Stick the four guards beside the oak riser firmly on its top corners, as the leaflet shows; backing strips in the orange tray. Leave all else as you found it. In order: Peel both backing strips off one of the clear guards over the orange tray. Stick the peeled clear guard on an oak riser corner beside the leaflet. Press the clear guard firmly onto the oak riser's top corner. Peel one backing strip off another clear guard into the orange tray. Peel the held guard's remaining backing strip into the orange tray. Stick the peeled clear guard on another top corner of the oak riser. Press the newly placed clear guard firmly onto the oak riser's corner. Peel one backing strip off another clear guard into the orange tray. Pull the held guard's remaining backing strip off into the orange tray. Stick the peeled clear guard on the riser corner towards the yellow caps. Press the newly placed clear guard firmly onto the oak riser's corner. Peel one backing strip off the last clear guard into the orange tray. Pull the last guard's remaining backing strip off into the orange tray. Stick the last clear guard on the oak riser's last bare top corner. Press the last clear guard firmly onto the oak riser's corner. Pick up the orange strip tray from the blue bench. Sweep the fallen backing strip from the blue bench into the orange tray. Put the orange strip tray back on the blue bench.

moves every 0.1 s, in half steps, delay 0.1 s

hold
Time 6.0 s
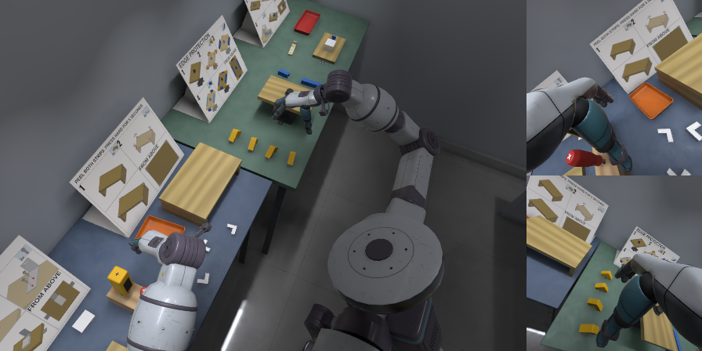C554 R558752496500600500412500547119t521486652i530630654m506630655e680755481 L455772364501600500588499453119t522514652i530370654m506370654e465755243

hold
Ri501500500m501500500
Ri503500500m502500500
Rm503500500
Ri502501500
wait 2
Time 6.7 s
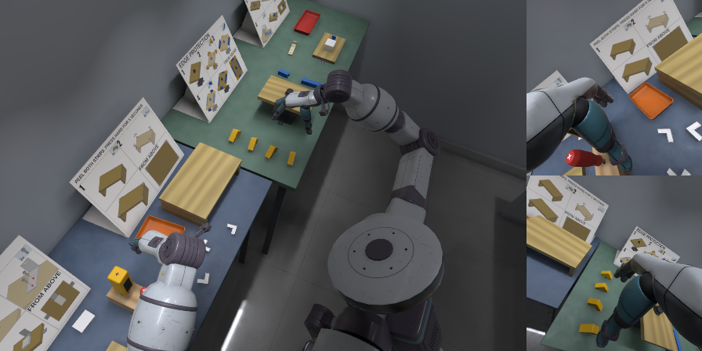C554 R558752496500600500412500547119t521486652i533630653m509630655e680755481 L455772364501600500588499453119t522514652i530370654m506370654e465755243

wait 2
Li499500500m500502500
Li497500500m500524498
Li495500500m500553482
Li494500499m502565454
Li495500499m503545450
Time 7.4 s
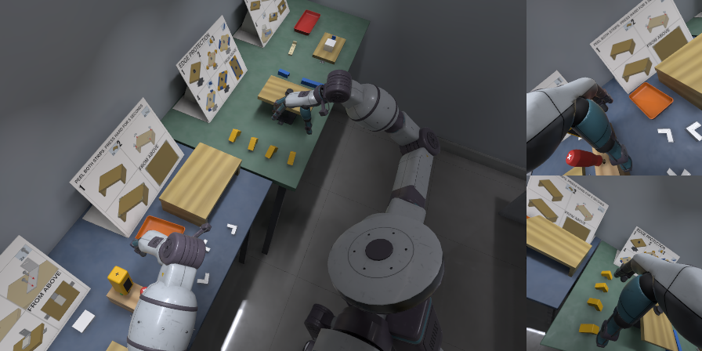C554 R558752496500600500412500547119t521486652i533630654m509630655e680755481 L455772364501600500588499453108t522514652i527370653m506400650e465755243

Li497498499m502519466
hold
Lm500502492
Ri500497501 Li500501500m500500494
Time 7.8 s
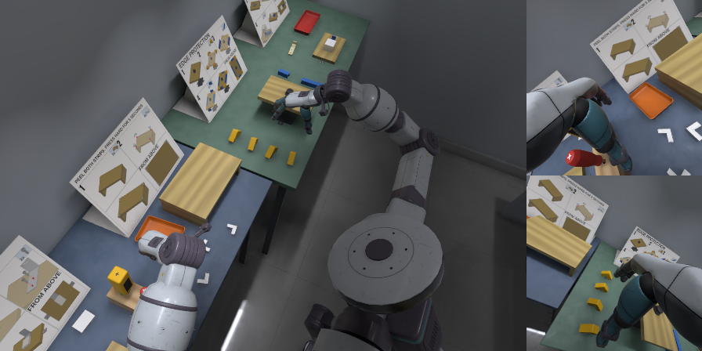C554 R558752496500600500412500547119t521486652i533630654m509630655e680755481 L455772364501600500588499453085t522514652i522371653m508446598e465755243

R500496500t500503501i500494501m500496500 L500496500t500497501i500505501
R500488500t500507501i500491501m500493500 L500488500t500493501i500507501
R500486500t500510501i501490500m500490500 L500486500t500490501i500509501
Rt500510500i501490500m500490500 Lt500490500i500510500
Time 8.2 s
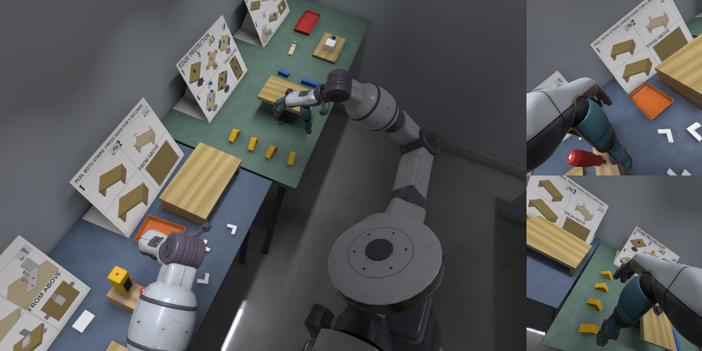C554 R558751496500600499412500547111t521492653i533621655m509625654e680753481 L455770364501600500588499453076t522508653i522378654m508446593e465754243

Rt500510500i500490500m500490500 Lt499490500i499510500
Rt500510500i500490500m500490500 Lt499490500i499509500
Rt500510500i500490500m500489500 Lt500490500i500510499
Rt500511500i500490500m500489500 Lt501491499i501510494
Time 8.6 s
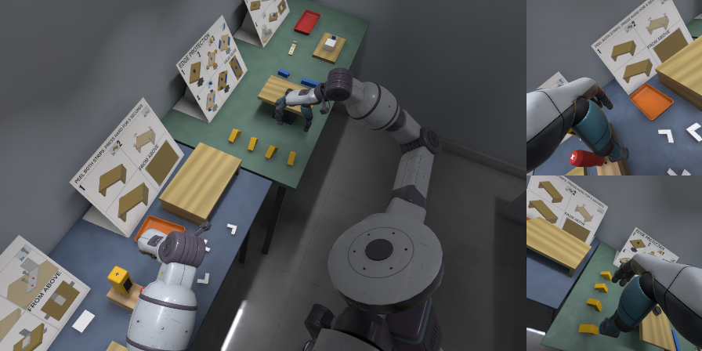C554 R558750496500600499412500547087t522503653i534609655m509613654e680753481 L455770364501600500588499453059t521497653i521390654m508446593e465754243

Rt500511500i500490500m500489500 Lt501490493i502510488
Rt500511500i500490500m500489500 Lt502489485i502509484
Rt500510500i500489500m500489500 Lt502490483i502509488
R500494500t500509500i500489500m500490500 L500494500t501494488i502509494
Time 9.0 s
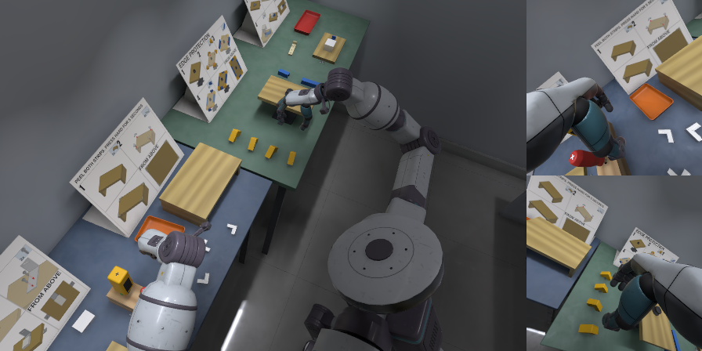C554 R558750496500600500412500547057t521519653i534594655m509597655e680753481 L455770364501600500588499453034t523480642i524406639m508446593e465754243

R500484500t500509500i500494500m500490500e500488500 L500484500t500494494i501509498e502506508
R501474498t500509500i500495500m500495500e501476498 L501474498t500492498e503506511
R501466498t500503500m500496500e504466498 L501468498t500491499i501505500e504496512
R501462498t500503500e504458498 L502462501t500493500i500505500e504486512
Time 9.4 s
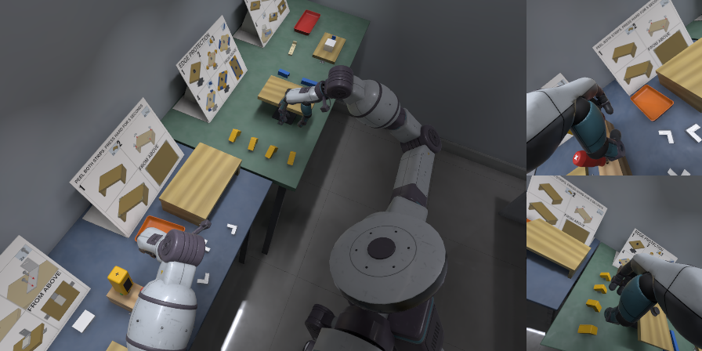C554 R558747496500600500412500547037t521529653i534586655m509586655e680750481 L455766364501600500588499453022t524473634i525416635m508446593e465755244

R500452500t500502499i500497499m500498499e505448499 L500452500t500493500i500504500e505476510
R500448500t501509498i499495498m500495498e507442497 L500446500t501501499i501503499m500500499e504472512
R500444500t500499500i500501500m501500500e507438497 L500444500t501495497i502509496m500500496e503470514
R500444500t500503500i500499500m500499500e507440497 L500446500t500501500i500501500m500500501e503468511
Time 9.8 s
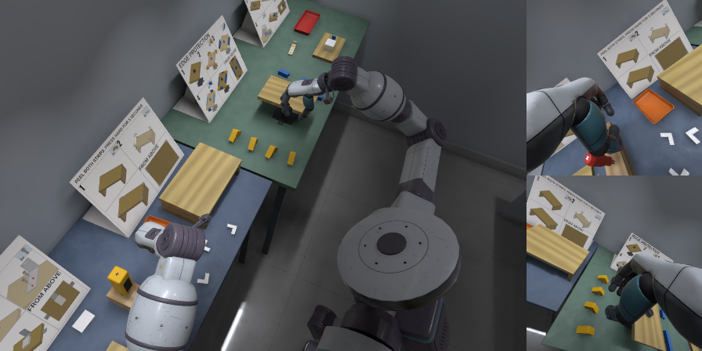C554 R558738496500600499412500547028t522533652i533581654m509583654e681739481 L455757363501600500588499453011t524465633i526421635m508446593e466750247

R500456500t500507499i500497500m500497500e507452497 L500456500t499498501i499497501m500500502e504470505
R500458500t500499501i500501501m500501501e507452497 L500456500501500503500t500497500i500501500m500500501e504468505
R499460502502500501500i500503501e507456497 L500462500t500499501i500498501m500500501e504470505
R500466500e507462497 L500466500m501500500e504472505
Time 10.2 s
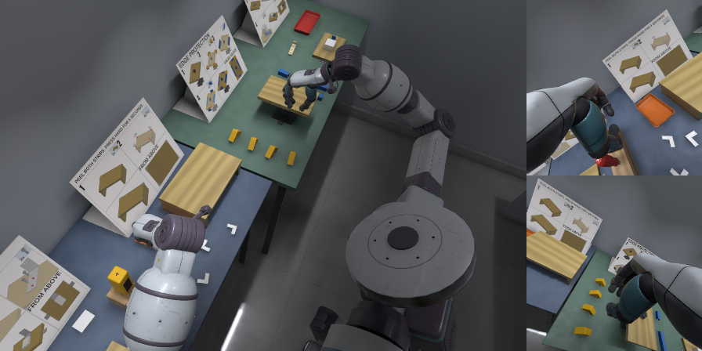C554 R558726496500600500412500547026t522536653i533581655m509582654e682725480 L455745363500600500588500453007t524462633i527424634m508446593e467742249

R500466500m500501500e504462498 L500466500m500500501e504472505
R500462500e504456498 L500460500e504470505
R500458500e507452497 L500460500e504468505
R500462500e507456497 L500462500e505468503
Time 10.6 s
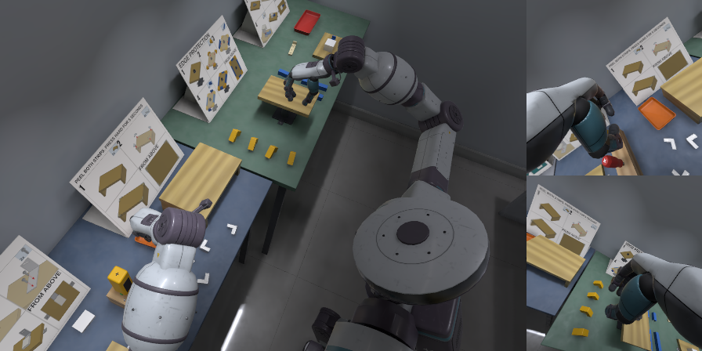C554 R558719496500600500412500547031t522533654i533583655m509584655e683718480 L455738363500600500588500452009t524463634i526421635m508446593e468738249

R500458500e507452497 L500460500m500500499e506466506
R500456500499500502500e508448495 L500456500e507464504
R500452500e510442495 L500452500e507460504
R501462498e510444495 L500456500e508460502
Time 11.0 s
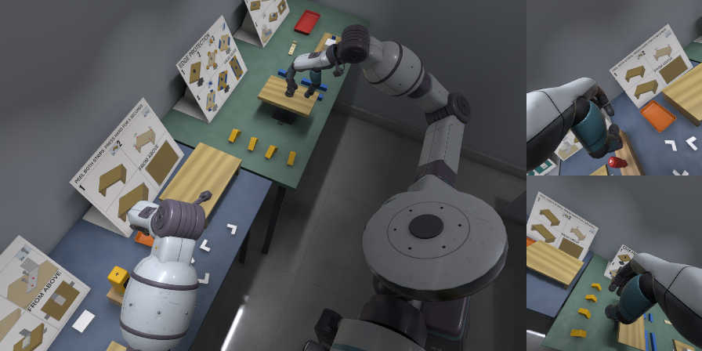C554 R558709496499600500412499547031t522533654i533583655m509584655e685704479 L455728363500600500588500453010t524463634i526421635m508446593e469728250

R501456498e510440495 L502454501e509458501
R500450500e511430493 L502450501e511456502
R500450500e514424492 L500448500e512454500
R503448499502500501500e516420489 L501450498e513454498
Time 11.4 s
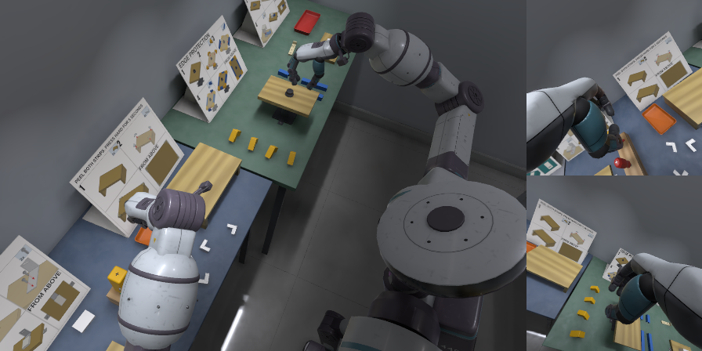C554 R558699496499600500412499547031t522533654i533583655m509584655e687689477 L455718364500600500588500452010t524463634i526421635m508446593e471719251

R503450499e519418488 L501452498e513454498
R503454499e517418487 L501454498e515456498
R500458500e518410485 L500456500e518456497
R500454500e520398482 L500454500502500501500e520454498
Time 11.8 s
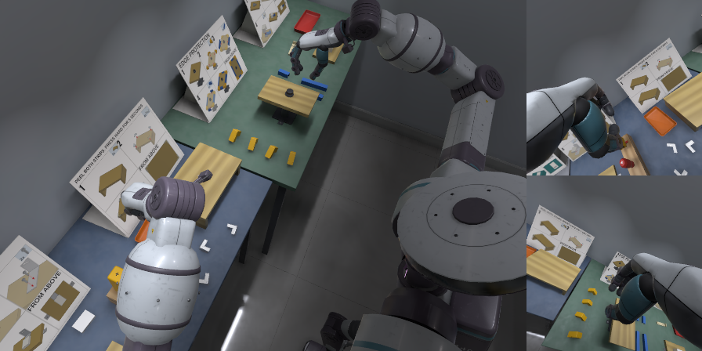C554 R558689496499600500412499547031t522533654i533583655m509584655e691670474 L455708363500600500588500452010t524463634i526421635m508446593e475709251

R502456501e520394479 L500456500e522458499
R503464499e518398478 L500464500500500500500e523462500
R500470500500500500500e514402478 L500470500e527464498
R497480501e509410482 L499482502e528470496
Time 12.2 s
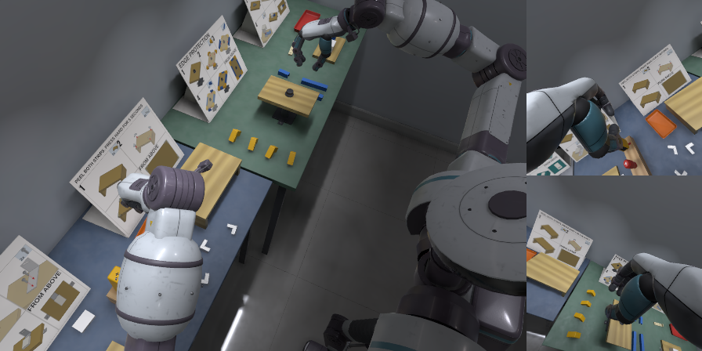C554 R558680496499600501412499547031t522533654i533583655m509584655e694647469 L455699363500600500588501452010t524463634i526421635m508446593e480701251

R496492502498500499500e503438488 L497494501498500499500e522488499
R496502502e499470495 L497506501e513506506
R496508502 L496510502e503514507
R498500503 L499500502500500500500
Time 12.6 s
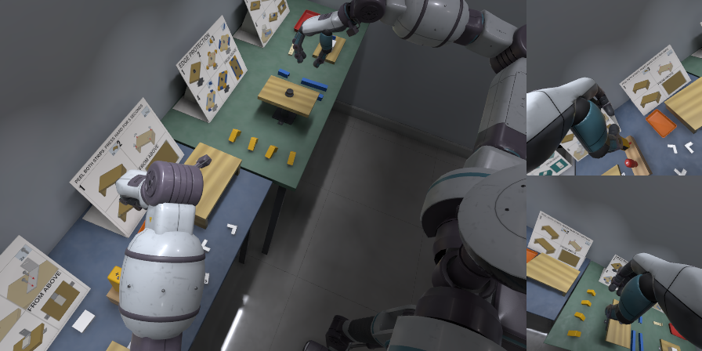C554 R558679496501600499412501547031t522533654i533583655m509584655e694638468 L455699363501600499588499452010t524463634i526421635m508446593e483700251

hold
L503490499
R504494498500500500500
B500499501
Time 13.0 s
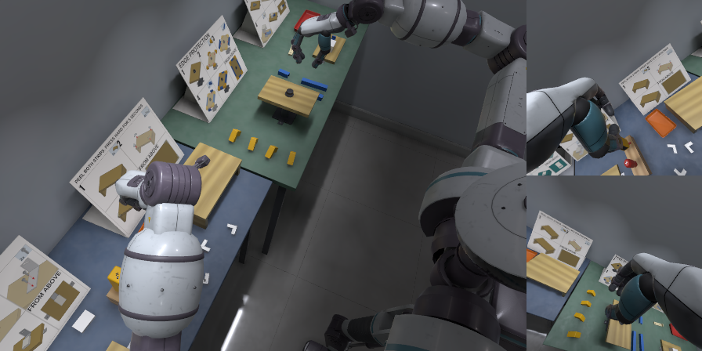C554 R557680497500600500412500547031t522533654i533583655m509584655e694639468 L455699364501600499588499452010t524463634i526421635m508446593e483701251

B501495506
B502489512
B504483518
B505477522
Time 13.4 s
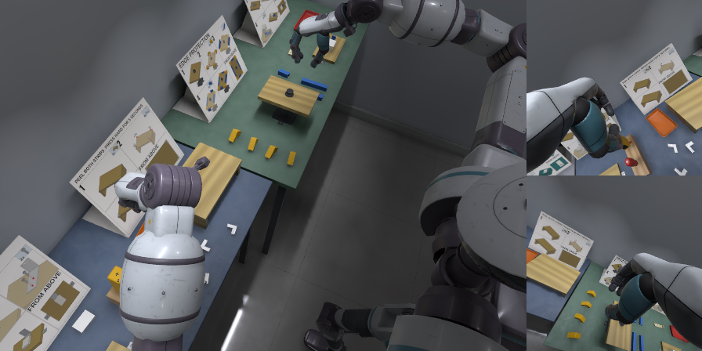C554 R554679497500600500411500545031t522533654i533583655m509584655e690639474 L454699362501600500589499454010t524463634i526421635m508446593e486701251

R501500505 B506473527
B507470531
B507467535
B508465537
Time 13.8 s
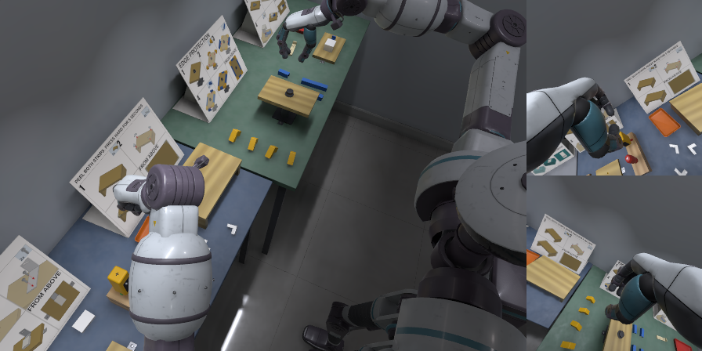C554 R545679502500600499408501539031t522533654i533583655m509584655e683639486 L454699360501600500592499461010t524463634i526421635m508446593e492701251

B509463538
B509463538
B508463538
B508465537
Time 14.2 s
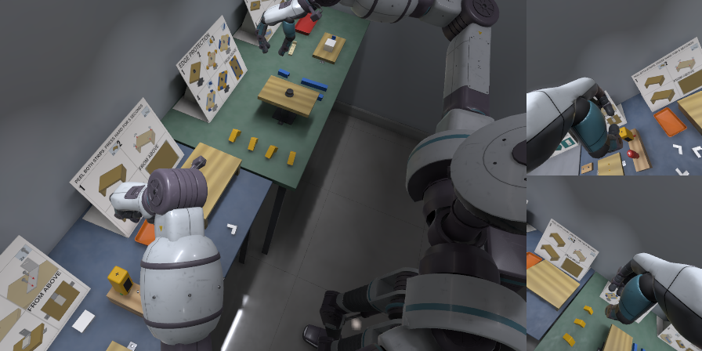C554 R528679507500600500404501529031t522533654i533583655m509584655e667639506 L454699356501600500596499471010t524463634i526421635m508446593e504701252

B508467535
B507470532
B506473528
B505478523
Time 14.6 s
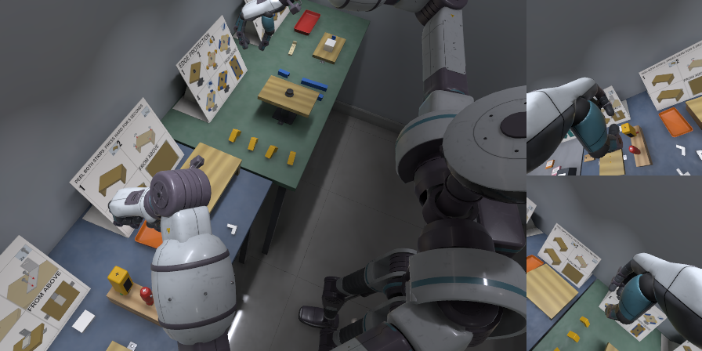C554 R512679510501600500402501519031t522533654i533583655m509584655e651639524 L454699353501600500598499481010t524463634i526421635m508446593e515701253

B504483518
B502488512
B501494506
hold
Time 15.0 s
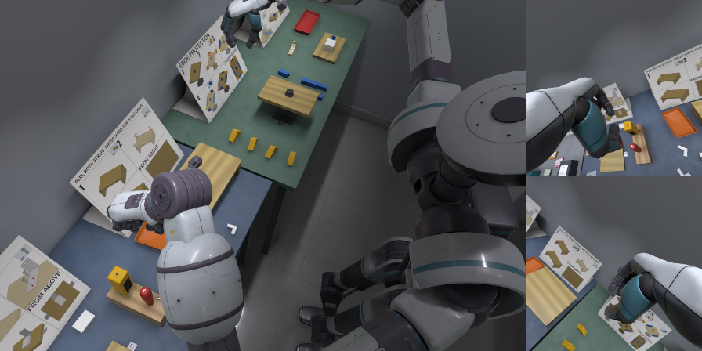C554 R503680511501600499401501513031t522533654i533583655m509584655e641639532 L454699351501600500599499487010t524463634i526421635m508446593e520701255

hold
hold
hold
hold
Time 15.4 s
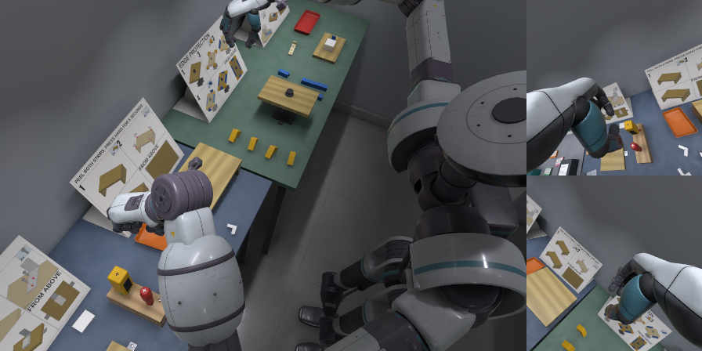C554 R503679510500600500401500513031t522533654i533583655m509584655e641639533 L454699350501600500599499487010t524463634i526421635m508446593e520701255

hold
hold
hold
hold
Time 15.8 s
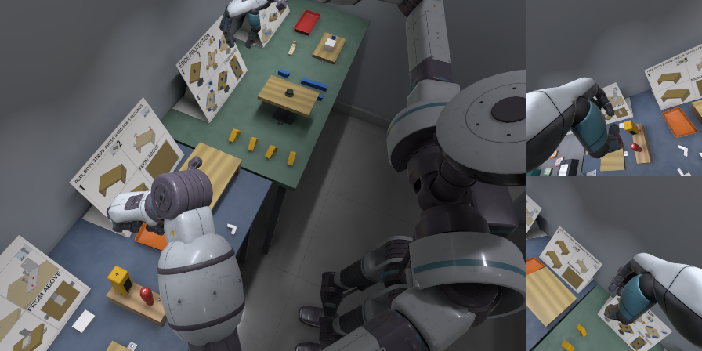C554 R503679511500600500401500513031t522533654i533583655m509584655e641639533 L454699350501600500599499487010t524463634i526421635m508446593e520701255

L500502500
L496504502500504500500
L490510505497510501500
L484518507496514502500
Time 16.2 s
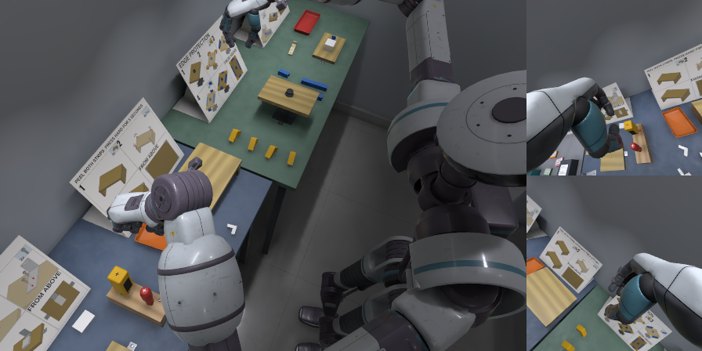C554 R503679511500600500401500513031t522533654i533583655m509584655e641639533 L454699350501600500599499486010t524463634i526421635m508446593e520701255

L479526508496520502500e504500493
L471532508495526504500e506500490
L464538509494532506500e505502491
L460546511493536507500e508506491
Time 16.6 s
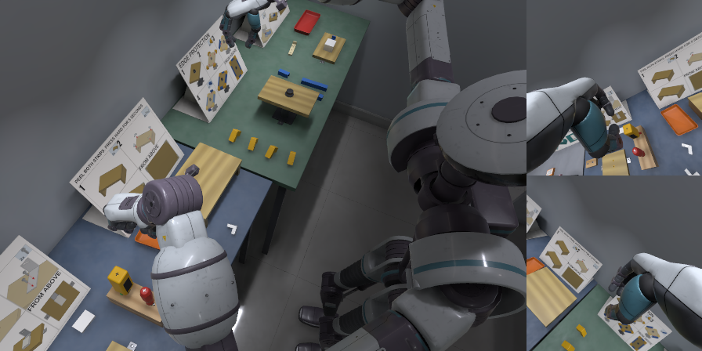C554 R503679511500600500401500513031t522533654i533583655m509584655e641639533 L450704352499600496596500472010t524463634i526421635m508446593e521701254

L454552510491540511500e509506489
L449554506492542514500e510506487
L446562504492544516500e511510486
L442566500490544520500e512510484
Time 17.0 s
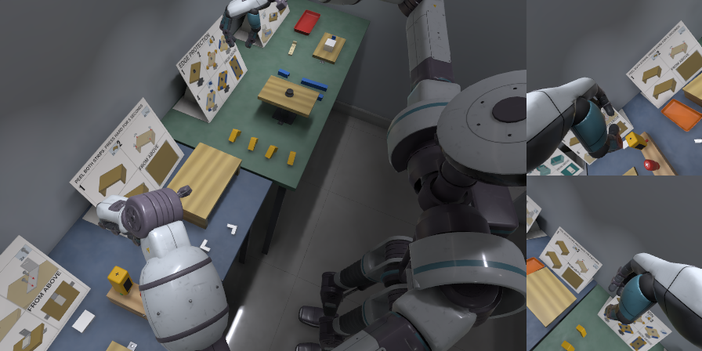C554 R503679511500600500401500513031t522533654i533583655m509584655e641639533 L440714354491599491584503446010t524463634i526421635m508446593e522702253

L438564495490544524500e512508484
R500500500 L436566489491542527500e512508484
L437566485489540529500e513510482
L435564479487538532500e515510483
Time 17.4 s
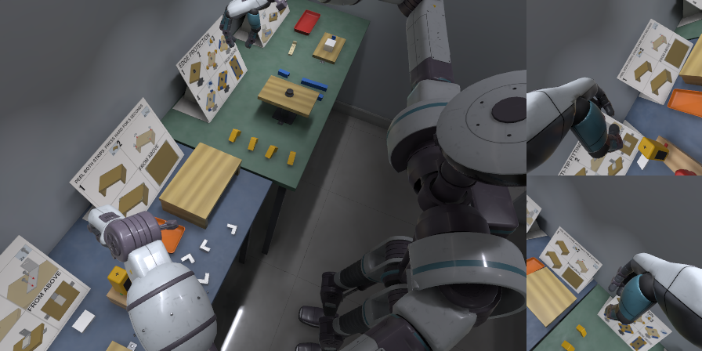C554 R503679511500600500401500513031t522533654i533583655m509584655e641639533 L427728353472595489562509422010t524463634i526421635m508446593e524703250

L437562473488536535500e515508483
L439558470488532535500e515508483
L444556466486528534500e513508487
L446548465485526536500e510508487
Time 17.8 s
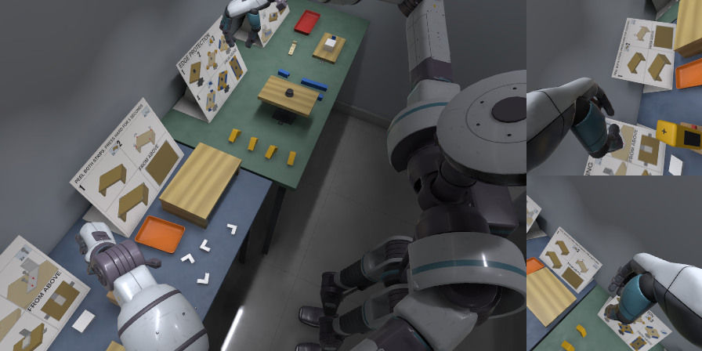C554 R503679511500600500401500513031t522533654i533583655m509584655e641639533 L412740348449585490538512408010t524463634i526421635m508446593e526705248

L449540462485522536500e511506486
L456538461486518531500e510506487
L464528464488514528500e511506490
L470522468489512526500e510504492
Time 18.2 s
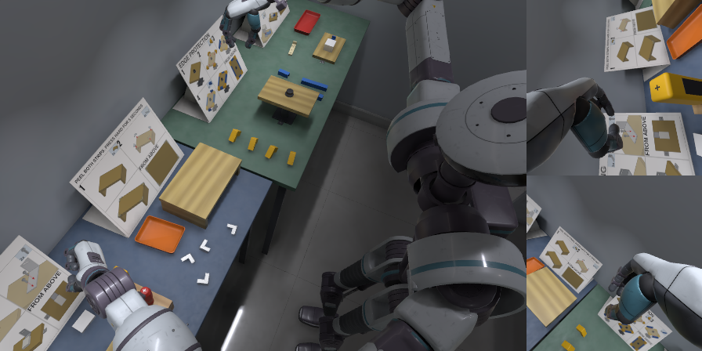C554 R503680511500600500401500513031t522533654i533583655m509584655e641639533 L401749340429570492520509402010t524463634i526421635m508446593e528706245

L477520472489508522500
L481518477492506516500
L486510484495504511500
L494504491
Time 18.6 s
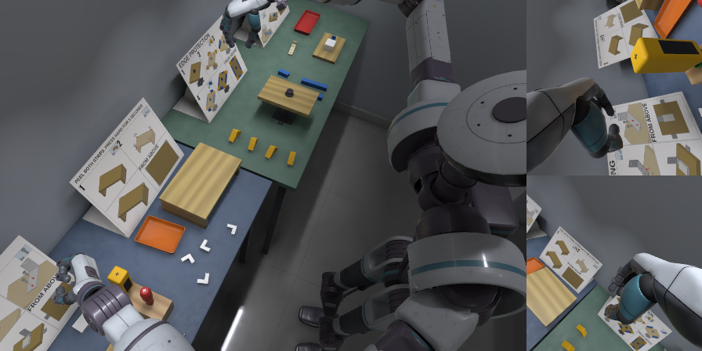C554 R503679511500600500401500513031t522533654i533583655m509584655e641639533 L395753334418556493512504401010t524463634i526421635m508446593e530707244

hold
hold
L500500500
hold
hold
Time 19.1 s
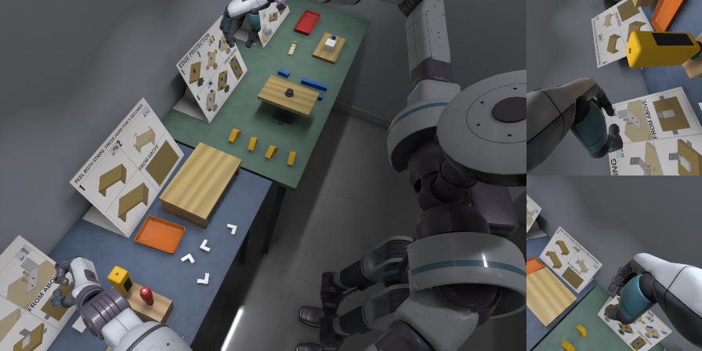C554 R503679511500600500401500513031t522533654i533583655m509584655e641639533 L394753333417555493511504401010t524463634i526421635m508446593e530707244

R500502500
R502504504498502499500
R505510508496506500500
R505514510492508498500
R507520511489510498500
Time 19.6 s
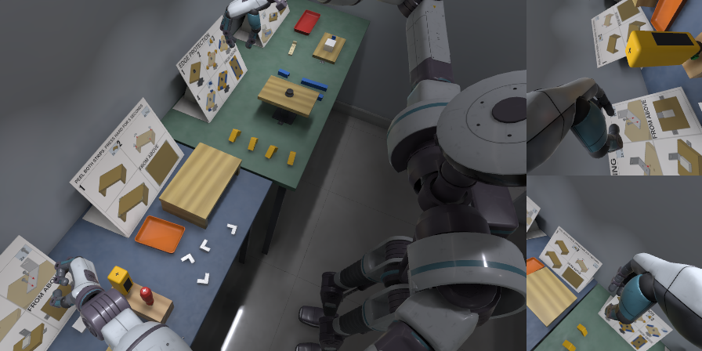C554 R504680512501600498401501515031t522533654i533583655m509584655e641640533 L394753333417555493511504401010t524463634i526421635m508446593e530707244

R508526514488512497500
R509532515488514497500e507530507
R510534518486516496500e510530506
R511540516482518496500e507538507
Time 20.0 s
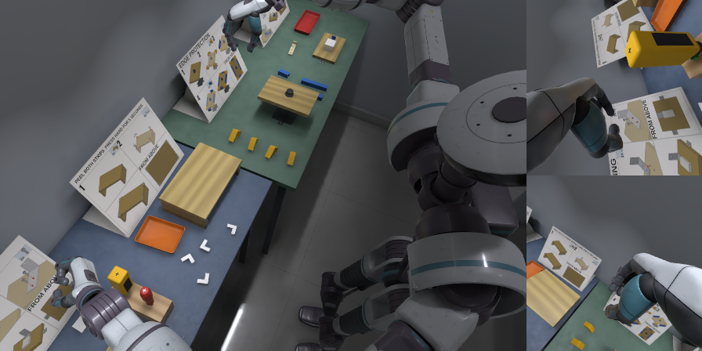C554 R506686514502599488403505524031t522533654i533583655m509584655e643648535 L394753333417555493511504401010t524463634i526421635m508446593e530707244

R511548513480520495500e505544508
R508552510478522494500e502552508
R506554506477522491500e502556508
R505564503476524490500e495560504
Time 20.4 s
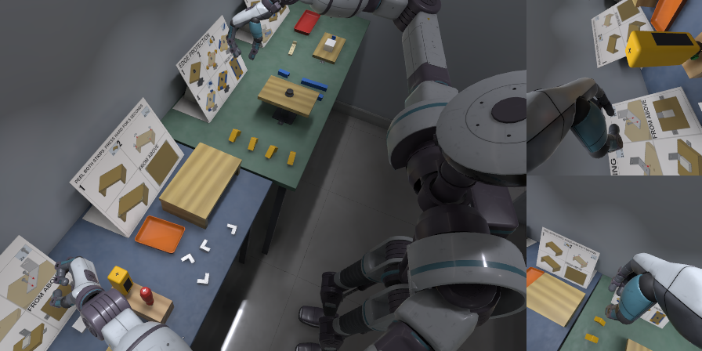C554 R508696517503596473408513537031t522533654i533583655m509584655e644659537 L394753333417555493511504401010t524463634i526421635m508446593e530707244

R501568498476524490500e494564506
R497570489474524489500e490568505
R495574481472524488500e485572502
R492580471472524485500e477576500
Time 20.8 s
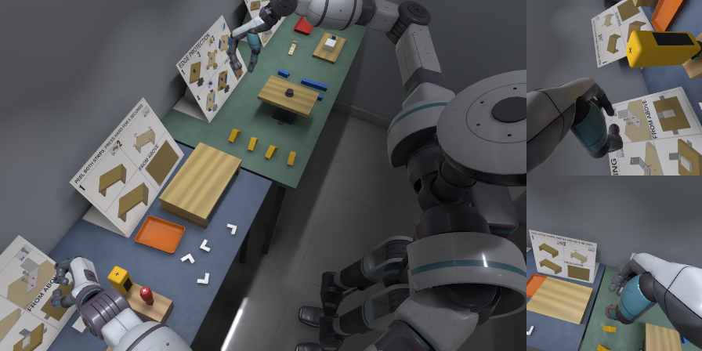C554 R508708515504590457416526548031t522533654i533583655m509584655e642669538 L394753333417555493511504401010t524463634i526421635m508446593e530707244

R483576462473522483500e471574498
R478574451473522483500e461578495
R473578441474522482500e454580491
R472580431476520478500e446578488
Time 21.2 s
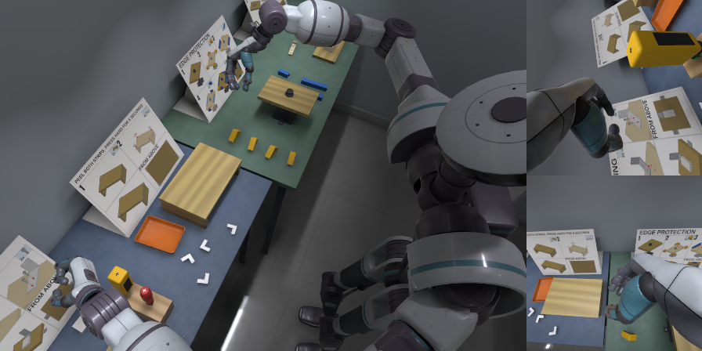C554 R505724507504578438429546553031t522533654i533583655m509584655e636685537 L394752333417555493511504401010t524463634i526421635m508446593e530707244

R465570420476518478500e437570485
R462572409477516476500e430570481
R460562401481514477500e423560476
R460556393485514475500e419556472
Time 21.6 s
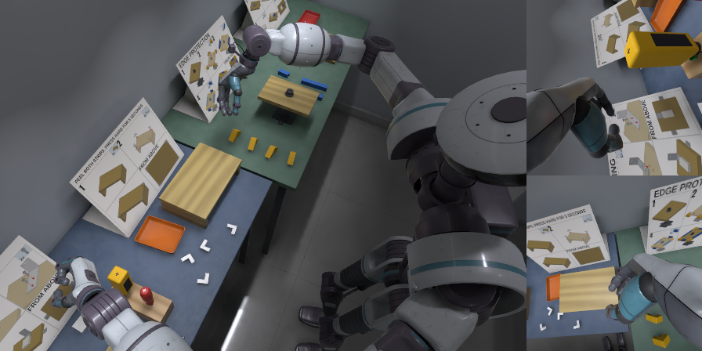C554 R497741488506563423448568551031t522533654i533583655m509584655e620704533 L394753333417555492511504401010t524463634i526421635m508446593e530707244

R460552384488512474500e412550467
R460546377491510473500e405544463
R459540374493510473500e402534461
R462532374497508475500e399524457
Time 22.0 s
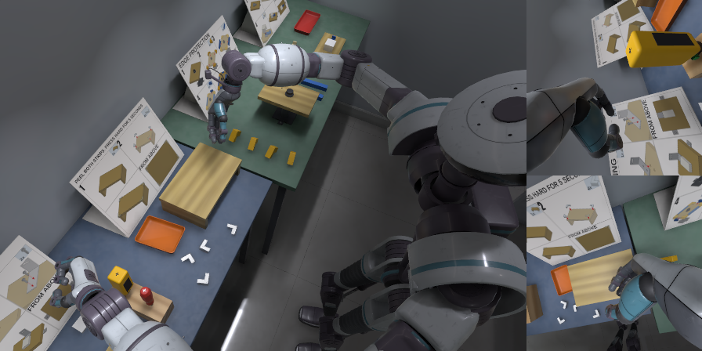C554 R489752463511554416467581548031t522533654i533583655m509584655e600713525 L394753333417555492511504401010t524463634i526421635m508446593e530707244

R468526372503506476500e398516452
R472520373507506476500e396508448
R476516375512506477500e395498445
R478512379515506479500e397490442
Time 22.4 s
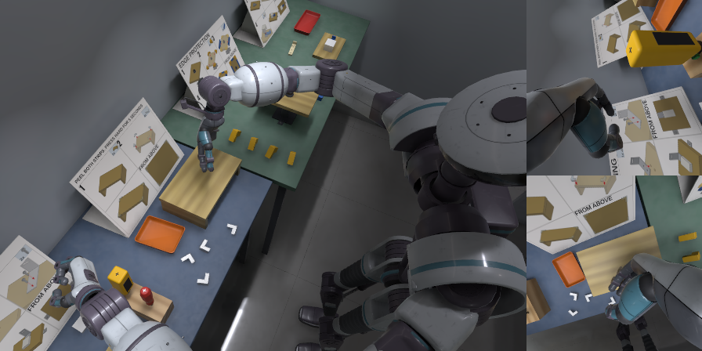C554 R483757440516552416483585550031t522533654i533583655m509584655e584715518 L394753333417555493511504401010t524463634i526421635m508446593e530707244

R481506385518504483500e401480440
R486504393521504485500e404474439
R490504400524506487500e408468437
R492500409528506489500e413462435
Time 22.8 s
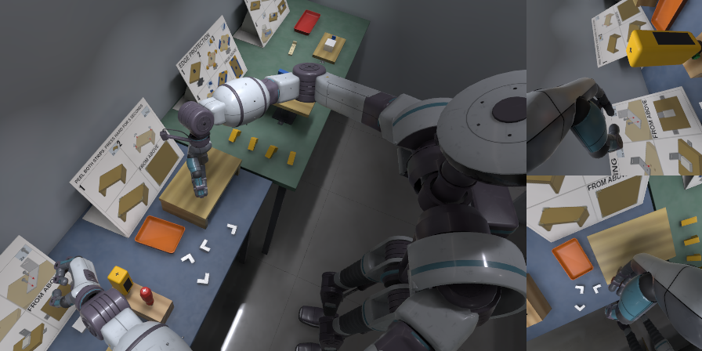C554 R479759413522561424498578562031t522533654i533583655m509584655e558710502 L394753333417555493511504401010t524463634i526421635m508446593e530707244

R492494418527506493500e419454434
R494496426529506494500e425452435
R496496437532506498500e429450436
R494490445532506501500e436446435
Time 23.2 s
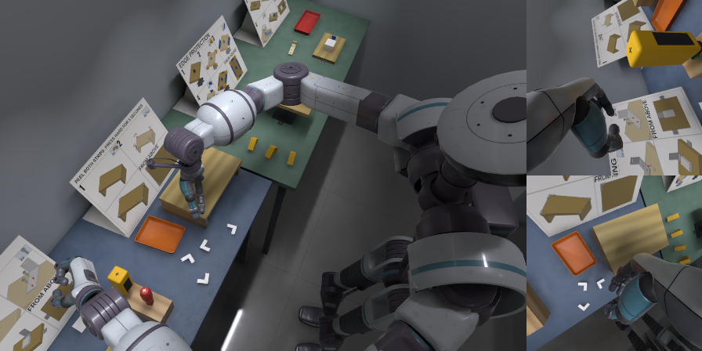C554 R477760396522574436506564577031t522533654i533583655m509584655e542701488 L394754333417555493511504401010t524463634i526421635m508446593e530707244

R494488452531506503500e444444438
R496490460530508504500e450446439
R496490467529508506500e456448442
R492486474528508508500e462448444
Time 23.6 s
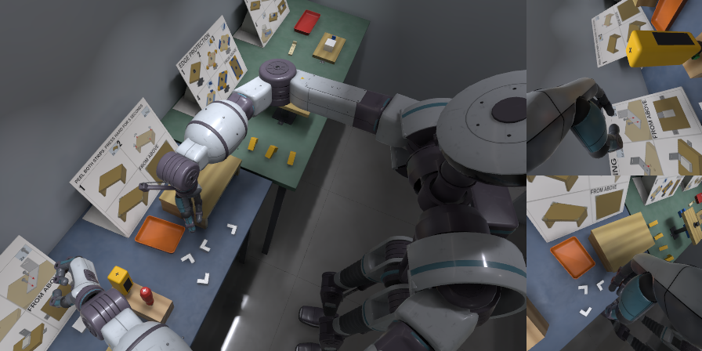C554 R476758388518585451509548587031t522533654i533583655m509584655e534692479 L394753333417555493511504401010t524463634i526421635m508446593e530707244

R492484479527506509500e466448444
R493486481527506509500e471452447
R494486487524506510500e475456452
R492486490522506511500e478460459
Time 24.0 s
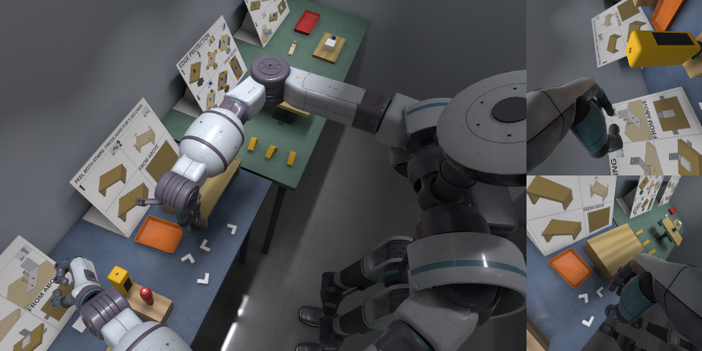C554 R474755384510595471511528595031t522533654i533583655m509584655e525679465 L394753333417555493511504401010t524463634i526421635m508446593e530707244

R493484493520506510500e482464464
R494488494516506508500e486470466
R493486496514504508500e492472471
R495488497512504507500e493476477
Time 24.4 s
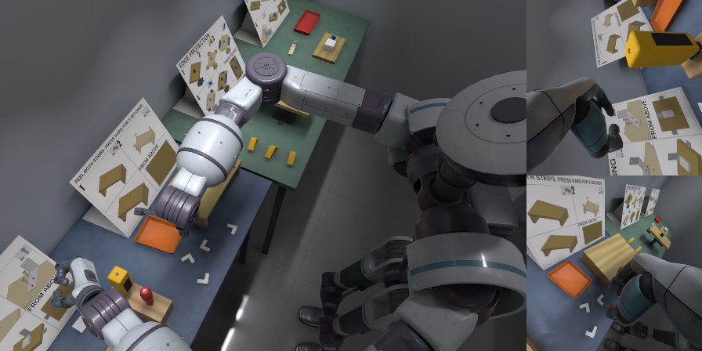C554 R472753383502599483514516598031t522533654i533583655m509584655e522672458 L394753333417555493511504401010t524463634i526421635m508446593e530707244

R497492498509502505500e493482481
R498498499507502504500e494490487
hold
hold
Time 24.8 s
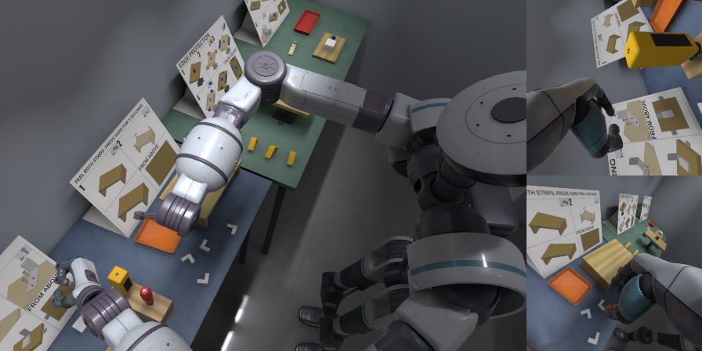C554 R472751383499599489515511598031t522533654i533583655m509584655e521670456 L394754333417555493511504401010t524463634i526421635m508446593e530707244

hold
R500500500
hold
hold
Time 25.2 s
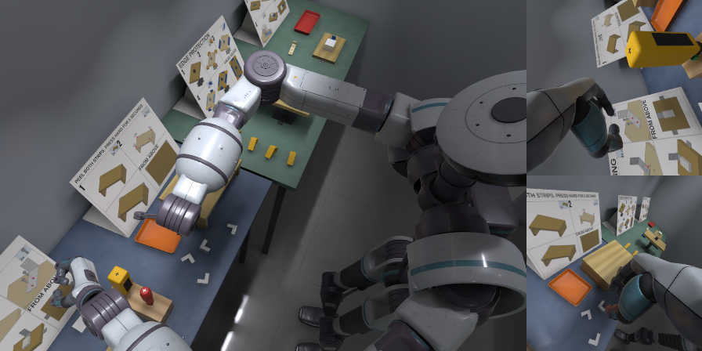C554 R471751383498599489515511598031t522533654i533583655m509584655e521669456 L394753333417555493511504401010t524463634i526421635m508446593e530707244

hold
R503518499e499492495
R505538499e498500492
R510564499e498524492
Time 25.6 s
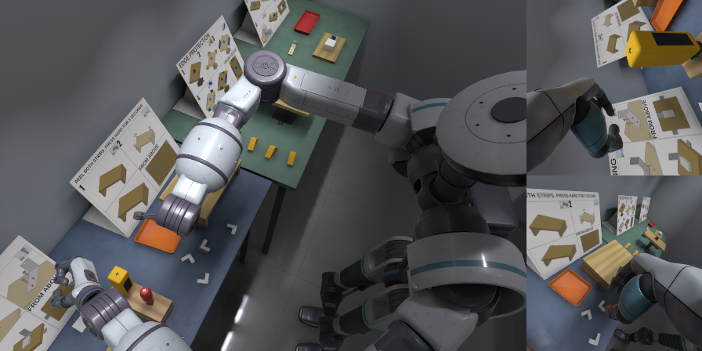C554 R471752383498599489515511598031t522533654i533583655m509584655e521669455 L394753333417555493511504401010t524463634i526421635m508446593e530707244

R513584498e497546493
R514600497e496556491
R514608497e498562487
R514610497e501564487
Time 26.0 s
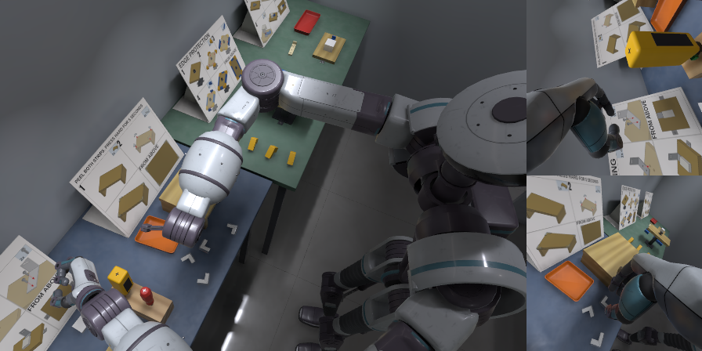C554 R474769382499599490515510598031t522533654i533583655m509584655e521677453 L394753333417555493511504401010t524463634i526421635m508446593e530707244

R515610498e502562485
R515604498e502558485
R510588499
R503562499
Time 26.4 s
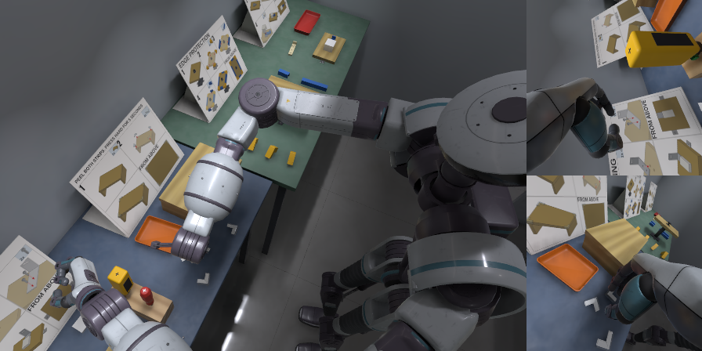C554 R477794382499599490515510598031t522533654i533583655m509584655e521693449 L394753333417555493511504401010t524463634i526421635m508446593e530707244

R500542500
R500520500
R502508501
hold
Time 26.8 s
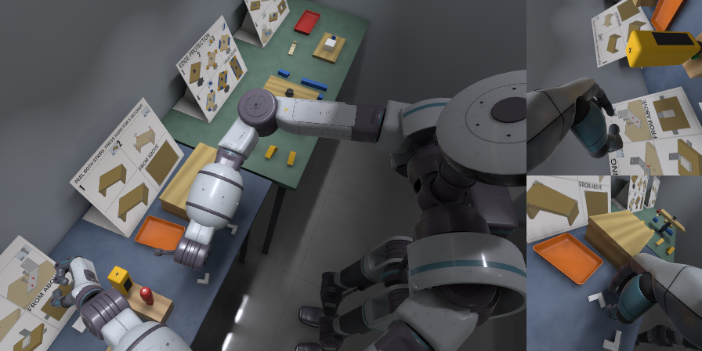C554 R478802381498599490515510598031t522533654i533583655m509584655e522696448 L394753333417555493511504401010t524463634i526421635m508446593e530707244

hold
R489506503
R478514505
R471524508
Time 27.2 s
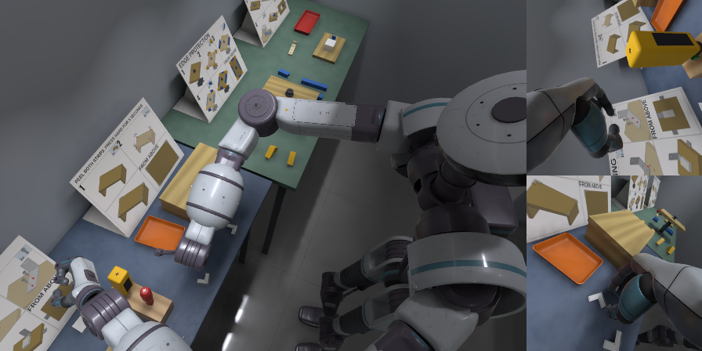C554 R477802382498599490515510598031t522533654i533583655m509584655e522697448 L394753333417555493511504401010t524463634i526421635m508446593e530707244

R471530508e498512485
R481528505
R493524500
R497520501
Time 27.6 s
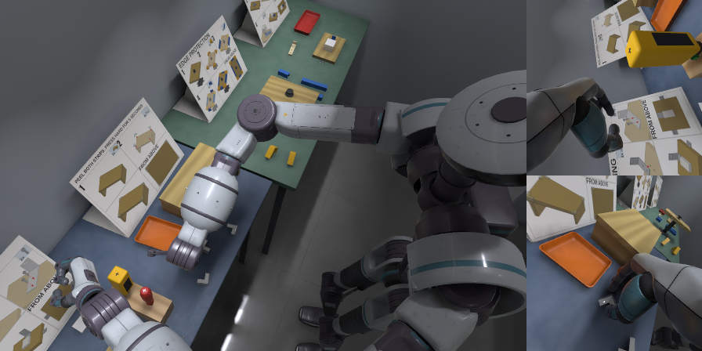C554 R472808383499599490515510598031t522533654i533583655m509584655e521699445 L394753333417555493511504401010t524463634i526421635m508446593e530707244

R500518500
hold
hold
Ri501501500
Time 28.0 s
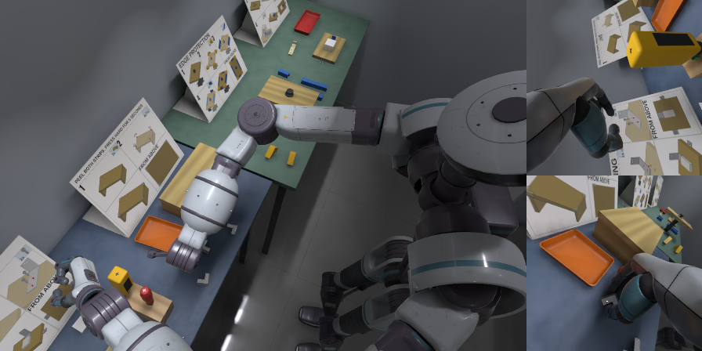C554 R471811384498599490515510598030t522533654i533583655m509584654e522701444 L394753333417555493511504401010t524463634i526421635m508446593e530707244

hold
Ri501502500
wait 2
Ri500502501 L497498501
Rm500501501
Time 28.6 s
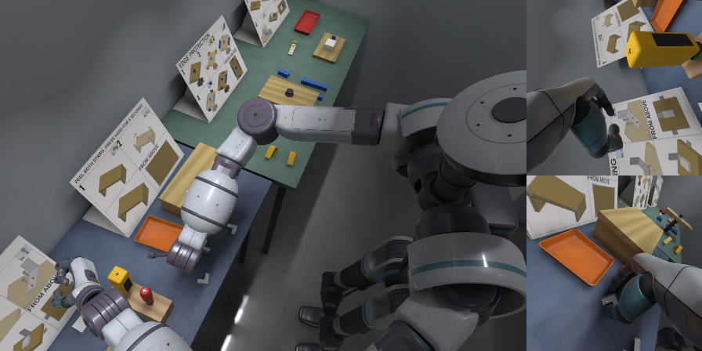C554 R471811383498600490515510598030t522533654i534583654m509583654e522701444 L394753333417555493511504401010t524463634i526421635m508446593e530707244

hold
Ri500503501 L498500499
hold
R500506500t500505499i500498500m500497500
R500502500t500506500i500495500m500495500
R500500500498502499500m500495500
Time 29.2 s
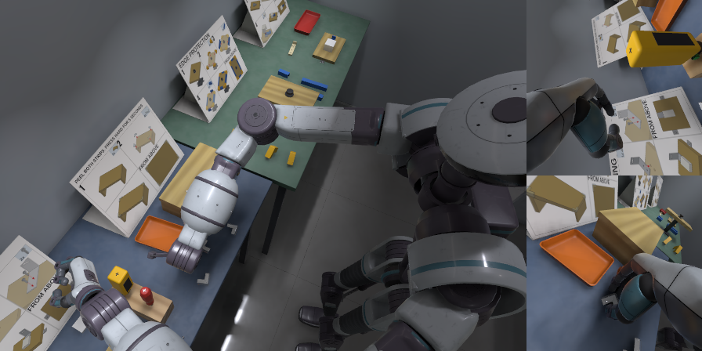C554 R471811384498600490515510598025t522536653i534581655m509581655e522701444 L394753333417555493511504401010t524463634i526421635m508446593e530707244

Rt500504500i500495500m500495500
Rt500505500i500495500m500495500
Rt500505500i500495500m500495500
Rt500499500i500499500m500498500
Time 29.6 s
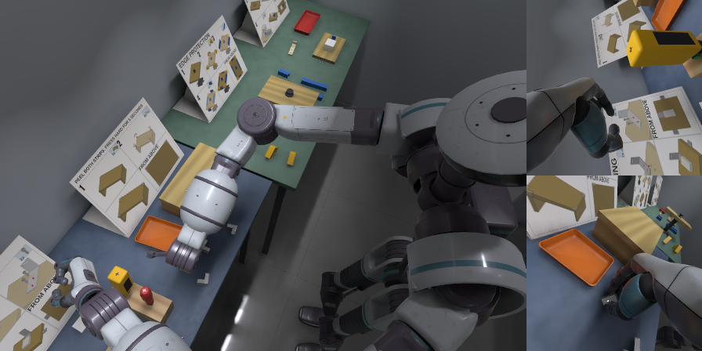C554 R471811383498599490516510598016t522540654i534576655m509576655e522701445 L394753333417555493511504401010t524463634i526421635m508446593e530707244

Rt500501499
Rm500500499
R500500500t500504499i500498499m500499499
hold
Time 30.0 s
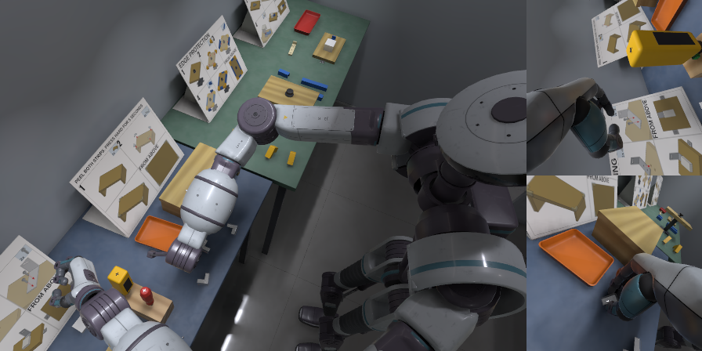C554 R471811383498599490516510598015t522540653i534576655m509575654e522701445 L394753333417555493511504401010t524463634i526421635m508446593e530707244

hold
hold
R500484500 L506496506
R500466500 L512492515
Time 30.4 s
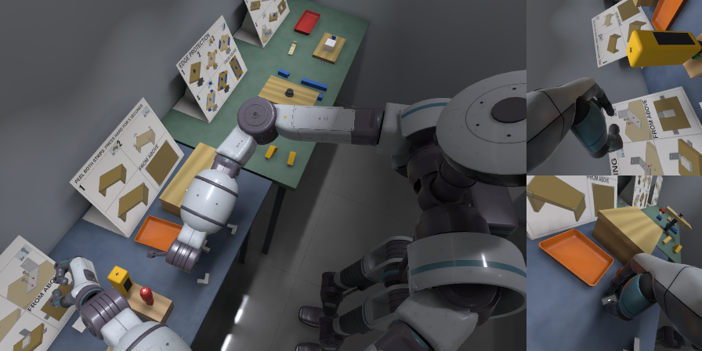C554 R471810383498599490516510598014t522540653i534575654m509575654e522701445 L394753333417555493511504401010t524463634i526421635m508446593e530707244

R496440507496496500500e499458525 L520484524
R493426512490492496500e502448543 L528482531499502502500
R481416524480486495500e510446565 L536474541
R476422532473482491500e520456582 L542478549
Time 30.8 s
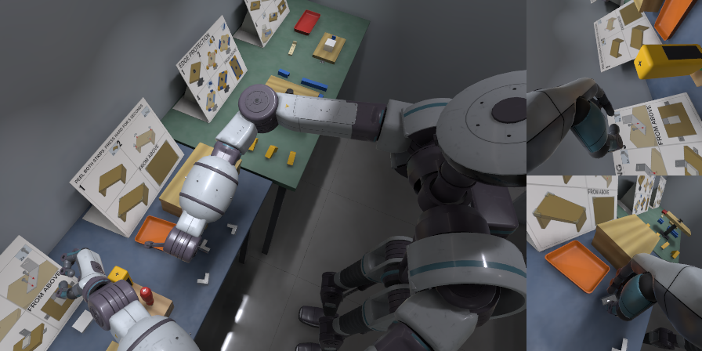C554 R470797385499599485512515598014t522540653i534575654m509575654e522694450 L399749339416555493511503401010t524463634i526421635m508446593e530708243

R468430537467478492500e527464587 L547480557
R468442537466478494500e530474582 L550488561
R469458535465480495500 L551496559500502500500
R469466532465480495500 L551502559
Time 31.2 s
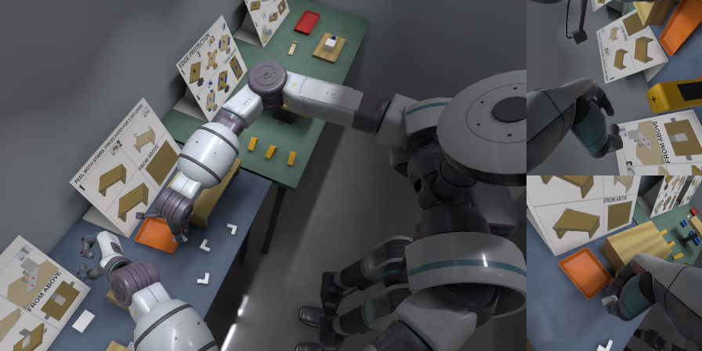C554 R464783391508593463499537593014t522540653i534575654m509575654e527686467 L409745351417555493510503401010t524463634i526421635m508446593e532712244

R469476532464480497500 L551510559
R467480534463480499500 L551514562500502500500
R469484535464482501500 L551514559
R469482535464484501500 L551514562
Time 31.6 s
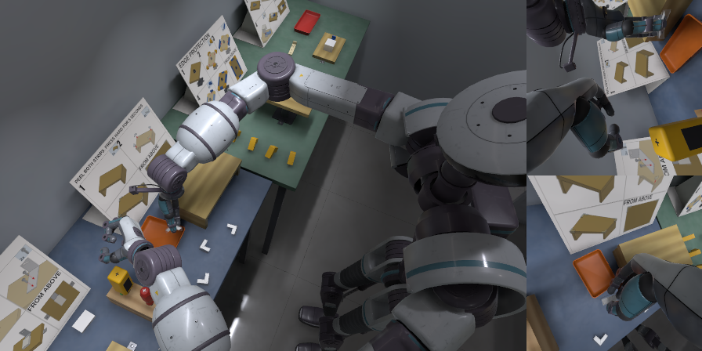C554 R458777397516581443487559580014t522540653i534575654m509575654e533687480 L420747363417555495509503400010t524463634i526421635m508446593e532719248

R470484533464484501500 L552514560
R469486532463484503500e529526534 L551514559500502500500
R469486532462486505500e527528528 L551516559
R469486532462488505500e524534522 L551516559
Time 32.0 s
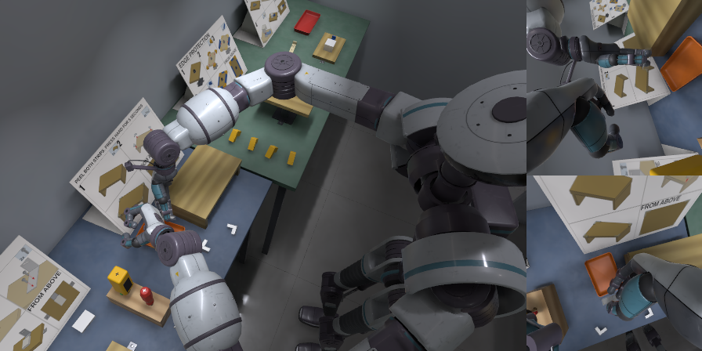C554 R451772403523564427477577560014t522541653i534575654m509575654e540692488 L431750376417555495508503400010t524463634i526421635m508446593e532726253

R469490532460490504500e521540515 L551520559
R469496532462490505500 L549524558500502500500
R469504532461490507500 L548532555
R468512530461492507500 L547534554
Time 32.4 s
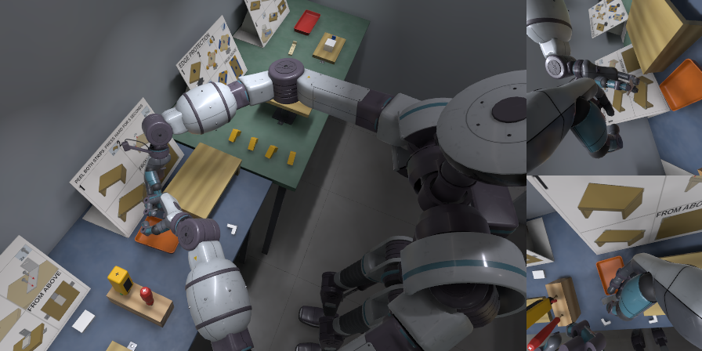C554 R445769410527543414470589535014t522541653i534575654m509575654e544699490 L441755388417555496507503400010t524463634i526421635m508446593e533734260

R470528526461494507500 L544544550
R475536518463494508500 L541546548
R487536494468496506500 L535546542500502500500e510532530
R499530467478498505500 L526544537
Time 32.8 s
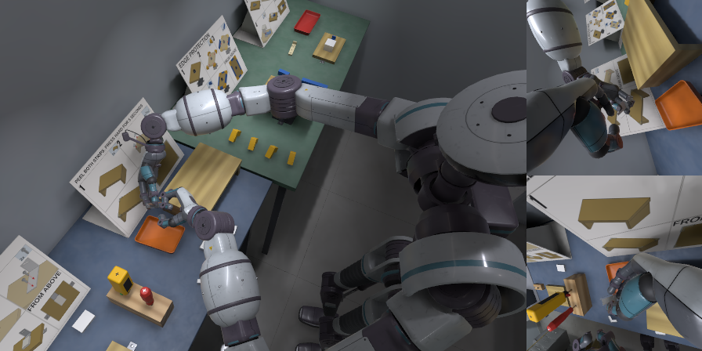C554 R440774415530520407463593508014t522541653i534575654m509575654e544712485 L451763399417555496507503400010t524463634i526421635m508446593e535743268

R508518456489500503500 L510538525
R511510462 L498532515
R507504481 L490520505
L487514502
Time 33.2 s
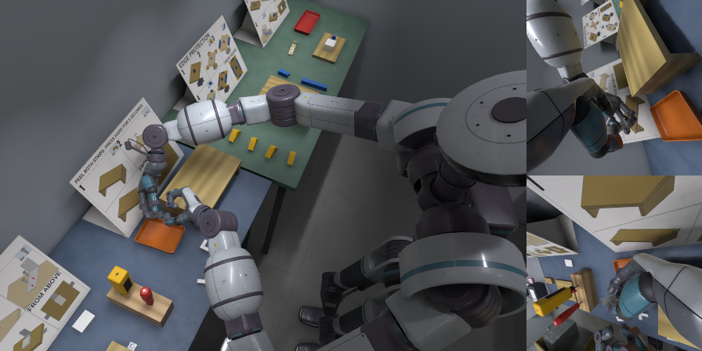C554 R441777407531514406462592502014t522541653i534575654m509575654e545718482 L452771403416555497506503400010t524463634i526421635m508446593e537748273

hold
R500500500
hold
hold
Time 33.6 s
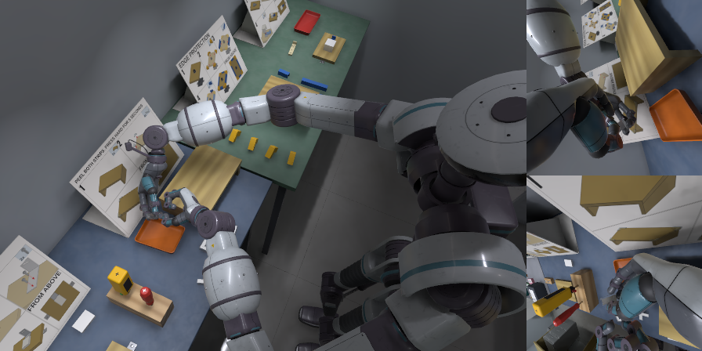C554 R441777407530514406462592502014t522541653i534575654m509575654e545718482 L451772403417555497506503400010t524463634i526421635m508446593e537748274

hold
hold
L500502500
hold
L500502500
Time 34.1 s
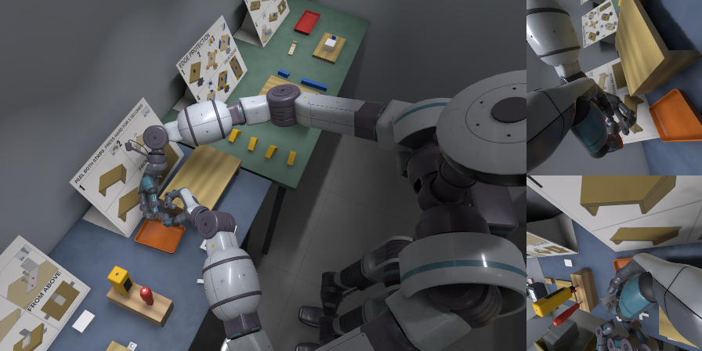C554 R441777407530514406462592502014t522541653i534575654m509575654e545718482 L451772403417555497506503400010t524463634i526421635m508446593e537748273

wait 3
Rt501506499i499497500m500497499
Rt501509498i499496499m500495498
Rt501510497i499495498
hold
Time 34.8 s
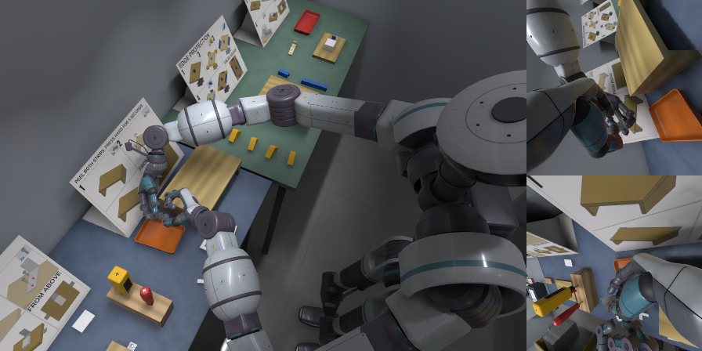C554 R441777407530514406462592502013t522542653i534575655m509575654e545718482 L451772403417555497506503400010t524463634i526421635m508446593e537748273

Ri499495499
hold
Lt502500507
Lt502494508
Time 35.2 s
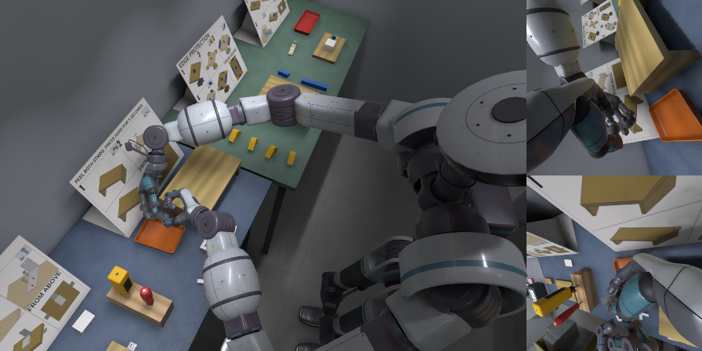C554 R441777407530514406462592502012t522542653i534575655m509574654e545718482 L451772403417555497506503400010t524463634i526421635m508446593e537748273

Lt501493507
Lt500488504
Lt500486502
Lt500487501
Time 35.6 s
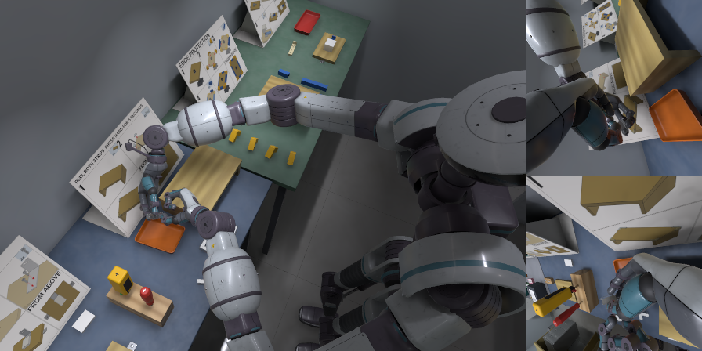C554 R441777407530514406462592502012t522542653i534575655m509574654e545718482 L451772403417555497506503400002t526456643i526421635m508446593e537748273

Lt500492501
Lt500498502
Lt499501503
Lt499502503
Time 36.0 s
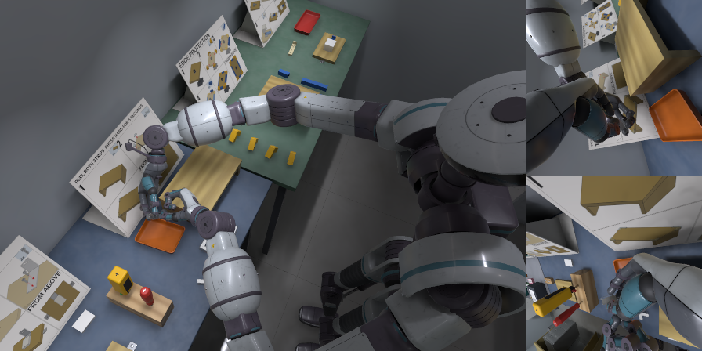C554 R441777407530514406462592502012t522542653i534575655m509574654e545718482 L451772403417555497506503400000t526444645i526421635m508446593e537748273

Lt501503502
Lt501502502
Lt500502502
Lt498501502
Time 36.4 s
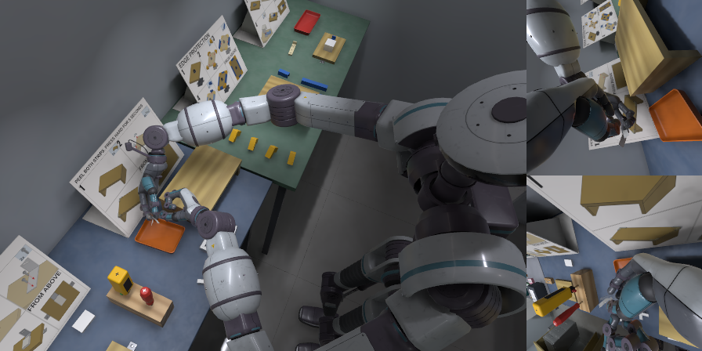C554 R441777407530514406462592502012t522543653i534575655m509574654e545718482 L451772403417555497506503400000t526447649i526421635m508446593e537748273

Lt498501501
Lt499502501
Lt499502501
L501500498
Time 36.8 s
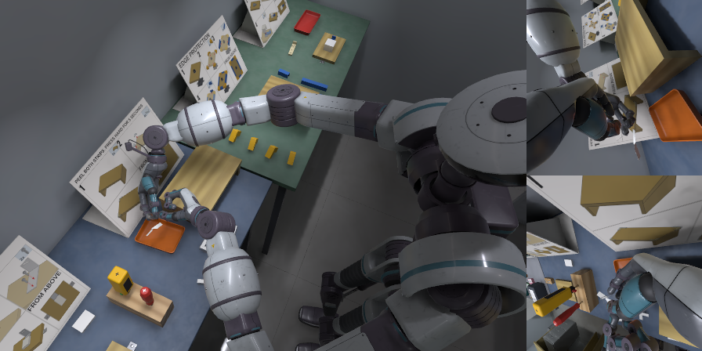C554 R441777407530514406462592502012t522543653i534575655m509574654e545718482 L451772403417555497506503400000t525448650i526421635m508446593e537748273

L501504491503500499500t499502501
L499508483507500500500
L493510484507500500500
L489508491
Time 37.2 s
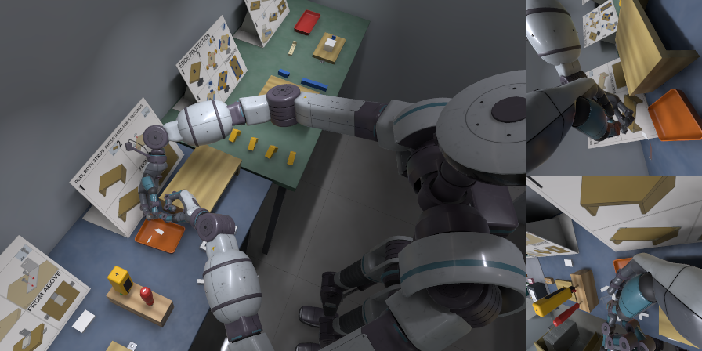C554 R441777407530514406462592502012t522543653i534575655m509574654e545718482 L451773402417555498506506400000t524449651i526421635m508446593e538749272

L488506497t500501501
L489506498
L492504498
L494502499t500501500
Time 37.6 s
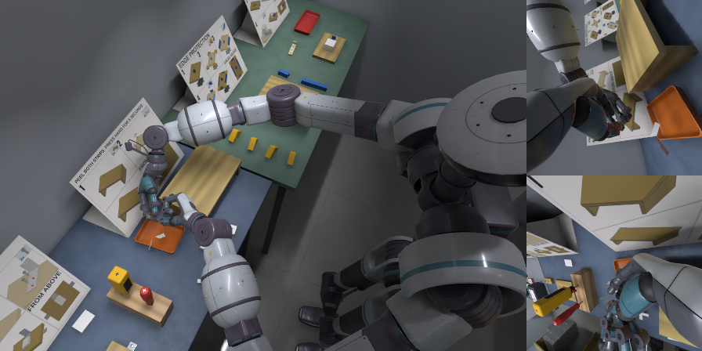C554 R441777407530514406462592502012t522543653i534575655m509574654e545718482 L449775400417555499506507400000t524451652i526421635m508446593e539749271

L498502496
L500502496
hold
L498502499
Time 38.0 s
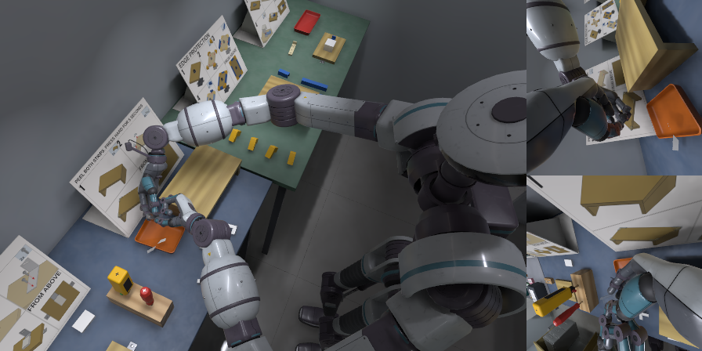C554 R441777407530514406462592502012t522543653i534575655m509574654e545718482 L448775400417555499506507400000t524451652i526421635m508446593e539749271

hold
hold
hold
Rt500507498i499494498m499495498
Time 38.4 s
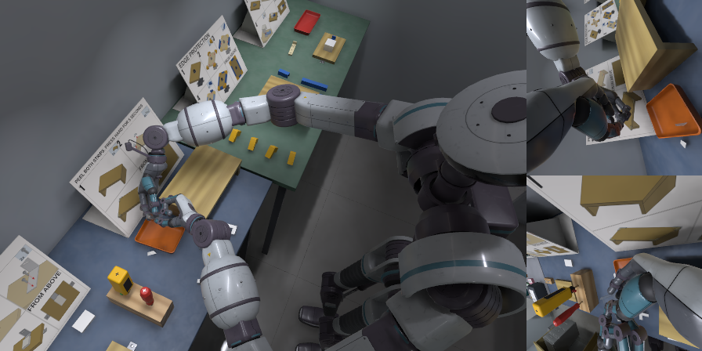C554 R441777407530514406462592502012t522543653i534575655m509574654e545718482 L448775400417555499506507400000t524451652i526421635m508446593e539749271

hold
Lt500505501
Lt499513501
Lt498500500
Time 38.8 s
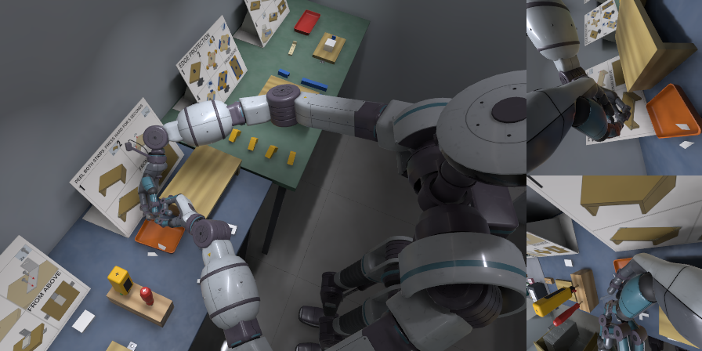C554 R441777407530514406462592502011t522543653i534575655m509574654e545718482 L448775400417555499506507400000t524452652i526421635m508446593e539749271

Lt502476493
Lt503473492
Lt504476491
Lt503484492
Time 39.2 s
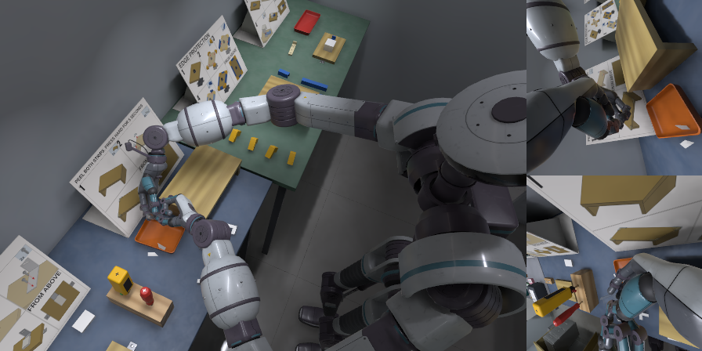C554 R441777407530514406462592502011t522543653i534575655m508574654e545718482 L448775400417555499506507400000t525441648i526421635m508446593e539749270

hold
hold
hold
hold
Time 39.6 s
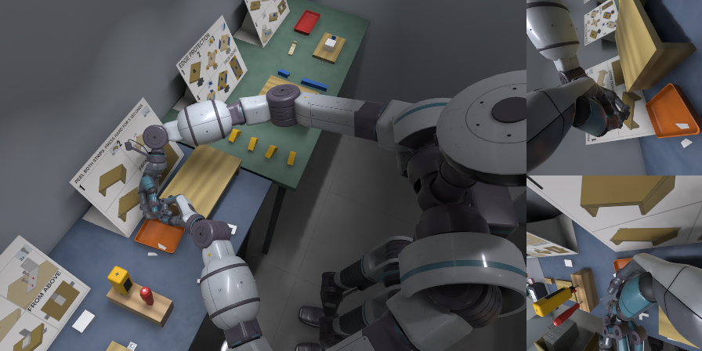C554 R441777407530514406462592502011t522543653i534575655m508574654e545718482 L448775399417555499506507400000t526434646i526419635m508446593e539749270

hold
hold
L500498500
L499500497
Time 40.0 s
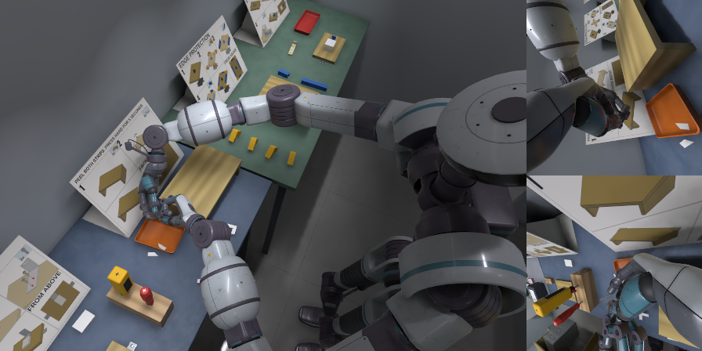C554 R441777407530514406462592502011t522543653i534575655m508574654e545718482 L448775399417555499506507400000t526434646i526419635m508446593e539749270

hold
L499500497
L499500497
L499502497
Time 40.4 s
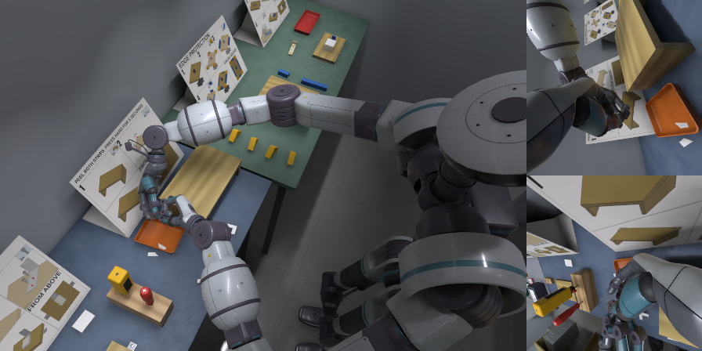C554 R441777407530514406462592502012t522542653i534575655m508574654e545718482 L448775399417555499506507400000t526433645i526419635m508446593e539749270

L499502497
L501502494
L501502491
L503502488
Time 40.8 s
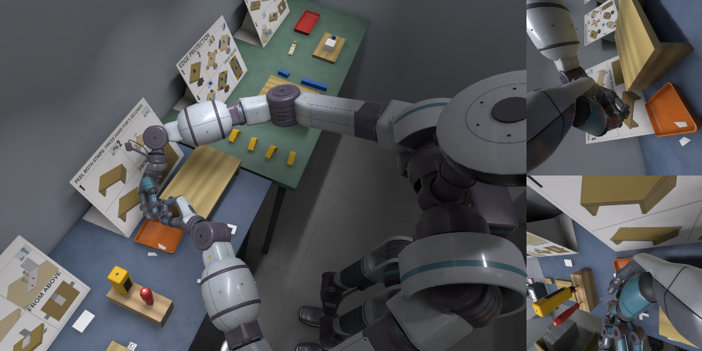C554 R441777407530514406462592502011t522542653i534575655m508574654e545718482 L448776398417555499506507400000t526433645i526418635m508446593e540749269

L507498485
R499500502 L510494483
R494498513 L517494484501500498500
R491494527499500502500 L520500486500500496500
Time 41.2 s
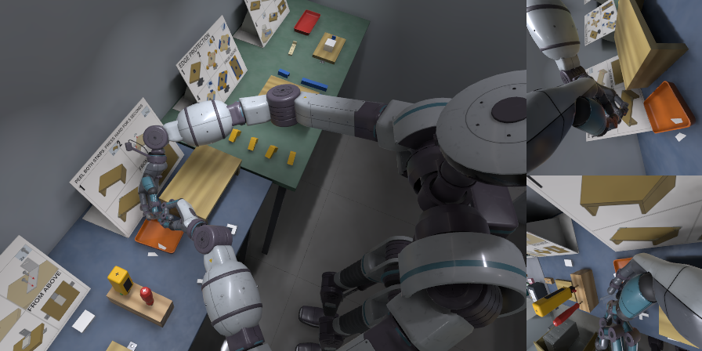C554 R441777407530514406462592502011t522542653i534574655m508573654e545718482 L450775395417555499506507400000t526433645i526418636m508446593e541748265

R489492529495498511500e503494507 L510520495499500486500
R492492521494494522500 L497540505500500477500
R494490513492492528500 L483556513502500471500
R495492504490492531500 L479570515500500465500
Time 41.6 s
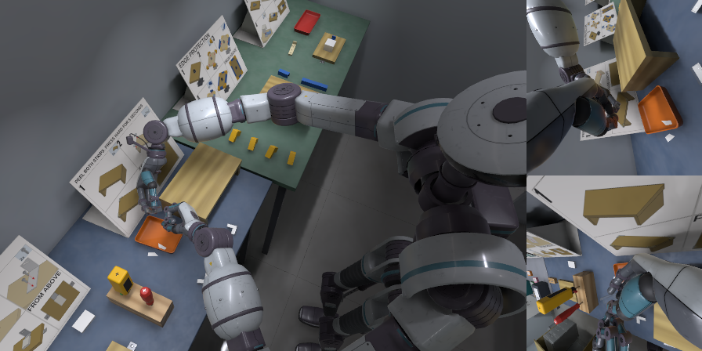C554 R439775412531515406452588498011t522542653i534574655m508573654e546719484 L452781394424565499507507400000t526433645i526418636m508446593e539745266

R498490499489492533500 L475568518500500465500
R499488497488492535500 L476566516500500465500
R498488499488492535500 L480562514501502468500
R498490499489490533500 L483550513501502475500
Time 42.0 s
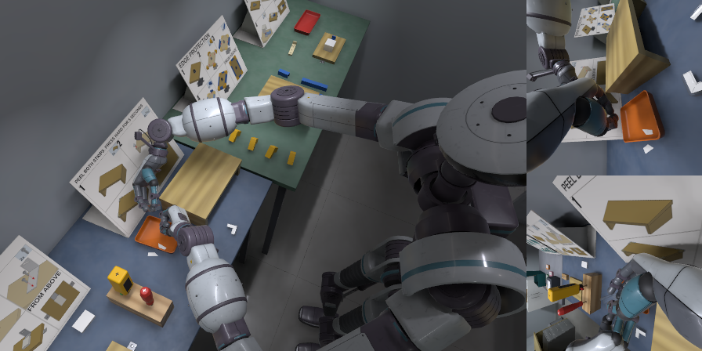C554 R439773412533516407435575490011t522542653i534574655m508573654e549722485 L448794397440580499508505400000t526433645i526418636m508446593e533742272

R498488499489490533500i499494498m500497499 L487536511500500481500
R499490497487490532500 L491524506501500487500
R499490497487490532500 L495512501
R499488497487490532500e506520490 L500504500499500497500e493492500
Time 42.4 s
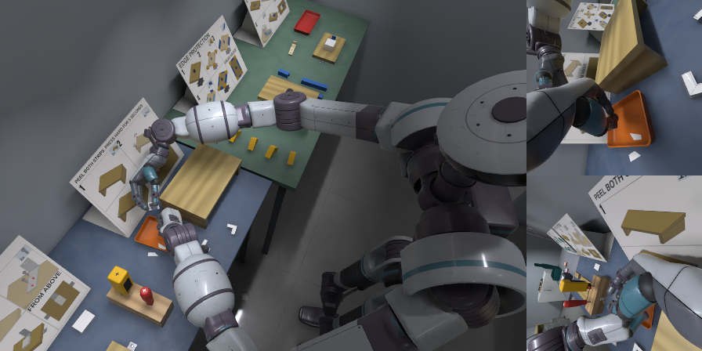C554 R438771412536518408420556480011t522542653i534574654m508574654e552727484 L446803399452588500509504400000t526433645i526418636m508446593e529739277

R499488497487490532500e503520488
R498490499487490532500e502520482 L500498500
R499494497488492528500e499520478
R498492499488494523500
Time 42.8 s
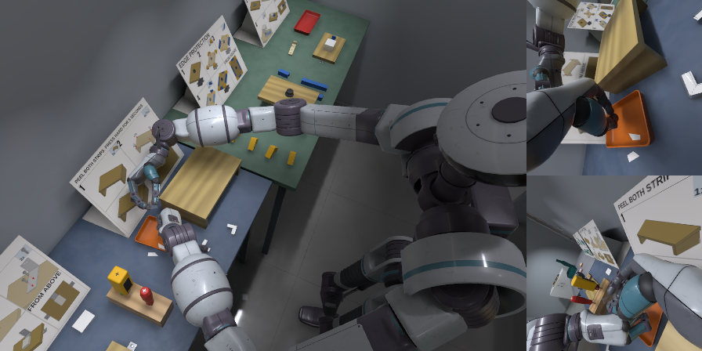C554 R438769412538520410411533470011t522542653i534574654m508574654e552732481 L446804399453588499509504400000t526433645i526418636m508446593e528738277

R498492499492494516500
R501498498495496511500
hold
R500500500
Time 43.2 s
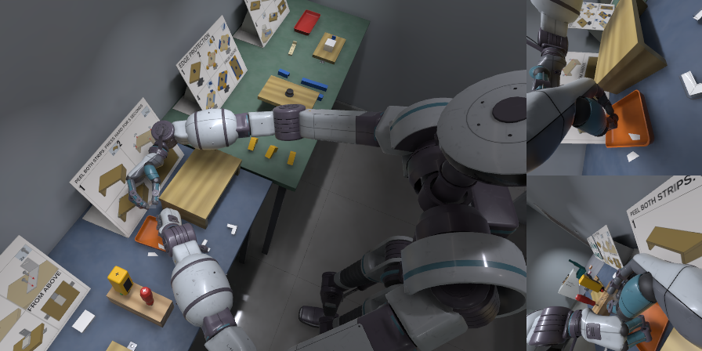C554 R438768412539520410408519465011t522542653i534574654m508574654e552734478 L446804399453588499509504400000t526433645i526418636m508446593e528738278

hold
hold
Lt500503502
Lt498517506
hold
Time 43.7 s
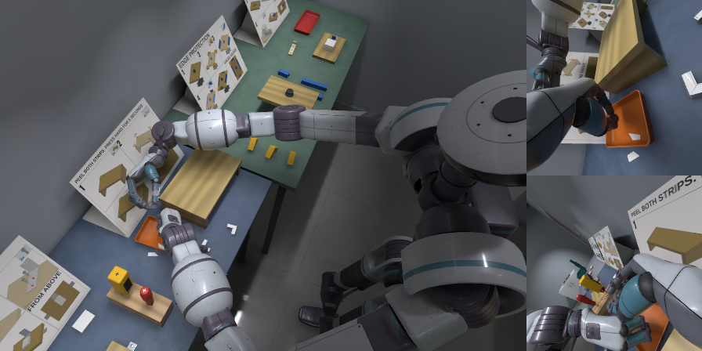C554 R438768412539520410408518465011t522542653i534574654m508574654e552734478 L445804399453588499509504400000t526435647i526419636m508446593e528738278

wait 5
Lt500501501
hold
hold
R495498511502498501500 L502486497t499526499
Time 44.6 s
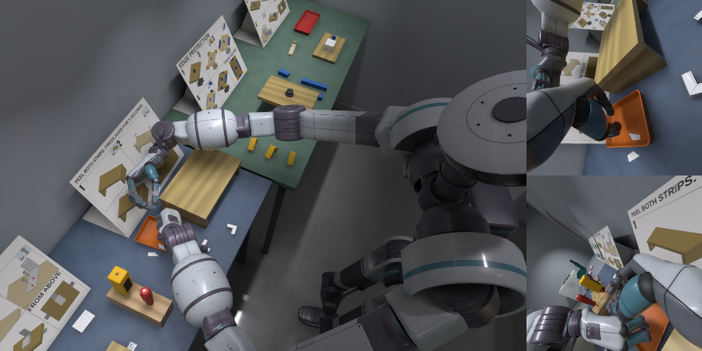C554 R438768412539520410408518465011t522542653i534574654m508574654e552734478 L445804399453588499509504400000t524451652i526420636m508446593e528738278

R491496523505498503500 L505472491t499530492
R493496524515496507500 L509450485501500503500t500520483
R500502519525496508500 L517440480500500504500t500504483
R503502514530494512500 L531428484499500513500t500496490
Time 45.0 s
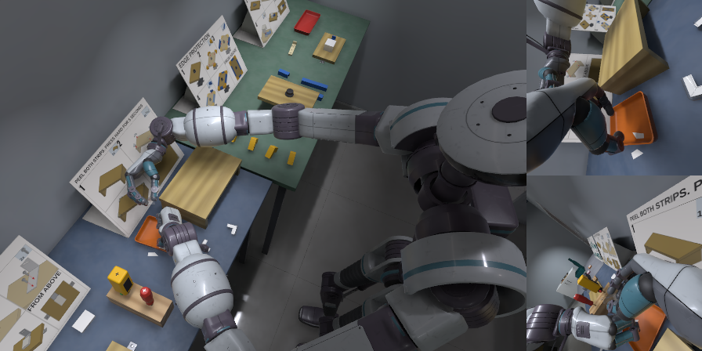C554 R437768415539525412408518464011t522542653i534574654m508574654e550732478 L447798398452588499509504400022t524475644i526420636m508446593e528737274

R505504515535494512500 L544426489499500525500t500492496
R505506510537492513500e499462532 L550434495497500531500t500491499
R504502512537492513500e499458532 L549442500496500533500t500495500
R505504510537492513500e498460527 L547446503495500535500t500496500
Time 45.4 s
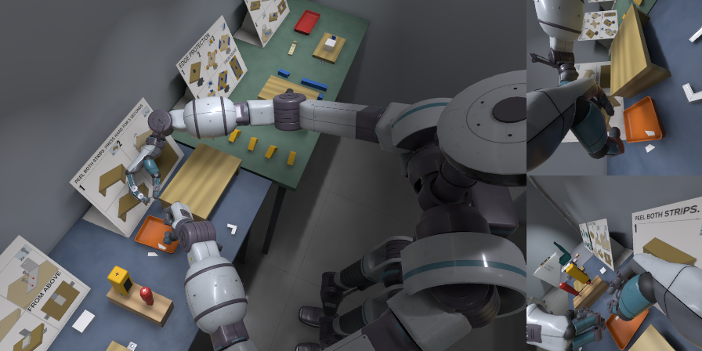C554 R438770418540548422409519464011t522542653i534574654m508574654e550725484 L454783395439580499508504400015t524468633i526420636m508446593e532737266

R504506512537492513500e497464524 L546452502495500535500t500497500
R504506509535490512500e495464520 L541458502497500531500t500500499i500502499
R505508510536490510500e494464517 L535466500499500525500t501497498i501505498m500500498
R504504509538490511500 L525474501497500520500t500499500i499500500m500500501
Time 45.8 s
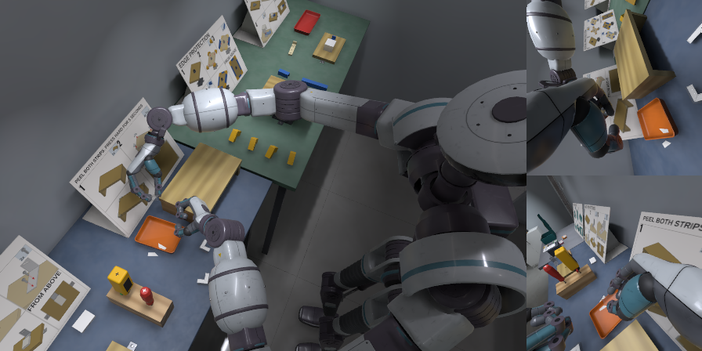C554 R439772421540570440409521464011t522542653i534574654m508574654e550717489 L463772395423563498506504400010t524464633i526421635m508446593e538742262

R504502509538490511500 L515482502499500513500t500498500i500501500m500500499
R505508510536490510500 L508494502499500506500t500500501i500497501m500500501
R505508510536490510500 L502498501i500498500
R505506508536490510500
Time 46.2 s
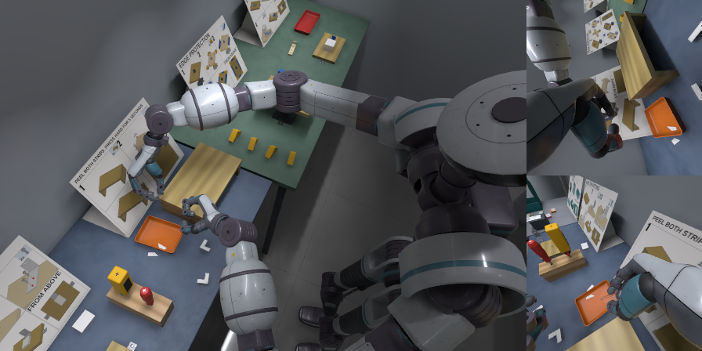C554 R440774424538585464410524463011t522542653i534574654m508574654e548710492 L466767395417555497506504400008t524462633i527422635m508446592e540745262

R506508506537490509500
R506510506535490507500
R505512508535490507500e485468493
R503518507534490506500
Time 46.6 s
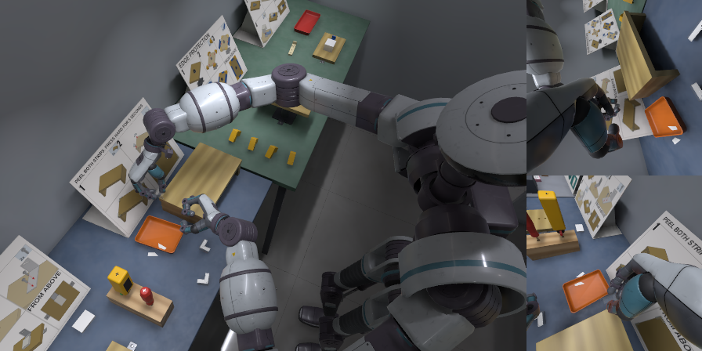C554 R441776427534594490411528464011t522542653i534574654m508574654e546705492 L466767396417555497506503400009t524462633i526421635m508446593e540745262

R503522507527492505500
R503532502517494503500
R502530501
R500518500
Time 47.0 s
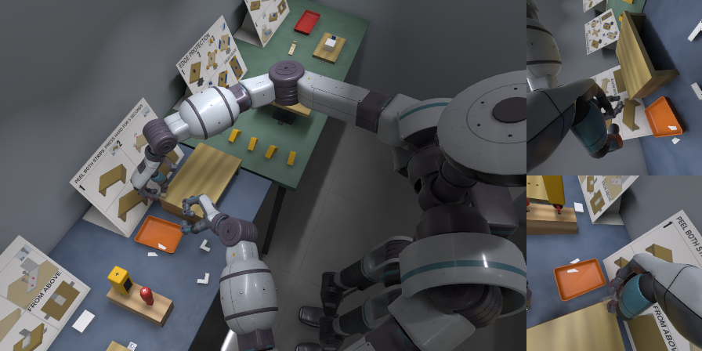C554 R442781429531595510412532464011t522542653i534574654m508574654e544702490 L466767395417555497506503400009t524462633i526421635m508446593e541745262

hold
hold
hold
R496502502500502500500
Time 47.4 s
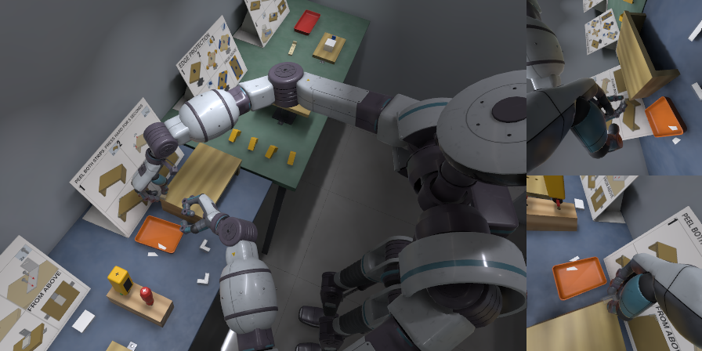C554 R442783429530595511412532464011t522542653i534574654m508574654e544703490 L466767396417555497506503400009t524462633i526421635m508446593e540745262

R492502505500504500500
R490504505500504500500 L500500500
R491508504500504500500
R493514503
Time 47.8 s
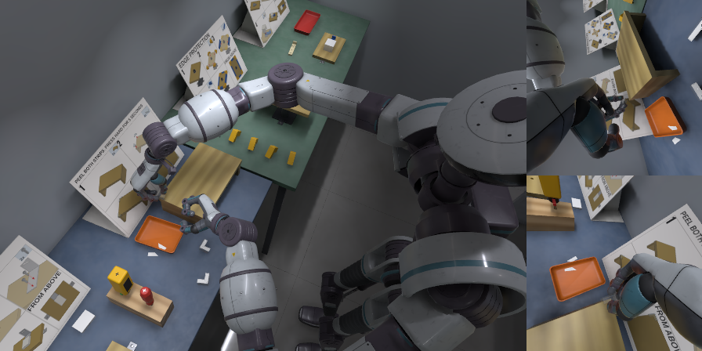C554 R440784430531595510412532466011t522542653i534574654m508574654e543703489 L466767396417555497506503400009t524462633i526421635m508446593e541745262

R497518501
R500518500
R503518502
R507512504
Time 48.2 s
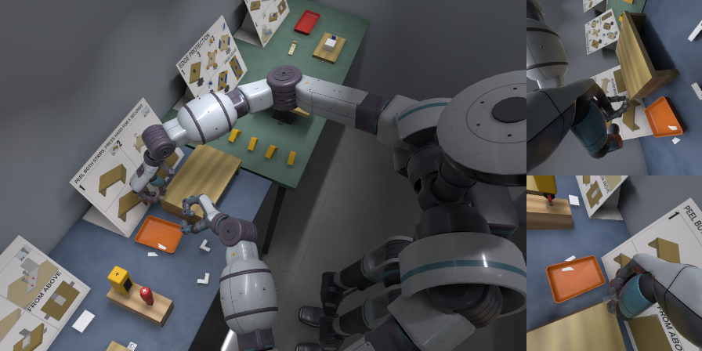C554 R440787430531595510411532467011t522542653i534574654m508574654e543705488 L466767395417555497506503400009t524462633i526421635m508446593e541745262

R510508504
R508504502
R508504502
hold
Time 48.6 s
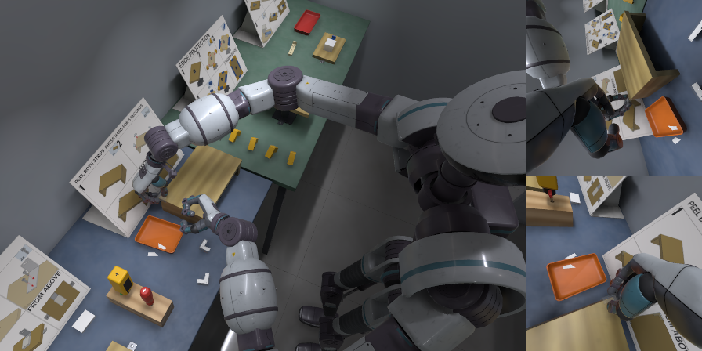C554 R441789431531595510411532467011t522542653i534574654m508574654e544706489 L466767396417555497506503400009t524462633i526421635m508446593e540745262

R502504501
hold
hold
hold
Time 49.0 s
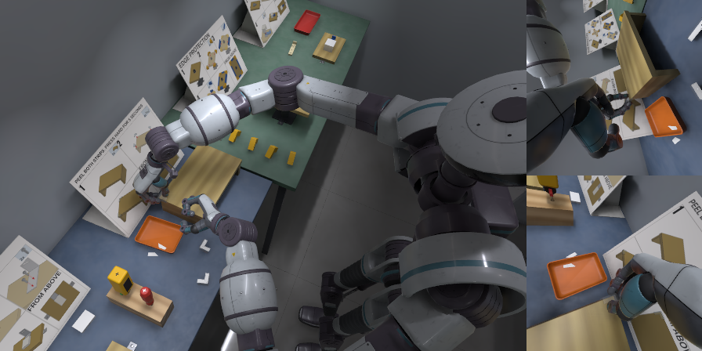C554 R442790431531595510411532467011t522542653i534574654m508574654e545706489 L466767395417555497506503400009t524462633i526421635m508446593e541745262

Rt500505499i499495498m500498499
Rt500502500i500498500m500499500
Rt500500499i500501500m500501500
Rt500500499
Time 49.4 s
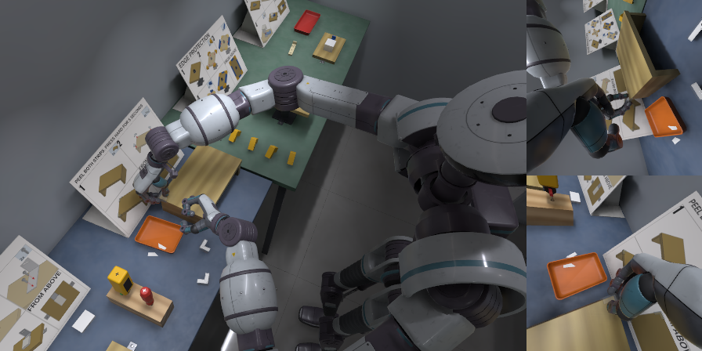C554 R442790431531595510411532467013t521541653i534575655m508574654e545706489 L466767395417555497506503400009t524462633i526421635m508446593e541745262

Rt500499500i500501500m500501500
Ri500501500m500501500
Rt500497500i500503500m500503500
Rt500492500i500508500m500508500
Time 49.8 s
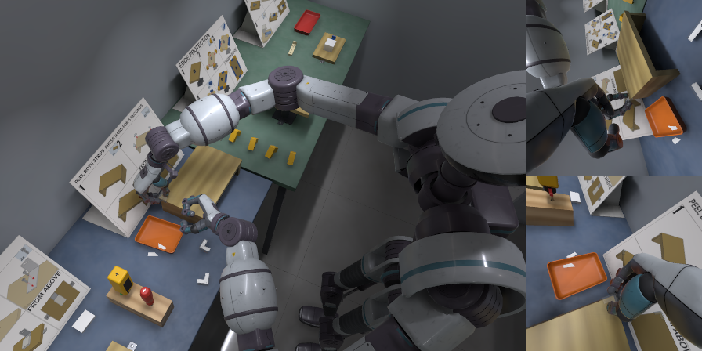C554 R442790431531595510411532467015t521540653i534576655m508575654e545706489 L466767396417555497506503400009t524462633i526421635m508446593e540745262

Rm500509500
Rm500505500
hold
hold
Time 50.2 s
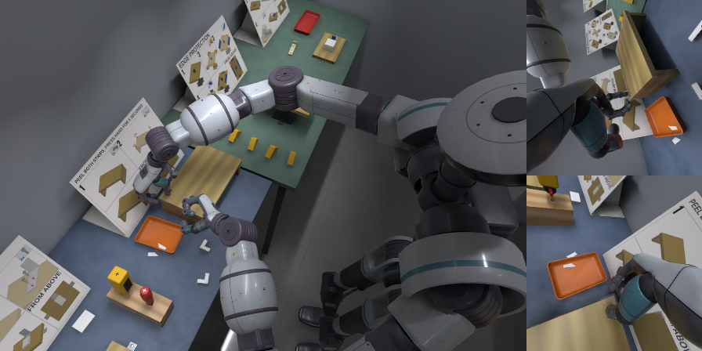C554 R442790431531595510411532467031t521533653i534584655m508584654e545706489 L466767396417555497506503400009t524462633i526421635m508446593e540745262

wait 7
R503500499501498503500
R503500499500498504500
R505500503500498504500
R508500502
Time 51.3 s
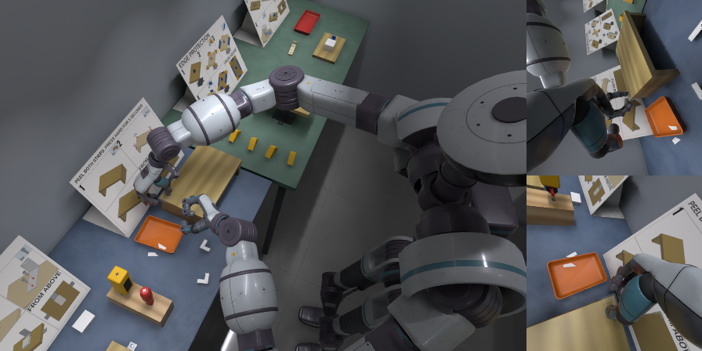C554 R442790431529595510411530466031t521532653i534584655m508584654e545706490 L466767395417555497506503400009t524462633i526421635m508446593e540745262

R510500504501500503500
R510502504
R507500504e504492509
R505500503
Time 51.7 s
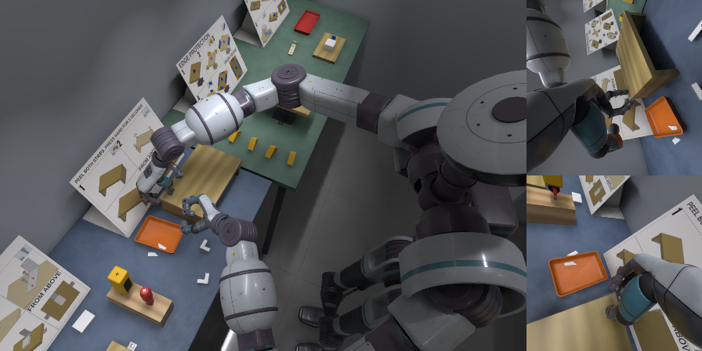C554 R444790432527596511411529466031t521532653i534584655m508584654e547706492 L466767395417555497506503400009t524462633i526421635m508446593e541745262

R503498502
R503502499i499499500
R495500497
R489496495m501500500
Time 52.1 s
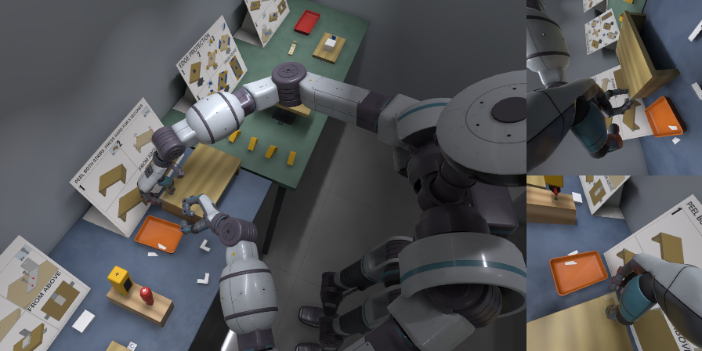C554 R444790432527596510411529466032t521532653i534585655m508584654e547705493 L466767395417555497506503400009t524462633i526421635m508446593e540745262

R487488494
R490482496
R497478498
R500478500
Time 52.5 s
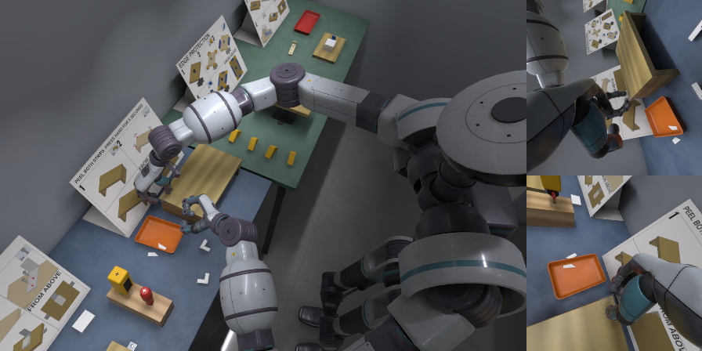C554 R442787431527596510411529466031t521532653i533584655m509584654e546704492 L466767395417555497506503400009t524462633i526421635m508446593e540745262

hold
R499496502
hold
hold
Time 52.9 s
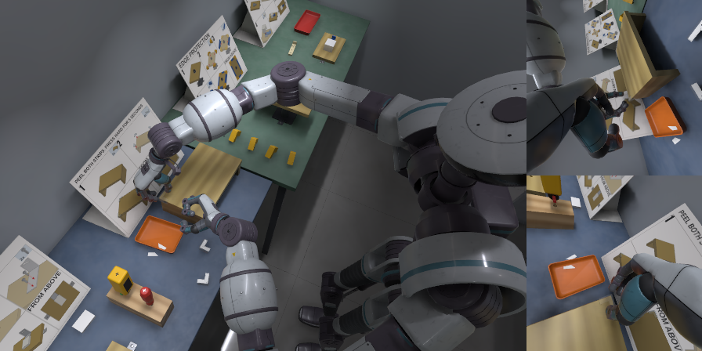C554 R442785431527596510411529466031t521532653i533584655m509584654e546703492 L466767396417555497506503400009t524462633i526421635m508446593e540745262

R504498500497500505500i500498500m500499501
R508498502494500510500t500503501i500494500m500495501
R515500507492500516500m500495500
R519500507489500522500t500504500i500494499m500494499
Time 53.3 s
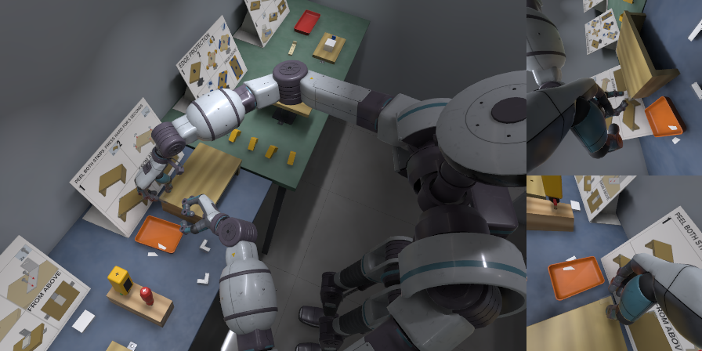C554 R443784432520598507409522465025t521534654i533579655m509580655e550704496 L466767395417555497506503400009t524462633i526421635m508446593e540745262

R520504505489498522500t500506500i500494500m500494500
R516504505490498520500m500495500
R511508502493500512500t500505500i500495500m500495500
R505512503496500507500t500505500i500494500m500494500
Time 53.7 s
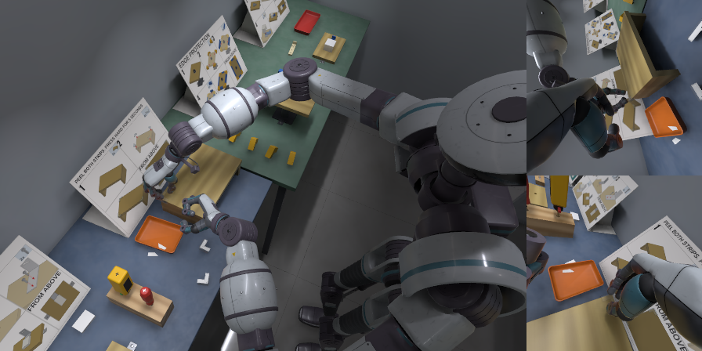C554 R446785432508600502407508464014t521540654i533573655m509574655e557707503 L466767396417555497506503400009t524462633i526421635m508446593e540745262

R500514500t500505500i500494500m500494500
R500514500t500505500i500494500m500494500
R501512498t500506500m500495500e497498498
R500514500t500505500
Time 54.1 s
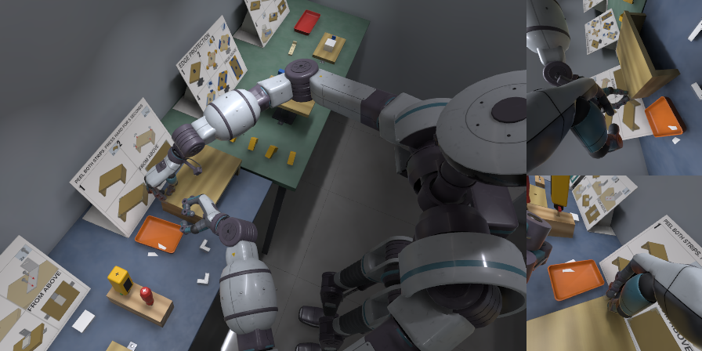C554 R446788432506600501407506464000t521547654i533565655m509566655e559708504 L466767395417555497506503400009t524462633i526421635m508446593e540745262

R500518500t500502499
R502522501t501508497i499496498m499496498
R503524502t502519493i498492497m499492496
R505526503t502522492i498490496m499491495
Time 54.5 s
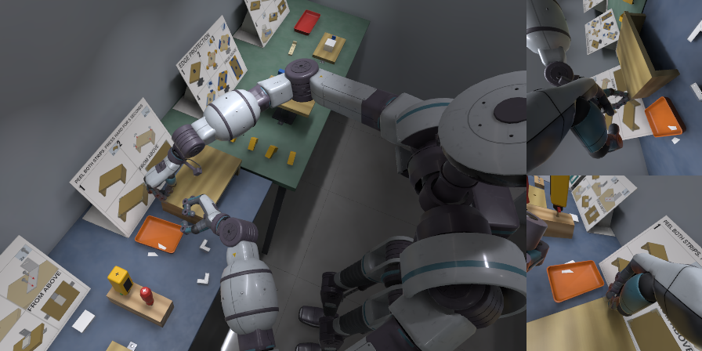C554 R445788432505600500407504464000t521550653i533563654m509563654e559708503 L467767395417555497506503400009t524462633i526421635m508446593e541745262

Rt502514495i499495498m499495497
R507526504t501505498i500499499m499499499
Rt500500499i501502501m499501501
hold
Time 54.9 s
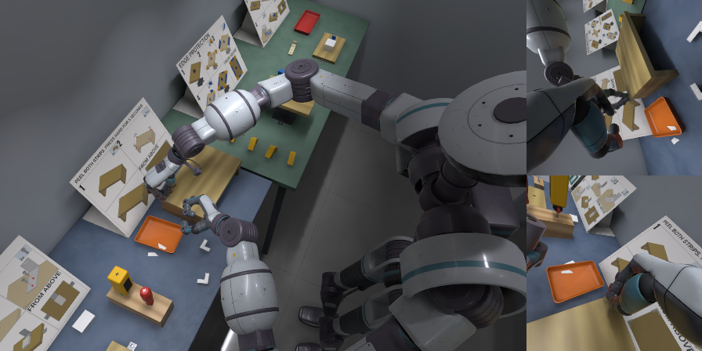C554 R445788432504600500407504464000t521551652i533562653m508562653e559708503 L467768395417555497506503400009t524462633i526421635m508446593e541745262

hold
Rt500502500
Rm501501500
hold
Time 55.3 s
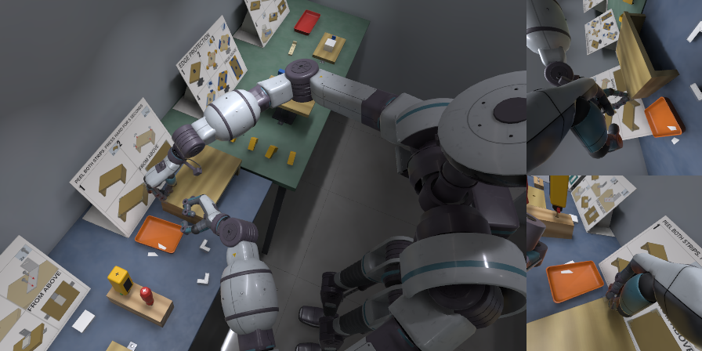C554 R445788432504600500407504464000t521549653i533562654m508562654e559708504 L467767395417555497506503400009t524462633i526421635m508446593e541745262

Rm501500500
hold
hold
hold
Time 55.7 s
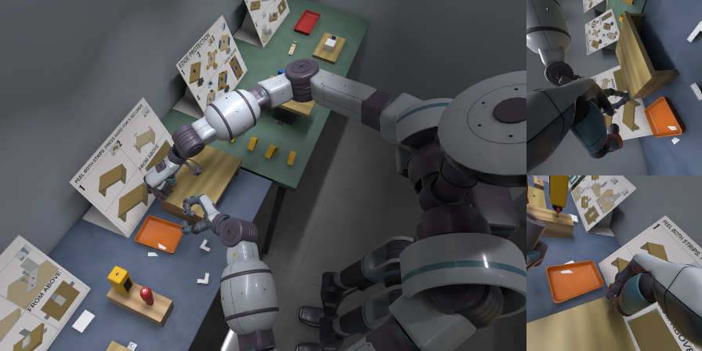C554 R445788432504600500407504464000t521549653i533562654m509563654e559708504 L467767395417555497506503400009t524462633i526421635m508446593e541745262

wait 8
Ri500501500
hold
hold
hold
Rt501503499
hold
hold
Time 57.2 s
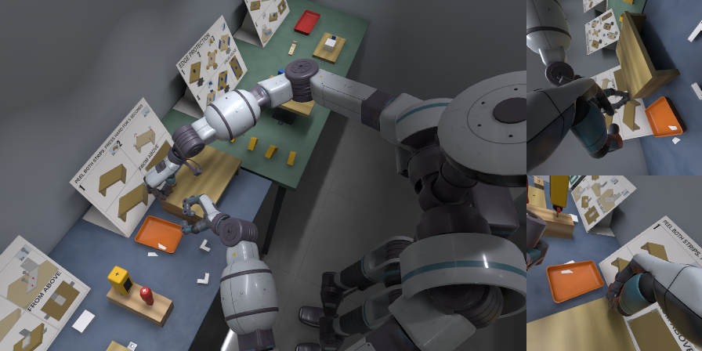C554 R445788432504600500407504464000t521549652i533562654m509563654e559708504 L467767395417555497506503400009t524462633i526421635m508446593e540745262

hold
hold
hold
hold
hold
hold
hold
hold
hold
hold
hold
hold
hold
Rt500502499
hold
Rt500503500
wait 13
R506520501
R506514501
R505506503
R505498503
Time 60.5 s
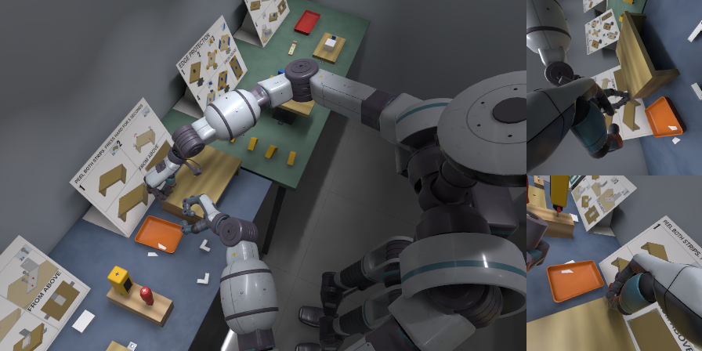C554 R445788432505600500407505464000t521550653i533563654m509563654e559708504 L466767395417555497506503400009t524462633i526421635m508446593e540745262

R503488502
R502478501
R500478500
R503488499
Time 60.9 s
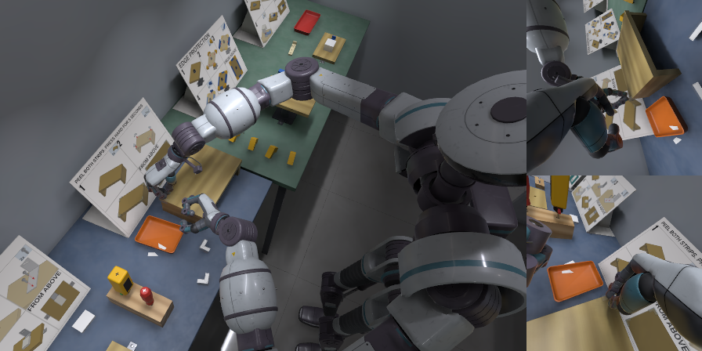C554 R446785433505600501407505464000t521550653i534564654m509563654e559707505 L466766396416555497506503400009t524462633i526421635m508446593e540745262

hold
R500502500
hold
hold
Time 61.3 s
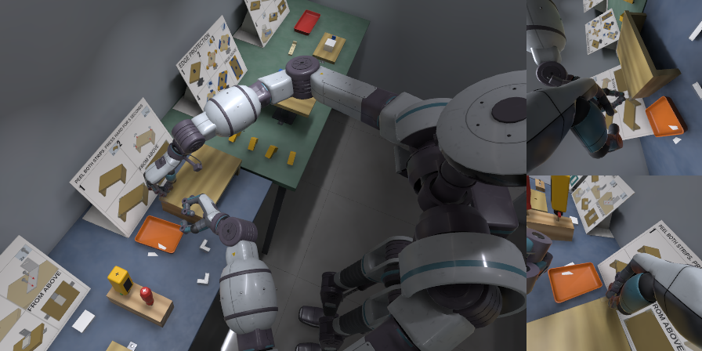C554 R446783433506600501407506464000t521550653i534564654m509563654e559706505 L466767395416555497506503400009t524462633i526421635m508446593e540745262

hold
hold
R502506501
R503508499
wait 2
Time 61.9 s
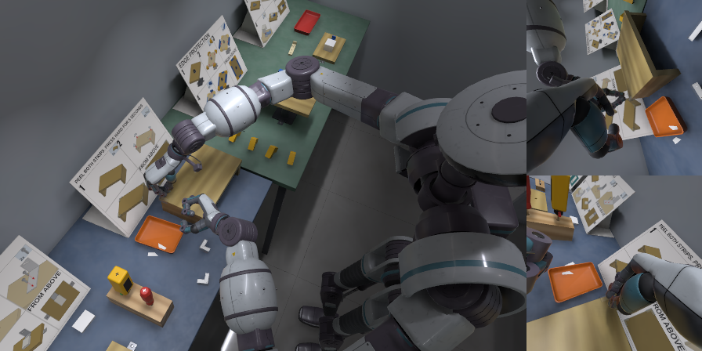C554 R446783432506600501407506464000t521550653i534564654m509563654e559706505 L466767396417555497506503400009t524462633i526421635m508446593e540745262

hold
R502486501t500501499i499500500m500501500 L496498484499500502500
R504468498t500494500i501507501m500508500 L490492466
R518448483t500486500i502515501m500516501e503472511 L482480442500498504500
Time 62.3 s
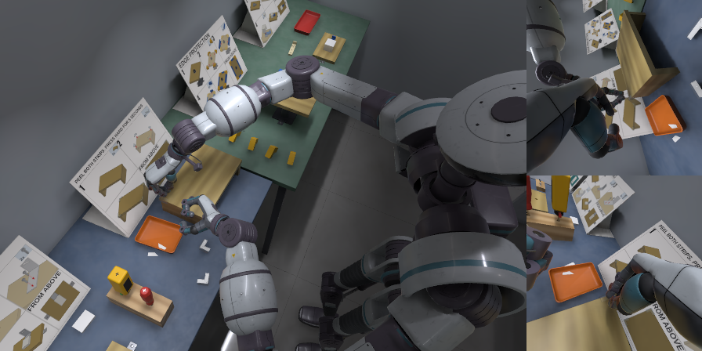C554 R446780432506600501407505463000t521549653i533566655m509566654e560705506 L465766392416554497506503400009t524462633i526421635m508446593e541743259

R535444465501500498500t500483500i500517500m500518500 L476476424499498506500
R558460444502500497500t500488500i499513499 L470472407498498508500
R572488429 L469470401499498509500
R577516423502500497500 L470470407499496509500
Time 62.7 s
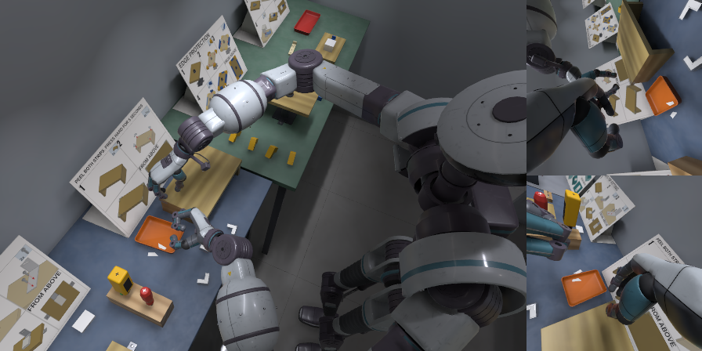C554 R457772422507600502407507464030t521533653i533583654m509583654e561702507 L459759374413549495507503400009t524462633i526421635m508446593e546736245

R575530424502500497500e497518493 L474474421498498508500
R573546427 L479480443499498506500
R568556431500498496500 L485488463e509476473
R561572439 L494496482
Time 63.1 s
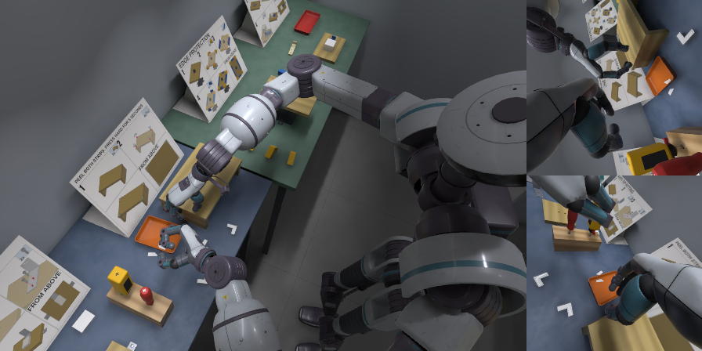C554 R472780406508600503407509463031t521532653i533584654m509584654e560708505 L455755361411546494508502400009t524462633i526421635m508446593e550729235

R549580450501500498500
R536586464501500498500e499546478
R524578477e500538481
R511560490e503528488
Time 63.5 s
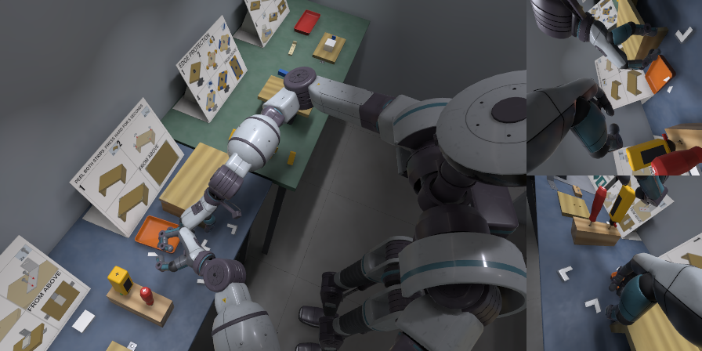C554 R480797398510599504408510463031t521532653i533584654m509584654e560717501 L454754360411546493509502400009t524462633i526421635m508446593e550729234

R505542496
R501522498
R500508500
hold
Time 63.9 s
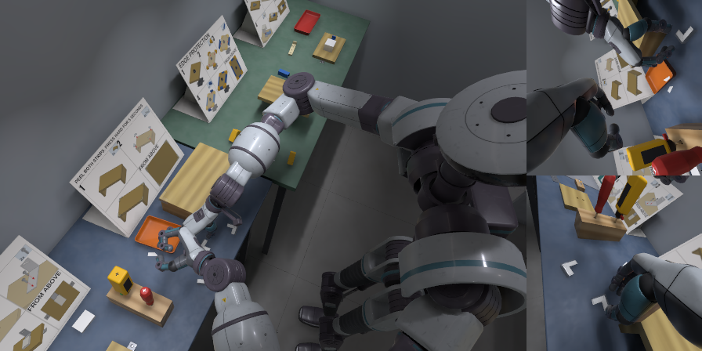C554 R481802397510599504408510463031t521532653i533584654m509584654e561720500 L454754360411546493509502400009t524462633i526421635m508446593e550729235

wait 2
R500500500
R500498500
R499496502
hold
R500500500
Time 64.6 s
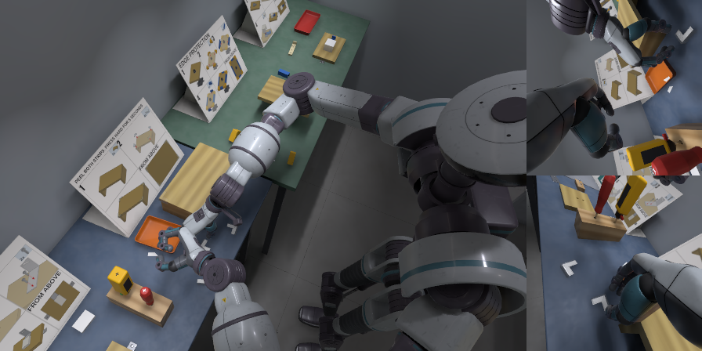C554 R481802398509599504408510463031t521532653i533584654m509584654e561720500 L454755360411546493509502400009t524462633i526421635m508446593e550729235

hold
R499504497
R502514489
R507526481
R509536482500502500500
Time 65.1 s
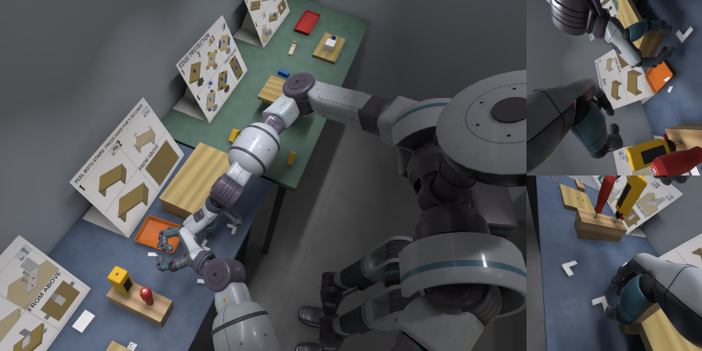C554 R481803397510599504408510463031t521532653i533584654m509584654e560720499 L454755360411546493509502400009t524462633i526421635m508446593e550729235

R505536489
R500530496
R501524498
hold
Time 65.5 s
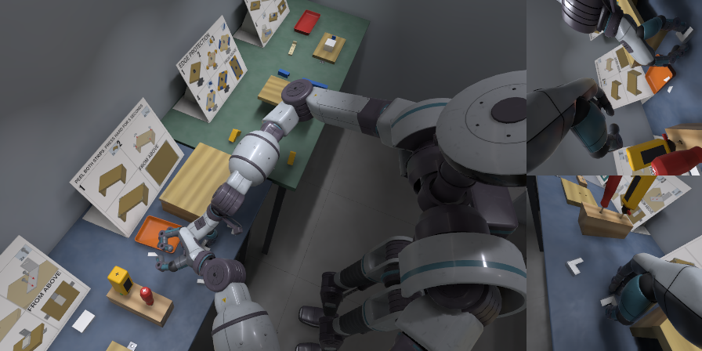C554 R482810394510599504407510464031t521532653i533584654m509584654e560725496 L454755360411546493509502400009t524462633i526421635m508446593e550729235

R502506501i500500501
Ri501501501
hold
Rt500501500i501500500m500499500
R502504501t500505500i500497500m500496500
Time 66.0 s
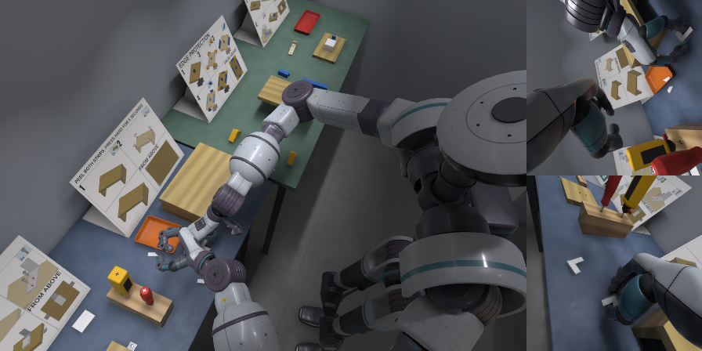C554 R482811394509600503407510464030t521532653i534582654m509583654e561726496 L455755360411546493509502400009t524462633i526421635m508446593e550729235

R502500501
Rt500504500i500497500m500496500
Rt500503500i500497500m500496500
Rt500503500i500497500m500496500
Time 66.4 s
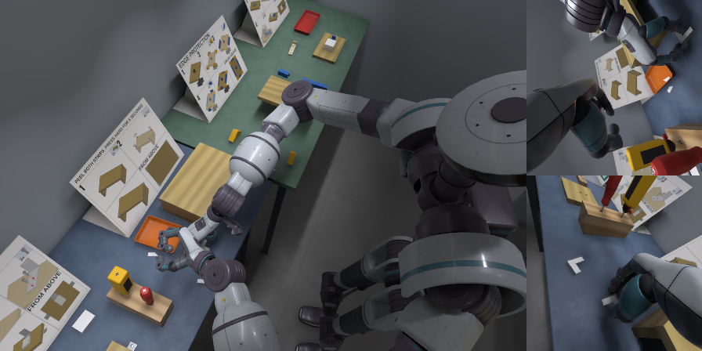C554 R482811394509599504407510464022t522537653i534579654m509579654e561726496 L454755360411546493509502400009t524462633i526421635m508446593e550729235

R500500500t500503500i500497500m500496500
Rt500504500i500496500m500495500
Rt500499500m500501500
Ri500496500
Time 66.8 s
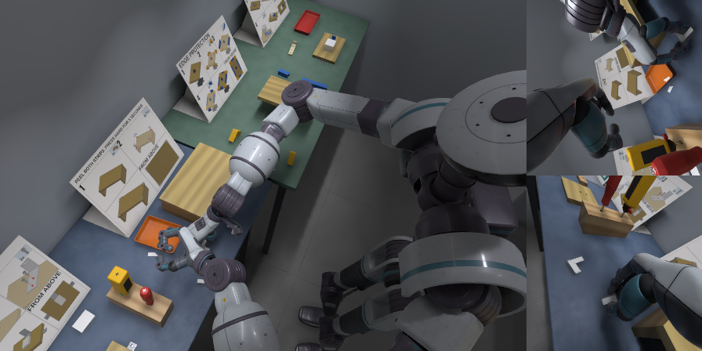C554 R482811394510599504407510464016t522539653i534575654m509575655e561725496 L454755360411546493509502400009t524462633i526421635m508446593e550729235

Rt500503499i500501500m500498499
hold
hold
hold
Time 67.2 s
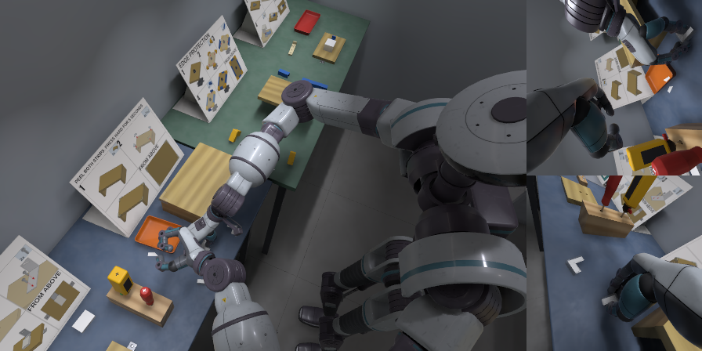C554 R482811394510599504407510464016t522539653i534576654m510575654e561725496 L454755360411546493509502400009t524462633i526421635m508446593e550729235

Rt500502500
hold
R500500500
hold
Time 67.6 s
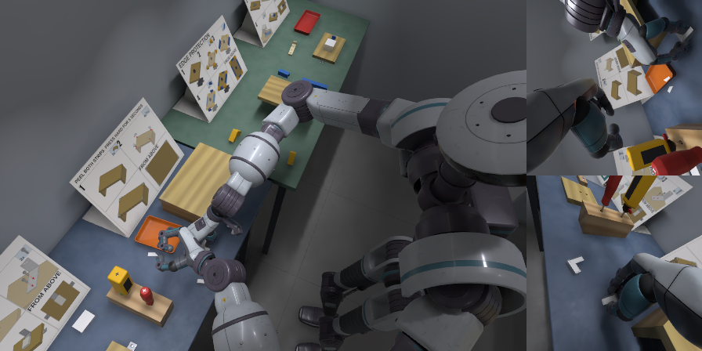C554 R482811394510599504407510464016t522539653i534576654m510575654e561725496 L454755360411546493509502400009t524462633i526421635m508446593e550729235

R500498500
hold
hold
hold
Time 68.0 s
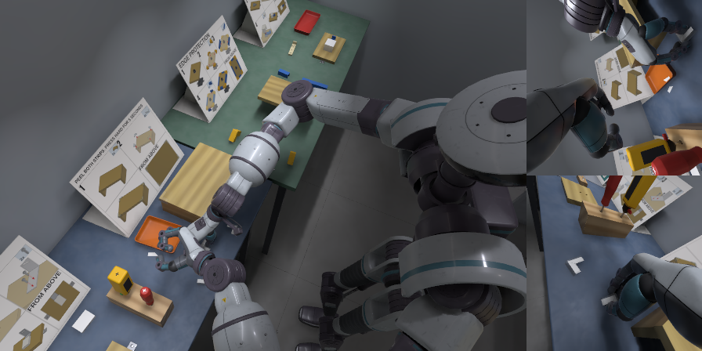C554 R482811394510599504407510464016t522539653i534576654m510575654e561725496 L454755360411546493509502400009t524462633i526421635m508446593e550729235

hold
hold
R500484500e495486504 L500502504
R499466502 L501504510
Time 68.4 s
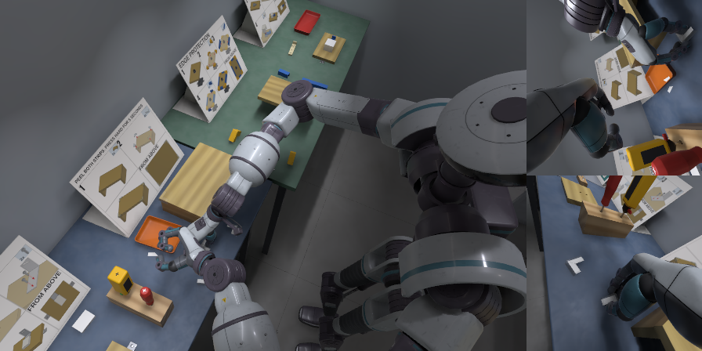C554 R482811394510599504407510464016t522540653i534576654m510575654e561725496 L454755360411546493509502400009t524462633i526421635m508446593e550729235

R490444505 L502504513
R480436514 L502508513
R454436526493506496500 L501508517499498502500
R438452537485514493500e494468513 L502510520
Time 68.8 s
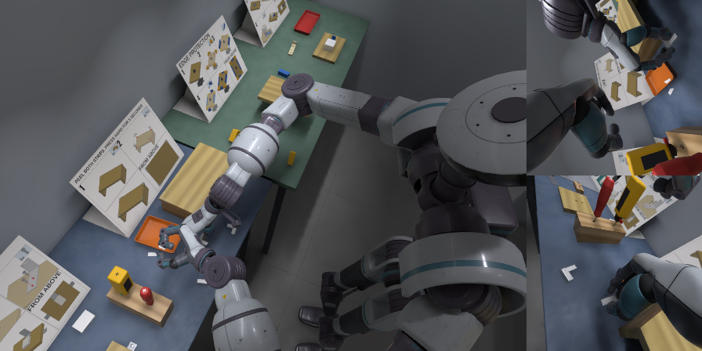C554 R477797397510599502407510465016t522540653i534576654m510575654e559718499 L455756364411545493509502400009t524462633i526421635m508446593e549731237

R439468538478520489500 L502512524
R452476532475522487500 L499510528
R460480527473524486500 L504510533500498500500
R464482525473526486500 L505512534
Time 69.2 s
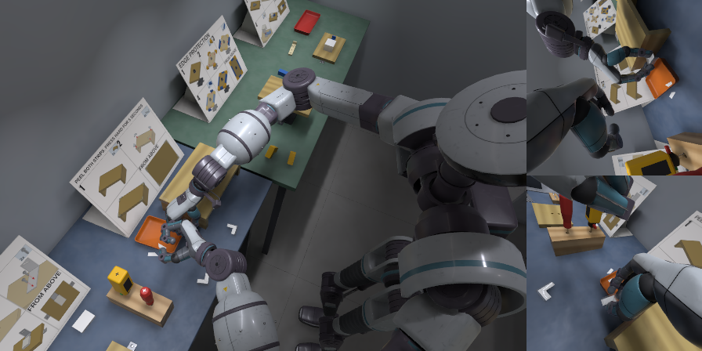C554 R467792402517598486404513476016t522540653i534576654m510575654e559715501 L455758369411545492510502400009t524462633i526421635m508446593e548734241

R466484526474526484500 L504516535
R465486523474524484500 L503516537500498500500
R464486525475524483500 L502518539
R464486525476524481500 L502518539500498500500
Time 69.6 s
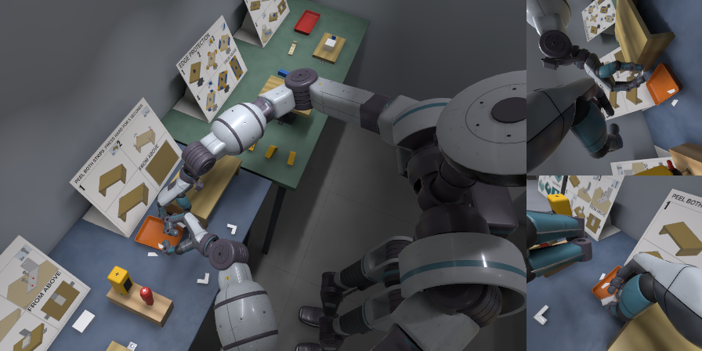C554 R459788407524589462403523493016t522540653i534576654m510575654e561717501 L456762377411545491511502401009t524462633i526421635m508446593e545741250

R464484525476522478500 L504516540
R465486523476520478500 L505516538500498500500e490518536
R466486521476520478500 L505516538
R466488521479520478500 L504516540500498500500
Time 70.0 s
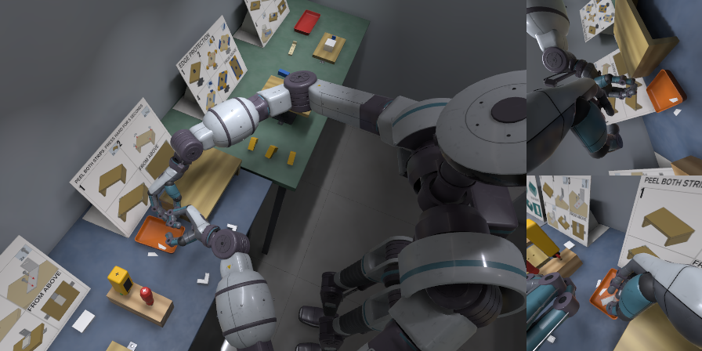C554 R453784411529578445406535501016t522540653i534576654m510575654e560717500 L456765384411545490512502401009t524462633i526421635m508446593e544744256

R470490522478520475500 L502518539
R472490518479518473500e482502480 L504516540
R476492516479516473500e480502479 L502514539500498500500
R477492514479516473500 L503516537
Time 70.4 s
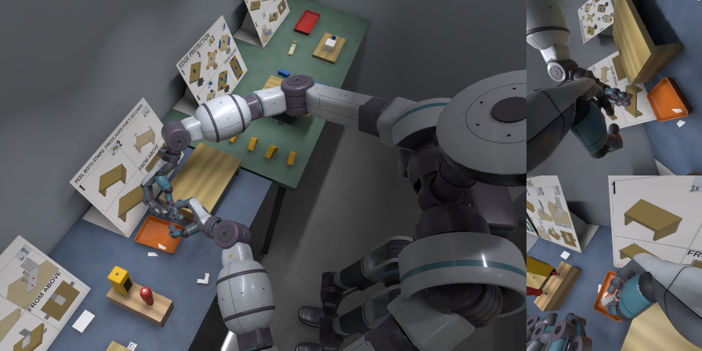C554 R446780415534560427417555506016t522540653i534576654m510575654e556719495 L457768393412545488514502401009t524462633i526421635m508446593e542749266

R482498515480514471500 L504518535
R483498513481514470500 L502516532500498500500
R481494512479512469500 L500512531
R482498510479510469500 L498514529
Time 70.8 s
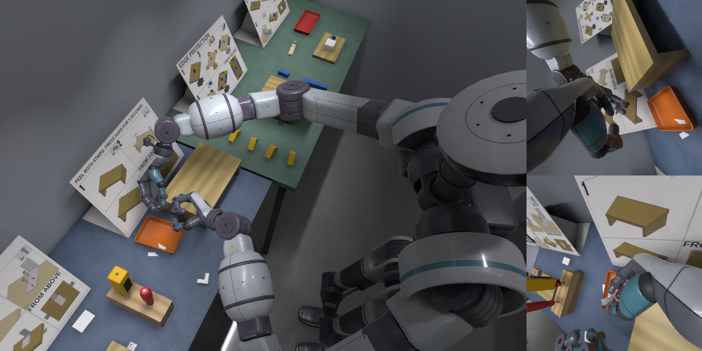C554 R443779417536542417429570505016t522540653i534576654m510575654e553720491 L457771400412546487515502401009t524462633i526421635m508446593e542752272

R483498508479508469500 L496514526
R486498501481508470500 L496512521
R499502478485506475500 L492510514
R511506460490504482500 L487510506500498500500
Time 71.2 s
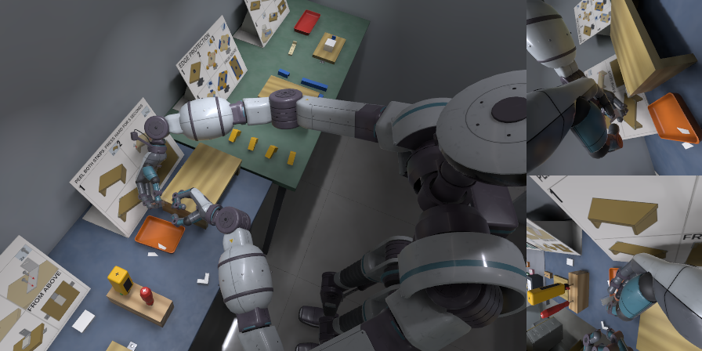C554 R441778416538519409448585496016t522540653i534576654m510575654e546723481 L456774405412546487515502401009t524462633i526421635m508446593e541755278

R517508457 L488506500
R515504464e503504502 L489504498
R509502482e502498504 L490502496
Re500498500 L492502498
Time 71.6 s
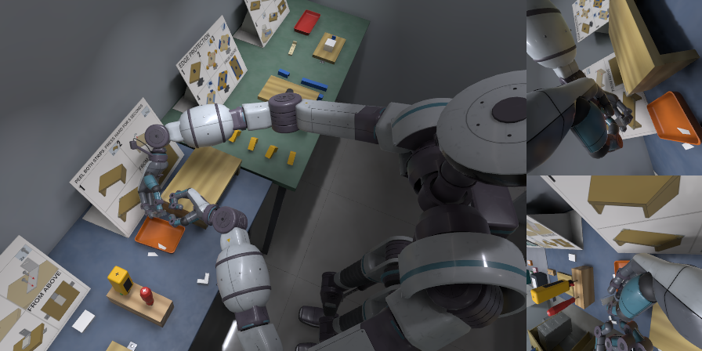C554 R443778409538516409451587495016t522540653i534576654m510575654e547724480 L454775405412545486516502401009t524462633i526421635m508446593e541755279

R500504500
R500500500498500499500
hold
R500500500
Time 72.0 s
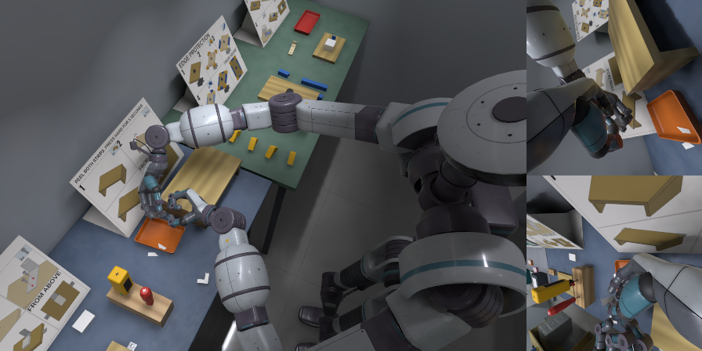C554 R443779409538515409451587494016t522540653i534576654m510575654e547725480 L453776404412546486516502401009t524462633i526421635m508446593e541755279

Rt500503499i500499500
Rt501504499m499498500
Ri500498500
Rt500504499m500497499
Rt500505499i499498499
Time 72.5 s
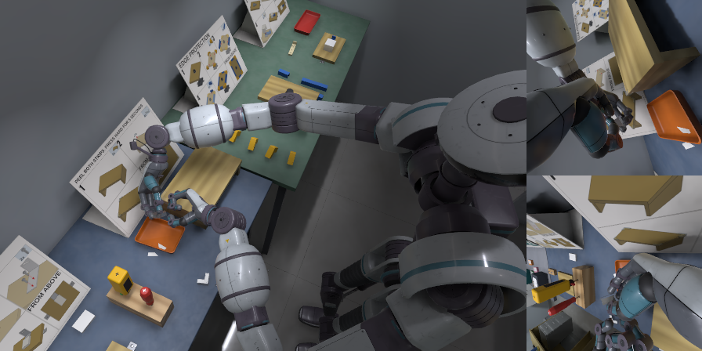C554 R443779409538515409452587494014t522541653i534576655m509575655e547725480 L453776404412546486516502401009t524462633i526421635m508446593e541755279

Rt500506499i499498499m500496499
hold
Rt500506498i500497499m499496498 Lt503500507
Lt502494507
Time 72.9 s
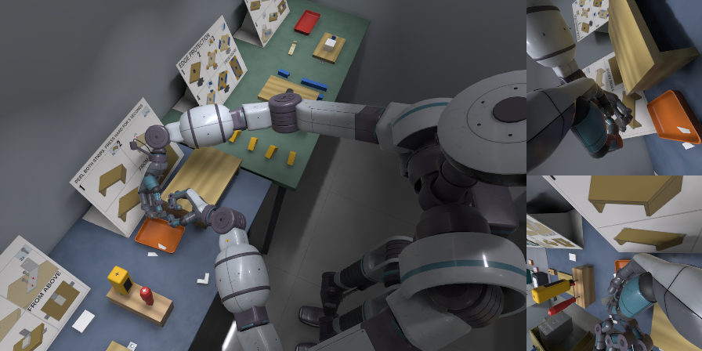C554 R443779409538515409452587494013t522541653i533575654m509574655e547725480 L453776404412546486516502401009t524463634i526421635m508446593e541755279

Rt500506498m500496498 Lt501493507
Lt500489504
Rt500507499 Lt500487502
Rt500507498 Lt500487501
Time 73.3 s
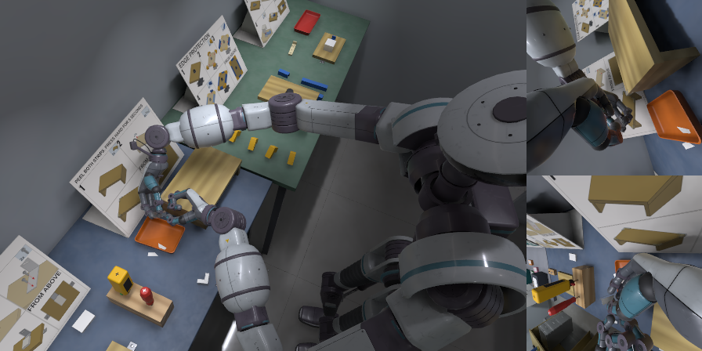C554 R443779409538515409452587494013t522541653i534575654m509573654e547725480 L453776404412546486516502401000t526453643i526421635m508446593e541755279

Lt500492501
Lt499497502
Lt499500503
Rt500507498i499497499 Lt499502503
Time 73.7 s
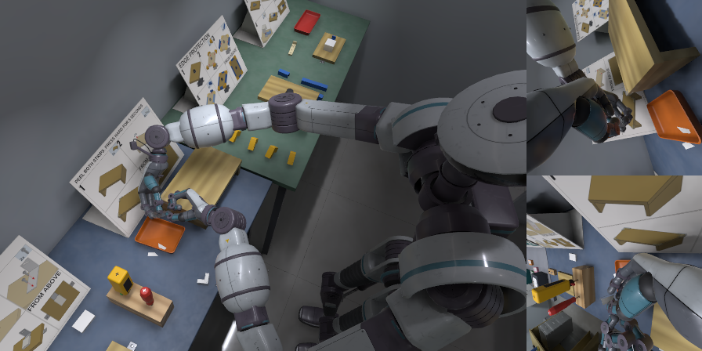C554 R443779409538515409452587494012t522542653i534575654m509573654e547725480 L453776404412546486516502401000t526444645i526421635m508446593e541755279

Rm500496498 Lt499502503
Rt499508498 Lt499502502
Lt500502502
Lt500502502
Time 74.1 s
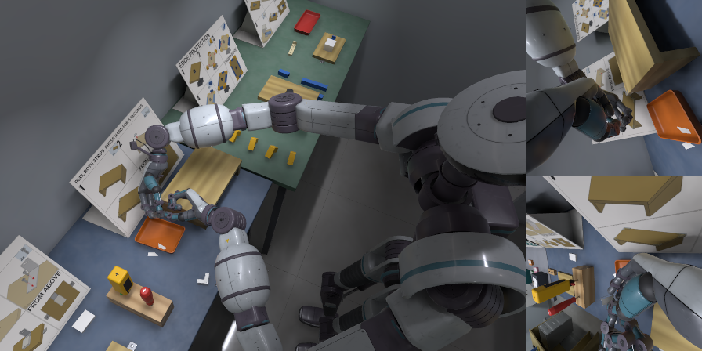C554 R443779409538515409452587494012t521542653i534575654m509574654e547725480 L453776404412546486516502401000t525447648i526421635m508446593e541755279

Rt500508498m500495498 L501500498504500500500
L500500496507498500500
L496502495t499501501
L488502497503500502500t499501501
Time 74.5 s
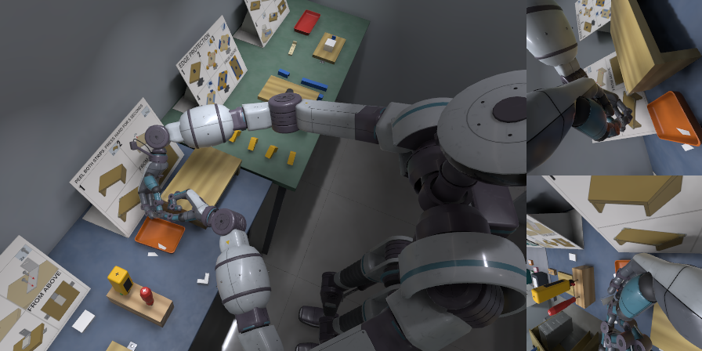C554 R443779409538515409452587494012t521542653i534575654m509574654e547725480 L453776404412546487517505402000t525448650i526421635m508446593e542755278

L488504497502500501500
L492506498t500501501
L494502499
L494502499
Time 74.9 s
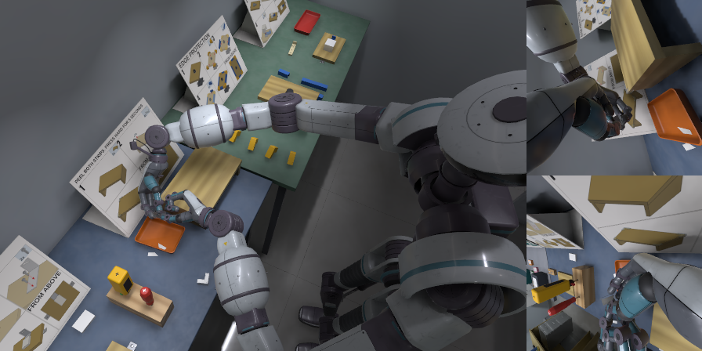C554 R443779409538515409452587494012t521542653i534575654m509574654e547725480 L451777404412546487517506402000t524450651i526421635m508446593e542756278

L495502497t500501500
L499504495
hold
hold
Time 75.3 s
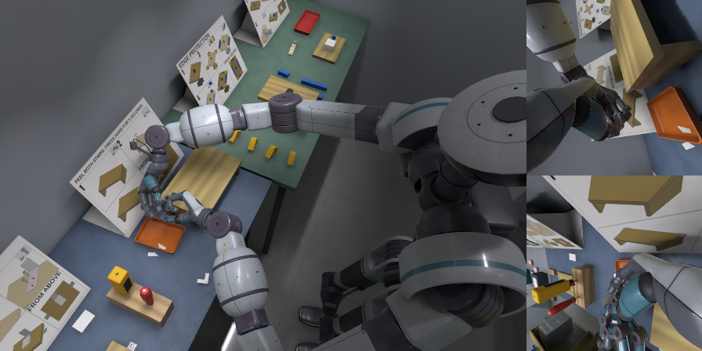C554 R443779409538515409452587494012t521542653i534575654m509574654e547725480 L451777403412546488517506402000t524451651i526421635m508446593e543756278

hold
Lt499514502
Lt498504501
Lt502480494
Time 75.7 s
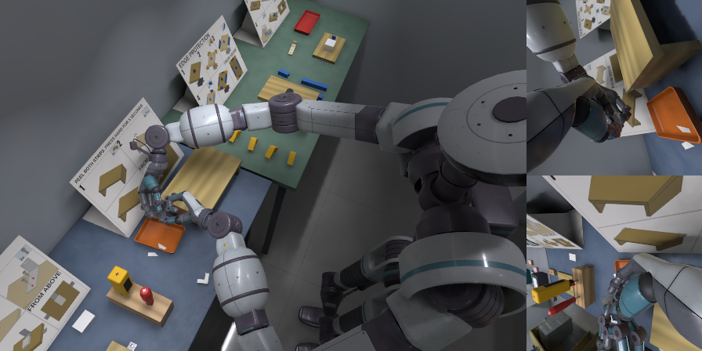C554 R443779409538515409451587494012t521542653i534575654m509574654e547725480 L451777403412546488517506402005t523459653i526421635m508446593e543756278

Lt503473492
Lt504475491
Lt503484493
Lt502487493
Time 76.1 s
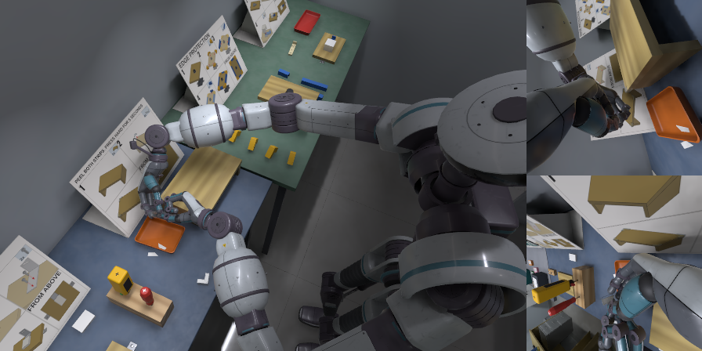C554 R443779410538515409452587494012t521542653i534575654m510574654e547725480 L451777402412546487517506402000t526436647i526420634m508446593e543756278

L499498502i500501501
hold
Lt502489495
Lt503487494
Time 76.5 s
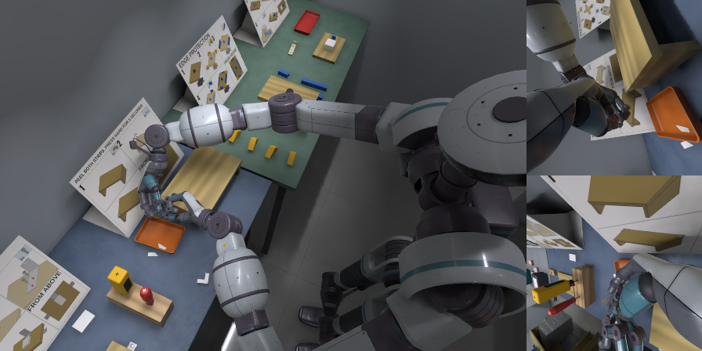C554 R443779410538515409452587494012t521542653i534575654m510574654e547725480 L451777402412546488517506402000t527435646i526419635m508446593e543756278

Lt503486493
Rt501507498m499494497
Lt502487494
Rt501506499 Lt502488494
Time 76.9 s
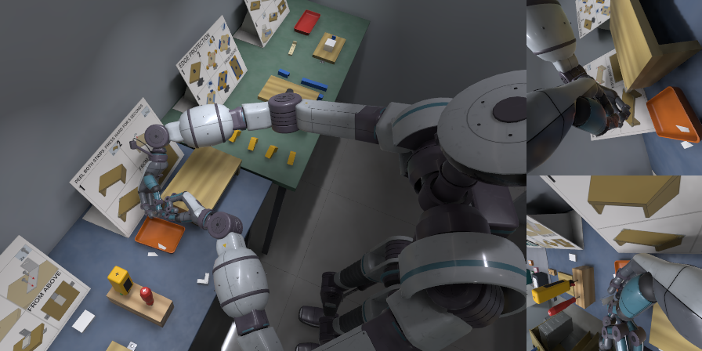C554 R443779410538515409452587494012t522542653i534575654m509574654e547725480 L451777402412546488517506402000t528433646i526418635m508445593e543756278

Rt501505499 Lt502490495
Lt501493496
Rm500495498 Lt501495497
Lt500497498
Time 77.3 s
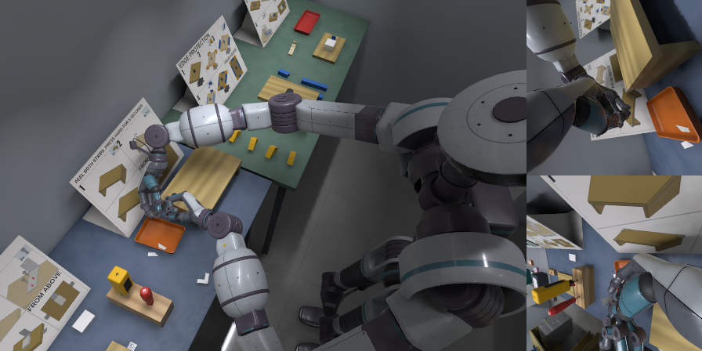C554 R443779409538515409452587494012t522542653i534575654m509574654e547725480 L451777402412546488517506402000t527433647i526418636m508445593e543756278

Rt500505499i499497500 Lt500498499
L498500499
Lt500498499
L499502497
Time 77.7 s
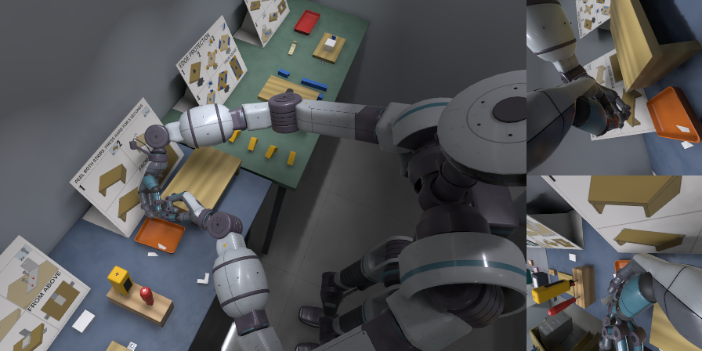C554 R443779409538515409451587494013t522542653i533576655m509574654e547725480 L451777402412546488517506402000t527435647i526419636m508445593e543756277

L499502497
L499502497
L500502496t501493497
L499502495
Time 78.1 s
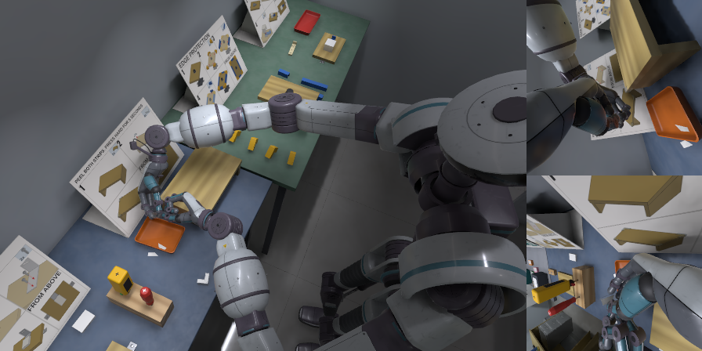C554 R443779409538515409451587494013t522542653i533575655m509574654e547725480 L451777402412546488517506402000t527435647i526419636m508446593e543756277

L500504493
L502502489t501495498
L505502489t500496498
L508498486t500498499e499494483
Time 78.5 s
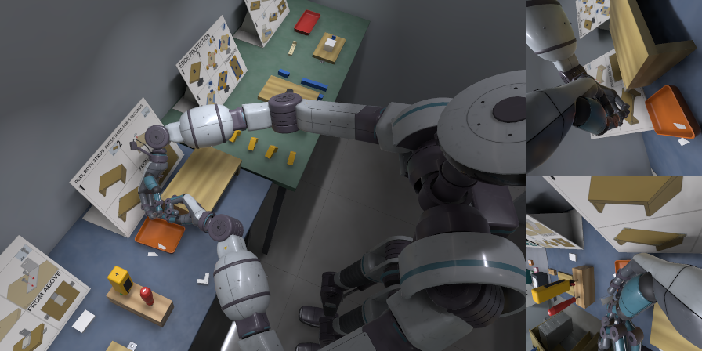C554 R443779409538515409451587494012t522542653i533575655m509574654e547725480 L452777400412546488517506402000t527434647i526419636m508445593e544756276

R499500502t499503499i500498499m500497499 L511496486t500500499e500494481
R493498515 L518494485t499501500
R488492528 L522500487500500496500t500501500
R483488539498498508500 L510512495501500487500t500499499
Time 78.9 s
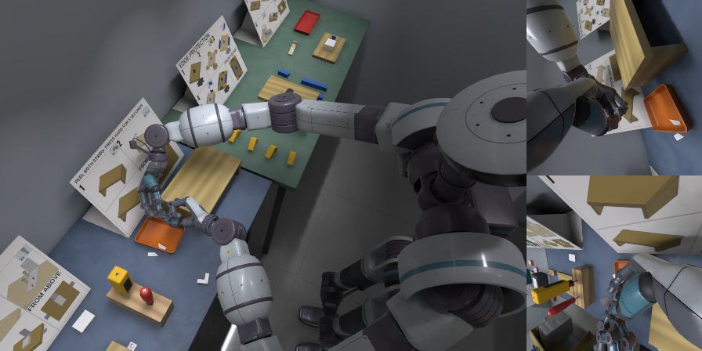C554 R442778412538515409451587494013t521541653i534575654m509573654e546724480 L455777397413547488517506402000t527436647i526420636m508446593e545755271

R483484536494494517500 L496528500504500479500t500498499
R487484525491492527500 L481540505503500472500t501496498
R493482507488492530500 L475548506504500467500
R499482497487492532500t500505499 L471548508505500465500
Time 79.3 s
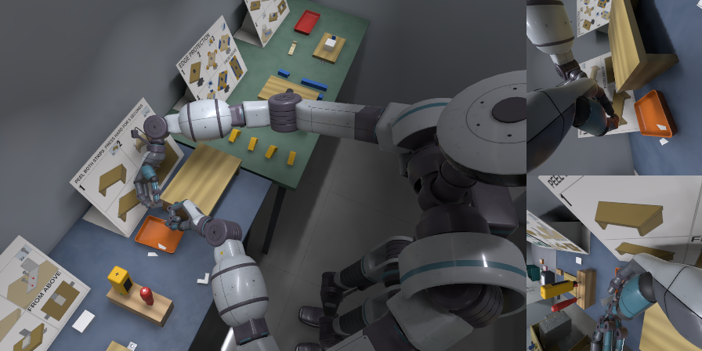C554 R440775417540517410438577487013t521541653i534575654m509573654e547725480 L453785397423562489518504402000t527435647i526420636m508446593e541752273

R501480494485492533500 L473550507506500464500
R501484494485490533500m500496498e514518504 L471550506507500465500
R501482494485490533500t500506498e509516501 L471550506506500466500
R499482495485490533500 L475546506504502470500
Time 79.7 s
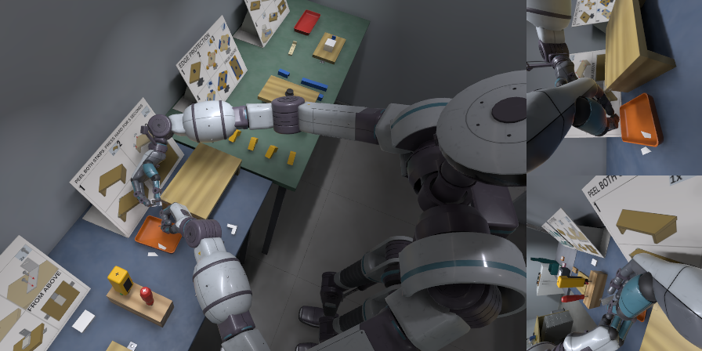C554 R440771416541518411424560477013t521541653i534575654m509573654e549728481 L449796399438578491519504402000t527435647i526420636m508446593e536748276

R500482496485490533500i499498499 L477534507504502474500
R500482496485490533500 L485526502503500480500
R501484494485490533500 L490518501503500488500
R500482493485490533500 L495508501501500494500
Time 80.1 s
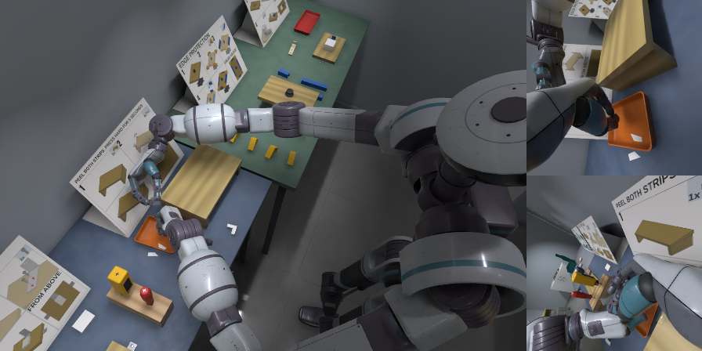C554 R440768415544520412413534465012t522542653i533575654m509573654e551733478 L445804400452588493519503402000t527435647i526420636m508446593e530743281

R500480493484490530500
R501484494486492527500 L500498500
R500488496488492523500
R501490498491494518500
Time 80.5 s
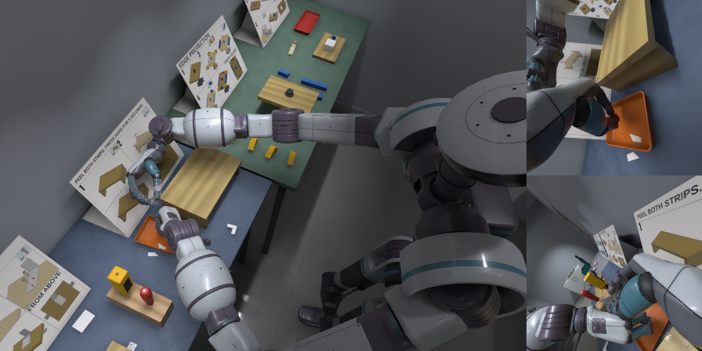C554 R440764414545521413410512457012t522542653i533575654m509573654e550736474 L445804400453588493519503402000t527435647i526420636m508446593e530743281

R499492497494496510500
R501498498497498505500
hold
hold
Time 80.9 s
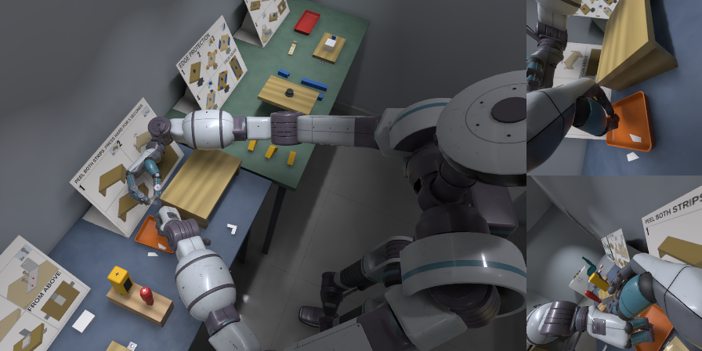C554 R440763414545521413411506455012t522542653i533575654m509573654e549736473 L445804400453588493519503402000t527435647i526420636m508446593e530743281

hold
Lt506531510i500501500
Lt505534510i500501500
Lt505534507i500499500
Lt496509501i500499500
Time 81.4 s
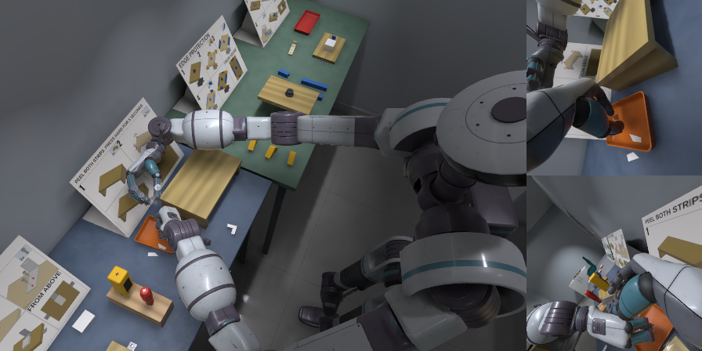C554 R440763414545521413411506455012t522542653i533575654m509573654e549736473 L445804400453588493519503402005t531458655i526420636m508446593e530743281

Lt492494499
Lt492488498
Lt496488497
Lt498492498
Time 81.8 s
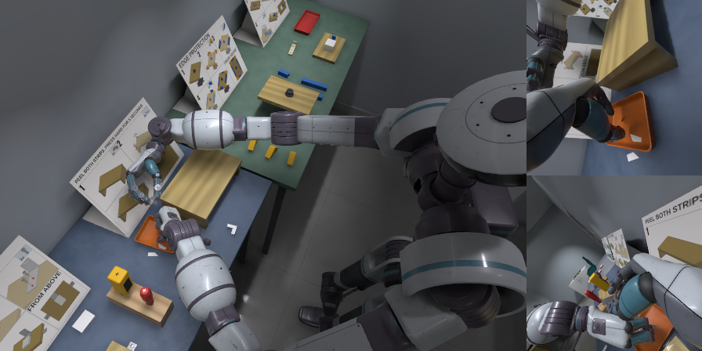C554 R440763414545521413411506455012t522542653i533575654m509573654e549736473 L445804400453588493519503402010t525463656i526419636m508446593e530743281

hold
hold
hold
hold
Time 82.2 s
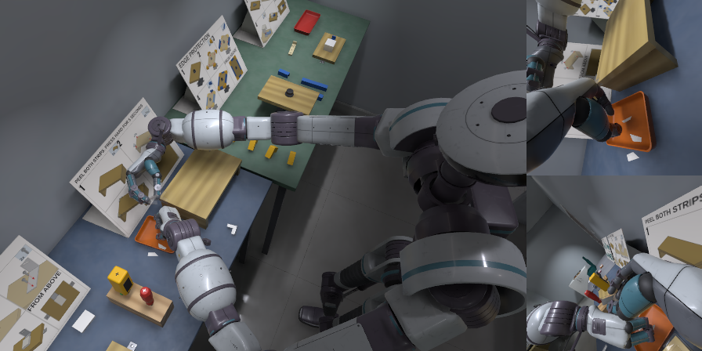C554 R440763414545521413411506455012t522542653i533575654m509573654e549736473 L445804400453588493519503402002t523455654i526419636m508446593e530743281

hold
hold
hold
hold
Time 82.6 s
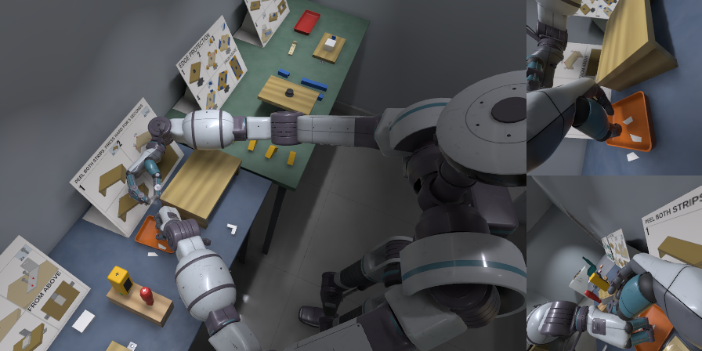C554 R440763414545521413411506455012t522542653i533575654m509573654e549736473 L445804400453588493519503402002t523455654i526419636m508446593e530743281

hold
hold
hold
hold
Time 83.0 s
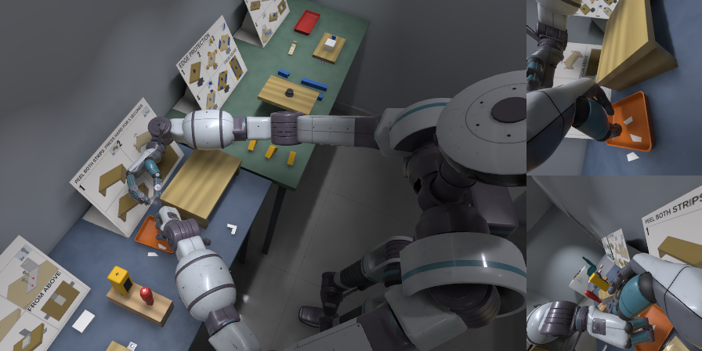C554 R440763414545521413411506455012t522542653i533575654m509573654e549736473 L445804400453588493519503402002t523455654i526419636m508446593e530743281

hold
L505486499503498502500
Rt499505499i500498500 L514468497507496507500
R500498500 L523446493512494512500
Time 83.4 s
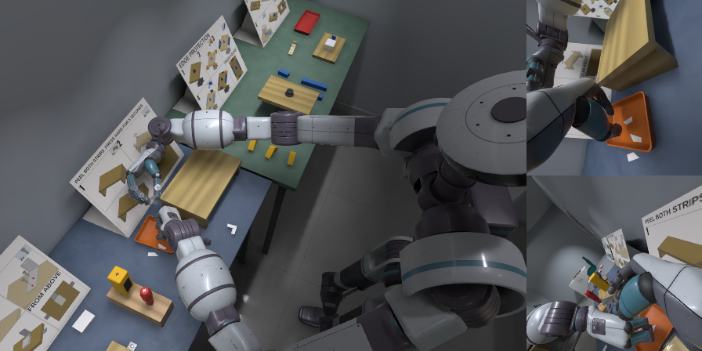C554 R440763414545521413411506455012t522542653i533575654m509573654e549736473 L445803400453588494520503402002t523455654i526419636m508446593e530743280

R501500498 L531430491514492516500
R502514492500502500500 L537414490517490518500e536520456
R506532487 L540406489521490520500e542524458
R509550482501506498500 L539402493522490521500e545530469
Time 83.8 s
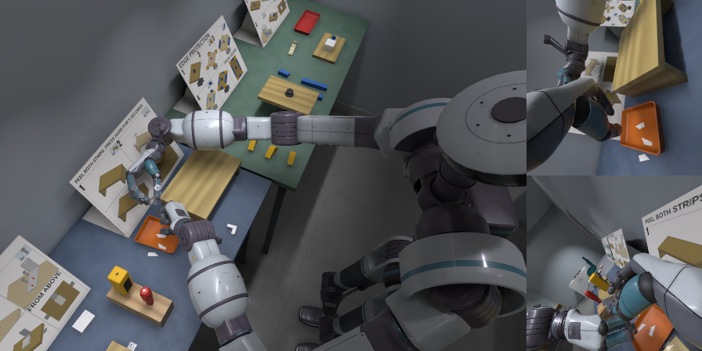C554 R440764413545521413411506456013t521541653i534575654m509573654e549736473 L451788399445583500524516404002t523455654i526419636m508446593e536747272

R509556477501508498500 L532408498521490520500e541532483
R508552479 L508442514515492514500e520526510
R505536484498504499500 L482480526507496507500
R500518493 L469508523502498504500
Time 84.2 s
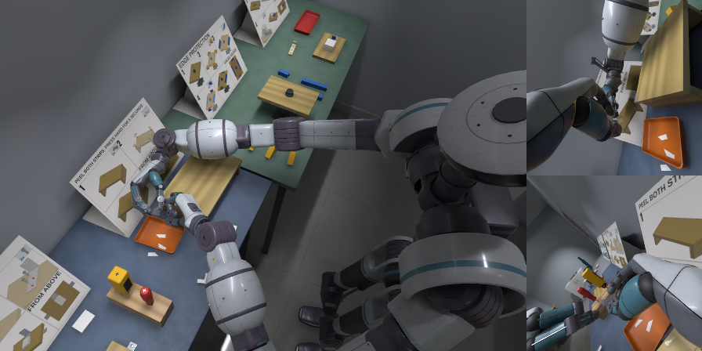C554 R442775409542521412409507459013t521541653i534575654m509573654e552742471 L456770399434575507527532409002t523455654i526419636m508446593e543752268

L471516508
R500500500 L487512499
R503498499502500501500
hold
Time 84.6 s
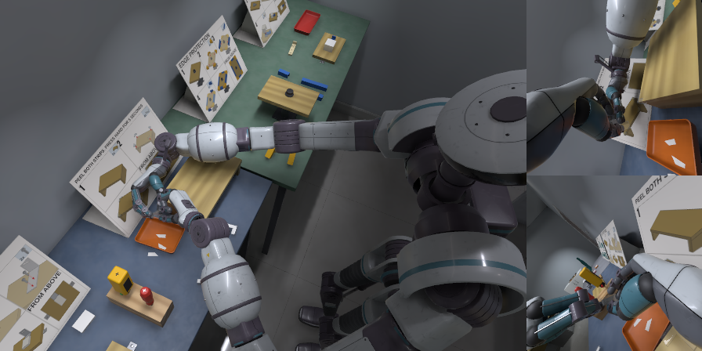C554 R442777408541520411409507460013t521541653i534575654m509573654e553743470 L450772402433574507528533410002t523455654i526419636m508446593e542753272

hold
R500502500 L501500498501502503500
L500500496499504506500
L497502493
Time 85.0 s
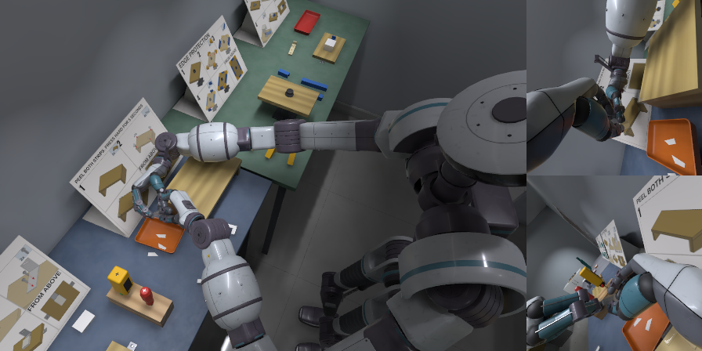C554 R442777408540521411409507460013t521541653i534575654m509573654e553743470 L451772402433574508527534410002t523455654i526419636m508446593e543753272

L492504498
L491508499
L493508500
L494506499
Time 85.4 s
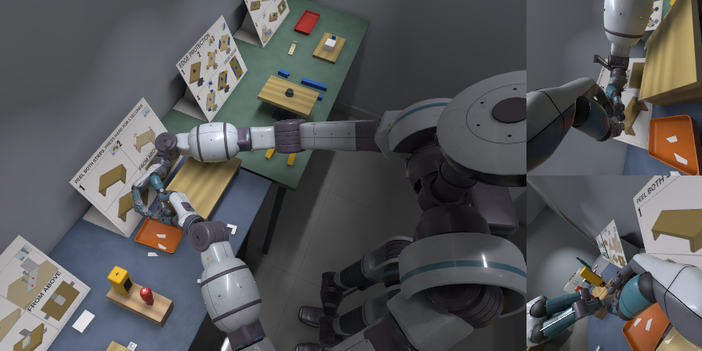C554 R442777408540521411409507460013t521541653i534575654m509573654e553743470 L450773401431572508525534409002t523455654i526419636m508446593e543753271

L494504499
L498504496
hold
Rt501505499 L500502496
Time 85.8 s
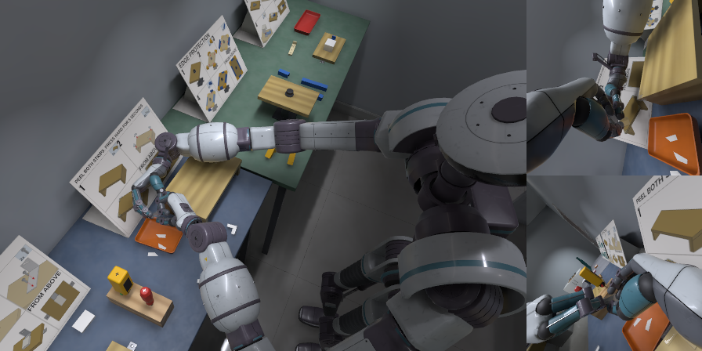C554 R442777408540521411409507460013t521542653i534575655m509574654e553743470 L449774400431572508525534409002t523455654i526419636m508446593e543753271

hold
L498502499
Lt500499499
Lt501485495
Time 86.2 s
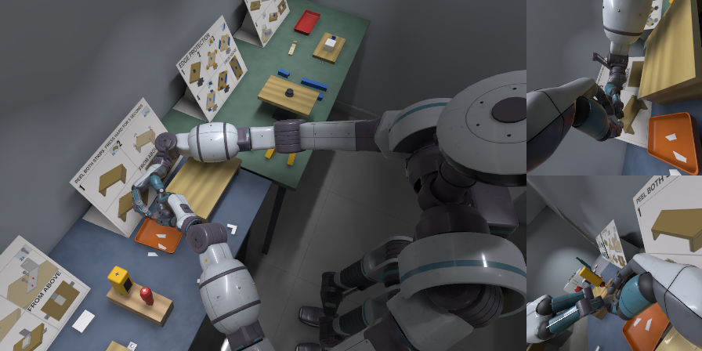C554 R442777408540521411409507460013t521542653i534575655m509574654e553743470 L449774400431572508525534409002t523454653i526419635m508446593e543753271

Lt504473489
Lt504475489
Lt504477488
Lt502478487
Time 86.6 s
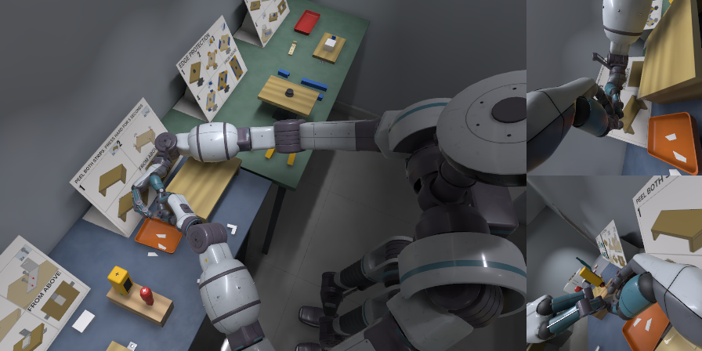C554 R442777408540521411409507460012t521542653i534575655m509574654e553743470 L449774400431572508525534409000t526434646i526418636m508446593e543753271

Lt504478488
hold
Lt503483490
Lt502489493
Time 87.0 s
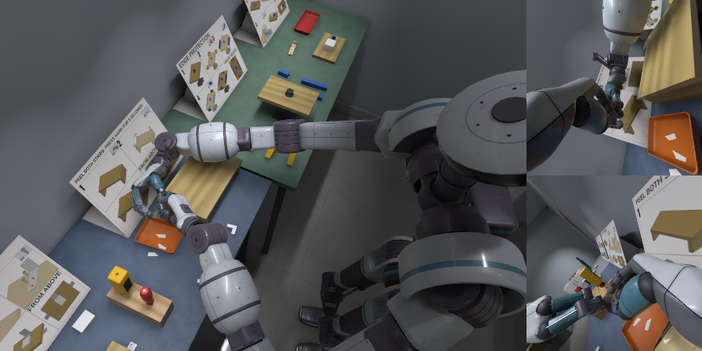C554 R442777409540521411409507460012t521542653i534575655m509574654e553743470 L449774400431572508525534409000t527427644i526414637m508444592e543753270

Lt501494496
Lt500498498
Lt499501500
Lt499504500
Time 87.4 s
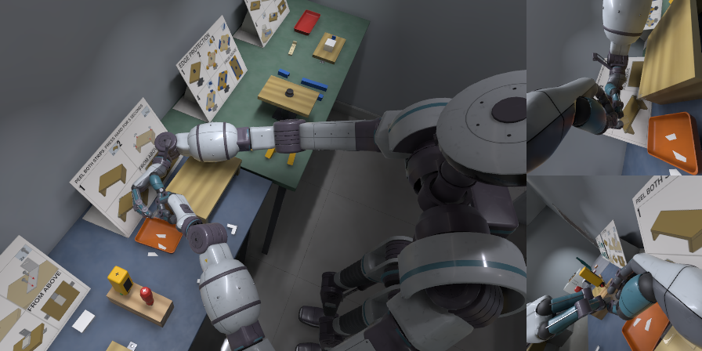C554 R442777408540521411409507460012t521542653i534575655m509574654e553743470 L449774400431572508525534409000t526429644i526415637m508445593e543753270

R501500498 Lt499504501
L498502499t499503500
L499502497t500499499
L500502496t501495498
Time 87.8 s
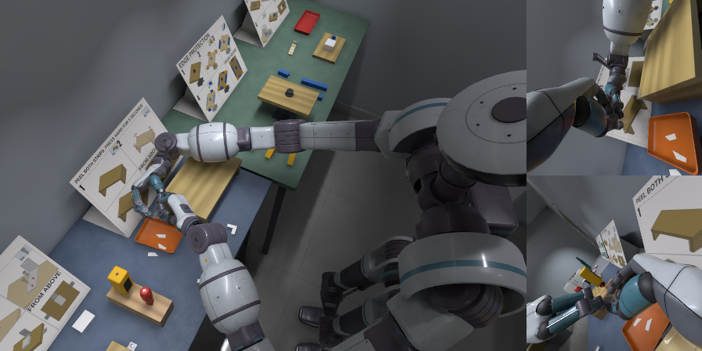C554 R442777408540521411409507460012t521542653i534575655m509574654e553743470 L449774400431572508525534409000t526434645i526418636m508446593e543753271

L500502496t502491496
hold
L499502497
L500502496
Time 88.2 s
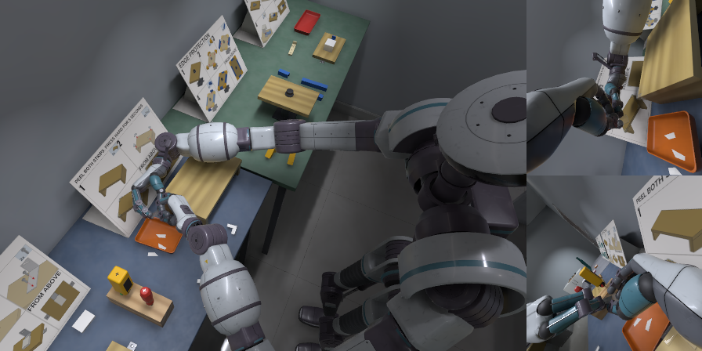C554 R442777408540521411409507460012t521542653i534575655m509574654e553743470 L449774399431572508525534409000t527431644i526416636m508446593e543753270

L500504493
L504504490
Rt501504499i499497499m499495498 L506504490
L512504488t501494496
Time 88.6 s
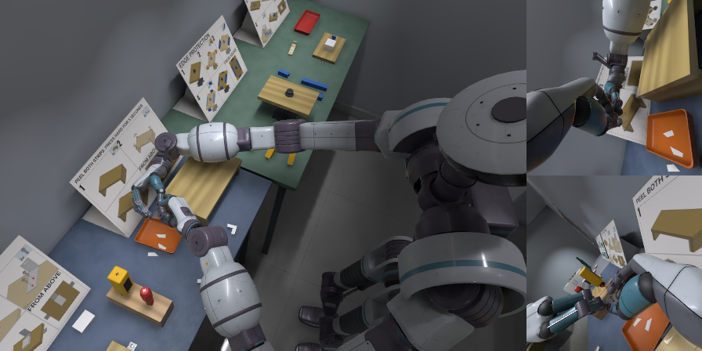C554 R442777408540521411409507460012t522542653i534575655m509574654e553743470 L449775398431572508525534409000t527430644i526416637m508445593e544753269

R499500502 L516502489
R495498511 L521502489
R489492522 L522506490499500497500t501495497
R488478528501498498500e484474507 L512532496499500490500
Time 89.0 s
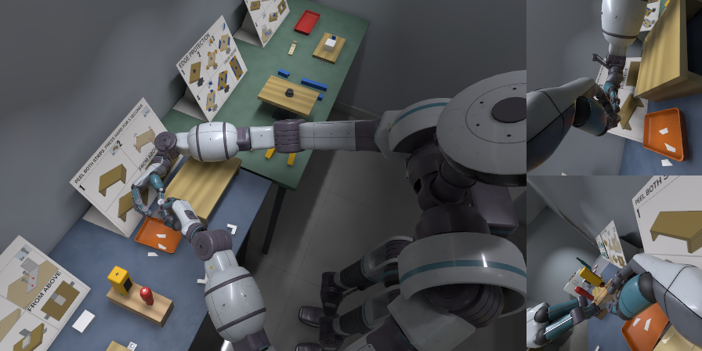C554 R442777410540521411409507460012t522541653i533575654m508573654e553743470 L453775395431572508525534409000t527430643i526416637m508445593e546754266

R490466524502498497500e485470512 L499560502497500482500
R492466516502498497500e492478514 L488582509497500477500
R499476506500498496500 L483588513497500475500
R500490500 L484586514498500476500
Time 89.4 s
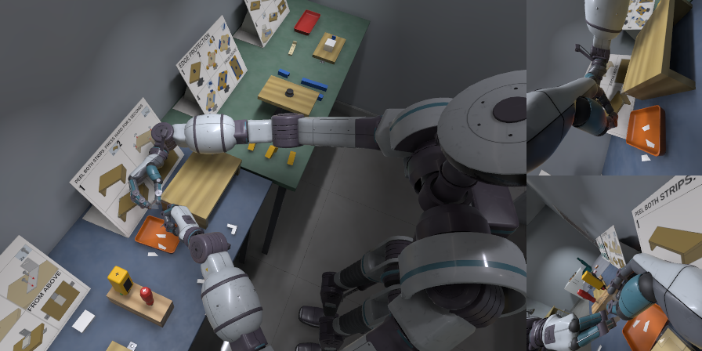C554 R440770414542521412409509459012t522541653i533575654m508573654e550738472 L453789396441581507529529409000t527430643i526416637m508445593e546753267

R500492500 L485564512500500481500
L491548506499500486500
L493532503499500490500
L496514502
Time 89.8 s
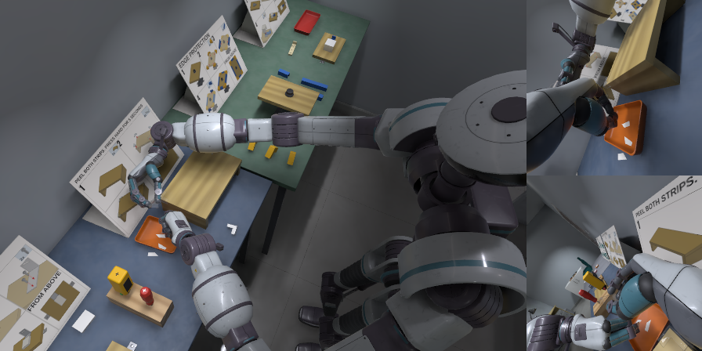C554 R440769414543520412410510459012t522541653i533575654m508573654e550737473 L451802398452588506533524409000t527430643i526416637m508445593e542753272

hold
Rt499505498m500497499 L502502501
hold
hold
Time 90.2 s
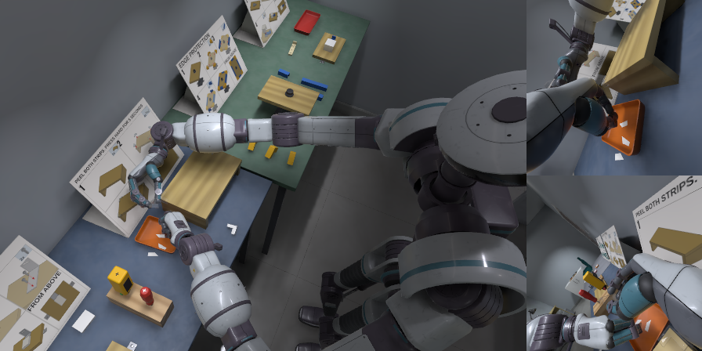C554 R440769414543520412410510459012t521541653i533575654m508573654e550738473 L451804398453588505533523409000t527430643i526416637m508445593e541753273

hold
Lt505530512i500501500
Lt505533512i500501500
Lt505534510i500499500
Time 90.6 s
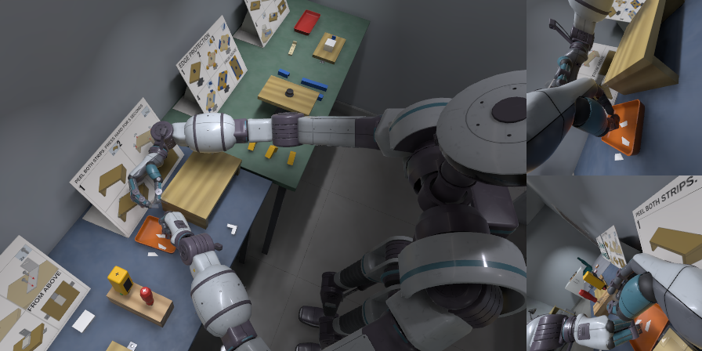C554 R440769414543520412410510459012t521541653i533575654m508573654e550738473 L451804398453588505533523409000t530445651i526417637m508446593e541753273

Lt498513503
Lt493497499
Lt492491498
Lt495491498
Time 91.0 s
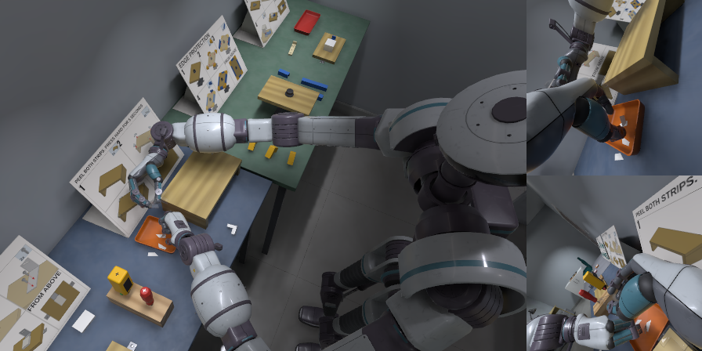C554 R440769414543520412410510459012t521541653i533575654m508573654e550738473 L451804398453588505533523409008t526459655i526416637m508446593e541753273

Lt497495499
hold
hold
hold
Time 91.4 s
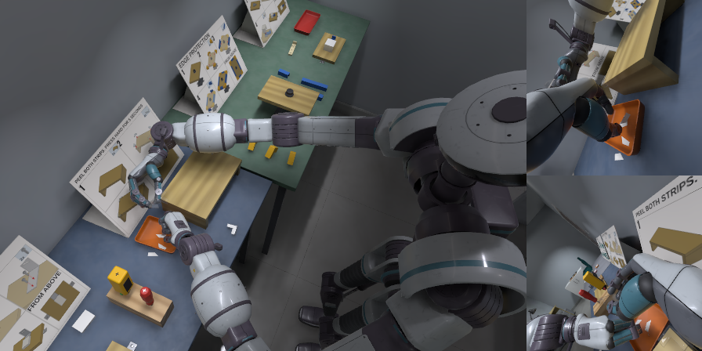C554 R440769414543520412410510459012t521541653i533575654m508573654e550738473 L451804398453588505533523409004t523455654i526416637m508446593e541753273

hold
hold
hold
hold
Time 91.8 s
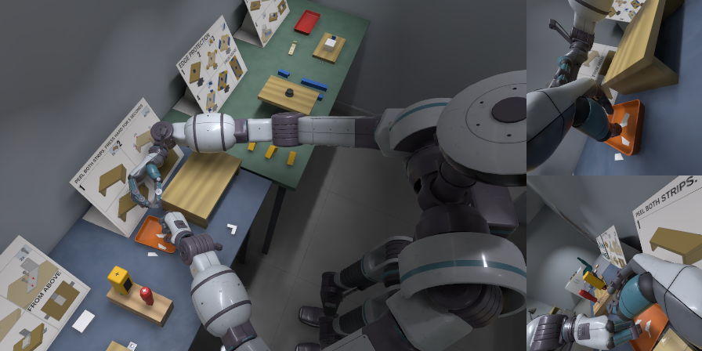C554 R440769414543520412410510459012t521541653i533575654m508573654e550738473 L451804398453588505533523409003t523455654i526416637m508446593e541753273

hold
hold
hold
hold
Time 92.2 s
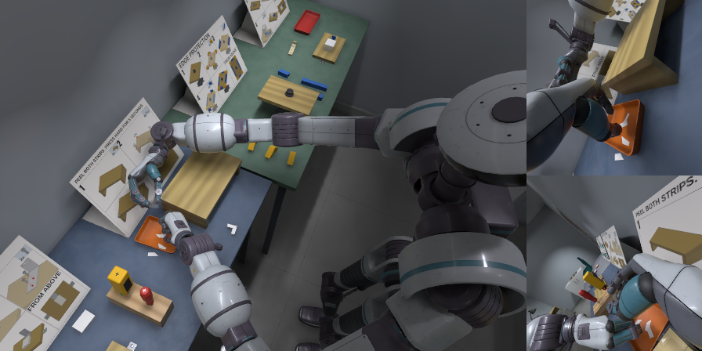C554 R440769414543520412410510459012t521541653i533575654m508573654e550738473 L451804398453588505533523409003t523455654i526416637m508446593e541753273

hold
hold
hold
hold
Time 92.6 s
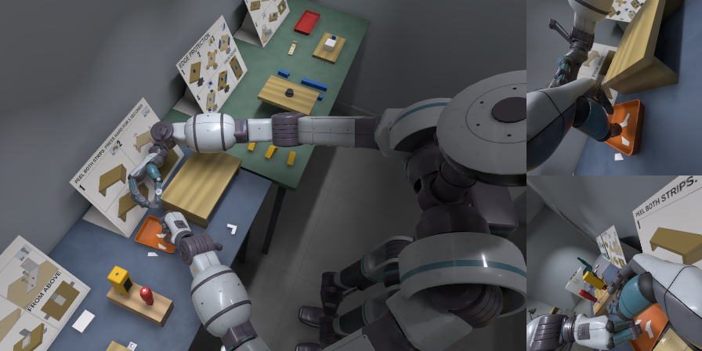C554 R440769414543520412410510459012t521541653i533575654m508573654e550738473 L451804398453588505533523409003t523455654i526416637m508446593e541753273

hold
hold
hold
hold
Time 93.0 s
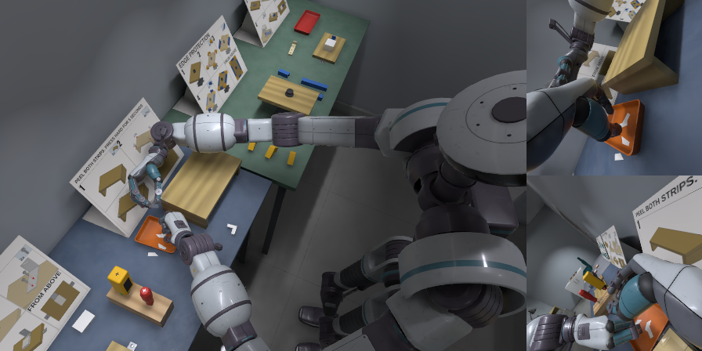C554 R440769414543520412410510459012t521541653i533575654m508573654e550738473 L451804398453588505533523409003t523455654i526416637m508446593e541753273

hold
hold
hold
R496498510502500504500 L503486495t500516501i500504499
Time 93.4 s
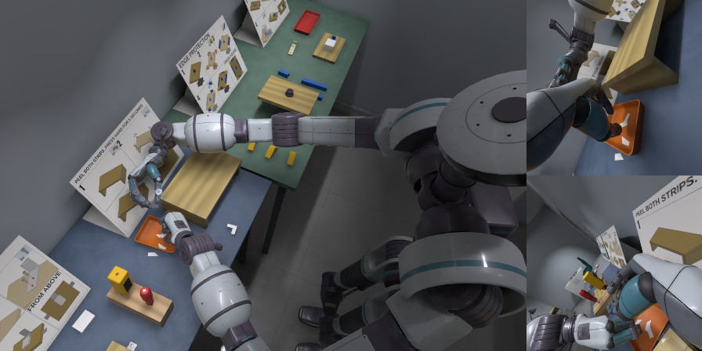C554 R440769414543520412410510459012t521541653i533575654m508573654e550738473 L451804398453588505533523409003t523455654i526416637m508446593e541753273

R496496518503498507500 L507468488t499527495i500505498
R503494518507496516500 L509444477498502503500t500522487i500504499
R515498507510494525500 L513434468496502507500t501508480
R523500500512492531500 L513434452492506516500t501500485e502468443
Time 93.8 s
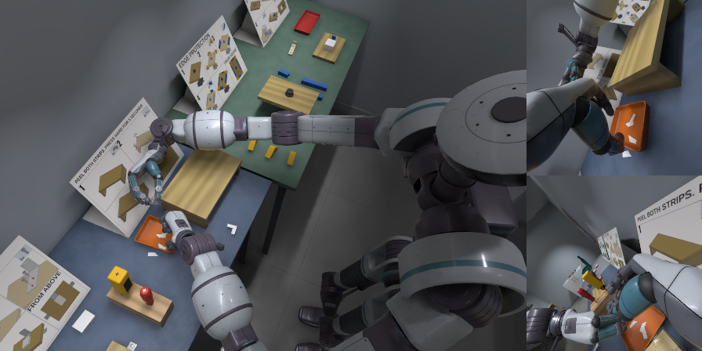C554 R440769417542527413410504457012t521541653i533575654m508573654e550736473 L452796395452587505532523408023t523477645i526420635m508446593e541751270

R528502496513490532500 L512440442487508525500t501495492
R528502496515490533500 L508452437484510530500t500493498
R526500495514488534500e521500527 L506460440483510532500t500491499
R528502496514486534500 L506466440483508532500t500495500
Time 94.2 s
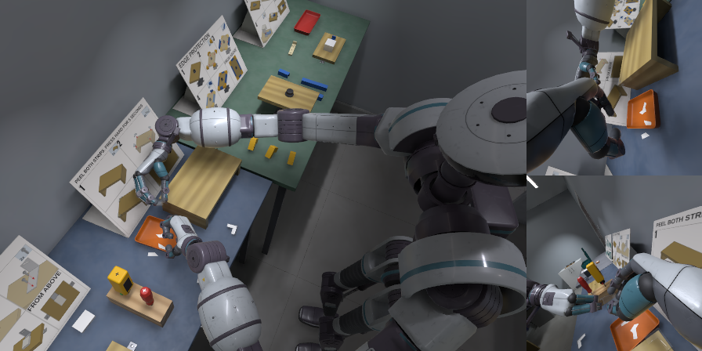C554 R446770416539548421415486450012t521541653i533575654m508573654e557738481 L454782381434575500521518404016t524469633i526421635m508446593e545744254

R528502496513484532500 L504466439483508532500t500496500
R528502496515484530500 L504468439481508531500t500496500
R526500495515482530500 L503468441481506531500t500501500
R526500495517480529500 L503470448482506529500t500498499i501503499m500500499
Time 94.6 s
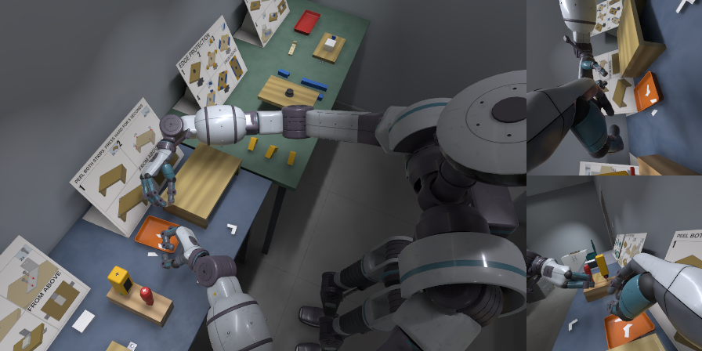C554 R451771416535563431424475440012t521541653i533575654m508573654e559739484 L454775370421561496513511401011t524465633i526421635m508446593e549741246

R529504494518480528500 L503476457484504523500t500499500i500500499m500500501
R528502496517480527500 L501482468490502517500t500499500i500501500m500500501
R528504496517478527500 L501488479493502512500t500499500i500499500
R528504496518476525500 L502494489i500499501
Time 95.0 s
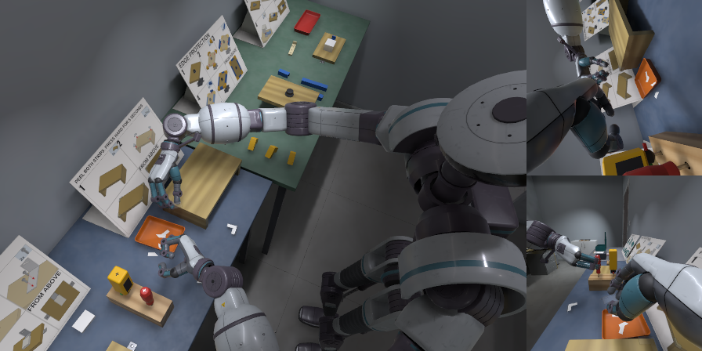C554 R457772415529578444440470426012t521541653i533575654m508573654e562738487 L454770361412547494509503400010t524464633i526422635m508446593e554738238

R529502494518476525500e503484518
R527502493519476523500
R527504493520476521500 L500502500
R529502494520474521500
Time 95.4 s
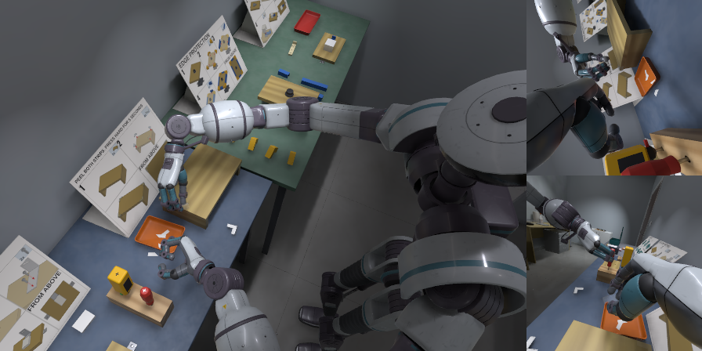C554 R463774414521590463462473412012t521541653i533575654m508573654e563735492 L454770360411546494508502400010t524463633i526421636m508446593e555737237

R529502494521474520500
R529504492522474518500
R529504492523474516500
R529504494523472516500
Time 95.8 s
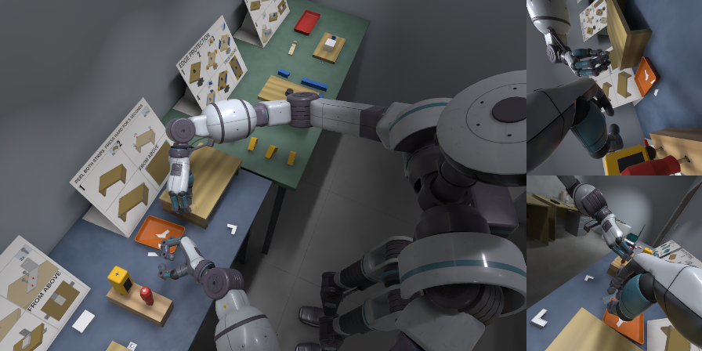C554 R468775413514597479480482404012t521541653i533575654m508573654e563732493 L454770360411546494508502400010t524463633i526421636m508446593e555737237

R528504496522472514500
R527506493523472512500
R529506492525472513500
R529504492526472511500
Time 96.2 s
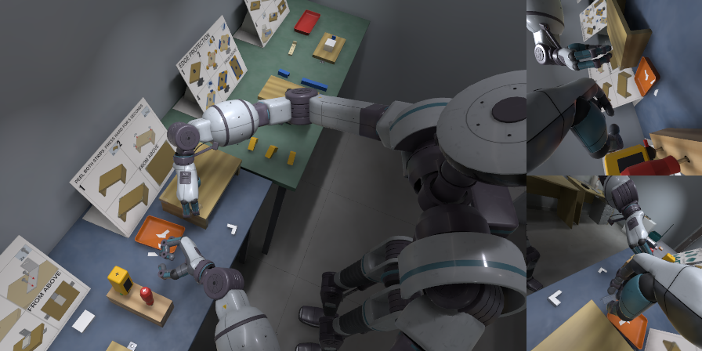C554 R475776413505600500504500400012t521541653i533575654m508573654e561728494 L454770360411546494508502400010t524463633i526421636m508446593e555737237

R529504494525474508500
R527506493525474508500i499496499
R527508493526474507500
R526514492525476506500
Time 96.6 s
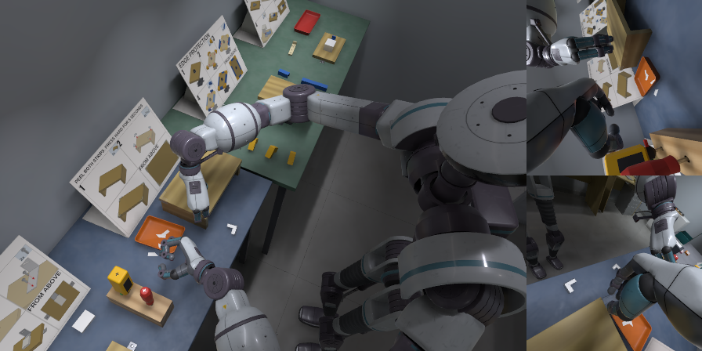C554 R480777412497599517521517404012t521541653i533574654m508573654e559726494 L454770360411546494508502400010t524463633i526421636m508446593e555737237

R522520495521480504500
R514528497512488500500e490496494
R505530499
R500520500
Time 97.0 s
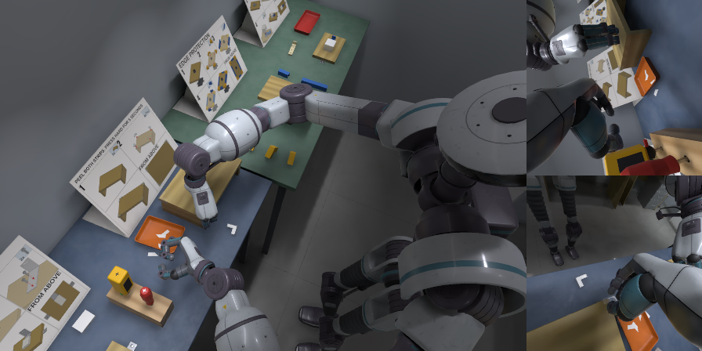C554 R483782412493596528531529410012t521541653i533574654m508573654e557724493 L454770360411546494508502400010t524463633i526421636m508446593e555737237

R500506500500500500500
hold
hold
hold
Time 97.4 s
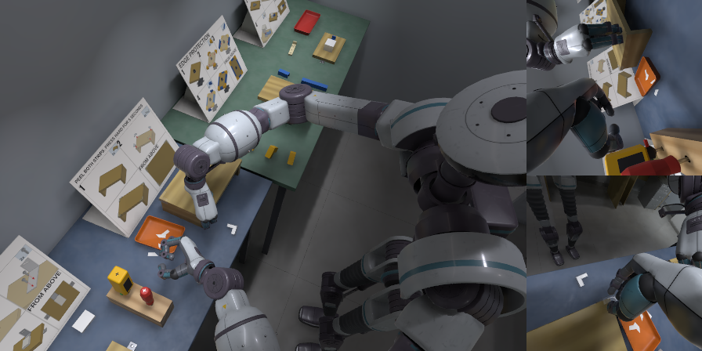C554 R484784412493596528532529410012t521541653i533574654m508573654e557725492 L454770360411546494508502400010t524463633i526421636m508446593e555737237

hold
R499502497506498501500
R501502494511496502500
R502506489514496504500
R501508491512496503500
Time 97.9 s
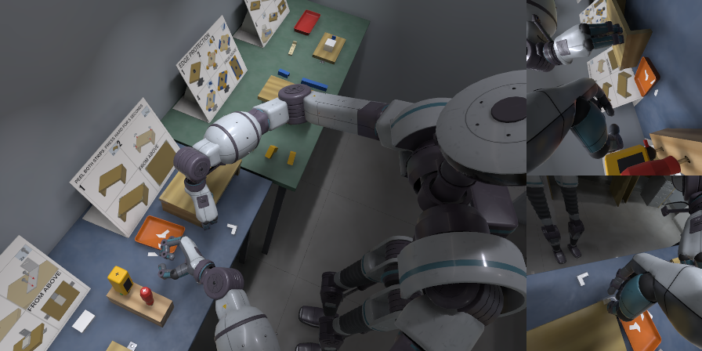C554 R484784411492595532533532411012t521541653i533574654m508573654e555725491 L454770360411546493508502400010t524463633i526421636m508446593e555737237

R501514494508498502500
R501516498
R502520501
R501518503
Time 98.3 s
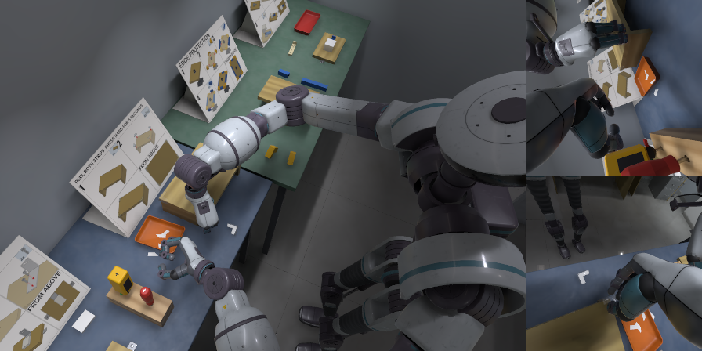C554 R484787410490592537533538414012t521541653i533574654m508573654e554725489 L454770360411546494508502400010t524463633i526421636m508446593e555737237

R498514503
R496508507
R495504509
R498502508
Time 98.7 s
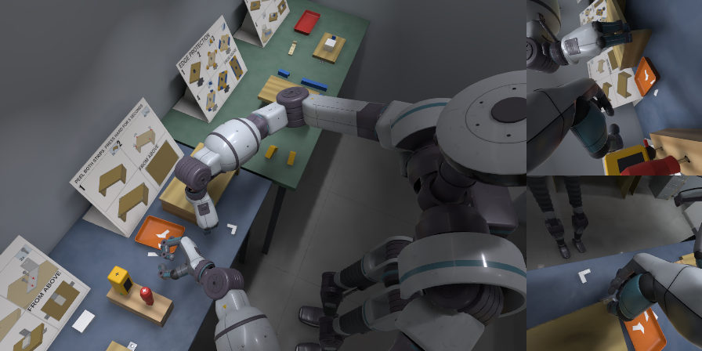C554 R483790411490592537533538414012t521541653i533574654m508573654e554726489 L454770360411546494508502400010t524463633i526421636m508446593e555737237

R500502504
R501504503
hold
hold
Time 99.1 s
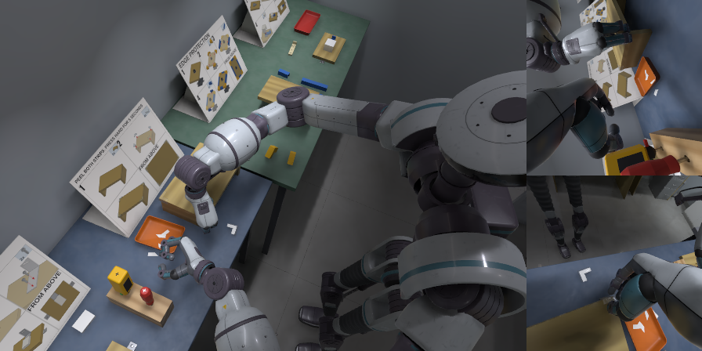C554 R483790412490592537533538414012t521541653i533574654m508573654e555726489 L454770360411546494508502400010t524463633i526421636m508446593e555737237

hold
Rt501504499i500498499m500498499
Rt500501500i500499500m500499500
Rt500499500i500501500m500501500
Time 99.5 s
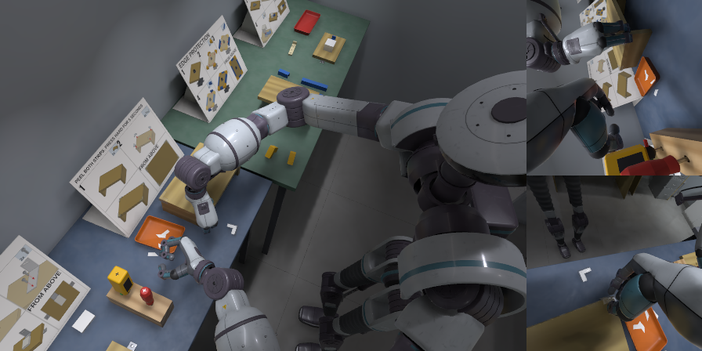C554 R483790412490592537533538414012t521541653i533574654m508573654e555726489 L454770360411546494508502400010t524463633i526421636m508446593e555737237

hold
Rt500499500i500501500m500501500
Rt500499500i500501500m500501500
Rt500497500i500503500m500503500
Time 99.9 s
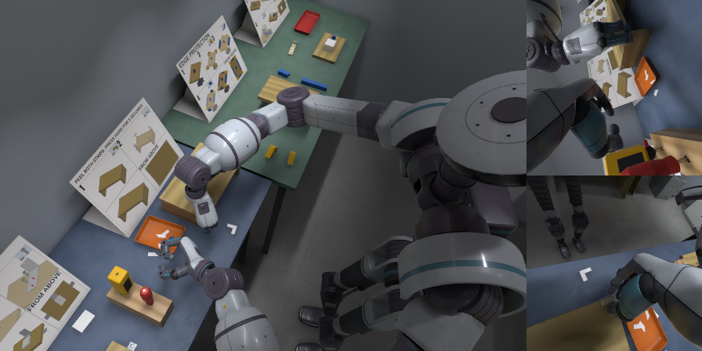C554 R483790412490592537533538414015t521540653i533575654m508574654e555726490 L454770360411546494508502400010t524463633i526421636m508446593e555737237

Rt500493500i500507500m500509500
hold
hold
Ri500502500
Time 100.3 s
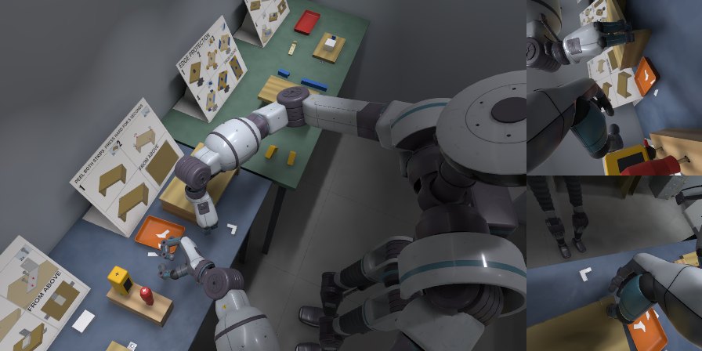C554 R483790412490592537533538414028t521534653i533582654m508582654e555726490 L454770360411546494508502400010t524463633i526421636m508446593e555737237

Rm501501500
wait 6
R499500502
R500500504494498499500
R500498507486498496500
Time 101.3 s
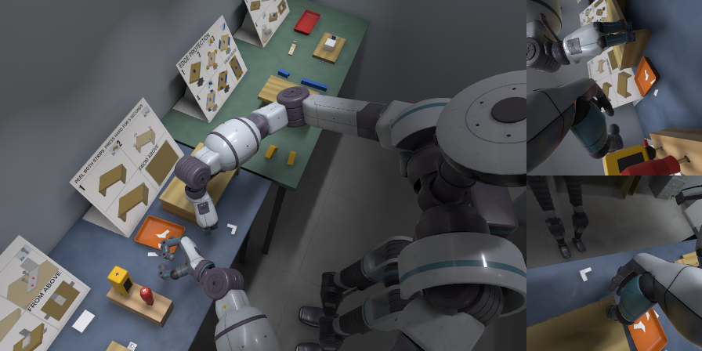C554 R483790412490593536534537413031t521533653i533584654m509584654e555726490 L454770360411546494508502400010t524463633i526421636m508446593e555737237

R499496509485498498500
R497496512487500499500
R497498512
R496500510
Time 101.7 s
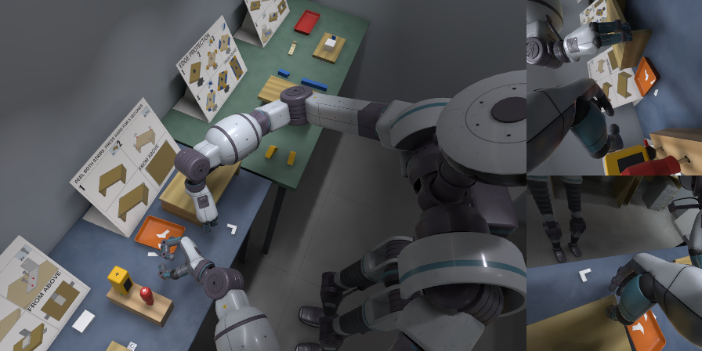C554 R483790414491596527534529411031t521533653i533584654m509584654e558727492 L454770360411546494508502400010t524463633i526421636m508446593e555737237

R496500507
R496500507
hold
Rm499499500
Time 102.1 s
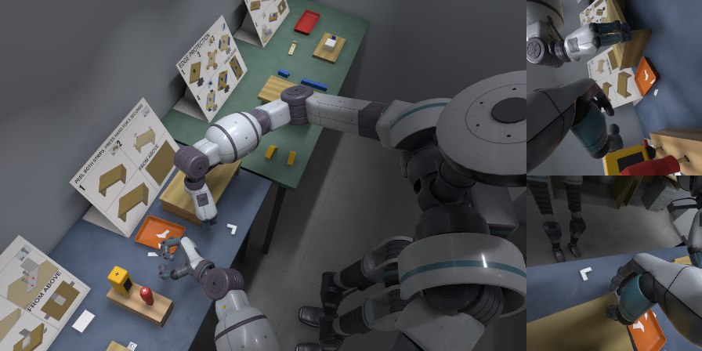C554 R482790415491596527535528411032t521533653i533584654m509585654e558727493 L454770360411546494508502400010t524463633i526421636m508446593e555737237

R502500497m499498500
R504496490
R505488489m500498500
R504482490
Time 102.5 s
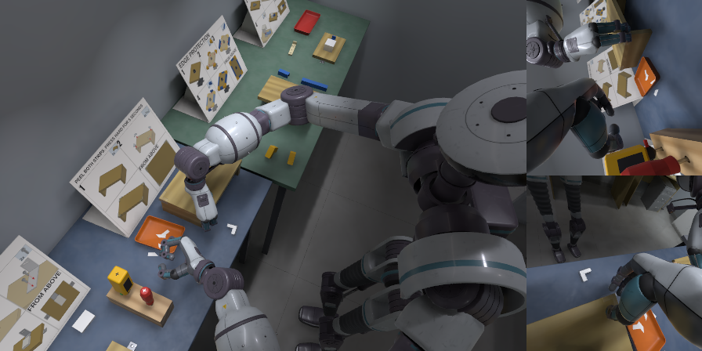C554 R483789414491596527534529411031t521532653i533584654m508583654e558727493 L454770360411546494508502400010t524463633i526421636m508446593e555737237

R501478494m501500500
R501480498
R500488500m500501500
hold
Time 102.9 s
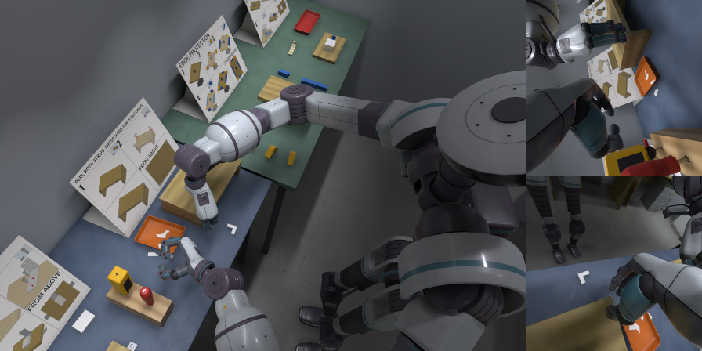C554 R483785413490596527534529411031t521532653i533584654m509583654e558726493 L454770360411546494508502400010t524463633i526421636m508446593e555737237

hold
hold
R500500504495500497500t500501500i500499500m500498500
R496498510489500495500t500504500i500496500m500495500
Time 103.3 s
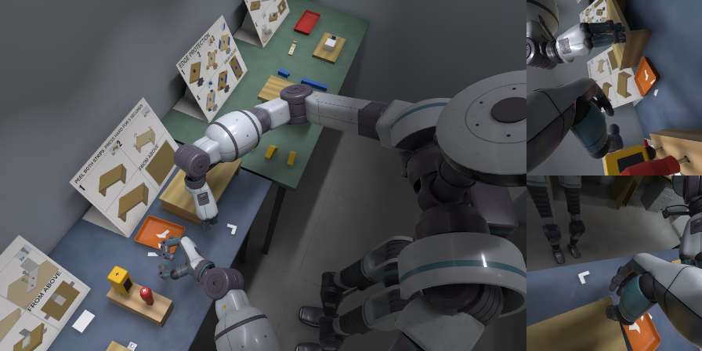C554 R483785413491596526535527410031t521533653i533584654m509583654e558726493 L454770360411546494508502400010t524463633i526421636m508446593e555737237

R495500516483500494500i500496500m500495500
R494500517479498492500t500504500i500496500m500495500
R494502517479500492500t500503500i500496500m500495500
R494504513481500493500t500503500i500496500m500495500
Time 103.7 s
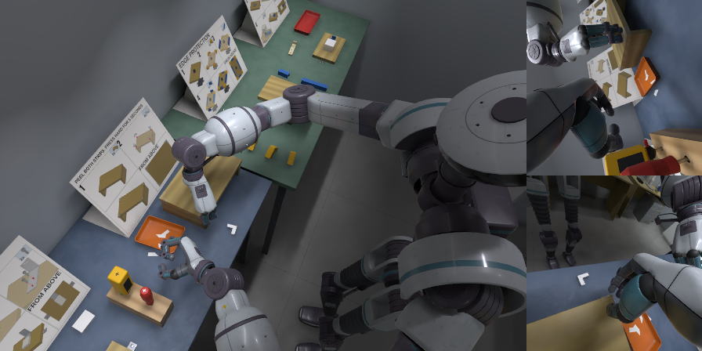C554 R482785416495599514536515408021t521537653i533579654m509578655e560727494 L454770360411546494508502400010t524463633i526421636m508446593e555737237

R496508510489500495500t500503500i500495500m500495500
R498510503495500497500t500503500i500495500m500495500
R500512500498500499500t500504500i500495500m500495500
R501514498i500495500m500495500
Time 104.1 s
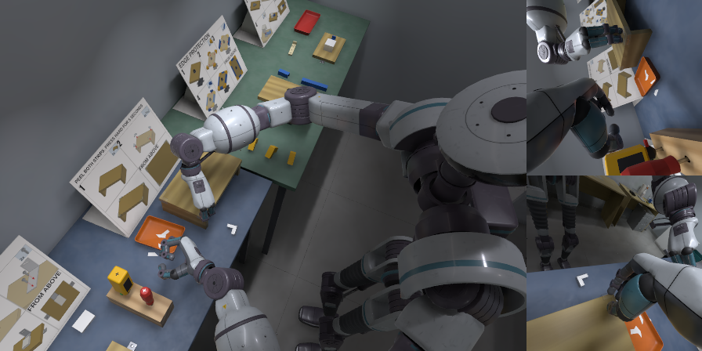C554 R482786417499600506536506407011t521541653i533573655m509571655e562729495 L454770360411546494508502400010t524463633i526421636m508446593e555737237

R500514500t500504500i500495500m500495500
R500514500t500504500i500495500m500496500
R499518502t500504500i500495500
R498524503t500504500
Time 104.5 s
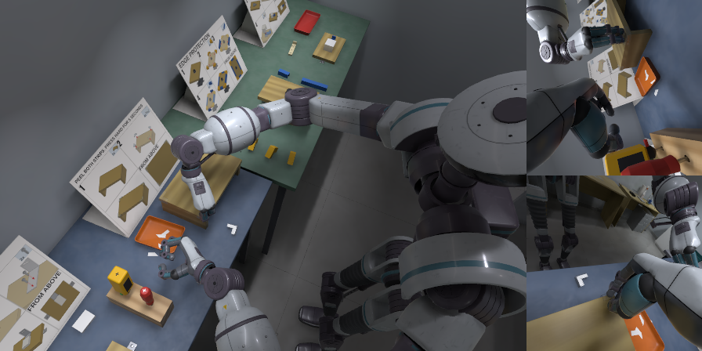C554 R482788416498600506536506407000t522546653i533565655m509565655e562730494 L455769360411546494508502400010t524463633i526421636m508446593e555737237

R498528508t500504500
R496530510t500504500
R496530510t500502499i500499500m500499499
Rt501512496i499495498m500495497
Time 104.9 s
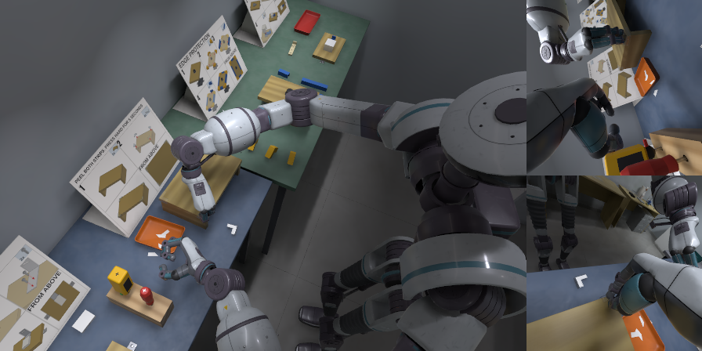C554 R482788416499600505536505407000t521549653i533563654m509564654e562730494 L455770360411546494508502400010t524463633i526421636m508446593e555737237

R495530511t501507498i500498500m500497499
Rt500502499i500501500m500499500 L493498503
hold
hold
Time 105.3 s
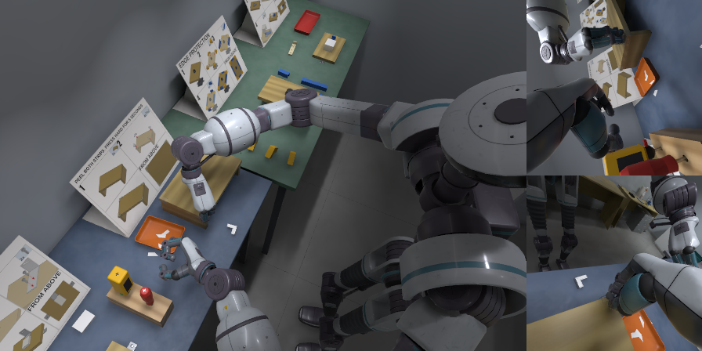C554 R482788416499600505536505407000t521549653i533562654m509563654e562730493 L455770360411546494508502400010t524463633i526421636m508446593e555737237

hold
hold
hold
hold
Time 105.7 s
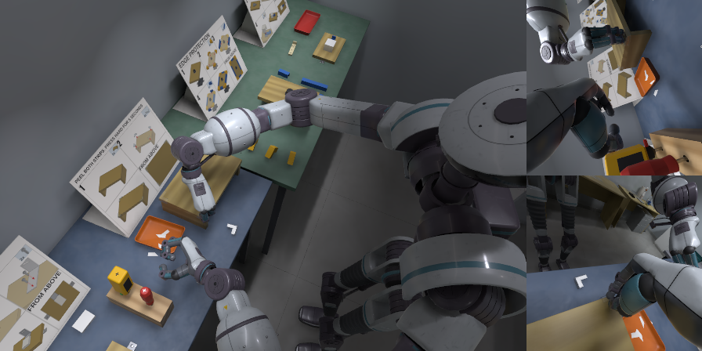C554 R482788416499600505536505407000t521549653i533562654m509563654e562730493 L455770360411546494508502400010t524463633i526421636m508446593e555737237

hold
hold
hold
hold
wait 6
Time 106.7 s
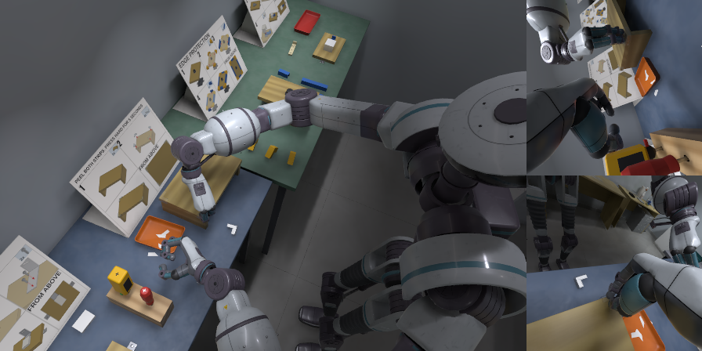C554 R482788416499600505536505407000t521549653i533563654m509563654e562730494 L455769360411546494508502400010t524463633i526421636m508446593e555737237

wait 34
R495528511
R495522511e502496504
R495514511
R495506511
R499498506
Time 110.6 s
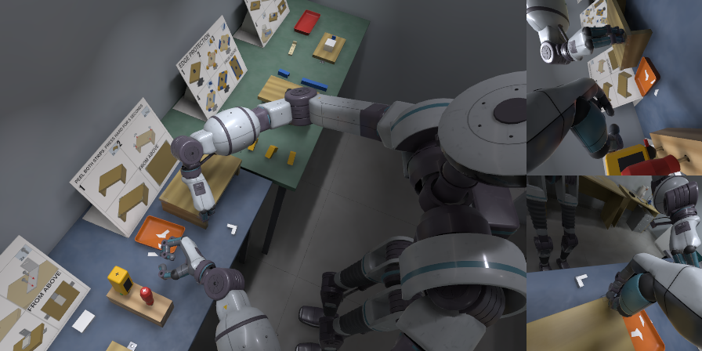C554 R482788416499600506536506407000t521549652i533563654m509563654e561729494 L455769360411546494508502400010t524463633i526421636m508446593e555737237

R500488504
R502478501
R503478499
R501486498
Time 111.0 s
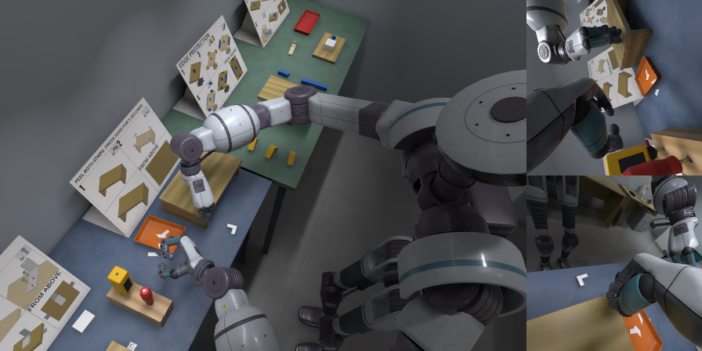C554 R482784417498600506536507407000t521549652i533563654m509563654e561727495 L454769360411545494508502400010t524463633i526421636m508446593e555737237

R500494500
hold
hold
hold
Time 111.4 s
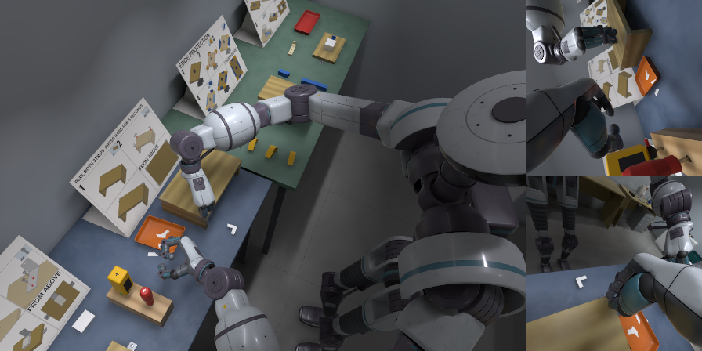C554 R482782417498600506536507407000t521549652i533563654m509563654e561727495 L454769360411546494508502400010t524463633i526421636m508446593e555737237

hold
hold
R500506500
R501508498
hold
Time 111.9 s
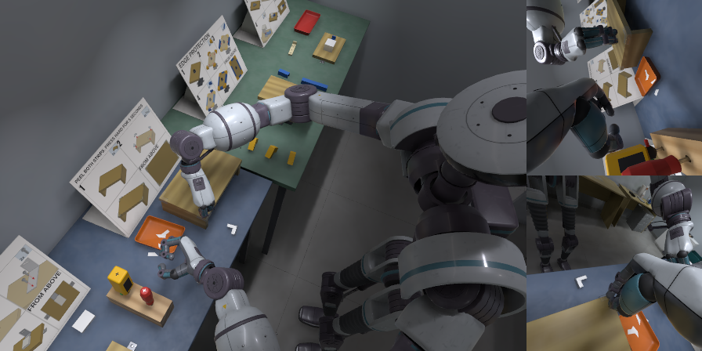C554 R482783417498600506536507407000t521549652i533563654m509563654e561727495 L454769360411546494508502400010t524463633i526421636m508446593e555737237

hold
hold
R501486498t501501500i500501500m500502500 L501490494500498500500
R501474491500498500500t500494501i501509501m500510501 L504474486500496500500
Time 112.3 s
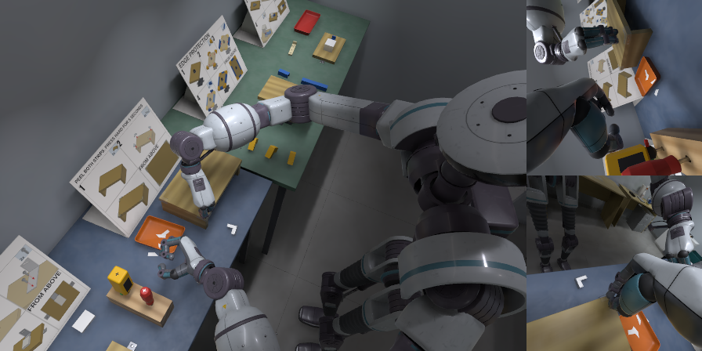C554 R482783417498600506536507407000t521549652i533563654m509563654e561727495 L454769360411546493508502400010t524463633i526421636m508446593e555737237

R502480462500494500500t500486501i501516501m500512501 L507454474500496500500
R506502429500488500500t500484501i500515501m500518501 L510444464498494499500
R506520405502484501500t500489500i500512500e460514447 L514440446498490499500
R503524396502484501500e456514438 L518440432501488498500e521450450
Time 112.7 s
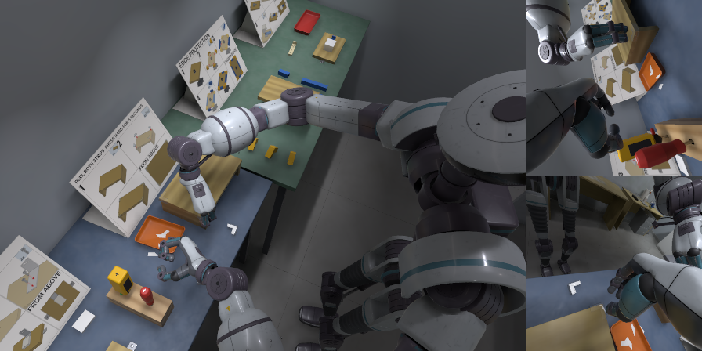C554 R482781404497600506543507410027t521534654i534581655m509582655e556728489 L457757352412546489514502401010t524463633i526421636m508446593e556730231

R505530393502482501500e456518431 L521448419501486498500
R505532393502482501500e459520426 L524460414500484500500
R507532392501482503500 L526476411500484500500
R506530394501484503500 L525488410500484500500
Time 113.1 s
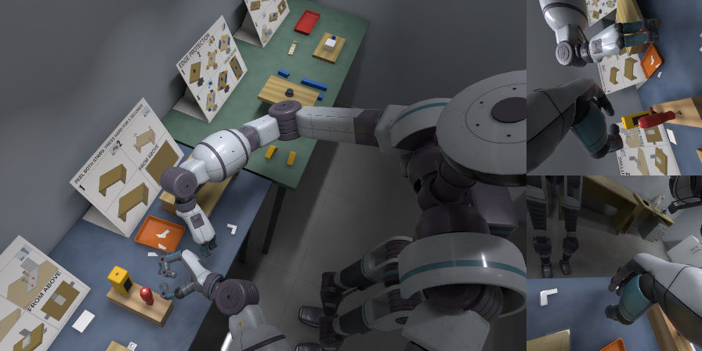C554 R483787385496600507553508415031t521532653i534584655m509584655e548731477 L461749337413546481523502403010t524463633i526421636m508446593e562723222

R506532394501484503500 L521514424500486500500
R504536397503484502500 L515534441499490502500
R503542415502486501500 L509536463499494502500
R501544437501488503500 L505526477499496502500
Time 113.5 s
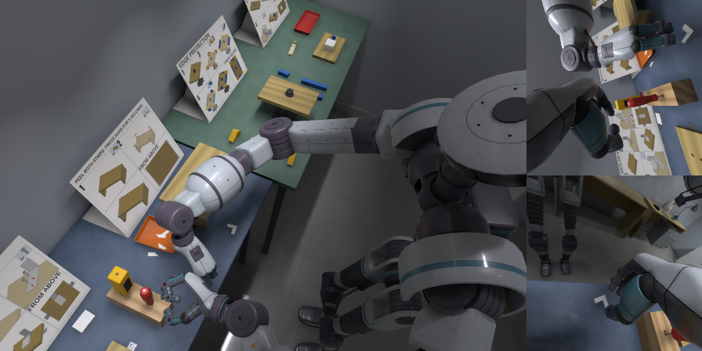C554 R484794363494599508562510423032t521532653i534584655m509584655e541735459 L465752321415546473531502405010t524463633i526421636m508446593e573717213

R501544468e494510468 L502514489
R502534489 L501506498498498499500
R501520503
hold
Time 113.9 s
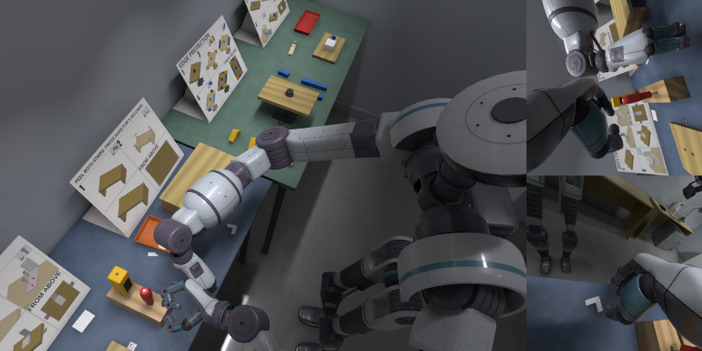C554 R484802356493599508565511425032t521532653i534584655m509584655e539737451 L465755320416545472533502405010t524463633i526421636m508446593e575717212

L500500500
R501500498
hold
hold
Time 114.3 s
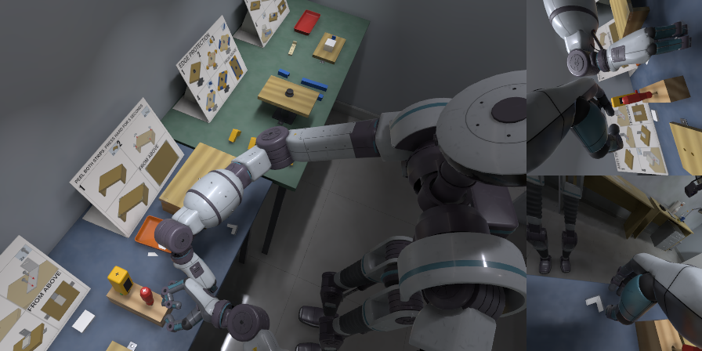C554 R484802356493599508565511425032t521532653i534584655m509584655e540737451 L465754319416545472533502405010t524463633i526421636m508446593e575717212

R499498502
hold
R500498500
hold
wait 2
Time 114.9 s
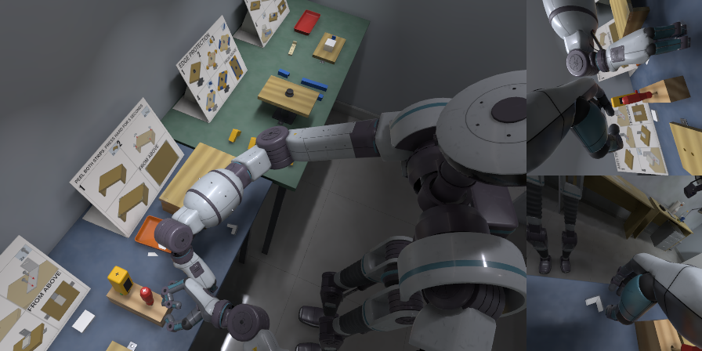C554 R484802357493599508565511425032t521532653i534584655m509584655e540737451 L465754320416545472533501405010t524463633i526421636m508446593e575717212

R506508509
R512516519
R517526527
R518532525
R513532517
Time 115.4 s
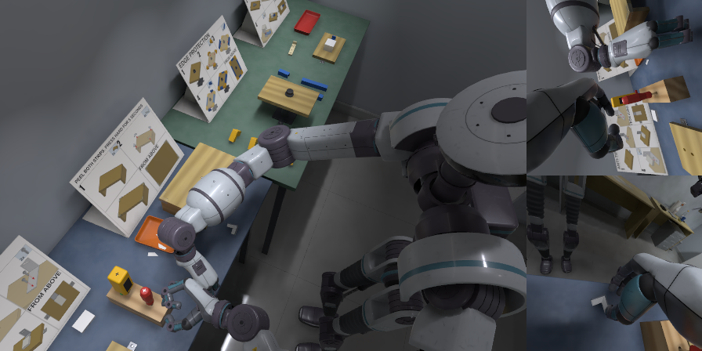C554 R486805360493599508565511425032t521532653i534584655m509584655e542739454 L465755320416545472533501405010t524463633i526421636m508446593e575717212

R505526508
R500520500
R501518498
R501510498500502500500
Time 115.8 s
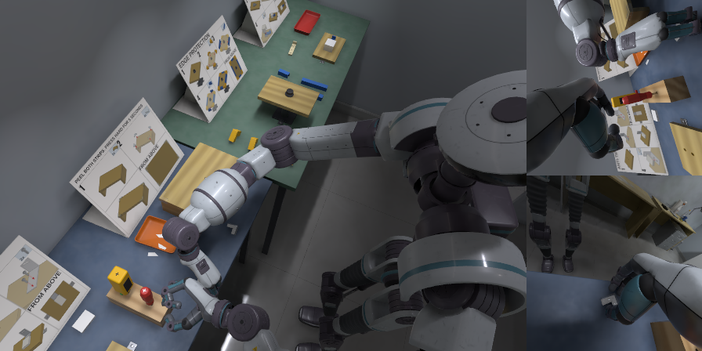C554 R488811362493599508565511425031t521532653i534583654m509584655e544741455 L465754320416545472533501405010t524463633i526421636m508446593e575717212

hold
hold
Ri500503501
hold
Rm500501500
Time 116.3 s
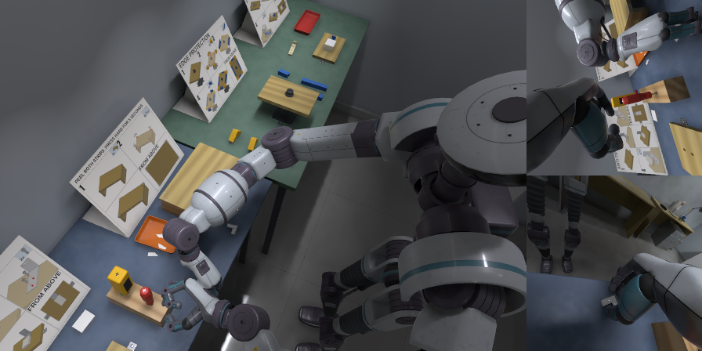C554 R488811362493599508565510424030t521532653i534582654m509584654e544742455 L466755320416545472533501405010t524463633i526421636m508446593e575717212

Ri500504501
L497498498
hold
Ri500505501
hold
Ri500505501
R497506501t500504500i500499501m500497500
R497502501t500506500i500497501m500495500
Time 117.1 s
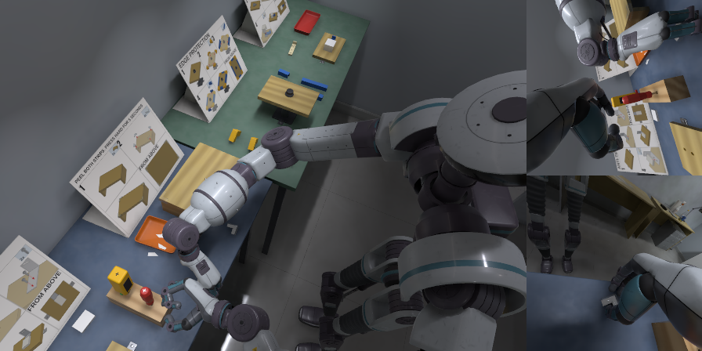C554 R488811362493599508565510424031t521532653i533582654m509584654e544742455 L465754319416545472533501405010t524463633i526421636m508446593e575717212

R497500501i500496500m500495500
Rt500505500i500494500m500495500
Rt500504500i500494500m500495500 L499500502
R500500500500500500500t500504500i500495500m500495500
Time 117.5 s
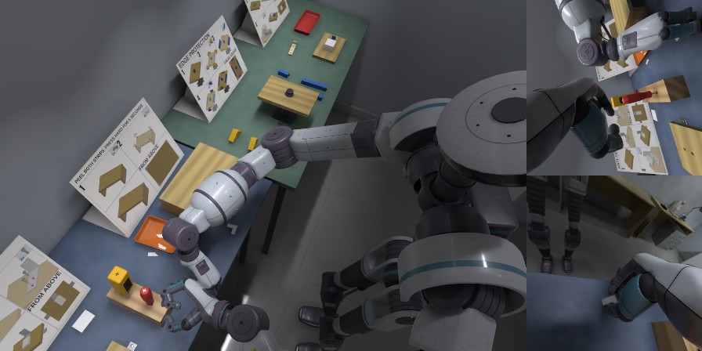C554 R488811362493599508565510424020t521538653i533578655m509578655e544742455 L465754319416545472533501405010t524463633i526421636m508446593e575717212

Rt500499500i500499500m500495500
Rt500502499i500498499m500499499
hold
Rm500501500
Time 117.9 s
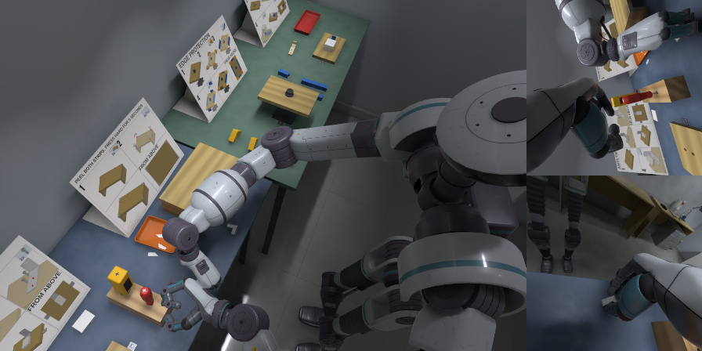C554 R488811362493599508565510424015t521539653i534575655m509574655e544742455 L465754319416545472533501405010t524463633i526421636m508446593e575717212

hold
hold
hold
R500486500 L501500503
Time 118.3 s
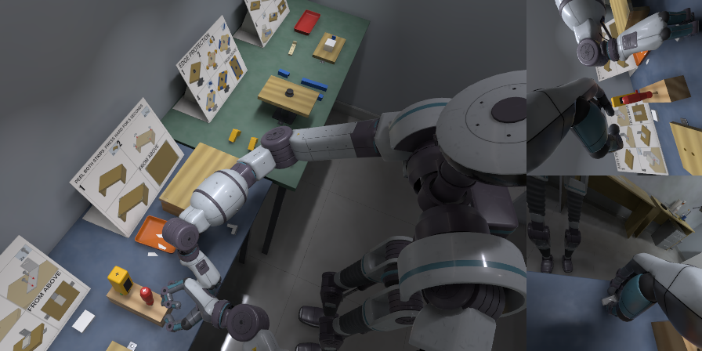C554 R488811362493599508565510424015t521540653i534575654m509575655e544742455 L465754319416545472533501405010t524463633i526421636m508446593e575717212

R500468500 L500498507
R497450505496506500500 L498494511
R494446510492512498500 L499494513
R489458519489522495500e511492535 L498494518500502500500
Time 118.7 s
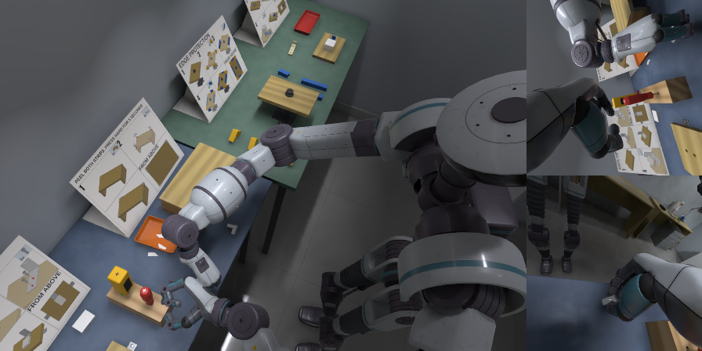C554 R487805362493600507563510423015t521540653i534575654m509575655e544740457 L465754321415545472533502405010t524463633i526421636m508446593e574718212

R482474522485530493500 L499490521
R480488525484534492500 L498488522
R480492525482534491500 L499488525500502500500
R479490527482534491500 L497488528
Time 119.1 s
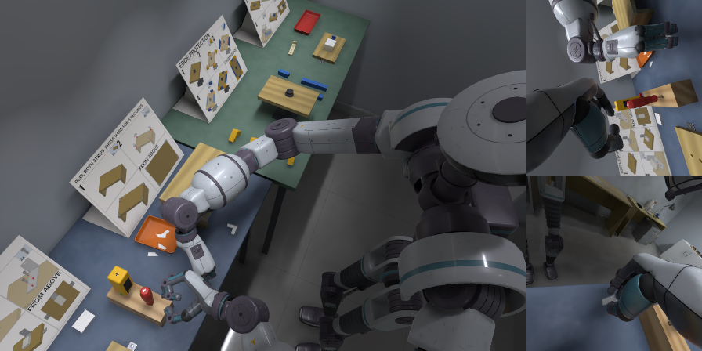C554 R484798367499600497545498411015t521540653i534575654m509575655e549741466 L465751325415545473531502405010t524463633i526421636m508446593e571720215

R480490525483532490500 L497486531
R480494525485532491500 L497488536500502500500
R480494525486534489500 L498488538
R480492525484534488500 L498492538501502498500e472512523
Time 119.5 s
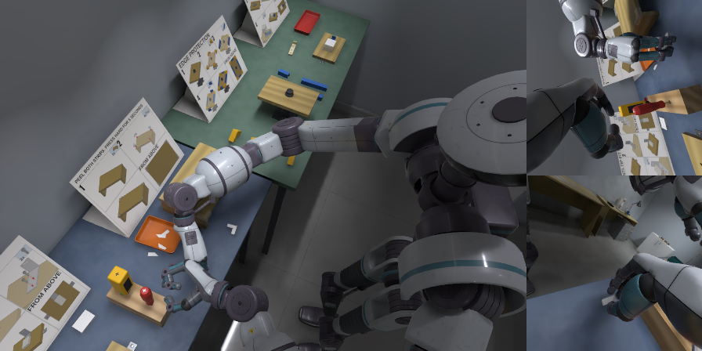C554 R479796371504599485521485403015t521540653i534575654m509575655e556745472 L464749332415545474530502405010t524463633i526421636m508446593e566724220

R480492525485534486500 L497494540500502500500e471512524
R480492525485532486500 L497498540500502500500
R480494525486532484500 L498502541500504500500
R480494525488532485500 L497502540
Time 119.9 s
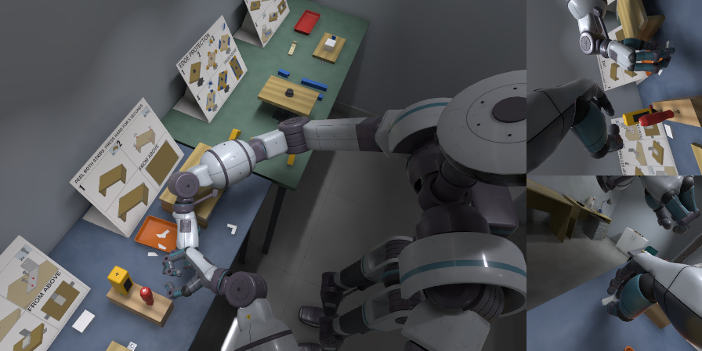C554 R475794377509596473495474404015t521540653i534575654m509575655e561747476 L463748341415546475529502404010t524463633i526421636m508446593e560727225

R479492522489532484500e522506521 L497504540500502500500
R481492524487532483500e520504521 L497508540500502500500
R480492525488532481500 L497508540
R480492525488530481500 L498508538500502500500
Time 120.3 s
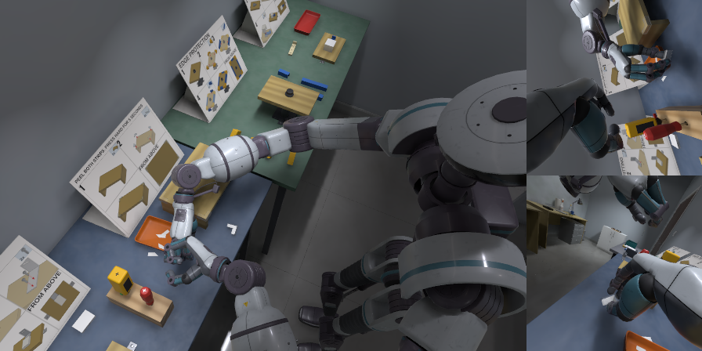C554 R472792381513592464473469409015t521540653i534575654m509575655e564748479 L463749348414546477527502404010t524463633i526421636m508446593e556730230

R480494525489530479500 L498508538
R481494524490530478500 L497508540500504500500
R479492522490530478500 L497508540
R478492524490530478500 L497508540
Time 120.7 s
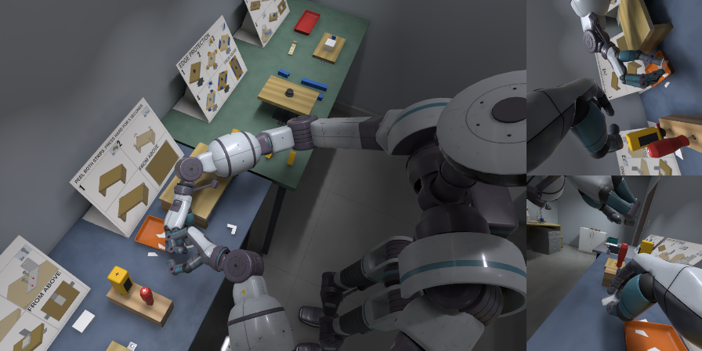C554 R467790386519586452446469422015t521540653i534575654m509575655e569749482 L462750358414546478525502403010t524463633i526421636m508446593e552736239

R481496524491528476500 L498512538500502500500
R480494525491528476500 L497510540
R480492525491528476500 L497508540500504500500
R480492525492526474500 L498508538
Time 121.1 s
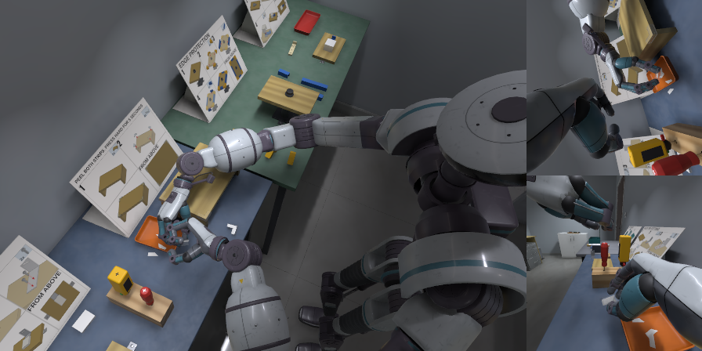C554 R463788391523579443426476437015t521540653i534575654m509575655e571749485 L461752366413546479524502403010t524463633i526421636m508446593e548740246

R481492524493526473500e499486513 L498510538e484510530
R479494522493524473500e498484515 L497510540502502501500
R480494525493524473500 L497510540502504501500
R481496524494524471500 L498512538
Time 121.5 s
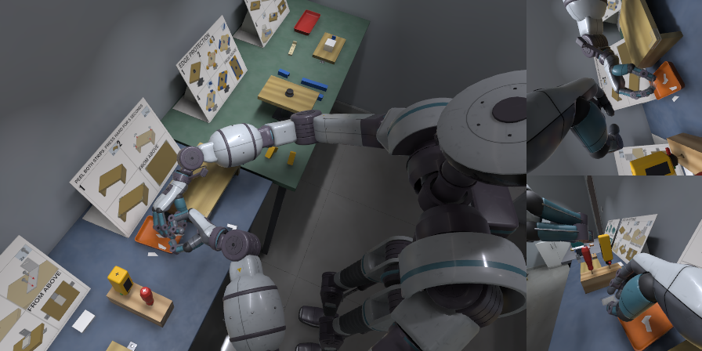C554 R459786396527570434412489453015t521540653i534575654m509575655e570746487 L461754375413545481522502403010t524463633i526421636m508446593e545743253

R478490524495524469500 L498508538500502500500
R479492522494522468500 L498510538500502500500
R481496524494520468500 L496516537500504500500
R481494524495520469500 L496518537
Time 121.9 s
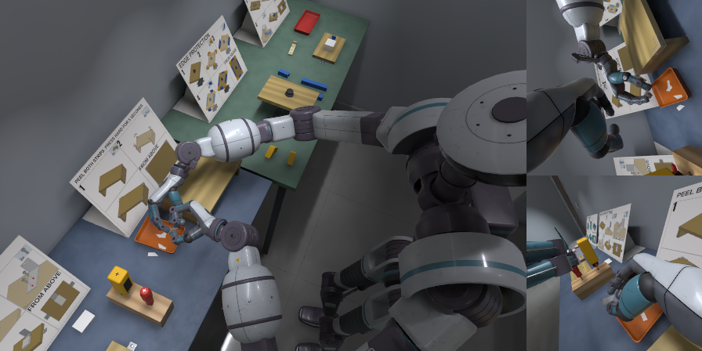C554 R455784400530562427406506467015t521540653i534575654m509575655e569744488 L460756382413546482521502402010t524463633i526421636m508446593e543745258

R478492524496520467500 L497518536500502500500
R480494525496518467500 L499520537500502500500
R481494524496516467500 L499520537
R478492524498516466500e476472502 L496522533500502500500
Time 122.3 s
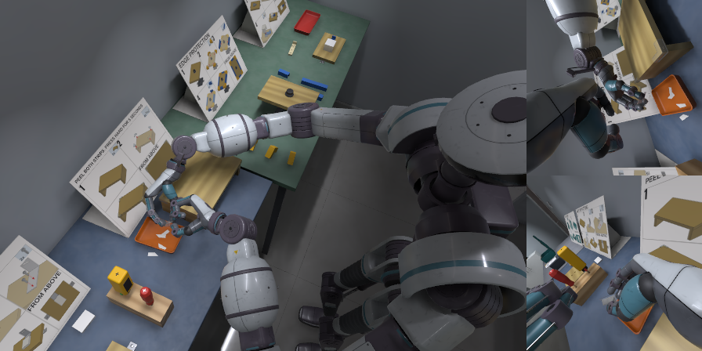C554 R451782405533550420407530481015t521540653i534575654m509575655e565740489 L459761390412545484519502402010t524463633i526421636m508446593e542749266

R479496522498516466500e473472498 L497524531
R479494522498514466500 L497528528500502500500
R481494524499512464500 L498526529500504500500
R480494525499512464500 L498528527
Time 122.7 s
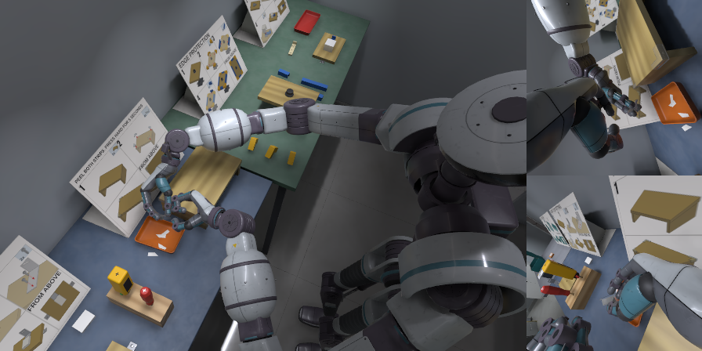C554 R447781409535540415414550488015t521540653i534575654m509575655e561735488 L459765396412545485518502402010t524463633i526421636m508446593e541751271

R478494524499512464500 L498526527
R479494522499510464500 L495524523
R479492522499508464500 L495522520500502500500e496504514
R481494519499508464500 L492518516
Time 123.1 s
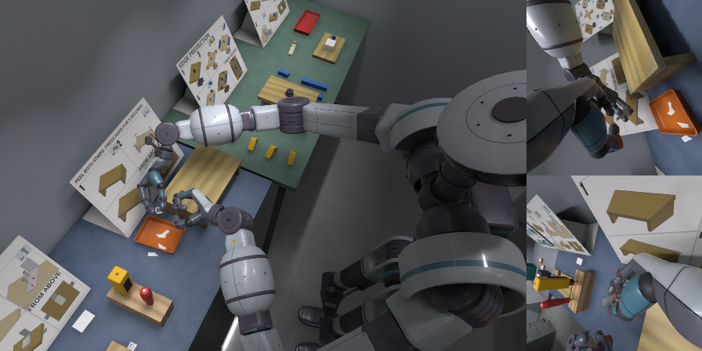C554 R443779414537528411430571493015t521540653i534575654m509575655e554731484 L458771402412546486517501401010t524463633i526421636m508446593e542754276

R485496509499506464500 L490518513
R497500489500504469500 L489516507
R509504466501502479500 L487510502
R515506460501502491500 L488504497502502501500
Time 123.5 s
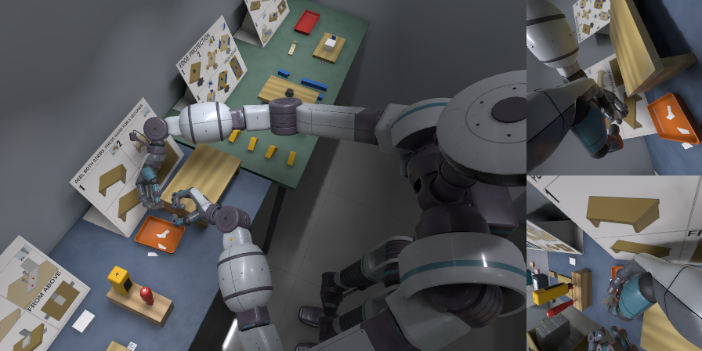C554 R441778415538516409451587495015t521540653i534575654m509575655e546727477 L456775405412546486516501401010t524463633i526421636m508446593e541755279

R514504466 L488504497
R509502482500500500500e504500505 L490504496
L494502499
R499500502
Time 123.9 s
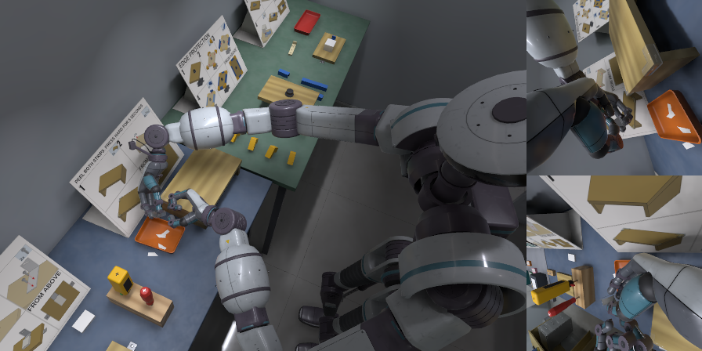C554 R443779409538515409453588495015t521540653i534575654m509575655e547729478 L454776404412545487516502401010t524463633i526421636m508446593e541754278

hold
hold
hold
L500500500
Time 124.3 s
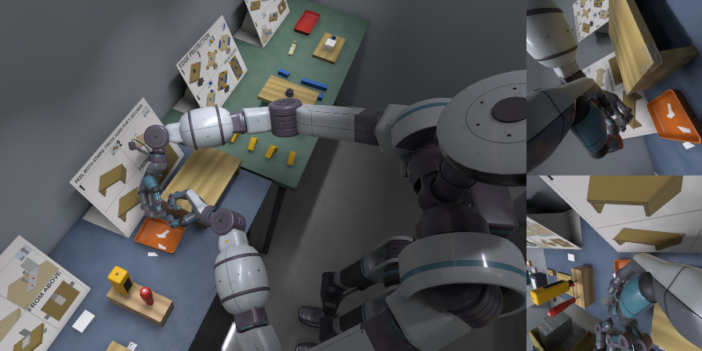C554 R443779409538515409453588495015t521540653i534575654m509575655e547728478 L453776404412545487515502401010t524463633i526421636m508446593e541754278

hold
hold
L502502501
hold
hold
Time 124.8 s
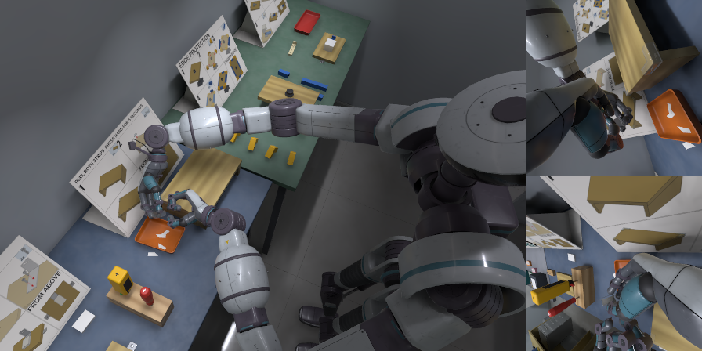C554 R443779409538515409453588495015t521540653i534575654m509575655e547728478 L453776404412545487515502401010t524463633i526421636m508446593e541754278

hold
Rt501505499i499497499m500497498
Rt501507498i499496499m500496498
hold
hold
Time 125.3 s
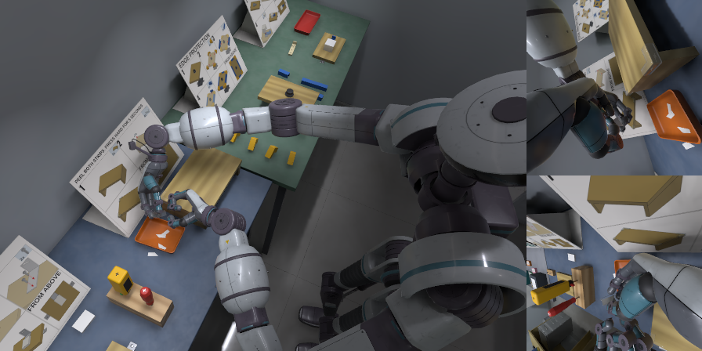C554 R443779409538515409453588495013t522541653i534574654m509574654e547728478 L453776404412545487515502401010t524463633i526421636m508446593e541754278

Rt501506499 Lt503493507
Lt502493508
Lt501493507
Lt500489504
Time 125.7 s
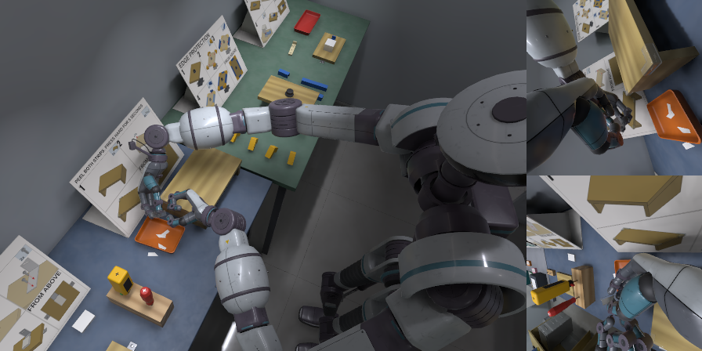C554 R443779409538515409453588495013t522541653i534574654m509574654e547728478 L453776404412545487515502401005t526459639i526421636m508446593e541754278

Lt500487502
Lt500488501
Lt499494502
Lt499499503
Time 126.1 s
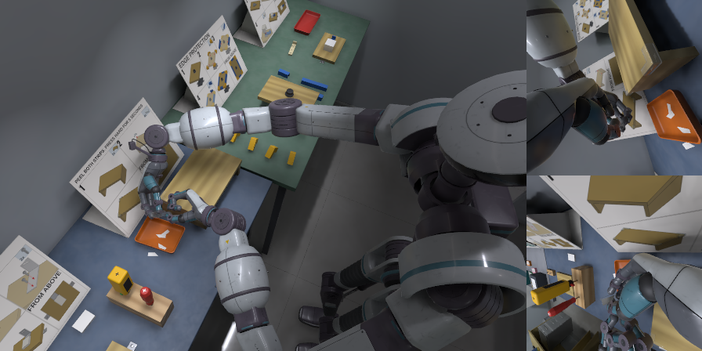C554 R443779409538515409453588495013t522541653i534574654m509574654e547728478 L453776404412545487515502401000t526445643i526421636m508446593e541754278

Lt499501503
Lt499502503
Lt499502503
Lt500502502
Lt500502502
L501498498503500499500t500502502
L501498498504500500500
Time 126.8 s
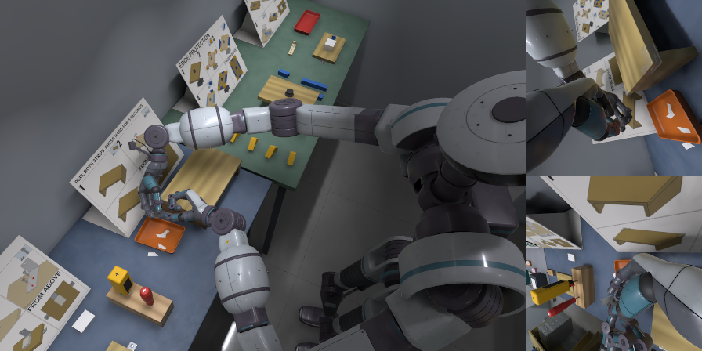C554 R443779409538515409453588495013t522541653i534574654m509574654e547728478 L453776404412545487515502401000t525447649i526421636m508446593e541754278

L499498497506500501500t499502501
L497500498506500501500
L492500498504502500500
L489502498
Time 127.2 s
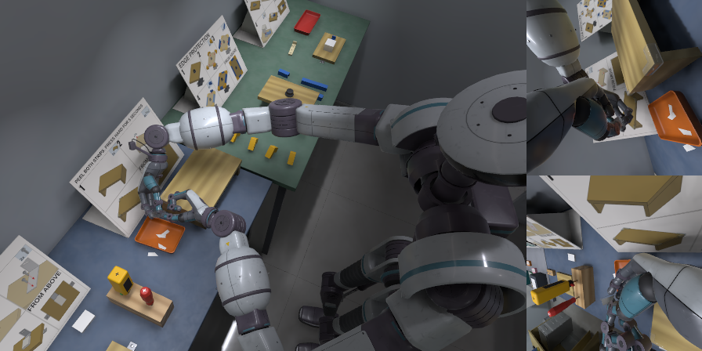C554 R443779409538515409453588495013t522541653i534574654m509574654e547728478 L453776404412546489515507401000t524449651i526421636m508446593e542755277

L489504498
L491504499t500501501
L491502499
L494502499
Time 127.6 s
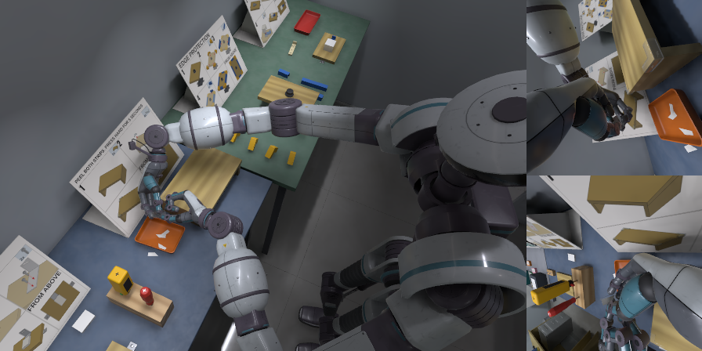C554 R443779409538515409453588495013t522541653i534574654m509574654e547728478 L451776404412546490515507401000t524450651i526421636m508446593e542755277

L498502496t500501500
L499502495
L499502495
Rt499505499m500498500 L499502497
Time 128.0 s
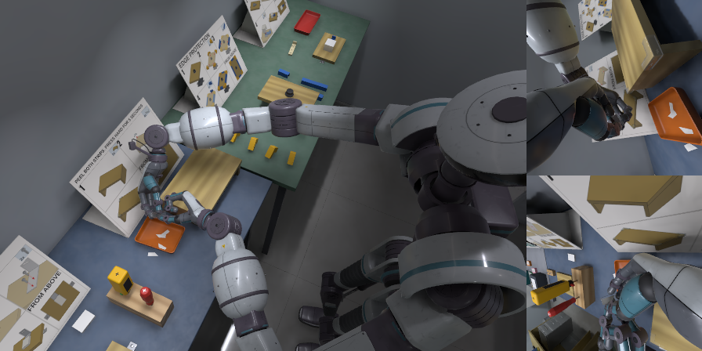C554 R443779409538515409453588495013t522541653i534574655m509574654e547728478 L450777403412546490515507401000t524451652i526421635m508446593e542755277

hold
Rt499506499i499495499m500497499
Lt501516502
Lt498513501
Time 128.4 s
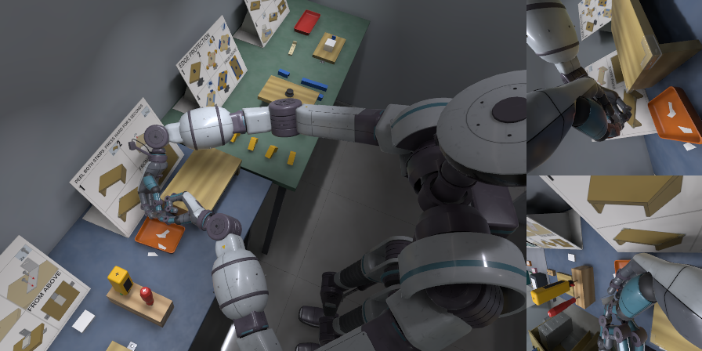C554 R443779409538515409453588495013t522541653i534575655m509574655e547728478 L451777403412546490515507401000t524451652i526421635m508446593e542755276

Lt500488497
Lt502472492
Lt503473492
Lt504479491
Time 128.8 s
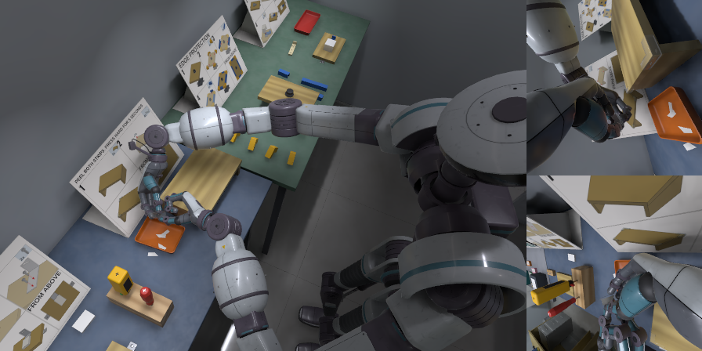C554 R443779409538515409453588495013t522541654i534574655m509574654e547728478 L451777403412546490515507401000t524446650i526421635m508446593e542755276

Lt503483492
hold
Lt503486493
Rt500506498 Lt503484492i500502500
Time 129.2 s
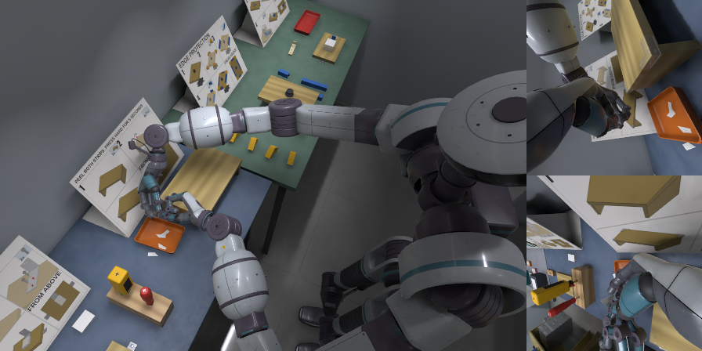C554 R443779409538515409453588495013t521541654i534574655m509574654e547728478 L451777403412546490515507401000t527434646i526419635m508446593e542755276

Lt503483492
hold
Lt502488493
Lt501492496
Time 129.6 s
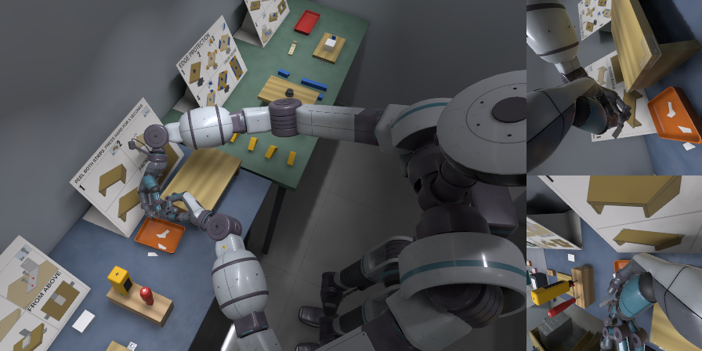C554 R443779409538515409453588495012t522542653i534575655m509574654e547728478 L451777403412546490515507401000t527430645i526416636m508445593e542755276

Lt500496497m500501500
Lt500499499
Lt499502500
L498500499
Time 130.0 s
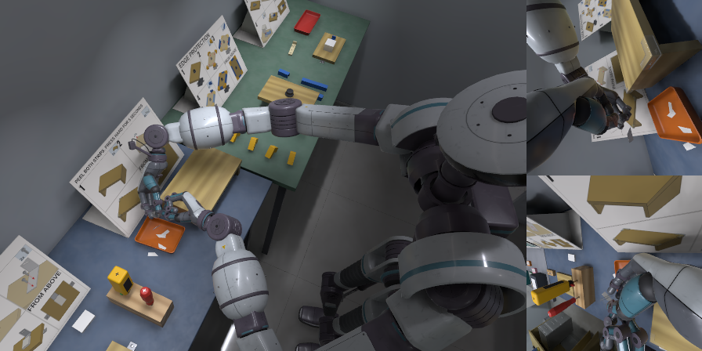C554 R443779409538515409453588495012t522542653i534575655m509574654e547728478 L451777403412546490515507401000t527432646i526417636m508445593e542755276

hold
L498502496t501493496
L499502495t501492496
Lt501491495
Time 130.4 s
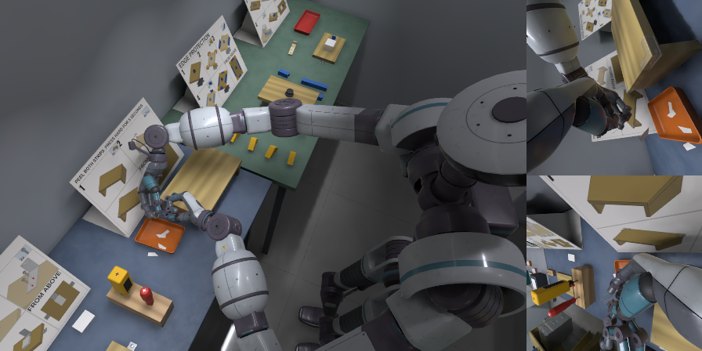C554 R443779409538515409453588495012t522542653i534575655m509574654e547728478 L451777402412546490515507401000t527433645i526418636m508445593e542755276

L500502496
L500502496
L500504493
L501504491
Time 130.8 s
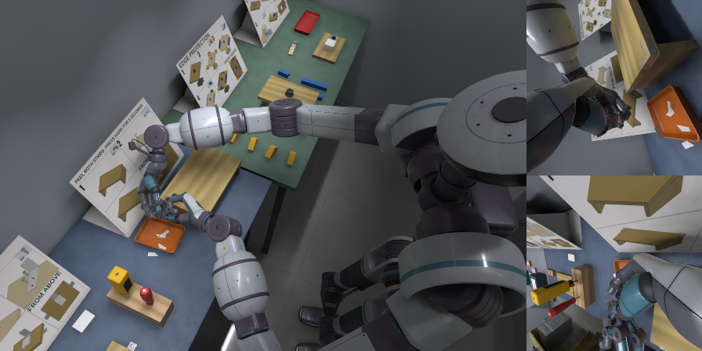C554 R443779409538515409453588495012t522542653i534575655m509574654e547728478 L451777402412546490515507401000t527432645i526417636m508445593e543755275

L505502489
L508500486
L512496484t501494496
R494498513 L518496485501500498500
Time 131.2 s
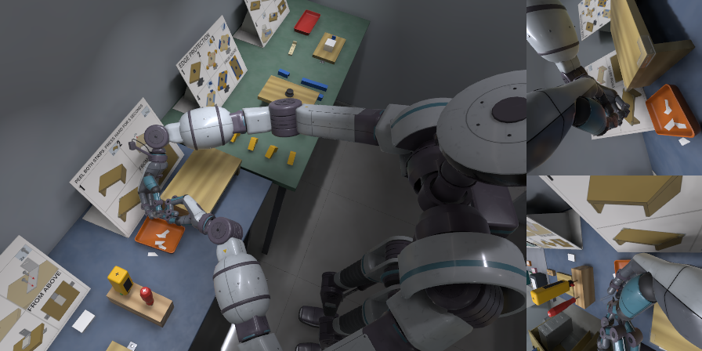C554 R443779409538515409453588495012t521542653i534574655m509574654e547728478 L452777399412546490515507401000t527432645i526417636m508445593e544755272

R488494528 L522500487500500496500
R482488538498498508500 L511512493502498489500t501493496
R482484538494494517500 L496526500503498480500t502492496
R487482525490492524500 L481540505503500472500t502491495e469474505
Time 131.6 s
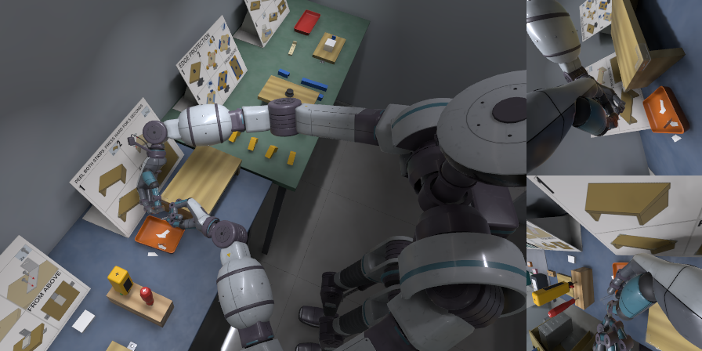C554 R441777414538515409451587494012t521542653i534574655m509574654e546727477 L455778397413549490515507401000t527431644i526417636m508445593e545755270

R495482509488492530500 L473546507504502467500
R499484497487490532500 L468550506505500465500
R500480496486490534500 L470550507504500463500
R501480494486490534500 L471550508504500463500
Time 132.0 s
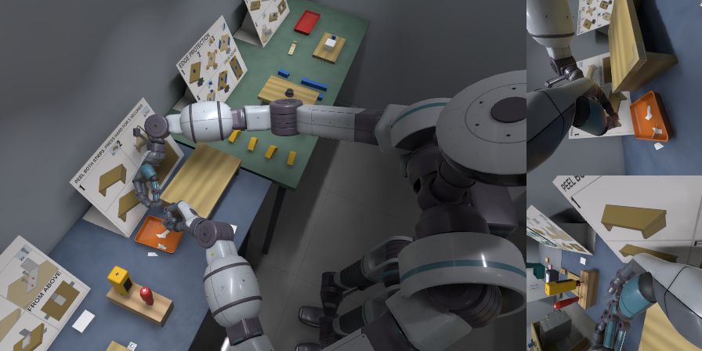C554 R439774417540517410435575485012t521542653i534574655m509574654e548729478 L451788398426567491517506402000t528431644i526417637m508445593e539750272

R501482494485490533500 L470548507505500465500
R501482494485490533500 L473546507504502470500
R500484496485490533500 L476538504504502474500
R500480493485490533500e500510488 L482526503503500480500
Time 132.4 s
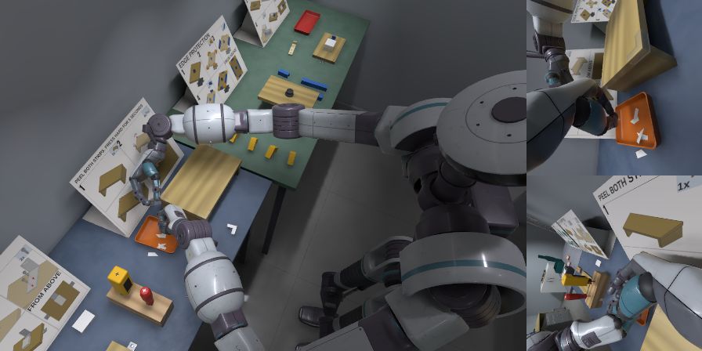C554 R440770416543519412421554473012t521542653i534574655m509574654e550733478 L446799400444583493518504402000t528431644i526417637m508445593e531744278

R500482493484488530500e497508486 L487516502504500486500
R501480494484488530500e494510482 L495508501502500492500
R501486494484488530500e495512478
R500482496485490528500e493506477
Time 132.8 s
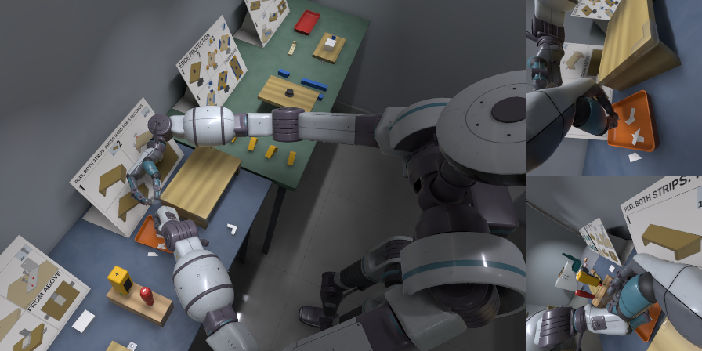C554 R440766415545520413413528461012t521542653i534574655m509574654e550736474 L444804400454589495518504402000t528431644i526417637m508445593e528741281

R500484496487492525500e490502478
R502492497491494518500e492504483
R499494497494494510500e491502488
R498496499497496505500
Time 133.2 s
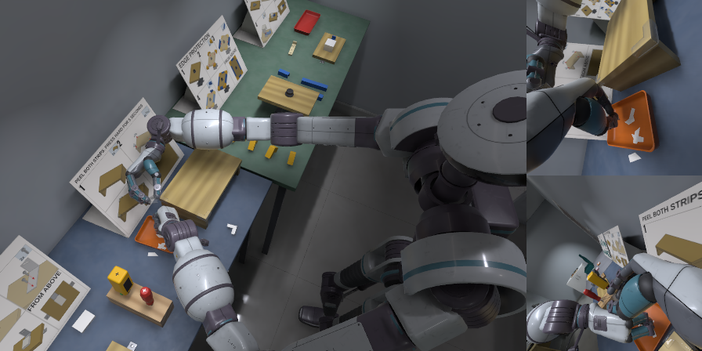C554 R440763414546521414411511455012t521542653i534574655m509574654e549736471 L443804400453588495518504402000t528431644i526417637m508445593e528741281

hold
hold
hold
hold
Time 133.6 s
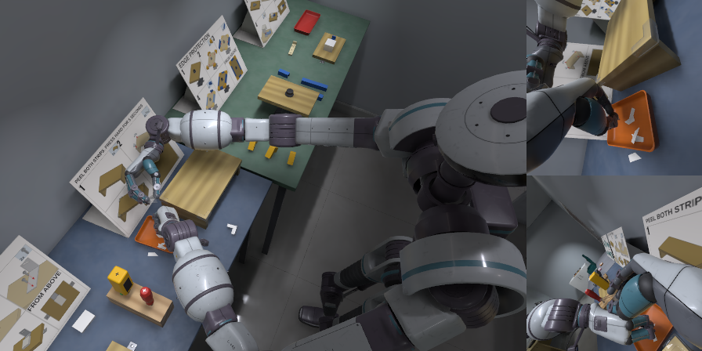C554 R440763414547521414412508453012t521542653i534574655m509574654e548736470 L443803400453588495518504402000t528431644i526417637m508445593e528741280

hold
R500500500
hold
hold
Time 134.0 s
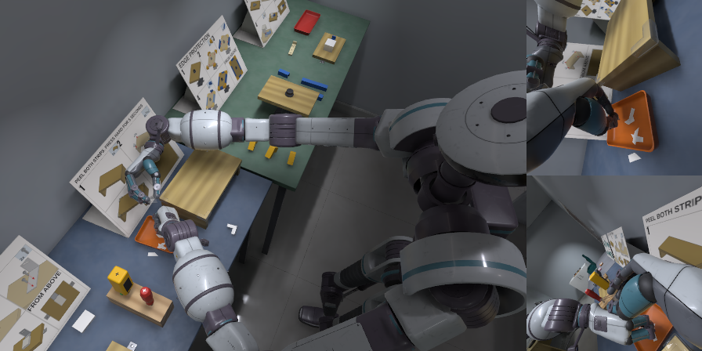C554 R440763414547521414412508453012t521542653i534574655m509574654e548736470 L443804400453588495518504402000t528431644i526417637m508445593e528741281

hold
hold
hold
hold
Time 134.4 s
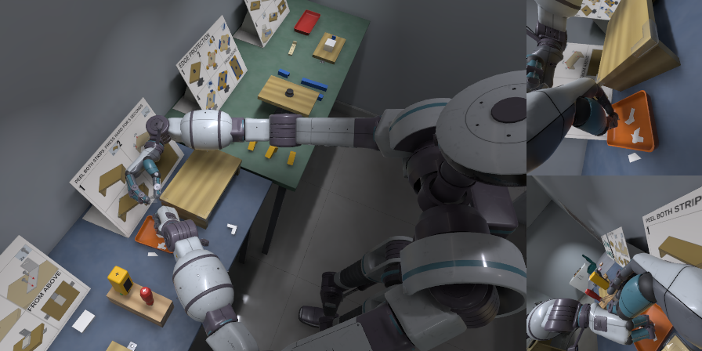C554 R440763414547521414412508453012t521542653i534574655m509574654e548736471 L443804400453588495518504402000t528431644i526417637m508445593e528741281

hold
Lt505530511i500501500
Lt505534512i500501500
Lt505534510i500499500
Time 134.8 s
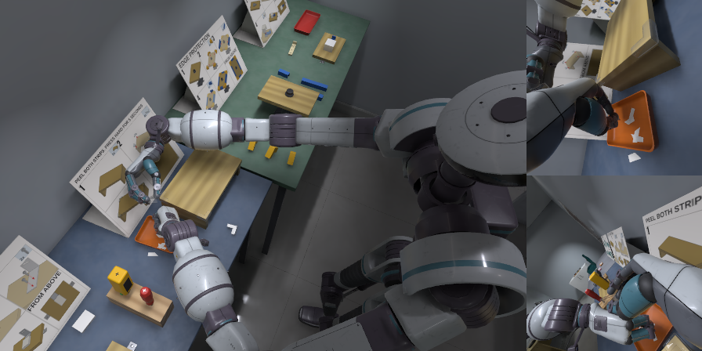C554 R440763414547521414412508453012t521542653i534574655m509574654e548736471 L443804400453588495518504402000t530445651i526418636m508446593e528741281

Lt498515503
Lt493498499
Lt491493499
Lt494491498
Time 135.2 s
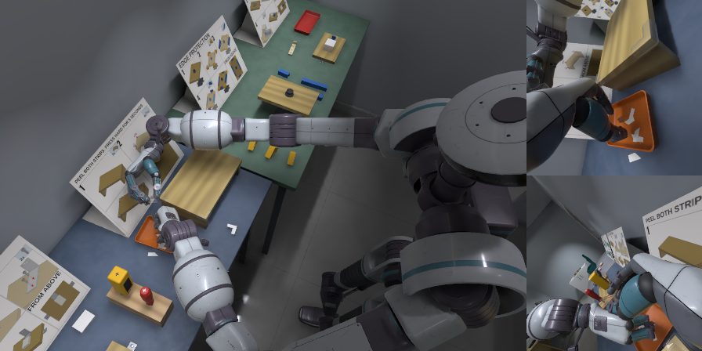C554 R440763414547521414412508453012t521542653i534574655m509574654e548736471 L443804400453588495518504402014t529466656i526417637m508446593e528741281

Lt497493498
Lt499495498
hold
Lt500499500
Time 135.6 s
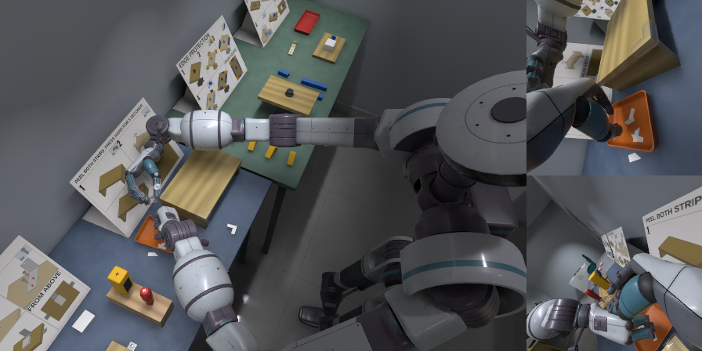C554 R440763414547521414412508453012t521542653i534574655m509574654e548736471 L443804400453588495518504402004t523455654i526417637m508446593e528741281

hold
hold
hold
Rt501505499m499498499
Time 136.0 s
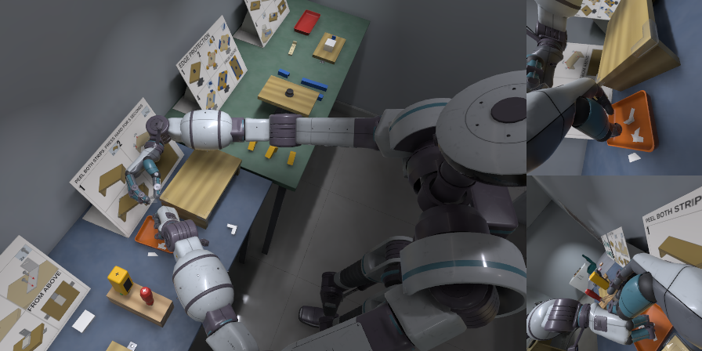C554 R440763414547521414412508453012t521542653i534574655m509574654e548736471 L443804400453588495518504402003t523455654i526417637m508446593e528741281

hold
hold
hold
hold
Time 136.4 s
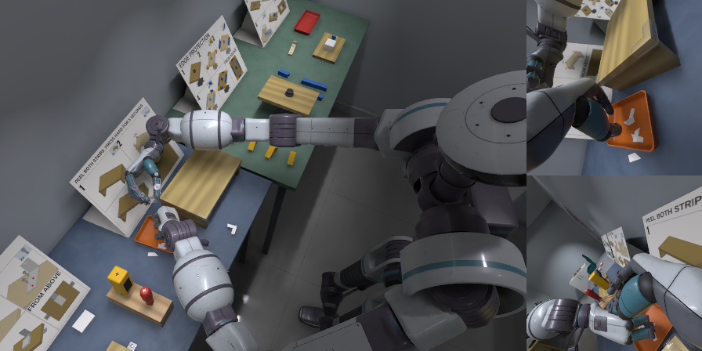C554 R440763414547521414412508453012t521541653i533574655m508574654e548736470 L443804400453588495518504402003t523455654i526417637m508446593e528741281

hold
hold
hold
hold
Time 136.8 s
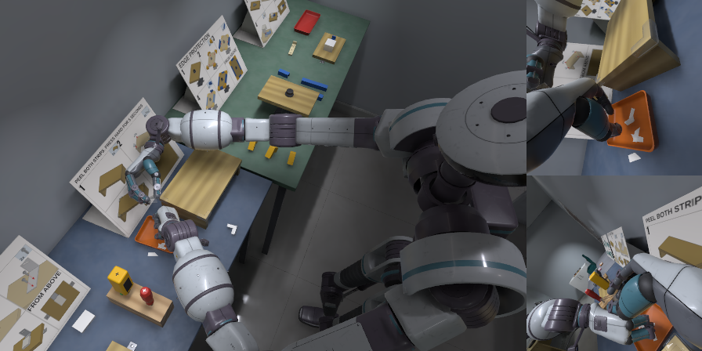C554 R440763414547521414412508453012t521541653i533574655m508574654e548736470 L443804400453588495518504402003t523455654i526417637m508446593e528741281

hold
hold
hold
hold
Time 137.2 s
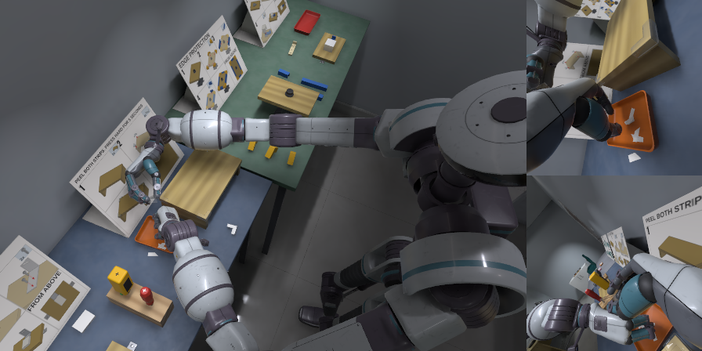C554 R440763414547521414412508453012t521541653i533574655m508574654e548736471 L443804400453588495518504402003t523455654i526417637m508446593e528741281

hold
Rm500499500
hold
hold
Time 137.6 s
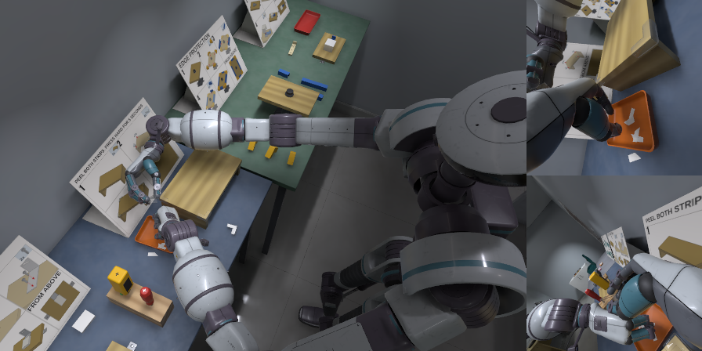C554 R440763414547521414412508453012t521541653i533574655m508574654e548736471 L443804400453588495518504402003t523455654i526417637m508446593e528741281

hold
hold
hold
hold
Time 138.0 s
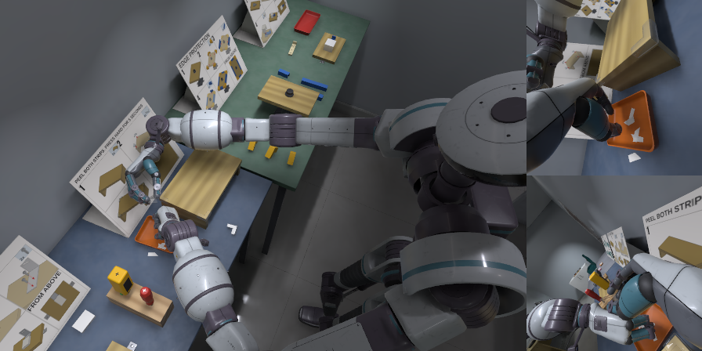C554 R440763414547521414412508453012t521541653i533574655m508574654e548736471 L443804400453588495518504402003t523455654i526417637m508446593e528741281

hold
hold
hold
R497498512498500503500 L501486494t499522499i500504499
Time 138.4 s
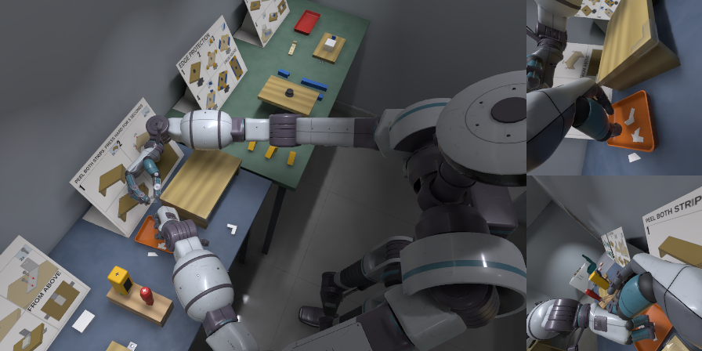C554 R440763414547521414412508453012t521541653i533574655m508574654e548736471 L443804400453588495518504402003t523455654i526417637m508446593e528741281

R495496523499500509500 L503466488t499527492
R504496528498498518500 L510442480500500504500t500519483
R515500525498494527500 L522430479496500510500t501505481
R525504525496492533500 L541432487494500522500t501498488
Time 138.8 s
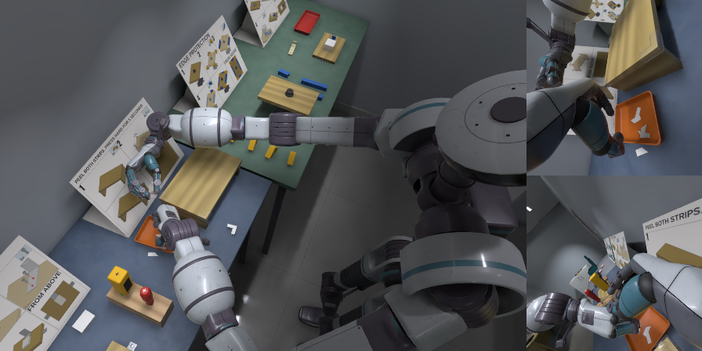C554 R441763419546526415412497452012t521541653i533574655m508574654e548736471 L445793397450587494518504402023t523476638i526420636m508446593e529738275

R528502524496492537500 L551438496493500531500t501494495
R531504526496492537500 L559448503491500537500t500491499
R531504526496490537500 L558454505492500540500t500490500
R528504524498488538500 L557458507492500540500t500495500e532530489
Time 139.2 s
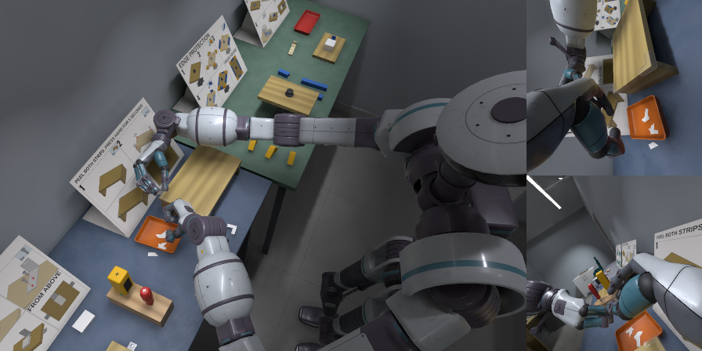C554 R446764423542535417418476448012t521541653i533574655m508574654e552739473 L455782396433574491517503402015t524469634i526420636m508446593e533741270

R528504524499488537500 L555462506490500539500t500497500
R529502522497486536500 L551464505493500535500t500498500
R530506523497484536500 L544472505494500529500t500500499i500503499m500500499
R529506522499484537500e504498509 L532478505495500523500i500500499m500500499
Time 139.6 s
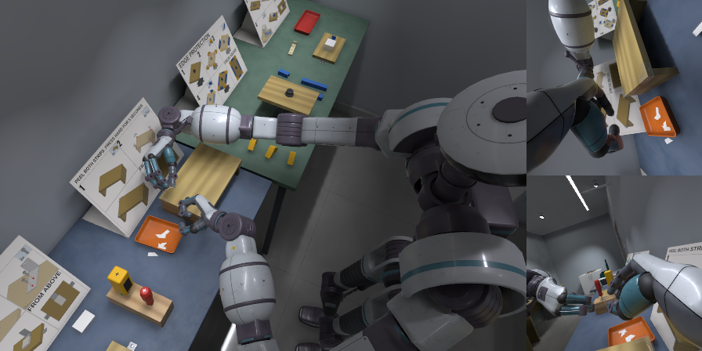C554 R452765429538546420433454442012t521541653i533574655m508574654e555741475 L465773397417554488516503401010t524464634i526421636m508446593e539747268

R528504524499484537500 L521486504495500516500t500499500m500500501
R529504525500484535500 L511494502i500499500m500500501
R529506525500482535500
R529504525502482534500
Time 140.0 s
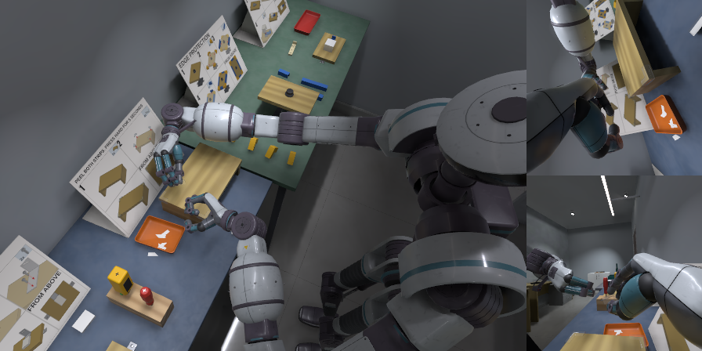C554 R458766434533555423454439436012t521541653i533574655m508574654e556741477 L468770398412546487515502401010t524463633i526421635m508446593e542751268

R529504522502480534500
R529504522501480533500
R529504522501478533500
R530504523504478533500
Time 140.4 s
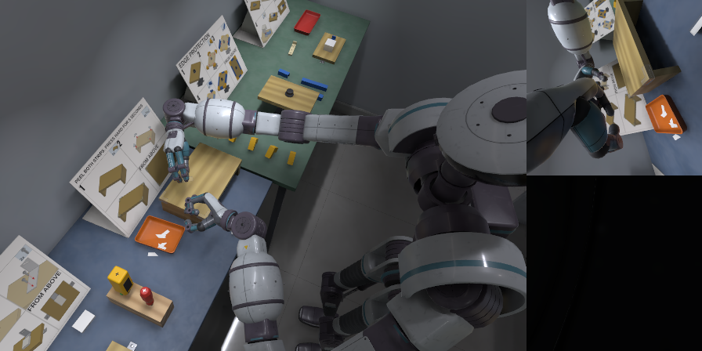C554 R464767439527564428480431431012t521541653i533574655m508574654e558741479 L468770398412546487515502401010t524463634i526421635m508446593e542750268

R529502525504478533500
R529504525505478531500e505488519
R530506523505476531500t500505499i499495498
R529504522506476532500e507486523
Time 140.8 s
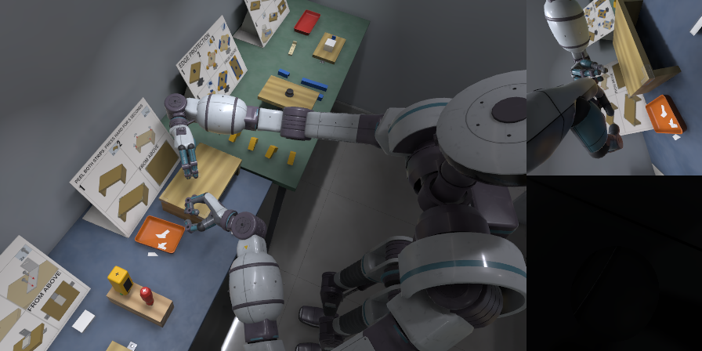C554 R471769444520573435511432428012t521541653i533574655m508574654e560739484 L468770398412546487515502401009t524463634i526421635m508446593e542750268

R529504522507476530500e511478532
R530502523507474530500e512472538
R530504523506474529500e513468543
R530508523507474527500e514464546
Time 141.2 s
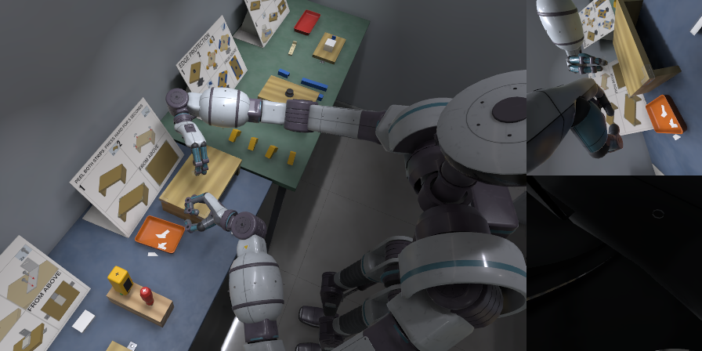C554 R476770449514579441536440428012t521541653i533573654m508574654e562736489 L468769398412546487515502401009t524463634i526421635m508446593e542750268

R529506525508474529500e516464543
R530502523508474529500e519462542
R530504523509474527500e518464539
R530506523510472525500e519460542
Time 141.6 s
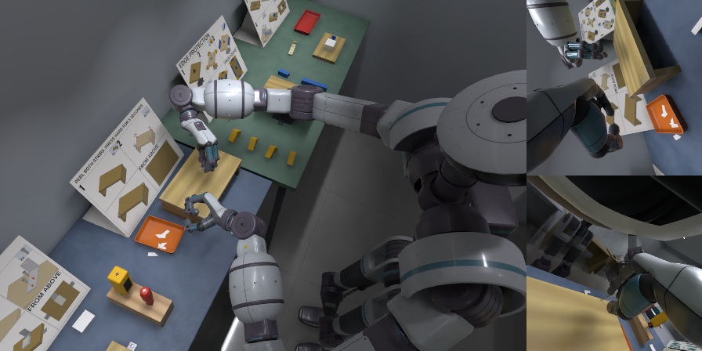C554 R482771454507585448560455434012t521541653i533573654m508574654e566728498 L468769398412546487515502401009t524463634i526421635m508446593e542750268

R530506523510472525500e520464540
R530504523510472525500e524472533
R530504523510472525500e525470532
R529504522513472524500e523462535
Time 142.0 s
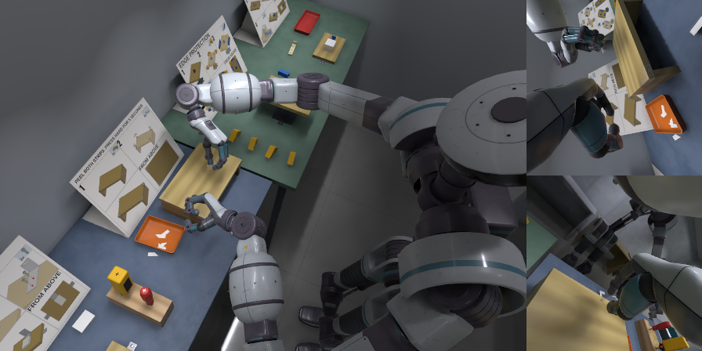C554 R488773459499589455579473445012t521541653i533573654m508574654e571722507 L468770398412546487515502401009t524463634i526421635m508446593e542751268

R530506523514472523500e524468533
R531506522514472523500
R529502522514470523500
R529504522515470521500
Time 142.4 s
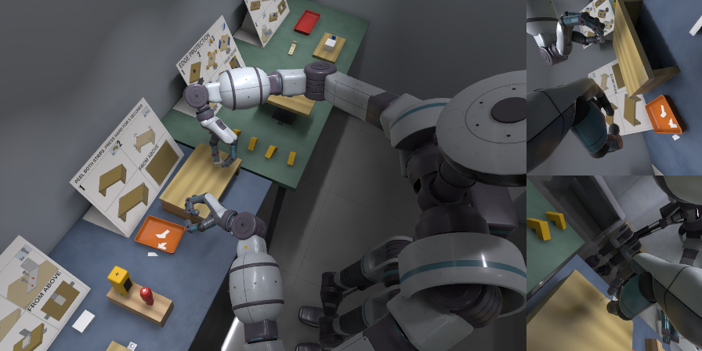C554 R494774464491593464592494462012t521541653i533573654m508574654e577715514 L468770398412546487515502401009t524463634i526421635m508446593e542751268

R530506523515470521500
R530506523516472519500
R530504523516472519500
R531506522517470518500
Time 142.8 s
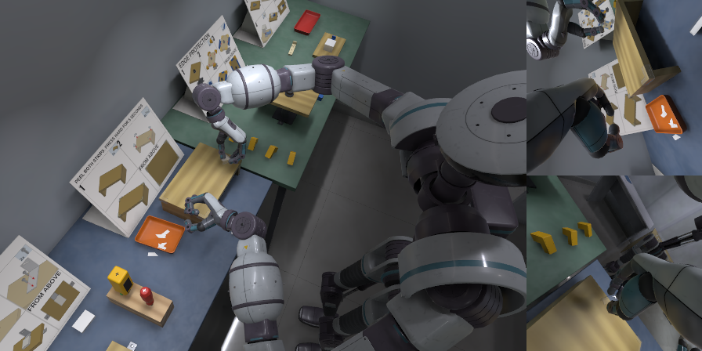C554 R500775469484595472598511482012t521541653i533573654m508574654e583712519 L468770398412546487515502401009t524463634i526421635m508446593e542751268

R530506520519470519500
R530506520519470519500
R531506522520470517500
R531506522520472517500
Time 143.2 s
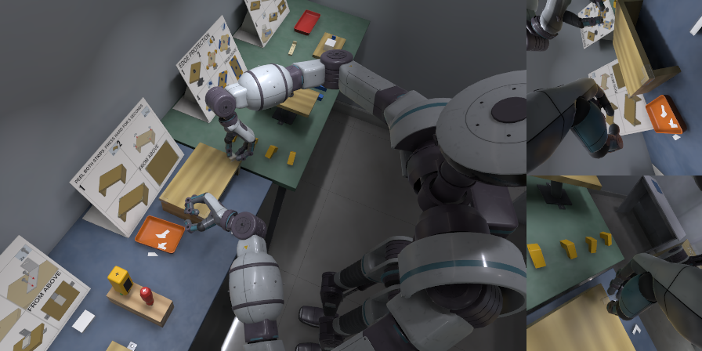C554 R506777474476595480596526507012t521541653i533573654m508574654e591709524 L468770398412546487515502401009t524463634i526421635m508446593e542751268

R529508522519472514500
R526514518518474513500
R521520515517478510500
R513526510512488507500
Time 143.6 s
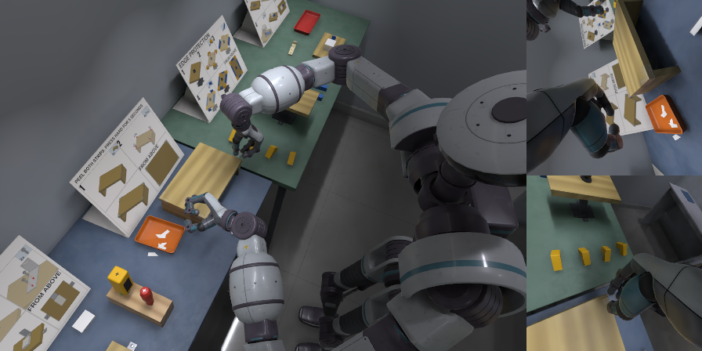C554 R512779478469594488589533530012t521541653i533573654m508574654e598706527 L468770398412546487515502401009t524463634i526421635m508446593e542751268

R507530504
R502522501
R498508499500500500500
hold
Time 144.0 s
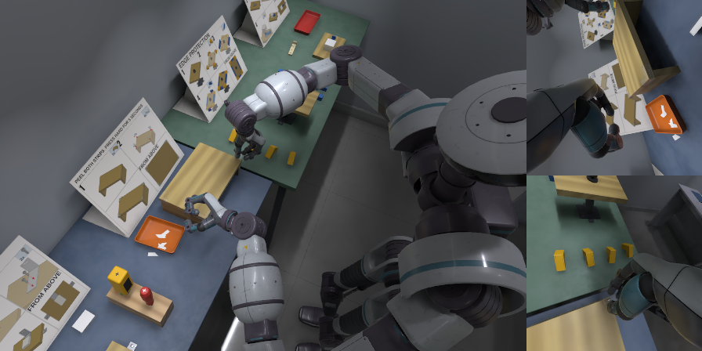C554 R513784480468594490588534534012t521541653i533573654m508574654e600707528 L468770398412546487515502401009t524463634i526421635m508446593e542751268

hold
R505504503498502499500
R507508507497504501500
R506514506497504501500e505494503
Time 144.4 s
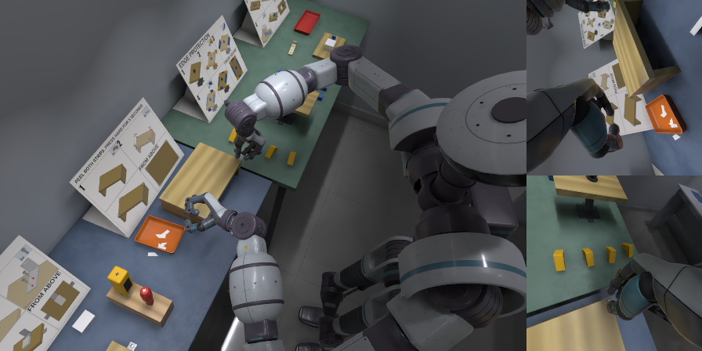C554 R514785480467594490588534533012t521541653i533573654m508574654e601707528 L468770398412546487515502401009t524463634i526421635m508446593e542751268

R502518501
R498518499
R497516498
R495510497
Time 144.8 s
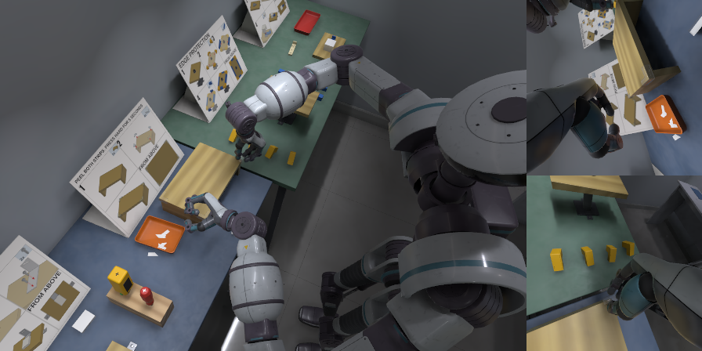C554 R514788480467594489588534532012t521541653i533573654m508574654e601707528 L468770398412546487515502401009t524463634i526421635m508446593e542751268

R493508496
R492504498
R494502499
R496502500
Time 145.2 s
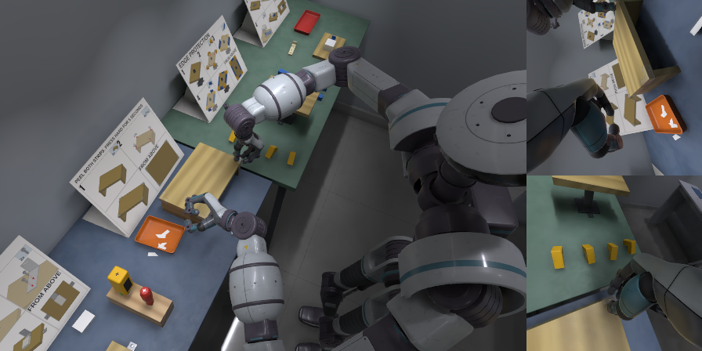C554 R512789480467594489588534532012t521541653i533574654m508574654e599708527 L468770398412546487515502401009t524463634i526421635m508446593e542751268

hold
R498504499
R498502499
hold
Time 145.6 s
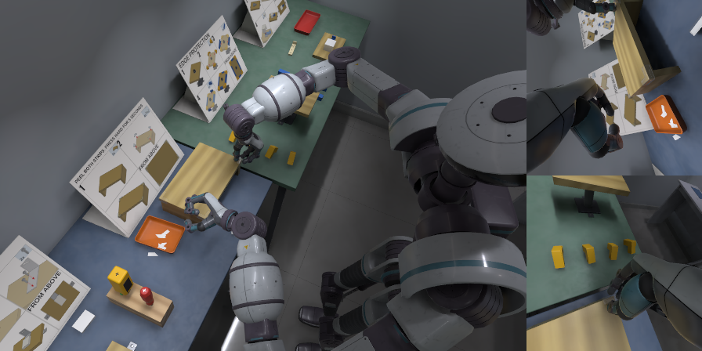C554 R512790480467594489588534532012t521541653i533574654m508574654e599708527 L468769398412546487515502401009t524463634i526421635m508446593e542751268

hold
Rt500504499i500496499m500499500
Rt500501500i500499500m500499500
Rt500499500i500501500m500501500
hold
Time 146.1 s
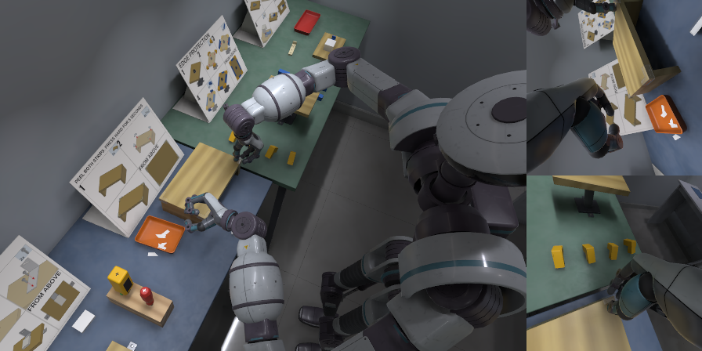C554 R512790480467594489588534532013t521541654i534574655m508574655e599708527 L468770398412546487515502401009t524463634i526421635m508446593e542751268

Rt500499500i500501500m500501500
Rt500499500m500501500
Rt500497500i500503500m500503500
Rt500493500i500506500m500507500
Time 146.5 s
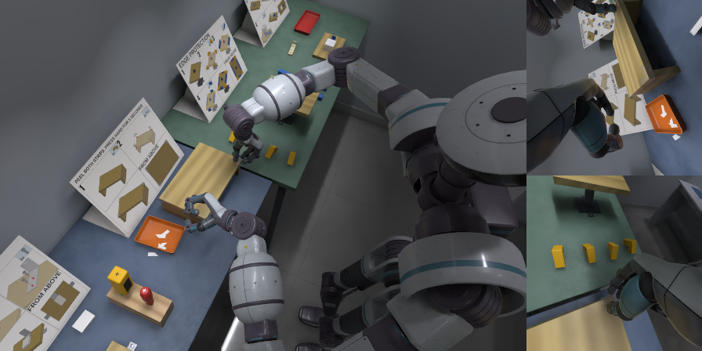C554 R512790480467594489588534532017t520539654i534576655m508576654e599708527 L468770398412546487515502401009t524463634i526421635m508446593e542751268

Rt501493500i500507500m500507500
hold
Ri500503500
Rm501501500
hold
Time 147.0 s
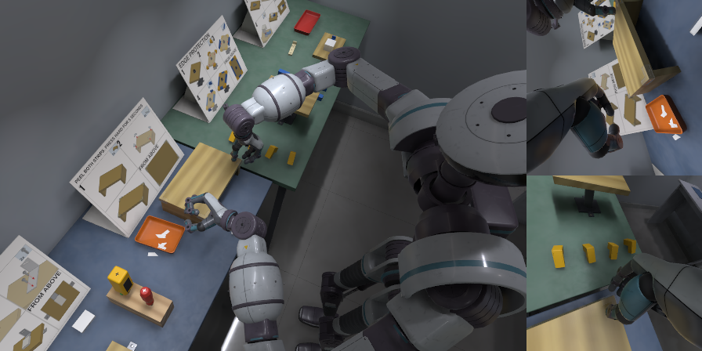C554 R512790480467594489588534532031t521532654i534584655m509584655e599708527 L468770398412546487515502401009t524463634i526421635m508446593e542751268

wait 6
R498500499500498496500
R496500500500496493500
R492500498500496493500
R489502495500496496500
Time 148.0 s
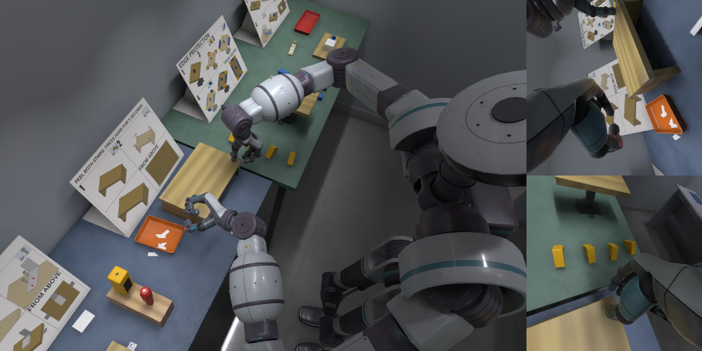C554 R512790480471595489589532533031t521532654i534584655m509584655e598709526 L468770398412546487515502401009t524463634i526421635m508446593e542751268

R489502495
R490500496501500498500
R492498498
R492500498
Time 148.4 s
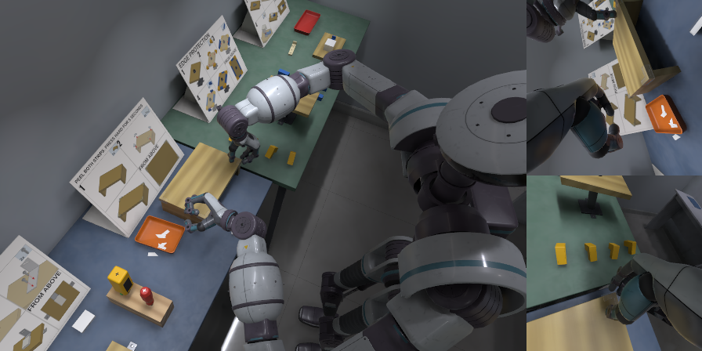C554 R510790479473595489589530534032t521532654i534584655m509585655e595710525 L468770398412546487515502401009t524463634i526421635m508446593e542751268

hold
R498500499
R506498501i499498500m499498500
R511496505
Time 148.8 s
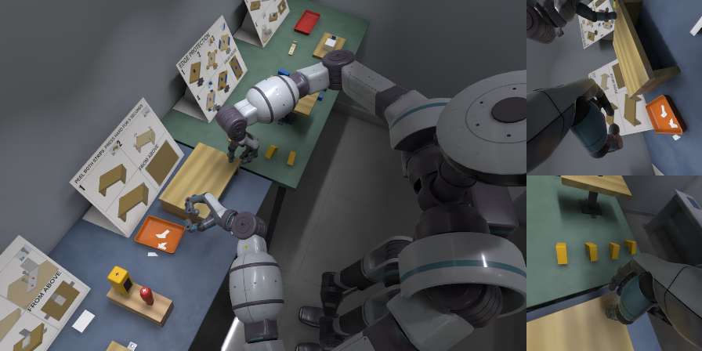C554 R509790479473596489589530534033t521532654i534585655m509585655e594710524 L468770398412546487515502401009t524463634i526421635m508446593e542751268

R511490505
R510482504
R506478501i501500500
R502480501
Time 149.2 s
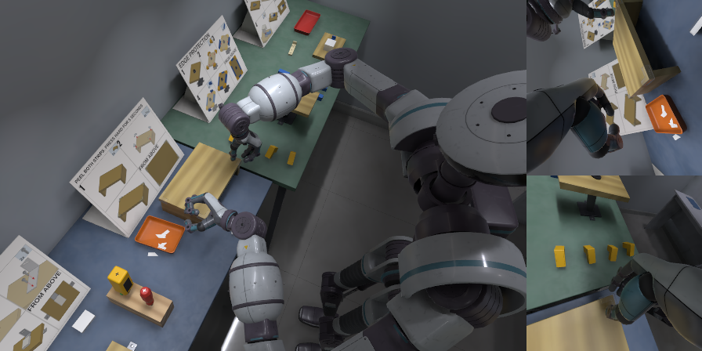C554 R511787479472595489589530534031t521532654i533583655m508583655e596709526 L468770398412546487515502401009t524463634i526421635m508446593e542751268

R500488500i500501500m501501500
hold
hold
hold
R502510504
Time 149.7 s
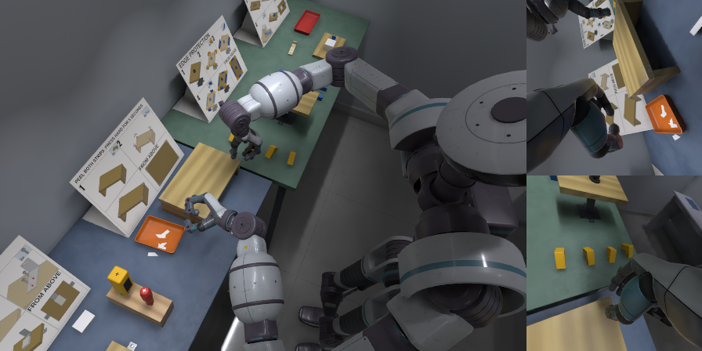C554 R511785479472595489589530534032t521532654i533584655m509584655e596707526 L468770398412546487515502401009t524463634i526421635m508446593e542751268

R506522506
R506526506
R501520503
R494512499
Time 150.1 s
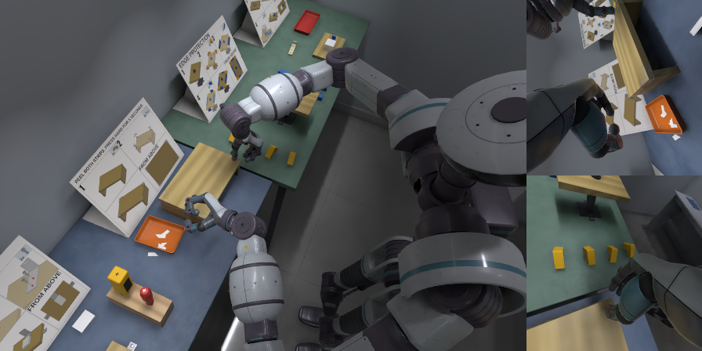C554 R512789480473596489589530534032t521532654i533584655m509584655e597708526 L468770398412546487515502401009t524463634i526421635m508446593e542751268

R490504494
R489500495
R490498496
R490500496
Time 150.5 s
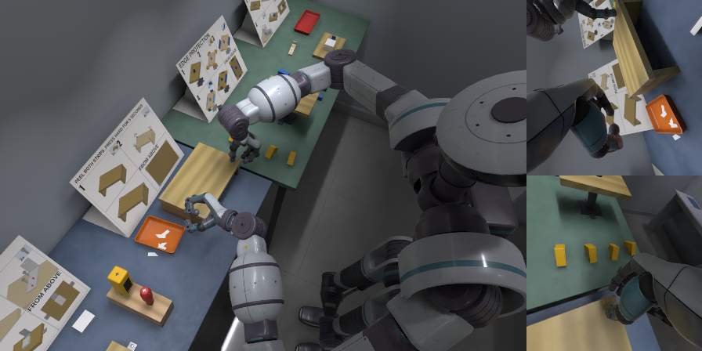C554 R510790480473596489589530534032t521532654i533584655m509584655e596710525 L468770398412546487515502401009t524463634i526421635m508446593e542751268

R490500496
R490500496
R492500498
Rm499498500
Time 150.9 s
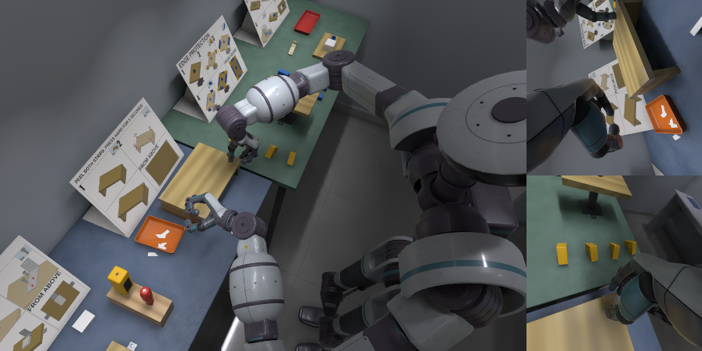C554 R509790479473596489589530534033t521532654i533585655m509586655e594710524 L468770398412546487515502401009t524463634i526421635m508446593e542751268

R498500499m499497499
R504498500i500499500
R511496505m500497499
R511490505i500498499
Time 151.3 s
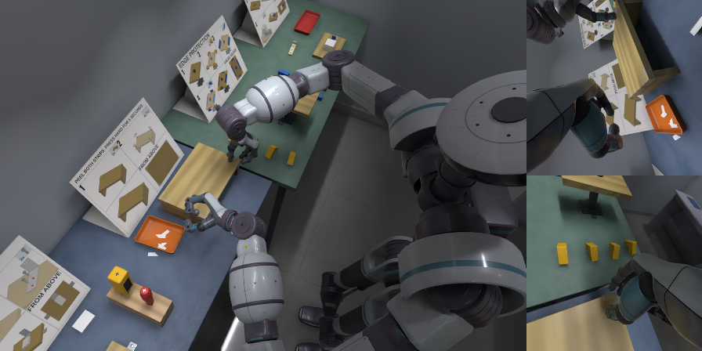C554 R509790479473595489589530534032t521532654i533584655m509584654e594710524 L468770398412546487515502401009t524463634i526421635m508446593e542751268

R510482504m501500500
R504478500i501500500
R502480501i500501500m500501500
hold
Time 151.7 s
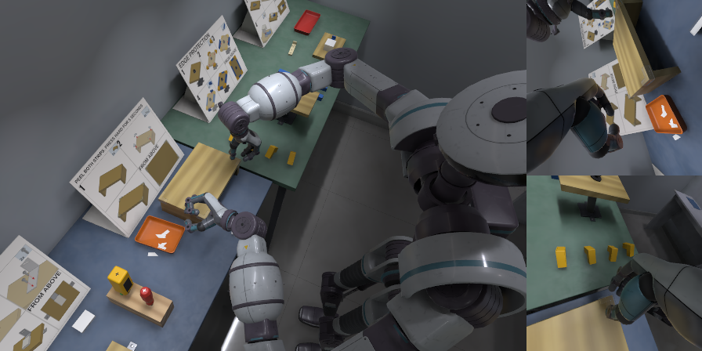C554 R511786479472595489589530534031t521532654i534583654m509583654e596708526 L468769398412546487515502401009t524463634i526421635m508446593e542751268

R502496501
R500500500
hold
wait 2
R497500498503498495500t500505499i500498500m500497500
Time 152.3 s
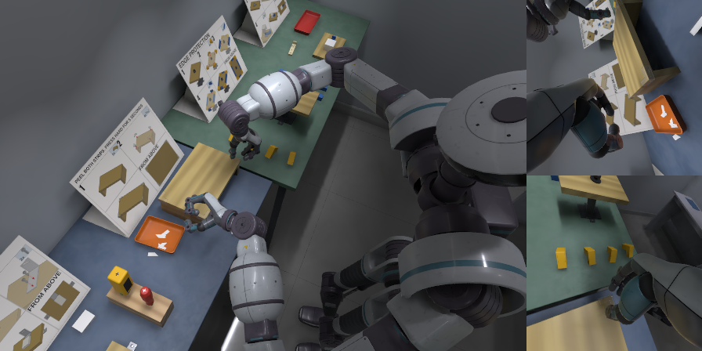C554 R511785480472595489589530534031t521532654i533584654m509584654e596708526 L468770398412546487515502401009t524463634i526421635m508446593e542751268

R492500498505498489500t500506499i500496500m500495500
R486500496508500484500t500505500e453496481
R481498493510500480500t500503500i500496500m500495500e437486476
R481498493511500478500t500503500i500496500m500495500e436482475
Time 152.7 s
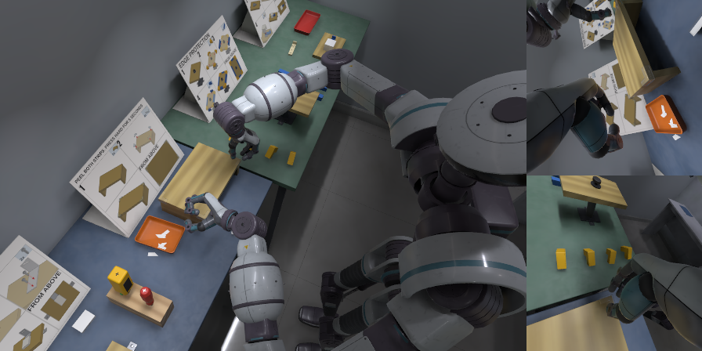C554 R510785479479597491591522536022t521537653i533580654m509579654e591708524 L469770398412546487515502401009t524463634i526421635m508446593e542751268

R485504493508500479500t500504500i500496500m500495500e444484477 L501504498500500500500
R490506496506500487500i500496500m500495500e460486485
R496510500t500503500i500496500m500495500e479488492
R500512500501500498500t500504500i500496500m500495500e489490498
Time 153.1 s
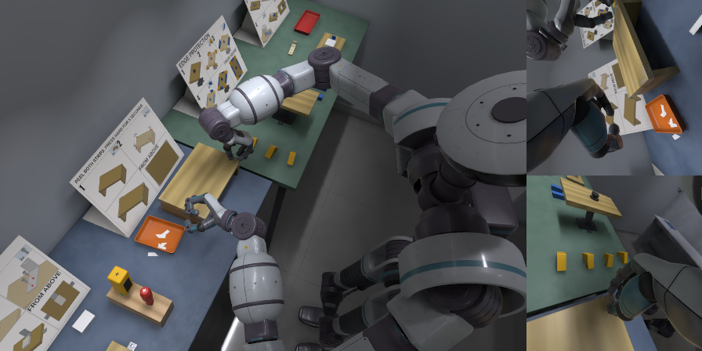C554 R507786478492600496593508537013t522541653i533575654m509573654e579705519 L468770398412546487516502401009t524463634i526421635m508446593e542751268

R500510500t500504500i500496500m500495500e491488499
R500514500t500504500i500496500m500495500e494490499
R499514502t500504500i500496500m500496500e494490499
R497520501t500504500i500496500e494492499
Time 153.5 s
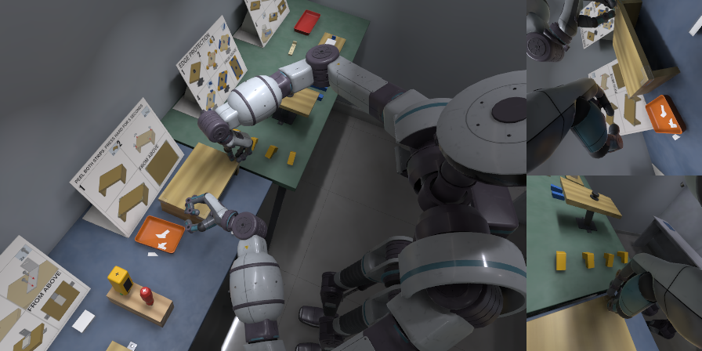C554 R507787478493600497593507537003t522545653i533570654m509567655e577702519 L469770398412546487515502401009t524463634i526421635m508446593e542751268

R497524501t499504500i500497500e494496499 L499504502500500500500
R496528500t499502500e495502497
R494532499t500507498i500499500m500497499
Rt501511496i500498499m500496498
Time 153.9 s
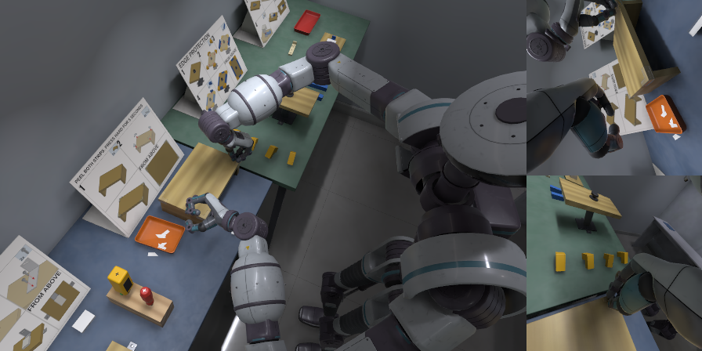C554 R508788478493600498593507536000t521549653i533564653m509563654e576700519 L469769397412545487515502401009t524463634i526421635m508446593e542751268

R492530498497498501500t500503499i500502501m500500501
R492530498m500501500
hold
Rt500502499
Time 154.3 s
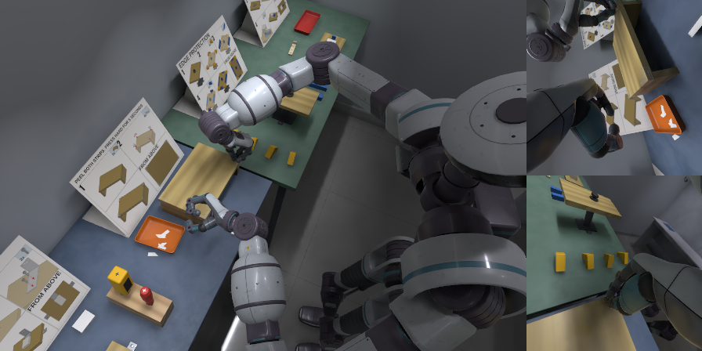C554 R508788479494600498593506537000t521550653i533564653m509562653e576700519 L469770397412545487515502401009t524463634i526421635m508446593e542751268

hold
Rm500500501
hold
hold
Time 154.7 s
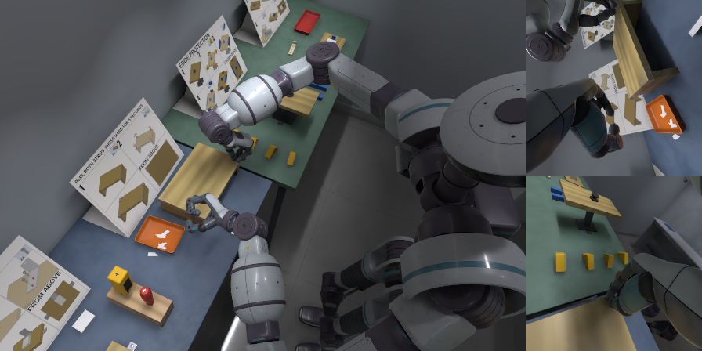C554 R508788479494600498593506537000t521550653i533564653m509563653e576700519 L469770397412545487515502401009t524463634i526421635m508446593e542751268

hold
hold
hold
hold
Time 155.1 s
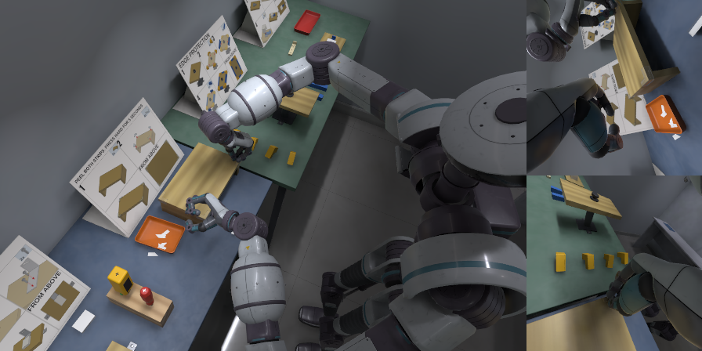C554 R508788479494600498593507537000t521550653i533564653m509562653e576700519 L469769397412545487516502401009t524463634i526421635m508446593e542751268

hold
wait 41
R492524498
R494516499e496492500
R494508499e495482501
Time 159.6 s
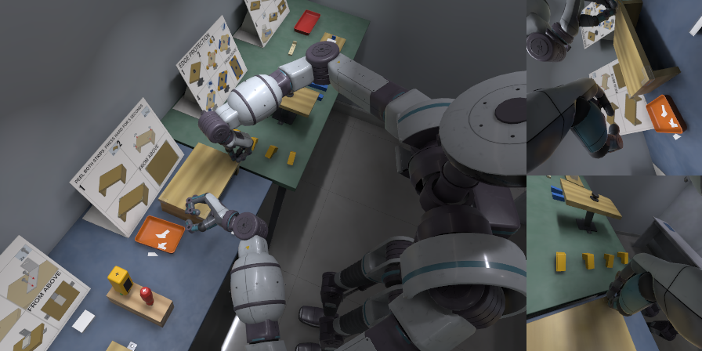C554 R508788478494600498593507537000t521550653i533565654m509563654e576700519 L469769397412545487516502401009t524463634i526421635m508446593e542751268

R497500498e496480502
R498490499
R500480500
R502478501
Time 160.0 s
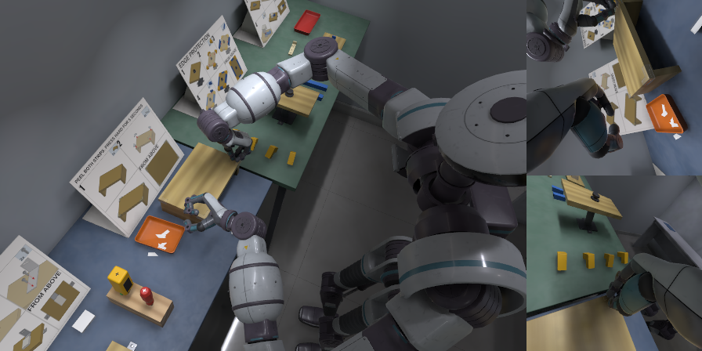C554 R506785478493600497593508537000t522550653i533566654m509563654e575696519 L468769398412545487516502401009t524463634i526421635m508446593e542751268

R503486499
R501496498
hold
R500504500
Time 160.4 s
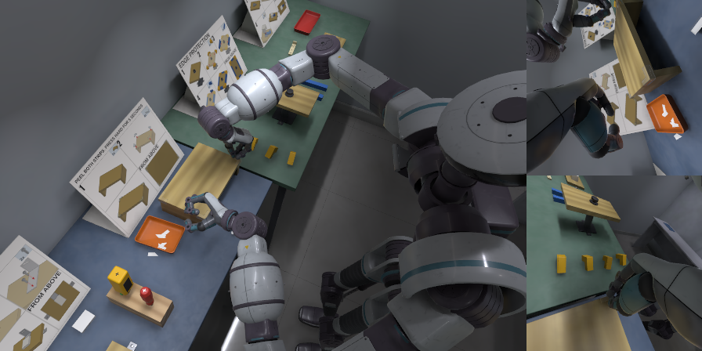C554 R507783478493600497593508537000t522550653i533566654m509563654e576695520 L468769398412545487516502401009t524463634i526421635m508446593e542751268

hold
hold
hold
R502506501
hold
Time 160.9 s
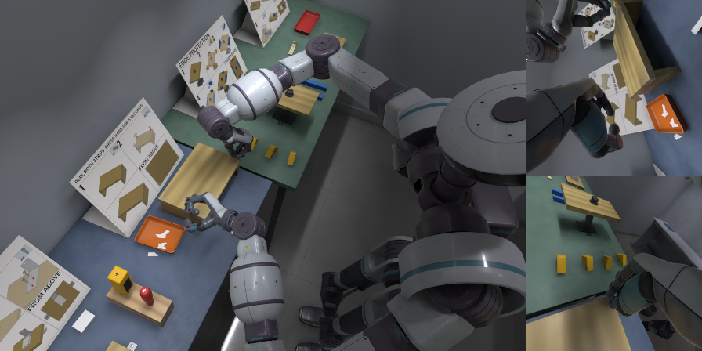C554 R507783478493600497593508537000t522550653i533566654m509563654e576695520 L468769398412545487516502401009t524463634i526421635m508446593e542751268

R500506500
R501504498
hold
hold
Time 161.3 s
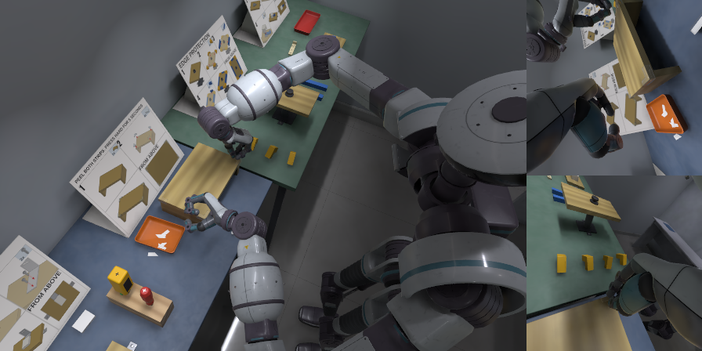C554 R507783478493600497593508537000t522550653i533566654m509563654e576695520 L468769398412545487516502401009t524463634i526421635m508446593e542751268

R501486498t500501500i500501500m500501500 L488498488
R502474492t500493501i501508501m500509501e495476501 L476492474
R503478464500498500500t500485501i501515501m500512501e480470495 L462482455500502500500
R507496431500496500500t500483500i500515500m500518500e468488483 L451478442500504500500
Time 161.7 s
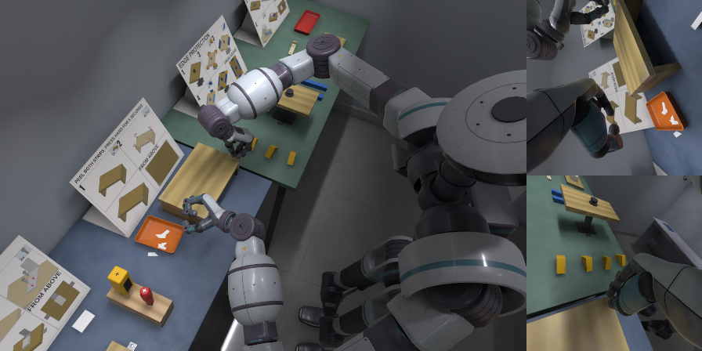C554 R507780478493600497593508537000t522549653i533569655m509566654e576693520 L466768395412545487516502401009t524463634i526421635m508446593e542749266

R511514406500494500500e460512473 L438474429501504498500
R510522399500492500500e457520467 L429466424500506500500
R510528396500492500500e451526461 L429468421
R511528394497494501500e451528458 L430468422500504500500
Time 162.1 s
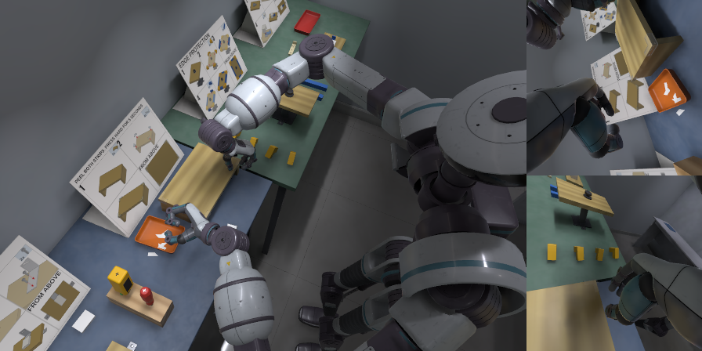C554 R509782457493600497590508542031t522532653i533583655m509583654e565694513 L452762380411545490512502401009t524463634i526421635m508446593e540735251

R512528395497494501500e453530455 L438472432501506498500
R512526395497492501500e451530449 L447474442
R511526394499492502500e450530444 L462480455
R512530395499492502500e449532441 L474492470
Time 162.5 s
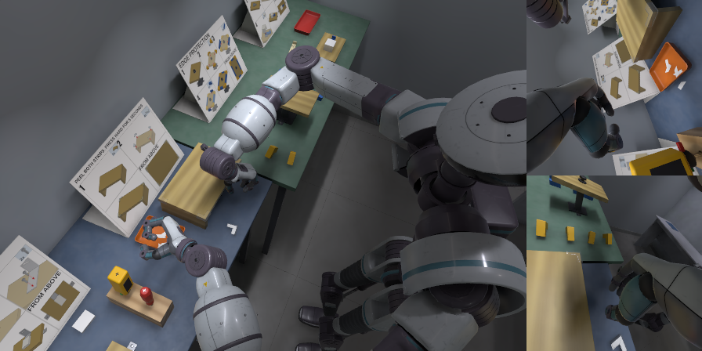C554 R511788435492600496588509546031t522532653i533584655m509584654e555701502 L440755366411545492510502400009t524463634i526421635m508446593e540725243

R511528397499494502500e451532438 L488496485500502500500
R509532400497494501500e456534438
R506538417497494501500 L500500500
R507544439
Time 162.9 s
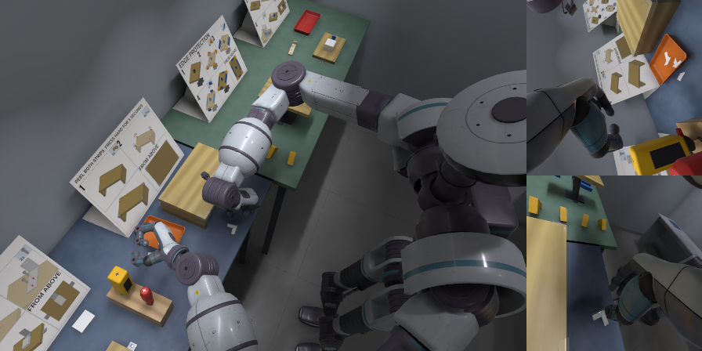C554 R513793416491600495586510550031t522532653i533584655m509584654e547706492 L437755363411545493509502400009t524463634i526421635m508446593e540723241

R504540467499498502500
R502532489
R502520501
R501508503
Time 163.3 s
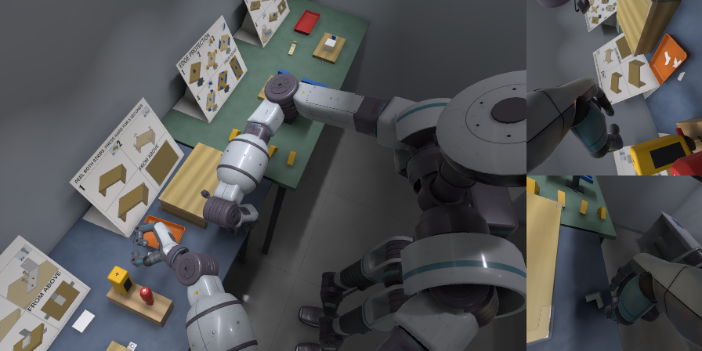C554 R514801407491599495585510551031t522532653i533584655m509584654e544712485 L437755363411545493509502400009t524463634i526421635m508446593e540723241

hold
L500500500
hold
hold
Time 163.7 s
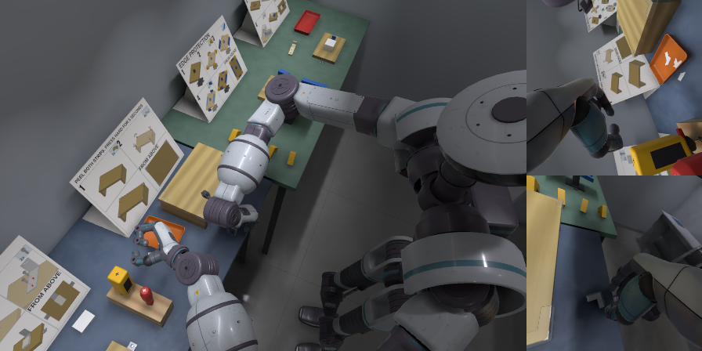C554 R514802408491599495585511551031t522532653i533584655m509584654e544712485 L437755363411545493509502400009t524463634i526421635m508446593e540723241

hold
R500498500
hold
hold
hold
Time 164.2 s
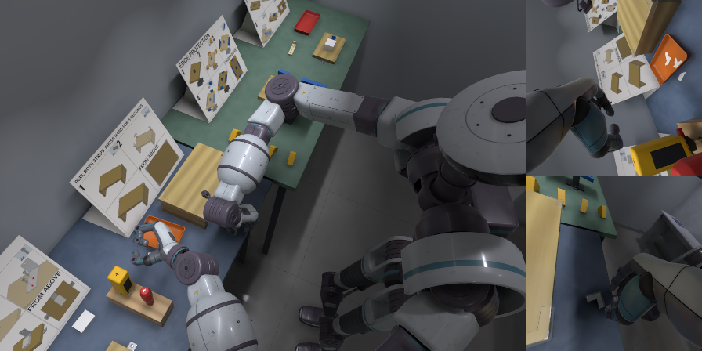C554 R514802408491599495585511551031t522532653i533584655m509584654e544712485 L437755363411545493509502400009t524463634i526421635m508446593e540723241

R494506510
R487514520
R483522527
R482528529
R487528520
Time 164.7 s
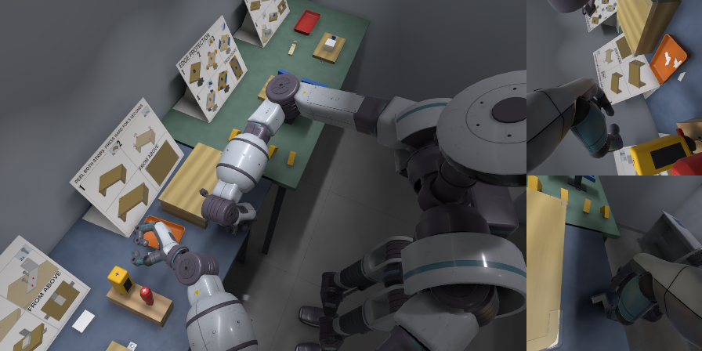C554 R511805412491599495585511551031t522532653i533584655m509584654e545713487 L437755364411545493509502400009t524463634i526421635m508446593e540723241

R495526509500500500500
R500520500
R501516498
R500510500
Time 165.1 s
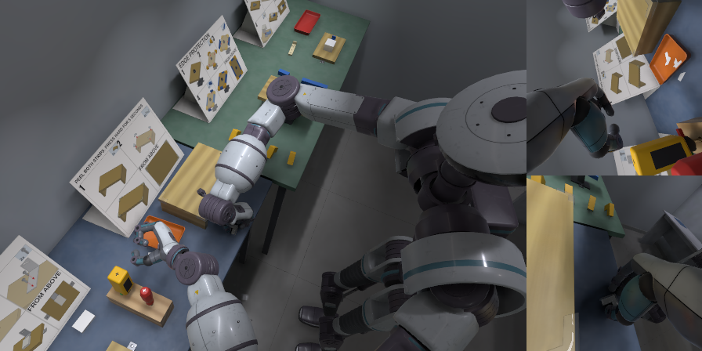C554 R510810414491599495585510551031t522532653i533584655m509584654e546715486 L437755363411545493509502400009t524463634i526421635m508446593e540723241

hold
Ri501500500
R498506499
Ri501501501
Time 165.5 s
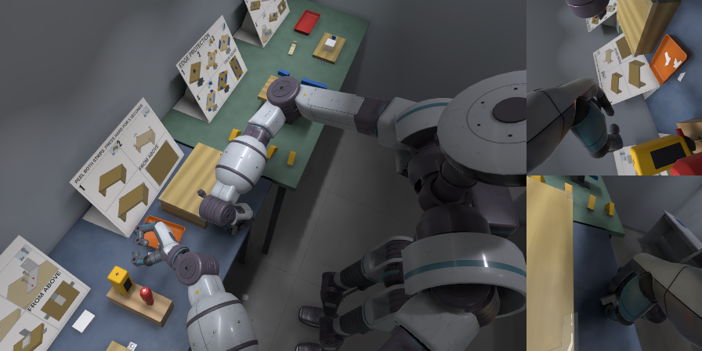C554 R510811414491599495585510551031t522532653i533583654m509584654e546715486 L437755363411545493509502400009t524463634i526421635m508446593e540723241

hold
Ri500502501
L497500501
hold
hold
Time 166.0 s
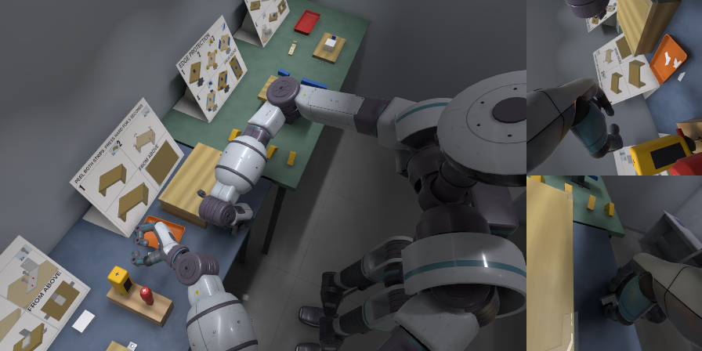C554 R510810414491600495585510551031t522532653i533583655m509584654e546715486 L437755363411545493509502400009t524463634i526421635m508446593e540723241

hold
R500502500t500503500i500497500m500497500
R500500500t500504500i500495500m500496500
Ri500495500m500496500
Rt499503500i500495500m500496500
Rt499503500i500495500m500496500
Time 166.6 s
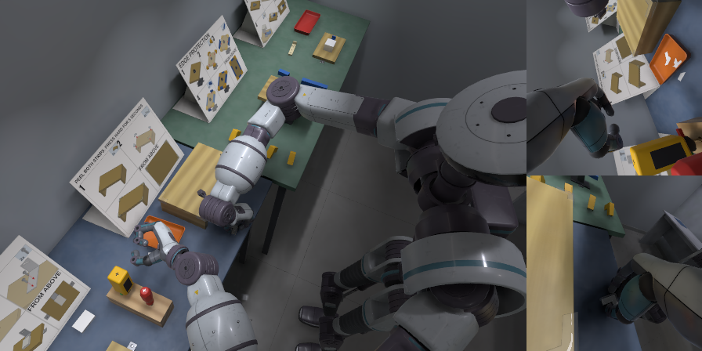C554 R510810414491599495585510551024t522535653i533579655m509580654e546715486 L437755364411545493509502400009t524463634i526421635m508446593e540723241

Rt500503500i500495500m500496500 L500500500
Rt500503500i500495500m500496500
R500500500t500499500i500497500m500495500
Ri500500499m500495500
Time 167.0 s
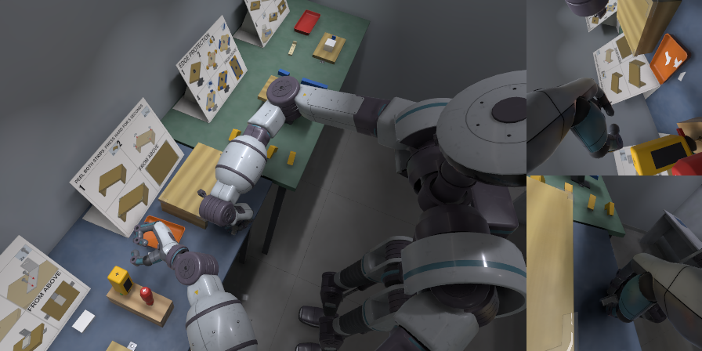C554 R510810414491599495585511551016t521538653i534574655m509575654e546715486 L437754364411545493509502400009t524463634i526421635m508446593e540723241

Rt500501500i500498499m501500500
Rt500503500m500501500
hold
R500500500
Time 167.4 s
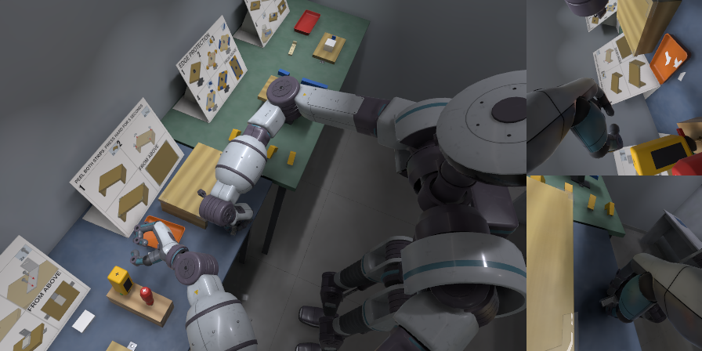C554 R510810414491599495585511551015t521537653i534572654m509573655e546715486 L437754364411545493509502400009t524463634i526421635m508446593e540723241

R500498500
R500484500
R498466499500502500500e496478507
R495448497497508498500
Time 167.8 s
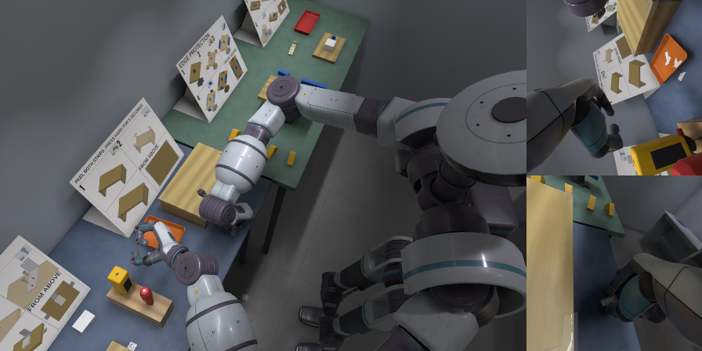C554 R510809414491599495585511551015t521538653i534572654m509573655e546714487 L437755364411545493509502400009t524463634i526421635m508446593e540723241

R487438494495514497500
R480448490491524492500
R473462486489532491500
R470474484487536490500
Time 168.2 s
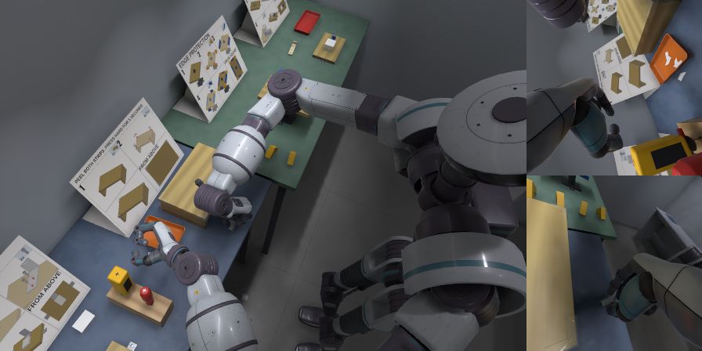C554 R508797412492599492590511542015t521538653i534572654m509573655e546709489 L437754364411545493509502400009t524463634i526421635m508446593e540723241

R469474481486536489500
R469476481486536489500
R471476482487536490500e500500500
R471476482488536488500
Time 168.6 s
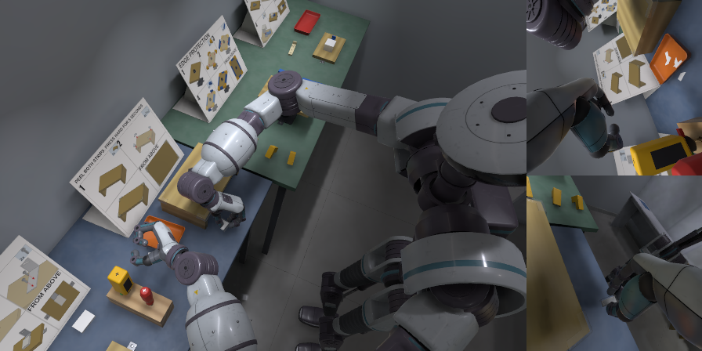C554 R501792408497599484599506516015t521538653i534572654m509573655e546711488 L437755364411545493509502400009t524463634i526421635m508446593e540723241

R470474484488536488500
R470476484488536485500
R470478484488536485500
R472480485488536485500
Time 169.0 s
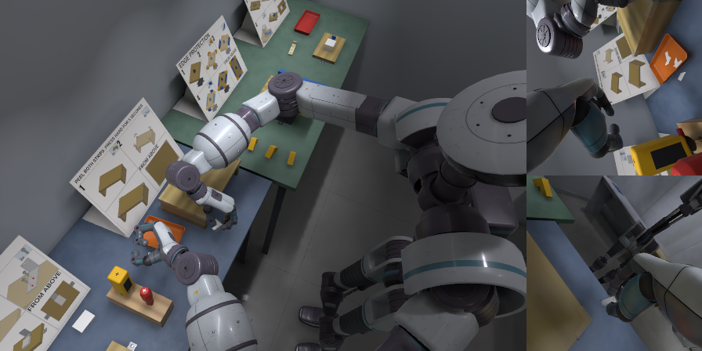C554 R495786404501597477599497489015t521538653i534572654m509573655e546712488 L437755364411545493509502400009t524463634i526421635m508446593e540723241

R474482489489536487500e504506500
R474484493491536485500e505506503
R474486496489534484500e507510504
R479496499490534482500e510518506
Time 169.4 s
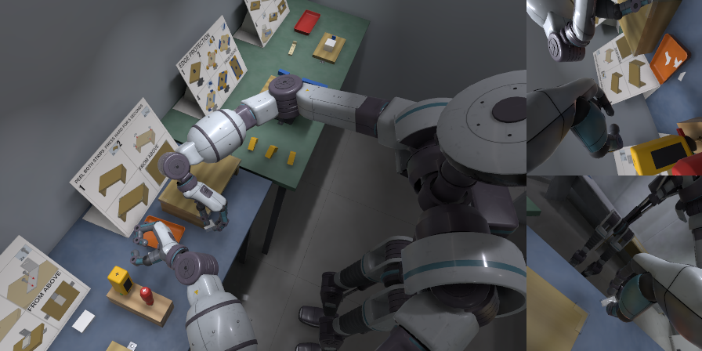C554 R489782402504595469592484464015t521538653i534572654m509573655e546713487 L437754364411545493509502400009t524463634i526421635m508446593e540723241

R477494503492534483500e512516507
R479494504493534481500e513514506
R479494504491534480500e513514506
R479496504491534480500
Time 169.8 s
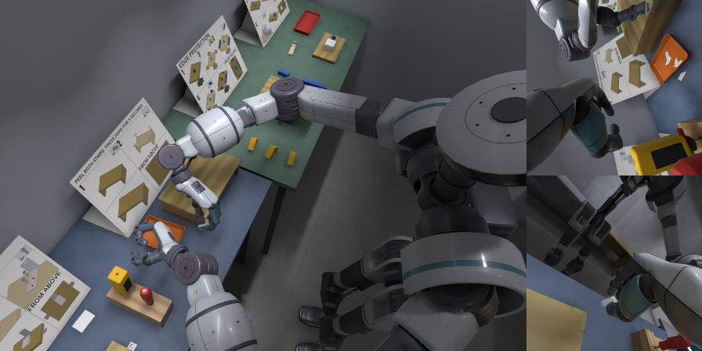C554 R485780401509592462578470445015t521538653i534572654m509573655e548716488 L437754364411545493509502400009t524463634i526421635m508446593e540723241

R479496504492534479500
R478496501494534480500
R478496501494532480500
R480494502493532477500
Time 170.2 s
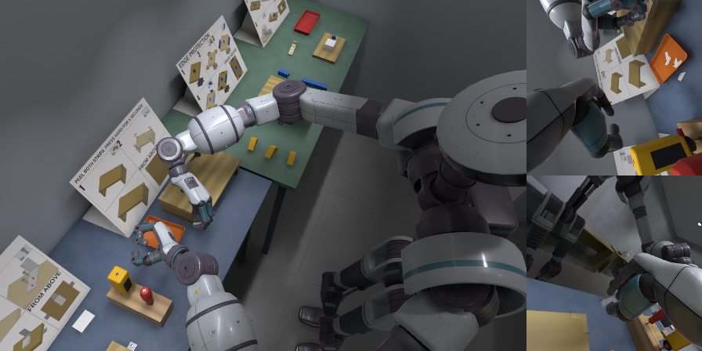C554 R480779402512588455556456430015t521538653i534572654m509573655e551720489 L437755364411545493509502400009t524463634i526421635m508446593e540723241

R479494504493532477500e513508510
R479494504495532478500
R478494501496532476500
R480496502494530475500
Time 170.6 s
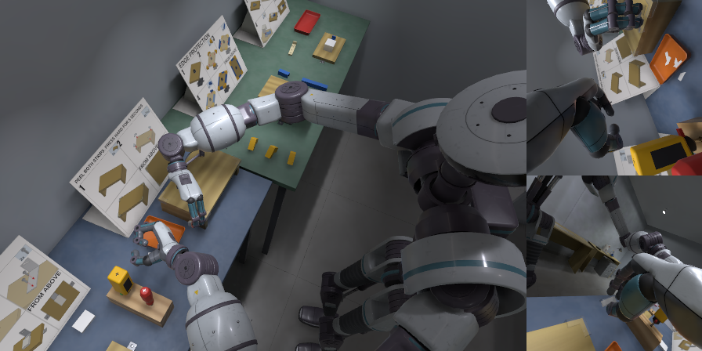C554 R476777402516584448530446422015t521538653i534572654m509573655e553722491 L437755364411545493509502400009t524463634i526421635m508446593e540723241

R479496504494530475500
R477496503497530475500e518522504
R478494501497530475500e521526504
R478494501495528474500e521524504
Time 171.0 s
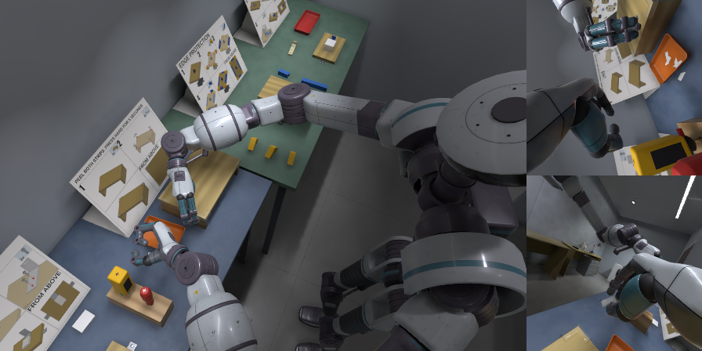C554 R471776403519579442502440420015t521538653i534572654m509573655e556725492 L437754364411545493509502400009t524463634i526421635m508446593e540723241

R480494502496528472500e522526502
R478496501496528472500e520522503
R478496501498528473500e516514508
R478494501499528471500e517516506
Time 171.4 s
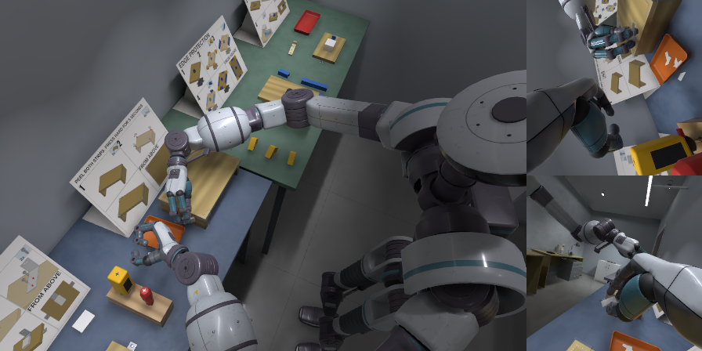C554 R466774403523572434470441425015t521538653i534572654m509573655e560730492 L437754364411545493509502400009t524463634i526421635m508446593e540723241

R480494502499526471500e518518504
R479494504497526470500e515506507
R479496504498526468500
R480496502500524469500
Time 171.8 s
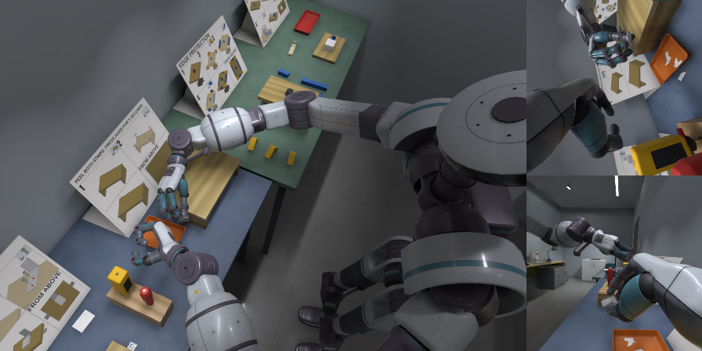C554 R462773403526566430447449432015t521538653i534572654m509573655e563732493 L437754364411545493509502400009t524463634i526421635m508446593e540723241

R480496502500524469500
R480496502501524468500
R478494501501522468500
R477492503501522468500
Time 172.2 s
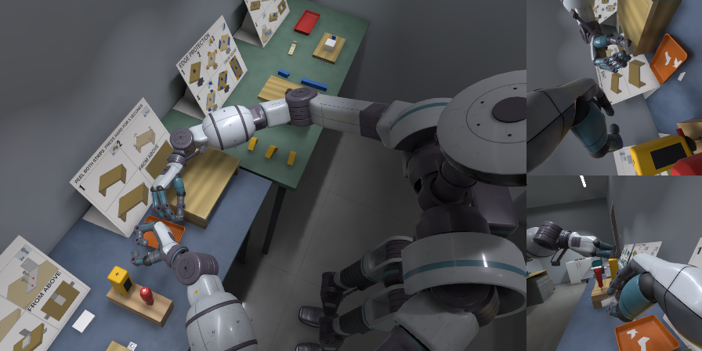C554 R458772404528560425426464443015t521538653i534572654m509573655e563730495 L437755364411545493509502400009t524463634i526421635m508446593e540723241

R479496504502522466500e492472514
R479496504502520466500e490468513
R477494503502520466500e488468509
R478496501502520466500e485468505
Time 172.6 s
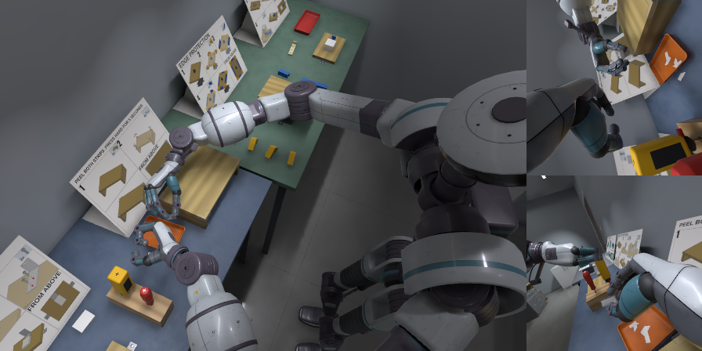C554 R453771404531552421412485456015t521538653i534572654m509573655e561724497 L437755364411545493509502400009t524463634i526421635m508446593e540723241

R480496502502518466500e484466504
R481496505503518464500e482464503
R481500507503516464500e480464502
R481504512503516464500
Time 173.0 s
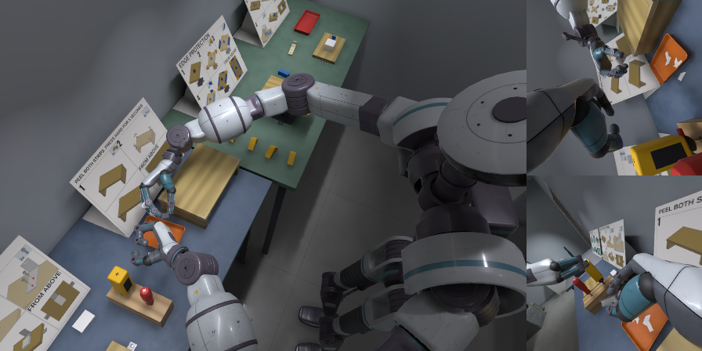C554 R449769405533544416406512469015t521538653i534572654m509573655e557716498 L437755364411545493509502400009t524463634i526421635m508446593e540723241

R482508515503516464500
R484508518504514463500
R487510520505512465500
R493508515504508479500
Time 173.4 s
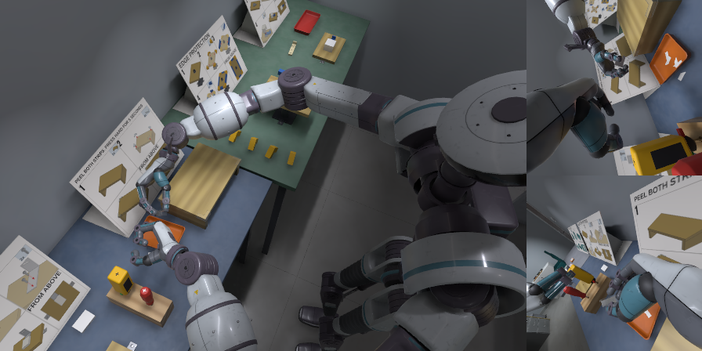C554 R445770408535535413410538479015t521538653i534572654m509573655e553711496 L437754364411545493509502400009t524463634i526421635m508446593e540723241

hold
hold
R500500500
R499502502501500498500 L502500501
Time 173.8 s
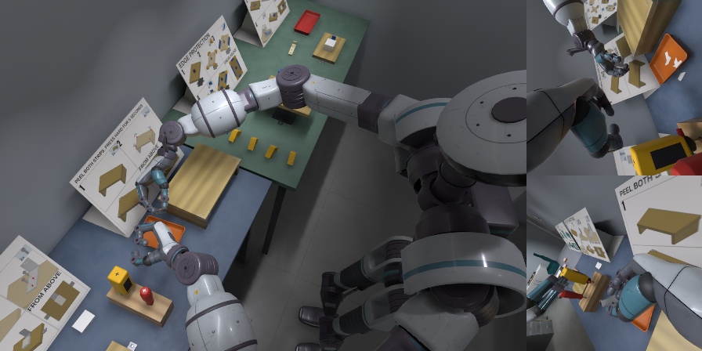C554 R445771409535534413412543482015t521538653i534572654m509573655e552710496 L437755364411545493509502400009t524463634i526421635m508446593e540723241

R494506510502504485500 L506504509
R489510519503508469500e478478486 L515508518
R485512521502510462500e472476481 L523512531500498500500
R485514521504510463500e471480475 L532516540500496500500
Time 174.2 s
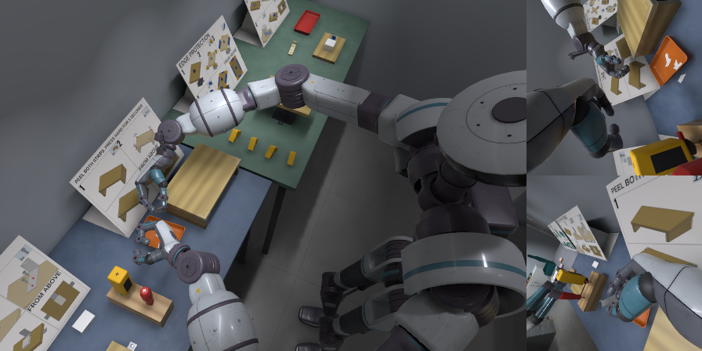C554 R443772412536529411418556485015t521538653i534572654m509573655e549707494 L439755366411545493509502400009t524463634i526421635m508446593e540726243

R485514524505510461500 L541522551
R485512524505508461500 L548522560500496500500
R487516520505508461500e473508460 L552528565
R491516511506506464500 L553528567500496500500
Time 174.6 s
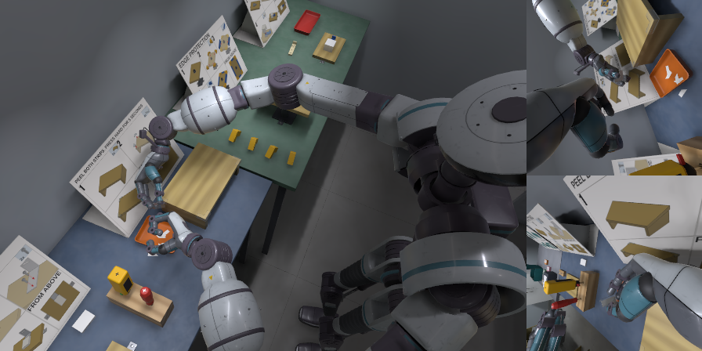C554 R441774416537521410434575491015t521538653i534572654m509573655e544705489 L447759375411546491511502401009t524463634i526421635m508446593e540733249

R502514489504504470500 L551526566500496500500e498546553
R512514465504502479500 L553528567500496500500e499544556
R518512459503500488500 L550528568499496502500
R514504466 L541528572
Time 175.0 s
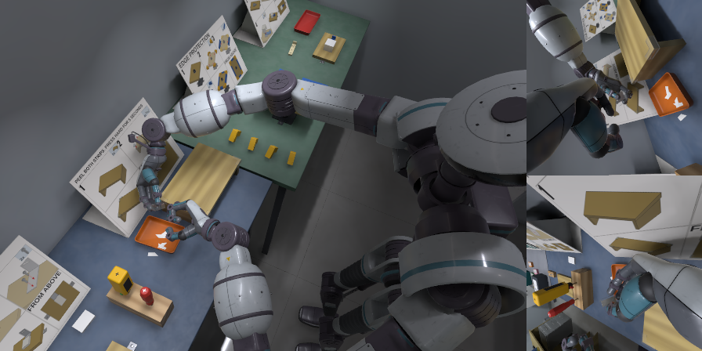C554 R441778414538515409452588495015t521538653i534572654m509573655e540707483 L457765389412546489514502401009t524463634i526421635m508446593e539743260

R509504482 L512530568500498500500
L483528558500498500500
L464524536
L460518515
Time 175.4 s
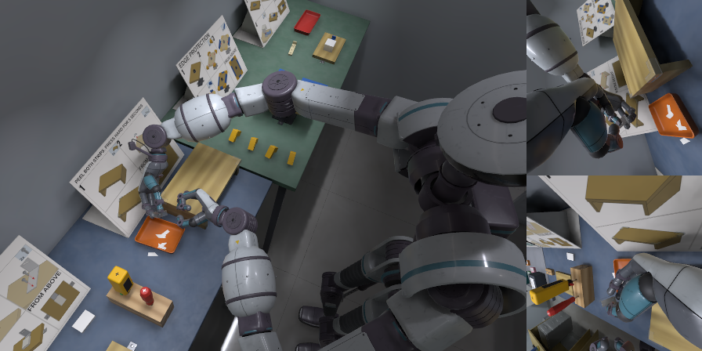C554 R443778409538515409454589495015t521538653i534572654m509573655e540707483 L461771403412545487516502401009t524463634i526421635m508446593e539751274

L467512501
L477508495
L489504495
hold
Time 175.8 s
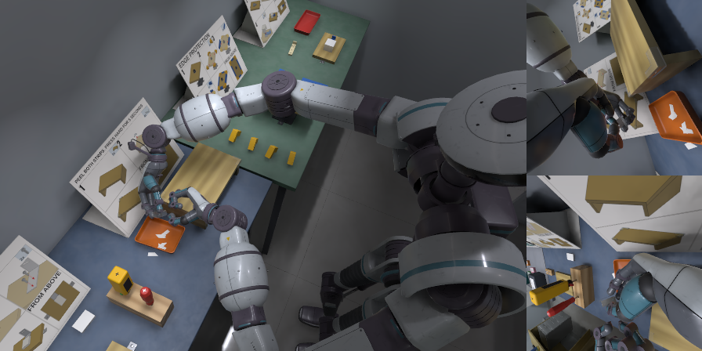C554 R443778409538515409454589495015t521538653i534572654m509573655e540707483 L454774405412545487516502401009t524463634i526421635m508446593e537751278

L498500499
hold
Rt501504499i499497499
Rt502506498i499496499m500498499
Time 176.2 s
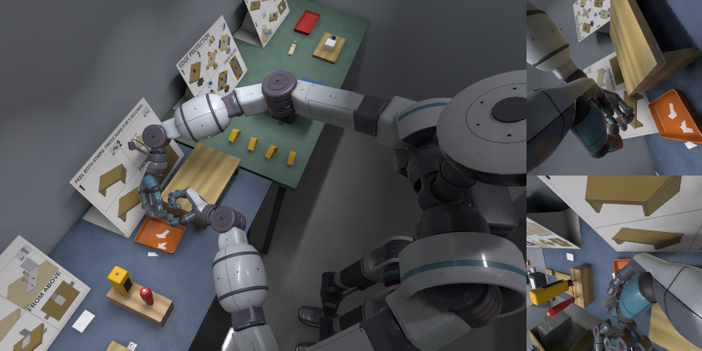C554 R443779409538515409454589495015t521538653i534572654m509573655e540707483 L453774404412545487516502401009t524463634i526421635m508446593e537750277

hold
Rt501506499i499496499m500497499
Rm500498499
hold
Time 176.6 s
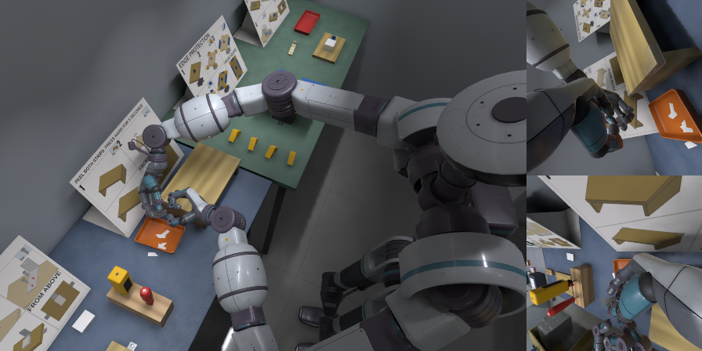C554 R443779409538515409454589495013t522539653i534572655m509573654e540707483 L453774404412545487516502401009t524463634i526421635m508446593e537750277

hold
Lt502500507
Lt502494507
Lt501493506
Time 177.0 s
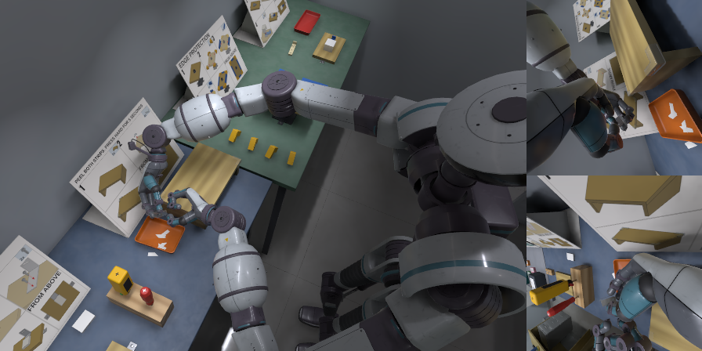C554 R443779409538515409454589495013t522539653i533571655m509573654e540707483 L453774404412545487516502401010t525463636i526421635m508446593e537750277

Lt500489504
Lt500487502
Lt501486501
Lt500491501
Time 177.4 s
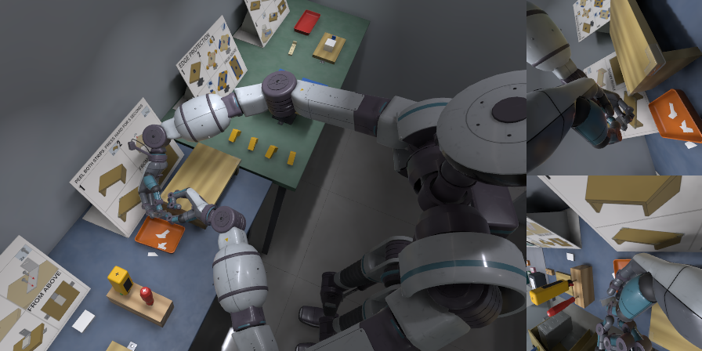C554 R443779409538515409454589495013t522539653i533571655m509573654e540707483 L453774404412545487516502401000t526451643i526421635m508446593e537750277

Lt499497502
Lt499501503
Lt499502503
Lt499502503
hold
Lt500502502
L503500499502500497500t500502502
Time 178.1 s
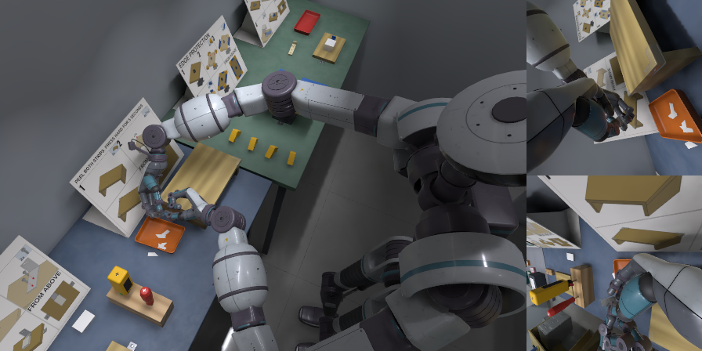C554 R443779409538515409454589495013t522539653i533571655m509573654e540707483 L453774404412545487516502401000t525446648i526421635m508446593e537750277

L503502499505498496500
L501504498505498496500e499498497
L499506497505500496500t499501501
L494502499
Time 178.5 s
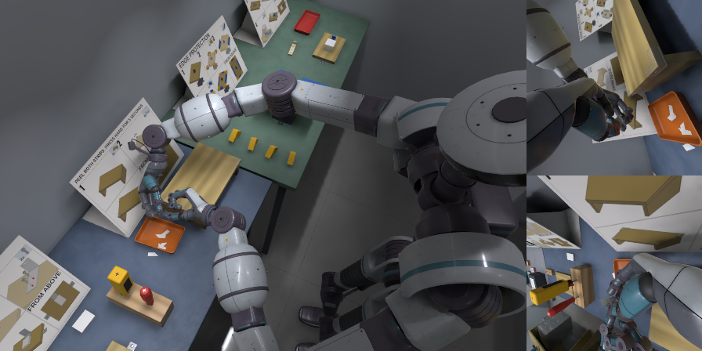C554 R443779409538515409454589495013t522539653i533571655m509573654e540707483 L454775404413548487517504401000t525448650i526421635m508446593e538751277

L491504499501500498500t500501501
L491504499t500501501
Rt499506498i500495499m500499500 L492504498
L492504498
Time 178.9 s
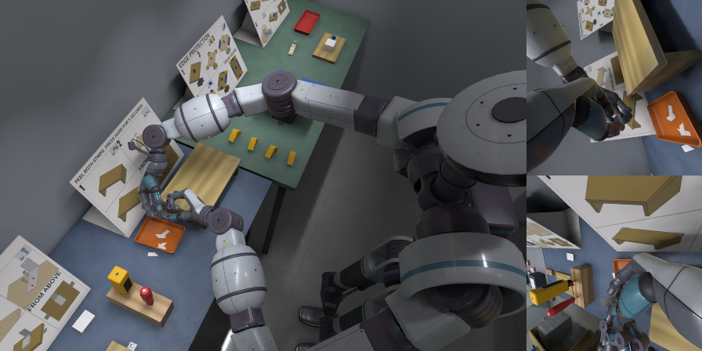C554 R443779409538515409454589495013t522539653i533571655m509573654e540707483 L452776404414549488517505401000t524450651i526421635m508446593e537750277

L492502498t500501500
L498502496
L500502496
L500502496
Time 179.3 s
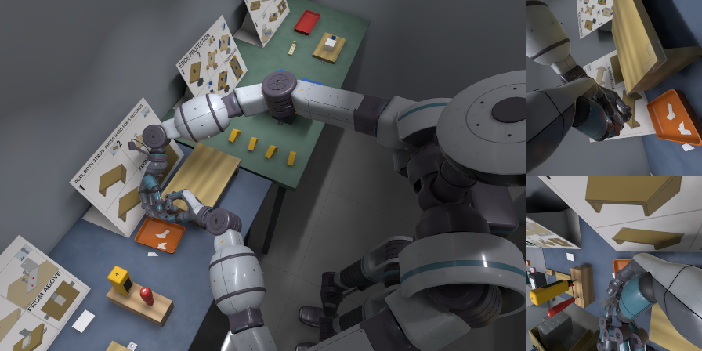C554 R443779409538515409454589495012t520539653i534571655m509573655e540707483 L451776403414549488517505402000t524451651i526421635m508446593e537750276

Rt502505499m500498499
hold
hold
hold
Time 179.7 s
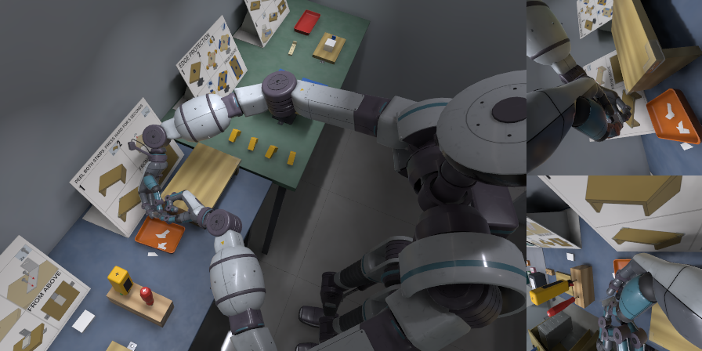C554 R443779409538515409454589495012t521539653i534571655m509573655e540707483 L451776403414549488517505401000t524451651i526421635m508446593e537750276

Lt500516502
Lt498513502
Lt500486496
Lt502473492
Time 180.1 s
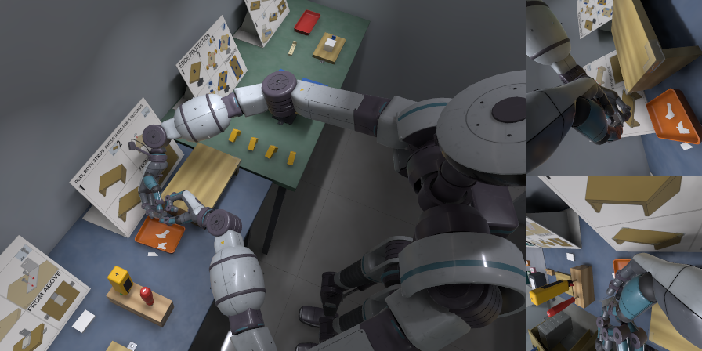C554 R443779409538515409454589495012t521539653i534571655m509573655e540707483 L451776403414549488517505401008t523462653i526421635m508446593e537750276

Lt503473491
Lt504479491
Lt503484492
Rt503504499 Lt503484492
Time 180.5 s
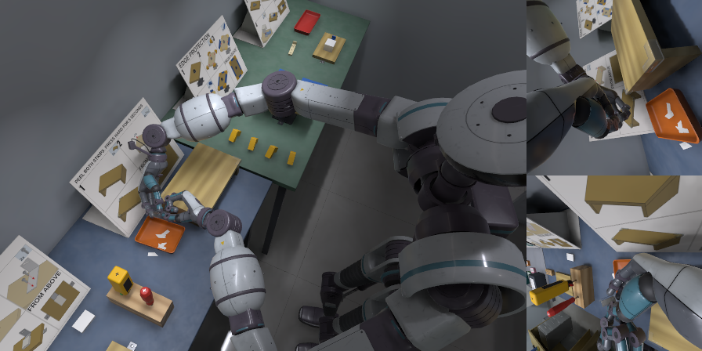C554 R443778410538515409454589495012t520540653i534571655m509573655e540707483 L451777403414549488517505402000t525437647i526420635m508446593e537750276

Lt502484492
Ri498495498 Lt502485493
Lt501487493i500503500
hold
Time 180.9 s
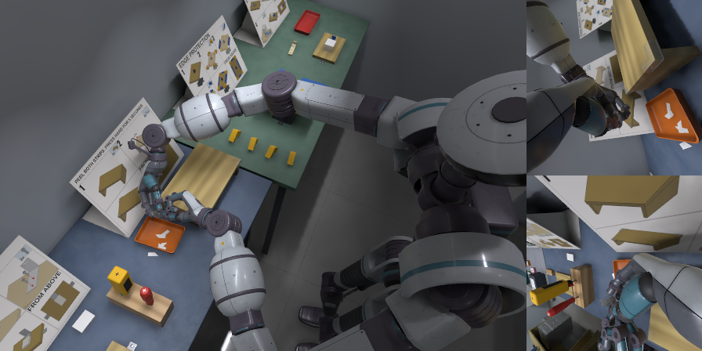C554 R443778410538515409454589495012t521540652i534571655m509573655e540707483 L451777403414549488517505402000t526433646i526418635m508446593e538750276

hold
L497500501
L498500499
hold
L498500499
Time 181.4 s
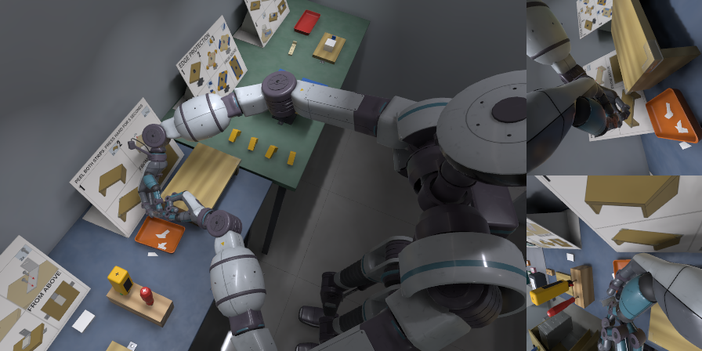C554 R443778410538515409454589495012t521540652i534571655m509573655e540707482 L451777402414549488517505402000t526433646i526418635m508445593e538750275

L499500497
L499500497i501504499
L500502496t501488494
L500502496
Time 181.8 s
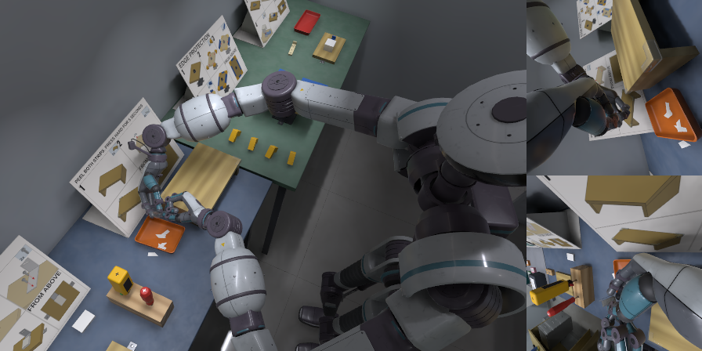C554 R443778409538515409454589495012t521540652i534571655m509573655e540707483 L452777402414549488516505401000t526433646i526418635m508445593e538750275

L502502492
L505500489
L508498486
R499498502 L511496486t501490494
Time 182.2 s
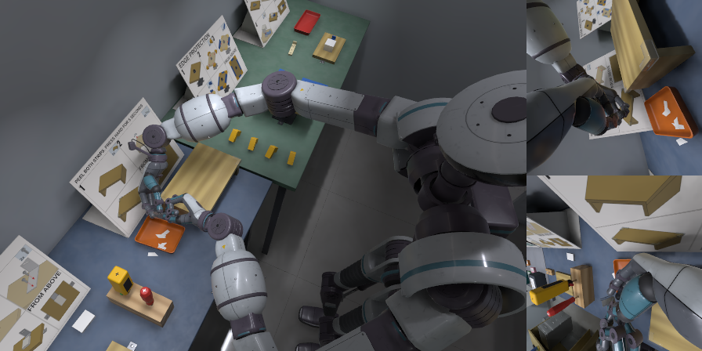C554 R443779409538515409454589495012t521540652i534571654m509573654e540707483 L452777400414549488517505402000t525432646i526417635m508445593e539750273

R492496516t501504499i500498499m500498499 L518498485499500497500
R487494529499500502500 L519504488501500494500
R483490539496498510500t499501500 L506520494503500483500
R484484537494496517500t499498502i501501502m500499501 L486540501502500473500
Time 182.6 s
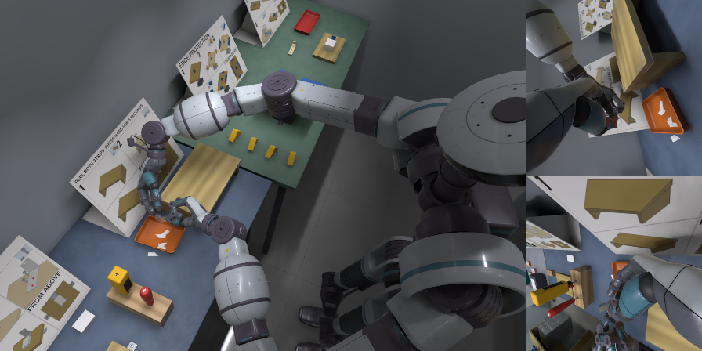C554 R441778413538515409453588495005t522544652i533567653m509571653e540707482 L456777397415552489516505402000t525432645i526417635m508445593e540749270

R487482525491494527500t499500502i500499501m500497501 L468552506504500467500
R494482506487492532500t500502501i500497501m500496501 L460560511507500462500
R500484496486492534500t500505500i500496500m500495500 L459562510506500459500
R500480493486492531500t500506500 L462554509506500464500
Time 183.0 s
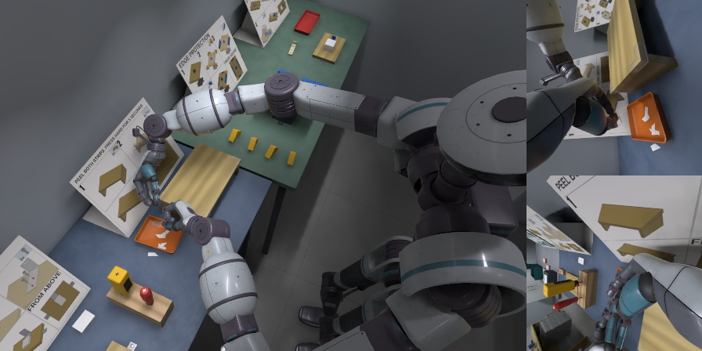C554 R439774417540517410437576486002t521545653i534566655m509567655e542709484 L450790399430571490518504402000t525432645i526417635m508445593e535746273

R500488496491496518500t500505500 L478532505504500479500
R501498498t500501500
Rt500503498i499498499m500498499
Rt500505498i499497499m500497499 L501496498
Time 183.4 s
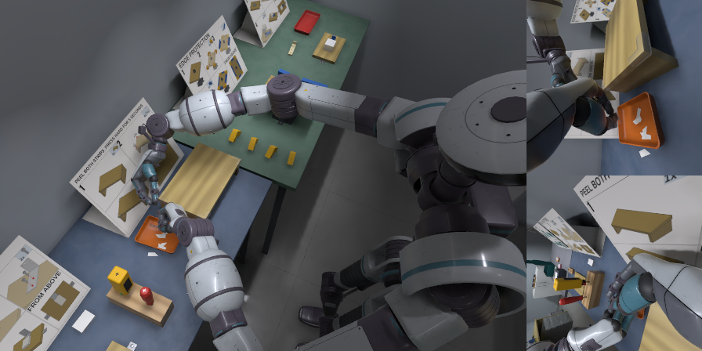C554 R439772417540517410429568481000t522549653i534564655m509565654e545712486 L446796400440580491519503402000t525432645i526417635m508445593e531742277

hold
Rt500502500i500499500m500499500
hold
R500500500501500498500t500498500i500503500m500504500 L502496501500498504500
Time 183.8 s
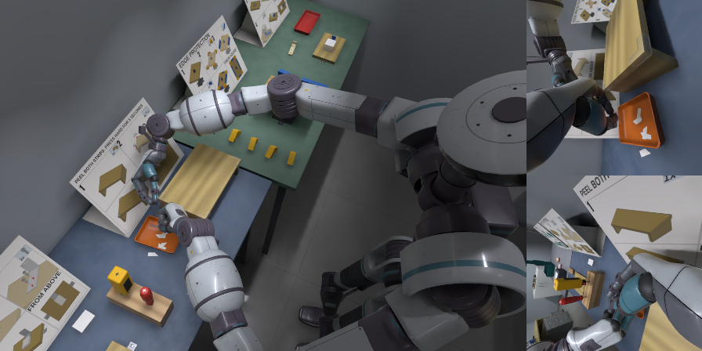C554 R439772417540517410429568481000t521550653i534564655m509564654e545712486 L447796399440580491518503402000t525432645i526417635m508445593e531742276

Rt500490500i501513501m500512500 L504490500499496509500
R500500500502502497500t500484500i501517500m501517500 L509486501497496512500
R499502502503502495500t500485500i500513499m500515500 L510482499496496514500
R499500502504502493500i499509499 L511482502497496517500
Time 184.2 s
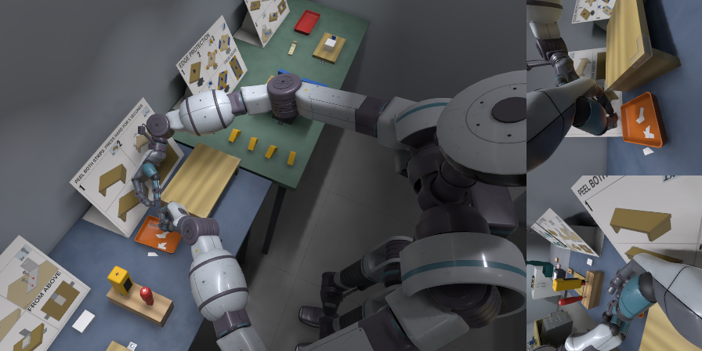C554 R439772417539517410430569483020t521538653i534577655m510578654e545711486 L447793399435576489520503402000t525432645i526417635m508445593e532744276

R499502502502502492500t500497500 L509482501497494517500
R499502502504502490500 L509482501498494515500
R499504502506502490500 L509482501498496515500
R499502502506502490500 L509482501497496517500
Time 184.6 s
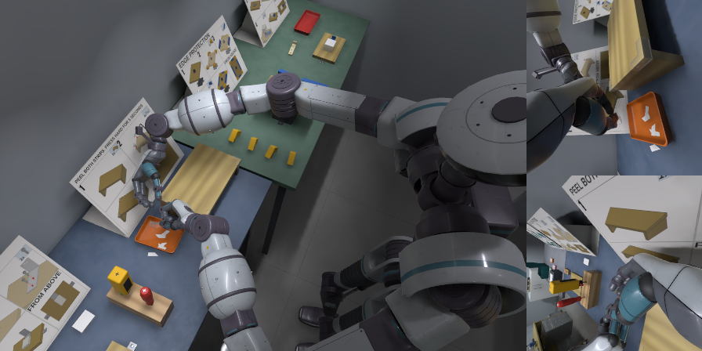C554 R439773417539517410434574485031t521532653i533584654m509583654e544710486 L449789399428568485524504403000t525432645i526417635m508445593e536748277

R501502503506504487500 L509484501497496517500
R502504501506504487500 L511484502498496515500
R499502502507502488500 L508480502498496515500
R500502500506502490500 L508480502498496515500
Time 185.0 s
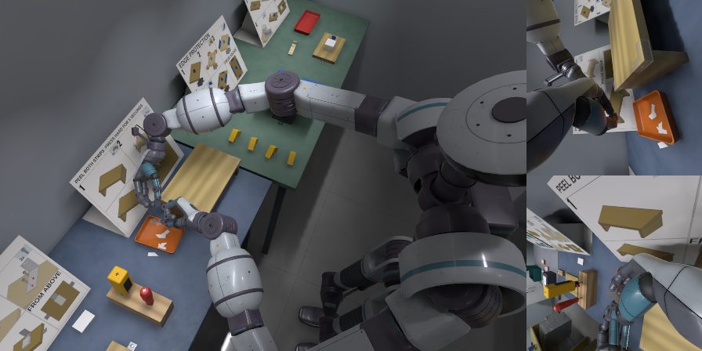C554 R439773417539517409442581491031t521532653i533584654m509583654e542708485 L451784400421558482526506404000t525432645i526417635m508445593e539752277

R500502500506502490500 L507480504498496515500
R501506498504502490500 L503476507499496513500
R500504496502502492500 L502474508499498509500
R504506493504502493500 L501474510500498504500
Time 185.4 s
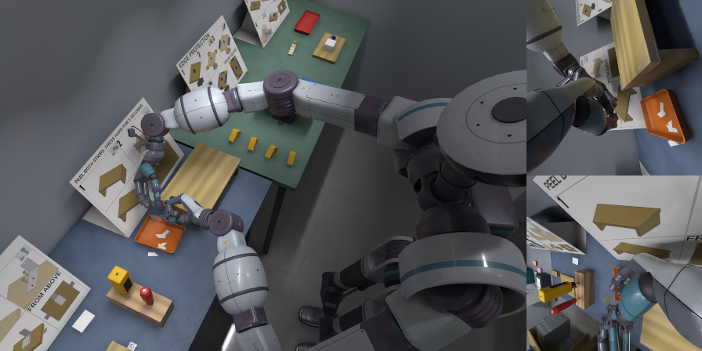C554 R439774417538517409447585493031t521532653i533584654m509583654e541707484 L451780400417551480528507404000t525432645i526417635m508445593e541754279

R505504491503502495500 L500476512
R505502489 L499486509
R505504489
R505504489
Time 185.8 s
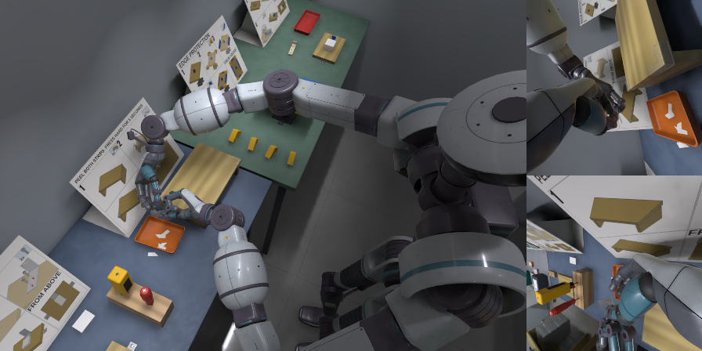C554 R440775415538517409450586495031t521532653i533584654m509583654e541706484 L451776402416550479528507404000t525432645i526417635m508445593e540754281

R504504493
hold
hold
R500500500
hold
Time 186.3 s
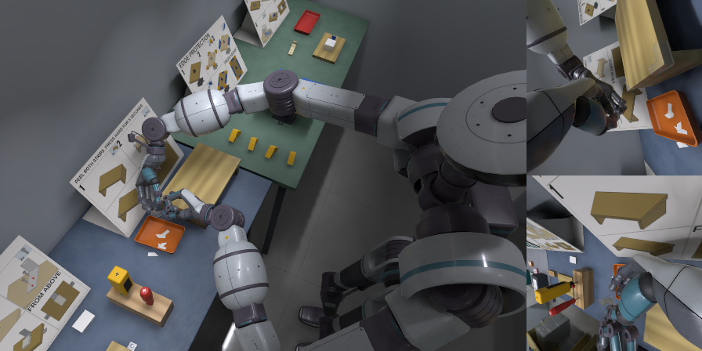C554 R441775414538517409449586495031t521532653i533584654m509583654e541707484 L451776402416550479528507404000t525432645i526417635m508445593e539754281

Rt500502500m500499500
R500502496500498500500t500501500i500502500m500501500
R501504491501496498500t500504499i501500500m500499500
R503506488501496498500t500501500i500501500
R503504488i500497500
R504504490500498500500t500501500i499500500
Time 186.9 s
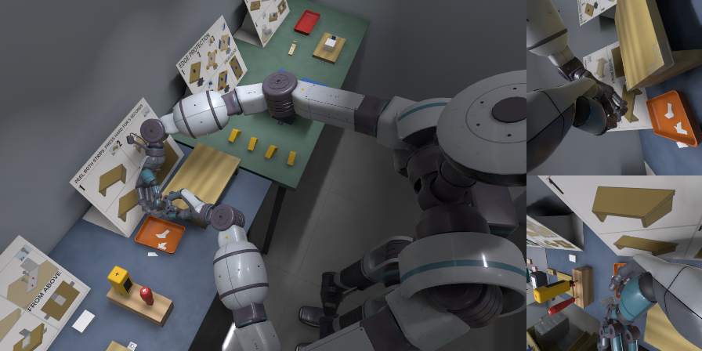C554 R441776412540517410450587495028t521535653i534584654m509583654e540707483 L451776402416550479528507404000t525432645i526417635m508445593e540754281

R504504493t501505499i500499500m500498499e497494498
R504504493i500499500
R504502493t500498501i501501501m500500501
R505502491m500502501
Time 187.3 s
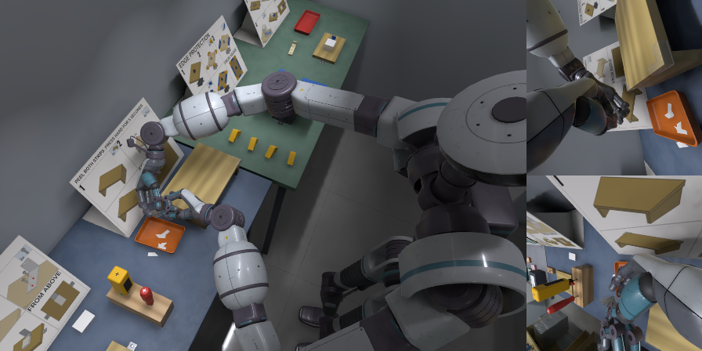C554 R442777410541517410450587494023t522539652i533583654m509581653e540707482 L451776402416550479528507404000t525432645i526417635m508445593e539754281

R504504493i500498500m500501501
R501502494
Ri500498500
hold
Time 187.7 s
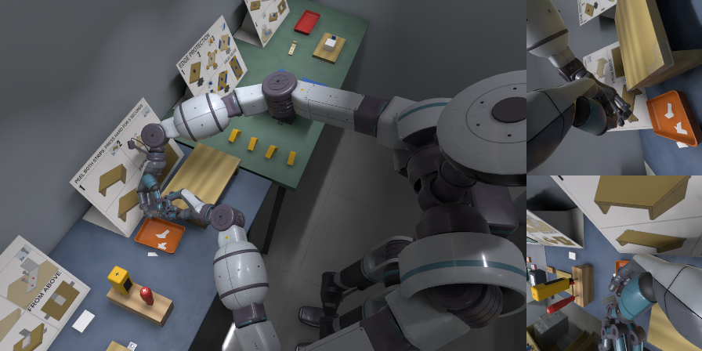C554 R442777409541517410450587494027t522535653i534582655m509582655e540707482 L451776402416550479528507404000t525432645i526417635m508445593e540754281

hold
Rt500502500i500498500m500498500
Rt500506500i500494500m500495500
R502498501i500494500m500495500
Rt500506500i500494500m500494500
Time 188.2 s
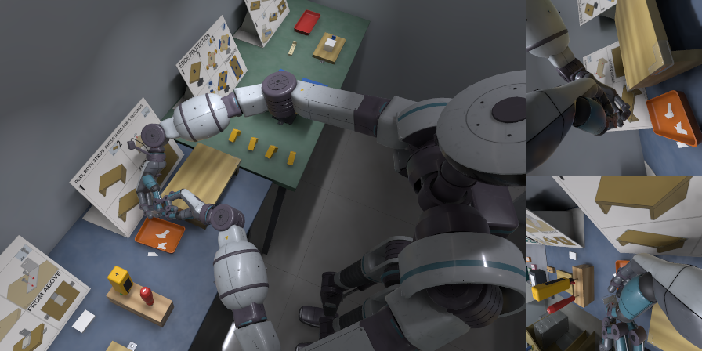C554 R442777409541517410450587494021t522537654i534578655m509579655e540707482 L451776402416550479528507404000t525432645i526417635m508445593e540754281

R499500502t499506500i500498500m500494500
Rt499502499i499497499m500499499
Rt500504498i499497499m500499499
hold
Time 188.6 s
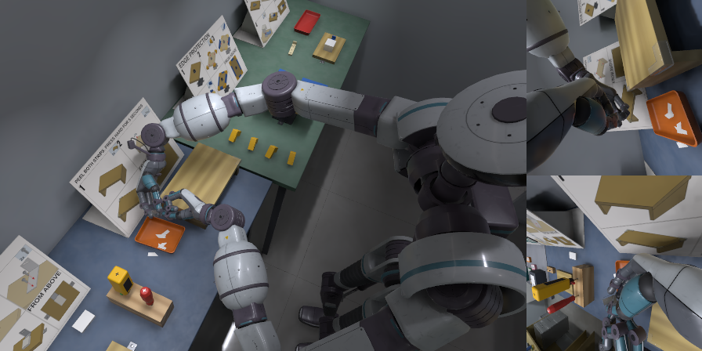C554 R442777409541517410450587494017t522539654i534575655m509576655e540707482 L451776402416550479528507404000t526432645i526417635m508445593e540754281

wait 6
Rt500505499m499498499
Rt500509498i499495498m499496498
hold
R502502501t500509498
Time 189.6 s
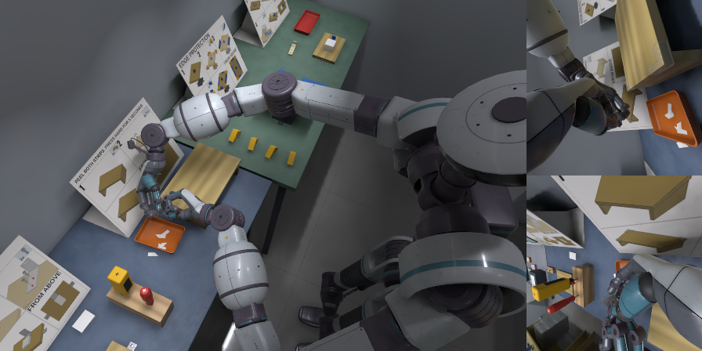C554 R442777409541517410450587494015t522540653i534575655m509576654e540707482 L451776402416550479528507404000t526432645i526417635m508445593e540754281

Lt511492495
Rt500509498i499495499
Rm500496499
Lt508492495
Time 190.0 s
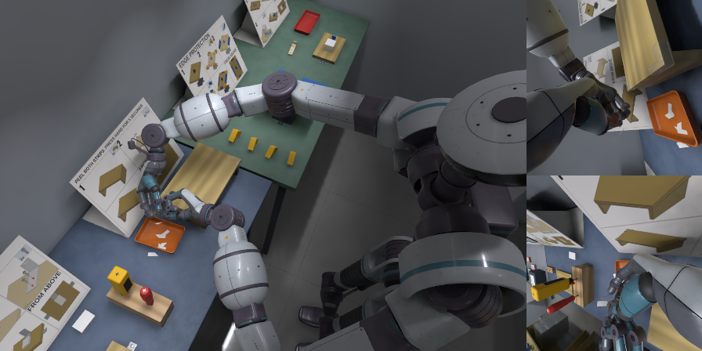C554 R443778409541517410450587494013t521542653i534575655m509575654e540707483 L451776402416550479528508404000t531432645i526417635m508445593e539754281

Rt501506498m500496499 L500502500
Rt501505499m500497499
Li501505499
Rt502505499i500496499 L501504498t505492495e496494495
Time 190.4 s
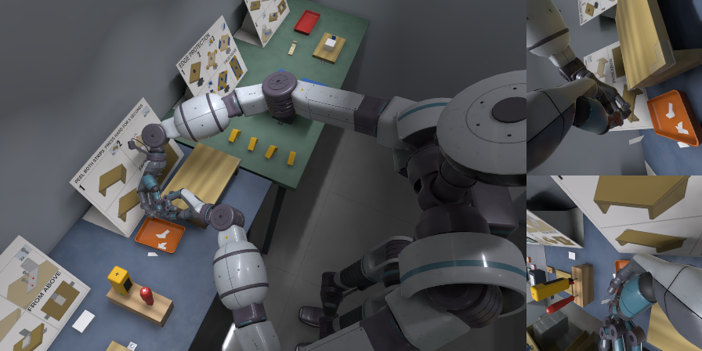C554 R443778409541517410450587494013t520542653i534575655m509576654e540707483 L451775402416550479528508404000t534431645i526417635m508446593e539754281

hold
L502504497t504491495
L502504497
L502504497
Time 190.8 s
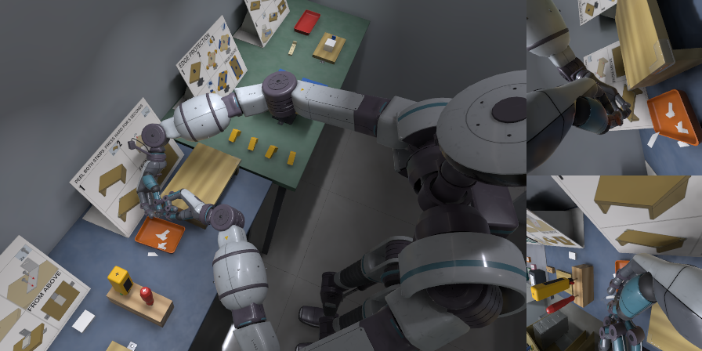C554 R443778409541518410450586494013t521541653i534574655m509576654e540707483 L451776402416550479528508404000t534431645i526417636m508446593e539753280

hold
R500498500
Rt503507498i499495498m500496498
Rt503508498m500495498
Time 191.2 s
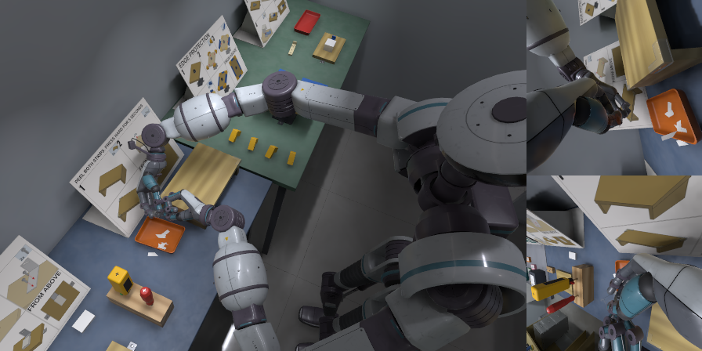C554 R443777409541517410450586494013t520542653i534574655m509576655e540707483 L451776401416550479528508404000t535431645i526417636m508446593e539753279

hold
Lt506492495
Rt504508498 Lt508492495
Lt509492495
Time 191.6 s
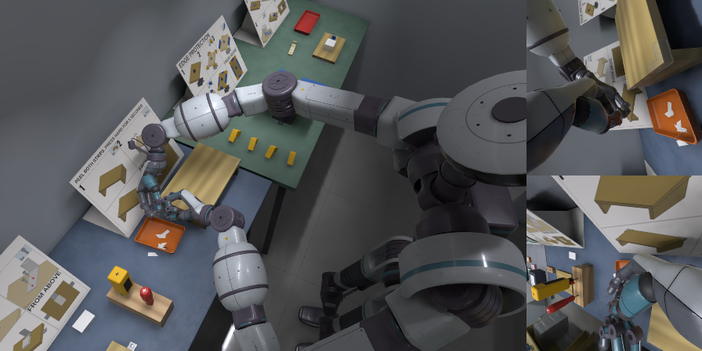C554 R443777409541517410450586494013t521542653i534574654m509576654e540707483 L451776401416550479528508404000t536431645i526417636m508446593e539753279

Lt509492495
Lt508494496
Lt504496497
Lt499497498
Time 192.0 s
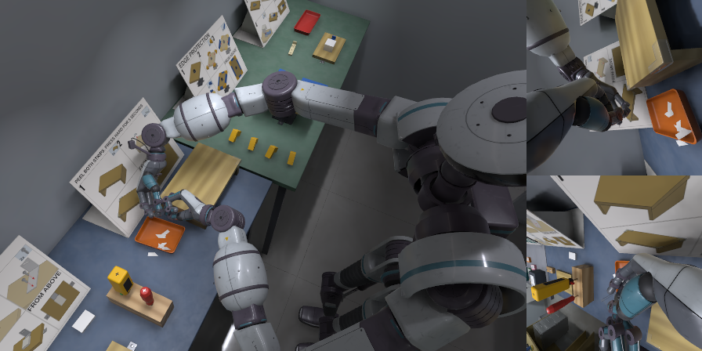C554 R442777409540518410450586494012t521543653i535575655m509576654e540707483 L452776401416550479528507404000t545425641i527421635m508446593e539753279

Ri498493498 Lt495498499
Lt492498500
Lt491498500
Rt499507498m500499500 Lt494499500
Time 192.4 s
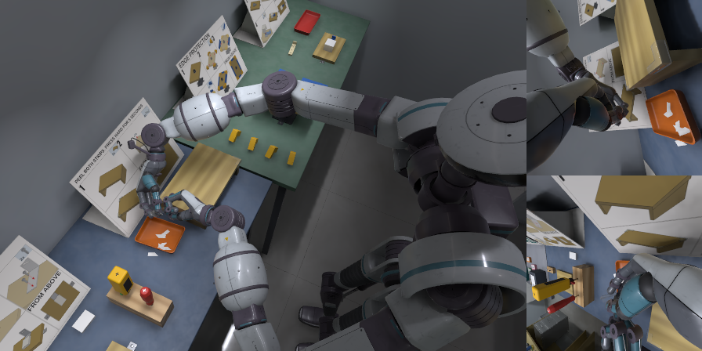C554 R442777409541517410450587494011t525543653i534575655m509573653e540707483 L452776401416550479528507404000t542424640i527421635m508446593e539753279

Lt497499500
hold
hold
Lt497499500
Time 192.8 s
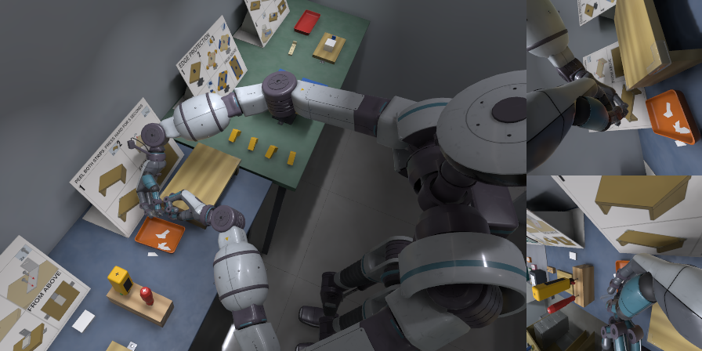C554 R442777409541517410450587494011t524543653i534575655m509574654e540707483 L452776401416550479528507404000t542424640i527421635m508446593e539753279

Rt498506498
hold
hold
hold
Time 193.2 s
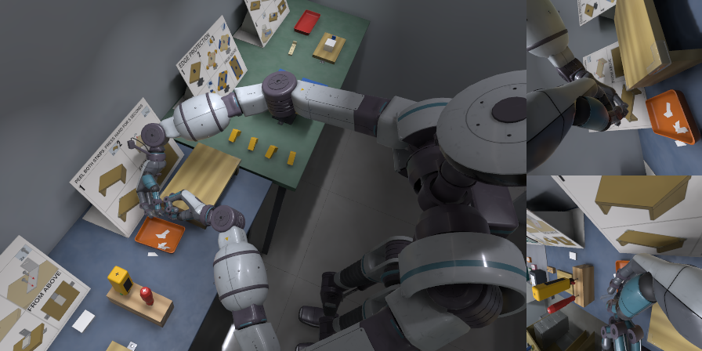C554 R442777409541517410450587494011t524543653i534575655m509574654e540707483 L452776401416550479528507404000t543424640i527421635m508446593e539753279

hold
hold
hold
hold
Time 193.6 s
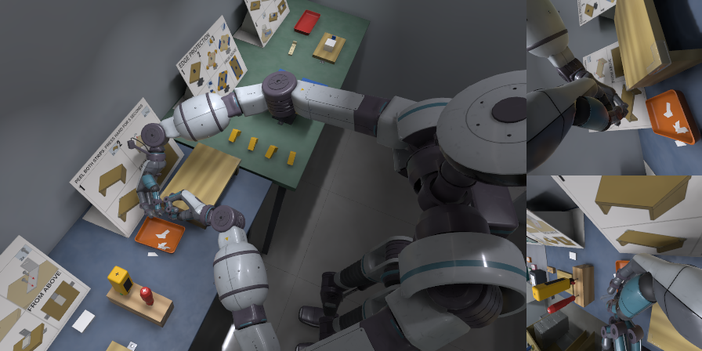C554 R442777409541517410450587494011t523543653i534575655m509574654e540707483 L452776401416550479528507404000t543424640i527421635m508446593e539753279

Rt497506498
hold
hold
hold
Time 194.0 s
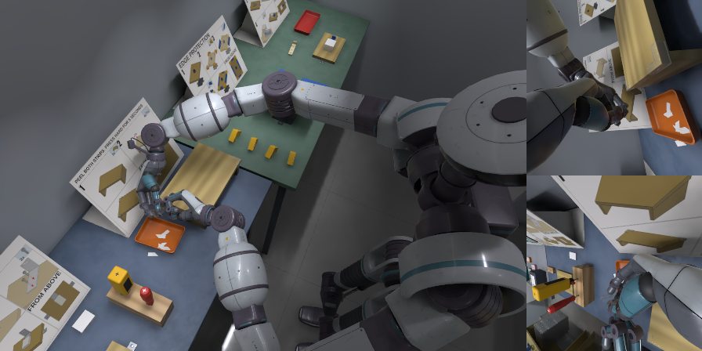C554 R442777409541517410450587494011t523543653i534574655m509574654e540707483 L452776401416550479528507404000t543423640i527421635m508446593e539753279

hold
hold
hold
hold
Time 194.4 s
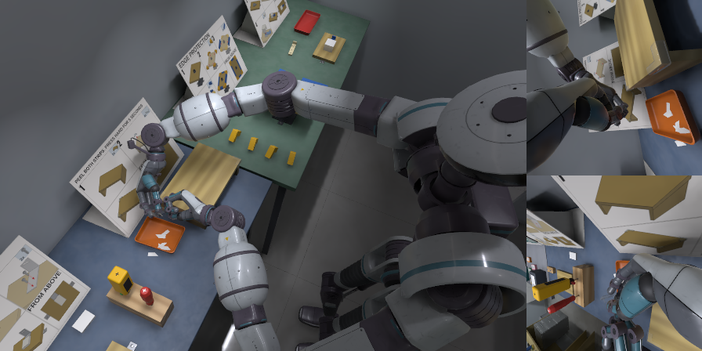C554 R442777409541517410450587494011t522543653i534574655m509574654e540707483 L452776401416550479528507404000t543423640i527421635m508446593e539753279

hold
hold
hold
hold
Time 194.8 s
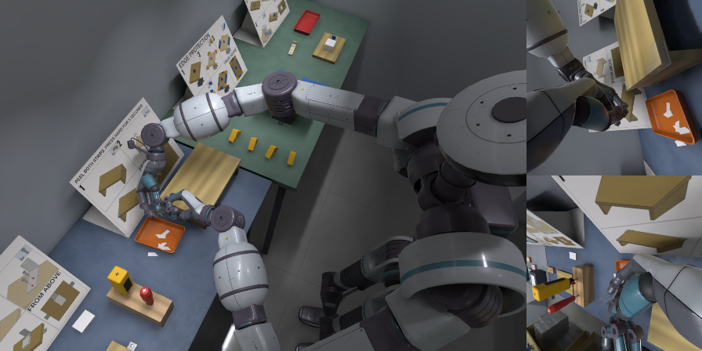C554 R442777409541517410450587494011t522543653i534574655m509574654e540707483 L452776401416550479528507404000t543423640i527421635m508446593e539753279

hold
hold
hold
L498498499
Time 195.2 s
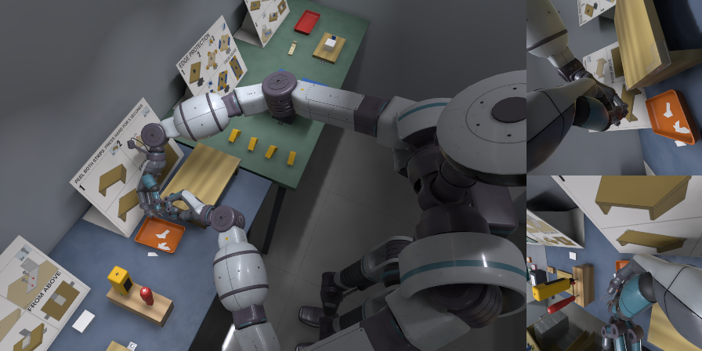C554 R442777409541517410450587494011t522543653i534574655m509574654e540707483 L452776401416550479528507404000t543423640i527421635m508446593e539753279

L501496498
L504494500
L508492502
L510492504
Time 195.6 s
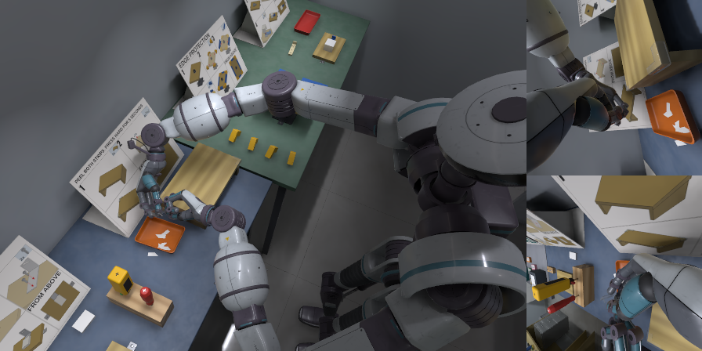C554 R442777409541517410450587494011t522543653i534574655m509574654e540707483 L452776401416550479528507404000t543424640i527421635m508446593e539753279

Rt498504499i499496499m501500500 L514490504
Rt499505499i499495499 L517488506
Rt500504499i499496499 L518490504
L518492504
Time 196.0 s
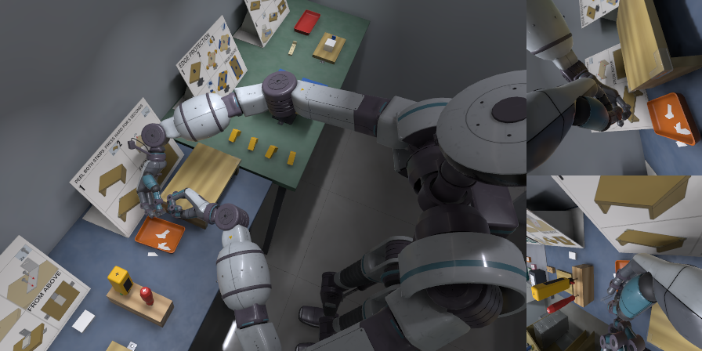C554 R443777409541517410450587494012t520542653i534573655m509575654e540707483 L455774402416550479528507404000t542424641i527421635m508446593e540754279

hold
L503498502
hold
hold
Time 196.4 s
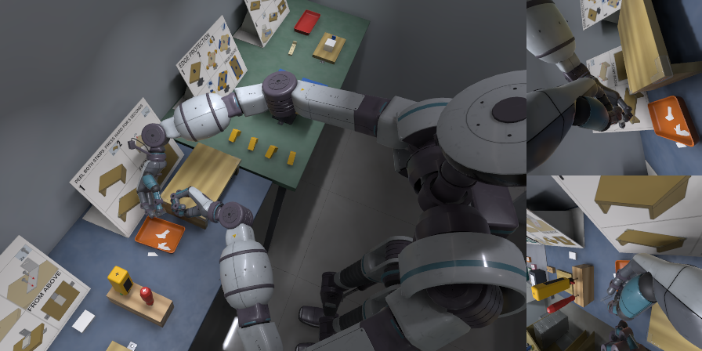C554 R443777409541517410450587494012t520542653i534573655m509575654e540707483 L457773403416550479528507404000t542424641i527421635m508446593e540754280

Lt492517507i499500501
Lt483550507
Lt482553497i499499500
Lt490533487
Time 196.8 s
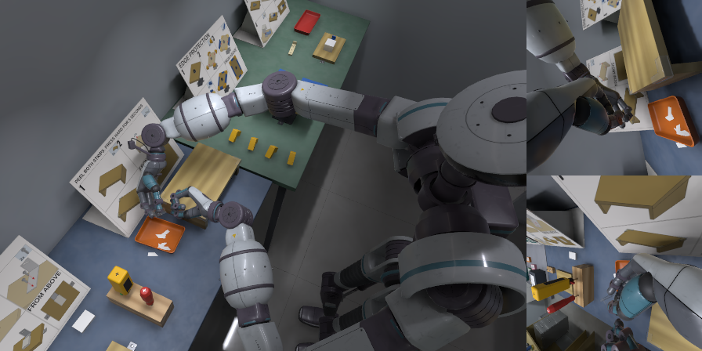C554 R443777409541517410450587494012t520542653i534573655m509575654e540707483 L457773403416550479528507404000t535443647i526421636m508446593e540754280

Rt502505499 Lt496509487
Lt499496493
Lt500492498
Lt500495499
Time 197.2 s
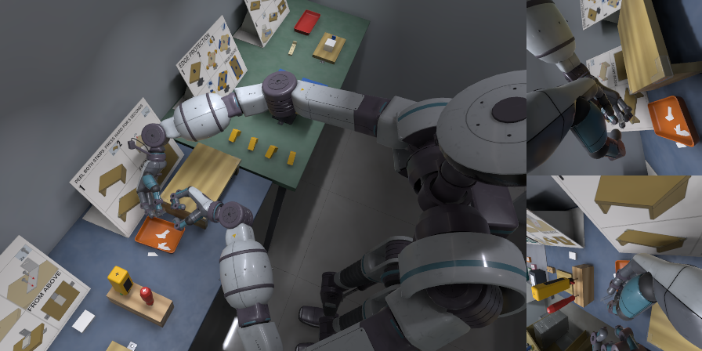C554 R443777409541517410450587494012t521542653i534573655m509575654e540707483 L457773403416550479528507404018t524471633i526421635m508446593e540754280

Lt500496500
Lt500496500
Lt500496500
Lt503490505
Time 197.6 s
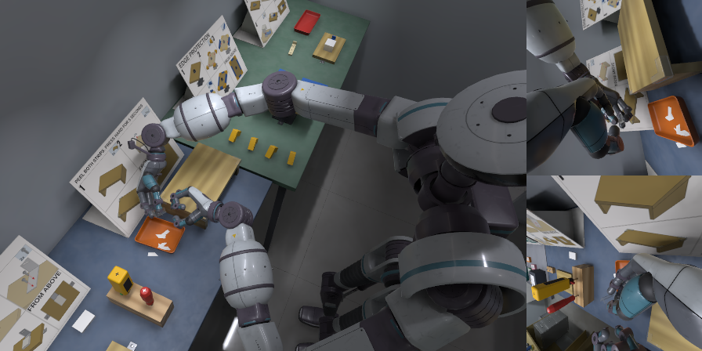C554 R443777409541517410450587494012t521542653i534573655m509575654e540707483 L457773403416550479528507404012t524466633i526421635m508446593e540754280

Lt501493507
Lt501492506
Lt500489503
Lt501487502
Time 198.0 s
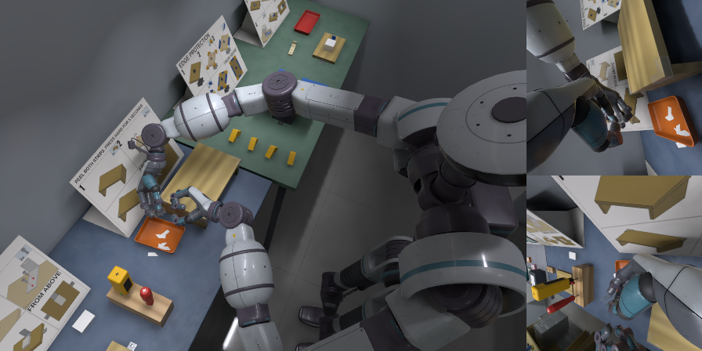C554 R443777409541517410450587494012t521542653i534573655m509575654e540707483 L457773403416550479528507404004t526457640i526421635m508446593e540754280

Lt500488501
Lt500493502
Lt499498503
Lt499501503
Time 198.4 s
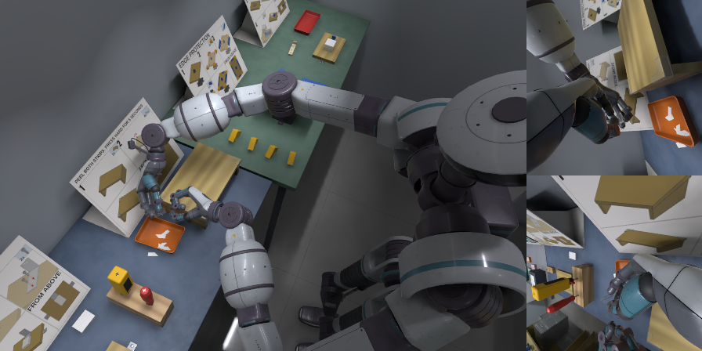C554 R443777409541517410450587494012t521542653i534573655m509575654e540707483 L457773403416550479528507404000t526443642i526421635m508446593e540754280

Lt499502503
Lt499502503
Rt502504499m499499499 Lt499502503
Lt500502502
L499500497500504500500t500502502
L498502496501508498500
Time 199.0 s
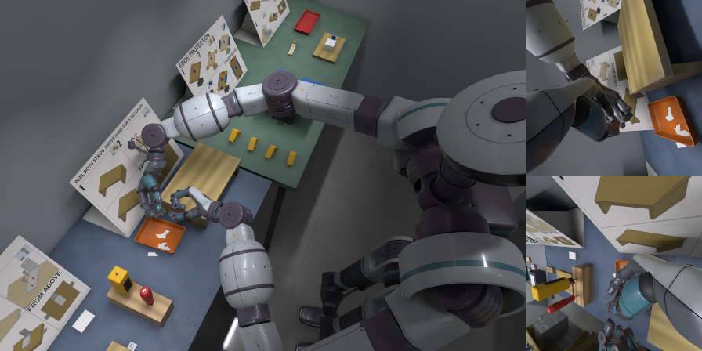C554 R443777409541517410450587494012t522542653i534573655m509574654e540707483 L457773403416550479528507404000t524446648i526421635m508446593e540754280

L494502494501514498500t499502501
L493504493500520496500t499501501
L490506489500524496500t500501501
L490508489502526497500t500501501
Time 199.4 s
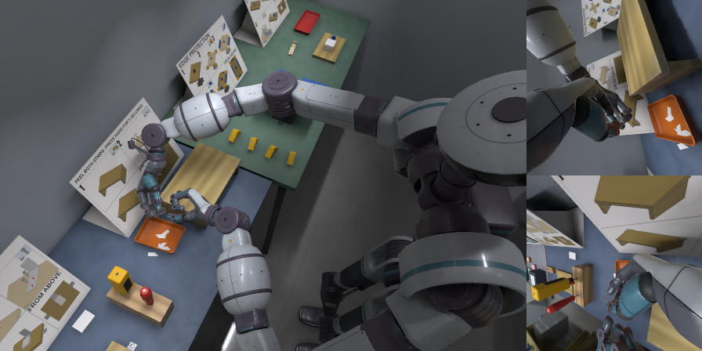C554 R443777409541517410450587494012t522542653i534573655m508574653e540707483 L456773402415552489517507402000t524448650i526421635m508446593e538749272

L490510489501526498500t500501501
L490508489501526498500t500501501
L489506491503528499500
L489508491502528501500t500501500
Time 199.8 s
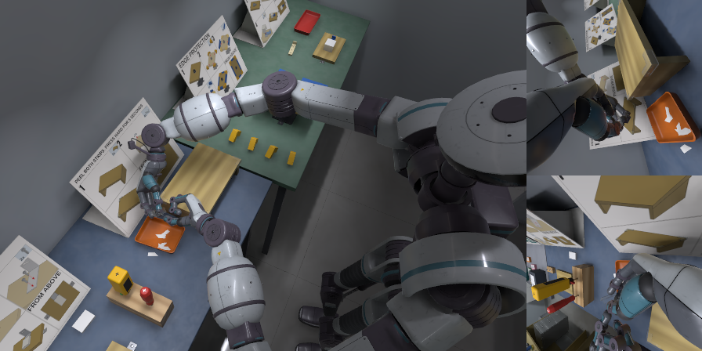C554 R443777409541517410450587494012t522542653i534573655m508574653e540707483 L454775401415553505499508400000t524450651i526421635m508446593e536741264

L487508490501526503500t500501500
L489508491501522503500
L487508494502518501500
L487508499502514501500
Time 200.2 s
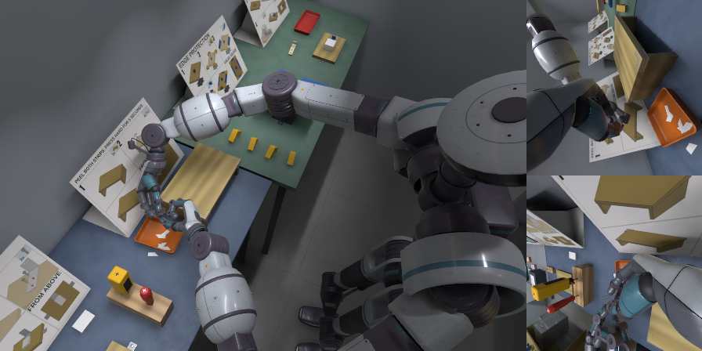C554 R443777409541517410450587494012t522542653i534573655m508574653e540707483 L452776399416551518484508402000t524451651i526421635m508446593e533734259

Rt501505499m501500501 L485504502
L486504503500504500500
L488502504
L486502503
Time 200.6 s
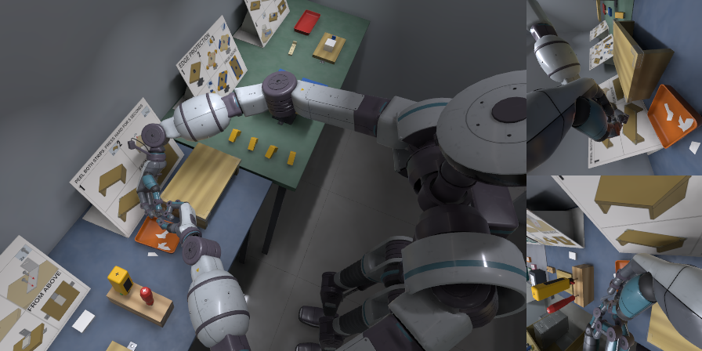C554 R443777409541517410450587494012t522542653i534574655m509574654e540707483 L450778400417550524477509403000t524451651i526421635m508446593e531730259

L492502502
hold
L500500500
hold
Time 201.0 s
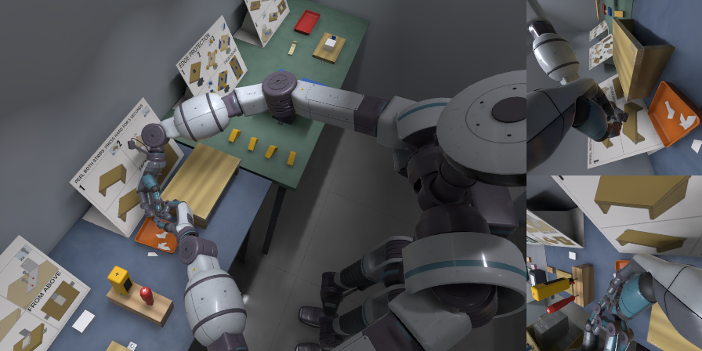C554 R443777409541517410450587494012t522542653i534574655m509575655e540707483 L448778400417550524477509403000t524451651i526421635m508446593e530729260

hold
hold
hold
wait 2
Lt499515502
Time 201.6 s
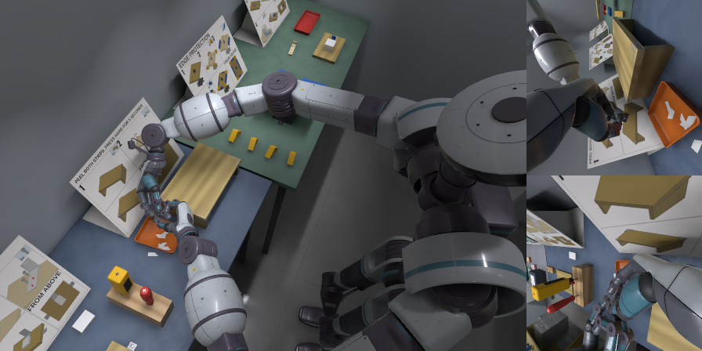C554 R443777409541517410450587494012t522542653i534574655m509575654e540707483 L448778400417550524477509403000t524451651i526421635m508446593e530729260

Lt498506501
Lt502480494
Lt503473492
Lt504474490
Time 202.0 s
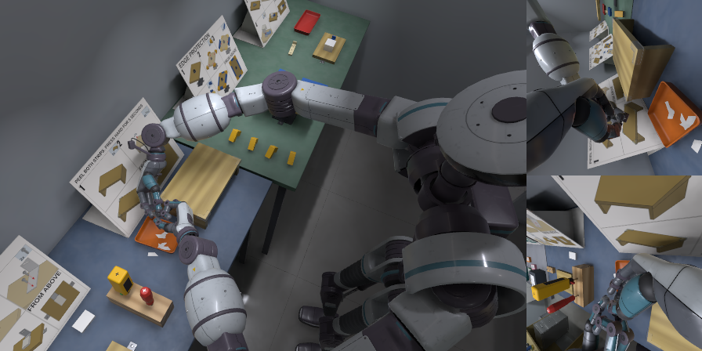C554 R443777409541517410450587494012t522542653i534574655m509575654e540707483 L448778400417550524477509403000t524445650i526421635m508446593e530729260

L502500501t503481491
Lt503483492i500501500
Lt504482491
Lt504483491
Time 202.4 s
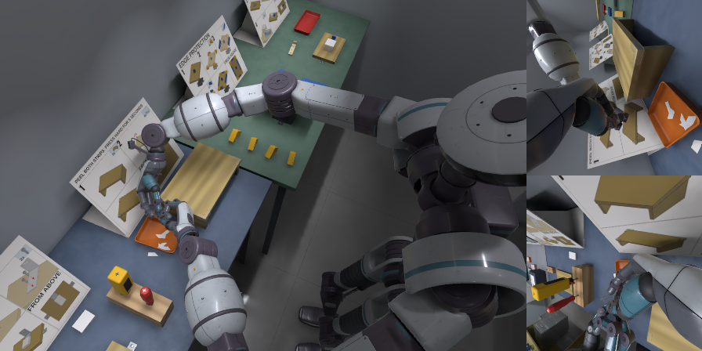C554 R443777409541517410450587494012t521542653i534574655m509575655e540707483 L448778400417550524477509403000t526431645i525416636m508445593e530729260

Lt503485492
Lt502488494
Lt502491495
Ri499495498m500499499
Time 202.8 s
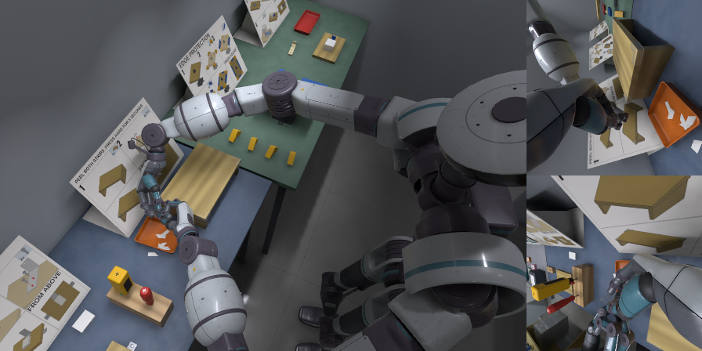C554 R443777409541517410450587494012t521542653i534574655m509575655e540707483 L448778400417550524477509403000t526431646i525416636m508444593e530729260

Rt502506498 L500502500
L499502497
L500502496
Rm500498500 L500502496
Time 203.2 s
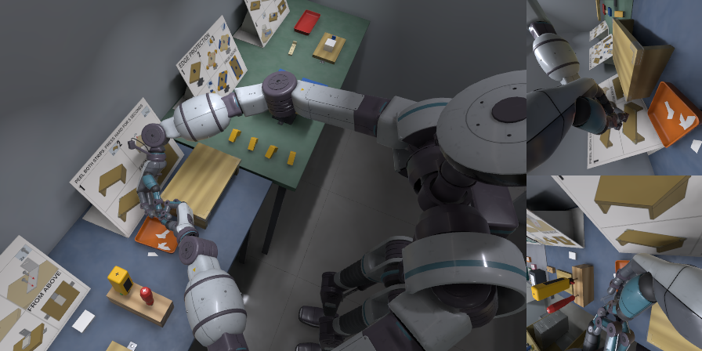C554 R443777409541517410450587494012t521542653i534574654m509575654e540707483 L448778400417550524477509403000t526431646i525416636m508444593e530729260

L499502495
L499502495
Rm500498499
L499502497
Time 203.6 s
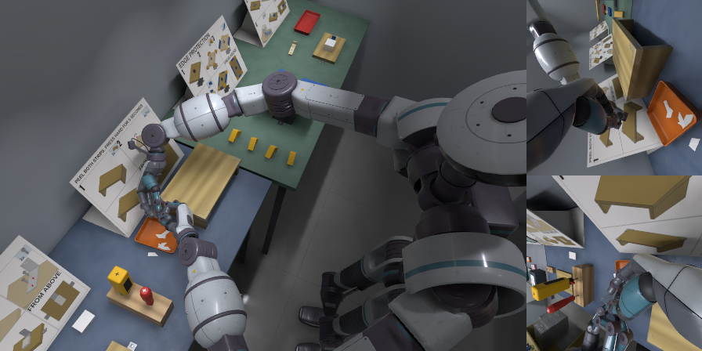C554 R443777409541517410450587494012t522542653i534574654m509575655e540707483 L448778399417550525477509403000t526431646i525416636m508444593e530728259

hold
Rt502506499i499494498
hold
Rt502507498 L499502497
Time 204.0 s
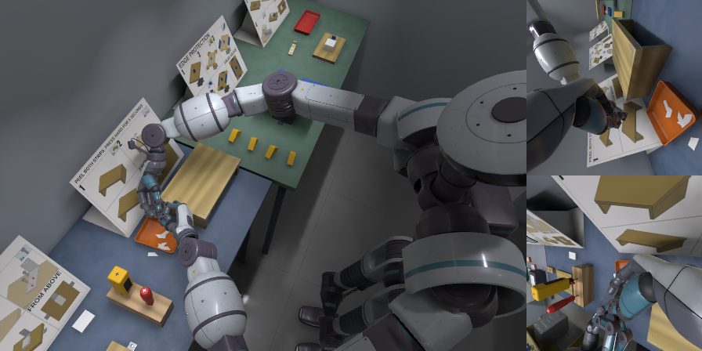C554 R443777409541517410450587494012t522542653i534573654m509575654e540707483 L448778399417550524477509403000t526431645i525416636m508444593e530728259

Rt502507498 L500502496
L500504493
L499504490
L499504490
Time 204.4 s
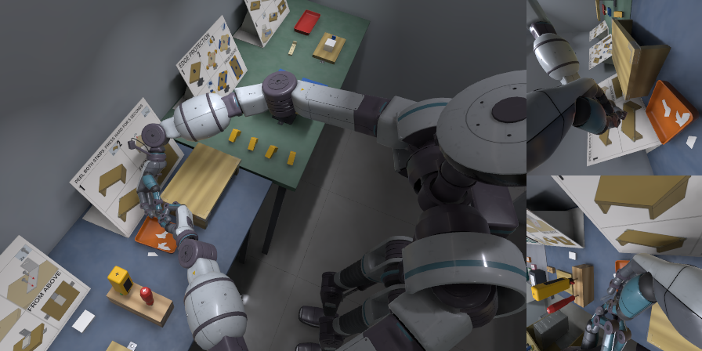C554 R443777409541517410450587494011t522542653i534573654m509575654e540707483 L447779398417550524477509403000t526431645i525416636m508444593e530728258

R499498502 L499504490
R495492509 L503504495500498496500
R490482517 L508508498499494490500
R487466525 L511512502499492483500
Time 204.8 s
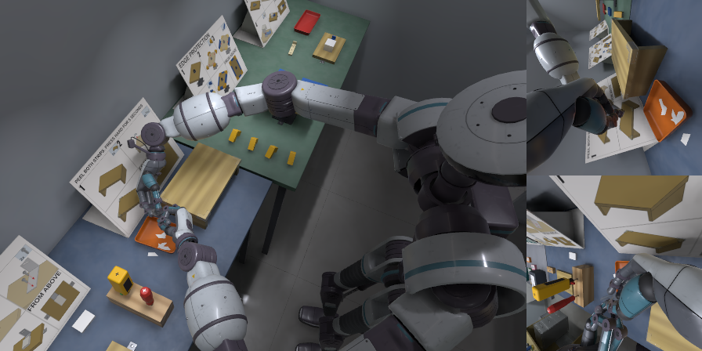C554 R442775411540517410450587494011t522542653i534573654m509574654e540706483 L448780396418553523479509403000t526431645i525416636m508444593e531728257

R488454528t501504499i499496499m500499500 L510518504497490477500
R487446525 L501526505497486475500
R491448518 L495534509496484472500e475484529
R493460512 L492546509495482469500e473486537
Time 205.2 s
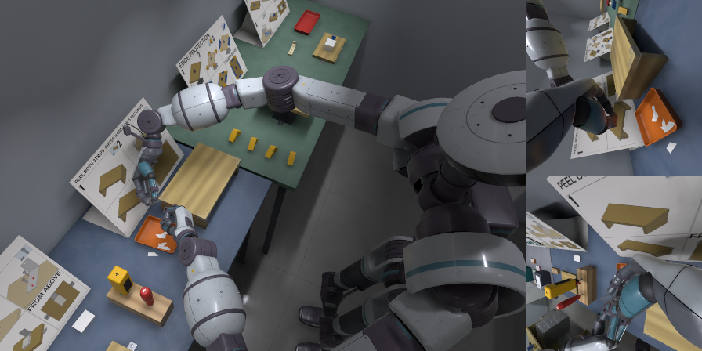C554 R439765416540517410450587494012t522542653i534574655m509575654e540702485 L449786397427567514490510401000t526431645i525416636m508444593e527726261

R495472509 L487546511495480469500
R497488505 L487550513494480468500
L485548512493480470500
L487540511494482475500
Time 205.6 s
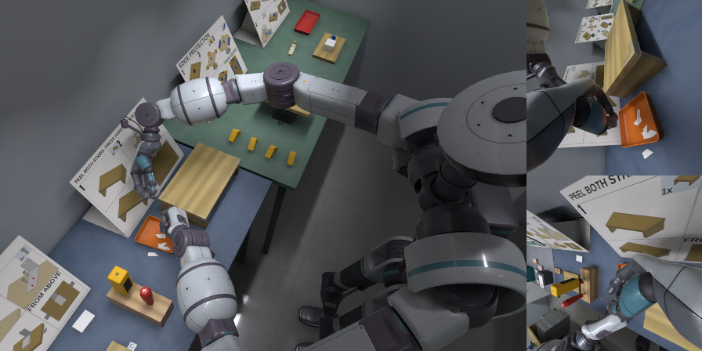C554 R438761417541517410450587494012t522542653i534574655m509575654e540700485 L447797398443582502506506400000t526431645i525416636m508444593e522724271

L490536508494484480500
L494528506495488485500
L495516504497490489500
hold
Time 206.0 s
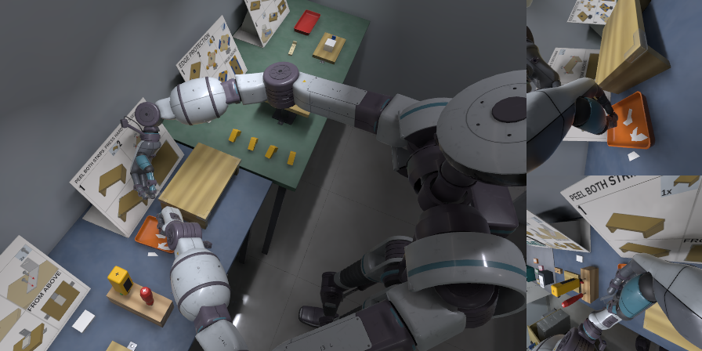C554 R438761417541517410450587494012t522542653i534574655m509575654e540700485 L446803399453588494516502401000t526431645i525416636m508444593e520725277

L500502500
hold
hold
Lt505530511i500501500m500500499
Lt501534511i500501500m500500499
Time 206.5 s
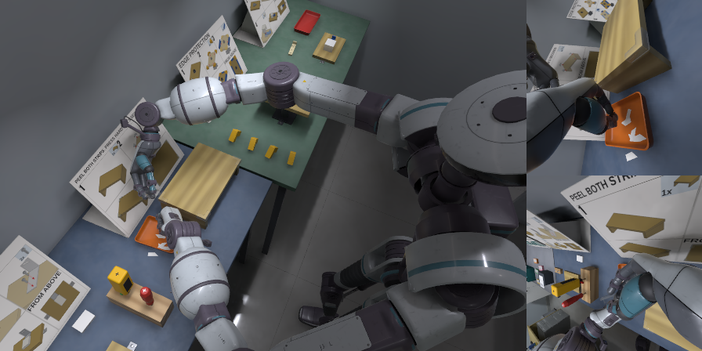C554 R438761417541517410450587494012t522542653i534574655m509575654e540700485 L446804399454588493517502401000t526431645i525416636m508444593e520725278

Lt502534509i500499500m500499500
Lt498517502m500500501
Lt496500499
Lt495493498
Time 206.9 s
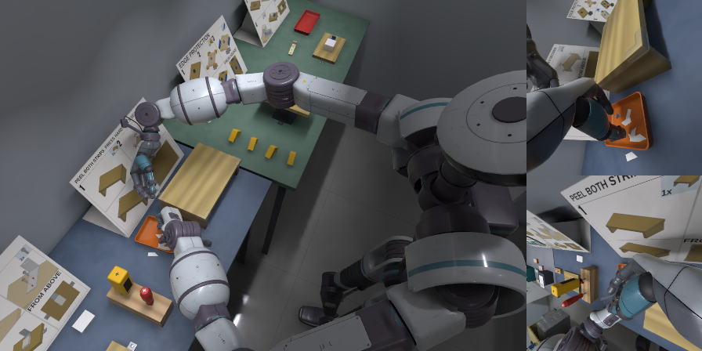C554 R438761417541517410450587494012t522542653i534574655m509575654e540700485 L446804399453588493517502401017t527468657i525416636m508444593e520725278

Lt497489497
Lt499492498
hold
Lt500497499
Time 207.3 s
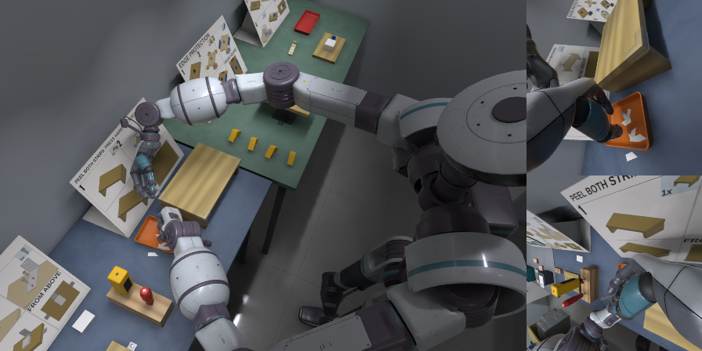C554 R438761417541517410450587494012t522542653i534574655m509575654e540700485 L446804399453588493517502401006t523456654i525416636m508445593e520725278

hold
hold
hold
hold
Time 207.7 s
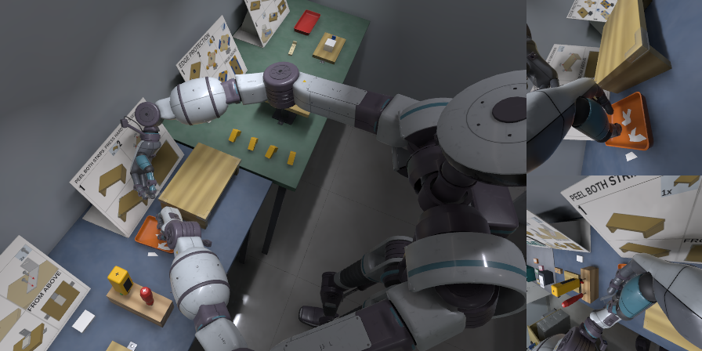C554 R438761417541517410450587494012t522542653i534574655m509575654e540700485 L446804399453588493517502401003t523454653i525416636m508445593e520725278

hold
hold
Lt500499500
hold
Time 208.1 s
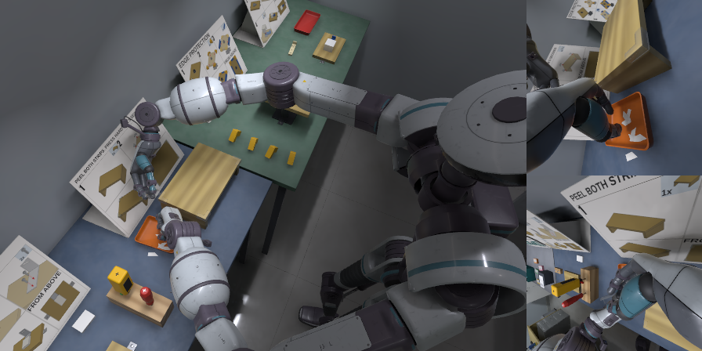C554 R438761417541517410450587494012t522542653i534574655m509575654e540700485 L446804399453588493517502401004t523454653i525416636m508445593e520725278

hold
hold
hold
hold
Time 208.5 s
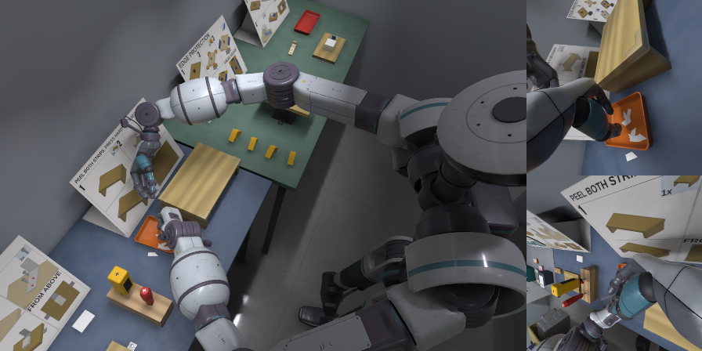C554 R438761417541517410450587494012t522542653i534574655m509575654e540700485 L446804399453588493517502401003t523453653i525416636m508445593e520725278

hold
hold
hold
R498498515503500499500 L500484500
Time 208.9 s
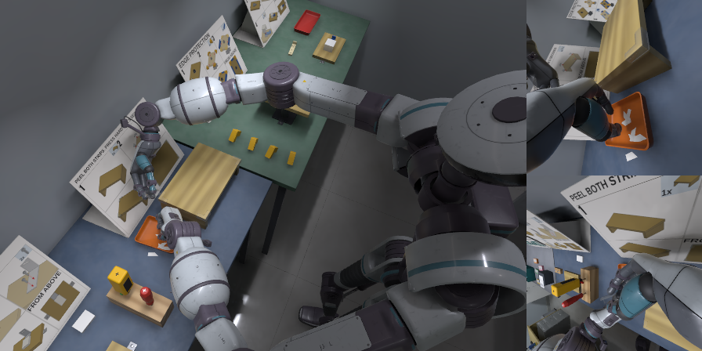C554 R438761417541517410450587494012t522542653i534574655m509575654e540700485 L446804399453588493517502401003t523453653i525416636m508445593e520725278

R498498534507500500500e500484507 L500468500
R507500554516502500500e510470525 L503456499505492496500
R519508568525504501500e522462541 L513460498510482492500
R529512579531504500500e530456554 L518474497513474489500
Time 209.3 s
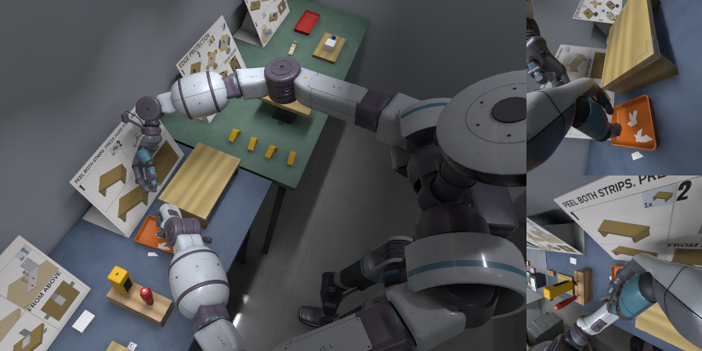C554 R439762425540524412450587501012t522542653i534574655m509575654e541697487 L446797399455589494521503402003t523453653i525416636m508445593e519724276

R535512585535506500500e536450557 L521488496515470488500
R537516586537508501500t501505499i498495498m500498499e538450556 L520500494516468486500
R534508586538508502500t501506498i498494498 L516494493515466488500
R535514585538508502500t501507498m500497499 L520498494515466488500
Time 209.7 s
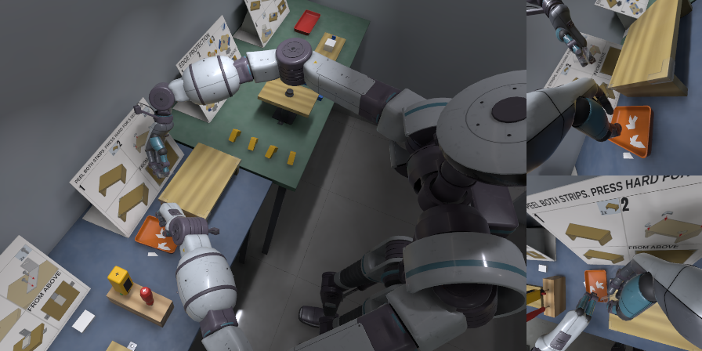C554 R446765443535545418451583525012t522542653i534573654m509574654e548687499 L451794399465594495542511410003t523453653i525416636m508445593e524729273

R538518584537508501500t501506498m500498499 L522502495513466487500
R536514583537510501500t501507498e537454539 L521498496512468488500e519530500
R536512583536510503500e536454534 L521498496510468487500
R536514583536512503500e537460532 L520500494508466486500
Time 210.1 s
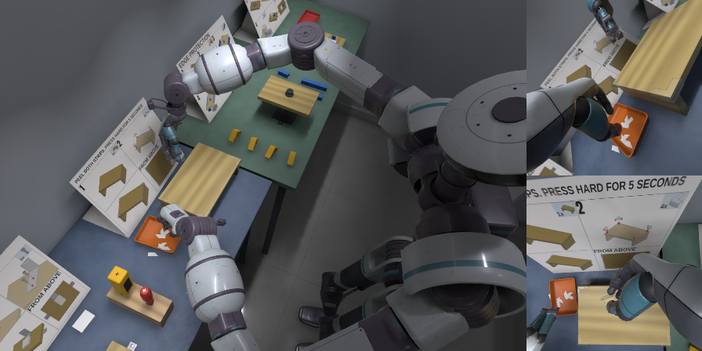C554 R454769461529566431453573550011t522542653i533573654m509574654e557678508 L456794397476597497563514424003t523453653i525416636m508445593e529737273

R538516584536512503500t501506499i499495499m500499500e536466529 L520500494508464486500
R536516583536512506500t501507498m500499499e535470526 L521498496507466488500
R534516582535514507500i499495498m500498499e537472525 L520498498506466487500
R535516580534514506500e533476523 L518498497506466487500
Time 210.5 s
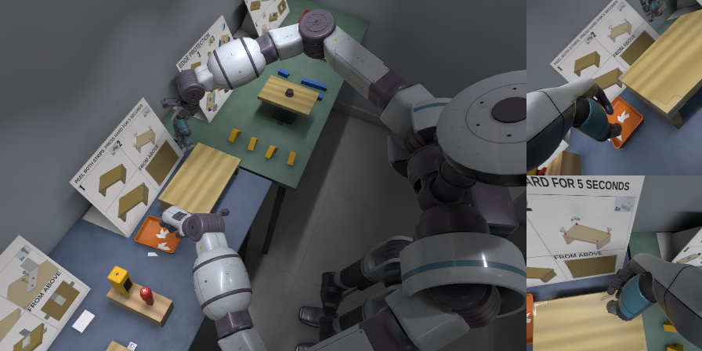C554 R461773479521582447456556570012t522542653i533573655m509574654e565671515 L460794396486599498582510443003t523453653i525416636m508445593e532743274

R536522578534514506500e530484520 L521502496504466486500
R531526568529514506500e526500518 L519500495503470488500
R524526557525512506500e526520516 L514496497502474489500
R515534533515506502500e512528507 L511500497501480491500
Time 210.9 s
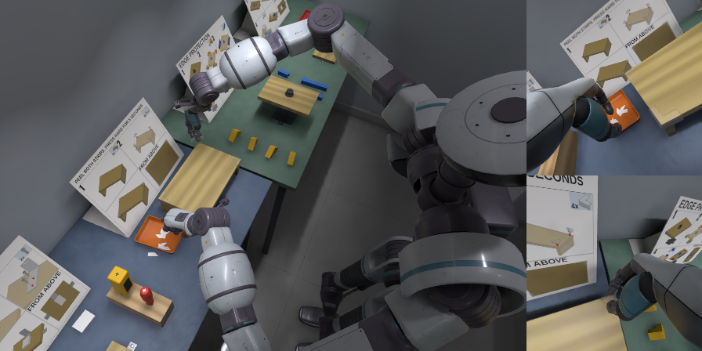C554 R469779497512593466463535586011t522542653i533573654m509574654e573669520 L465794395497600500594503466003t523453653i525416636m508445593e535748278

R504532512506502501500 L507500500500486493500
R498520499t500505499m500499500
Rt500504499i499496499 L500500500
hold
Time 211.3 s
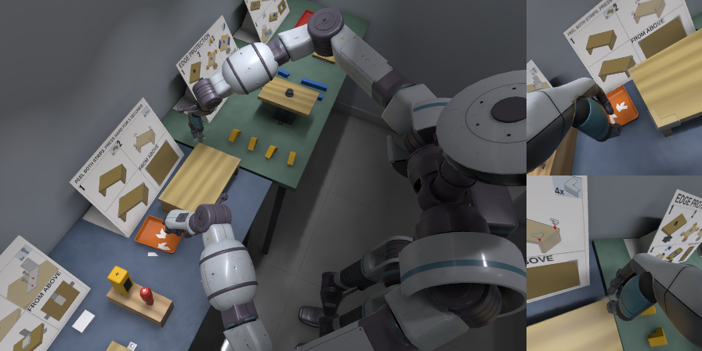C554 R469784499511594469464533587012t522542653i533573654m509574654e573672521 L466794395500600500596500472003t523453653i525416636m508445593e535749280

R503500499
R502502501
hold
R496504502
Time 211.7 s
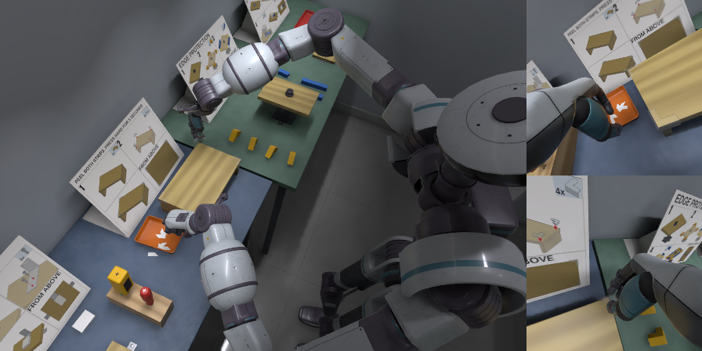C554 R469784499511594469464533587012t522542653i533574654m509574654e573672520 L466794395500600500596500472003t523453653i525416636m508445593e535749280

R492510505496500502500
R491516506
R496518507497502501500
R498518503
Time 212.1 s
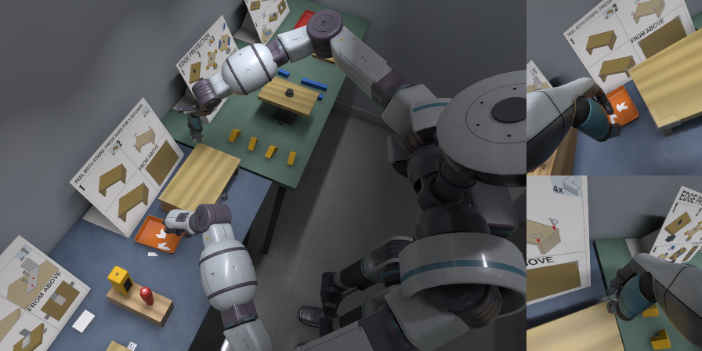C554 R468786500510594467464534587012t522542653i533574654m509574654e573673520 L466794395500600500596500472003t523453653i525416636m508445593e535749280

R500516500
R500512496
R502506492
R504504490
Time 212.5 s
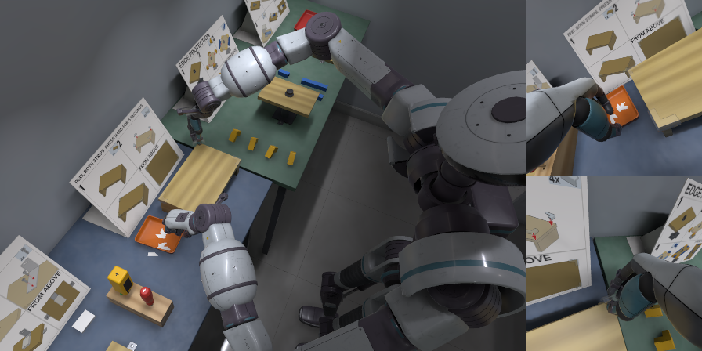C554 R468789499510594467464535587012t522542653i533574654m509574654e572675520 L466794395500600500596500472003t523453653i525416636m508445593e535749280

R502502492
R503504495
R502504497
hold
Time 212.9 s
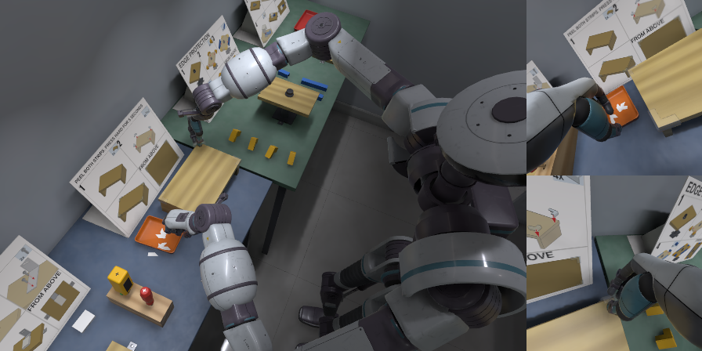C554 R469790498510594467464534587012t522542653i533574654m509574654e572675520 L466794395500600500596500472003t523453653i525416636m508445593e535749280

hold
hold
R500502500t500502500i500498500m500499500
R500504500t500499500i500499500m500499500
Ri500501500m500501500
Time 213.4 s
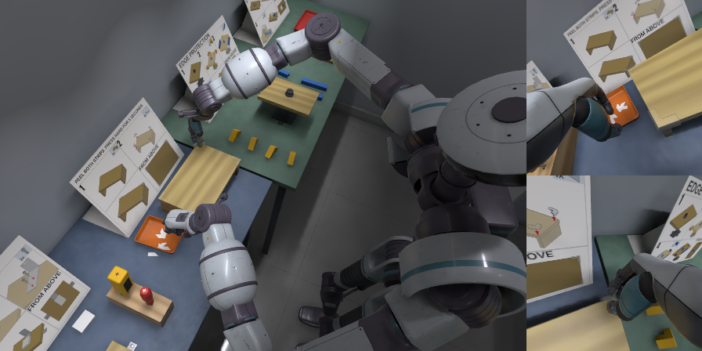C554 R469790498510594467464534587012t521541653i533574655m509574654e572675520 L466794395500600500596500472003t523453653i525416636m508445593e535749280

hold
Rt500499500i500502500m500502500
Rm500502500
Rt500495500i500506500m500506500
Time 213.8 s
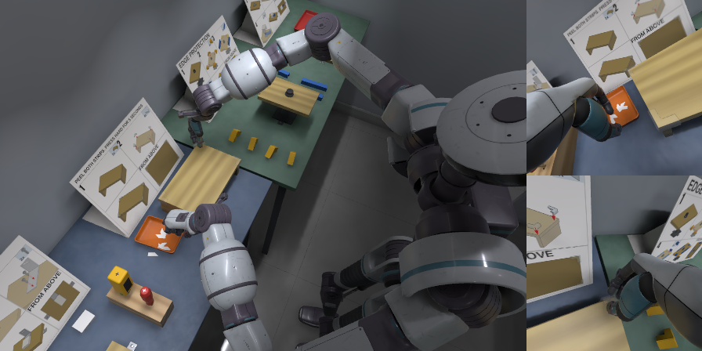C554 R469790498510594467464534587016t521540653i534576655m509576654e572676520 L466794395500600500596500472003t523453653i525416636m508445593e535749280

Rt500491500i500508500m500509500
R501500498t500494500m500506500
R502500497
R502500492
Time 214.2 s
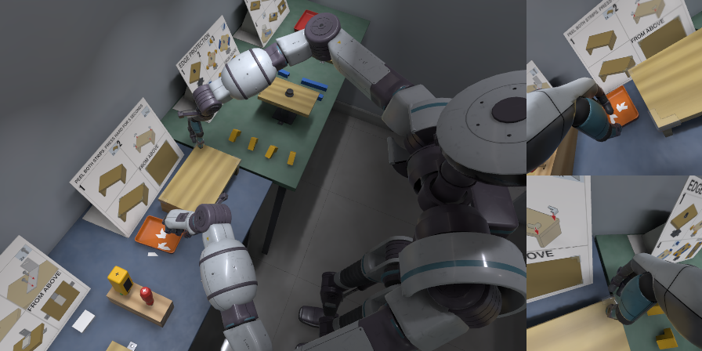C554 R469790498510594467464534587030t521533653i534583655m509584654e572676520 L466794395500600500596500472003t523453653i525416636m508445593e535749280

R504500490
R504500490
R504500490e498492499
R502500492
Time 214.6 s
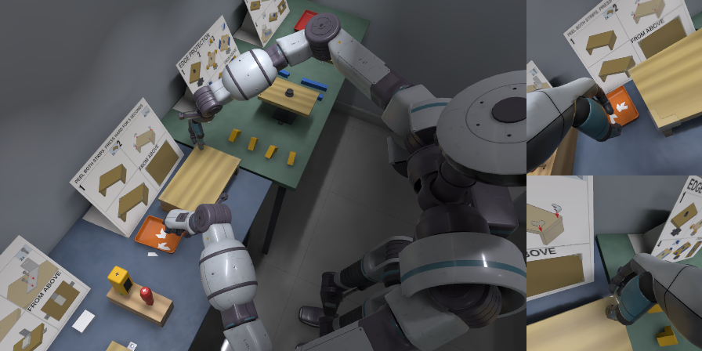C554 R470790496510594467464534587031t521532653i534584655m509584654e572675520 L466794395500600500596500472003t523453653i525416636m508445593e535749280

R501500494
hold
hold
R498498503
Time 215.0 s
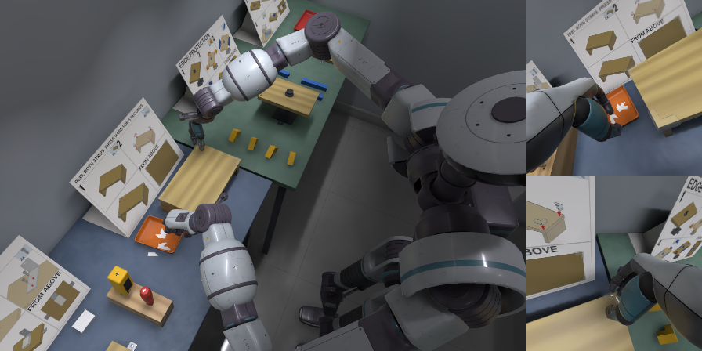C554 R470790495510594467464534587032t521532653i534584655m509585654e571675519 L466794395500600500596500472003t523453653i525416636m508445593e535749280

R496496510
R495488511
R498482508
R500478504
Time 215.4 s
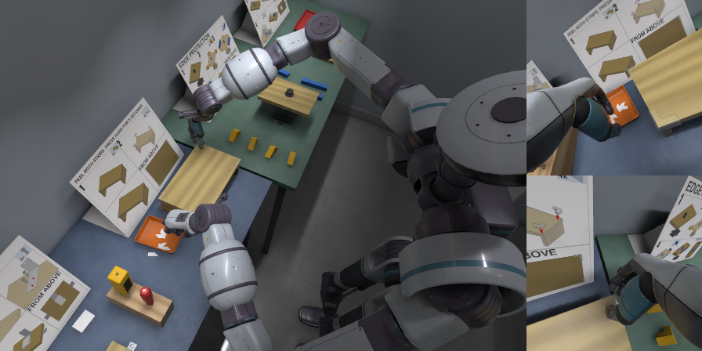C554 R469788496510594467464534587031t521532653i534584655m509584654e572674520 L466794395500600500596500472003t523453653i525416636m508445593e535749280

R501480503
hold
R500496500
hold
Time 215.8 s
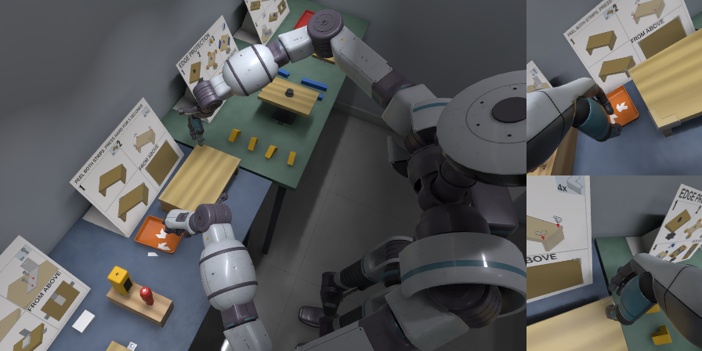C554 R469785497510594467464534587031t521532653i534584655m509584654e573673520 L466794395500600500596500472003t523453653i525416636m508445593e535749280

hold
R501500498503500502500t500502500i500498500m500499500
R501498494509500505500t500505500i500494500m500495500
R505498489515500507500
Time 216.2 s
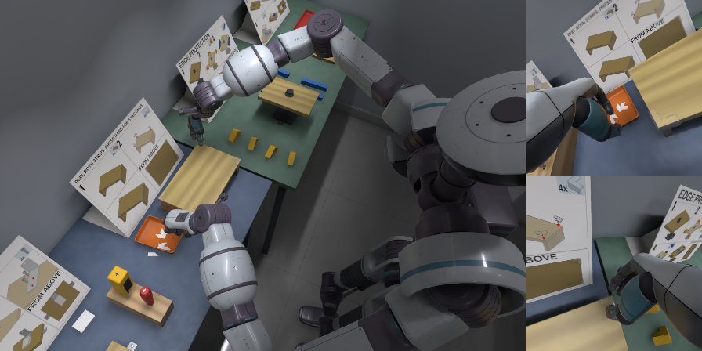C554 R469786496509594468464533587029t521533653i534583655m509583654e573673521 L466794395500600500596500472003t523453653i525416636m508445593e535749280

R506496487518500509500t500504500i500494500m500495500
R507498485523500509500t500503500i500494500m500495500
R507498485524502510500t500503500i500494500m500495500
R505502484520500510500t500503500i500494499m500495500e493510496
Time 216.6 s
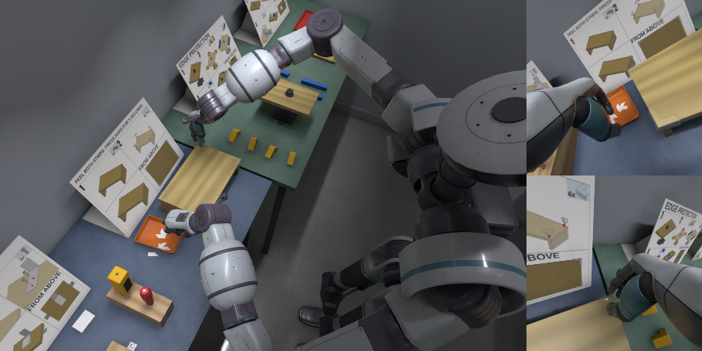C554 R470785494503598482463518591017t521539653i534575655m509576654e573672520 L466794395500600500596500472003t523453653i525416636m508445593e535749280

R505504489515500507500t500504500i500494499m500495500e498518499
R504508493510500504500t500504500i500495500m500495500
R500510496505500503500t500504500i500496500m500495500
R498512499t500504500i500496500m500495500
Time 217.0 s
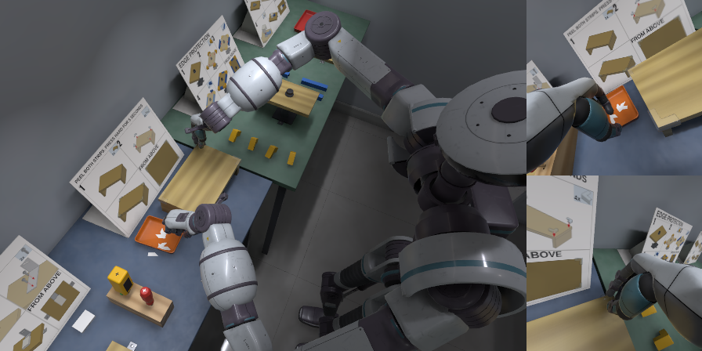C554 R471786493498600492462507592006t522543653i534568655m509570654e572674520 L466794395500600500596500472003t523453653i525416636m508445593e535749280

R500512500t500504500m500495500
R500512500t500504500
R500514500t500504500
R501518498t500504500
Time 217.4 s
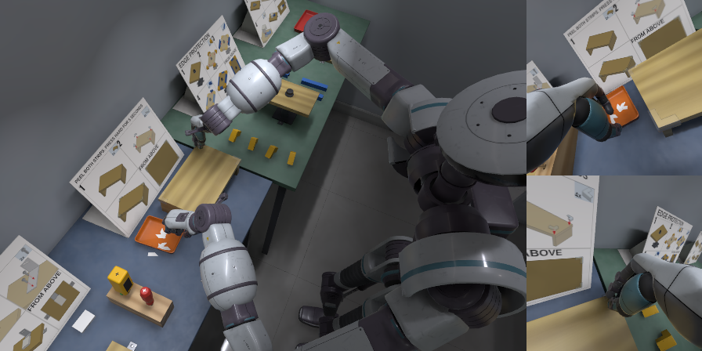C554 R471788493498600493462506592000t522548653i534564654m509563654e571675519 L466794395500600500596500472003t523453653i525416636m508445593e535749280

R501522498t500506498i499497499m500498499
R501528498t502517493i498492497m499493497
R502530497t501511496i499495499m500496499
R505530496t500503499i500499500m500501501
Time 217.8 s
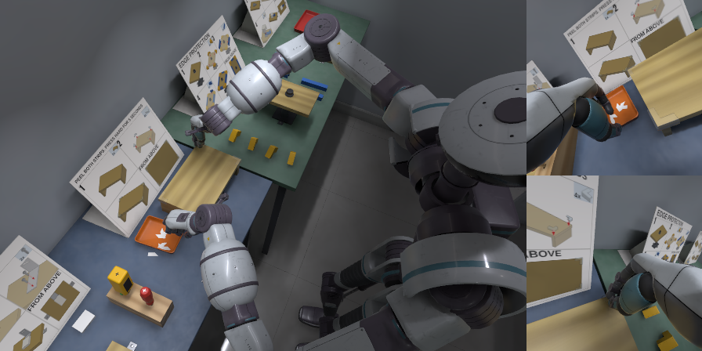C554 R470788494497600493463505593000t521551652i533561653m508561652e571676519 L467794395500600500596500472003t523453653i525416636m508445593e535749280

Rt500501499i500501500
Ri501502500m500502501
Rt500502499
hold
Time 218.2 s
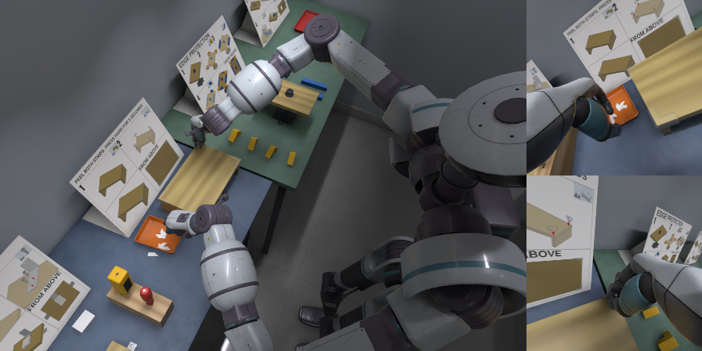C554 R470788494496600493463505593000t521549652i533561653m508561652e571676519 L467794395500600500596500472003t523453653i525416636m508445593e535749280

hold
hold
hold
hold
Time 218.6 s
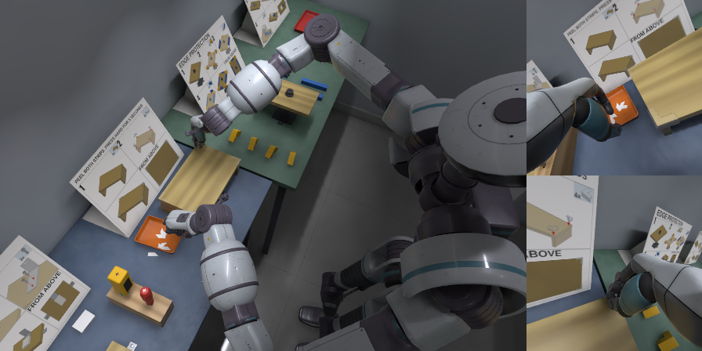C554 R470788494497600493463505593000t521548652i533561653m508561652e571676519 L467794395500600500596500472003t523453653i525416636m508445593e535749280

hold
hold
hold
Rt501503500i500501501
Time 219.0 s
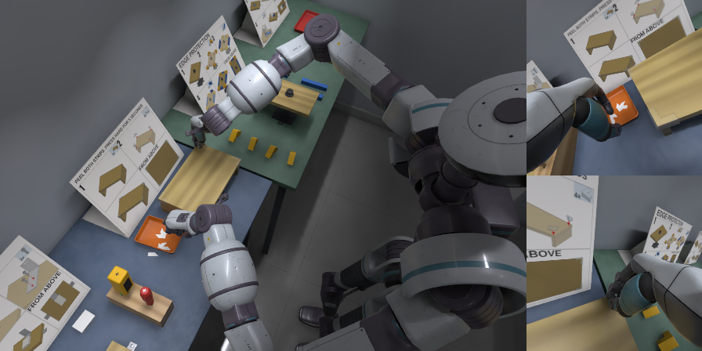C554 R470788494496600493463505593000t521548653i533561653m508561652e571676519 L467794395500600500596500472003t523453653i525416636m508445593e535749280

hold
hold
hold
Rt500503499i500502501
hold
hold
hold
hold
hold
hold
Rt500502499
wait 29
Rt500503499
hold
R505522496
R505516496
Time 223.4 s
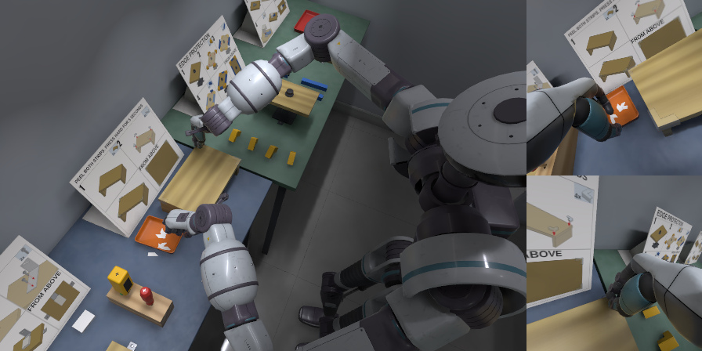C554 R470788493496600493462505593000t521548653i533561654m508561653e571676519 L467793395500600500596500472003t523453653i525416636m508445593e535749280

R504508498
R504498498t501503500
R503488499e500488500
R503480499t500502500
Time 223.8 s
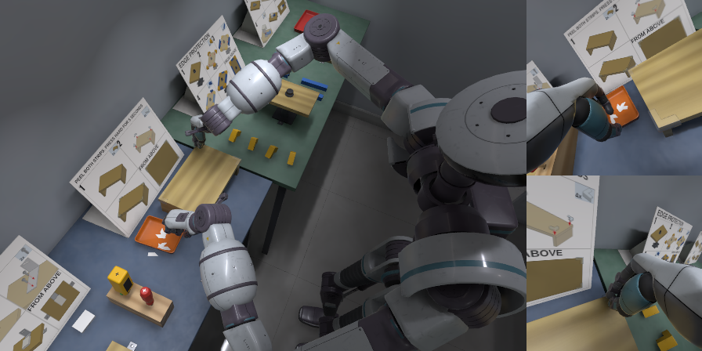C554 R471787493498600493462506592000t521549653i533563654m509563653e571675520 L466793395500600500596500472003t523453653i525416636m508445593e534749280

R503480499t500502499
R503488499
R502496501
hold
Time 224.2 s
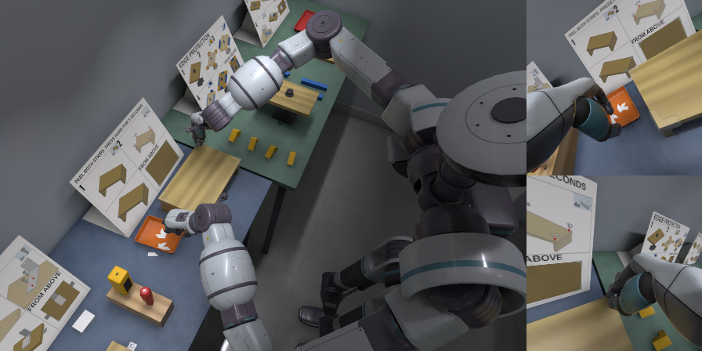C554 R471783493497600492462506592000t522550653i533563654m509563654e572673520 L466793395500600500596500472003t523453653i525416636m508445593e534749280

hold
hold
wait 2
R501506498
R501508498
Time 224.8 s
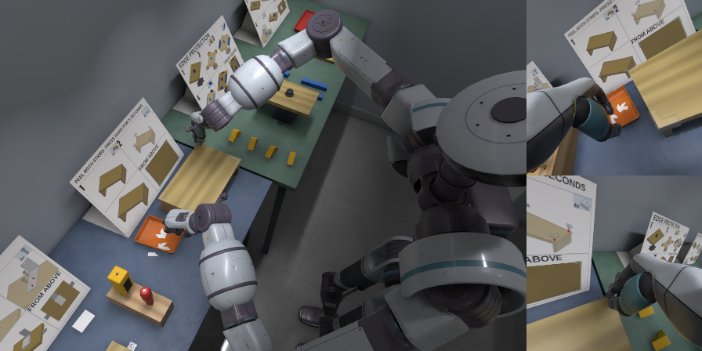C554 R471783493498600492462506592000t522550653i533563654m509563654e572673520 L466793395500600500596500472003t523453653i525416636m508445593e534749280

hold
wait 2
Lt500501500i500498502
Lt499513503i500489512m499499514
Lt498533504i501472518m498487538
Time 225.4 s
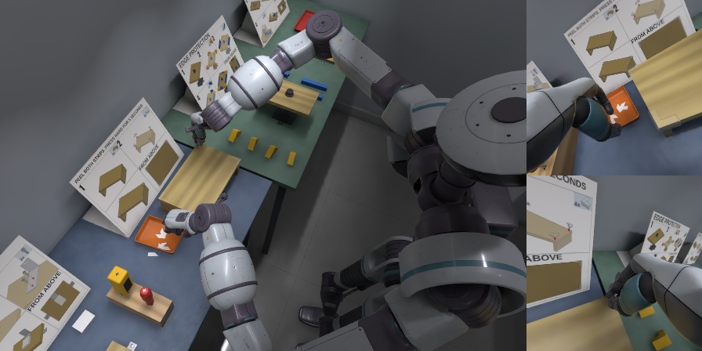C554 R471783493498600492462506592000t522550653i533563654m509563654e572674520 L466793395500600500596500472004t523454653i525414638m508445594e534749280

Lt499547501i505463513m499452555
Lt500540497i507473504m501436543
Lt500529495i507489500m502450518
Li504497500m502476502
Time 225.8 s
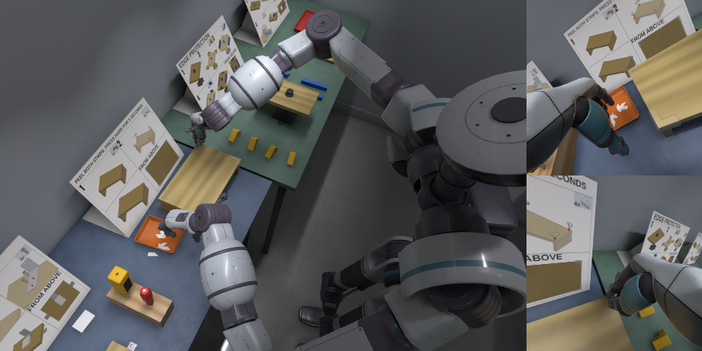C554 R471783493498600492462506592000t522550653i533563654m509563654e572674520 L466794395500600500596500472090t522499656i530376655m507401652e534749280

Li502497499m501486499
Li500497499
hold
hold
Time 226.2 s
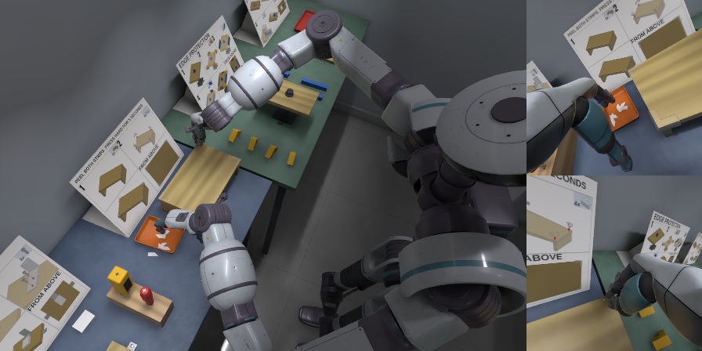C554 R471783493498600492462506592000t522550653i533563654m509563654e572674520 L466794395500600500596500472119t522514652i533375655m509371654e534749280

hold
R502494501 L500502500t500493501i500500499m500503500
R502486501 L500504500501500503500t500490501i500504499m500506500
R501474498 L499504502t499488501i501506499m500509500
R500470496500496500500 L500504500501500503500t499489500i501508499m500510500
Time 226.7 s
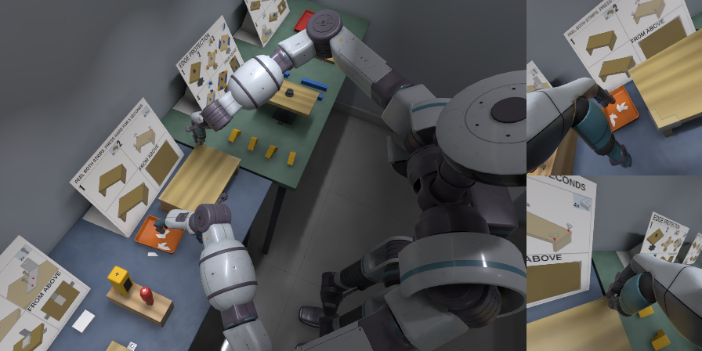C554 R471782493498600492462506592000t522550653i533563654m509563654e573673520 L466794395499600500596501472112t522507653i533377656m509373654e535749280

R500472488502490501500 L498504499501500503500t500489500i500508499m500510500
R500480481502484501500e508486502 L498508499501500503500t500490500i500509500m500511500
R501490475501480503500e507488504 L497508501502500504500t500490500i500510500m500511500
R501492475501478503500 L496506502501500505500t500489500i500510500m500511500
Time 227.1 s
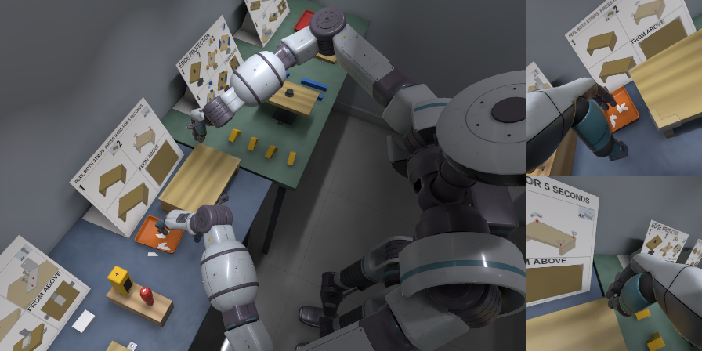C554 R471777491498600493456505590000t522550653i533563654m509563654e575671521 L466795395498600501596502472086t521493653i534388654m509387654e535749280

R506500475502476501500 L500512500502500504500t500489500i500511500m500510500
R500492477501476503500 L496506502501500505500t500490500i500511500m500510500
R501494475501478503500 L496506500501500505500t500491500i500511500m500510500
R504500474501478503500 L499512502501502505500t500492500i500510500m500511500
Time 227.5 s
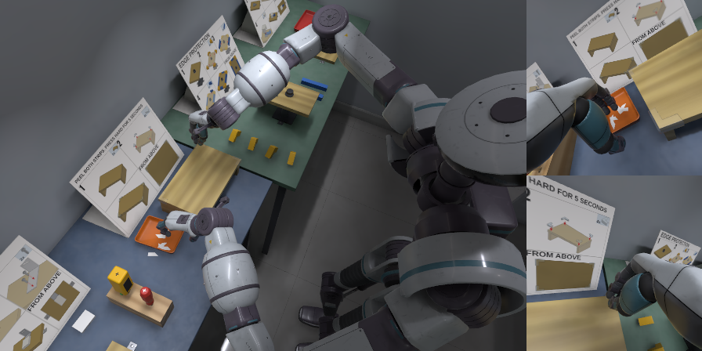C554 R471775485497600494440503580000t522550653i533563654m509563654e577670523 L465796396493600502596507472055t521479653i534404654m509402654e537751279

R502500473502476504500 L496510500502500508500t500492500i500510500m500511500
R501498475502476504500 L495510501502500508500t500491500i500510500m500511500
R502498473501478503500e506492501 L496512502503500507500t500497500i500505500m500505500
R503498476501478503500 L497514501503500507500t500497500i500503500m500504500
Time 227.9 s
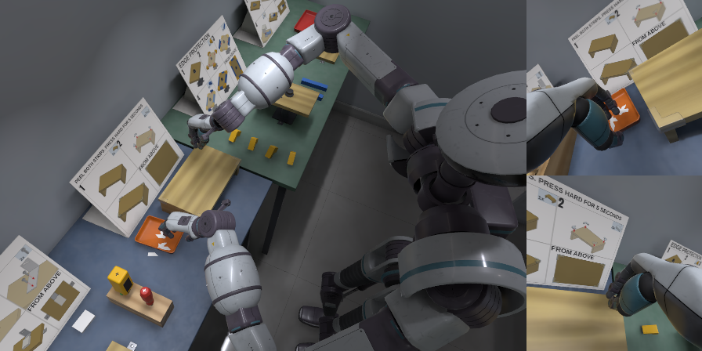C554 R472774479496600495427500569000t522550653i533563654m509563654e579669524 L464798396489599503595512472032t521469653i534417654m509416654e539752279

R501496475502478501500 L496514500503500507500t500501500i500501500m501500500
R504502474502478501500 L498520499501500505500t501493498i500504499m500504499
R502496473501476503500 L496516500501500505500t500499500i500501500m500501500
R501496475501476503500 L496514502501502505500t500498500m500501500
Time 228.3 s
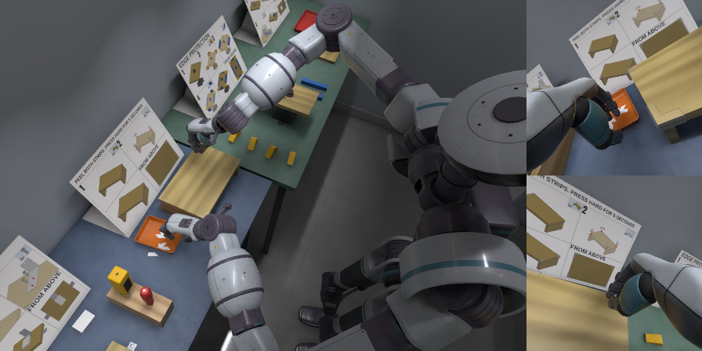C554 R472774475495600496418499558000t522550653i533563654m509563654e579669524 L463801396485599505595516472028t522467653i534419654m509418654e540754278

R503496476501478503500 L499514502t500491498i499504499m500504499
R504498474502478501500 L500514500t500501500i500499500m500499500
R502496473503476502500e502492501 L500512500t500502501
R501498475502476504500 L500512500
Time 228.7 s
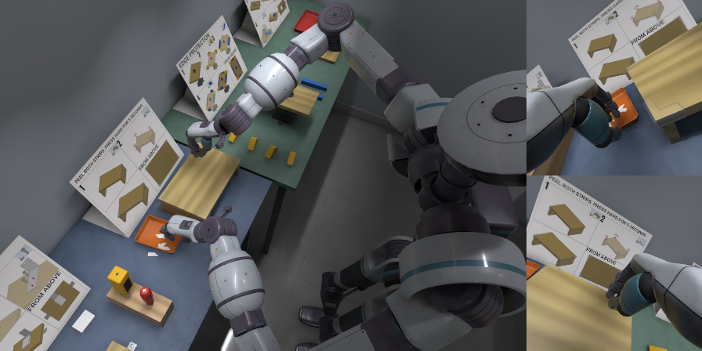C554 R473773469495600496410497543000t522550653i533563654m509563654e581669525 L462804396483598505594518471019t522461652i533421654m509421654e542755278

R501498475501478503500e507508504 L500510500501500503500
R503498476502478501500e510518506 L500508500
R502496473502476501500e509514505 L500508500
R501496475502476501500e505504503 L497508501
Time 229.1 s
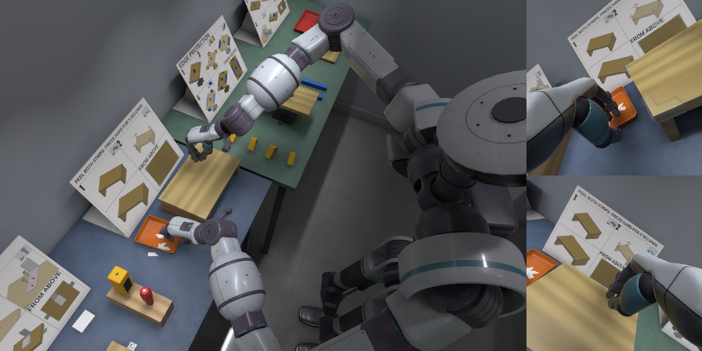C554 R473773464494600497404494527000t522550653i533563654m509563654e582670525 L462806396482598506594519471026t522465653i534419654m509418654e542756278

R501498475502478501500e500498500 L500508500
R501498475503478502500e498496499 L502510501
R501496475502478504500e498494499 L500506500
R503498476501478503500 L500508500e497496501
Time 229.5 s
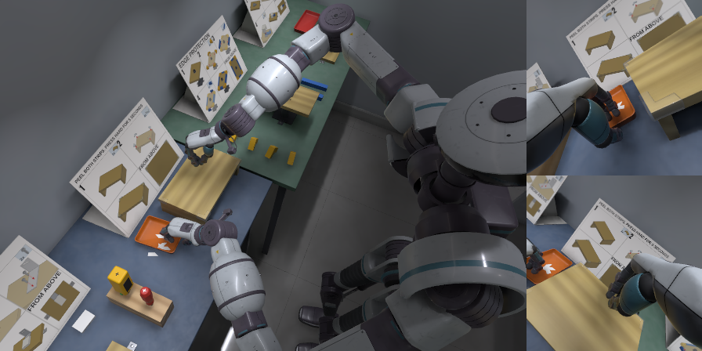C554 R473772459493600499401493511000t522550653i533563654m509563654e582670525 L462808396481598506594519471026t522465653i534419654m509418654e543757279

R504500479502480501500 L500510500
R500496481502482501500 L498506499
R500498484500486500500 L500508500
R500498488500490500500
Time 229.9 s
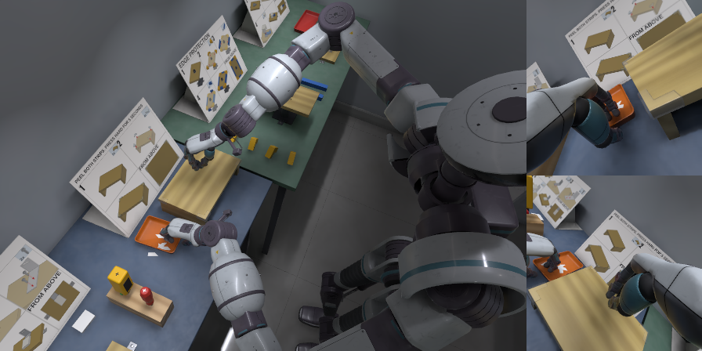C554 R473771454491600499400491496000t522550653i533563654m509563654e581668525 L462809396481598506594519471026t522465653i534419654m509418654e543756279

R501498491500492500500 L500504500
R501500494500492500500
L500504500
L500504500t500501500
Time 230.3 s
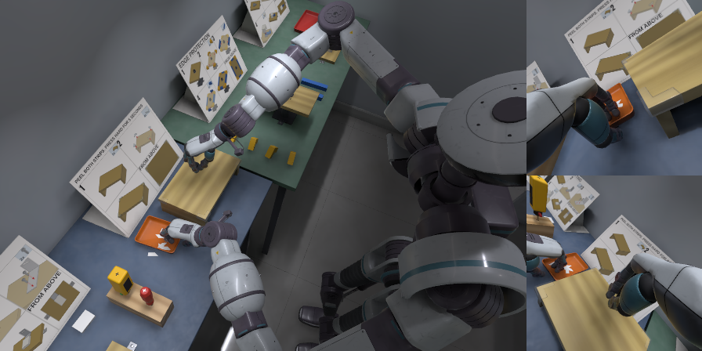C554 R473771452491600499401491488000t522550653i533563654m509563654e581668525 L462810396481598506594519471026t522464653i534419654m509418654e543757279

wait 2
Lt500502500
R498500499
R498496499
Lt500502501
hold
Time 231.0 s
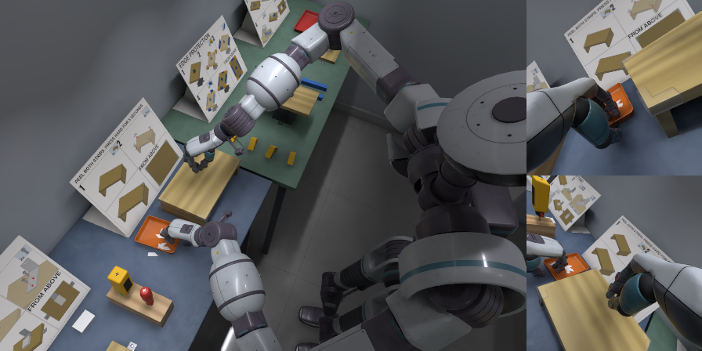C554 R473770452491600498401491488000t522550653i533563654m509563654e581668525 L462810396482598506594519471026t521465653i534419654m509418654e543757279

hold
Lt500503501
Lt500501500
L500504500501500503500t500497500i500503500m500504500
L501502498501500505500t500495500i500504500
L501502498501500505500i500504500m500504500
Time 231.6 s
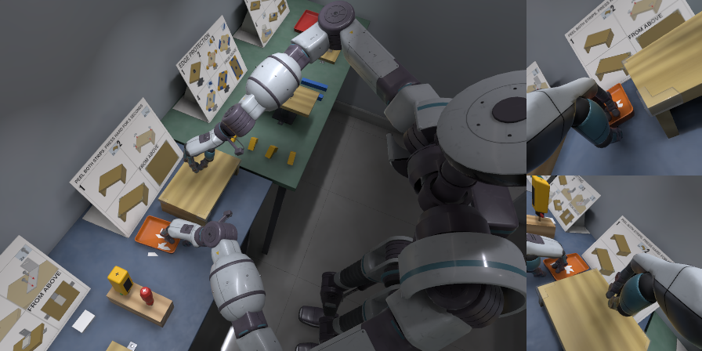C554 R473770452491600498401491488000t522550653i533563654m509563654e581667525 L462810396481598506594520471023t521463653i534420654m509421654e543757279

L500500500t500496500i500504500m500504500
Lt500496500i500504500m500504500
Lt500496500i500504500m500504500
Lt500496500i500504500m500504500
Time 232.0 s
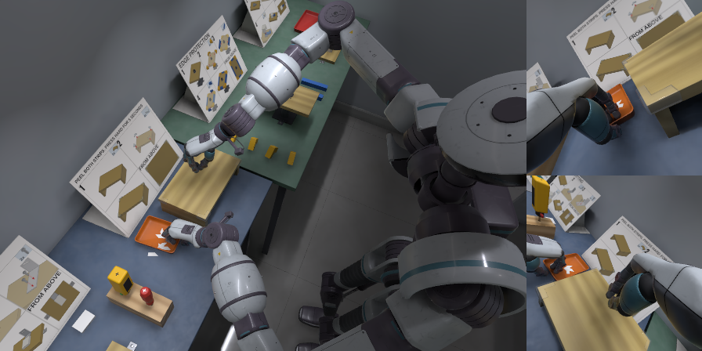C554 R473770452491600498401491488000t522550653i533563654m509563654e581667525 L462810396479598507593522471012t522457653i534425654m509426654e544757278

Lt500496500i500504500m500504500
Lt500496500i500505500m500504500
Lt499496500i500505500m500504500
Lt499496500i500505500m500504500
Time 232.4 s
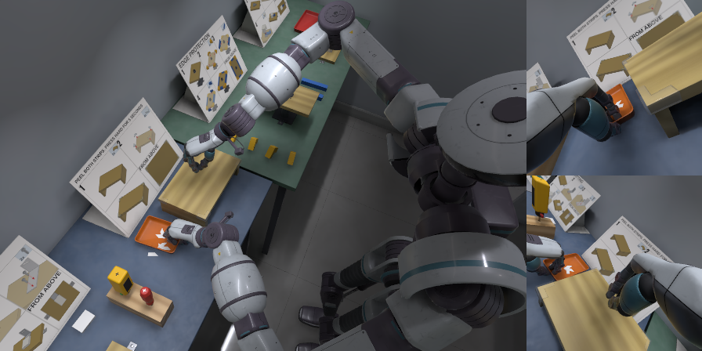C554 R473770452491600498401491488000t522550653i533563654m509563654e581667525 L462810396479597507593522471001t522453653i534431655m509431654e544757278

Lt500496498i499502499m500501499
Rt507504500i501507502m501504502 Lt502484494i498507497m499506497
Rt538520492i509548503m502526509 Lt503473488i497512494m499511493
Rt556538476i507585488m503574505 L500500500t504470486i497515493m499514492
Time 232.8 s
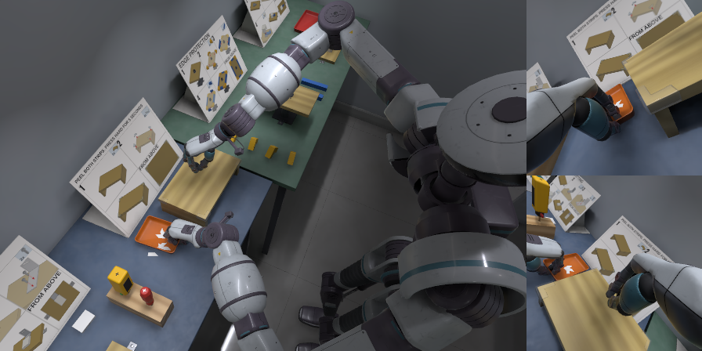C554 R473770452491600498401491488000t527552653i534570656m509566655e581667525 L462810396479598507593522471000t522451653i533432654m509432654e544757278

Rt548552459i504591468m498606480 Lm499514493
Rt517555450i499562464m495588466 Lt504471487
Rt498539462i496528476m495544472
Rt495518482i497506494m498511490
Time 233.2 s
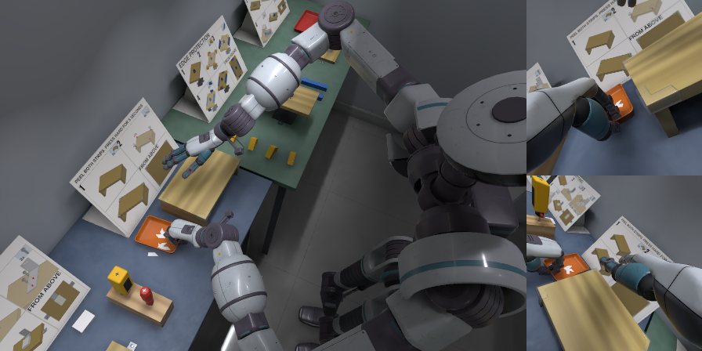C554 R473770452491600498401491488039t582619598i539674624m507682634e581667525 L462810396479597507593522471000t522450652i533433654m510433654e544757278

Rt494505497i498496504m499495504
Rt494493510i501490510m500456524
Rt486485518i502476519m500393509
Rt477477519i502471520m501380454
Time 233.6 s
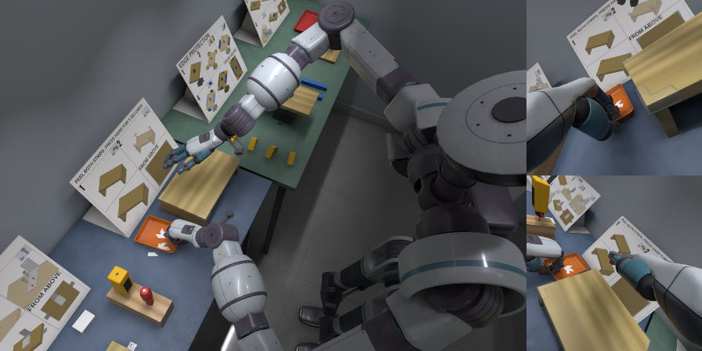C554 R473770452491600498401491488007t572617605i539662635m506625657e581667525 L462810396479597507593522471000t522450652i533433654m510433654e544757278

Rt472481512i502479513m501425427
Rt481488506i501488506m501478448
Rt492497499i500493503
Rt499497501m500500492
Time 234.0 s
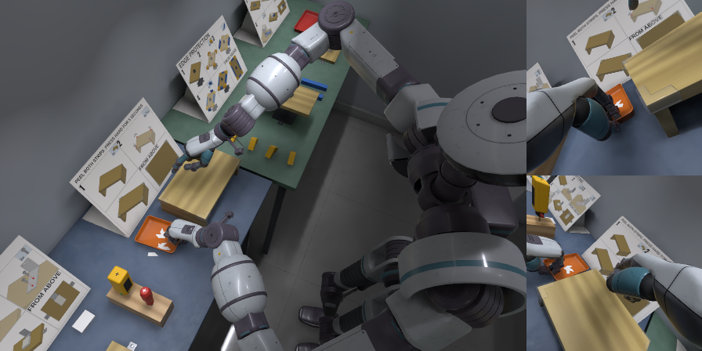C554 R473770452491600498401491488000t545598617i541639648m508549586e581667525 L462810396479597507593522471000t522450652i533433654m510433654e544757278

hold
Rt500497501 L502494501
L503486499
L508482498501500503500
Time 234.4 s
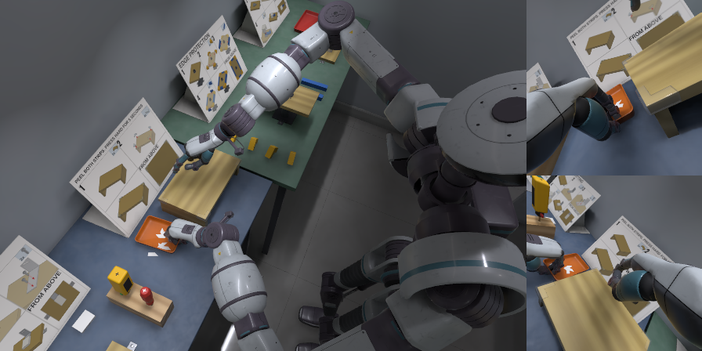C554 R473770452491600498401491488000t545596617i540636650m507550580e581667525 L463809396479597507593522471000t522450652i533433654m510433654e544757278

L515482495
R500500500 L521486492502498504500
L519486493501498505500
L514494497
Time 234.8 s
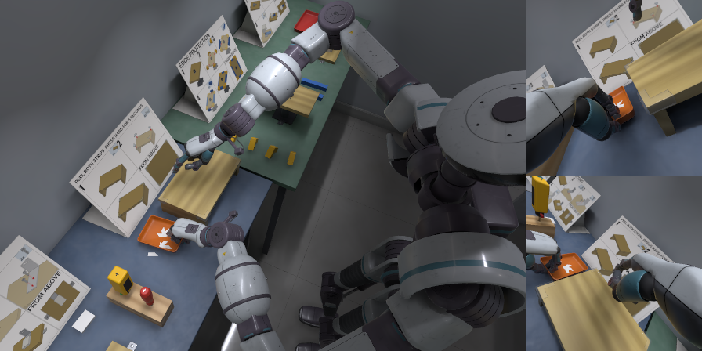C554 R473770452491600498401491488000t545596617i540636650m507550580e581667525 L466805395476597507593525472000t522450652i534433654m510432654e546758275

hold
L500500500
hold
hold
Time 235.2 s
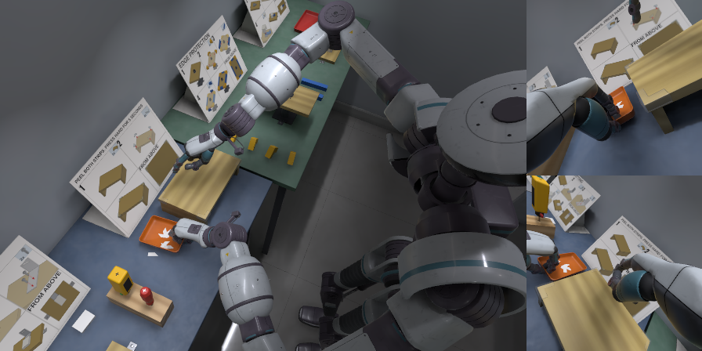C554 R473770452491600498401491488000t545596617i540636650m507550580e581667525 L467805395475597507593526472000t522450652i534433654m510432654e546758275

L507500493502502501500
L518500483502504501500e506492471
L528500470501508503500
L534496460501510503500
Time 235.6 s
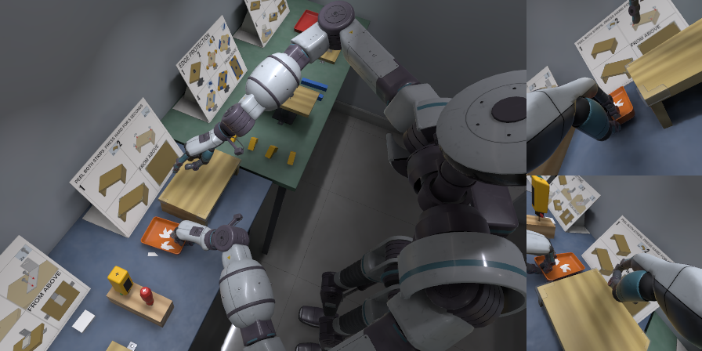C554 R473770452491600498401491488000t545596617i540636650m507550580e581667525 L469805393475597508592526471000t522450652i534433654m510432654e547758272

R496502488 L545500450502512501500
R493504473501498498500 L553498441502512501500
R487508452 L562500430501514503500t504472487i497514494m497515492e542472408
R481510435501496498500 L569500422501518503500
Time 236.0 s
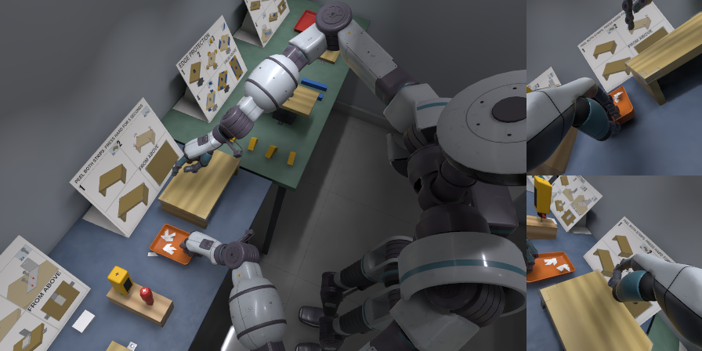C554 R472771448492600499401492488000t545596617i540636650m507550580e579668524 L479805382474596511589528463000t522450652i534433654m510432654e553755258

R476512417500494500500e433504459 L572500420502520501500
R474514409501494498500e425504450 L571500422502518501500
R472516403501494498500e424510444 L564498429502516501500
R471516402501492498500e426514441 L557498437502514501500
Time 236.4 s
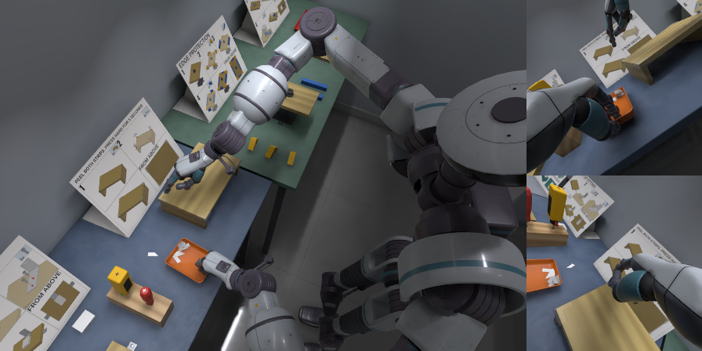C554 R467774431493600499402493484000t545596617i540636650m507550580e565669515 L494804366474595515583530452000t522449652i534432654m508432654e564746238

R471518402500492500500e428514437 L548500448502512501500
R472520403500494500500e432516435 L538500457502510501500
R475530407500494500500e436524435 L526500469502508501500
R475546414500494500500e441536436 L518500478500506500500
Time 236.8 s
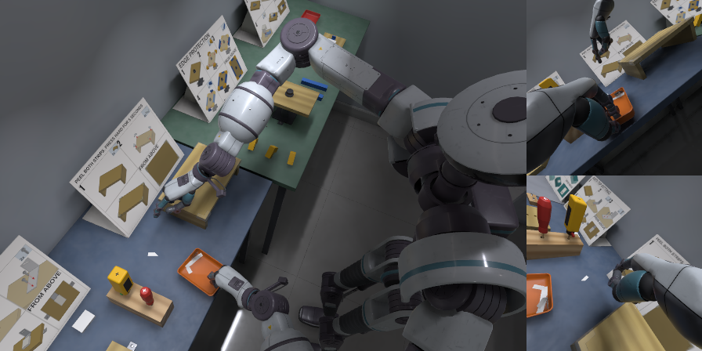C554 R460779408495600499403494478000t545596617i540636650m507550580e547672499 L504804355474595518578532446000t522449652i534432654m508432654e574736223

R482570433e454552444 L512502488
R488582455e469562455
R494582475
R499578486
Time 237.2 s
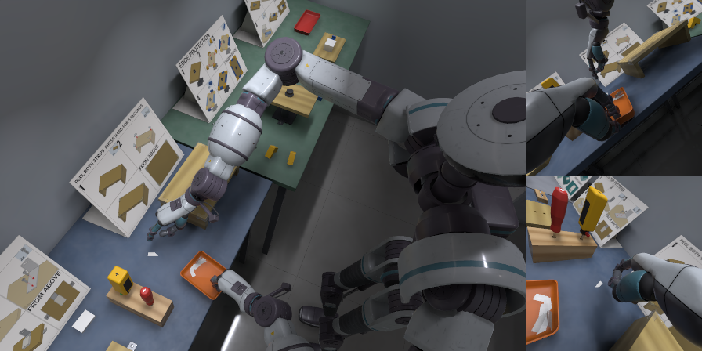C554 R457793397495600499403495477000t545596617i540636650m507550580e540680490 L505804353474595518577531445000t522449652i534432654m508432654e575735222

R498556492499498502500
R499538495
R501520498
R502510501
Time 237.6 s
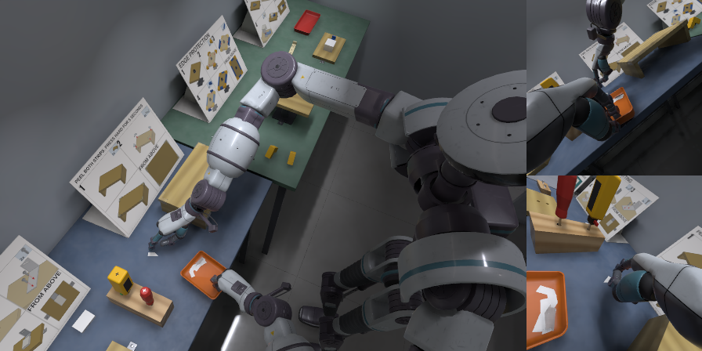C554 R457804395495600499403495476000t545596617i540636650m507550580e538691486 L505804353475595518577531444000t522449652i534432654m508432654e575735222

hold
hold
R496514500e495504492 L510500495501502503500
R494528499e494512487 L521502489501504503500
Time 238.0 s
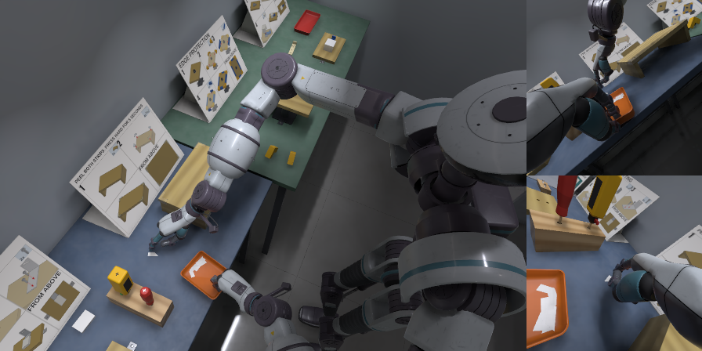C554 R457804396495600499403495476000t545596617i540636650m507550580e539692486 L505804353474595518577531444000t522449652i534432654m508432654e575735222

R494536499 L531504484502504501500
R493534500 L535500481502506501500
R496528500 L542502481502508501500
R498518499 L543504479502508501500
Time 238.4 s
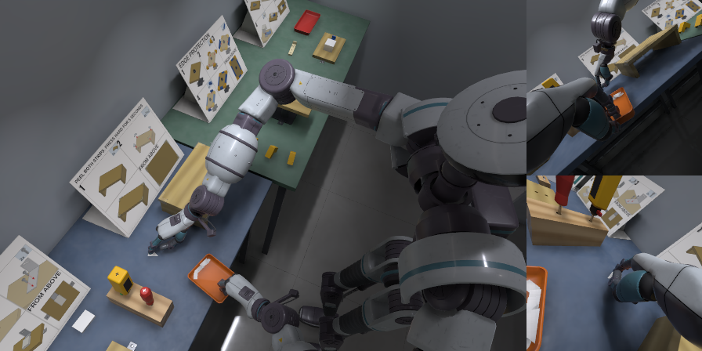C554 R455812395495600499403495476000t545596617i540636650m507550580e538695484 L512805350474595520574533442000t522449652i534432654m508432654e579732218

R498508499 L547504477502508501500
R500508500 L547502477502508501500
L547504477502508501500
L545506476502508501500e524472477
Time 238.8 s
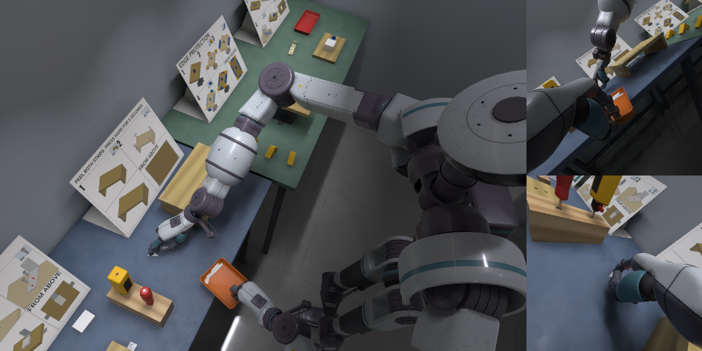C554 R455814395495600499403495476000t545596617i540636650m507550580e538698483 L522805345474594522571534438000t522449652i534432654m508432654e586728213

R500500500 L547504477502508501500
L545504476500508500500
L544502478501508503500
L543504479501506503500
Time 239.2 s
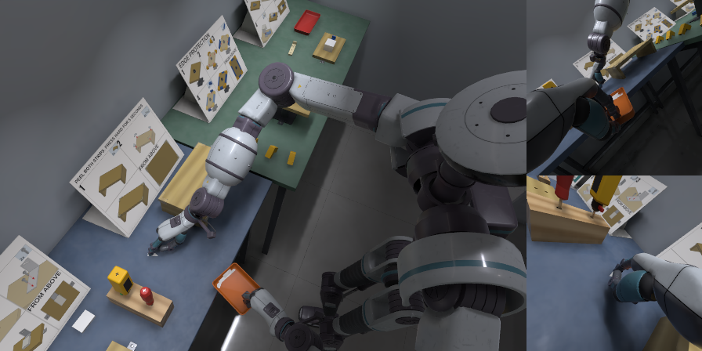C554 R455814395495600499403494476000t545596617i540636650m507550580e538698483 L532806340475594524566535434000t522449652i534432654m508432654e593721207

L540506480502506501500
L531504484502506501500
L524502487
L517502492500504500500
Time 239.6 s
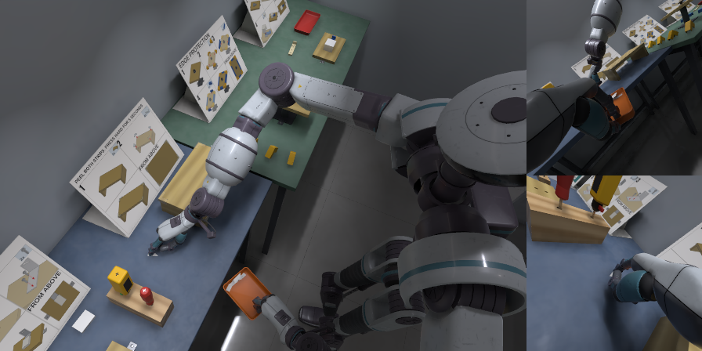C554 R455814395495600499403495476000t545596617i540636650m507550580e538698483 L539807336475593526563536432000t522449652i534432654m508432654e598717204

L509500496t504473489i497515494
hold
hold
L500500500
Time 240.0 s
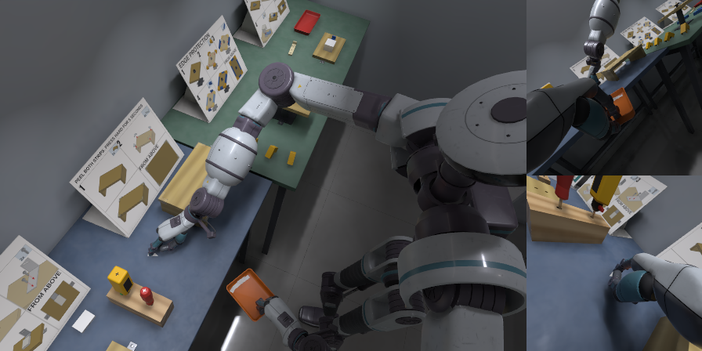C554 R455814395495600499403495476000t545596617i540636650m507550580e538698483 L541807336475593526562536431000t522450652i534432654m508432654e598716203

hold
R498502499 L500508500
R497506501 L500516500
L500520500
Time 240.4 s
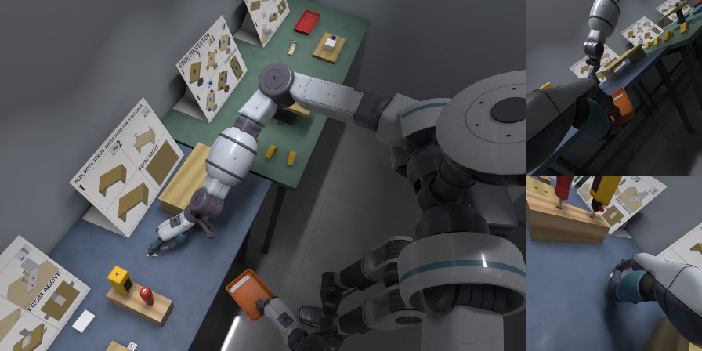C554 R455814395495600499403495476000t545596617i540636650m507550580e538698483 L541808336475593526562536431000t522450653i534432654m508432654e598716203

L499520502
R507502500 L499520502
R517502499e502494504 L499520502
R527502498501498498500 L497522501502498501500
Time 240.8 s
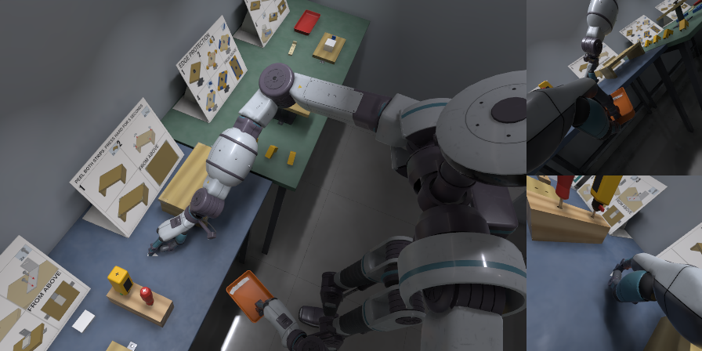C554 R456814395494600498403494476000t545596617i540637649m507550580e538699483 L541812336475593526562536431000t522450653i534432654m508432654e599720205

R530500497501496498500 L499522502
R532502498501496498500i500498501 L500522500
R533502496500496500500 L497520501
R534502498500496500500i500497501 L499520502e497510505
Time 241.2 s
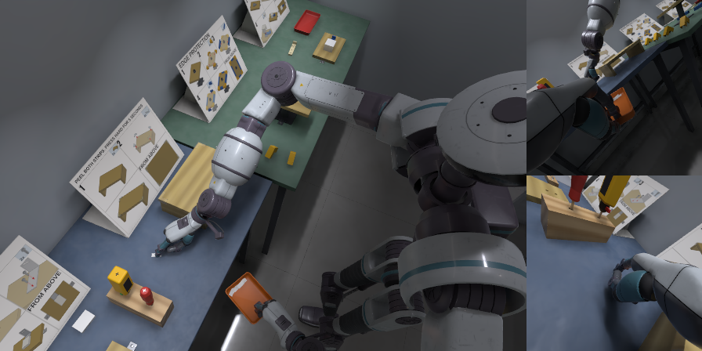C554 R463814395494600499404494474000t545596617i540638649m507550580e540699486 L540818336475593527563537431000t522450653i534432654m508432654e601724206

R534502498499496497500 L499520502e497510505
R532500498499496497500i500496501 L497520501
R533500496501496498500i500497501 L500520500
R534502498501496498500e505496510 L500520500
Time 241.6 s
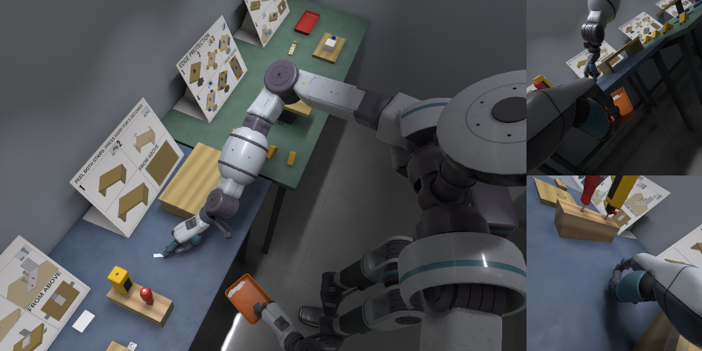C554 R470814394494600498404494471000t545596617i540636649m507550580e543700490 L540822336475593527563537431000t522450653i534432654m508432654e601727208

R534502498501496498500e506494509 L500518500
R533502496501494498500e508498510 L499516502
R532500498e508500510 L499512502
R530502497e506500509
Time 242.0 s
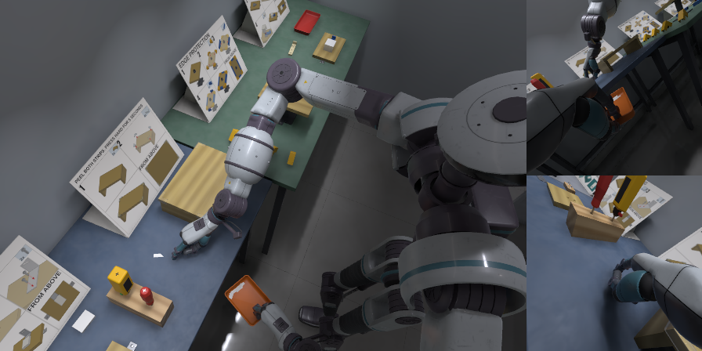C554 R477814394495600498405494468000t545596617i540636649m507550580e545700492 L540826337475593527563537431000t522450653i534432654m508432654e602729209

R524502498500496500500e506500509
R520502498
R517502499
hold
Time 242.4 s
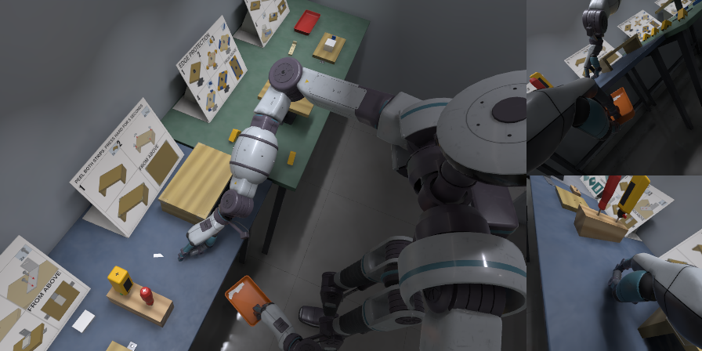C554 R481815393494600498406494467000t545596617i540636649m507550580e546701494 L540826337475593527563537431000t522450653i534432654m508432654e602729209

hold
hold
R493492500i501498501
R483482501501502498500
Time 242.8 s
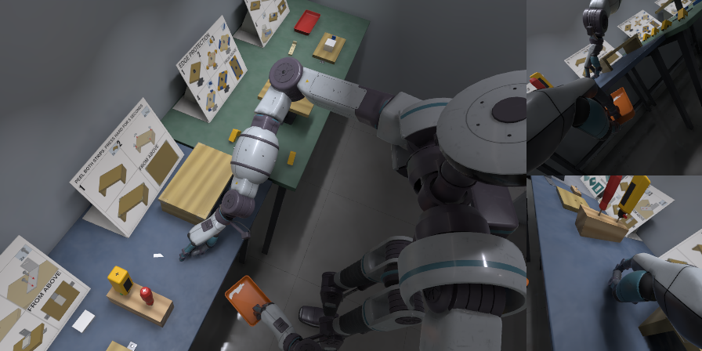C554 R481814393494600498406494467000t545596617i540635650m507550580e547700494 L540826337475593527563537431000t522450653i534432654m508432654e602729209

R457484502501508498500 Lt504473488i496516493
R431494502500512500500i500501500e474488470
R416500503500514500500i499502499e469492462
R416498503500514500500e469494462
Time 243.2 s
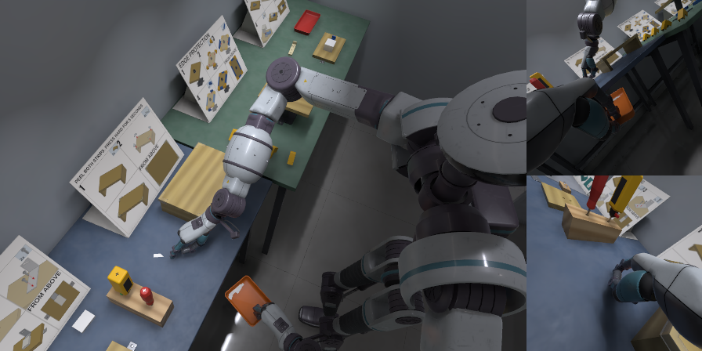C554 R471812394495600498404494472000t545596617i541635650m507550580e544698491 L540826337475593526563537431000t521450652i533432654m508432654e602729209

R435504503500512500500
R454508502500508500500 L500500500
R476510502
R493514500
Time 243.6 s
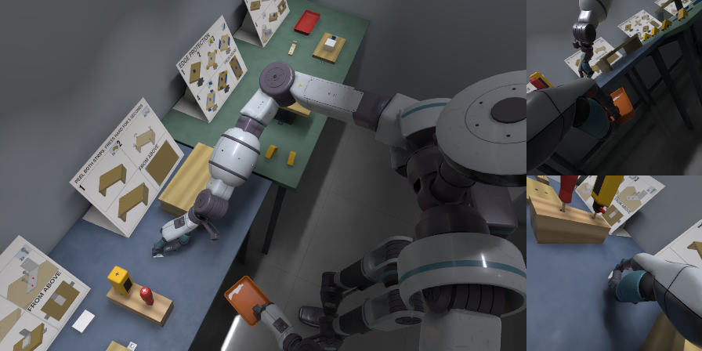C554 R458813394496600499402495480000t545596617i540636649m507550580e538699483 L540826337475593527563537431000t521450652i533432654m508432654e602729209

hold
R504504500
R517504499500498500500
R534502498500496500500e511500513
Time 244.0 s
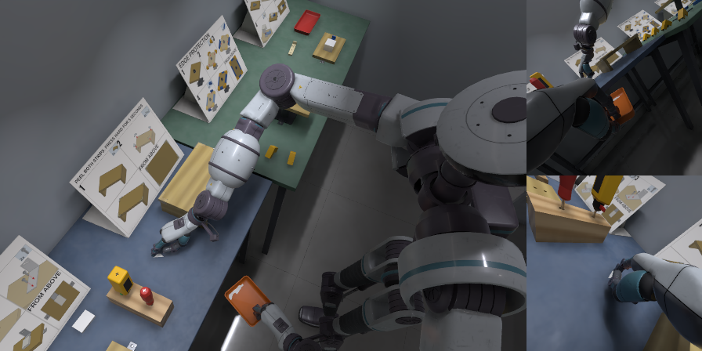C554 R459815394495600499402495479000t545596617i540638649m507550580e539700484 L540826337475593527563537431000t521450652i533432654m508432654e602729209

R559502496500494500500i501498501e517500522
R577502493500490500500i501497501e522502530
R586502494501490498500i500498501e525506532
R581502493501490498500i500497501e524504529
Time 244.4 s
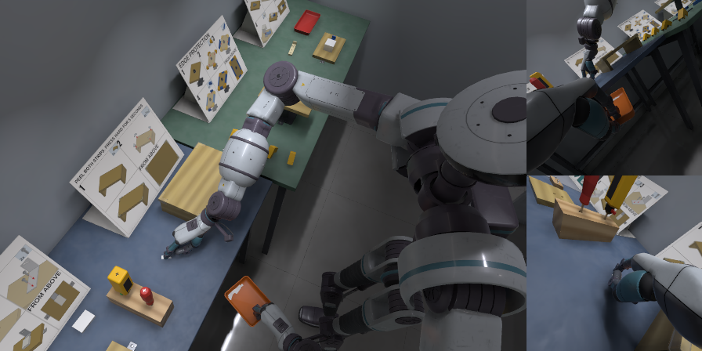C554 R471815393494600498404494474000t545596617i541637649m507550580e542700488 L540826337475593527563537431000t521450652i533432654m508432654e602729209

R561500495501492498500e518502520
R543502496i500498501e511502513
R521502496499498497500i500498501e503500507
hold
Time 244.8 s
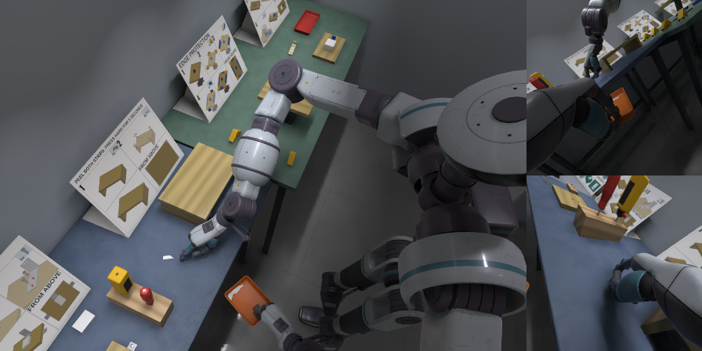C554 R483815392494600498405494470000t545596617i540637649m507550580e547702493 L540826337475593527563537431000t521450652i533432654m508432654e602729209

hold
hold
hold
hold
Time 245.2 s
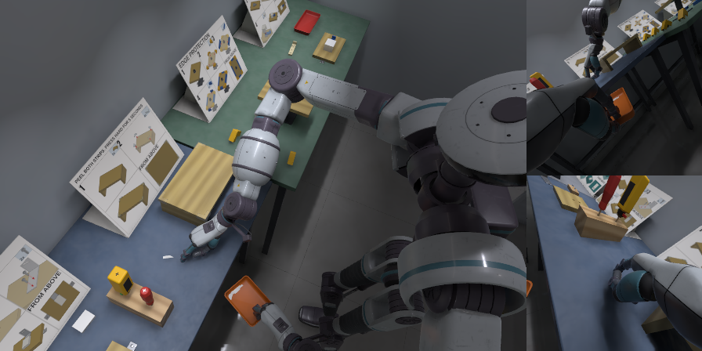C554 R483815392495600498405494470000t545596617i540637649m507550580e547702493 L540826337475593527563537431000t521450652i533432654m508432654e602729209

Ri500497501
R500498500501498498500
R496488502502496497500
R491476504505494491500
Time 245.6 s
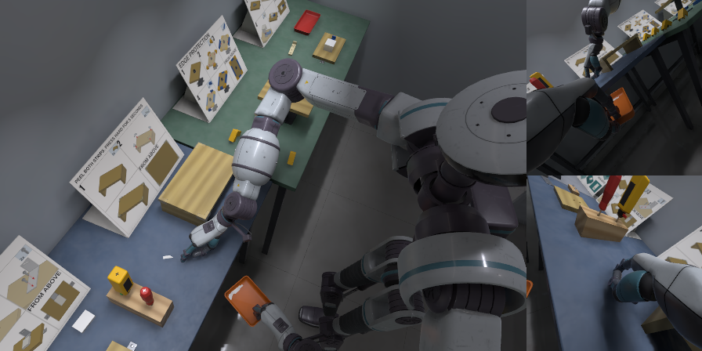C554 R483814392495600498405495470000t545596617i540636650m507550580e546702493 L540826337475593527563537431000t521450652i533432654m508432654e602729209

R479472508509490485500i500499500
R468472511514486478500i500502499
R459472513514482473500e452408452
R455470512515478472500e458420451
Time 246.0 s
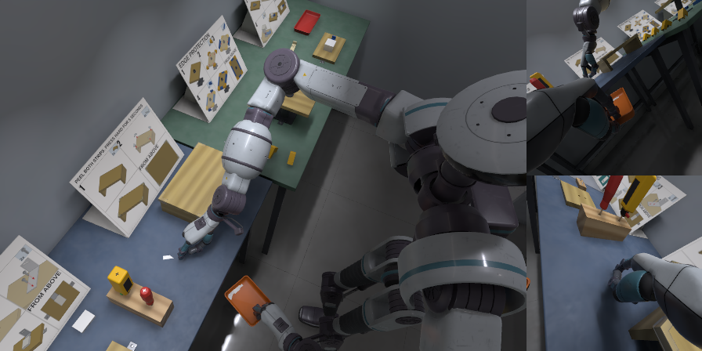C554 R479809394506600505408508462000t545595617i540635650m507550580e541690490 L540826337475593526563537431000t521450652i533432654m508432654e602729209

R454470514513474475500e466442456
R454476514508470479500e474468466
R454478514506466487500e487496483
R457484513504464493500e497516493
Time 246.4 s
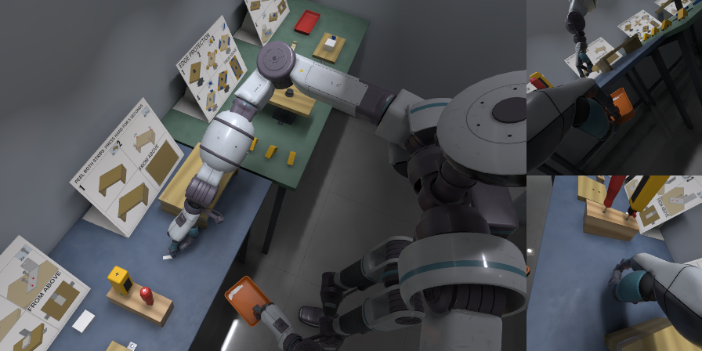C554 R468802397520597516422526443000t545595617i540636649m507550580e533678480 L540826336475593527563537431000t521450652i533432654m508432654e602729209

R461490514502464497500
R461492514501462498500
R464494513503462499500
R464494513503462499500
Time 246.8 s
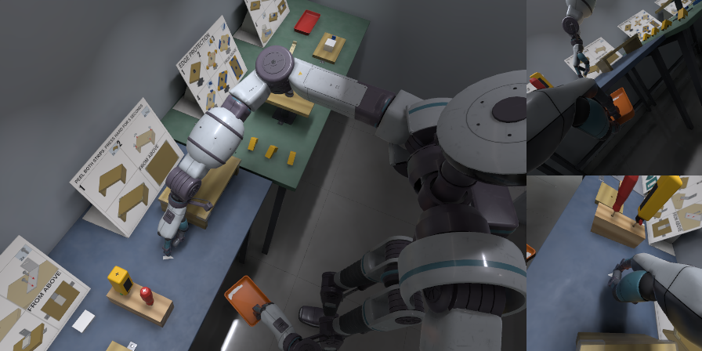C554 R461801400517596521438528426000t545595617i540636649m507550580e533681479 L540826337475593526563537431000t521450652i533432654m508432654e602729209

R462492512503462499500
R461492514504462498500
R461494514507462497500e485518470
R464494513507464497500e483514466
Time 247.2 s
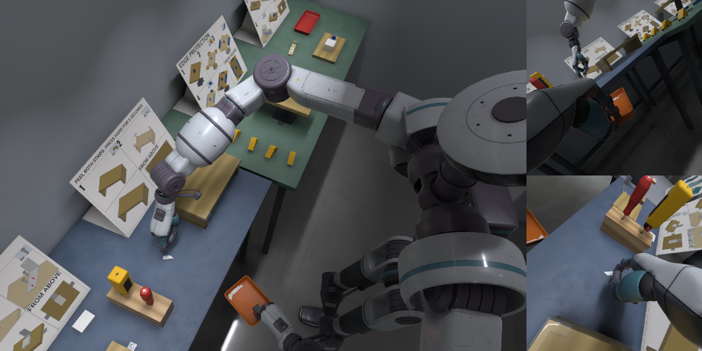C554 R452799404511595528464530412000t545595617i540636649m507550580e531687475 L540826337475593526563537431000t521450652i533432654m508432654e602729209

R469494509505468499500e485514467
R473496509504474498500e489514472
R480496506504480498500 Lt503474488i497517492m499515491
R488498504504488498500
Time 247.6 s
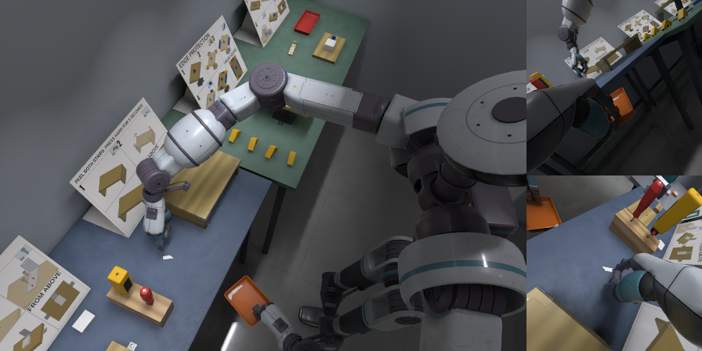C554 R447798405506595532481533407000t545595617i540636649m507550580e529690470 L540826336475593527563537431000t521450652i533432654m508432654e602729209

hold
hold
hold
Ri492503499m500500508
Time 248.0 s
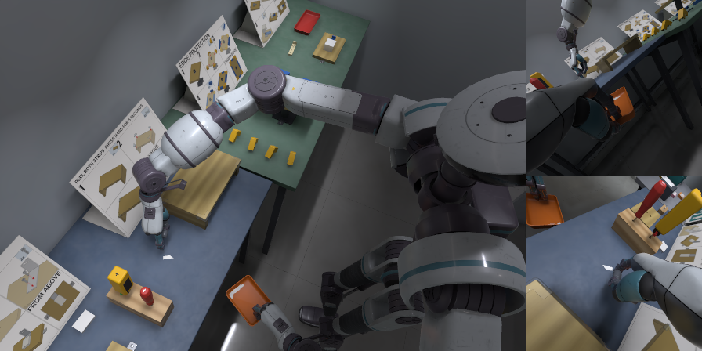C554 R446798406506594534485534407000t545595617i540636649m507550580e528690468 L540826337475593527563537431000t521450652i535434654m508432654e602729209

Ri492506498m501501509
Rm501501509
Ri498504499m500502510
Ri500504499m499502510
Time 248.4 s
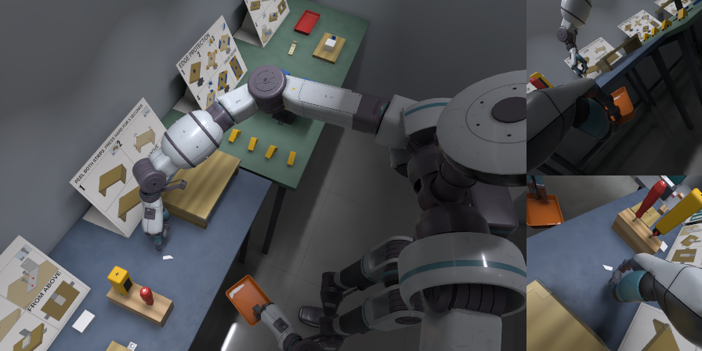C554 R446798406506594534485534407000t545595617i532642647m508550592e528690468 L540826337475593527563537431000t521450652i535434654m508432654e602729209

Ri500504498m499503510
Ri500505497m500504510
Rm500505510
Ri500502499m500505510
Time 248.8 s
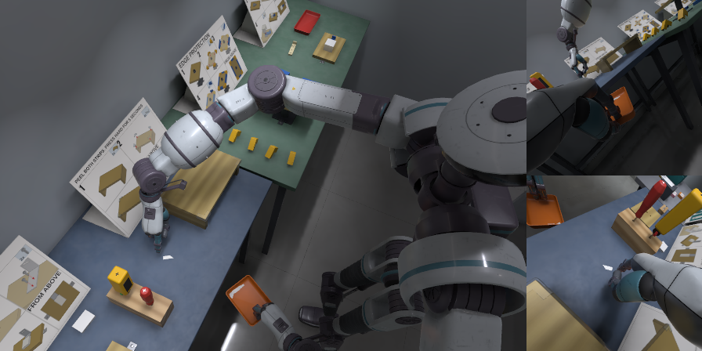C554 R446798406506594534485534407000t545595617i532648644m508555606e528690468 L540826337475593527563537431000t521450652i535434654m508432654e602729209

Rm500506510
Ri500501500m500507509
Rm499508509
Rm500508509
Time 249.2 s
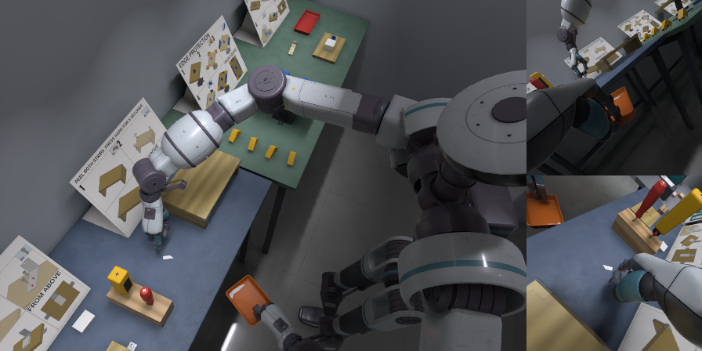C554 R446798406506594534485534407000t545595617i532650644m507564619e528690468 L540826337475593527563537431000t521450652i535434654m508432654e602729209

R501500498504498500500m500509508
R501500494512498500500m500510508
R503498488518498497500m500511508 Lt504473489i495516493
R505496484524496496500m500511507
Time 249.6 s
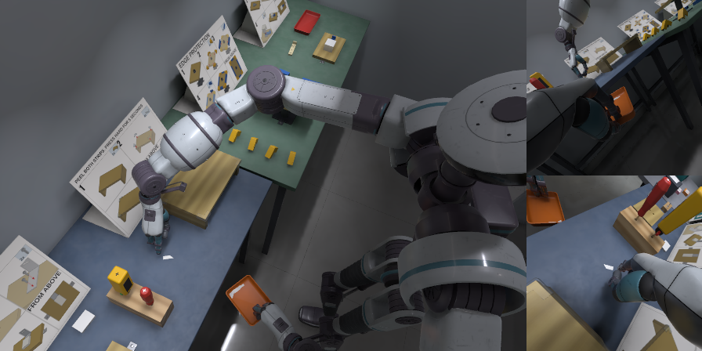C554 R446798405506592538485539409000t545595617i532650644m507575629e527689466 L540826337475593526563537431000t521450652i535434654m508432654e602729209

R507496481530494497500m500512506
R508498479533496496500m500512506
R506496483528498496500m500513505
R504500486523498497500m499513504
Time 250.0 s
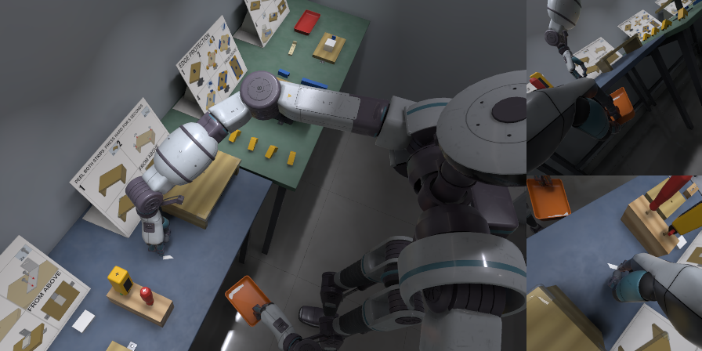C554 R448797402507582557490557418004t545595617i532650644m507590638e522685455 L540826337475593526563537431000t521450652i533433654m508433653e602729209

R502508492514498499500m499514504e493510470
R501514494507498500500m500514503e499522486
R503516499t499500500m500515502
R500512500m500513502
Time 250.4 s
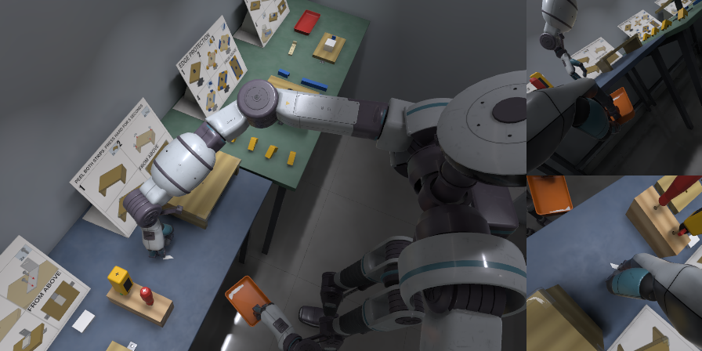C554 R448798401507577564491564424014t545595617i532650644m506609643e520687448 L540826336475593527563537431000t521450652i533433654m508433653e602729209

R498506499m500510502
Rm500507502
Ri500502499m500506502
Ri500505497m500505502
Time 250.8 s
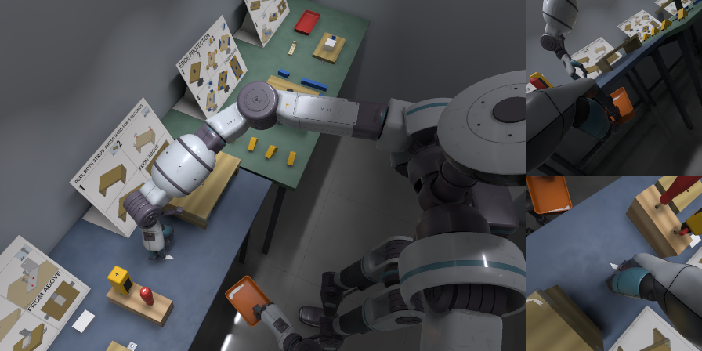C554 R448799401507577564491564424020t544596617i532649645m506622646e520688447 L540826336475593527563537431000t521450652i533433654m508433653e602729209

Ri500506496m500505502
Ri500506496m500505502
Ri501506496m500505502
Rm500505501
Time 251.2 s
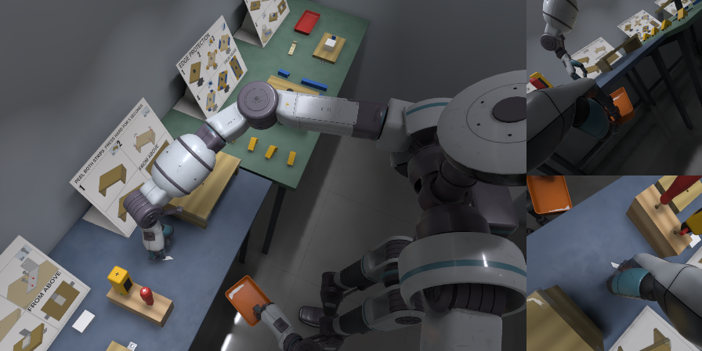C554 R448799401507577563491564423024t544596617i532651643m506629648e520688448 L540826337475593527563537431000t521450652i533433654m508433653e602729209

R503504499501496505500i501506495m500506501
R505504499503492511500i500503497m500506501
R514504499m500505501
R523504500i500505497m500505501
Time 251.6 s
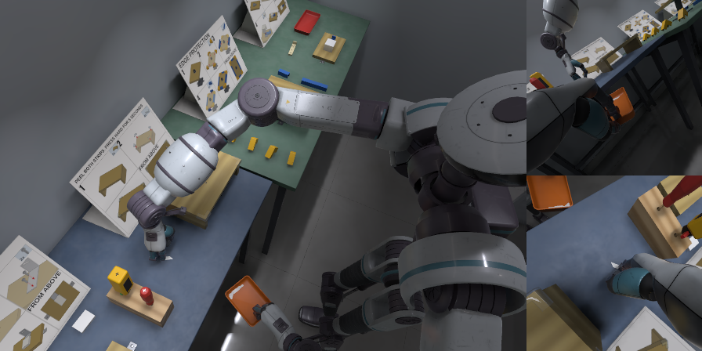C554 R448799400501577564491564423029t544595617i532653642m506637650e521687449 L540826337475593527563537431000t521450652i533433654m508433653e602729209

R531504500i502507495m500505500
R536504499i504506496m500506500
R539504498i506504497m500506500e502486515
R538506500i507501499m500505500e502486513
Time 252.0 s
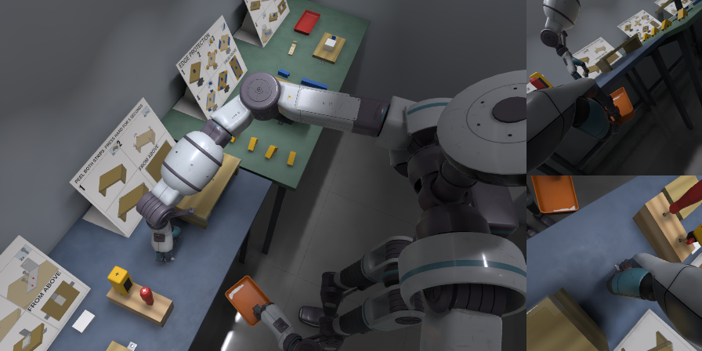C554 R455799400501577563490563423035t544596617i533658639m506644651e522684455 L540826337475593527563537431000t521450652i533433654m508433653e602729209

R531506500i505500500m500506500e502490508
R525506501m502508499
Ri502501499m504510497
Rm507513495
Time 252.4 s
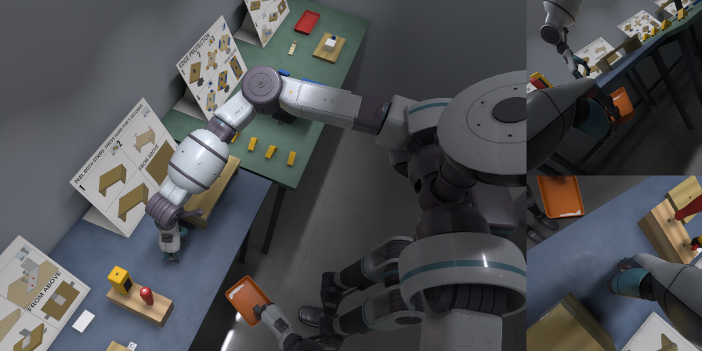C554 R460799399500577563490563423036t544595617i538658638m504645652e522682457 L540826337475593527563537431000t521450652i533433654m508433653e602729209

Rm509515494
Rm509516493
Rm507516492
Rm503515493
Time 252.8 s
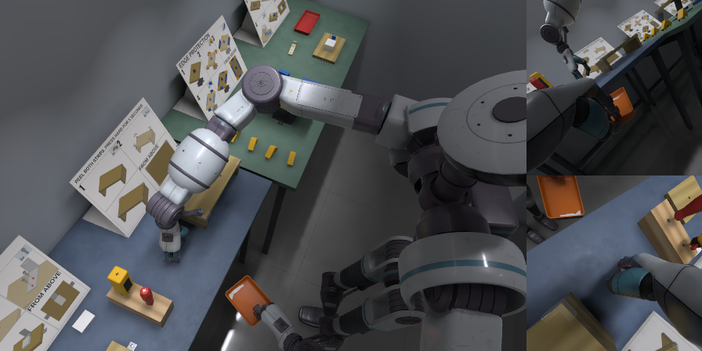C554 R460798400500578563489563423038t544596617i539659638m509649650e523682458 L540826337475593527563537431000t521450652i533433654m508433653e602729209

Rm499513495
Rm494509497
Rm491506498
Rm489504499
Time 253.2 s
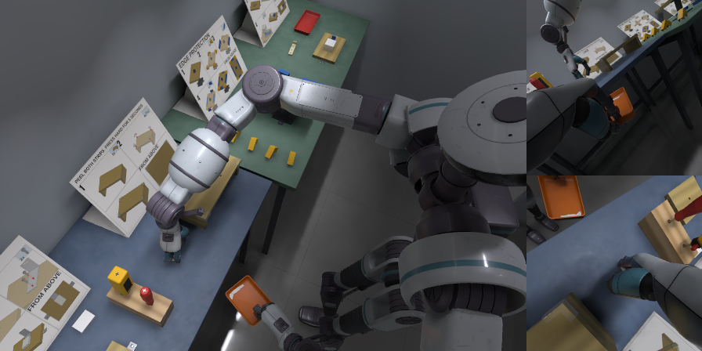C554 R460798400500578563490562423038t544595617i539659638m507649650e523682458 L540826337475593527563537431000t521450652i533433654m508433653e602729209

Rm489503500
Rm492502501
R496498502503500499500m498503501
R493484503501500498500m505506499
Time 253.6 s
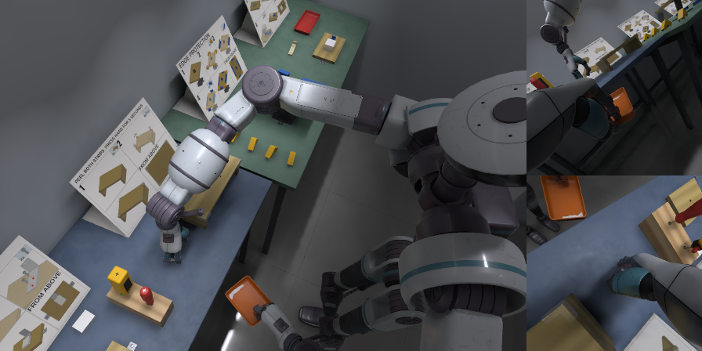C554 R460798399500578563491562422037t544596617i539659638m499647652e523682458 L540826336475593527563537431000t521450652i533433654m508433653e602729209

R479484496492498498500m511510497
R461496488479494499500m508505498
R454512486472492499500m502501499
R454516486472492499500m498498500
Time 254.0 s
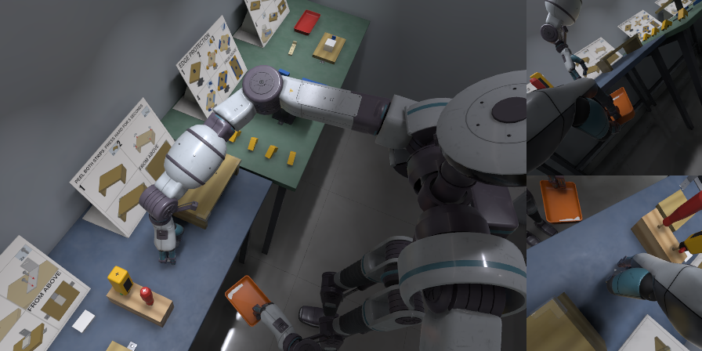C554 R454797397499584554494554416042t544596617i539659638m508656649e523684459 L540826336475593527563537431000t521450652i533433654m508433653e602729209

R461512490477494500500e504532500
R474510493484496500500
R486504496490496501500
hold
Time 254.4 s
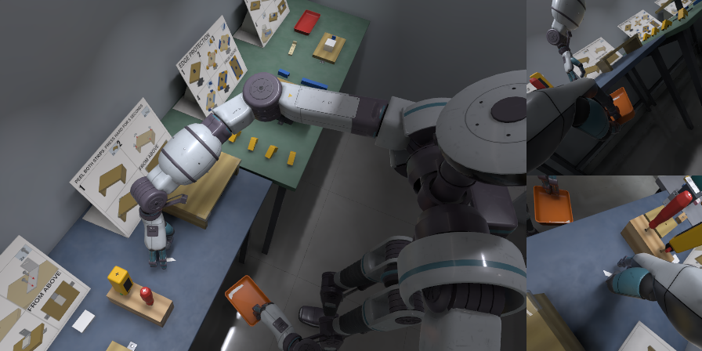C554 R447799395498591541498541409041t544596617i539659638m506654649e524691460 L540826337475593527563537431000t521450652i533433654m508433653e602729209

hold
hold
hold
hold
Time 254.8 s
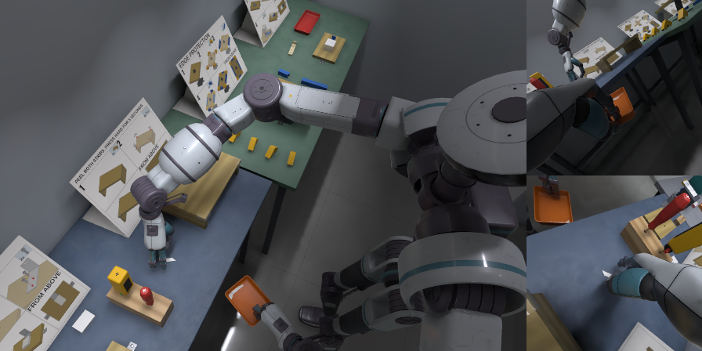C554 R447799395497591540498540408041t544596617i539659638m506654649e525692460 L540826337475593527563537431000t521450652i533433654m508433653e602729209

R501502498
R501504498
hold
hold
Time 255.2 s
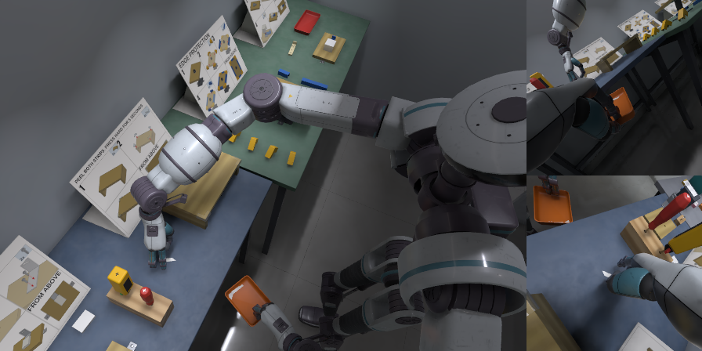C554 R447799395497591540498540408041t544595617i539659638m506654649e525692460 L540826337475593527563537431000t521450652i533433654m508433653e602729209

hold
Ri498499501m500493502
Ri493494504m499483506
Ri493492505m499483506
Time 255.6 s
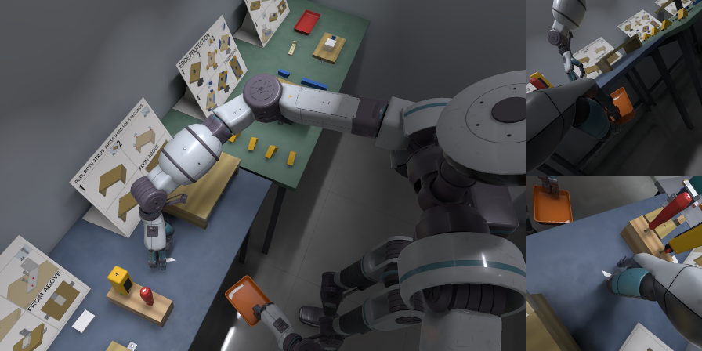C554 R447799395497591540498540408038t544596617i538658638m506650651e525692460 L540826337475593527563537431000t521450652i533433654m508433653e602729209

Ri495492505m500486503
Ri498494504m500492501
Ri499494504m500494500
Ri499493504m500495499
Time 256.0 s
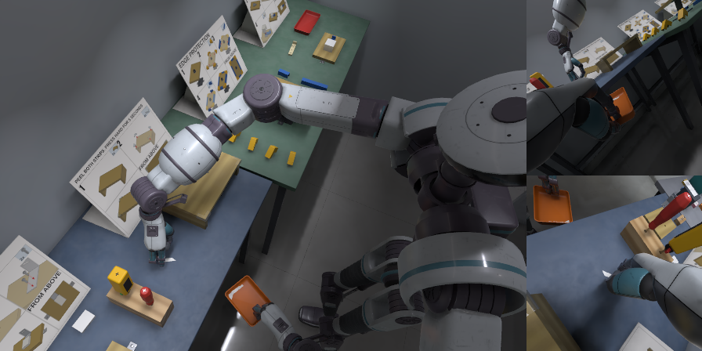C554 R447799395497591540498540408025t544595617i531648645m506632655e525692460 L540826337475593527563537431000t521450652i533433654m508433653e602729209

Ri499490505m500496499 Lt504474489i496518492
Ri499490505
Ri500490504
Ri500489504
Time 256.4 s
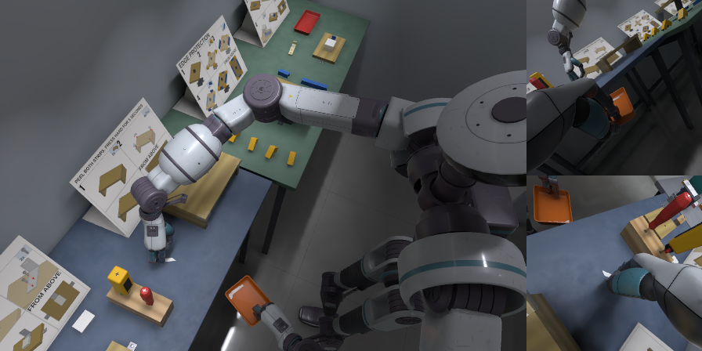C554 R447799395497591540498540408016t544596617i530637651m506627655e525692460 L540826337475593527563537431000t521450652i533433654m508433653e602729209

hold
hold
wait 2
R500498500
hold
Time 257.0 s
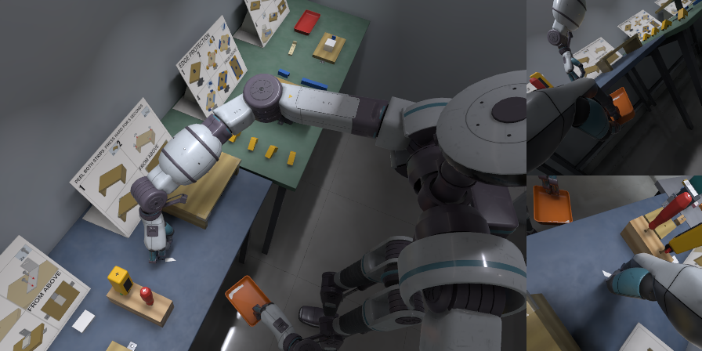C554 R447800395497591540498540408012t544595617i530628654m506627655e525692460 L540826337475593527563537431000t521450652i533433654m508433653e602729209

hold
hold
R505508503501496498500
R506516506501494498500
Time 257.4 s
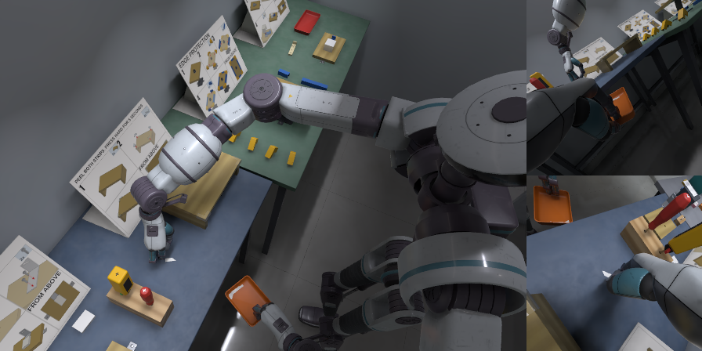C554 R447799395497591540498540408011t544596617i530628654m506627655e525692460 L540826337475593527563537431000t521450652i533433654m508433653e602729209

R506522506501494498500
R504522505500494500500
R503518502
R503514502
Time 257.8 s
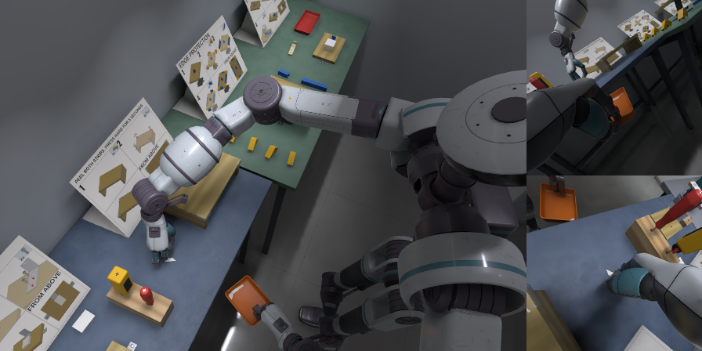C554 R448803396496591541503541409012t544595617i530628654m506627655e525695460 L540826337475593527563537431000t521450652i533433654m508433653e602729209

R513508501
R528506503i499496501
R545506504501500498500i500493502m501501500e508486529
R555506506i500493502m501502500e511482532
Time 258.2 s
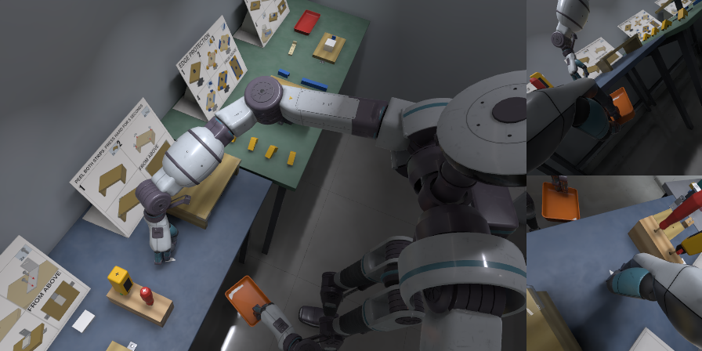C554 R451804396495592540503540408010t544596617i529626654m505627654e526695462 L540826336475593527563537431000t521450652i533433654m508433653e602729209

R561506504i501493502m502503500e513484536
R563506504i501498501m502504500e514486534
R564506506i501505499m502505500e514486534
R564506506i500510497m502506501e513486532
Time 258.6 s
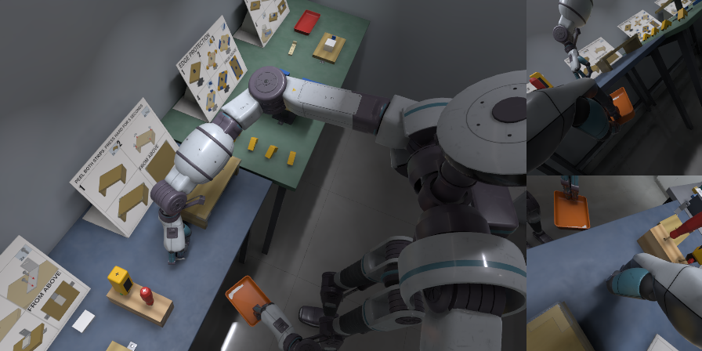C554 R464804397495592540502540408008t544595618i530619657m506626654e530691472 L540826337475593527563537431000t521450652i533433654m508433653e602729209

R561506504i500507498m501506501e512488526
R558506505e511490523
R546508505e507494516
R533506504i500499500m501503499e504496509
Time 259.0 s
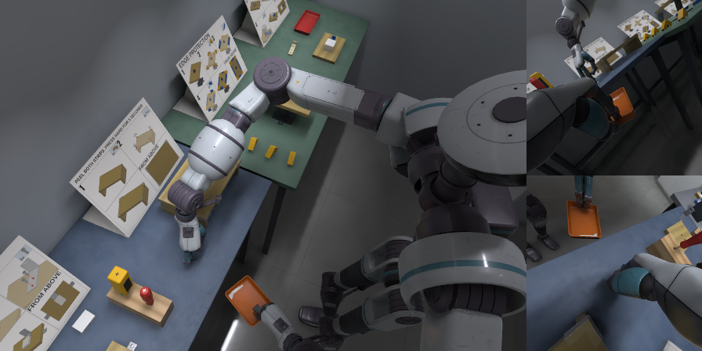C554 R474804397495592539502539408012t544596617i530628654m506629655e532689477 L540826337475593527563537431000t521450652i533433654m508433653e602729209

R517498503m501502498e499492502
R499486502m502501498
R471482498m501498499
R447482495m499497500
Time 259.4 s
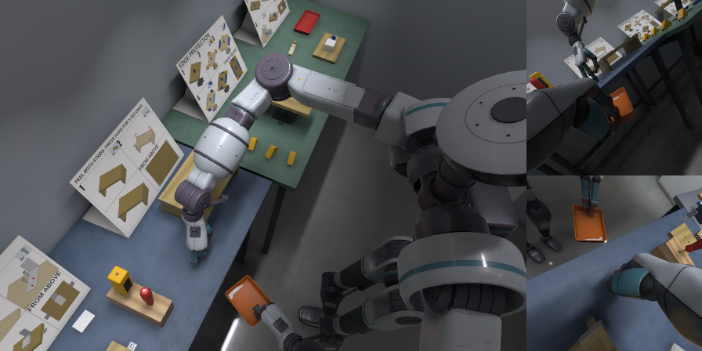C554 R477802398496592540503540408013t544595617i530627654m507630653e532687478 L540826337475593527563537431000t521450652i533433654m508433653e602729209

R439492496m499498501
R441494497m499499501e485506467
R454496498e487502471
R469496497
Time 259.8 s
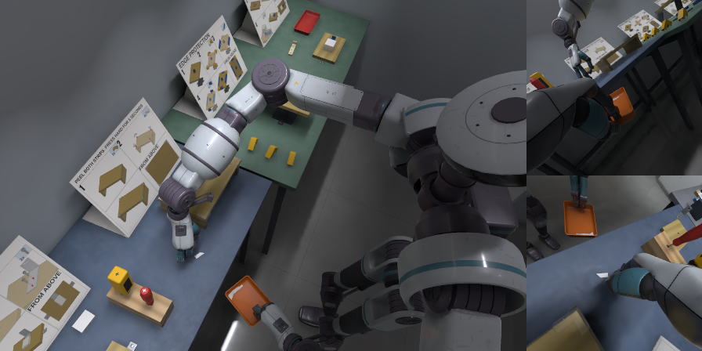C554 R465800397497591540503540409011t544596617i530627654m506627654e529688472 L540826337475593527563537431000t521450652i533433654m508433653e602729209

R487500499
hold
hold
R500500500
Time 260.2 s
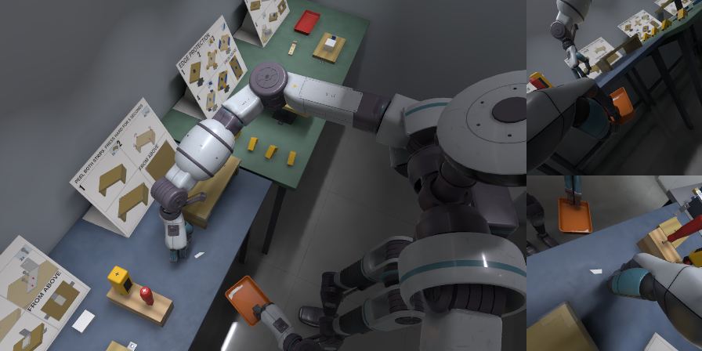C554 R463800397496591540503541409011t544596617i530627654m506627654e529689470 L540826337475593527563537431000t521450652i533433654m508433653e602729209

hold
hold
hold
hold
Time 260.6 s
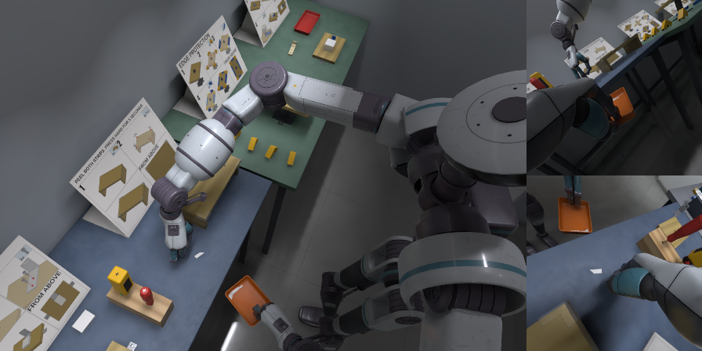C554 R462800397496591541503541409011t544595617i530627654m506627654e529689470 L540826337475593527563537431000t521450652i533433654m508433653e602729209

hold
hold
hold
hold
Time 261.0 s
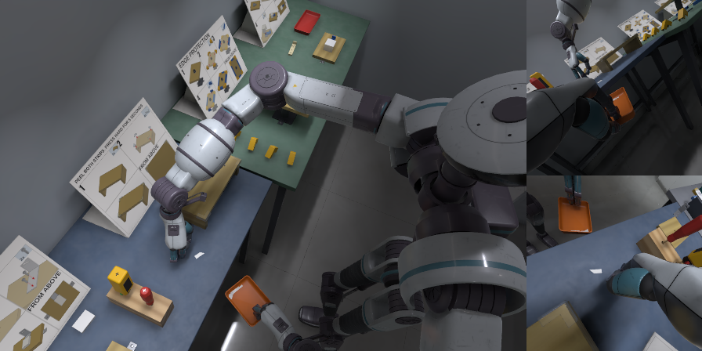C554 R462800397496591540503541409011t544596617i530627654m506627654e529689470 L540826337475593527563537431000t521450652i533433654m508433653e602729209

hold
hold
R514502504 L499500509
R530506509500502500500 L497500520
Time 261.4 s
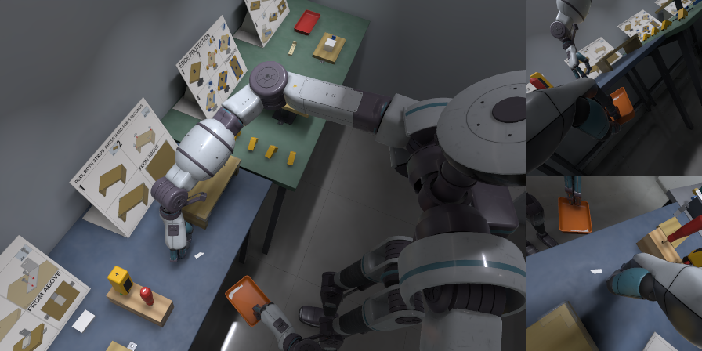C554 R462800397496591540503541409011t544595617i530627654m506627654e529689470 L540826337475593527563537431000t521450652i533433654m508433653e602729209

R546508516500504500500 L497498528
R554510519500504500500e519488538 L496498533500498500500
R548512518e516492531 L495500535
R533516511498502499500e511500521 L495500535500498500500
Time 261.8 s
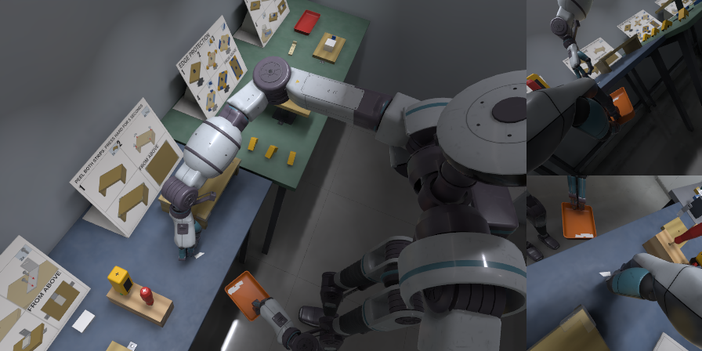C554 R471801400497591541501541409011t544596617i530627654m506627654e532688477 L539826342475593527563537432000t521450652i533433654m508433653e600733211

R517518506 L495500535
R506516501 L493498535500498500500
R510508499 L494498536
R523506500i500499500 L496500537501498498500
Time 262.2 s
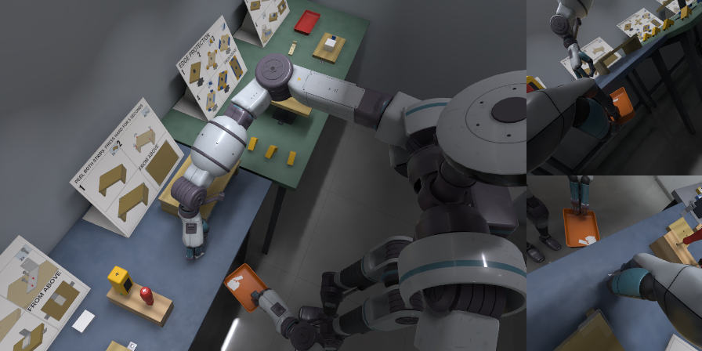C554 R475804401497592540500540408011t544595617i530626654m506627654e533688479 L538826349474593526564536433000t521450652i533433654m508433653e597738216

R538506502i500497501m500501501 L494500536
R545506504i500494502m500502501 L493498535500498500500
R549506504503500499500i500493502 L494498536500498500500
R550506502i500501500m501504500e508488514 L497498536500498500500e481522524
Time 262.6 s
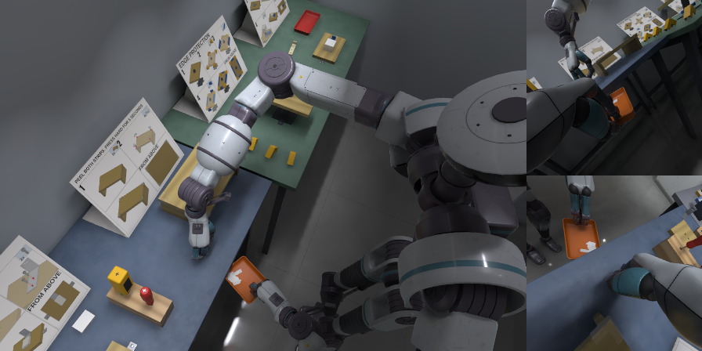C554 R482804401497592539500539408008t544596617i530623655m505626655e535688483 L537826357475593526565536433000t521450652i533433654m508433653e594744220

R552506503i500506499m503506500 L495498535
R552506503m504508499 L492498533500498500500
R550506502i500502499m504508498 L496500530
R545506504m504508498 L495498527
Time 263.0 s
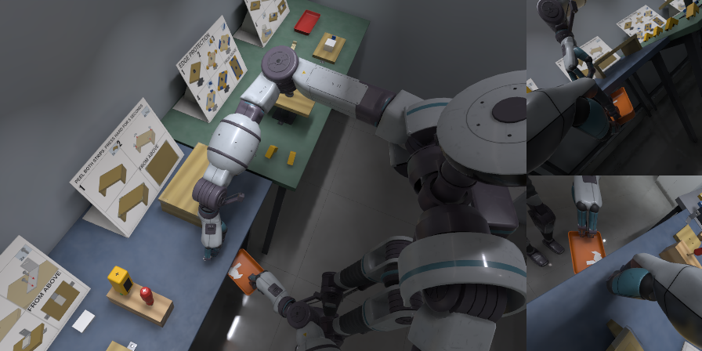C554 R493804401496592539499539408011t544595618i530625655m506628654e539686488 L536826365475593525567536434000t521450652i533433654m508433653e589750227

R536506503i500503499m502506499 L495498523
R527506502i500505498m500502501e500494500 L497498517
R515506502m498498502 L498498508500498500500
Rm497495503
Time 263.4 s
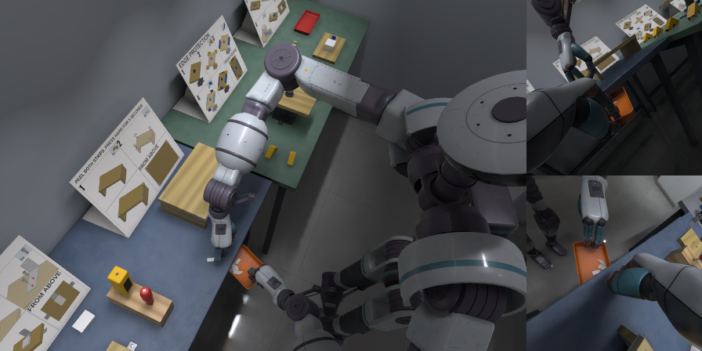C554 R499804401497592539499539408012t544595618i529624655m507631654e540685490 L535826369475593525567535434000t521450652i533433654m508433653e588752229

Rm497492503
Rm498491502
Rm500492501
Rm502498499
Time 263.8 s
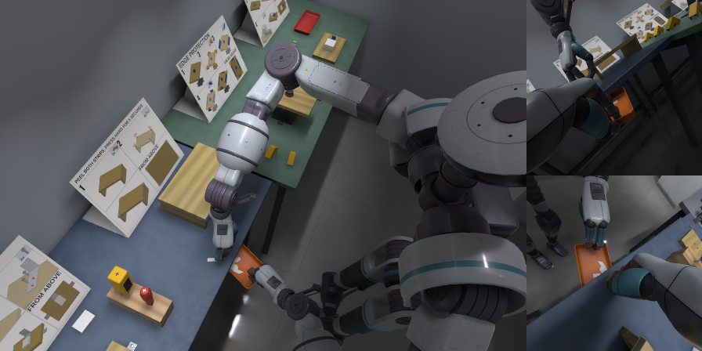C554 R500804401497592539500539408008t544595618i529624655m504624656e540685490 L535826369475594525567535435000t521450652i533433654m508433653e588752229

Rm504505497
Ri501507498m506511496
Ri501508498m503511497 L499500502
Ri502507498m499503500
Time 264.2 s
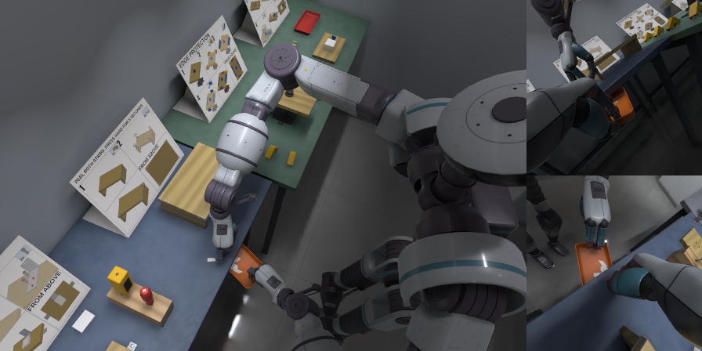C554 R500805401497592540500540408010t544595618i529624655m508626653e540685489 L535826369475594525567535435000t521450652i533433654m508433653e588752229

Ri502507497m496498502
Ri502507497m494495504
R497498501i500505498m493493504
R495486501i499501500m494494504
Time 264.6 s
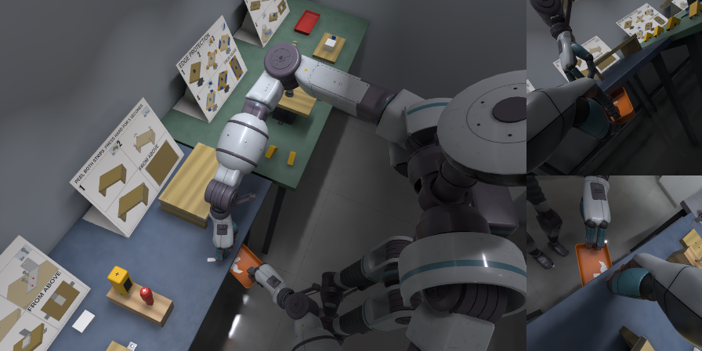C554 R500804401497592540500540408012t544596617i531630654m505625655e540685489 L535826369475594525567535435000t521450652i533433654m508433653e588752230

R477478500503496499500i499499500m498498502
R452480494502488501500i499496501m503503499
R435490491500484500500m505505497 L501500498
R430496488500482500500e474504463
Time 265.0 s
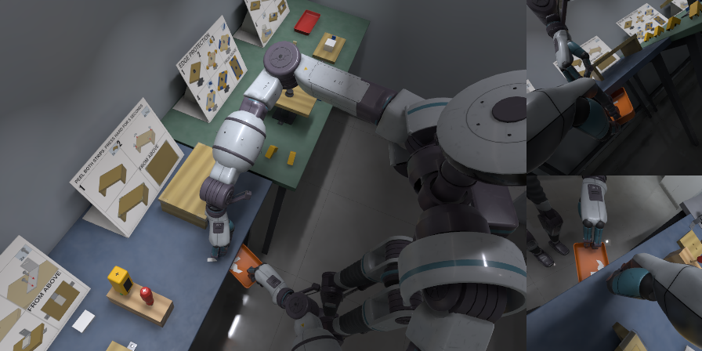C554 R495801401495591540504540409010t544595617i530628654m502623657e539683488 L535826369475594525567535435000t521450652i533433654m508433653e588752230

R440496491500486500500
R458496493502490501500
R476498497502494501500
R489498498
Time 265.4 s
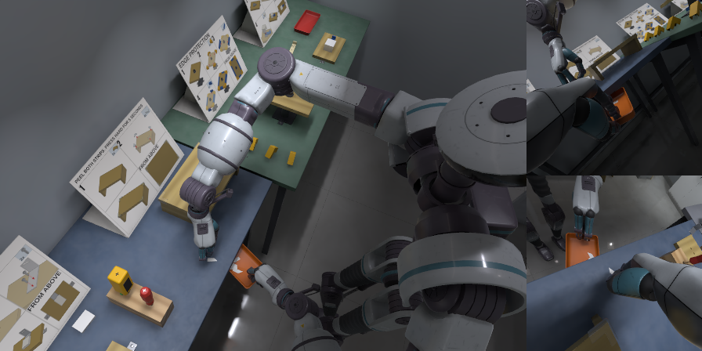C554 R483800399492591539513540409011t544596617i530627654m505627655e534684482 L535826369475594525567535435000t521450652i533433654m508433653e588752229

hold
R500502500500500500500
R500502500
hold
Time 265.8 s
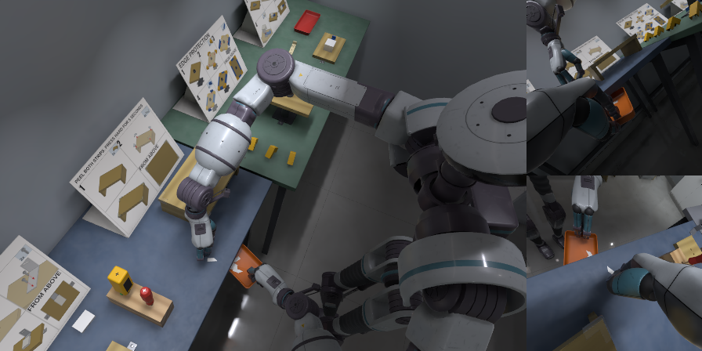C554 R481800399491591540514541410011t544595617i530627654m505627655e534685481 L535826369475594525567535435000t521450652i533433654m508433653e588752229

R503500499500502500500 L498500496
R507504500500508500500 L494500491
R511508497500512500500 L492500486
R514510497500516500500 L491500485
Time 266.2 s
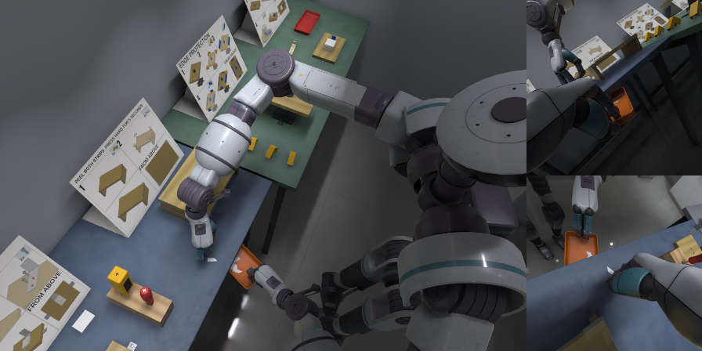C554 R482800399492591540512541409011t544596617i530627654m505627655e534685481 L534826368475594525567535435000t521450652i533433654m508433653e588752229

R515512495500518500500 L492500486
R512516496500516500500e500500500 L494500487
R508518498 L496500491
R503514499500504500500
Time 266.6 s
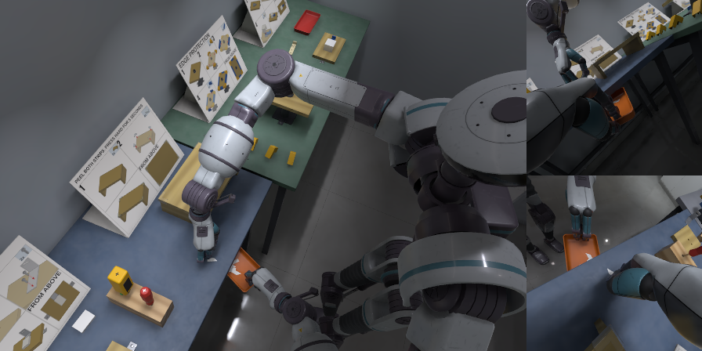C554 R485803398497591541501541409011t544596617i530627654m505627655e534686481 L533826365475594525567535435000t521450652i533433654m508433653e588750227

R507512500 L498500499
R518506502m500502500
R534506502i500498501m501503499
R547506503i501495502m501505499
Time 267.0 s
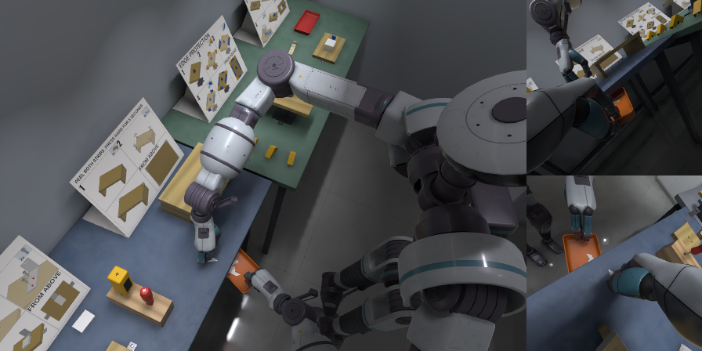C554 R486804398498592540499540408010t544595617i529626654m505626655e535686482 L532826365475594525567535435000t521450652i533433654m508433653e588749227

R552506503i502496501m502505499e509492515
R552504503i502500500m502505500e508490514
R550504502503498499500i501504499m502505500e507494511
R546506502i500506498m502503501e507498511
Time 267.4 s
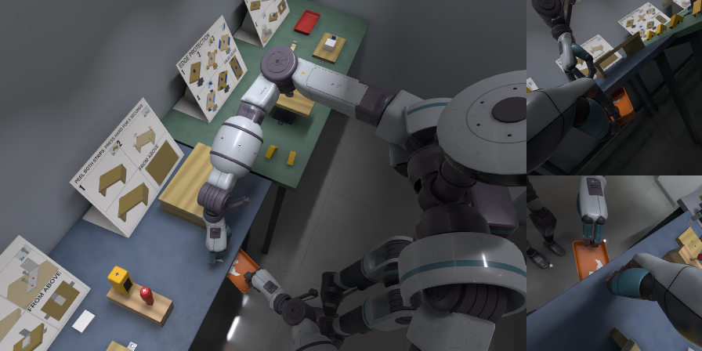C554 R496804398497592540499540408010t544595618i531621656m506628654e537685486 L532826365475594525567535435000t521450652i533433654m508433653e588749227

R540506503m501502502e506498509
R536506503m501500502e504498505
R533506504i500504499m500500501e502500504
R531508503e501500503
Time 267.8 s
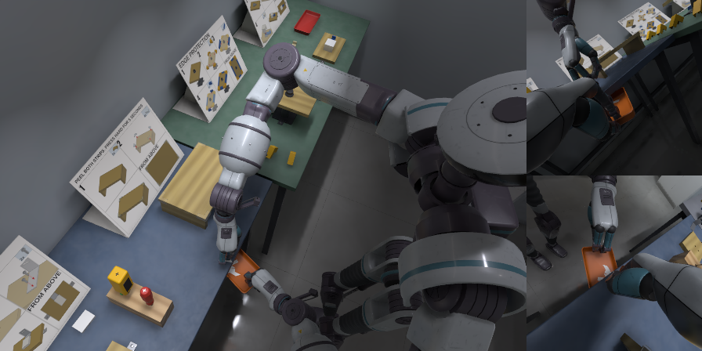C554 R504804398496592539499539408010t544595618i530623656m506627655e539684489 L532826365475594525567535435000t521450652i533433654m508433653e588749227

R528506503m500501499 Lt503474489i496518491m499514492
R528506503m501503498
R526506504m502505497
R522504502m503507498
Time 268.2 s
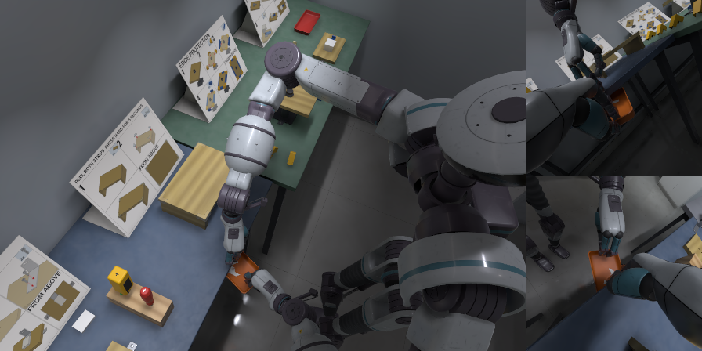C554 R510805398497592540499540408011t544596617i530627654m505626654e541684491 L532826365475594525567535435000t520450652i530433654m507433653e588749227

R518500502m503507499
R512496500m502504501
R507490500m500500503
R503484499m498495504
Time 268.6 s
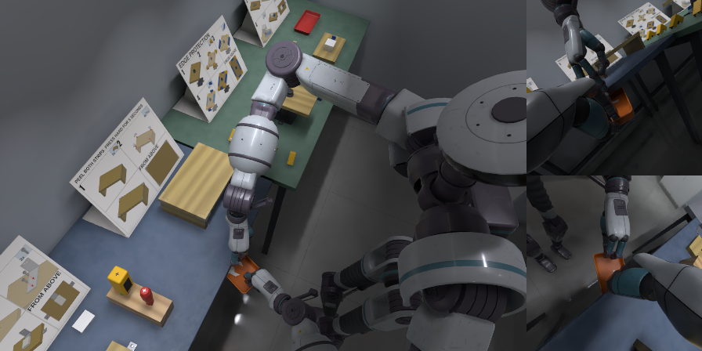C554 R513804398497591540500540408014t544595617i530627654m508631653e541684491 L532826365475594525567535435000t520450652i530433654m507433653e588749227

R500484500m497495502
Rm499497499
Rm500500498
R500500500
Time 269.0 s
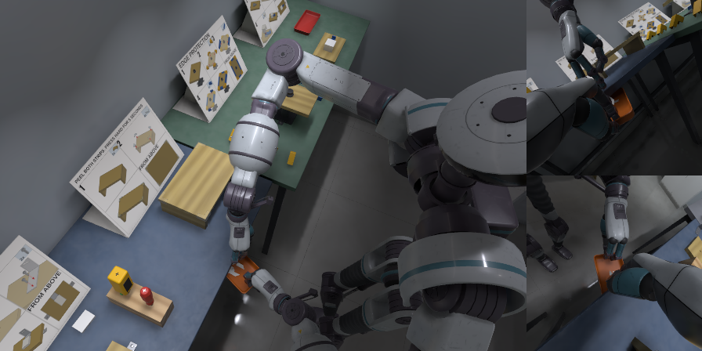C554 R513801398497591541500541409011t544596617i530627654m506626656e541683492 L532826365475594525567535435000t520450652i530433654m507433653e588749227

hold
hold
hold
L503500499
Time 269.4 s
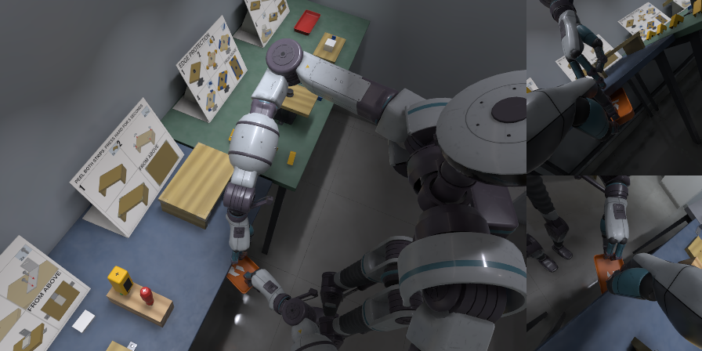C554 R513801398497591541500541409012t544595617i530627654m506627654e541683492 L532826365475594525567535435000t520450652i530433654m507433653e588749227

hold
hold
hold
R502488508 L506500490
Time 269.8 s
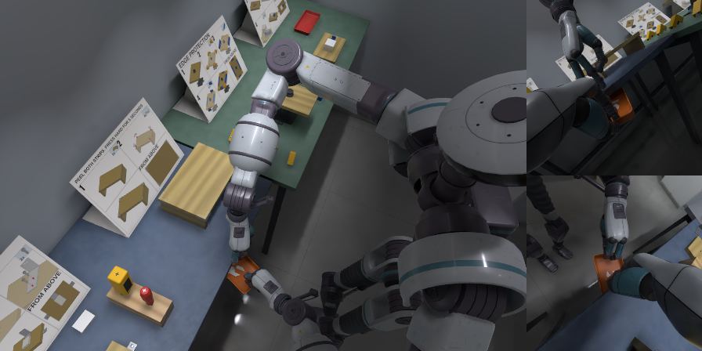C554 R513801398497591541500541409011t544596617i530627654m506627654e541683492 L532826365475594525567535435000t520450652i530433654m507433653e588749227

R502472520 L512500477
R504452535497502501500e528464536 L518500467
R510444548497506501500 L522500460
R517442569495512501500 L525500455e524466468
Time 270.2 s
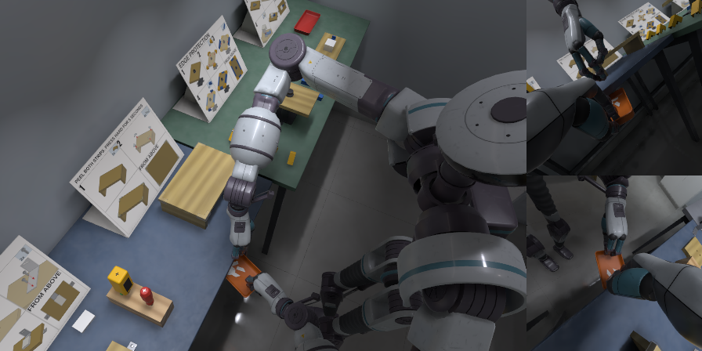C554 R514794403497592540499540408012t544595617i530627654m506627654e547676499 L535826360475594525567535435000t520450652i530433654m507433653e593746222

R526448584492520502500 L525500452t503475490i500518492
R532456594491526504500 L526500450
R537464597490530501500 L529500452
R537466597490532501500e629490584 L521486454
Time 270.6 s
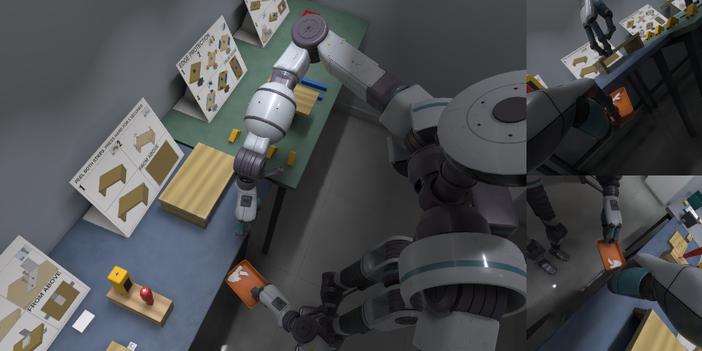C554 R519785418500594535487535407012t544595617i530627654m506627654e563672514 L540826351475594525567535435000t520450653i534434654m507433653e597740217

R537466597490532501500e636490573 L514472462
R535466596490530501500e641494565 L505460473
R535468596491530499500e643500554 L500450484
R537468597493532500500e643506543 L497446489
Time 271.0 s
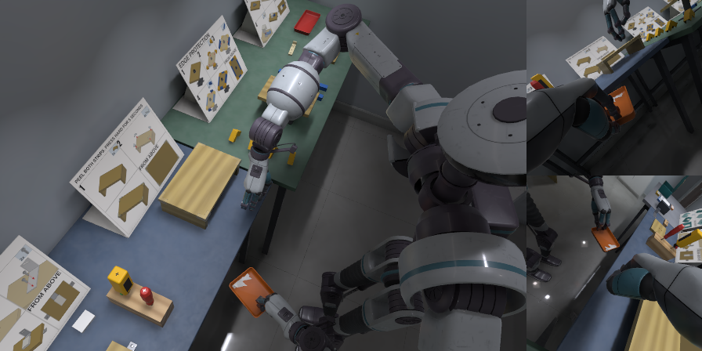C554 R527777439505596527466527410011t544596617i530627654m506627654e592671530 L543821342475593525567535435000t520451653i534435654m507433653e600731210

R535468596493532500500e642508533 L494446491
R532474585494528499500 L489448495
R524474571495522497500 L477450503500498500500
R518482551497516498500 L462470519500494500500
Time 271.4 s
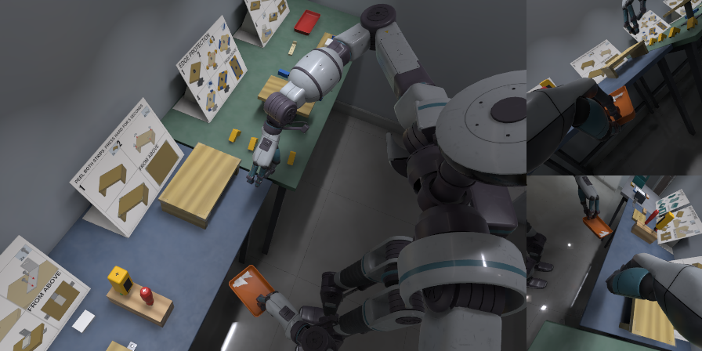C554 R535771458510598519446521418012t544595617i530627654m506627654e622673537 L542809341475594525567535435000t520451653i534435654m507433653e598723206

R510490534498512499500 L447488533500490500500
R503496518 L439498542500490500500t503474489i495516492
R500498507501502498500 L438498544500490500500e457548539
R499500502 L441498543500490500500e455546543
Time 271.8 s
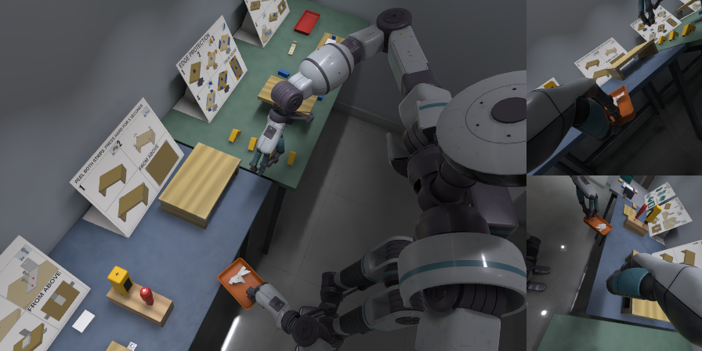C554 R538768466512598516439520423011t544596617i530627654m506627654e634675538 L532805346474594523571535439000t520451653i533434654m507433653e592729211

L439498542500488500500e458546545
L443500543500488500500
L441498543499490502500
L443500543499490502500
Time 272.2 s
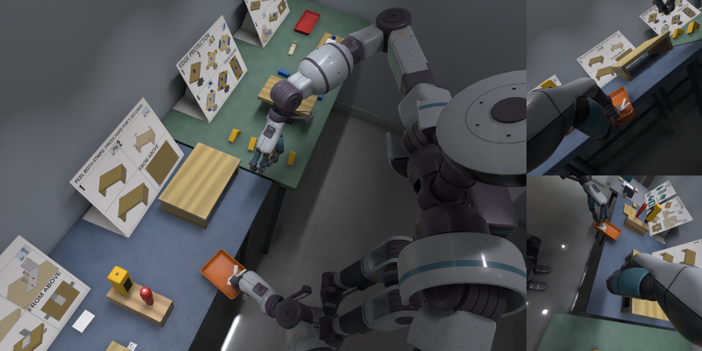C554 R538768466513598516439521423012t544595617i530627654m506627654e633674538 L519805356473594521576534445000t520451653i531434654m507433653e583738220

L441498543500490500500
L441498543500490500500e459536552
L439498542499488502500e458534554
L441500543499488502500
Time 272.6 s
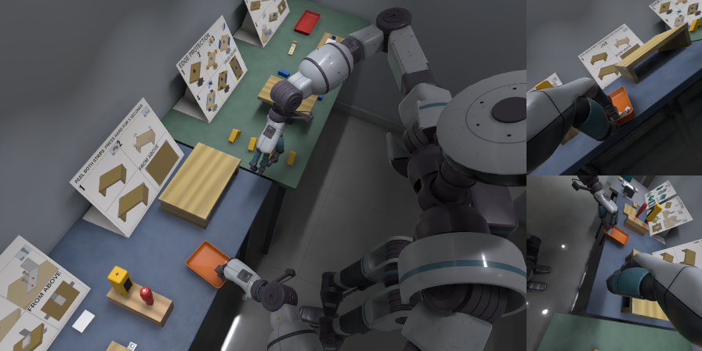C554 R538768466513598516439521423011t544596617i530627654m506627654e633675538 L505805366472594518580533451000t520451653i531434654m507433653e572748234

L442498544500490500500
L442498544502490501500
L442498542501490503500
L442500542499488502500e464522560
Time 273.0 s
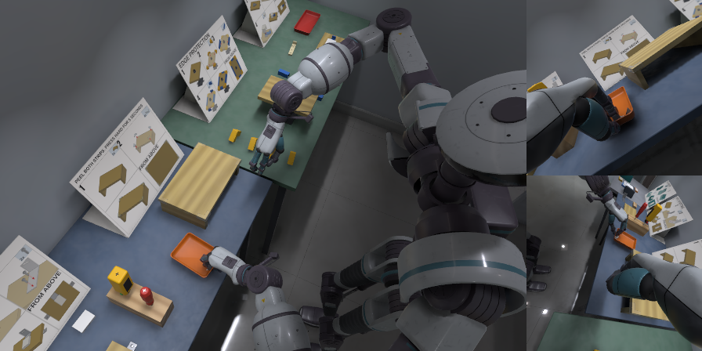C554 R538768466513598516439521423012t544595617i530627654m506627654e633675538 L492805375471594516584533457000t520451653i531434654m507433653e565755246

L441498543499488502500
R500500500 L441498543500490500500
L443502543500490500500
L442500542501490503500
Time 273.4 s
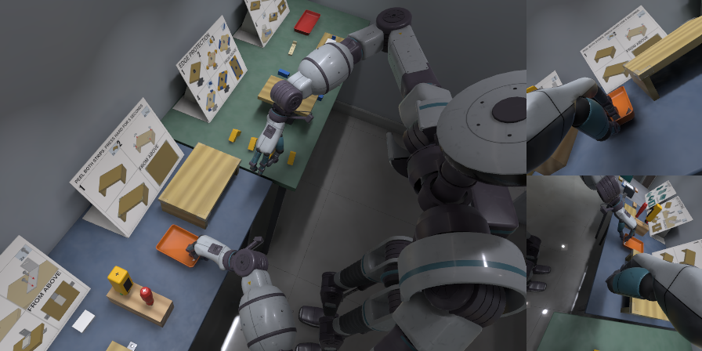C554 R538768466513598516439521423011t544596617i530627654m506627654e633674538 L481806383470594514587533463000t520451653i531434654m507433653e559758256

L442498542501490503500e469512563
L446498539501490503500e468508560
L452500536499490502500e473506556
L462504528498492499500
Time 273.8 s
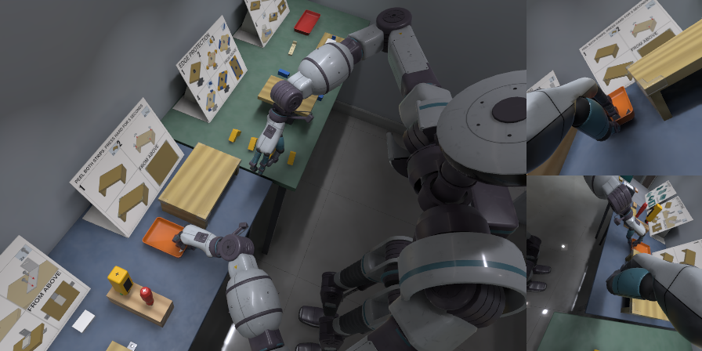C554 R538768466513598516439521423012t544595617i530627654m506627654e633674538 L469805392468594511589534469000t520450652i531434654m507433653e553761269

L471504520499496497500
L484508511499498495500
L492506505499498495500
L497504501499500495500
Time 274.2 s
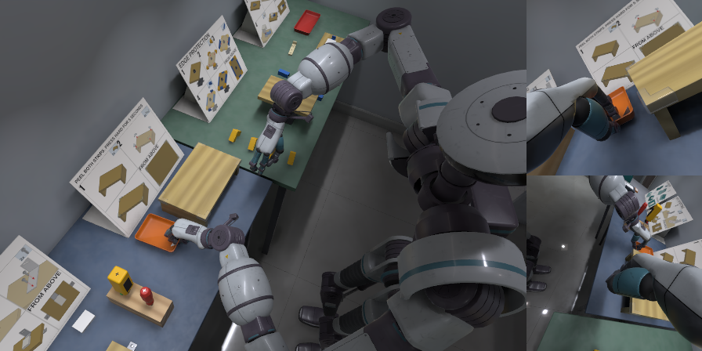C554 R538768466513598516439521423012t544595617i530627654m506627654e633674538 L463807396471595509591531472000t520450653i531434654m507433653e549761277

L500504500
L500504500499500497500
L500506500499500497500
L500504500499500497500
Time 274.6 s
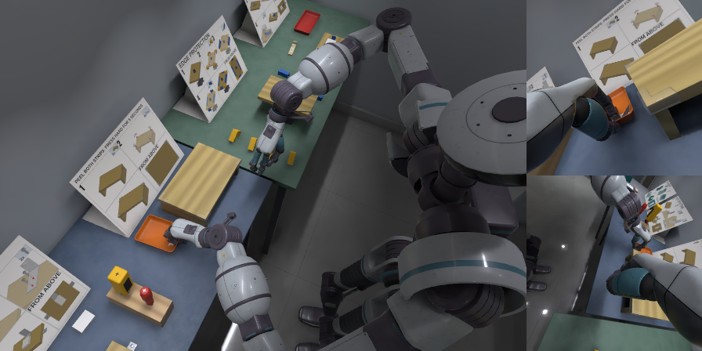C554 R538768466513598516439521423011t544596617i530627654m506627654e633674538 L463808396474596508592528472000t520450653i531434654m507433653e548761278

L500504500499500497500
L500504500498500496500
L500504500498500496500
L499504502499500497500
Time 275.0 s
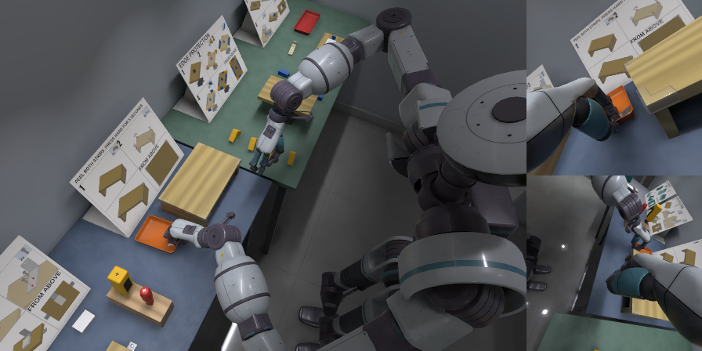C554 R538768466513598516439521423012t544595617i530627654m506627654e633674538 L463809396476597507593525472000t520451653i531434654m507433653e547760279

L499504502499500497500
L500502500499500497500
hold
hold
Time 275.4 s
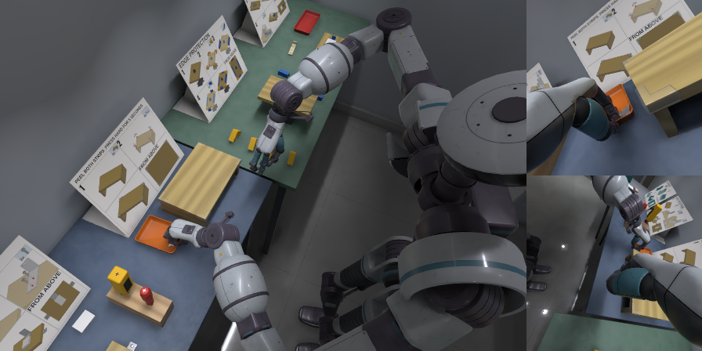C554 R538768466513598516439521423011t544596617i530627654m506627654e633674538 L463810396478597507593523472000t520451653i531434654m507433653e547760279

hold
Lt502486496i500508497m500507497
Lt501500500i500501500m500501500
Lt500501500i500499500m500499500
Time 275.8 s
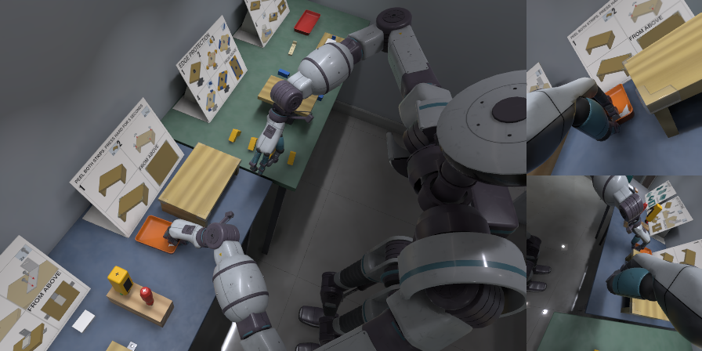C554 R538768466513598516439521423012t544595617i530627654m506627654e633674538 L463810396478597507593523472000t520451653i531434654m507433654e547760279

hold
Lt500500499i499499499m500499499
hold
Lt500504500i499495500m500495500
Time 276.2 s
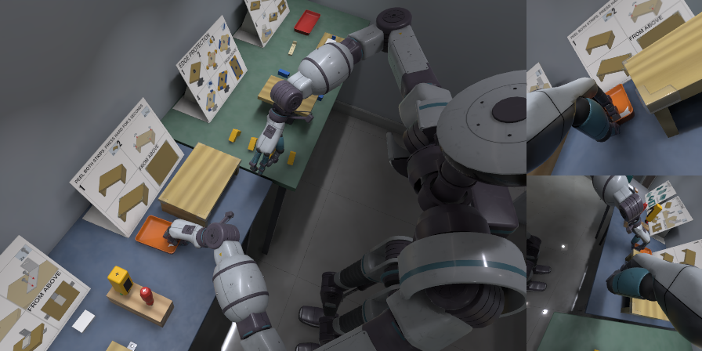C554 R538768466513598516439521423011t544596617i530627654m506627654e633674538 L463810396478597507593523472002t520453653i531432654m507431654e547760279

Lt501510500i501490501m500491501
Lt501513500i502488501m501488501
Li503492501
Lt501504500i502496500m501496500
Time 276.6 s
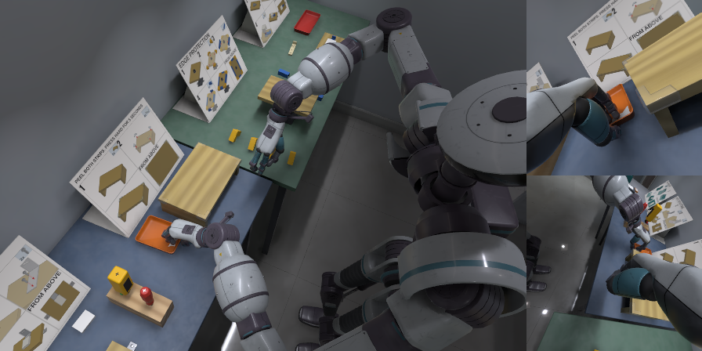C554 R538768466513598516439521423012t544595617i530627654m506627654e633674538 L463810396478597507593523472020t521462653i531422654m507422654e547760279

Lt501501501m501499500
hold
hold
hold
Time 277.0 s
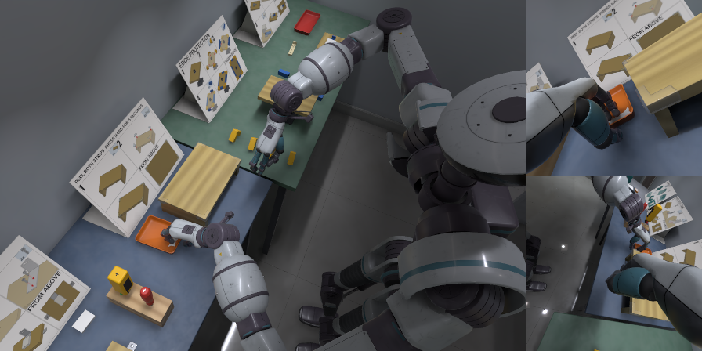C554 R538768466513598516439521423011t544596617i530627654m506627654e633674538 L463810396478597507593523472027t521466653i533418654m509418654e547760279

L499500502t501501500
hold
L500498500
L498494499
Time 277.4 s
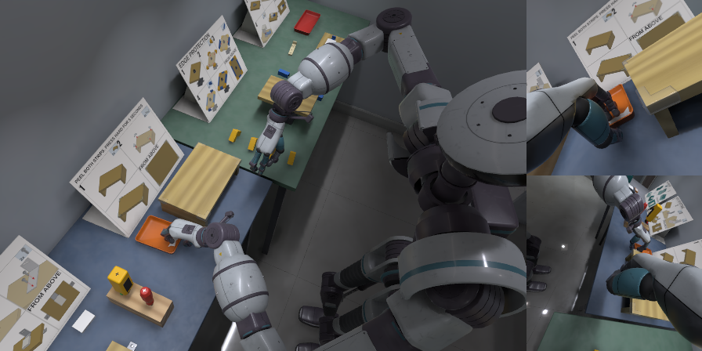C554 R538768466513598516439521423012t544595617i530627654m506627654e633674538 L463810396478597507593523472028t521466653i533418654m509418654e546760279

L498486499
L497480501
L499478502
L499478502
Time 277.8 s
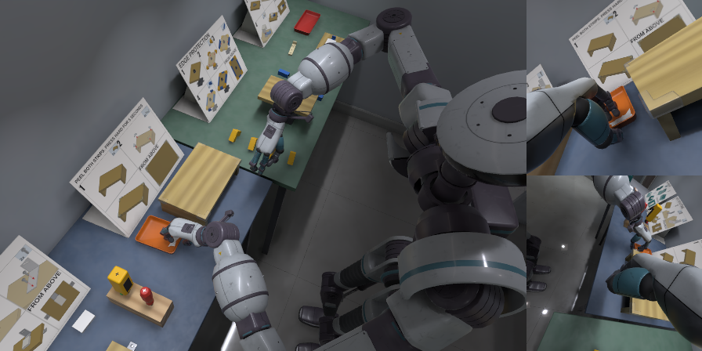C554 R538768466513598516439521423012t544595617i530627654m506627654e633674538 L462807396478597507593523472028t522467653i533418654m509418654e546759279

L497478501e488490497
L497482501e489490495
L498484499t499500500
L500488500
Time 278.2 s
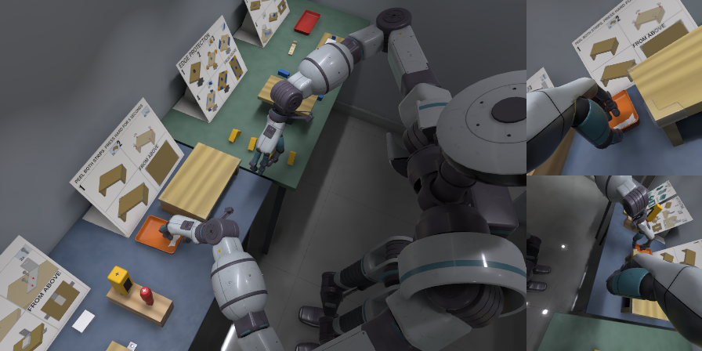C554 R538768466513598516439521423012t544596617i530627654m506627654e633675538 L462803397478597507593523472028t522467653i533418654m509418654e544758278

hold
hold
hold
hold
L501482498t500504500i500496500m500496500
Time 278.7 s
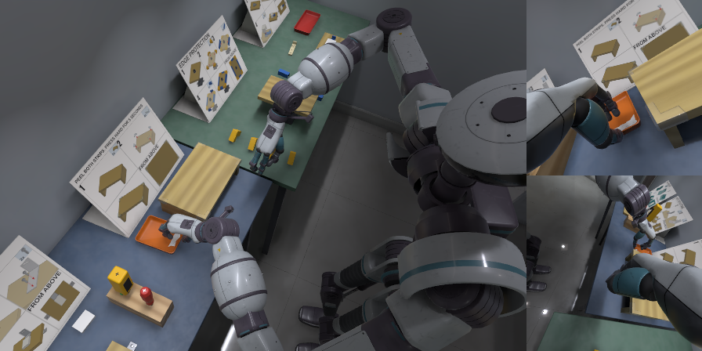C554 R538768466513598516439521423012t544595617i530627654m506627654e633675538 L462801397478597507593523472028t521467653i533418654m509418654e544757278

L508464495t500507500i500492500m500492500
L524446484t500510500i500490500m500490500
L547440470e506484459
L565434458e512482446
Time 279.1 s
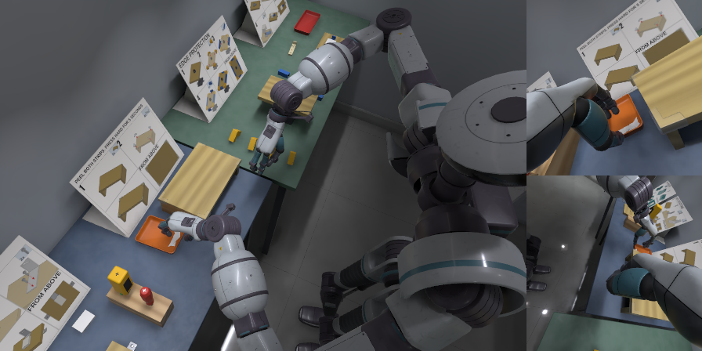C554 R538768466513598516439521423011t544596617i530627654m506627654e633674538 L464795395478597507593523472043t521473653i533411654m509410654e543756276

L575432454e517484442
L572442455e516488447
L562448460e514486454
L547462470e510488469
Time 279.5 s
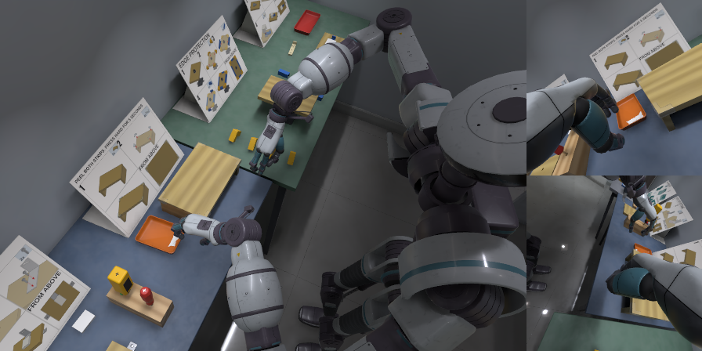C554 R538768466513598516439521423012t544595617i530627654m506627654e633674538 L478781386478597507593524472050t521477653i533407654m509407654e547753264

L530474481e505490480
L515490491
hold
L500500500
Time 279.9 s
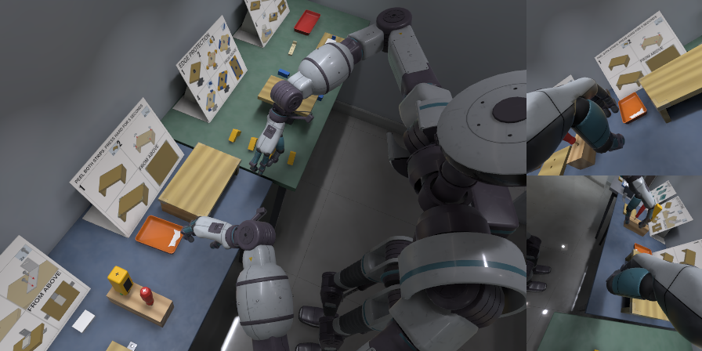C554 R538768466513598516439521423011t544596617i530627654m506627654e633674538 L485775381478597507593523472050t521477653i533407654m509407654e548751259

hold
hold
hold
hold
hold
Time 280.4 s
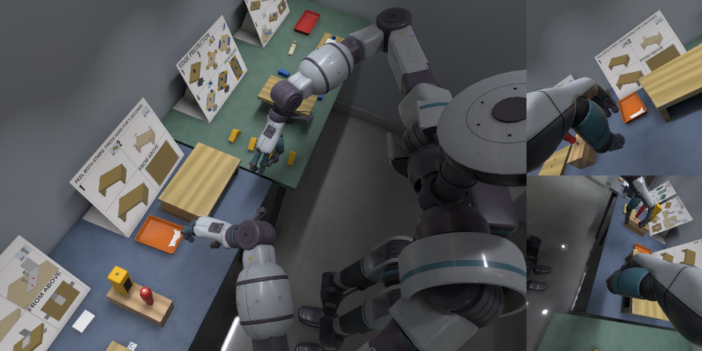C554 R538768466513598516439521423012t544595617i530627654m506627654e633674538 L485775381478597507593523472050t521477653i533407654m509407654e548751259

hold
hold
hold
hold
hold
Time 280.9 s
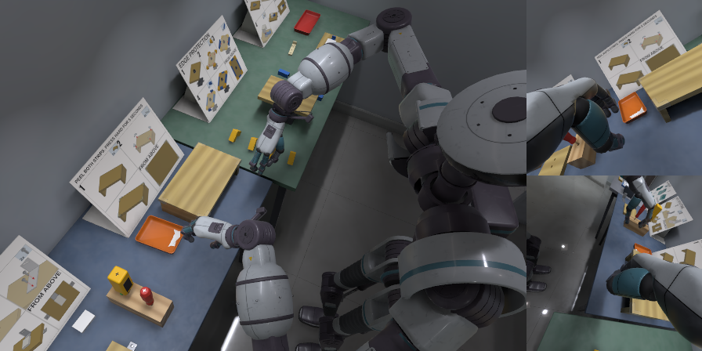C554 R538768466513598516439521423011t544596617i530627654m506627654e633674538 L485775381478597507593523472050t521477653i533407654m509407654e548751259

hold
hold
hold
hold
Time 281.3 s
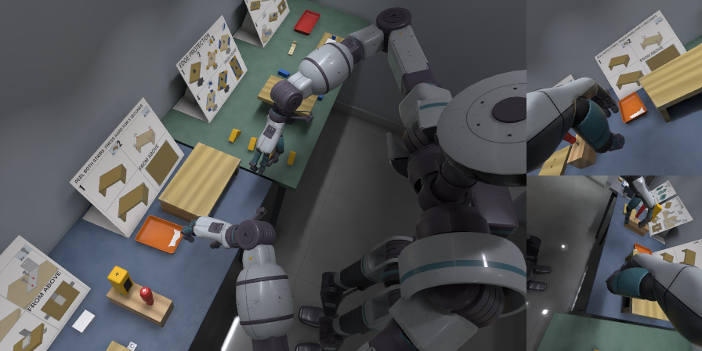C554 R538768466513598516439521423012t544595617i530627654m506627654e633674538 L485775381478597507593523472050t521477653i533407654m509407654e548751259

done
